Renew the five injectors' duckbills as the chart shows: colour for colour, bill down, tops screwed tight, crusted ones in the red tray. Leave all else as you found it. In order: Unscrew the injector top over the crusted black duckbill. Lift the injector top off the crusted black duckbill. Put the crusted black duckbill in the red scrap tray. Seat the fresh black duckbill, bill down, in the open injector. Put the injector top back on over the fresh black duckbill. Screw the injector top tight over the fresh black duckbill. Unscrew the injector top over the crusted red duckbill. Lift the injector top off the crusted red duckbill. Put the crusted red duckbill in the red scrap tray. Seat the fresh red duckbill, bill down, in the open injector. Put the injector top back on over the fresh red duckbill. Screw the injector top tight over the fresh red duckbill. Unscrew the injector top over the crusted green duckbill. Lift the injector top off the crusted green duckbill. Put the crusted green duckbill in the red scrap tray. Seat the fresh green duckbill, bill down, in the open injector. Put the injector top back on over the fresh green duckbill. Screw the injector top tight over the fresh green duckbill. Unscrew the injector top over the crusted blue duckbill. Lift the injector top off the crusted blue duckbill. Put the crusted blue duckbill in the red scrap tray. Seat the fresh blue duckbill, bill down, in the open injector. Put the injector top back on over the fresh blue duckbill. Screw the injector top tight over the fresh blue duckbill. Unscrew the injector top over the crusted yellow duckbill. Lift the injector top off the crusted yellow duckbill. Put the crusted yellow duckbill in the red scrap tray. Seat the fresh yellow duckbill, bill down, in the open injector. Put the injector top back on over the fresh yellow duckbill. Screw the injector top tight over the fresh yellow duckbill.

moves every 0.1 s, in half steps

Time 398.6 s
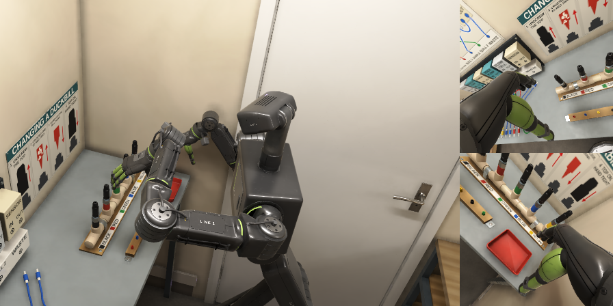C537 R496810644501600499400501495096t515488623i521606624m504606625r487607622l472604602e569816638 L464763552500600500600500505096t515512623i521394624m504394625r487393622l472396602e489726477

R502498499 L502498499
hold
Li501500500r500511501l500502501
L503498497i502500500m501500500r500542494l502524507
Li502500500m502500500r502563467l506554496
Lr503551448l507561468
Lr502523457l505538455
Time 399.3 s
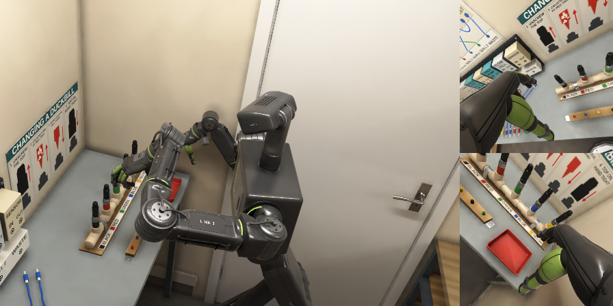C537 R496810644501600499400501495096t515488623i521606624m504606625r487607622l472604602e569816638 L464763551500600500600500505096t515512623i523395624m506394625r489457591l477451597e489726477

Ll501511465
Ll500500486
Lr500500498l500499494
Rm500498500 Lr500500498
Ri498500500m500481499r500489501l500498501 Lr500500498
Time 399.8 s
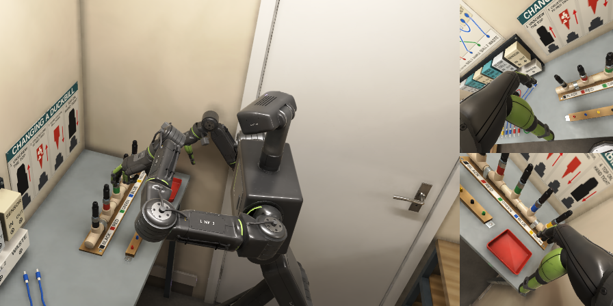C537 R496810644501600499400501495096t515488623i521606624m504606625r487607622l472604602e569816638 L464763551500600500600500505096t515512623i523394624m506394625r490461569l478461561e489726477

Ri496500500m500456485r500458494l502476507 Lr500500498
Ri495500500m502445462r502437467l506446496
Rm502459456r503450448l507439468 Lr500500498
Ri498500500m502483469r502477457l505462455 Lr500499499
Rl501489465 Lr500499499
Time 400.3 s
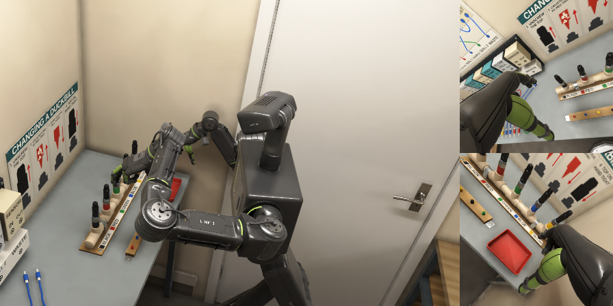C537 R496810644501600499400501495072t515488623i516604624m506544581r490540575l479538577e569816638 L464763551500600500600500505096t515512623i523394624m506394625r490460567l478461560e489726477

Rm500499494l500500486
Rm500500496r500500498l500501494 Lt500499500i501501500m500501500
Rm500500497r500500498 L503502490500506500500t500488501i500515501m500512500
Rr500500498 L502508480500516500500i500515501
Rr500500498 L502520459502534501500t500486501i500513500m500512500
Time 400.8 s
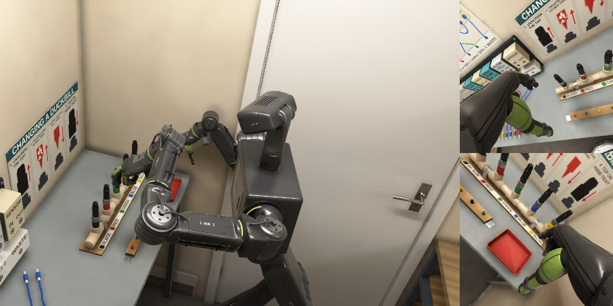C537 R496810644501600499400501495072t515488623i515605624m506544575r490539569l478539560e569816638 L464764550500600500600500500082t515503624i523407625m506403625r490460566l478461560e489728473

L502532438502552501500t500489500i500511500m500512500
Rr500500498 L501544417500568500500t500488500i500512500m500512500
Rr500501499 L502550407501580498500t500487500i500512500m500512500
Rr500501499 L502552407502582499500t500488500i500505500m500512500
L503550411502580501500t500491500i500505500m500505500e577552400
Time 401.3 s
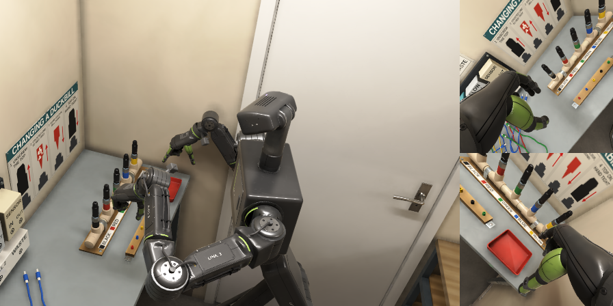C537 R496810644501600499400501495072t515488623i515605624m506544575r490540567l478539560e569816638 L464775531500600500585500447050t515486625i523423625m506419625r490460566l478461560e502744441

R502498501 L501546417500576500500t500498500m500505500
L500544421500572500500t500502500i501500500m500501500
L499538431502564501500t501492498i500504499m500506498r500500499l501500499
L500526452502546501500t500498500i500501500m500501500r500500499
L500514471500526500500t500490498i499506499m500505499
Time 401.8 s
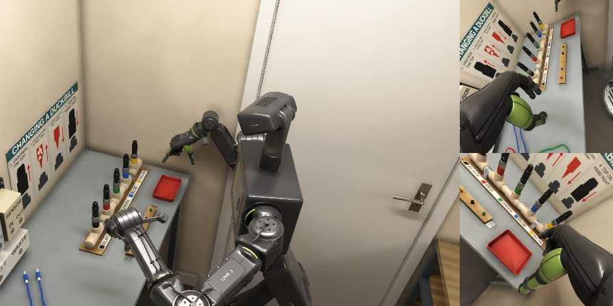C537 R496810644501600499400501495072t515488623i515605624m506544575r490540566l478539560e568816638 L464787510500600501533501406034t516477624i524427625m506428624r490460566l479461559e516753429

Lt499502501i500499501m500499501r500500501
L502500499
Lt500505501
hold
L502498499500502500500
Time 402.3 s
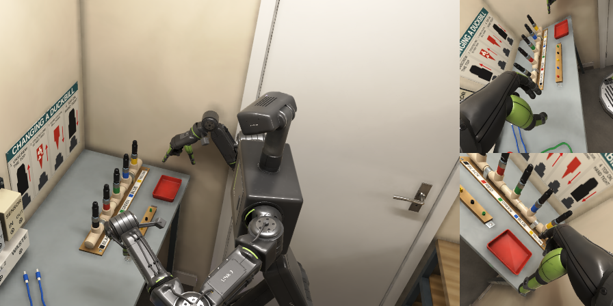C537 R496810644501600499400501495072t515488623i515605624m506544575r490540566l478539560e569816638 L464788508500600500529500404037t515479624i524427626m506427625r490460566l479461559e516754429

hold
B501502496
B502506488
B504511478
B506516468
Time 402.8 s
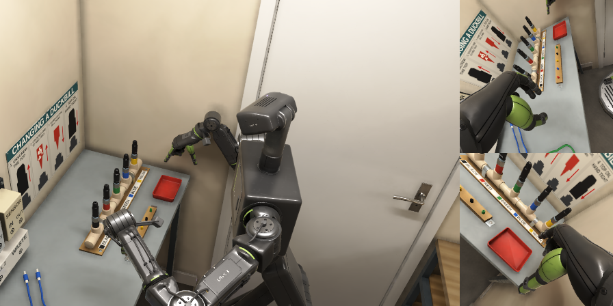C537 R498810645501600499400501497072t515488623i515605624m506544575r490540566l478539560e571816636 L463788509500600500526500403038t515480624i524427626m506427625r490460566l479461559e511754428

B508520458
B509524449
B511528441
B513532435
B514534430
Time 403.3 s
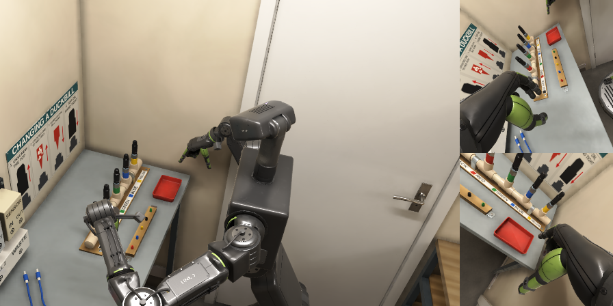C537 R514810643501600499402501518072t515488623i515605624m506544575r490540566l478539560e583816620 L452788518500600500505500400038t515480624i524427626m506427625r490460566l479461559e483754429

B515536426
B516537422
B516538420
B516538420
B516538421
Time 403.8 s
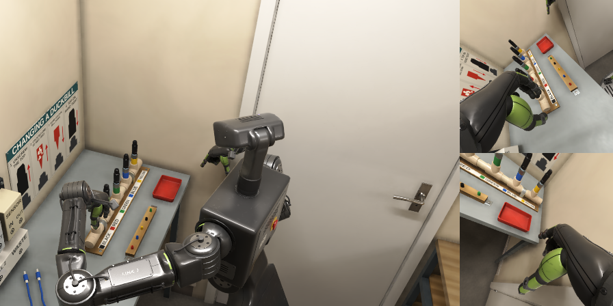C537 R535810635500600499411501546072t515488623i515605624m506544575r490540566l478539560e595816594 L439788534501600500476500403038t515480624i524427626m506427625r490460566l479461559e444754439

B515537423
B514535427
B514533432
B513530438
B511527445
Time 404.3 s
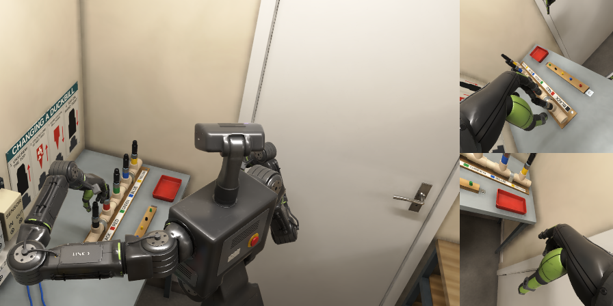C537 R552810623500600499427501568072t515488623i515605624m506544575r490540566l478539560e599816567 L432788551501600500451500413038t515480624i524427626m506427625r490460566l479461559e412754459

B508522453
B507518461
B505514471
B503509481
B501504492
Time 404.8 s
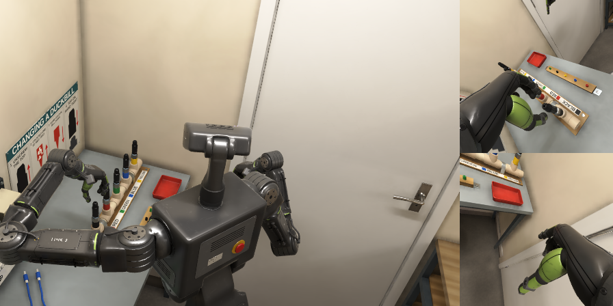C537 R559810616500600499436501577072t515488623i515605624m506544575r490540566l478539560e598816554 L431788560501600500440500420038t515480624i524427626m506427625r490460566l479461559e398754471

hold
hold
hold
hold
hold
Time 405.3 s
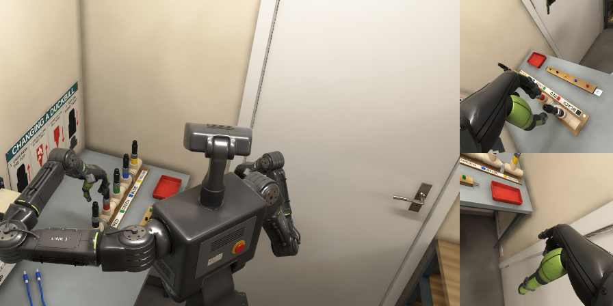C537 R560810615500600499436501577072t515488623i515605624m506544575r490540566l478539560e598816554 L431788560500600500439500421038t515480624i524427626m506427625r490460566l479461559e398754471

hold
hold
hold
R501498498
R496498499
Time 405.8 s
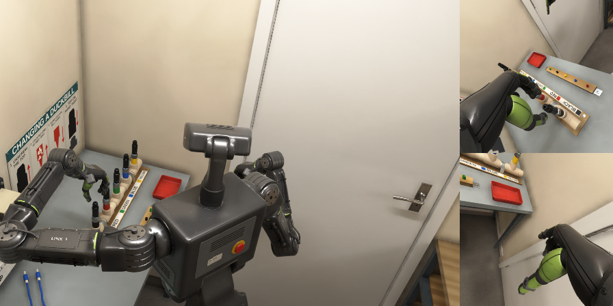C537 R560810615500600499436501577072t515488623i515605624m506544575r490540566l478539560e598816554 L431788560501600500439500421038t515480624i524427626m506427625r490460566l479461559e398754471

R489496501501498502500
R478492504501496504500
R467490505502496507500
R458488507504494507500
R450486508503492509500
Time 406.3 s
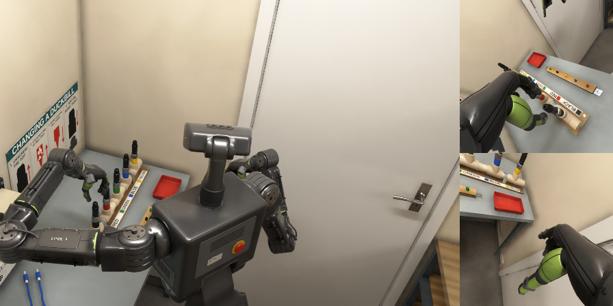C537 R551808617495600501433496574072t515488623i515605624m506544575r490540566l478539560e595817557 L431788560501600500439500421038t515480624i524427626m506427625r490460566l479461559e398754471

R440482507503490509500e486496533
R432478505503490511500e487494538
R424474503505488512500e480496540
R416472500505486512500e474496545
R412468495504486514500e474492547
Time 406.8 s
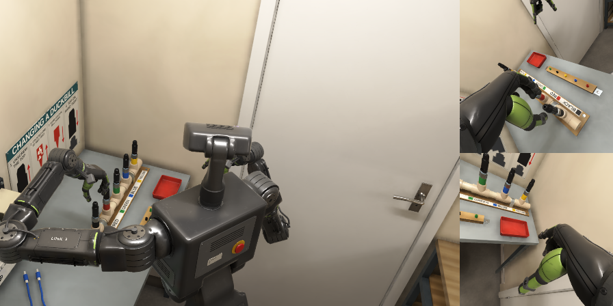C537 R529802619485599503426487566072t515488623i515606624m506544575r490540566l478539560e590815568 L431788560501600500439500421038t515480624i524427626m506427625r490460566l479461559e398754471

R409466490504484514500e473488548
R408466486504484514500e471486550
R406466479505484512500e470482552
R407466470505482512500e470478552
R410466465503482509500e472472552
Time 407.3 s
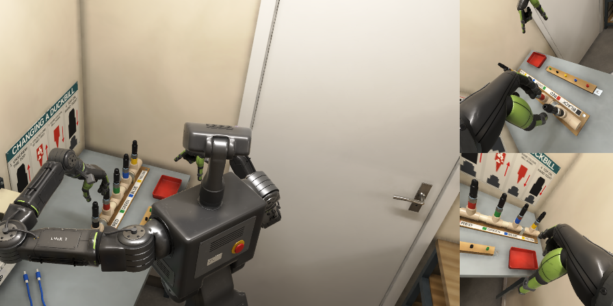C537 R506794615476597504419478555072t515488623i515606624m506544575r490540566l478539560e583811583 L431788560501600500439500421038t515480624i524427626m506427625r490460566l479461559e398754471

R414470460503482509500e472468552
R421474456504482507500e473466550
R427480451503482505500e475462551
R434486449501484502500e477458550
R442494450502486501500e478456546
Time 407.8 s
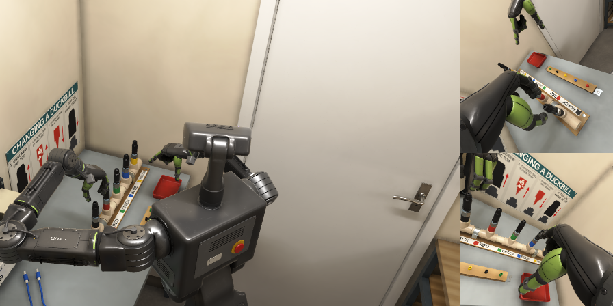C537 R483789602472596502412473539072t515488623i515606624m506544575r490540566l478539560e575801597 L431788560501600500439500421038t515480624i524427626m506427625r490460566l479461559e398754471

R450502452502488499500e483452543
R459508457501488496500e486450540
R468514461501490496500e489450536
R475520464500492494500e492450535
R484526470500496492500e494446534
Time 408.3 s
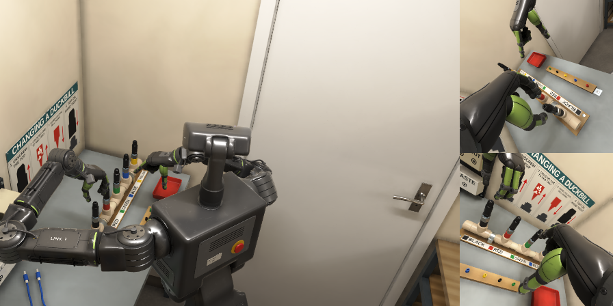C537 R473793591477597501408478531072t515488623i515606624m506544575r490540566l478539560e571787608 L431788560501600500439500421038t515480624i524427626m506427625r490460566l479461559e398754471

R490528478500498492500e498448529
R496532484500498492500e501452523
R503532490500500492500e501454519
R507532496498502491500e505454518
R511532499498502491500e506456516
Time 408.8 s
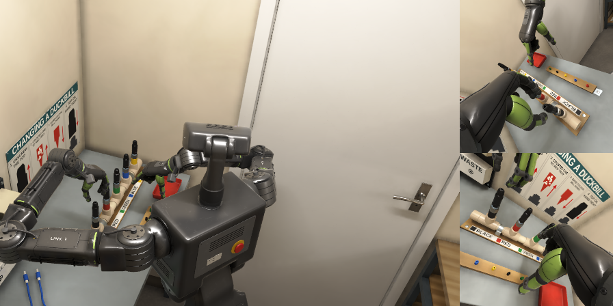C537 R473801589484599502406484531072t515488623i515606624m506544575r490540566l478539560e571774614 L431788560501600500439500421038t515480624i524427626m506427625r490460566l479461559e398754471

R513532504500504492500e506456514
R517530507500506492500e505462510
R518526509498506491500e506466508
R518524509498506493500e507470506
R518520509500506494500e507472506
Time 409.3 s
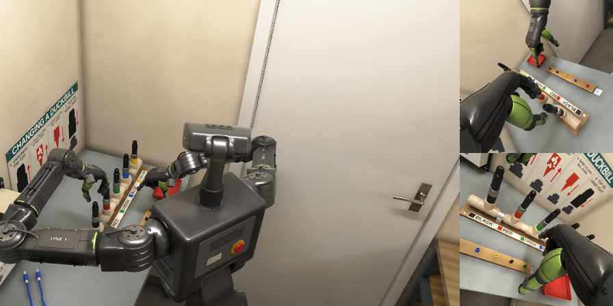C537 R477810591492600502407492536072t515488623i515606624m506544575r490540566l478539560e573764617 L431788560501600500439500421038t515480624i524427626m506427625r490460566l479461559e398754471

R516516509499504496500e506480502
R514514508499504496500e506484502
R513512506499504496500e503484503
R509508505e501486502
R508504502501502498500e501490502
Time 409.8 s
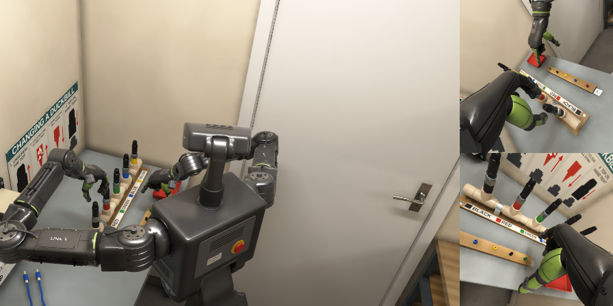C537 R480814593496600501408496539072t515488623i515606624m506544575r490540566l478539560e574759617 L431789560501600500439500421038t515480624i524427626m506427625r490460566l479461559e398754471

Re500498500
hold
hold
hold
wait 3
R502496499
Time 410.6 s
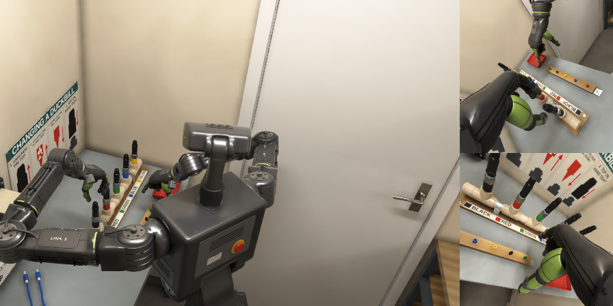C537 R481814594496600502408496540072t515488623i515606624m506544575r490540566l478539560e574759617 L431788560501600500439500421038t515480624i524427626m506427625r490460566l479461559e398754471

hold
hold
hold
L501500498500512500500
L500502500500526500500
R501498498 L502506501500546500500
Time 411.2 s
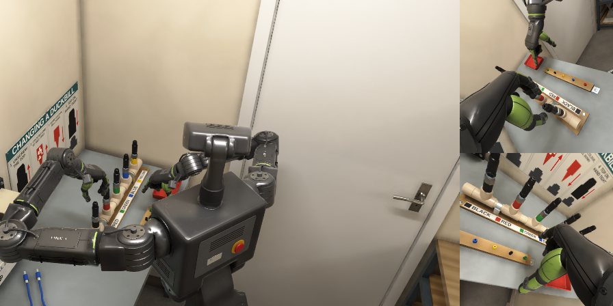C537 R481814594496600502408496540072t515488623i515606624m506544575r490540566l478539560e574759617 L431789560501600500432500427038t515480624i524427626m506427625r490460566l479461559e398754473

L501510502500562500500
L501510502502570501500
L501510502502572501500
L500510500500572500500
L500510500500572500500e516498567
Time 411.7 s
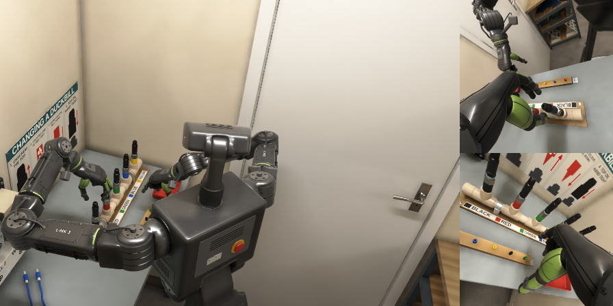C537 R481814594496600502408496540072t515488623i515606624m506544575r490540566l478539560e574759617 L430792561501600500402501481038t515480624i524427626m506427625r490460567l479461559e401758488

L501510502500572500500
L501514502501568502500
L500530500501548502500
L501546498500524500500
R501498496 L501546496500508500500
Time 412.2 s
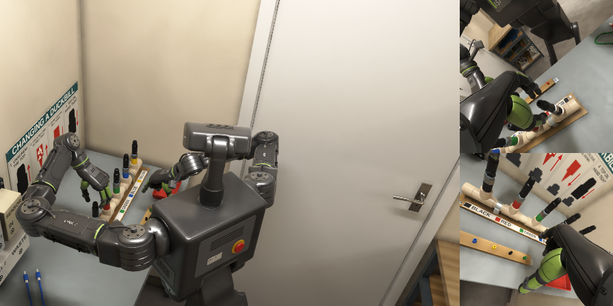C537 R481814594496600502408496540072t515488623i515606624m506544575r490540566l478539560e574759617 L431799562500600500405500530038t515480624i524427626m506427625r490460567l479461559e405760500

L501536498
L501520498
L501504498500500500500
hold
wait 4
L501496496
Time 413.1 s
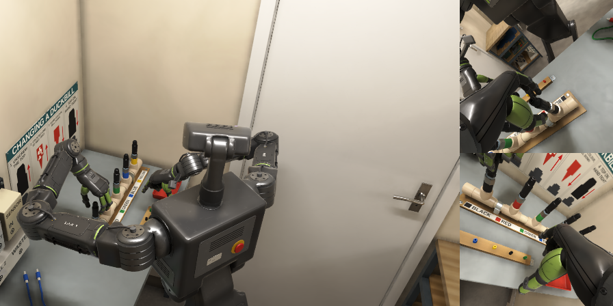C537 R481814594496600502408496540072t515488623i515606624m506544575r490540566l478539560e574759617 L430805562500600500405500531038t515480624i524427626m506427625r490460567l479461559e405762500

hold
hold
hold
L503498497t500487500i500514500m500512500
L503500497t500494500i500507500m500505500
Lt500494500i500508499m500506500
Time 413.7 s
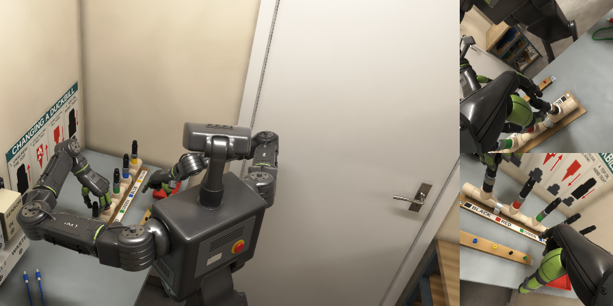C537 R481814594496600502408496540072t515488623i515606624m506544575r490540566l478539560e574759617 L431804562500600500405500531022t515472625i524435626m506434626r490460567l479461559e405763500

Lt500496500i500508499m500505500
Li500506500
Lt500495500i500505500m500506500
Lt500501499i499500499m500506499
Lt500492498i499505498m500503498r500500499
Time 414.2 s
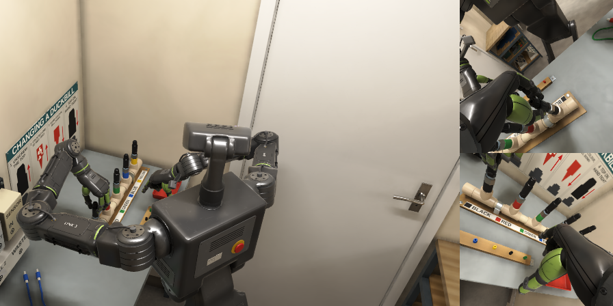C537 R481814593496600502408496540072t515488623i515606624m506544575r490540566l478539560e574759617 L431804561500600500405500531016t515471625i524440626m506439626r490460567l479461559e405763500

Lt502481494i498510497m500507496r500500497l500500498
Lt502477493i498512497m500508496
Lt502479493i498512496m500509496r500500497l501500497
L501496498500498500500r500500497
L501498498499490502500r500500497l501499498
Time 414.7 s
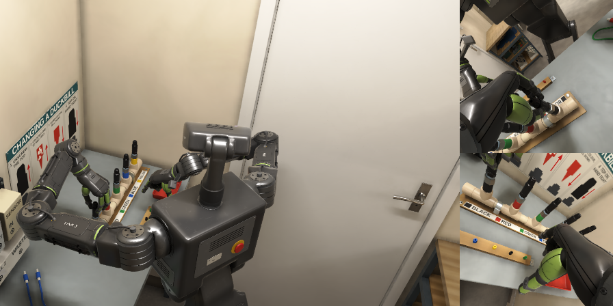C537 R481814594496600502408496540072t515488623i515606624m506544575r490540566l478539560e574759617 L431804562500600500405500531013t515469624i524441626m506440625r490460563l479461556e405763500

L501498496500482500500r500500497l500500498e494496486
L501496496500472500500
L501496498500466500500r500499497l500500498
L502498499500462500500
L502498499502458501500t506477492i497512496m499512495r500499497l500499498
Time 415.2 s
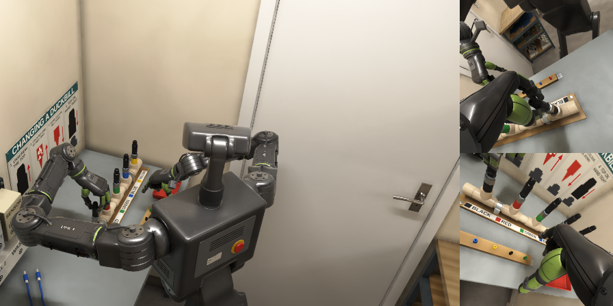C537 R481814593496600502408496540072t515488623i515606624m506544575r490540566l478539560e574759617 L431805561500600499400500505013t511469624i525442625m507439625r490459559l479460553e403763493

L502496499502458501500t508474490i497512495m499513494
L502496501500458500500t510472489i497513495m499515493r500499498
L502498501500458500500l500499499
L502496501502458501500t513472489r499499499e492494464
L502496501500456500500t514472489r499498499l500499499
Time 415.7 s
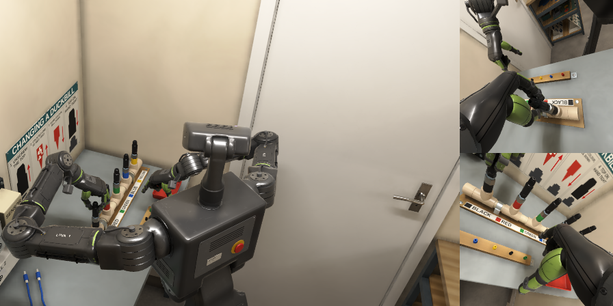C537 R481814593496600502408496540072t515488623i515606624m506544575r490540566l478539560e574759617 L431805561500600500406500466011t508468624i525444625m507439625r490458556l478459551e401763483

L500496500500454500500
L500496500500450500500t515472488m498516492
L501498498500448500500
L503498497500446500500t510472488i496515493m499514493
L504498495499442502500
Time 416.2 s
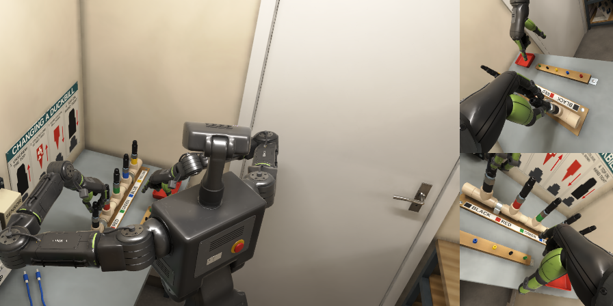C537 R481814594496600502408496540072t515488623i515606624m506544575r490540566l478539560e574759617 L430804562500600500432500427012t519468624i525440626m506441625r490457556l478458551e399762473

L506498495499436502500t504473489i495518493m499512494
L506498495500432500500
L506498495500426500500
L506500495498418501500t502473489m500510495
L505500497498412499500
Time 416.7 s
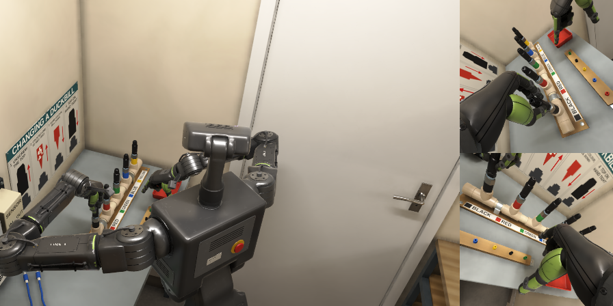C537 R481814593496600502408496540072t515488623i515606624m506544575r490540566l478539560e574759617 L430804562500600500492500400012t519468624i524439626m505442625r490457556l478458551e399761467

L505500497498408499500
L505498497498402501500t501473489
L502500499498396501500
L502500499498394501500
L502498499498408501500e524516597
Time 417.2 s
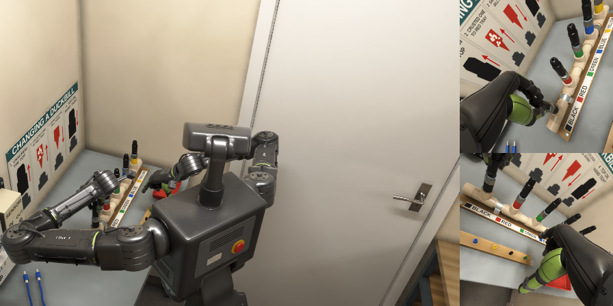C537 R481814593496600502408496540072t515488623i515606624m506544575r490540566l478539560e574759617 L430804561501600501567500426012t518468624i524440626m505441625r490457556l478458551e402767484

L502498499497430503500t500473490e515490575
L502498499497460503500
hold
hold
Lt502474490i497516494
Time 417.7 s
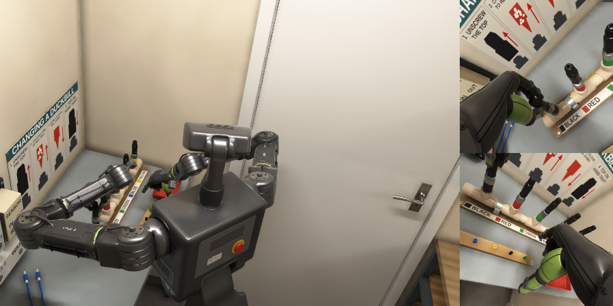C537 R481814594496600502408496540072t515488623i515606624m506544575r490540566l478539560e574759617 L431804562500600500592500461012t516468624i524440626m505441625r490457556l478458551e404766494

L501498496500498500500t501487496i499508497m500505498e498490501
L501498496500500500500t500501500i500499500m500499500e496480501
L501498496500526500500t500503500i500498500m500498500e488472478
L501500498500558500500t500504500i499496500m500496500
L501500496501586498500t499508500i499491500m500491500r500502502l500501502
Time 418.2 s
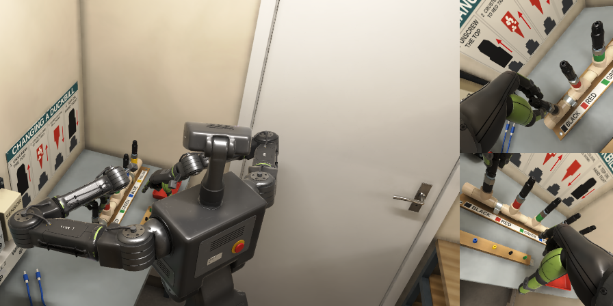C537 R481814594496600502408496540072t515488623i515606624m506544575r490540566l478539560e574759617 L431804562500600500582500443018t516471625i524437626m505438625r490457556l478458551e401761489

L501498496501602498500t499506500i500492499m501491500r500501504l500501503
L501496496500604500500t499503500i500496499m501496500r500502507l501503504
L501498498500602500500m501500500l501501505
L498498499502594499500t500499500i500501500r500500504
L498496499503586497500r500500502l501500503
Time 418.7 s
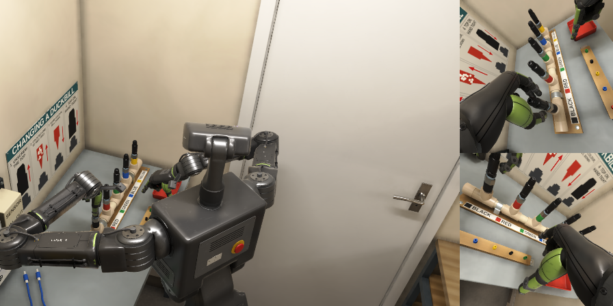C537 R481814593496600502408496540072t515488623i515606624m506544575r490540566l478539560e574759617 L431805561499600499504499400030t515476625i523431625m506431625r490459563l478461557e399757469

L500494500503584497500r500500502l500500502
L500496500502582499500l500500502
L500496500502582499500r500500502
L501498498500586500500r500501501
L502498499500596500500
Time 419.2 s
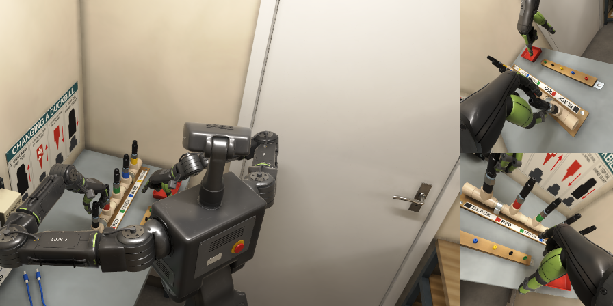C537 R481814593496600502408496540072t515488623i515606624m506544575r490540566l478539560e574759617 L430804561500600500433499426029t515475625i523431625m506431625r490459566l478461559e399758472

L502498499500606500500
L502498501501610498500e516506594
L502498499501606498500t500491500i500508500m500508500
L502498499500592500500t500497500i500501500m500501500
L502498499499572502500i500502500m500501500e521490564
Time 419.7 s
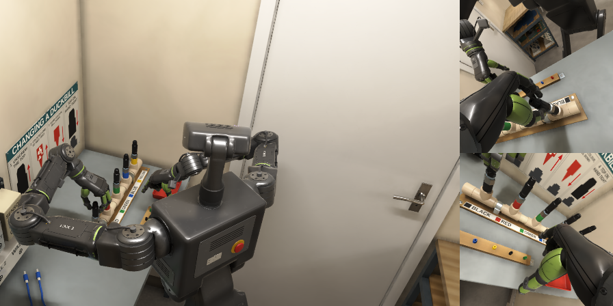C537 R481814594496600502408496540072t515488623i515606624m506544575r490540566l478539560e574759617 L431804562501600500400501504021t515472625i523435626m506435625r490460566l478461559e403760495

L501498496499542502500t499500500i500505500m500505500
L501496496499508502500i500505500m500505500
L501498496499468502500t500499500i500506500m500505500
L499500498499436502500t500496499i500501499m500501499
L499500496499410502500t501491498i500503499m500502499r500500499l501500499
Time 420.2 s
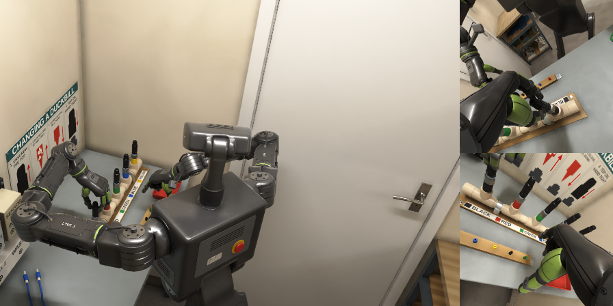C537 R481814594496600502408496540072t515488623i515606624m506544575r490540566l478539560e574759617 L431804562500600500400500506017t515472625i524439626m506439625r490460566l478461559e402760493

L501498496500394500500t502488497i499505498m500504498r500500497l501500497e478500404
L501498498500388500500t502487496i499506498m500506497
L501498498500392500500r500500497
L501498498502402501500t503488497i499506498m500507497r500500497l501500498e494482436
L502498499502412501500l501499498
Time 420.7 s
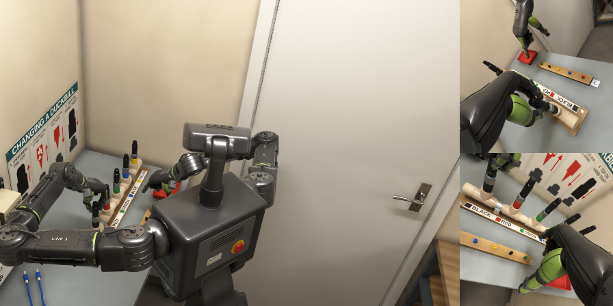C537 R481814593496600502408496540072t515488623i515606624m506544575r490540566l478539560e574759617 L431804561500600499439499421014t514469624i524440625m506438625r490460562l479461556e399757471

L502498499502418501500r500500497l500499498
L503500497500418500500r500499497l500500498
L503500497499416502500
L503500497499412502500r500499498l500499498
L502498499499406502500
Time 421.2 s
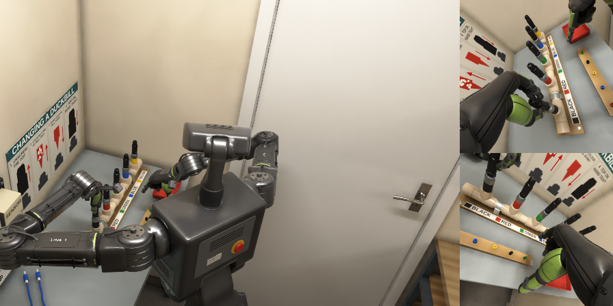C537 R481814594496600502408496540072t515488623i515606624m506544575r490540566l478539560e574759617 L431804562500600500513500401014t514468624i524440625m506438625r490459558l479460553e398757469

L501500498499400502500
L501500498499394502500i498507498r500499499l500499499
L501498498498398501500
L502498499498410501500e520504594
L501498496497436503500t501494499i500504499m500504499e518486572
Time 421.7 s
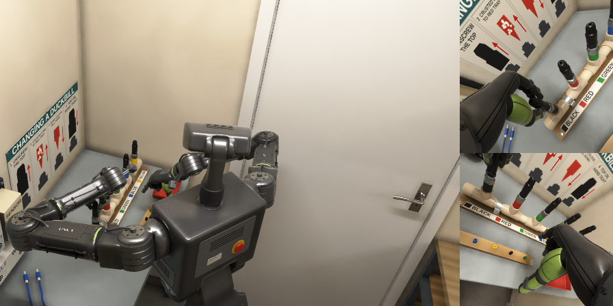C537 R481814594496600502408496540072t515488623i515606624m506544575r490540566l478539560e574759617 L431804562502600501586499450014t515469624i524439625m506438625r490458557l478458551e402761490

L501498496497466503500t500499500i501500500m500501500r500501500e508484538
L501498496499504502500t500502500i500498500m500498500e499474504
L501500496500542500500t500504500i500495500m500496500e484470462
L501500496500574500500t501506500i499493500m500494500r500500502l500501502
L501498496500598500500i500494500m500494500r500500504l500501503
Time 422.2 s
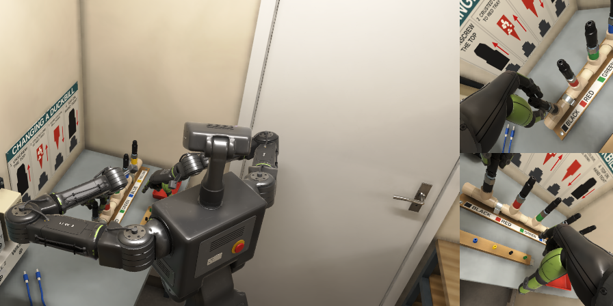C537 R481814594496600502408496540072t515488623i515606624m506544575r490540566l478539560e574759617 L431804562500600500578500437023t514473624i524435625m506434625r490459557l478458552e400755487

L499496498500604500500m500497500r500501503l501502505
L499496498502600499500i500499500r500501506l500501503
L501498498502594499500l500500503
L500498500502588499500r500499503l500500502
L500496500501584498500r500500502
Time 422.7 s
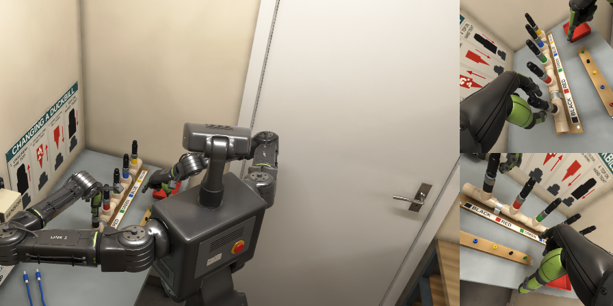C537 R481814593496600502408496540072t515488623i515606624m506544575r490540566l478539560e574759617 L431804561500600499499499400029t515476624i524431625m506431625r490460564l478460557e398753468

L500496500502582499500r500500502l500500501
L500496500502580499500l500500501
L500496500502580499500
L500496500502586501500l501501501e505534547
L502498499500600500500l501501501
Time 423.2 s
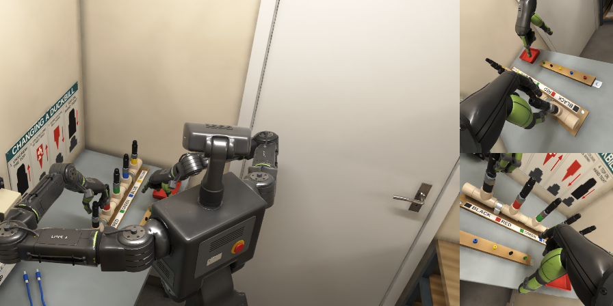C537 R481814593496600502408496540072t515488623i515606624m506544575r490540566l478539560e574759617 L430804561499600500430499429029t515476624i524431625m506431625r490460566l478460559e398756473

L502500499501610498500
L502498501501612498500
L502498499500604500500t500488500i500511500m500512500
L502496499501588502500t500495499i500502499m500502499r500500499
L501496498499562502500t500496500i500504500m500504500r500499500
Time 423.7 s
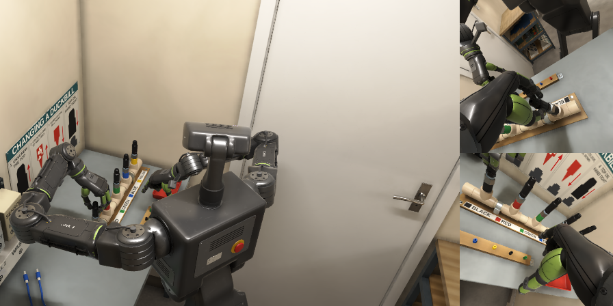C537 R481814594496600502408496540072t515488623i515606624m506544575r490540566l478539560e574759617 L431804562501600501401501516018t515471625i524438625m506438625r490460566l479461559e403760495

L501498496499534502500t500497499i500502500m500501500
L501498496499496502500t500492498i499506499m500505499r500500499l500500499
L501498496499458502500t501487496i499507498m500507497r500500497l500500497e487496467
L501498496499426502500m500505498l501500497
L501498496499404502500t502489497i499503499r500500497
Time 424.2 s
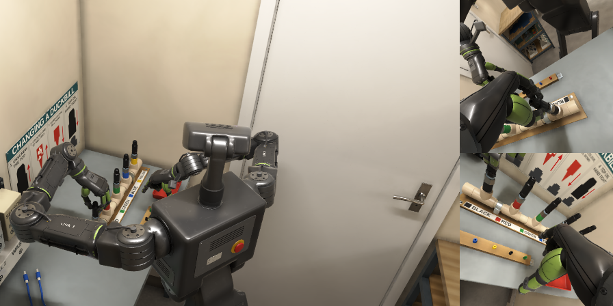C537 R481814594496600502408496540072t515488623i515606624m506544575r490540566l478539560e574759617 L431804562500600500400500501015t514470624i524440625m507439625r491460564l479461557e402759492

L501498496500390500500t502489497i499504499r500500497l501499498e480496406
L501498496500388500500t503487497i499505499m499505498l500500498
L502498499500394500500m499506498r499500497l500500498
L502498499500406500500r499500497l500500498
L502498499502414501500l500499498
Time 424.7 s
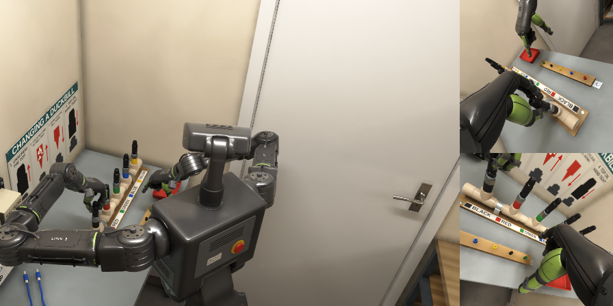C537 R481814593496600502408496540072t515488623i515606624m506544575r490540566l478539560e574759617 L431804561500600499443499418014t514469624i524439625m506439625r490460560l479460554e398757471

L503500497502416501500r500499497l500499498
L503500497500416500500
L503500497498416501500
L502500499499410502500i499506498r500499499l500499499
L502500499499404502500
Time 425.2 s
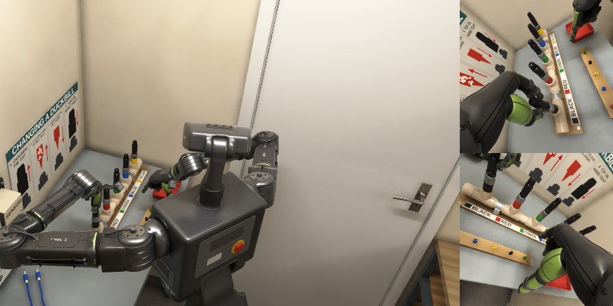C537 R481814594496600502408496540072t515488623i515606624m506544575r490540566l478539560e574759617 L431804561501600499518499402014t515468624i524439625m506439625r490459557l478459552e398757470

L502500499499396502500
L502500499499392502500r500498499
L502498499499400502500
L502498499499416504500e518496587
L501498498499448504500
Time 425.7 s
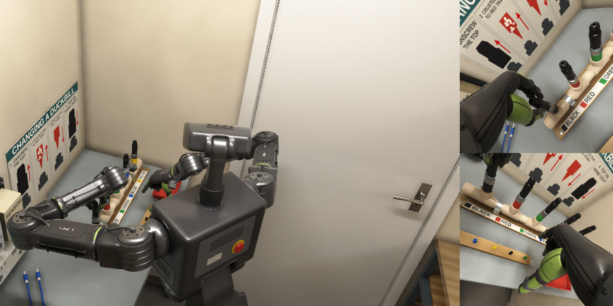C537 R481814594496600502408496540072t515488623i515606624m506544575r490540566l478539560e574759617 L431804562501600500588499453014t515468624i524439625m506439625r490457556l478459551e402761492

hold
hold
L501498496500498500500
hold
L501500498
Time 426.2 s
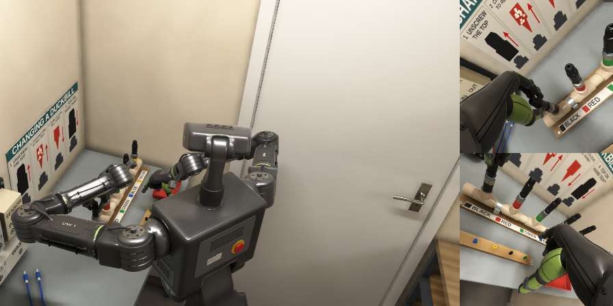C537 R481814594496600502408496540072t515488623i515606624m506544575r490540566l478539560e574759617 L431804561500600500592500461014t515468624i524439625m506439625r490457556l478459551e403760495

Lt502490497m500505498
L501498498500498500500t501496499i499502499m500502499e498488501
Lt500501500i500499500m500499500e499482504
L501500498500520500500t500503500i500497500m500497500e491472483
L501500498500552500500t500504500i500495500m500495500
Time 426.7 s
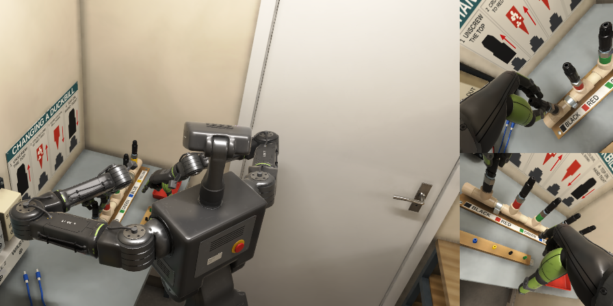C537 R481814594496600502408496540072t515488623i515606624m506544575r490540566l478539560e574759617 L431804562500600500588500452019t515471624i524437625m506437625r490457556l478459551e402756494

L501498496501582498500t500506500i500493500m500493500r500502504l500501501
L501496496501602498500t500504500i500495500m500495500r500501503l501502505
L499496496502604499500i500498500r500502507l500501504
L499496498502598499500m501500500l500501503
L500498500502592499500r500500504l500500502
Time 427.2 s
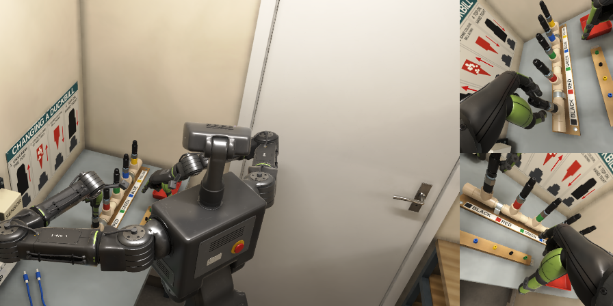C537 R481814593496600502408496540072t515488623i515606624m506544575r490540566l478539560e574759617 L431804561500600499517499402029t515475624i524431625m506431625r490459563l478460556e398753472

L502496501502586499500r500500502
L502496501502582499500r500500502l500500502
L500496500502580499500
L500496500502580499500l500500502
L500496500502580499500r500501501e502524534
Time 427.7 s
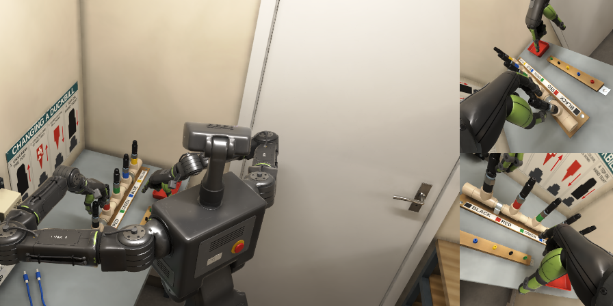C537 R481814593496600502408496540072t515488623i515606624m506544575r490540566l478539560e574759617 L430804561500600500445500417029t515475624i524431625m507431625r490459565l478460558e398753469

L501496498500590500500l501500501e506540552
L502498499500604500500
L502498499501612498500
L502498499500612500500t500496500i500503500m500503500
L502498499500600500500t500493500i500507500m500506500e523496592
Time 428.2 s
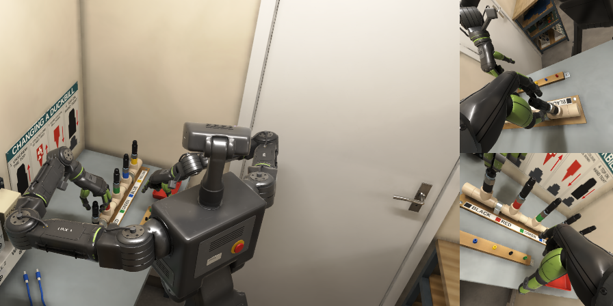C537 R481814594496600502408496540072t515488623i515606624m506544575r490540566l478539560e574759617 L431804562500600500400500498025t515473624i524433625m507433625r490460566l479460559e401760489

L502496499500582500500t500495499i499502499m500502499r500500499
L501498496499554502500t500496500i500505500m500505500r499500500
L501498498499524502500t500501500i500504500m500504500
L501498498499484502500i500503500
L501498496499448502500i500505500m500505500
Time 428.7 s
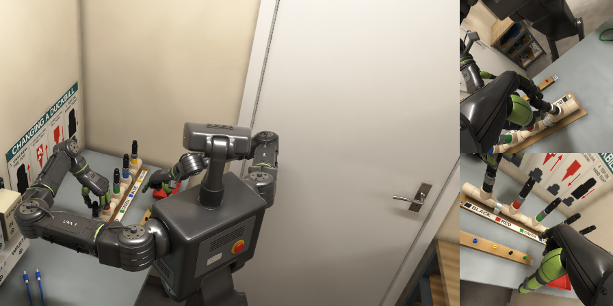C537 R481814594496600502408496540072t515488623i515606624m506544575r490540566l478539560e574759617 L431804562500600500402500519018t515472625i524439625m507439625r490460566l479460559e404759498

L501500496499418502500t500495499i499501500m500501500e478500427
L499500498499398502500t501490498i499503499m499502499r500499498l500500499
L499498498500388500500t502485496i499503498m499504497r501500497l500500497
L501498498502388501500i499505498m499506497
L502498499502398501500i499507498m500507497r500500497e492480429
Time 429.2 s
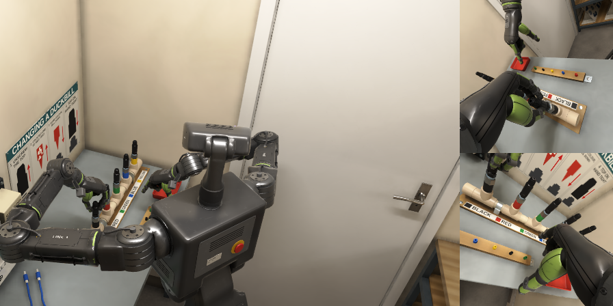C537 R481814593496600502408496540072t515488623i515606624m506544575r490540566l478539560e574759617 L430804561499600499428499431014t515468624i524439625m506438625r490460563l478460556e399759476

L502496499502408501500m500508497r500500497l501499498
L502496499500414500500r500500497l501499498
L502498499500418500500r500500497l501499498
L501498496500418500500r500500497l500500498e502510494
L501498496499414502500
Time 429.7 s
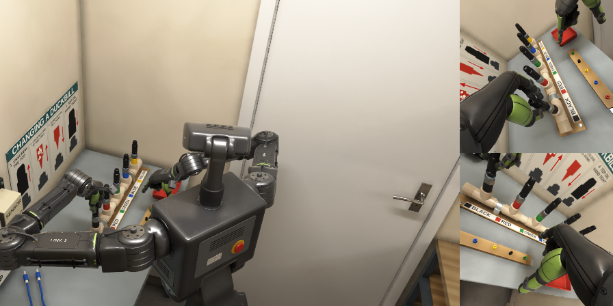C537 R481814594496600502408496540072t515488623i515606624m506544575r490540566l478539560e574759617 L431804561501600499498499400014t515468624i524440625m506438625r490460559l479459553e398756467

L502498499499408502500r500499498l500500498
L501498498501402502500
L501498498499396502500e509516584
L501498498499392502500t501489497r499499499l500499499
L501498496499404504500e521510598
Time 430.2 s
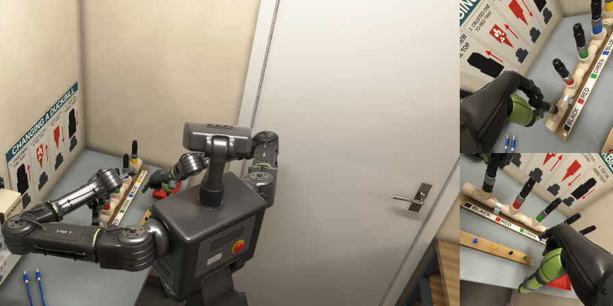C537 R481814594496600502408496540072t515488623i515606624m506544575r490540566l478539560e574759617 L431804562501600501579500439014t515468624i524440625m506439625r490459557l478459551e400761484

L501498496499426504500t501492498i499505498m500505498e520490581
L501498496498456501500t500498500i500501500m500501500r501500500l500501500e511478549
L501496496498488501500t500501500i500498500m500499500r501501501e503474520
L501498496500528500500t500503500i500496500m500497500e488472476
L499500496500562500500t500505500i500494500m500494500l501500501
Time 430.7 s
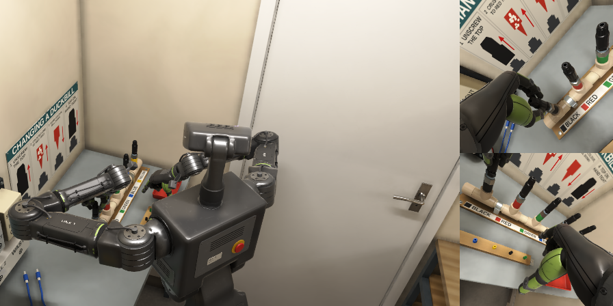C537 R481814594496600502408496540072t515488623i515606624m506544575r490540566l478539560e574759617 L431804562500600500586500448019t515471624i524437625m506436625r491460557l478460551e402755493

L499498496500588500500t500507500i500493500m500493500r500501502l501501503
L501498498501604498500t500503500m500495500r499499505
L501496498501604498500i500498500m500499500r499500505l500501506
L501496498502596499500r500501504
L500496500502590499500r500501503
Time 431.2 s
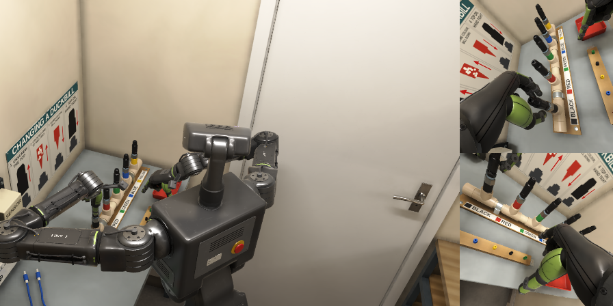C537 R481814593496600502408496540072t515488623i515606624m506544575r490540566l478539560e574759617 L431804561500600499521499402029t515475624i524431625m506431626r490460563l479461557e398753471

L500496500502584499500r500500502l500500502
L500496500502582499500
L500496500502580499500r500499502
L502496501502580499500
L502498501502582499500e503530538
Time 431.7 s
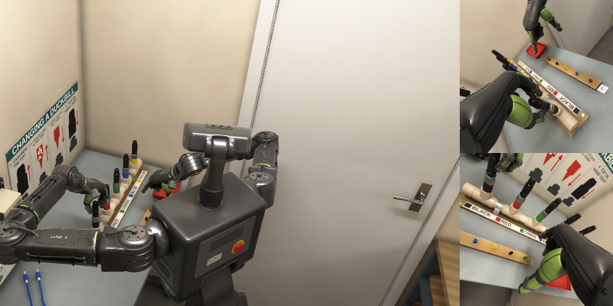C537 R481814593496600502408496540072t515488623i515606624m506544575r490540566l478539560e574759617 L430804561500600500441499419029t515475624i524431625m506431626r490460566l478461559e398753470

L502498499501594498500
L501498498500606500500
L502496501502612501500
L502498499500610500500t500494500i499507500m500508500
L502498499500596500500t500499500i499501500m500502500
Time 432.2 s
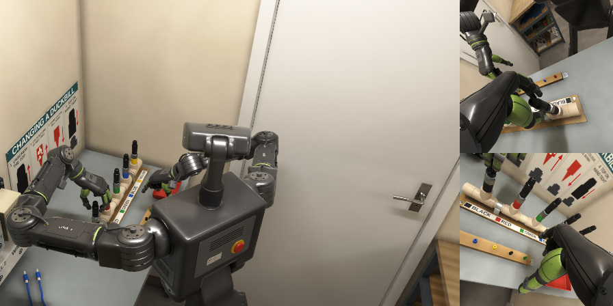C537 R481814594496600502408496540072t515488623i515606624m506544575r490540566l478539560e574759617 L431804561501600500400501503022t515472624i524434626m506435626r490460566l478461559e401759490

L502496499500576500500t501494499i499503499m500504499r500500499l501500499
L501496498499544502500t500501500i500505500m500506500r499500500l501500500
L499498496499512504500i500504500m500505500r499500500
L499498496499472502500i500504500m500505500l500500501
L499500496499438502500i500501500m500501499e482500449
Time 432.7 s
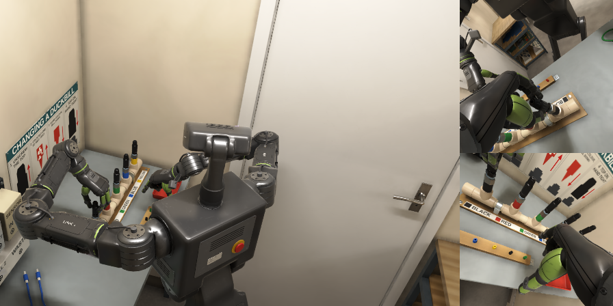C537 R481814594496600502408496540072t515488623i515606624m506544575r490540566l478539560e574759617 L431804562500600500401500515018t515473624i523439625m506439626r489460566l479461560e404759497

L499500498499410502500t500495499i500502499m500503498r501500499l500500499
L499498498500394500500t501490498i500504499m500505498r501500497l500500497
L499498498500388500500t501487497i499505498m499507497l501500497e483494403
L501498496500388500500t502489497r500500497l501499497
L501498496502398501500i499506499m499509497r500500497
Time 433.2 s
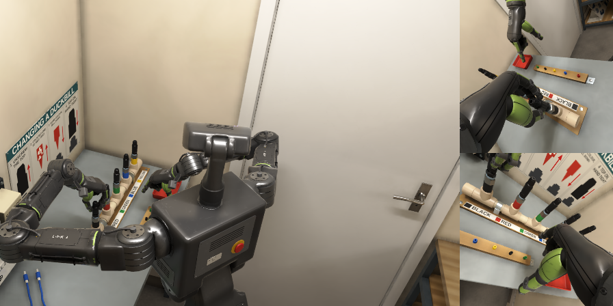C537 R481814593496600502408496540072t515488623i515606624m506544575r490540566l478539560e574759617 L431804561500600499431499427014t515469624i523440625m506439625r490460562l479460556e399758475

L501498496502412501500l500500498
L501498496500416500500r500500497l500500498
L501500496500416500500i499506498l500500498
L501500496500416500500r500500497l500499498
L503498497499412502500
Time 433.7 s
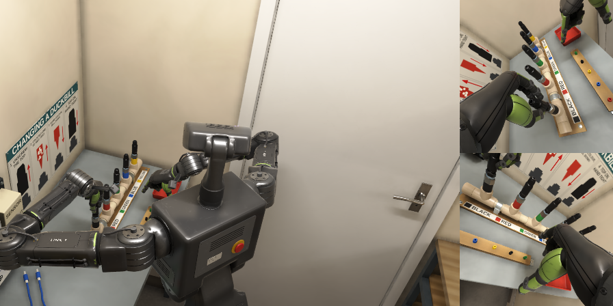C537 R481814594496600502408496540072t515488623i515606624m506544575r490540566l478539560e574759617 L431804562501600499502499400014t515469624i524440625m506440626r491460558l479460553e398756467

L503498497499406502500
L501498496499400502500r499499499l500499498
L501498496499392502500
L503498497499394502500e516516601
L503498497499410502500t500490498r500499499e519502591
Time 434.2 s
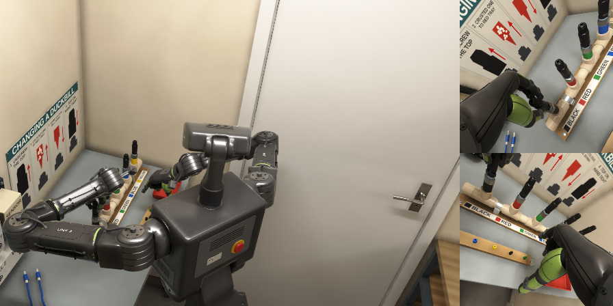C537 R481814594496600502408496540072t515488623i515606624m506544575r490540566l478539560e574759617 L431804562501600500582499442014t515469624i524440625m506440626r490459557l478458551e401760486

L503498497499436502500e517486570
L503498497499468502500
Lt501490497r500498499
hold
hold
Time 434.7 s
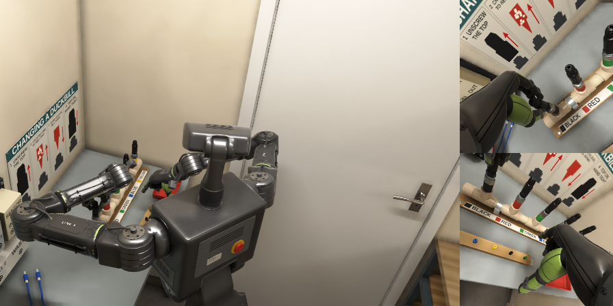C537 R481814593496600502408496540072t515488623i515606624m506544575r490540566l478539560e574759617 L431804562500600500592500461014t515469624i524440625m506440626r490457556l478458551e403758495

L503498497500496500500t500495499i499503499m500505498e502492507
L503498497500498500500t500499500i500501500m500501500r500501500e499482504
L501498496500526500500t500502500i500498500m500498500e492474479
L501500496500560500500t500504500i500496500m500496500
L503500497500588500500t500507500i500492500m500491500r500501502l500501501
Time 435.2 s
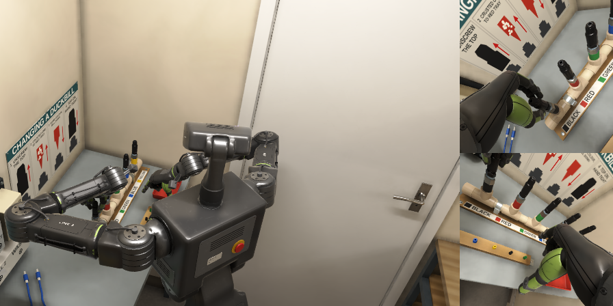C537 R481814594496600502408496540072t515488623i515606624m506544575r490540566l478539560e574759617 L431804562500600500577500437021t515472624i524436625m506436626r490458556l478458551e401754489

L501498496501602498500t500505500i500493500m500491499r500501504l500501503
L499496498501602498500t500502500i500496500m501495499r500503505l501502504
L501496498502596499500m501500499r500501506l501501505
L500498500502592499500l500501503
L500496500502586499500m500501500r500499503l500500502
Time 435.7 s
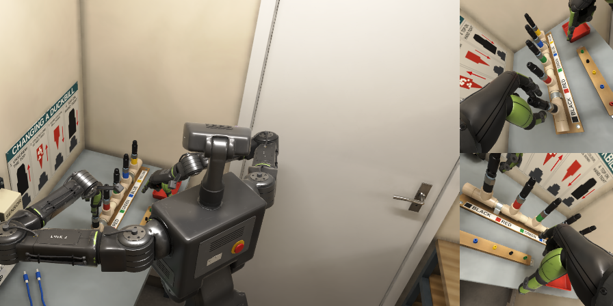C537 R481814593496600502408496540072t515488623i515606624m506544575r490540566l478539560e574759617 L431804561500600499498499400030t515476624i524431626m507431625r490460563l478461556e398752469

L500496500502580499500r500500502l500500502
L500496500502578499500r500500502
L500496500502580499500l500500502
L500496500501582498500e503526540
L502498501501594498500r500500501e506542556
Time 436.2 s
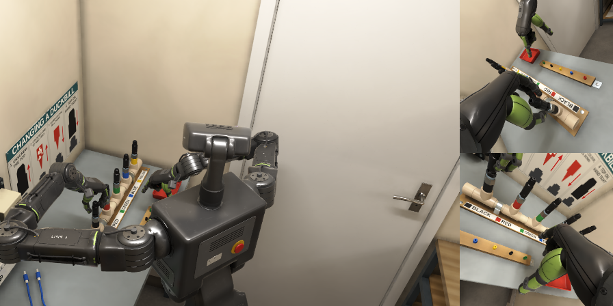C537 R481814593496600502408496540072t515488623i515606624m506544575r490540566l478539560e574759617 L430804561500600499436499423030t515476624i524431626m506431625r490460565l478461559e398754472

L502498499500606500500l501500501
L502498499502612501500
L502498499500610500500t500495500i500506500m500506500
L502498499500596500500t500489500i500512500m500512500e523494592
L502496499500578500500t500489500
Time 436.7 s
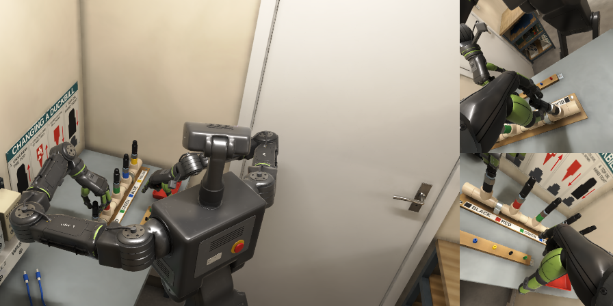C537 R481814594496600502408496540072t515488623i515606624m506544575r490540566l478539560e574759617 L431804562501600500401501516017t515470625i524438626m506438626r490460566l479461560e402759494

L501498498499548502500t501497499i499501499m500500499r500500499
L501498498499516502500t500493497i499500498m500500498r500500497l500500498
L501498496499476502500t500488496i499503498m500502498
L501498496499440502500t500489497r500500497l500500497
L501498496499414502500t500489497i499505499m500505499r500500497e478500427
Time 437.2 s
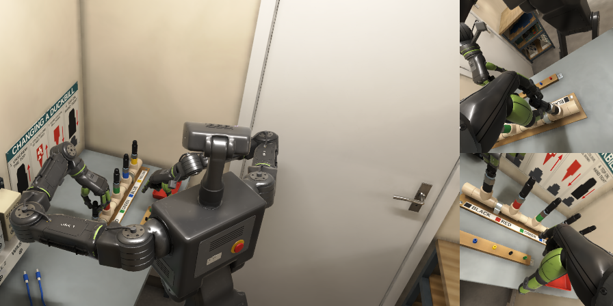C537 R481814594496600502408496540072t515488623i515606624m506544575r490540566l478539560e574759617 L431804562500600500400500509015t514469624i524439625m506438625r490460563l479461558e402759494

L503498497499396502500t502488497i499505499l501500498
L502498499500388500500m499505498r500500497l501499498
L501498498502390501500r500500497l501499498e488488413
L501500498502400501500l500500498
L502500499500410500500r500499497l500500498
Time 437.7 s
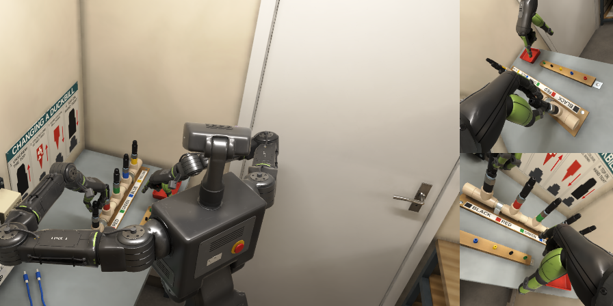C537 R481814593496600502408496540072t515488623i515606624m506544575r490540566l478539560e574759617 L431803561500600499436499423014t514469624i523439625m506439625r491460559l479460554e398756472

L502500499500416500500
L502500499500418500500l500499498
L503500497499418502500
L503500497499414502500r499499499
L501500498499410502500
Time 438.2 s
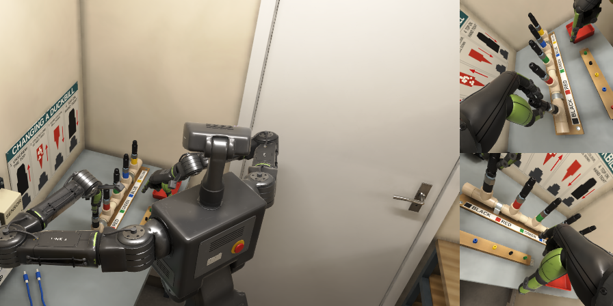C537 R481814594496600502408496540072t515488623i515606624m506544575r490540566l478539560e574759617 L431803561500600500518500402014t514468624i524439625m506438625r490458557l479459552e398755469

L501500498499404502500r499499499l500499499
L501500498499396502500
L501498498499396502500
L501498498498408501500e523508599
L501496498498428501500e517486576
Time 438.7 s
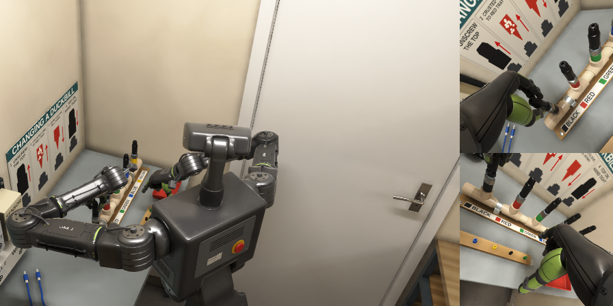C537 R481814594496600502408496540072t515488623i515606624m506544575r490540566l478539560e574759617 L431803562501600501584500446014t515468624i524439625m506438625r490458556l478458551e401760489

L501494498498456501500e509476547
L501492496498480501500
hold
hold
hold
Lt500489497i499506498r500499500
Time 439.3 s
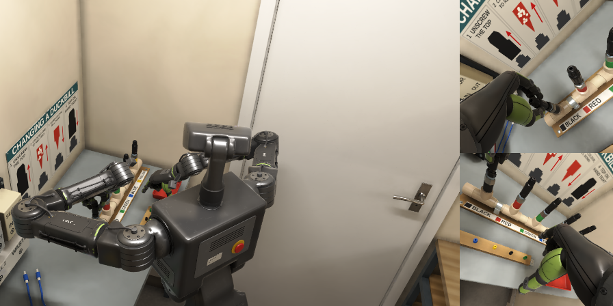C537 R481814593496600502408496540072t515488623i515606624m506544575r490540566l478539560e574759617 L431802561500600500593500464014t515468624i524439625m506438625r490458556l478458551e403757496

L501494498e499486502
L501484498e499468504
L501466498502502501500e496454499
L501438498500512500500e493424488
R497496495t500508502i500493502 L495426488500526500500e492408464
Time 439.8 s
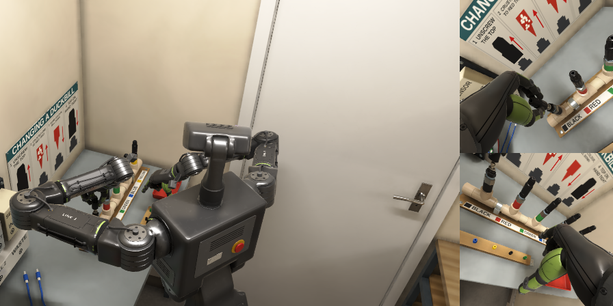C537 R481814594496600502408496540072t515488623i515606624m506544575r490540566l478539560e574759617 L431795562500600500592500461014t514468624i524439625m506438625r490457556l478458551e402746495

R489492486t500512501i500489501 L484446462500548500500e478448406
R474484476t500511501i500488501 L472468438501568498500e474486353
R450476456t500511500i500488500 L461490420501578498500
R434464441500502500500t500511500i500488500 L458498415501580498500
R427460435t500511500i500488500e390488499 L462504418501576498500
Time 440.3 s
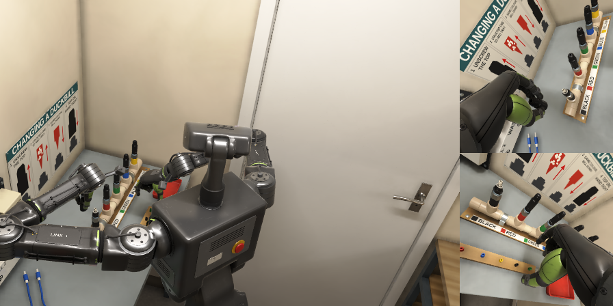C537 R471809585496600501408496540046t515505625i516587626m506544575r490540566l478539560e559759618 L423788546500600499553499415014t514468624i524439625m506438625r490457556l478458551e399741457

R427460437t500511500i500488500e386482490 L466504425501572498500
R431462438t500510500i500488500e389484480 L468502430500568500500
R434464441t500510500i500488500e399482475 L468500432502566501500
R430464442499502502500t500509500i500488500 L469500435502566499500
R423468442t500509500i500495500 L471500435501564498500
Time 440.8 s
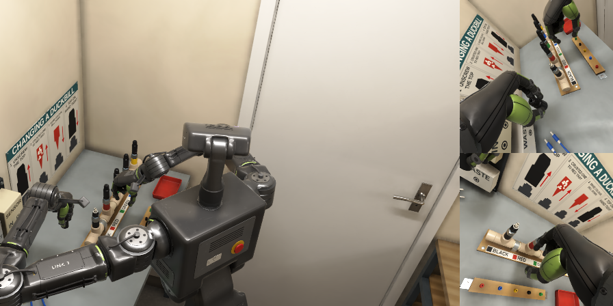C537 R451799568496600501409496541021t515520625i516568626m506544575r490540566l478539560e530754612 L414789526500600500492500400014t514468624i524439625m506438625r490457556l478458551e410746428

R418480453t500507500i500497500 L475500443500556500500
R421502479t501513497i502486496m500500499r500500499l501500499 L483500459500540500500
R434516499t500503500i500497500m500500499 L492500479500522500500
R456520508t501514496i501487496
R477514508501500502500t503530487i504474487m500500497r500500497l500500498
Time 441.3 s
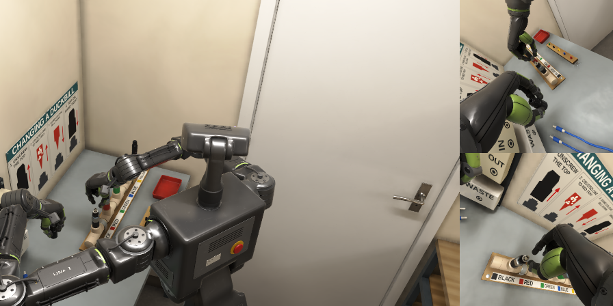C537 R431800562497600501409497541004t516532623i516558624m506544574r490540566l479539559e514755603 L409789517501600500462501407014t514468624i524439625m506438625r490457556l478458551e413747423

R493504504t499498501i499505501m500500501r500500501l500500501 L506496500499502502500
Rr500500501l500500501
Rt499489503i498513504m500500502 L502496499500500500500
Ri499506501
hold
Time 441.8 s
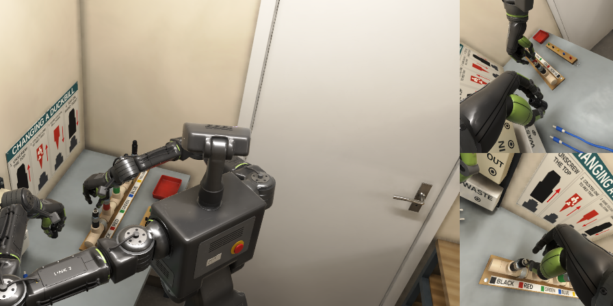C537 R430800563496600502409495541008t515530624i516563625m506544575r490540566l479539560e514756603 L409789517500600500462500408014t514468624i524439625m506438625r490457556l478458551e413747423

hold
R505498504 L506498502
hold
hold
hold
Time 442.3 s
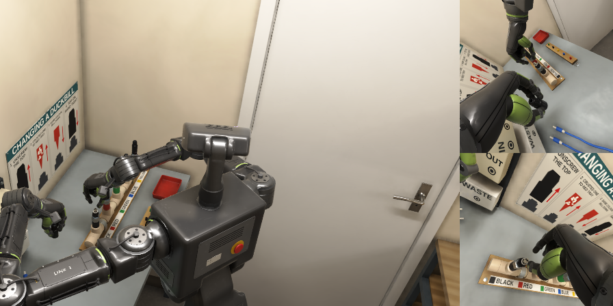C537 R430801563496600502409495541009t515530624i516564625m506544575r490540566l479539560e514756603 L409789517500600500462500408014t514468624i524439625m506438625r490457556l478458551e413747423

R506508495e495496496
R509518492e497504497
R508522494
R505520497t500501500
R502512499
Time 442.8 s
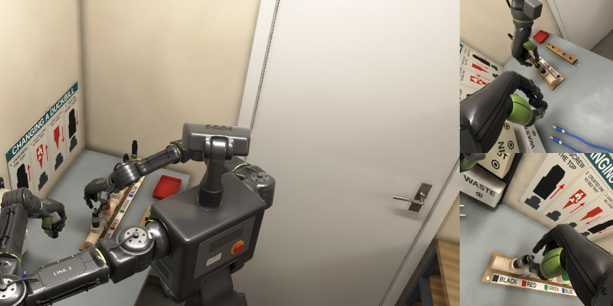C537 R431806562496600502409495541009t515530624i516564625m506544575r490540566l479539560e514757603 L409789517500600500462500408014t514468624i524439625m506438625r490457556l478458551e413747423

L502498501
hold
Rt500504500i500497500
hold
Rt500504500
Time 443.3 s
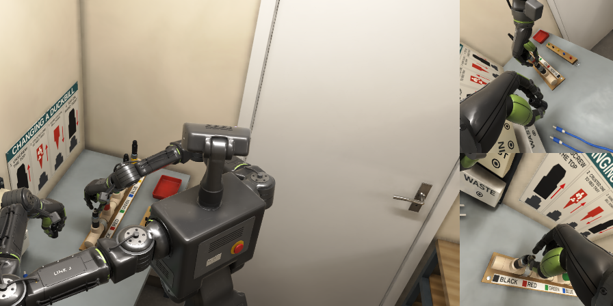C537 R431806562496600502409495541004t515534624i516561625m506544574r490540566l479539560e514758603 L409789517500600500462500408014t514468624i524439625m506438625r490457556l478458551e413747424

Rt500504500i500497500
hold
Ri500497500
Ri500499500
Rt501506498i501494498m500500498r500500499l500500499
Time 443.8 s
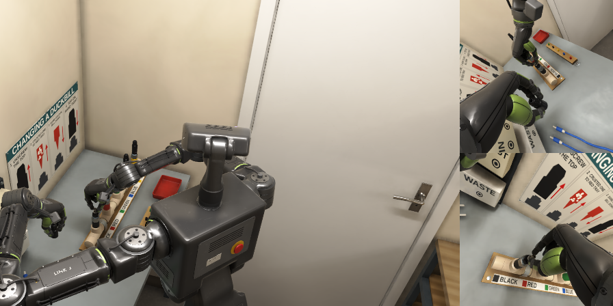C537 R431806562496600502409495541000t515536624i516559625m506544574r490540566l479539560e514758603 L409789517500600500462500408014t514468624i524439625m506438625r490457556l478458551e413747424

Rt501511496i502490496m500500497r500500497l501500497
Rt501512496i502489496m500500497
Rm500500497r500500497l501501497
Rm500500497r500500497l501500497
Rm500500497l500500498
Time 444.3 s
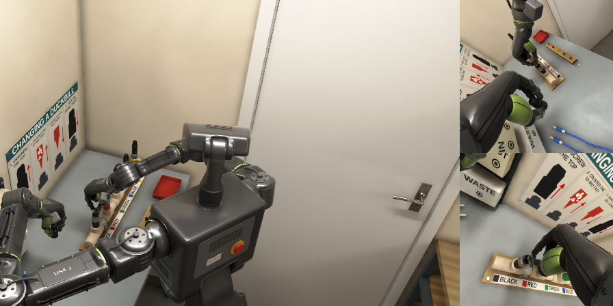C537 R431806562496600502409495541000t515538624i516557625m506544570r490540562l479540556e514758603 L409789517500600500462500408014t514468624i524439625m506438625r490457556l478458551e413747424

Rm500500497r500500497l500500498
Lt500489497m501504499
Rm500500497r500501497l500501498
hold
R504496501m500500497r500501498l500501498
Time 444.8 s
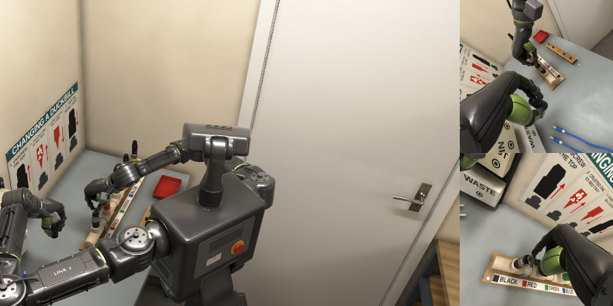C537 R431806562496600502409495541000t515538624i516557625m506544566r490540558l479540553e514758603 L409789517500600500462500408014t514468624i524439625m507438625r490457556l478458551e413747424

R504484501
R509468498m500501497r500501499l500501499
R531458493
R559456492
R583474514500502500500t502511496r499501499
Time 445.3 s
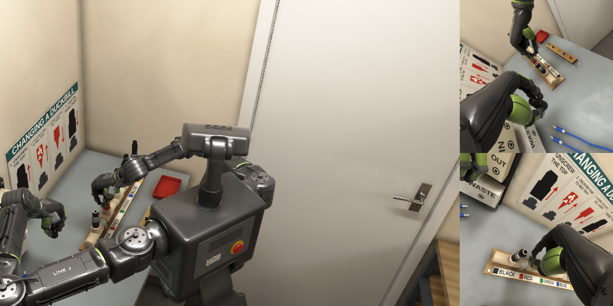C537 R439797562495600502409495541000t515538624i516557625m506545562r490541557l478542551e517754605 L409789517500600500462500408014t514468624i524439625m507438625r490457556l478458551e413747424

R596498541500506500500e578498546
R587518573498506499500e599506548
R569528598499506498500e607512542 L504498501
R560532607501508498500e606514531
R557530604500508500500e604508522
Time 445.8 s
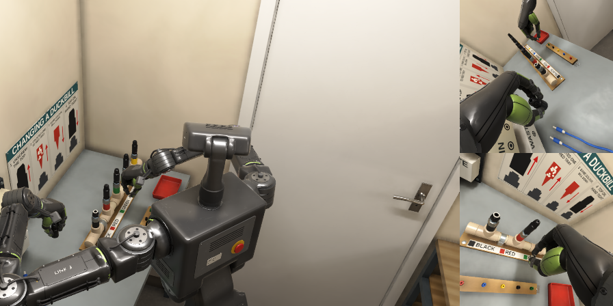C537 R458802582496600502412495546000t516538624i516557625m506545562r490542556l478542551e543756617 L410789518500600500462500408014t514468624i524439625m507438625r490457556l478458551e413746424

R557530604500508500500e606504516 Lt502489497m499506498
R559528605500508500500
R559528605500508500500
R558530607500508500500
R558530607500508500500
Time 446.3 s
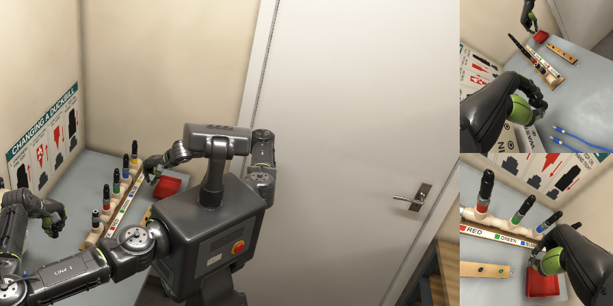C537 R474812614496600502416496553000t516538624i516557625m506545562r490542556l478542551e570758618 L409789517500600500462500408014t514468624i524439625m506438625r490457556l478458551e413747423

R558528607500508500500e565494490
R558528607500508500500
R556532602502508501500
R547550583502508501500
R535564558
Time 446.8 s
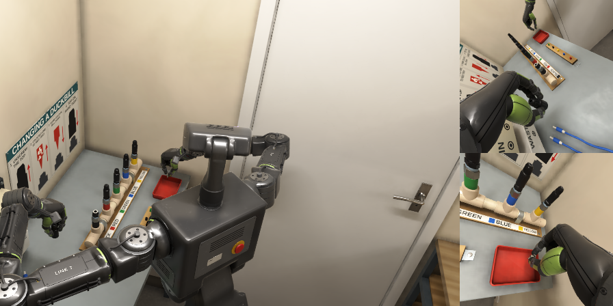C537 R488823639496600502419496559000t516538624i516557625m506545562r490542556l478542551e584758615 L410789517500600500462500408014t514468624i524439625m506438625r490457556l478458551e413747423

R520556531500502500500
R507538510
R500518500
hold
hold
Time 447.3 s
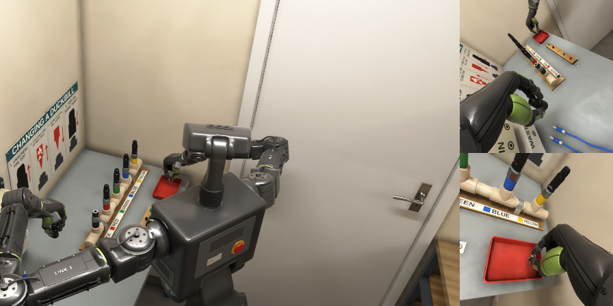C537 R489831642496600502420496559000t516538624i516557625m506545562r490542556l478542551e584762615 L409789517500600500462500408014t514468624i524439625m506438625r490457556l478458551e413747423

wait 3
R501498498
hold
hold
R501498498
hold
hold
R502510499
R502524499
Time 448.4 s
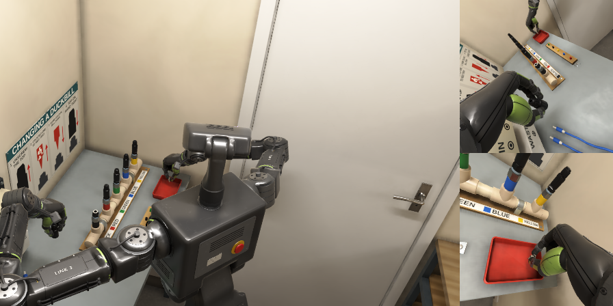C537 R489831642496600502420496559000t516538624i516557625m506545562r490542556l478542551e584762615 L409789517500600500462500408014t514468624i524439625m506438625r490457556l478458551e413747423

R501532498
R501528498t502508498i501493498r500501500e489508501
R502516499t500503499i500497499
Rt500499500i500501500r500499500
Rt500497500i500503500r500499500
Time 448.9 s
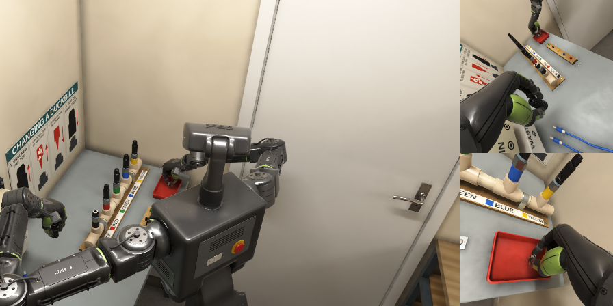C537 R489838642497600502420496559000t515537624i516558625m506545562r490542556l478542551e582764615 L409789518500600500462500408014t514468624i524439625m506438625r490457556l478458551e413747423

Rt500497500i500503500
hold
Rt500497500m500499503r500499502l500499501
Rt500497500i500501500m500499504r500499504l501497503
R501496498t500497500i499502500m500499508l501498505
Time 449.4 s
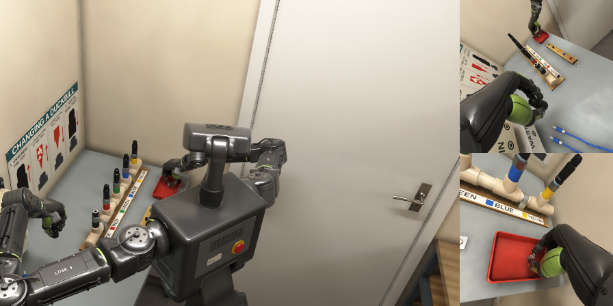C537 R489837642496600502420496559005t515533624i516562625m506544565r490541558l478540553e582764615 L409789517500600500462500408014t514468624i524439625m506438625r490457556l478458551e413747423

R501482498m500500505r500500506
R501466496500498500500m500500503r500500505l500500502
R497448482500490500500t500499500m500500502r500500504l500500502
R490442462500476500500m500500502
R479460429500454500500m500500502r500500502l501500502
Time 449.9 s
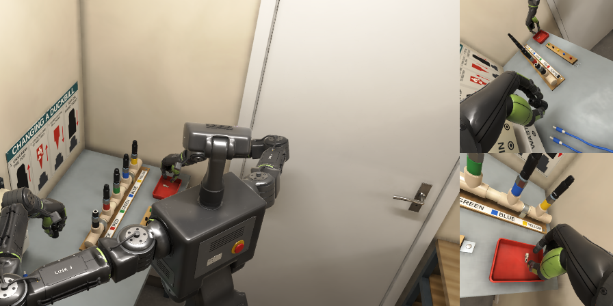C537 R488828638496600502415496552008t515531624i515563625m507544571r490540565l478539557e584760615 L410789518500600500462500408014t514468624i524439625m506438625r490457556l478458551e413747423

R472488402500436500500m500500502
R468502390500428500500m500500502l500500502
R466504388500426500500m500500502l500500501e466490511
R464502387499424502500
R466504390499428502500
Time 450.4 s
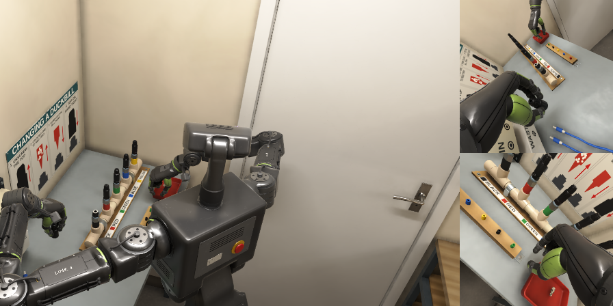C537 R479827610496600500401496489008t515531624i515563625m507544573r490540566l478539559e577758617 L409789518500600500462500408014t514468624i524439625m506438625r490457556l478458551e413746423

R471512400498442499500
R475520414498456499500
R483522439499476502500
R490520462
R497510480
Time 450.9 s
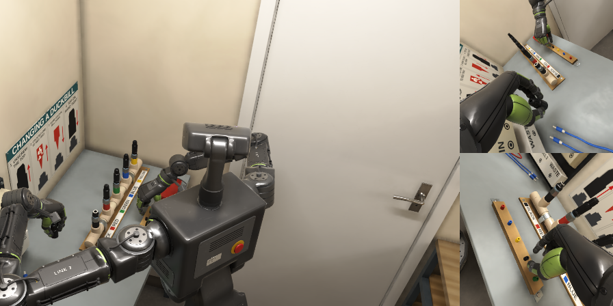C537 R472832590496600498410496457008t515531624i515563625m507544574r490540566l479539559e566762618 L409789517500600500462500408014t514468624i524439625m506438625r490457556l478458551e413747423

hold
hold
hold
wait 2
R504500501
hold
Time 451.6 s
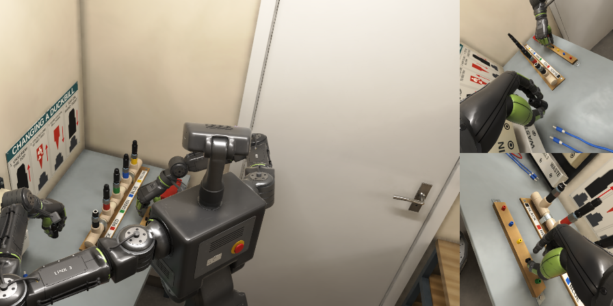C537 R472833589496600498410495457008t515531624i515563625m507544574r490540566l479539559e566763618 L409789517500600500462500408014t514468624i524439625m506438625r490457556l478458551e413747423

hold
hold
R502506501
R504516501
R504520501
R502518501
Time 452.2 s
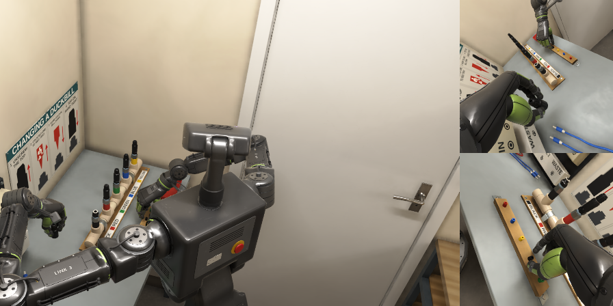C537 R473836589496600498410495457008t515531624i515563625m507544574r490540566l479539559e566764617 L409789517500600500462500408014t514468624i524439625m506438625r490457556l478458551e413747423

R502512499
hold
R502498501500500500500
Rt500504500i500497500
hold
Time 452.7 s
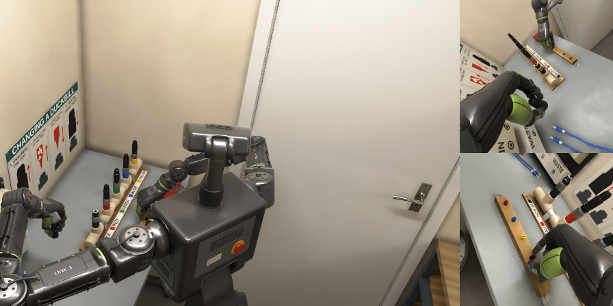C537 R473838589496600498410495457006t515532624i515562625m507544574r490540566l479539559e565765617 L409789517500600500462500408014t514468624i524439625m506438625r490457556l478458551e413747423

Ri501496500
Rt500503500i501496500
Rt500503500
Ri500497500
Rt500502499i500497499r500500499
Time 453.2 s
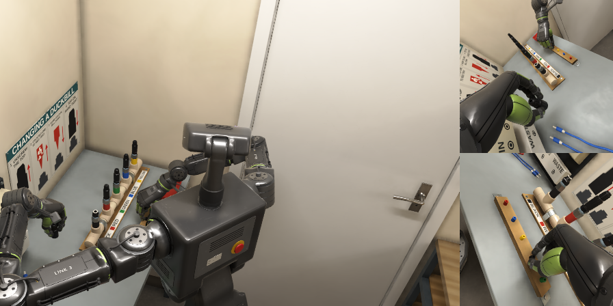C537 R473837589496600498410495457000t515536624i516558625m507544574r490540566l479539559e565765617 L409789517500600500462500408014t514468624i524439625m506438625r490457556l478458551e413747423

Rt501507497i501492497m500500498r500500497l500500498
Rt501511496i502489496m500500497l501500497
Rm500500497r500500497
Rm500500497r500500497l501501497
Rm500500497r500500497
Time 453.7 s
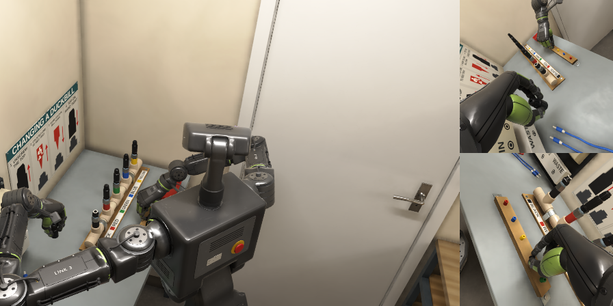C537 R473837589496600498410495457000t516537623i517556625m507544570r490540562l479540555e565765617 L409789517500600500462500408014t514468624i524439625m506438625r490457556l478458551e413747423

Rm500500497r500500497l500500498
Rm500500497r500500497l500500498
Lt501488496i499504499m500506497
R502496499m500500497r500501497l500501498
R502486499
R501470498m500500497l500501498e499482504
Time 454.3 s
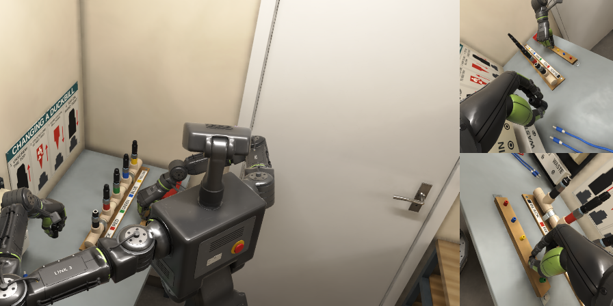C537 R473836589496600498410495457000t515537623i517556625m507544565r490541557l478541552e565765617 L409789517500600500462500408014t514468624i524438625m506438625r490457556l478458551e413747423

R494446492500506500500e496468507
R487428481500514500500m500501498r500501499l500501499e492468506
R470426462500528500500e481498501
R455430449501540498500e457516498
R444432442500550500500r499501499e429518494
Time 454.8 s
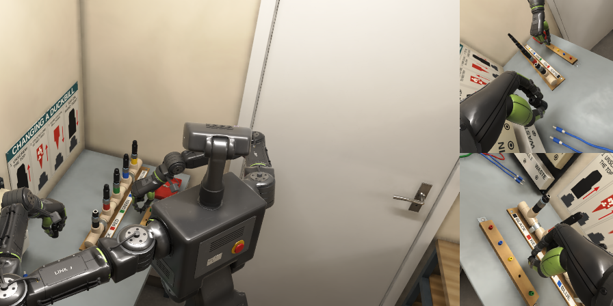C537 R466820582496600499403496475000t515537623i517556625m507545563r490542556l478542551e561761618 L410789517500600500462500408014t514468624i524438625m506438625r490457556l478458551e413746423

R439428438500554500500e407504491
R438426434500556500500e386494483
R438428434500556500500e374482473
R436434440499554502500
R434444449500552500500
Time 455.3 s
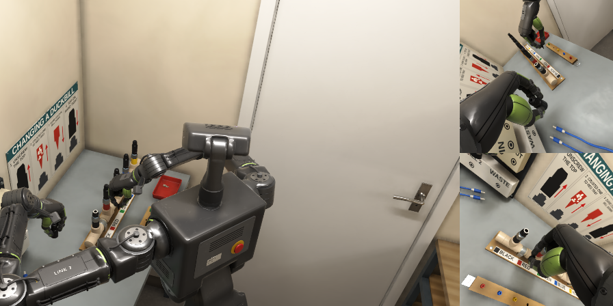C537 R448801565496600501404496526000t515537623i517556625m507545563r490543556l478542551e530759612 L409789517500600500462500408014t514468624i524438625m506438625r490457556l478458551e413747423

R432472468500536500500
R433502488500516500500
R444516505
R464514508
R484510506
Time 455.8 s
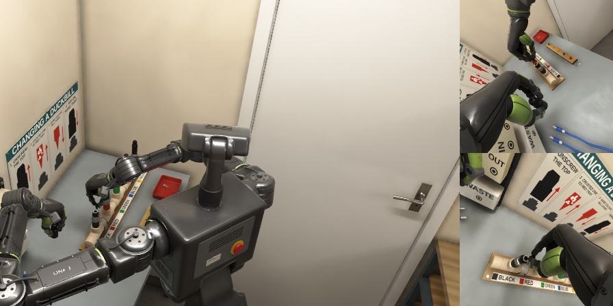C537 R432800562497600502409496542000t515537623i517556625m507545563r490543556l478542551e514759602 L409789517500600500462500408014t514468624i524438625m506438625r490457556l478458551e413747424

hold
hold
hold
hold
R504500501
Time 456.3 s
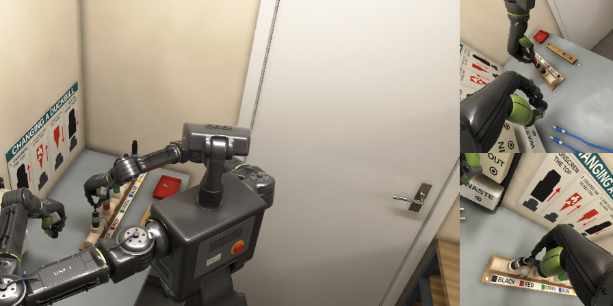C537 R431801562496600502409496542000t515537623i517556625m507545563r490543556l478542551e514759602 L409789517500600500462500408014t514468624i524438625m506438625r490457556l478458551e413747423

R504502499
R504504499 Lt501489497i499506498
R502506499
R502506501
R502506501
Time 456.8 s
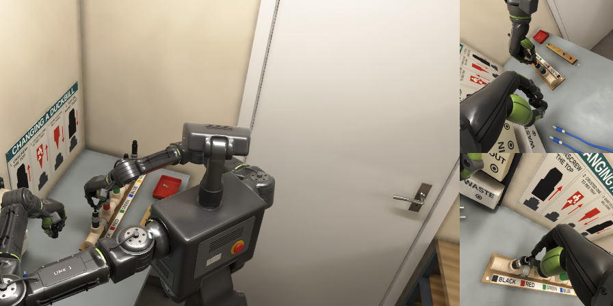C537 R431802562496600502409496542000t515537623i517556625m507545563r490543556l478542551e514760602 L409789517500600500462500408014t514468624i524439625m506438625r490457556l478458551e413747424

R504506501
R504508499
R504508499e500500500
R502508499e498498499
R502506501
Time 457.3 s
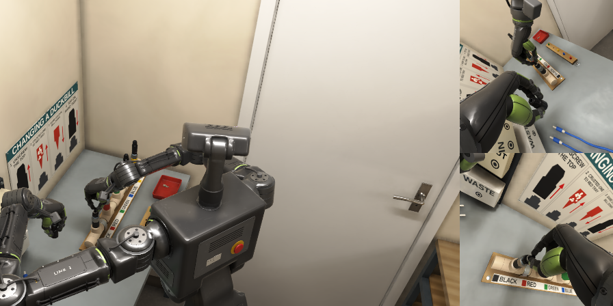C537 R431805562496600502409496542000t515537623i517556625m507545563r490543556l478542551e514761602 L409789517500600500462500408014t514468624i524439625m506438625r490457556l478458551e413747424

R502504499
hold
R504500499
hold
hold
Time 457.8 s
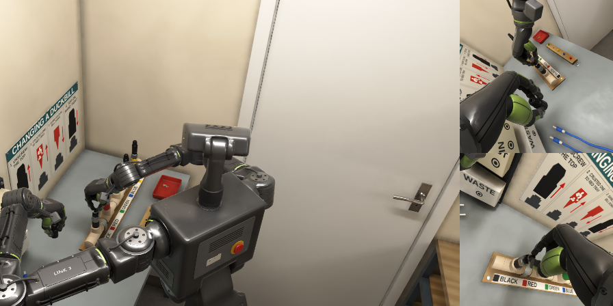C537 R431806562496600502409496542000t515537623i517556625m507545563r490543556l478542551e514761602 L409789517500600500462500408014t514468624i524439625m506438625r490457556l478458551e413747424

R502498501i501491497
Rt500504499i500496499
Rt500499500i500501500
Rt500497500i500503500
Rt500497500i500503500
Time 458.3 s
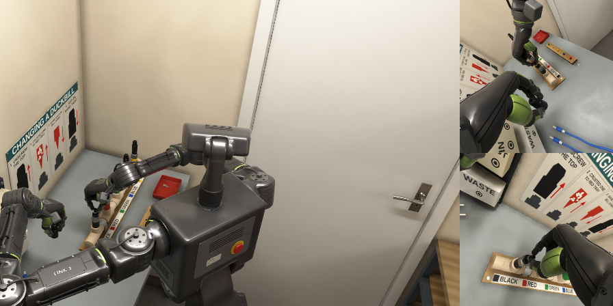C537 R431806562496600502409496542002t515535624i516558625m507545563r490543556l478542551e514761602 L409789517500600500462500408014t514468624i524439625m506438625r490457556l478458551e413747424

hold
Ri500502500m500500502r500499502l500499501
R504488499t500498500i499503500m500499505r500499504l500499504
R504474499t500498501m500497506r501497505l501497504
R520460495t500498501m499499506r500499506l501499505 L507498506500494500500
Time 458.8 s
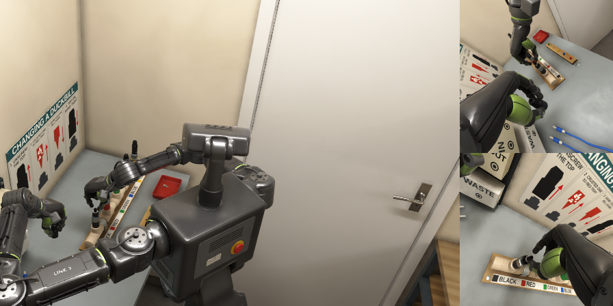C537 R431803562496600502409496542006t515532624i516562625m507543568r490540560l478539555e514760602 L409789518500600500462500407014t514468624i524439625m506438625r490457556l478458551e413747424

R547452491t500498501m499500504r500500504 L510498515500484500500
R578462498t500499500i500501500m500501504r500501503l500500503 L520498533499464502500
R603484510m500501503r500500502 L529498550498446501500
R598502535m500500502r500500502l500500502e581502545 L536498561498436501500
R574514559m500500502e586502540 L536498563499434502500
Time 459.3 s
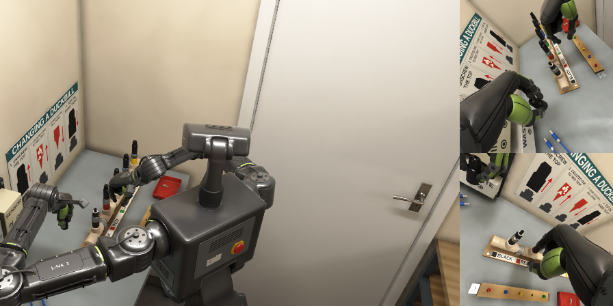C537 R453797566495600502409495542008t515530624i516564625m506543573r490541565l478539559e528758611 L415789529500600499504499400014t514468624i524439625m506438625r490457556l478458551e409746429

R558522571r500500501l501500501e592506535 L532498562502434501500
R555524577e598510529 L531498563502432501500
R555524581e602510522 L533498564500430500500
R559526588e610506516 L536500569499426502500
R566528594e618498510 L537502571501420502500
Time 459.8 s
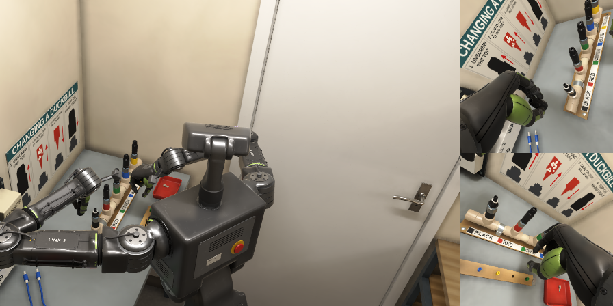C537 R467805589496600502409496542008t515531624i516564625m507543574r490541566l479539559e555760618 L424790547501600500564499423014t514468624i524439625m506438625r490457556l478458551e399743459

R567526599 L537510571501426502500
R567528599 L537522565499436502500
R562526593 L529526550499452502500e521508619
R557524583 L518522532500468500500e520504575
R542518562 L508514515500484500500e510504536
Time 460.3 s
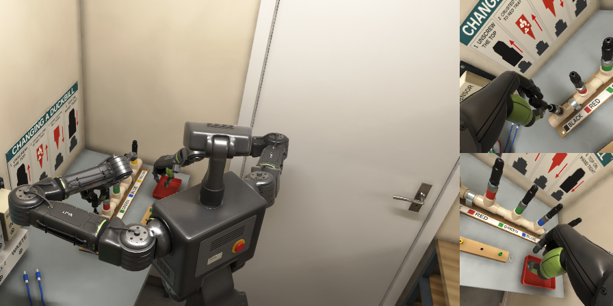C537 R484813614496600501409496542008t515531624i516564625m507543574r490541566l479539559e583758616 L431796562500600500592500460014t514468624i524439625m506438625r490457556l478458551e402744494

R527510537 L502506501500494500500
R511500518 L499498496
hold
hold
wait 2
R501498496
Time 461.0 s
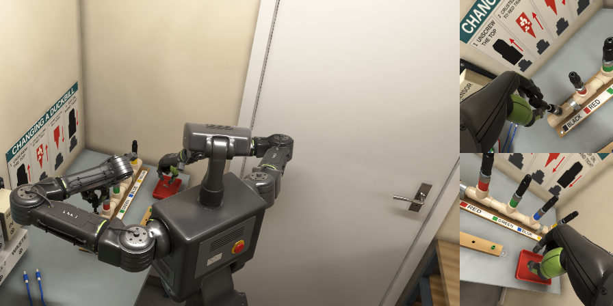C537 R487814618496600501409496542008t515531624i516564625m507543574r490541566l479539559e587758614 L431796562500600500592500461014t514468624i524439625m506438625r490457556l478458551e402744496

R499498496
R498498493 L497498495
hold
L499498496
hold
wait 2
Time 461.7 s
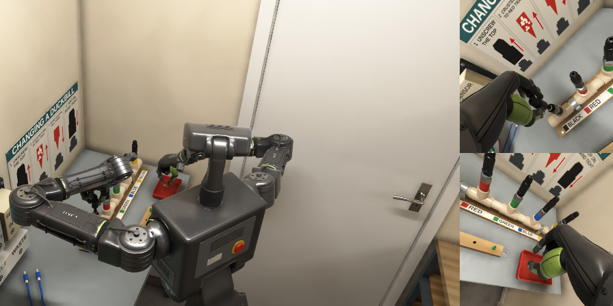C537 R486814618496600502409496542008t515531624i516564625m507543574r490541566l479539559e587758614 L431796562500600500592500461014t514468624i524439625m506438625r490457556l478458551e402744495

L501502498
L501506498
L502508499
L502508499
L501508498
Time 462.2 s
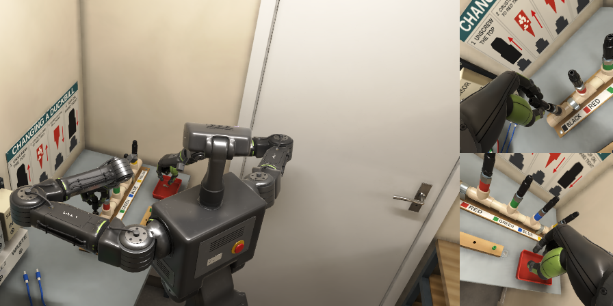C537 R486814618496600502409496542008t515531624i516564625m507543574r490541566l479539559e587758614 L431798562500600500592500461014t514468624i524439625m506438625r490457556l478458551e402745496

L501510496t500489496m501505498
L501510496
L501510498
L501508498
L501508498
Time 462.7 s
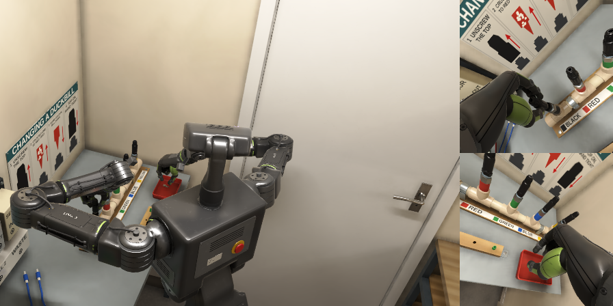C537 R486814618496600502409496542008t515531624i516564625m507543574r490541566l479539559e587758614 L431801562500600500592500461014t514468623i524439625m507438625r490457556l478458551e402747496

L501510496
L499510496
L499508498
L501498498
Lt502488497i499504499
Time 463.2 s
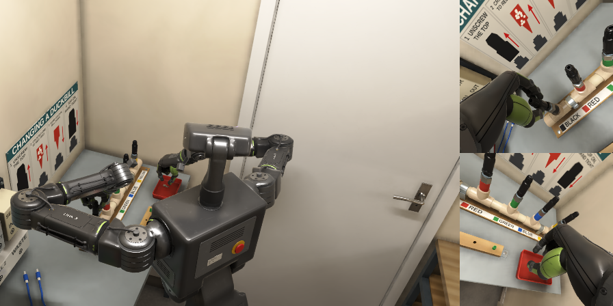C537 R486814618496600502409496542008t515531624i516564625m507543574r490541566l479539559e587758614 L431803562500600500592500461014t514468623i524439625m507438625r490457556l478458551e402748496

hold
hold
hold
hold
L499486498
L499472498
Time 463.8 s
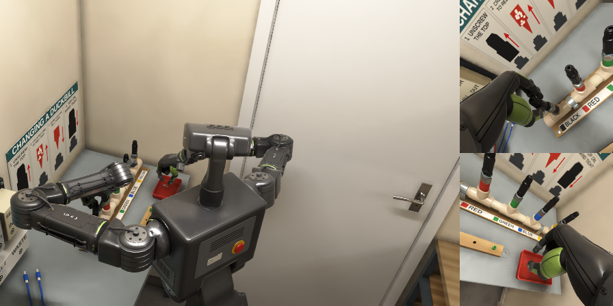C537 R486814618496600502409496542008t515531624i516564625m507543574r490541566l479539559e587758614 L431803562500600500592500461014t514468624i524439625m507438625r490457556l478458551e402748496

L501466496
L503470497
L501480498
hold
hold
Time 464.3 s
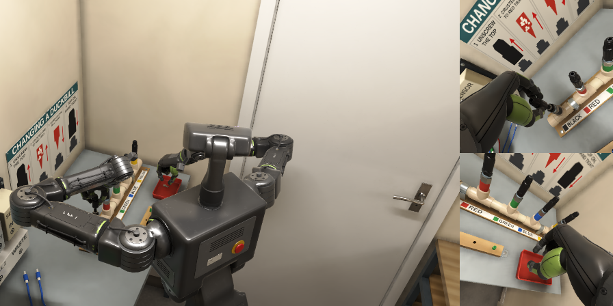C537 R486814618496600502409496542008t515531624i516564625m507543574r490541566l479539559e587758614 L431796562500600500592500461014t514468624i524439625m507438625r490457556l478458551e402745496

hold
L501500496
L501504498
L501506498
L499508498t503489497i499505498m499506498
L499508498
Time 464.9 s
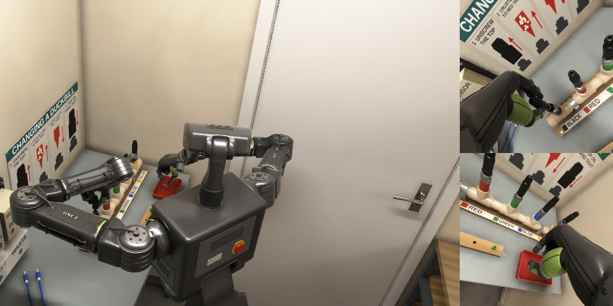C537 R486814618496600502409496542008t515531624i516564625m507543574r490541566l479539559e587758614 L431798562500600500592500461014t515468624i524439625m507438625r490457556l478458551e402746496

L501508498
L501508498
L501510498
L501510498
L501510498t500489497m500505498
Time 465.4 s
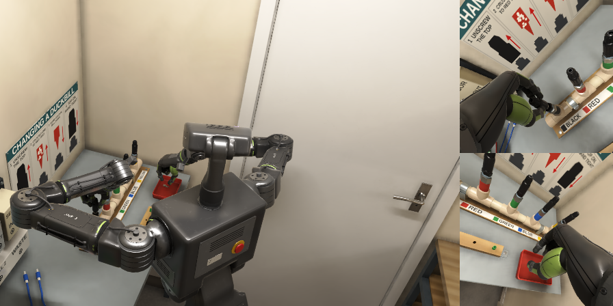C537 R486814618496600502409496542008t515531624i516564625m507543574r490541566l479539559e587758614 L431800562500600500592500461014t516468624i524438625m506439625r490457556l478458551e402748496

L501510498
L501510496
L501508496
L501506498
L501504498
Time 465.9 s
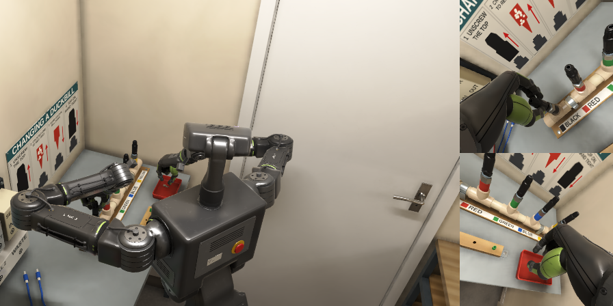C537 R486814618496600502409496542008t515531624i516564625m507543574r490541566l479539559e587758614 L431803562500600500592500461014t515468624i524439625m506439625r490457556l478458551e402749496

L501498498
hold
Lt500488496i499505499
hold
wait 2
L501498498500530500500
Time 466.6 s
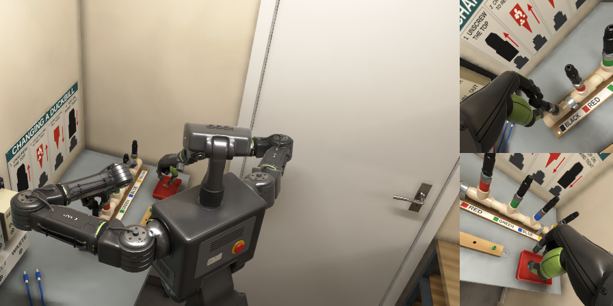C537 R486814618496600502409496542008t515531624i516564625m507543574r490541566l479539559e587758614 L431803562500600500591500459014t515468624i524439625m506438625r490457556l478458551e402749496

L501500496500564500500
L501500496501588498500
L501500496501602498500e481488401
L501500496501602498500
L501500496501594498500e497482432
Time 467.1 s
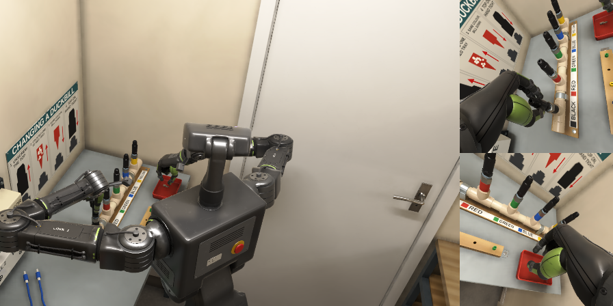C537 R486814618496600502409496542008t515531624i516564625m507543574r490541566l479539559e587758614 L431803561500600499529499404014t515468624i524439625m506438625r490457556l478458551e398747475

L501500498501586498500
L501500498501580498500t499489497
L501500498501576498500
L501500498502574499500
L501500498502574501500
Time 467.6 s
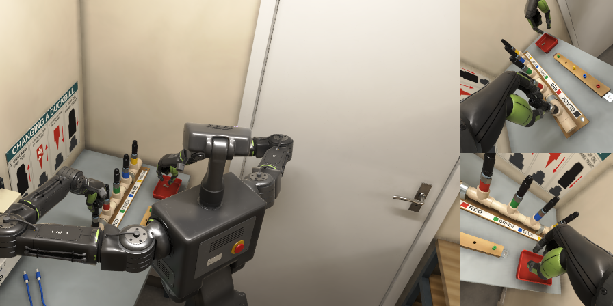C537 R486814618496600502409496542008t515531624i516564625m507543574r490541566l479539559e587758614 L431803561500600500458500409014t514468624i524439625m506438625r490457556l478458551e398745468

L502498499502576501500e501532532
L502500499500584500500
L501500498500596500500
L501498498500604500500
L501498498500610500500e517510597
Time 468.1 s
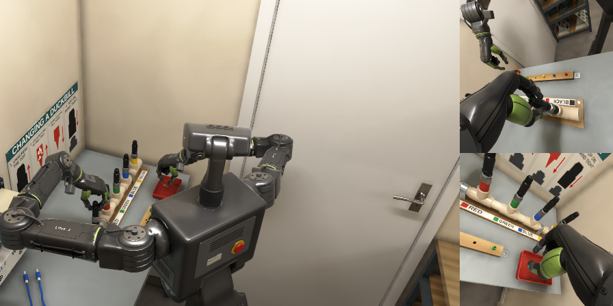C537 R486814618496600502409496542008t515531624i516564625m507543574r490541566l479539559e587758614 L430804561500600500404500472014t514468624i524439625m506438625r490457556l478458551e399753482

L502500499500606500500
L502498499500592500500
L502498499498566499500t500493498i499503499m500503499
L503498497499536502500t500499500i500501500m500501500e513494539
L501498496499502504500t500502500i500498500m500498500
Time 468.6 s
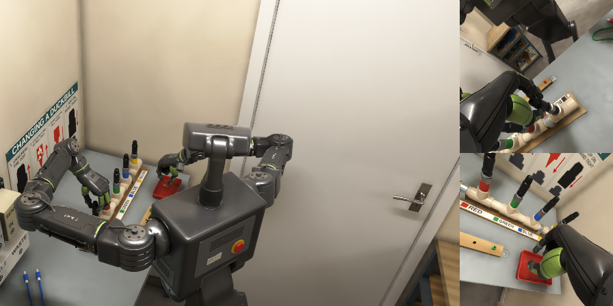C537 R486814618496600502409496542008t515531624i516564625m507543574r490541566l479539559e587758614 L430804562501600500405501532015t515469624i524439625m506438625r490457556l478458551e404753499

L501498496499462502500t499503500i500496500m500495500
L501500496499428502500t499505500i500493500m500494500r500501502l500501501
L499498496499406502500t500505500i500494500m500495500r500503503l500502504e476494418
L499498496500394500500t500503500r500502506l501503504
L499498496500392500500t501501500i500499500r500500504l501501505
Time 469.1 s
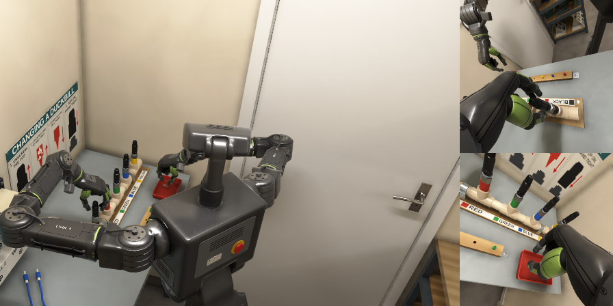C537 R486814618496600502409496542008t515531624i516564625m507543574r490541566l479539559e587758614 L430804561500600499410499457029t514475624i524431625m506432625r490460561l478461555e399752483

L501498496500398500500r500500503e491476424
L502496499502410501500r500500502l500500503
L502496501502420501500r500500502e499470460
L501500498500426500500r500500502l500500502
L501498496500428500500r500500502
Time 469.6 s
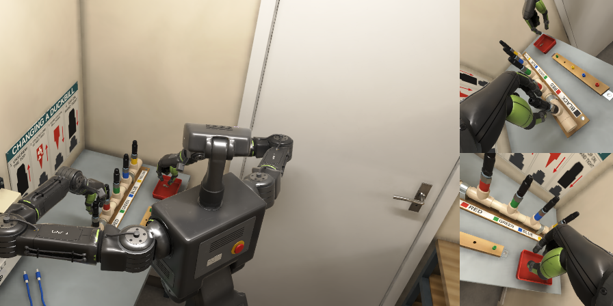C537 R486814618496600502409496542008t515531624i516564625m507543574r490541566l479539559e587759614 L430804561500600499467499405029t515475624i524431625m506432625r490459564l478461559e398746469

L503498497500428500500r500500502e499514498
Re498502499 L502498499500424500500e499544510
L500498500499414502500e500550527
L500498500499406502500
L502498501499398502500
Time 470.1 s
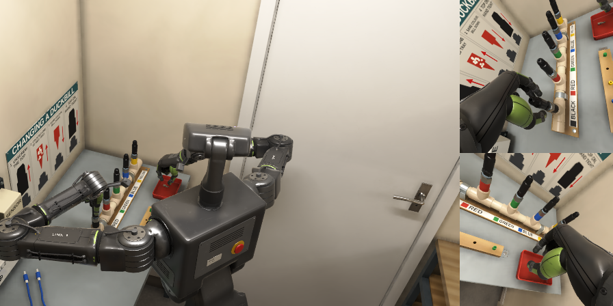C537 R486814618496600502409496542008t515531624i516564625m507543574r490541566l479539559e587759614 L431804561501600500544499410029t515475624i524431625m506431625r490459566l478461559e398753473

L502496501499392502500t500496500i500505500m500504500
L500498500499402502500t500493500i500507500m500506500e517510597
L501498498499420502500t500495499i500502499m500501499r500500499
L501498498498450501500t500498500i500503500m500502500r500501500
L501498498498480501500t500502500i500504500m500504500e505490524
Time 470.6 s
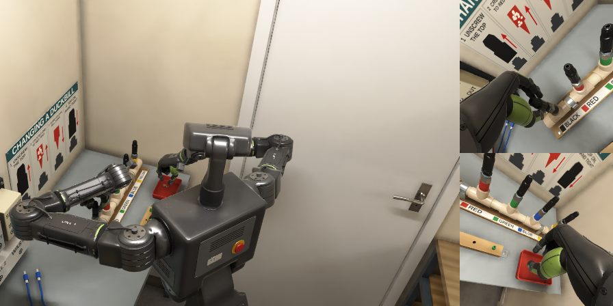C537 R486814618496600502409496542008t515531624i516564625m507543574r490541566l479539559e587759614 L431804562501600501591500459019t515471624i524437625m506436625r490460565l478461559e402757494

L499498496498520501500i500503501m500503501
L499498496500556500500i500505500m500504500
L501500496501584498500t500496499i499501499m500500499e481488417
L501500496500602500500t501491498i499504498m500502498r500499498l501500498
L502498494500606500500t501487497i499506498m500504498r500500497
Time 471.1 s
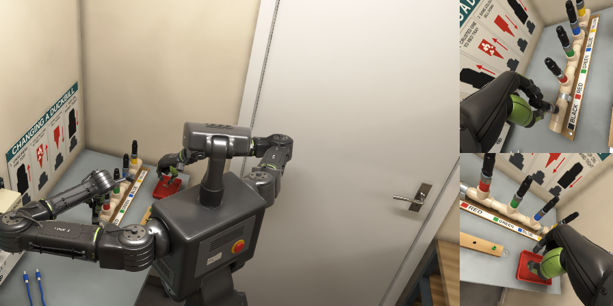C537 R486814618496600502409496542008t515531624i516564625m507543574r490541566l479539559e587758614 L431804561500600499547499412015t516469624i524438625m506438624r490460565l479461558e399753479

L501498496501598498500i499507498r500500497l501500497
L501498498501590498500t500491498i499508498m500505499r500500497
L501498498502584499500r500500497l500500498e500488473
L501498498503580497500m500505498r500500497l500500498
L501496496501578496500r500500497l500499498
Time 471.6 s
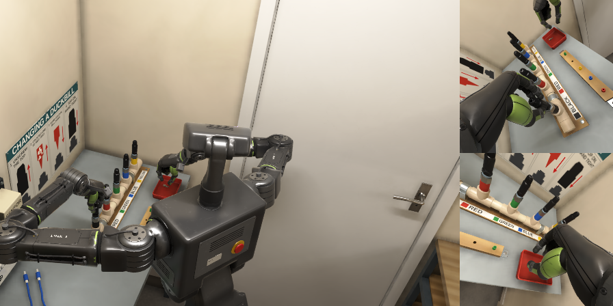C537 R486814618496600501409496542008t515531624i516564625m507543574r490541566l479539559e587759614 L430804561499600499476499403014t516468624i524439626m506439625r490460561l479460555e398750468

L502498499501580498500
L502498499501582498500t499491497r500499497l500499498e500506535
L501496496501590498500
L501498498502598501500
L501498498502606499500r500499499l500499498e512510587
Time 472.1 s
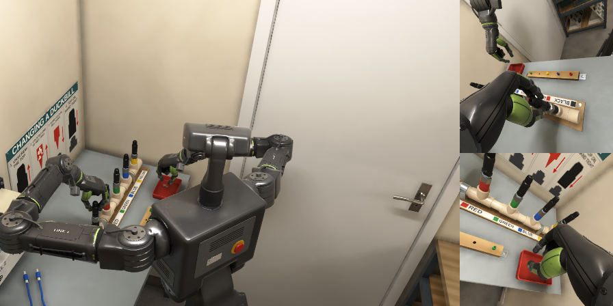C537 R486814618496600502409496542008t515531624i516564625m507543574r490541566l479539559e587759614 L430804562500600500409500459014t515469624i524439626m506438624r490459557l478459552e399753479

L501496498501610498500
L501496498500600500500
L501496498500586500500t501491498i499505498r499499500
L501496496502556501500t500496499i499502499m500502499
L501496496501526502500t500501500i500499500m500499500r500501500
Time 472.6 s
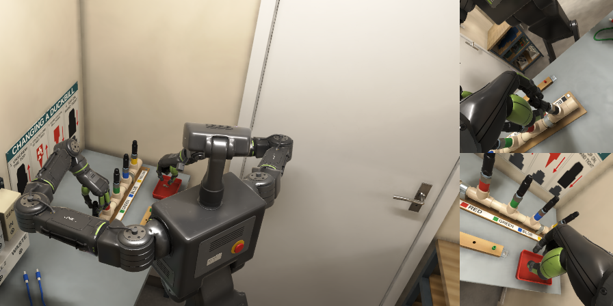C537 R486814618496600501409496542008t515531624i516564625m507543574r490541566l479539559e587759614 L431804562501600500405501530015t515469624i524439625m506439624r490458556l478458551e404754499

L501496496499488502500t499502500i500497500m500497500r501501500e498496493
L501498498499450502500t499504500i500495500m500495500
L499500498500420500500e478496433
L499500496500400500500m500497500
L499498496500392500500t500501500i500496500m500498500r500502502l500501501
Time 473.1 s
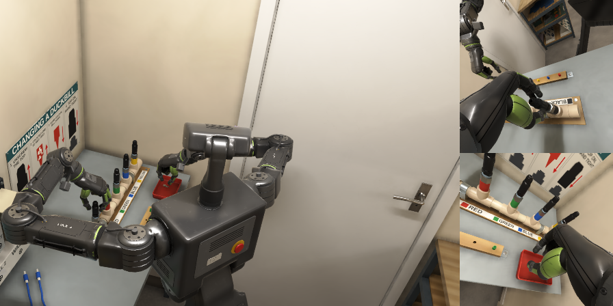C537 R486814618496600501409496542008t515531624i516564625m507543574r490541566l479539559e587759614 L430804562499600499402499480025t514474624i524434625m506433624r491459556l478458551e400753487

L501498496500392500500t501501500i500497500m500498501r499501506l500502505
L502498499502400501500l500502504e492470429
L502496499502412501500r500500504l501501506
L501498498502420501500r500500502
L501500498500422500500r500500502l501500504
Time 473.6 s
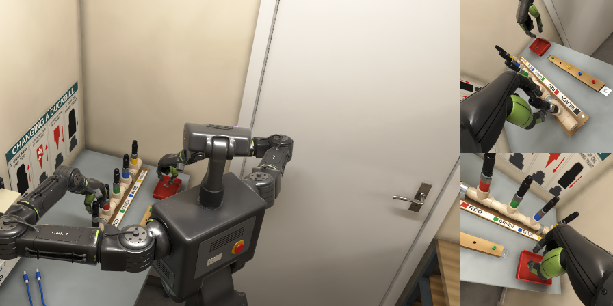C537 R486814618496600502409496542008t515531624i516564625m507543574r490541566l479539559e587759614 L430804561499600499460499408028t515474624i524431625m506431625r490460563l479461558e398748469

L503498497500424500500r500500502l500500502e499500489
Re496502501 L503498497500426500500r500500502e500526500
L502498499500418500500e502554515
L502498501500406500500r500499501e504552543
L499498502501396502500
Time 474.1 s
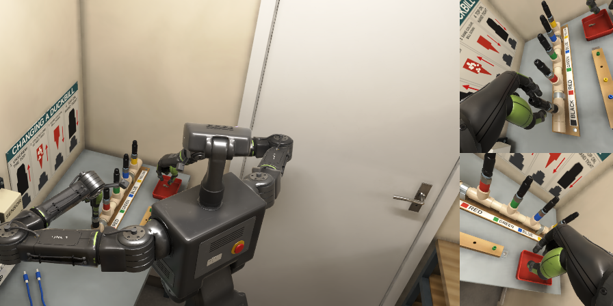C537 R486814618496600502409496542008t515531624i516564625m507543574r490541566l479539559e587758614 L431804561501600499537499407028t515474624i524431625m506431625r490460566l479461559e398755471

L500498500499390502500
L502496501499398502500t500490501i500512500m500511500e518504603
L502498499499412502500t500498500i500502500m500502500
L501498498499438504500t500492498i499505498m500505498r500500498l500500498e516488567
L501500496498468501500t500498499i499502499m500502499r500500501l500501500
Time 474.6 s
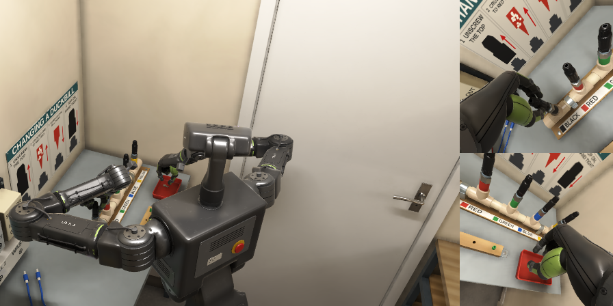C537 R486814618496600502409496542008t515531624i516564625m507543574r490541566l479539559e587759614 L431804562500600501590500456019t515470624i524436625m506436625r490459565l479461559e402757493

L499498496498488501500t501494499i499506499m500505499r499500500e502484515
L499498496498496499500t501489498i499507500m500506499r500500498l501500498
Lt501486497i499508499m499507498
Lt501487496i499507498r500500497
Lt501487496i499507497r500500497l501499498
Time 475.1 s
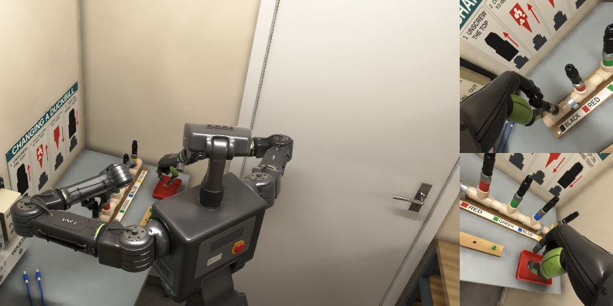C537 R486814618496600502409496542008t515531624i516564625m507543574r490541566l479539559e587759614 L431804562500600500592500461014t515468624i524439626m506439625r490460563l479461556e402755495

L499500496500516500500l501500498
L499500496500546500500t501491498i499505499m500504499r500500497l500500498
L499500496500576500500r500500497l500500498
L499500496501596498500t500489497i499506498m501504498l500500498e482488405
L501500496501604498500t500488496i499507497m500505497r500499497l500499498
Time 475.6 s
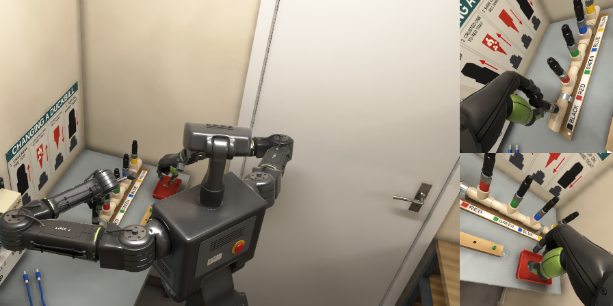C537 R486813618496600502409496542008t515531624i516564625m507543574r490541566l479539559e587758614 L431804561500600499554499416014t516468624i524438626m506438625r490460559l479460553e399753481

L501500498501602498500t499487496i499508497e492480421
L501500498501596498500t499488496m500506498l500499499
L501498496502586499500r499499499l500499499e499482462
L501498498502580499500
L501498498502578499500
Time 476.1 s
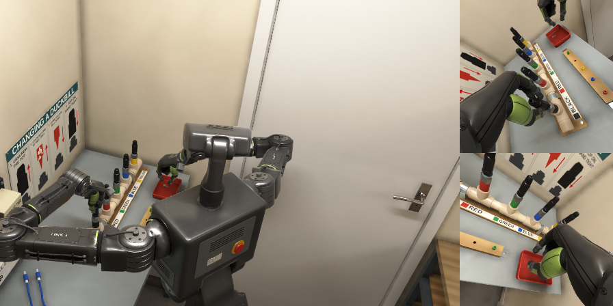C537 R486814618496600502409496542008t515531624i516564625m507543574r490541566l479539559e587759614 L431804561499600499482499402014t515468624i524439625m506438625r490458557l478459551e398749468

L501498498502578499500r500498499
L501498498501578498500e500506529
L501498498501582498500
L502498499501592498500
L502498499502604499500
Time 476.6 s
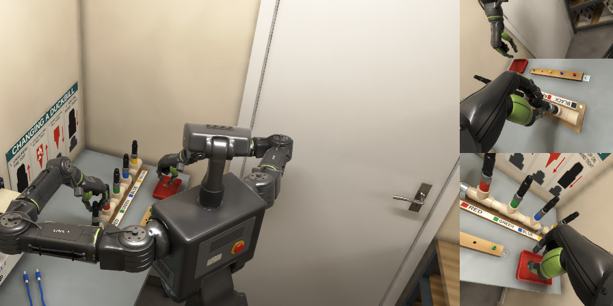C537 R486814618496600502409496542008t515531624i516564625m507543574r490541566l479539559e587759614 L430804561500600499413500450014t515468624i524439625m506438625r490457556l478459551e398752477

L501498498502610499500e516510594
L502498499500608500500
L502496499500592500500
L501496496500570500500t501492498i499504499m500504499
L501498496501542502500t500498500i500501500m500501500
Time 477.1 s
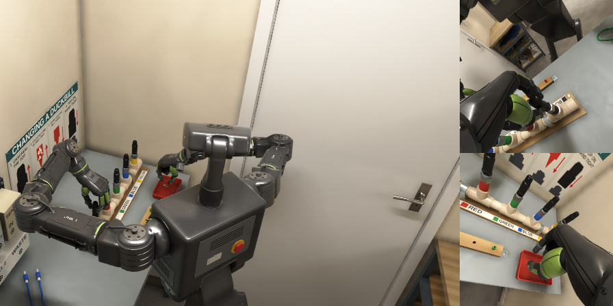C537 R486814618496600502409496542008t515531624i516564625m507543574r490541566l479539559e587758614 L430804562501600500405501530015t515469624i524439625m506439625r490457556l478459551e403754498

L501498496501508502500t500501500i500498500m500498500e503492511
L501498496499468502500t499503500i500496500m500496500
L501498496500434500500t499505500i500493500m500493500r500501501l500500501
L499498496500408500500t500505500i500494500m500494500r500502503l500500503e477502422
L499500498500394500500r500504504l500501503
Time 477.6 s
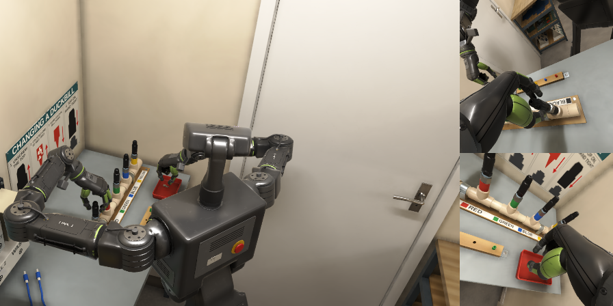C537 R486813618496600502409496542008t515531624i516564625m507543574r490541566l479539559e587759614 L431804561500600499402499480028t514475625i524432625m506432625r490458558l478459553e400753489

L501498498500392500500t501501500r500502506l501502505e483486408
L501498498500394500500l500501503
L501498498502406501500r500500503l500500503e494470436
L502498499502416501500r500500502l500500502
L502498499502422501500r500500502
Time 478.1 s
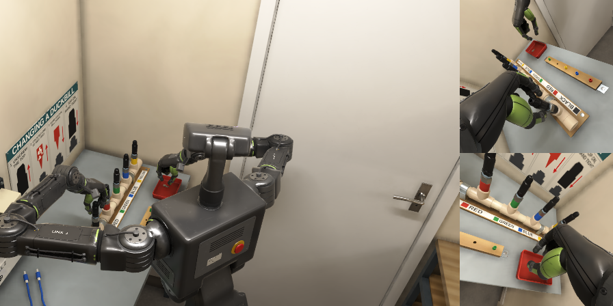C537 R486814618496600502409496542008t515531624i516564625m507543574r490541566l479539559e587759614 L430804561500600499454499411029t515475625i524431625m506431625r490460564l478460558e398747470

L502498499500426500500r500500502
L502498499500428500500r500500502l501500501e499510496
Re498504499 L501498498500426500500e500538506
L501498498499414502500e501548525
L500496500501402502500l500501501
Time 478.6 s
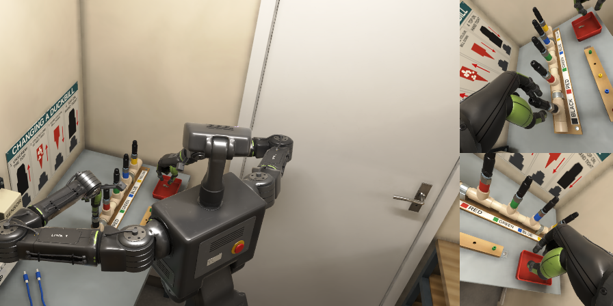C537 R486813618496600502409496542008t515531624i516564625m507543574r490541566l479539559e587759614 L431804561500600499526499403029t515475625i524431625m506431625r490460566l479460559e398752470

L500498500501394502500
L502496501499392502500t500495500i499504500m500505500
L502498501499402502500i500505500m500504500
L502498499499420502500t500494499i499502500m500503499r500500499l500500499e523510586
L501498496498450501500t500495500i500505500m500505500r500499500l501500500
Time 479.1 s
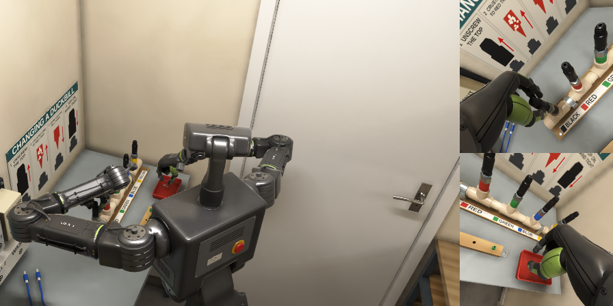C537 R486814618496600502409496542008t515531624i516564625m507543574r490541566l479539559e587759614 L431804562500600501590500456020t515470624i524435625m506435625r490460566l478461559e401757492

Lm500505500e507490525
L499500496498520499500t500501500i500505500r500500501
L499500498500556500500t500498499i500501499m500501499
L501500496500584500500t500492498i499502499m500503499r500500499l500499499e480486419
L501500496501602498500t500486496i499504498m500504498r500500497l500500497
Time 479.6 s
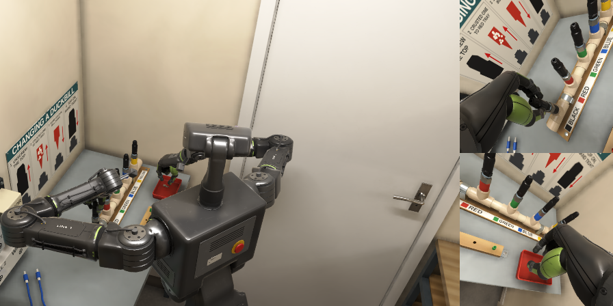C537 R486813618496600502409496542008t515531624i516564625m507543574r490541566l479539559e587759614 L431804562500600499564500423015t516469624i524438625m506438625r490460566l479461559e399754484

L501500496501604498500t500486496i499506499m500505498
L501498496501598498500r500500497l501500497e494484427
L501498498501592498500i499507498m500506498r500500497
L501498498501584498500r500500497l501499497
L501498498502578499500r500500497
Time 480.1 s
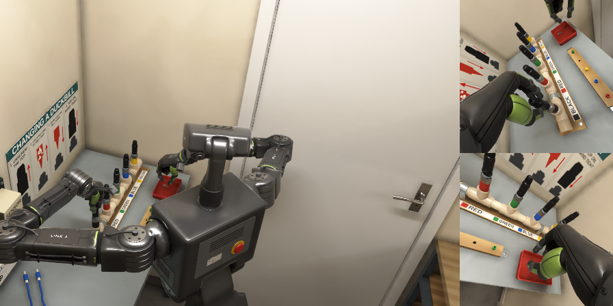C537 R486814618496600502409496542008t515531624i516564625m507543574r490541566l479539559e587759614 L430804561499600499483499401014t516467624i524438625m506438625r490460561l480460555e398750468

L502498499502578499500
L502498499502580499500r500499497l500500498
L502498499501580498500e500504535
L502498499501590498500
L502496499500600500500r499499498l500499499
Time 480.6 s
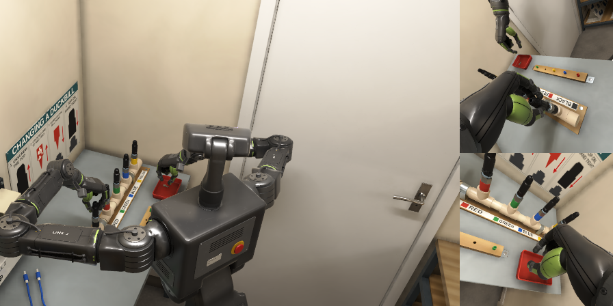C537 R486814618496600502409496542008t515531624i516564625m507543574r490541566l479539559e587759614 L430804561500600499418499442014t516467624i524438625m506438625r491459558l479460552e398752475

L502496499502608499500e513514585
L502498499502610499500
L503498497500600500500r500499499l500499499
L503496497500584500500t499490497i499505498e524496580
L503496497499558502500t500495499i500502499m500502499
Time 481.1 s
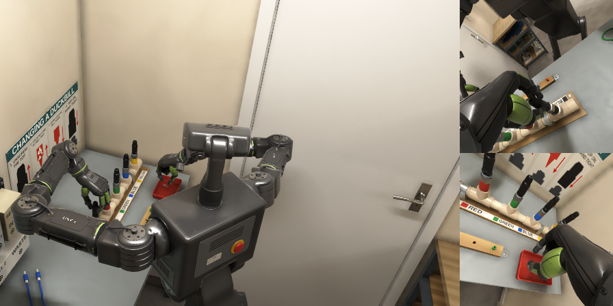C537 R486814618496600502409496542008t515531624i516564625m507543574r490541566l479539559e587759614 L430804562501600500404501527014t516468624i524439625m506439625r490458556l478458551e403754497

L501496496499528502500t501500500i500499500m500499500r500501500l500501501
L501496496499488502500t500502500i500497500m500497500
L501498496499450502500t500503499i500495500m500495500
L499500496499420502500t499505499i500494500m500493500r500500503l501501502e478500433
L499500496499400502500t499505500m500495500r500501504l501501504
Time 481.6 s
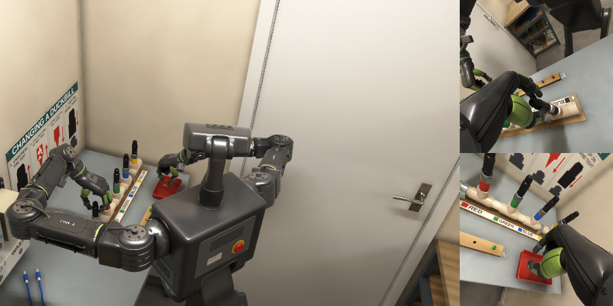C537 R486814618496600501409496542008t515531624i516564625m507543574r490541566l479539559e587759614 L431804561499600499400499490026t516474624i524433625m506432625r490459558l478460553e401754492

L499498498502392501500t499503500r500501507l500501503
L501498498502390501500l500499504e486482413
L501498498502398501500t500499500r500500504l500500503
L501496498502412501500r500500502e496468449
L502498499502420501500r500500502l500500502
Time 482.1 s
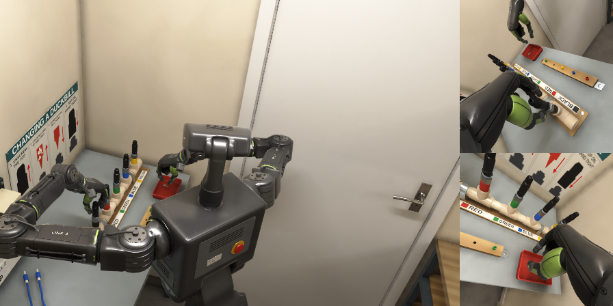C537 R486814618496600502409496542008t515531624i516564625m507543574r490541566l479539559e587759614 L430804561499600499447499415029t515475624i524431625m506431625r490460565l478460558e398749471

L502498499500424500500l500500501
Re496500501 L502498499500426500500l500500501e501504490
Re496500501 L502498499500424500500e500530500
L502500499500416500500e500550513
L500498500501406502500l501501501
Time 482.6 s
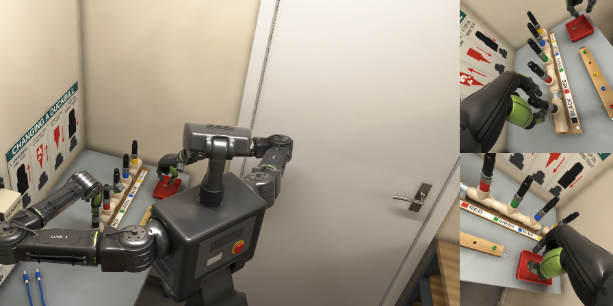C537 R486813618496600502409496542008t515531624i516564625m507543574r490541566l479539559e587759614 L431804561501600499518499402028t515475624i524431625m506431625r490460566l478460559e398752469

L500496500501398502500
L500498500499392502500
L500498500499396502500t500489500i500510500m500512500
L502498499499412502500e522512594
L503498497498436501500t500497500i500503500m500502500e517496570
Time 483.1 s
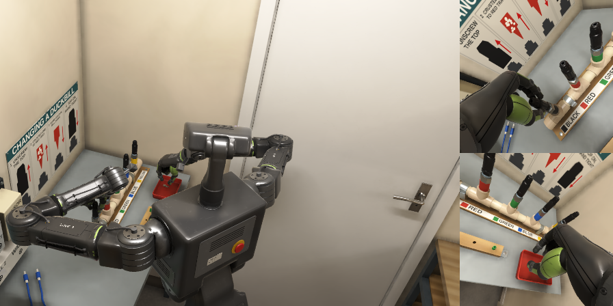C537 R486814618496600501409496542008t515531624i516564625m507543574r490541566l479539559e587759614 L431804562500600501588500452015t514469625i524439625m506438626r490460566l479461560e401758490

L501498496498466501500t501497498m500499498r500500499l500500499e508484538
L499498496498488501500t502492497i499500499m500503497r500500497l500500497
Lt502489497i499503499l501500497
L499498498r500500497
Lt502489497i499505498m500505498r500500497l501499497
hold
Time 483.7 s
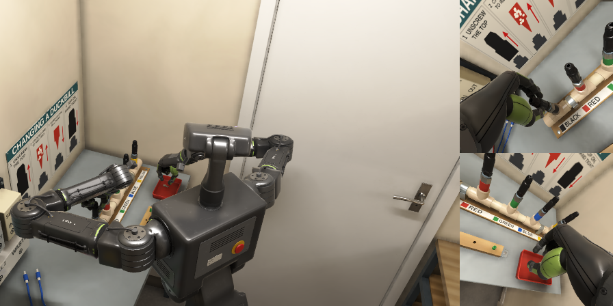C537 R486814618496600502409496542008t515531624i516564625m507543574r490541566l479539559e587759614 L431804561500600500592500461015t515468624i524437625m506438624r490460562l479461556e402756495

L499498498500516500500i499505499r500500497l500500498
L501498498500544500500t501493499i499503500m500503500r500500497l500500498
L501498498501574498500t501492498l500500498e480482427
L501500498501598498500i500504499r500499498l500499498
L501500498501604498500t501490497m499503498
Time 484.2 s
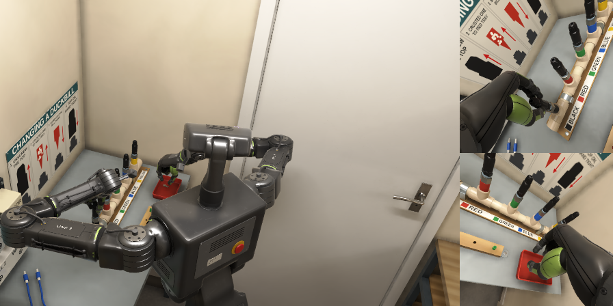C537 R486814618496600502409496542008t515531624i516564625m507543574r490541566l479539559e587759614 L431804561500600499562499421015t516468624i523438625m507438625r491460558l479460553e399753481

L503500497501600498500t500489497i500505498m499504498r499499499l500499499e493482423
L503500497501594498500r499499499l500499499
L502498499501586498500
L502498499501580496500r500499499l500499499e500492485
L502498499502578499500i499505499r500498499
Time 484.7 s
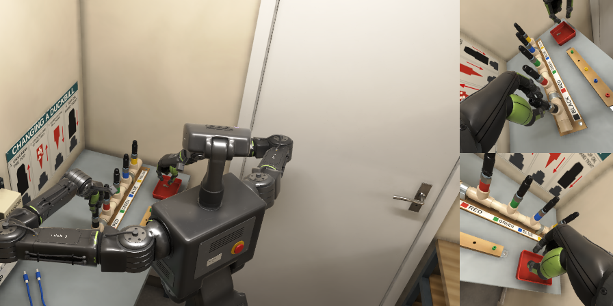C537 R486814618496600502409496542008t515531624i516564625m507543574r490541566l479539559e587759614 L430804561500600499482499402014t515468624i524438625m505438624r490459557l478459551e398749468

L502498499502578499500
L502498499502578499500e500502529
L502498499501582498500
L502498499500594500500
L502498499500604500500
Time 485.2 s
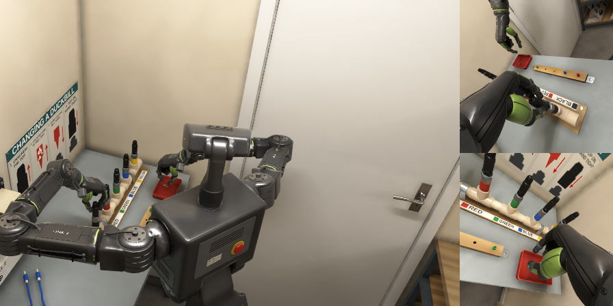C537 R486814618496600502409496542008t515531624i516564625m507543574r490541566l479539559e587759614 L430804561500600499418499442014t515468624i524438625m505438625r490457556l478458551e398752477

L503498497502608499500e515510590
L503498497501608498500
L503498497500594500500
L503498497500572500500t500493498i499503499m500503499
L503496497499542502500t500498500i500501500m500501500
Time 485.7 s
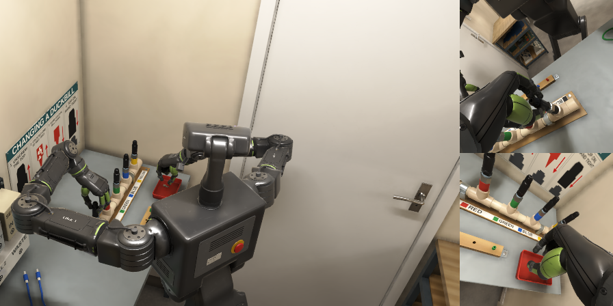C537 R486814618496600502409496542008t515531624i516564625m507543574r490541566l479539559e587759614 L430804562501600500402501521014t515468624i524438625m505438625r490457556l478458551e403754498

L504498495499508502500t500501500i500498500m500498500
L501498496499468502500t500503500i500496500m500496500e491496474
L499498496499434502500t499504499i500494500m500494500r500500501l500500501
L499498496499410502500t500504499r500501502l500502504e477498422
L499500496499394502500m501497500r500502506l500501503
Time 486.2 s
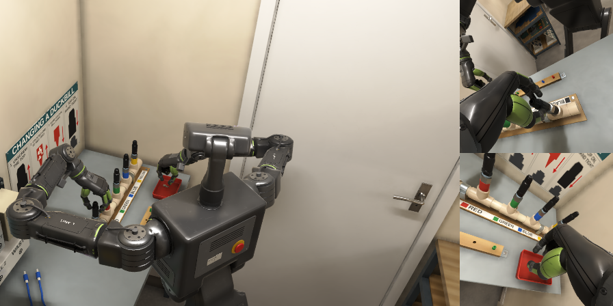C537 R486814618496600502409496542008t515531624i516564625m507543574r490541566l479539559e587759614 L431804562500600499400500490025t515473624i524433625m505433625r490458557l478459552e400753489

L499500498500390500500t500502500i500499500r500501504l501502505e483484409
L501500498502394501500l500500503
L501498498502408501500r500500502l500500503e494472436
L502496499502420501500l500500502
L501498498502424501500r500500502
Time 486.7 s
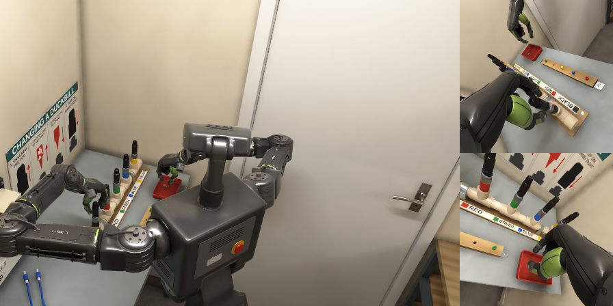C537 R486813618496600502409496542008t515531624i516564625m507543574r490541566l479539559e587759614 L430804561500600499441499420028t515475624i524432625m506432625r490459562l478460557e398747470

L503498497500426500500r500500502l501500501
L503498497500428500500r500500502l501500501e499508496
Re500500500 L502498499499426502500r500500502e500536506
L500498500499416502500e500550521
L500498500502404501500r500501501l500501501
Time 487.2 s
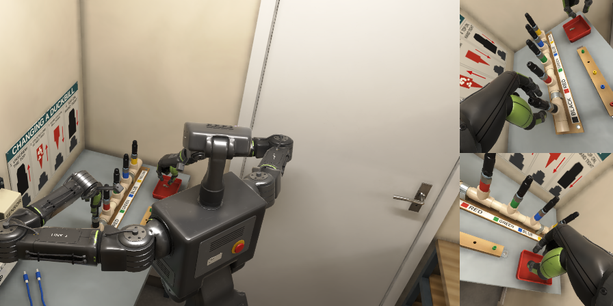C537 R486813618496600502409496542008t515531624i516564625m507543574r490541566l479539559e587759614 L431804561500600499515499401028t515476624i524432625m506432625r490459565l479460559e398752470

L500498500502396501500
L502496501499390502500t500498500i500503500m500503500
L502498501498400501500t500489500i500511500m500511500e518512603
L502498499498418501500
L501498496497448503500t500491500i500505500m500504500
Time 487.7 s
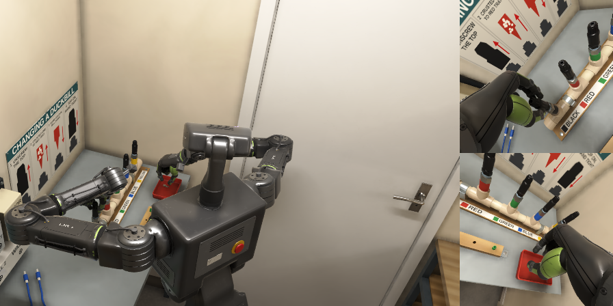C537 R486814618496600501409496542008t515531624i516564625m507543574r490541566l479539559e587759614 L431804562501600501587500451016t514470625i524439626m507438626r490460566l479461560e401757491

L501498496t501499499
Lt502494498i499503499m499504498r500500499l500499499
L499498496500500500500t503490497i498506498m499507497r500500497l501500497
Ll501499497
Lt502492498m500505498r500500497
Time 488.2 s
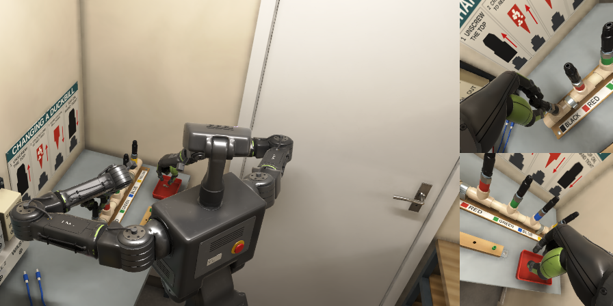C537 R486814618496600502409496542008t515531624i516564625m507543574r490541566l479539559e587759614 L431804562500600500591500459015t515469624i524439626m506439625r490460564l479461558e402757494

L501498496500516500500t502485495i499508497m500507497r500500497l501500498
L501498496500536500500t502482494i498510496m500508496l500500498
L501498496500560500500t501481493i498511496m500510496r500500497l500500498
L501498498501580498500i498512496l500500498e485484425
L501498498501576498500t500480493i498513496r500499497l500499498
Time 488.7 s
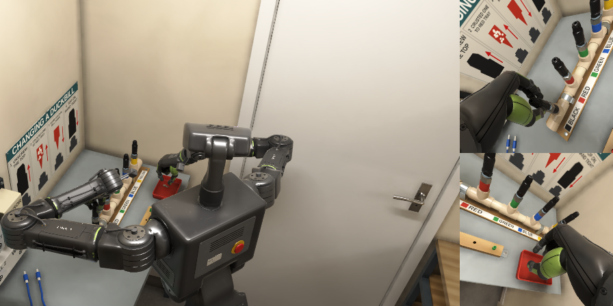C537 R486814618496600501409496542008t515531624i516564625m507543574r490541566l479539559e587759614 L431804561500600500572500431013t516468624i524439625m506440625r490460560l479460555e399755482

L502498499502558499500t501477492i498514495m499511495l500499498
L502498499500546500500t501475490i497515494m499512494r500499498l500499498
L502498499500542500500t501473489m500513494r500499498
L502498499501540498500l500499499
L501498496501538498500i497514495r499499499l500499499
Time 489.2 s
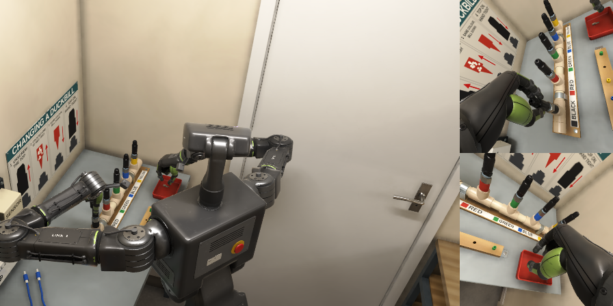C537 R486814618496600502409496542008t515531624i516564625m507543574r490541566l479539559e587759614 L430804562500600499530500404013t515468624i524440625m506440625r490459557l478459552e398754471

L503498497501538498500
L503498497500540500500e499490483
L503498497500540500500
L503498497501540498500
L503498497501540498500
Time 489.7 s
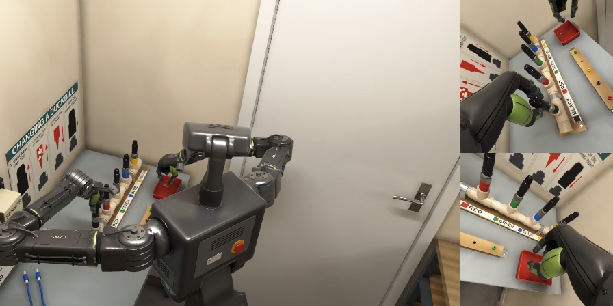C537 R486814618496600502409496542008t515531624i516564625m507543574r490541566l479539559e587759614 L430804562500600500489500401013t515468624i524440625m507440625r490458556l478458551e398752467

L503498497500538500500
L503498497500538500500
L503498497500540500500
L503498497500540500500
L503498497500540500500
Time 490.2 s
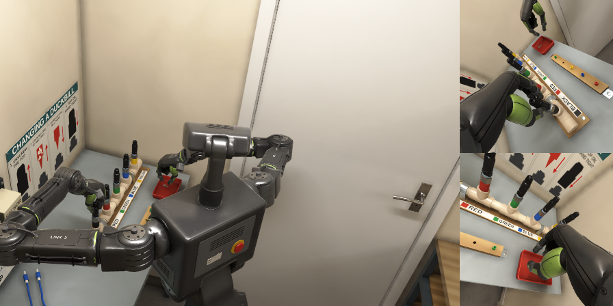C537 R486814618496600502409496542008t515531624i516564625m507543574r490541566l479539559e587759614 L430804562500600500455500411013t516468624i524440626m507440625r490458556l478458551e398753468

L503498497500540500500
L503498497500540500500
L506498495498532499500e500502521
L506498495498522499500t498474490i498516494r500499500
L504498495498516499500
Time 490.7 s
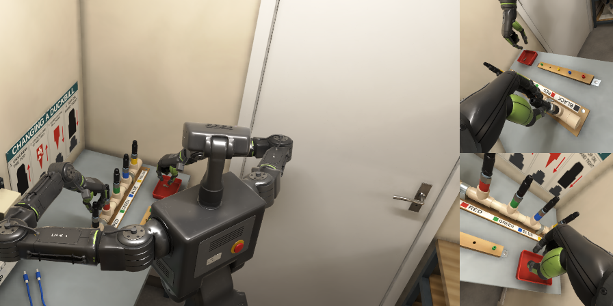C537 R486814618496600501409496542008t515531624i516564625m507543574r490541566l479539559e587759614 L430804562500600500430500428013t518468624i524439626m507441625r490458556l478458551e398754473

L504496495500514500500
L504498495499514502500
L501498496500498500500t496474489i496515494m499512494
hold
hold
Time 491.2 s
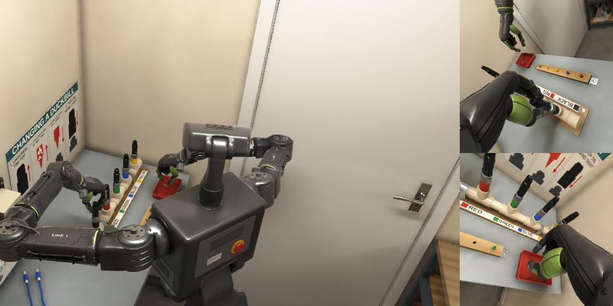C537 R486814618496600502409496542008t515531624i516564625m507543574r490541566l479539559e587759614 L430804562501600501427501431013t518468624i524439626m506441625r490457556l478458551e398755473

L501498498
hold
Lt496479493i498512496m500509496
L501498498499498502500t498492498i499505499m500504499
L502498499498494501500t500501500i500499500m500499500
L501496498498492501500t500503500i500497500m500497500
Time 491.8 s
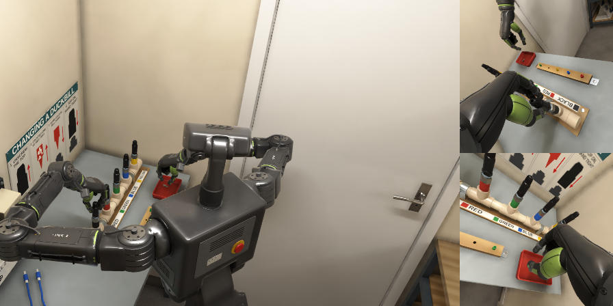C537 R486814618496600502409496542008t515531624i516564625m507543574r490541566l479539559e587759614 L430804562500600500430500429016t518470624i524438626m506440625r490457556l478458551e398754473

Lt500504500i500495500m500495500
L501486498502502501500t499511499i500487499m500486499r500502503l500500502
L501472498502508501500t498509500i500489500m500488500r500502506l501502505
L501446502500518500500t498506500i500494500m500492500r500502506l500501503
L503430509500528500500r500500502l501502505
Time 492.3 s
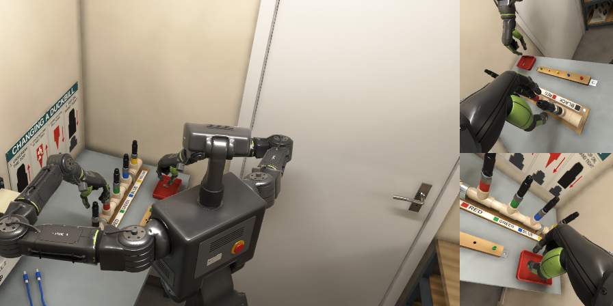C537 R486814618496600502409496542008t515531624i516564625m507543574r490541566l479539559e587759614 L430796562500600500424500435039t516480624i524426626m506426625r490460562l478460555e398753475

L509442532500550500500t499500500r500500502
L513470554500570500500r500500502l501501504e521490614
L519488570500580500500l500500502e537490642
L520496575500582500500r500500502
L518512568499578502500r500500502
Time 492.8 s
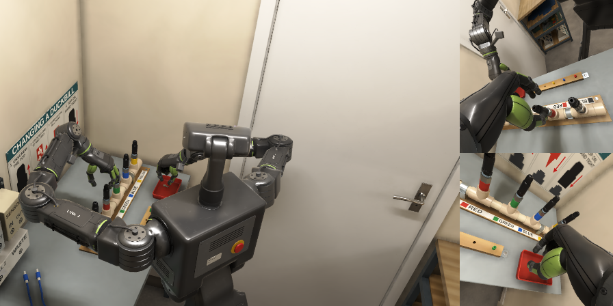C537 R486814618496600501409496542008t515531624i516564625m507543574r490541566l479539559e587759614 L434791579500600500400500497038t515480624i524427626m506426625r490460565l478461559e406750504

L515522555501572502500r500500502
L510542530502550501500
L502558507500526500500
L495554494499510502500
L497536495
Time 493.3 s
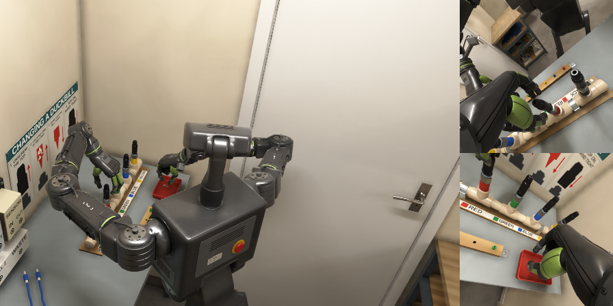C537 R486814618496600502409496542008t515531624i516564625m507543574r490541566l479539559e587759614 L435803585500600500404500529038t515480624i524427626m506426625r490460566l478461559e418755522

L501516498
hold
L501498496
hold
Lt500496500i500506500m500504500
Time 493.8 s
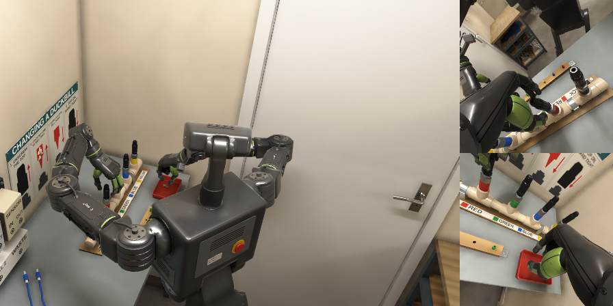C537 R487814618496600502409496542008t515531624i516564625m507543574r490541566l479539559e587759614 L436804585499600500404500528038t515480624i524427626m506426625r490460566l478461559e418756522

L499500496t500488500i500513500m500512500
Lt500496500i500506499m500505500
L499500496501500498500t500496500i500507499m500505500
Lt500497500i500506500m500505500
Li500504500m500505500
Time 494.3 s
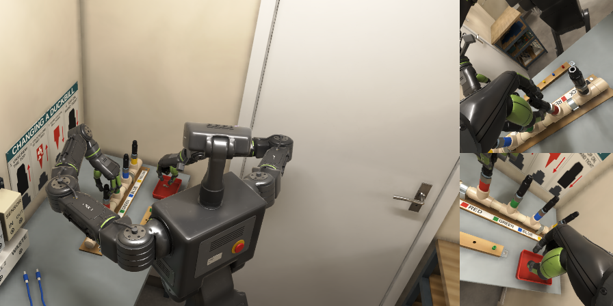C537 R486814618496600501409496542008t515531624i516564625m507543574r490541566l479539559e587759614 L435805585500600500404500528018t515472624i524439626m506437625r490460566l478461559e418756522

Lt500496500i499500500m500505500
Lt500501500i500499500m500505500
Lt500497499i500503499m500502499
Lt501486496i499509498m500506497r500500498l501500499
Lt502478493i498511496m499509495r500500497l501500497
L501498498502492501500t502480494e495496494
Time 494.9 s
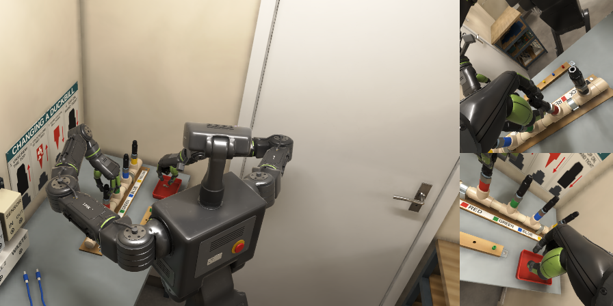C537 R486814618496600501409496542008t515531624i516564625m507543574r490541566l479539559e587759614 L435805585500600500404500528014t515469624i524440625m506440625r490460564l479461557e418756522

L501498496502482501500t502480494i498511497m499509496r500500497l501500497e487496488
L501496496500472500500t502479493i498512496m500510496r500500497
L501496496500466500500t503476492i498513496m500511495l500500498
L501498498500462500500t504474490i497514495m500513494r500500497l500500498
L501498498500458500500t506473489m499514493l500500498
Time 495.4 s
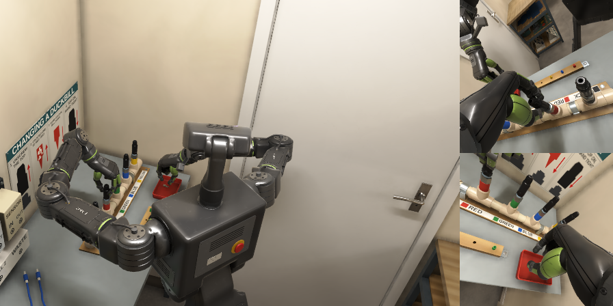C537 R486814618496600502409496542008t515531624i516564625m507543574r490541566l479539559e587759614 L435805585500600500400500503012t512468624i524441625m506440625r490460560l479461554e413756515

L501496498500458500500r500499497l500499498
L501496498502458499500t509473489l500499498e477498466
L500498500502458499500
L500496500500456500500t513473489r500499499l500499499
L500496500500454500500
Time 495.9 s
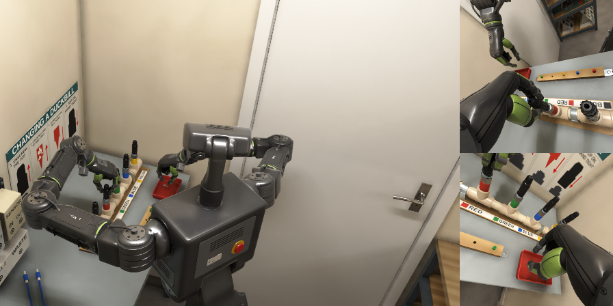C537 R486814618496600502409496542008t515531624i516564625m507543574r490541566l479539559e587759614 L435805585500600500408500460012t510468624i524442625m505439625r490459557l478459552e407757505

L500498500502454501500
L502498499502452501500t511473489i497513494r499499499l500499499
L503498497500450500500e485482466
L503498497500446500500t505473489i498516493m500511494r500499499
L504498495500442500500
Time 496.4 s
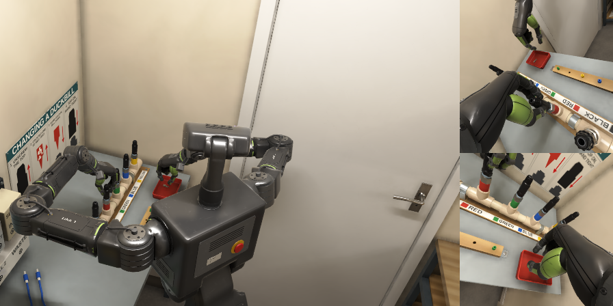C537 R486814618496600502409496542008t515531624i516564625m507543574r490541566l479539559e587759614 L435805585500600500433500426012t518468624i524439626m505442624r490458556l478458551e402753495

L504498495500436500500t502474489m501510495
L503498497500432500500
L504498495498430501500e499492496
L506498495498426501500
L505500497500422500500m499513494
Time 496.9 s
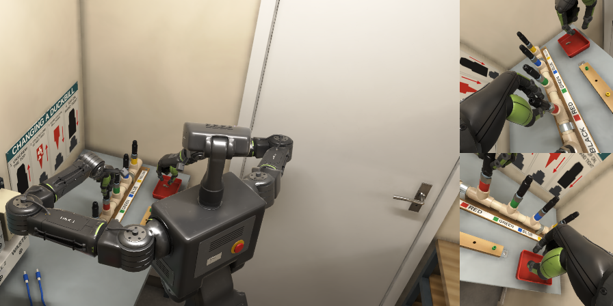C537 R486814618496600502409496542008t515531624i516564625m507543574r490541566l479539559e587759614 L435805585500600500497500400012t515468624i526441625m507440625r490458556l478458551e401750492

L503498497500414500500
L503498497499406502500e518500551
L502498499499398502500
L502498499499392502500e539502587
L501498498498400501500
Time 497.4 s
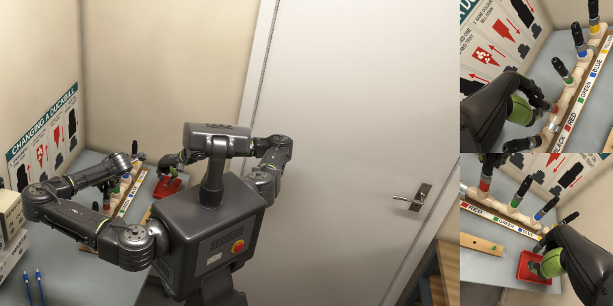C537 R486814618496600501409496542008t515531624i516564625m507543574r490541566l479539559e587759614 L435805585501600501577500437012t515468624i526441625m506440625r490458556l478458551e406750505

L501498498497418503500
L501498498497448503500
L501498498499478502500
hold
Lt507474490i495516494
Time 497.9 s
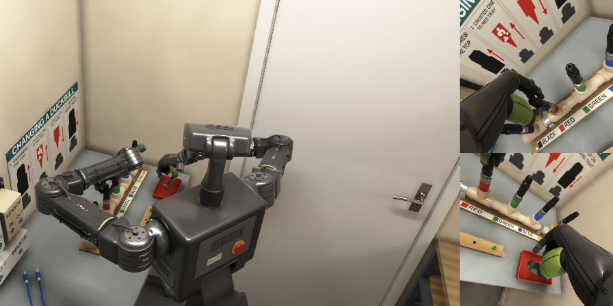C537 R486814618496600502409496542008t515531624i516564625m507543574r490541566l479539559e587759614 L436805585500600500593500464012t515468624i525441625m506440625r490458556l478458551e412752515

Lt506477491i496514494m500512494
L501498498498498499500t502489497i498507498m500505498
L499498498498496499500t499500500i501500500m500499500
L501498498500518500500t499502500i501498500m500497500
L501498496500550500500t500504500i501496500m500495500
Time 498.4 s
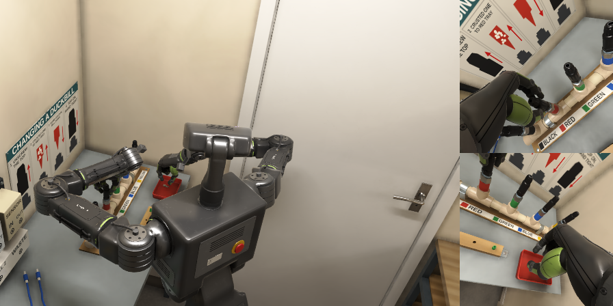C537 R486814618496600501409496542008t515531624i516564625m507543574r490541566l479539559e587759614 L436805585500600500589500455017t515470624i526438626m506437625r490458556l478458551e411752514

L499498496500578500500t500507500i500492500m500492500r500502502l500501501e465486442
L499498496501598498500i499493500m500493500r500502506l501502505
L499498496501608498500t500503500i498496500m500496500l500502504
L499500496501608498500l501502506e471492429
L499498496502598499500m500501500r500500502e480478448
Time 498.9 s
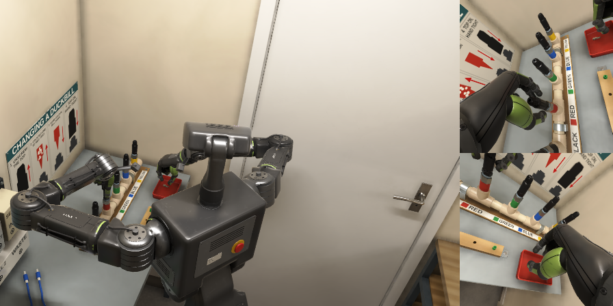C537 R486814618496600502409496542008t515531624i516564625m507543574r490541566l479539559e587759614 L436805585499600499518499402030t515476624i524431625m506430625r490460562l478461557e402749496

L499496498502584499500r500500502l501500504
L500496500502578499500r500500502l500500502
L498496499501574498500r500500502
L498498499501574498500r500500502
L501496498502576499500r500500502e508542521
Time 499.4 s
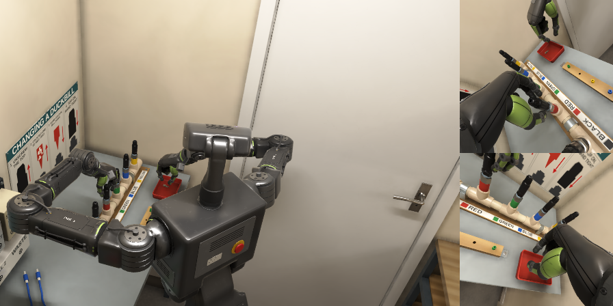C537 R486814618496600502409496542008t515531624i516564625m507543574r490541566l479539559e587759614 L435805585499600500449499414029t515476624i524431625m506431625r490460565l478461559e401749493

L502496499502582499500e518564539
L501498498500592500500e529564557
L501500496500602500500
L501498498500610500500
L501496498500604500500t500490500i500511500m500510500
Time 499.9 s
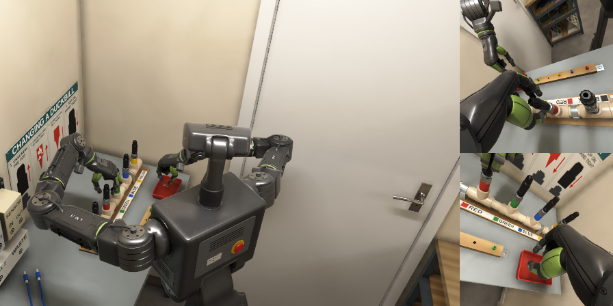C537 R486814618496600502409496542008t515531624i516564625m507543574r490541566l479539559e587759614 L435805585500600500401500488029t515475624i524432626m506432625r490460566l478461559e409761509

L502496499500590500500t500489500m500511500e556480585
L501498498501566502500t500490500i500507500m500505500
L499498498501536502500t500499500
L499498496499500502500t500495498i499504498m500501499r500500499
L499498496499460504500t500490497i498507498m500505498r500500497l501499498
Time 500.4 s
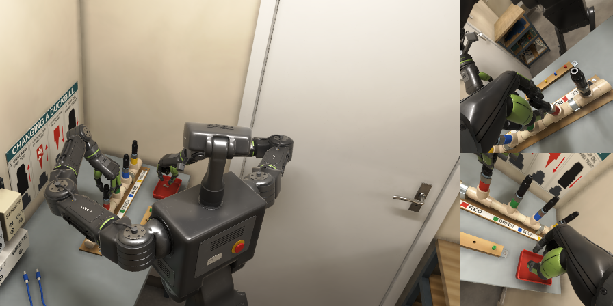C537 R486814618496600502409496542008t515531624i516564625m507543574r490541566l479539559e587759614 L436805585501600500402501520016t515471625i524440626m506439625r490460565l478461559e417758521

L499498496499428504500t501488496
L499498496499406502500t501491498i499505499m500503499r500500497l501500497e447506418
L499498496500394500500t502490497i499505498r500500497l500500498
L499496496500394500500t502489497i499506498m500504498l500500498
L499498496502400501500t503487497i499507498m500505498r500500497l500500498
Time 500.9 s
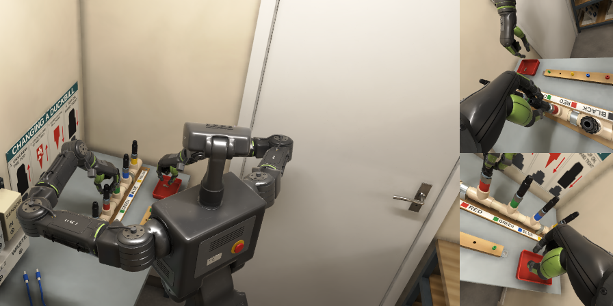C537 R486814618496600501409496542008t515531624i516564625m507543574r490541566l479539559e587759614 L435805585499600499423499436014t514470624i524440626m506440625r490460561l479460555e405760500

L501498496502410501500l500499498
L501498496500416500500r500500497l500499498
L501498496500418500500t504488496l500499498
L502498494500418500500
L502498494499418502500i498507497r499499498l500499498
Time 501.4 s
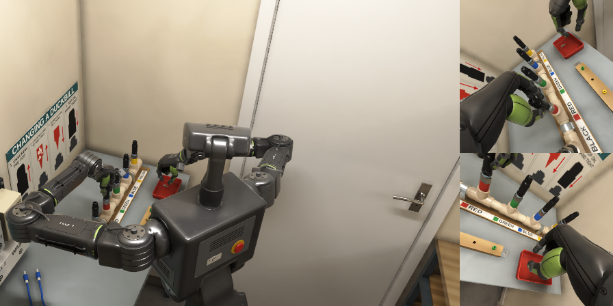C537 R486814618496600501409496542008t515531624i516564625m507543574r490541566l479539559e587759614 L435804585501600500490500400014t514469624i525440626m506439625r491460558l478459552e401756491

L501498496499412502500
L503498497499404502500
L503498497499396502500t503490497m500507497r500498499
L501498498499390504500
L501498498499398504500
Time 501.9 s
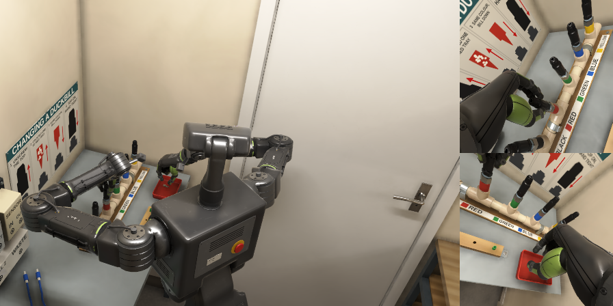C537 R486814618496600502409496542008t515531624i516564625m507543574r490541566l479539559e587759614 L435805585501600500574500433014t516469624i524439625m506440625r490457556l478458551e406758504

L503496497499412504500e543504575
L503496497498436501500t501494499i499504499m500502499e532488555
L501496496498466501500t500499500i500499500m500499500e516480530
L501498496499504502500t500502500i500498500m500498500
L501498498499542502500t500504500i500496500m500496500
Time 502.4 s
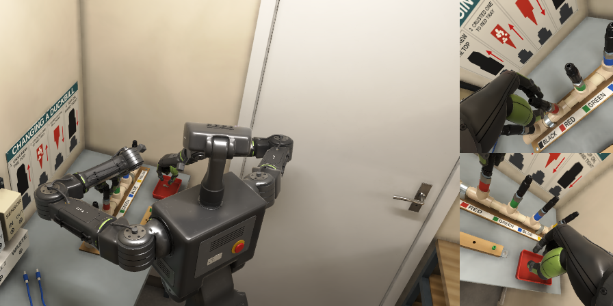C537 R486814618496600502409496542008t515531624i516564625m507543574r490541566l479539559e587759614 L436805585500600500591500458018t515470624i524437626m506438625r490457556l478458551e412757514

L499498498500574500500t500507500i500493500m500493500r500501502l500501501e466484446
L499498498500596500500t500504500i499494500m500493500r500503503l501503503
L499498496501606498500r500502506l501502505
L499498496501606498500i500499500m500499500r500501504l500501503
L499496498502600499500r500500503l500500502e479488444
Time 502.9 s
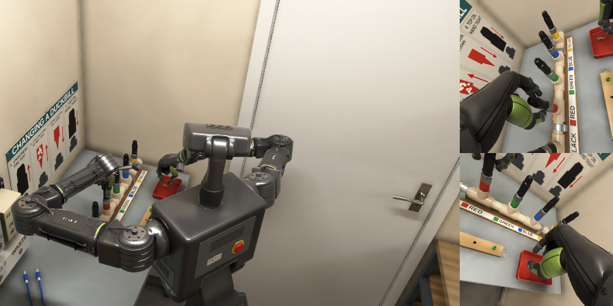C537 R486814618496600502409496542008t515531624i516564625m507543574r490541566l479539559e587759614 L436805584500600498532499405029t515475624i524431626m506430625r490460561l479461555e403754496

L499496498502590499500r500500502l500500502
L498496499502582499500r500500502
L500496500502578499500r500500502
L500496500502578499500r500500502l501500502
L501498498501578498500r500500502
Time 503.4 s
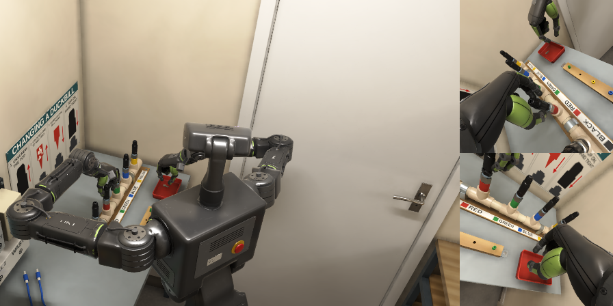C537 R486814618496600502409496542008t515531624i516564625m507543574r490541566l479539559e587759614 L435804585499600500449500414029t515475624i524431626m506431625r490460564l479461558e401754492

L501498498500584500500r500500502e520548539
L501498498500594500500l500500501
L501500498501602498500
L500496500502608501500
L501498498502604501500t500490500i500512499m500510500
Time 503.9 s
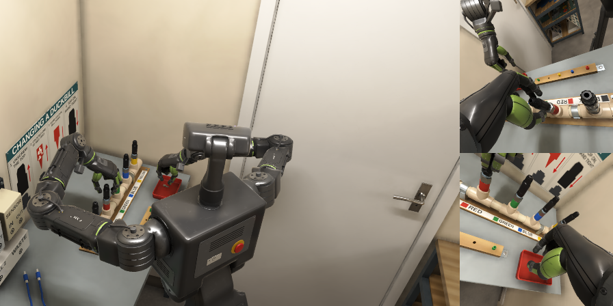C537 R486814618496600502409496542008t515531624i516564625m507543574r490541566l479539559e587759614 L435804585500600501401500488028t515475624i524431626m506431625r490460566l479461559e409761509

L501496496500590500500t500489500m500511500
L499496496499566502500t500499500i499502500m500501500
L501496496499536502500t500496498i499499499m500498499r500500499l500500499
L499498496499500502500t500490496i499501498m500500498r500500497l500500497
L499498498499462504500t500487496i499504498m500504498l501500497e477500470
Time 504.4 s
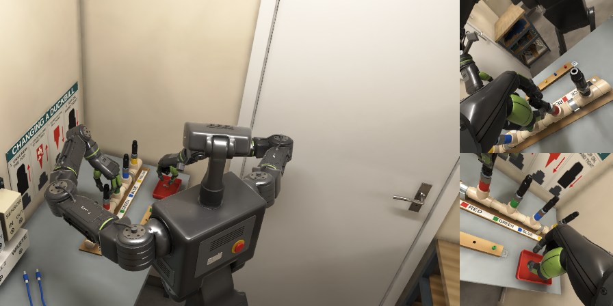C537 R486814618496600501409496542008t515531624i516564625m507543574r490541566l479539559e587759614 L435805585501600500402501521017t516470624i524438624m506437624r490460564l479461558e417759521

L499498496499428504500t500489497r500500497
L501496496499404502500i499504499r500500497l501499498
L501496496502396501500l501499498e450510408
L501496496502394501500t503490497m499503499r500500497l500500498
L503498497500398500500i499505499r500500497l500500498
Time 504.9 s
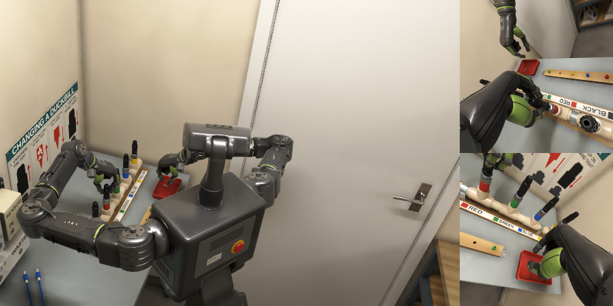C537 R486813618496600502409496542008t515531624i516564625m507543574r490541566l479539559e587759614 L435804585499600500417499444015t514469623i523439624m506438624r490460560l479460555e405761500

L503498497500406500500m500504499l500500498e477480445
L502498499502414501500
L501498498502418501500t504490498r500499498l500499498e491490474
L501498496500418500500
L501498496499416502500
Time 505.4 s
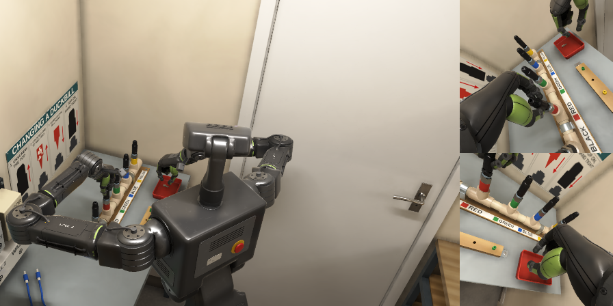C537 R486814618496600502409496542008t515531624i516564625m507543574r490541566l479539559e587759614 L435804585501600499492499400015t515468624i523438625m506438624r491459557l479459551e401758491

L501498498499410502500r499499499l500499499
L501498498499402502500
L501498498499396504500
L501500498499390504500i499506498r500498499
L501498498499398504500
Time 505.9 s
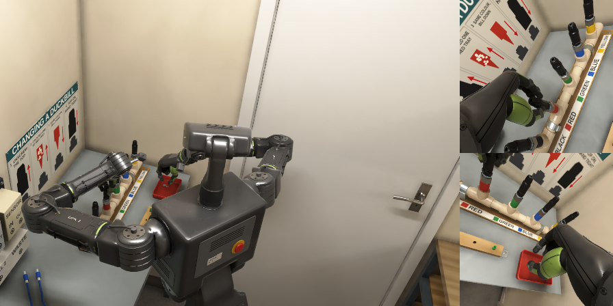C537 R486814618496600502409496542008t515531624i516564625m507543574r490541566l479539559e587759614 L436804585501600500575499434015t516468624i523438625m506438624r490458556l478458551e407760504

L501498498499414504500e540504570
L499498498499442502500e528492548
L499498498499474502500
hold
Lt503494498i499504499m500502499
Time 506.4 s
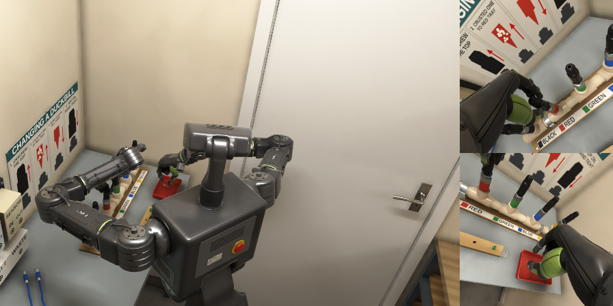C537 R486814618496600502409496542008t515531624i516564625m507543574r490541566l479539559e587759614 L436804585500600500593500464015t516468624i523438625m506438624r490457555l478458551e413760514

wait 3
L499498498
hold
hold
L499498498500496500500t501496499i500503499e503494505
L499498498500498500500t500499500i500501500m500501500e498482501
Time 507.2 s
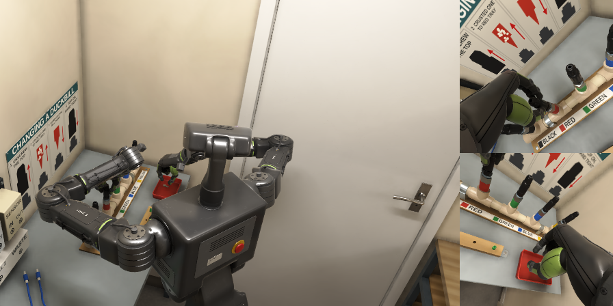C537 R486814618496600502409496542008t515531624i516564625m507543574r490541566l479539559e587759614 L435804585500600500594500465016t516469624i523438625m506438624r490457555l478458551e413759515

L499498498500526500500t500501500i500498500m500499500e484474483
L499500498500558500500t500503500i500496500m500496500
L499500496501586498500t500503500i500496500m500496500
L499500496501604498500m500497500
L499498496501606498500i500498500m500498500r500501502l500501501
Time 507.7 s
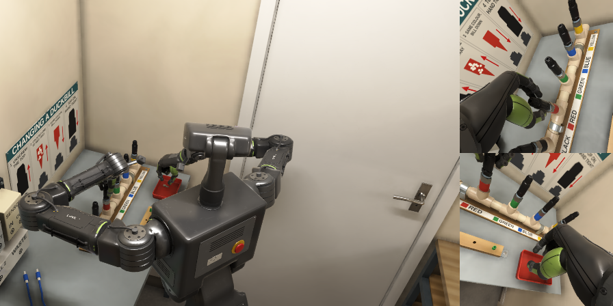C537 R486814618496600502409496542008t515531624i516564625m507543574r490541566l479539559e587759614 L435805585500600499550499413024t516473624i523434625m506434624r490457556l478458551e405756502

L501496496502604499500t499502500i500498500m500498500r500502504l500501503
L503496497502596499500m500498501r500502507l501502506
L501498498502586499500i500498501
L500496500502580499500m500499501l500501502
L500496500501580498500r500500502l500500502
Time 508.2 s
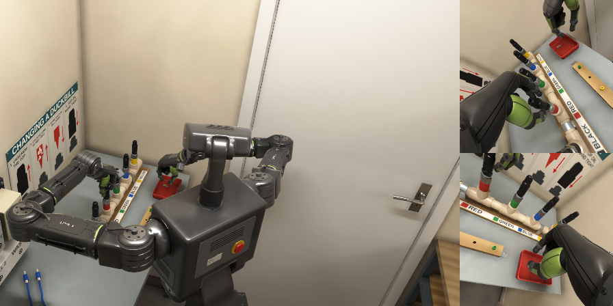C537 R486814618496600502409496542008t515531624i516564625m507543574r490541566l479539559e587759614 L435804585499600500469499405028t515475624i523431626m506432625r490459563l478461556e401755491

L501498498501580498500r500500502
L501498498502584499500r500500502
L501498498502594499500r500500502l500500502e525538555
L501498498500604500500
L501498498500608500500
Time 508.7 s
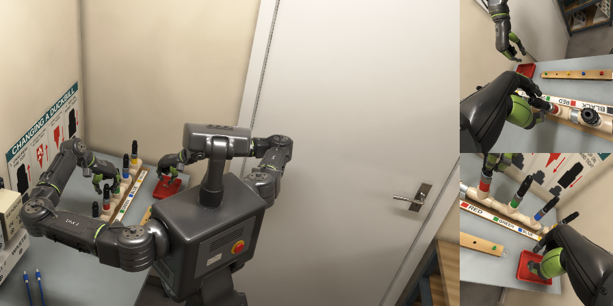C537 R486814618496600502409496542008t515531624i516564625m507543574r490541566l479539559e587759614 L435804585500600500407500462028t515475624i523431626m506431625r490459566l478461559e406762502

L502496499500608500500t500494500i500508500m500507500
L503498497500594500500t500498500i500503500m500501500l501500500
L501496496500574500500t500495499i500504499m500503499r500500499l501500499
L499496496499546502500t501490498i500505498m500505498r500500497l501500497
L499498496499514502500t501487497i499507498m500507498
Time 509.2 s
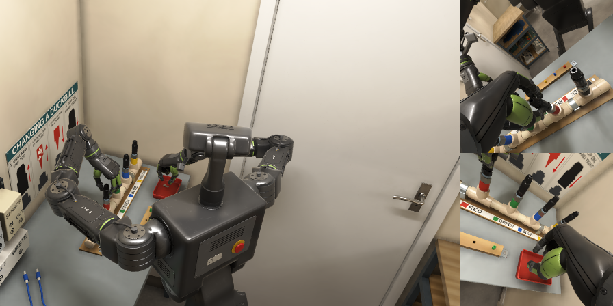C537 R487814618496600501409496542008t515531624i516564625m507543574r490541566l479539559e587759614 L435804585501600500404501527016t516469624i524438625m506438624r490459564l479461557e418759521

L499498496499472502500r500500497l501500497
L499498496499436502500r500500497e461510449
L499498496499410502500t501489497i499505499l500500498
L501500496500396500500i499506499m499504499r500500497l500500498
L501498496500394500500l500500498e456508410
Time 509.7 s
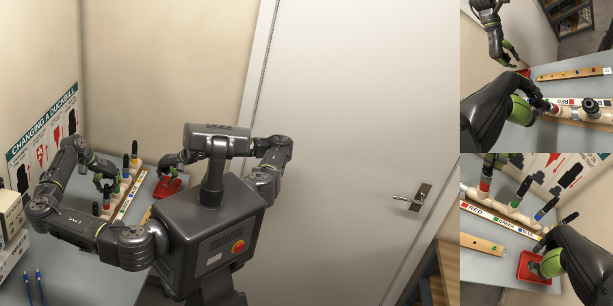C537 R486814618496600502409496542008t515531624i516564625m507543574r490541566l479539559e587759614 L435804585499600500406499467015t514468624i523438625m506439624r490459560l479461554e408762506

L501498496500396500500t503489497r500499497l500499498
L501500496502404501500
L501500496502410501500
L501500496500414500500r499499498l500499499
L502500499500414500500
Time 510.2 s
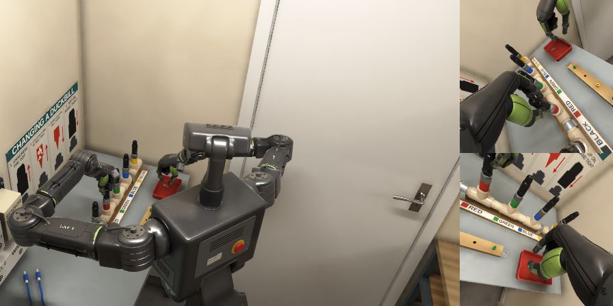C537 R486814618496600502409496542008t515531624i516564625m507543574r490541566l479539559e587759614 L435804585500600499466500406014t514468624i523438625m506439624r490458557l479459552e402760491

L502500499499414502500
L501500498499410502500
L501500498499402502500
L501500498499396502500
L501500498499390504500
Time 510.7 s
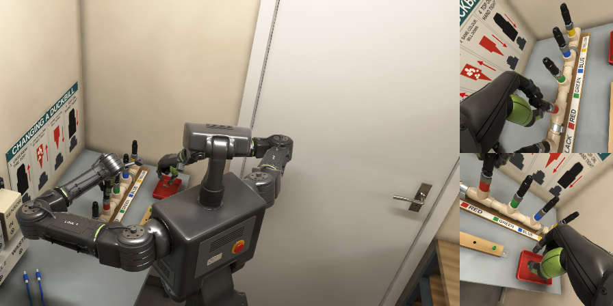C537 R486814618496600502409496542008t515531624i516564625m507543574r490541566l479539559e587759614 L435804585501600500559499419014t515468624i523438625m506439624r490458556l478459551e405761499

L501500498499396504500
L501500498499410504500e541506573
L499500498498438501500t502495499i500503499m500501500e530490553
L499500498498468501500t501500500i500499500m500500501
L499500498499504502500t500502500i500498500m500498500e496476501
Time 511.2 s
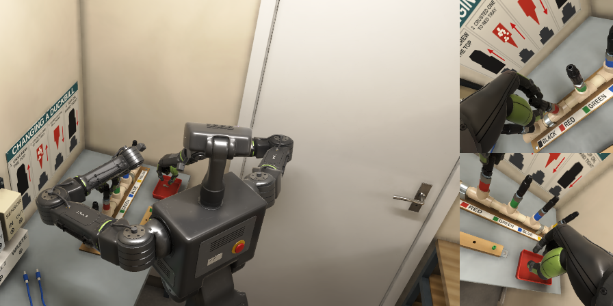C537 R487814618496600502409496542008t515531624i516564625m507543574r490541566l479539559e587759614 L436804585500600500593500464016t514469624i524437625m506438625r490458556l478459551e413762514

L499500498499542502500t500504500i500496500m500496500e478470475
L499498498500574500500t500504500i500495500m500495499
L499498496501596498500
L499498496501606498500i500497500m500497500r500500503l500501502
L499496496500606500500t500501500r500501504l501503503
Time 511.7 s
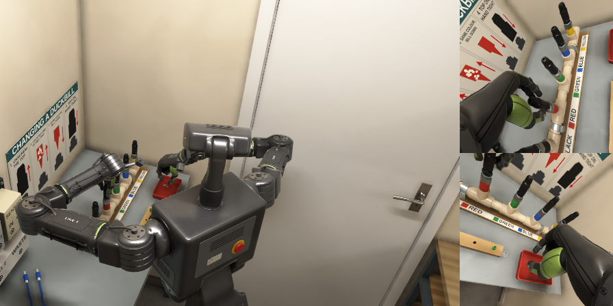C537 R486814618496600502409496542008t515531624i516564625m507543574r490541566l479539559e587759614 L435804585500600499550499413026t514473624i523432625m506433624r490458557l478459552e404757500

L501496498502600501500t500502500r501503505l501502505
L500496500502592499500m501499501r500501505l500500504
L498496499503586497500r500500504l500500503
L498496499502584499500r500499503
L499498498501582498500r500500502l501500502
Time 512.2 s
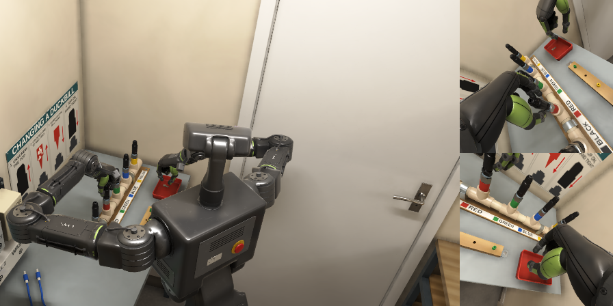C537 R486814618496600502409496542008t515531624i516564625m507543574r490541566l479539559e587759614 L435804585499600500467499406028t514475624i524431625m506431625r490460564l478461558e401757491

L501496498501584498500r500500502
L500496500502590499500
L502498499502598501500l500500501
L502498499500604500500
L501496498500608500500t501499501i500502500m500503500
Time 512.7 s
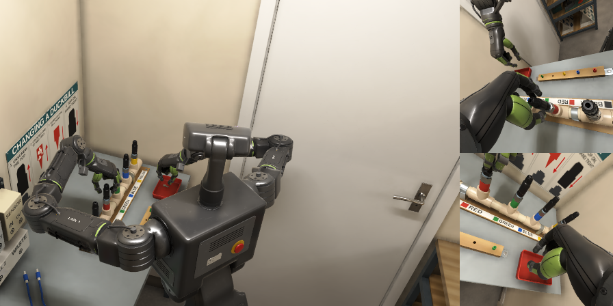C537 R486814618496600502409496542008t515531624i516564625m507543574r490541566l479539559e587759614 L435804585500600500404500474029t514475624i524431625m507431625r490460566l479461560e407761505

L501496498500600500500t501489501i500512500m500511500
L501498498500584500500i500511500
L501498496500556500500t500495499i500503499m500503499
L499498496499528502500t500492497i499503498m499502498r500500498l500500498
L497498495499488502500t500486495i499504498m499504498r500500497l501500497
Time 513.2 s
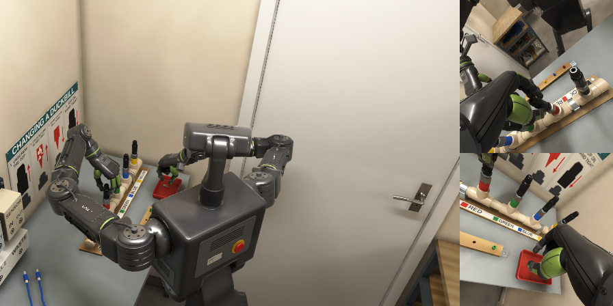C537 R486814618496600501409496542008t515531624i516564625m507543574r490541566l479539559e587759614 L435804585501600500404501526016t516469625i524438625m506439625r490460565l478461559e418759522

L499498496499450502500i499505498m500505498e468504459
L499498496499420502500t501487496i499507498m500506498r500500497l501499497
L501498496499400502500r500500497
L501498496500394500500l500500498
L501498496502396501500r500500497l500500498e460494417
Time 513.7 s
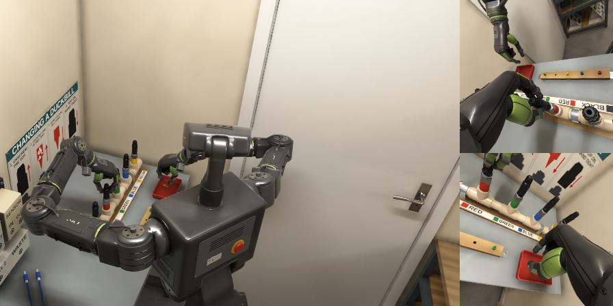C537 R486814618496600502409496542008t515531624i516564625m507543574r490541566l479539559e587759614 L435804585499600499415499448014t514469624i524439625m506439625r490460561l479460555e407762504

L501498496502400501500
L501498496500408500500r500499497l500499498
L501498496500414500500
L501498496502416501500e494498479
L501498496502418501500t504487497r500499498l500499499
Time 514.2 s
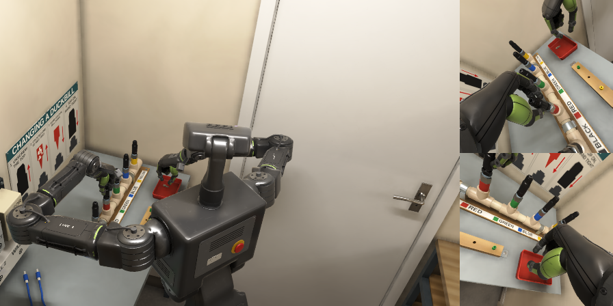C537 R486814618496600501409496542008t515531624i516564625m507543574r490541566l479539559e587759614 L435804585500600500481500402014t513468624i524439625m506439625r490459558l479459552e401758491

L501498496500416500500
L503500497499408502500
L502500499499400502500r499499499l500499499
L502498499499394502500e529504573
L501498498499392502500
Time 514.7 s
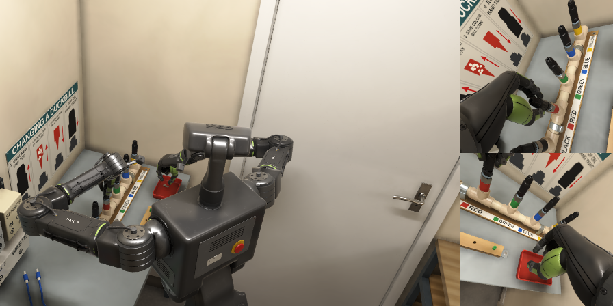C537 R486814618496600502409496542008t515531624i516564625m507543574r490541566l479539559e587759614 L435804585501600500565499424014t514468625i524438625m506439625r490457556l478458551e405759501

L501498498499402502500
L501498498499420502500e540500568
L501498498499450502500
hold
L499498498499496502500
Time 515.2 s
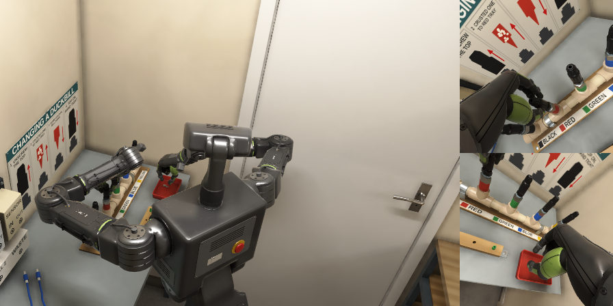C537 R486814618496600502409496542008t515531624i516564625m507543574r490541566l479539559e587759614 L435804585500600500593500464014t514468625i524438625m506439625r490457556l478458551e412760514

Lt503489497i499506499m500505498r500499500
Lt503493498i499504499m500503499
L500498500500498500500t501497499i500501499m500501499r500499500e499492502
Lt500501500i500499500m500499500r500501500e499480504
L501498498500522500500t500502500i500497500m500497500r500501500e486472485
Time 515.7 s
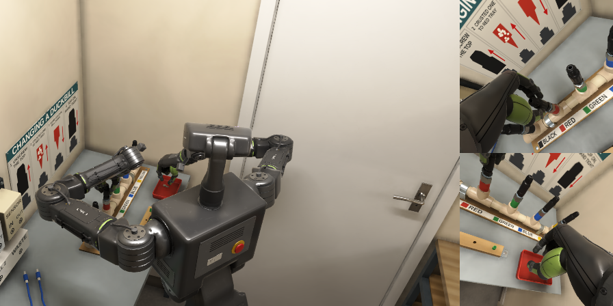C537 R486814618496600501409496542008t515531624i516564625m507543574r490541566l479539559e587759614 L435804585500600500593500463017t514470625i524437625m506438625r490457556l478458551e413758515

L499498498500556500500t500504500i500495500m500495500
L499500496501584498500t501506500i500494500m500493500r500502503l500501501
L499500496501602498500t501504500i500496500r500502506l501503503
L499498496501606498500m500497500l501502506
L499496496501604498500l501501504
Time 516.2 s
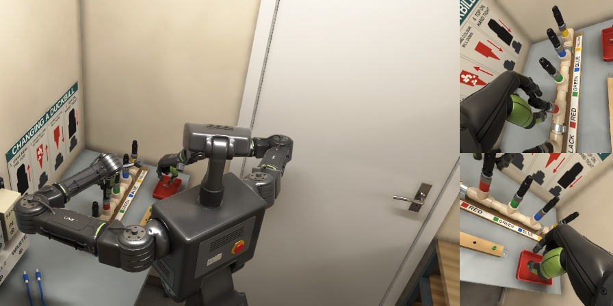C537 R486813618496600502409496542008t515531624i516564625m507543574r490541566l479539559e587759614 L435804585500600499534499406029t515476625i524432625m506431625r490460561l479460555e404755498

L501498498502596499500r500500502l500500502
L501498498502586499500r500500502l500500502
L501496498502582499500r500500502
L498496499502580499500r500500502
L499498498501580498500r500500502l500500502
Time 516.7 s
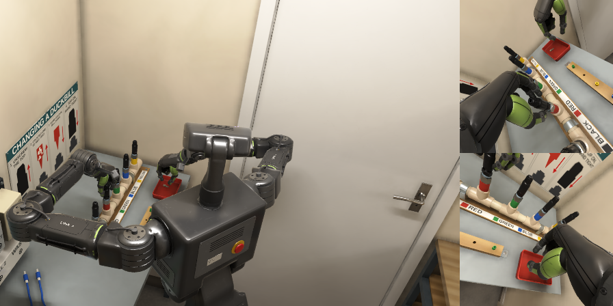C537 R486814618496600502409496542008t515531624i516564625m507543574r490541566l479539559e587759614 L435804585499600500463499407029t515476625i524432625m506431625r490460564l478460558e401756491

L501496498501582498500r500500502
L501496498501592498500e524534553
L502498499502604501500l501501501
L502500499502610501500
L501498498500608500500t500493500i500505500m500506500
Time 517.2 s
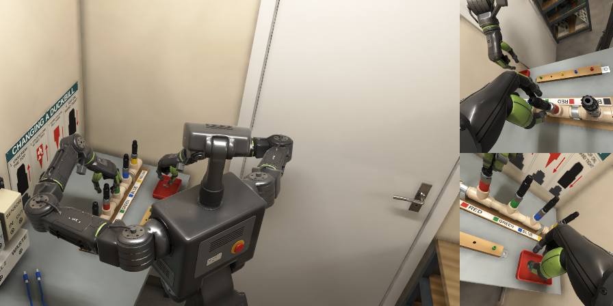C537 R486814618496600502409496542008t515531624i516564625m507543574r490541566l479539559e587759614 L435804585500600501402500480029t515476625i524432625m506431625r490460566l479461560e408761507

L501498498500596500500t500496499i500502500m500501500
L501496496500578500500t500493498i499502499m500503499r500500499l500500499
L501496496499548502500t500495500i500504500m500505500r500500501l500499500
L499498496499516502500t500502500i500503500m500504500r500500501e513486519
L499498496499476502500i500505501m500504501
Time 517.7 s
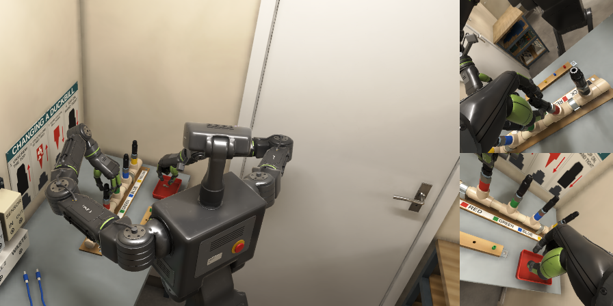C537 R486814618496600502409496542008t515531624i516564625m507543574r490541566l479539559e587759614 L435804585501600500404501527018t515471625i524437625m506438625r490460566l479461560e418758522

L499498496499440502500i500504500m500505500
L497500495499412502500t500499500i500499500m501500500r500500499l500501500
L497498495499398502500t500494499i499501499m500501499l500500499
L499498496500394500500t501489498i499503499m500503498r500500497l500500497e454502409
L499498498502396501500t501487497i499505498m499506497r500500497l501500497
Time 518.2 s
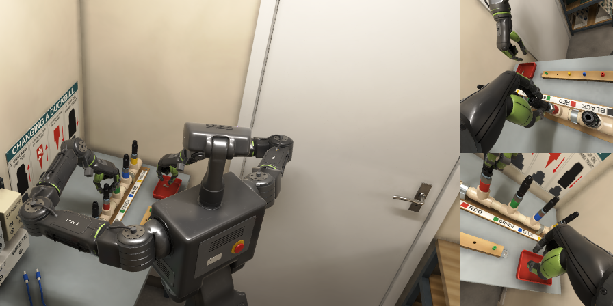C537 R486813618496600502409496542008t515531624i516564625m507543574r490541566l479539559e587759614 L435804585499600499418499443015t514469624i523439625m507438625r490460565l478460558e406761502

L501498498502404501500t502489497r500500497l501499497
L501498498502410501500t502489497i499506498m499507497r500500497l501499498
L501498498500416500500r500500497l500500498
L501498498500418500500r500500497l500500498
L501498498500416500500m500506498r500500497l500500498
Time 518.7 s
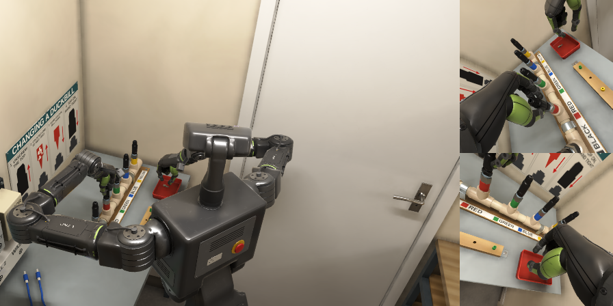C537 R486814618496600502409496542008t515531624i516564625m507543574r490541566l479539559e587759614 L435804585499600499485499401014t515468624i524439625m506439625r490460560l479460554e401757491

L501498498500412500500
L501498498500406500500r500499497l500499498
L501498498502398501500
L501498498499392502500
L501498498499394502500t501489497r500499499l500499499
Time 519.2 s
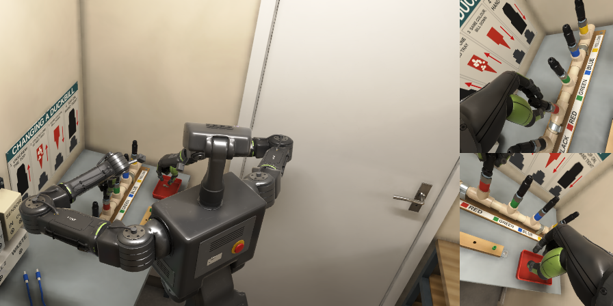C537 R486814618496600502409496542008t515531624i516564625m507543574r490541566l479539559e587759614 L435804585500600500570500429014t515469624i524439625m506440625r490459557l478459552e406759502

L501496498499406502500
L501494496499428502500e538494563
L499494496498458501500r499499499e520480537
L499494496498482499500
L499496496
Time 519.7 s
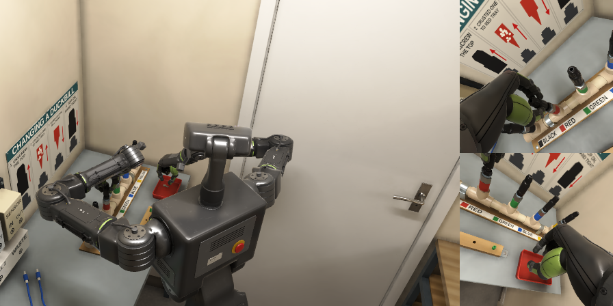C537 R486814618496600501409496542008t515531624i516564625m507543574r490541566l479539559e587759614 L435803585500600500594500467014t515469624i524439625m506440625r490458556l478458551e413758515

L499496496500498500500
hold
L501498498
hold
hold
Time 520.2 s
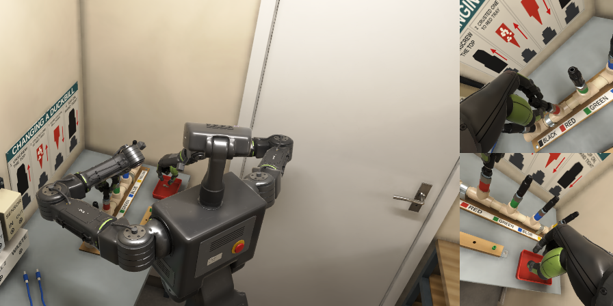C537 R486814618496600502409496542008t515531624i516564625m507543574r490541566l479539559e587759614 L435803585500600500595500467014t515469624i524439625m506440625r490458556l478458551e413758515

L499490498e498478501
L499476498e499472504
L499450496500508500500t500489497r500499500e496468499
L499430496500520500500e489460488
R493494490 L487434486500540500500e471462458
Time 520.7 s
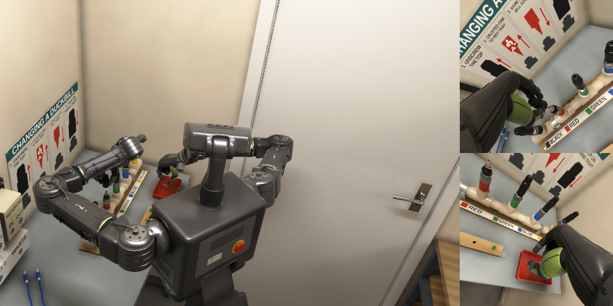C537 R486814618496600501409496542008t515531624i516564625m507543574r490541566l479539559e587759614 L435792585500600500590500457014t515469624i524439625m506440625r490457556l478458551e411751514

R483488480 L471456473499562498500e454478422
R461478463 L455478462501574498500e446492392
R442470443 L448494456501578498500
R427462430 L446500455501580498500
R418456424 L448502458502580499500
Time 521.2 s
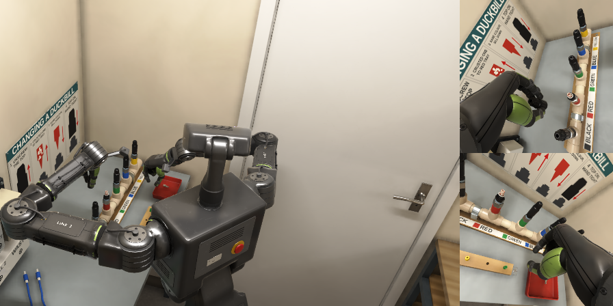C537 R472806605496600502409496542008t515531624i516564625m507543574r490541566l479539559e573760618 L422788574500600499542499409014t515469624i524439625m506440625r490457556l478458551e400749487

R417456421e383490507 L450502458502580499500
R420456424e384482499 L450500458501578498500
R421462429e386484490 L450502458501576498500
R419468435 L452502459502574499500
R418482453 L453500461502572501500
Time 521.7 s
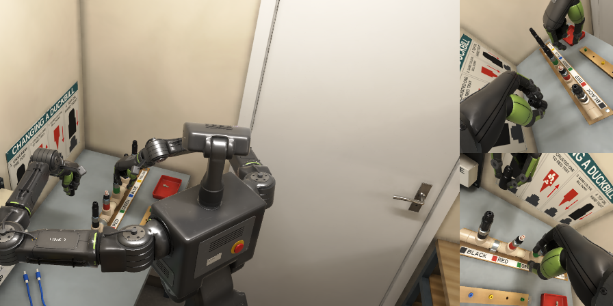C537 R449797586496600502409496542008t515531624i516564625m507543574r490541566l479539559e542757616 L408789563500600500472500404014t515469624i524439625m506440625r490457556l478458551e398751467

R421506479 L458500465502568501500
R436518498 L471500473500556500500
R457518506 L482500482500538500500
R479510506 L492498491500520500500
R495504503
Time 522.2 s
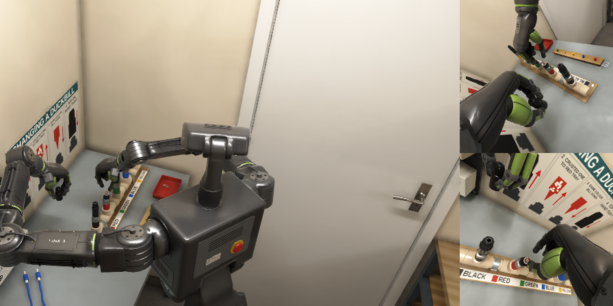C537 R436801585497600502409496542008t515531624i516564625m507543574r490541566l479539559e528759611 L402789558500600500439501421014t515469624i524439625m506440625r490457556l478458551e398754468

L502496499499502502500
hold
hold
hold
L504498499
R505496504 L508496500
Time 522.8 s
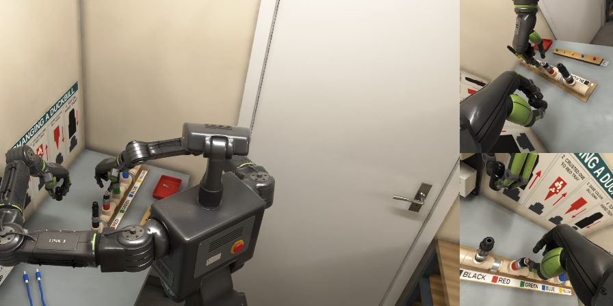C537 R435801585496600502409496542008t515531624i516564625m507543574r490541566l479539559e528759611 L401789558500600500439500421014t515469624i524439625m506440625r490457556l478458551e398754469

hold
hold
hold
R504508499 L502498501
R504518499 Lt500489497m501505499
R504522499
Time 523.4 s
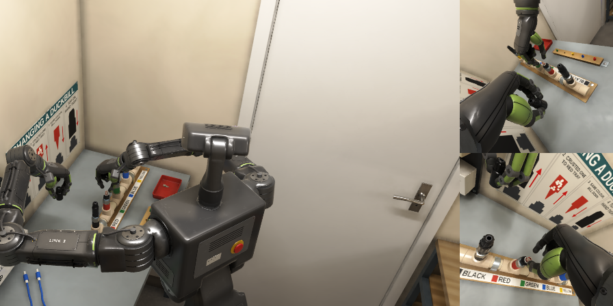C537 R436803585496600502409496541008t515531624i516564625m507543574r490541566l479539559e529760611 L402789558500600500439500421014t514469624i524439625m506439625r490457556l478458551e398754469

R504520499
R502512499e500502500
R502502499
hold
Rt500505500i500497500
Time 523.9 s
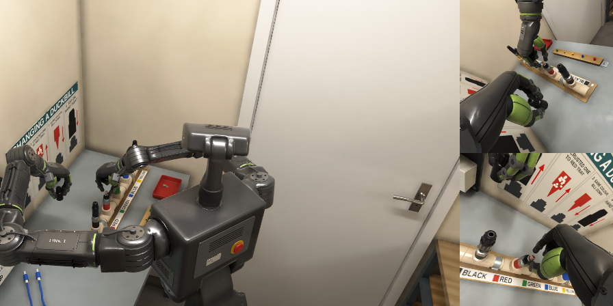C537 R436806585496600502409496542008t515531624i516564625m507543574r490541566l479539559e529761611 L402789558500600500439500421014t514468624i524439625m507439626r490457556l478458551e398754469

hold
Ri500497500
Rt500504500i500496500
hold
Ri500496500 Lt502489497m499506497
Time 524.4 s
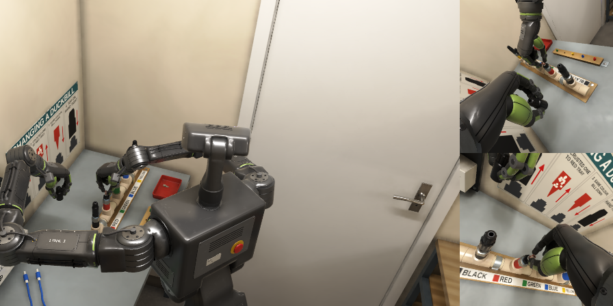C537 R436806585496600502409496542000t515536624i516559625m507543574r490541566l479539559e529761611 L402789558500600500439500421014t514468624i524439625m507439626r490457556l478458551e398754469

Rt500502499i500498499
Rt501507498i501494498m500500498r500500498l500500499
Rt501512496i502490496m500500497r500500497l500500497
Ri502490496m500500497l501500497
Rt501512496i502489496m500500497r500500497
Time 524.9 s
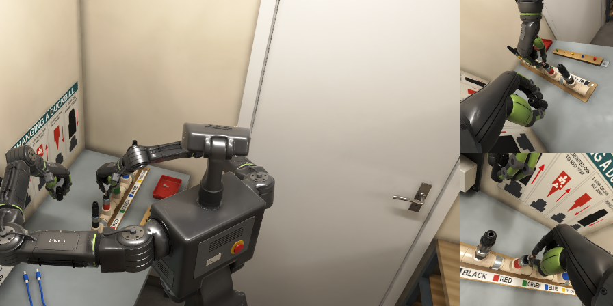C537 R436806585496600502409496542000t515538624i516557625m507544572r490541563l479539557e529761611 L402789558500600500439500421014t515469624i524439625m506439625r490457556l478458551e398754469

Rm500500497r500500497l501501498
Ri501490497m500500497l500500498
Rm500500497r500500497l500500498
Rm500500497l500500498
hold
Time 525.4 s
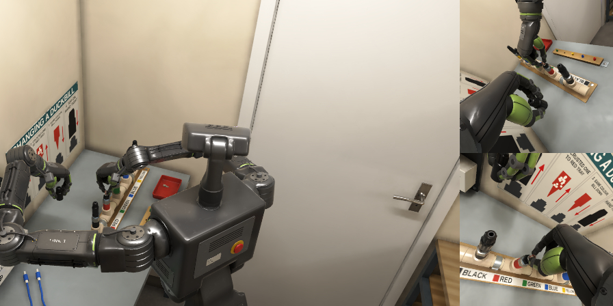C537 R436806585496600502409496542000t515538624i516557625m507544566r490540559l479540553e529761611 L402789558500600500439500421014t515469624i524439625m506439625r490457556l478458551e398754469

Rm500500497r500501498l500501498
R502496501
R502484501
R509468498t502512496m500501498r499501499l500501499
R533456493
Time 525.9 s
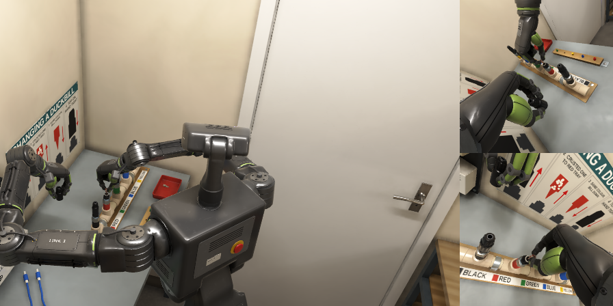C537 R437802585496600502409496541000t515538624i516557625m507545563r490542557l478541551e529760611 L402789558500600500439500421014t515469624i524439625m506439625r490457556l478458551e398754469

R560456493
R586478511500504500500r500501499
R599504538500506500500e592502527
R593526567500508500500e604508522
R580538588499510498500e602514513
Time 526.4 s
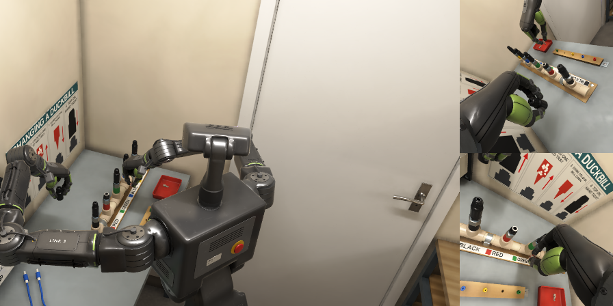C537 R457800592495600502411495545000t515538624i516557625m507545563r490542556l478541551e549758617 L402789558500600500439500421014t515469624i524439625m506439625r490457556l478458551e398754469

R572544594499510498500e598512506
R568544595500510500500
R568542595500510500500
R568540595500510500500
R569542598500512500500
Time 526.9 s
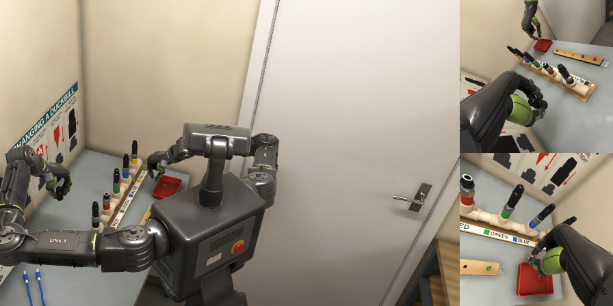C537 R476812619497600502416496553000t515538624i516557625m507545563r490542556l478541551e574761617 L402789558500600500439500421014t515469624i524439625m506439625r490457556l478458551e398754469

R567546593502512501500e560502486
R553558574502508501500e541504489
R539568551500506500500
R519558527
R508540509
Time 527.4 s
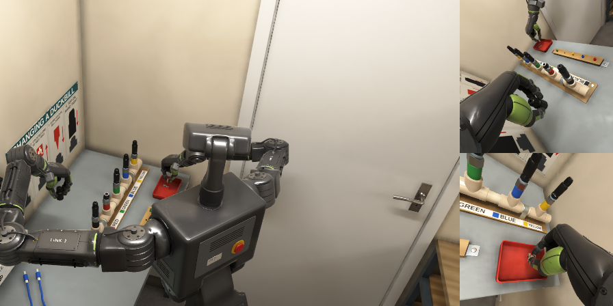C537 R488828636497600502420496559000t515538624i516557625m507545563r490543556l478541551e584764614 L402789558500600500439500421014t515469624i524439625m506439625r490457556l478458551e398754469

R502518499
R501504496
hold
hold
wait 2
R499498498
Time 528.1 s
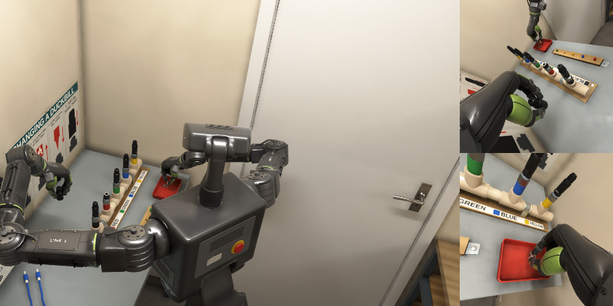C537 R488831636497600502420496559000t515538624i516557625m507545563r490542556l478541551e584765614 L402789558500600500439500421014t515469624i524439625m506439625r490457556l478458551e398754469

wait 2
R501496498
hold
R501500498
R501512498
R501524498
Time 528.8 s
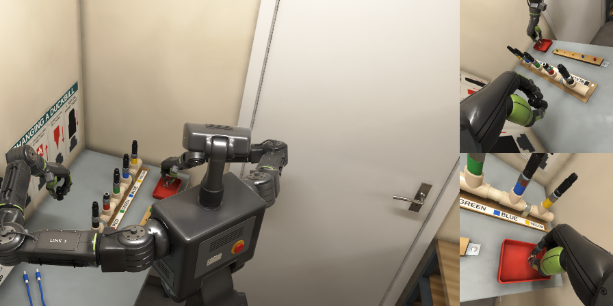C537 R488832636497600502420496559000t515538624i516557625m507545563r490542556l478541551e584766614 L402789558500600500439500421014t515469624i524439625m506439625r490457556l478458551e398754469

R502530499
R502528499t501509497i501492497
R503516497t500503499i500497499
R502504499t500499500i500501500
Rt500497500i500503500
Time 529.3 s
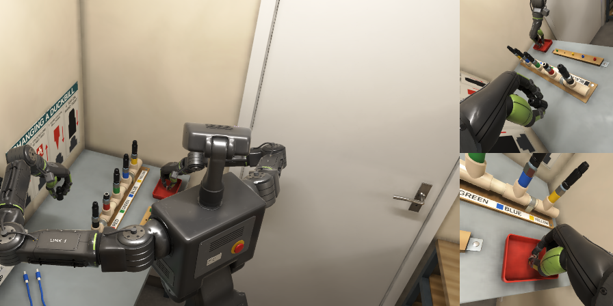C537 R488837636497600502420496559000t515537624i516558625m507545563r490542556l478541551e583768613 L402789558500600500439500421014t515469624i524439625m506439625r490457556l478458551e398754469

Rt500496500i499505500
hold
Rt500496500i499502500m500500502r500499502l500499501
Rt500497500m500497504r500497503l500499504
R501494498m500500505r500498506l500499503
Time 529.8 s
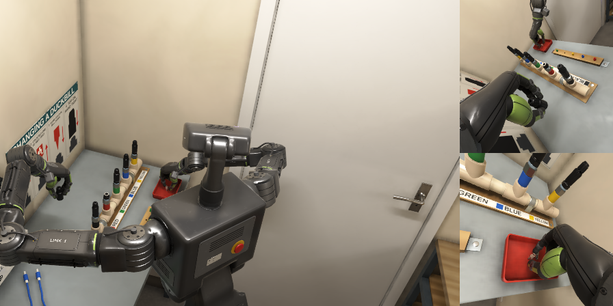C537 R488838636497600502420496559007t515532624i515563625m507544564r490541558l478541552e583768613 L402789558500600500439500421014t515469624i524439625m506439625r490457556l478458551e398754469

R501482498m500500504r500499504l501499505
R499468496t500499500m499502505r500500503l501499504
R496448478500492500500m499500506r500500502l501499504
R491438453500482500500i500501500r500500502
R480458419502468501500m500499503r500500502
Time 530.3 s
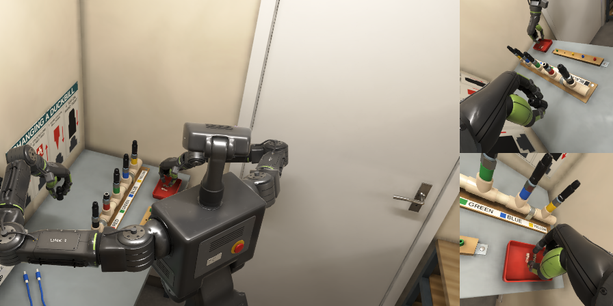C537 R487829633497600502417496556008t515531624i515563625m506544572r490540563l479539558e584765614 L402789558500600500439500421014t515469624i524439625m506439625r490457556l478458551e398754469

R471486392500456500500r500500502l500500501e484496506
R468500380498452499500m500500501r500500502e475502507
R467502378500452500500e464506508
R469502378500452500500i500499500
R469500378499452502500
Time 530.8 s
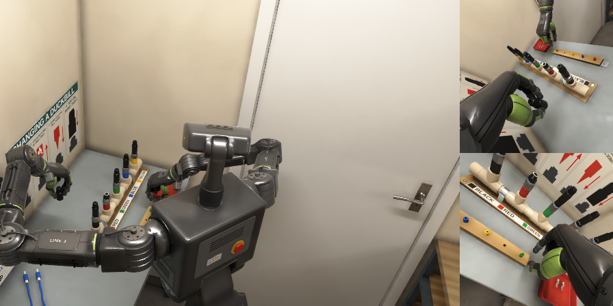C537 R478827600496600501401496514008t515531624i515564625m506544574r490540566l479539560e577766616 L402789558500600500439500421014t515469624i524439625m506439625r490457556l478458551e398754469

R469502378498452501500
R469502378498452499500
R468500380500452500500e420506504
R470502383500452500500
R473512392500462500500 Lt502488497
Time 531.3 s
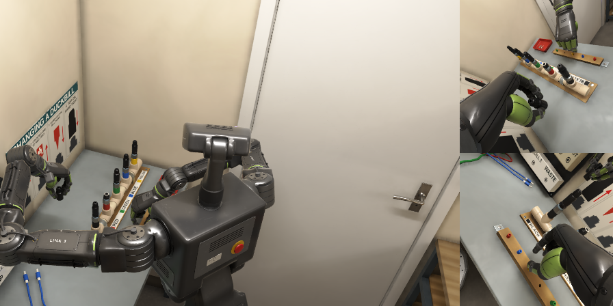C537 R469828568496600499405496469008t515531624i515563625m506544574r490540566l479539560e558769616 L402789558500600500439500421014t515469624i524439625m506439625r490457556l478458551e398754469

R477520408499474502500
R486522435498486501500
R494518465
R500510485500500500500
hold
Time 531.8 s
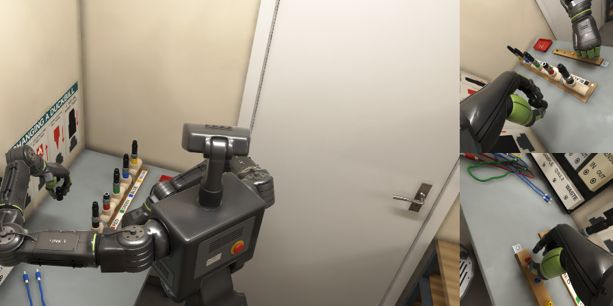C537 R465833553496600498410496457008t515531624i515563625m506544574r490540566l479539560e546775613 L402789558500600500439500421014t515468624i524439625m506439625r490457556l478458551e398754469

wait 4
R504498501
hold
hold
hold
R502506501
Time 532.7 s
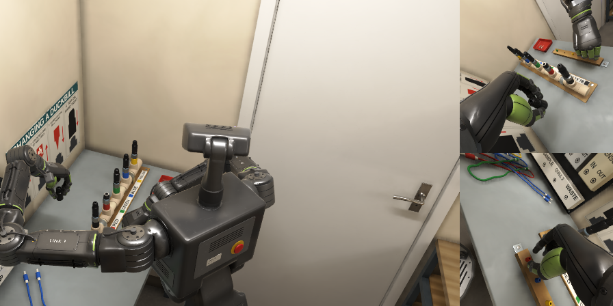C537 R465833553496600498410496457008t515531624i515563625m506544574r490540566l479539560e547775613 L402789558500600500439500421014t515468624i524439625m506439625r490457556l478458551e398754469

R502516501
R502520499
R502518499
R502510499
hold
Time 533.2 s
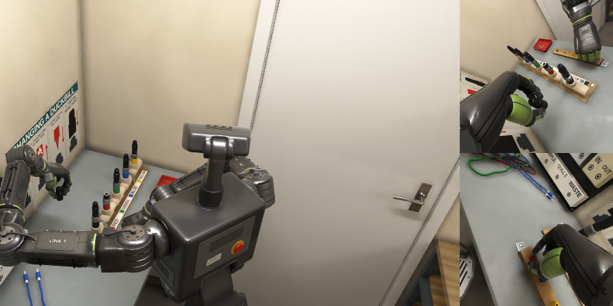C537 R465837553496600498410496457008t515531624i515563625m506544574r490540566l479539560e547778612 L402789558500600500439500421014t515468624i524439625m506439625r490457556l478458551e398754469

hold
Rt500504500i500496500
hold
Rt500504500i500495500
Rt500504500i500496500
Rt501500500i500499500
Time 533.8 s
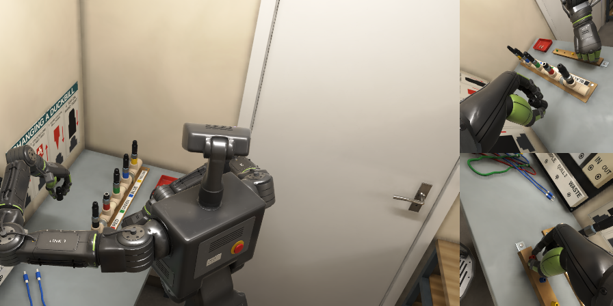C537 R465837553496600498410496457001t515535624i516558626m506544574r490540566l479539560e547778612 L402789558500600500439500421014t515468624i524439625m506439625r490457556l478458551e398754469

Rt501504499i501495499m500500499r500500499l500500499
Rt501509497i502491497m500500497r500500497l501500497
Rt501512496i502488495
Rm500500497r500500497
Rt501512496m500500497r500500497l501500497
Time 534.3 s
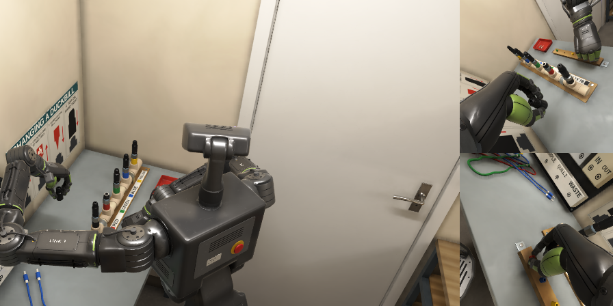C537 R465837553496600498410496457000t516537624i516556625m506544571r490540562l479539557e547778612 L402789558500600500439500421014t515468624i524439625m506439625r490457556l478458551e398754469

Rm500500497 Lt500488497
Rm500500497r500500497
Rm500500497r500501497l500500498
hold
Rm500500497r500501498l500501498
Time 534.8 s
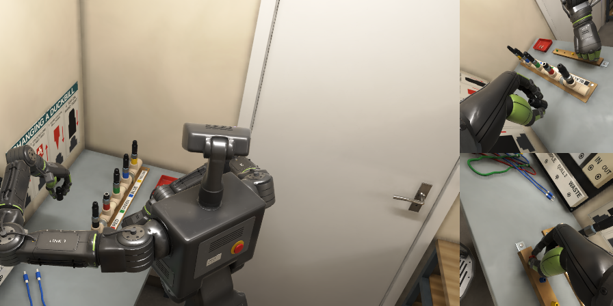C537 R465837553496600498410496457000t516537624i516556625m506544566r490540558l479539553e547778612 L402789558500600500439500421014t514468624i524439625m506439625r490457556l478458551e398754469

R502496501
R504484501m500500497r500501498l500501499
R501466502
R494440513500512500500
R487418530500526500500m500501499r499502499l500501499e498460514
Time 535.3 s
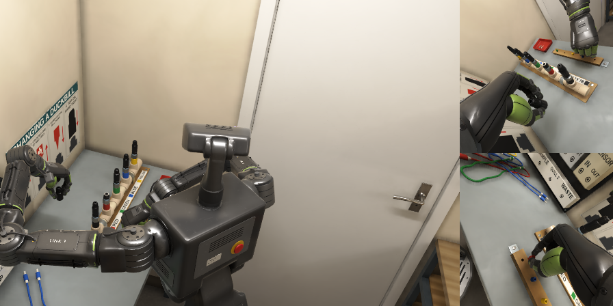C537 R464830554496600498408496460000t516537624i516556625m506544563r490541556l479540552e547774613 L402789558500600500439500421014t514468624i524439625m506439625r490457556l478458551e398754469

R475408551500542500500e496456513
R465410569500558500500e489460509
R458412577500566500500
R458414577500566500500
R455418576502566501500
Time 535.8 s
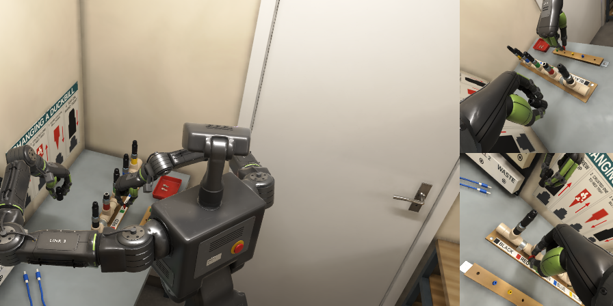C537 R454806572496600500401496511000t516537624i516556625m506545563r490543556l478541551e543764615 L402789558500600500439500421014t514468624i524439625m506439625r490457556l478458551e398754469

R450432571502562501500
R439466553500540500500
R434498535500516500500e451492483
R446514522502504499500
R465514513 Lt502488496
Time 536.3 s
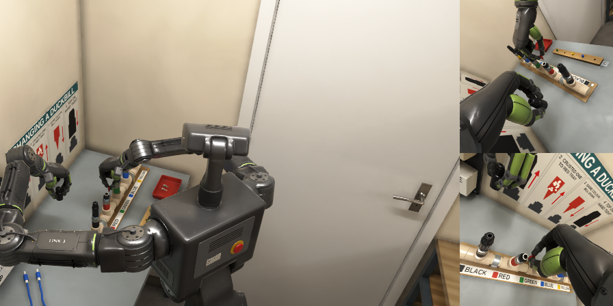C537 R437799585497600501409496542000t516537624i516556625m506545563r490543556l478541551e530759612 L402789558500600500439500421014t514468624i524439625m506439625r490457556l478458551e398754469

R484510504
hold
hold
R503498497499500502500
R502498499
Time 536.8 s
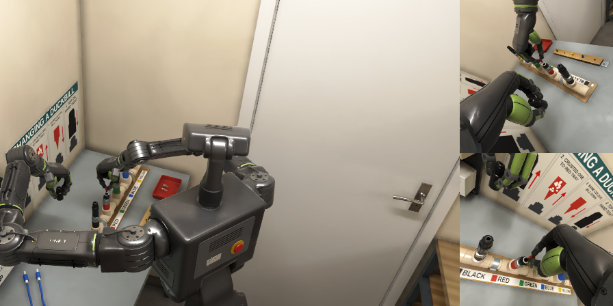C537 R436801585496600502409496541000t516537624i516556625m506545563r490543556l478541551e529760611 L402789558500600500439500421014t515468624i524439625m506439625r490457556l478458551e398754469

hold
R502500499
R502504499
R503506497
R502506499
R502506499
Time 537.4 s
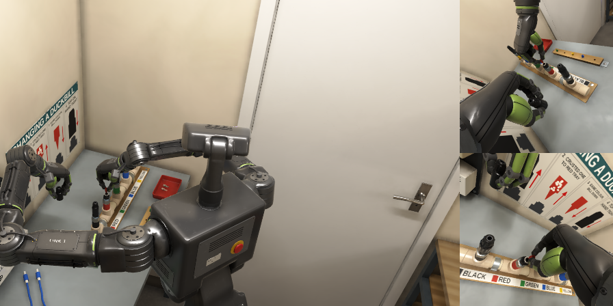C537 R436802585496600502409496541000t516537624i516556625m506545563r490543556l478541551e529761611 L402789558500600500439500421014t515468624i524439625m506439625r490457556l478458551e398754469

R504506499
R504508499
R504508501
R504496499
hold
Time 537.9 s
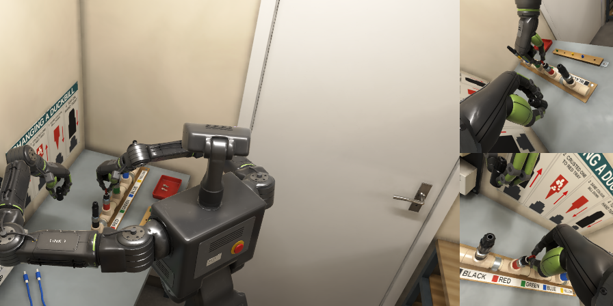C537 R436803585496600502409495541000t515537624i516556624m506545563r490543556l478541551e529761611 L402789558500600500439500421014t515468624i524439625m506439625r490457556l478458551e398754469

R502498501
hold
hold
hold
hold
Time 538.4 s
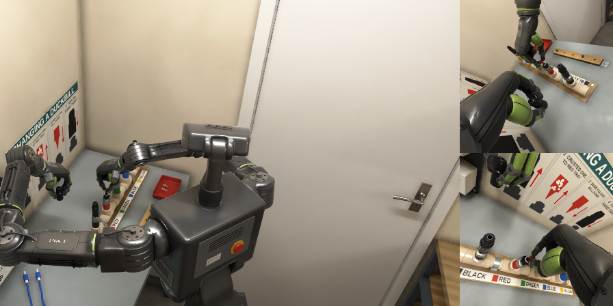C537 R436803585496600502409496541000t515537624i516556624m506545563r490543556l478541551e529761611 L402789558500600500439500421014t515468624i524439625m506439625r490457556l478458551e398754469

R502494499
R502492501
hold
R504498501
R504504501
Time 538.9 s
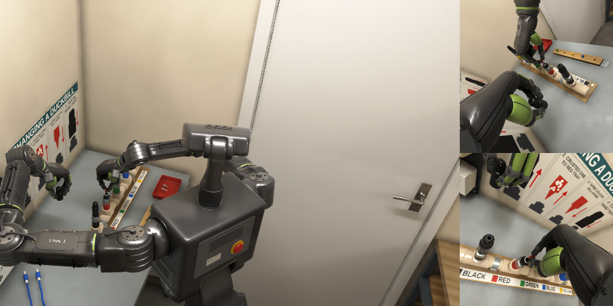C537 R436802586496600502409496541000t515537624i516556624m506545563r490543556l478541551e529761611 L402789558500600500439500421014t515468624i524439625m506439625r490457556l478458551e398754469

R504508499
R504510499
R502508499
R502508501
R502506499
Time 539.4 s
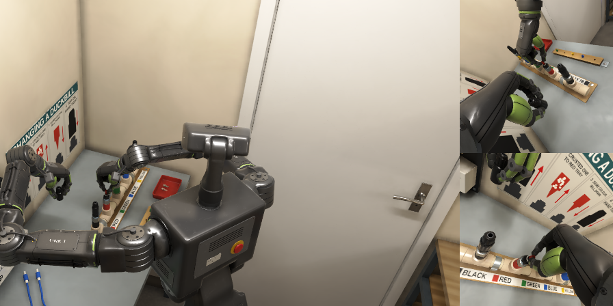C537 R436805586496600502409496541000t515537624i516556624m506545563r490543556l478541551e529763611 L402789558500600500439500421014t515468624i524439625m506439625r490457556l478458551e398754469

R504504499
hold
hold
Rt501510497i501492498
Rt501504499i501496499
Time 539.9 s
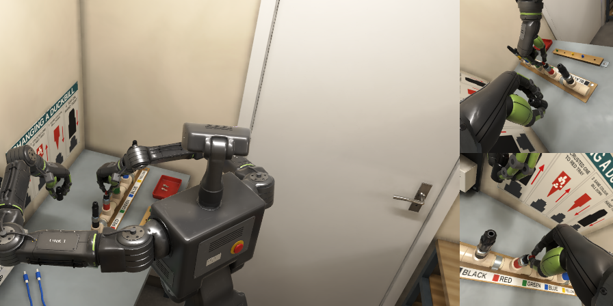C537 R436806585496600502409496541000t515537624i516556625m506545563r490543556l478541551e529763611 L402789558500600500439500421014t515468624i524439625m506439625r490457556l478458551e398754469

Rt500499500i500501500
Rt500497500i500502499
R502500501t500496500i500503500 Lt500488496
hold
R502498499i499502500m500500502r500499501l500499501
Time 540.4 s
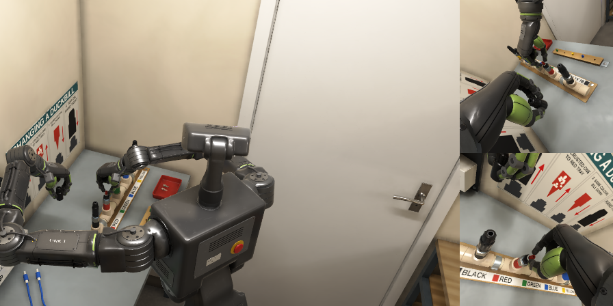C537 R436806586496600502409496541004t515533624i516560625m506545563r490543556l478541551e529763611 L402789558500600500439500421014t514468624i524439625m506439625r490457556l478458551e398754469

R502486499t500498500i499502500r500499502l501498503 L508498502500492500500
R505470497i499502500m500499507r500498506l501498505 L514498508500482500500
R524458495i500502501m500497506r500499504 L525498516500466500500
R548452491t500499501m500499507 L535498523499448502500
R578464498i500501500m500500505r500498503l500500502 L543498529499434502500
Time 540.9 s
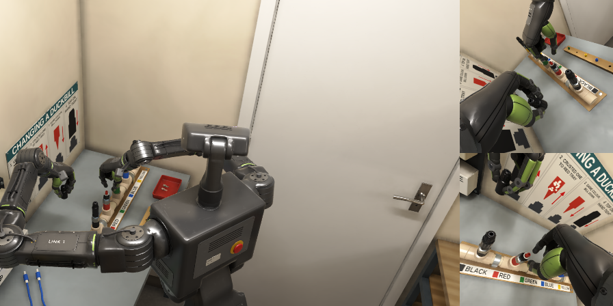C537 R441798584496600502409495541007t515531624i516563626m507543570r490541561l479539556e532760612 L406790562500600500461499408014t514468624i524439625m506439625r490457556l478458551e398753467

R597486510r500498503e578490527 L547496533500428500500
R596504536r500499503l500500502 L548498535500426500500
R582518568m500500501 L548498537500422500500
R570526589r500501501l500500502 L548498537500420500500
R567530599r500501501 L548498537502418501500
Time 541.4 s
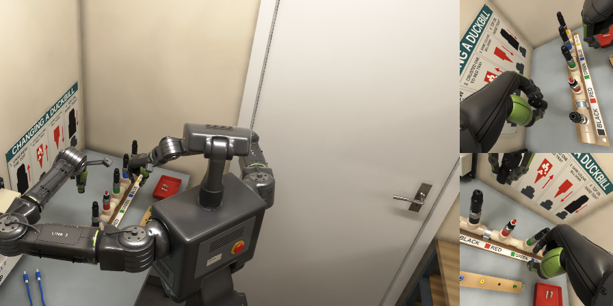C537 R463800597496600502409495541008t515531625i516563625m507543574r490539565l478539558e558760618 L418790571500600499529499404014t514468624i524439625m506439625r490457556l478458551e398751477

R566530601r500501501l501500501e597496497 L548500537501418502500
R567528599 L546504534499420502500
R567528599r500500501 L546512534500424500500
R565528598 L550522536500430500500
R562526595 L545526532498444501500e549500596
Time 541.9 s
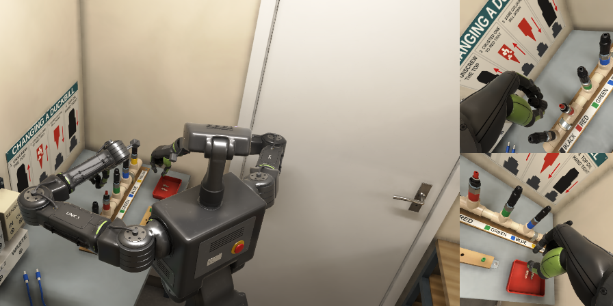C537 R481808625496600501409496541008t515531625i516563625m507543574r490540566l479539559e582760616 L431792582500600501585500447014t514468624i524439625m506439625r490457556l478458551e407752506

R556524587 L533522522498462501500t502488496e537480565
R545520567 L518512509500478500500e524480538
R529512542 L504506499
R515502521 L499500496500498500500
hold
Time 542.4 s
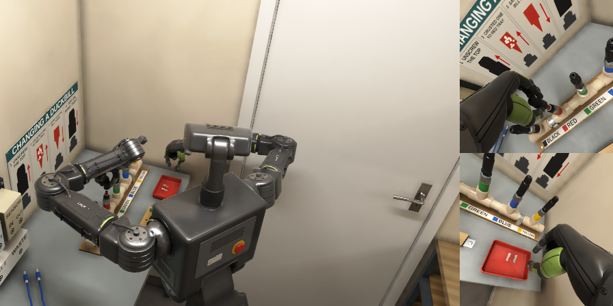C537 R492813642496600501409496541008t515531625i516563625m507543574r490540566l479539559e590759613 L436796585500600500593500464014t515468623i524439625m506439625r490457556l478458551e412749515

hold
hold
hold
hold
R497498495 L497498495
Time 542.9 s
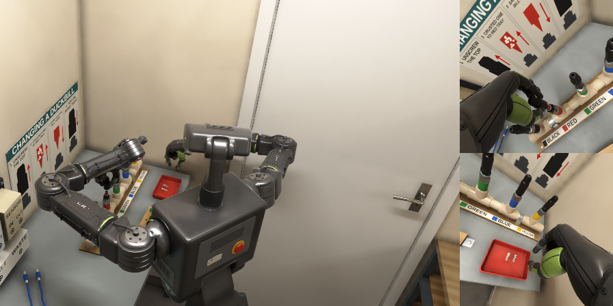C537 R492813642496600501409496541008t515531625i516563625m507543574r490540566l479539559e590759613 L436796585500600500593500464014t515468623i524439625m506439625r490457556l478458551e412749516

R498498493 L496498493
hold
R499496496
hold
hold
L501498498
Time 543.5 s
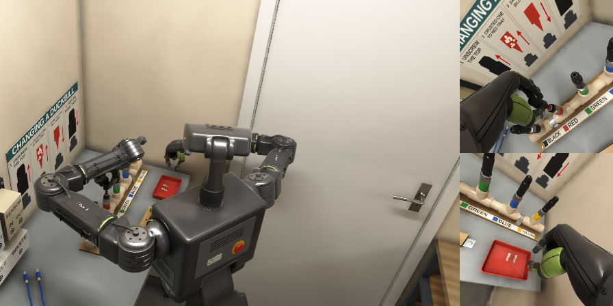C537 R491813641496600501409496541008t515531625i516563625m507543574r490540566l479539559e589759613 L435796585500600500593500464014t515468623i524439625m506439625r490457556l478458551e412749515

L501502496e501490502
L503506497e501488502
L502506499e499492502
L501508496e503494503
L501508496
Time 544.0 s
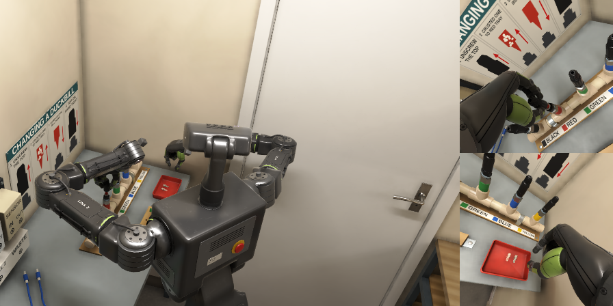C537 R491813641496600501409496541008t515531625i516563625m507543574r490540566l479539559e589759613 L436798585500600500593500464014t515468623i524439625m506439625r490457556l478458551e412747515

L501510496
L499510498
L499510498
L499508496
L501508496
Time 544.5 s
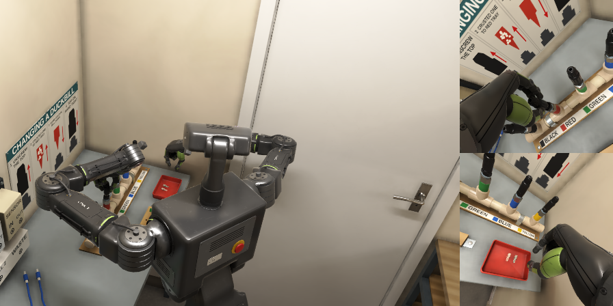C537 R491813641496600501409496541008t515531625i516563625m507543574r490540566l479539559e589759613 L436802585500600500593500464014t515468623i524439625m506439625r490457556l478458551e412748515

L501510498
L501510498
L499506496
L499504496
L499504496
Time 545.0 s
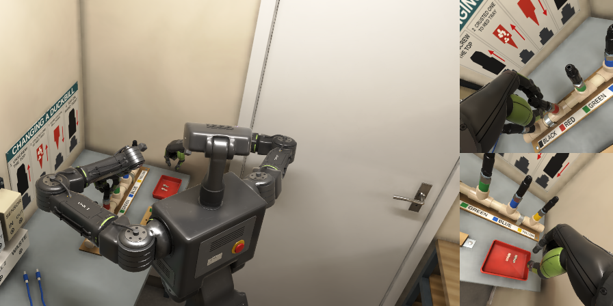C537 R491813641496600501409496541008t515531625i516563625m507543574r490540566l479539559e589759613 L436804585500600500593500464014t515468623i524439625m506439625r490457556l478458551e412750515

L499498498
hold
hold
L501498496
L501498496
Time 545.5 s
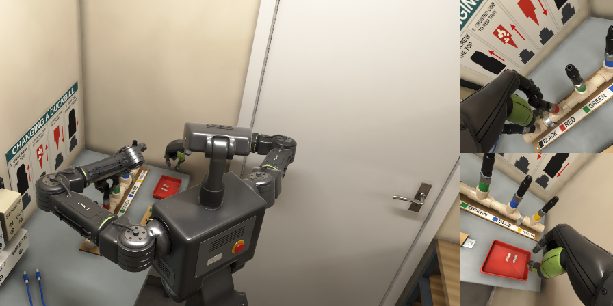C537 R491813641496600501409496541008t515531625i516563625m507543574r490540566l479539559e589759613 L436803585500600500593500464014t515468623i524439625m506439625r490457556l478458551e412750515

hold
L499498498500504500500
L499498498501528498500
L499498496501556498500
L499500496501584498500e461490434
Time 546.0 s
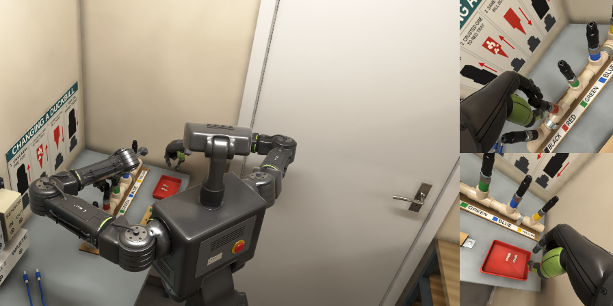C537 R491813641496600501409496541008t515531625i516563625m507543574r490540566l479539559e589759613 L436803585500600499579499439014t515468623i524439625m506439625r490457556l478458551e409749511

L499500496501602498500
L499498496501602498500
L501500496502598499500e474490438
L503500497502590499500
L503496497501582498500
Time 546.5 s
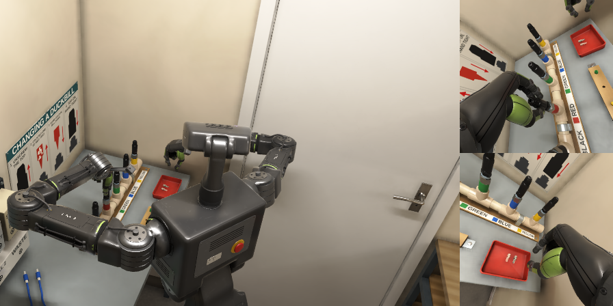C537 R491813641496600501409496541008t515531625i516563625m507543574r490540566l479539559e589759613 L435804585499600499501499400014t515468623i524438625m506439625r490457556l478458551e401747493

L503496497501576498500
L502496499502574499500
L502496499501574498500
L502496499501576498500e509514528
L502496499501580498500
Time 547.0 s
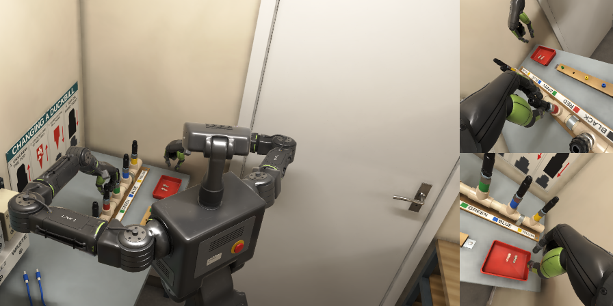C537 R491813641496600501409496541008t515531625i516563625m507543574r490540566l479539559e590759613 L435804585499600499436499423014t515468623i524438625m506439625r490457556l478458551e402750494

L502496499502590499500
L503496497502598499500
L503496497500604500500e546506593
L502496499500606500500
L502494499500594500500
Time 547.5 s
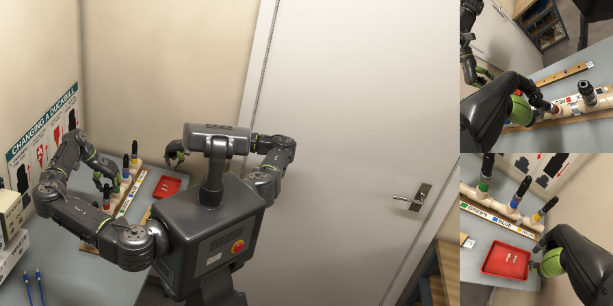C537 R491813641496600501409496541008t515531625i516563625m507543574r490540566l479539559e590759613 L435804585500600500400500504014t516468623i524439625m506440625r490457556l478458551e411754513

L503496497500572500500t500492498i499505499m500504498
L501494496499542502500t499498500i500501500m500501500
L501494496499508502500t499501500i500498500m500498500
L501496496499468502500t499503500i500496500m500496500
L499498496499436502500t499504500i500495500m500494500e459502446
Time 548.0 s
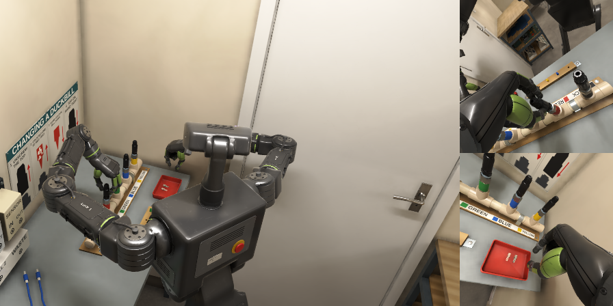C537 R491813641496600501409496541008t515531625i516563625m507543574r490540566l479539559e590759613 L436804585500600500401500513021t516472624i524436625m506437625r490457556l478458551e416754520

L497498495499410502500t499502499i500496500
L497498495500394500500e444496406
L500500494500390500500i500499500m500497500r500502504l500500502
L499498496500396500500t500501501i500499500r500501504l501502505e464464423
L501498496502408501500i500499500r500503504l500501503
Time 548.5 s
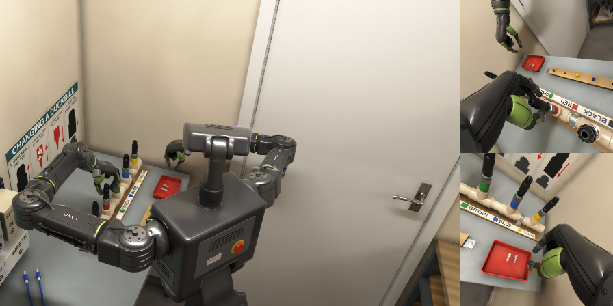C537 R491813641496600501409496541008t515531625i516563625m507543574r490540566l479539559e590759613 L435804585500600499431499427027t515474624i524432625m506432625r490459560l478459555e403750498

L499498498502420501500i500499500r500501505l501502505
L499498498500426500500r500501505
L501498496500430500500r500499503
L501498496500430500500r500500502l500500502e500502500
L501498496500430500500e499538504
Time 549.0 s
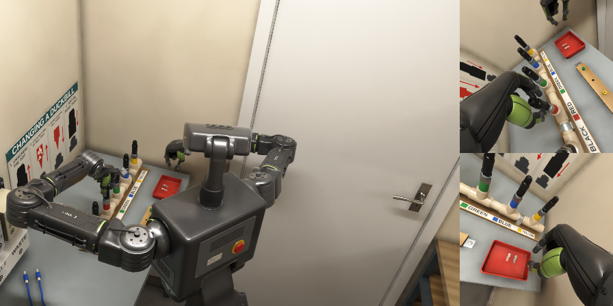C537 R491813641496600501409496541008t515531625i516563625m507543574r490540566l479539559e589759613 L436804585500600499492499400028t515475624i524432625m506431625r490460565l479461559e401743492

Re498500501 L501500498499418502500r500500501e506556521
L500498500501402502500
L498496499501392502500
L500496500499390502500t500497500i500502500m500503500
L501498498499398502500t500491500i500509500m500509500
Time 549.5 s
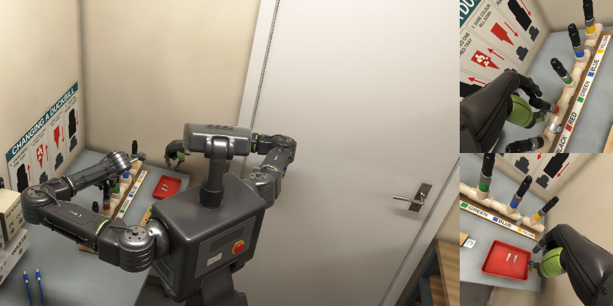C537 R491813641496600501409496541008t515531625i516563625m507543574r490540566l479539559e589759613 L436804585501600500575500434025t515473624i524433625m506433625r490460566l478460560e406752505

L501498496499414502500t500495499i500502500m500502499e540504570
L499498496499444502500t500495500i500505500m500505500
L499498496498474501500t501499500i500501500m500501500
L499500496498512499500t501494498i500504499m500504499l501500499
L499500498498550499500t501489497i499505499m500505498r500500497l501500497
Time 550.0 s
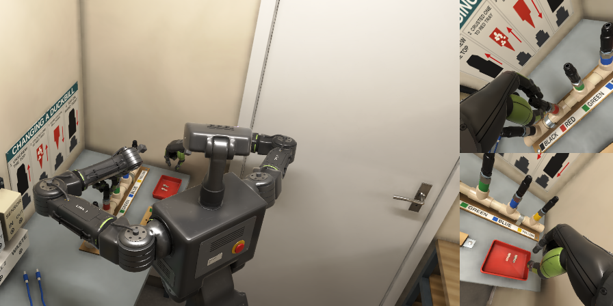C537 R491813641496600501409496541008t515531625i516563625m507543574r490540566l479539559e589759613 L436804585500600500588500453016t515469624i524438625m506438625r490460566l479460559e411752513

L499500498500580500500t501487496i499506498m500506497
L499498496501598498500m500505498r500500497e460488424
L501498496501604498500t500487496i499506498r500500497l500500498
L501498498501602498500l500500498e474490434
L501498498501596498500r500500497l500499498e483482453
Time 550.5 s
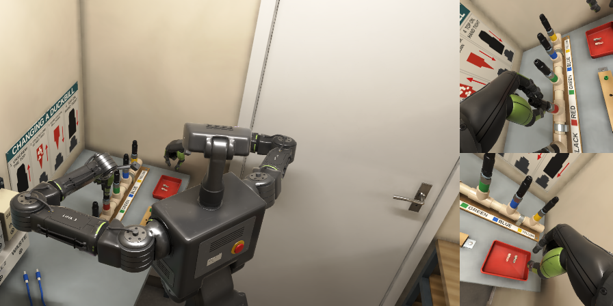C537 R491813641496600501409496541008t515531625i516563625m507543574r490540566l479539559e589759613 L435804585500600498519499402014t516468624i524438625m506438625r490460561l479460555e402750496

L501498498502588499500t499489497m500505498r500499497l501499498
L502498499502580499500
L502496499502576499500r500499497l500499498
L502496499502576499500
L502498499501576498500e509518526
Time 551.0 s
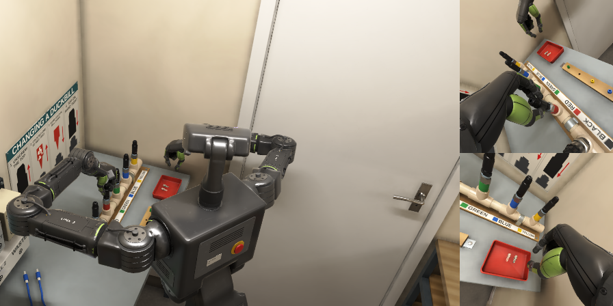C537 R491813641496600501409496541008t515531625i516563625m507543574r490540566l479539559e589759613 L435804585500600500448499415014t515468624i524439625m506439625r490459557l478459552e401751492

L502496499501580498500r500499499l500499498
L502496499502588501500
L502498499502598501500e532514574
L502496499500606500500t500488496r499499499
L502496499500606500500
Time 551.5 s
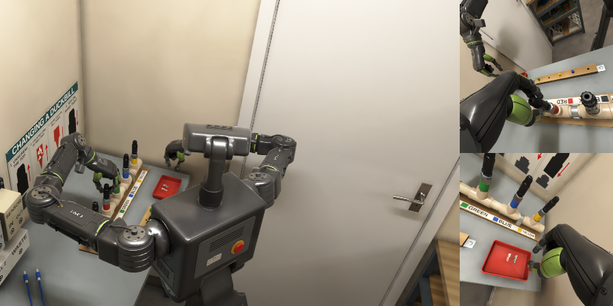C537 R491813641496600501409496541008t515531625i516563625m507543574r490540566l479539559e589759613 L435804585500600500401500486014t515468624i524439625m506439625r490458556l478458550e408755508

L502496499501594498500
L503496497500572500500t499492498i499503499m500503499
L503496497499542502500t499498500i500501500m500501500
L501496496499508502500t499501500i500498500m500498500
L501496496499470502500t499503500i500496500m500496500e482496476
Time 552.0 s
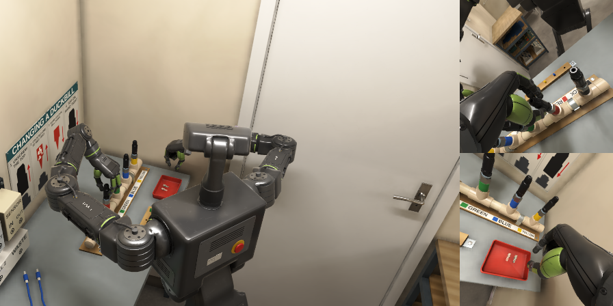C537 R491813641496600501409496541008t515531625i516563625m507543574r490540566l479539559e590759613 L436804585501600500403501525018t516471625i524437625m506438625r490457556l478458550e417755522

L499498496499436502500t499505500i500494500m500493500r500501501l500501501
L497498495499408502500i500495500r501503503l500500503
L498500493499394502500r500502506l500502503e445500411
L499498496500390500500l501502506
L499498496500394500500i500499500r500500503l500501503e464472423
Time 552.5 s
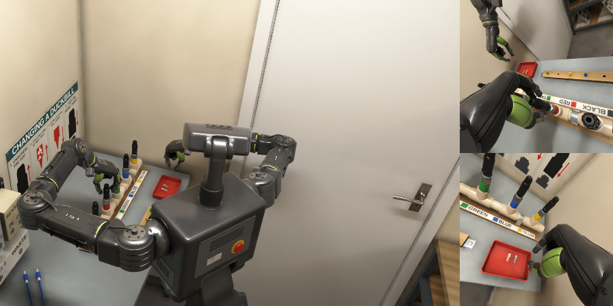C537 R491813641496600501409496541008t515531625i516563625m507543574r490540566l479539559e590759613 L435804585500600499420499440028t515475625i524432625m506432625r490460561l478460556e405754502

L499498496500408500500r500500502l500500502e477458445
L501498496502422501500r500500502l500500502
L501498498502428501500r500500502
L501500496500428500500r500500502e497476489
L501498496500428500500r500500502l501500501e499508498
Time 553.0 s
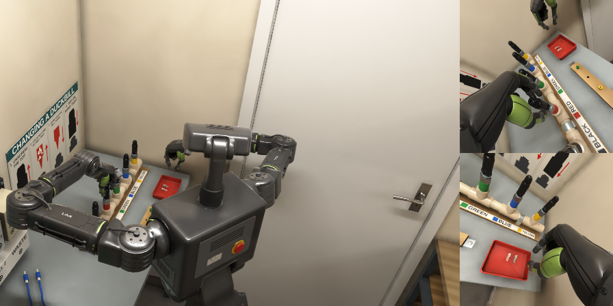C537 R491814641496600501409496541008t515531625i516563625m507543574r490540566l479539559e589759613 L435804585500600499479499402029t515475625i524431625m506432625r490460564l478460558e401745492

Re496502501 L501498496500426500500r500500502e502540507
L501498498500414500500e508552523
L498498499499400502500l500501501
L498498499499392502500
L500494500501390502500t500496500i500503500m500503500
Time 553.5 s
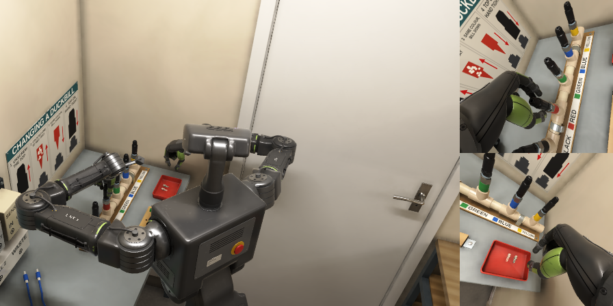C537 R491813641496600501409496541008t515531625i516563625m507543574r490540566l479539559e589760613 L435804585501600500562500422028t515475625i524431625m506432625r490460566l478461559e404753500

L502500499499402502500t500488500i500511500m500511500
L501498498498418501500t500497499i500501500m500501500
L499498496498446501500t500493498i499502499m500502499r500500499l501500499
L499500496498474501500t502490497i499502499m500503498r500500497l501500497
hold
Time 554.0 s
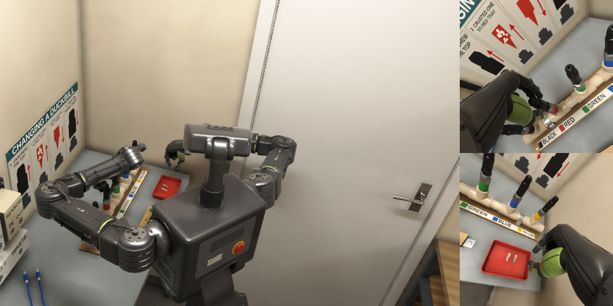C537 R491813641496600501409496541008t515531625i516563625m507543574r490540566l479539559e589760613 L436804585500600500593500463017t515469624i523437625m506437624r490460565l479461558e412756514

Lt501492498i500502499m500502499r500500497l501500497
Lt501491497i500502499m500502499r500500497l501500498
Lt501490497i499503499m500503499l501499498
Lr500500497l500500498
L499498498500524500500t501489497i499504499m499504499l500500498
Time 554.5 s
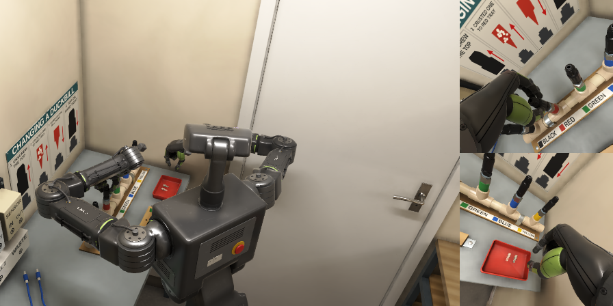C537 R491813641496600501409496541008t515531625i516563625m507543574r490540566l479539559e589760613 L436804585500600499592500462015t515468624i523437625m506437624r490460560l479461554e412756515

L499498498500554500500r500499497l500500498
L497500495501582498500l500499498e464488437
L497500495501602498500t500489497
L499500498502606499500r500499499l500499499
L499500498502602499500e472486431
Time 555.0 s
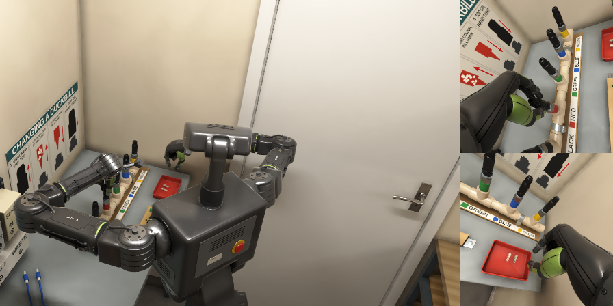C537 R491813641496600501409496541008t515531625i516563625m507543574r490540566l479539559e589759613 L436804585500600499543499410015t516468624i523437625m505438624r490459558l479460552e403754498

L501498498501594498500
L501500498501586498500t498490497r499499499l500499499
L500498500502580499500
L500498500502578499500
L500498500503578497500m501504499r500498499
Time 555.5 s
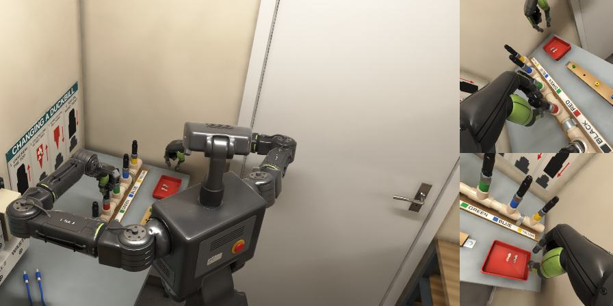C537 R491813641496600501409496541008t515531625i516563625m507543574r490540566l479539559e589759613 L435804585499600499459499409014t516467624i523437625m505438624r490458556l478458551e401752492

L500498500501578496500e510512530
L502498501501586498500
L502498501502594501500
L502498501501602498500
L502498499501610498500e550502598
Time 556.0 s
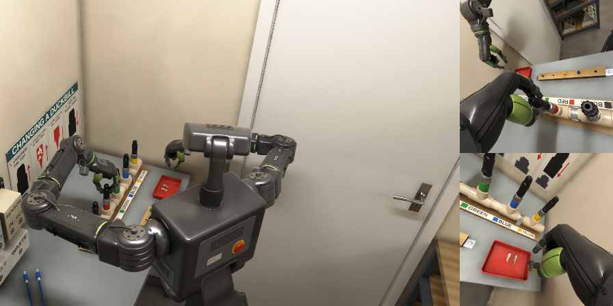C537 R491813641496600501409496541008t515531625i516563625m507543574r490540566l479539559e589759613 L435804585499600500404499472015t516467624i523437625m506438625r490457556l478458551e407757505

L504498499501604498500
L504496499500588500500
L504496499500564500500t499495498i500502499m500502499
L505496497500534500500t499500500i500501500m500501500
L503496497500496500500t500502500i500498500m500498500
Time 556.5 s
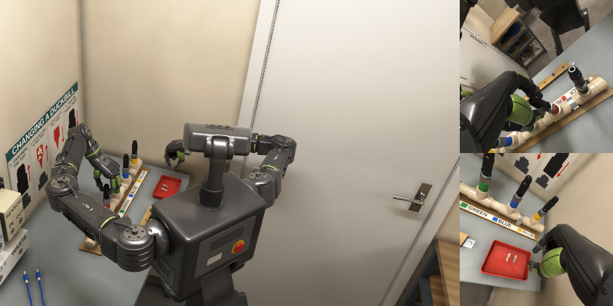C537 R491813641496600501409496541008t515531625i516563625m507543574r490540566l479539559e590759613 L435804585500600501404500529017t516469624i524437625m506438625r490457556l478458551e418755522

L503498497498458499500t499504500i500495500m500495500e476502468
L501498496498426499500
L499498496499404502500i500499500
L500500494500394500500e447502405
L502498494500392500500t500502500i500500501m500499500r500502504l500502504
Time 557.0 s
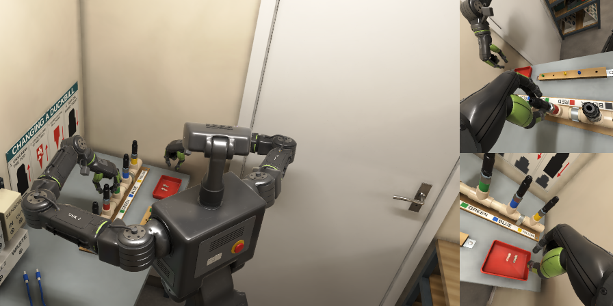C537 R491813641496600501409496541008t515531625i516563625m507543574r490540566l479539559e590759613 L435804585499600499412499452024t516473624i523434625m506433625r490457556l478458551e406756505

L501496496500398500500i500498500r500501503l500501503e467464428
L501498498502410501500i500498500m500499500r500502507l501502506
L501498498502422501500r500501504
L501498496500426500500t500501501r500500504l500500503
Re496502501 L501498496500426500500r500500502l500500502e497494491
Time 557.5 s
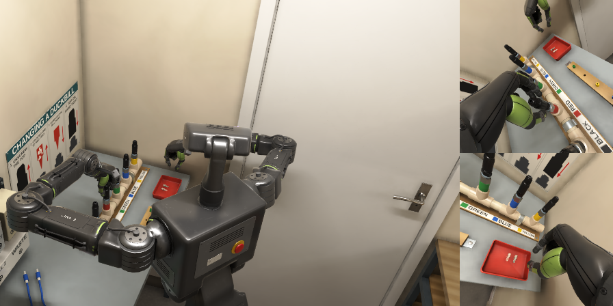C537 R491813641496600501409496541008t515531625i516563625m507543574r490540566l479539559e590759613 L435804585499600499472499404028t515475624i524432625m506432625r490459563l478460557e401747492

Re496504501 L503498497500426500500r500500502l500500502e500528500
L501498498502418501500e507558512
L498498499502406501500r500501501
L498498499500396500500r500501501
L501500498499390502500
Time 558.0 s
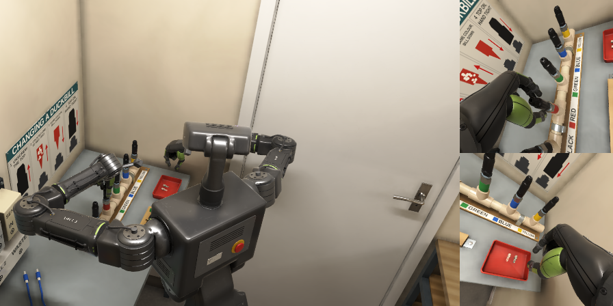C537 R491813641496600501409496541008t515531625i516563625m507543574r490540566l479539559e589759613 L435804585501600500544499410028t515475625i523432625m506432625r490460565l478461559e403756498

L502498499499394502500t500494500i500508501m500509501r500500501e541504587
L501496498499408502500i500510501m500511501
L499496496498430501500t500494499i500508500m500505500
L499498496498460501500i500505499
L502500494498496501500t500494499i500503499m499505498r500500499
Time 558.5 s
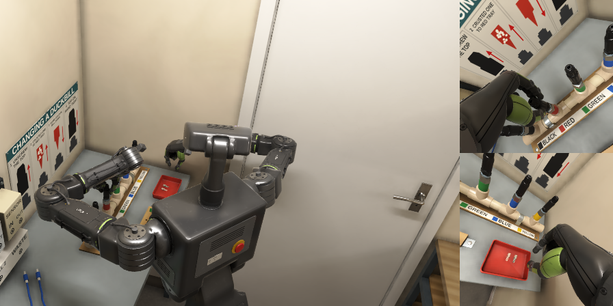C537 R491813642496600501409496541008t515531625i516563625m507543574r490540566l479539559e589760613 L435804585500600500593500463017t515471625i524440626m507437626r490460566l478461559e412758514

L500498494498536499500t501490497i499504498m499508497r500500497l501500498e485488479
L499498496498568499500t502486496i498506498m499510497
L499498496500592500500t501487496r500500497l501499497
L501498496501606498500t499487496i499507498m500507497r500500497e461492420
L501498496501610498500r500500497l500500498
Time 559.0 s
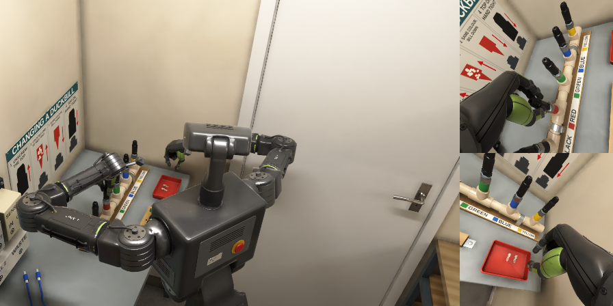C537 R491813641496600501409496541008t515531625i516563625m507543574r490540566l479539559e589760613 L435804585500600499542499409014t518468624i524439626m506439626r490460562l479460556e404755500

L501500496501606498500t497488497r500500497l500500498e477478443
Re498498501 L501498496502594499500
L499496496502582499500r500499497l500499498
L499498498502578499500
L499498498501578496500
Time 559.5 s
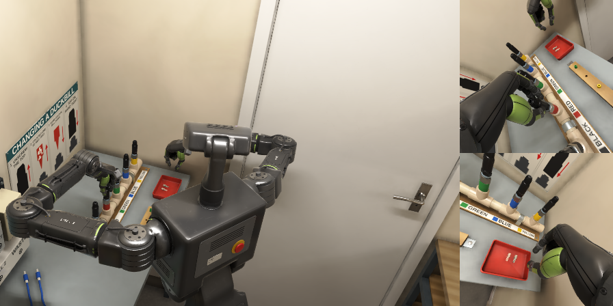C537 R491813641496600501409496541008t515531625i516563625m507543574r490540566l479539559e590759613 L435804585499600499463499407014t516469624i524440625m506439626r490459558l479459553e401752491

L499496498501578498500m500508497r500499498l500499498
L501498498502582499500e515520542
L500498500501592498500
L500496500501600498500t498488496r499499499
L500496500501606498500e547504589
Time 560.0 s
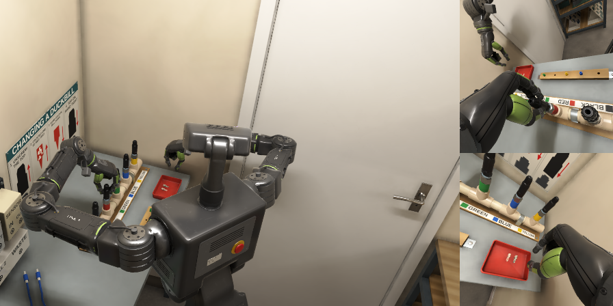C537 R491813641496600501409496541008t515531625i516563625m507543574r490540566l479539559e589759613 L435804585500600500406500466014t516469624i524440625m506439626r490458556l478458551e406757503

L500496500501606498500
L500496500500594500500
L502496499500572500500t499492498i499504499m500505498
L502496499500542500500t500498500i500501500m500501500
L501496498500508500500t500501500i500498500m500498500
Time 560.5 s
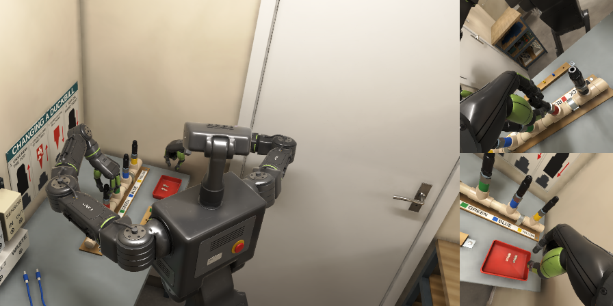C537 R491813641496600501409496541008t515531625i516563625m507543574r490540566l479539559e589759613 L435804585501600500404501529016t517470625i524439626m506439626r490458556l478458551e418756522

L501496498499468502500t499503500i500497500m500496500e481498478
L501498496499434502500t499506499i500492499m500492499r500500501l500500501
L499498496499410502500t498506499i499492499r500500503l501502503
L499498496500396500500t499503500i499495500r500501504l500501503e445500409
L499498496502390501500t499500500r500502507l501502505
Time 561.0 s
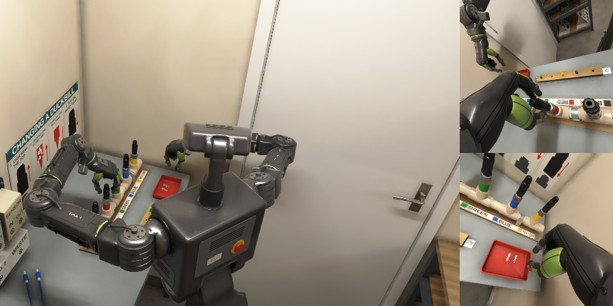C537 R491813641496600501409496541008t515531625i516563625m507543574r490540566l479539559e590759613 L435804585499600499405499468030t516476624i524431625m506431625r490458559l478460554e407757506

L499498496502394501500r500500504e463478420
L501496496500406500500r500500503l500500503
L501496498500416500500r500500502l500500502e485462464
L501500498502422501500r500500502
Re498500501 L501498496502426501500r500500502e496488486
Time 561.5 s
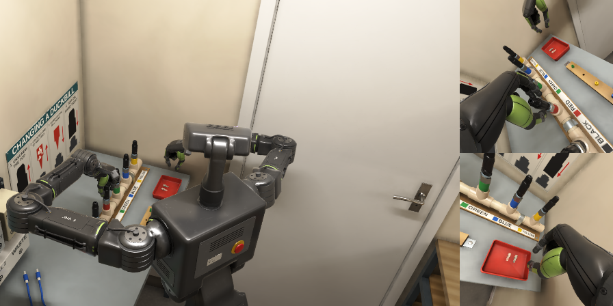C537 R491813641496600501409496541008t515531625i516563625m507543574r490540566l479539559e589759613 L435804585499600499469499405029t515475624i523431626m506431625r490459565l478461559e401748492

Re498498501 L503498497500428500500l501500501e501522498
L501500498500424500500r500501501e505552510
L500498500500408500500e514554531
L501498498500394500500
L501498498501388502500
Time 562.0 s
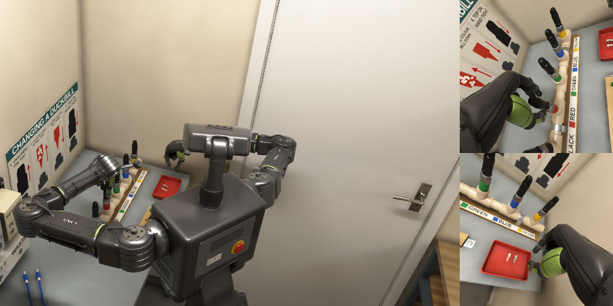C537 R491813641496600501409496541008t515531625i516563625m507543574r490540566l479539559e589759613 L435804585501600500550499413029t515475624i523431626m506431625r490460566l479461559e403757497

L501496498499390502500t500494500i500508500m500507500e538498584
L501498498499404502500t500489500i500512500m500512500
L499498498499426504500t500492500i500506500m501508500
L499498496498456501500t500496499i500502499m500501499
L499498496498480499500t502491497i499502498m500502497r500500497l500500498
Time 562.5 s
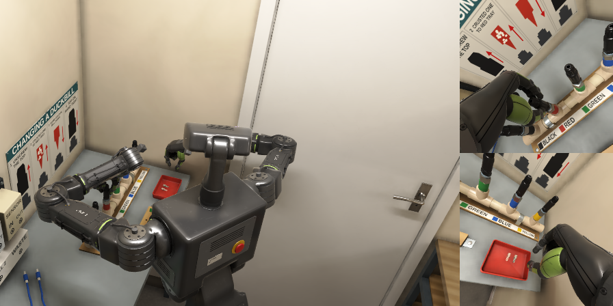C537 R491813641496600501409496541008t515531625i516563625m507543574r490540566l479539559e589759613 L436804585500600500593500463017t514470624i524438625m506437625r490460566l479461559e412759514

Lt502488496i499505498m499505497
L499498496t502491497i499504498m500504498r500500497l501500497
Lt502493498i500503499m500503499r500500497
Lt502492498i499504499l501499498
L499498498500508500500t501493498i499503499r500500497l500500498
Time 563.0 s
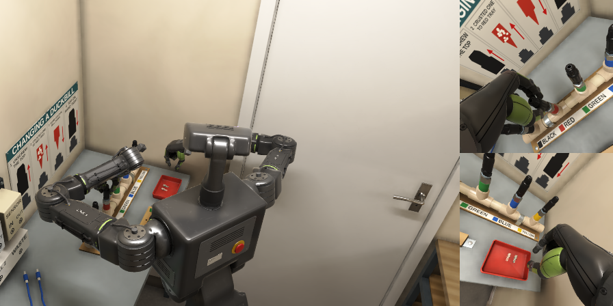C537 R491813641496600501409496541008t515531625i516563625m507543574r490540566l479539559e589759613 L436804585500600500593500464015t515469624i524438625m506438624r490460561l479460556e412759514

L499498498500534500500l500500498
L499498496500562500500m500502499r500499497l500500498e470486454
L499498496500588500500r500499497l500499498
L501498498501604498500t500492498i500504499m500502499l500499498
L501498498501608498500t500491498i500505499m500503499r500499498l500499498e466492423
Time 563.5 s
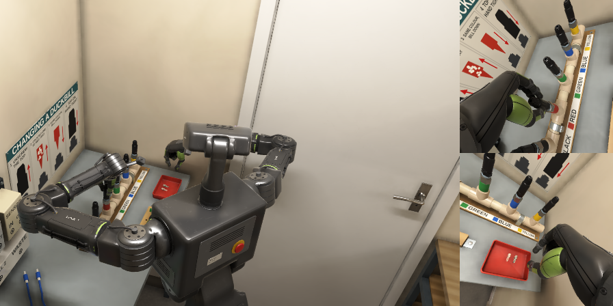C537 R491813641496600501409496541008t515531625i516563625m507543574r490540566l479539559e589759613 L435804585500600499546499411015t516468624i523438625m506438624r490459557l478459552e405757501

L501498496501606498500t500490497i499506499e474478438
L501498498501596498500m500504499r500499499l500499499
L501498498503586497500t499490497i499507498r499498499
L502498499503582497500
L502498499502580499500
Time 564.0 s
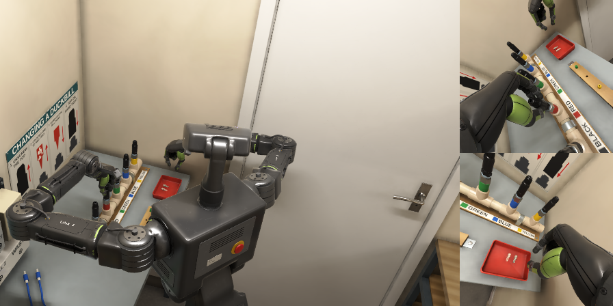C537 R491813641496600501409496541008t515531625i516563625m507543574r490540566l479539559e589759613 L435805585500600499464499407014t516468624i524439625m506438625r490457556l478458551e401754491

L502496499502580499500e509510526
L502498499501584498500
L502498499500592500500e524512561
L502496499502602501500
L502496499502608501500
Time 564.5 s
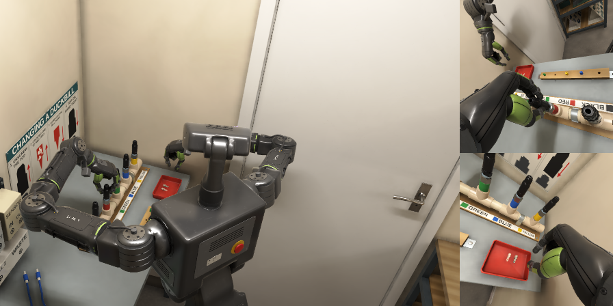C537 R491813641496600501409496541008t515531625i516563625m507543574r490540566l479539559e589759613 L435805585500600500406500466014t516468624i524439625m506438625r490457556l478458551e406757503

L502496499500606500500e557494596
L502496499500594500500
L503496497500572500500t500493498i499503499m500502499
L503496497500542500500t500498500i500501500m500501500
L501496496499510502500t499501500i500499500m500498500
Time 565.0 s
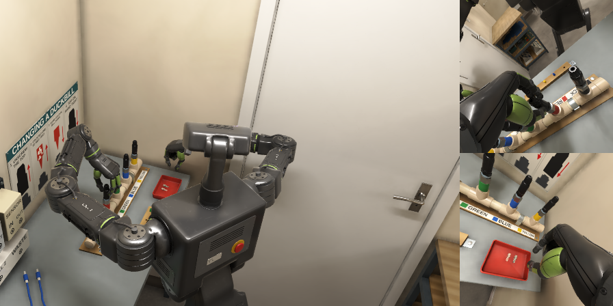C537 R491813641496600501409496541008t515531625i516563625m507543574r490540566l479539559e590759613 L435805585501600501404501529016t517470624i524438625m506439625r490457556l478458551e418756522

L501496496499470502500t499503500i500496500m500496500
L499498496499434502500t499504500i500495500m500494500e458504450
L497500495498408501500m500496500
L498498493499396502500
L500498494500392500500i500498500m500499500r500501502l500501501e453494411
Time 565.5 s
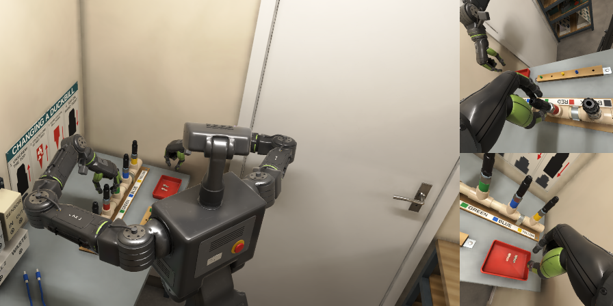C537 R491813641496600501409496541008t515531625i516563625m507543574r490540566l479539559e590759613 L435805585499600500405499467025t516474624i524433625m506433625r490457556l478458551e407758506

L501498496500394500500t499501500m500498501r500502506l501502505e463474420
L501498498502406501500r500501504l500502504
L501498498502418501500i500499500r501503504l501501506e483464458
L499500496500422500500r501502504l501501504
Re496504501 L501498496500424500500l501501504e495490488
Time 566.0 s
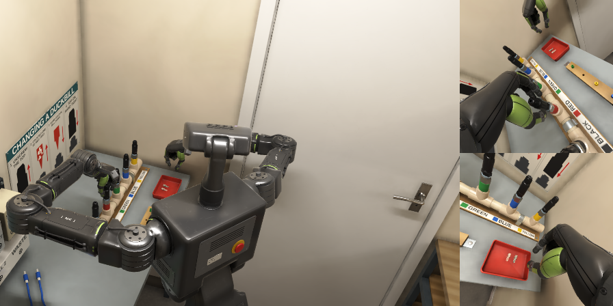C537 R491813641496600501409496541008t515531625i516563625m507543574r490540566l479539559e589759613 L435805585500600499469499405028t515475624i524431625m506431625r491461563l479461558e401749492

L503498497500426500500r500500502l500500502e501528498
L501498498500420500500r499500502l500500501e507552512
L498498499499406502500r499499501e515552534
L501498498499394502500r500499501
L501496498501388502500r500499501
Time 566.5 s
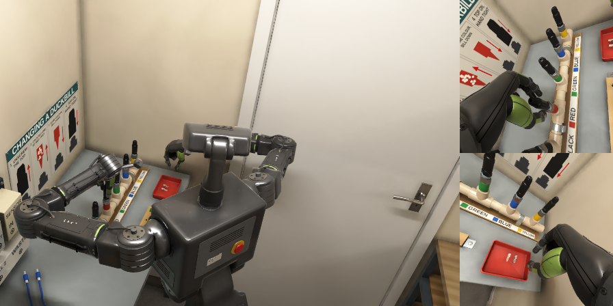C537 R491813641496600501409496541008t515531625i516563625m507543574r490540566l479539559e589759613 L435805585501600500551499414028t515475624i524431625m506431625r490460565l479461560e404759498

L501498498499392502500t500492500i500508500m500509500e540500585
L501498498499406502500t500498500i500501500m500502500
L499498498499428502500i500502500m500502500
L499498496498462501500t500496500i500506500m500506500
L500498494498488501500t500496500i500505500m500506500
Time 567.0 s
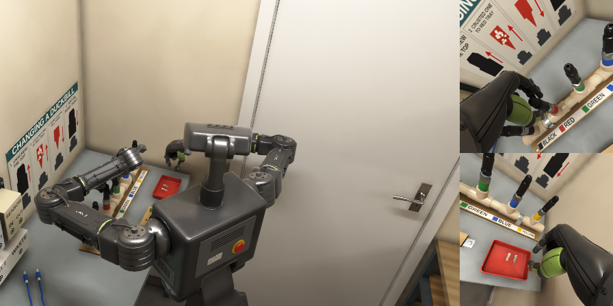C537 R491814641496600501409496541008t515531625i516563625m507543574r490540566l479539559e589759613 L435804585500600500592500461017t515470625i524438626m506438626r490460566l479461560e412760513

Lt500495500i500506500m500506500
Lt500497499i499502499m500503498
L501500496498506499500t501490497i499505498m500506497r500500498l500500498
L501500498498524499500t501480493i498509496m499510494r500500497l501500497
L501498496500546500500t502472489i497514495m499514493e477488466
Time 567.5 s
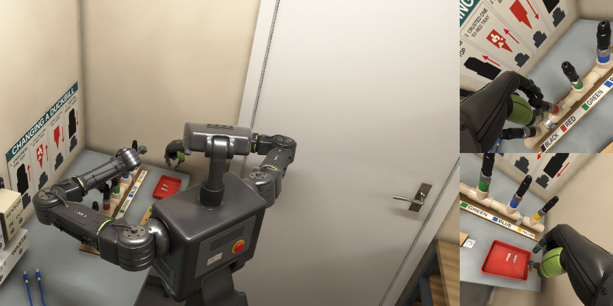C537 R491813641496600501409496541008t515531625i516563625m507543574r490540566l479539559e589759613 L436805585500600499587500451014t516469624i524440625m506439625r490460564l479461557e411760512

L499498496501568498500r500500497l501499497
L499498496501580498500t501477491i498512496m500513494r500500497
L499498496502570499500t501474490i498514495m500514494l500500498
L499498498502554501500r500500497l500500498
L501498498500544500500l500500498e488494471
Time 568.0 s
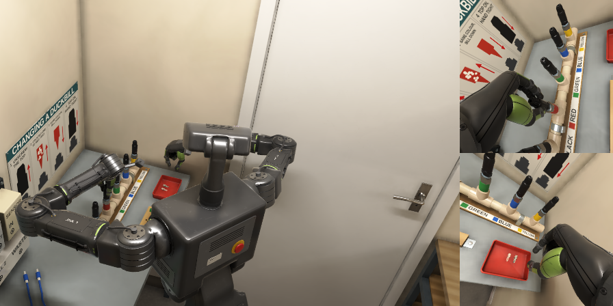C537 R491813641496600501409496541008t515531625i516563625m507543574r490540566l479539559e589759613 L435805585499600499544500410013t517468624i524440625m506439625r490460560l479460554e404758499

L501498498501540498500t500474489r500499497l500499498
L499498498501540498500t500475490l500499498
L499498498502540499500t499482493i498508497m500510495r500499498
L499498498502538499500r500499498l500499499
L499498498500538500500l500499499
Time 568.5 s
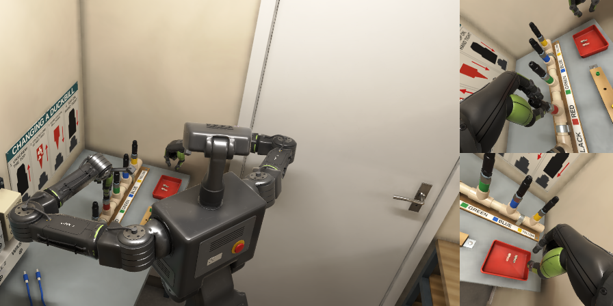C537 R491813641496600501409496541008t515531625i516563625m507543574r490540566l479539559e589759613 L435805585500600500508500400014t516469624i524440625m506439625r490459556l478459552e402757493

L501498496500540500500m499510496r499499499e495490488
L501498498500540500500
L501498498500538500500
L501496498502538499500t499480493i499509497r500499500
L499498498502540499500t499481494
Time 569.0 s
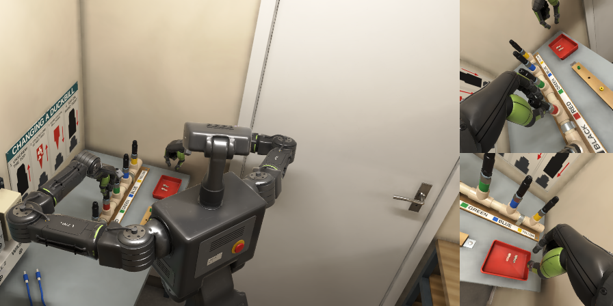C537 R491813641496600501409496541008t515531625i516563625m507543574r490540566l479539559e589759613 L435805585500600500472500404013t516468624i524440625m505440625r490458556l478458551e401756491

L501498498500540500500
L501498498500540500500t499479493i498509497m500511495
L501498498500540500500t499476491i498510496m500512494
L501496498500540500500t500473489i497511496m500513494
L501496498500538500500m500514494
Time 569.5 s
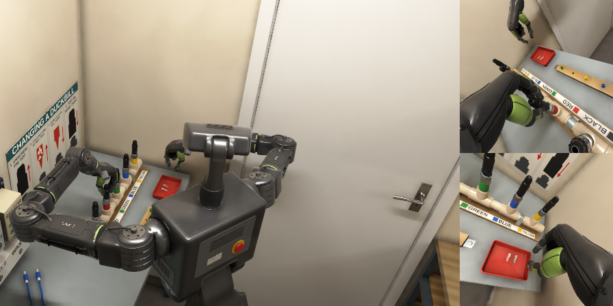C537 R491813641496600501409496541008t515531625i516563625m507543574r490540566l479539559e589759613 L435805585500600499439499421013t515468624i524441625m505440625r490457556l478458551e402758494

L501498498502538501500
L501498498502540501500
L500496500500540500500
L502496501500540500500
L502498499500540500500
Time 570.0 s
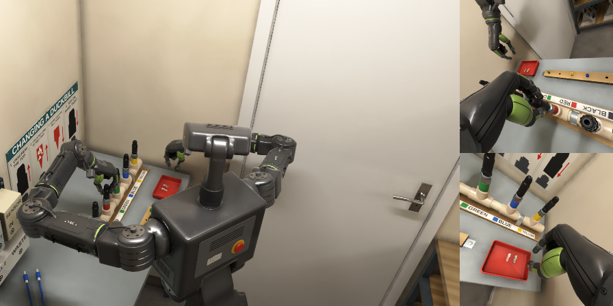C537 R491813641496600501409496541008t515531625i516563625m507543574r490540566l479539559e589759613 L435805585500600500414500448013t516468624i523440625m506440626r490457556l478458551e405761500

L502496499500540500500e515496534
L502496499500540500500
L502496499500540500500t497473489i498513495m500512494
L503496497500540500500
L503496497500538500500
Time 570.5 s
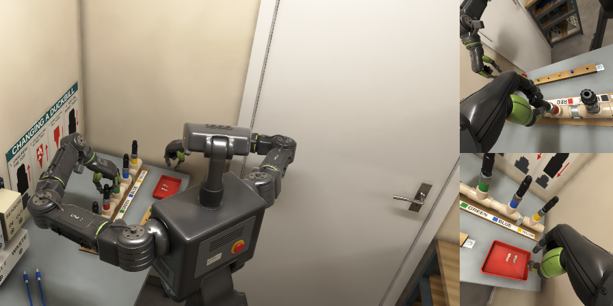C537 R491813641496600501409496541008t515531625i516563625m507543574r490540566l479539559e590759613 L435805585501600500402501482012t518468624i523439625m505441625r490457556l478458551e409760509

L503496497499528502500t495474489
L503496497499518502500
L501496496500516500500
L502496494500516500500t493474489
L501498496500494500500
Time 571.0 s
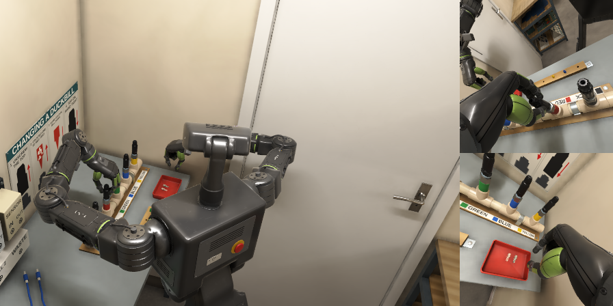C537 R491813641496600501409496541008t515531625i516563625m507543574r490540566l479539559e590759613 L435805585500600500400500497012t518468624i523439625m506442625r490457556l478458551e412760514

hold
hold
hold
Lt493474489
L501498496499498502500t496487496i499507498m500506497
L501498496499496502500t500499500i500500501m500500501
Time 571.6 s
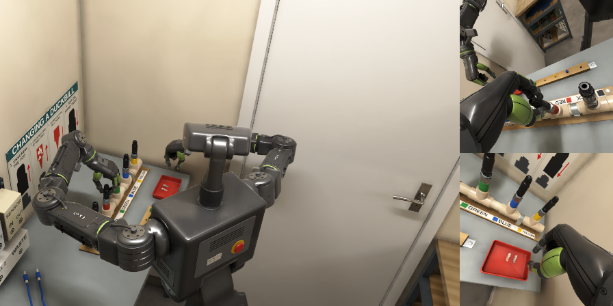C537 R491813641496600501409496541008t515531625i516563625m507543574r490540566l479539559e590759613 L435805585500600500400500490013t517469624i524439625m505441625r490457556l478458551e411760513

L501498496499494502500t500502500i500498500m500498500
L501496496500494500500t500504500i500496500m500496500
L501490496500496500500t499509499i500490499m500487499r500501502l500501501
L499478498t498512499i500489499m500486499r500503503l500500503
L500458500502504501500t498507500i500492500m501490500r500502506l500501503
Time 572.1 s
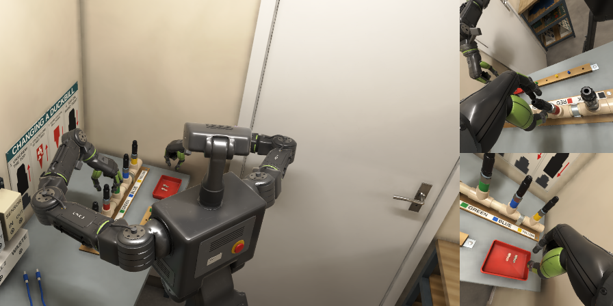C537 R491813641496600501409496541008t515531625i516563625m507543574r490540566l479539559e590759613 L435802585500600500401500487037t516480624i524428625m506427625r490460558l478459553e411759512

L503434505500506500500i500497500m501497500r500501504l501502506
L508434529500502500500r500500503
L515458569500492500500t499499500r500500502l500500503
L521488592499486502500r500500502l500500502e573472586
L522510590499484502500r500500502e583476587
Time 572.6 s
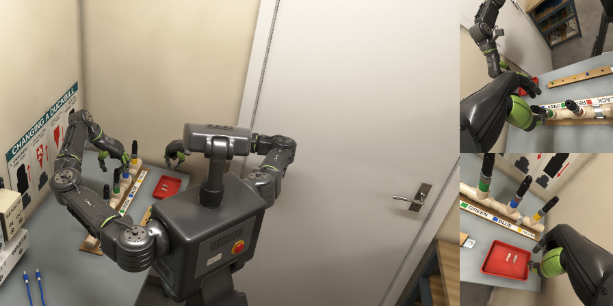C537 R491814641496600501409496541008t515531625i516563625m507543574r490540566l479539559e590759613 L439792601500600499402500483038t515480624i524427625m506426625r490460564l478461559e420751525

L517528570502488501500r500500502
L509548534502492501500r500500502l501500501
L501558504
L498546493
L498528493
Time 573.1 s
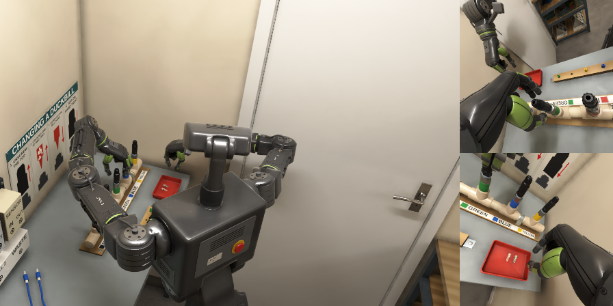C537 R491813641496600501409496541008t515531625i516563625m507543574r490540566l479539559e589759613 L440803608500600499403500478038t515480624i524427625m506426625r490460566l479461560e431755534

L501512496
hold
hold
hold
hold
hold
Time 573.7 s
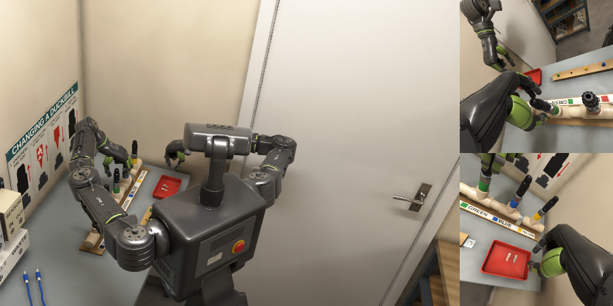C537 R491813641496600501409496541008t515531625i516563625m507543574r490540566l479539559e590759613 L440805608500600499403499478038t515480624i524427625m506426625r490460566l479461560e431756534

L500496494
L500496492
hold
hold
hold
L499498496t500491500i500509500m500509500
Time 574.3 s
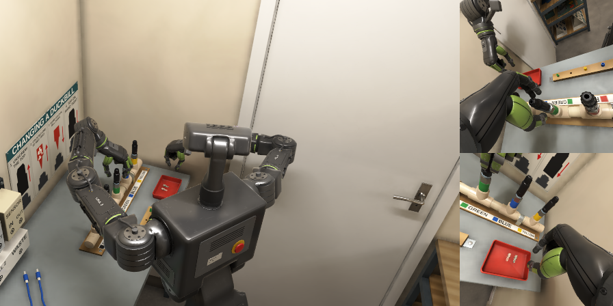C537 R491813641496600501409496541008t515531625i516563625m507543574r490540566l479539559e589759613 L440804608500600499403499478038t515480624i524427625m506426625r490460566l479461560e430756533

L499500496502500501500t500496500i500504500m500505500
L499498496t500496500i500505500m500505500
Lt500497500i500505500m500505500
Li500504500
Lt500497500i500505500m500505500
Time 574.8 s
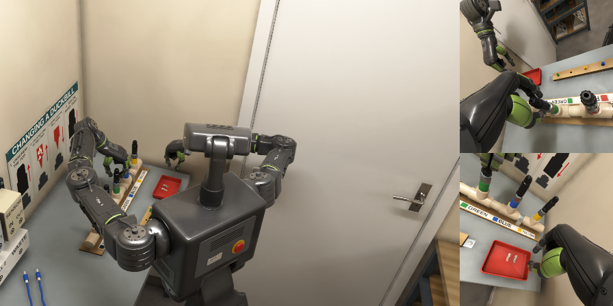C537 R491813641496600501409496541008t515531625i516563625m507543574r490540566l479539559e589759613 L440804608499600500403499478022t515473624i524436625m506436625r490460566l479461560e430756533

Lt500496500i500505500m500505500
Lm500505500
Lt500496500i500501500m500500499
Lt500495499i499503499m500503498
Lt501485495i498508497m499508496r500500498l500500498
Lt503476491i498513495m499514494r500500497
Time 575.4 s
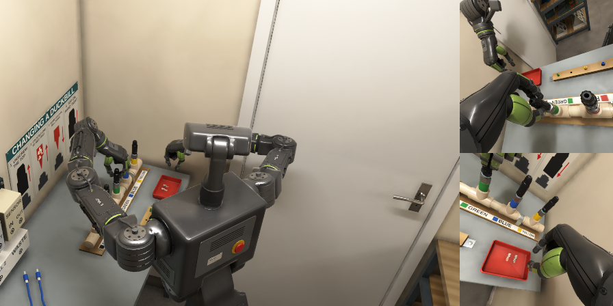C537 R491813641496600501409496541008t515531625i516563625m507543574r490540566l479539559e589759613 L440804608499600500403499478015t515469624i524439625m506438625r490460565l479461559e430756533

Lt503474490i498515495m499514494l501500497
L500498494500498500500i497515495m499514494r500500497
L500498494501490498500r500500497l501499497
L500498494500480500500
L499498496500472500500r500500497l500500498
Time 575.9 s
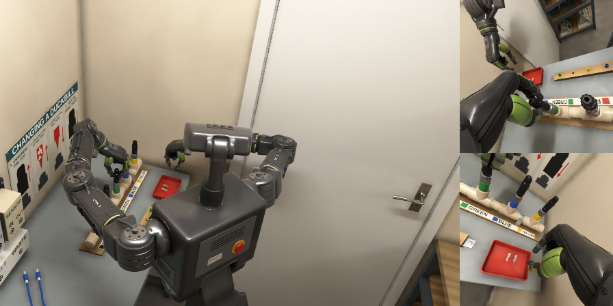C537 R491813641496600501409496541008t515531625i516563625m507543574r490540566l479539559e589759613 L440804608500600500404500473013t514468624i523440625m505440625r490460561l479460555e427757530

L499498496500466500500l500500498
L499498496500462500500r500499497l500500498e465504463
L499498496500458500500
L499498498500458500500t509475490l500499498
L499498498502458501500
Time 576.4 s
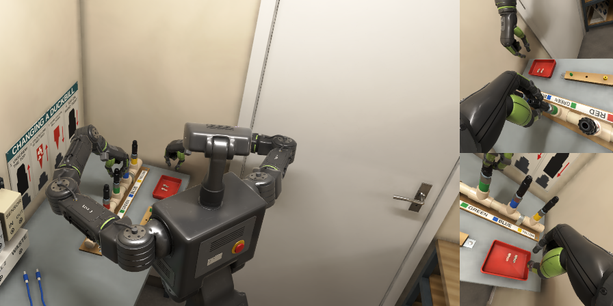C537 R491813641496600501409496541008t515531625i516563625m507543574r490540566l479539559e589759613 L440804608500600499420500440012t508468623i523442625m505439625r490459557l479460552e417758521

L499498498502456501500t512474490i498511495r500499499
L499498498500456500500
L497498497500454500500e481482478
L497498497500452500500t513475490i497512495m500515493r499499499l500499499
L499498496500452500500
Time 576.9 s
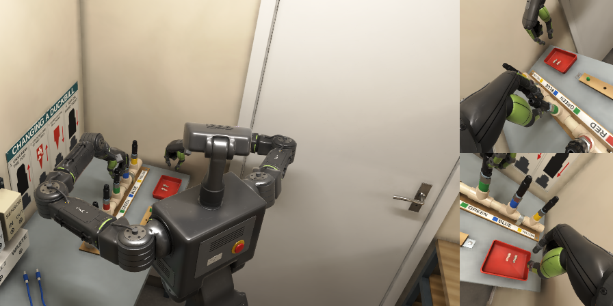C537 R491813641496600501409496541008t515531625i516563625m507543574r490540566l479539559e589759613 L440804608500600500452500412012t514467624i524440625m505440625r490458556l478459551e411755514

L501500496500450500500
L502500494500444500500t505475490i497516494m501512494r500499500
L502500494498440501500
L502500494498436501500t502476490i497518493
L504500495499430502500
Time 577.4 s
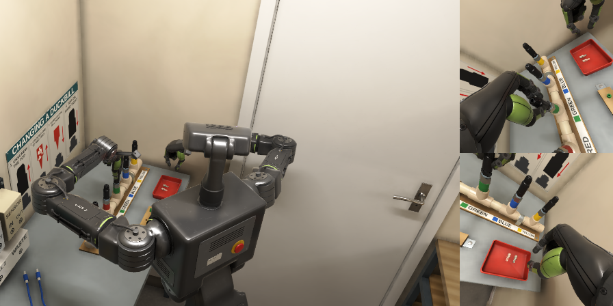C537 R491813641496600501409496541008t515531625i516563625m507543574r490540566l479539559e590759613 L440804608500600500503500400012t518467624i523439626m505441625r490457556l478458551e410750513

L504502495500414500500
L501500496498398499500
L501500496498390501500t501476490
L501500496498386501500
L501500498499386502500
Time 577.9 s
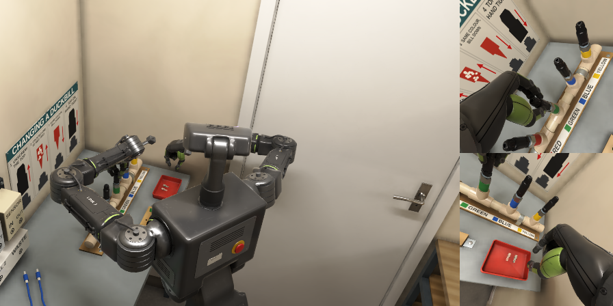C537 R491813641496600501409496541008t515531625i516563625m507543574r490540566l479539559e589759613 L440804608500600500582500442012t517468624i523439625m506441625r490457556l478458551e421750526

L501500496498390501500t501475490i498516494m500511495e587510572
L501500496498406501500
L499500496498426501500
L500500494500458500500
L500500494500484500500
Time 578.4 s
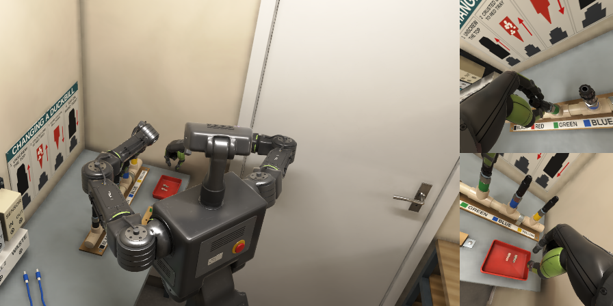C537 R491813641496600501409496541008t515531625i516563625m507543574r490540566l479539559e589759613 L440804608500600500599500512012t514469624i525441625m506441625r490457556l478458551e438752539

hold
hold
L501500496498498499500t503480493i497510496m500509496
L501500496498500499500t501493498i499504499m500503499
L501500496500526500500t500501500i500499500m500499500
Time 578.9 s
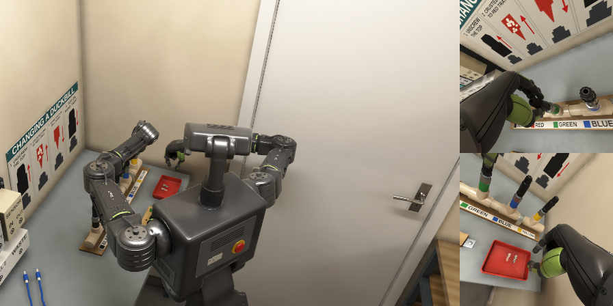C537 R491813641496600501409496541008t515531625i516563625m507543574r490540566l479539559e589759613 L440804608500600499599500516013t514469624i525441625m506440625r490457556l478458551e439752540

L501500496501560498500t500503500i500497500m500497500e452490473
L501500496501588498500t500505500i500495500m500495500
L501500496501604498500t500507500i500491500m500491500r500502504l500502504
L501498496501610498500t501505501i499493500r500501504l500501503e422490431
L501496496500612500500t501501501i499496500m500496500r500502507l501502506
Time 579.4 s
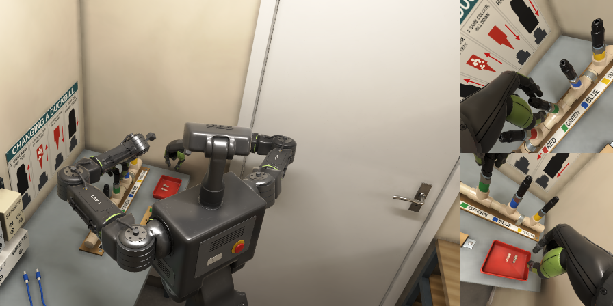C537 R491813641496600501409496541008t515531625i516563625m507543574r490540566l479539559e589760613 L440805608500600499580499440029t514476624i525432625m506431625r490459559l478459553e421750526

L502496494500610500500r500500504
L501494496502608499500m500501500r500500503l500500503e454498443
L499496498503596497500r500500502l500500502e467492455
L498496499503584497500r500500502
L499496498501578498500l501501502
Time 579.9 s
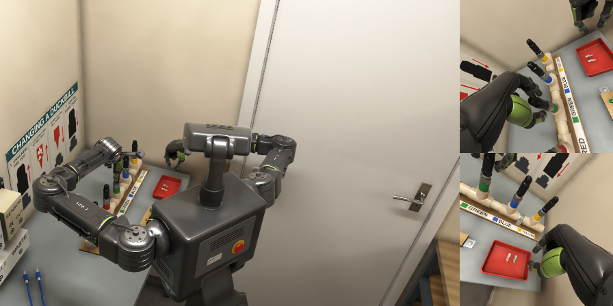C537 R491813641496600501409496541008t515531625i516563625m507543574r490540566l479539559e589759613 L440805608499600499500499400029t515475625i524431625m506431625r490459564l478460558e411749513

L499496498501576498500r500501501
L501496498501574498500r500501501
L501498498502576499500
L499496498502582499500
L499498498500588500500
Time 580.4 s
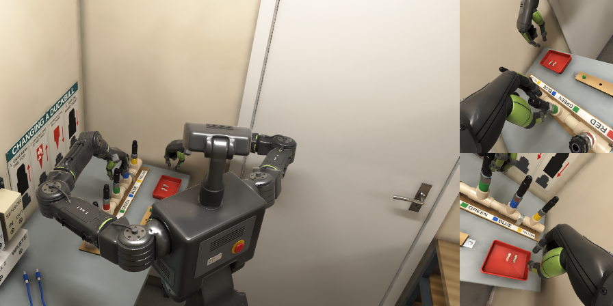C537 R491813641496600501409496541008t515531625i516563625m507543574r490540566l479539559e590759613 L440804608500600500434500425029t515475625i524431625m506431625r490460566l479461559e414757517

L501498498502586501500t500488500i500512500m500511500
L501498498502580501500t500495499i500502500m500502499
L501498496500560500500t501490498i499504499m500504499r500500498l500499498
L502496494500532500500t500497499i499503499m500502499r500500501l500499500
L500496494501496502500t500492498i500506499m500505499r500500499l500500499
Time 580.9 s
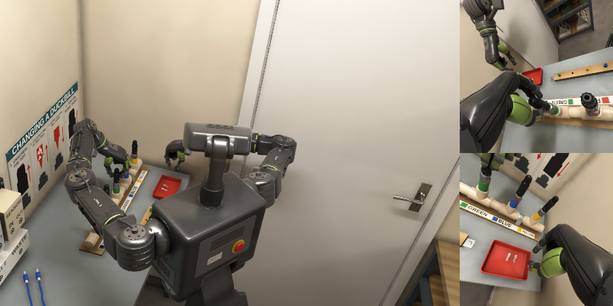C537 R491814642496600501409496541008t515531625i516563625m507543574r490540566l479539559e590759613 L440805608501600500403501476017t516470624i523437625m506437625r490460565l479460558e429756532

L499496496501460502500t500487497i500507499m500506499r500500497l500500498
L499496496499434502500t501485495m500506498r500500497
L499498496500418500500t502486496r500500497l501499497
L501498496500410500500i498506498m500507497r500500497
L501498496500412500500l501499498e460478453
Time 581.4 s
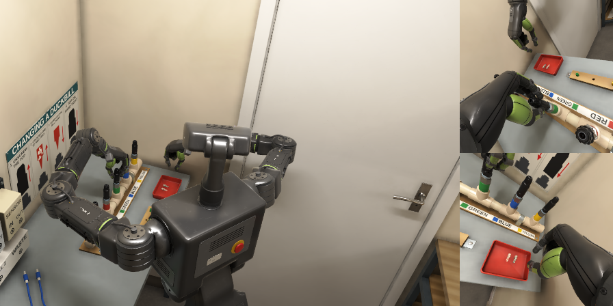C537 R491813641496600501409496541008t515531625i516563625m507543574r490540566l479539559e590759613 L440804608499600499434499425014t515468624i524439625m506438625r490460561l479460555e414759517

L501498496502420501500t503487496r500500497l500500498
L501498496502422501500e485480481
L501498496500422500500r500499497l500500498
L501498496500420500500
L501498496499416502500
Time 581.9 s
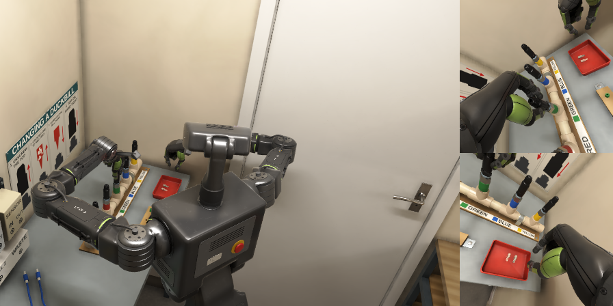C537 R491813641496600501409496541008t515531625i516563625m507543574r490540566l479539559e590759613 L440804608500600500502500400014t515468624i524438625m507438625r490459557l479460552e410753513

L501498496499408502500i499507498r500499499l500499499
L501498496499400502500
L499498498498394501500
L499498498498390501500r499499499e566500572
L499498498499386502500
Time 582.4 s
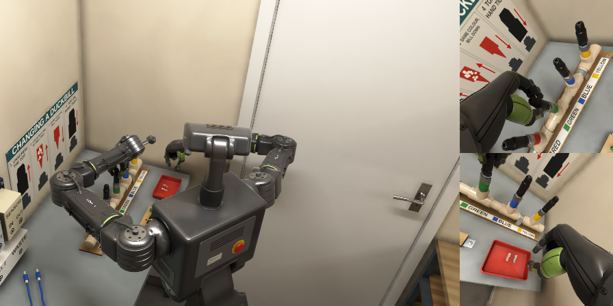C537 R491813641496600501409496541008t515531625i516563625m507543574r490540566l479539559e590760613 L440804608501600500575499434014t516468624i524438625m507438625r490458557l478459552e421752526

L499498496499390502500
L499496496498404501500e584508560
L499498496498424501500t501491498i499505499m500504499e572492546
L499498496498456501500t500497500i500501500m500501500
L500496494499488502500t500501500i500499500m500499500
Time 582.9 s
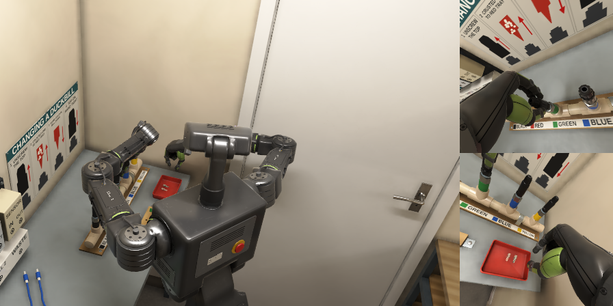C537 R491814641496600501409496541008t515531625i516563625m507543574r490540566l479539559e589760613 L440804608500600500599500515015t515469625i524439626m507438625r490458556l478458551e439753539

L500498494500528500500t500503500i500496500m500497500
L499500496500562500500t500505500i500494500m500495500r500500501
L497498495500588500500t500506500i500494500m500493500r500502503l500502504
L499498496501604498500m500496500r500502506l500501503e422484440
L501498496501612498500t500502500i500499500r500501504l501502504
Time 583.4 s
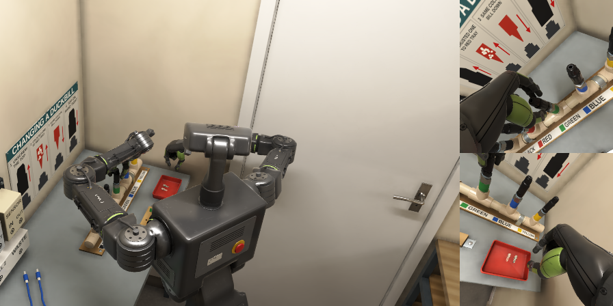C537 R491813641496600501409496541008t515531625i516563625m507543574r490540566l479539559e589759613 L440804608500600500590500456029t515475625i524431626m507431625r490460559l478460554e425751529

L501496496501612498500r500500503l501502503
L501498496501610498500r500500502l501501503
L501498498501606498500r500500502e458496446
L499496498502594499500r500500502l500500502
L498494499502582499500r500500502e485500479
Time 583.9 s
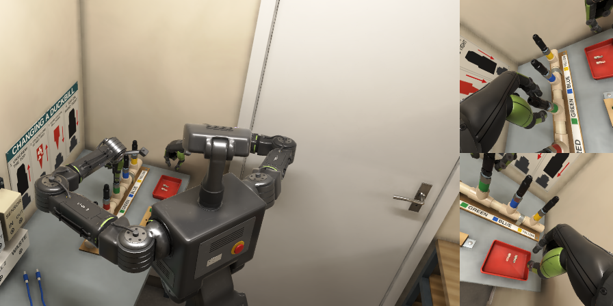C537 R491814641496600501409496541008t515531625i516563625m507543574r490540566l479539559e590760613 L440805607499600499513499401029t515476625i524431626m507431625r490460564l479461558e411750514

L498496499502578499500r500500502
L498496499502576499500r500500502l500499501
L499498498501578498500
L501496498501580498500
L501496498502584499500e537538544
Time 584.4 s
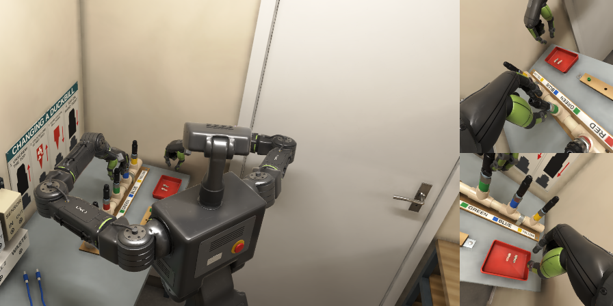C537 R491814641496600501409496541008t515531625i516563625m507543574r490540566l479539559e589759613 L440804608499600499450499413029t515476625i524431626m507431625r490460566l478461560e413755515

L501498496502588501500t500496500i500503500m500502500
L499500496500584500500t500490500i500509500m500509500
L499498498500578500500t500494498i499503499m500502499r500500499
L501496496502556501500t500495500i500507500m500505500r501500500
L502496494502526501500t499498499i500502499m500501499
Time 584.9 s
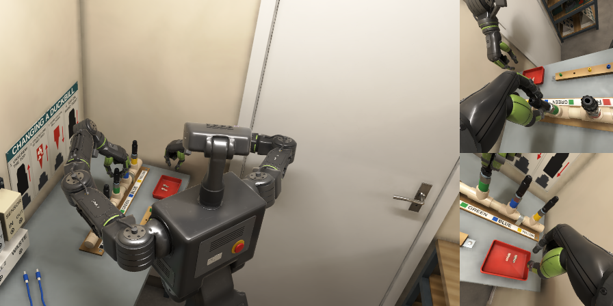C537 R491813642496600501409496541008t515531625i516563625m507543574r490540566l479539559e590759613 L440805608500600500404500473019t516470624i524437625m507436625r490460566l478461560e428757532

L499496496499488502500t500492498i499505499m499504499r500500499l501500499
L499498496499454502500t500487496i499505498m499505498r499500497l501500497
L499498496499428502500t500492498i499503499m500502499
L499496496500414500500t501492498i499504499m500503499r500500497l501500497e437504431
L501496496502410501500t501490498m500504499r500500497l501500498
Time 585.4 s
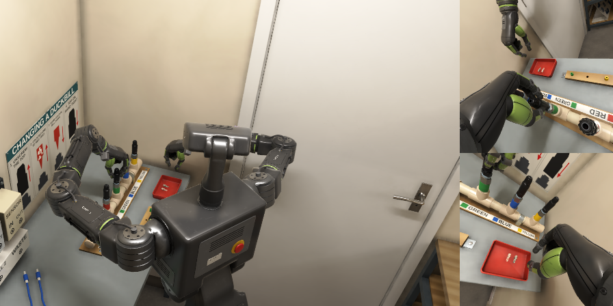C537 R491813641496600501409496541008t515531625i516563625m507543574r490540566l479539559e589759613 L440804608500600499425499434015t515469624i524439625m506437625r490460563l479461557e417759520

L501498496502416501500t502489497i499505498m500506498l500500498
L501498498500420500500t502488497i499506498r500500497l500500498
L499498498500422500500l500500498
L499498496500422500500r500499497l500499498
L499498496500420500500l500499498
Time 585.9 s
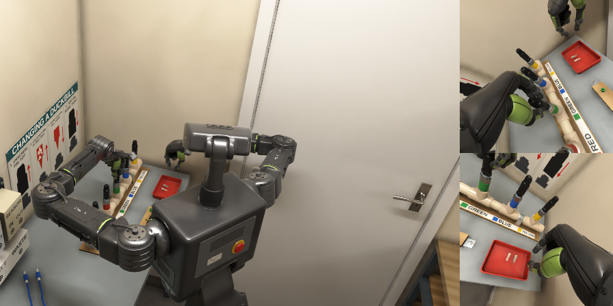C537 R491813641496600501409496541008t515531625i516563625m507543574r490540566l479539559e590759613 L440804608499600500490500401015t515468624i524439625m507437625r490460559l479460553e410754512

L499498496500412500500r500499498l500499498
L499498496500402500500
L499498498500394500500
L499498498499390502500i499507498m499507498r499499499l500499499
L499498498498388501500e574504576
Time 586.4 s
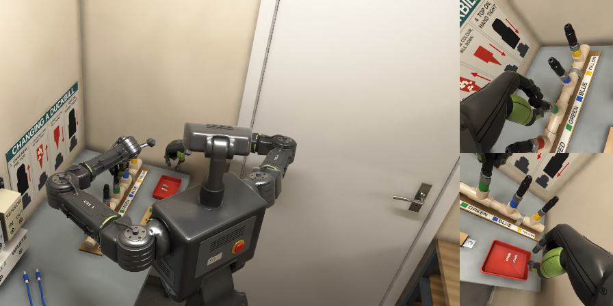C537 R491813641496600501409496541008t515531625i516563625m507543574r490540566l479539559e589759613 L440804608500600500573500431015t516468624i524439625m506437625r490459557l478459551e419753524

L499498496499388502500
L499498496499396502500r500498499
L500498494500410500500e576496554
L500498494500436500500
L500498494499470502500
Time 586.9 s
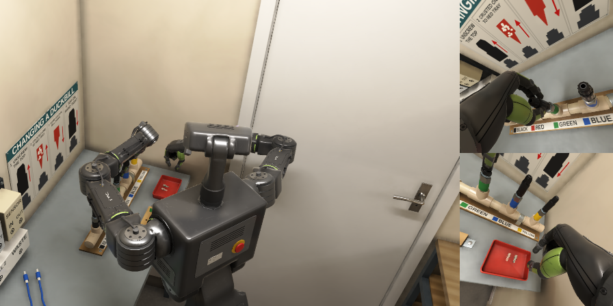C537 R491814641496600501409496541008t515531625i516563625m507543574r490540566l479539559e589759613 L440804608500600500599500511014t516468624i524439625m506438625r490457556l478458551e438753539

hold
hold
L500498494500498500500t500490497i499505499m500504498
L499498496501500498500t500496499i499502499m500501499
L499498496501528498500t500501500i500499500m500499500
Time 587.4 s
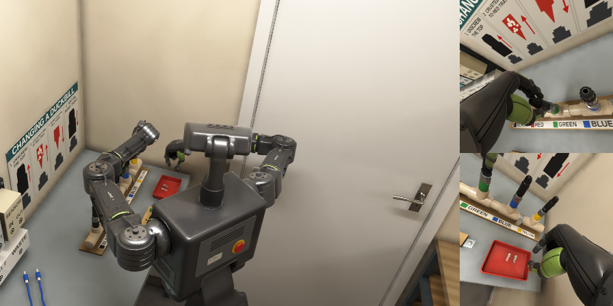C537 R491813641496600501409496541008t515531625i516563625m507543574r490540566l479539559e589759613 L440804608500600500599500516015t517469625i524439625m506439625r490457555l478458551e439753539

L499498496500560500500t500503500i500497500m500497500
L499498496500588500500t499505500i500496500m500495500e432488455
L499498496501604498500t498506500i500494500m500494501r500501502l500501501
L499498496501612498500t499504500r500502506l501502505
L501498496501612498500t499502500r500502505l500502504e432496432
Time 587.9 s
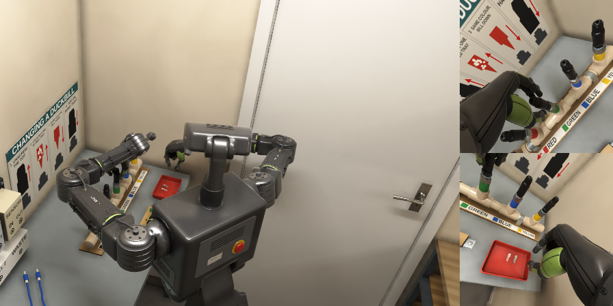C537 R491813641496600501409496541008t515531625i516563625m507543574r490540566l479539559e589759613 L440804608500600499580500440028t516475625i524432625m506432625r490458558l478459552e421752526

L502498499501610498500i499499500m501499500r500503504l501501506
L501498498501608498500r500501505e456502443
L499498498502596499500l501500504e469494457
L499496498503584497500r500499503
L501496498503578497500
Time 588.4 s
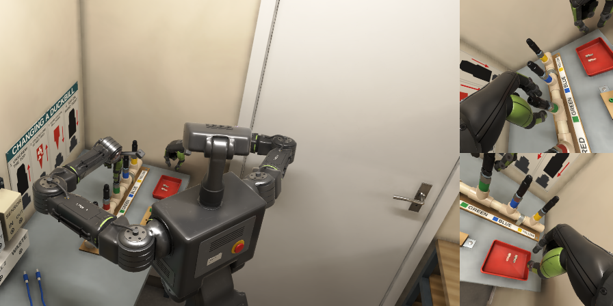C537 R491814641496600501409496541008t515531625i516563625m507543574r490540566l479539559e589760613 L440805607499600499500498400029t515476625i523431625m507431626r490460565l479461559e411751513

L500494500502578499500r500500501
L499496498502578499500
L499496498502578499500
L499498498502582501500
L501498498500588500500t500498500i500501500m500502500
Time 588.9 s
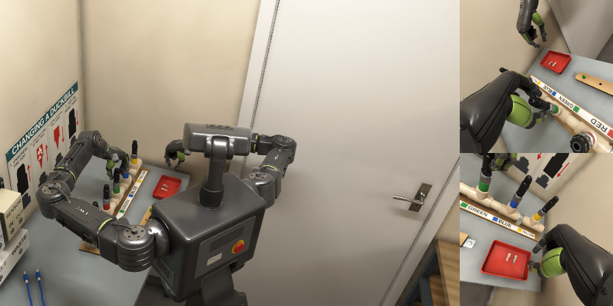C537 R491813641496600501409496541008t515531625i516563625m507543574r490540566l479539559e590759613 L440804608499600500433499426029t515476625i523431625m507431626r490460566l479460559e414757517

L501498498500586500500t500488500i500512500m500511500
L501498498502580501500t500495499i500502500m500503499
L501496496502558501500t500495500i500505500m500505500
L502496494500530500500t499497499i500503499m500502499
L499496496499492502500t499491498i500506499m499505499r500500499l500500499
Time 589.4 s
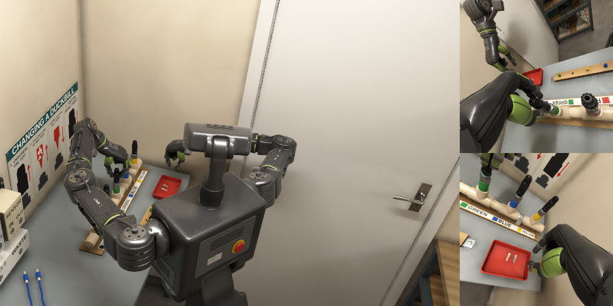C537 R491813641496600501409496541008t515531625i516563625m507543574r490540566l479539559e590759613 L440804608501600500403501476018t516471625i524438626m507438626r490460566l479460559e429756532

L497498495499456502500t500486496i499507498m499506498r500500497l500500497
L497498495499430502500t500485495m499506497
L499498496502416501500t501490497i499504498m500504498r500500497
L501498496502410501500t502490497i499505498m500505498r500500497l501499498
L501496496500414500500t502489497i499506498m500506498l501499498e462480453
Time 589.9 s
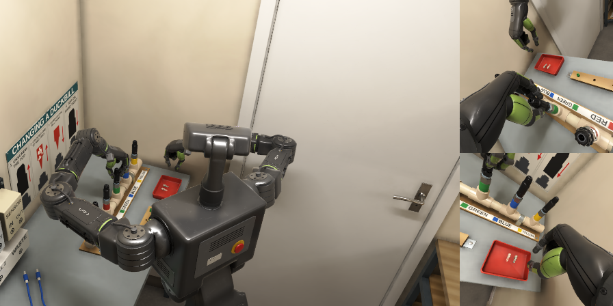C537 R491813641496600501409496541008t515531625i516563625m507543574r490540566l479539559e590759613 L440804608499600500435499424014t515468624i524439625m506438625r490460562l479460556e414759517

L501496496500418500500t502488497m500507498r500500497l501499498
L501498496500420500500l500500498e487482486
L499498496502420501500m500507497r500499497l500500498
L499498496501420502500t503488496l500500498
L499498496499414502500
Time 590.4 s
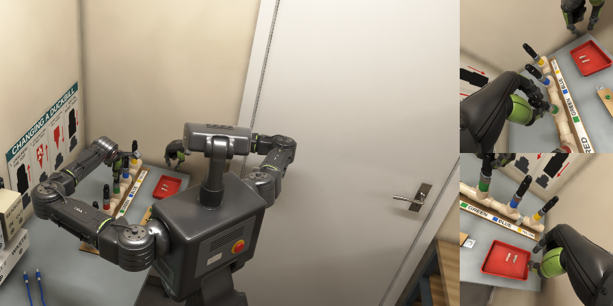C537 R491813641496600501409496541008t515531625i516563625m507543574r490540566l479539559e590759613 L440804608500600500505500400014t515468624i524439625m506438625r490459558l479459553e411754513

L499498496498402501500i498507498m500508497r500499498l500499498
L499498498498394501500
L499498498499390502500e560498572
L499498496499388504500r499498499
L499496496499386504500
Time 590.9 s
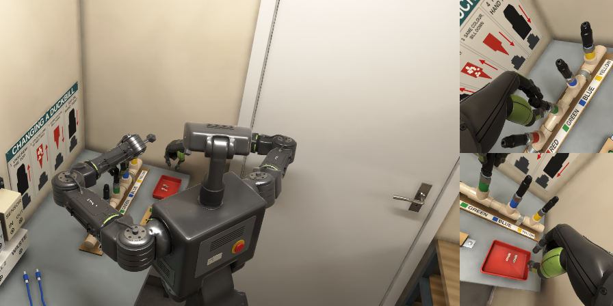C537 R491813641496600501409496541008t515531625i516563625m507543574r490540566l479539559e589759613 L440804608501600500585499448014t516468624i523439625m506439625r490458556l478458551e423754527

L499496496498394501500e586498569
L500496494498410501500
L502496494498434501500t501493499i499504499m500503499e565488542
L502496494499464502500t500499500i500501500m500501500
L500496494499500502500t500502500i500498500m500498500
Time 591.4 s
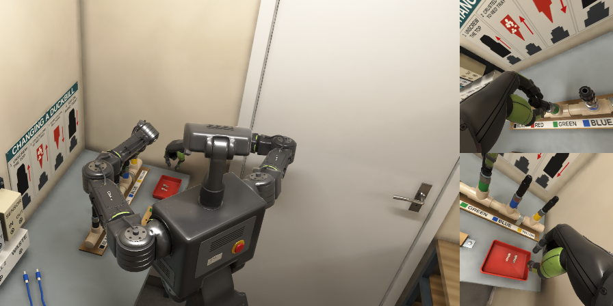C537 R491814641496600501409496541008t515531625i516563625m507543574r490540566l479539559e589760613 L440804608500600500599500516015t516469625i524439625m506438625r490457556l478458551e439753539

L500498494500540500500t500504500i500496500m500496500
L499498496500572500500t499506500i500494500m500493500r500501502l500501501
L499498496500594500500i500494500m500493500r500502504l500501504e429490450
L499498496501606498500i500496500m500496500r500503505l500501503
L499498498501612498500t499501500m500499500r500501506l501501505e425492430
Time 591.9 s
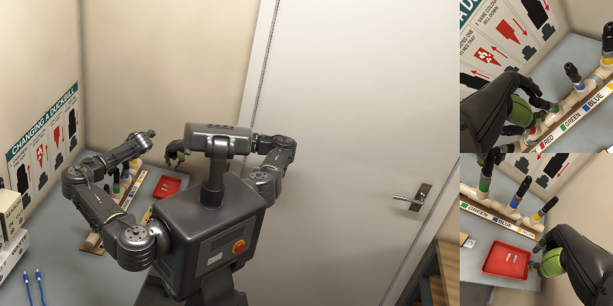C537 R491813641496600501409496541008t515531625i516563625m507543574r490540566l479539559e589759613 L440804608500600500587500451029t516475625i524431625m506430625r490459559l478459554e423751528

L499500498500612500500l500500503
L501496496501610498500r500500504l500500503
L501496496501602498500l500500502e462496451
L499496498502590499500r500500502
L498494499503580497500e486502477
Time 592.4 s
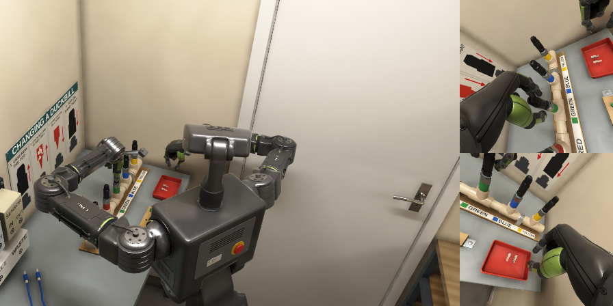C537 R491813641496600501409496541008t515531625i516563625m507543574r490540566l479539559e590760613 L440804607499600499508499400030t515476625i524431625m506431625r490460565l478460558e411750514

L498496499503578497500r500500501
L496496499502578499500l501501501
L499502498500576500500
L501496498500580500500
L501496498502586499500e541534552
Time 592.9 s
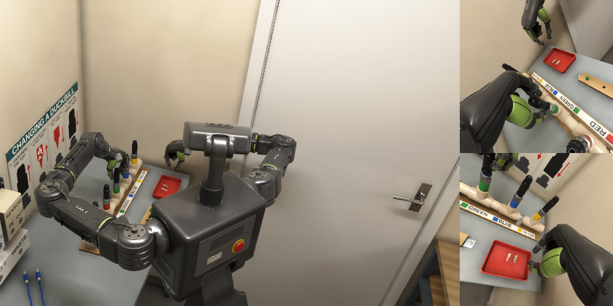C537 R491814641496600501409496541008t515531625i516563625m507543574r490540566l479539559e589759613 L440804608499600499440499420030t515476625i524431625m506431625r490460566l479461559e413756516

L499496498502588499500t500493500i500506500m500506500
L499498496500584500500t500497500i500503500m500502500
L501496496500572500500t501493498i500503499m500503499r500500499l500500499
L501498496502546501500t500495500i500506500m500505500r501500500l500500501
L499498496501516502500t500497500i500505500m500505500r500500501
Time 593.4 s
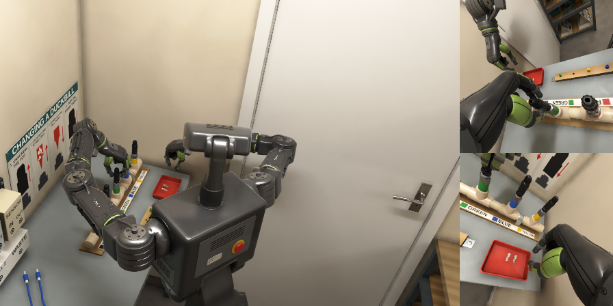C537 R491813642496600501409496541008t515531625i516563625m507543574r490540566l479539559e590759613 L440804608501600500403501475020t516471624i524436625m506435625r490460566l479461559e428757532

L497498495499478502500t499502500m500504500r500500501l500500501
L499498496499444502500t500499500i500501500m500503500
L499498496499422502500t500493498i500502499m500502499r500500499l500500499
L499498496499412502500t501488497i499505498m500505498r500500497l501500497e441502433
L499498496502410501500t501486496i499507498m499507497
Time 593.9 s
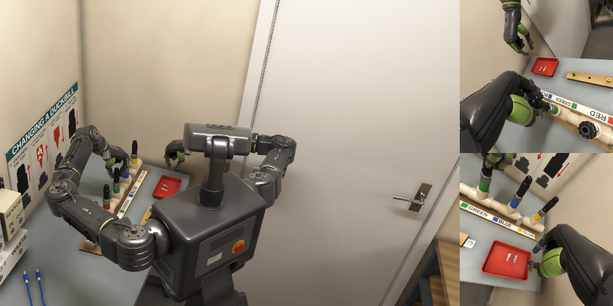C537 R491813641496600501409496541008t515531625i516563625m507543574r490540566l479539559e589759613 L440804608499600499428499431015t515469624i524439625m507437626r490460565l479461559e416759519

L499498496502414501500m499508497r500500497l501499497
L499498496502418501500r500500497l501500497
L499498498502420501500t502489497r500500497
L499498496500418500500r500500497l500500498
L499498496500418500500r500500497l500500498
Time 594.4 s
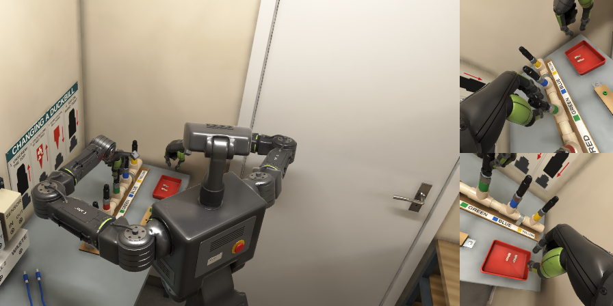C537 R491813641496600501409496541008t515531625i516563625m507543574r490540566l479539559e590759613 L440804608500600500489500401014t514468624i524440625m506438626r490460561l479461555e410753513

L499500496499410502500
L499498496499400502500r500499497l500499498
L499498496499392502500
L499498496499390502500
L499498496499388502500e577502577
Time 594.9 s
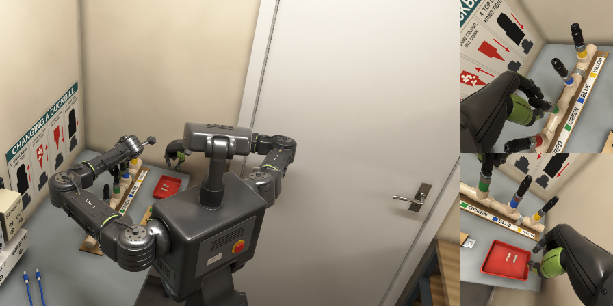C537 R491813641496600501409496541008t515531625i516563625m507543574r490540566l479539559e589759613 L440804608500600500578500438014t515468624i525439625m506438625r491459557l479460552e420753525

L499498496499388502500r499499499l500499499
L499498496499402502500e582498562
L500498494498420499500
L500496494500450500500m500506497r500498499
L500498494499480502500
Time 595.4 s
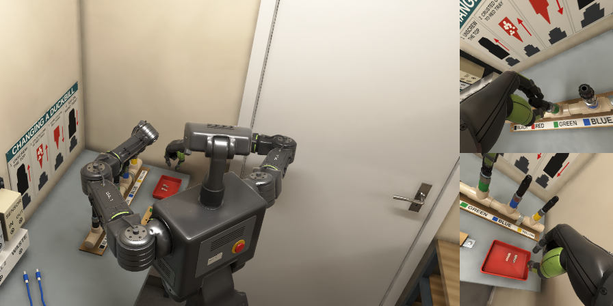C537 R491814642496600501409496541008t515531625i516563625m507543574r490540566l479539559e589759613 L440804608501600500599499513014t515468624i524439625m506439625r490458556l478459551e438753539

hold
hold
L499498496500500500500
hold
hold
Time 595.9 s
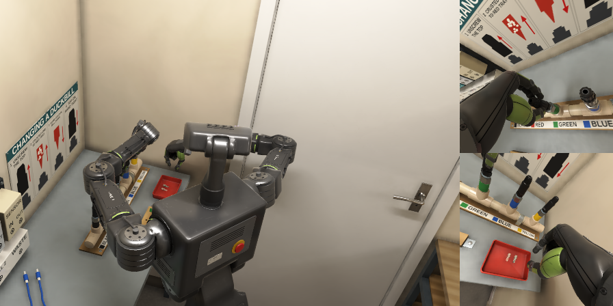C537 R491813641496600501409496541008t515531625i516563625m507543574r490540566l479539559e589759613 L440804608500600500599500517014t516468624i525439625m506439625r490457556l478459551e440754540

hold
Lt500489497m500505498
L499498496500500500500t500495499i499503499m500502499
L499498496500504500500t500501500i500499500m500499500e499490498
L500498494501530498500t500502500i500497500m500498500e473482486
L499498496501560498500t500504500i500496500m500496500
L499498496501588498500t500506500i500493500m500493500r500502502l500501501
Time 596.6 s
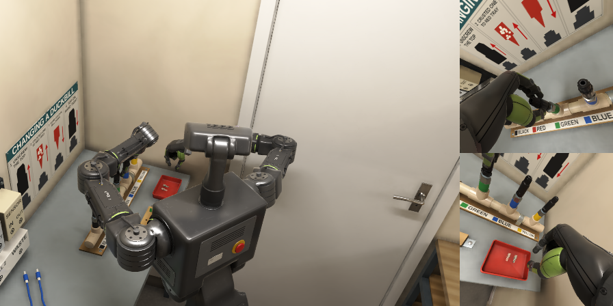C537 R491813641496600501409495541008t515531625i516563625m507543574r490540566l479539559e589759613 L440804608500600500600500495019t516471624i525436626m506437625r490457556l478459551e434751536

L499500496501604498500t499505500i499494500r500501504l500501503
L499496498501610498500t499502500i499496500m500497500r500503504l501503504
L501496498501612498500i499499500r500501506l501501505
L503496497502612499500r500501503e442498435
L501496496502608499500r500500502l500500503
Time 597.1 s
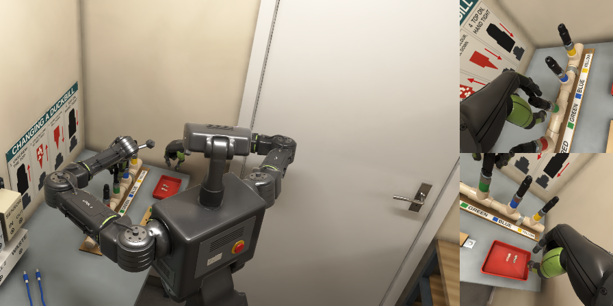C537 R491813641496600501409496541008t515531625i516563625m507543574r490540566l479539559e589760613 L440804608500600498558499419029t515475624i524431626m506431625r490460562l479461556e415750519

L501496498502598499500r500500502
L500494500502586499500l500500502
L499496498502580499500r500500502
L499496498503578497500r500500502
L499498498501578496500e511522512
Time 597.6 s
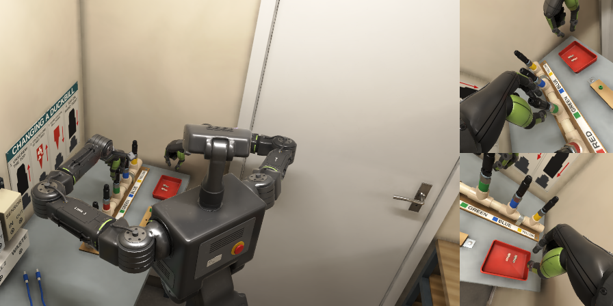C537 R491813641496600501409496541008t515531625i516563625m507543574r490540566l479539559e590760613 L440804608499600499470499405029t515475624i523431626m506431625r490460565l478461559e410754512

L501498498501580498500
L500496500502584501500
L501500498502588501500t500498500i500503500m500502500
L499496498502584501500t500491500i500510500m500509500
L499498496500578500500t501495499i500503499m500502499
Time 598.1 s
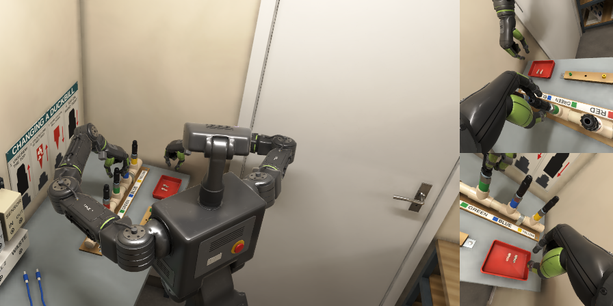C537 R491814641496600501409496541008t515531625i516563625m507543574r490540566l479539559e590759613 L440804608500600500416500446026t515474624i524432626m506432625r490460566l478461559e421758525

L501496496500556500500t500495500i500506500m500505500
L502496494502526501500t500501500i500501500m500505500
L499496496501488502500t499501500i500499500m500504500
L497498495499454502500t500499500i500501500
L497498495499428502500t500493498i500504499
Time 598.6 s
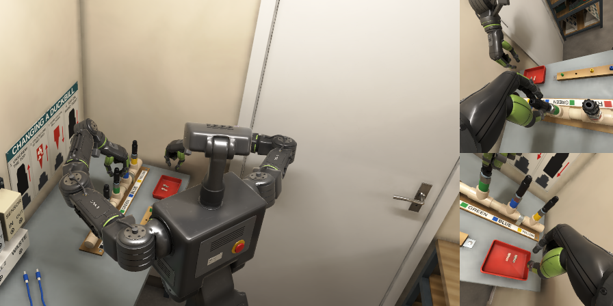C537 R491813641496600501409496541008t515531625i516563625m507543574r490540566l479539559e589759613 L440804608500600500408500461019t515472625i524437625m506439625r490460566l478461559e424758528

L500498494500414500500t501490498i499506499m500503499r500500497l501500497e435504429
L500498494500410500500t501490497i499506498m500504498
L499498496500414500500t502490497m500506497r500500497
L501500496502416501500t502490497i499507498m500507497r500500497l501500498
L501498496502418501500t502489497m500508497l500500498
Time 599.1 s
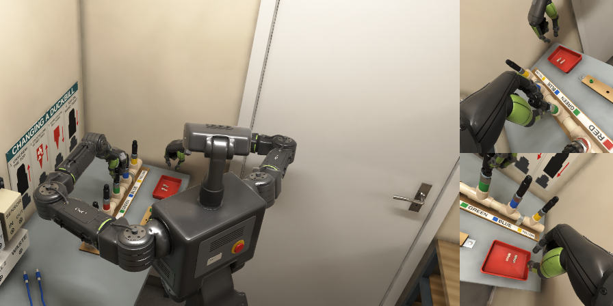C537 R491813641496600501409496541008t515531625i516563625m507543574r490540566l479539559e590759613 L440804608500600499456499410014t514468624i524439625m506438625r490460563l479461556e411755513

L499498496500420500500m500507497r500500497l500500498e497484497
L499500496500420500500t503489497r500500497l500500498
L499500496499414502500l500499498
L499500496499404502500
L499500496499396502500m499508497r500499498l500499498
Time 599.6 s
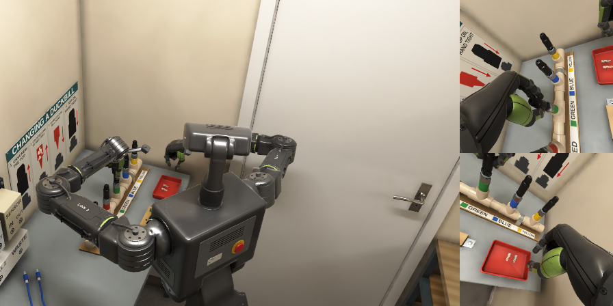C537 R491813641496600501409496541008t515531625i516563625m507543574r490540566l479539559e590759613 L440804608501600499540499408014t515468624i524439626m506438625r490460558l479460553e413752517

L499498496499392502500e560496572
L501498498499388504500
L501498498499386504500t500489497m500506498r499499499l500499499
L501498496499394502500
L499496496499410502500e579500557
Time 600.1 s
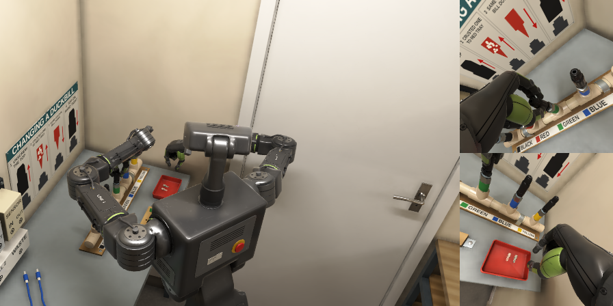C537 R491814641496600501409496541008t515531625i516563625m507543574r490540566l479539559e589759613 L440803608501600500599499485014t516469624i524439626m506439625r490459556l478459551e431754534

L499496496499434502500r500498499
L499492496499464502500
L499492496499484502500t499491498i499506498m500505498
L499494496t499493498i499505498m500504498
hold
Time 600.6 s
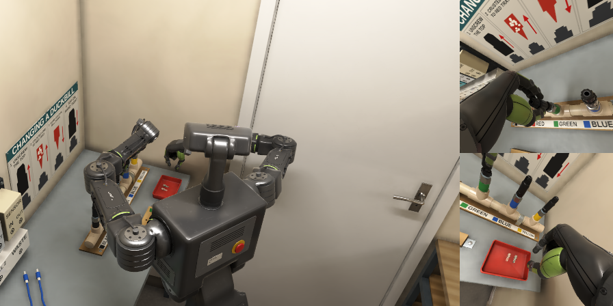C537 R491813641496600501409496541008t515531625i516563625m507543574r490540566l479539559e589759613 L440803608500600500598500519014t515469624i524440625m506439625r490457556l478458551e440753540

Lt500492498i499504499
Lt500491498m500503499
hold
hold
L501498498
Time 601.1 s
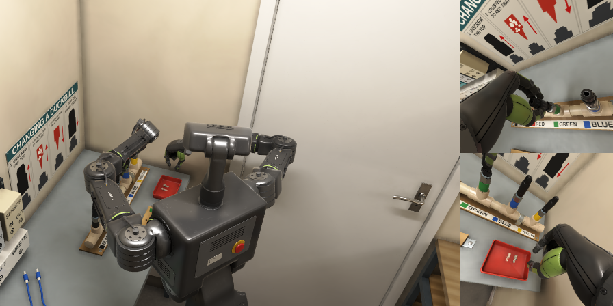C537 R491813641496600501409496541008t515531625i516563625m507543574r490540566l479539559e589759613 L440803608500600499598500518015t515469624i524440625m506439625r490457556l478458551e440753540

hold
hold
hold
L499482496e503486503
L499464496500504500500e499466502
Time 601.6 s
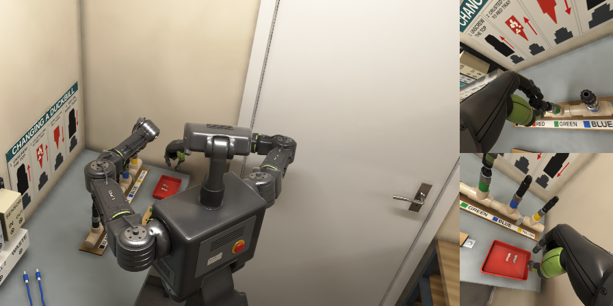C537 R491813641496600501409496541008t515531625i516563625m507543574r490540566l479539559e589759613 L440800608500600499598500518015t515469624i524440625m506439625r490457556l478458551e440752540

L497438495500518500500e483446489
L494424492501536498500e464446479
L482440482501558498500e436460456
R497496495 L469470472500574500500e413478433
R489490486 L460490465500582500500e407494419
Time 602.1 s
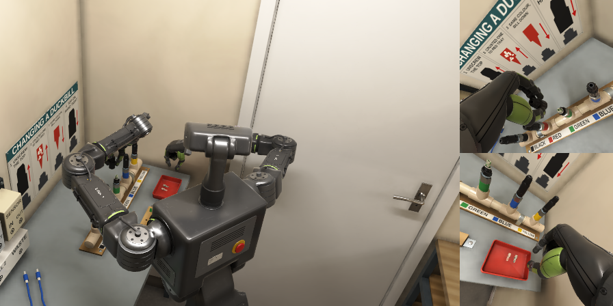C537 R491813641496600501409496541008t515531625i516563625m507543574r490540566l479539559e589759613 L436788604500600499595500469015t515469624i524440625m506439625r490457556l478458551e426741530

R476484476 L458496465501584498500t501490497i499505498m500505498e413506412
R456478458 L457502462501584498500t501488497i499506498e421518406
R438468440 L457502462501584498500
R425458428 L457500462501584498500m500506498
R419456422 L457500462501584498500
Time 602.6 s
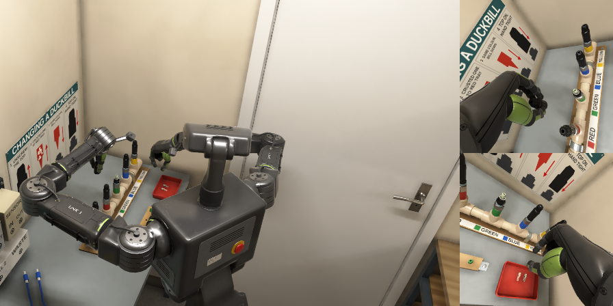C537 R476806627496600501409496541008t515531625i516563625m507543574r490540566l479539559e579760616 L424788595500600499545499411014t515469624i524440625m506439625r490457556l478458551e406744505

R417456421e408490515 L457500462501582498500t501488496
R419458422 L456502464501582498500
R421464429 L458500467502580499500
R421470437 L460502467502578499500
R421488458 L463500468500574500500
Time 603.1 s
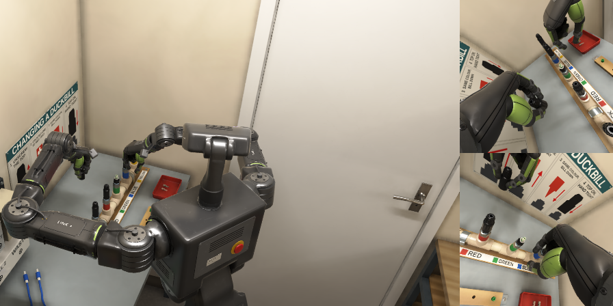C537 R453797608496600501409496541008t515531625i516563625m507543574r490540566l479539559e554758618 L412789586500600500473500404014t515469624i524440625m506439625r490457556l478458551e400750489

R423508484 L467500471500570500500e503510511
R437518500 L475500478500556500500
R459516505 L484498485502538501500
R482510505 L495498490500520500500t500489497
Lt500492498i499504499m500504498
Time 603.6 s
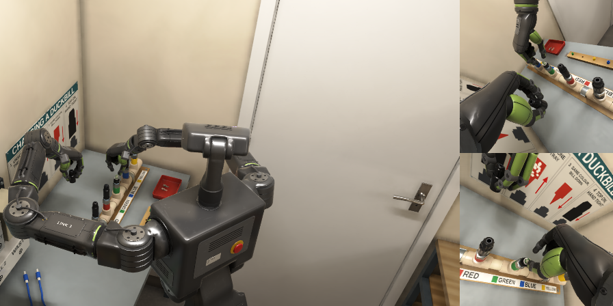C537 R440800608496600501409496541008t515531625i516563625m507543574r490540566l479539559e540760615 L407789581500600500440500420014t515469624i524440625m506439625r490457556l478458551e401752491

hold
hold
hold
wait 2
R504498501 L504498501
hold
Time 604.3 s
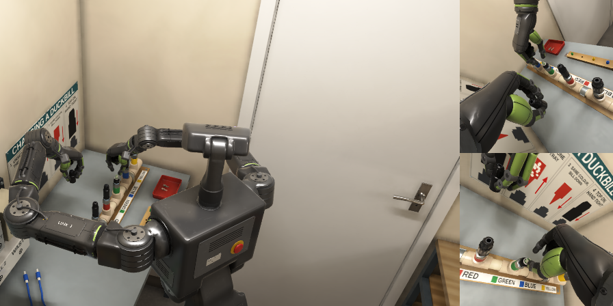C537 R440800609496600502409496541008t515531625i516563625m507543574r490540566l479539559e540760615 L407789582500600500440500420015t515469624i524440625m506439625r490457556l478458551e401752491

hold
hold
R504508499
R504518499
R502524499
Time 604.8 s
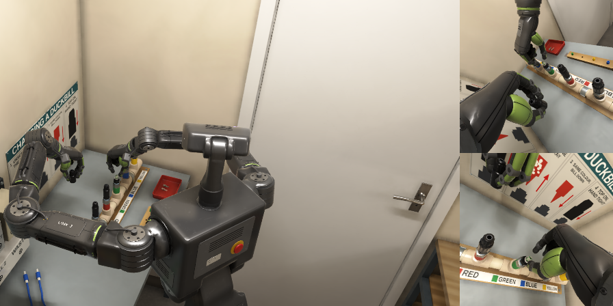C537 R441803609496600501409496541008t515531625i516563625m507543574r490540566l479539559e540761615 L407789582500600500440500420015t515469624i524440625m506439625r490457556l478458551e401752491

R502520499e501508498
R502510499e498500499
hold
hold
Rt500506499i500496500
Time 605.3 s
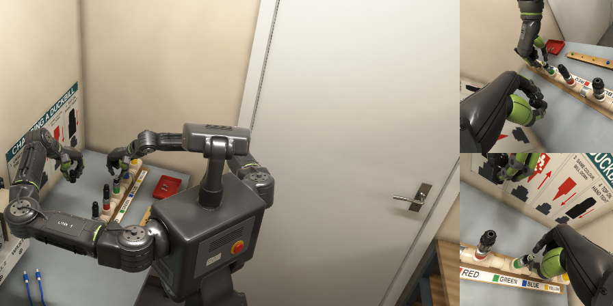C537 R441806609496600502409496541008t515531625i516563625m507543574r490540566l479539559e541762615 L407789582500600500440500420015t515469624i524440625m506439625r490457556l478458551e401752491

hold
Rt500505500i500496500
Rt500503500i501496500
Ri500497499
Rt500506498i501493498m500500498r500500498l500500499
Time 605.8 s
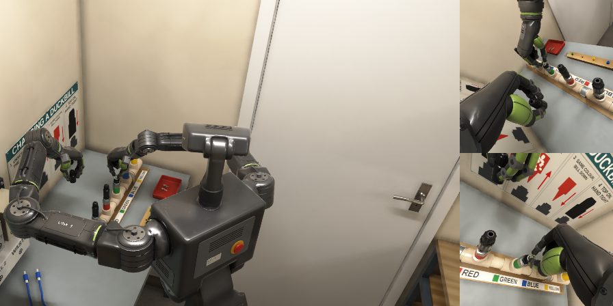C537 R441806609496600502409496541000t515536624i516558625m507543574r490540566l479539559e541762615 L407789582500600500440500420015t515469624i524440625m506439625r490457556l478458551e401752491

Rt501511496i502489496m500500497r500500497l500500497
Rt501512495m500500497l501500497
Rt501512496i501489496m500500497r500500497
Rt501511496i501489496m500500497r500500497l501501498
Rm500500497l500500498
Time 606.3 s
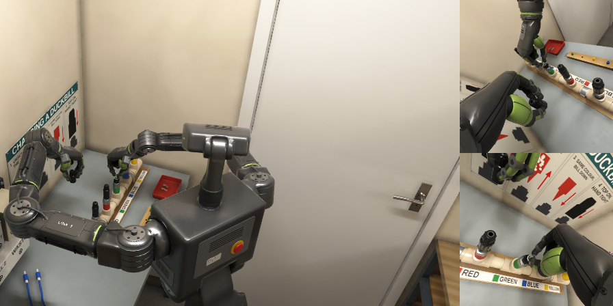C537 R441806609496600502409496541000t515538624i516557625m507544569r490540561l479540555e541762615 L407789582500600500440500420015t515469624i524440625m506439625r490457556l478458551e401752491

Rm500500497r500500497l500500498
Rm500500497l500500498
Rm500500497r500501497l500501498
hold
Rm500500497l500501498
R502486499m500501498r500501498
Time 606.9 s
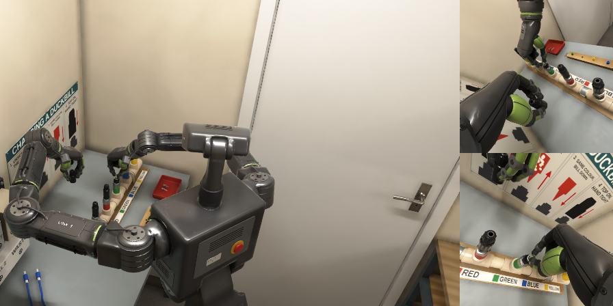C537 R441806609496600502409496541000t515538623i516557625m507544564r490541558l479541552e541762615 L407789582500600500440500420015t515469624i524440625m506439625r490457556l478458551e401752491

R506472500
R524458497
R548454491m500501499r499502499l500501499
R578474496500502500500
R602500509500506500500
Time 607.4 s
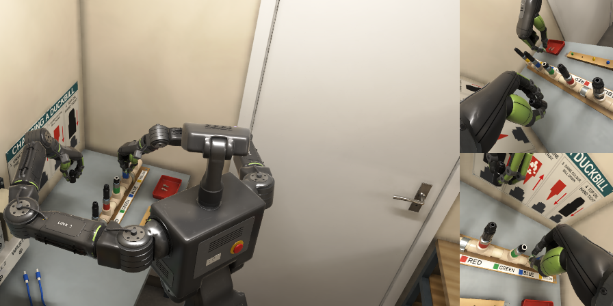C537 R453798608496600502410495542000t515538623i516557625m507545563r490543556l478542551e549758618 L407789582500600500440500420015t515469624i524440625m506439625r490457556l478458551e401752491

R601530532500510500500
R589548553498512499500e590514499
R579558563498514499500e585512494
R577560564501514498500
R576562562501516498500
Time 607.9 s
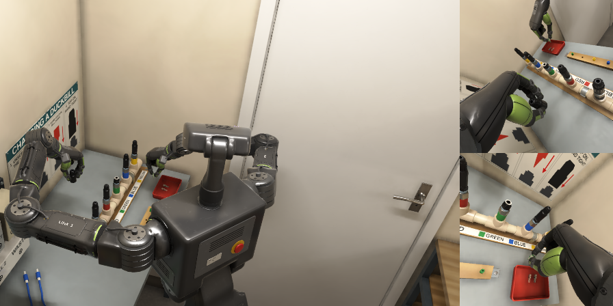C537 R474810622496600502415496552000t515538623i516557625m507546562r490543556l478542551e574762617 L407789582500600500440500420015t515469624i524440625m506439625r490457556l478458551e401752491

R572564559500516500500
R558570544500510500500
R538572528500506500500
R517558513
R505536504t503510496
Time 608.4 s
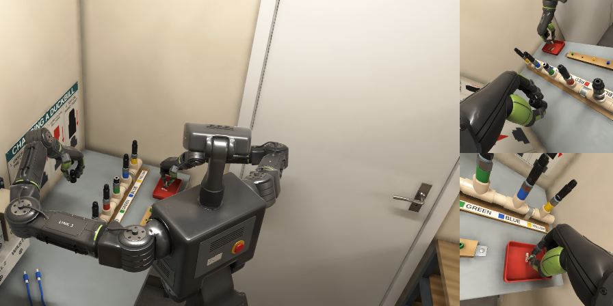C537 R487829633497600502420496559000t515538623i516557625m507546562r490543556l478542551e585767613 L407789582500600500440500420015t515469624i524440625m506439625r490457556l478458551e401752491

R501514498
R501504496
Lt501492498i499505498
Rt501511497
hold
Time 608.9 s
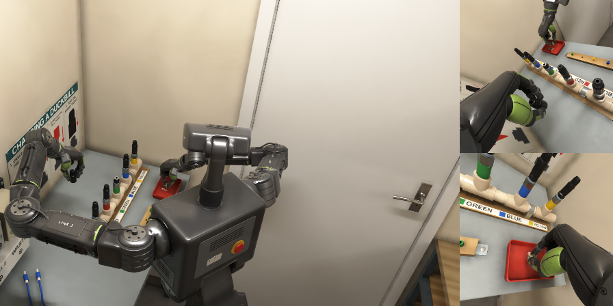C537 R487831633497600502420496559000t516538624i516557625m507546562r490543556l478542551e585768613 L407789582500600500440500420015t515469624i524440625m506439625r490457556l478458551e401752491

hold
R499496498
hold
R499496498
hold
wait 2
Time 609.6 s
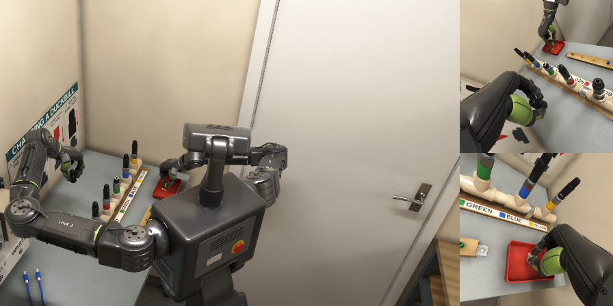C537 R487830633497600502420496559000t516538624i516557625m507546562r490543556l478542551e584768613 L407789582500600500440500420015t515469624i524440625m506439625r490457556l478458551e401752491

R501510498
R501524498e494506500
R501532496e492510500
R501528498t500508497i501492497e496510499
R502518499t500503499i500497499
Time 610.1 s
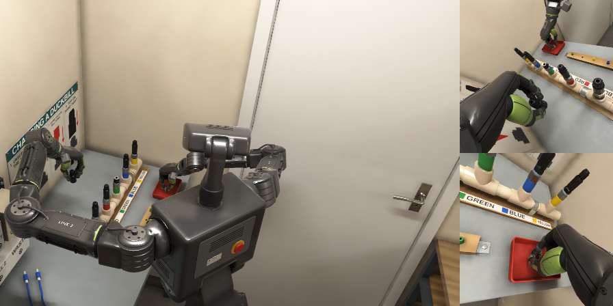C537 R487837633497600502420496559000t516538624i516557625m507546562r490543556l478542551e583770613 L407789582500600500440500420015t515469624i524440625m506439625r490457556l478458551e401752491

Rt500499500i500501500
Rt501497500i500503500
Rt501496500i500504500
Rt500497500
Rt499497500m500500502r500499502l500499501
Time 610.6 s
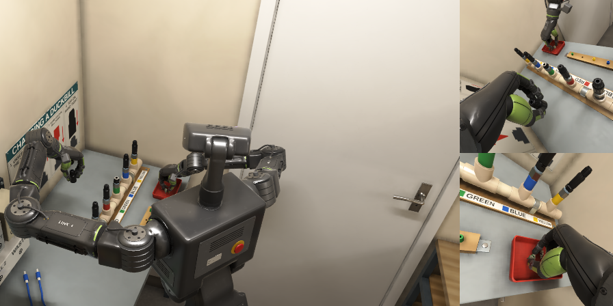C537 R487837633497600502420496559005t516533624i516561625m507546562r490543556l478542551e583771613 L407789582500600500440500420015t515469624i524440625m506439625r490457556l478458551e401752491

Rt499498500i499501500m500497504r501497503l501498505
R501494498t499498500i499501500m499498508r500498506l500499504
R501482498m499499504r500499504l501498504
R499466496500498500500i500501500m500500503l501499504
R496450486500488500500m500500502r500500502l501499504
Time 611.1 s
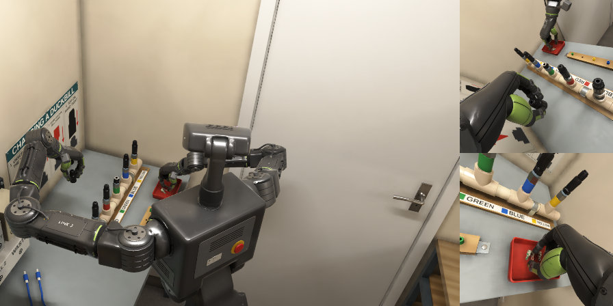C537 R487834632496600502419496559007t515531624i515563625m506543569r490540561l479539556e584769613 L407789582500600500440500420015t515469624i524440625m506439625r490457556l478458551e401752491

R493442475502476501500r500500502
R487460461500454500500m500500502r500500502
R482486449500436500500m500500502r500500502l500500501
R481498444500428500500m500500502r500500502
R480502442500426500500m500500502r500500502
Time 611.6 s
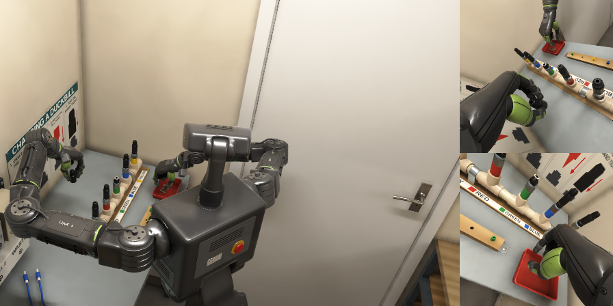C537 R483826622496600501401496517007t515531624i515564625m506543572r490540565l479539559e583764615 L407789582500600500440500420015t515469624i524440625m506439625r490457556l478458551e401752491

R478504441500426500500m500501502
R478506441499428502500
R478514439499440502500
R480520442500458500500e457516504
R483520451500478500500
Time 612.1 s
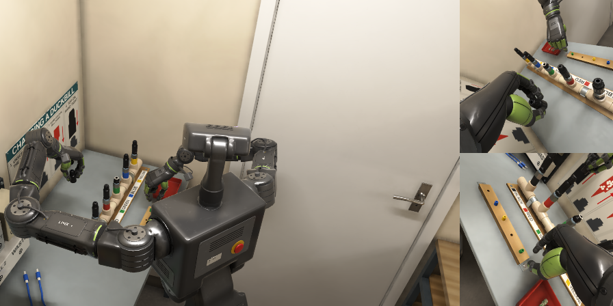C537 R477830606496600498408496460008t515531624i515564625m507544574r490540566l479539560e573766616 L407789582500600500440500420015t515469624i524440625m506439625r490457556l478458551e401752491

R489518467500492500500
R497512482
R500502494
hold
hold
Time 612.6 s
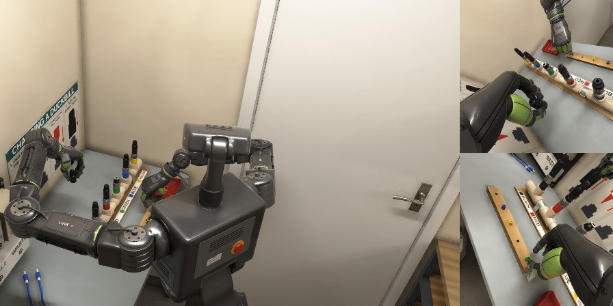C537 R475833602496600498410496457008t515531624i515564625m507544574r490540566l479539560e571768616 L407789582500600500440500420015t515469624i524440625m506439625r490457556l478458551e401752491

R501506498
R501516496
R501520496
R501518498
R501510498
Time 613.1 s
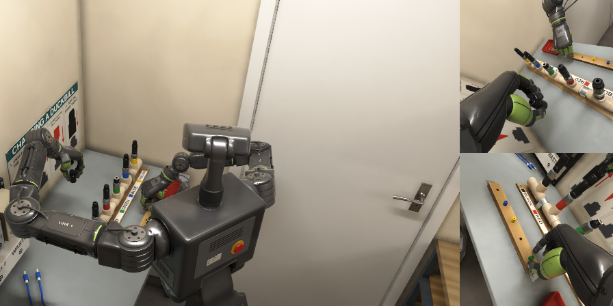C537 R475837602496600498410496457008t515531624i515564625m507544574r490540566l479539560e570770616 L407789582500600500440500420015t515469624i524440625m506439625r490457556l478458551e401752491

hold
hold
Rt500503500i500496500 Lt500491498i499504499m500503499
hold
Rt500503500i500496500
Rt500503500i501496500
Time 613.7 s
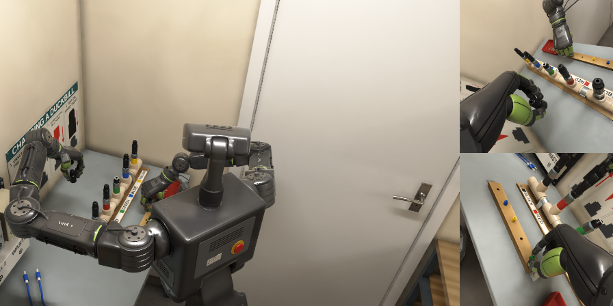C537 R475837601496600498410496457003t515534624i516560625m507544574r490540566l479539560e570770616 L407789582500600500440500420015t515469624i524439625m506439625r490457556l478458551e401752491

Rt500503500i501496500
Ri500497500
Ri500498499
Rt500506498i501494498m500500498r500500498l500500498
Rt501511496i502489496m500500497r500500497l501500497
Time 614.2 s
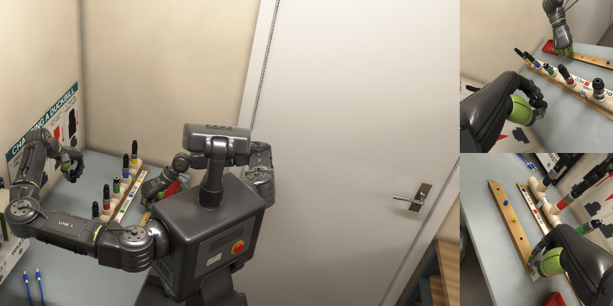C537 R475837602496600498410496457000t515536624i516557625m507544573r490540565l478539558e570770616 L407789582500600500440500420015t515469624i524439625m506439625r490457556l478458551e401752491

Rt501511496m500500497
Rt501511496i502489496m500500497r500500497l501501497
Rm500500497r500500497
Rm500500497l500500498
Rt501510497m500500497r500500497l500500498
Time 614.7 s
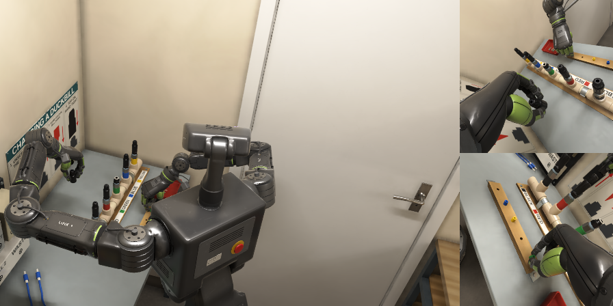C537 R475837602496600498410496457000t515537623i517556625m507544568r490540560l479540555e570770616 L407789582500600500440500420015t515469624i524439625m506439625r490457556l478458551e401752491

hold
Rm500500497r500501497l500501498
hold
R501496498m500500497l500501498
R502484499m500501498r499501499
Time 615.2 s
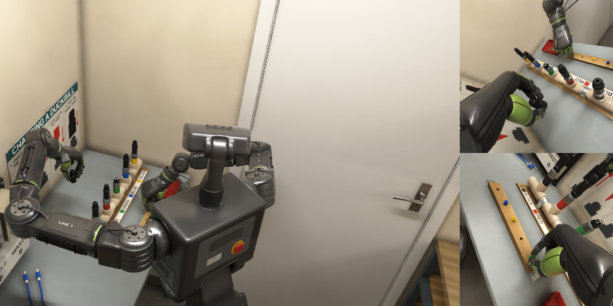C537 R475837601496600498410496457000t515537624i517556625m507544564r490541557l478541552e570770616 L407789582500600500440500420015t515469624i524439625m506439625r490457556l478458551e401752491

R501466498500502500500
R492440500500510500500
R480418503500522500500m500500499r500501499l500501500e497462510
R465410506500540500500e484452512
R452410507500558500500e472458510
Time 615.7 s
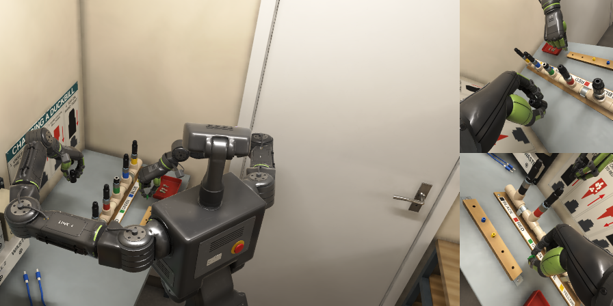C537 R469819603496600499402496478000t515537624i517556625m507545563r490542556l478542551e570762618 L407789582500600500440500420015t515469624i524439625m506439625r490457556l478458551e401752491

R443408508500566500500e452460509
R439406509500570500500e438462507
R438418511500570500500
R436434511500566500500
R432466511500542500500
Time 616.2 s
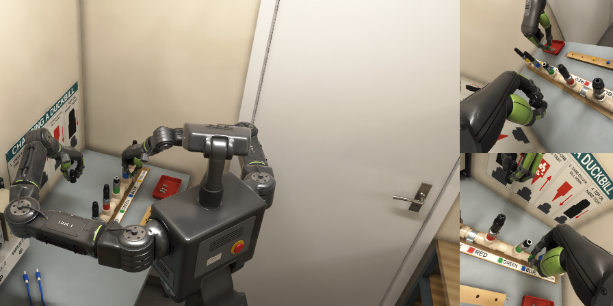C537 R452798606496600502408496538000t515537624i517556625m507545562r490542556l478542551e553753619 L407789582500600500440500420015t515469624i524439625m506439625r490457556l478458551e401752491

R430496513500516500500
R444512513
R464514508
R485510502
R498502499
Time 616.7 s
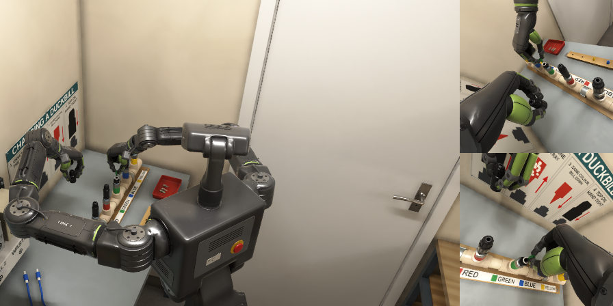C537 R441800609497600502409496541000t515537624i517556625m507545562r490542556l478542551e540754616 L407789582500600500440500420015t515469624i524439625m506439625r490457556l478458551e401752491

hold
hold
hold
hold
Rt502511496r500501500
R504498499
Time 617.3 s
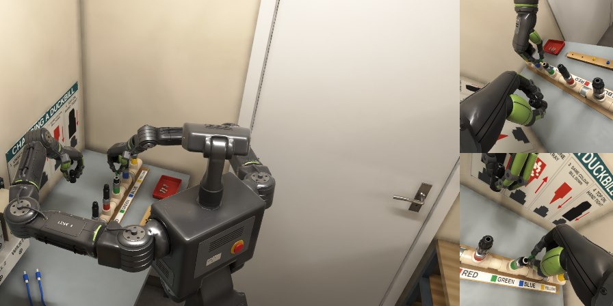C537 R441800609496600502409496541000t516537624i517556625m507545562r490543556l478542551e540754616 L407789582500600500440500420015t515469624i524439625m506439625r490457556l478458551e401752491

hold
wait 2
R502500499
R502502499
R502506499
R502506501
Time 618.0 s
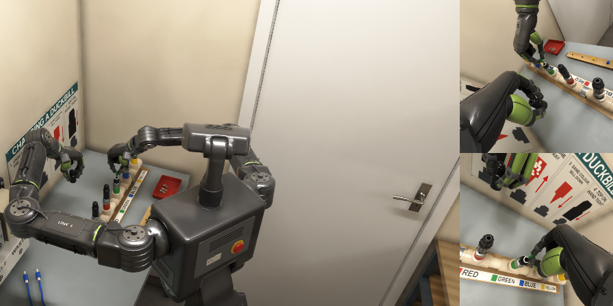C537 R441801609496600502409496541000t516537623i517556625m507545562r490543556l478542551e541755616 L407789582500600500440500420015t515469624i524439625m506439625r490457556l478458551e401752491

R502506501
R502506499
R502508499
R502508499
R502498499
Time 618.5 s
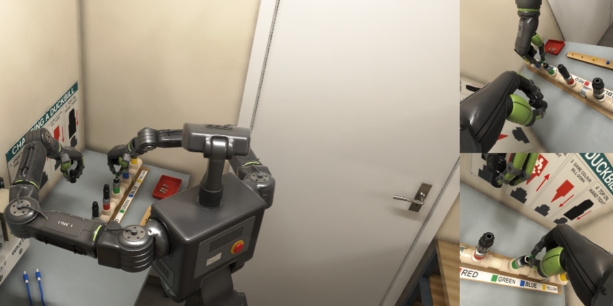C537 R441803609496600502409496541000t516538623i517556625m507545562r490543556l478542551e541756616 L407789582500600500440500420015t515469624i524439625m506439625r490457556l478458551e401752491

hold
hold
R502498499
hold
hold
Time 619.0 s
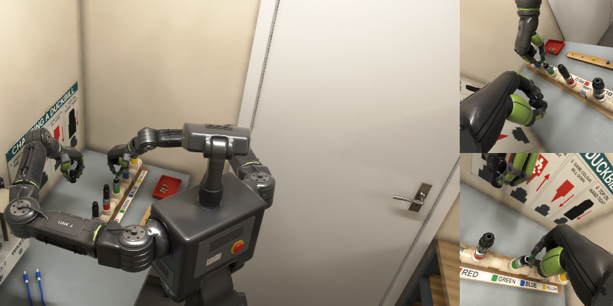C537 R441803609496600502409496541000t516537623i517556625m507545562r490543556l478542551e540756616 L407789582500600500440500420015t515469624i524439625m506439625r490457556l478458551e401752491

hold
R502496499
R502492499
hold
R502496501
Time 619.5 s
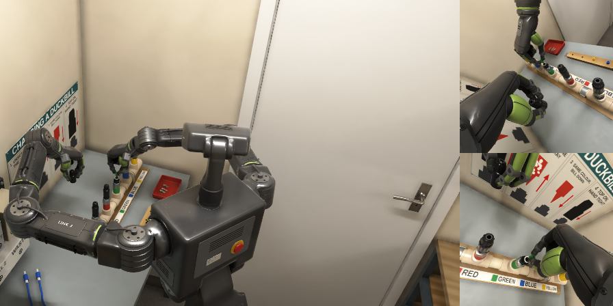C537 R441802609496600502409496541000t516537623i517556625m507545562r490543556l478542551e541755616 L407789582500600500440500420015t515469624i524439625m506439625r490457556l478458551e401752491

R502502501
R501506498
R501508498
R502508499
R502508499
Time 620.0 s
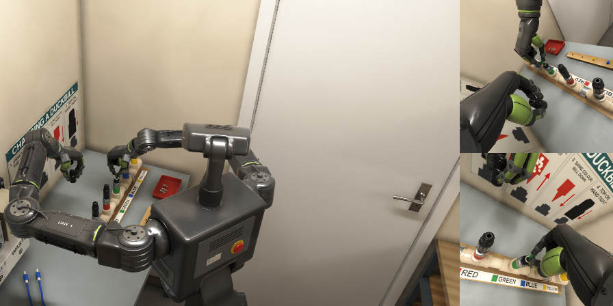C537 R441804609497600502409496541000t516537623i517556625m507545562r490543556l478542551e540757616 L407789582500600500440500420015t515469624i524439625m506439625r490457556l478458551e401752491

R502508499
R502506499
R502504499
hold
hold
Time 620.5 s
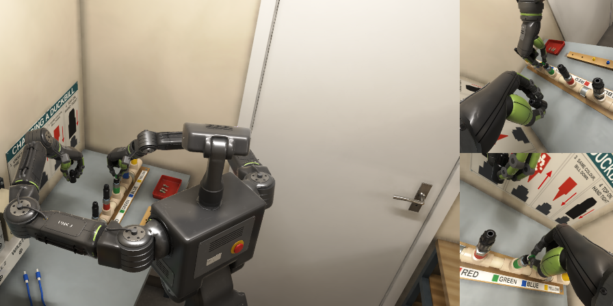C537 R441806609496600502409496541000t516537623i517556625m507545562r490543556l478542551e540758616 L407789582500600500440500420015t515469624i524439625m506439625r490457556l478458551e401752491

Rt501506499i500494498
Rt500501500i500499500
Rt500498500i500502500
Rt500497499i500504500
hold
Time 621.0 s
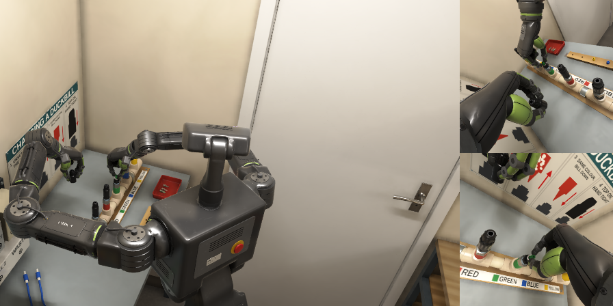C537 R441806609496600502409496541002t516535624i517558625m507545562r490543556l478542551e540758616 L407789582500600500440500420015t515469624i524439625m506439625r490457556l478458551e401752491

Rt500498500
Ri500502500m500499504r500498503l501498502
Rt499498501i499502500r500499503l500499503
R502490499t499498501i499502500m500499508r500498507l501498505 L504498499500496500500
R502480499r500499505l500500504 L510498503500486500500
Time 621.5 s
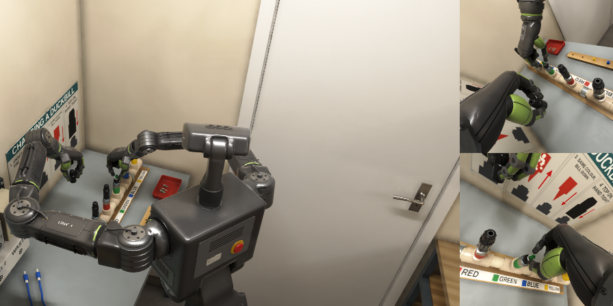C537 R441806609496600502409496541006t515532624i516562625m507543567r490541560l478540554e540757616 L407789582500600500440500420015t515469624i524439625m506439625r490457556l478458551e401752491

R511466497r500500504l500500502 L516498509500470500500
R529454494t500499500i500501500m499500502r500500502l500500502 L524498517499450502500
R555456491m499500502r500500502 L533496522499434502500
R583474493m500500502 L541496524500426500500
R598494506m500500502r500499501l500500501e592496513 L540498526500422500500t501489496i499506498m500505498
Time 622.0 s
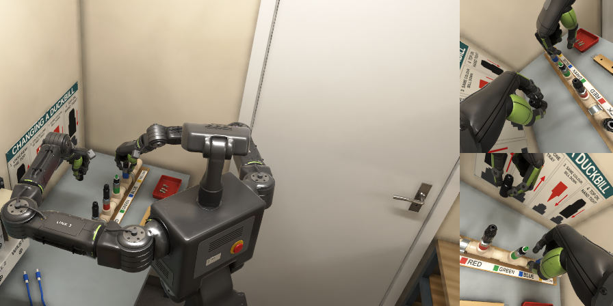C537 R451797608496600502409495541008t515530624i516564625m506543573r490541565l478540558e550754618 L413790587500600499485499401015t515469624i524439625m506438625r490457556l478458551e400749489

R596516535e600504507 L541498531500418500500t501487496e508494542
R586530561r500500501e598510500 L541498531500414500500i498507498e517500561
R580538574e592512494 L541500531500412500500
R576536576500500500500l501499501e583510489 L539496530501414502500
R574538576e573506486 L540498528499414502500i499507498
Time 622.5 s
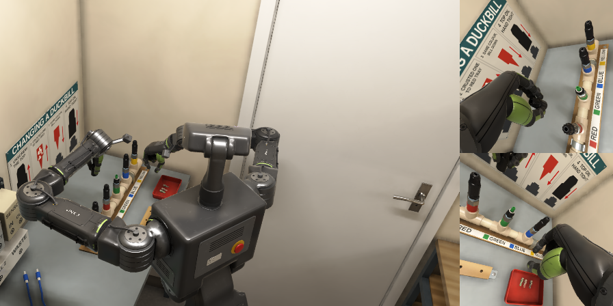C537 R475804623496600502409495541008t515530624i516564625m506543574r490540566l478540559e576755618 L424790595501600500559500419014t515468624i523439625m506439625r490457556l478458551e406746505

R572536575e563504485 L540500528499412502500e562486602
R565532569e550504486 L538502528498414501500e575488601
R555528556500502500500e537504488 L538508528498416501500e584498596
R537518538 L543518529500418500500e597508595
R520510518 L546526528500426500500e599514581
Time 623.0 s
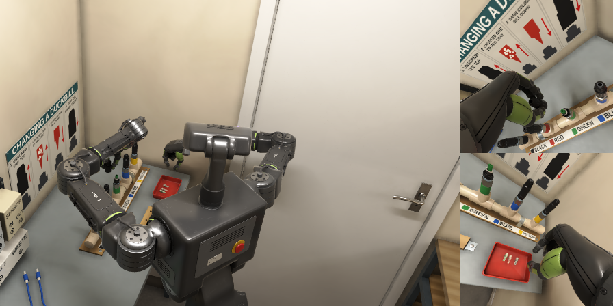C537 R491813641496600502409495542008t515530624i516564625m506543574r490540566l479539560e589756614 L435792604500600500599500485014t515468624i524440625m506438625r490457556l478458551e426745531

R508502507 L535524523500444500500e586512561
L523516513500464500500
L510508503500484500500
L503500497500496500500t500489497i499506498
L499498496t500492498i499505499m500504499
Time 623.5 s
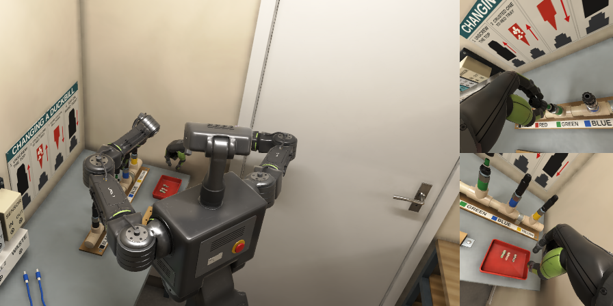C537 R492814642496600502409495542008t515530624i516564625m506543574r490540566l479539560e589756614 L441796608500600500599500515014t515469624i524440625m506438625r490457556l478458551e439747540

hold
hold
Li499505498
R499498496
hold
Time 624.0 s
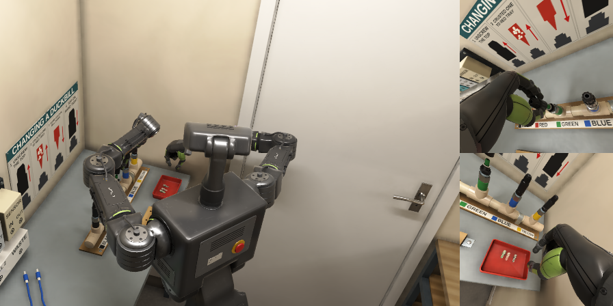C537 R492814642496600502409495542008t515530624i516564625m506543574r490540566l479539560e589756614 L441796608500600500599500515015t515469624i524440625m506438625r490457556l478458551e439747540

hold
R499496496
L499498496
hold
L499500496
L499504496
L499506496
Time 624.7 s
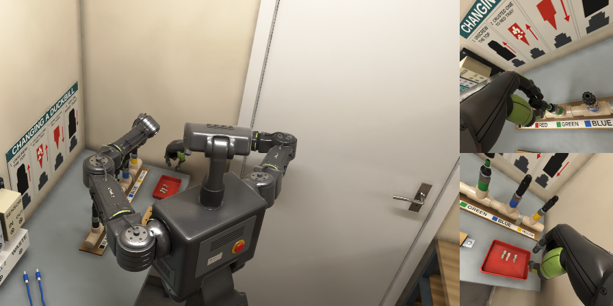C537 R491814642496600502409496542008t515530624i516564625m506543574r490540566l479539560e589756614 L440796608500600500599500515015t515469624i524440625m506438625r490457556l478458551e439747540

L501506498
L501508498
L501508496
L499508496
R499498496 L499508496
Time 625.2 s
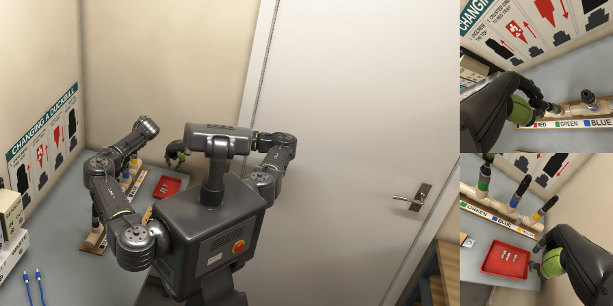C537 R491814642496600502409496542008t515530624i516564625m506543574r490540566l479539560e589756614 L441799608500600500599500515015t515469624i524440625m506438626r490457556l478458551e439749540

L499510496
L499510496
L499510496
L499508498
L501506498
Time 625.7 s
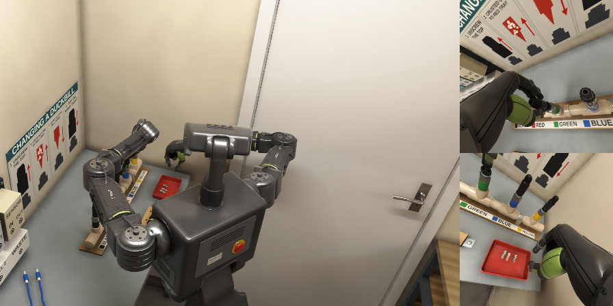C537 R491814641496600502409496542008t515530624i516564625m506543574r490540566l479539560e589756614 L440803608500600500599500515015t515469624i524440625m506438626r490457556l478458551e439751540

L501506496
L501504496
L501498496
L501496496t502491498m500505498
hold
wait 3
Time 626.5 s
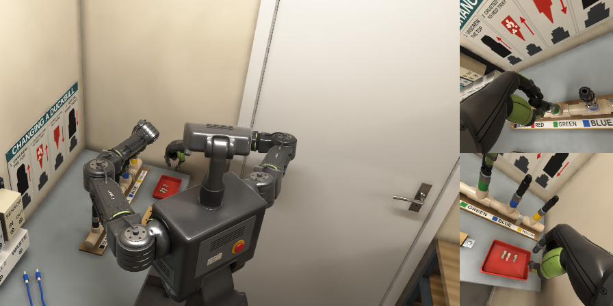C537 R491814641496600502409496542008t515530624i516564625m506543574r490540566l479539560e589756614 L440803608500600500599500515014t515468624i524439625m506438626r490457556l478458551e439751540

L501498496500530500500
L501498496500564500500
L499498496502588501500
L499498496501602498500t500493498m500506497e422488440
L499500498501610498500
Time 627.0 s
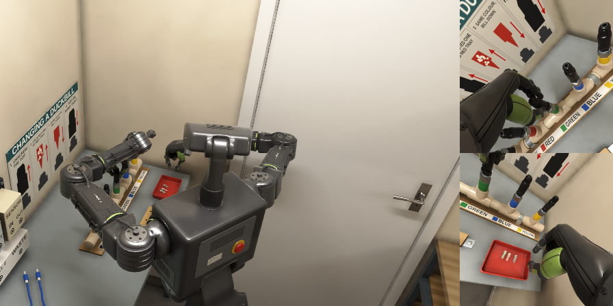C537 R491814641496600502409495542008t515530624i516564625m506543574r490540566l479539560e589756614 L440803608500600500590500456014t516468624i524439625m506438626r490457556l478458551e425749530

L499500498501612498500e431496430
L501498496501608498500t500490497
L501498496501606498500t500488496i499506498m500506497e458498446
L501498496502596499500
L501498496502584499500
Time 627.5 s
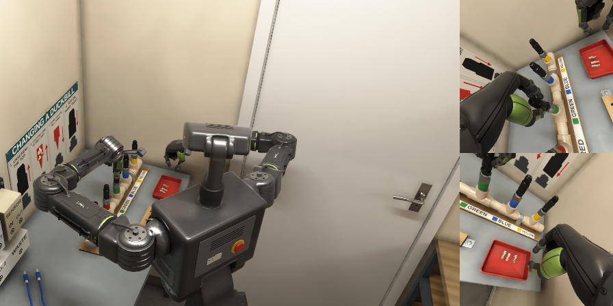C537 R491814641496600502409496542008t515530624i516564625m506543574r490540566l479539560e589756614 L440804608500600499504499400014t516468624i524440625m507438625r490457556l478458551e411749514

L501498496501578498500
L501498498501574498500
L501498498502574499500
L501498496502578499500
L501496498502584501500e538538547
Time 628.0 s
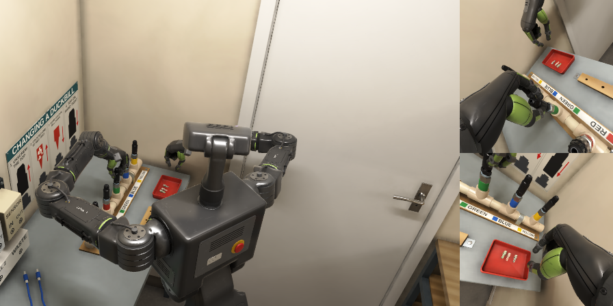C537 R491814641496600502409496542008t515530624i516564625m506543574r490540566l479539560e590756614 L440804608500600499438500422014t515469624i524440625m507439625r490457556l478458551e413756515

L499496498502592501500
L499498498502588501500
L499498498500578500500
L501496496500556500500t500494499i499503499m500503499
L501496496500530500500t499500500i500501500m500499500
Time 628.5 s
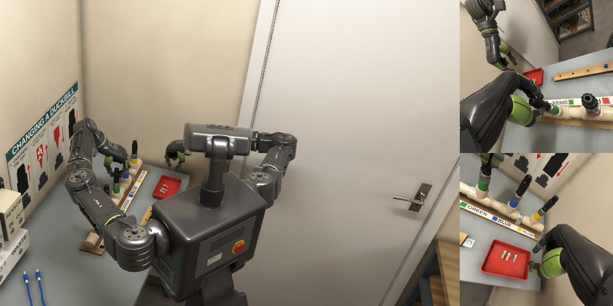C537 R491814642496600502409495542008t515530624i516564625m506543574r490540566l479539560e590756614 L440804608501600500403501477015t517470624i524440625m507439625r490457556l478458551e429757532

L499496496499498502500t499502500i500498500m500497500
L499496496499466504500t499503500i500495500m500495500
L498498493499442502500t499504500i500492500m500494501r500501502l500501501
L498498493499424502500t499505500r500503503l501502505
L500500494500414500500t499502500m500497500r500502506l500501504e439502430
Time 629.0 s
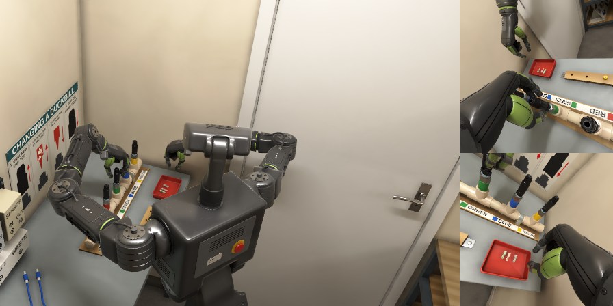C537 R491814641496600502409496542008t515530624i516564625m506543574r490540566l479539560e589756614 L440804608499600499423499436028t516476624i524432625m507432625r490459558l478460554e419760523

L503498497502412501500r500501504l501502504
L501498496502416501500l500501504
L501498496500420500500r500500502l501501504
L501498498500420500500r500500502e492486491
L501498498500418500500r500500502
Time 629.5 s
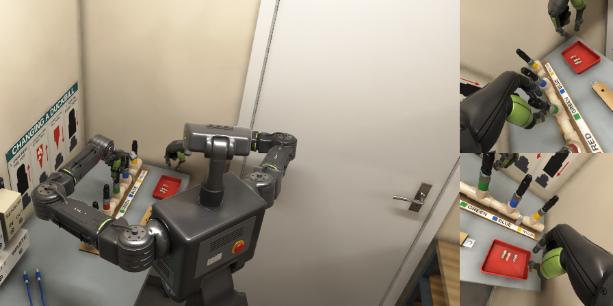C537 R491814641496600502409496542008t515530624i516564625m506543574r490540566l479539560e590756614 L440804608499600499490499401029t515475624i524431625m507431625r490460563l479461559e411755513

L499498496500414500500r500500502
L499496498500406500500r500500502
L501498498500398500500r500500502
L502498499500394500500
L501498498499390502500e565498571
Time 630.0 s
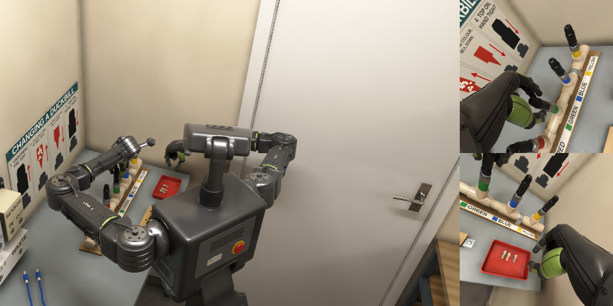C537 R491814641496600502409496542008t515530624i516564625m506543574r490540566l479539560e589756614 L440804608501600500572499431029t515475624i524431625m507431625r490460566l479461559e417754522

L499498498499388502500
L499498498499390502500t500494500i500506500m500505500e584502570
L502500494498402501500t500497500i500503500m500501500e581490559
L502498494498422501500t500494499i499503500m500502500r500500499
L502496494498452499500t500496500i499505500m500504500r500500501
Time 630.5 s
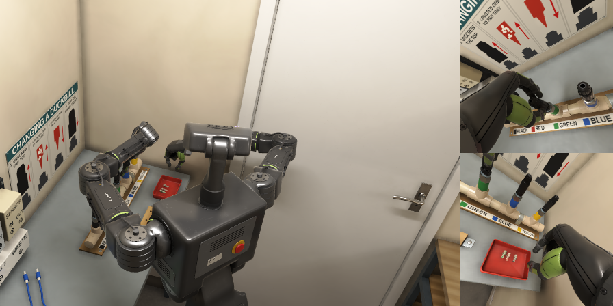C537 R492814642496600502409496542008t515530624i516564625m506543574r490540566l479539560e589757614 L440804608500600501600500510021t515470624i524435625m507434625r490460565l479461559e436753538

L502498494498484499500i500505500
L497498495500524500500t500497500i500505500m500504500r500500501
L499498496500560500500t500498499i500502499m500500499e452490471
L499498496501586498500t500493498i499503499m499502499r500500498l500499499
L499500496501604498500t500491497i499504498r500500497l500500497
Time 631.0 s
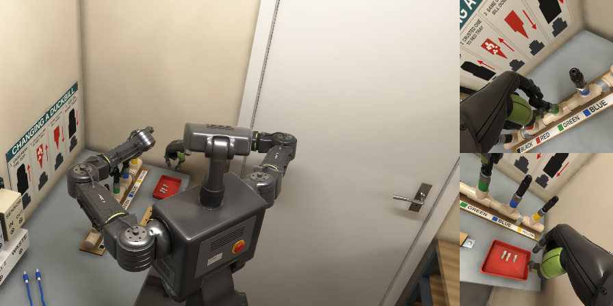C537 R491814641496600502409495542008t515530624i516564625m506543574r490540566l479539560e589756614 L440804608500600500594500465016t516469624i524438626m506437625r490460565l479461559e429752533

L499500496500610500500m500503499l501500497
L499498496500612500500t500491497i499505498m500503499r500500497l501499497
L499498496501610498500t500490497i499506498m500504499r500500497l501499498
L499498498501606498500t500490497l500500498e458502446
L501498498501596498500i499507498r500500497l500500498
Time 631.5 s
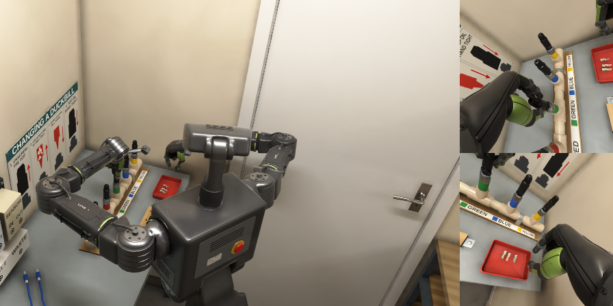C537 R491814641496600502409496542008t515530624i516564625m506543574r490540566l479539560e589757614 L440804608499600499520499402014t516468624i524438625m506438625r490460561l479460554e412752516

L501498498501586498500l500500498
L501498498501580496500r500500497l500499498
L501496498503580497500
L501496498502580499500
L501496498502582501500r499499499l500499499
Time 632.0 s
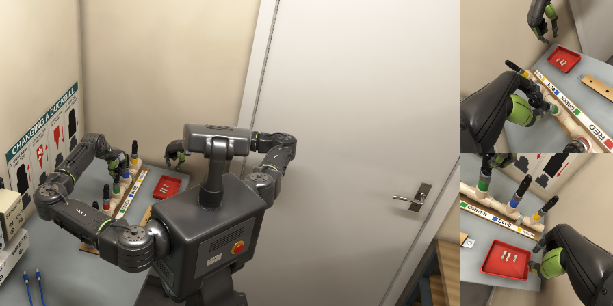C537 R491814641496600502409496542008t515530624i516564625m506543574r490540566l479539560e590757614 L440804608500600499448499415014t516468624i524438625m506438625r491460558l479459552e412757514

L501496498502588501500
L499496498500592500500
L501496498500584500500t499489497r500499499
L501496498500574500500t499490498i499505499m500503499
L501496496500552500500t499495499i500502500m500501500
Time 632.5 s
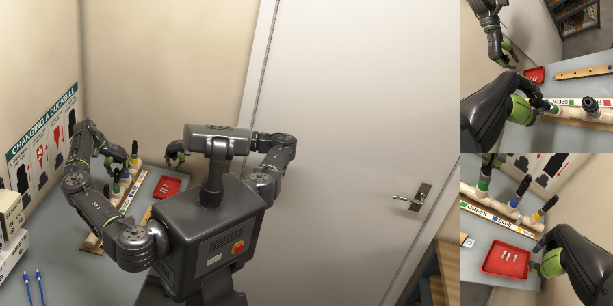C537 R491814641496600502409496542008t515530624i516564625m506543574r490540566l479539560e590757614 L440804608500600500405500469015t516468624i524438625m506438625r490458557l478459551e427758531

L501496496500524500500t500501500i500499500m500499500r500501500
L501496496499490502500t500502500i500497500m500497500
L501498496499460502500t500504500i500495500m500495500
L498498493499438502500e433514437
L498498493499422502500t500502499m500497500
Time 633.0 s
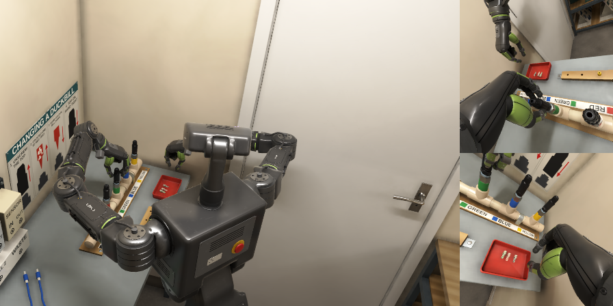C537 R491813641496600502409495542008t515530624i516564625m506543574r490540566l479539560e589756614 L440804608499600499415499447024t516473624i524433626m506433625r490459557l478459551e422759526

L502498494500412500500i500498500m500498500r500500502l500501501
L504500495502412501500t499501500r500499505l500501503
L501498496502416501500t499501501r500500505l500501503
L501498496501420498500l501501505
L501498498501420498500m500499500r500500502
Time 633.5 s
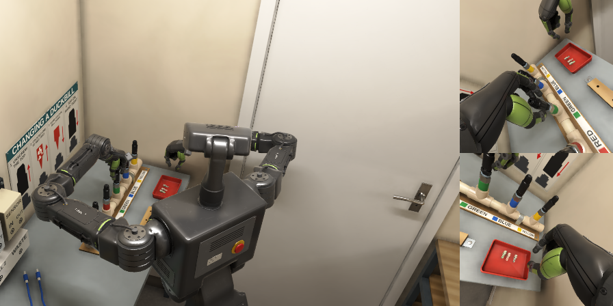C537 R492814641496600502409495542008t515530624i516564625m506543574r490540566l479539560e590756614 L440804608500600500477500403028t515475625i524432626m506432625r490459562l479460556e411756513

L499498498500420500500r500500502l501501504
L499498498500416500500r500500502l500500502
L501496498500408500500r500500502l500500502
L501498498500400500500t500501500r500500502
L501498498499392502500
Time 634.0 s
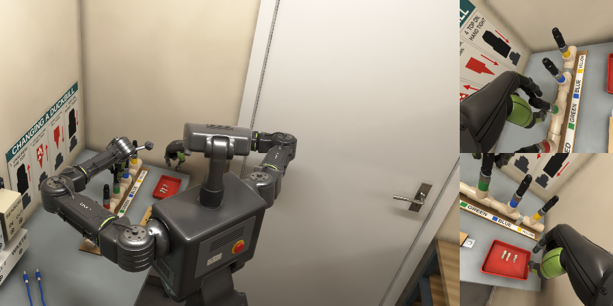C537 R491814641496600502409496542008t515530624i516564625m506543574r490540566l479539560e589756614 L440804608501600500558500419028t515475625i524432626m506431625r490459565l479461559e415754519

L501498498499388502500
L501498498499388502500
L501498496498392501500t500491500i500508500m500507500e584502569
L502498494498404499500t500488500i500511500m500511500e580482561
L502496494498424499500t500497499i500502499m500501500
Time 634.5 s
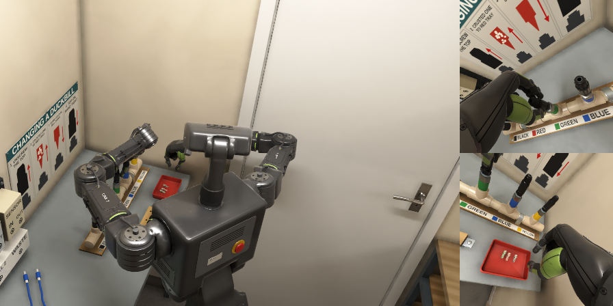C537 R491814642496600502409496542008t515530624i516564625m506543574r490540566l479539560e589756614 L440804608500600501600500501016t515469625i524439626m506437626r490459566l479461560e434753536

L500498494498456499500t500494498i499503499m500502499r500500499l500500499
L500498494498482499500t502488496i499504498m500504497r500500497l500500497
Lt501491498m500504499l501500497
Lt500495499i499503499m500501500r500500497
L499498496t500494498m500502499r500500497l501499498
Lt500492498i499504499l500500498
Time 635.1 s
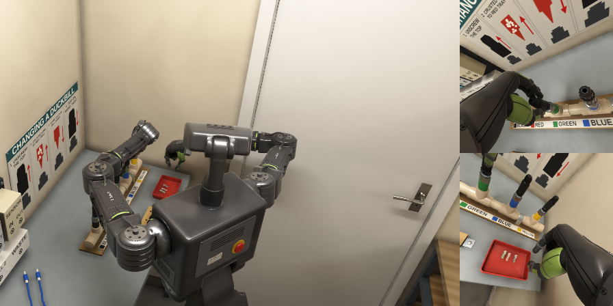C537 R491814641496600502409496542008t515530624i516564625m506543574r490540566l479539560e589756614 L440804608500600500599500515016t515468624i524438625m506437625r490459562l479460556e439753539

L499498496500506500500t501490497i499505499m500503499r500500497l500500498
L499498496500532500500t501489497i499506498m500504499l500500498
L499498496500564500500t501490497i499505498m500503499r500499497l500499498e446490465
L497498495502590501500t500492498l500499498
L497498495501604498500t500491498l500499498
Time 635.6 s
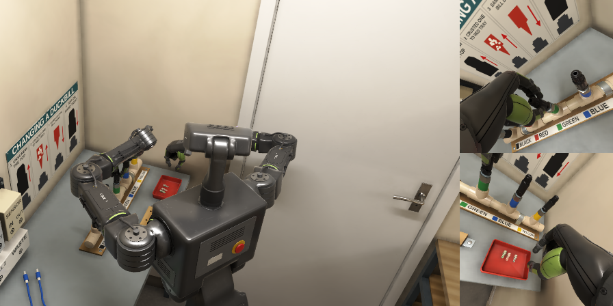C537 R491814641496600502409496542008t515530624i516564625m506543574r490540566l479539560e589757614 L441804608500600500598500482015t515468624i524438625m506437625r490459558l479460553e429752533

L497498495501610498500t500489497i499506499m500503499r499499498e424490432
L499500498501612498500t500488496l500499499
L499500496501612498500
L499498498502610499500i499507498r500499499e459498448
L501498498502598499500t499489497m500504499
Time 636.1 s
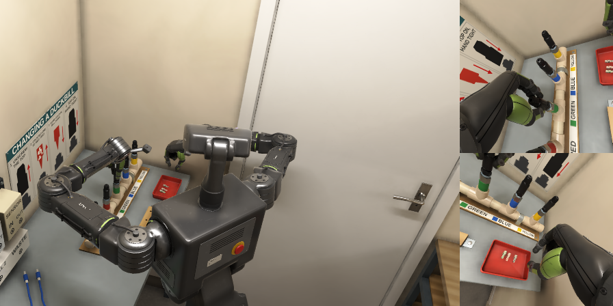C537 R491813641496600502409495542008t515530624i516564625m506543574r490540566l479539560e589757614 L440804608500600499526499403014t516467624i524438626m506437625r490458556l478458551e412751515

L501498498502584499500
L501498498501578498500e497514495
L501498498501576498500
L501498498502578499500
L501498498502580499500
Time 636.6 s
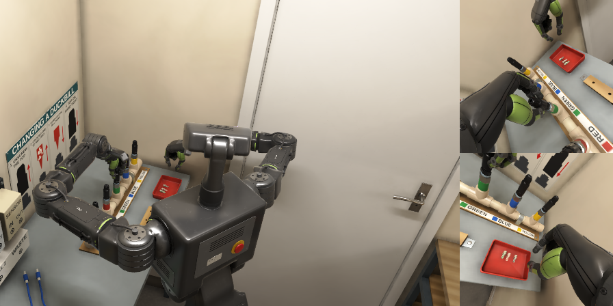C537 R491814641496600502409496542008t515530624i516564625m506543574r490540566l479539560e589756614 L440804608500600499453499412014t515468624i524439625m506437625r490457556l478458551e412755514

L501496498502584499500
L501498498500588500500
L501498498500582500500
L501498498500574500500i499506498
L503496497500554500500t500495498i499503499m500501499
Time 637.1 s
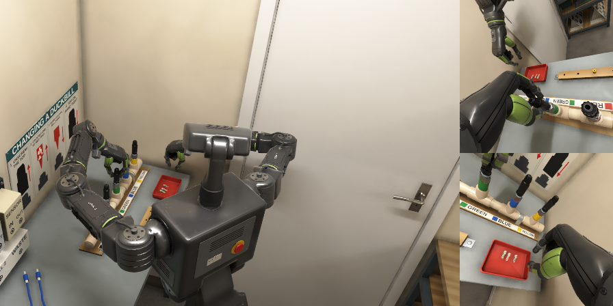C537 R491814641496600502409496542008t515530624i516564625m506543574r490540566l479539560e589756614 L440804608500600500405500467014t515468624i524438625m506438625r490457556l478458551e426757530

L503496497500528500500t499500500i500499500m500499500
L501496496499494502500t499502500i500497500m500497500
L501498496499462502500t499503500i500495500m500495500
L500498494499440502500t500505499i500494500m500495500r500501502l500501502
L500498494499424502500t500505499r500501504l501502503
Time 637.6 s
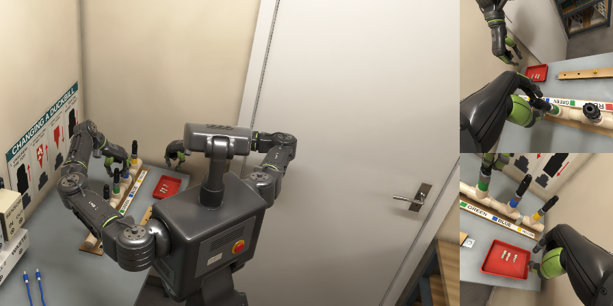C537 R491814641496600502409496542008t515530624i516564625m506543574r490540566l479539560e589756614 L440804608500600499411499455024t515473624i524434625m506433625r490458556l478459551e422758526

L500498494502412501500t500503500r500503505l501502505
L502498494502412501500i499499500r500501506l500501503
L501498496500416500500r500500504e470478462
L502498499501418498500r500500504l500500502
L501498498501420498500r500500502
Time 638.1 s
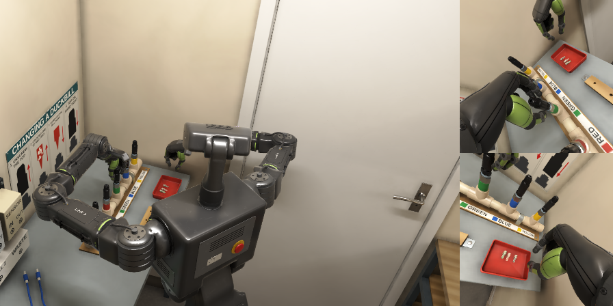C537 R491813641496600502409495542008t515530624i516564625m506543574r490540566l479539560e590756614 L440804608499600500469499405029t515476624i523431625m506432625r490459564l478461556e411756513

L501498496500420500500r500500502e500490500
L501496496500416500500l500500502
L501498498500408500500
L499498498499400502500
L501498498499394502500l501500501e552496565
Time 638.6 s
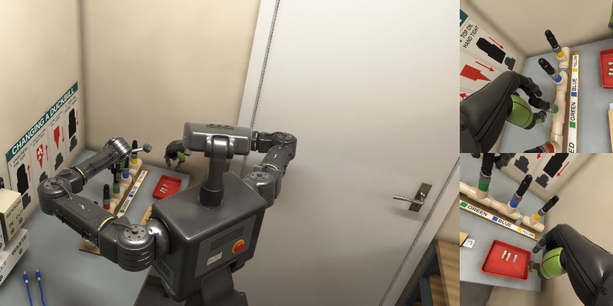C537 R491814641496600502409496542008t515530624i516564625m506543574r490540566l479539560e589756614 L440804608500600500548500413029t515476624i523431625m506432625r490459566l478461559e415754518

L501498498500390500500
L501498498499388502500
L501498496498390501500t500494500i500506500m500505500e588502576
L502498494498402501500t500497500i500503500m500501500e582484562
L500496494498422499500t501494499i500503499m500502500r500500499l500500499
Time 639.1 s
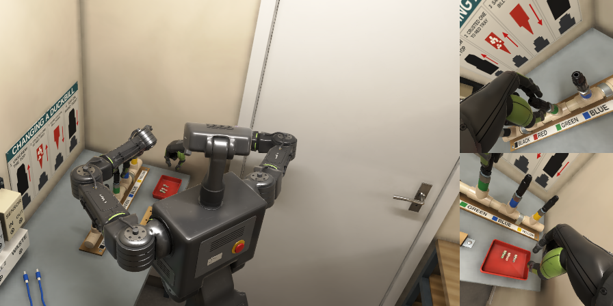C537 R491814642496600502409496542008t515530624i516564625m506543574r490540566l479539560e589756614 L440804608500600501600500492022t515472624i523435625m506435625r490459566l479461560e433753536

L499496496498452499500t500496500i500505500m500504500r500501500l500501500
L500500494498484499500i500504500m500504500
L499498496500524500500t500498500i500504500m500504500r500500501l500500501
L499498496500560500500t500502500i500499500m500504500e452490471
L499498496500588500500t500497499i500502499m500501500
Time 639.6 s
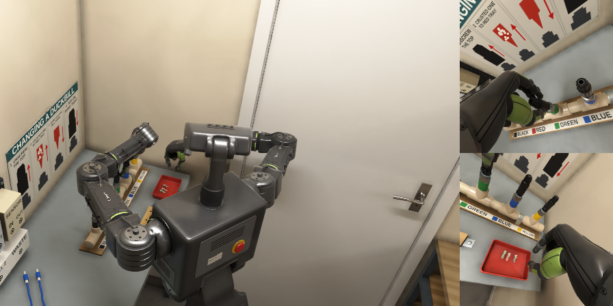C537 R491814641496600502409496542008t515530624i516564625m506543574r490540566l479539560e589756614 L440804608500600500600500500017t515470624i524438626m506438625r490460566l479461560e433752536

L501500496501604498500t500492498i499504499m500501499r500500498l500500498
L501500496501610498500t500489498i499505499m500501499r500500497l501500497
L501498496501610498500t500490498i499505499m500502499r500500497
L501498496501608498500t500490497i499506498m500504498r500500497l501499497
L501500498501606498500t500489497i499508498m500505498r500500497
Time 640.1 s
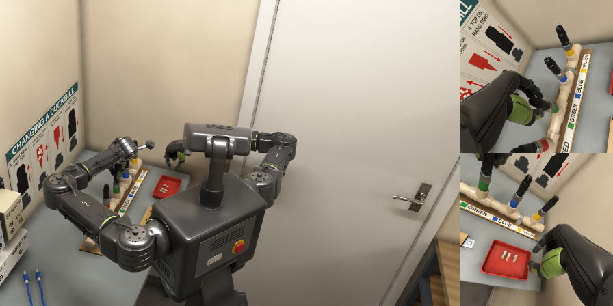C537 R491814641496600502409495542008t515530624i516564625m506543574r490540566l479539560e589756614 L440804608500600499547499412015t515468624i523437626m506438625r490460563l479461557e415752518

L501498498502596499500r500500497l500500498e472504460
L501498498502586499500t501489497r500500497l500500498
L501498498501580498500i499507498l500500498
L501498496501580498500r500499497l500499498
L501498496502580499500
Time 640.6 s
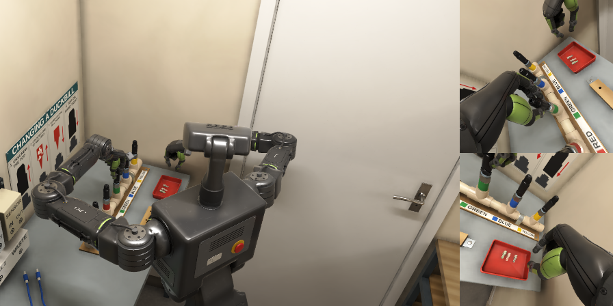C537 R491814641496600502409496542008t515530624i516564625m506543574r490540566l479539560e589756614 L440804608500600499468499405014t514468624i524439626m506438625r490460559l479460553e411755513

L501498496502580499500
L501496498500586500500i499506498r500499498l500499498
L501498498500590500500
L501498496502584501500
L501496496502574501500m500503499r499499500
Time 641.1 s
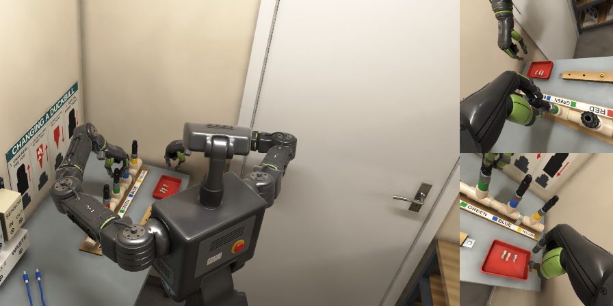C537 R491814641496600502409496542008t515530624i516564625m506543574r490540566l479539560e590756614 L440804608500600500411500455014t515468624i524439625m506439625r490458556l478459551e422759526

L501496496500554500500t501495498i499503499m500502499r500499500
L504496495500528500500t500501500i500499500m500499500r500500501
L502496494501494502500t500502500i500498500m500497500r500501500
L499498496499462502500t499503500i500495500m500495500
L497498495499440502500t500504499i500493500m500494500r500501502l500501502
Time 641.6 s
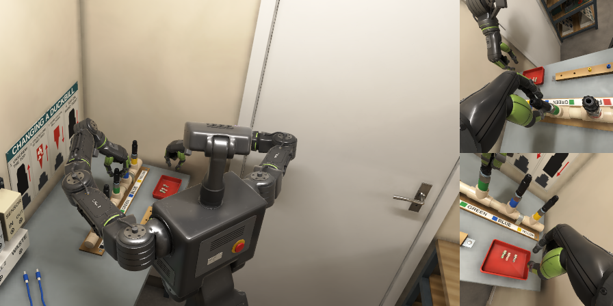C537 R492814642496600502409496542008t515530624i516564625m506543574r490540566l479539560e589756614 L440804608500600500404500471019t515472625i524437625m506437625r490458556l478459551e426758530

L500498494499424502500t500504500r500502503l501502505e435512431
L500498494500412500500m500497501r500501506l500501504
L501498496500412500500t500501500
L501496498502418501500r500501503l500500502
L501498498502420501500r500500502
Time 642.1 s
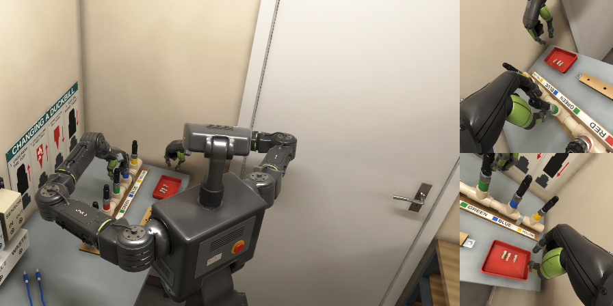C537 R491813641496600502409495542008t515530624i516564625m506543574r490540566l479539560e590756614 L440804608499600499455499411029t515476624i524431625m506431625r490460563l478460556e412758514

L501500496501420498500r500500502
L501498496501420498500l500500502
L499498496500416500500r500500502
L501496498500408500500
L501498498500400500500r500499501l501500501
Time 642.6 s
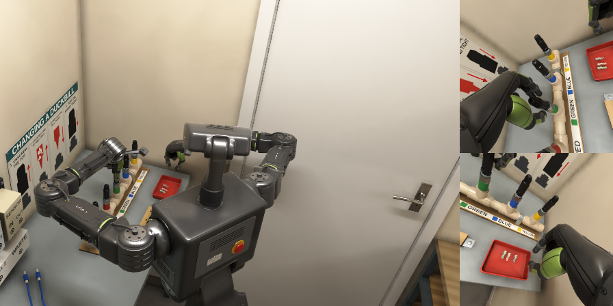C537 R491814641496600502409496542008t515530624i516564625m506543574r490540566l479539560e589756614 L440804608500600500531500405029t515476624i524431625m506431625r490460565l478460558e412754515

L501498498499394502500l501501501
L501498498499390502500
L501498498499388502500e579502578
L501498498498390501500t500495500i500506500m501506500
L501498496498404499500t500489500i500512500m501511500e580486561
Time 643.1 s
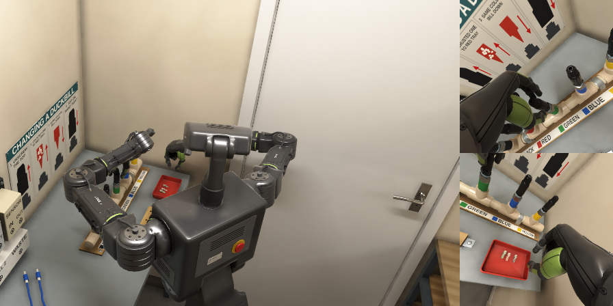C537 R491814642496600502409495542008t515530624i516564625m506543574r490540566l479539560e589756614 L440804609500600501597500476027t515475624i524432626m506432625r490460566l479461559e429755533

L502500492498422499500t500489500m500508500
L500496494498450501500t500497500m500500499
L502498494498480499500t501498499i499501499m499503498
L500498494500494500500t502493497i499504498m500506497r500500498l500499499
Lr500500497l501500497
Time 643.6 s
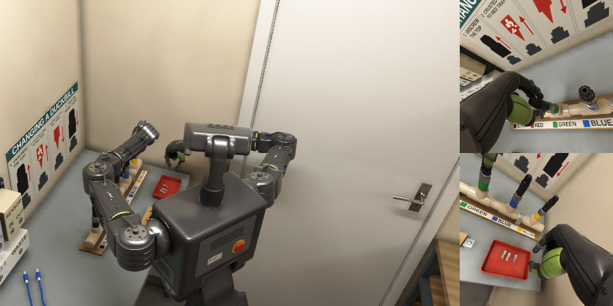C537 R491814642496600502409496542008t515530624i516564625m506543574r490540566l479539560e589756614 L440804608500600500599500515016t515469624i524439626m506437625r490460566l479461559e439753539

Lt501491497i499506498l501500497
Lr500500497l501500497
L501496496500506500500r500500497
L501496496500530500500t500490497i498506498m499505498l500500498
L499496496501560498500t500489497m499506498r500500497l500500498e452490473
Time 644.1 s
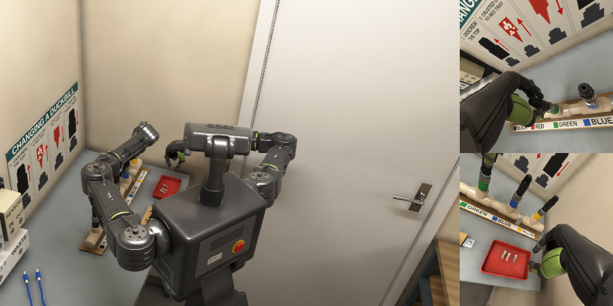C537 R491814642496600502409495542008t515530624i516564625m506543574r490540566l479539560e589756614 L440804608500600500600500506014t516468624i524439626m506439625r491460561l479461555e437753538

L499498496501586498500i498507498l500500498
L499498496501604498500r499499497l500499498
L499498496501610498500m500505498e426492434
L499498496501612498500
L501498496501612498500r500499499l500499499
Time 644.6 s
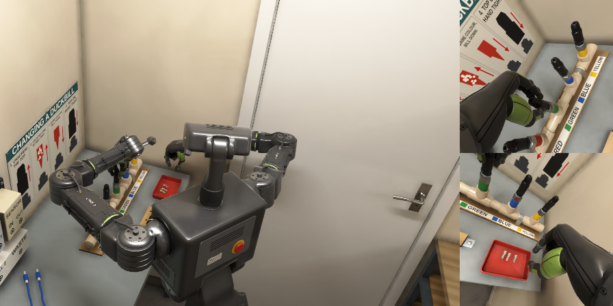C537 R491814641496600502409495542008t515530624i516564625m506543574r490540566l479539560e589756614 L440804608500600499564499423014t516468624i523439626m506439625r490459558l479460552e417751522

L501498496502610499500e455494441
L499498496502598499500
L501498496502584499500t499490497r500499499l500499499
L501498498501578498500
L501496498501578498500
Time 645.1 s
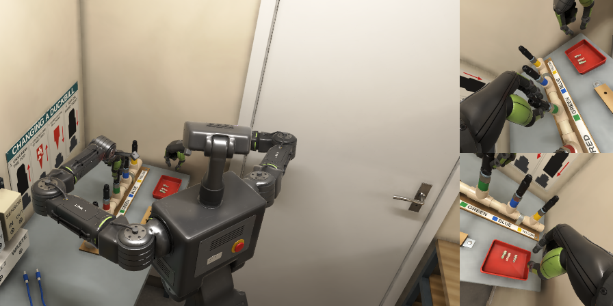C537 R491814641496600502409496542008t515530624i516564625m506543574r490540566l479539560e589756614 L440804608499600499482499402014t515468624i523439626m506439625r490458556l478458551e410752513

L501496496501578498500
L499496498502578499500
L499496498502584499500e538532547
L499496498502588501500
L499496498500582500500
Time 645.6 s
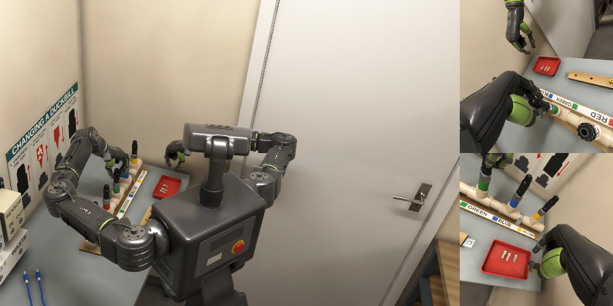C537 R491814641496600502409496542008t515530624i516564625m506543574r490540566l479539560e590756614 L440805608500600500419500441014t515469624i523439626m506439625r490458556l478458551e418759522

L501496498500574500500
L501496496502556501500t499495499i500504499m500502500
L501496496502532501500t499500500i499500500m500499500
L499496496499498502500t500502500i500497500m500497500
L499496496499464504500t500503500i500495500m500495500
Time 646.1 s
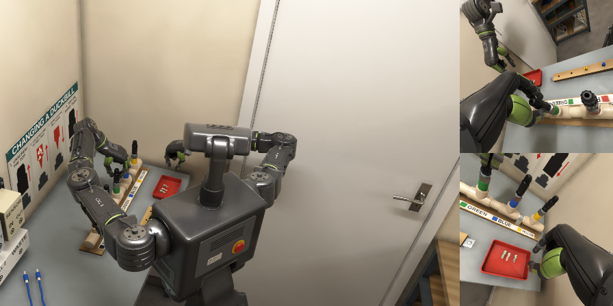C537 R491814642496600502409495542008t515530624i516564625m506543574r490540566l479539560e589756614 L440804608501600500403501476018t516471624i523438626m506438625r490458556l478458551e429757533

L497498495499442502500t499505500i500492500m500493500r500501502l500501501
L500498494500426500500t499505500r500503503l501503503e436514433
L502498494500412500500t500502500i500497500r500501506l500501504
L501498496500412500500r500501504l500501503
L501498496500418500500r500500503l500501505e468480459
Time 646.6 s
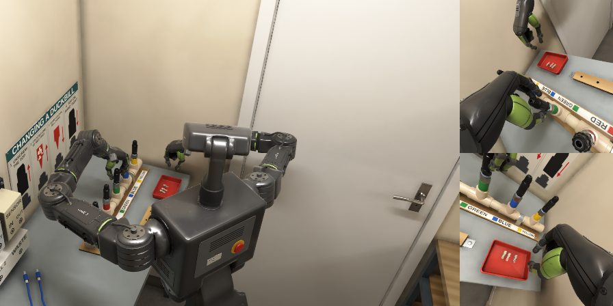C537 R491814641496600502409496542008t515530624i516564625m506543574r490540566l479539560e589756614 L440804608499600499441499419029t515476624i523431626m506431625r490460561l478460555e413759516

L501498496500422500500m501500500r500500502
L501498498500422500500r500500502l501500504
L501498498500420500500r500500502l501500502e500492500
L501498498502418501500r500500502
L501500496500410500500r500500502
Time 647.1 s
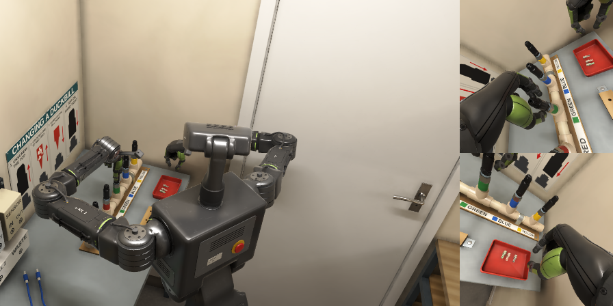C537 R491814641496600502409495542008t515530624i516564625m506543574r490540566l479539560e589756614 L440804608500600500511500401029t515475624i524431626m507431625r490460564l479461559e411754514

L499498498500402500500e531488544
L501498498500396500500
L501498498499390502500
L501496498499388502500
L499498496498388501500t500497500i500505499m500503500e585504573
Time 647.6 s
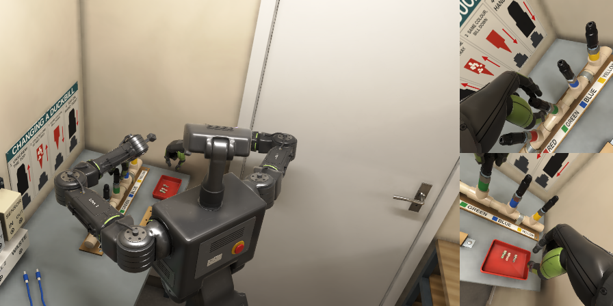C537 R492814641496600502409495542008t515530624i516564625m506543574r490540566l479539560e590757614 L440804608500600501588500453029t515475624i524431626m507431625r490460566l479461560e424754529

L500498494498400501500t500493500i500507500m500506500e583496564
L502498494498416501500t500495499i500503499m500502499l500500499e575488549
L502498494498448499500t500496500i500505500m500505500l500499500
Lt500499500i500505500m500504500
Lt500503500i500504500l500500501
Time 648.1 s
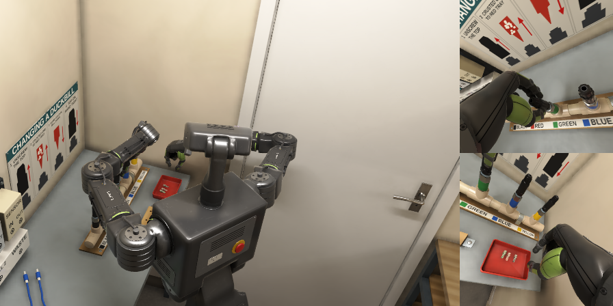C537 R492814642496600502409496542008t515530624i516564625m506543574r490540566l479539560e589756614 L440804608500600500599500512017t515470624i524438626m507437625r490460566l479461559e438753539

L499500496500500500500t500498499i500501499m499500499
Lt501491498i499502499m499502499r500499498l500500498
L503498497500516500500t501483495i499506497m499506497r500500497
L501498496500536500500t501482495i498509497m500508497l501500497
L497498495500560500500t501483495i498512496m500509496r500500497l501499497
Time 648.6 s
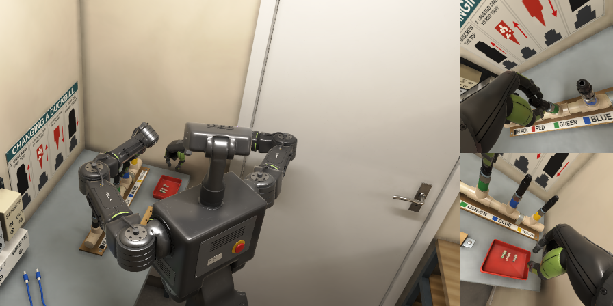C537 R492814642496600502409495542008t515530624i516564625m506543574r490540566l479539560e589756614 L441804608500600500600500500014t516467623i524438625m506438625r490460563l479461557e435753537

L497498495501578498500t501484495i498511497r500500497e438488457
L499498496501574498500t501482494i498511496m500509496r500500497l500500498
L499498496500560500500t502479492i498512496m500510496r500500497l500500498
L501498498500546500500t502477491i498514495m500511495l500500498
L501498498500540500500t502475490r500499497l500499498
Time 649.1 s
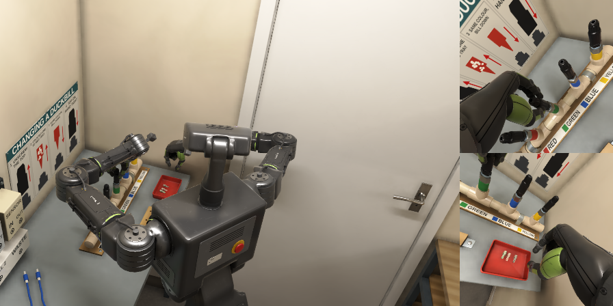C537 R491814641496600502409496542008t515530624i516564625m506543574r490540566l479539560e589756614 L440804608500600500582500443013t516468624i524439625m506439624r491460559l479460554e422751527

L501498498501540498500t501477491l500499498
L501498498501540498500t501484495i498510497m499508497l500499498e476496474
L501498498501540498500r499499499
L501498496500538500500l500499499
L501498496502538501500t501483494m500507497r499499499
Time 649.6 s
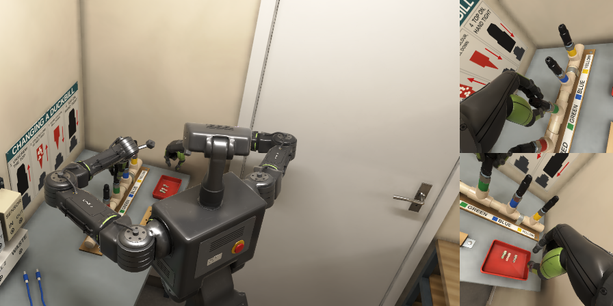C537 R491814641496600502409496542008t515530624i516564625m506543574r490540566l479539560e589756614 L440804608500600499556500417013t516468624i524439625m506439625r490458557l478458551e416750520

L501498496502540499500
L501498496501540498500
L501498496501538498500t500481493i498512496m500508496r500499500e488498484
L501498498500538500500t500478492i497513495m500510496
L503498497500540500500t499476490i497515494m500511495
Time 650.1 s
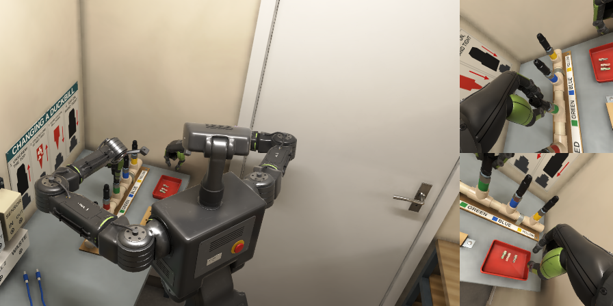C537 R491814641496600502409496542008t515530624i516564625m506543574r490540566l479539560e589756614 L440804608500600500523500403013t518467624i524439625m506440624r490458556l478458551e412750515

L503498497501540498500m500510495
L503498497501540498500
L503498497501532498500t497476490
L503498497500522500500
L505498497500516500500t495477491
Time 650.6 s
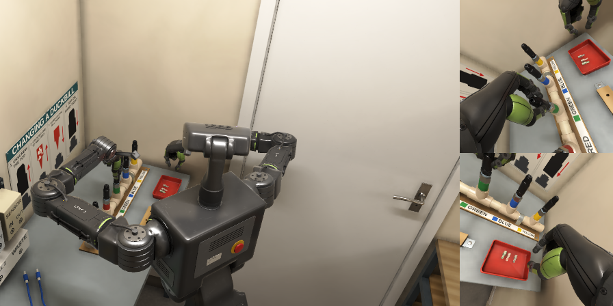C537 R491814641496600502409496542008t515530624i516564625m506543574r490540566l479539560e590756614 L440804608500600500492500400012t519467623i523438625m505440624r490457556l478458551e410752512

L501498498500498500500
hold
Lt494476490
hold
hold
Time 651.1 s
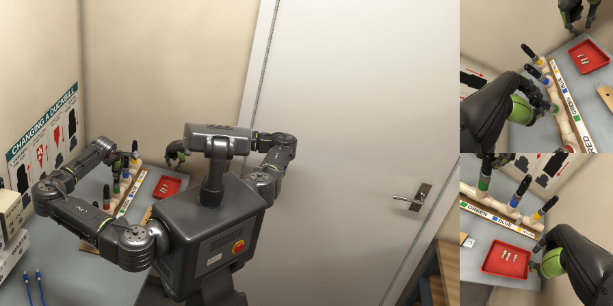C537 R491814641496600502409495542008t515530624i516564625m506543574r490540566l479539560e590756614 L440804608500600500494499400012t519467624i523438625m505440624r490457556l478458551e410752513

R495500482500498500500 L501498496501498498500t494480492i498513495m500508496
R487502465500494500500 L501498496502494499500t497491497i499505498m500503498
R478504441500490500500 L501496496502494501500t500501500i500499500m500499500
R471506423500488500500 L501494498500496500500t501503500i500497500m500497500
R469508414500486500500 L501484498500502500500t500505500i500496500m500495500
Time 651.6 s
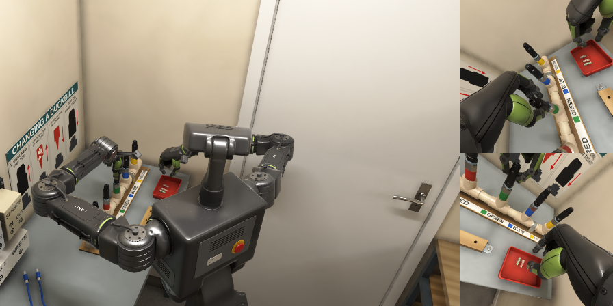C537 R486815628496600501406495534008t515530624i516564625m506543574r490540566l479539560e587758614 L440804608500600500498500400018t519470624i523436625m505438624r490457556l478458551e410752513

R467508413500486500500 L499470496500510500500t498511500i500490500m501488500r500501502l501502502
R468508411500486500500 L496444493500520500500m501490501r500502506l500501503
R468508411500486500500e464512508 L488430484500528500500t497506501r500500505l501502506
R467510413500486500500e458512508 L465444454500534500500r500501503l500501504
R465508413500486500500 L443472425501536498500r500500502
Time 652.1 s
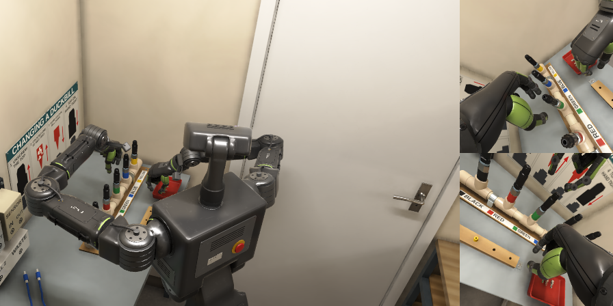C537 R477818605495600501402495522008t515530624i516564625m506543574r490540566l479539560e579761616 L435791602500600500474500403038t516480625i523426625m506427625r490459562l478460556e408748508

R466510411500486500500 L431490409501534498500r500500502l500500502
R468508411500486500500 L428498406500534500500r500500502e469516416
R469510414500486500500 L430502406500534500500r500500502e475512422
R469510414500486500500 L431500407498536499500r500500502l500500501e482512432
R469508414500484500500 L431502407498536499500r500500502e488514436
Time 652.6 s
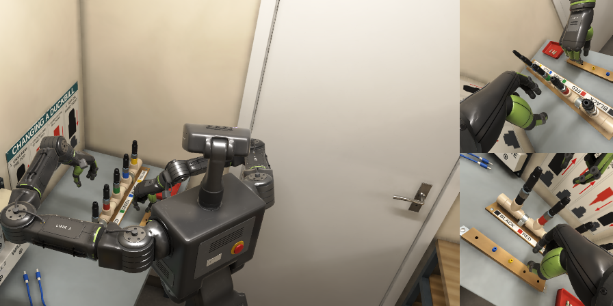C537 R468821581496600500400496508008t515530624i516564625m506543574r490540566l479539560e564768617 L416790577500600501444500417038t515480625i523426625m506427625r490459565l478460558e400751486

R469506416500486500500 L431500409498536499500r500501501e492512441
R470512416500486500500 L435502416498534499500r500501501l501500501e495506453
R472510419500486500500 L446500428498530499500
R479506437500490500500 L463500448498520499500l501501501
R487502459499494502500 L480500469498512499500
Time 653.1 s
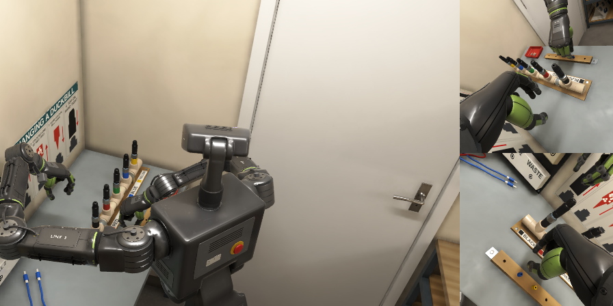C537 R460824561496600500400496497008t515530624i516564625m506543574r490540566l479539560e546775613 L402791559501600501425501434038t515480625i523426625m506427625r490460566l479461560e398753474

R495500480499496502500 L494500486
L501498496
hold
hold
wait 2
L504498501
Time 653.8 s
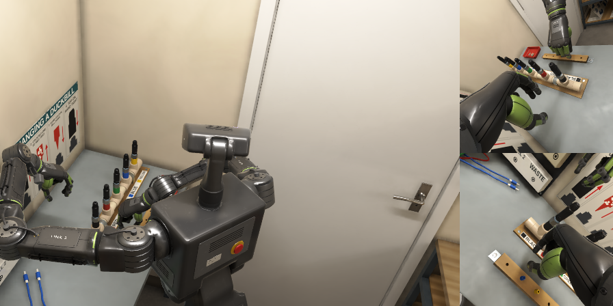C537 R460824560496600500400496496008t515530624i516564625m506543574r490540566l479539560e544776612 L401791558501600500424500435038t515480625i523426625m506427625r490460566l479461560e398753473

R504498501
hold
hold
hold
B501499496
B504496486
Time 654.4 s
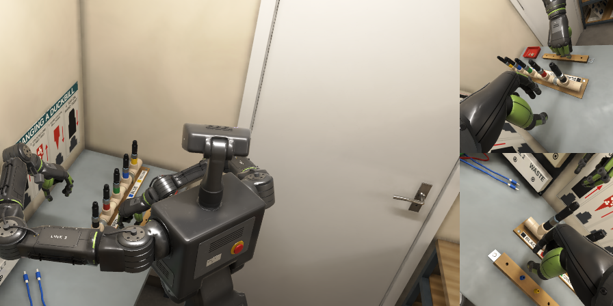C537 R460824560496600500400496496008t515530624i516564625m506543574r490540566l479539560e545775612 L401791558501600500424500435038t515480625i523426625m506427625r490460566l479461560e398753474

B509493471
R505498506 B514489455
B517485443
B520482435
B521481431
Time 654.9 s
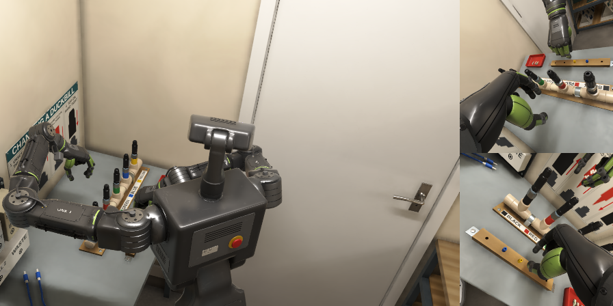C537 R473824582496600501401496514008t515530624i516564625m506543574r490540566l479539560e566775617 L414791590501600500414500449038t515480625i523426625m506427625r490460566l479461560e397753507

B521481430
B519482432
B518484438
B515487449
B511490462
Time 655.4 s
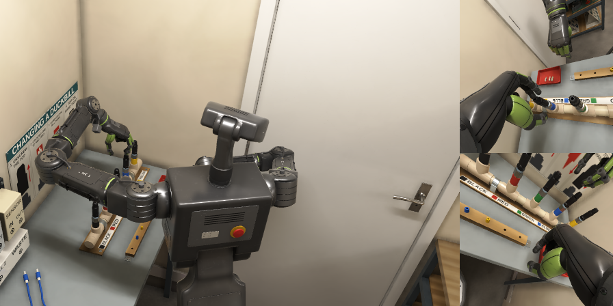C537 R496824605496600502407495537008t515530624i516564625m506543574r490540566l479539560e594775618 L441791627500600500404500471038t515480625i523426625m506427625r490460566l479461560e404753550

B507494477
hold
hold
hold
hold
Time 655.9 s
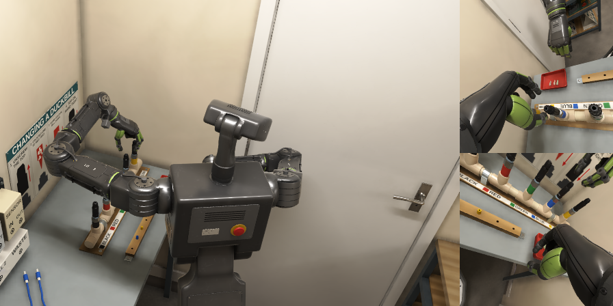C537 R500824608496600502409495540008t515530624i516564625m506543574r490540566l479539560e599775617 L446791632500600500403500475038t515480625i523426625m506427625r490460566l479461560e406753558

hold
hold
hold
hold
hold
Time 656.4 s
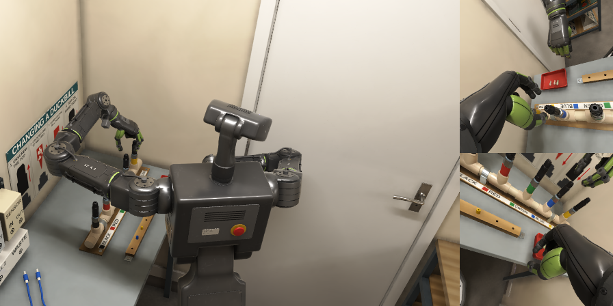C537 R500824608496600502409496541008t515530624i516564625m506543574r490540566l479539560e599775617 L446791632500600500403500475038t515480625i523426625m506427625r490460566l479461560e406753558

L501500496500512500500
L501502498500524500500
L501504498500542500500
L501508498502560501500
L499510496502568501500
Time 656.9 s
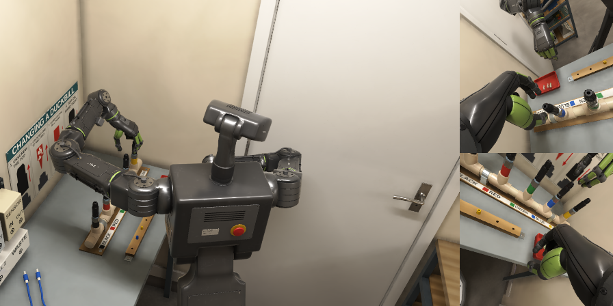C537 R500824608496600502409496540008t515530624i516564625m506543574r490540566l479539560e599775618 L446793632500600500400500505038t515480625i523426625m506427625r490460566l479461560e410754565

L499512496500564500500
R502498499 L499528496499544502500e529504536
L501546496499520502500e515514513
L501546496500506500500e507518504
L501534496500502500500
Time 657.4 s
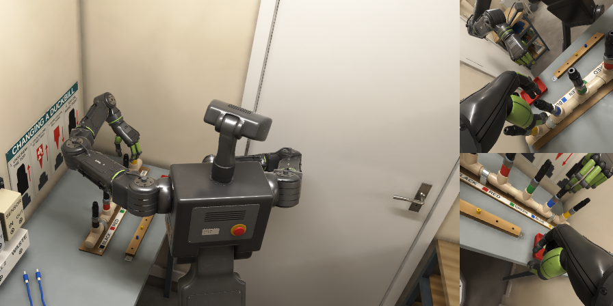C537 R500824609496600502409495540008t515530624i516564625m506543574r490540566l479539560e599775618 L445802632500600500408500538038t515480625i523426625m506427625r490460566l479461560e416757571

L501518498
hold
hold
hold
Lt500487500i500512500m500511500
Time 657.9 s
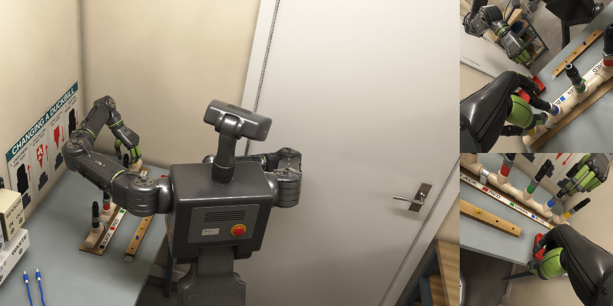C537 R500824608496600502409496541008t515530624i516564625m506543574r490540566l479539560e599775617 L445804632500600500408500538037t515479625i523427625m506427625r490460566l479461560e416758571

L502498499502500501500t500494500i500505500m500505500
Lt500494500i500506500m500505500
Lt500495500i500506500m500505500
Li500506500m500505500
Lt500494500i500506500m500505500
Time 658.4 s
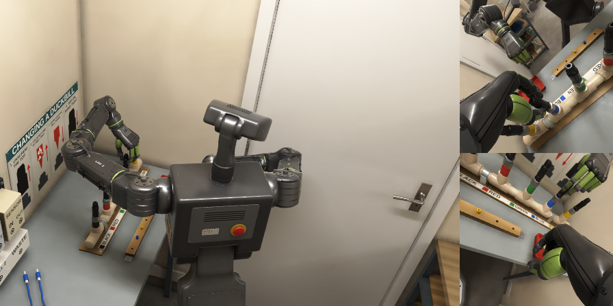C537 R500824608496600502409496541008t515530624i516564625m506543574r490540566l479539560e599775617 L445805632500600501408500538017t515470625i524437626m506438626r490460566l479461560e416758571

Lt500499499i500501499m500505500
Lt500492498i499504499m500502499
Lt501481494i499509497m500506497r500499498l500500498
Lt502476491i498512496m500508495r500500497
Lt502477492r500500497l501500497
L503496497500498500500i498512496m500509496r500500497
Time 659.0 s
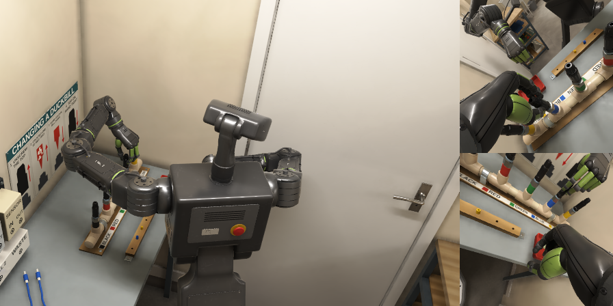C537 R500824609496600502409496541008t515530624i516564625m506543574r490540566l479539560e599775618 L445805632500600500408500538013t515467625i524438626m506439625r490460563l479461557e416758571

L505496497500490500500r500500497l501499497
L505496497500482500500r500500497
L503496497500472500500
L503496497500464500500t503477492m499510496r500500497l500500498
L504496499500462500500t505475491i497512496m499511495l500500498
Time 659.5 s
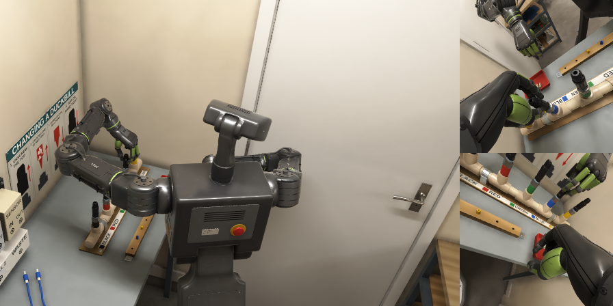C537 R500824608496600502409496540008t515530624i516564625m506543574r490540566l479539560e599775618 L445805631500600500401500515013t512467624i525440625m506439625r490460559l479460554e412759567

L504496499500460500500t506474490i497512496m499512495r500499497l500500498
L504496499500458500500t508471488i497514495m499513494l500499498e478494469
L504496499500458500500t509471488m500513494
L504496501502458501500t511471488m500514494r499499499
L504496501502458501500t513471488l500499499
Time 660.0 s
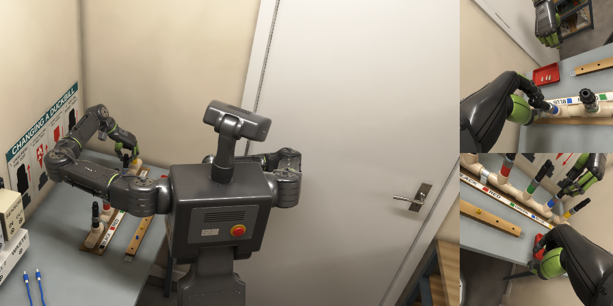C537 R500824608496600502409496540008t515530624i516564625m506543574r490540566l479539560e599775618 L445805631500600500402500481011t509467624i525442625m507439625r490459557l479459551e407758558

L504496501500456500500
L504496501500452500500t515470488m499515493r500498499
L504496501502450501500
L504496499502448501500
L505496497500446500500i496514494m498512494
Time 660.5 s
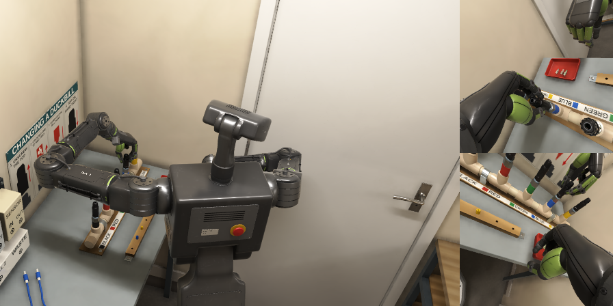C537 R500824609496600502409496540008t515530624i516564625m506543574r490540566l479539560e599775618 L444805632500600500423500436012t516468625i525440626m507441625r490457556l478458551e402757548

L505498497499442502500
L505498497499436502500
L507496498500432500500e494484486
L507498498500428500500t506470487i497517494m501509496
L507498498500424500500
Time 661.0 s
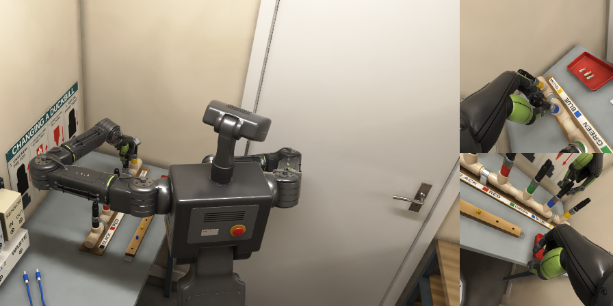C537 R500824608496600502409496540008t515530624i516564625m506543574r490540566l479539560e599775618 L444804631500600500475499403012t517467625i525439626m505441624r490457556l478458551e400754543

L507498498499418502500
L508498500499408502500
L508498500499400502500
L506498502499394502500
L505498504499394502500
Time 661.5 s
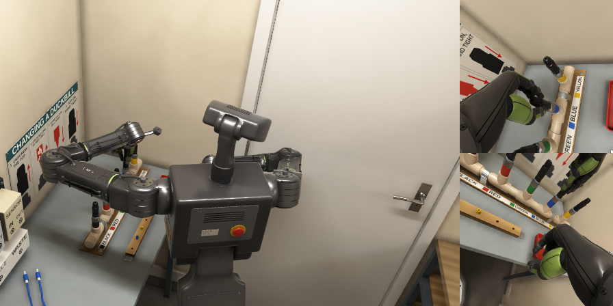C537 R500824608496600502409496541008t515530624i516564625m506543574r490540566l479539560e599775618 L445804631501600499560499420012t517467625i525439626m506441625r490457556l478458551e405757554

L505498504499406502500
L503498503499426502500
L503498503499458502500
L503498503499484502500
hold
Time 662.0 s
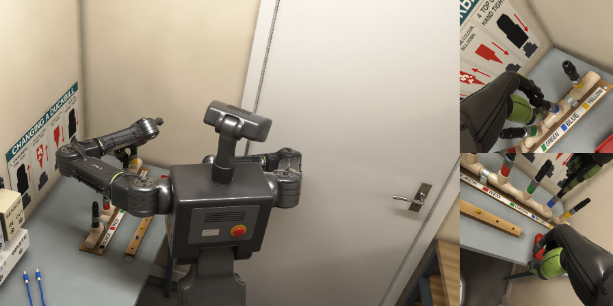C537 R500824608496600502409496540008t515530624i516564625m506543574r490540566l479539560e599775618 L445804631501600499589499455012t516467625i525439626m506441625r490457556l478458551e413760567

hold
L503498503500498500500t503484495i498509497m500506497e503492505
L504498501500500500500t499500500i500501500m500501500e501482504
L504498501501526502500t500502500i500498500m500498500e486476485
L504498501500558500500t501504500i500496500m500496500
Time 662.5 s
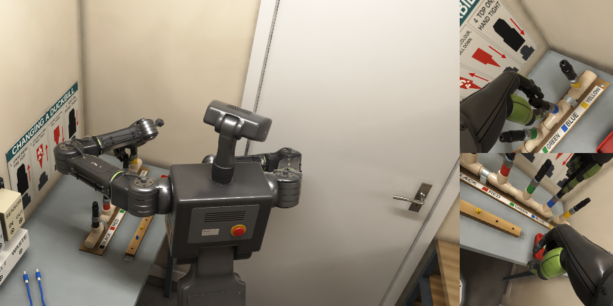C537 R500824609496600502409496541008t515530624i516564625m506543574r490540566l479539560e599775618 L445804632500600500583500444017t515470625i525438626m506438625r490457556l478458551e411757566

L502498499500588500500t501508499i500491499m500491499r500501502l500501501
L503498497500604500500t500508499i499493499m500491499r500503503l500502505
L501496496500606500500t499504500i499496500m500495500r500501505l500501504
L499496496501604498500t499500500m500499501r500501503l501502504
L499498498501596498500m500501501r500500502l501501504
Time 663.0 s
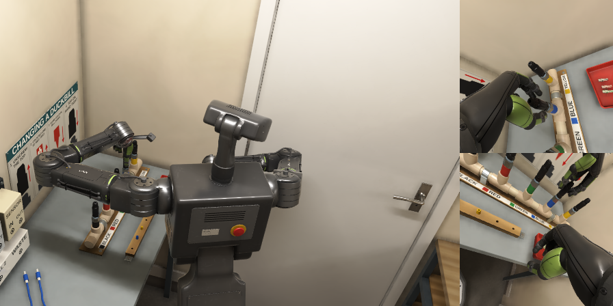C537 R500824608496600502409495541008t515530624i516564625m506543574r490540566l479539560e599775618 L445804631500600499503499400031t515476624i524430626m506430625r490459561l478461556e401755547

L500498500502588499500m500501500r500501505l501501504
L500498500502584499500t500499500l500499503
L500498500502580499500i500501500r500501503l500500501
L501498498501578498500r500500502l500500501
L501496498500582500500r500500501
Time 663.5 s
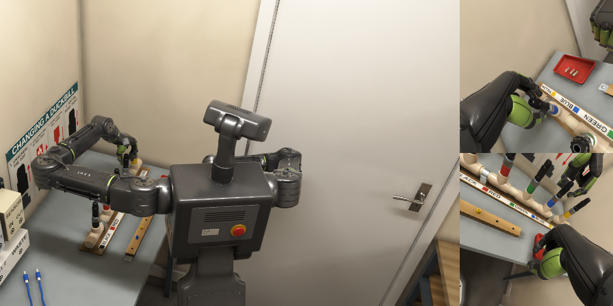C537 R500824608496600502409496541008t515530624i516564625m506543574r490540566l479539560e599775618 L445804631500600499433499426029t515475624i524431626m506431625r490460566l478461559e401755544

L500496500502590501500
L502498499500596500500
L504498499500604500500
L504496499500608500500t500494500i500506500m500505500
L502496499500596500500t500489500m500512500e554496580
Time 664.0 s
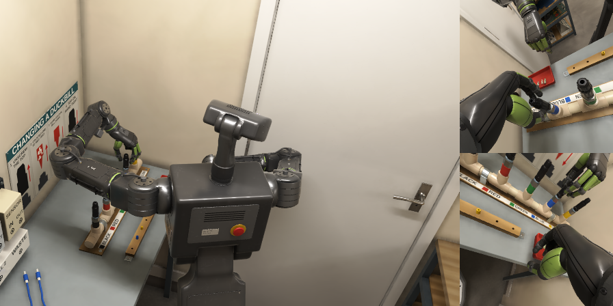C537 R500824609496600502409496541008t515530624i516564625m506543574r490540566l479539560e599775618 L445804632500600500400500500027t515474624i524433626m506432625r490460566l478461560e409759562

L502496499500578500500i499507500
L501496496500548500500t500501500i499507500m500505500
L503498497499516502500t500496498i499503499m500500499
L501498496499476504500t500490497i499504498m500501498r500500498l501499498
L501498498499440502500t501485496i499504498m500503498r500500497
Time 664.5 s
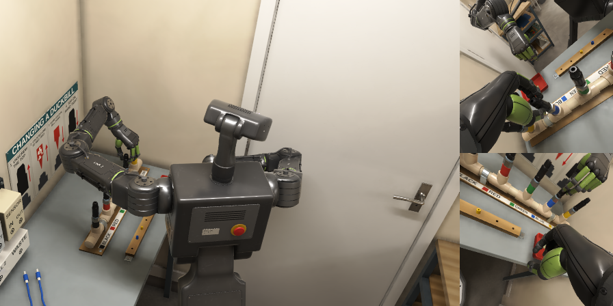C537 R500824609496600502409495540008t515530624i516564625m506543574r490540566l479539560e599775618 L445804632500600500404500530016t515470625i524438626m506440625r490460566l479461559e414758569

L501498496501412502500t501491498i500503499m500502499l501500497e450500429
L501498496501396502500t502491498m500503499r500500497l501500497
L503498497500394500500t502490497i499505498m500504498r500500497
L503498497500396500500t503488497i499506498m500506498r500500497l500500498
L505498497500406500500t504486496r500500497l500500498e476482447
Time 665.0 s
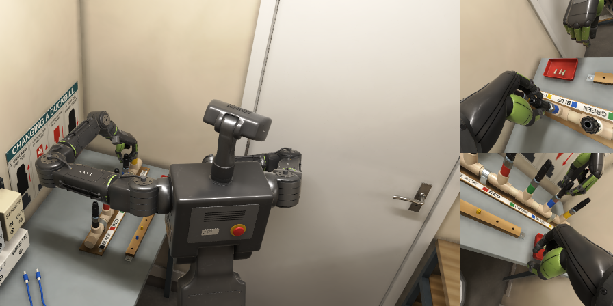C537 R500824608496600502409496540008t515530624i516564625m506543574r490540566l479539560e599775617 L445804632499600499423499436015t514469624i524438625m506439625r490460560l479461555e402757549

L505498497502416501500l500500498
L505498497502420501500r500499497l500499498
L506498495500420500500l500499498
L505498497500420500500
L507498498499418502500
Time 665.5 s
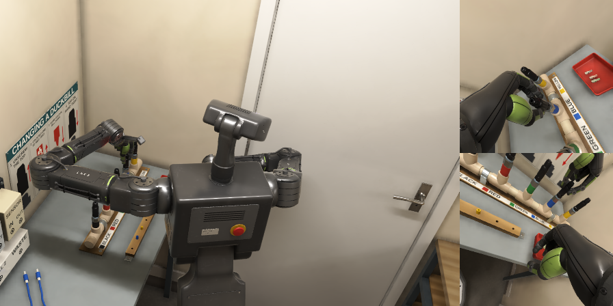C537 R500824609496600502409496540008t515530624i516564625m506543574r490540566l479539560e599775617 L445804631500600499488499401014t514468624i524438625m506439625r490459557l479459552e400754543

L507498498499410502500r499499499l500499499
L505498497499404502500
L506498500499398502500
L506498500499394502500t505487496m499507497r500498499
L504498499499402504500
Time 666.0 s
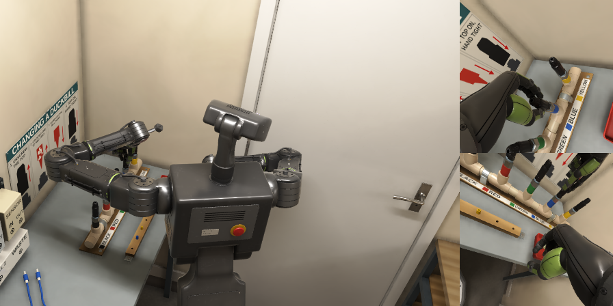C537 R500824608496600502409496540008t515530624i516564625m506543574r490540566l479539560e599775617 L445804631501600500572499430014t514468624i524438625m506439625r490458556l478458551e407758558

L504498499499420504500t504490498i499505499m500505498e546508570
L504498499499450502500t501496499i500502499m501501499r500501500
L504498499499480502500t499501500i500499500m501499500e513488520
L504498501499520502500t499503500i500497500m500497500
L502498501498556501500t500505500i500495500m500495500e473480465
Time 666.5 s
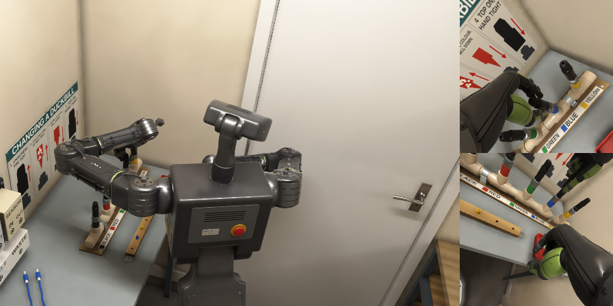C537 R500824609496600502409495540008t515530624i516564625m506543574r490540566l479539560e599775618 L445804631501600500586500449018t514470624i524436625m506437625r490458556l478459551e411757566

L501498498498584499500t501506500i500495500m500493500r500501504l500501501
L501496496500602500500t501504500l501502505
L501496496502606499500i499498500m500498500r500501507l500501504
L501498498502604499500l500501503
L501498498501598498500r500500504l500500502
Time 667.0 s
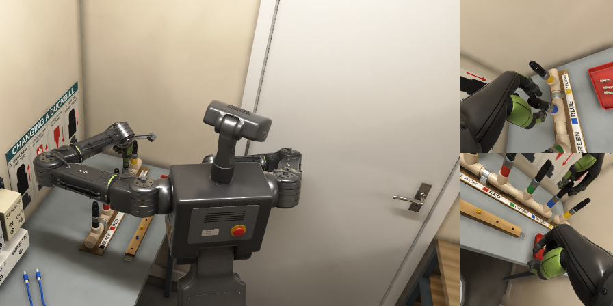C537 R500824608496600502409495541008t515530624i516564625m506543574r490540566l479539560e599775618 L445804631500600499505499400029t515475624i524431625m506431625r490460563l478460556e401755547

L500496500501590498500r500500502
L501496502502584499500r500500502l501500502
L500496500502580499500r500500502
L501496498502580499500l500500502
L502496499501582498500
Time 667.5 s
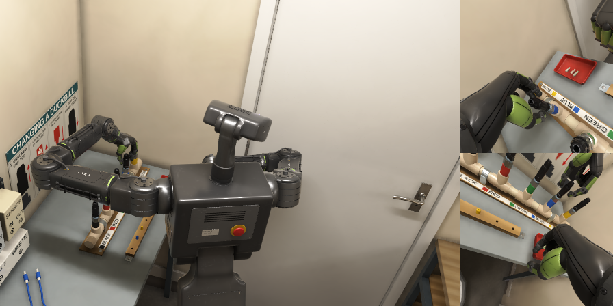C537 R500824609496600502409496541008t515530624i516564625m506543574r490540566l479539560e599775618 L445804631500600500434500425029t515475624i523431625m506431625r490460566l478461558e400755544

L502498501500588500500
L502496501502596501500
L502498499500604500500l501501501
L502498499500608500500t500495500i500505500m500504500
L502496499500598500500e554494585
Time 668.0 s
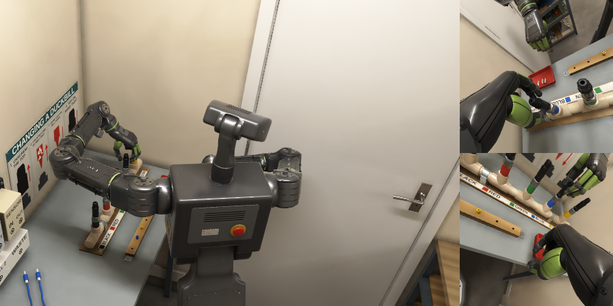C537 R500824609496600502409496541008t515530624i516564625m506543574r490540566l479539560e599775618 L445804632500600500400500507025t515473624i523433626m506433625r490460566l479461560e409759562

L502496499500578500500t501494499i500503500m500502500r500500499l500500499
L503496497500550500500t500496500i500505500m500504500r500501500l500499500
Lt500499500i500505500m500504500r500501500
L501498496501480502500t500501500i500506500m500504500r500500501
L501498498499444502500i500501500m500505500r500499500
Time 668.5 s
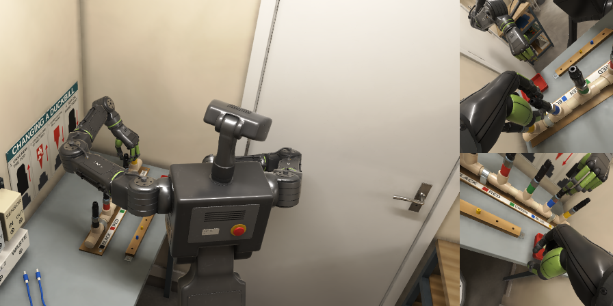C537 R500824608496600502409495540008t515530624i516564625m506543574r490540566l479539560e599775618 L445804632500600501403500525018t515472625i524439626m506438625r490460567l479460560e414758569

L501498498499414502500t500498499i500502499m500499500
L501498498499398502500t501493499i499504499m500501499r500500499l500500499e449498418
L501498498500392500500t501488497i499507498m500503498r500500497l500500497
L502498499502394501500t502487497i499508498m500506498
L502498499502404501500r500500497l501500497
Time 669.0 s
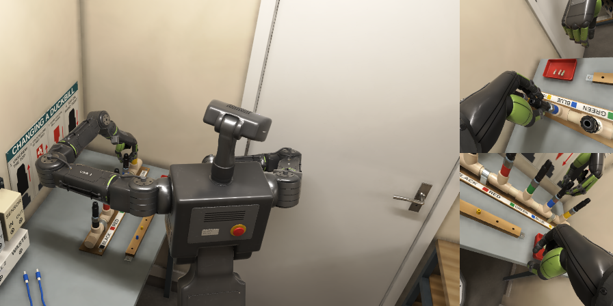C537 R500824608496600502409496540008t515530624i516564625m506543574r490540566l479539560e599775617 L445804631499600500422499437014t514469624i524440626m507439625r490460564l479460557e403757549

L502498499502414501500t502488497m499506498r500500497l501499498e483480459
L502498499500418500500r500500497l501499498
L503498497500420500500r500500497l500500498
L503500497500420500500
L502500499500418500500t503488497r500500497l500500498
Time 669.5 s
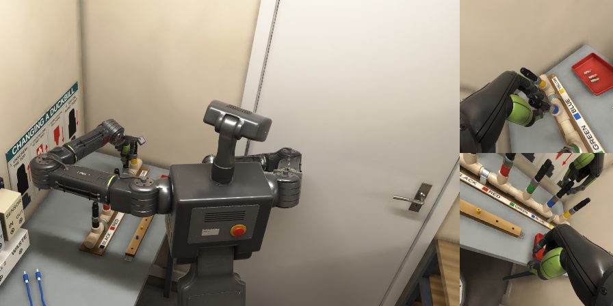C537 R500824609496600502409496541008t515530624i516564625m506543574r490540566l479539560e599775618 L445804631499600499487499401014t514469624i524440626m506439625r490460560l479460554e400754543

L502498499500412500500
L502498499500406500500
L502500499499398502500i498508497r500499498l500499498
L502498499498392501500
L503498497498400501500
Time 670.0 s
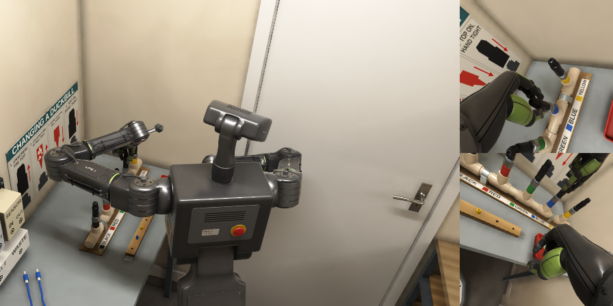C537 R500824608496600502409496540008t515530624i516564625m506543574r490540566l479539560e599775618 L445804632501600500570499429014t515469624i524440626m506439625r491459557l478459551e406757557

L503498497499416502500r499498499
L503498497499448504500
L503498497498480501500
Lt502490497i498507498m500505498
Lt502492498i498506498m500504498
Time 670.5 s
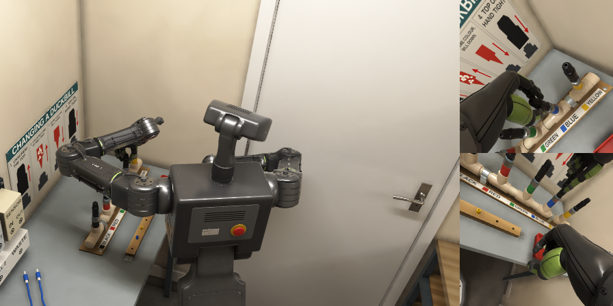C537 R500824608496600502409495540008t515530624i516564625m506543574r490540566l479539560e599775618 L445804632500600500589500454014t515469624i524440626m506439625r490458556l478459551e413760567

Lt501493498i499505498m500503498
L503498497499498502500t500497499i500502499m500501499e503492505
L503498497500496500500t500501500i501500500m500499500e504486507
L502498499500520500500t500503500i500498500m500498500e487476488
L501498498500552500500t500505500i500496500m500496500
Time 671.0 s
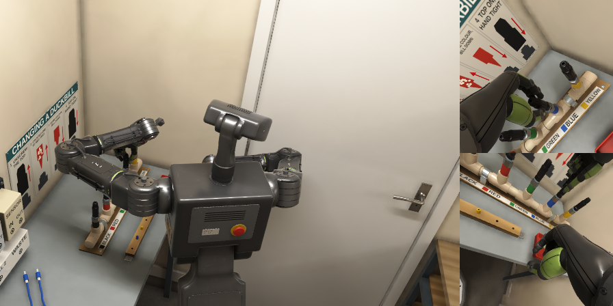C537 R500824609496600502409496540008t515530624i516564625m506543574r490540566l479539560e599775617 L445804632500600500584500445018t515471624i525438626m506437625r490458556l478459551e412757566

L501498496500582500500t500507500i499492499m500493500r500500503l500500502
L501498496501602498500t500504500i499494500r500501504l500501503
L501496498501606498500m501497500r500502507l501502506
L501496498501604498500
L502498499501596498500r500500504l500500503
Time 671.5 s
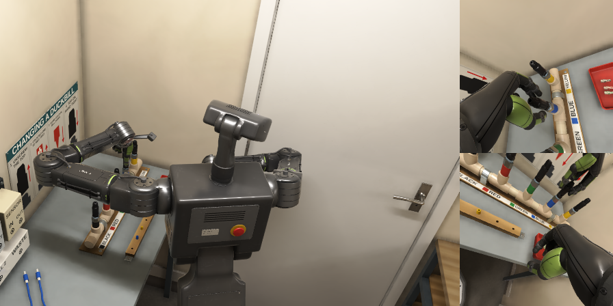C537 R500824608496600502409496541008t515530624i516564625m506543574r490540566l479539560e599775618 L445804631499600498507498400030t515476624i523431626m507431625r490460563l479461557e402755547

L502496501502588499500r500500502l500500502
L502496501502584499500r500500502l500500502
L500496500502582499500
L500496500501580498500r500500501
L502496501501582498500
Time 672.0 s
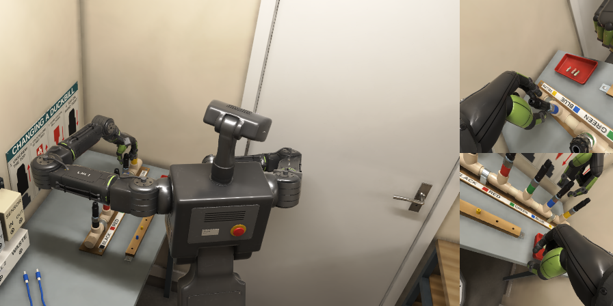C537 R500824608496600502409496541008t515530624i516564625m506543574r490540566l479539560e599775618 L445804631499600499441499419030t515476624i523431626m507431625r490459565l478460559e400755544

L502498499501588498500
L502496499501596498500
L502496499502602501500
L504496499502608501500t500497500i500504500m500503500
L504496499500598500500t500489500i500512500m500511500e554494587
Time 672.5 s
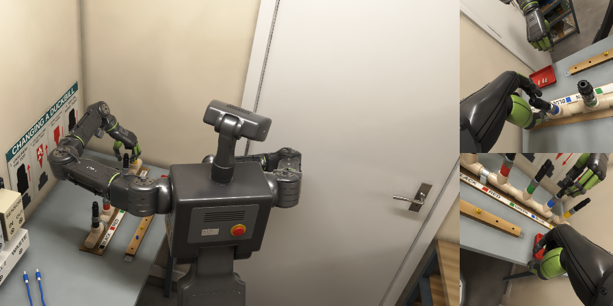C537 R500824609496600502409496541008t515530624i516564625m506543574r490540566l479539560e599775618 L445804632500600501400500496028t515475624i523432626m507431625r490459565l478460559e409759561

L502496499500582500500t500489500m500511500
L501496498499554502500t500494500i500507499m500505500
L501498498499524502500t500498500
L501498498499484502500t500493498i499505498m499502499
L501498496499448502500t501488496i498508498m499505498r500500497l500500497
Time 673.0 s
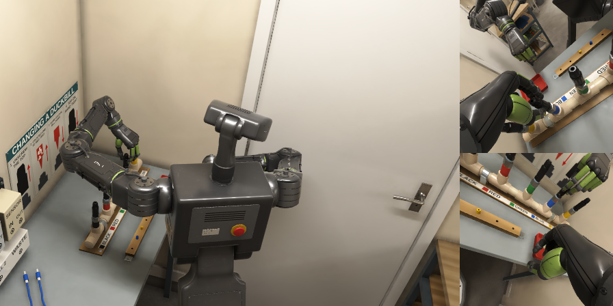C537 R500824609496600502409495540008t515530624i516564625m506543574r490540566l479539560e599775618 L445804632500600500403500526015t515470625i524439626m506439625r490459565l478460559e415758570

L501498496499418502500t501490497i499507498m500504498l501500497
L503498497500398500500r500500497e447498418
L503498497502392501500t502489497i499507498r500500497l501499498
L503498497500396500500t503488496m500504498l501499498
L503498497500404500500t503487496i498508497m499505498r500500497l500500498
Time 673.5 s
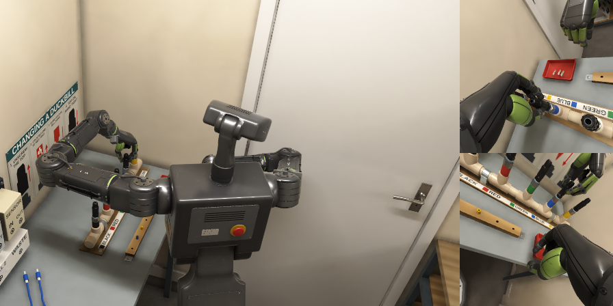C537 R500824608496600502409496540008t515530624i516564625m506543574r490540566l479539560e599775618 L445804632499600499421499439014t513469624i525440626m507439625r490459561l479460555e403757550

L505498497500412500500t504487496r500499497l500500498
L505498497502418501500l500500498
L503498497500420500500r500499497l500499498
L503498497499420502500
L505498497499418502500
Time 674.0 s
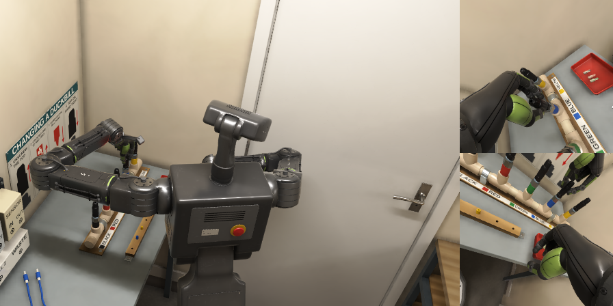C537 R500824609496600502409496541008t515530624i516564625m506543574r490540566l479539560e599775618 L445804631500600499478499403014t514469624i524440626m506440625r490458557l478459552e400755543

L505498497499412502500r500499499l500499499
L505498497499406502500
L504498499499398502500
L504498499499392502500
L504498499499400504500e547512583
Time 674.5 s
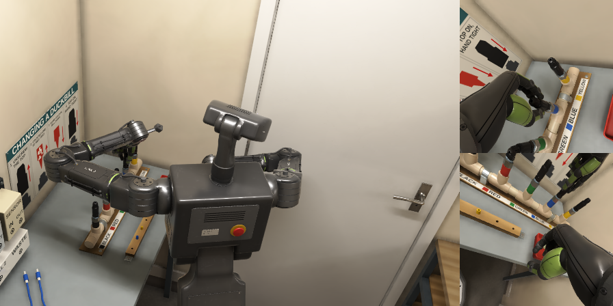C537 R500824608496600502409496540008t515530624i516564625m506543574r490540566l479539560e599775618 L445804631502600500563499422014t514469624i524440626m506439625r490458556l478458551e406758557

L505498497499416504500t504489497i498508498
L505498497499444504500t502495499i499503499m500502499e535502550
L502498499499472502500t500501500i500499500m500499500
L502498499499512502500t500503500i500498500m500498500e496478499
L503498497499550502500t500504500i500496500m500496500
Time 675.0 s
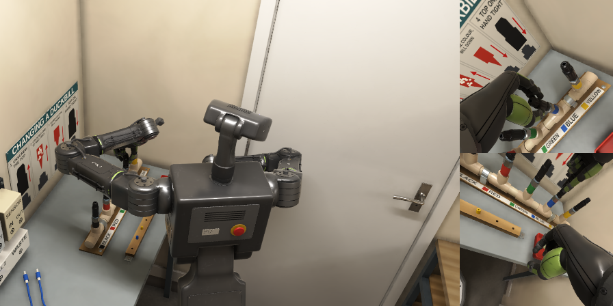C537 R500824609496600502409496540008t515530624i516564625m506543574r490540566l479539560e599775617 L445804632500600500584500446018t514471624i524438626m506437625r490458556l478458551e412757566

L503498497498580499500t501506500i500492499m500493500r500502502l500501501
L501498498499598498500t501504500m500493500r500502506l501502505
L501498498501606498500t501502500i500496500m501496500l500501504
L501498498502606499500l501502504
L501496498502598499500m500501500r500500502l501502503
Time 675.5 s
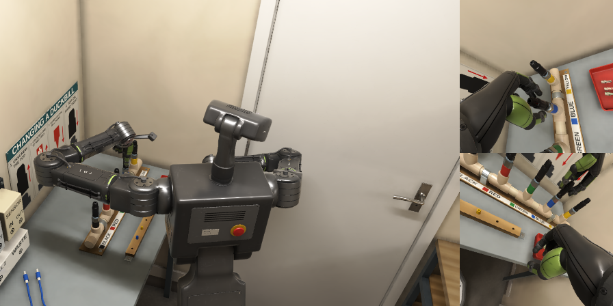C537 R500824608496600502409495541008t515530624i516564625m506543574r490540566l479539560e599775618 L445804631500600498518499402030t515475624i524430625m506430625r490460562l478460556e402755548

L500496500502590499500i499501500r500500502l501501503
L502496501501584498500r500500502
L502496501501582498500r500500502
L500496500502580499500r500500502l500500501
L500496500502580499500l500500501
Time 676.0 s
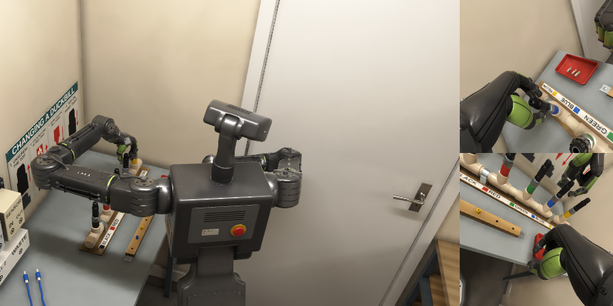C537 R500824609496600502409496541008t515530624i516564625m506543574r490540566l479539560e599775618 L445804632499600499442499418029t515475624i523431625m506431625r490460565l479461559e400755544

L502496499500586500500
L504498499500596500500
L502498499501602498500
L502496499501608498500t500498500i500503500m500502500
L502496499502600501500t500489500i500511500m500511500e552496584
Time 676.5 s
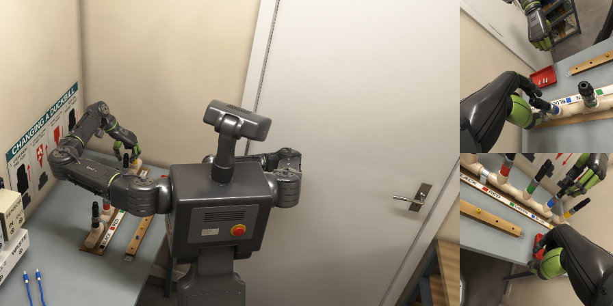C537 R500824609496600502409496541008t515530624i516564625m506543574r490540566l479539560e599775618 L445804632501600500400501504026t515474624i523433626m506433625r490460566l479461559e409759561

L502496499502584501500
L501496496499556502500t501497499i500502499m500501499
L501498496499526502500t501494498i499503498m500499499r500500498l500500499
L501498498499488502500t501490496i499504497m500501498r500500497l501500497
L502498499499452502500i499505499
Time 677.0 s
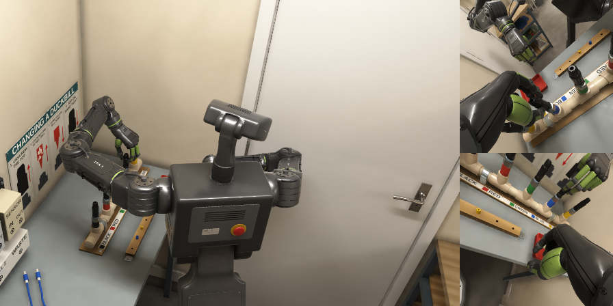C537 R500824609496600502409495540008t515530624i516564625m506543574r490540566l479539560e599775617 L445804632500600500404500527015t515469624i524438625m506438624r490460563l479461557e415758570

L503498497499420502500i499505499m500503499r500500497l501499497e455500439
L503496497499400502500t501491498r500500497l500500497
L503496497500394500500t502490497i499506498m500503499
L503498497502394501500t503489497r500500497l500500498
L505498497502402501500m500504499l500499498
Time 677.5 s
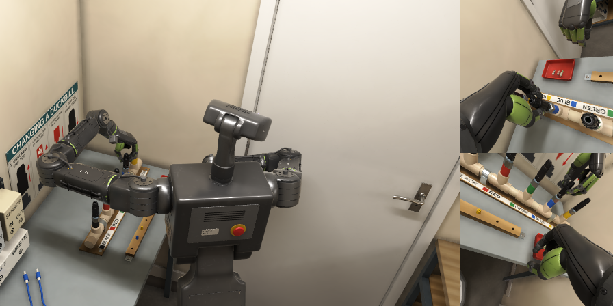C537 R500824608496600502409496540008t515530624i516564625m506543574r490540566l479539560e599775617 L445804631499600500420499440015t513468623i524438625m506439624r491460559l479461554e403757550

L505498497500412500500r499499497e481480457
L504498499500418500500l500499498
L505498497500420500500
L505498497499420502500
L505498497499420502500r500499499l500499499
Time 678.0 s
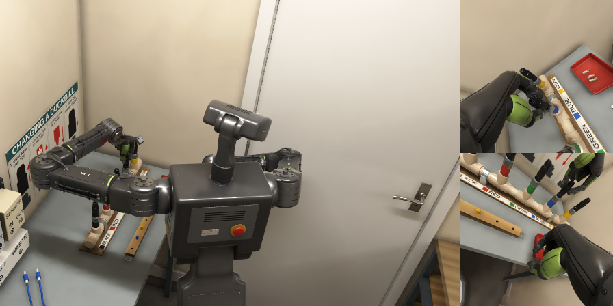C537 R500824609496600502409496541008t515530624i516564625m506543574r490540566l479539560e599775618 L445804631500600499484499401015t513468623i524438625m506439624r490459557l478459551e400754543

L504498499501414502500
L504498499501406502500
L504498499499398502500t504489497r500498499
L504498499499392502500
L504498499499398504500
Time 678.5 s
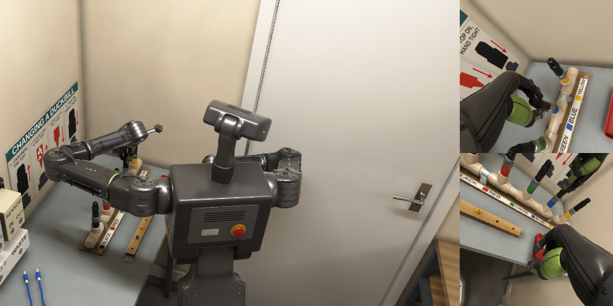C537 R500824608496600502409496540008t515530624i516564625m506543574r490540566l479539560e599775617 L445804631501600500568499427015t514468623i524438625m506439624r490457556l478458551e406757556

L504498499499414504500
L502498499497442503500
L502498499498474501500
hold
hold
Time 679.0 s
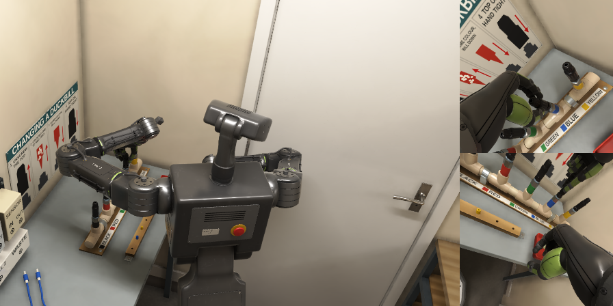C537 R500824608496600502409495540008t515530624i516564625m506543574r490540566l479539560e599775618 L445804631501600500589499455015t514468623i524438625m506439624r490457555l478458551e413760567

L502498499499498502500t503493498i499504499m500503498e504490507
L502498499499500502500t501498500i500501500m500501500e499478504
L502498499500526500500t500501500i500499500m500499500e484478483
L502498499501558498500t500503500i500497500m500496500
L502498499501586498500t500504500i500496500m500496500
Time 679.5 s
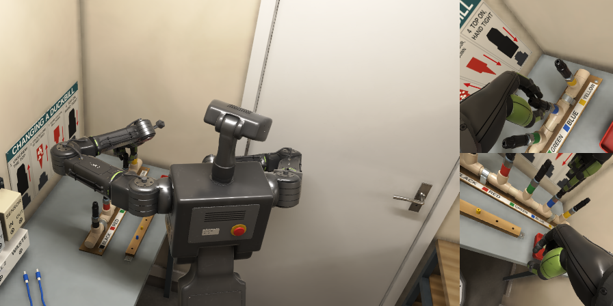C537 R500824609496600502409495541008t515530624i516564625m506543574r490540566l479539560e599775618 L445804632500600499573499431020t514471624i524436625m506436624r490457555l478458551e409756563

L501498496500602500500m500497500
L501498496500606500500i500497500m500498500r500501501l500500501
L501498498501604498500t500502500m500498500r500502504l500501504
L500496500501596498500t501502500l501503504
L500496500502588499500i500499500m500498501r500502506l500501504
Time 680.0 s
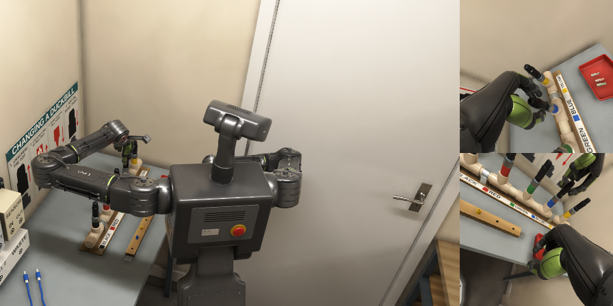C537 R500824608496600502409496540008t515530624i516564625m506543574r490540566l479539560e599775618 L445804631499600498487498401027t514474624i524432625m506432624r490459559l478461554e401754545

L502496501503584497500t501501501r500500504l500500502
L500496500501582496500r500500504l500500502
L501496498501580498500r500500502
L502496499502582501500r500500502l501500502
L502496499502588501500r500500502
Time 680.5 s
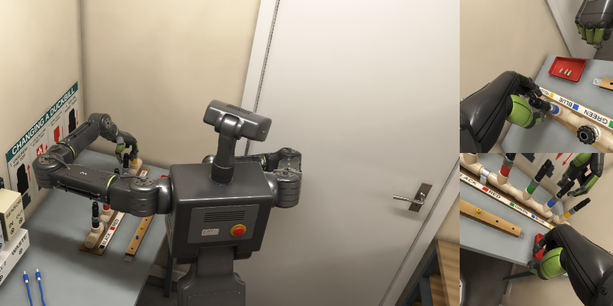C537 R500824608496600502409496541008t515530624i516564625m506543574r490540566l479539560e599775618 L445804632499600500422499438028t515475625i524431625m506431625r490459564l478461557e401756546

L502498499500596500500l500500502
L502498499500604500500r500501501
L502496499501608498500t500493500i500505500m500506500
L502496499500596500500t500497499i500503500m500501499l501500501e554492587
L502496499499578502500t500493498m500503499r500500499l501500500
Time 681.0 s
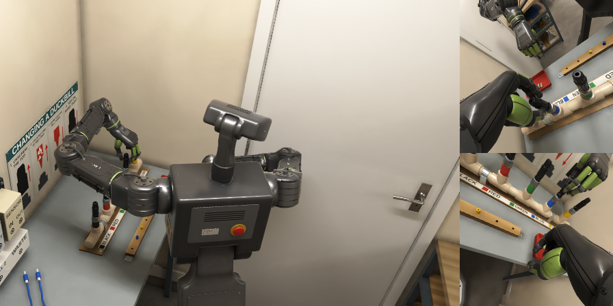C537 R500824609496600502409496541008t515530624i516564625m506543574r490540566l479539560e599775618 L445804632500600500403500524021t515471624i524435625m506434625r490460566l479461559e412758566

L502496499499546502500t500495500i500505500m500505500r500500501l501500501
Lt500502500
L501498496499476502500i500505500
L501498496499440502500t500499500i500501500
L501498496499412502500t500492499i499502499m500501499r500500499l500500499
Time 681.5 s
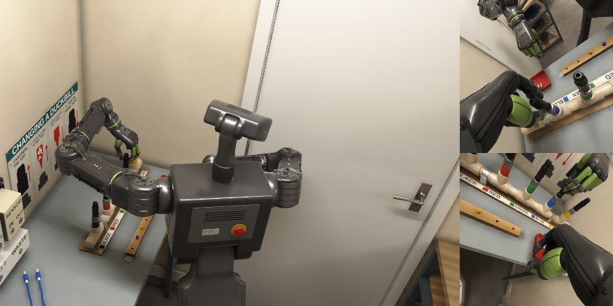C537 R500824608496600502409495540008t515530624i516564625m506543574r490540566l479539560e599775618 L445804632500600500401500517018t515472624i524439626m506439625r490460567l479461560e412758566

L501498498501396502500t501488497i499504498m500504498r500500497l500500497e448496416
L501498498502392501500t502486496i499506498m500505497
L503498497500396500500r500500497l501500497
L505498497501404498500i499507498m500506498r500500497l501500497
L505496497502412501500r500500497
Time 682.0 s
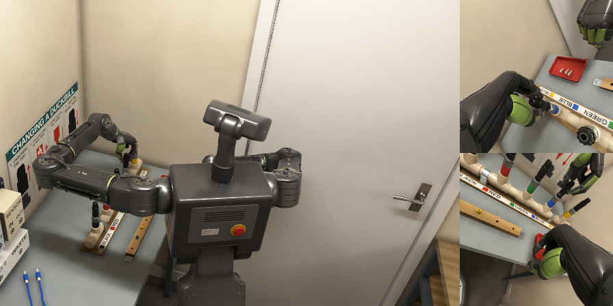C537 R500824608496600502409496540008t515530624i516564625m506543574r490540566l479539560e599775617 L445804632499600499434499425014t514469624i524439625m506439625r490460562l479461555e401756546

L505496497502418501500r500500497l500500498
L505498497500420500500t503488497r500500497l500500498
L505498497500420500500
L505498497499418502500t504488497r500499497l500499498
L505498497501410502500
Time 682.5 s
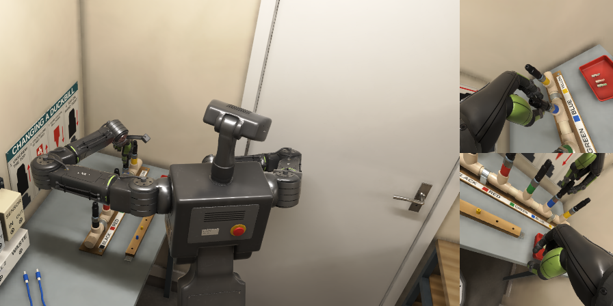C537 R500824608496600502409496541008t515530624i516564625m506543574r490540566l479539560e599775617 L445804631500600499504499400014t514468624i524439625m506439625r491460558l479460552e400755544

L504498499501404502500
L504498499499396502500r499499499l500499499
L504498499499392502500e544510586
L504496499501402502500
L504494499501418502500r500498499l500499499
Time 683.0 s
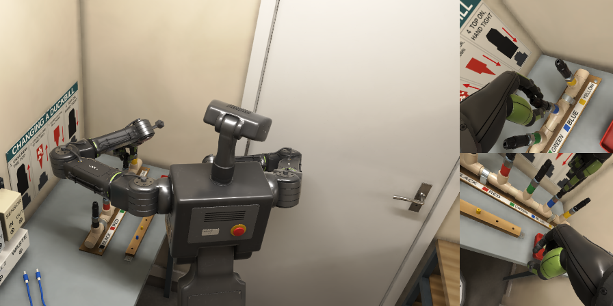C537 R500824609496600502409496540008t515530624i516564625m506543574r490540566l479539560e599775618 L445803631501600500582499442014t516469624i524439625m506440625r490459557l478459551e409758562

L502494499499448502500e531498544
L502492499499476502500
L503492497499492502500
hold
hold
hold
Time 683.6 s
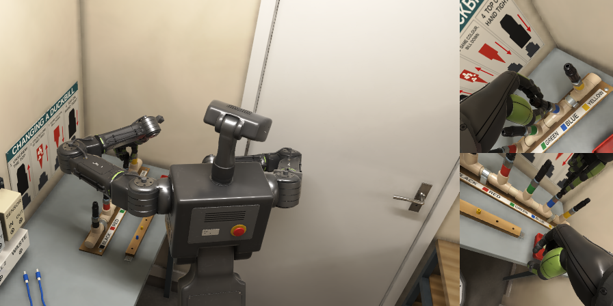C537 R500824608496600502409495540008t515530624i516564625m506543574r490540566l479539560e599775618 L445803631500600499590499457014t516469624i524439625m506440625r490457556l478458551e413758568

L500482500e501476504
L501462498500502500500
L497434495500514500500
R501498498 L493420490500532500500
R491490503 L476440476500556500500
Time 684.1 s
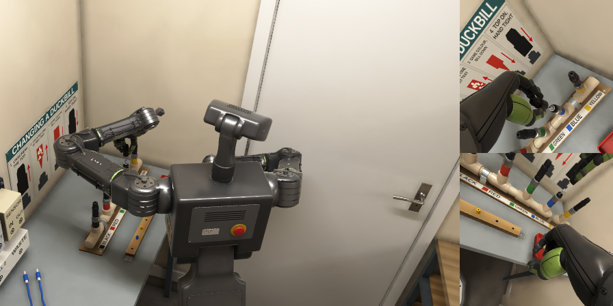C537 R500824609496600502409496541008t515530624i516564625m506543574r490540566l479539560e599775618 L444791631500600499585500447014t516469624i524439625m506440625r490457556l478458551e410750565

R476480510 L459474463501576498500
R452464521 L446494455501584498500
R430452532 L441500451501586498500t500488496m500504498
R419442541500502500500 L441502451501584498500
R417440542 L445502455501580498500
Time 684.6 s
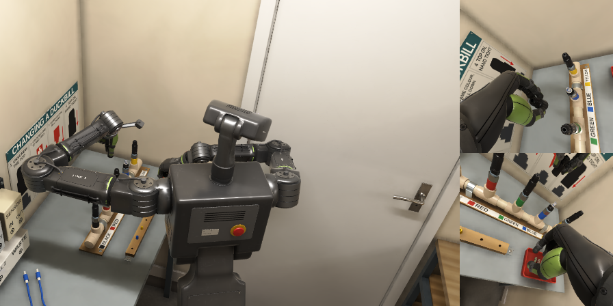C537 R485814616496600502409496541008t515530624i516564625m506543574r490540566l479539560e585769621 L430788619500600499526499403014t515468624i524439625m506440625r490457556l478458551e397750531

R419438541 L450502456501576498500
R424440540 L454500459501574498500
R422444540502502501500 L452500459502572499500
R415448542e414462489 L452500459502572499500
R412466537e413460483 L458498465502564499500
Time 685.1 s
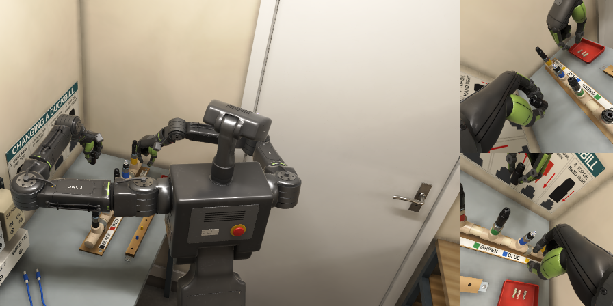C537 R462799627497600501409496542008t515530624i516564625m506543574r490540566l479539560e563759621 L416789608500600499458499409014t515468624i524439625m506440625r490457556l478458551e396748513

R417492528e415464477 L472498475500546500500
R432512520e431486473 L487498486500526500500
R454514514 L500498494
R477512506
R493506502
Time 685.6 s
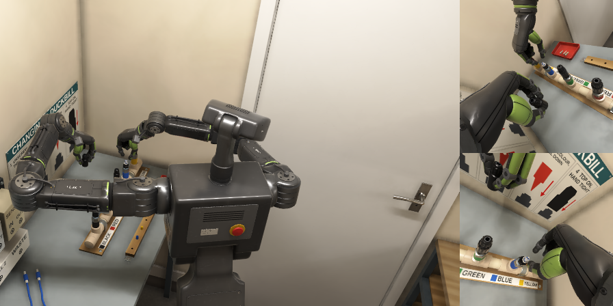C537 R446801632497600501409496542008t515530624i516564625m506543574r490540566l479539560e547755616 L412789605500600500439500421014t515468624i524439625m506440625r490457556l478458551e396748513

L502496499
hold
hold
R504508495
R504518493
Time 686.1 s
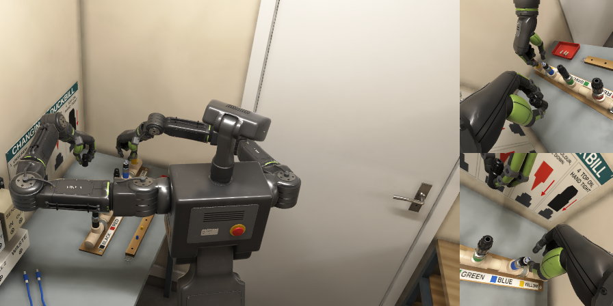C537 R445802632496600502409496542008t515530624i516564625m506543574r490540566l479539560e546756615 L412789605500600500439500421014t515468624i524439625m506440625r490457556l478458551e396748513

R504520495
R505518497
R504512499
hold
hold
Rt500505500i500496500
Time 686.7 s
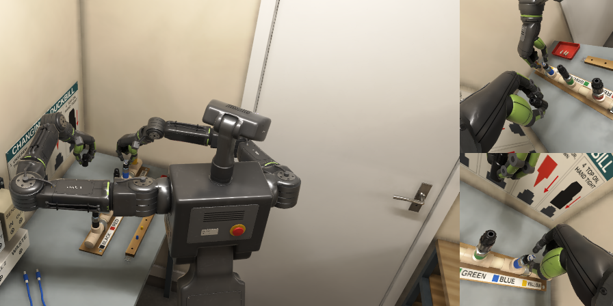C537 R446806632496600502409496542008t515530624i516564625m506543574r490540566l479539560e547759615 L412789605500600500439500421014t515468624i524439625m506440625r490457556l478458551e396748513

hold
Ri500496500
Rt500504500i500496500
Ri500496500
Rt500503499i500497499r500500499
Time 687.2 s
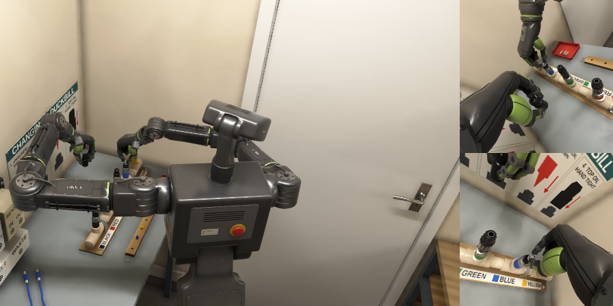C537 R446806632496600502409496542000t515536625i516558626m506543574r490540566l479539560e547759615 L412789605500600500439500421014t515468624i524439625m506440625r490457556l478458551e396748513

Rt501508497i501493497m500500498r500500497l500501498
Rt501512496i502489496m500500497l501500497
Rm500500497r500500497l501500497
Rm500500497r500500497l501500498
Rt501511496m500500497r500500497l500500498
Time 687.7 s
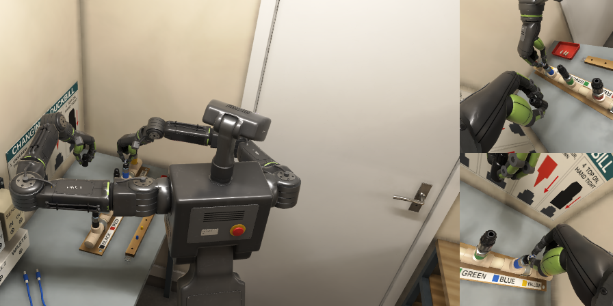C537 R446806632496600502409496542000t515537624i516557625m506543571r490540563l479539557e547759615 L412789605500600500439500421014t515468624i524439625m506440625r490457556l478458551e396748513

Rm500500497r500500497l500500498
Rm500500497r500500497l500500498
hold
Rm500500497r500501497l500501498
hold
Rm500500497l500501498
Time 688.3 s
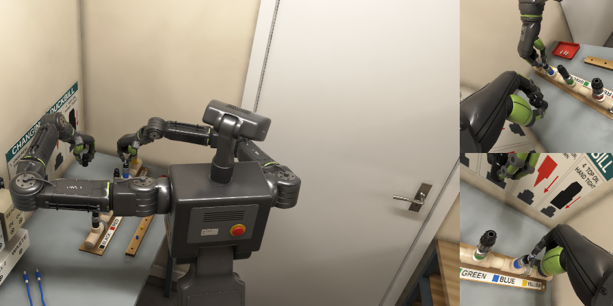C537 R446806632496600502409496542000t515538624i516557625m506544565r490541557l479540552e547759615 L412789605500600500439500421014t515468624i524439625m506440625r490457556l478458551e396748513

hold
R503496497t502511496m500501498r499501499l500501499
Lt502488497
hold
Rr500502499
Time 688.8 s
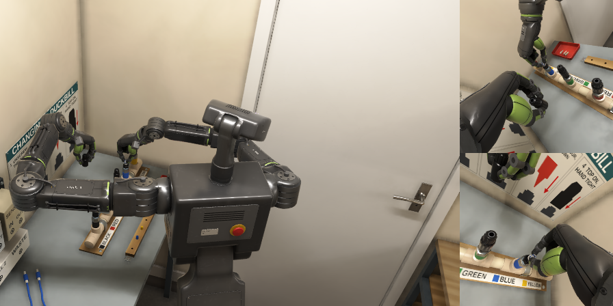C537 R446806632496600502409496542000t515538624i516557625m506545563r490542556l478541551e547758615 L412789605500600500439500421014t515468624i524439625m506440625r490457556l478458551e396748513

hold
R504490499
R504476499
R518462495
R548454487
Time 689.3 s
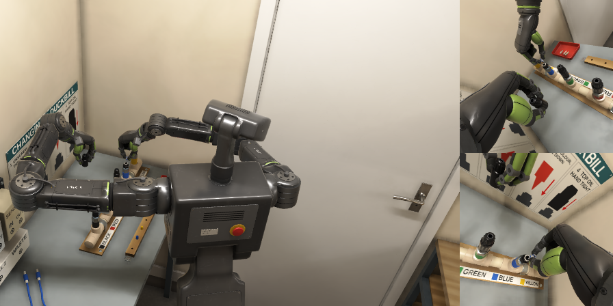C537 R448800631496600502409495542000t515538624i516557625m506545563r490543556l478541551e548756616 L412789605500600500439500421014t515468624i524439625m506440625r490457556l478458551e396748513

R578470490500502500500e574484530
R603500503500506500500e591498531
R611534520498512499500e600522523
R602558536498516499500e586532513
R593572546498518499500
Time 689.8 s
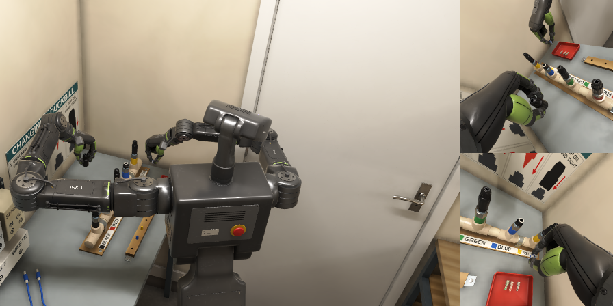C537 R474807637496600503414495551000t515538624i516557625m506545563r490543556l478541551e572758623 L412789605500600500439500421014t516468624i524439625m506440625r490457556l478458551e396749513

R588576549500518500500
R576578541500516500500
R558584530498512499500
R539576518
R519554508501502498500e506522493
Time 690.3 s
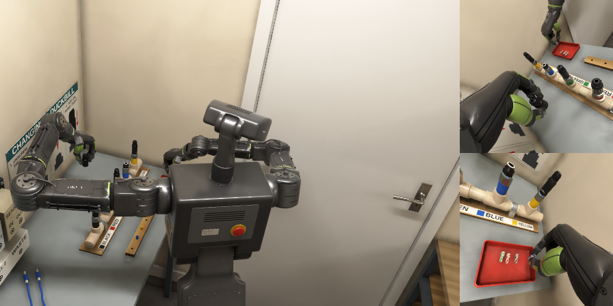C537 R490828645496600502420496560000t515538624i516557625m506545563r490543556l478541551e587770621 L412789605500600500439500421014t516468624i524439625m506440625r490457556l478458551e397749513

R506530500e497510497
R501510498e496504499
hold
hold
hold
R502510499501500502500
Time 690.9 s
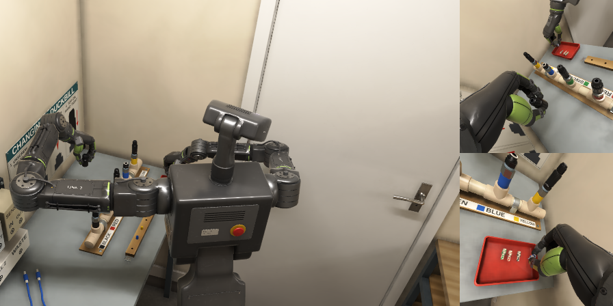C537 R490831645497600502420496560000t515538624i516557625m506545563r490543556l478541551e587772621 L412789605500600500439500421014t515468624i524439625m506440625r490457556l478458551e396749513

R501524498
R502530499
R501526498t502508498i501492497
R502516499t500503499i500497499
R502504499t500499500i500501500
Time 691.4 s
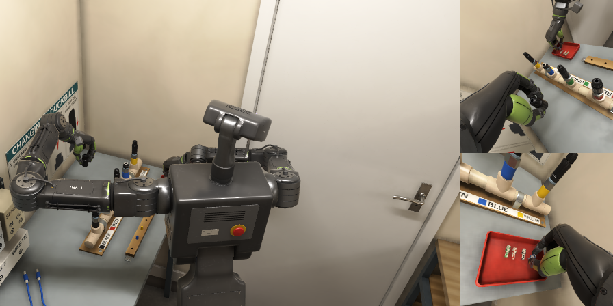C537 R489837645496600503420495560000t515537624i516557625m506545563r490543556l478541551e586776619 L412789605500600500439500421014t515468624i524439625m506440625r490457556l478458551e396749513

R502498499500502500500t500497500i500503500
R502498499t500497500i500504500
hold
Rt500498500m500500502r500499502l500499501
Rt500497500i499502500m500497504r500496504l501497503
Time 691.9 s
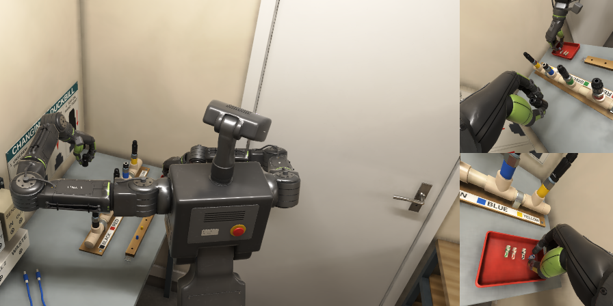C537 R489838646496600503420495560005t515534624i516561625m506545563r490543556l478541551e586776619 L412789605500600500439500421014t515468624i524439625m506440625r490457556l478458551e396749513

R502496499m500499507r500499505l501498505
R502484499m500500504r500499503l500499503
R501468496500498500500m500500503r500501504l500500502
R497448480500492500500m500500502l500500502
R492436458500484500500m500500502r500501503e503462511
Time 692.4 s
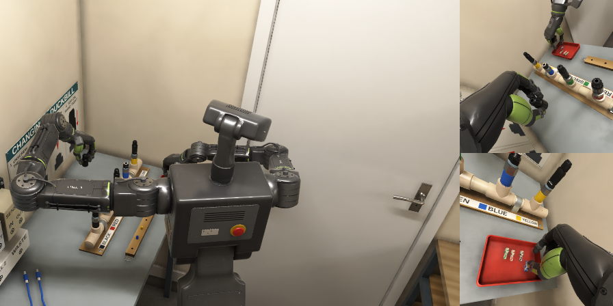C537 R489831644496600503419495558007t515531624i515563625m507543570r490541563l478539556e587773620 L412789605500600500439500421014t515468624i524439625m506440625r490457556l478458551e396749513

R483456424500470500500m500500502r500500502l501500502e500472508
R475484395500456500500m500500502l501500502e491490503
R470502381500450500500m500500502r500499501e481502501
R470500381500450500500m500500502r500499501l500500501e470498502
R470502381500452500500r500499501l500500501
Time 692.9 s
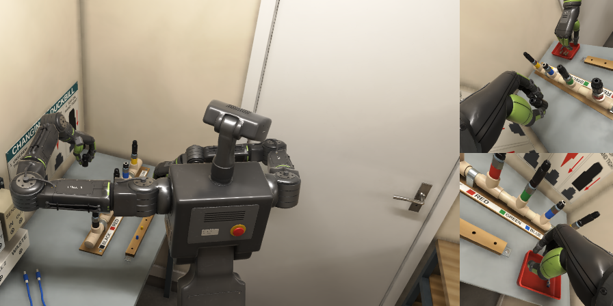C537 R482826617495600502403495524007t515531624i515563625m507543572r490541565l479539559e583769621 L412789605500600500439500421014t515468624i524439625m506440625r490457556l478458551e396749513

R470502381500452500500m499501502
R472502381498452501500
R472500383498450501500
R472502381500450500500e431494492
R471502385500454500500e428492489
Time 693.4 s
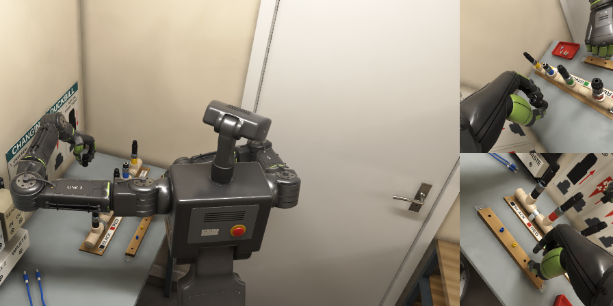C537 R473827585495600499403495478007t515531624i515563625m506544574r490540566l479539560e569770620 L412789605500600500439500421014t516468624i524439625m506440625r490457556l478458551e396749513

R474510397500462500500
R478518412500474500500e447532474
R487522438498486501500e469552472
R494518465e488552476
R500510485e496532484
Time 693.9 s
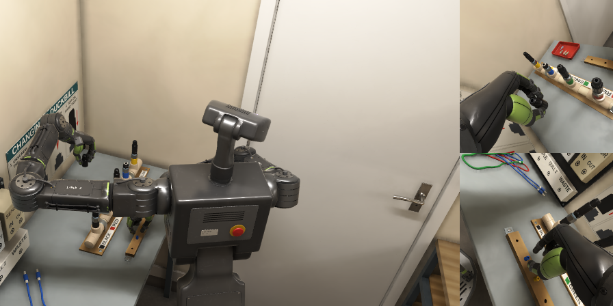C537 R468832565496600497410495457007t515531624i515563625m506544574r490540566l479539560e558778614 L412789605500600500439500421014t516468624i524439625m506440625r490457556l478458551e396749514

R502500494e496512493
hold
hold
R500506500
R502516501502500501500e501522490
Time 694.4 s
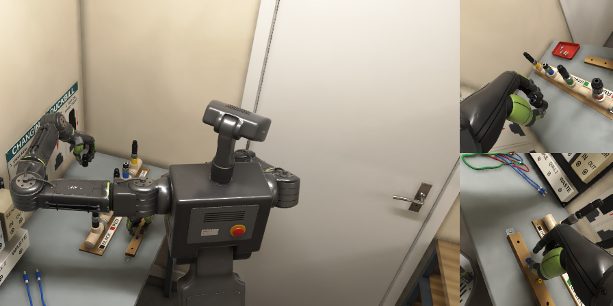C537 R467833565495600497410495458007t515531624i515563625m506544574r490540566l479539560e558780613 L412789605500600500439500421014t516468624i524439625m506440625r490457556l478458551e396749514

R504520501e505532485
R502518501e504528487
R502512499
hold
Lt501487496i499506498m499504499
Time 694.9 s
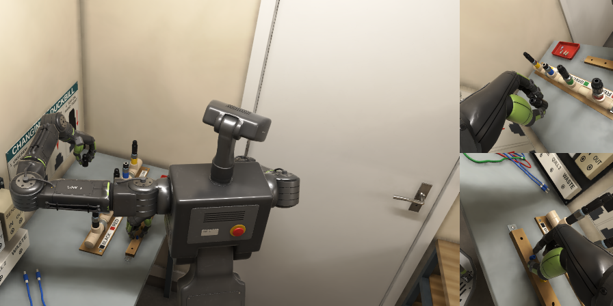C537 R467838565495600498410495458007t515531624i515563625m506544574r490540566l479539560e559785611 L412789605500600500439500421014t516468624i524439625m506440625r490457556l478458551e396749514

Rt500503500i500496500
Re499506496
Rt500503500i500496500e500514492
Rt500503500i501496500
R502498499i500496500
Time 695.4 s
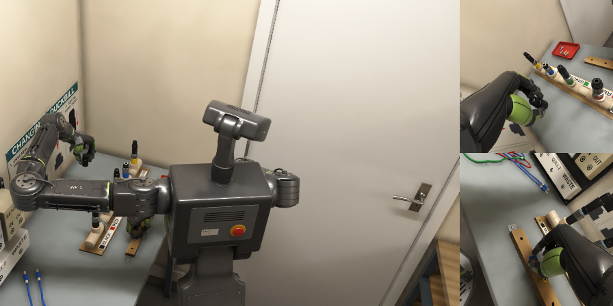C537 R467838565495600498410495458002t515535624i516559625m506544574r490540566l479539560e559787610 L412789605500600500439500421014t515468624i524438625m505439625r490457556l478458551e396749514

Rt500503500
Rt500501499i500498499
Rt500506498i501494497m500500498r500500498l500501498
Rt501511496i502489495m501500497r500500497l501500497
Ri502490496l501500497
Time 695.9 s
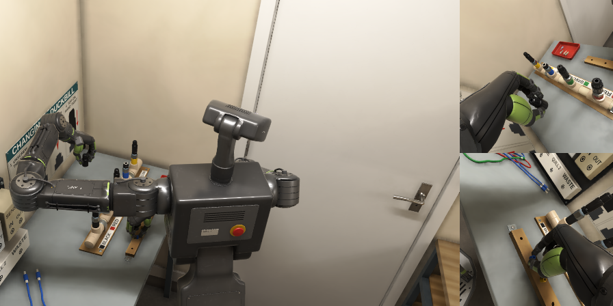C537 R467838565495600498410495458000t515536624i516555624m506544573r490540564l479539558e559787610 L412789605500600500439500421014t515468624i524438625m505439625r490457556l478458551e396749514

Rm500500497r500500497l501501497
Rm500500497r500500497l501500498e497508495
Ri501491497m500500497l500500498
Rm500500497r500500497l500500498e498510493
hold
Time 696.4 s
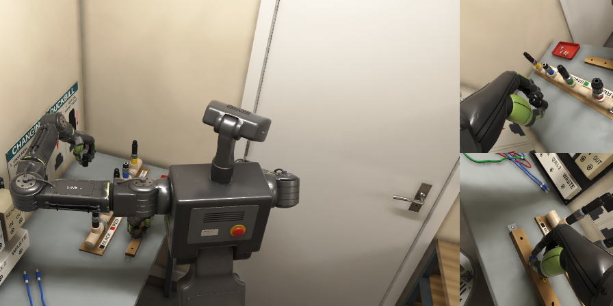C537 R467838565496600498410495458000t515536623i516556625m507544568r490540560l479539554e560789609 L412789605500600500439500421014t515468624i524438625m505439625r490457556l478458551e396749514

Rm500500497r500501497l500501498
hold
R502496499m500500497l500501498
R502484499m500500497r499501499e497504495
R501468502500502500500e496500499 Lt501489497i498507498
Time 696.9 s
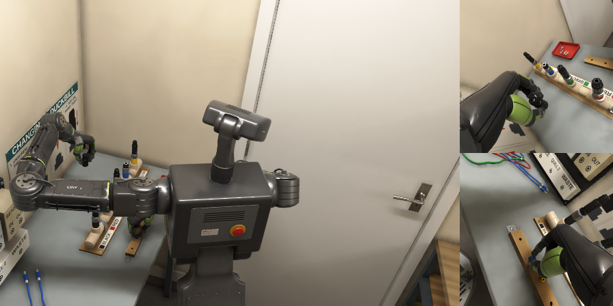C537 R467836565496600498410495458000t515536623i516556625m507544564r490541557l479541551e560789609 L412789605500600500439500421014t515468624i524438625m505439625r490457556l478458551e396749514

R499444516500508500500
R497428539500516500500m500501499r500501499l500501500
R492428569500528500500
R489438595500538500500
R488442605500540500500
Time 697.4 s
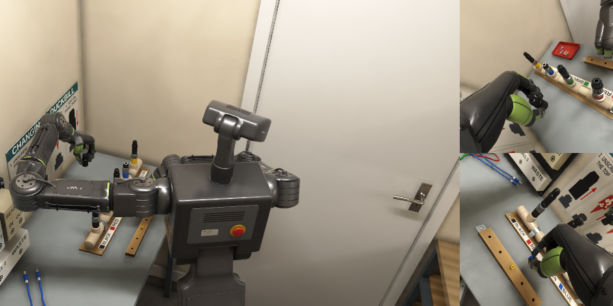C537 R465818582495600499402495480000t515536623i516556625m507545563r490542556l478542551e562782613 L412789605500600500439500421014t515468624i524438625m505439625r490457556l478458551e396749514

R485444606500542500500
R485444606500542500500
R485442606502542501500
R486442604502542501500e488454513
R486442604500542500500
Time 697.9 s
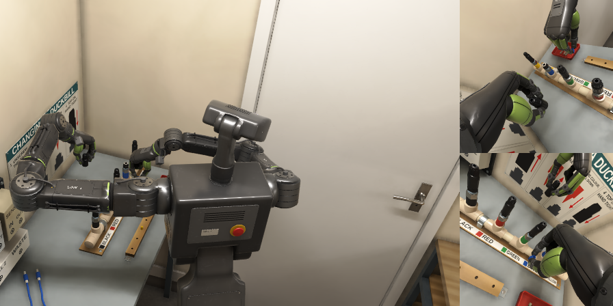C537 R461805609495600500401495516000t515536623i516556625m507545563r490542556l478542551e562773617 L412789605500600500439500421014t515468624i524438625m505439625r490457556l478458551e396749513

R482448603500542500500
R473460592502540499500e463438504
R456484566502526499500e451430498
R442508541502510501500e446450486
R450518521e449470483
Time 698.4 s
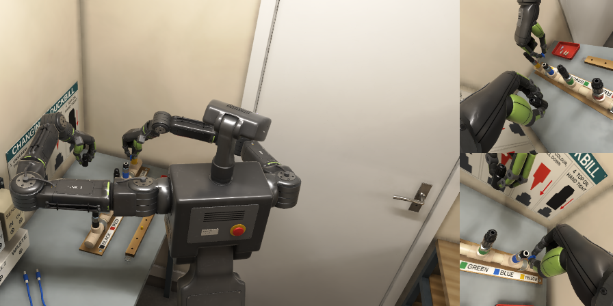C537 R449799631497600501410496543000t515536623i516556625m507545563r490542556l478542551e551758617 L412789605500600500439500421014t515468624i524438625m505439625r490457556l478458551e396748513

R468514509e467480486
R485508502e478488491
Lt500489497m501504498
hold
hold
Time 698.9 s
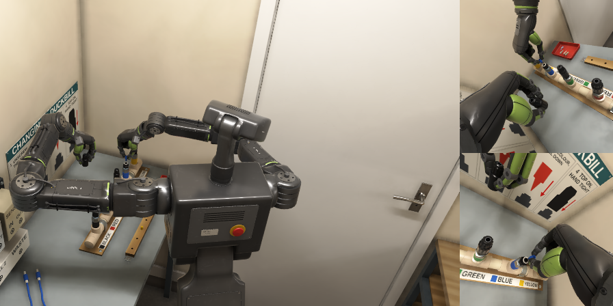C537 R446801632496600502410496542000t515536623i516556625m507545563r490542556l478542551e547755616 L412789605500600500439500421014t514468624i524438625m506439625r490457556l478458551e396749513

hold
R502500499
R503504497
R503506497
R503506497
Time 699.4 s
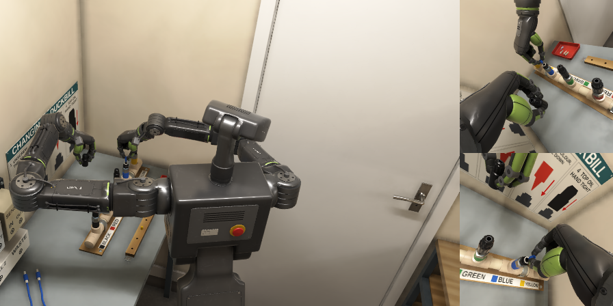C537 R446802632496600502409496542000t515536623i516556625m507545563r490542556l478542551e547756616 L412789605500600500439500421014t514468624i524438625m506439625r490457556l478458551e396749513

R504506499
R502506499
R502508499
R503508497
R505508497
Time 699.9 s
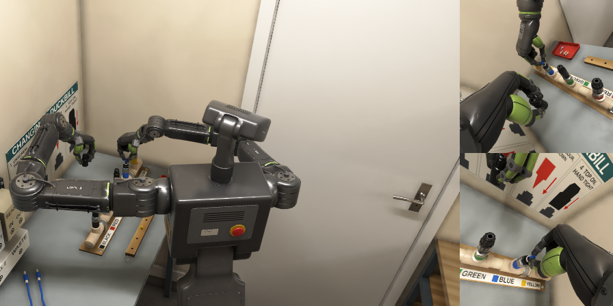C537 R446804632496600502409496542000t515536623i516556625m507545563r490542556l478542551e547757615 L412789605500600500439500421014t514468624i524438625m506439625r490457556l478458551e396749513

R504508499
R502506499
R502502499
R503500497
hold
hold
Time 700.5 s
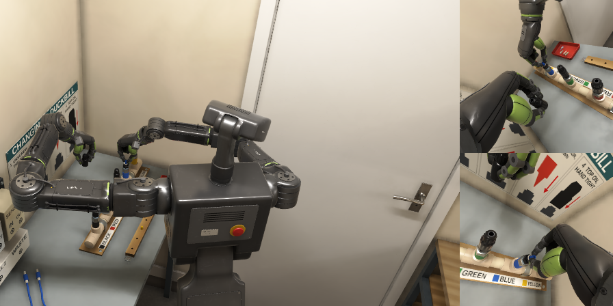C537 R446806632496600502409496542000t515536623i516556625m507545563r490542556l478542551e547758615 L412789605500600500439500421014t514468624i524438625m506439625r490457556l478458551e396749513

R502498499t501508498i501493498r500501500
Rt500503499i500498499r500501500 Lt502488497i499507498m499505498
Rt500499500i500501500r500499500
Rt500497500i500503500r500499500
Rt500497500
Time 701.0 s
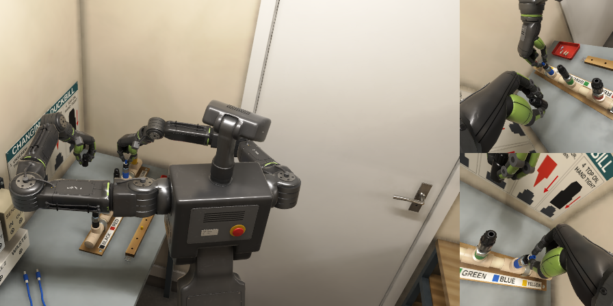C537 R446806632496600502409496542003t515534623i516558625m507545563r490542556l478542551e547758615 L412789605500600500439500421014t515468624i524438625m505439625r490457556l478458551e396749513

hold
Ri499502500m500500502r500500502l500499501
Rt500499500i499503500m500499505r500500504l501498503
Rt500498501i499503501m500497506r500499503l501497504
R502484499i499503501m500499504r500499506l501499505 L508498502500492500500
R507472498 L514498508500482500500
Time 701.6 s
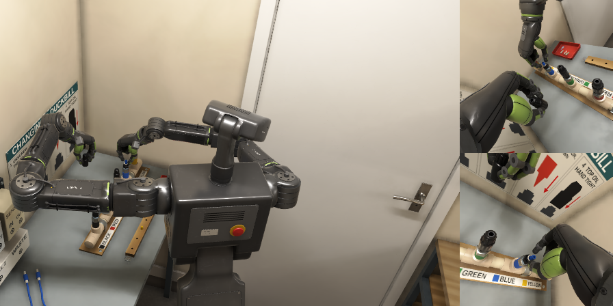C537 R446805632496600502409496542007t515531624i515563626m507543568r490541561l479539555e547758615 L412789605500600500441500419014t515468624i524438625m505439625r490457556l478458551e396749513

R521458494m500500502r500499505l500500503 L527498516499464502500
R543452490r500500502 L537498523499446502500
R573464484m500500502r500500502l500500502 L545498530502434501500
R597490483m499500502e589496530 L549498533500428500500e497498530
R604518487m499500502e595508524 L550498536500426500500e497496553
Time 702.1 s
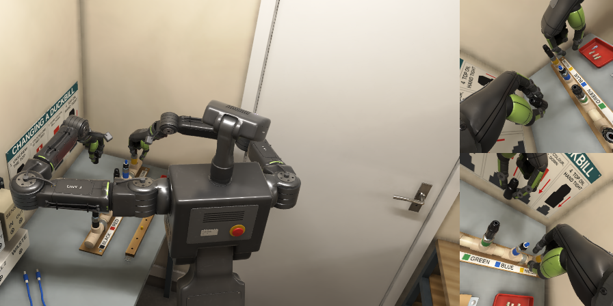C537 R460797629496600503410495542008t515531624i515563626m507543571r490540566l479539559e561754621 L421789612500600499487499401014t515468624i524438625m505439625r490457556l478458551e396749517

R602538494m500500502 L548496537501424502500
R598554500m500500502 L548500537499422502500
R595560503 L548500537500422500500
R597562503m500501502 L548502535500422500500
R597560503e591526489 L547504533499424502500e542502621
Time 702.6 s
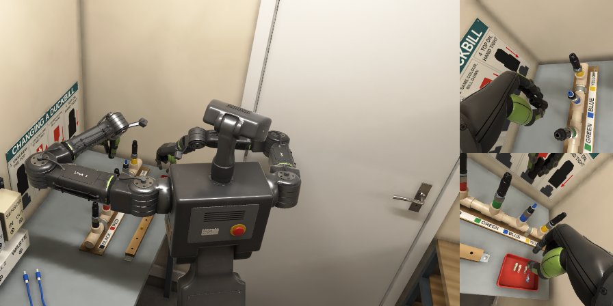C537 R486811630496600502410495542008t515531624i515563626m506543573r490540566l479539559e587763623 L434790623501600499555499416014t515468624i524438625m505439625r490457556l478458551e399750542

R589558503 L549514533499430502500
R579550502 L550524536499438502500
R558536500 L540528528499454502500
R535520500 L526520518499472502500e535500552
R517508499 L513510506500486500500
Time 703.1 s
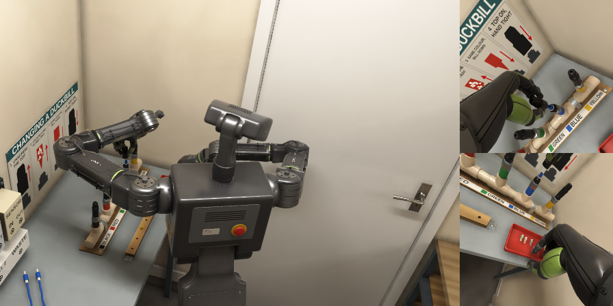C537 R504823631496600502410495542008t515531624i515563626m506544574r490540566l479539559e605767619 L445796631500600500588500452014t515468624i524438625m505439625r490457556l478458551e411752566

R505502497
L501498498
hold
hold
hold
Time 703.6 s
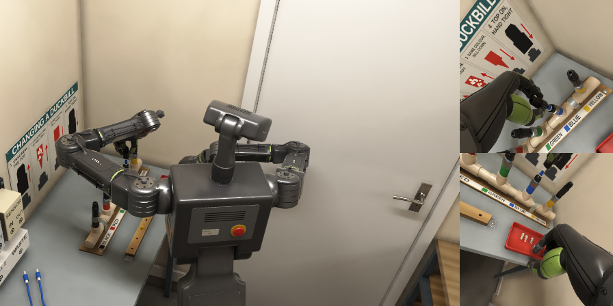C537 R505824631496600502409496542008t515531624i515563626m506544574r490540566l479539559e605768618 L445796632500600500589500454014t515468624i524438625m505439625r490457556l478458551e412752567

hold
R501498498
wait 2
R501498498
L501502496
L501506496e503494503
L503506497e501486502
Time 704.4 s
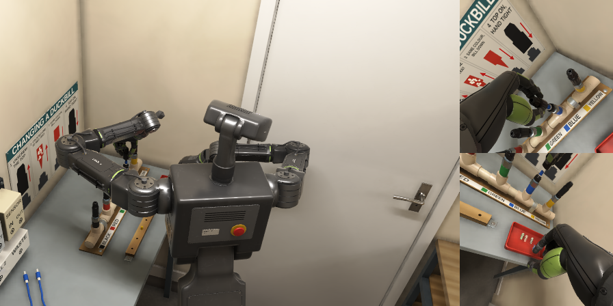C537 R505824631496600502409496542008t515531624i515563626m506544574r490540566l479539559e605767618 L445797631500600500589500454014t515468624i524438625m505439625r490457556l478458551e412751567

L503504497e501486502
L501508496
L501508498
L501510496
L501510496
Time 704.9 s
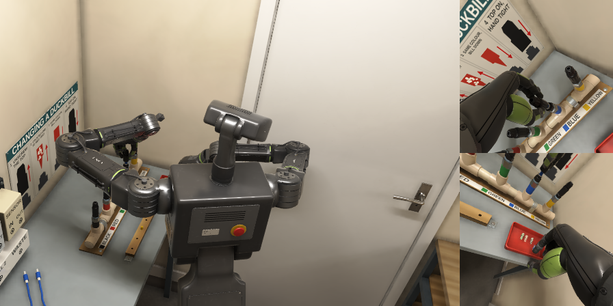C537 R505823631496600502409496542008t515531624i515563626m506544574r490540566l479539559e605768619 L445800631500600500589500454014t515468624i524438625m505439625r490457556l478458551e412750567

L501508498
L502508499
L502508499
L502510499
L501508498
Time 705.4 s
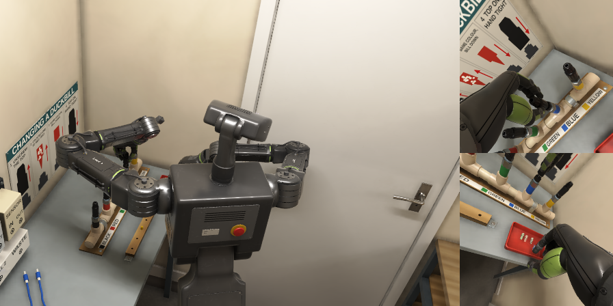C537 R505824631496600502409496542008t515531624i515563626m506544574r490540566l479539559e605768619 L445803631500600500589500454014t515468624i524438625m505439625r490457556l478458551e412752567

L501506498
L501504498
L503502497
L502498499
hold
hold
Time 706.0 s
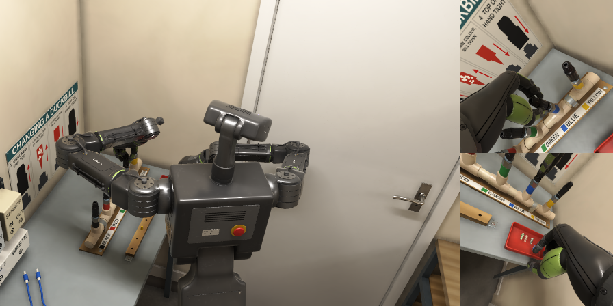C537 R505824631496600502409496542008t515531624i515563626m506544574r490540566l479539559e605768619 L445804631500600500589500454014t515468624i524438625m505439625r490457556l478458551e412752567

hold
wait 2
L502498499500530500500
L502498499500562500500
L501498498501588498500
L502500499501602498500e457492421
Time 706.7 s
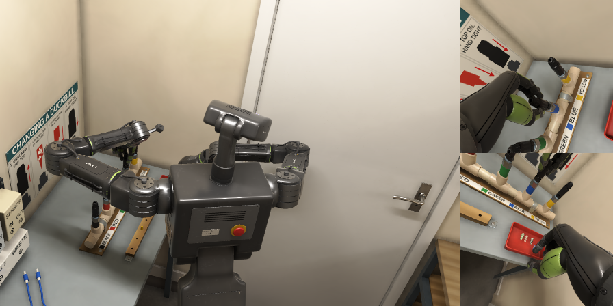C537 R504823631496600502409496542008t515531624i515563626m506544574r490540566l479539559e605768619 L445804631500600499556499417014t515468624i524438625m505439625r490457556l478458551e406752558

L502500499501604498500
L502498499501600498500e474488438
L504500499501592498500
L504500499502584499500
L504498499502580499500
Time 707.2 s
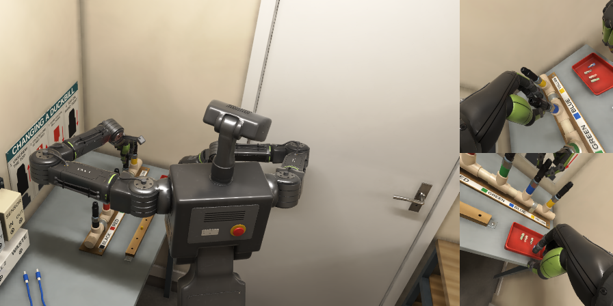C537 R504824631496600502409496542008t515531624i515563626m506544574r490540566l479539559e605768618 L445804631500600499473499404013t515468624i524438625m505439625r490457556l478458551e400750543

L504498499502578501500
L504498499502578501500
L504498499501578498500e510504530
L504498499501584498500
L504498499500592500500
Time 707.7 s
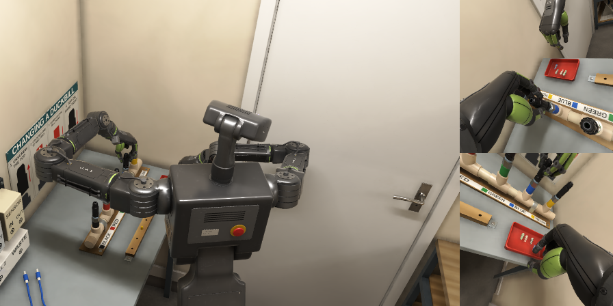C537 R504824631496600502409496542008t515531624i515563626m506544574r490540566l479539559e605768619 L445804632499600500414500448013t515468624i524438625m505440625r490457556l478458551e402751548

L504498499500602500500t500488496m501503499e538512578
L504498499500608500500
L502498499500602500500
L503498497500588500500t499489497e553500574
L503498497500560500500t500495499i499504499m500502499
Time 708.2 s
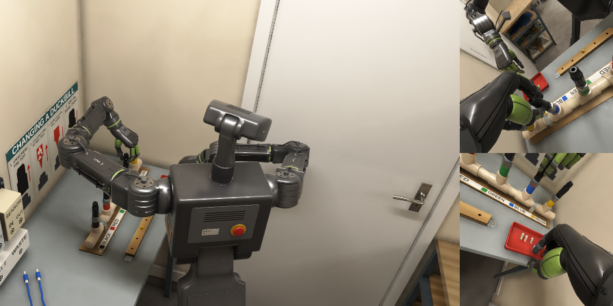C537 R505824631496600502409496542008t515531624i515563626m506544574r490540566l479539559e605768618 L445804632501600501406500533014t515468624i524438625m506439625r490457556l478458551e413753569

L503496497499530502500t500501500i500499500m499500500
L501496496499492502500t500502500i500497500m500498500
L501498496499456502500t500504500i500496500m500495500
L501498496499424502500t500506500i500494500m500492500r500501502l500501502e457500441
L501498496498402501500t500505500m500494500r500501504l500501503
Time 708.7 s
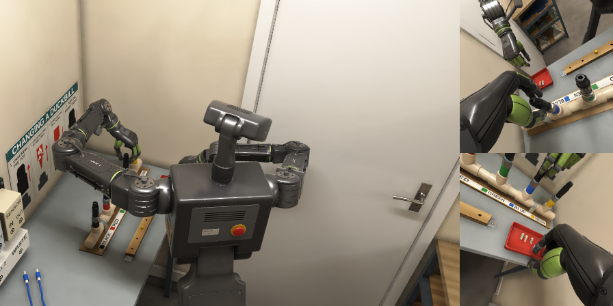C537 R505824631496600502409496542008t515531624i515563626m506544574r490540566l479539559e605768619 L445804632499600500400499500026t516474624i524432626m506433625r490458557l478458552e410753564

L501498496500394500500t500503500r500503505l501502506
L501498496500396500500r500501506l500501503e460488422
L503498497500404500500l501502504
L502496499502416501500r500500504l501501503
L502498499502422501500l501501503
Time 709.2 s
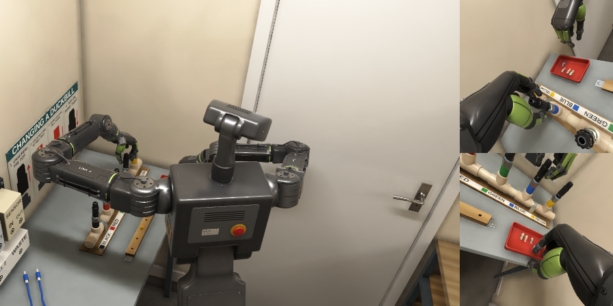C537 R504824631496600502409496542008t515531624i515563626m506544574r490540566l479539559e605767618 L445804632499600499432499427029t515476624i524431626m506431625r490460564l479461558e401750546

L502498499500424500500t500499500r500500502e495482482
L505498497500426500500l500500501
Re498500501 L505496497500426500500e501512504
L502498499499422502500e508536517
L502498499499408502500e513538535
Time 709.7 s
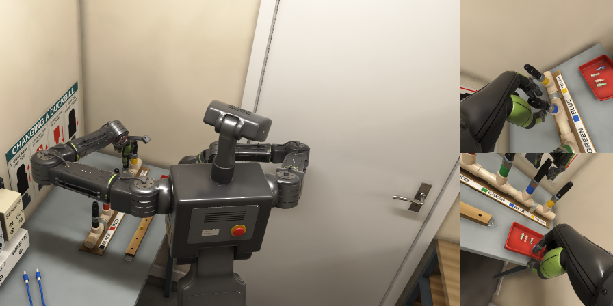C537 R504823631496600502409496542008t515531624i515563626m506544574r490540566l479539559e605767619 L445804631500600499504499400029t516475624i524431626m506431625r490460566l479461559e400751544

L502496501502396501500
L502498501501390502500
L502498499499392502500t499492500i500509500m501508500e545502588
L502496499499406502500t500497500i499502500m500501500
L502496499497428503500t500499500i499503500m500501500
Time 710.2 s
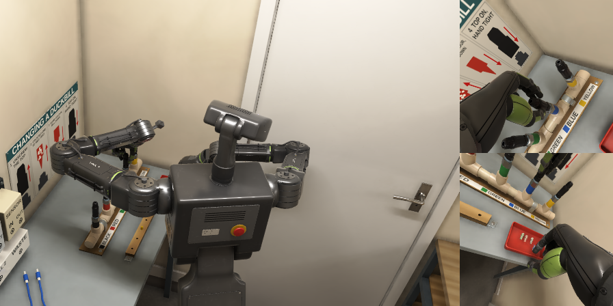C537 R505824631496600502409496542008t515531624i515563626m506544574r490540566l479539559e605767619 L445804632501600501582500443021t515471625i524435626m506435625r490460566l479461559e409755562

L503498497498458501500t500501500i500506500m500505500
L501498496498492501500i500506500m500505500
L499498496498532499500i500507500m500505500e483488478
L501498496500566500500t500496499i499502499m500501499
L503500497500590500500t501491498i499504498m500503498r500500498l500500498
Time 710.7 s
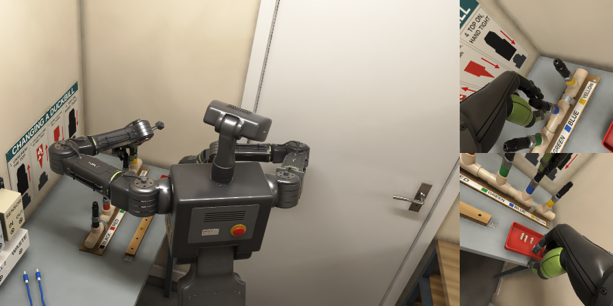C537 R504824631496600502409496542008t515531624i515563626m506544574r490540566l479539559e605767619 L445804632500600500568500427017t515471624i524439626m506438625r490460566l479461559e408754561

L503500497500604500500t501486496i499507497m500504497r500500497l501500497
L503498497501606498500t500489497m500505498e466490425
L502498499501602498500t500489497i499508497m500506498r500500497l501499497e474484438
L502496499501592498500r500500497
L502496499501582498500l500500498
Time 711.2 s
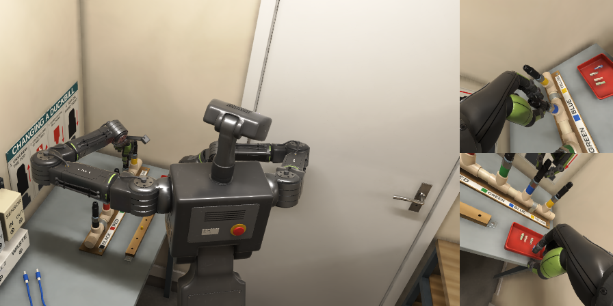C537 R504824631496600502410496542008t515531624i515563626m506544574r490540566l479539559e605767618 L445804631499600499484499401014t515469624i524440625m506439625r490460561l479460555e400751544

L502496499501578498500i498507498r500500497l500500498
L502496499502578499500
L502496499502578499500r500499497l500499498
L502496499501578498500e510502530
L500496500501586498500
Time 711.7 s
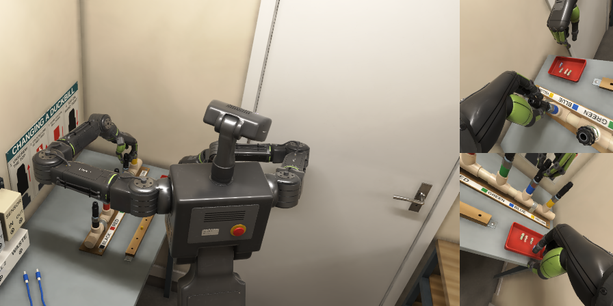C537 R504824631496600502409496542008t515531624i515563626m506544574r490540566l479539559e605767619 L445804631499600499422499437014t516469624i524440625m506439625r490459558l479460552e401752546

L502496501502594499500r499499498l500499499
L502496501502602499500e538510576
L502496501500608500500
L502494499500598500500
L502494499500582500500t498491497i499507498m500504498r500499500
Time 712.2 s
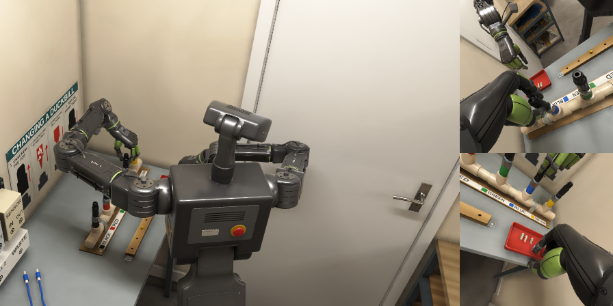C537 R504824631496600502409496542008t515531624i515563626m506544574r490540566l479539559e605768619 L445804632501600500403501523014t517469624i524439626m506439625r490458556l478459551e411755566

L502494499499554502500t499496499i500503499m500502499
L502494499499524502500t500501500i500499500m500499500r500501500
L501494498501484502500t500503500i500497500m500497500r500501500e493496494
L501496498499448502500t500505500i499495500m500495500
L501498496499418502500t499506500i499492499m500494500r500500503l500501501e454500436
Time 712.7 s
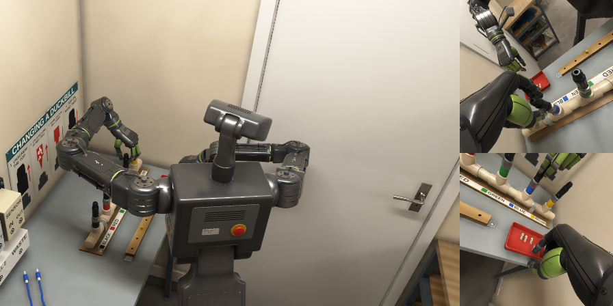C537 R505823631496600502409495542008t515531624i515563626m506544574r490540566l479539559e605767619 L445804632500600500401500514022t517473624i524435626m507435625r490459557l478459551e412755567

L501502496499400502500t499503500r500501504l500502505
L501498496500394500500t499501500i500497500m500497500e452492415
L501498496500394500500t499500500r500501505
L503498497502404501500i500501500r500500504l501500502
L505498497502414501500r500500504l501500502e482482455
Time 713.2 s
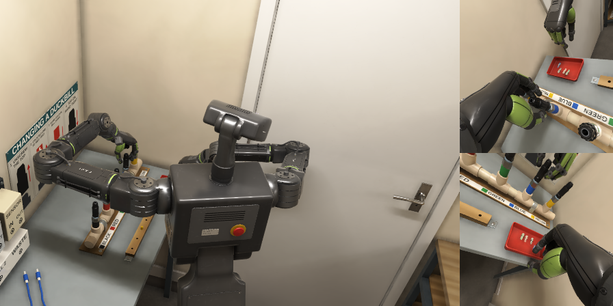C537 R504823631496600502409496542008t515531624i515563626m506544574r490540566l479539559e605767619 L445804631499600499430499429029t516475624i523431625m507431625r490460564l478461557e401752547

L504498499500420500500
L502498499500422500500r500500502l500500502
L503498497500424500500
Re498500501 L503498497500424500500e503522509
L504498499499414502500e512544529
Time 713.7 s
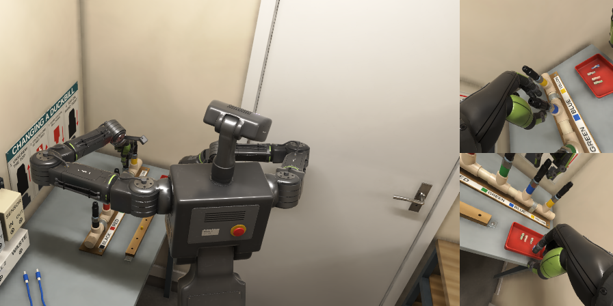C537 R505824631496600502409496542008t515531624i515563626m506544574r490540566l479539559e605767619 L445804631500600499495499400029t515475624i523431625m507431625r490460566l478461559e400751544

L502498499499400502500
L502496501501392502500
L502498501499388502500t500499500i500502500m500502500e540508585
L502498499499398502500t500489500i500511500m500511500
L503496497499416504500
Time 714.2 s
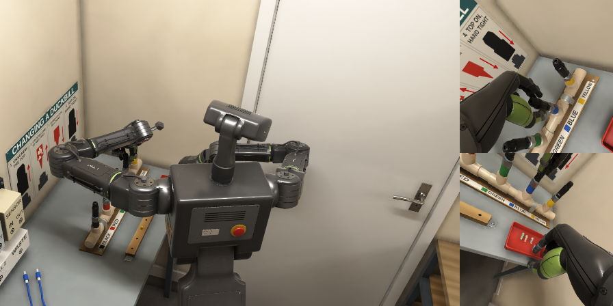C537 R505824631496600502409496542008t515531624i515563626m506544574r490540566l479539559e605767619 L445804632501600500578500438018t515471624i524437626m507437625r490460566l478461559e408757561

L503496497499444502500t500498500i500501500m500501500
L501498496498472501500t501496498i500499499m499500498r500500499l501500499e519500527
L501500496498490501500t502491496i499501498m499503497r500500497l501500497
Lt501489497i499504499m500504498
Lt501489497i499505499m500505499r500500497
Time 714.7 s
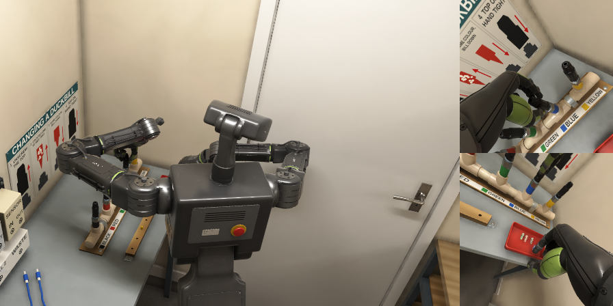C537 R505823631496600502409496542008t515531624i515563626m506544574r490540566l479539559e605767619 L445804631500600500589500454015t515468623i523437625m506438624r490460563l479461556e412758567

Lr500500497l501500498
Li500505499l501499498
L501498498500522500500r500500497l500499498
L501498498501552498500r500500497l500500498
L501498498501580498500
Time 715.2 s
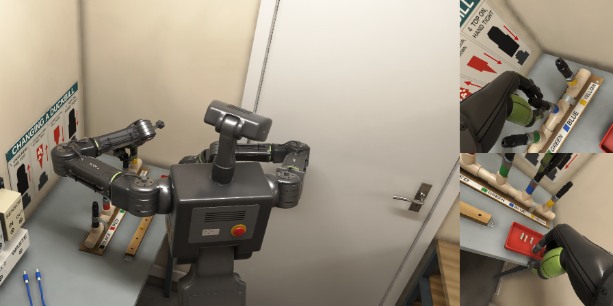C537 R505824631496600502409496542008t515531624i515563626m506544574r490540566l479539559e605767619 L445804631500600499574499433015t515468624i524438625m506438625r490460559l479460553e410757563

L501498498501600498500t500491498r500499497l500499498e457484425
L502498499501608498500t500492498i499503499m500503499
L502498499501608498500t500491498i499504499
L502498499501600498500t500489497i499505498m500504498r500499499l500499499e481486451
L502498499501588498500
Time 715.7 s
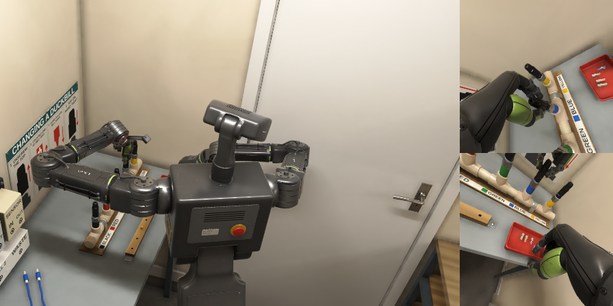C537 R504823631496600502409496542008t515531624i515563626m506544574r490540566l479539559e605767619 L445804631499600499488499401015t515468624i524438625m506439624r490459557l478458551e400753545

L502498499502582499500t500488497i499506498m500505498r499499499
L502498499502580499500m500505499r499498499
L502498499501580498500
L504498501501582498500e511508533
L504498501501586498500
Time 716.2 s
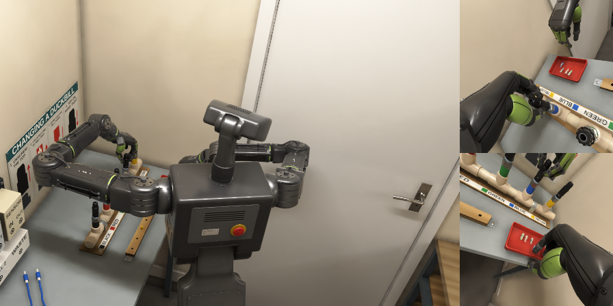C537 R504824631496600502409496542008t515531624i515563626m506544574r490540566l479539559e605767619 L445804632500600500424500436014t515468624i524439625m506439625r490457556l478458551e401754546

L502496499502590501500e524504559
L502498499502598501500
L502498499500608500500
L502496499500602500500
L502496499500586500500t499489497
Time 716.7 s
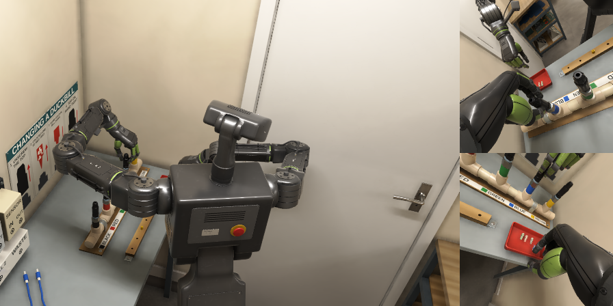C537 R505824631496600502409496542008t515531624i515563626m506544574r490540566l479539559e605767619 L445804632500600501401500513014t516468624i524438625m506439625r490457556l478458551e411756565

L502496499499560502500t500495498i499503499m500502499e542494554
L502496499499530502500t500501500i499500500m500499500
L503496497499492502500t500502500i500498500m500498500
L503498497499456502500t499504500i500496500m500496500
L501498496499424502500t499505500i500494500m500494500r500502502l500501502e456498443
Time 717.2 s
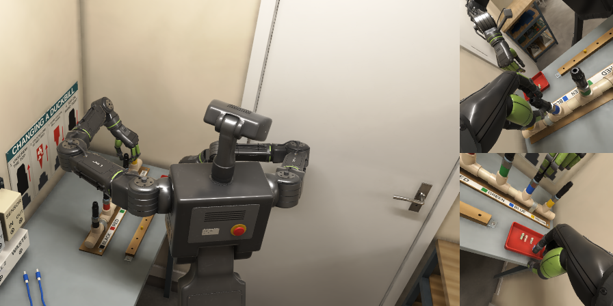C537 R505824631496600502409496542008t515531624i515563626m506544574r490540566l479539559e605767619 L445804632500600501402500518021t516472624i524435625m506436625r490457556l478458551e413756568

L501498496499402502500t499505500i500496500r500501504l501502503
L501498496499394502500t499503500m500497500r500502507l501502506
L501498496500394500500l500501504
L503498497500402500500r500500504e470482433
L503498497500412500500r500500502l500500502
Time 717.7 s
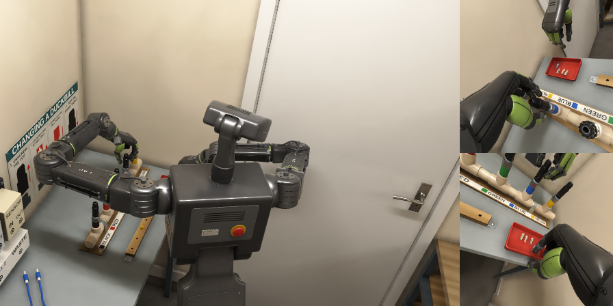C537 R504823631496600502409496542008t515531624i515563626m506544574r490540566l479539559e605767619 L445804632499600499428499431029t515476624i524432625m506432625r490459563l478460557e402753548

L504496499502420501500r500500502
L503500497500422500500
L503498497500424500500r500500502l501500501
L503498497500424500500r500501501e504514507
L502498499499416502500l500500501
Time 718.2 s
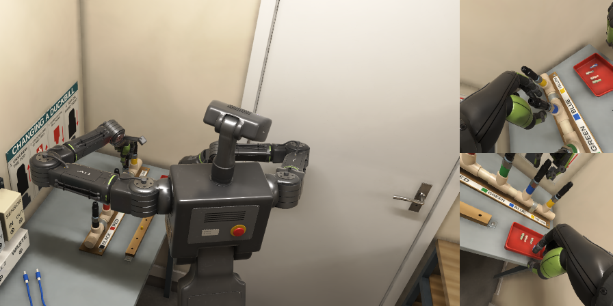C537 R504823631496600502409496542008t515531624i515563626m506544574r490540566l479539559e605767619 L445804631500600499492499400029t515476624i524432625m506432625r490460566l479461559e400752543

L502498501499408502500
L504496501501402502500
L504498499499394502500
L502498499499394502500t500490500i500509500m500509500
L501496498499408502500t500497500i500501500m500501500
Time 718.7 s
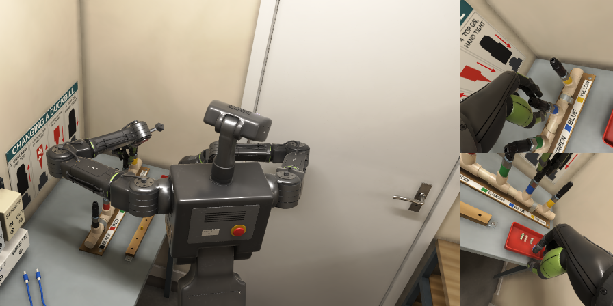C537 R505824631496600502409496542008t515531624i515563626m506544574r490540566l479539559e605767619 L445804632501600500569500427025t515474624i524433625m506433625r490460566l478460559e407756559

L501498496499432502500t500498500i500502500m500502500
L501498496498462501500i500505500m500505500
L501498496498496501500i500504500m500505500
L501498498498534501500i500505500m500505500e485488481
L503500497498568499500t500497499i500501499m500501499
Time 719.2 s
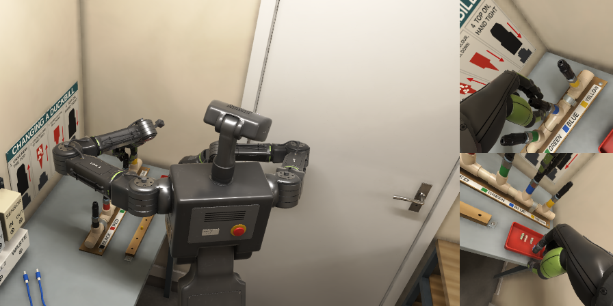C537 R505824631496600502409496542008t515531624i515563626m506544574r490540566l479539559e605767619 L445804632500600499578500438017t515472624i524439626m506439626r490460566l478460559e410757564

L503498497501594498500t501492498i499504499m500503498r500499499l501500499
L503498497501606498500t501487497i499505498m500505497r500500497l501500497
L502498499501608498500i499507498e467486428
L502498499501604498500m500506498r500500497
L502498499501594498500r500500497l501499498e485486460
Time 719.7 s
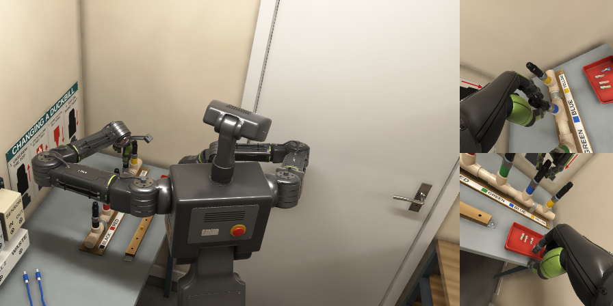C537 R504823631496600502409496542008t515531624i515563626m506544574r490540566l479539559e605767619 L445804631499600499503499400014t515468624i524439625m506439625r490460563l479460556e401754546

L502496499501584498500l501499498
L502496499502580499500r500500497l500500498
L504496499503580497500l500500498
L502496499501580498500r500499497l500500498
L502496499501584498500e515504542
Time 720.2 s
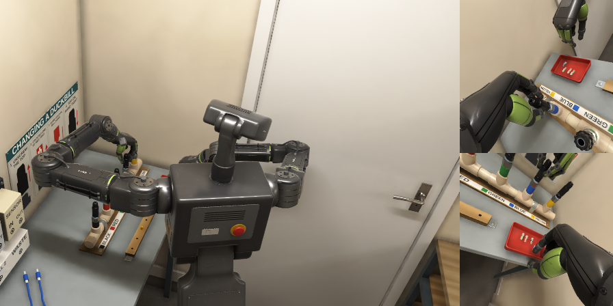C537 R504824631496600502409496542008t515531624i515563626m506544574r490540566l479539559e605767619 L445805632500600499428499431014t515469624i524439625m506440625r490460558l479460553e401754545

L502496499502588501500r500499498l500499498
L502496499502594501500
L502496499500604500500
L502496499501606498500t499489497r500499499l500499499e555502591
L502496499501592498500
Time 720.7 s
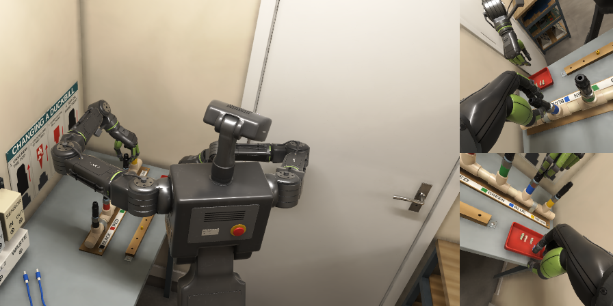C537 R504823631496600502409496542008t515531624i515563626m506544574r490540566l479539559e605767619 L445805632501600500401501515014t516469624i524439625m506440625r490459556l478458551e410756564

L502496499500570500500t499493498i499504499m500503499
L502494499501542502500t500499500i500501500m500501500l500501500
L501494498501508502500t500502500i500499500m500499500r500501501l500501501
L501496498499468502500t500504500i500497500m500496500
L501498496499434502500t500506500i500493500m500492500r500501501e462502451
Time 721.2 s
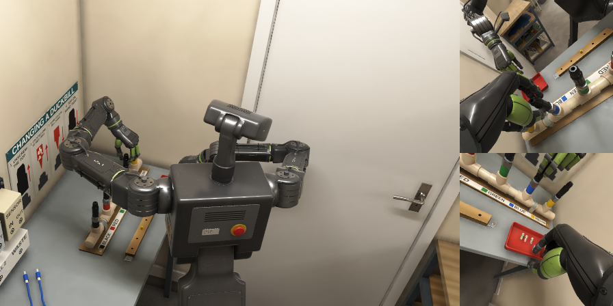C537 R505824631496600502409496542008t515531624i515563626m506544574r490540566l479539559e605767619 L445804632500600500404500530018t516471624i524437626m506438626r490459557l478459551e414756569

L501498496499410502500t500505500i499493500m500493500r500500503l501502503
L501498496499396502500t499502500i499496500r500501503l501502505e449492418
L501500496500392500500r500500507l501501505
L503498497502396501500l500501503
L503498497502408501500r500500504l500500502
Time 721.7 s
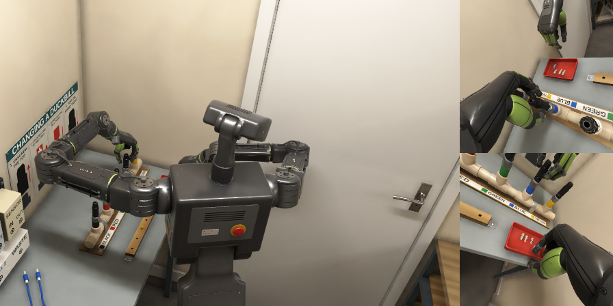C537 R504823631496600502409496542008t515531624i515563626m506544574r490540566l479539559e605767619 L445804631499600499424499435029t515475624i523431626m506431626r490460564l478461557e402754549

L504498499502418501500r500500502l500500502
L504500499500422500500
L505498497500424500500
L503498497500424500500e500504500
L502498499500420500500
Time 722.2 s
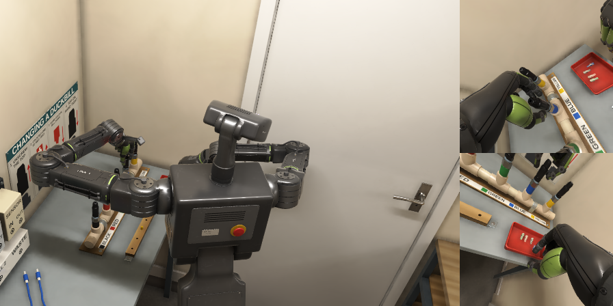C537 R504824631496600502409496542008t515531624i515563626m506544574r490540566l479539559e605767619 L445805631500600499478499402029t515475624i523431626m506431626r490460566l478461559e400752543

L502498499502412501500
L502494501501404502500
L502498501499396502500
L504498499499394502500t500495500i500506500m500505500l500500501
L502498499499404502500i500505500m500504500
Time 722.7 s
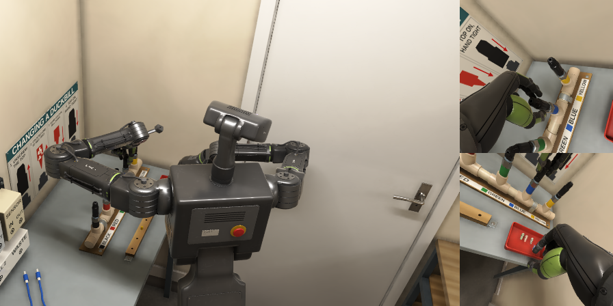C537 R505824631496600502409496542008t515531624i515563626m506544574r490540566l479539559e605767619 L445804632501600501570500428024t515473624i523434626m506433626r490460566l478461559e406755557

L503498497498420501500t500494499i500504499m500503499l501500500
L503498497498448501500t500496500i500506500m500506500
L503498497498476501500t500501500m500505500
Li500505500m500505500
Lt501497499i500502499m500501499
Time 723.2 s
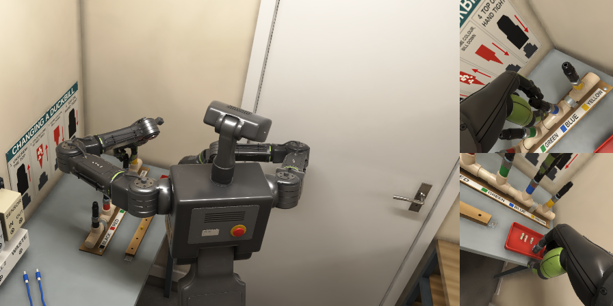C537 R505824631496600502409496542008t515531624i515563626m506544574r490540566l479539559e605767619 L445804632500600500589500455017t515471624i524439626m506438626r491460566l479461559e412757567

Lt501491498i499504498m500503498r500500498l500500499
L503498497t501487497i499506498m500505497r500500497l500500497
L503498497500504500500i499506498m500506497
L501498498500526500500t501489497i499507498m500507498r500500497l501500497
L501498498500556500500r499500497
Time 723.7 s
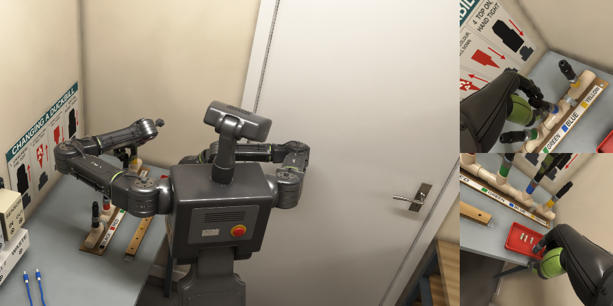C537 R505824631496600502409496542008t515531624i515563626m506544574r490540566l479539559e605767619 L445804632500600499582500443014t515469624i524439625m506438625r491460562l479461556e411757565

L501498498500584500500l501499498e457490433
L502500499501604498500r500500497l500500498
L502500499501608498500
L503500497501608498500t500488497r500499497l500500498e472486433
L503500497501598498500
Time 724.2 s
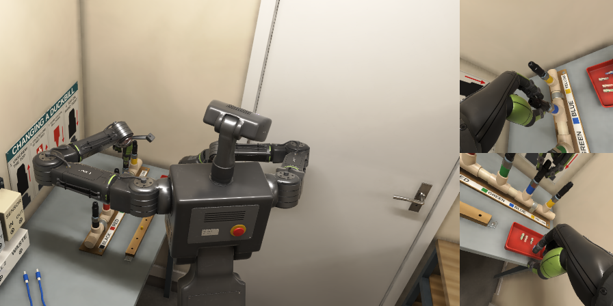C537 R504823631496600502410496542008t515531624i515563626m506544574r490540566l479539559e605767619 L445804632499600499501499400014t515469624i524440625m506439625r490460558l479460553e401754547

L503498497501586498500
L502498499501580498500r500499499l500499499e495494488
L501498498501580498500
L501498498502580499500
L502498499502582499500r499499499l500499499
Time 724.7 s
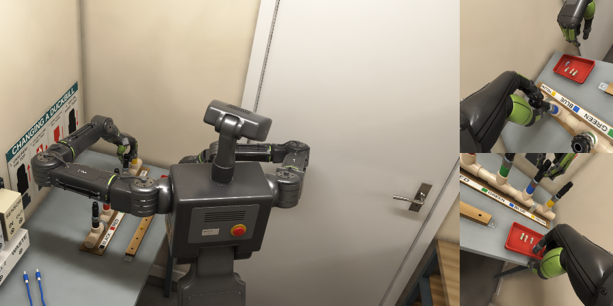C537 R505824631496600502409496542008t515531624i515563626m506544574r490540566l479539559e605767619 L445804631499600500432500426014t515469624i524440626m506439626r490458557l478459552e400753545

L502498499501588498500e519506549
L502498501500592500500
L502498501502600501500
L502498501500606500500
L502498501500598500500e557500590
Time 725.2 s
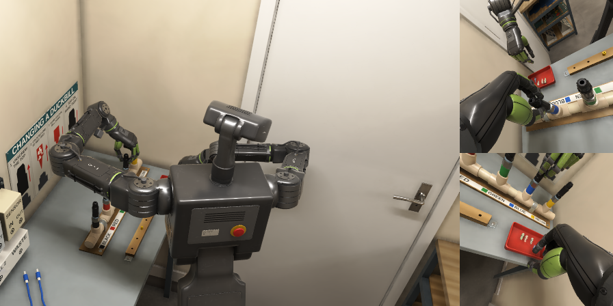C537 R505823631496600502409496542008t515531624i515563626m506544574r490540566l479539559e605767619 L445805632500600500400500508014t516469624i524440626m506439625r490458556l478459551e409756562

L502496501500584500500t500490497i499506498m500505498r500499500
L502496499500554500500t500496499i499502499m500502499
L502498499499524502500t500501500i500499500m500499500r500501500
L501496498501484502500t499503500i500497500m500497500r500501500
L501498498501448502500t499505500i500496500m500495500
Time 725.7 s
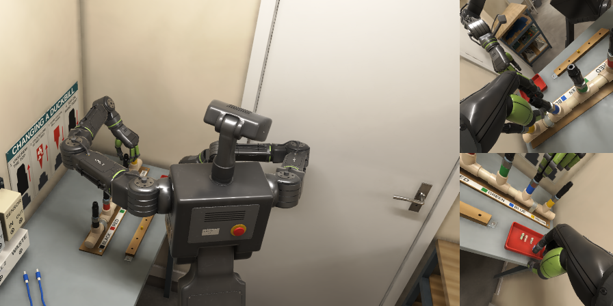C537 R505824631496600502409496542008t515531624i515563626m506544574r490540566l479539559e605767619 L445804632500600500406500534018t516471624i525437626m507437626r490458556l478459551e415755570

L501498496499418502500t499506500i499492500m500493500r500500503l500501503e453500434
L501498496499398502500t499504500i499494500m500495500r500501503
L501496496500392500500i500497500r500501507l501502506
L503496497500396500500l501501504e463484427
L505498497500404500500i500501500
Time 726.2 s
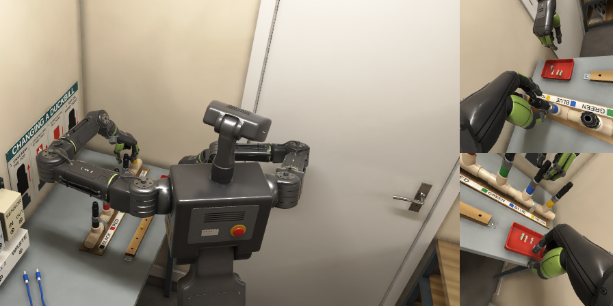C537 R504823631496600502410496542008t515531624i515563626m506544574r490540566l479539559e605767619 L445805632499600499419499441030t515476624i524431626m507431626r490459563l479461557e403754550

L504498499502414501500r500500502l500500502
L502498499502422501500r500500502
L503498497500424500500t500499500r500500502l500500502
L503498497500422500500
Re500500500 L504498499500422500500e503516509
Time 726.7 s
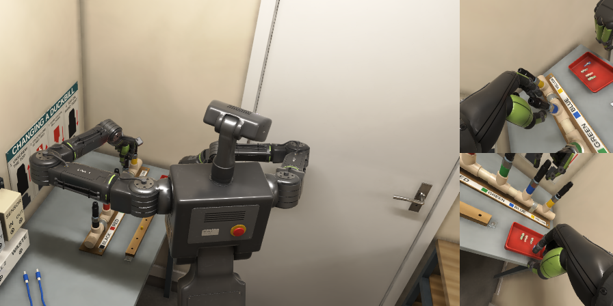C537 R504824631496600502409496542008t515531624i515563626m506544574r490540566l479539559e605767619 L445805631500600499480499402029t515475624i524431626m507431626r490459566l478461559e400751543

L504496499499416502500
L502498499499406502500
L502496501501400502500
L502498501499394502500
L502498499499396502500t500489500i500511500m500512500
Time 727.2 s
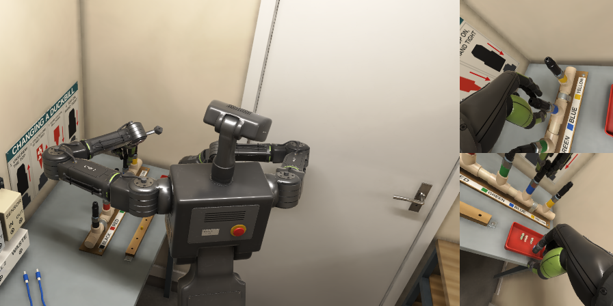C537 R505824631496600502409496542008t515531624i515563626m506544574r490540566l479539559e605767619 L445805632501600500565499424028t515475624i524432626m507431626r490459566l478461559e405755556

L502498499499410502500t500496499i500503499m500503499l501500500e545508574
L503498497499438502500t500496500i500505499m500504499
L501496496498472501500t501498499i500503499m500502499
Lt501492498i499506499m499506499r500500499l500500499
Lt501488497i499507499m499508498r500500497l500500497
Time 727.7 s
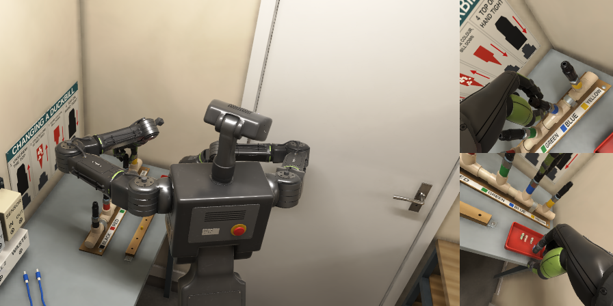C537 R505824631496600502409496542008t515531624i515563626m506544574r490540566l479539559e605767619 L445804632501600500588499452016t515469624i524439625m506438625r490459565l479461559e412756566

L501498496499500502500t501491498m500506498
Lt500490497r500500497
Lt500489497i499506498m500505498r500500497l501499498
L501500498500510500500t501482495i498509497m499508497l501499498
L501500498500530500500t501481494i498510496m499509496r500500497l501499498
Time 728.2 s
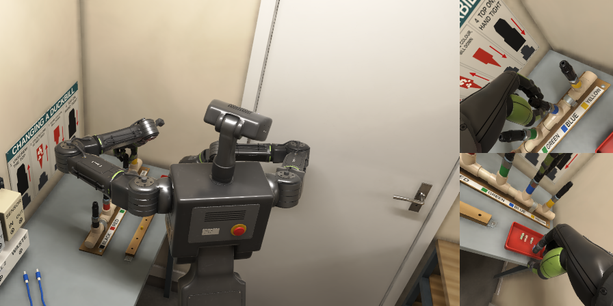C537 R505824631496600502409496542008t515531624i515563626m506544574r490540566l479539559e605767619 L445804632500600500585500447014t515468624i524440625m506439625r490459561l479460555e412756566

L501498498500552500500t502480493m500510496l500500498
L501500498499574498500t502478492i498512496m500511495r500499497l500500498
L501498498501580498500t502475491i497513496m500512495l500500498e464488437
L501498498502566499500t502473489i497514495m499513494r500499498l500499498
L502498499502550501500r500499498
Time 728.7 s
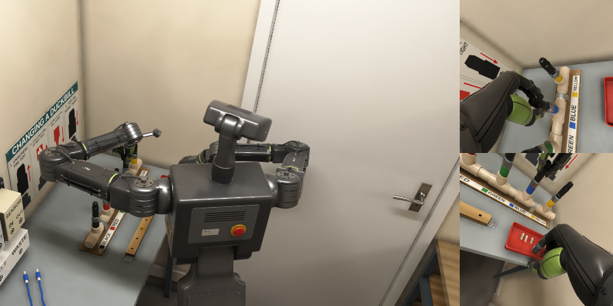C537 R505824631496600502409496542008t515531624i515563626m506544574r490540566l479539559e605767619 L445804631500600500543500410013t516468624i524440626m506439625r490459557l479459552e404754552

L502498499500542500500
L501498498501540498500r499499499
L500498500501540498500t500481493i498511496m500510496r499499499
L502498501500538500500t500480493
L502498499500538500500t501477491i498512495m500511495
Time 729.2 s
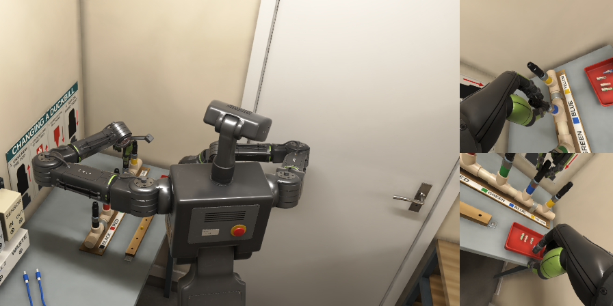C537 R505823631496600502409496542008t515531624i515563626m506544574r490540566l479539559e605767619 L445804631500600499503499400013t515468624i524440625m506439625r490457556l478459551e401754546

L502498499502540501500t500478492i498511496m500510496
L502498499502540499500t500481493i498510496m500509496
L502498499501538498500i498509497
L502498499500538500500
L502498499500540500500i498510497
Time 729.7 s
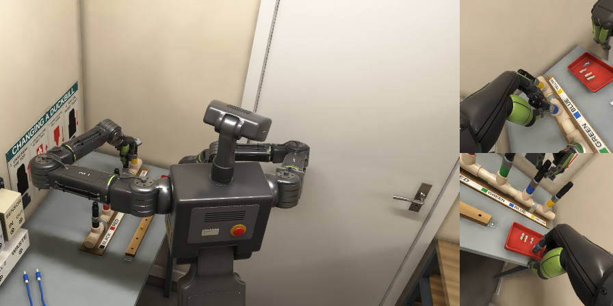C537 R504824631496600502409496542008t515531624i515563626m506544574r490540566l479539559e605767619 L445805631500600500467500406013t516468624i524440625m506440625r490457556l478459551e400754543

L502498499500540500500e501496504
L502498499500540500500
L504498499502540501500t498478492i497512495m499509496
L504498499502534501500t498475491i497514495m499510496
L504496499500524500500t498473489i497515494m500511495
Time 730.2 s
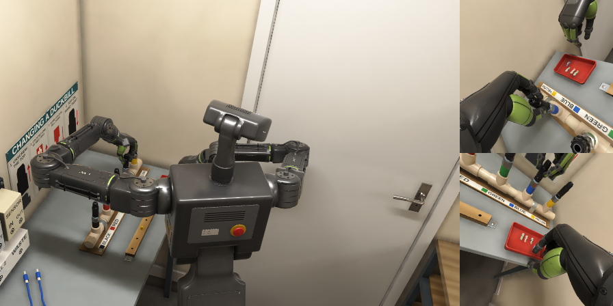C537 R504824631496600502409496542008t515531624i515563626m506544574r490540566l479539559e605767619 L445805632500600500438500422012t518468624i524440625m505441625r490457556l478459551e400754544

L502496499500516500500t497473489
L504496499500514500500
L505496497500514500500t496473489
L503496497500500500500
hold
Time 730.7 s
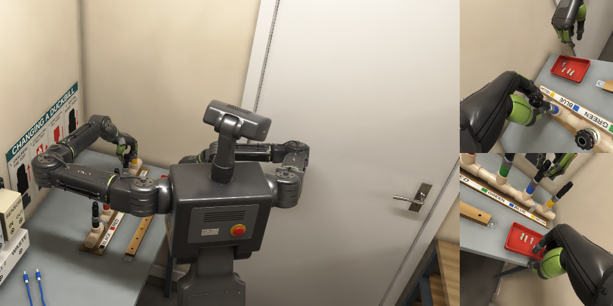C537 R504824631496600502409496542008t515531624i515563626m506544574r490540566l479539559e605767619 L445805632500600500432500427013t518468624i524440625m506441625r490457556l478459551e401754545

Lt495473489
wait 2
Lt495475490i498514495m499510495
L502498499500498500500t497487496i499507498m500505498
L502498499500494500500t500501500i500499500m501500500
L502496499500492500500t500502500i499498500m501497500
L502494499t500504500i500496500m500496500
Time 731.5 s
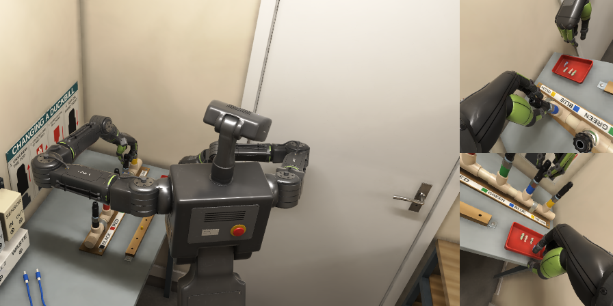C537 R505824631496600502409496542008t515531624i515563626m506544574r490540566l479539559e605767619 L445805632500600500436500423017t518470624i524438626m507439625r490457556l478459551e401754545

L502480499502502501500t499511500i500488500m500488500r500501502l500501502
L502462501502510501500t498511500i500488500m500488500r500501504l500501503
L504440507500526500500t498507500i500492500m500492500r501503505l501503504
L508428521500542500500t498501500i500498500r500501506l501501505
L513448548499558502500r500500504
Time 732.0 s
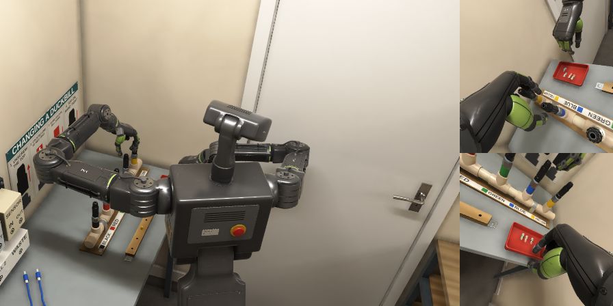C537 R504823631496600502409496542008t515531624i515563626m506544574r490540566l479539559e605767619 L445793634500600500423500436039t516481624i524426626m507426625r490460561l479461556e402752550

L518478568499570502500r500499503l500500503
L520494568500568500500r500500502
L517500555500556500500r500500502l500500502e576490597
L512502543502548501500
L510502538502546501500r500500501
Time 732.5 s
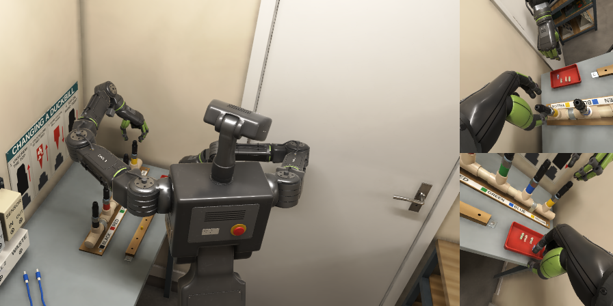C537 R505824631496600502409496542008t515531624i515563626m506544574r490540566l479539559e605767619 L449791649500600500401500483038t515480624i524426626m507426625r490459565l478461559e420751577

L509526528502538501500
L506556514501528502500
L501564504499516502500
L500548500
L501524496
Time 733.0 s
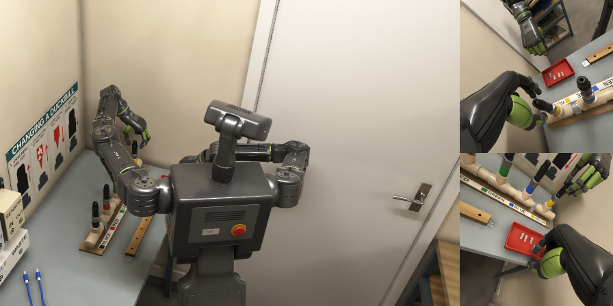C537 R505824631496600502409496542008t515531624i515563626m506544574r490540566l479539559e605767619 L450803655500600500400500510038t515480624i524426626m507426625r490459566l478461560e435754588

L502508494
hold
hold
L499498496t500498500i500504500m500502500
L497498495t500495500i500506500m500505500
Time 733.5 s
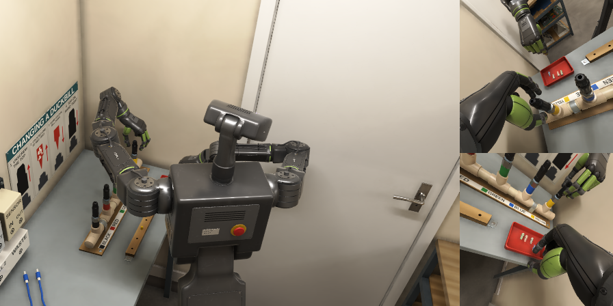C537 R505824631496600502409496542008t515531624i515563626m506544574r490540566l479539559e605767619 L450805655500600500400500510035t515479624i524428626m507427625r490459566l478461560e435755588

Lt500495500i500506500m500505500
Lt500495500i500507500m500505500
Lt500496500i500506500m500505500
Lt500496500i500507500m500505500
Lt500496500i500507500m500505500
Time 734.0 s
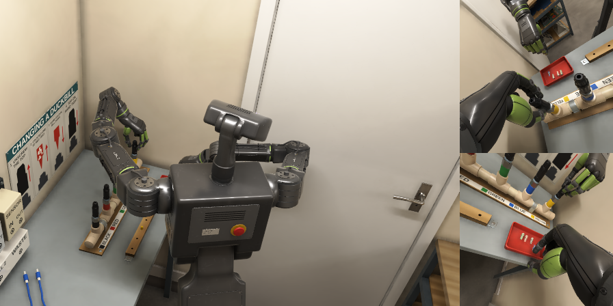C537 R505824631496600502409496542008t515531624i515563626m506544574r490540566l479539559e605767619 L450804655500600500400500510020t515472624i524438626m506436625r490459566l478461560e435755588

Lt500496500i500502499m500505500
Lt500496500m500505500
Lt500499500i499504499m500501500
Lt501489497i498510498m499505498r500500499l501500499
Lt501481493i498514496m499509495r500500497l501500497
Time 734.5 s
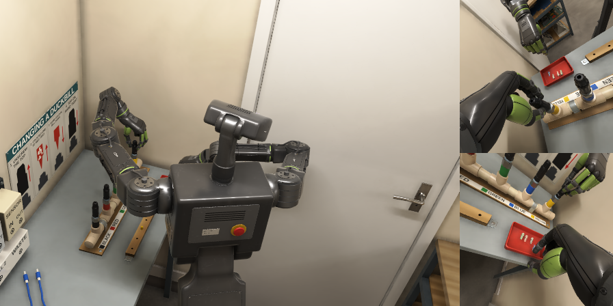C537 R505824631496600502409496542008t515531624i515563626m506544574r490540566l479539559e605767619 L450804655500600500400500510016t515470625i524439626m506438626r490459566l478461559e435755588

Lt502478492i498514495m499510495
Lr500500497l501500497
L501496496502490501500t502479492i497514495m500510496r500500497l501500498
L501496496502480501500m500509496l501500498
L501496496500472500500i496514495r500500497l500500498
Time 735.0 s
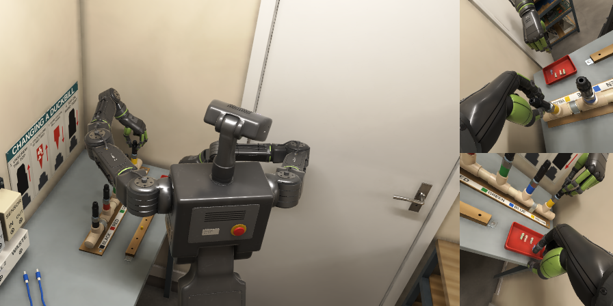C537 R505824631496600502409496542008t515531624i515563626m506544574r490540566l479539559e605767619 L450805655500600500400500500013t514468624i525441626m506440625r490460561l479461555e431756585

L501498496500466500500t503476491i496515494m500510495l500500498e462502472
L501496496500462500500t504478492i496513495m500509496r500499497l500500498
L501496498500458500500t507476491i496514495m500511495l500499498
L501498498500458500500t509473490i496515495m499514494r500499498
L500498500502458501500t510472489i496515494l500499499
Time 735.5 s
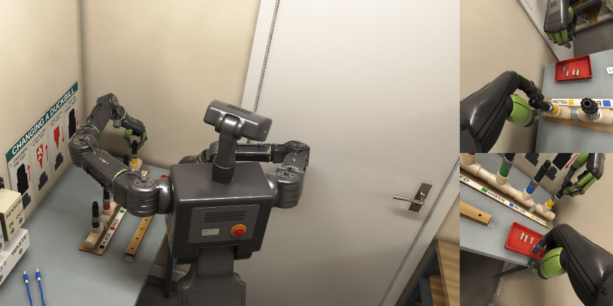C537 R505823631496600502409496542008t515531624i515563626m506544574r490540566l479539559e605767619 L450804654500600500407499464012t510468624i524442626m507439625r490459557l479460552e420757576

L500498500502458501500r499499499l500499499
L500498500500456500500t512472489
L500498500500454500500
L498498499500454500500t516472489m499515493r500499499l500499499e478488475
L498498499502450501500
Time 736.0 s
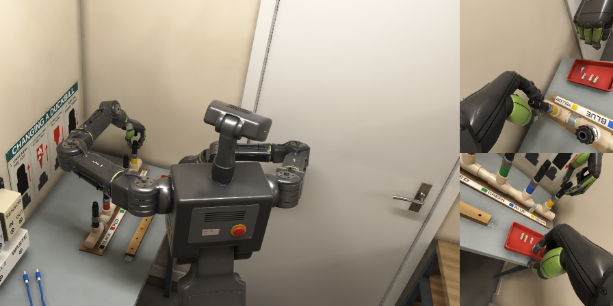C537 R505823631496600502409496542008t515531624i515563626m506544574r490540566l479539559e605767619 L450804654500600500429500430011t507467623i524443625m507439625r490457556l478458551e413756568

L498498499502448501500t518472489
L498498499499444502500
L499500498498440501500
L501500496500436500500t509472488i497519493m499512494
L506500495500434500500
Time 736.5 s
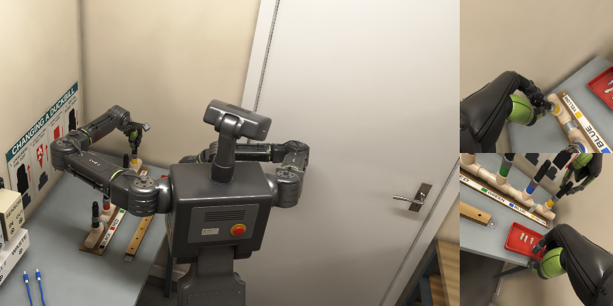C537 R504824631496600502409496542008t515531624i515563626m506544574r490540566l479539559e605767619 L449804655500600500477500403012t522468624i525439626m506443624r490457556l478458551e409752563

L508500494498422501500t501472489i496521492m499508496e512512516
L507500496498410501500e524524532
L507500498499400502500
L505500497499392502500
L504500499498402501500t500473489
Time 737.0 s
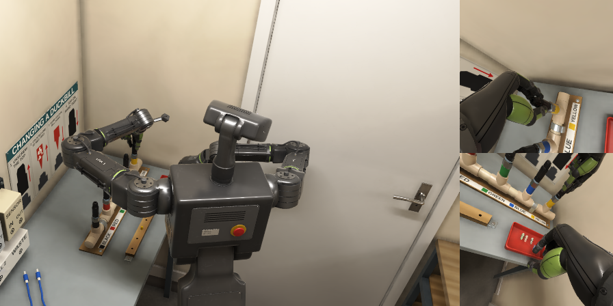C537 R505823631496600502409496542008t515531624i515563626m506544574r490540566l479539559e605767619 L449804654500600501560500420012t520468624i524439627m505443624r490457556l478458551e415755571

L504500499498420501500e556496558
L504500499498450501500
L502500499499480502500t500472489i497520492m501507497
hold
L502500501498500499500
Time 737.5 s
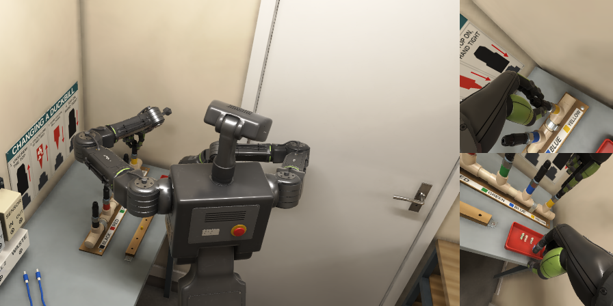C537 R505823631496600502409496542008t515531624i515563626m506544574r490540566l479539559e605767619 L449804654500600501581501442012t518469624i525440626m505443624r490457556l478458551e423754578

L502500501t499472488
L501498498500500500500
hold
hold
L501498498
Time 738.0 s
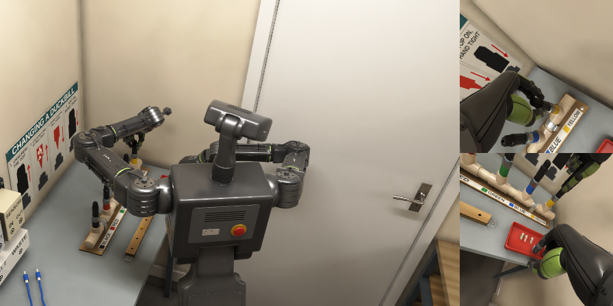C537 R505824631496600502409496542008t515531624i515563626m506544574r490540566l479539559e605767619 L449804655500600501581501442012t516469624i525441626m505442625r490457556l478458551e422754578

hold
L501498498500500500500
hold
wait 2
L501500498498498499500t501482494i497511496m500505498
L502500499496500499500t500497499i499502499m500501499
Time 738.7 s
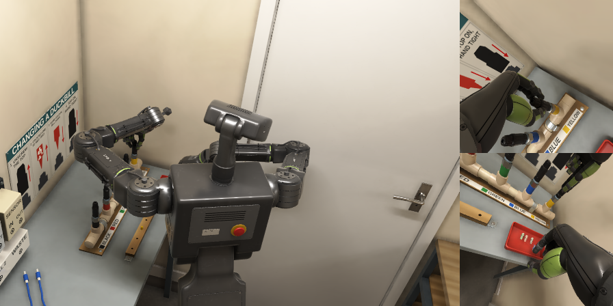C537 R505824631496600502409496542008t515531624i515563626m506544574r490540566l479539559e605767619 L449804655500600501582501443012t515469624i525441626m505442625r490457556l478458551e423754579

L502500499496526501500t500502500i500498500m500498500
L502500499498556499500t500504500i500496500m500496500
L501500496499584498500t500507500i500490500m500492501r500501501l500501501
L501498496501602498500t500507500i499490499m501490500r500501502l501503503e450498444
L501498496502602501500t500503500i499494499m501493500r500502506l500501504
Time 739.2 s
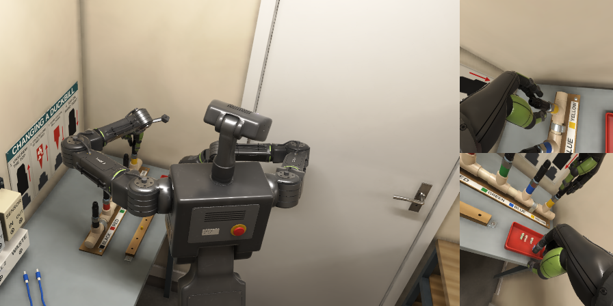C537 R505824631496600502409496542008t515531624i515563626m506544574r490540566l479539559e605767619 L450804655500600499537499407028t515476624i525432626m506433625r490458557l478459552e414754569

L501496496502594501500t500499500i499499500m501498500r500501504l501502504e471490462
L501496498501586498500l501501506
L500496500501582498500i500501500r500500502l501501504
L500498500501578498500
L500496500501578498500r500500502l500500501
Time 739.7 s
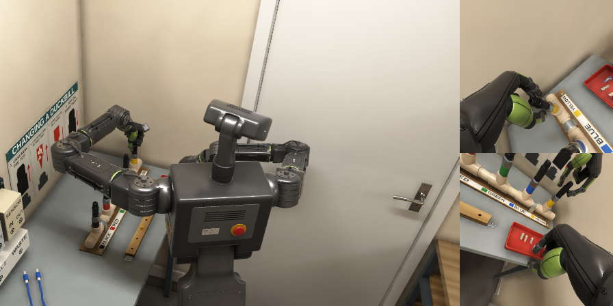C537 R505824631496600502409496542008t515531624i515563626m506544574r490540566l479539559e605767619 L449804655499600500459499409029t515475624i524431625m507431625r490459562l479461558e410754564

L502498499501580498500r500500502l500500501
L502496499502580499500r500500502
L503496497502588501500r500500502e550530556
L502498499500596500500t500499500i500501500m500501500r500500502
L503502497500594500500t500488500i500512500m500511500
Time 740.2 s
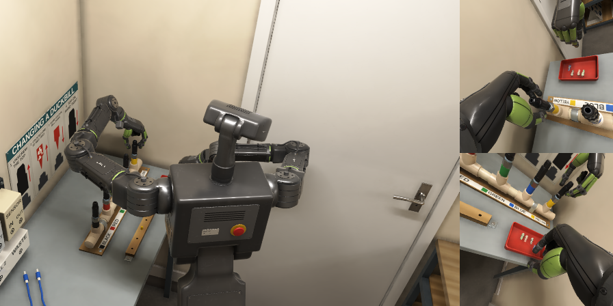C537 R504824631496600502409496542008t515531624i515563626m506544574r490540566l479539559e605767619 L449805655500600500406500466029t515475624i524431625m507431625r490459565l478461559e420760575

L502496499502582501500t500496499i499502499m500502499
L503494497499556502500t500496500i500505500m500504500
L502496494499528502500t500498499i499503499
L502496494499492502500t500492498i500506499m500505499r500500499l501500499
L499498496499456504500t501487496i499507498m499506498r500500497l501500497
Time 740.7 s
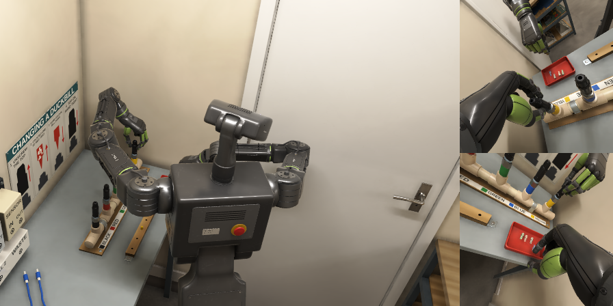C537 R505824631496600502409495542008t515531624i515563626m506544574r490540566l479539559e605767619 L450804655500600500400500504017t515470624i524438625m507438625r490459566l479461559e432757586

L499498496499428502500t501490498i499505499m499504499e422516438
L499498496500410500500i499505499r500500497l501500497
L501498496500404500500t502489497i499507498m500504498r500500497l501499497
L503498497500406500500t503488497m500505498
L503498497500412500500r500500497l500500498e462484453
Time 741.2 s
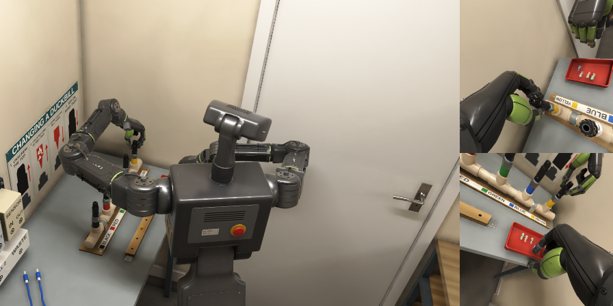C537 R505824631496600502409496542008t515531624i515563626m506544574r490540566l479539559e605767619 L449804655499600499427499432014t514468624i524438625m506439625r490459561l479460554e413760568

L503498497500416500500i498507498l500500498
L503500497502418501500r500499497
L503500497501418502500e497500495
L502498499499416502500l500499499
L502500499499412502500t504489497r499499498
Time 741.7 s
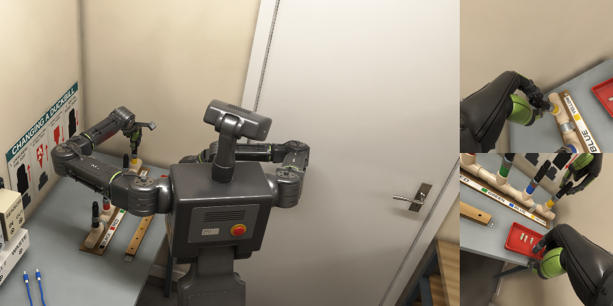C537 R505823631496600502409496542008t515531624i515563626m506544574r490540566l479539559e605767619 L449804655500600499495499400014t514468624i524438626m506439625r490459557l479460552e410757564

L502500499499404502500
L502500499499396502500e547500560
L502500499499398502500r500499499l500499499
L502498501499412504500
L500498500499438504500t502494499i499504499m500503499
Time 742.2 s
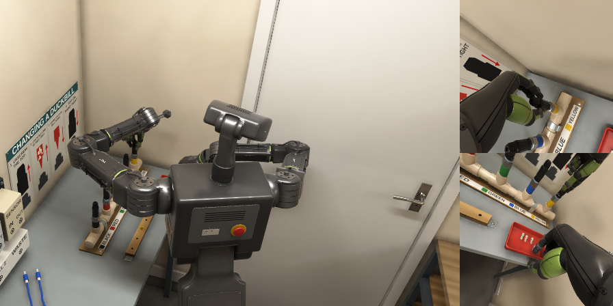C537 R505824631496600502409496542008t515531624i515563626m506544574r490540566l479539559e605767619 L450804654501600500574499433014t515468624i524438626m506439625r490457556l478459551e421758576

L501498498499468502500t500499500i500499500m500499500r500501500l500501501
L501500498499504502500t500502500i500498500m500498500
L501500498500540500500t500504500i500496500m500496500
L499500498500572500500t501506500i500493500m500493500r500501502l501500502e456492458
L499498498500596500500i500495500r500501504l501502503
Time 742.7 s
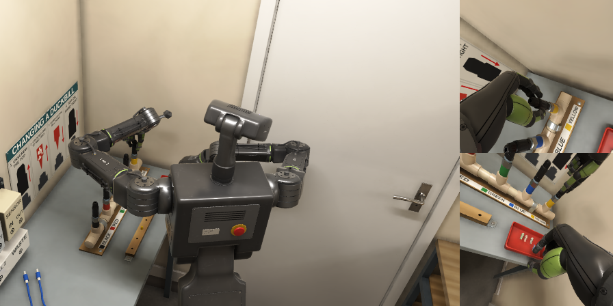C537 R505824631496600502409495542008t515531624i515563626m506544574r490540566l479539559e605767619 L450805655500600499563499422023t514473625i524434626m506434625r490459557l478460552e418758574

L501496498501604498500l501501505
L501496496502600499500m500499500r500501506l500501503e462488453
L501494498502594499500l500500502
L500494500502588499500r500500504l500500502
L500494500501582498500r500500502
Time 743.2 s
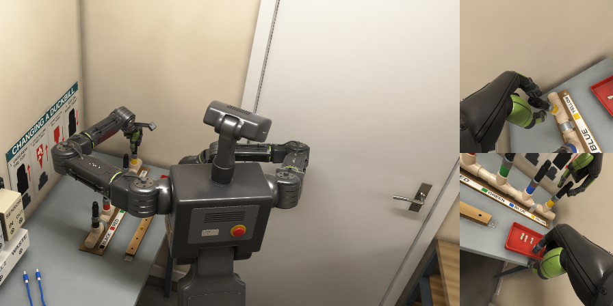C537 R505824631496600502409496542008t515531624i515563626m506544574r490540566l479539559e605767619 L450804654499600499485499401029t515475625i524431626m506431625r490460564l478461557e410756563

L500496500501580498500r500500502l501500502
L502498501501582498500l501500502
L501498498502582499500
L502496499502588499500l500500501
L502496499502596501500
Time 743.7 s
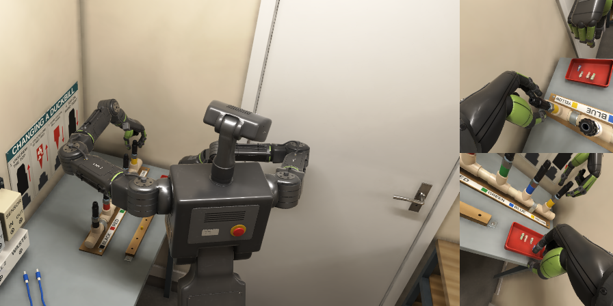C537 R504824631496600502409496542008t515531624i515563626m506544574r490540566l479539559e605767619 L449804655500600500416500446029t515475625i524431626m506431625r490460566l479461559e416760571

L504498499500596500500t500488500i500512500m501510500
L502496499500584500500m501511500
L503496497501562502500t500497499i500502499m500502500
L502496494501534502500t501494498i499503498m499500499r500499499l500500499
L500496494499500502500t501488496i499505498m499502498r500500497l501500497
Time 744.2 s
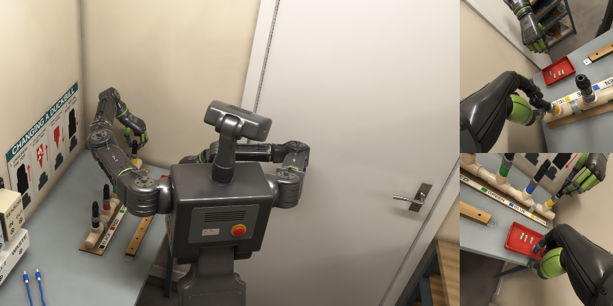C537 R505824631496600502409496542008t515531624i515563626m506544574r490540566l479539559e605767619 L450804655500600501400500507018t515470625i524437626m506437625r490460566l479461560e434757587

L499496496499462502500t501486496i499507498m500505498
L501498496499432502500r500500497l501499497e427514443
L502496494500412500500i499508498m500504499r500500497l501500497
L502496494500404500500t503487497r500500497l500500498
L503498497500406500500m500505498r500500497l500500498
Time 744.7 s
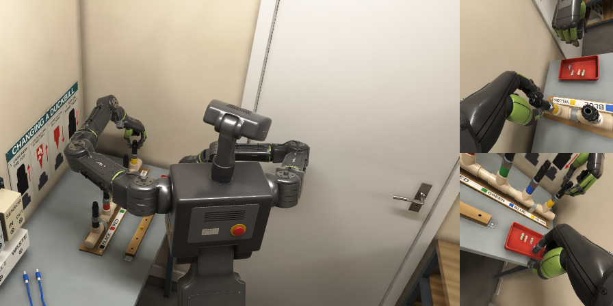C537 R504824631496600502409496542008t515531624i515563626m506544574r490540566l479539559e605767619 L449804655499600500414499448014t513467624i524438626m506438625r490460561l479461555e416760571

L503498497500410500500t505488497r500500497l500500498
L503498497502414501500e472480467
L505498497502418501500t505488496r500499498l500499498
L505498497500420500500e497494497
L502498499500416500500
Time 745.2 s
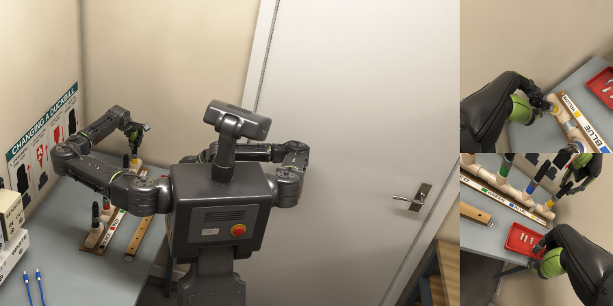C537 R504824631496600502409496542008t515531624i515563626m506544574r490540566l479539559e605767619 L449804654500600499476499403014t514467624i525438626m506438624r491460558l479460552e409757563

L504498499499412502500t505488496i498508497r499499499l500499499
L504498499499408502500
L502498499499398502500
L502498501499396502500r500498499l500499500
L502496501501410504500e554500558
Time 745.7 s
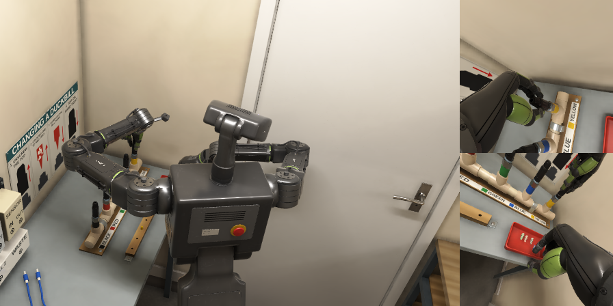C537 R505823631496600502409496542008t515531624i515563626m506544574r490540566l479539559e605767619 L449804654501600499560499420014t515468624i524438625m506439624r490458557l478459551e417758573

L502496501501434504500
L502496501499466502500
hold
hold
L500498500499496502500t503492498i499505499m500502499
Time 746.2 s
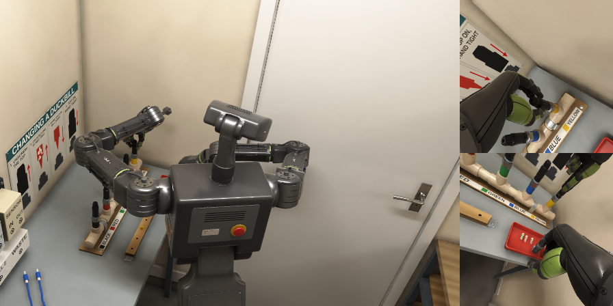C537 R505824631496600502409496542008t515531624i515563626m506544574r490540566l479539559e605767619 L450804654501600500581499442014t515468624i524438625m506439624r490457556l478458551e423758578

L500498500499500502500t500499500i500501500m500501500
L500498500500526500500t500502500i500498500m500498500
L501498498500556500500t500503500i500496500m500496500
L501498498500584500500t500505500i500494500m500493500r500501501l500501501e453494453
L501498496501602498500t500505500m500494501r500500503l500500503
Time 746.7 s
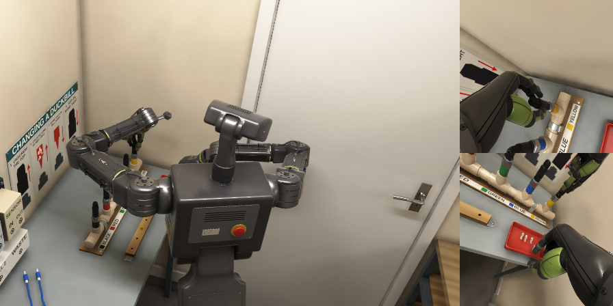C537 R505824631496600502410496542008t515531624i515563626m506544574r490540566l479539559e605767619 L450804655500600499555499416022t515472624i524434625m506435624r490457556l478458551e417757572

L501496496502602499500m500497501r500501504l500501504
L501498496502596499500m500499501r500503504l501502506e470488462
L500496500501590498500r500503504
L500496500501584498500i499500500r500502504l500500502
L501496498501582498500r500500502l500500502
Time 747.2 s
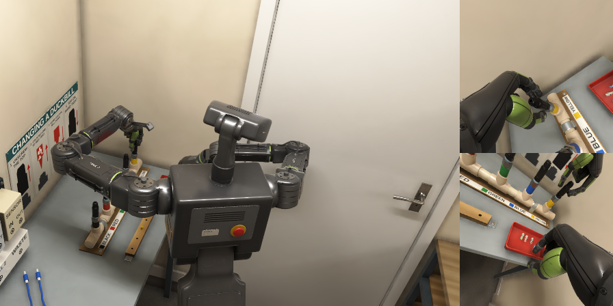C537 R505824631496600502409496542008t515531624i515563626m506544574r490540566l479539559e605767619 L450804655499600499478499402029t515476624i524432625m506431625r490461562l478460558e410756563

L501496498501582498500r500500502
L502496499502582499500
L502498499502584499500r500500502
L502498499500592500500r500499501
L502498499500598500500t500495500i500505500m500505500r500499501
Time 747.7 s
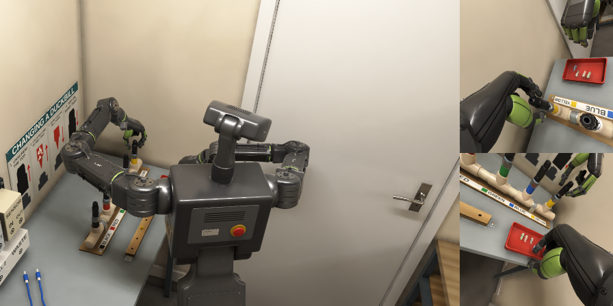C537 R504824631496600502409496542008t515531624i515563626m506544574r490540566l479539559e605767619 L449804655500600500411500454029t515476624i523431625m506431625r490460565l478460559e417760573

L502496499502590501500m500504500
L502496499502574501500t501494499i500503499m500503499r500500499
L503496497499548502500t500495500i500506500m500505500r500500501
L502496494499520502500t500496500i500505500
L499498496499482502500t500501500m500504500r500500501
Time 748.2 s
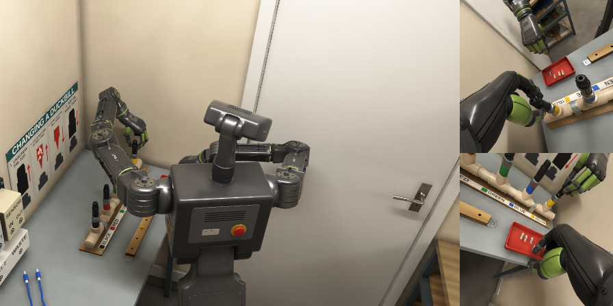C537 R505824631496600502409496542008t515531624i515563626m506544574r490540566l479539559e605767619 L450804655501600500400501508017t515471625i524438626m506438625r490460566l478460559e434757587

L499498496499446502500t500497499i500502499m500500499
L497498495499420502500t501492498i500504499m500502499r500500498l501500499e416514430
L499498496499406502500t502487496i499505498m500504498r500500497l501500497
L501498496500404500500t502487497i499507498m500507498r500500497
L503498497502406501500m500508497r500500497
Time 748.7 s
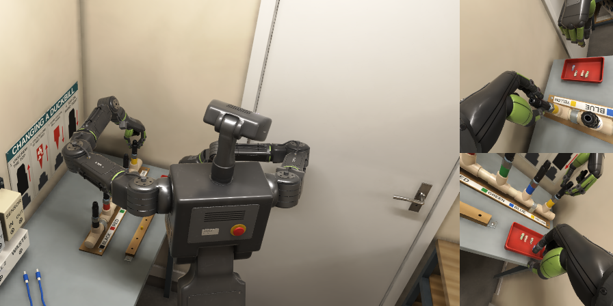C537 R504824631496600502409496542008t515531624i515563626m506544574r490540566l479539559e605767619 L449804655499600499419499442014t514468624i524439625m506438625r490460564l479460557e415759570

L503498497502412501500r500500497l500500498
L503498497502416501500i498507498m499507497r500500497l500500498
L502500499500418500500t503488497r500500497l501499498
L501500498500418500500r500500497l501499498
L501498498500414500500
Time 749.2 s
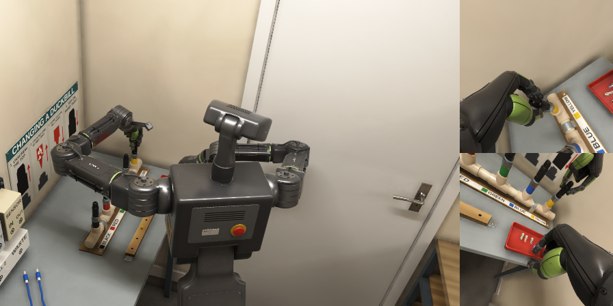C537 R505824631496600502409496542008t515531624i515563626m506544574r490540566l479539559e605767619 L450804655500600499476499403014t514468624i524439626m506439625r490460560l479460554e410757563

L502500499501410502500r500499498l500500498
L502500499499402502500
L501498498500396500500
L501498498499404502500r499499499l500499499
L501498498499420502500t502490497i499506498m500505498e551500553
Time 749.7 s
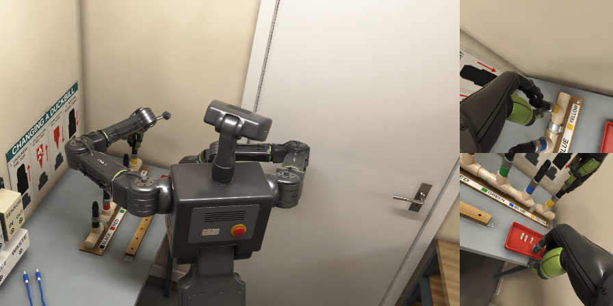C537 R505824631496600502409496542008t515531624i515563626m506544574r490540566l479539559e605767619 L450804655501600500567499425014t515468624i524439626m506439625r490459557l479459552e419758575

L501498498499448502500t501496499i499503499m500502499r500500499
L501498498499478502500t500501500i500499500m500499500r501501501l500501501
L501500498500516500500t500502500i500497500m500497500
L501500498500550500500t500504500i500495500m500495500
L499498496500580500500t500506500i500492500m500492500r500500503l500500502
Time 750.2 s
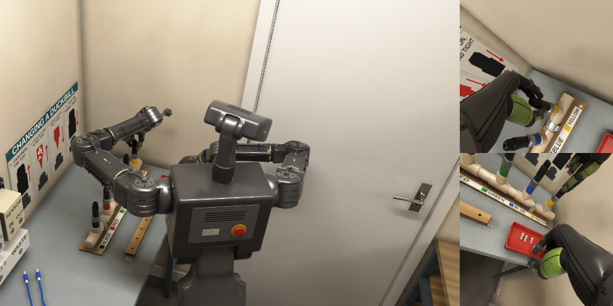C537 R505824631496600502409495542008t515531624i515563626m506544574r490540566l479539559e605767619 L450804655500600499571500430020t515471625i524436626m506436625r491460558l478460552e420758576

L501498496501600498500i500495500m500495500r499500504e448494443
L501498496501604498500t501502500r499501503l501501505
L501496498502600499500r500500502e468490459
L501498498502592499500r500500502l500500503
L502494501503586497500r500500502l500500502
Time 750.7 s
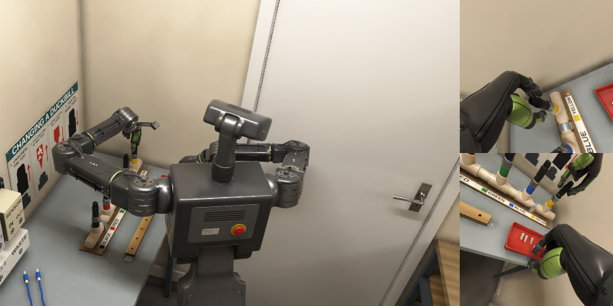C537 R504823631496600502410496542008t515531624i515563626m506544574r490540566l479539559e605767619 L449804654499600499489499401029t515475625i524431626m506431625r490460563l479460557e410756564

L502496499501582498500r500500502
L502494501501580498500r500500502
L502496499501582498500r500500502l500501501
L502498499501584498500
L502496499502590501500
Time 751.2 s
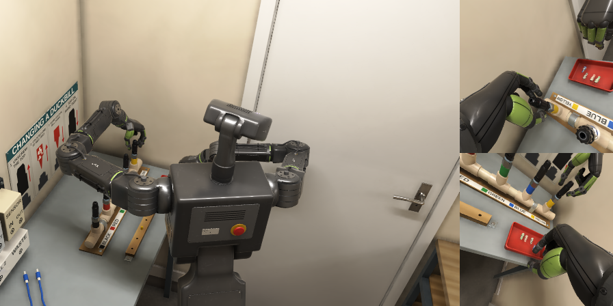C537 R504824631496600502409496542008t515531624i515563626m506544574r490540566l479539559e605767619 L449804655500600499423499436029t515475625i524431626m506431625r490460566l479461559e414759569

L502496499502598501500t500497500i500503500m501502500
L502496499502592501500t500488500i500512500m501511500
L502498499500578500500t500493500i500507500m500506501
L503496497500554500500t500494499i499503499m500502500r500499499l500499499
L501496496499526502500t500490497i499504498m499502498r500500498l501499498
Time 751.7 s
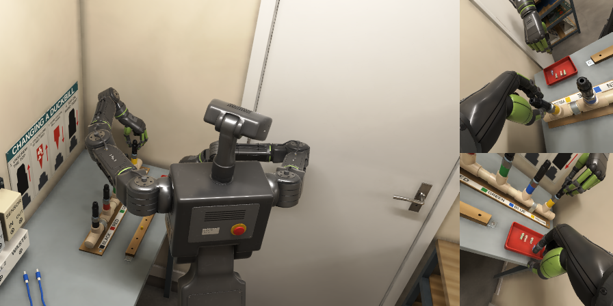C537 R505824631496600502409496542008t515531624i515563626m506544574r490540566l479539559e605767619 L450804655501600500400501505017t516470625i524438626m506438626r490460566l478461559e433757586

L499498496501488502500t500486495i499506497m500504497r500500497l501499497
L501498496501452504500t500487496i499506498r500500497
L501498496499426502500t500487496i499507498m500504499r500500497l500500498e421516435
L501496496500408500500r500500497l500500498
L503496497500404500500r500500497l500500498
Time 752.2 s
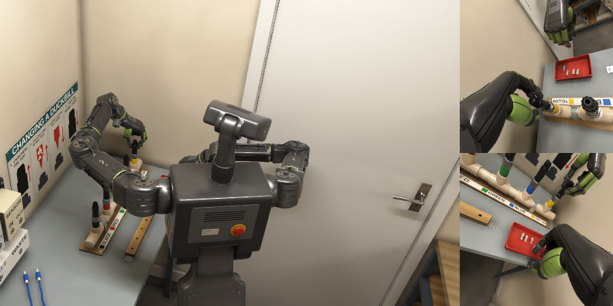C537 R504824631496600502409496542008t515531624i515563626m506544574r490540566l479539559e605767619 L449804655499600500409499460014t514468624i524438625m506438625r490460561l479460556e419759574

L502498499500408500500r500500497l500499498
L502498499500412500500
L502498499502416501500t504487496m500505498r500499498l500499498
L502498499502420501500
L502498499500418500500
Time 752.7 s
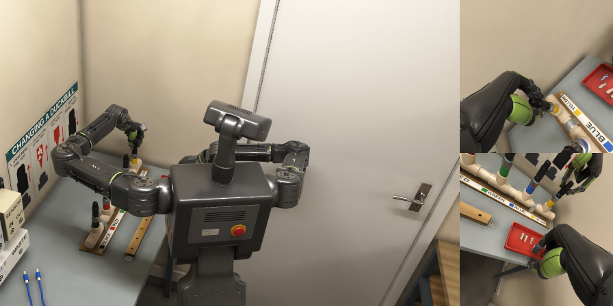C537 R505823631496600502409496542008t515531624i515563626m506544574r490540566l479539559e605767619 L449804655499600500459500409014t514468624i524439625m506438625r491460558l479459553e410757563

L502498499498414499500r499499499l500499498
L502498499500412500500
L502498499499404502500
L502498499499394502500r500499499
L500498500499400502500
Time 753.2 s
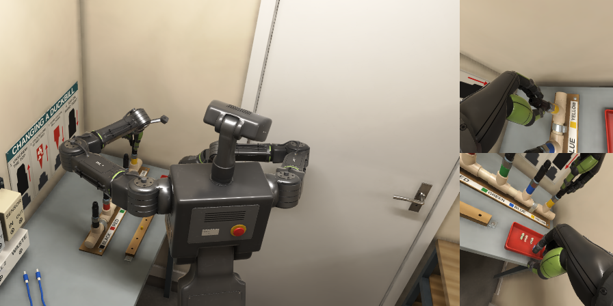C537 R505824631496600502409496542008t515531624i515563626m506544574r490540566l479539559e605767619 L450804654500600500550500413014t514468624i524439625m506438624r490458557l478458551e416757571

L500498500499416502500e551500553
L501498498498444501500
L501498498498474499500
hold
hold
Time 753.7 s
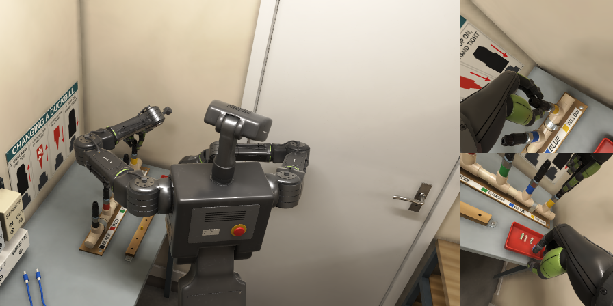C537 R505824631496600502409496542008t515531624i515563626m506544574r490540566l479539559e605767619 L450804655500600500581500442014t514468624i524439625m506438624r490458556l478458551e423757579

Li498505499r500499500
L499498498499496502500t502494498i499502499m500502499
L499498498499498502500t500501500i501500500m500499500r500501500
L501498498500524500500t500502500i501498500m500497500r500501500
L501498498501558498500t500504500i500496500m500495500
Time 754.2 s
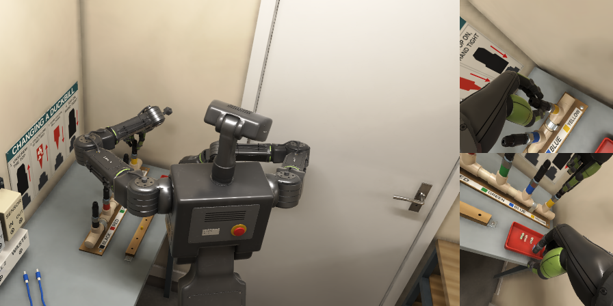C537 R505824631496600502409495542008t515531624i515563626m506544574r490540566l479539559e605767619 L450804655500600500578500437017t514470624i525438625m506437624r490458556l478458551e422757578

L499498498501586498500t500505500i499494500m500494500r500501502l500501502
L499498496500602500500t500505500m500496501r500501503l500501503e451494446
L501498496500602500500r500501507l501502506
L503496497501598498500t501501500l500501504e470486462
L502498499501590498500i500499500
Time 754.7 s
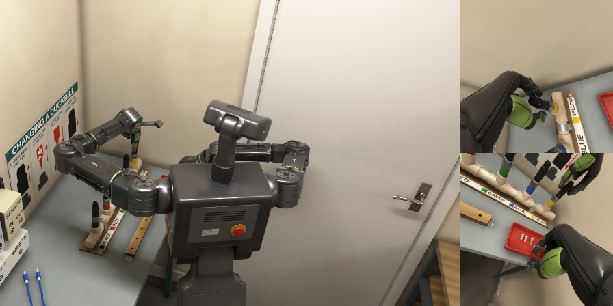C537 R504824631496600502409496542008t515531624i515563626m506544574r490540566l479539559e605767619 L450804654499600499502499400029t515476624i524432625m506431625r490460562l478460556e411756565

L500496500501584496500r500500502l500500502
L501496498501582496500r500500502
L502496499502580499500r500500502
L502496499502582499500r500500502l500500501
L502496499500586500500
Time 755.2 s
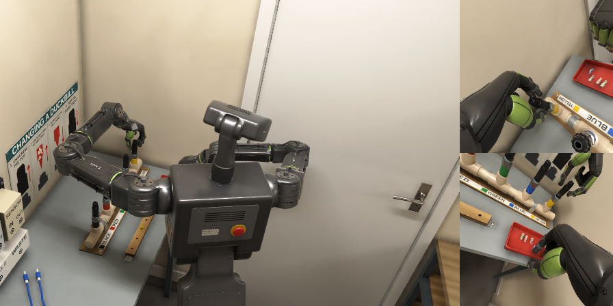C537 R504824631496600502409496542008t515531624i515563626m506544574r490540566l479539559e605767619 L449804655500600500431500427029t515475624i524431625m506431625r490460565l478460558e412758566

L502498499500592500500
L502498499502596501500t500496500i500504500m500505500l501501501
L502496499502590501500t500493500i500507500m500506500
L502496499500576500500t500495499i500502500m500502499r500500499
L503496497499548502500t500498500i500503500m500503500r499500500
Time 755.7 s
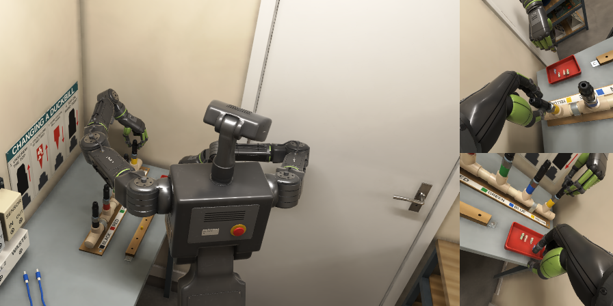C537 R505824631496600502409496542008t515531624i515563626m506544574r490540566l479539559e605767619 L449804655501600500400501500019t515470624i524436625m506436625r490460566l479461559e431757585

Lt500497500i500505500m500505500
L499498496501480502500t500502500i500505500m500504500
L499498496499448502500i500505500m500505500
L497498495499422502500t500495499i499501499m500501499r501500499e422516433
L499498496500404500500t501489498i499503498m500504498r501500497l500499498
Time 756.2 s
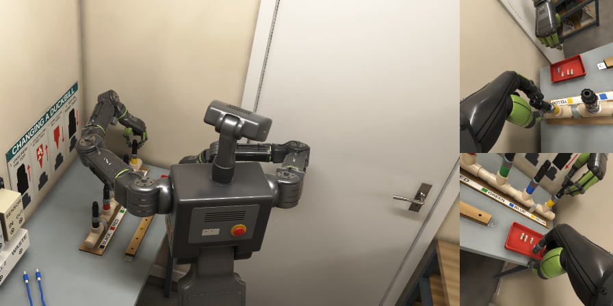C537 R505823631496600502409495542008t515531624i515563626m506544574r490540566l479539559e605767619 L450804655499600500403499474017t515472624i524439626m507439626r490460566l479461559e423759578

L499500496500402500500t501486497i498505498m499505497l501500497
L501500498500408500500i499506498m499507497r500500497l501500497e452494442
L501498498502412501500t502490497i499507498r500500497l501499498
L501498498502416501500r500500497l500500498
L501500498502418501500r500500497l500500498
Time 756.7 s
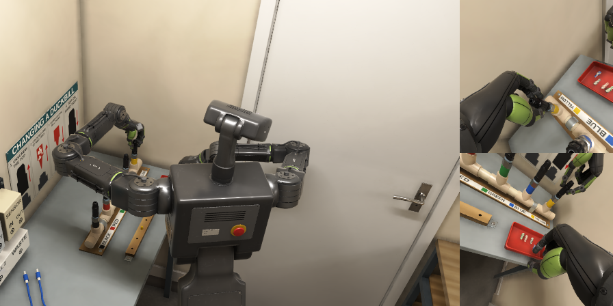C537 R505824631496600502409496542008t515531624i515563626m506544574r490540566l479539559e605767619 L450804655499600499455499411014t515468624i524439625m506439625r490460561l479460555e410757564

L501500498500418500500t501490497r500500497l500500498
L501500498500414500500
L501500498500410500500r500499498l500499498
L501500498500402500500
L501500498499394502500
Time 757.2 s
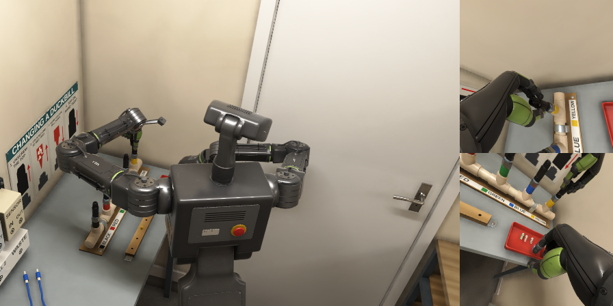C537 R505824631496600502409496542008t515531624i515563626m506544574r490540566l479539559e605767619 L450803655500600500535500406014t515468624i524439625m506439625r491459558l479460552e413757568

L501498498499404502500r499499498l500499499
L501498498499420502500t500491498i499505499m500505498r499499499
L501498498500448500500t500496499i499502499m500502499
L501498496500478500500t500501500i500499500m500499500r501501501l500501501
L499500496500516500500t501502500i500497500m500497500e492494493
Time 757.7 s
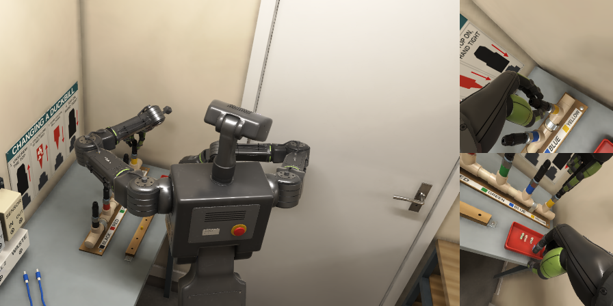C537 R505824631496600502409496542008t515531624i515563626m506544574r490540566l479539559e605767619 L450803655500600500582500443016t514470624i524439625m506438625r490459557l478459552e423758579

L499500496500552500500t501504500i500495500m500495500
L499498496500580500500t500506500i500493500m500493500r500500503l501501502
L501498498500600500500m500495500r499501504l501501504e448494443
L502496499501604498500t500502500l500501503
L502496499501600498500r499500505e467492457
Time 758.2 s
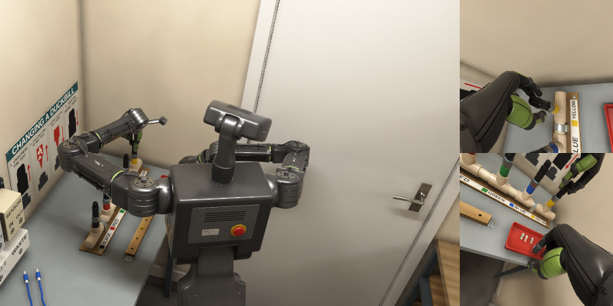C537 R505824631496600502409496542008t515531624i515563626m506544574r490540566l479539559e605767619 L450804654499600499524499403029t515476624i524431625m506431625r490460561l479461556e412756567

L501496498502594499500l500500502
L502494501502586499500r500499503
L502494501501582496500r500500502
L502496499501582496500l500500502
L502496499502582499500r500500501
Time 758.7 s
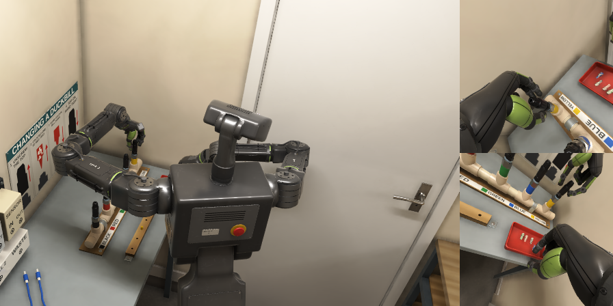C537 R505824631496600502409496542008t515531624i515563626m506544574r490540566l479539559e605767619 L449804654500600499452499412029t515476624i524431625m506431625r490460565l478461558e411757564

L502496499502584501500
L502496499502590501500l501500501
L502496501500596500500t500499500i500502500m500502500
L502496499500592500500t500489500i500512500m500512500
L502496499502580501500
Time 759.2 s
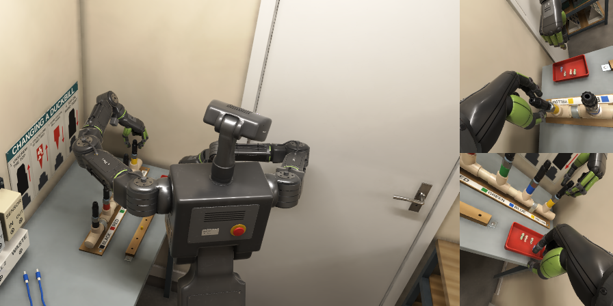C537 R504824631496600502409496542008t515531624i515563626m506544574r490540566l479539559e605767619 L449804655500600500401500484023t515473624i524434625m506435625r490460566l479461560e425759580

L503496497502554501500t500497500i499501500m500501500
L501496496499526502500t500496498i498501498m500500498r500500499l500500499
L499498496499488502500t500490497i498503498m500502498r500500497l500500497
L499498496499452502500t501488496i499506498m500505497e442514458
L499498496499426502500t501489497m500504499r500500497l501500497
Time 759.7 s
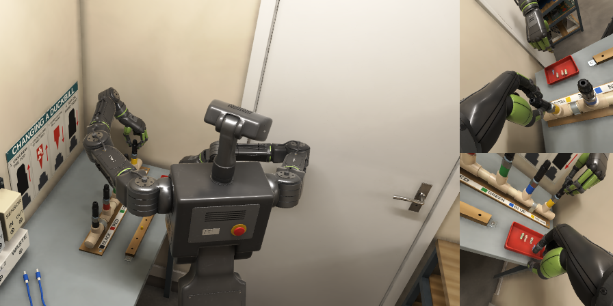C537 R505824631496600502409495542008t515531624i515563626m506544574r490540566l479539559e605767619 L449804655500600500400500492015t515469624i523438625m506439624r490460564l479461557e428758582

L501498496500408500500t502489497i499507498m500505498r500500497l501499498
L502498494502402501500t502490497r500500497l501499498e429504429
L501498496502408501500r500500497l500500498
L503498497500412500500t503490497r500500497l500500498
L503498497500414500500
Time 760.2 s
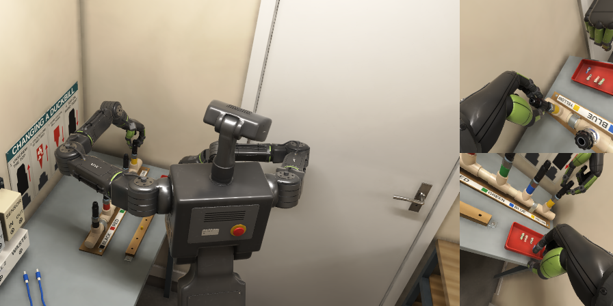C537 R505824631496600502409496542008t515531624i515563626m506544574r490540566l479539559e605767619 L449803655499600499439499420015t514468624i523438625m506439624r490460560l479460554e411758565

L503498497500418500500r500499497l500499498
L503498497500418500500
L503500497499416502500
L502500499501412502500
L502500499499404502500r500499499l500499499
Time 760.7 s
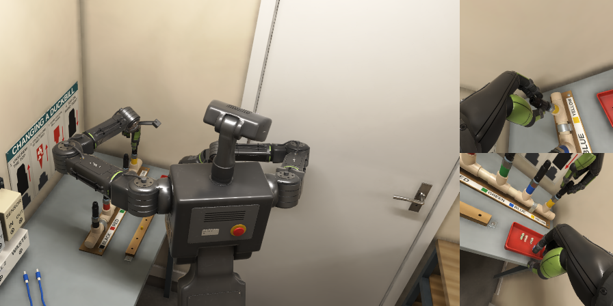C537 R505824631496600502409496542008t515531624i515563626m506544574r490540566l479539559e605767619 L449803655500600500513499401014t515468624i523438625m506439624r490459557l478459552e411756565

L502498499499396502500
L502498499499400504500
L502496499499414504500r499498499
L502494499499440502500
L501492498499468502500
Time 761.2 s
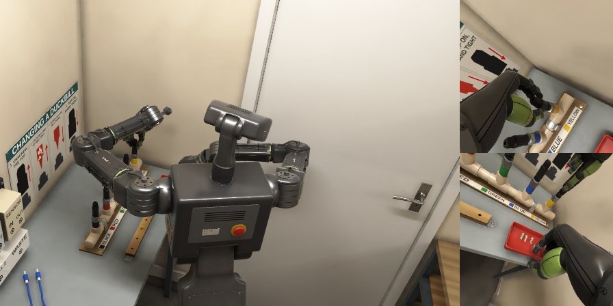C537 R505824631496600502409496542008t515531624i515563626m506544574r490540566l479539559e605767619 L450803655501600500580499440014t516468624i523438625m506440624r490457556l478458551e423757578

L501492498499488502500
hold
hold
L501496498
L501484498
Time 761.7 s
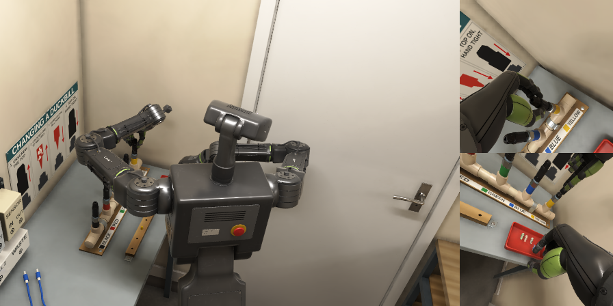C537 R505824631496600502409496542008t515531624i515563626m506544574r490540566l479539559e605767619 L450802655500600499583499445014t516469624i523438625m506440624r490457556l478458551e424757579

L501468498500502500500
L499442498500510500500e494470498
R499496498 L496424493500524500500e483460489
R489490503 L477438479500548500500e451468454
R476482510 L458468465500570500500
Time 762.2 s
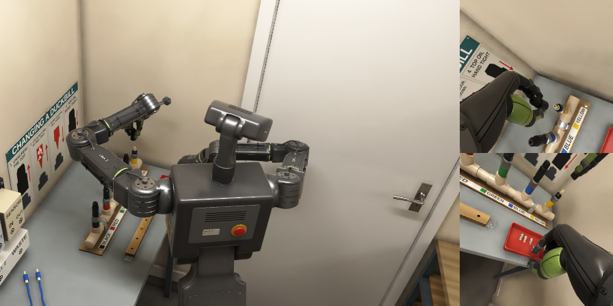C537 R503822632496600502410495542008t515531624i515563626m506544574r490540566l479539559e604767619 L447788652500600499566499425014t516469624i523438625m506440624r490457556l478458551e418750575

R450464523 L443486454501580498500
R430452534 L438500448501582498500
R415438542 L436504448501582498500
R412434545 L438504448501582498500
R411434547 L442502450501580498500
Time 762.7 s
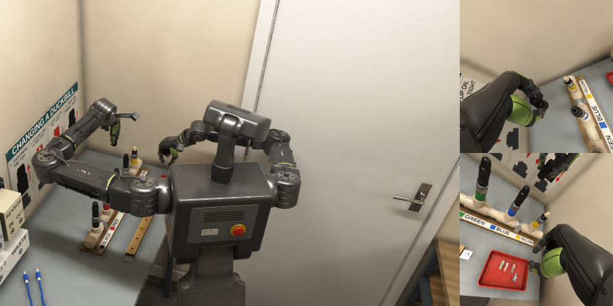C537 R482808642496600502409496542008t515531624i515563626m506544574r490540566l479539559e585760623 L430788639499600499495499400014t516469624i523438625m506440624r490457556l478458551e401752547

R412436545 L443500452501578498500
R412442545 L446500455501574498500
R410452542 L452500459501566498500
R415478535 L465500469502548499500
R424504526 L478500481502532501500e499494502
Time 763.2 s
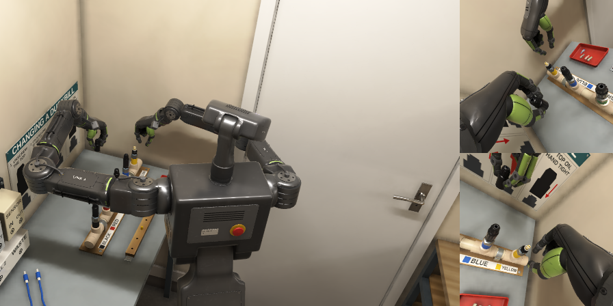C537 R457798653497600501409497542008t515531624i515563626m506544574r490540566l479539559e557754620 L417789629500600501442501418014t516469624i523438625m506440624r490457556l478458551e398753537

R444516515 L493498490499516502500e501494504
R466516509
R486510504
hold
hold
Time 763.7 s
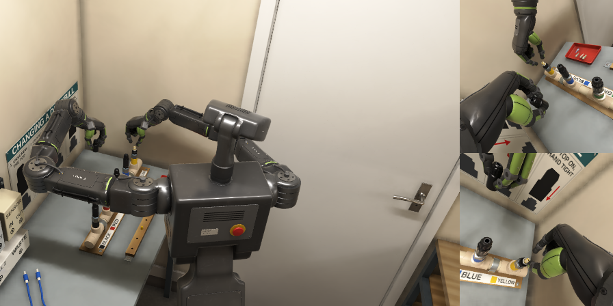C537 R450801655496600502409496542008t515531624i515563626m506544574r490540566l479539559e544755614 L416789628499600500439500421014t516469624i523438625m506440624r490457556l478458551e398752537

hold
L501498498
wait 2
R505496497
Lt500490497i500506498
hold
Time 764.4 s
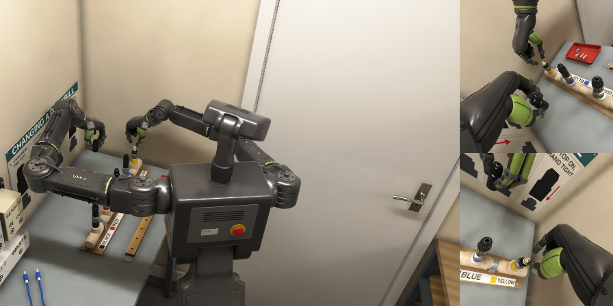C537 R450801655496600502409496542008t515531624i515563626m506544574r490540566l479539559e544755614 L416789628499600500439500421014t516469624i523438625m506440624r490457556l478458551e398752537

hold
R506506495
R506516495
R505522497
R503520497
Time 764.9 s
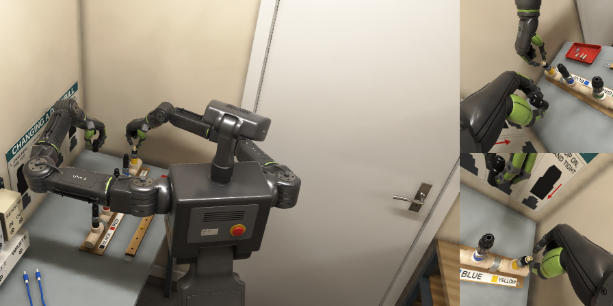C537 R450804655496600502409496542008t515531624i515563626m506544574r490540566l479539559e545757614 L416789628499600500439500421014t515468624i525438625m506440624r490457556l478458551e398752537

R504512495
hold
hold
Rt500505500i501493500
hold
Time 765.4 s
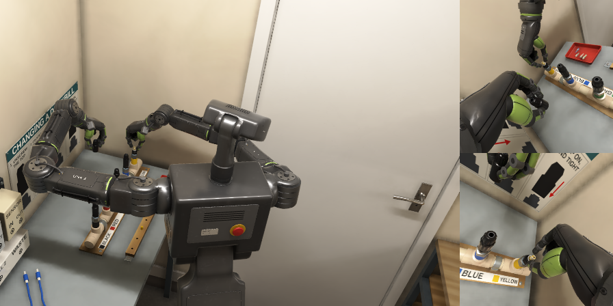C537 R450806655496600502409496542006t515532624i515562626m506544574r490540566l479539559e545758614 L416789628499600500439500421014t515468624i525438625m506440624r490457556l478458551e398752537

Rt500505500 Lt502490498i498505499m500505498
Rt501503499i501495498
Rt501507498i501491497m500500498r500500498l500500499
Rt501512496i502487495m500500497r500500497l501500497
Rt501513496m500500497
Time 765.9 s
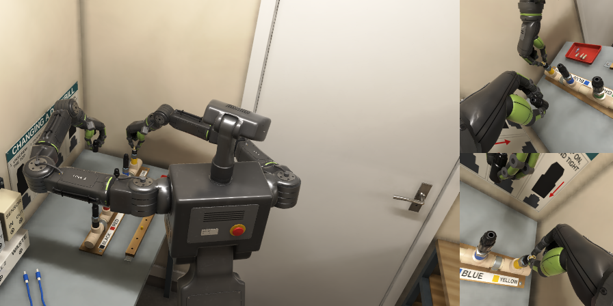C537 R450806655496600502409496542000t515536624i516555625m506544573r490541565l479539558e545758614 L416789628499600500439500421014t516468624i524437625m506440624r490457556l478458551e398752537

Rm500500497r500500497l501501497
Rm500500497r500500497
Rm500500497r500500497l500500498
Rm500500497r500500497l500500498
hold
Rm500500497r500501497l500501498
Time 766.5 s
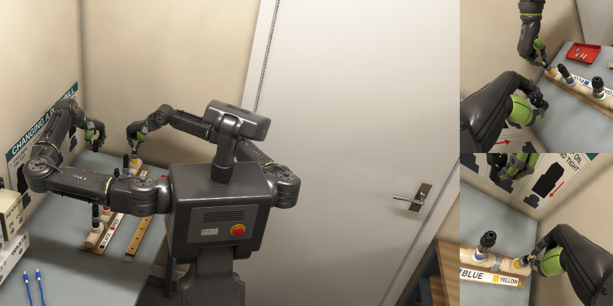C537 R450806655496600502409496542000t515536624i516555625m507544567r490540559l479540554e545758614 L416789628499600500439500421014t516468624i524437625m506440624r490457556l478458551e398752537

R502494499
R502482499m500500497l500501498
R507468496m500500497r499501498
R532458491e534476520
R561458483e573476534
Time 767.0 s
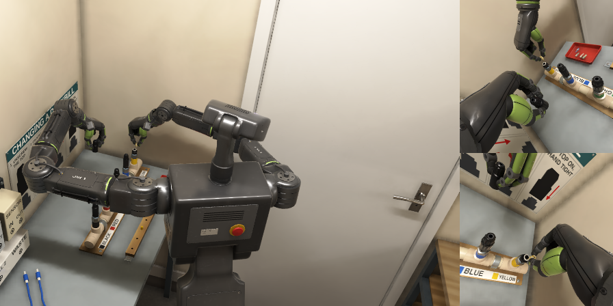C537 R454799654496600502409495542000t515536624i516555625m507544563r490542556l478541551e548754616 L416789628500600500439500421014t516468624i524437625m506440624r490457556l478458551e398752537

R589482468499500498500e598488537
R600516452497500495500
R593548438496500493500
R579568429495500490500
R570576425493500488500
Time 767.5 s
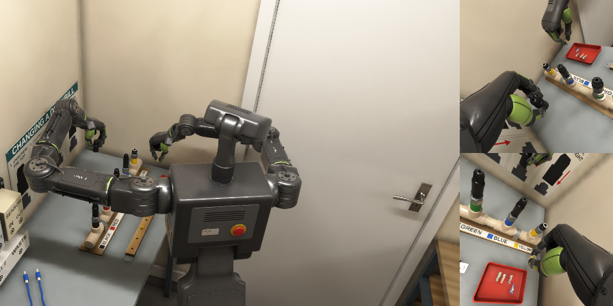C537 R477809640502600500410501543000t515536624i516555625m507544563r490542556l478541551e574756623 L416789628499600500439500421014t516468624i524437625m506440624r490457556l478458551e398752537

R565578427493498488500e546532499
R552584442495498490500e530532496
R538584461495500494500
R521564479 Lt500490497i500507498
R509542492
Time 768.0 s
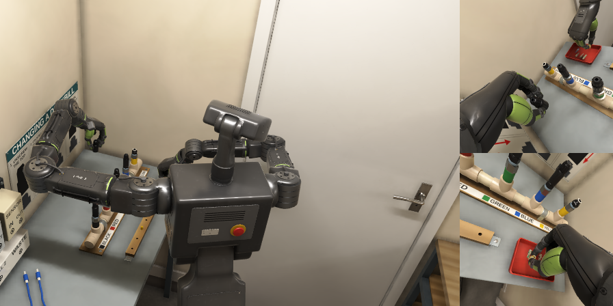C537 R488829629507600497410508542000t515536624i516555625m507544563r490542556l478541551e582766622 L416789628499600500439500421014t516468624i524438625m506440624r490457556l478458551e398752537

R502520499t502513495i502489496m500501500r500501499
hold
hold
hold
R502510499
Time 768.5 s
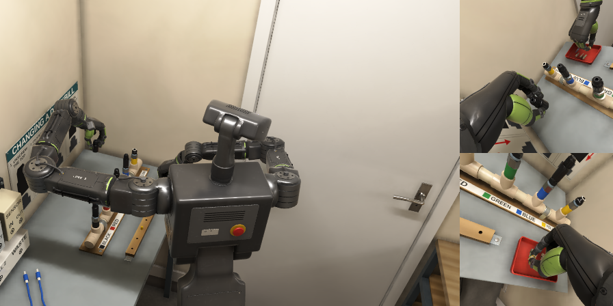C537 R487831629507600497410508542000t515537624i516556625m507545563r490543556l478541551e582768622 L416789628499600500439500421014t515468624i525438625m506440624r490457556l478458551e398752537

R502524499501500498500
R503530497
R502526499t501509497i501491497
R502516499t500503499i500497499
R502504499t500499500i500501500
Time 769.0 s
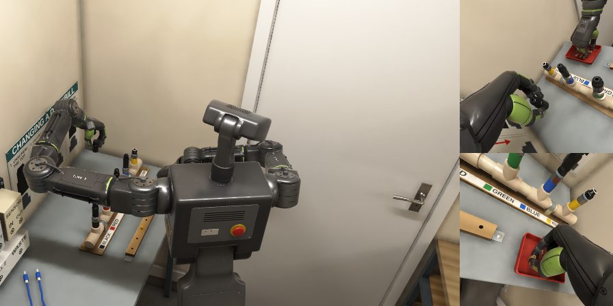C537 R488837629508600497410509542000t515536624i516556625m507545563r490543556l478541551e581771621 L416789628499600500439500421014t515468624i525438625m506440624r490457556l478458551e398752537

Rt500497500i500503500
Rt500495500i500505500
hold
Rt500498500i499504500m500500502r500499502l500499502
Rm500499506r500498506l500499504
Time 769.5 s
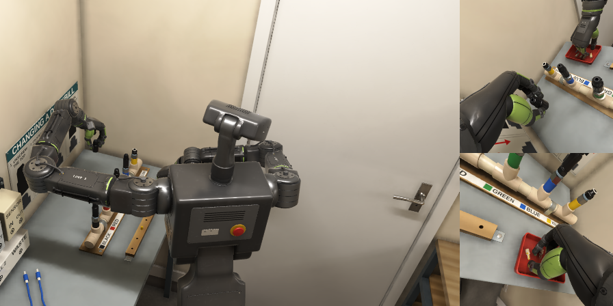C537 R488838629508600497410509542007t514531624i516562625m507545564r490542557l478541552e581771621 L416789628499600500439500421014t515468624i525438625m506440624r490457556l478458551e398752537

R502496499t500499501m500499504r500499505l500499503
R502484499i500501500m500499507r500499503l501499505
R501468496r500500502 Lt502490497i498506498
R498450485499492502500m499500505r500500502l501499504
R491440466501482504500r500500502l500500502e495466509
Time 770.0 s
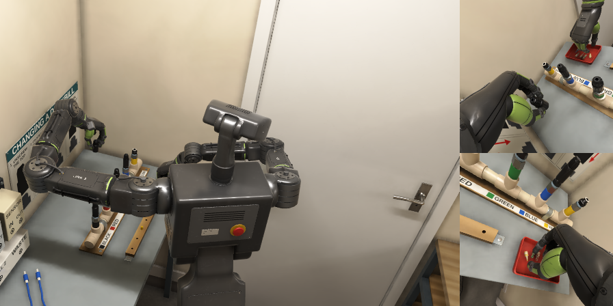C537 R487830627508600497408508538009t514530625i516563625m506544573r490541563l479539558e582769622 L416789628499600500439500421014t516469624i524438625m506440624r490457556l478458551e398752537

R480458432500464506500t501500500m500500502r500500502
R471486400500446508500m500500501r500500502l500500501
R467502386500438508500r500500502
R465504385499438510500
R465502385499438510500
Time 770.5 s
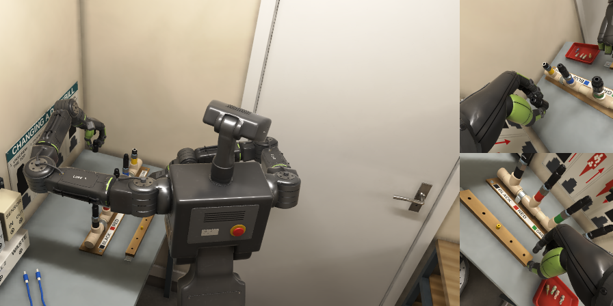C537 R478827600501600499401501488009t515530625i516564625m506544574r490541565l478539560e576768622 L416789628499600500439500421014t516469624i524438625m506440624r490457556l478458551e398753537

R468504388499442510500r500500501e447508491
R473514400500454508500
R476522418500468506500
R483522443499484502500
R491516466
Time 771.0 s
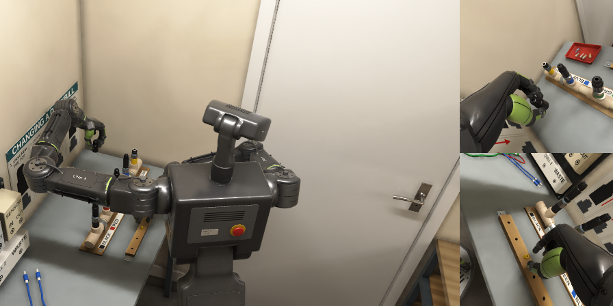C537 R471831579496600499410496458009t515530625i516564625m506544574r490540566l478539560e564772618 L416789628499600500439500421014t516469624i524438625m506440624r490457556l478458551e398752537

R498508485
R502502494499500502500
hold
hold
R502506499
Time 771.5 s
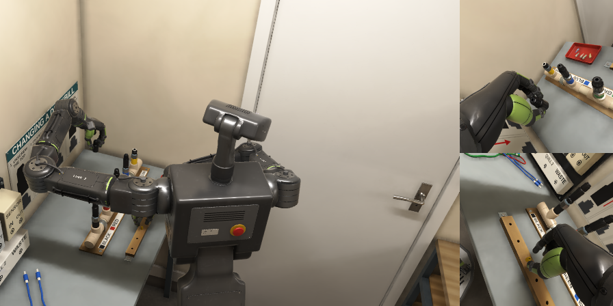C537 R470833577496600498410495457009t515530625i516564625m506544574r490540566l478539560e563773618 L416789628499600500439500421014t516469624i524438625m506440624r490457556l478458551e398752537

R502516499
R502520499
R501518498
R501510498
R502502499
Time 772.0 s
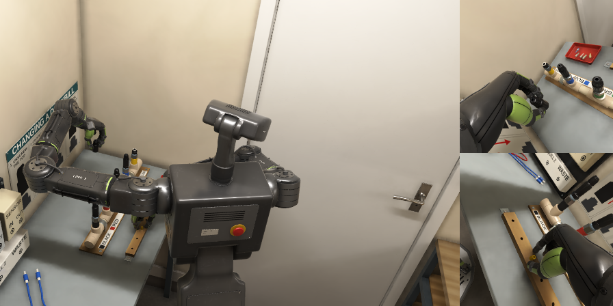C537 R470838577496600498410495457009t515530625i516564625m506544574r490540566l478539560e563776616 L416789628499600500439500421014t516469624i524438625m506440624r490457556l478458551e398752537

hold
Rt500506500i500495500
hold
Rt500506500i501495500
Rt500503499i500497499
Rt500507498i501493498m500500499r500500499l500500499 Lt500490497m499503499
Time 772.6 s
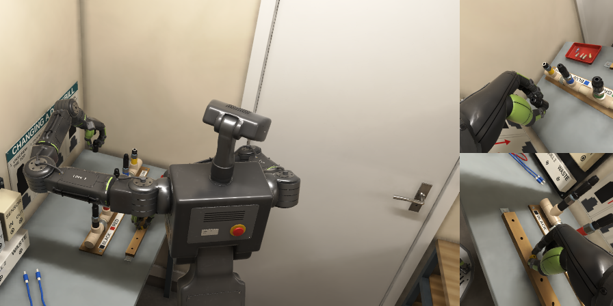C537 R470838577496600498410496458000t515536625i516559626m506544574r490540566l478539560e563776617 L416789628499600500439500421014t516469624i524438625m506440624r490457556l478458551e398752537

Rt501512496i502489496m500500497r500500497l501500497
Rt501513496i502488496
Rm500500497r500500497l501501497
Rt501512496m500500497r500500497l501500498
Rm500500497l500500498
Rm500500497r500500497l500500498
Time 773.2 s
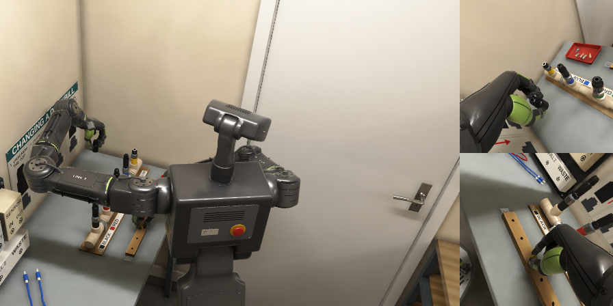C537 R470838577496600498410496458000t515538624i516557625m506544569r490540561l479540555e563776617 L416789628499600500439500421014t515468624i524438625m505440624r490457556l478458551e398752537

hold
Rm500500497r500501497l500501498
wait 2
R502484499m500500497r500501498l500501498
R502468501500502500500
R500446515500506500500
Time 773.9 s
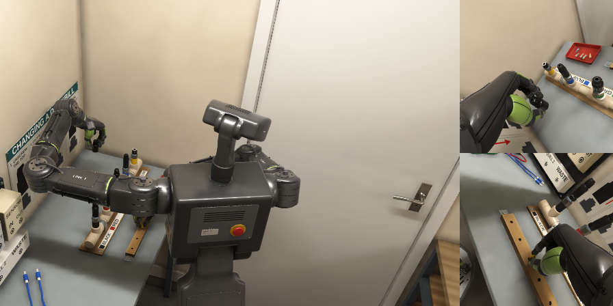C537 R470836577496600498409496458000t515538624i516557625m506544564r490542557l478541552e563775617 L416789628499600500439500421014t515468624i524438625m505440624r490457556l478458551e398752537

R498432535500512500500m500501499r499501499
R497434568500522500500e514456517
R495444594500532500500e518458516
R492450604500536500500e519468512
R492450606500536500500e510468509
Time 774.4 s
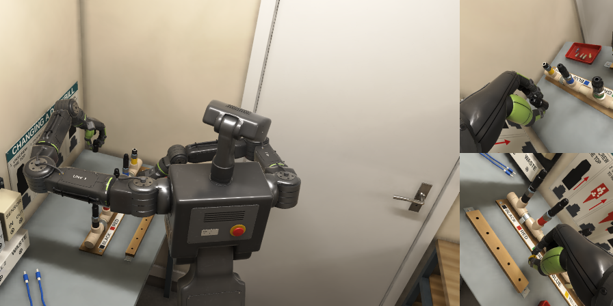C537 R468819597496600499402495480000t515538624i516557625m506545563r490542556l478542551e567764621 L416789628499600500439500421014t515468624i524438625m505440624r490457556l478458551e398752537

R492452606500536500500
R492452606502536501500
R492450606502536501500
R494450607500536500500
R492450606500536500500e484468499
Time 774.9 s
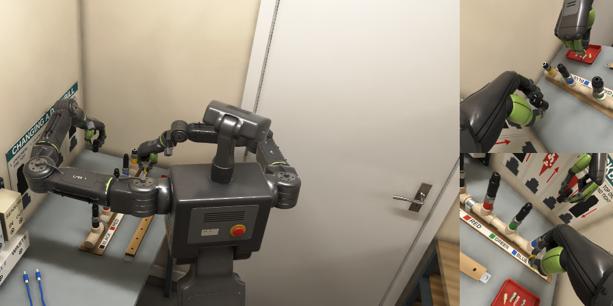C537 R466807624496600500401496510000t515538624i516557625m506545563r490542556l478542551e568757623 L416789628499600500439500421014t515468624i524438625m505440624r490457556l478458551e398753537

R490450605502536501500e471462498
R485456602502536501500
R475468591502534501500
R457490567502522501500
R444512540
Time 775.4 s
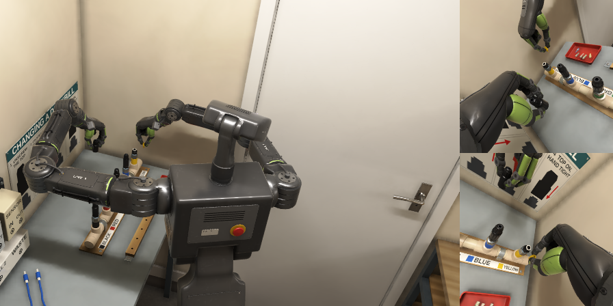C537 R459797652496600501409496542000t515538624i516557625m506545563r490542556l478542551e556751620 L416789628499600500439500421014t515468624i524438625m505440624r490457556l478458551e398753537

R453520519
R469514507
R487508500
hold
R503498497
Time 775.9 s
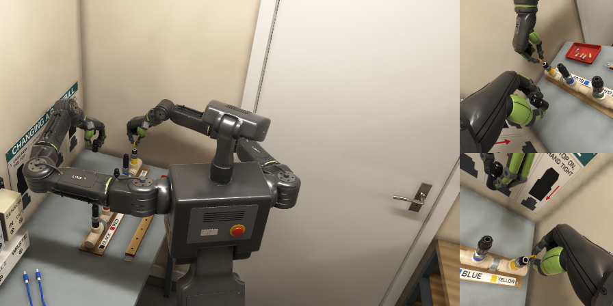C537 R451801655496600502409496542000t515538624i516557625m506545563r490542556l478542551e546753615 L416789628499600500439500421014t515468624i524438625m505440624r490457556l478458551e398752537

hold
hold
R502500494
R504502493
R506504495
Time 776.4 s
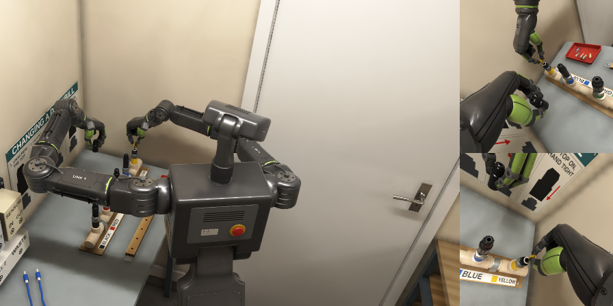C537 R451801655496600502409496542000t515538624i516557625m506545563r490542556l478542551e546753615 L416789628499600500439500421014t515468624i524438625m505440624r490457556l478458551e398753537

R505506497
R503506497
R503506497
R503506497 Lt502491497i498507497m501504498
R503508497
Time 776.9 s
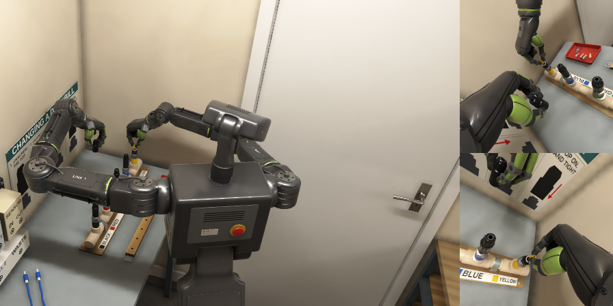C537 R451803655496600502409495542000t515538624i516557625m506545563r490542556l478542551e546755615 L416789628499600500439500421014t515468624i524438625m505440624r490457556l478458551e398753537

R503508497
R505508497
R505506497
hold
R502500499
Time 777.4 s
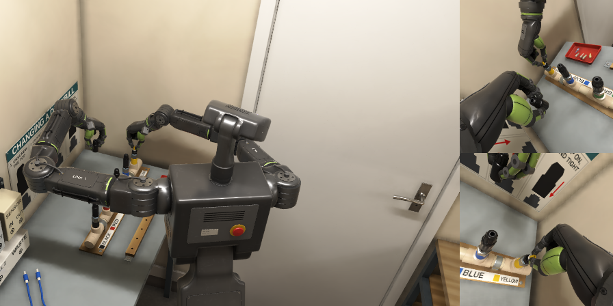C537 R451806655496600502409496542000t515538624i516557625m506545563r490542556l478542551e546756615 L416789628499600500439500421014t516469624i523438624m506441624r490457556l478458551e398753537

hold
R503498497
hold
Rt501509497i501491497
Rt500503499i500497499
Rt500499500i500501500
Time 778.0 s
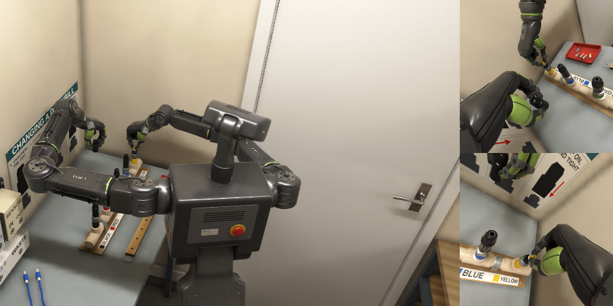C537 R451806655496600502409495542000t515537624i516557625m506545563r490542556l478542551e546756615 L416789628499600500439500421014t516469624i523438624m506441624r490457556l478458551e398753537

Rt500497500i500503500 Lt500489497i500506499
Rt500495500i499505500
hold
Rt500496500m500500502r500499502l500499501 Lt500492498m500503499
Ri500501500m500497504r501497503l501497503 Lt501494499i499505499m500502500
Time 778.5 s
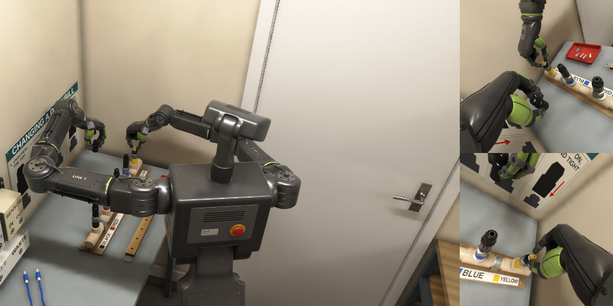C537 R451806655496600502409496542008t515531624i515563625m507545564r490542557l478541552e546756615 L416789628499600500439500421014t515469624i524438625m507440624r490457556l478458551e398753537

R503494497m500500505r500498506l501498505 L504496499
R503484497m500498505l500499503 L510496503500490500500
R507472496m500500507r500500503l500500502 L518498509500478500500i499504498
R523458494r500500502l500501503 L532498520500458500500
R543452490m500501504r500500502e543472523 L545498530500440500500
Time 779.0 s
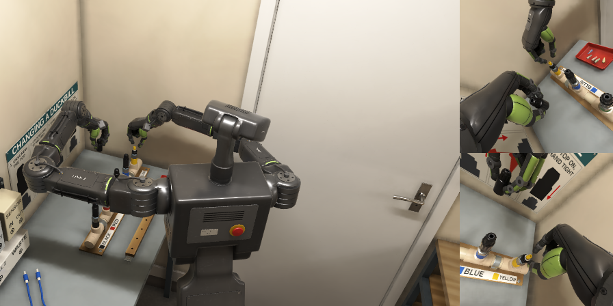C537 R453800654496600502409495542007t515531624i515563625m507543573r490540563l478540557e548754616 L420789632500600499459499409015t515469624i524438625m507440625r490457556l478458551e398752537

R570466481r500500502e576472533 L554496537500428500500t501492498m499503499
R593488473r500500502l500500501e599488533 L557498540499424502500t501490497i499506498m499504498
R602518465r500500502e607510525 L559500540499420502500t501489497
R596538457e595518516 L558496542502416501500
R591556454l501499501 L556500544502414501500i498507498m500504498
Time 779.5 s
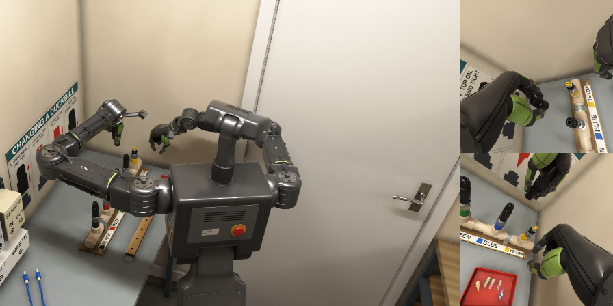C537 R477802646495600503410495542008t515531624i515563625m507544573r490540566l478540559e575752624 L435789643500600500530500405014t515469624i524438625m506441624r490457556l478458551e403751551

R587560453 L554504543500414500500
R585564452m500500501 L555514541499424502500
R583564451 L557524540499434502500
R578558454 L547526531499450502500
R568548460 L532520520499468502500
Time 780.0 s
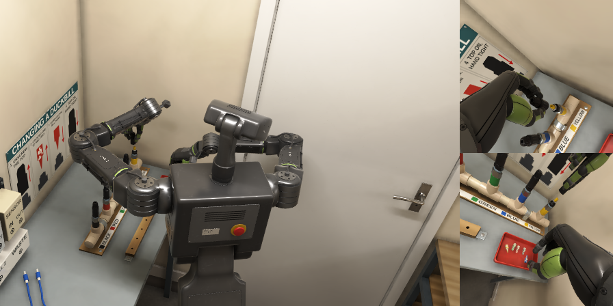C537 R499819634496600503410495542008t515531624i515563625m507543574r490540566l479539559e597761622 L449795654500600500579500438014t515469624i524438625m506441624r490457556l478458551e420753576

R550536471 L516512509500484500500
R531522480
R514510489
R504502495
hold
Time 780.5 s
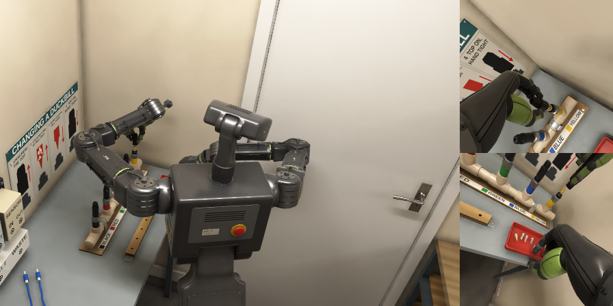C537 R505824631496600502409495542008t515531624i515563625m507543574r490540566l479539559e605765619 L450796655500600500581500442014t515469624i524438625m506441624r490457556l478458551e423754579

hold
hold
R501498498 L501498496
hold
R499500498e495494503
hold
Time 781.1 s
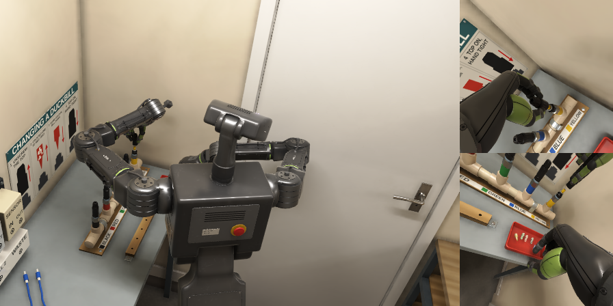C537 R505824631496600502410495542008t515531624i515563625m507543574r490540566l479539559e604764619 L450796655500600500581500442014t515469624i524438625m506441624r490457556l478458551e423754579

hold
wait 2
L501502498
L499506498
L499508496
L499508496
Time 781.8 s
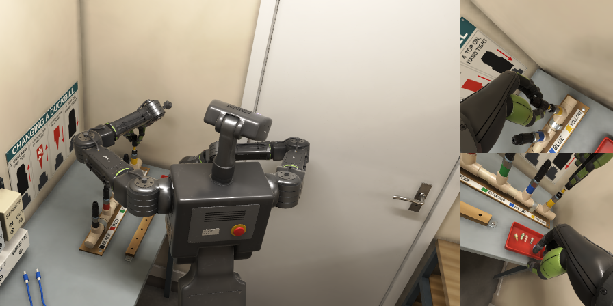C537 R504824631496600502410495542008t515531624i515563625m507543574r490540566l479539559e604764620 L449797655500600500581500442014t515469624i524438625m506441624r490457556l478458551e423755579

L501508498
L501508498e503500503
L501510496e505498506
R501498498 L501508496
L501508498500500500500
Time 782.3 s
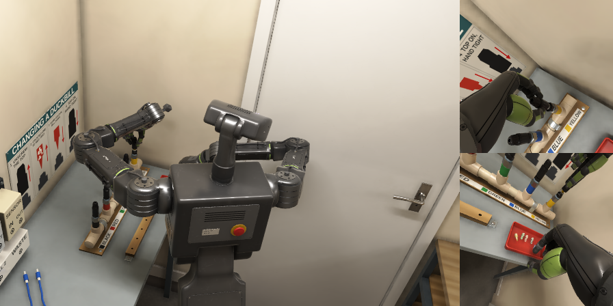C537 R505824631496600502410495542008t515531624i515563625m507543574r490540566l479539559e604764620 L449800654500600500581500442014t515469624i524438625m506441624r490457556l478458551e423755578

L501508498
L502510499
L502510499
L501506498
L501504496
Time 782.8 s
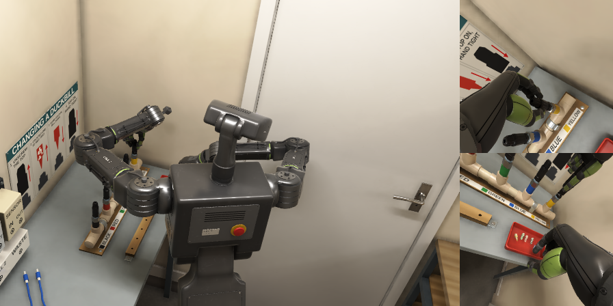C537 R504824631496600502410495542008t515531624i515563625m507543574r490540566l479539559e604764620 L449803654500600500581500442014t515469624i523439625m506441624r490457556l478458551e423757578

L501504498
L501498498
hold
hold
hold
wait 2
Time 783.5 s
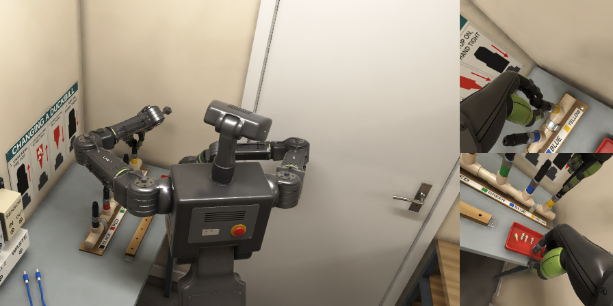C537 R504824631496600502409495542008t515531624i515563625m507543574r490540566l479539559e604764620 L449803654500600500581500442014t515469624i523439625m506441624r490457556l478458551e423757578

L502498499500528500500
L502498499500560500500
L502500499501586498500
L503500497501602498500e449496441
L503500497501602498500
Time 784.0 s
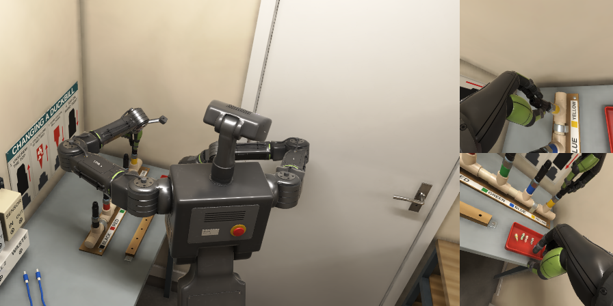C537 R504824631496600502409495542008t515531624i515563625m507543574r490540566l479539559e604764620 L449803655500600500526500403014t515469624i523438625m506441624r490457556l478458551e413756568

L503500497500594500500e473488465
L503500497500588500500
L505498497501584498500
L503500497501580498500
L503500497501580498500
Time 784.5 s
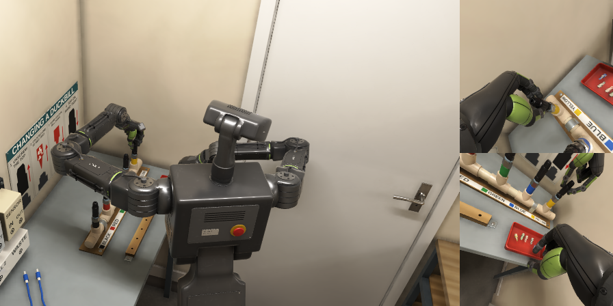C537 R504824631496600502410495542008t515531624i515563625m507543574r490540566l479539559e604764620 L449803655500600500456500410014t515469624i523438625m506441624r490457556l478458551e410756564

L503498497500582500500
L503498497500586500500
L503498497500590500500
L503500497502594501500
L503498497502588501500
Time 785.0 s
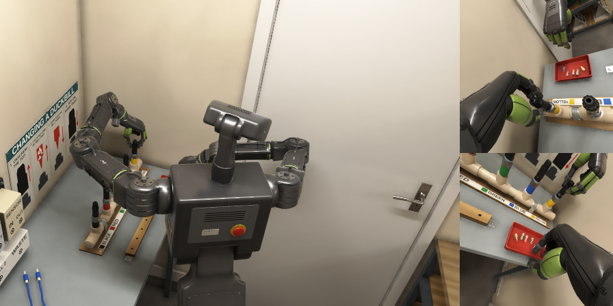C537 R504824631496600502410495542008t515531624i515563625m507543574r490540566l479539559e604764620 L449804655500600500402500479014t515469624i523438625m506441624r490457556l478458551e421759577

L503498497500576500500t500489497m500503499
L501498496499554502500t500495499i500503500m500501500
L501498496499528502500t500501500i500499500m500499500
L501498496501494502500t500502500i500497500m500497500
L501498496501460502500t500504500i500496500m500495500
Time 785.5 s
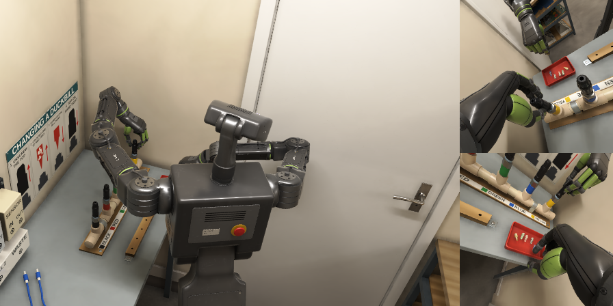C537 R505824631496600502409495542008t515531624i515563625m507543574r490540566l479539559e604764620 L450804655500600500400500503019t515472624i524436625m506439624r490457556l478458551e434756587

L498498493499434502500t500504500i500495500m500494501r500502502l500501502e420518439
L499498496500416500500t500504500m500494501r500501504l500501503
L501496496500408500500t500502500m501496501r500502507l501502506
L503496497501408498500i500499500l500501504
L502496499502410499500r500500504l500500503e454486445
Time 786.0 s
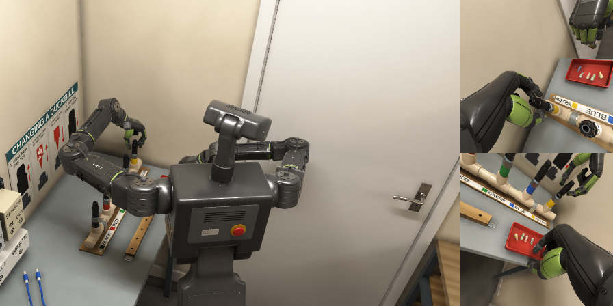C537 R504824631496600502410495542008t515531624i515563625m507543574r490540566l479539559e604764620 L449804655500600499427499432028t515475624i524432625m506432625r490459563l478460556e414760569

L502498499502414501500m500499500r500500502l500500502
L504496499500418500500r500500502
L505498497500420500500r500500502e496510493
L502498499500414500500r500500502l501500501e511544505
L502498499500404500500r500501501
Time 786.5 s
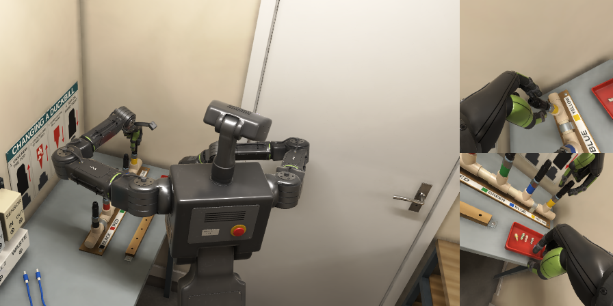C537 R504824631496600502410495542008t515531624i515563625m507543574r490540566l479539559e604764620 L450804654500600499497499400029t515475624i524432625m506431625r490459566l478460559e410760563

L502496501500396500500e534524539
L502498501499390502500l500501501
L502498499499396502500t500488500i500511500m500511500
L502496499499414502500t500496499i500501500m500501500
L501498498499440502500t500496500i500503500m500503500
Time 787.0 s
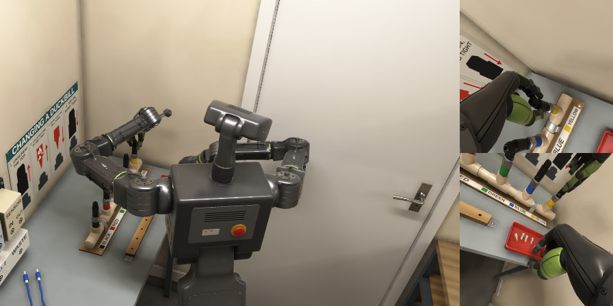C537 R504824631496600502409495542008t515531624i515563625m507543574r490540566l479539559e604764620 L450804655501600501572500430018t515470625i524438625m506437625r490460566l478461560e422765576

L501498498498468501500t500498500i500501500m500501500
L501498496498502501500t501492498i500506499m500505499r500500499l501500499
L499498496499540502500t501488497i499507498m500506498r500500497l501500497e477492481
L499500496500572500500t501486496i499506498m500507497
L499498498499596498500r500500497l501499497
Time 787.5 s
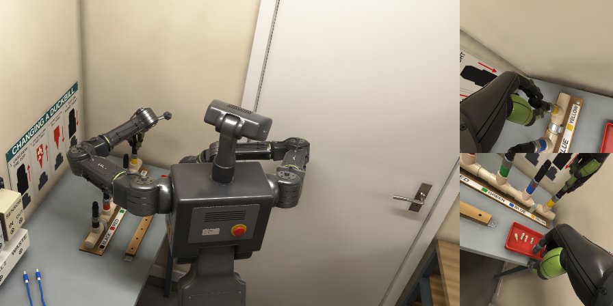C537 R505824631496600502410495542008t515531624i515563625m507543574r490540566l479539559e604764620 L450804655500600500553500415014t516468624i524439625m506438625r490460563l479461557e419764573

L499498498499604498500t500488496r500500497l501499497
L501498498502600499500e461484455
L501498498502596499500r500500497l500500498
L501498498501592498500
L500498500501588498500t499488497r500499497l500500498
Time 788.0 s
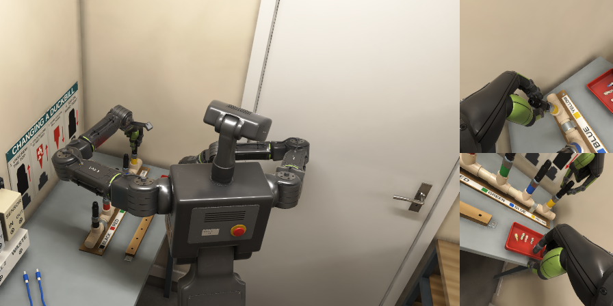C537 R504824631496600502410495542008t515531624i515563625m507543574r490540566l479539559e604764620 L450804655500600499467499406014t516468624i524439625m506438625r490460559l479460554e411762563

L500498500502588499500
L500498500502588499500
L500498500501590498500t498488496r500499499l500499499
L502498501501594498500
L502498501501596498500
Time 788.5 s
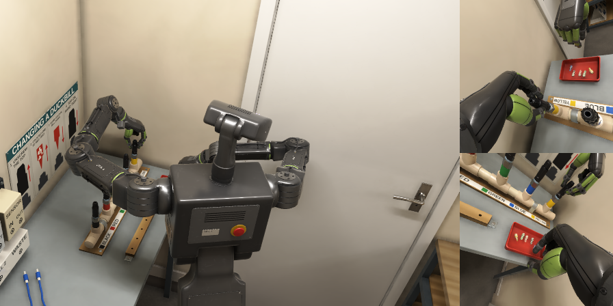C537 R504824631496600502410495542008t515531624i515563625m507543574r490540566l479539559e604764620 L449804655500600500407500462014t516468624i524439625m507438625r490459557l478459552e419763573

L502496501501588498500r500499499l500499499
L502498501500576500500t497489497e590456577
L502496499502554501500t499495498i499503499m500503499
L502494499502528501500t500501500i500499500m500499500r500501501l500501501
L502496499500494500500t500502500i500498500m500498500
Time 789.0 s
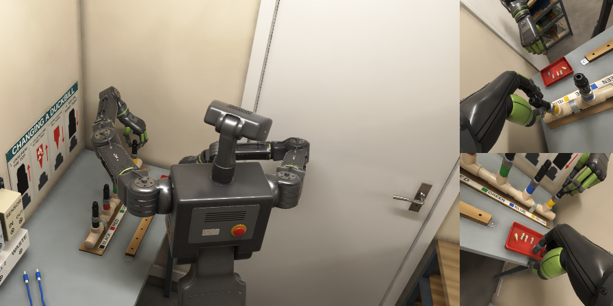C537 R504824631496600502409495542008t515531624i515563625m507543574r490540566l479539559e604764620 L450804655500600500400500510017t517469624i524437625m507437625r490459557l478459551e436756588

L502496499500462500500t499504500i500496500m500496500
L501498496500436500500t499505500i500495500m500495500r500500502l500500502
L502498494500418500500t498505500i500495500r500502503l501502503
L502496494500408500500r500501505l501501505
L504496495501408498500t499501500m500499500e441500437
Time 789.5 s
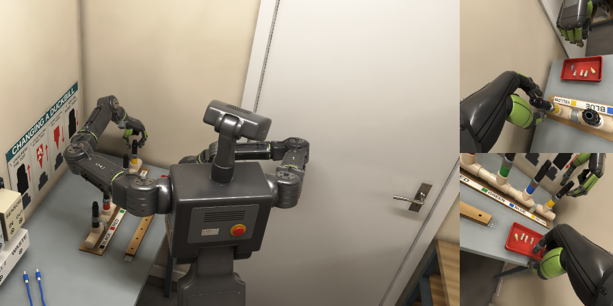C537 R504824631496600502409495542008t515531624i515563625m507543574r490540566l479539559e604764620 L449804655499600500417499445028t515475624i524431625m507432625r491461562l479461556e418762572

L505498497501412498500l500500503
L505498497500414500500r500500502
L504498499500416500500r500500502l500500502
L502498499500416500500e497514491
L502500499500412500500r500500502e513548504
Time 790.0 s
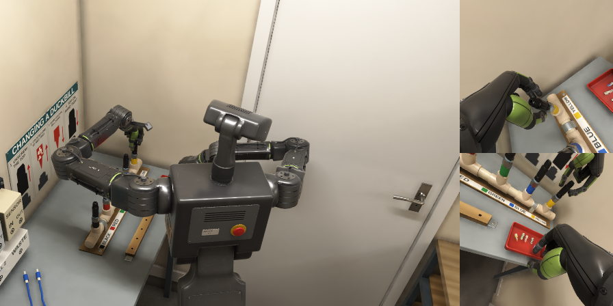C537 R504824631496600502410495542008t515531624i515563625m507543574r490540566l479539559e604764620 L450804655500600500481499402029t515475624i524431625m507432625r490460565l478461559e410760563

L502500499500402500500
L502498499500394500500r500499501
L500496500499390502500i500501500
L502496501499398502500t500489500i500511500m500511500
L502496499499416502500
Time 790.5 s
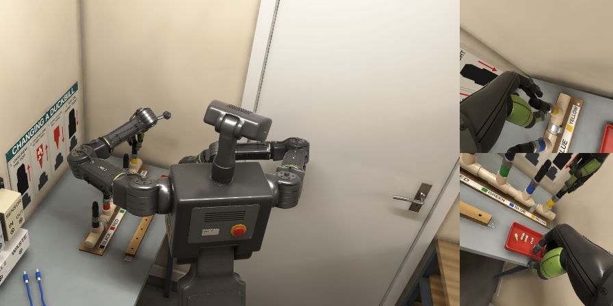C537 R504824631496600502410495542008t515531624i515563625m507543574r490540566l479539559e604764620 L450804655501600501568500427019t515471624i524437626m507437625r490460566l478461559e420767573

L501498496498442501500t500497500i499501500m500501500
L501500496498470501500t501494498i499499499m499501498r500500498l501500499
L501500496498488501500t502489496i499501498m499503497r500500497l501500497
Lt502489496i499504498
Lt501489497i499505499m500506498r499500497l501500497
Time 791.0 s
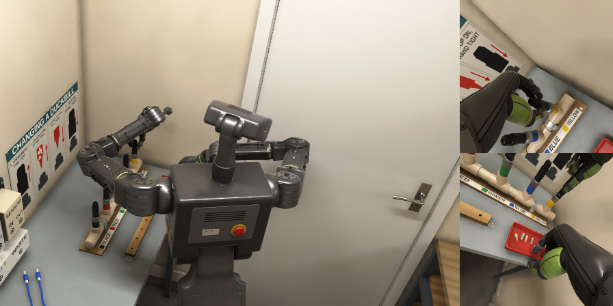C537 R504824631496600502409495542008t515531624i515563625m507543574r490540566l479539559e604764620 L450804655500600500582500442015t515468624i523438624m506437624r491460563l479461557e426768578

Lt501491498i499504500m500505499r499500497
Lt500493499i500502500m500504499l500500498
L499498498500518500500m500503499r500500497l500500498
L499498498500548500500l500500498
L499498498500576500500r500499497l500499498
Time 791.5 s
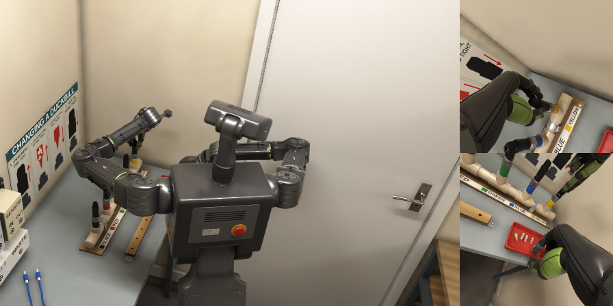C537 R505824631496600502410495542008t515531624i515563625m507543574r490540566l479539559e604764620 L450804655500600500571500430015t515469624i523438625m506438625r490460559l479461554e423768576

L501500498501598498500t500491497i500503499l500499498
L501498498501604498500t500490497m500504499r500499498
L501498498501602498500t500489497i499504499r500499499l500499499e462484458
L501498498501598498500t500489497m500505498
L501498498502592499500t500488497i499505499m500506498r500499499l500499499
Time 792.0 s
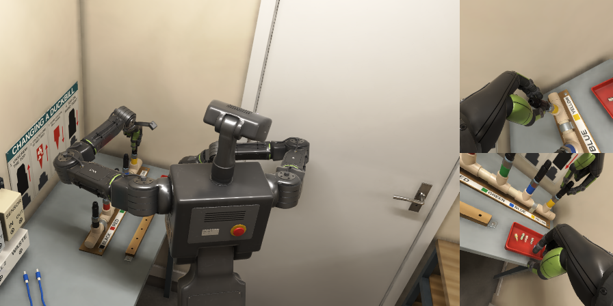C537 R504824631496600502410495542008t515531624i515563625m507543574r490540566l479539559e604764620 L450804654499600499480499402015t516468624i523438625m506438625r490458557l478459551e412765564

L500498500502588499500r500499499
L500498500501588498500r500499499
L502498501501590498500
L502498501502592499500
L502498501502594499500t498488496m500505498
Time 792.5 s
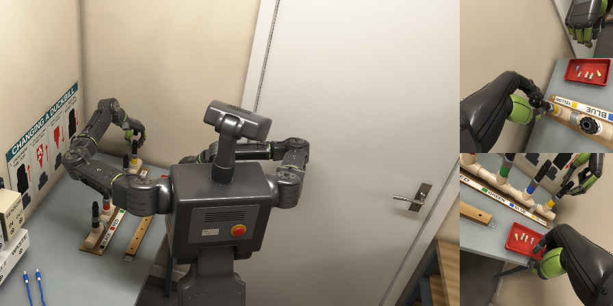C537 R504824631496600502409495542008t515531624i515563625m507543574r490540566l479539559e604764620 L449804655499600500414500449014t517468624i524438625m507438625r490458556l478458551e417766570

L502498501501596498500
L502498499500588500500e580458582
L504496499500574500500t497491497m499504498
L502496499500548500500t499496499i500502499m500502499
L502496499500522500500t500501500i500499500m500499500
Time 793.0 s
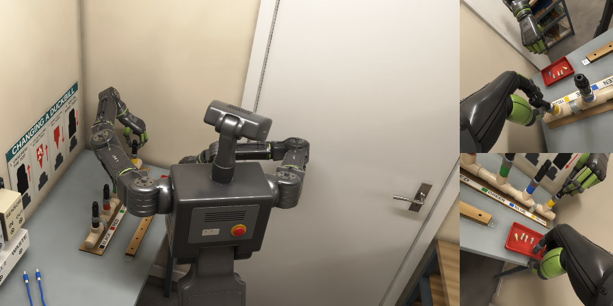C537 R504824631496600502409495542008t515531624i515563625m507543574r490540566l479539559e604764620 L449804655501600500400501510015t517468624i524437625m506438625r490458556l478458551e435758587

L502496499499488502500t500503500i500497500m500497500
L503498497499456502500t500505500i500496500m500495500
L502498494500432500500t499506500i500494500m500495500r500500503l500501503
L502496494500414500500i500496500r500501504e420524426
L502496494500406500500t499502500r500502507l501502506
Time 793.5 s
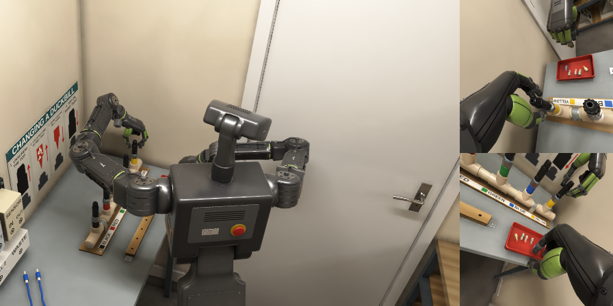C537 R504824631496600502409495542008t515531624i515563625m507543574r490540566l479539559e604764620 L449804655499600500410499457028t516475624i524431625m507432625r490458559l478459553e421763576

L504498495501406498500l501501503
L505498497501408498500t499500500r500500504
L505500497500412500500r500500502l500500502
L504498499500414500500m500499500r500500502e489506482
L504498499500412500500e507536496
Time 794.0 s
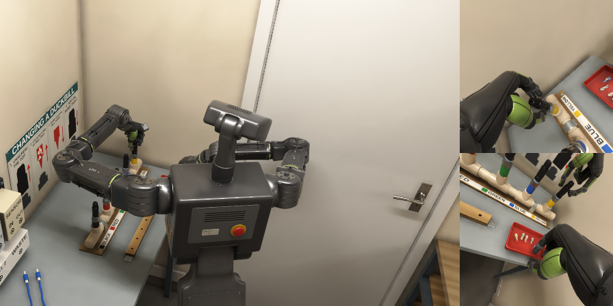C537 R504824631496600502410495542008t515531624i515563625m507543574r490540566l479539559e604764620 L450804655500600500464499407029t515475624i524431625m507432625r490459564l478461557e411764563

L502498499500404500500r500500502l500500502e523546513
L501498498499396502500
L502498501499390502500
L502498499499392502500t500493500i500507500m500506500e553502561
L502498499499406502500t500488500i500512500m500511500
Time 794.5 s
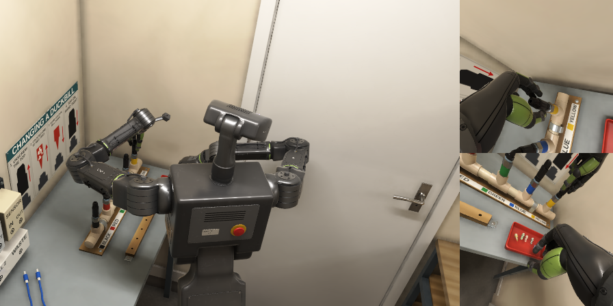C537 R504824631496600502409495542008t515531624i515563625m507543574r490540566l479539559e604764620 L450804655501600500562500422023t515472624i524434626m507434625r490459566l478461559e420770572

L501496498499426502500t500494500i500506500m500506500
L501496498498456501500t500496498i499500499m500500499r500500499
L501498496498488501500t502491497i499500499m499502498r500500497l501500498
L499498496499526502500t502488496i499503498m499504497e483490489
L499498498500560500500t502492498i499503499m500504499r500500497l501500497
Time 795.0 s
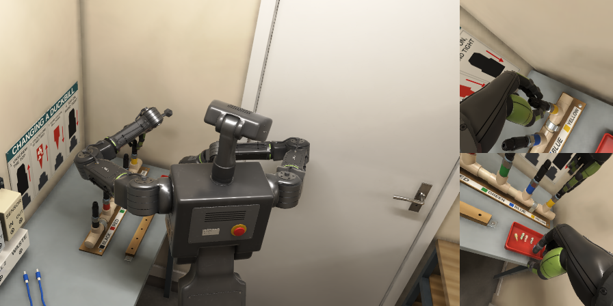C537 R505824631496600502410495542008t515531624i515563625m507543574r490540566l479539559e604764620 L450804655500600500571500430015t516468624i523438625m506437624r490459564l479461558e424770576

L499498498498588499500t500493498r500500497
L499498498500604500500t499491498i500503499m500504499l501500498
L499498498501604498500t499490497i500504499r500500497l500500498
L501498498501600498500t499489497m500505498l500500498e466478465
L500498500501596498500i499505499r499500497l500500498
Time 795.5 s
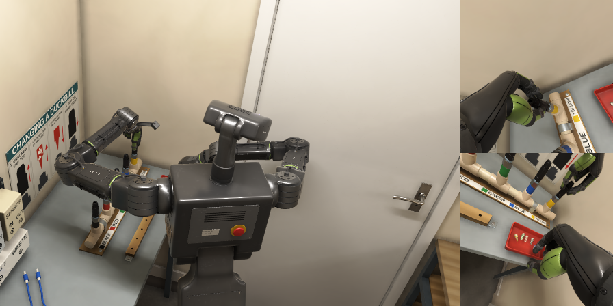C537 R504824631496600502410495542008t515531624i515563625m507543574r490540566l479539559e604764620 L450804654499600499496499400015t516468624i524439624m506437625r491460560l479460555e413767564

L500496500501592498500l500499498
L500496500502590499500r500499497l500499498
L500496500502590499500
L500496500501592498500
L502496501501594498500t498489497r499499499l500499499
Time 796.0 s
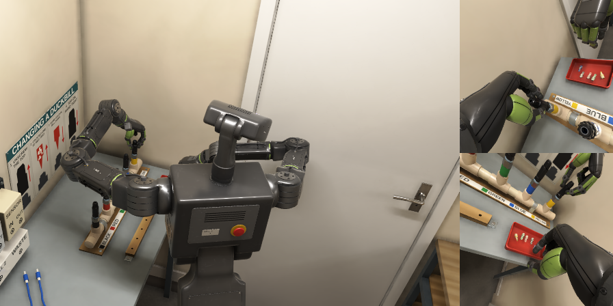C537 R504824631496600502410495542008t515531624i515563625m507543574r490540566l479539559e604764620 L449804654499600499418499443015t516468624i524439625m506437624r490459557l479459552e416766569

L502496501501596498500
L502496501501590498500
L502496501501580498500e586454575
L504496501501560498500t499494498i500503499m500503499r500499500
L504494499502534501500t500499500i500501500m500501500r501500500
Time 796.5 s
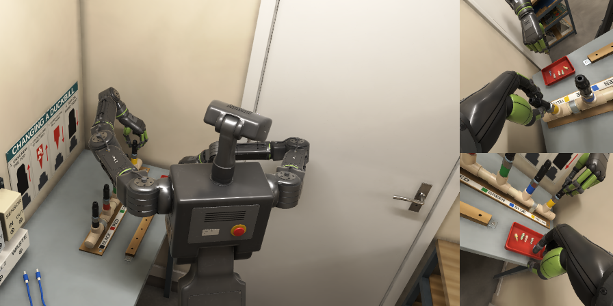C537 R504824631496600502409495542008t515531624i515563625m507543574r490540566l479539559e604764620 L449804655500600500400500508015t517468624i524438625m506437624r490458556l478458551e435758587

L502496499502502501500t500502500i500499500m500498500r500501500
L503498497500468500500t499504500i499496500m500496500r500501500
L501498496500440500500t499504500i499496500m500495500
L502498494500420500500m500497500e422530433
L502496494501410498500t500503500i500498500r500500502l500501501
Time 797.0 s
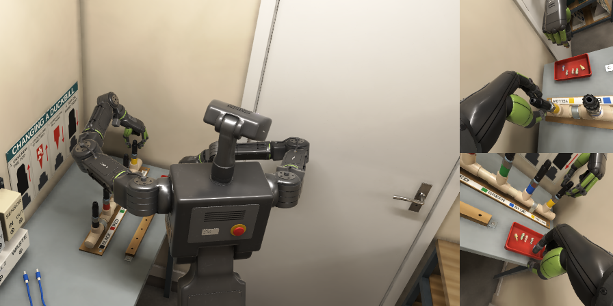C537 R504824631496600502409495542008t515531624i515563625m507543574r490540566l479539559e604764620 L449804655499600500407499463025t516473624i523433625m506433625r490459556l478458551e423763577

L504496495501408498500t499502500i500498500m500499500r500500504l501503503
L505498497501408498500r500501503l501502505
L505498497500410500500t499501500m500499501r500501506l500501503
L503500497500412500500l500500502
L504498499500414500500r500500504l500500502e501526490
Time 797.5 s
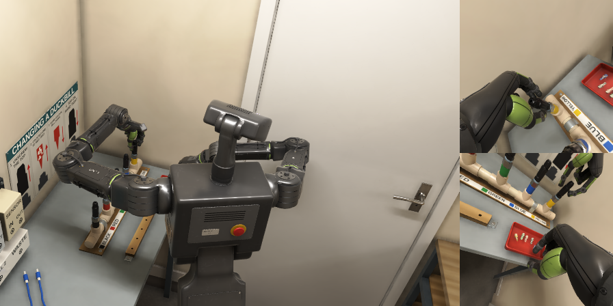C537 R504824631496600502410495542008t515531624i515563625m507543574r490540566l479539559e604764620 L450804655499600500465499406028t515475624i523432625m506431625r490460564l478461556e411764564

L502498499500408500500r500500502e522552509
L502498499500398500500r500500502l501500502
L502498501500390500500
L502496501499388502500t500498500i500502500m500503500l500500502
L502496499499400502500t500491500i501509500m500509500e553498559
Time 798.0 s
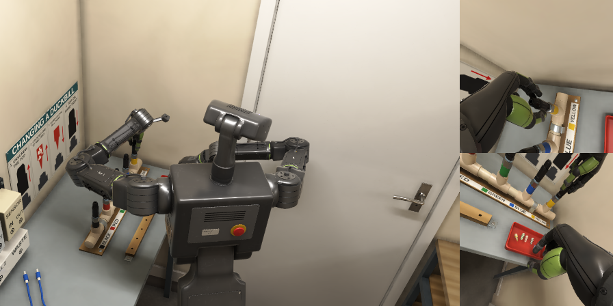C537 R504824631496600502410495542008t515531624i515563625m507543574r490540566l479539559e604764620 L450804655501600500557500418026t515474624i523433625m506433626r490460566l479461559e420773570

L502498499499418502500t500495499i500502499m500503499
L501498498498444501500t500496500i500505500m500506500
L501498496498474501500t500501500i500505500m500501500
L499498496498490501500i500503500m500501500
Lt500499500m500503499
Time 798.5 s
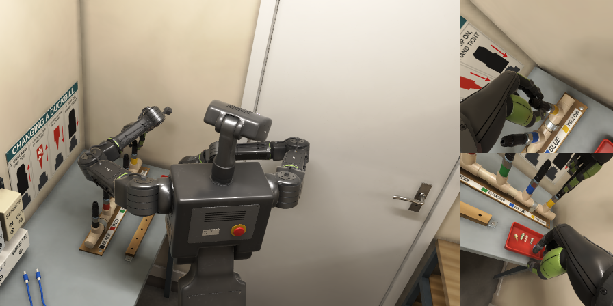C537 R504824631496600502409495542008t515531624i515563625m507543574r490540566l479539559e604764620 L450804655500600500582500442018t515471624i524439625m507437626r490460566l478461559e427772578

Lt500494499i499501499m500505498r500500499l501500499
Lt501493498i499502499r500500497l501500497
L501498496500502500500t501493498i499503499m499505498
L501498496500522500500t500492498i499504499m499506498r500500497l501500497
L501498498500550500500r500500497l501499498
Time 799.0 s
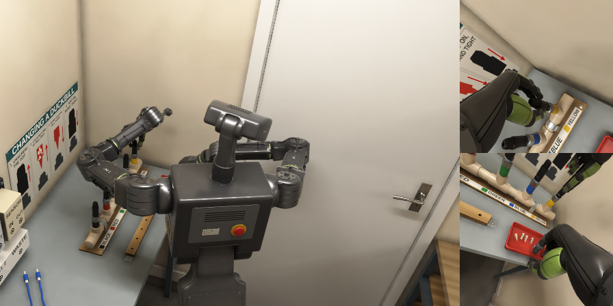C537 R505824631496600502410495542008t515531624i515563625m507543574r490540566l479539559e604764620 L450804655500600499574500433015t516469624i523439625m506438625r490460562l479461556e426772577

L501498496501578498500t500492498i500505499l501499498
L501498496501598498500t500490498m500506498r500500497l500500498e445490446
L501498496501606498500t500489497i499506498l500500498
L501498496501608498500t499489497m500507497r500499497l500500498
L501498498501604498500l500499498e474482474
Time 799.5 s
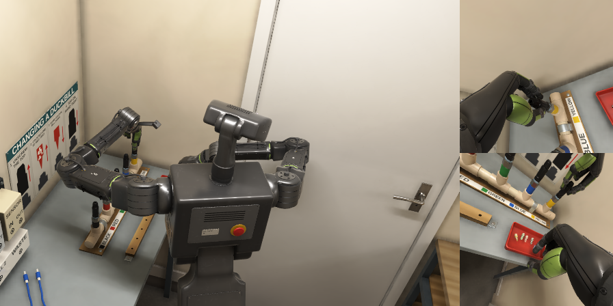C537 R504824631496600502410495542008t515531624i515563625m507543574r490540566l479539559e604764620 L450804655499600499492499400014t516469624i523440625m506438626r490460558l479460553e414770565

L501498498502596499500
L501498498502590499500r499499498
L501498498501592498500
L500498500501594498500r500499499l500499499
L500498500501594498500
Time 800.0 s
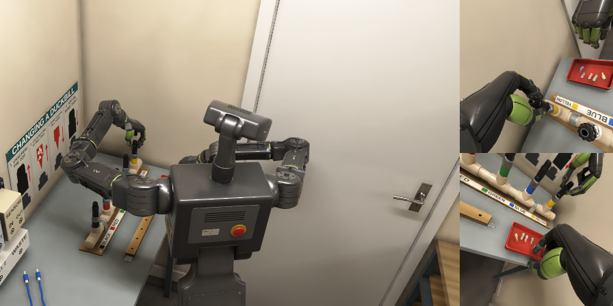C537 R504824631496600502410495542008t515531624i515563625m507543574r490540566l479539559e604764620 L450804655499600500419500442014t516469624i523440625m506439625r490458556l478459551e416768569

L500496500501596498500t498489496r500498499
L500496500500592500500
L500498500500580500500e584450577
L502496501500560500500t498494499i500504499m500504499
L502494499500534500500t500499500i500501500m500501500r500501500
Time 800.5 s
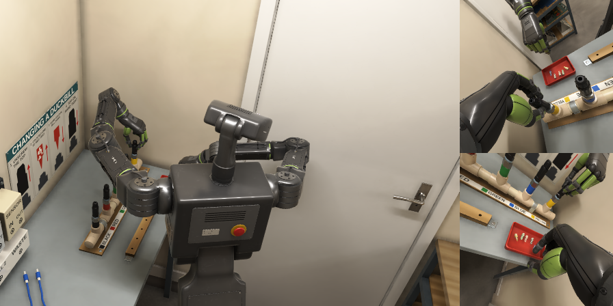C537 R504824631496600502409495542008t515531624i515563625m507543574r490540566l479539559e604764620 L450804655501600500400501508015t517469624i524439625m506439626r490457556l478458551e434759587

L502496499499504502500t500502500i500498500m500498500
L501498498499470502500t499504500i499496500m500496500
L499498496499444502500t498505500i499494500m500493500r500500502l500501501
L500498494500422500500t498505500i500494500m500494500r500503503
L502496494500408500500t499502500i500496500r500501506l500502505e424524426
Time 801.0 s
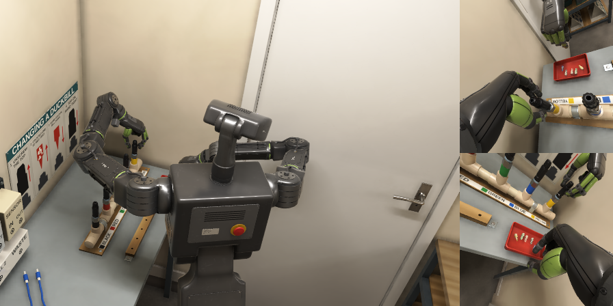C537 R504824631496600502409495542008t515531624i515563625m507543574r490540566l479539559e604764620 L449805655499600500404499473027t516475624i523433625m506432626r490459558l478459552e424764578

L504496495500404500500r500501504l500501504
L505498497501406498500r500500503l501502504
L504498499501408498500r500500502l501500504
L504498499500410500500r500500502l501500504e487520473
L505498497500410500500r500500502e507544490
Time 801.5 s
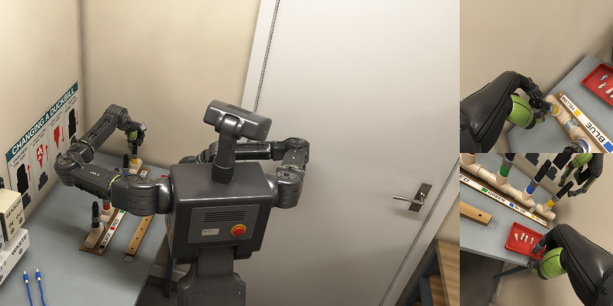C537 R504824631496600502410495542008t515531624i515563625m507543574r490540566l479539559e604764620 L450804655500600500466499406029t516475624i523431625m506431625r490460564l479461559e412767564

L502498499500404500500r500500502
L501498498499400502500r500500502
L502498499499394502500t499500500
L502498499499390502500t499498500i501502500m500503500
L502498499499400502500t500491500i501509500m500509500
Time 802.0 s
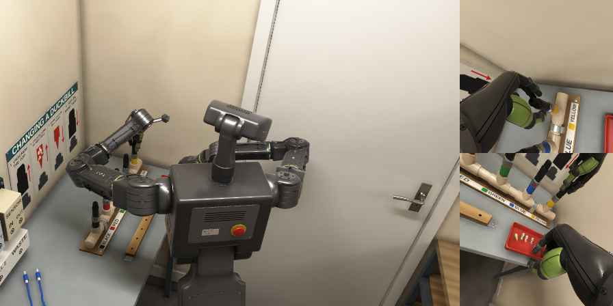C537 R504824631496600502409495542008t515531624i515563625m507543574r490540566l479539559e604764620 L450804655500600501557500418026t515474624i524432625m506433626r490460566l479461560e420773570

L502498499499418502500t500496499i500502499m500503499l500500499
L501498498498446501500t500496500i500505500m500506500l500501500
L501496498498474501500t500501500i500505500m500501500
L501496496498510501500t500502500i500503500m500499500
L499498496498546499500t501500500i500503500m500502499l500499500
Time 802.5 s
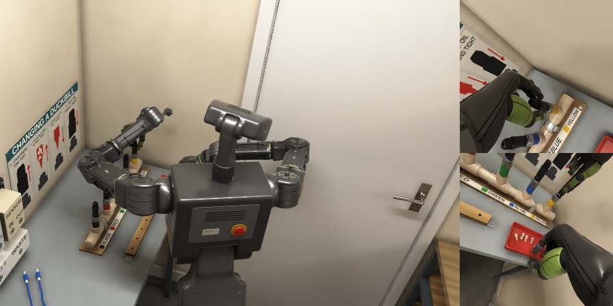C537 R504824631496600502409495542008t515531624i515563625m507543574r490540566l479539559e604764620 L450804655500600500575500433019t515472624i524439625m506436626r490460566l479462560e427774577

L499500496500578500500t501494499i499501499m500505498l500499499
L501500496500600500500t501490498i499504499m500507498r500500497l501499498
L501498496500608500500t500487497i499505498m500507498l501500497e448484449
L501498496501608498500r500500497l501500497
L501498498501604498500i499506498r500500497e474480476
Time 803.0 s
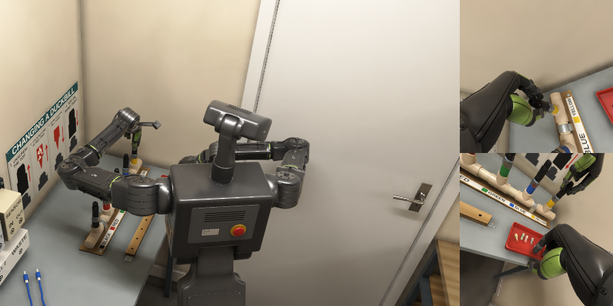C537 R504824631496600502410495542008t515531624i515563625m507543574r490540566l479539559e604764620 L450804655499600499492499400014t516469624i524440625m506439625r490460563l479461556e415772565

L501498498501598498500r500500497l500500498
L501498498501594498500r500500497l500500498
L501498498501594498500r500500497l500500498
L501498498501594498500
L501498498501596498500i499505498r500499498l500499498
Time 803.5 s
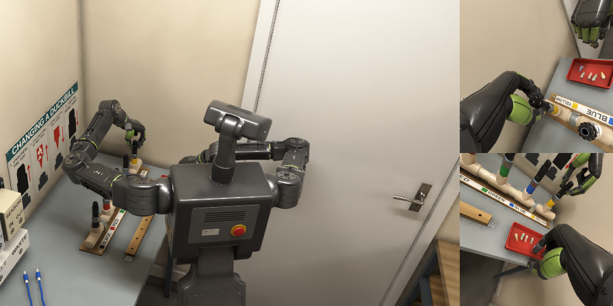C537 R504824631496600502410495542008t515531624i515563625m507543574r490540566l479539559e604764620 L450804655499600500418499443014t516469624i524440625m507439625r491460559l479461553e417769569

L500496500501598498500
L502496501501592498500
L502498501500580500500t497490496r499499499l500499499
L502496499500560500500t498494498i499503499m500503498r500499499
L503496497500532500500t499500500i500501500m500501500r500501500l500500501
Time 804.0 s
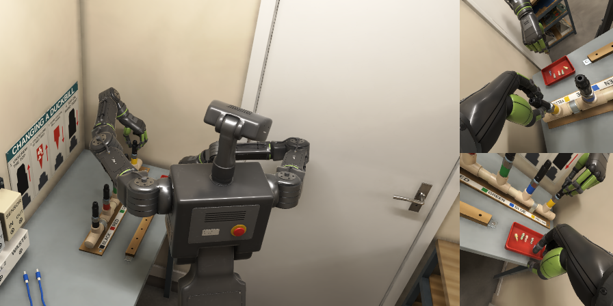C537 R504824631496600502409495542008t515531624i515563625m507543574r490540566l479539559e604764620 L450805655500600500400500509015t518469624i524439625m507439625r490459557l478459552e435760587

L502496499500502500500t500502500i500498500m500498500r500501501l500501501
L501496498499468502500t499504500i500496500m500496500e459514469
L501498496499440502500t499506500i500494500m500492500r500500502l500501501
L502498492500420500500t498505500i499494500m500494500r500500504l501501504
L502496494501408498500t498502500i500496500r500501504
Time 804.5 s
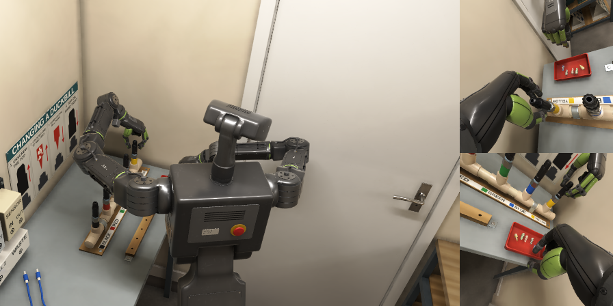C537 R504824631496600502409495542008t515531624i515563625m507543574r490540566l479539559e604764620 L449804655499600500407499463029t516475624i524431625m507431625r490460561l479461555e424765578

L502496494501404498500i500499500r500502503
L503498497501406498500r500500502l500500502e452506442
L505500497500408500500r500500502
L505498497500410500500l500500502e488520476
L505498497500408500500r500500502l500500502
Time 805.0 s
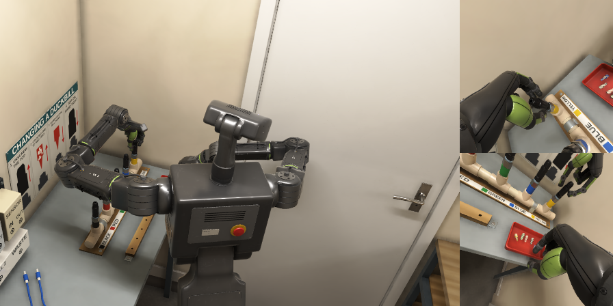C537 R504824631496600502410495542008t515531624i515563625m507543574r490540566l479539559e604764620 L450804655499600500468499405029t515475624i524431625m507431625r490461564l479461558e413769564

L502498499500404500500e514522508
L502496501500400500500
L502498499500394500500r500499501
L502500499499392502500t500497500i500503500m500504500
L502498499499402502500t500491500i500509500m500509500
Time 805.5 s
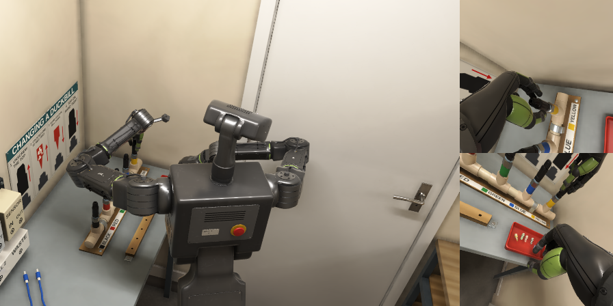C537 R504824631496600502410495542008t515531624i515563625m507543574r490540566l479539559e604764620 L450804655500600501558500419025t515474624i524433625m507433625r491460566l479461559e420774571

L502498499498420501500t500496499i499502499m500502499e554500551
L501498496498450501500t500499500i499502500m500502500
Lt500502500i500504500
L501498496498496501500i500503501m500500501
Li500504500m500499500
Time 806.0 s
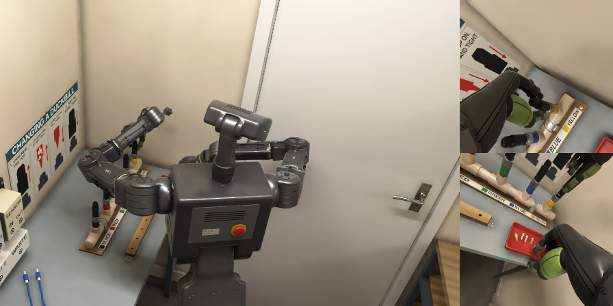C537 R504824631496600502409495542008t515531624i515563625m507543574r490540566l479539559e604764620 L450804655500600500580500440019t515472624i524438626m507436626r491460566l479461559e428774578

Lt500497499i500501499m500502499
L501500498500506500500t501491498i499504498m499505498r500500498l500500499
L501498498500520500500t502482495i498508497m499509497r500500497l501500497
L501498496500540500500t502479493i498510497m499510496
L501498498500560500500t501483494i499509497m500508497r500500497l501499497
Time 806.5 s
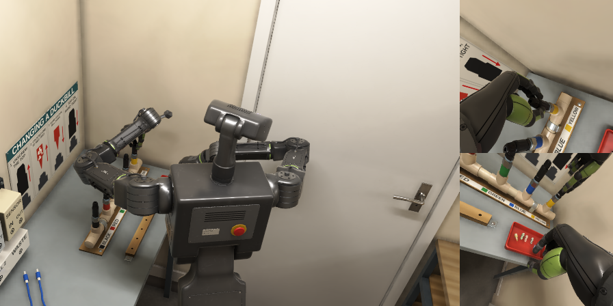C537 R505824631496600502410495542008t515531624i515563625m507543574r490540566l479539559e604764620 L450804655499600500565500424013t516468623i523439625m506439625r491460563l479461557e425774575

L499498498501566498500t501482494i499510497m500509497r499500497
L499498498501554498500t501480493i498511496m500510496l500500498
L501498498500544500500t501477491i498512495m500511495r500500497l500500498e476492476
L501498498500540500500t501475490i498513495m500512495l500500498
L501498498501538498500r500499497l500499498
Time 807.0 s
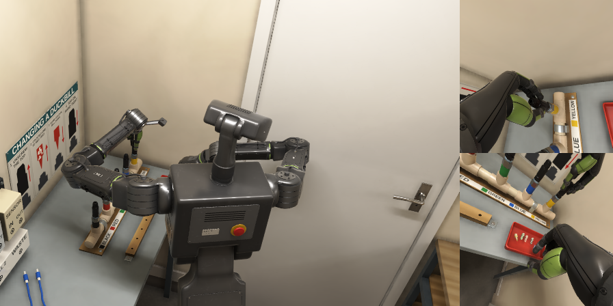C537 R504824631496600502410495542008t515531624i515563625m507543574r490540566l479539559e604764620 L450804655499600499524500403013t516468624i524441624m507439625r490460559l479460553e417772567

L501498498501538498500t500475490i497512496l500499498
L501498498500540500500
L501498498500540500500r500499499l500499499
L501498498501538498500
L501498498501538498500
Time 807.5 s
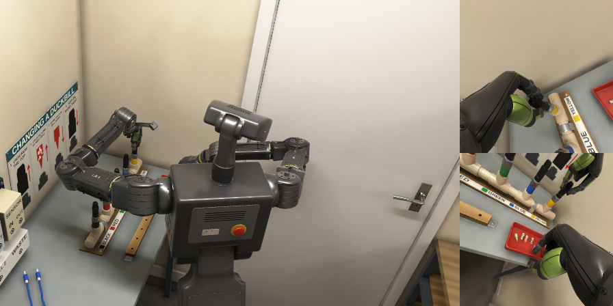C537 R504824631496600502410495542008t515531624i515563625m507543574r490540566l479539559e604764620 L450804655500600500487500401013t516468624i524440625m507439625r490458557l478458552e414772564

L501498498500540500500r499499499l500500499
L501498498500540500500
L502498499502538501500
L502498499502538501500
L502498499500540500500
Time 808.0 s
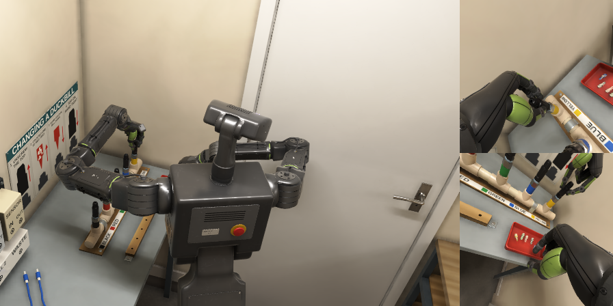C537 R504824631496600502409495542008t515531624i515563625m507543574r490540566l479539559e604764620 L450804655500600500453500412013t518468624i523440625m506440625r489458556l478458551e414771564

L502498499500540500500t497475490m499510495r500499500
L502498499500536500500
L502498499500526500500
L502496499500518500500t494475490
L502496499500514500500
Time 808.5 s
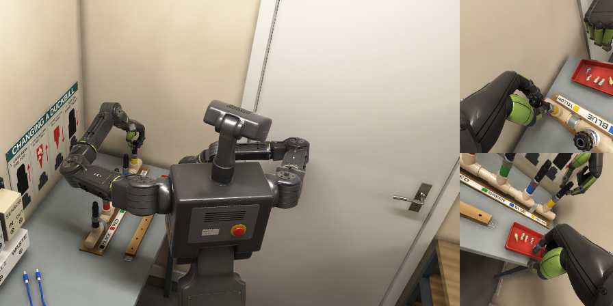C537 R504824631496600502409495542008t515531624i515563625m507543574r490540566l479539559e604764620 L450804655500600500432500427012t520468624i523440625m505441624r490457556l478458551e416771567

L502498499500514500500
L502498499500514500500t492476490
L501498498500514500500
L501496498500514500500
L502496501500514500500t491476490
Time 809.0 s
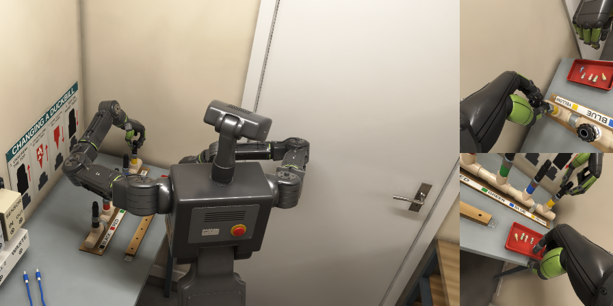C537 R504824631496600502410495542008t515531624i515563625m507543574r490540566l479539559e604764620 L450804655500600500424500436012t520467624i523440625m505440624r490457556l478458551e417771569

L502498501500514500500
L500496500502514501500t489476489
L500496500502514501500e505490512
L500496500500514500500
L500496500500514500500
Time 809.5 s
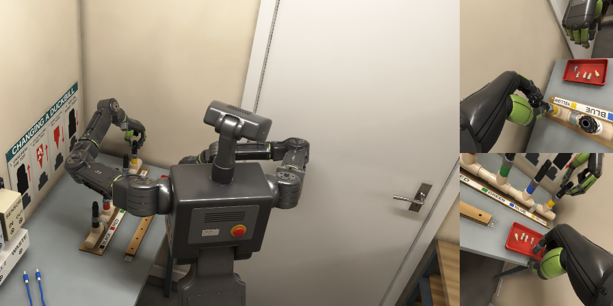C537 R504824631496600502410495542008t515531624i515563625m507543574r490540566l479539559e604764620 L450804654500600500417500445011t519467623i523441625m505440624r490457556l478458551e419770571

L499496502500514500500t488477490
L501496502501514502500
L502496501501514502500
L499496502500514500500
L502498499500498500500
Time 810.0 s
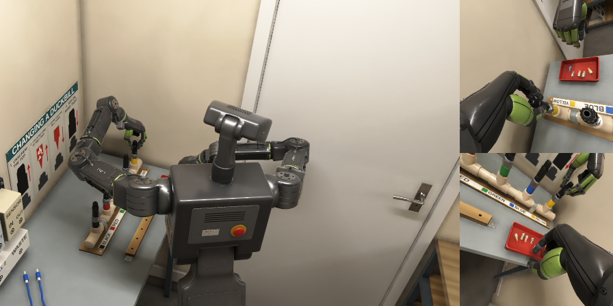C537 R504824631496600502410495542008t515531624i515563625m507543574r490540566l479539559e604764620 L450805654500600500411500455011t519467623i523441625m505440624r490457556l478458551e421769574

L502498499
Li499510496m501510496
hold
hold
L502498501500496500500t494483494i499507498m500508497
L502498501500494500500t496494498i499502499m500503499
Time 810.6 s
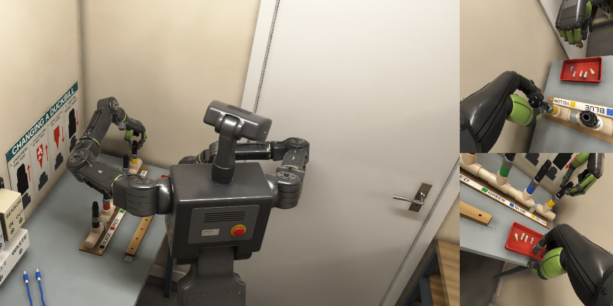C537 R504824631496600502409495542008t515531624i515563625m507543574r490540566l479539559e604764620 L450805654500600500412500452011t519467623i524442624m506439625r490457556l478458551e420769572

L500496500500494500500t500501500i500498500m500499500
L500494500500494500500t500503500i500496500m500497500
L501482498499494502500t499504500i500495500m500495500
L501464496499492502500t498502500m500497500r500501502l500501501
L505434491500486500500t497508500i500490500m500491500r500502503l501501504
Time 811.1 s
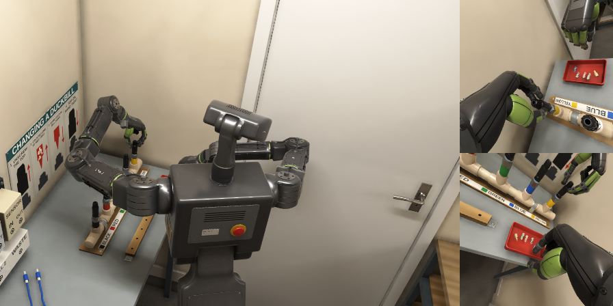C537 R504824631496600502410495542008t515531624i515563625m507543574r490540566l479539559e604764620 L450802655500600500416500446020t519471624i524438625m505435625r490457556l478458551e419768571

L508414479500478500500t497519501i500479501m500481501r500503504l501501503
L517426455500460500500r500501506l501501506
L527448429500442500500m501489500
L532460412500432500500t499504500r500500504l500501504
L536462404498430499500l500500502
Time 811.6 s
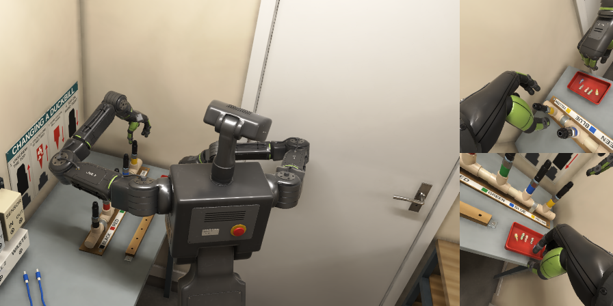C537 R504824631496600502409495542008t515531624i515563625m507543574r490540566l479539559e604764620 L455784641499600501446500416058t516490625i524416626m506416625r490459564l478461558e408763559

L538466407498432499500r500500502e474474461
L537470417498438499500l501500501
L529476436498452499500
L519484458498468499500
L511492478498484499500
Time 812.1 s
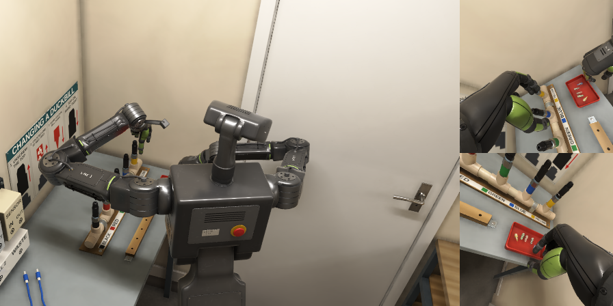C537 R504824631496600502410495542008t515531624i515563625m507543574r490540566l479539559e604764620 L462778622500600501491501400059t515490625i524416626m506416625r490460566l479461560e404758553

hold
hold
hold
hold
hold
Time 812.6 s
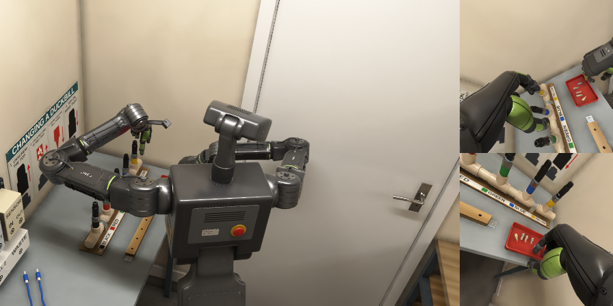C537 R504824631496600502409495542008t515531624i515563625m507543574r490540566l479539559e604764620 L463777621500600500495500400059t515490625i524416626m506416625r490459566l479461560e405758554

hold
hold
hold
hold
hold
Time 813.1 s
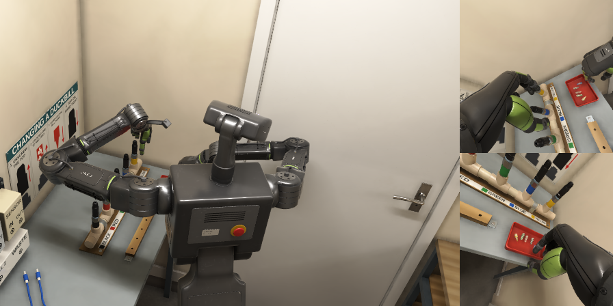C537 R504824631496600502409495542008t515531624i515563625m507543574r490540566l479539559e604764620 L463777621500600500495500400059t515490625i524416626m506416625r490459566l479461560e405758554

done
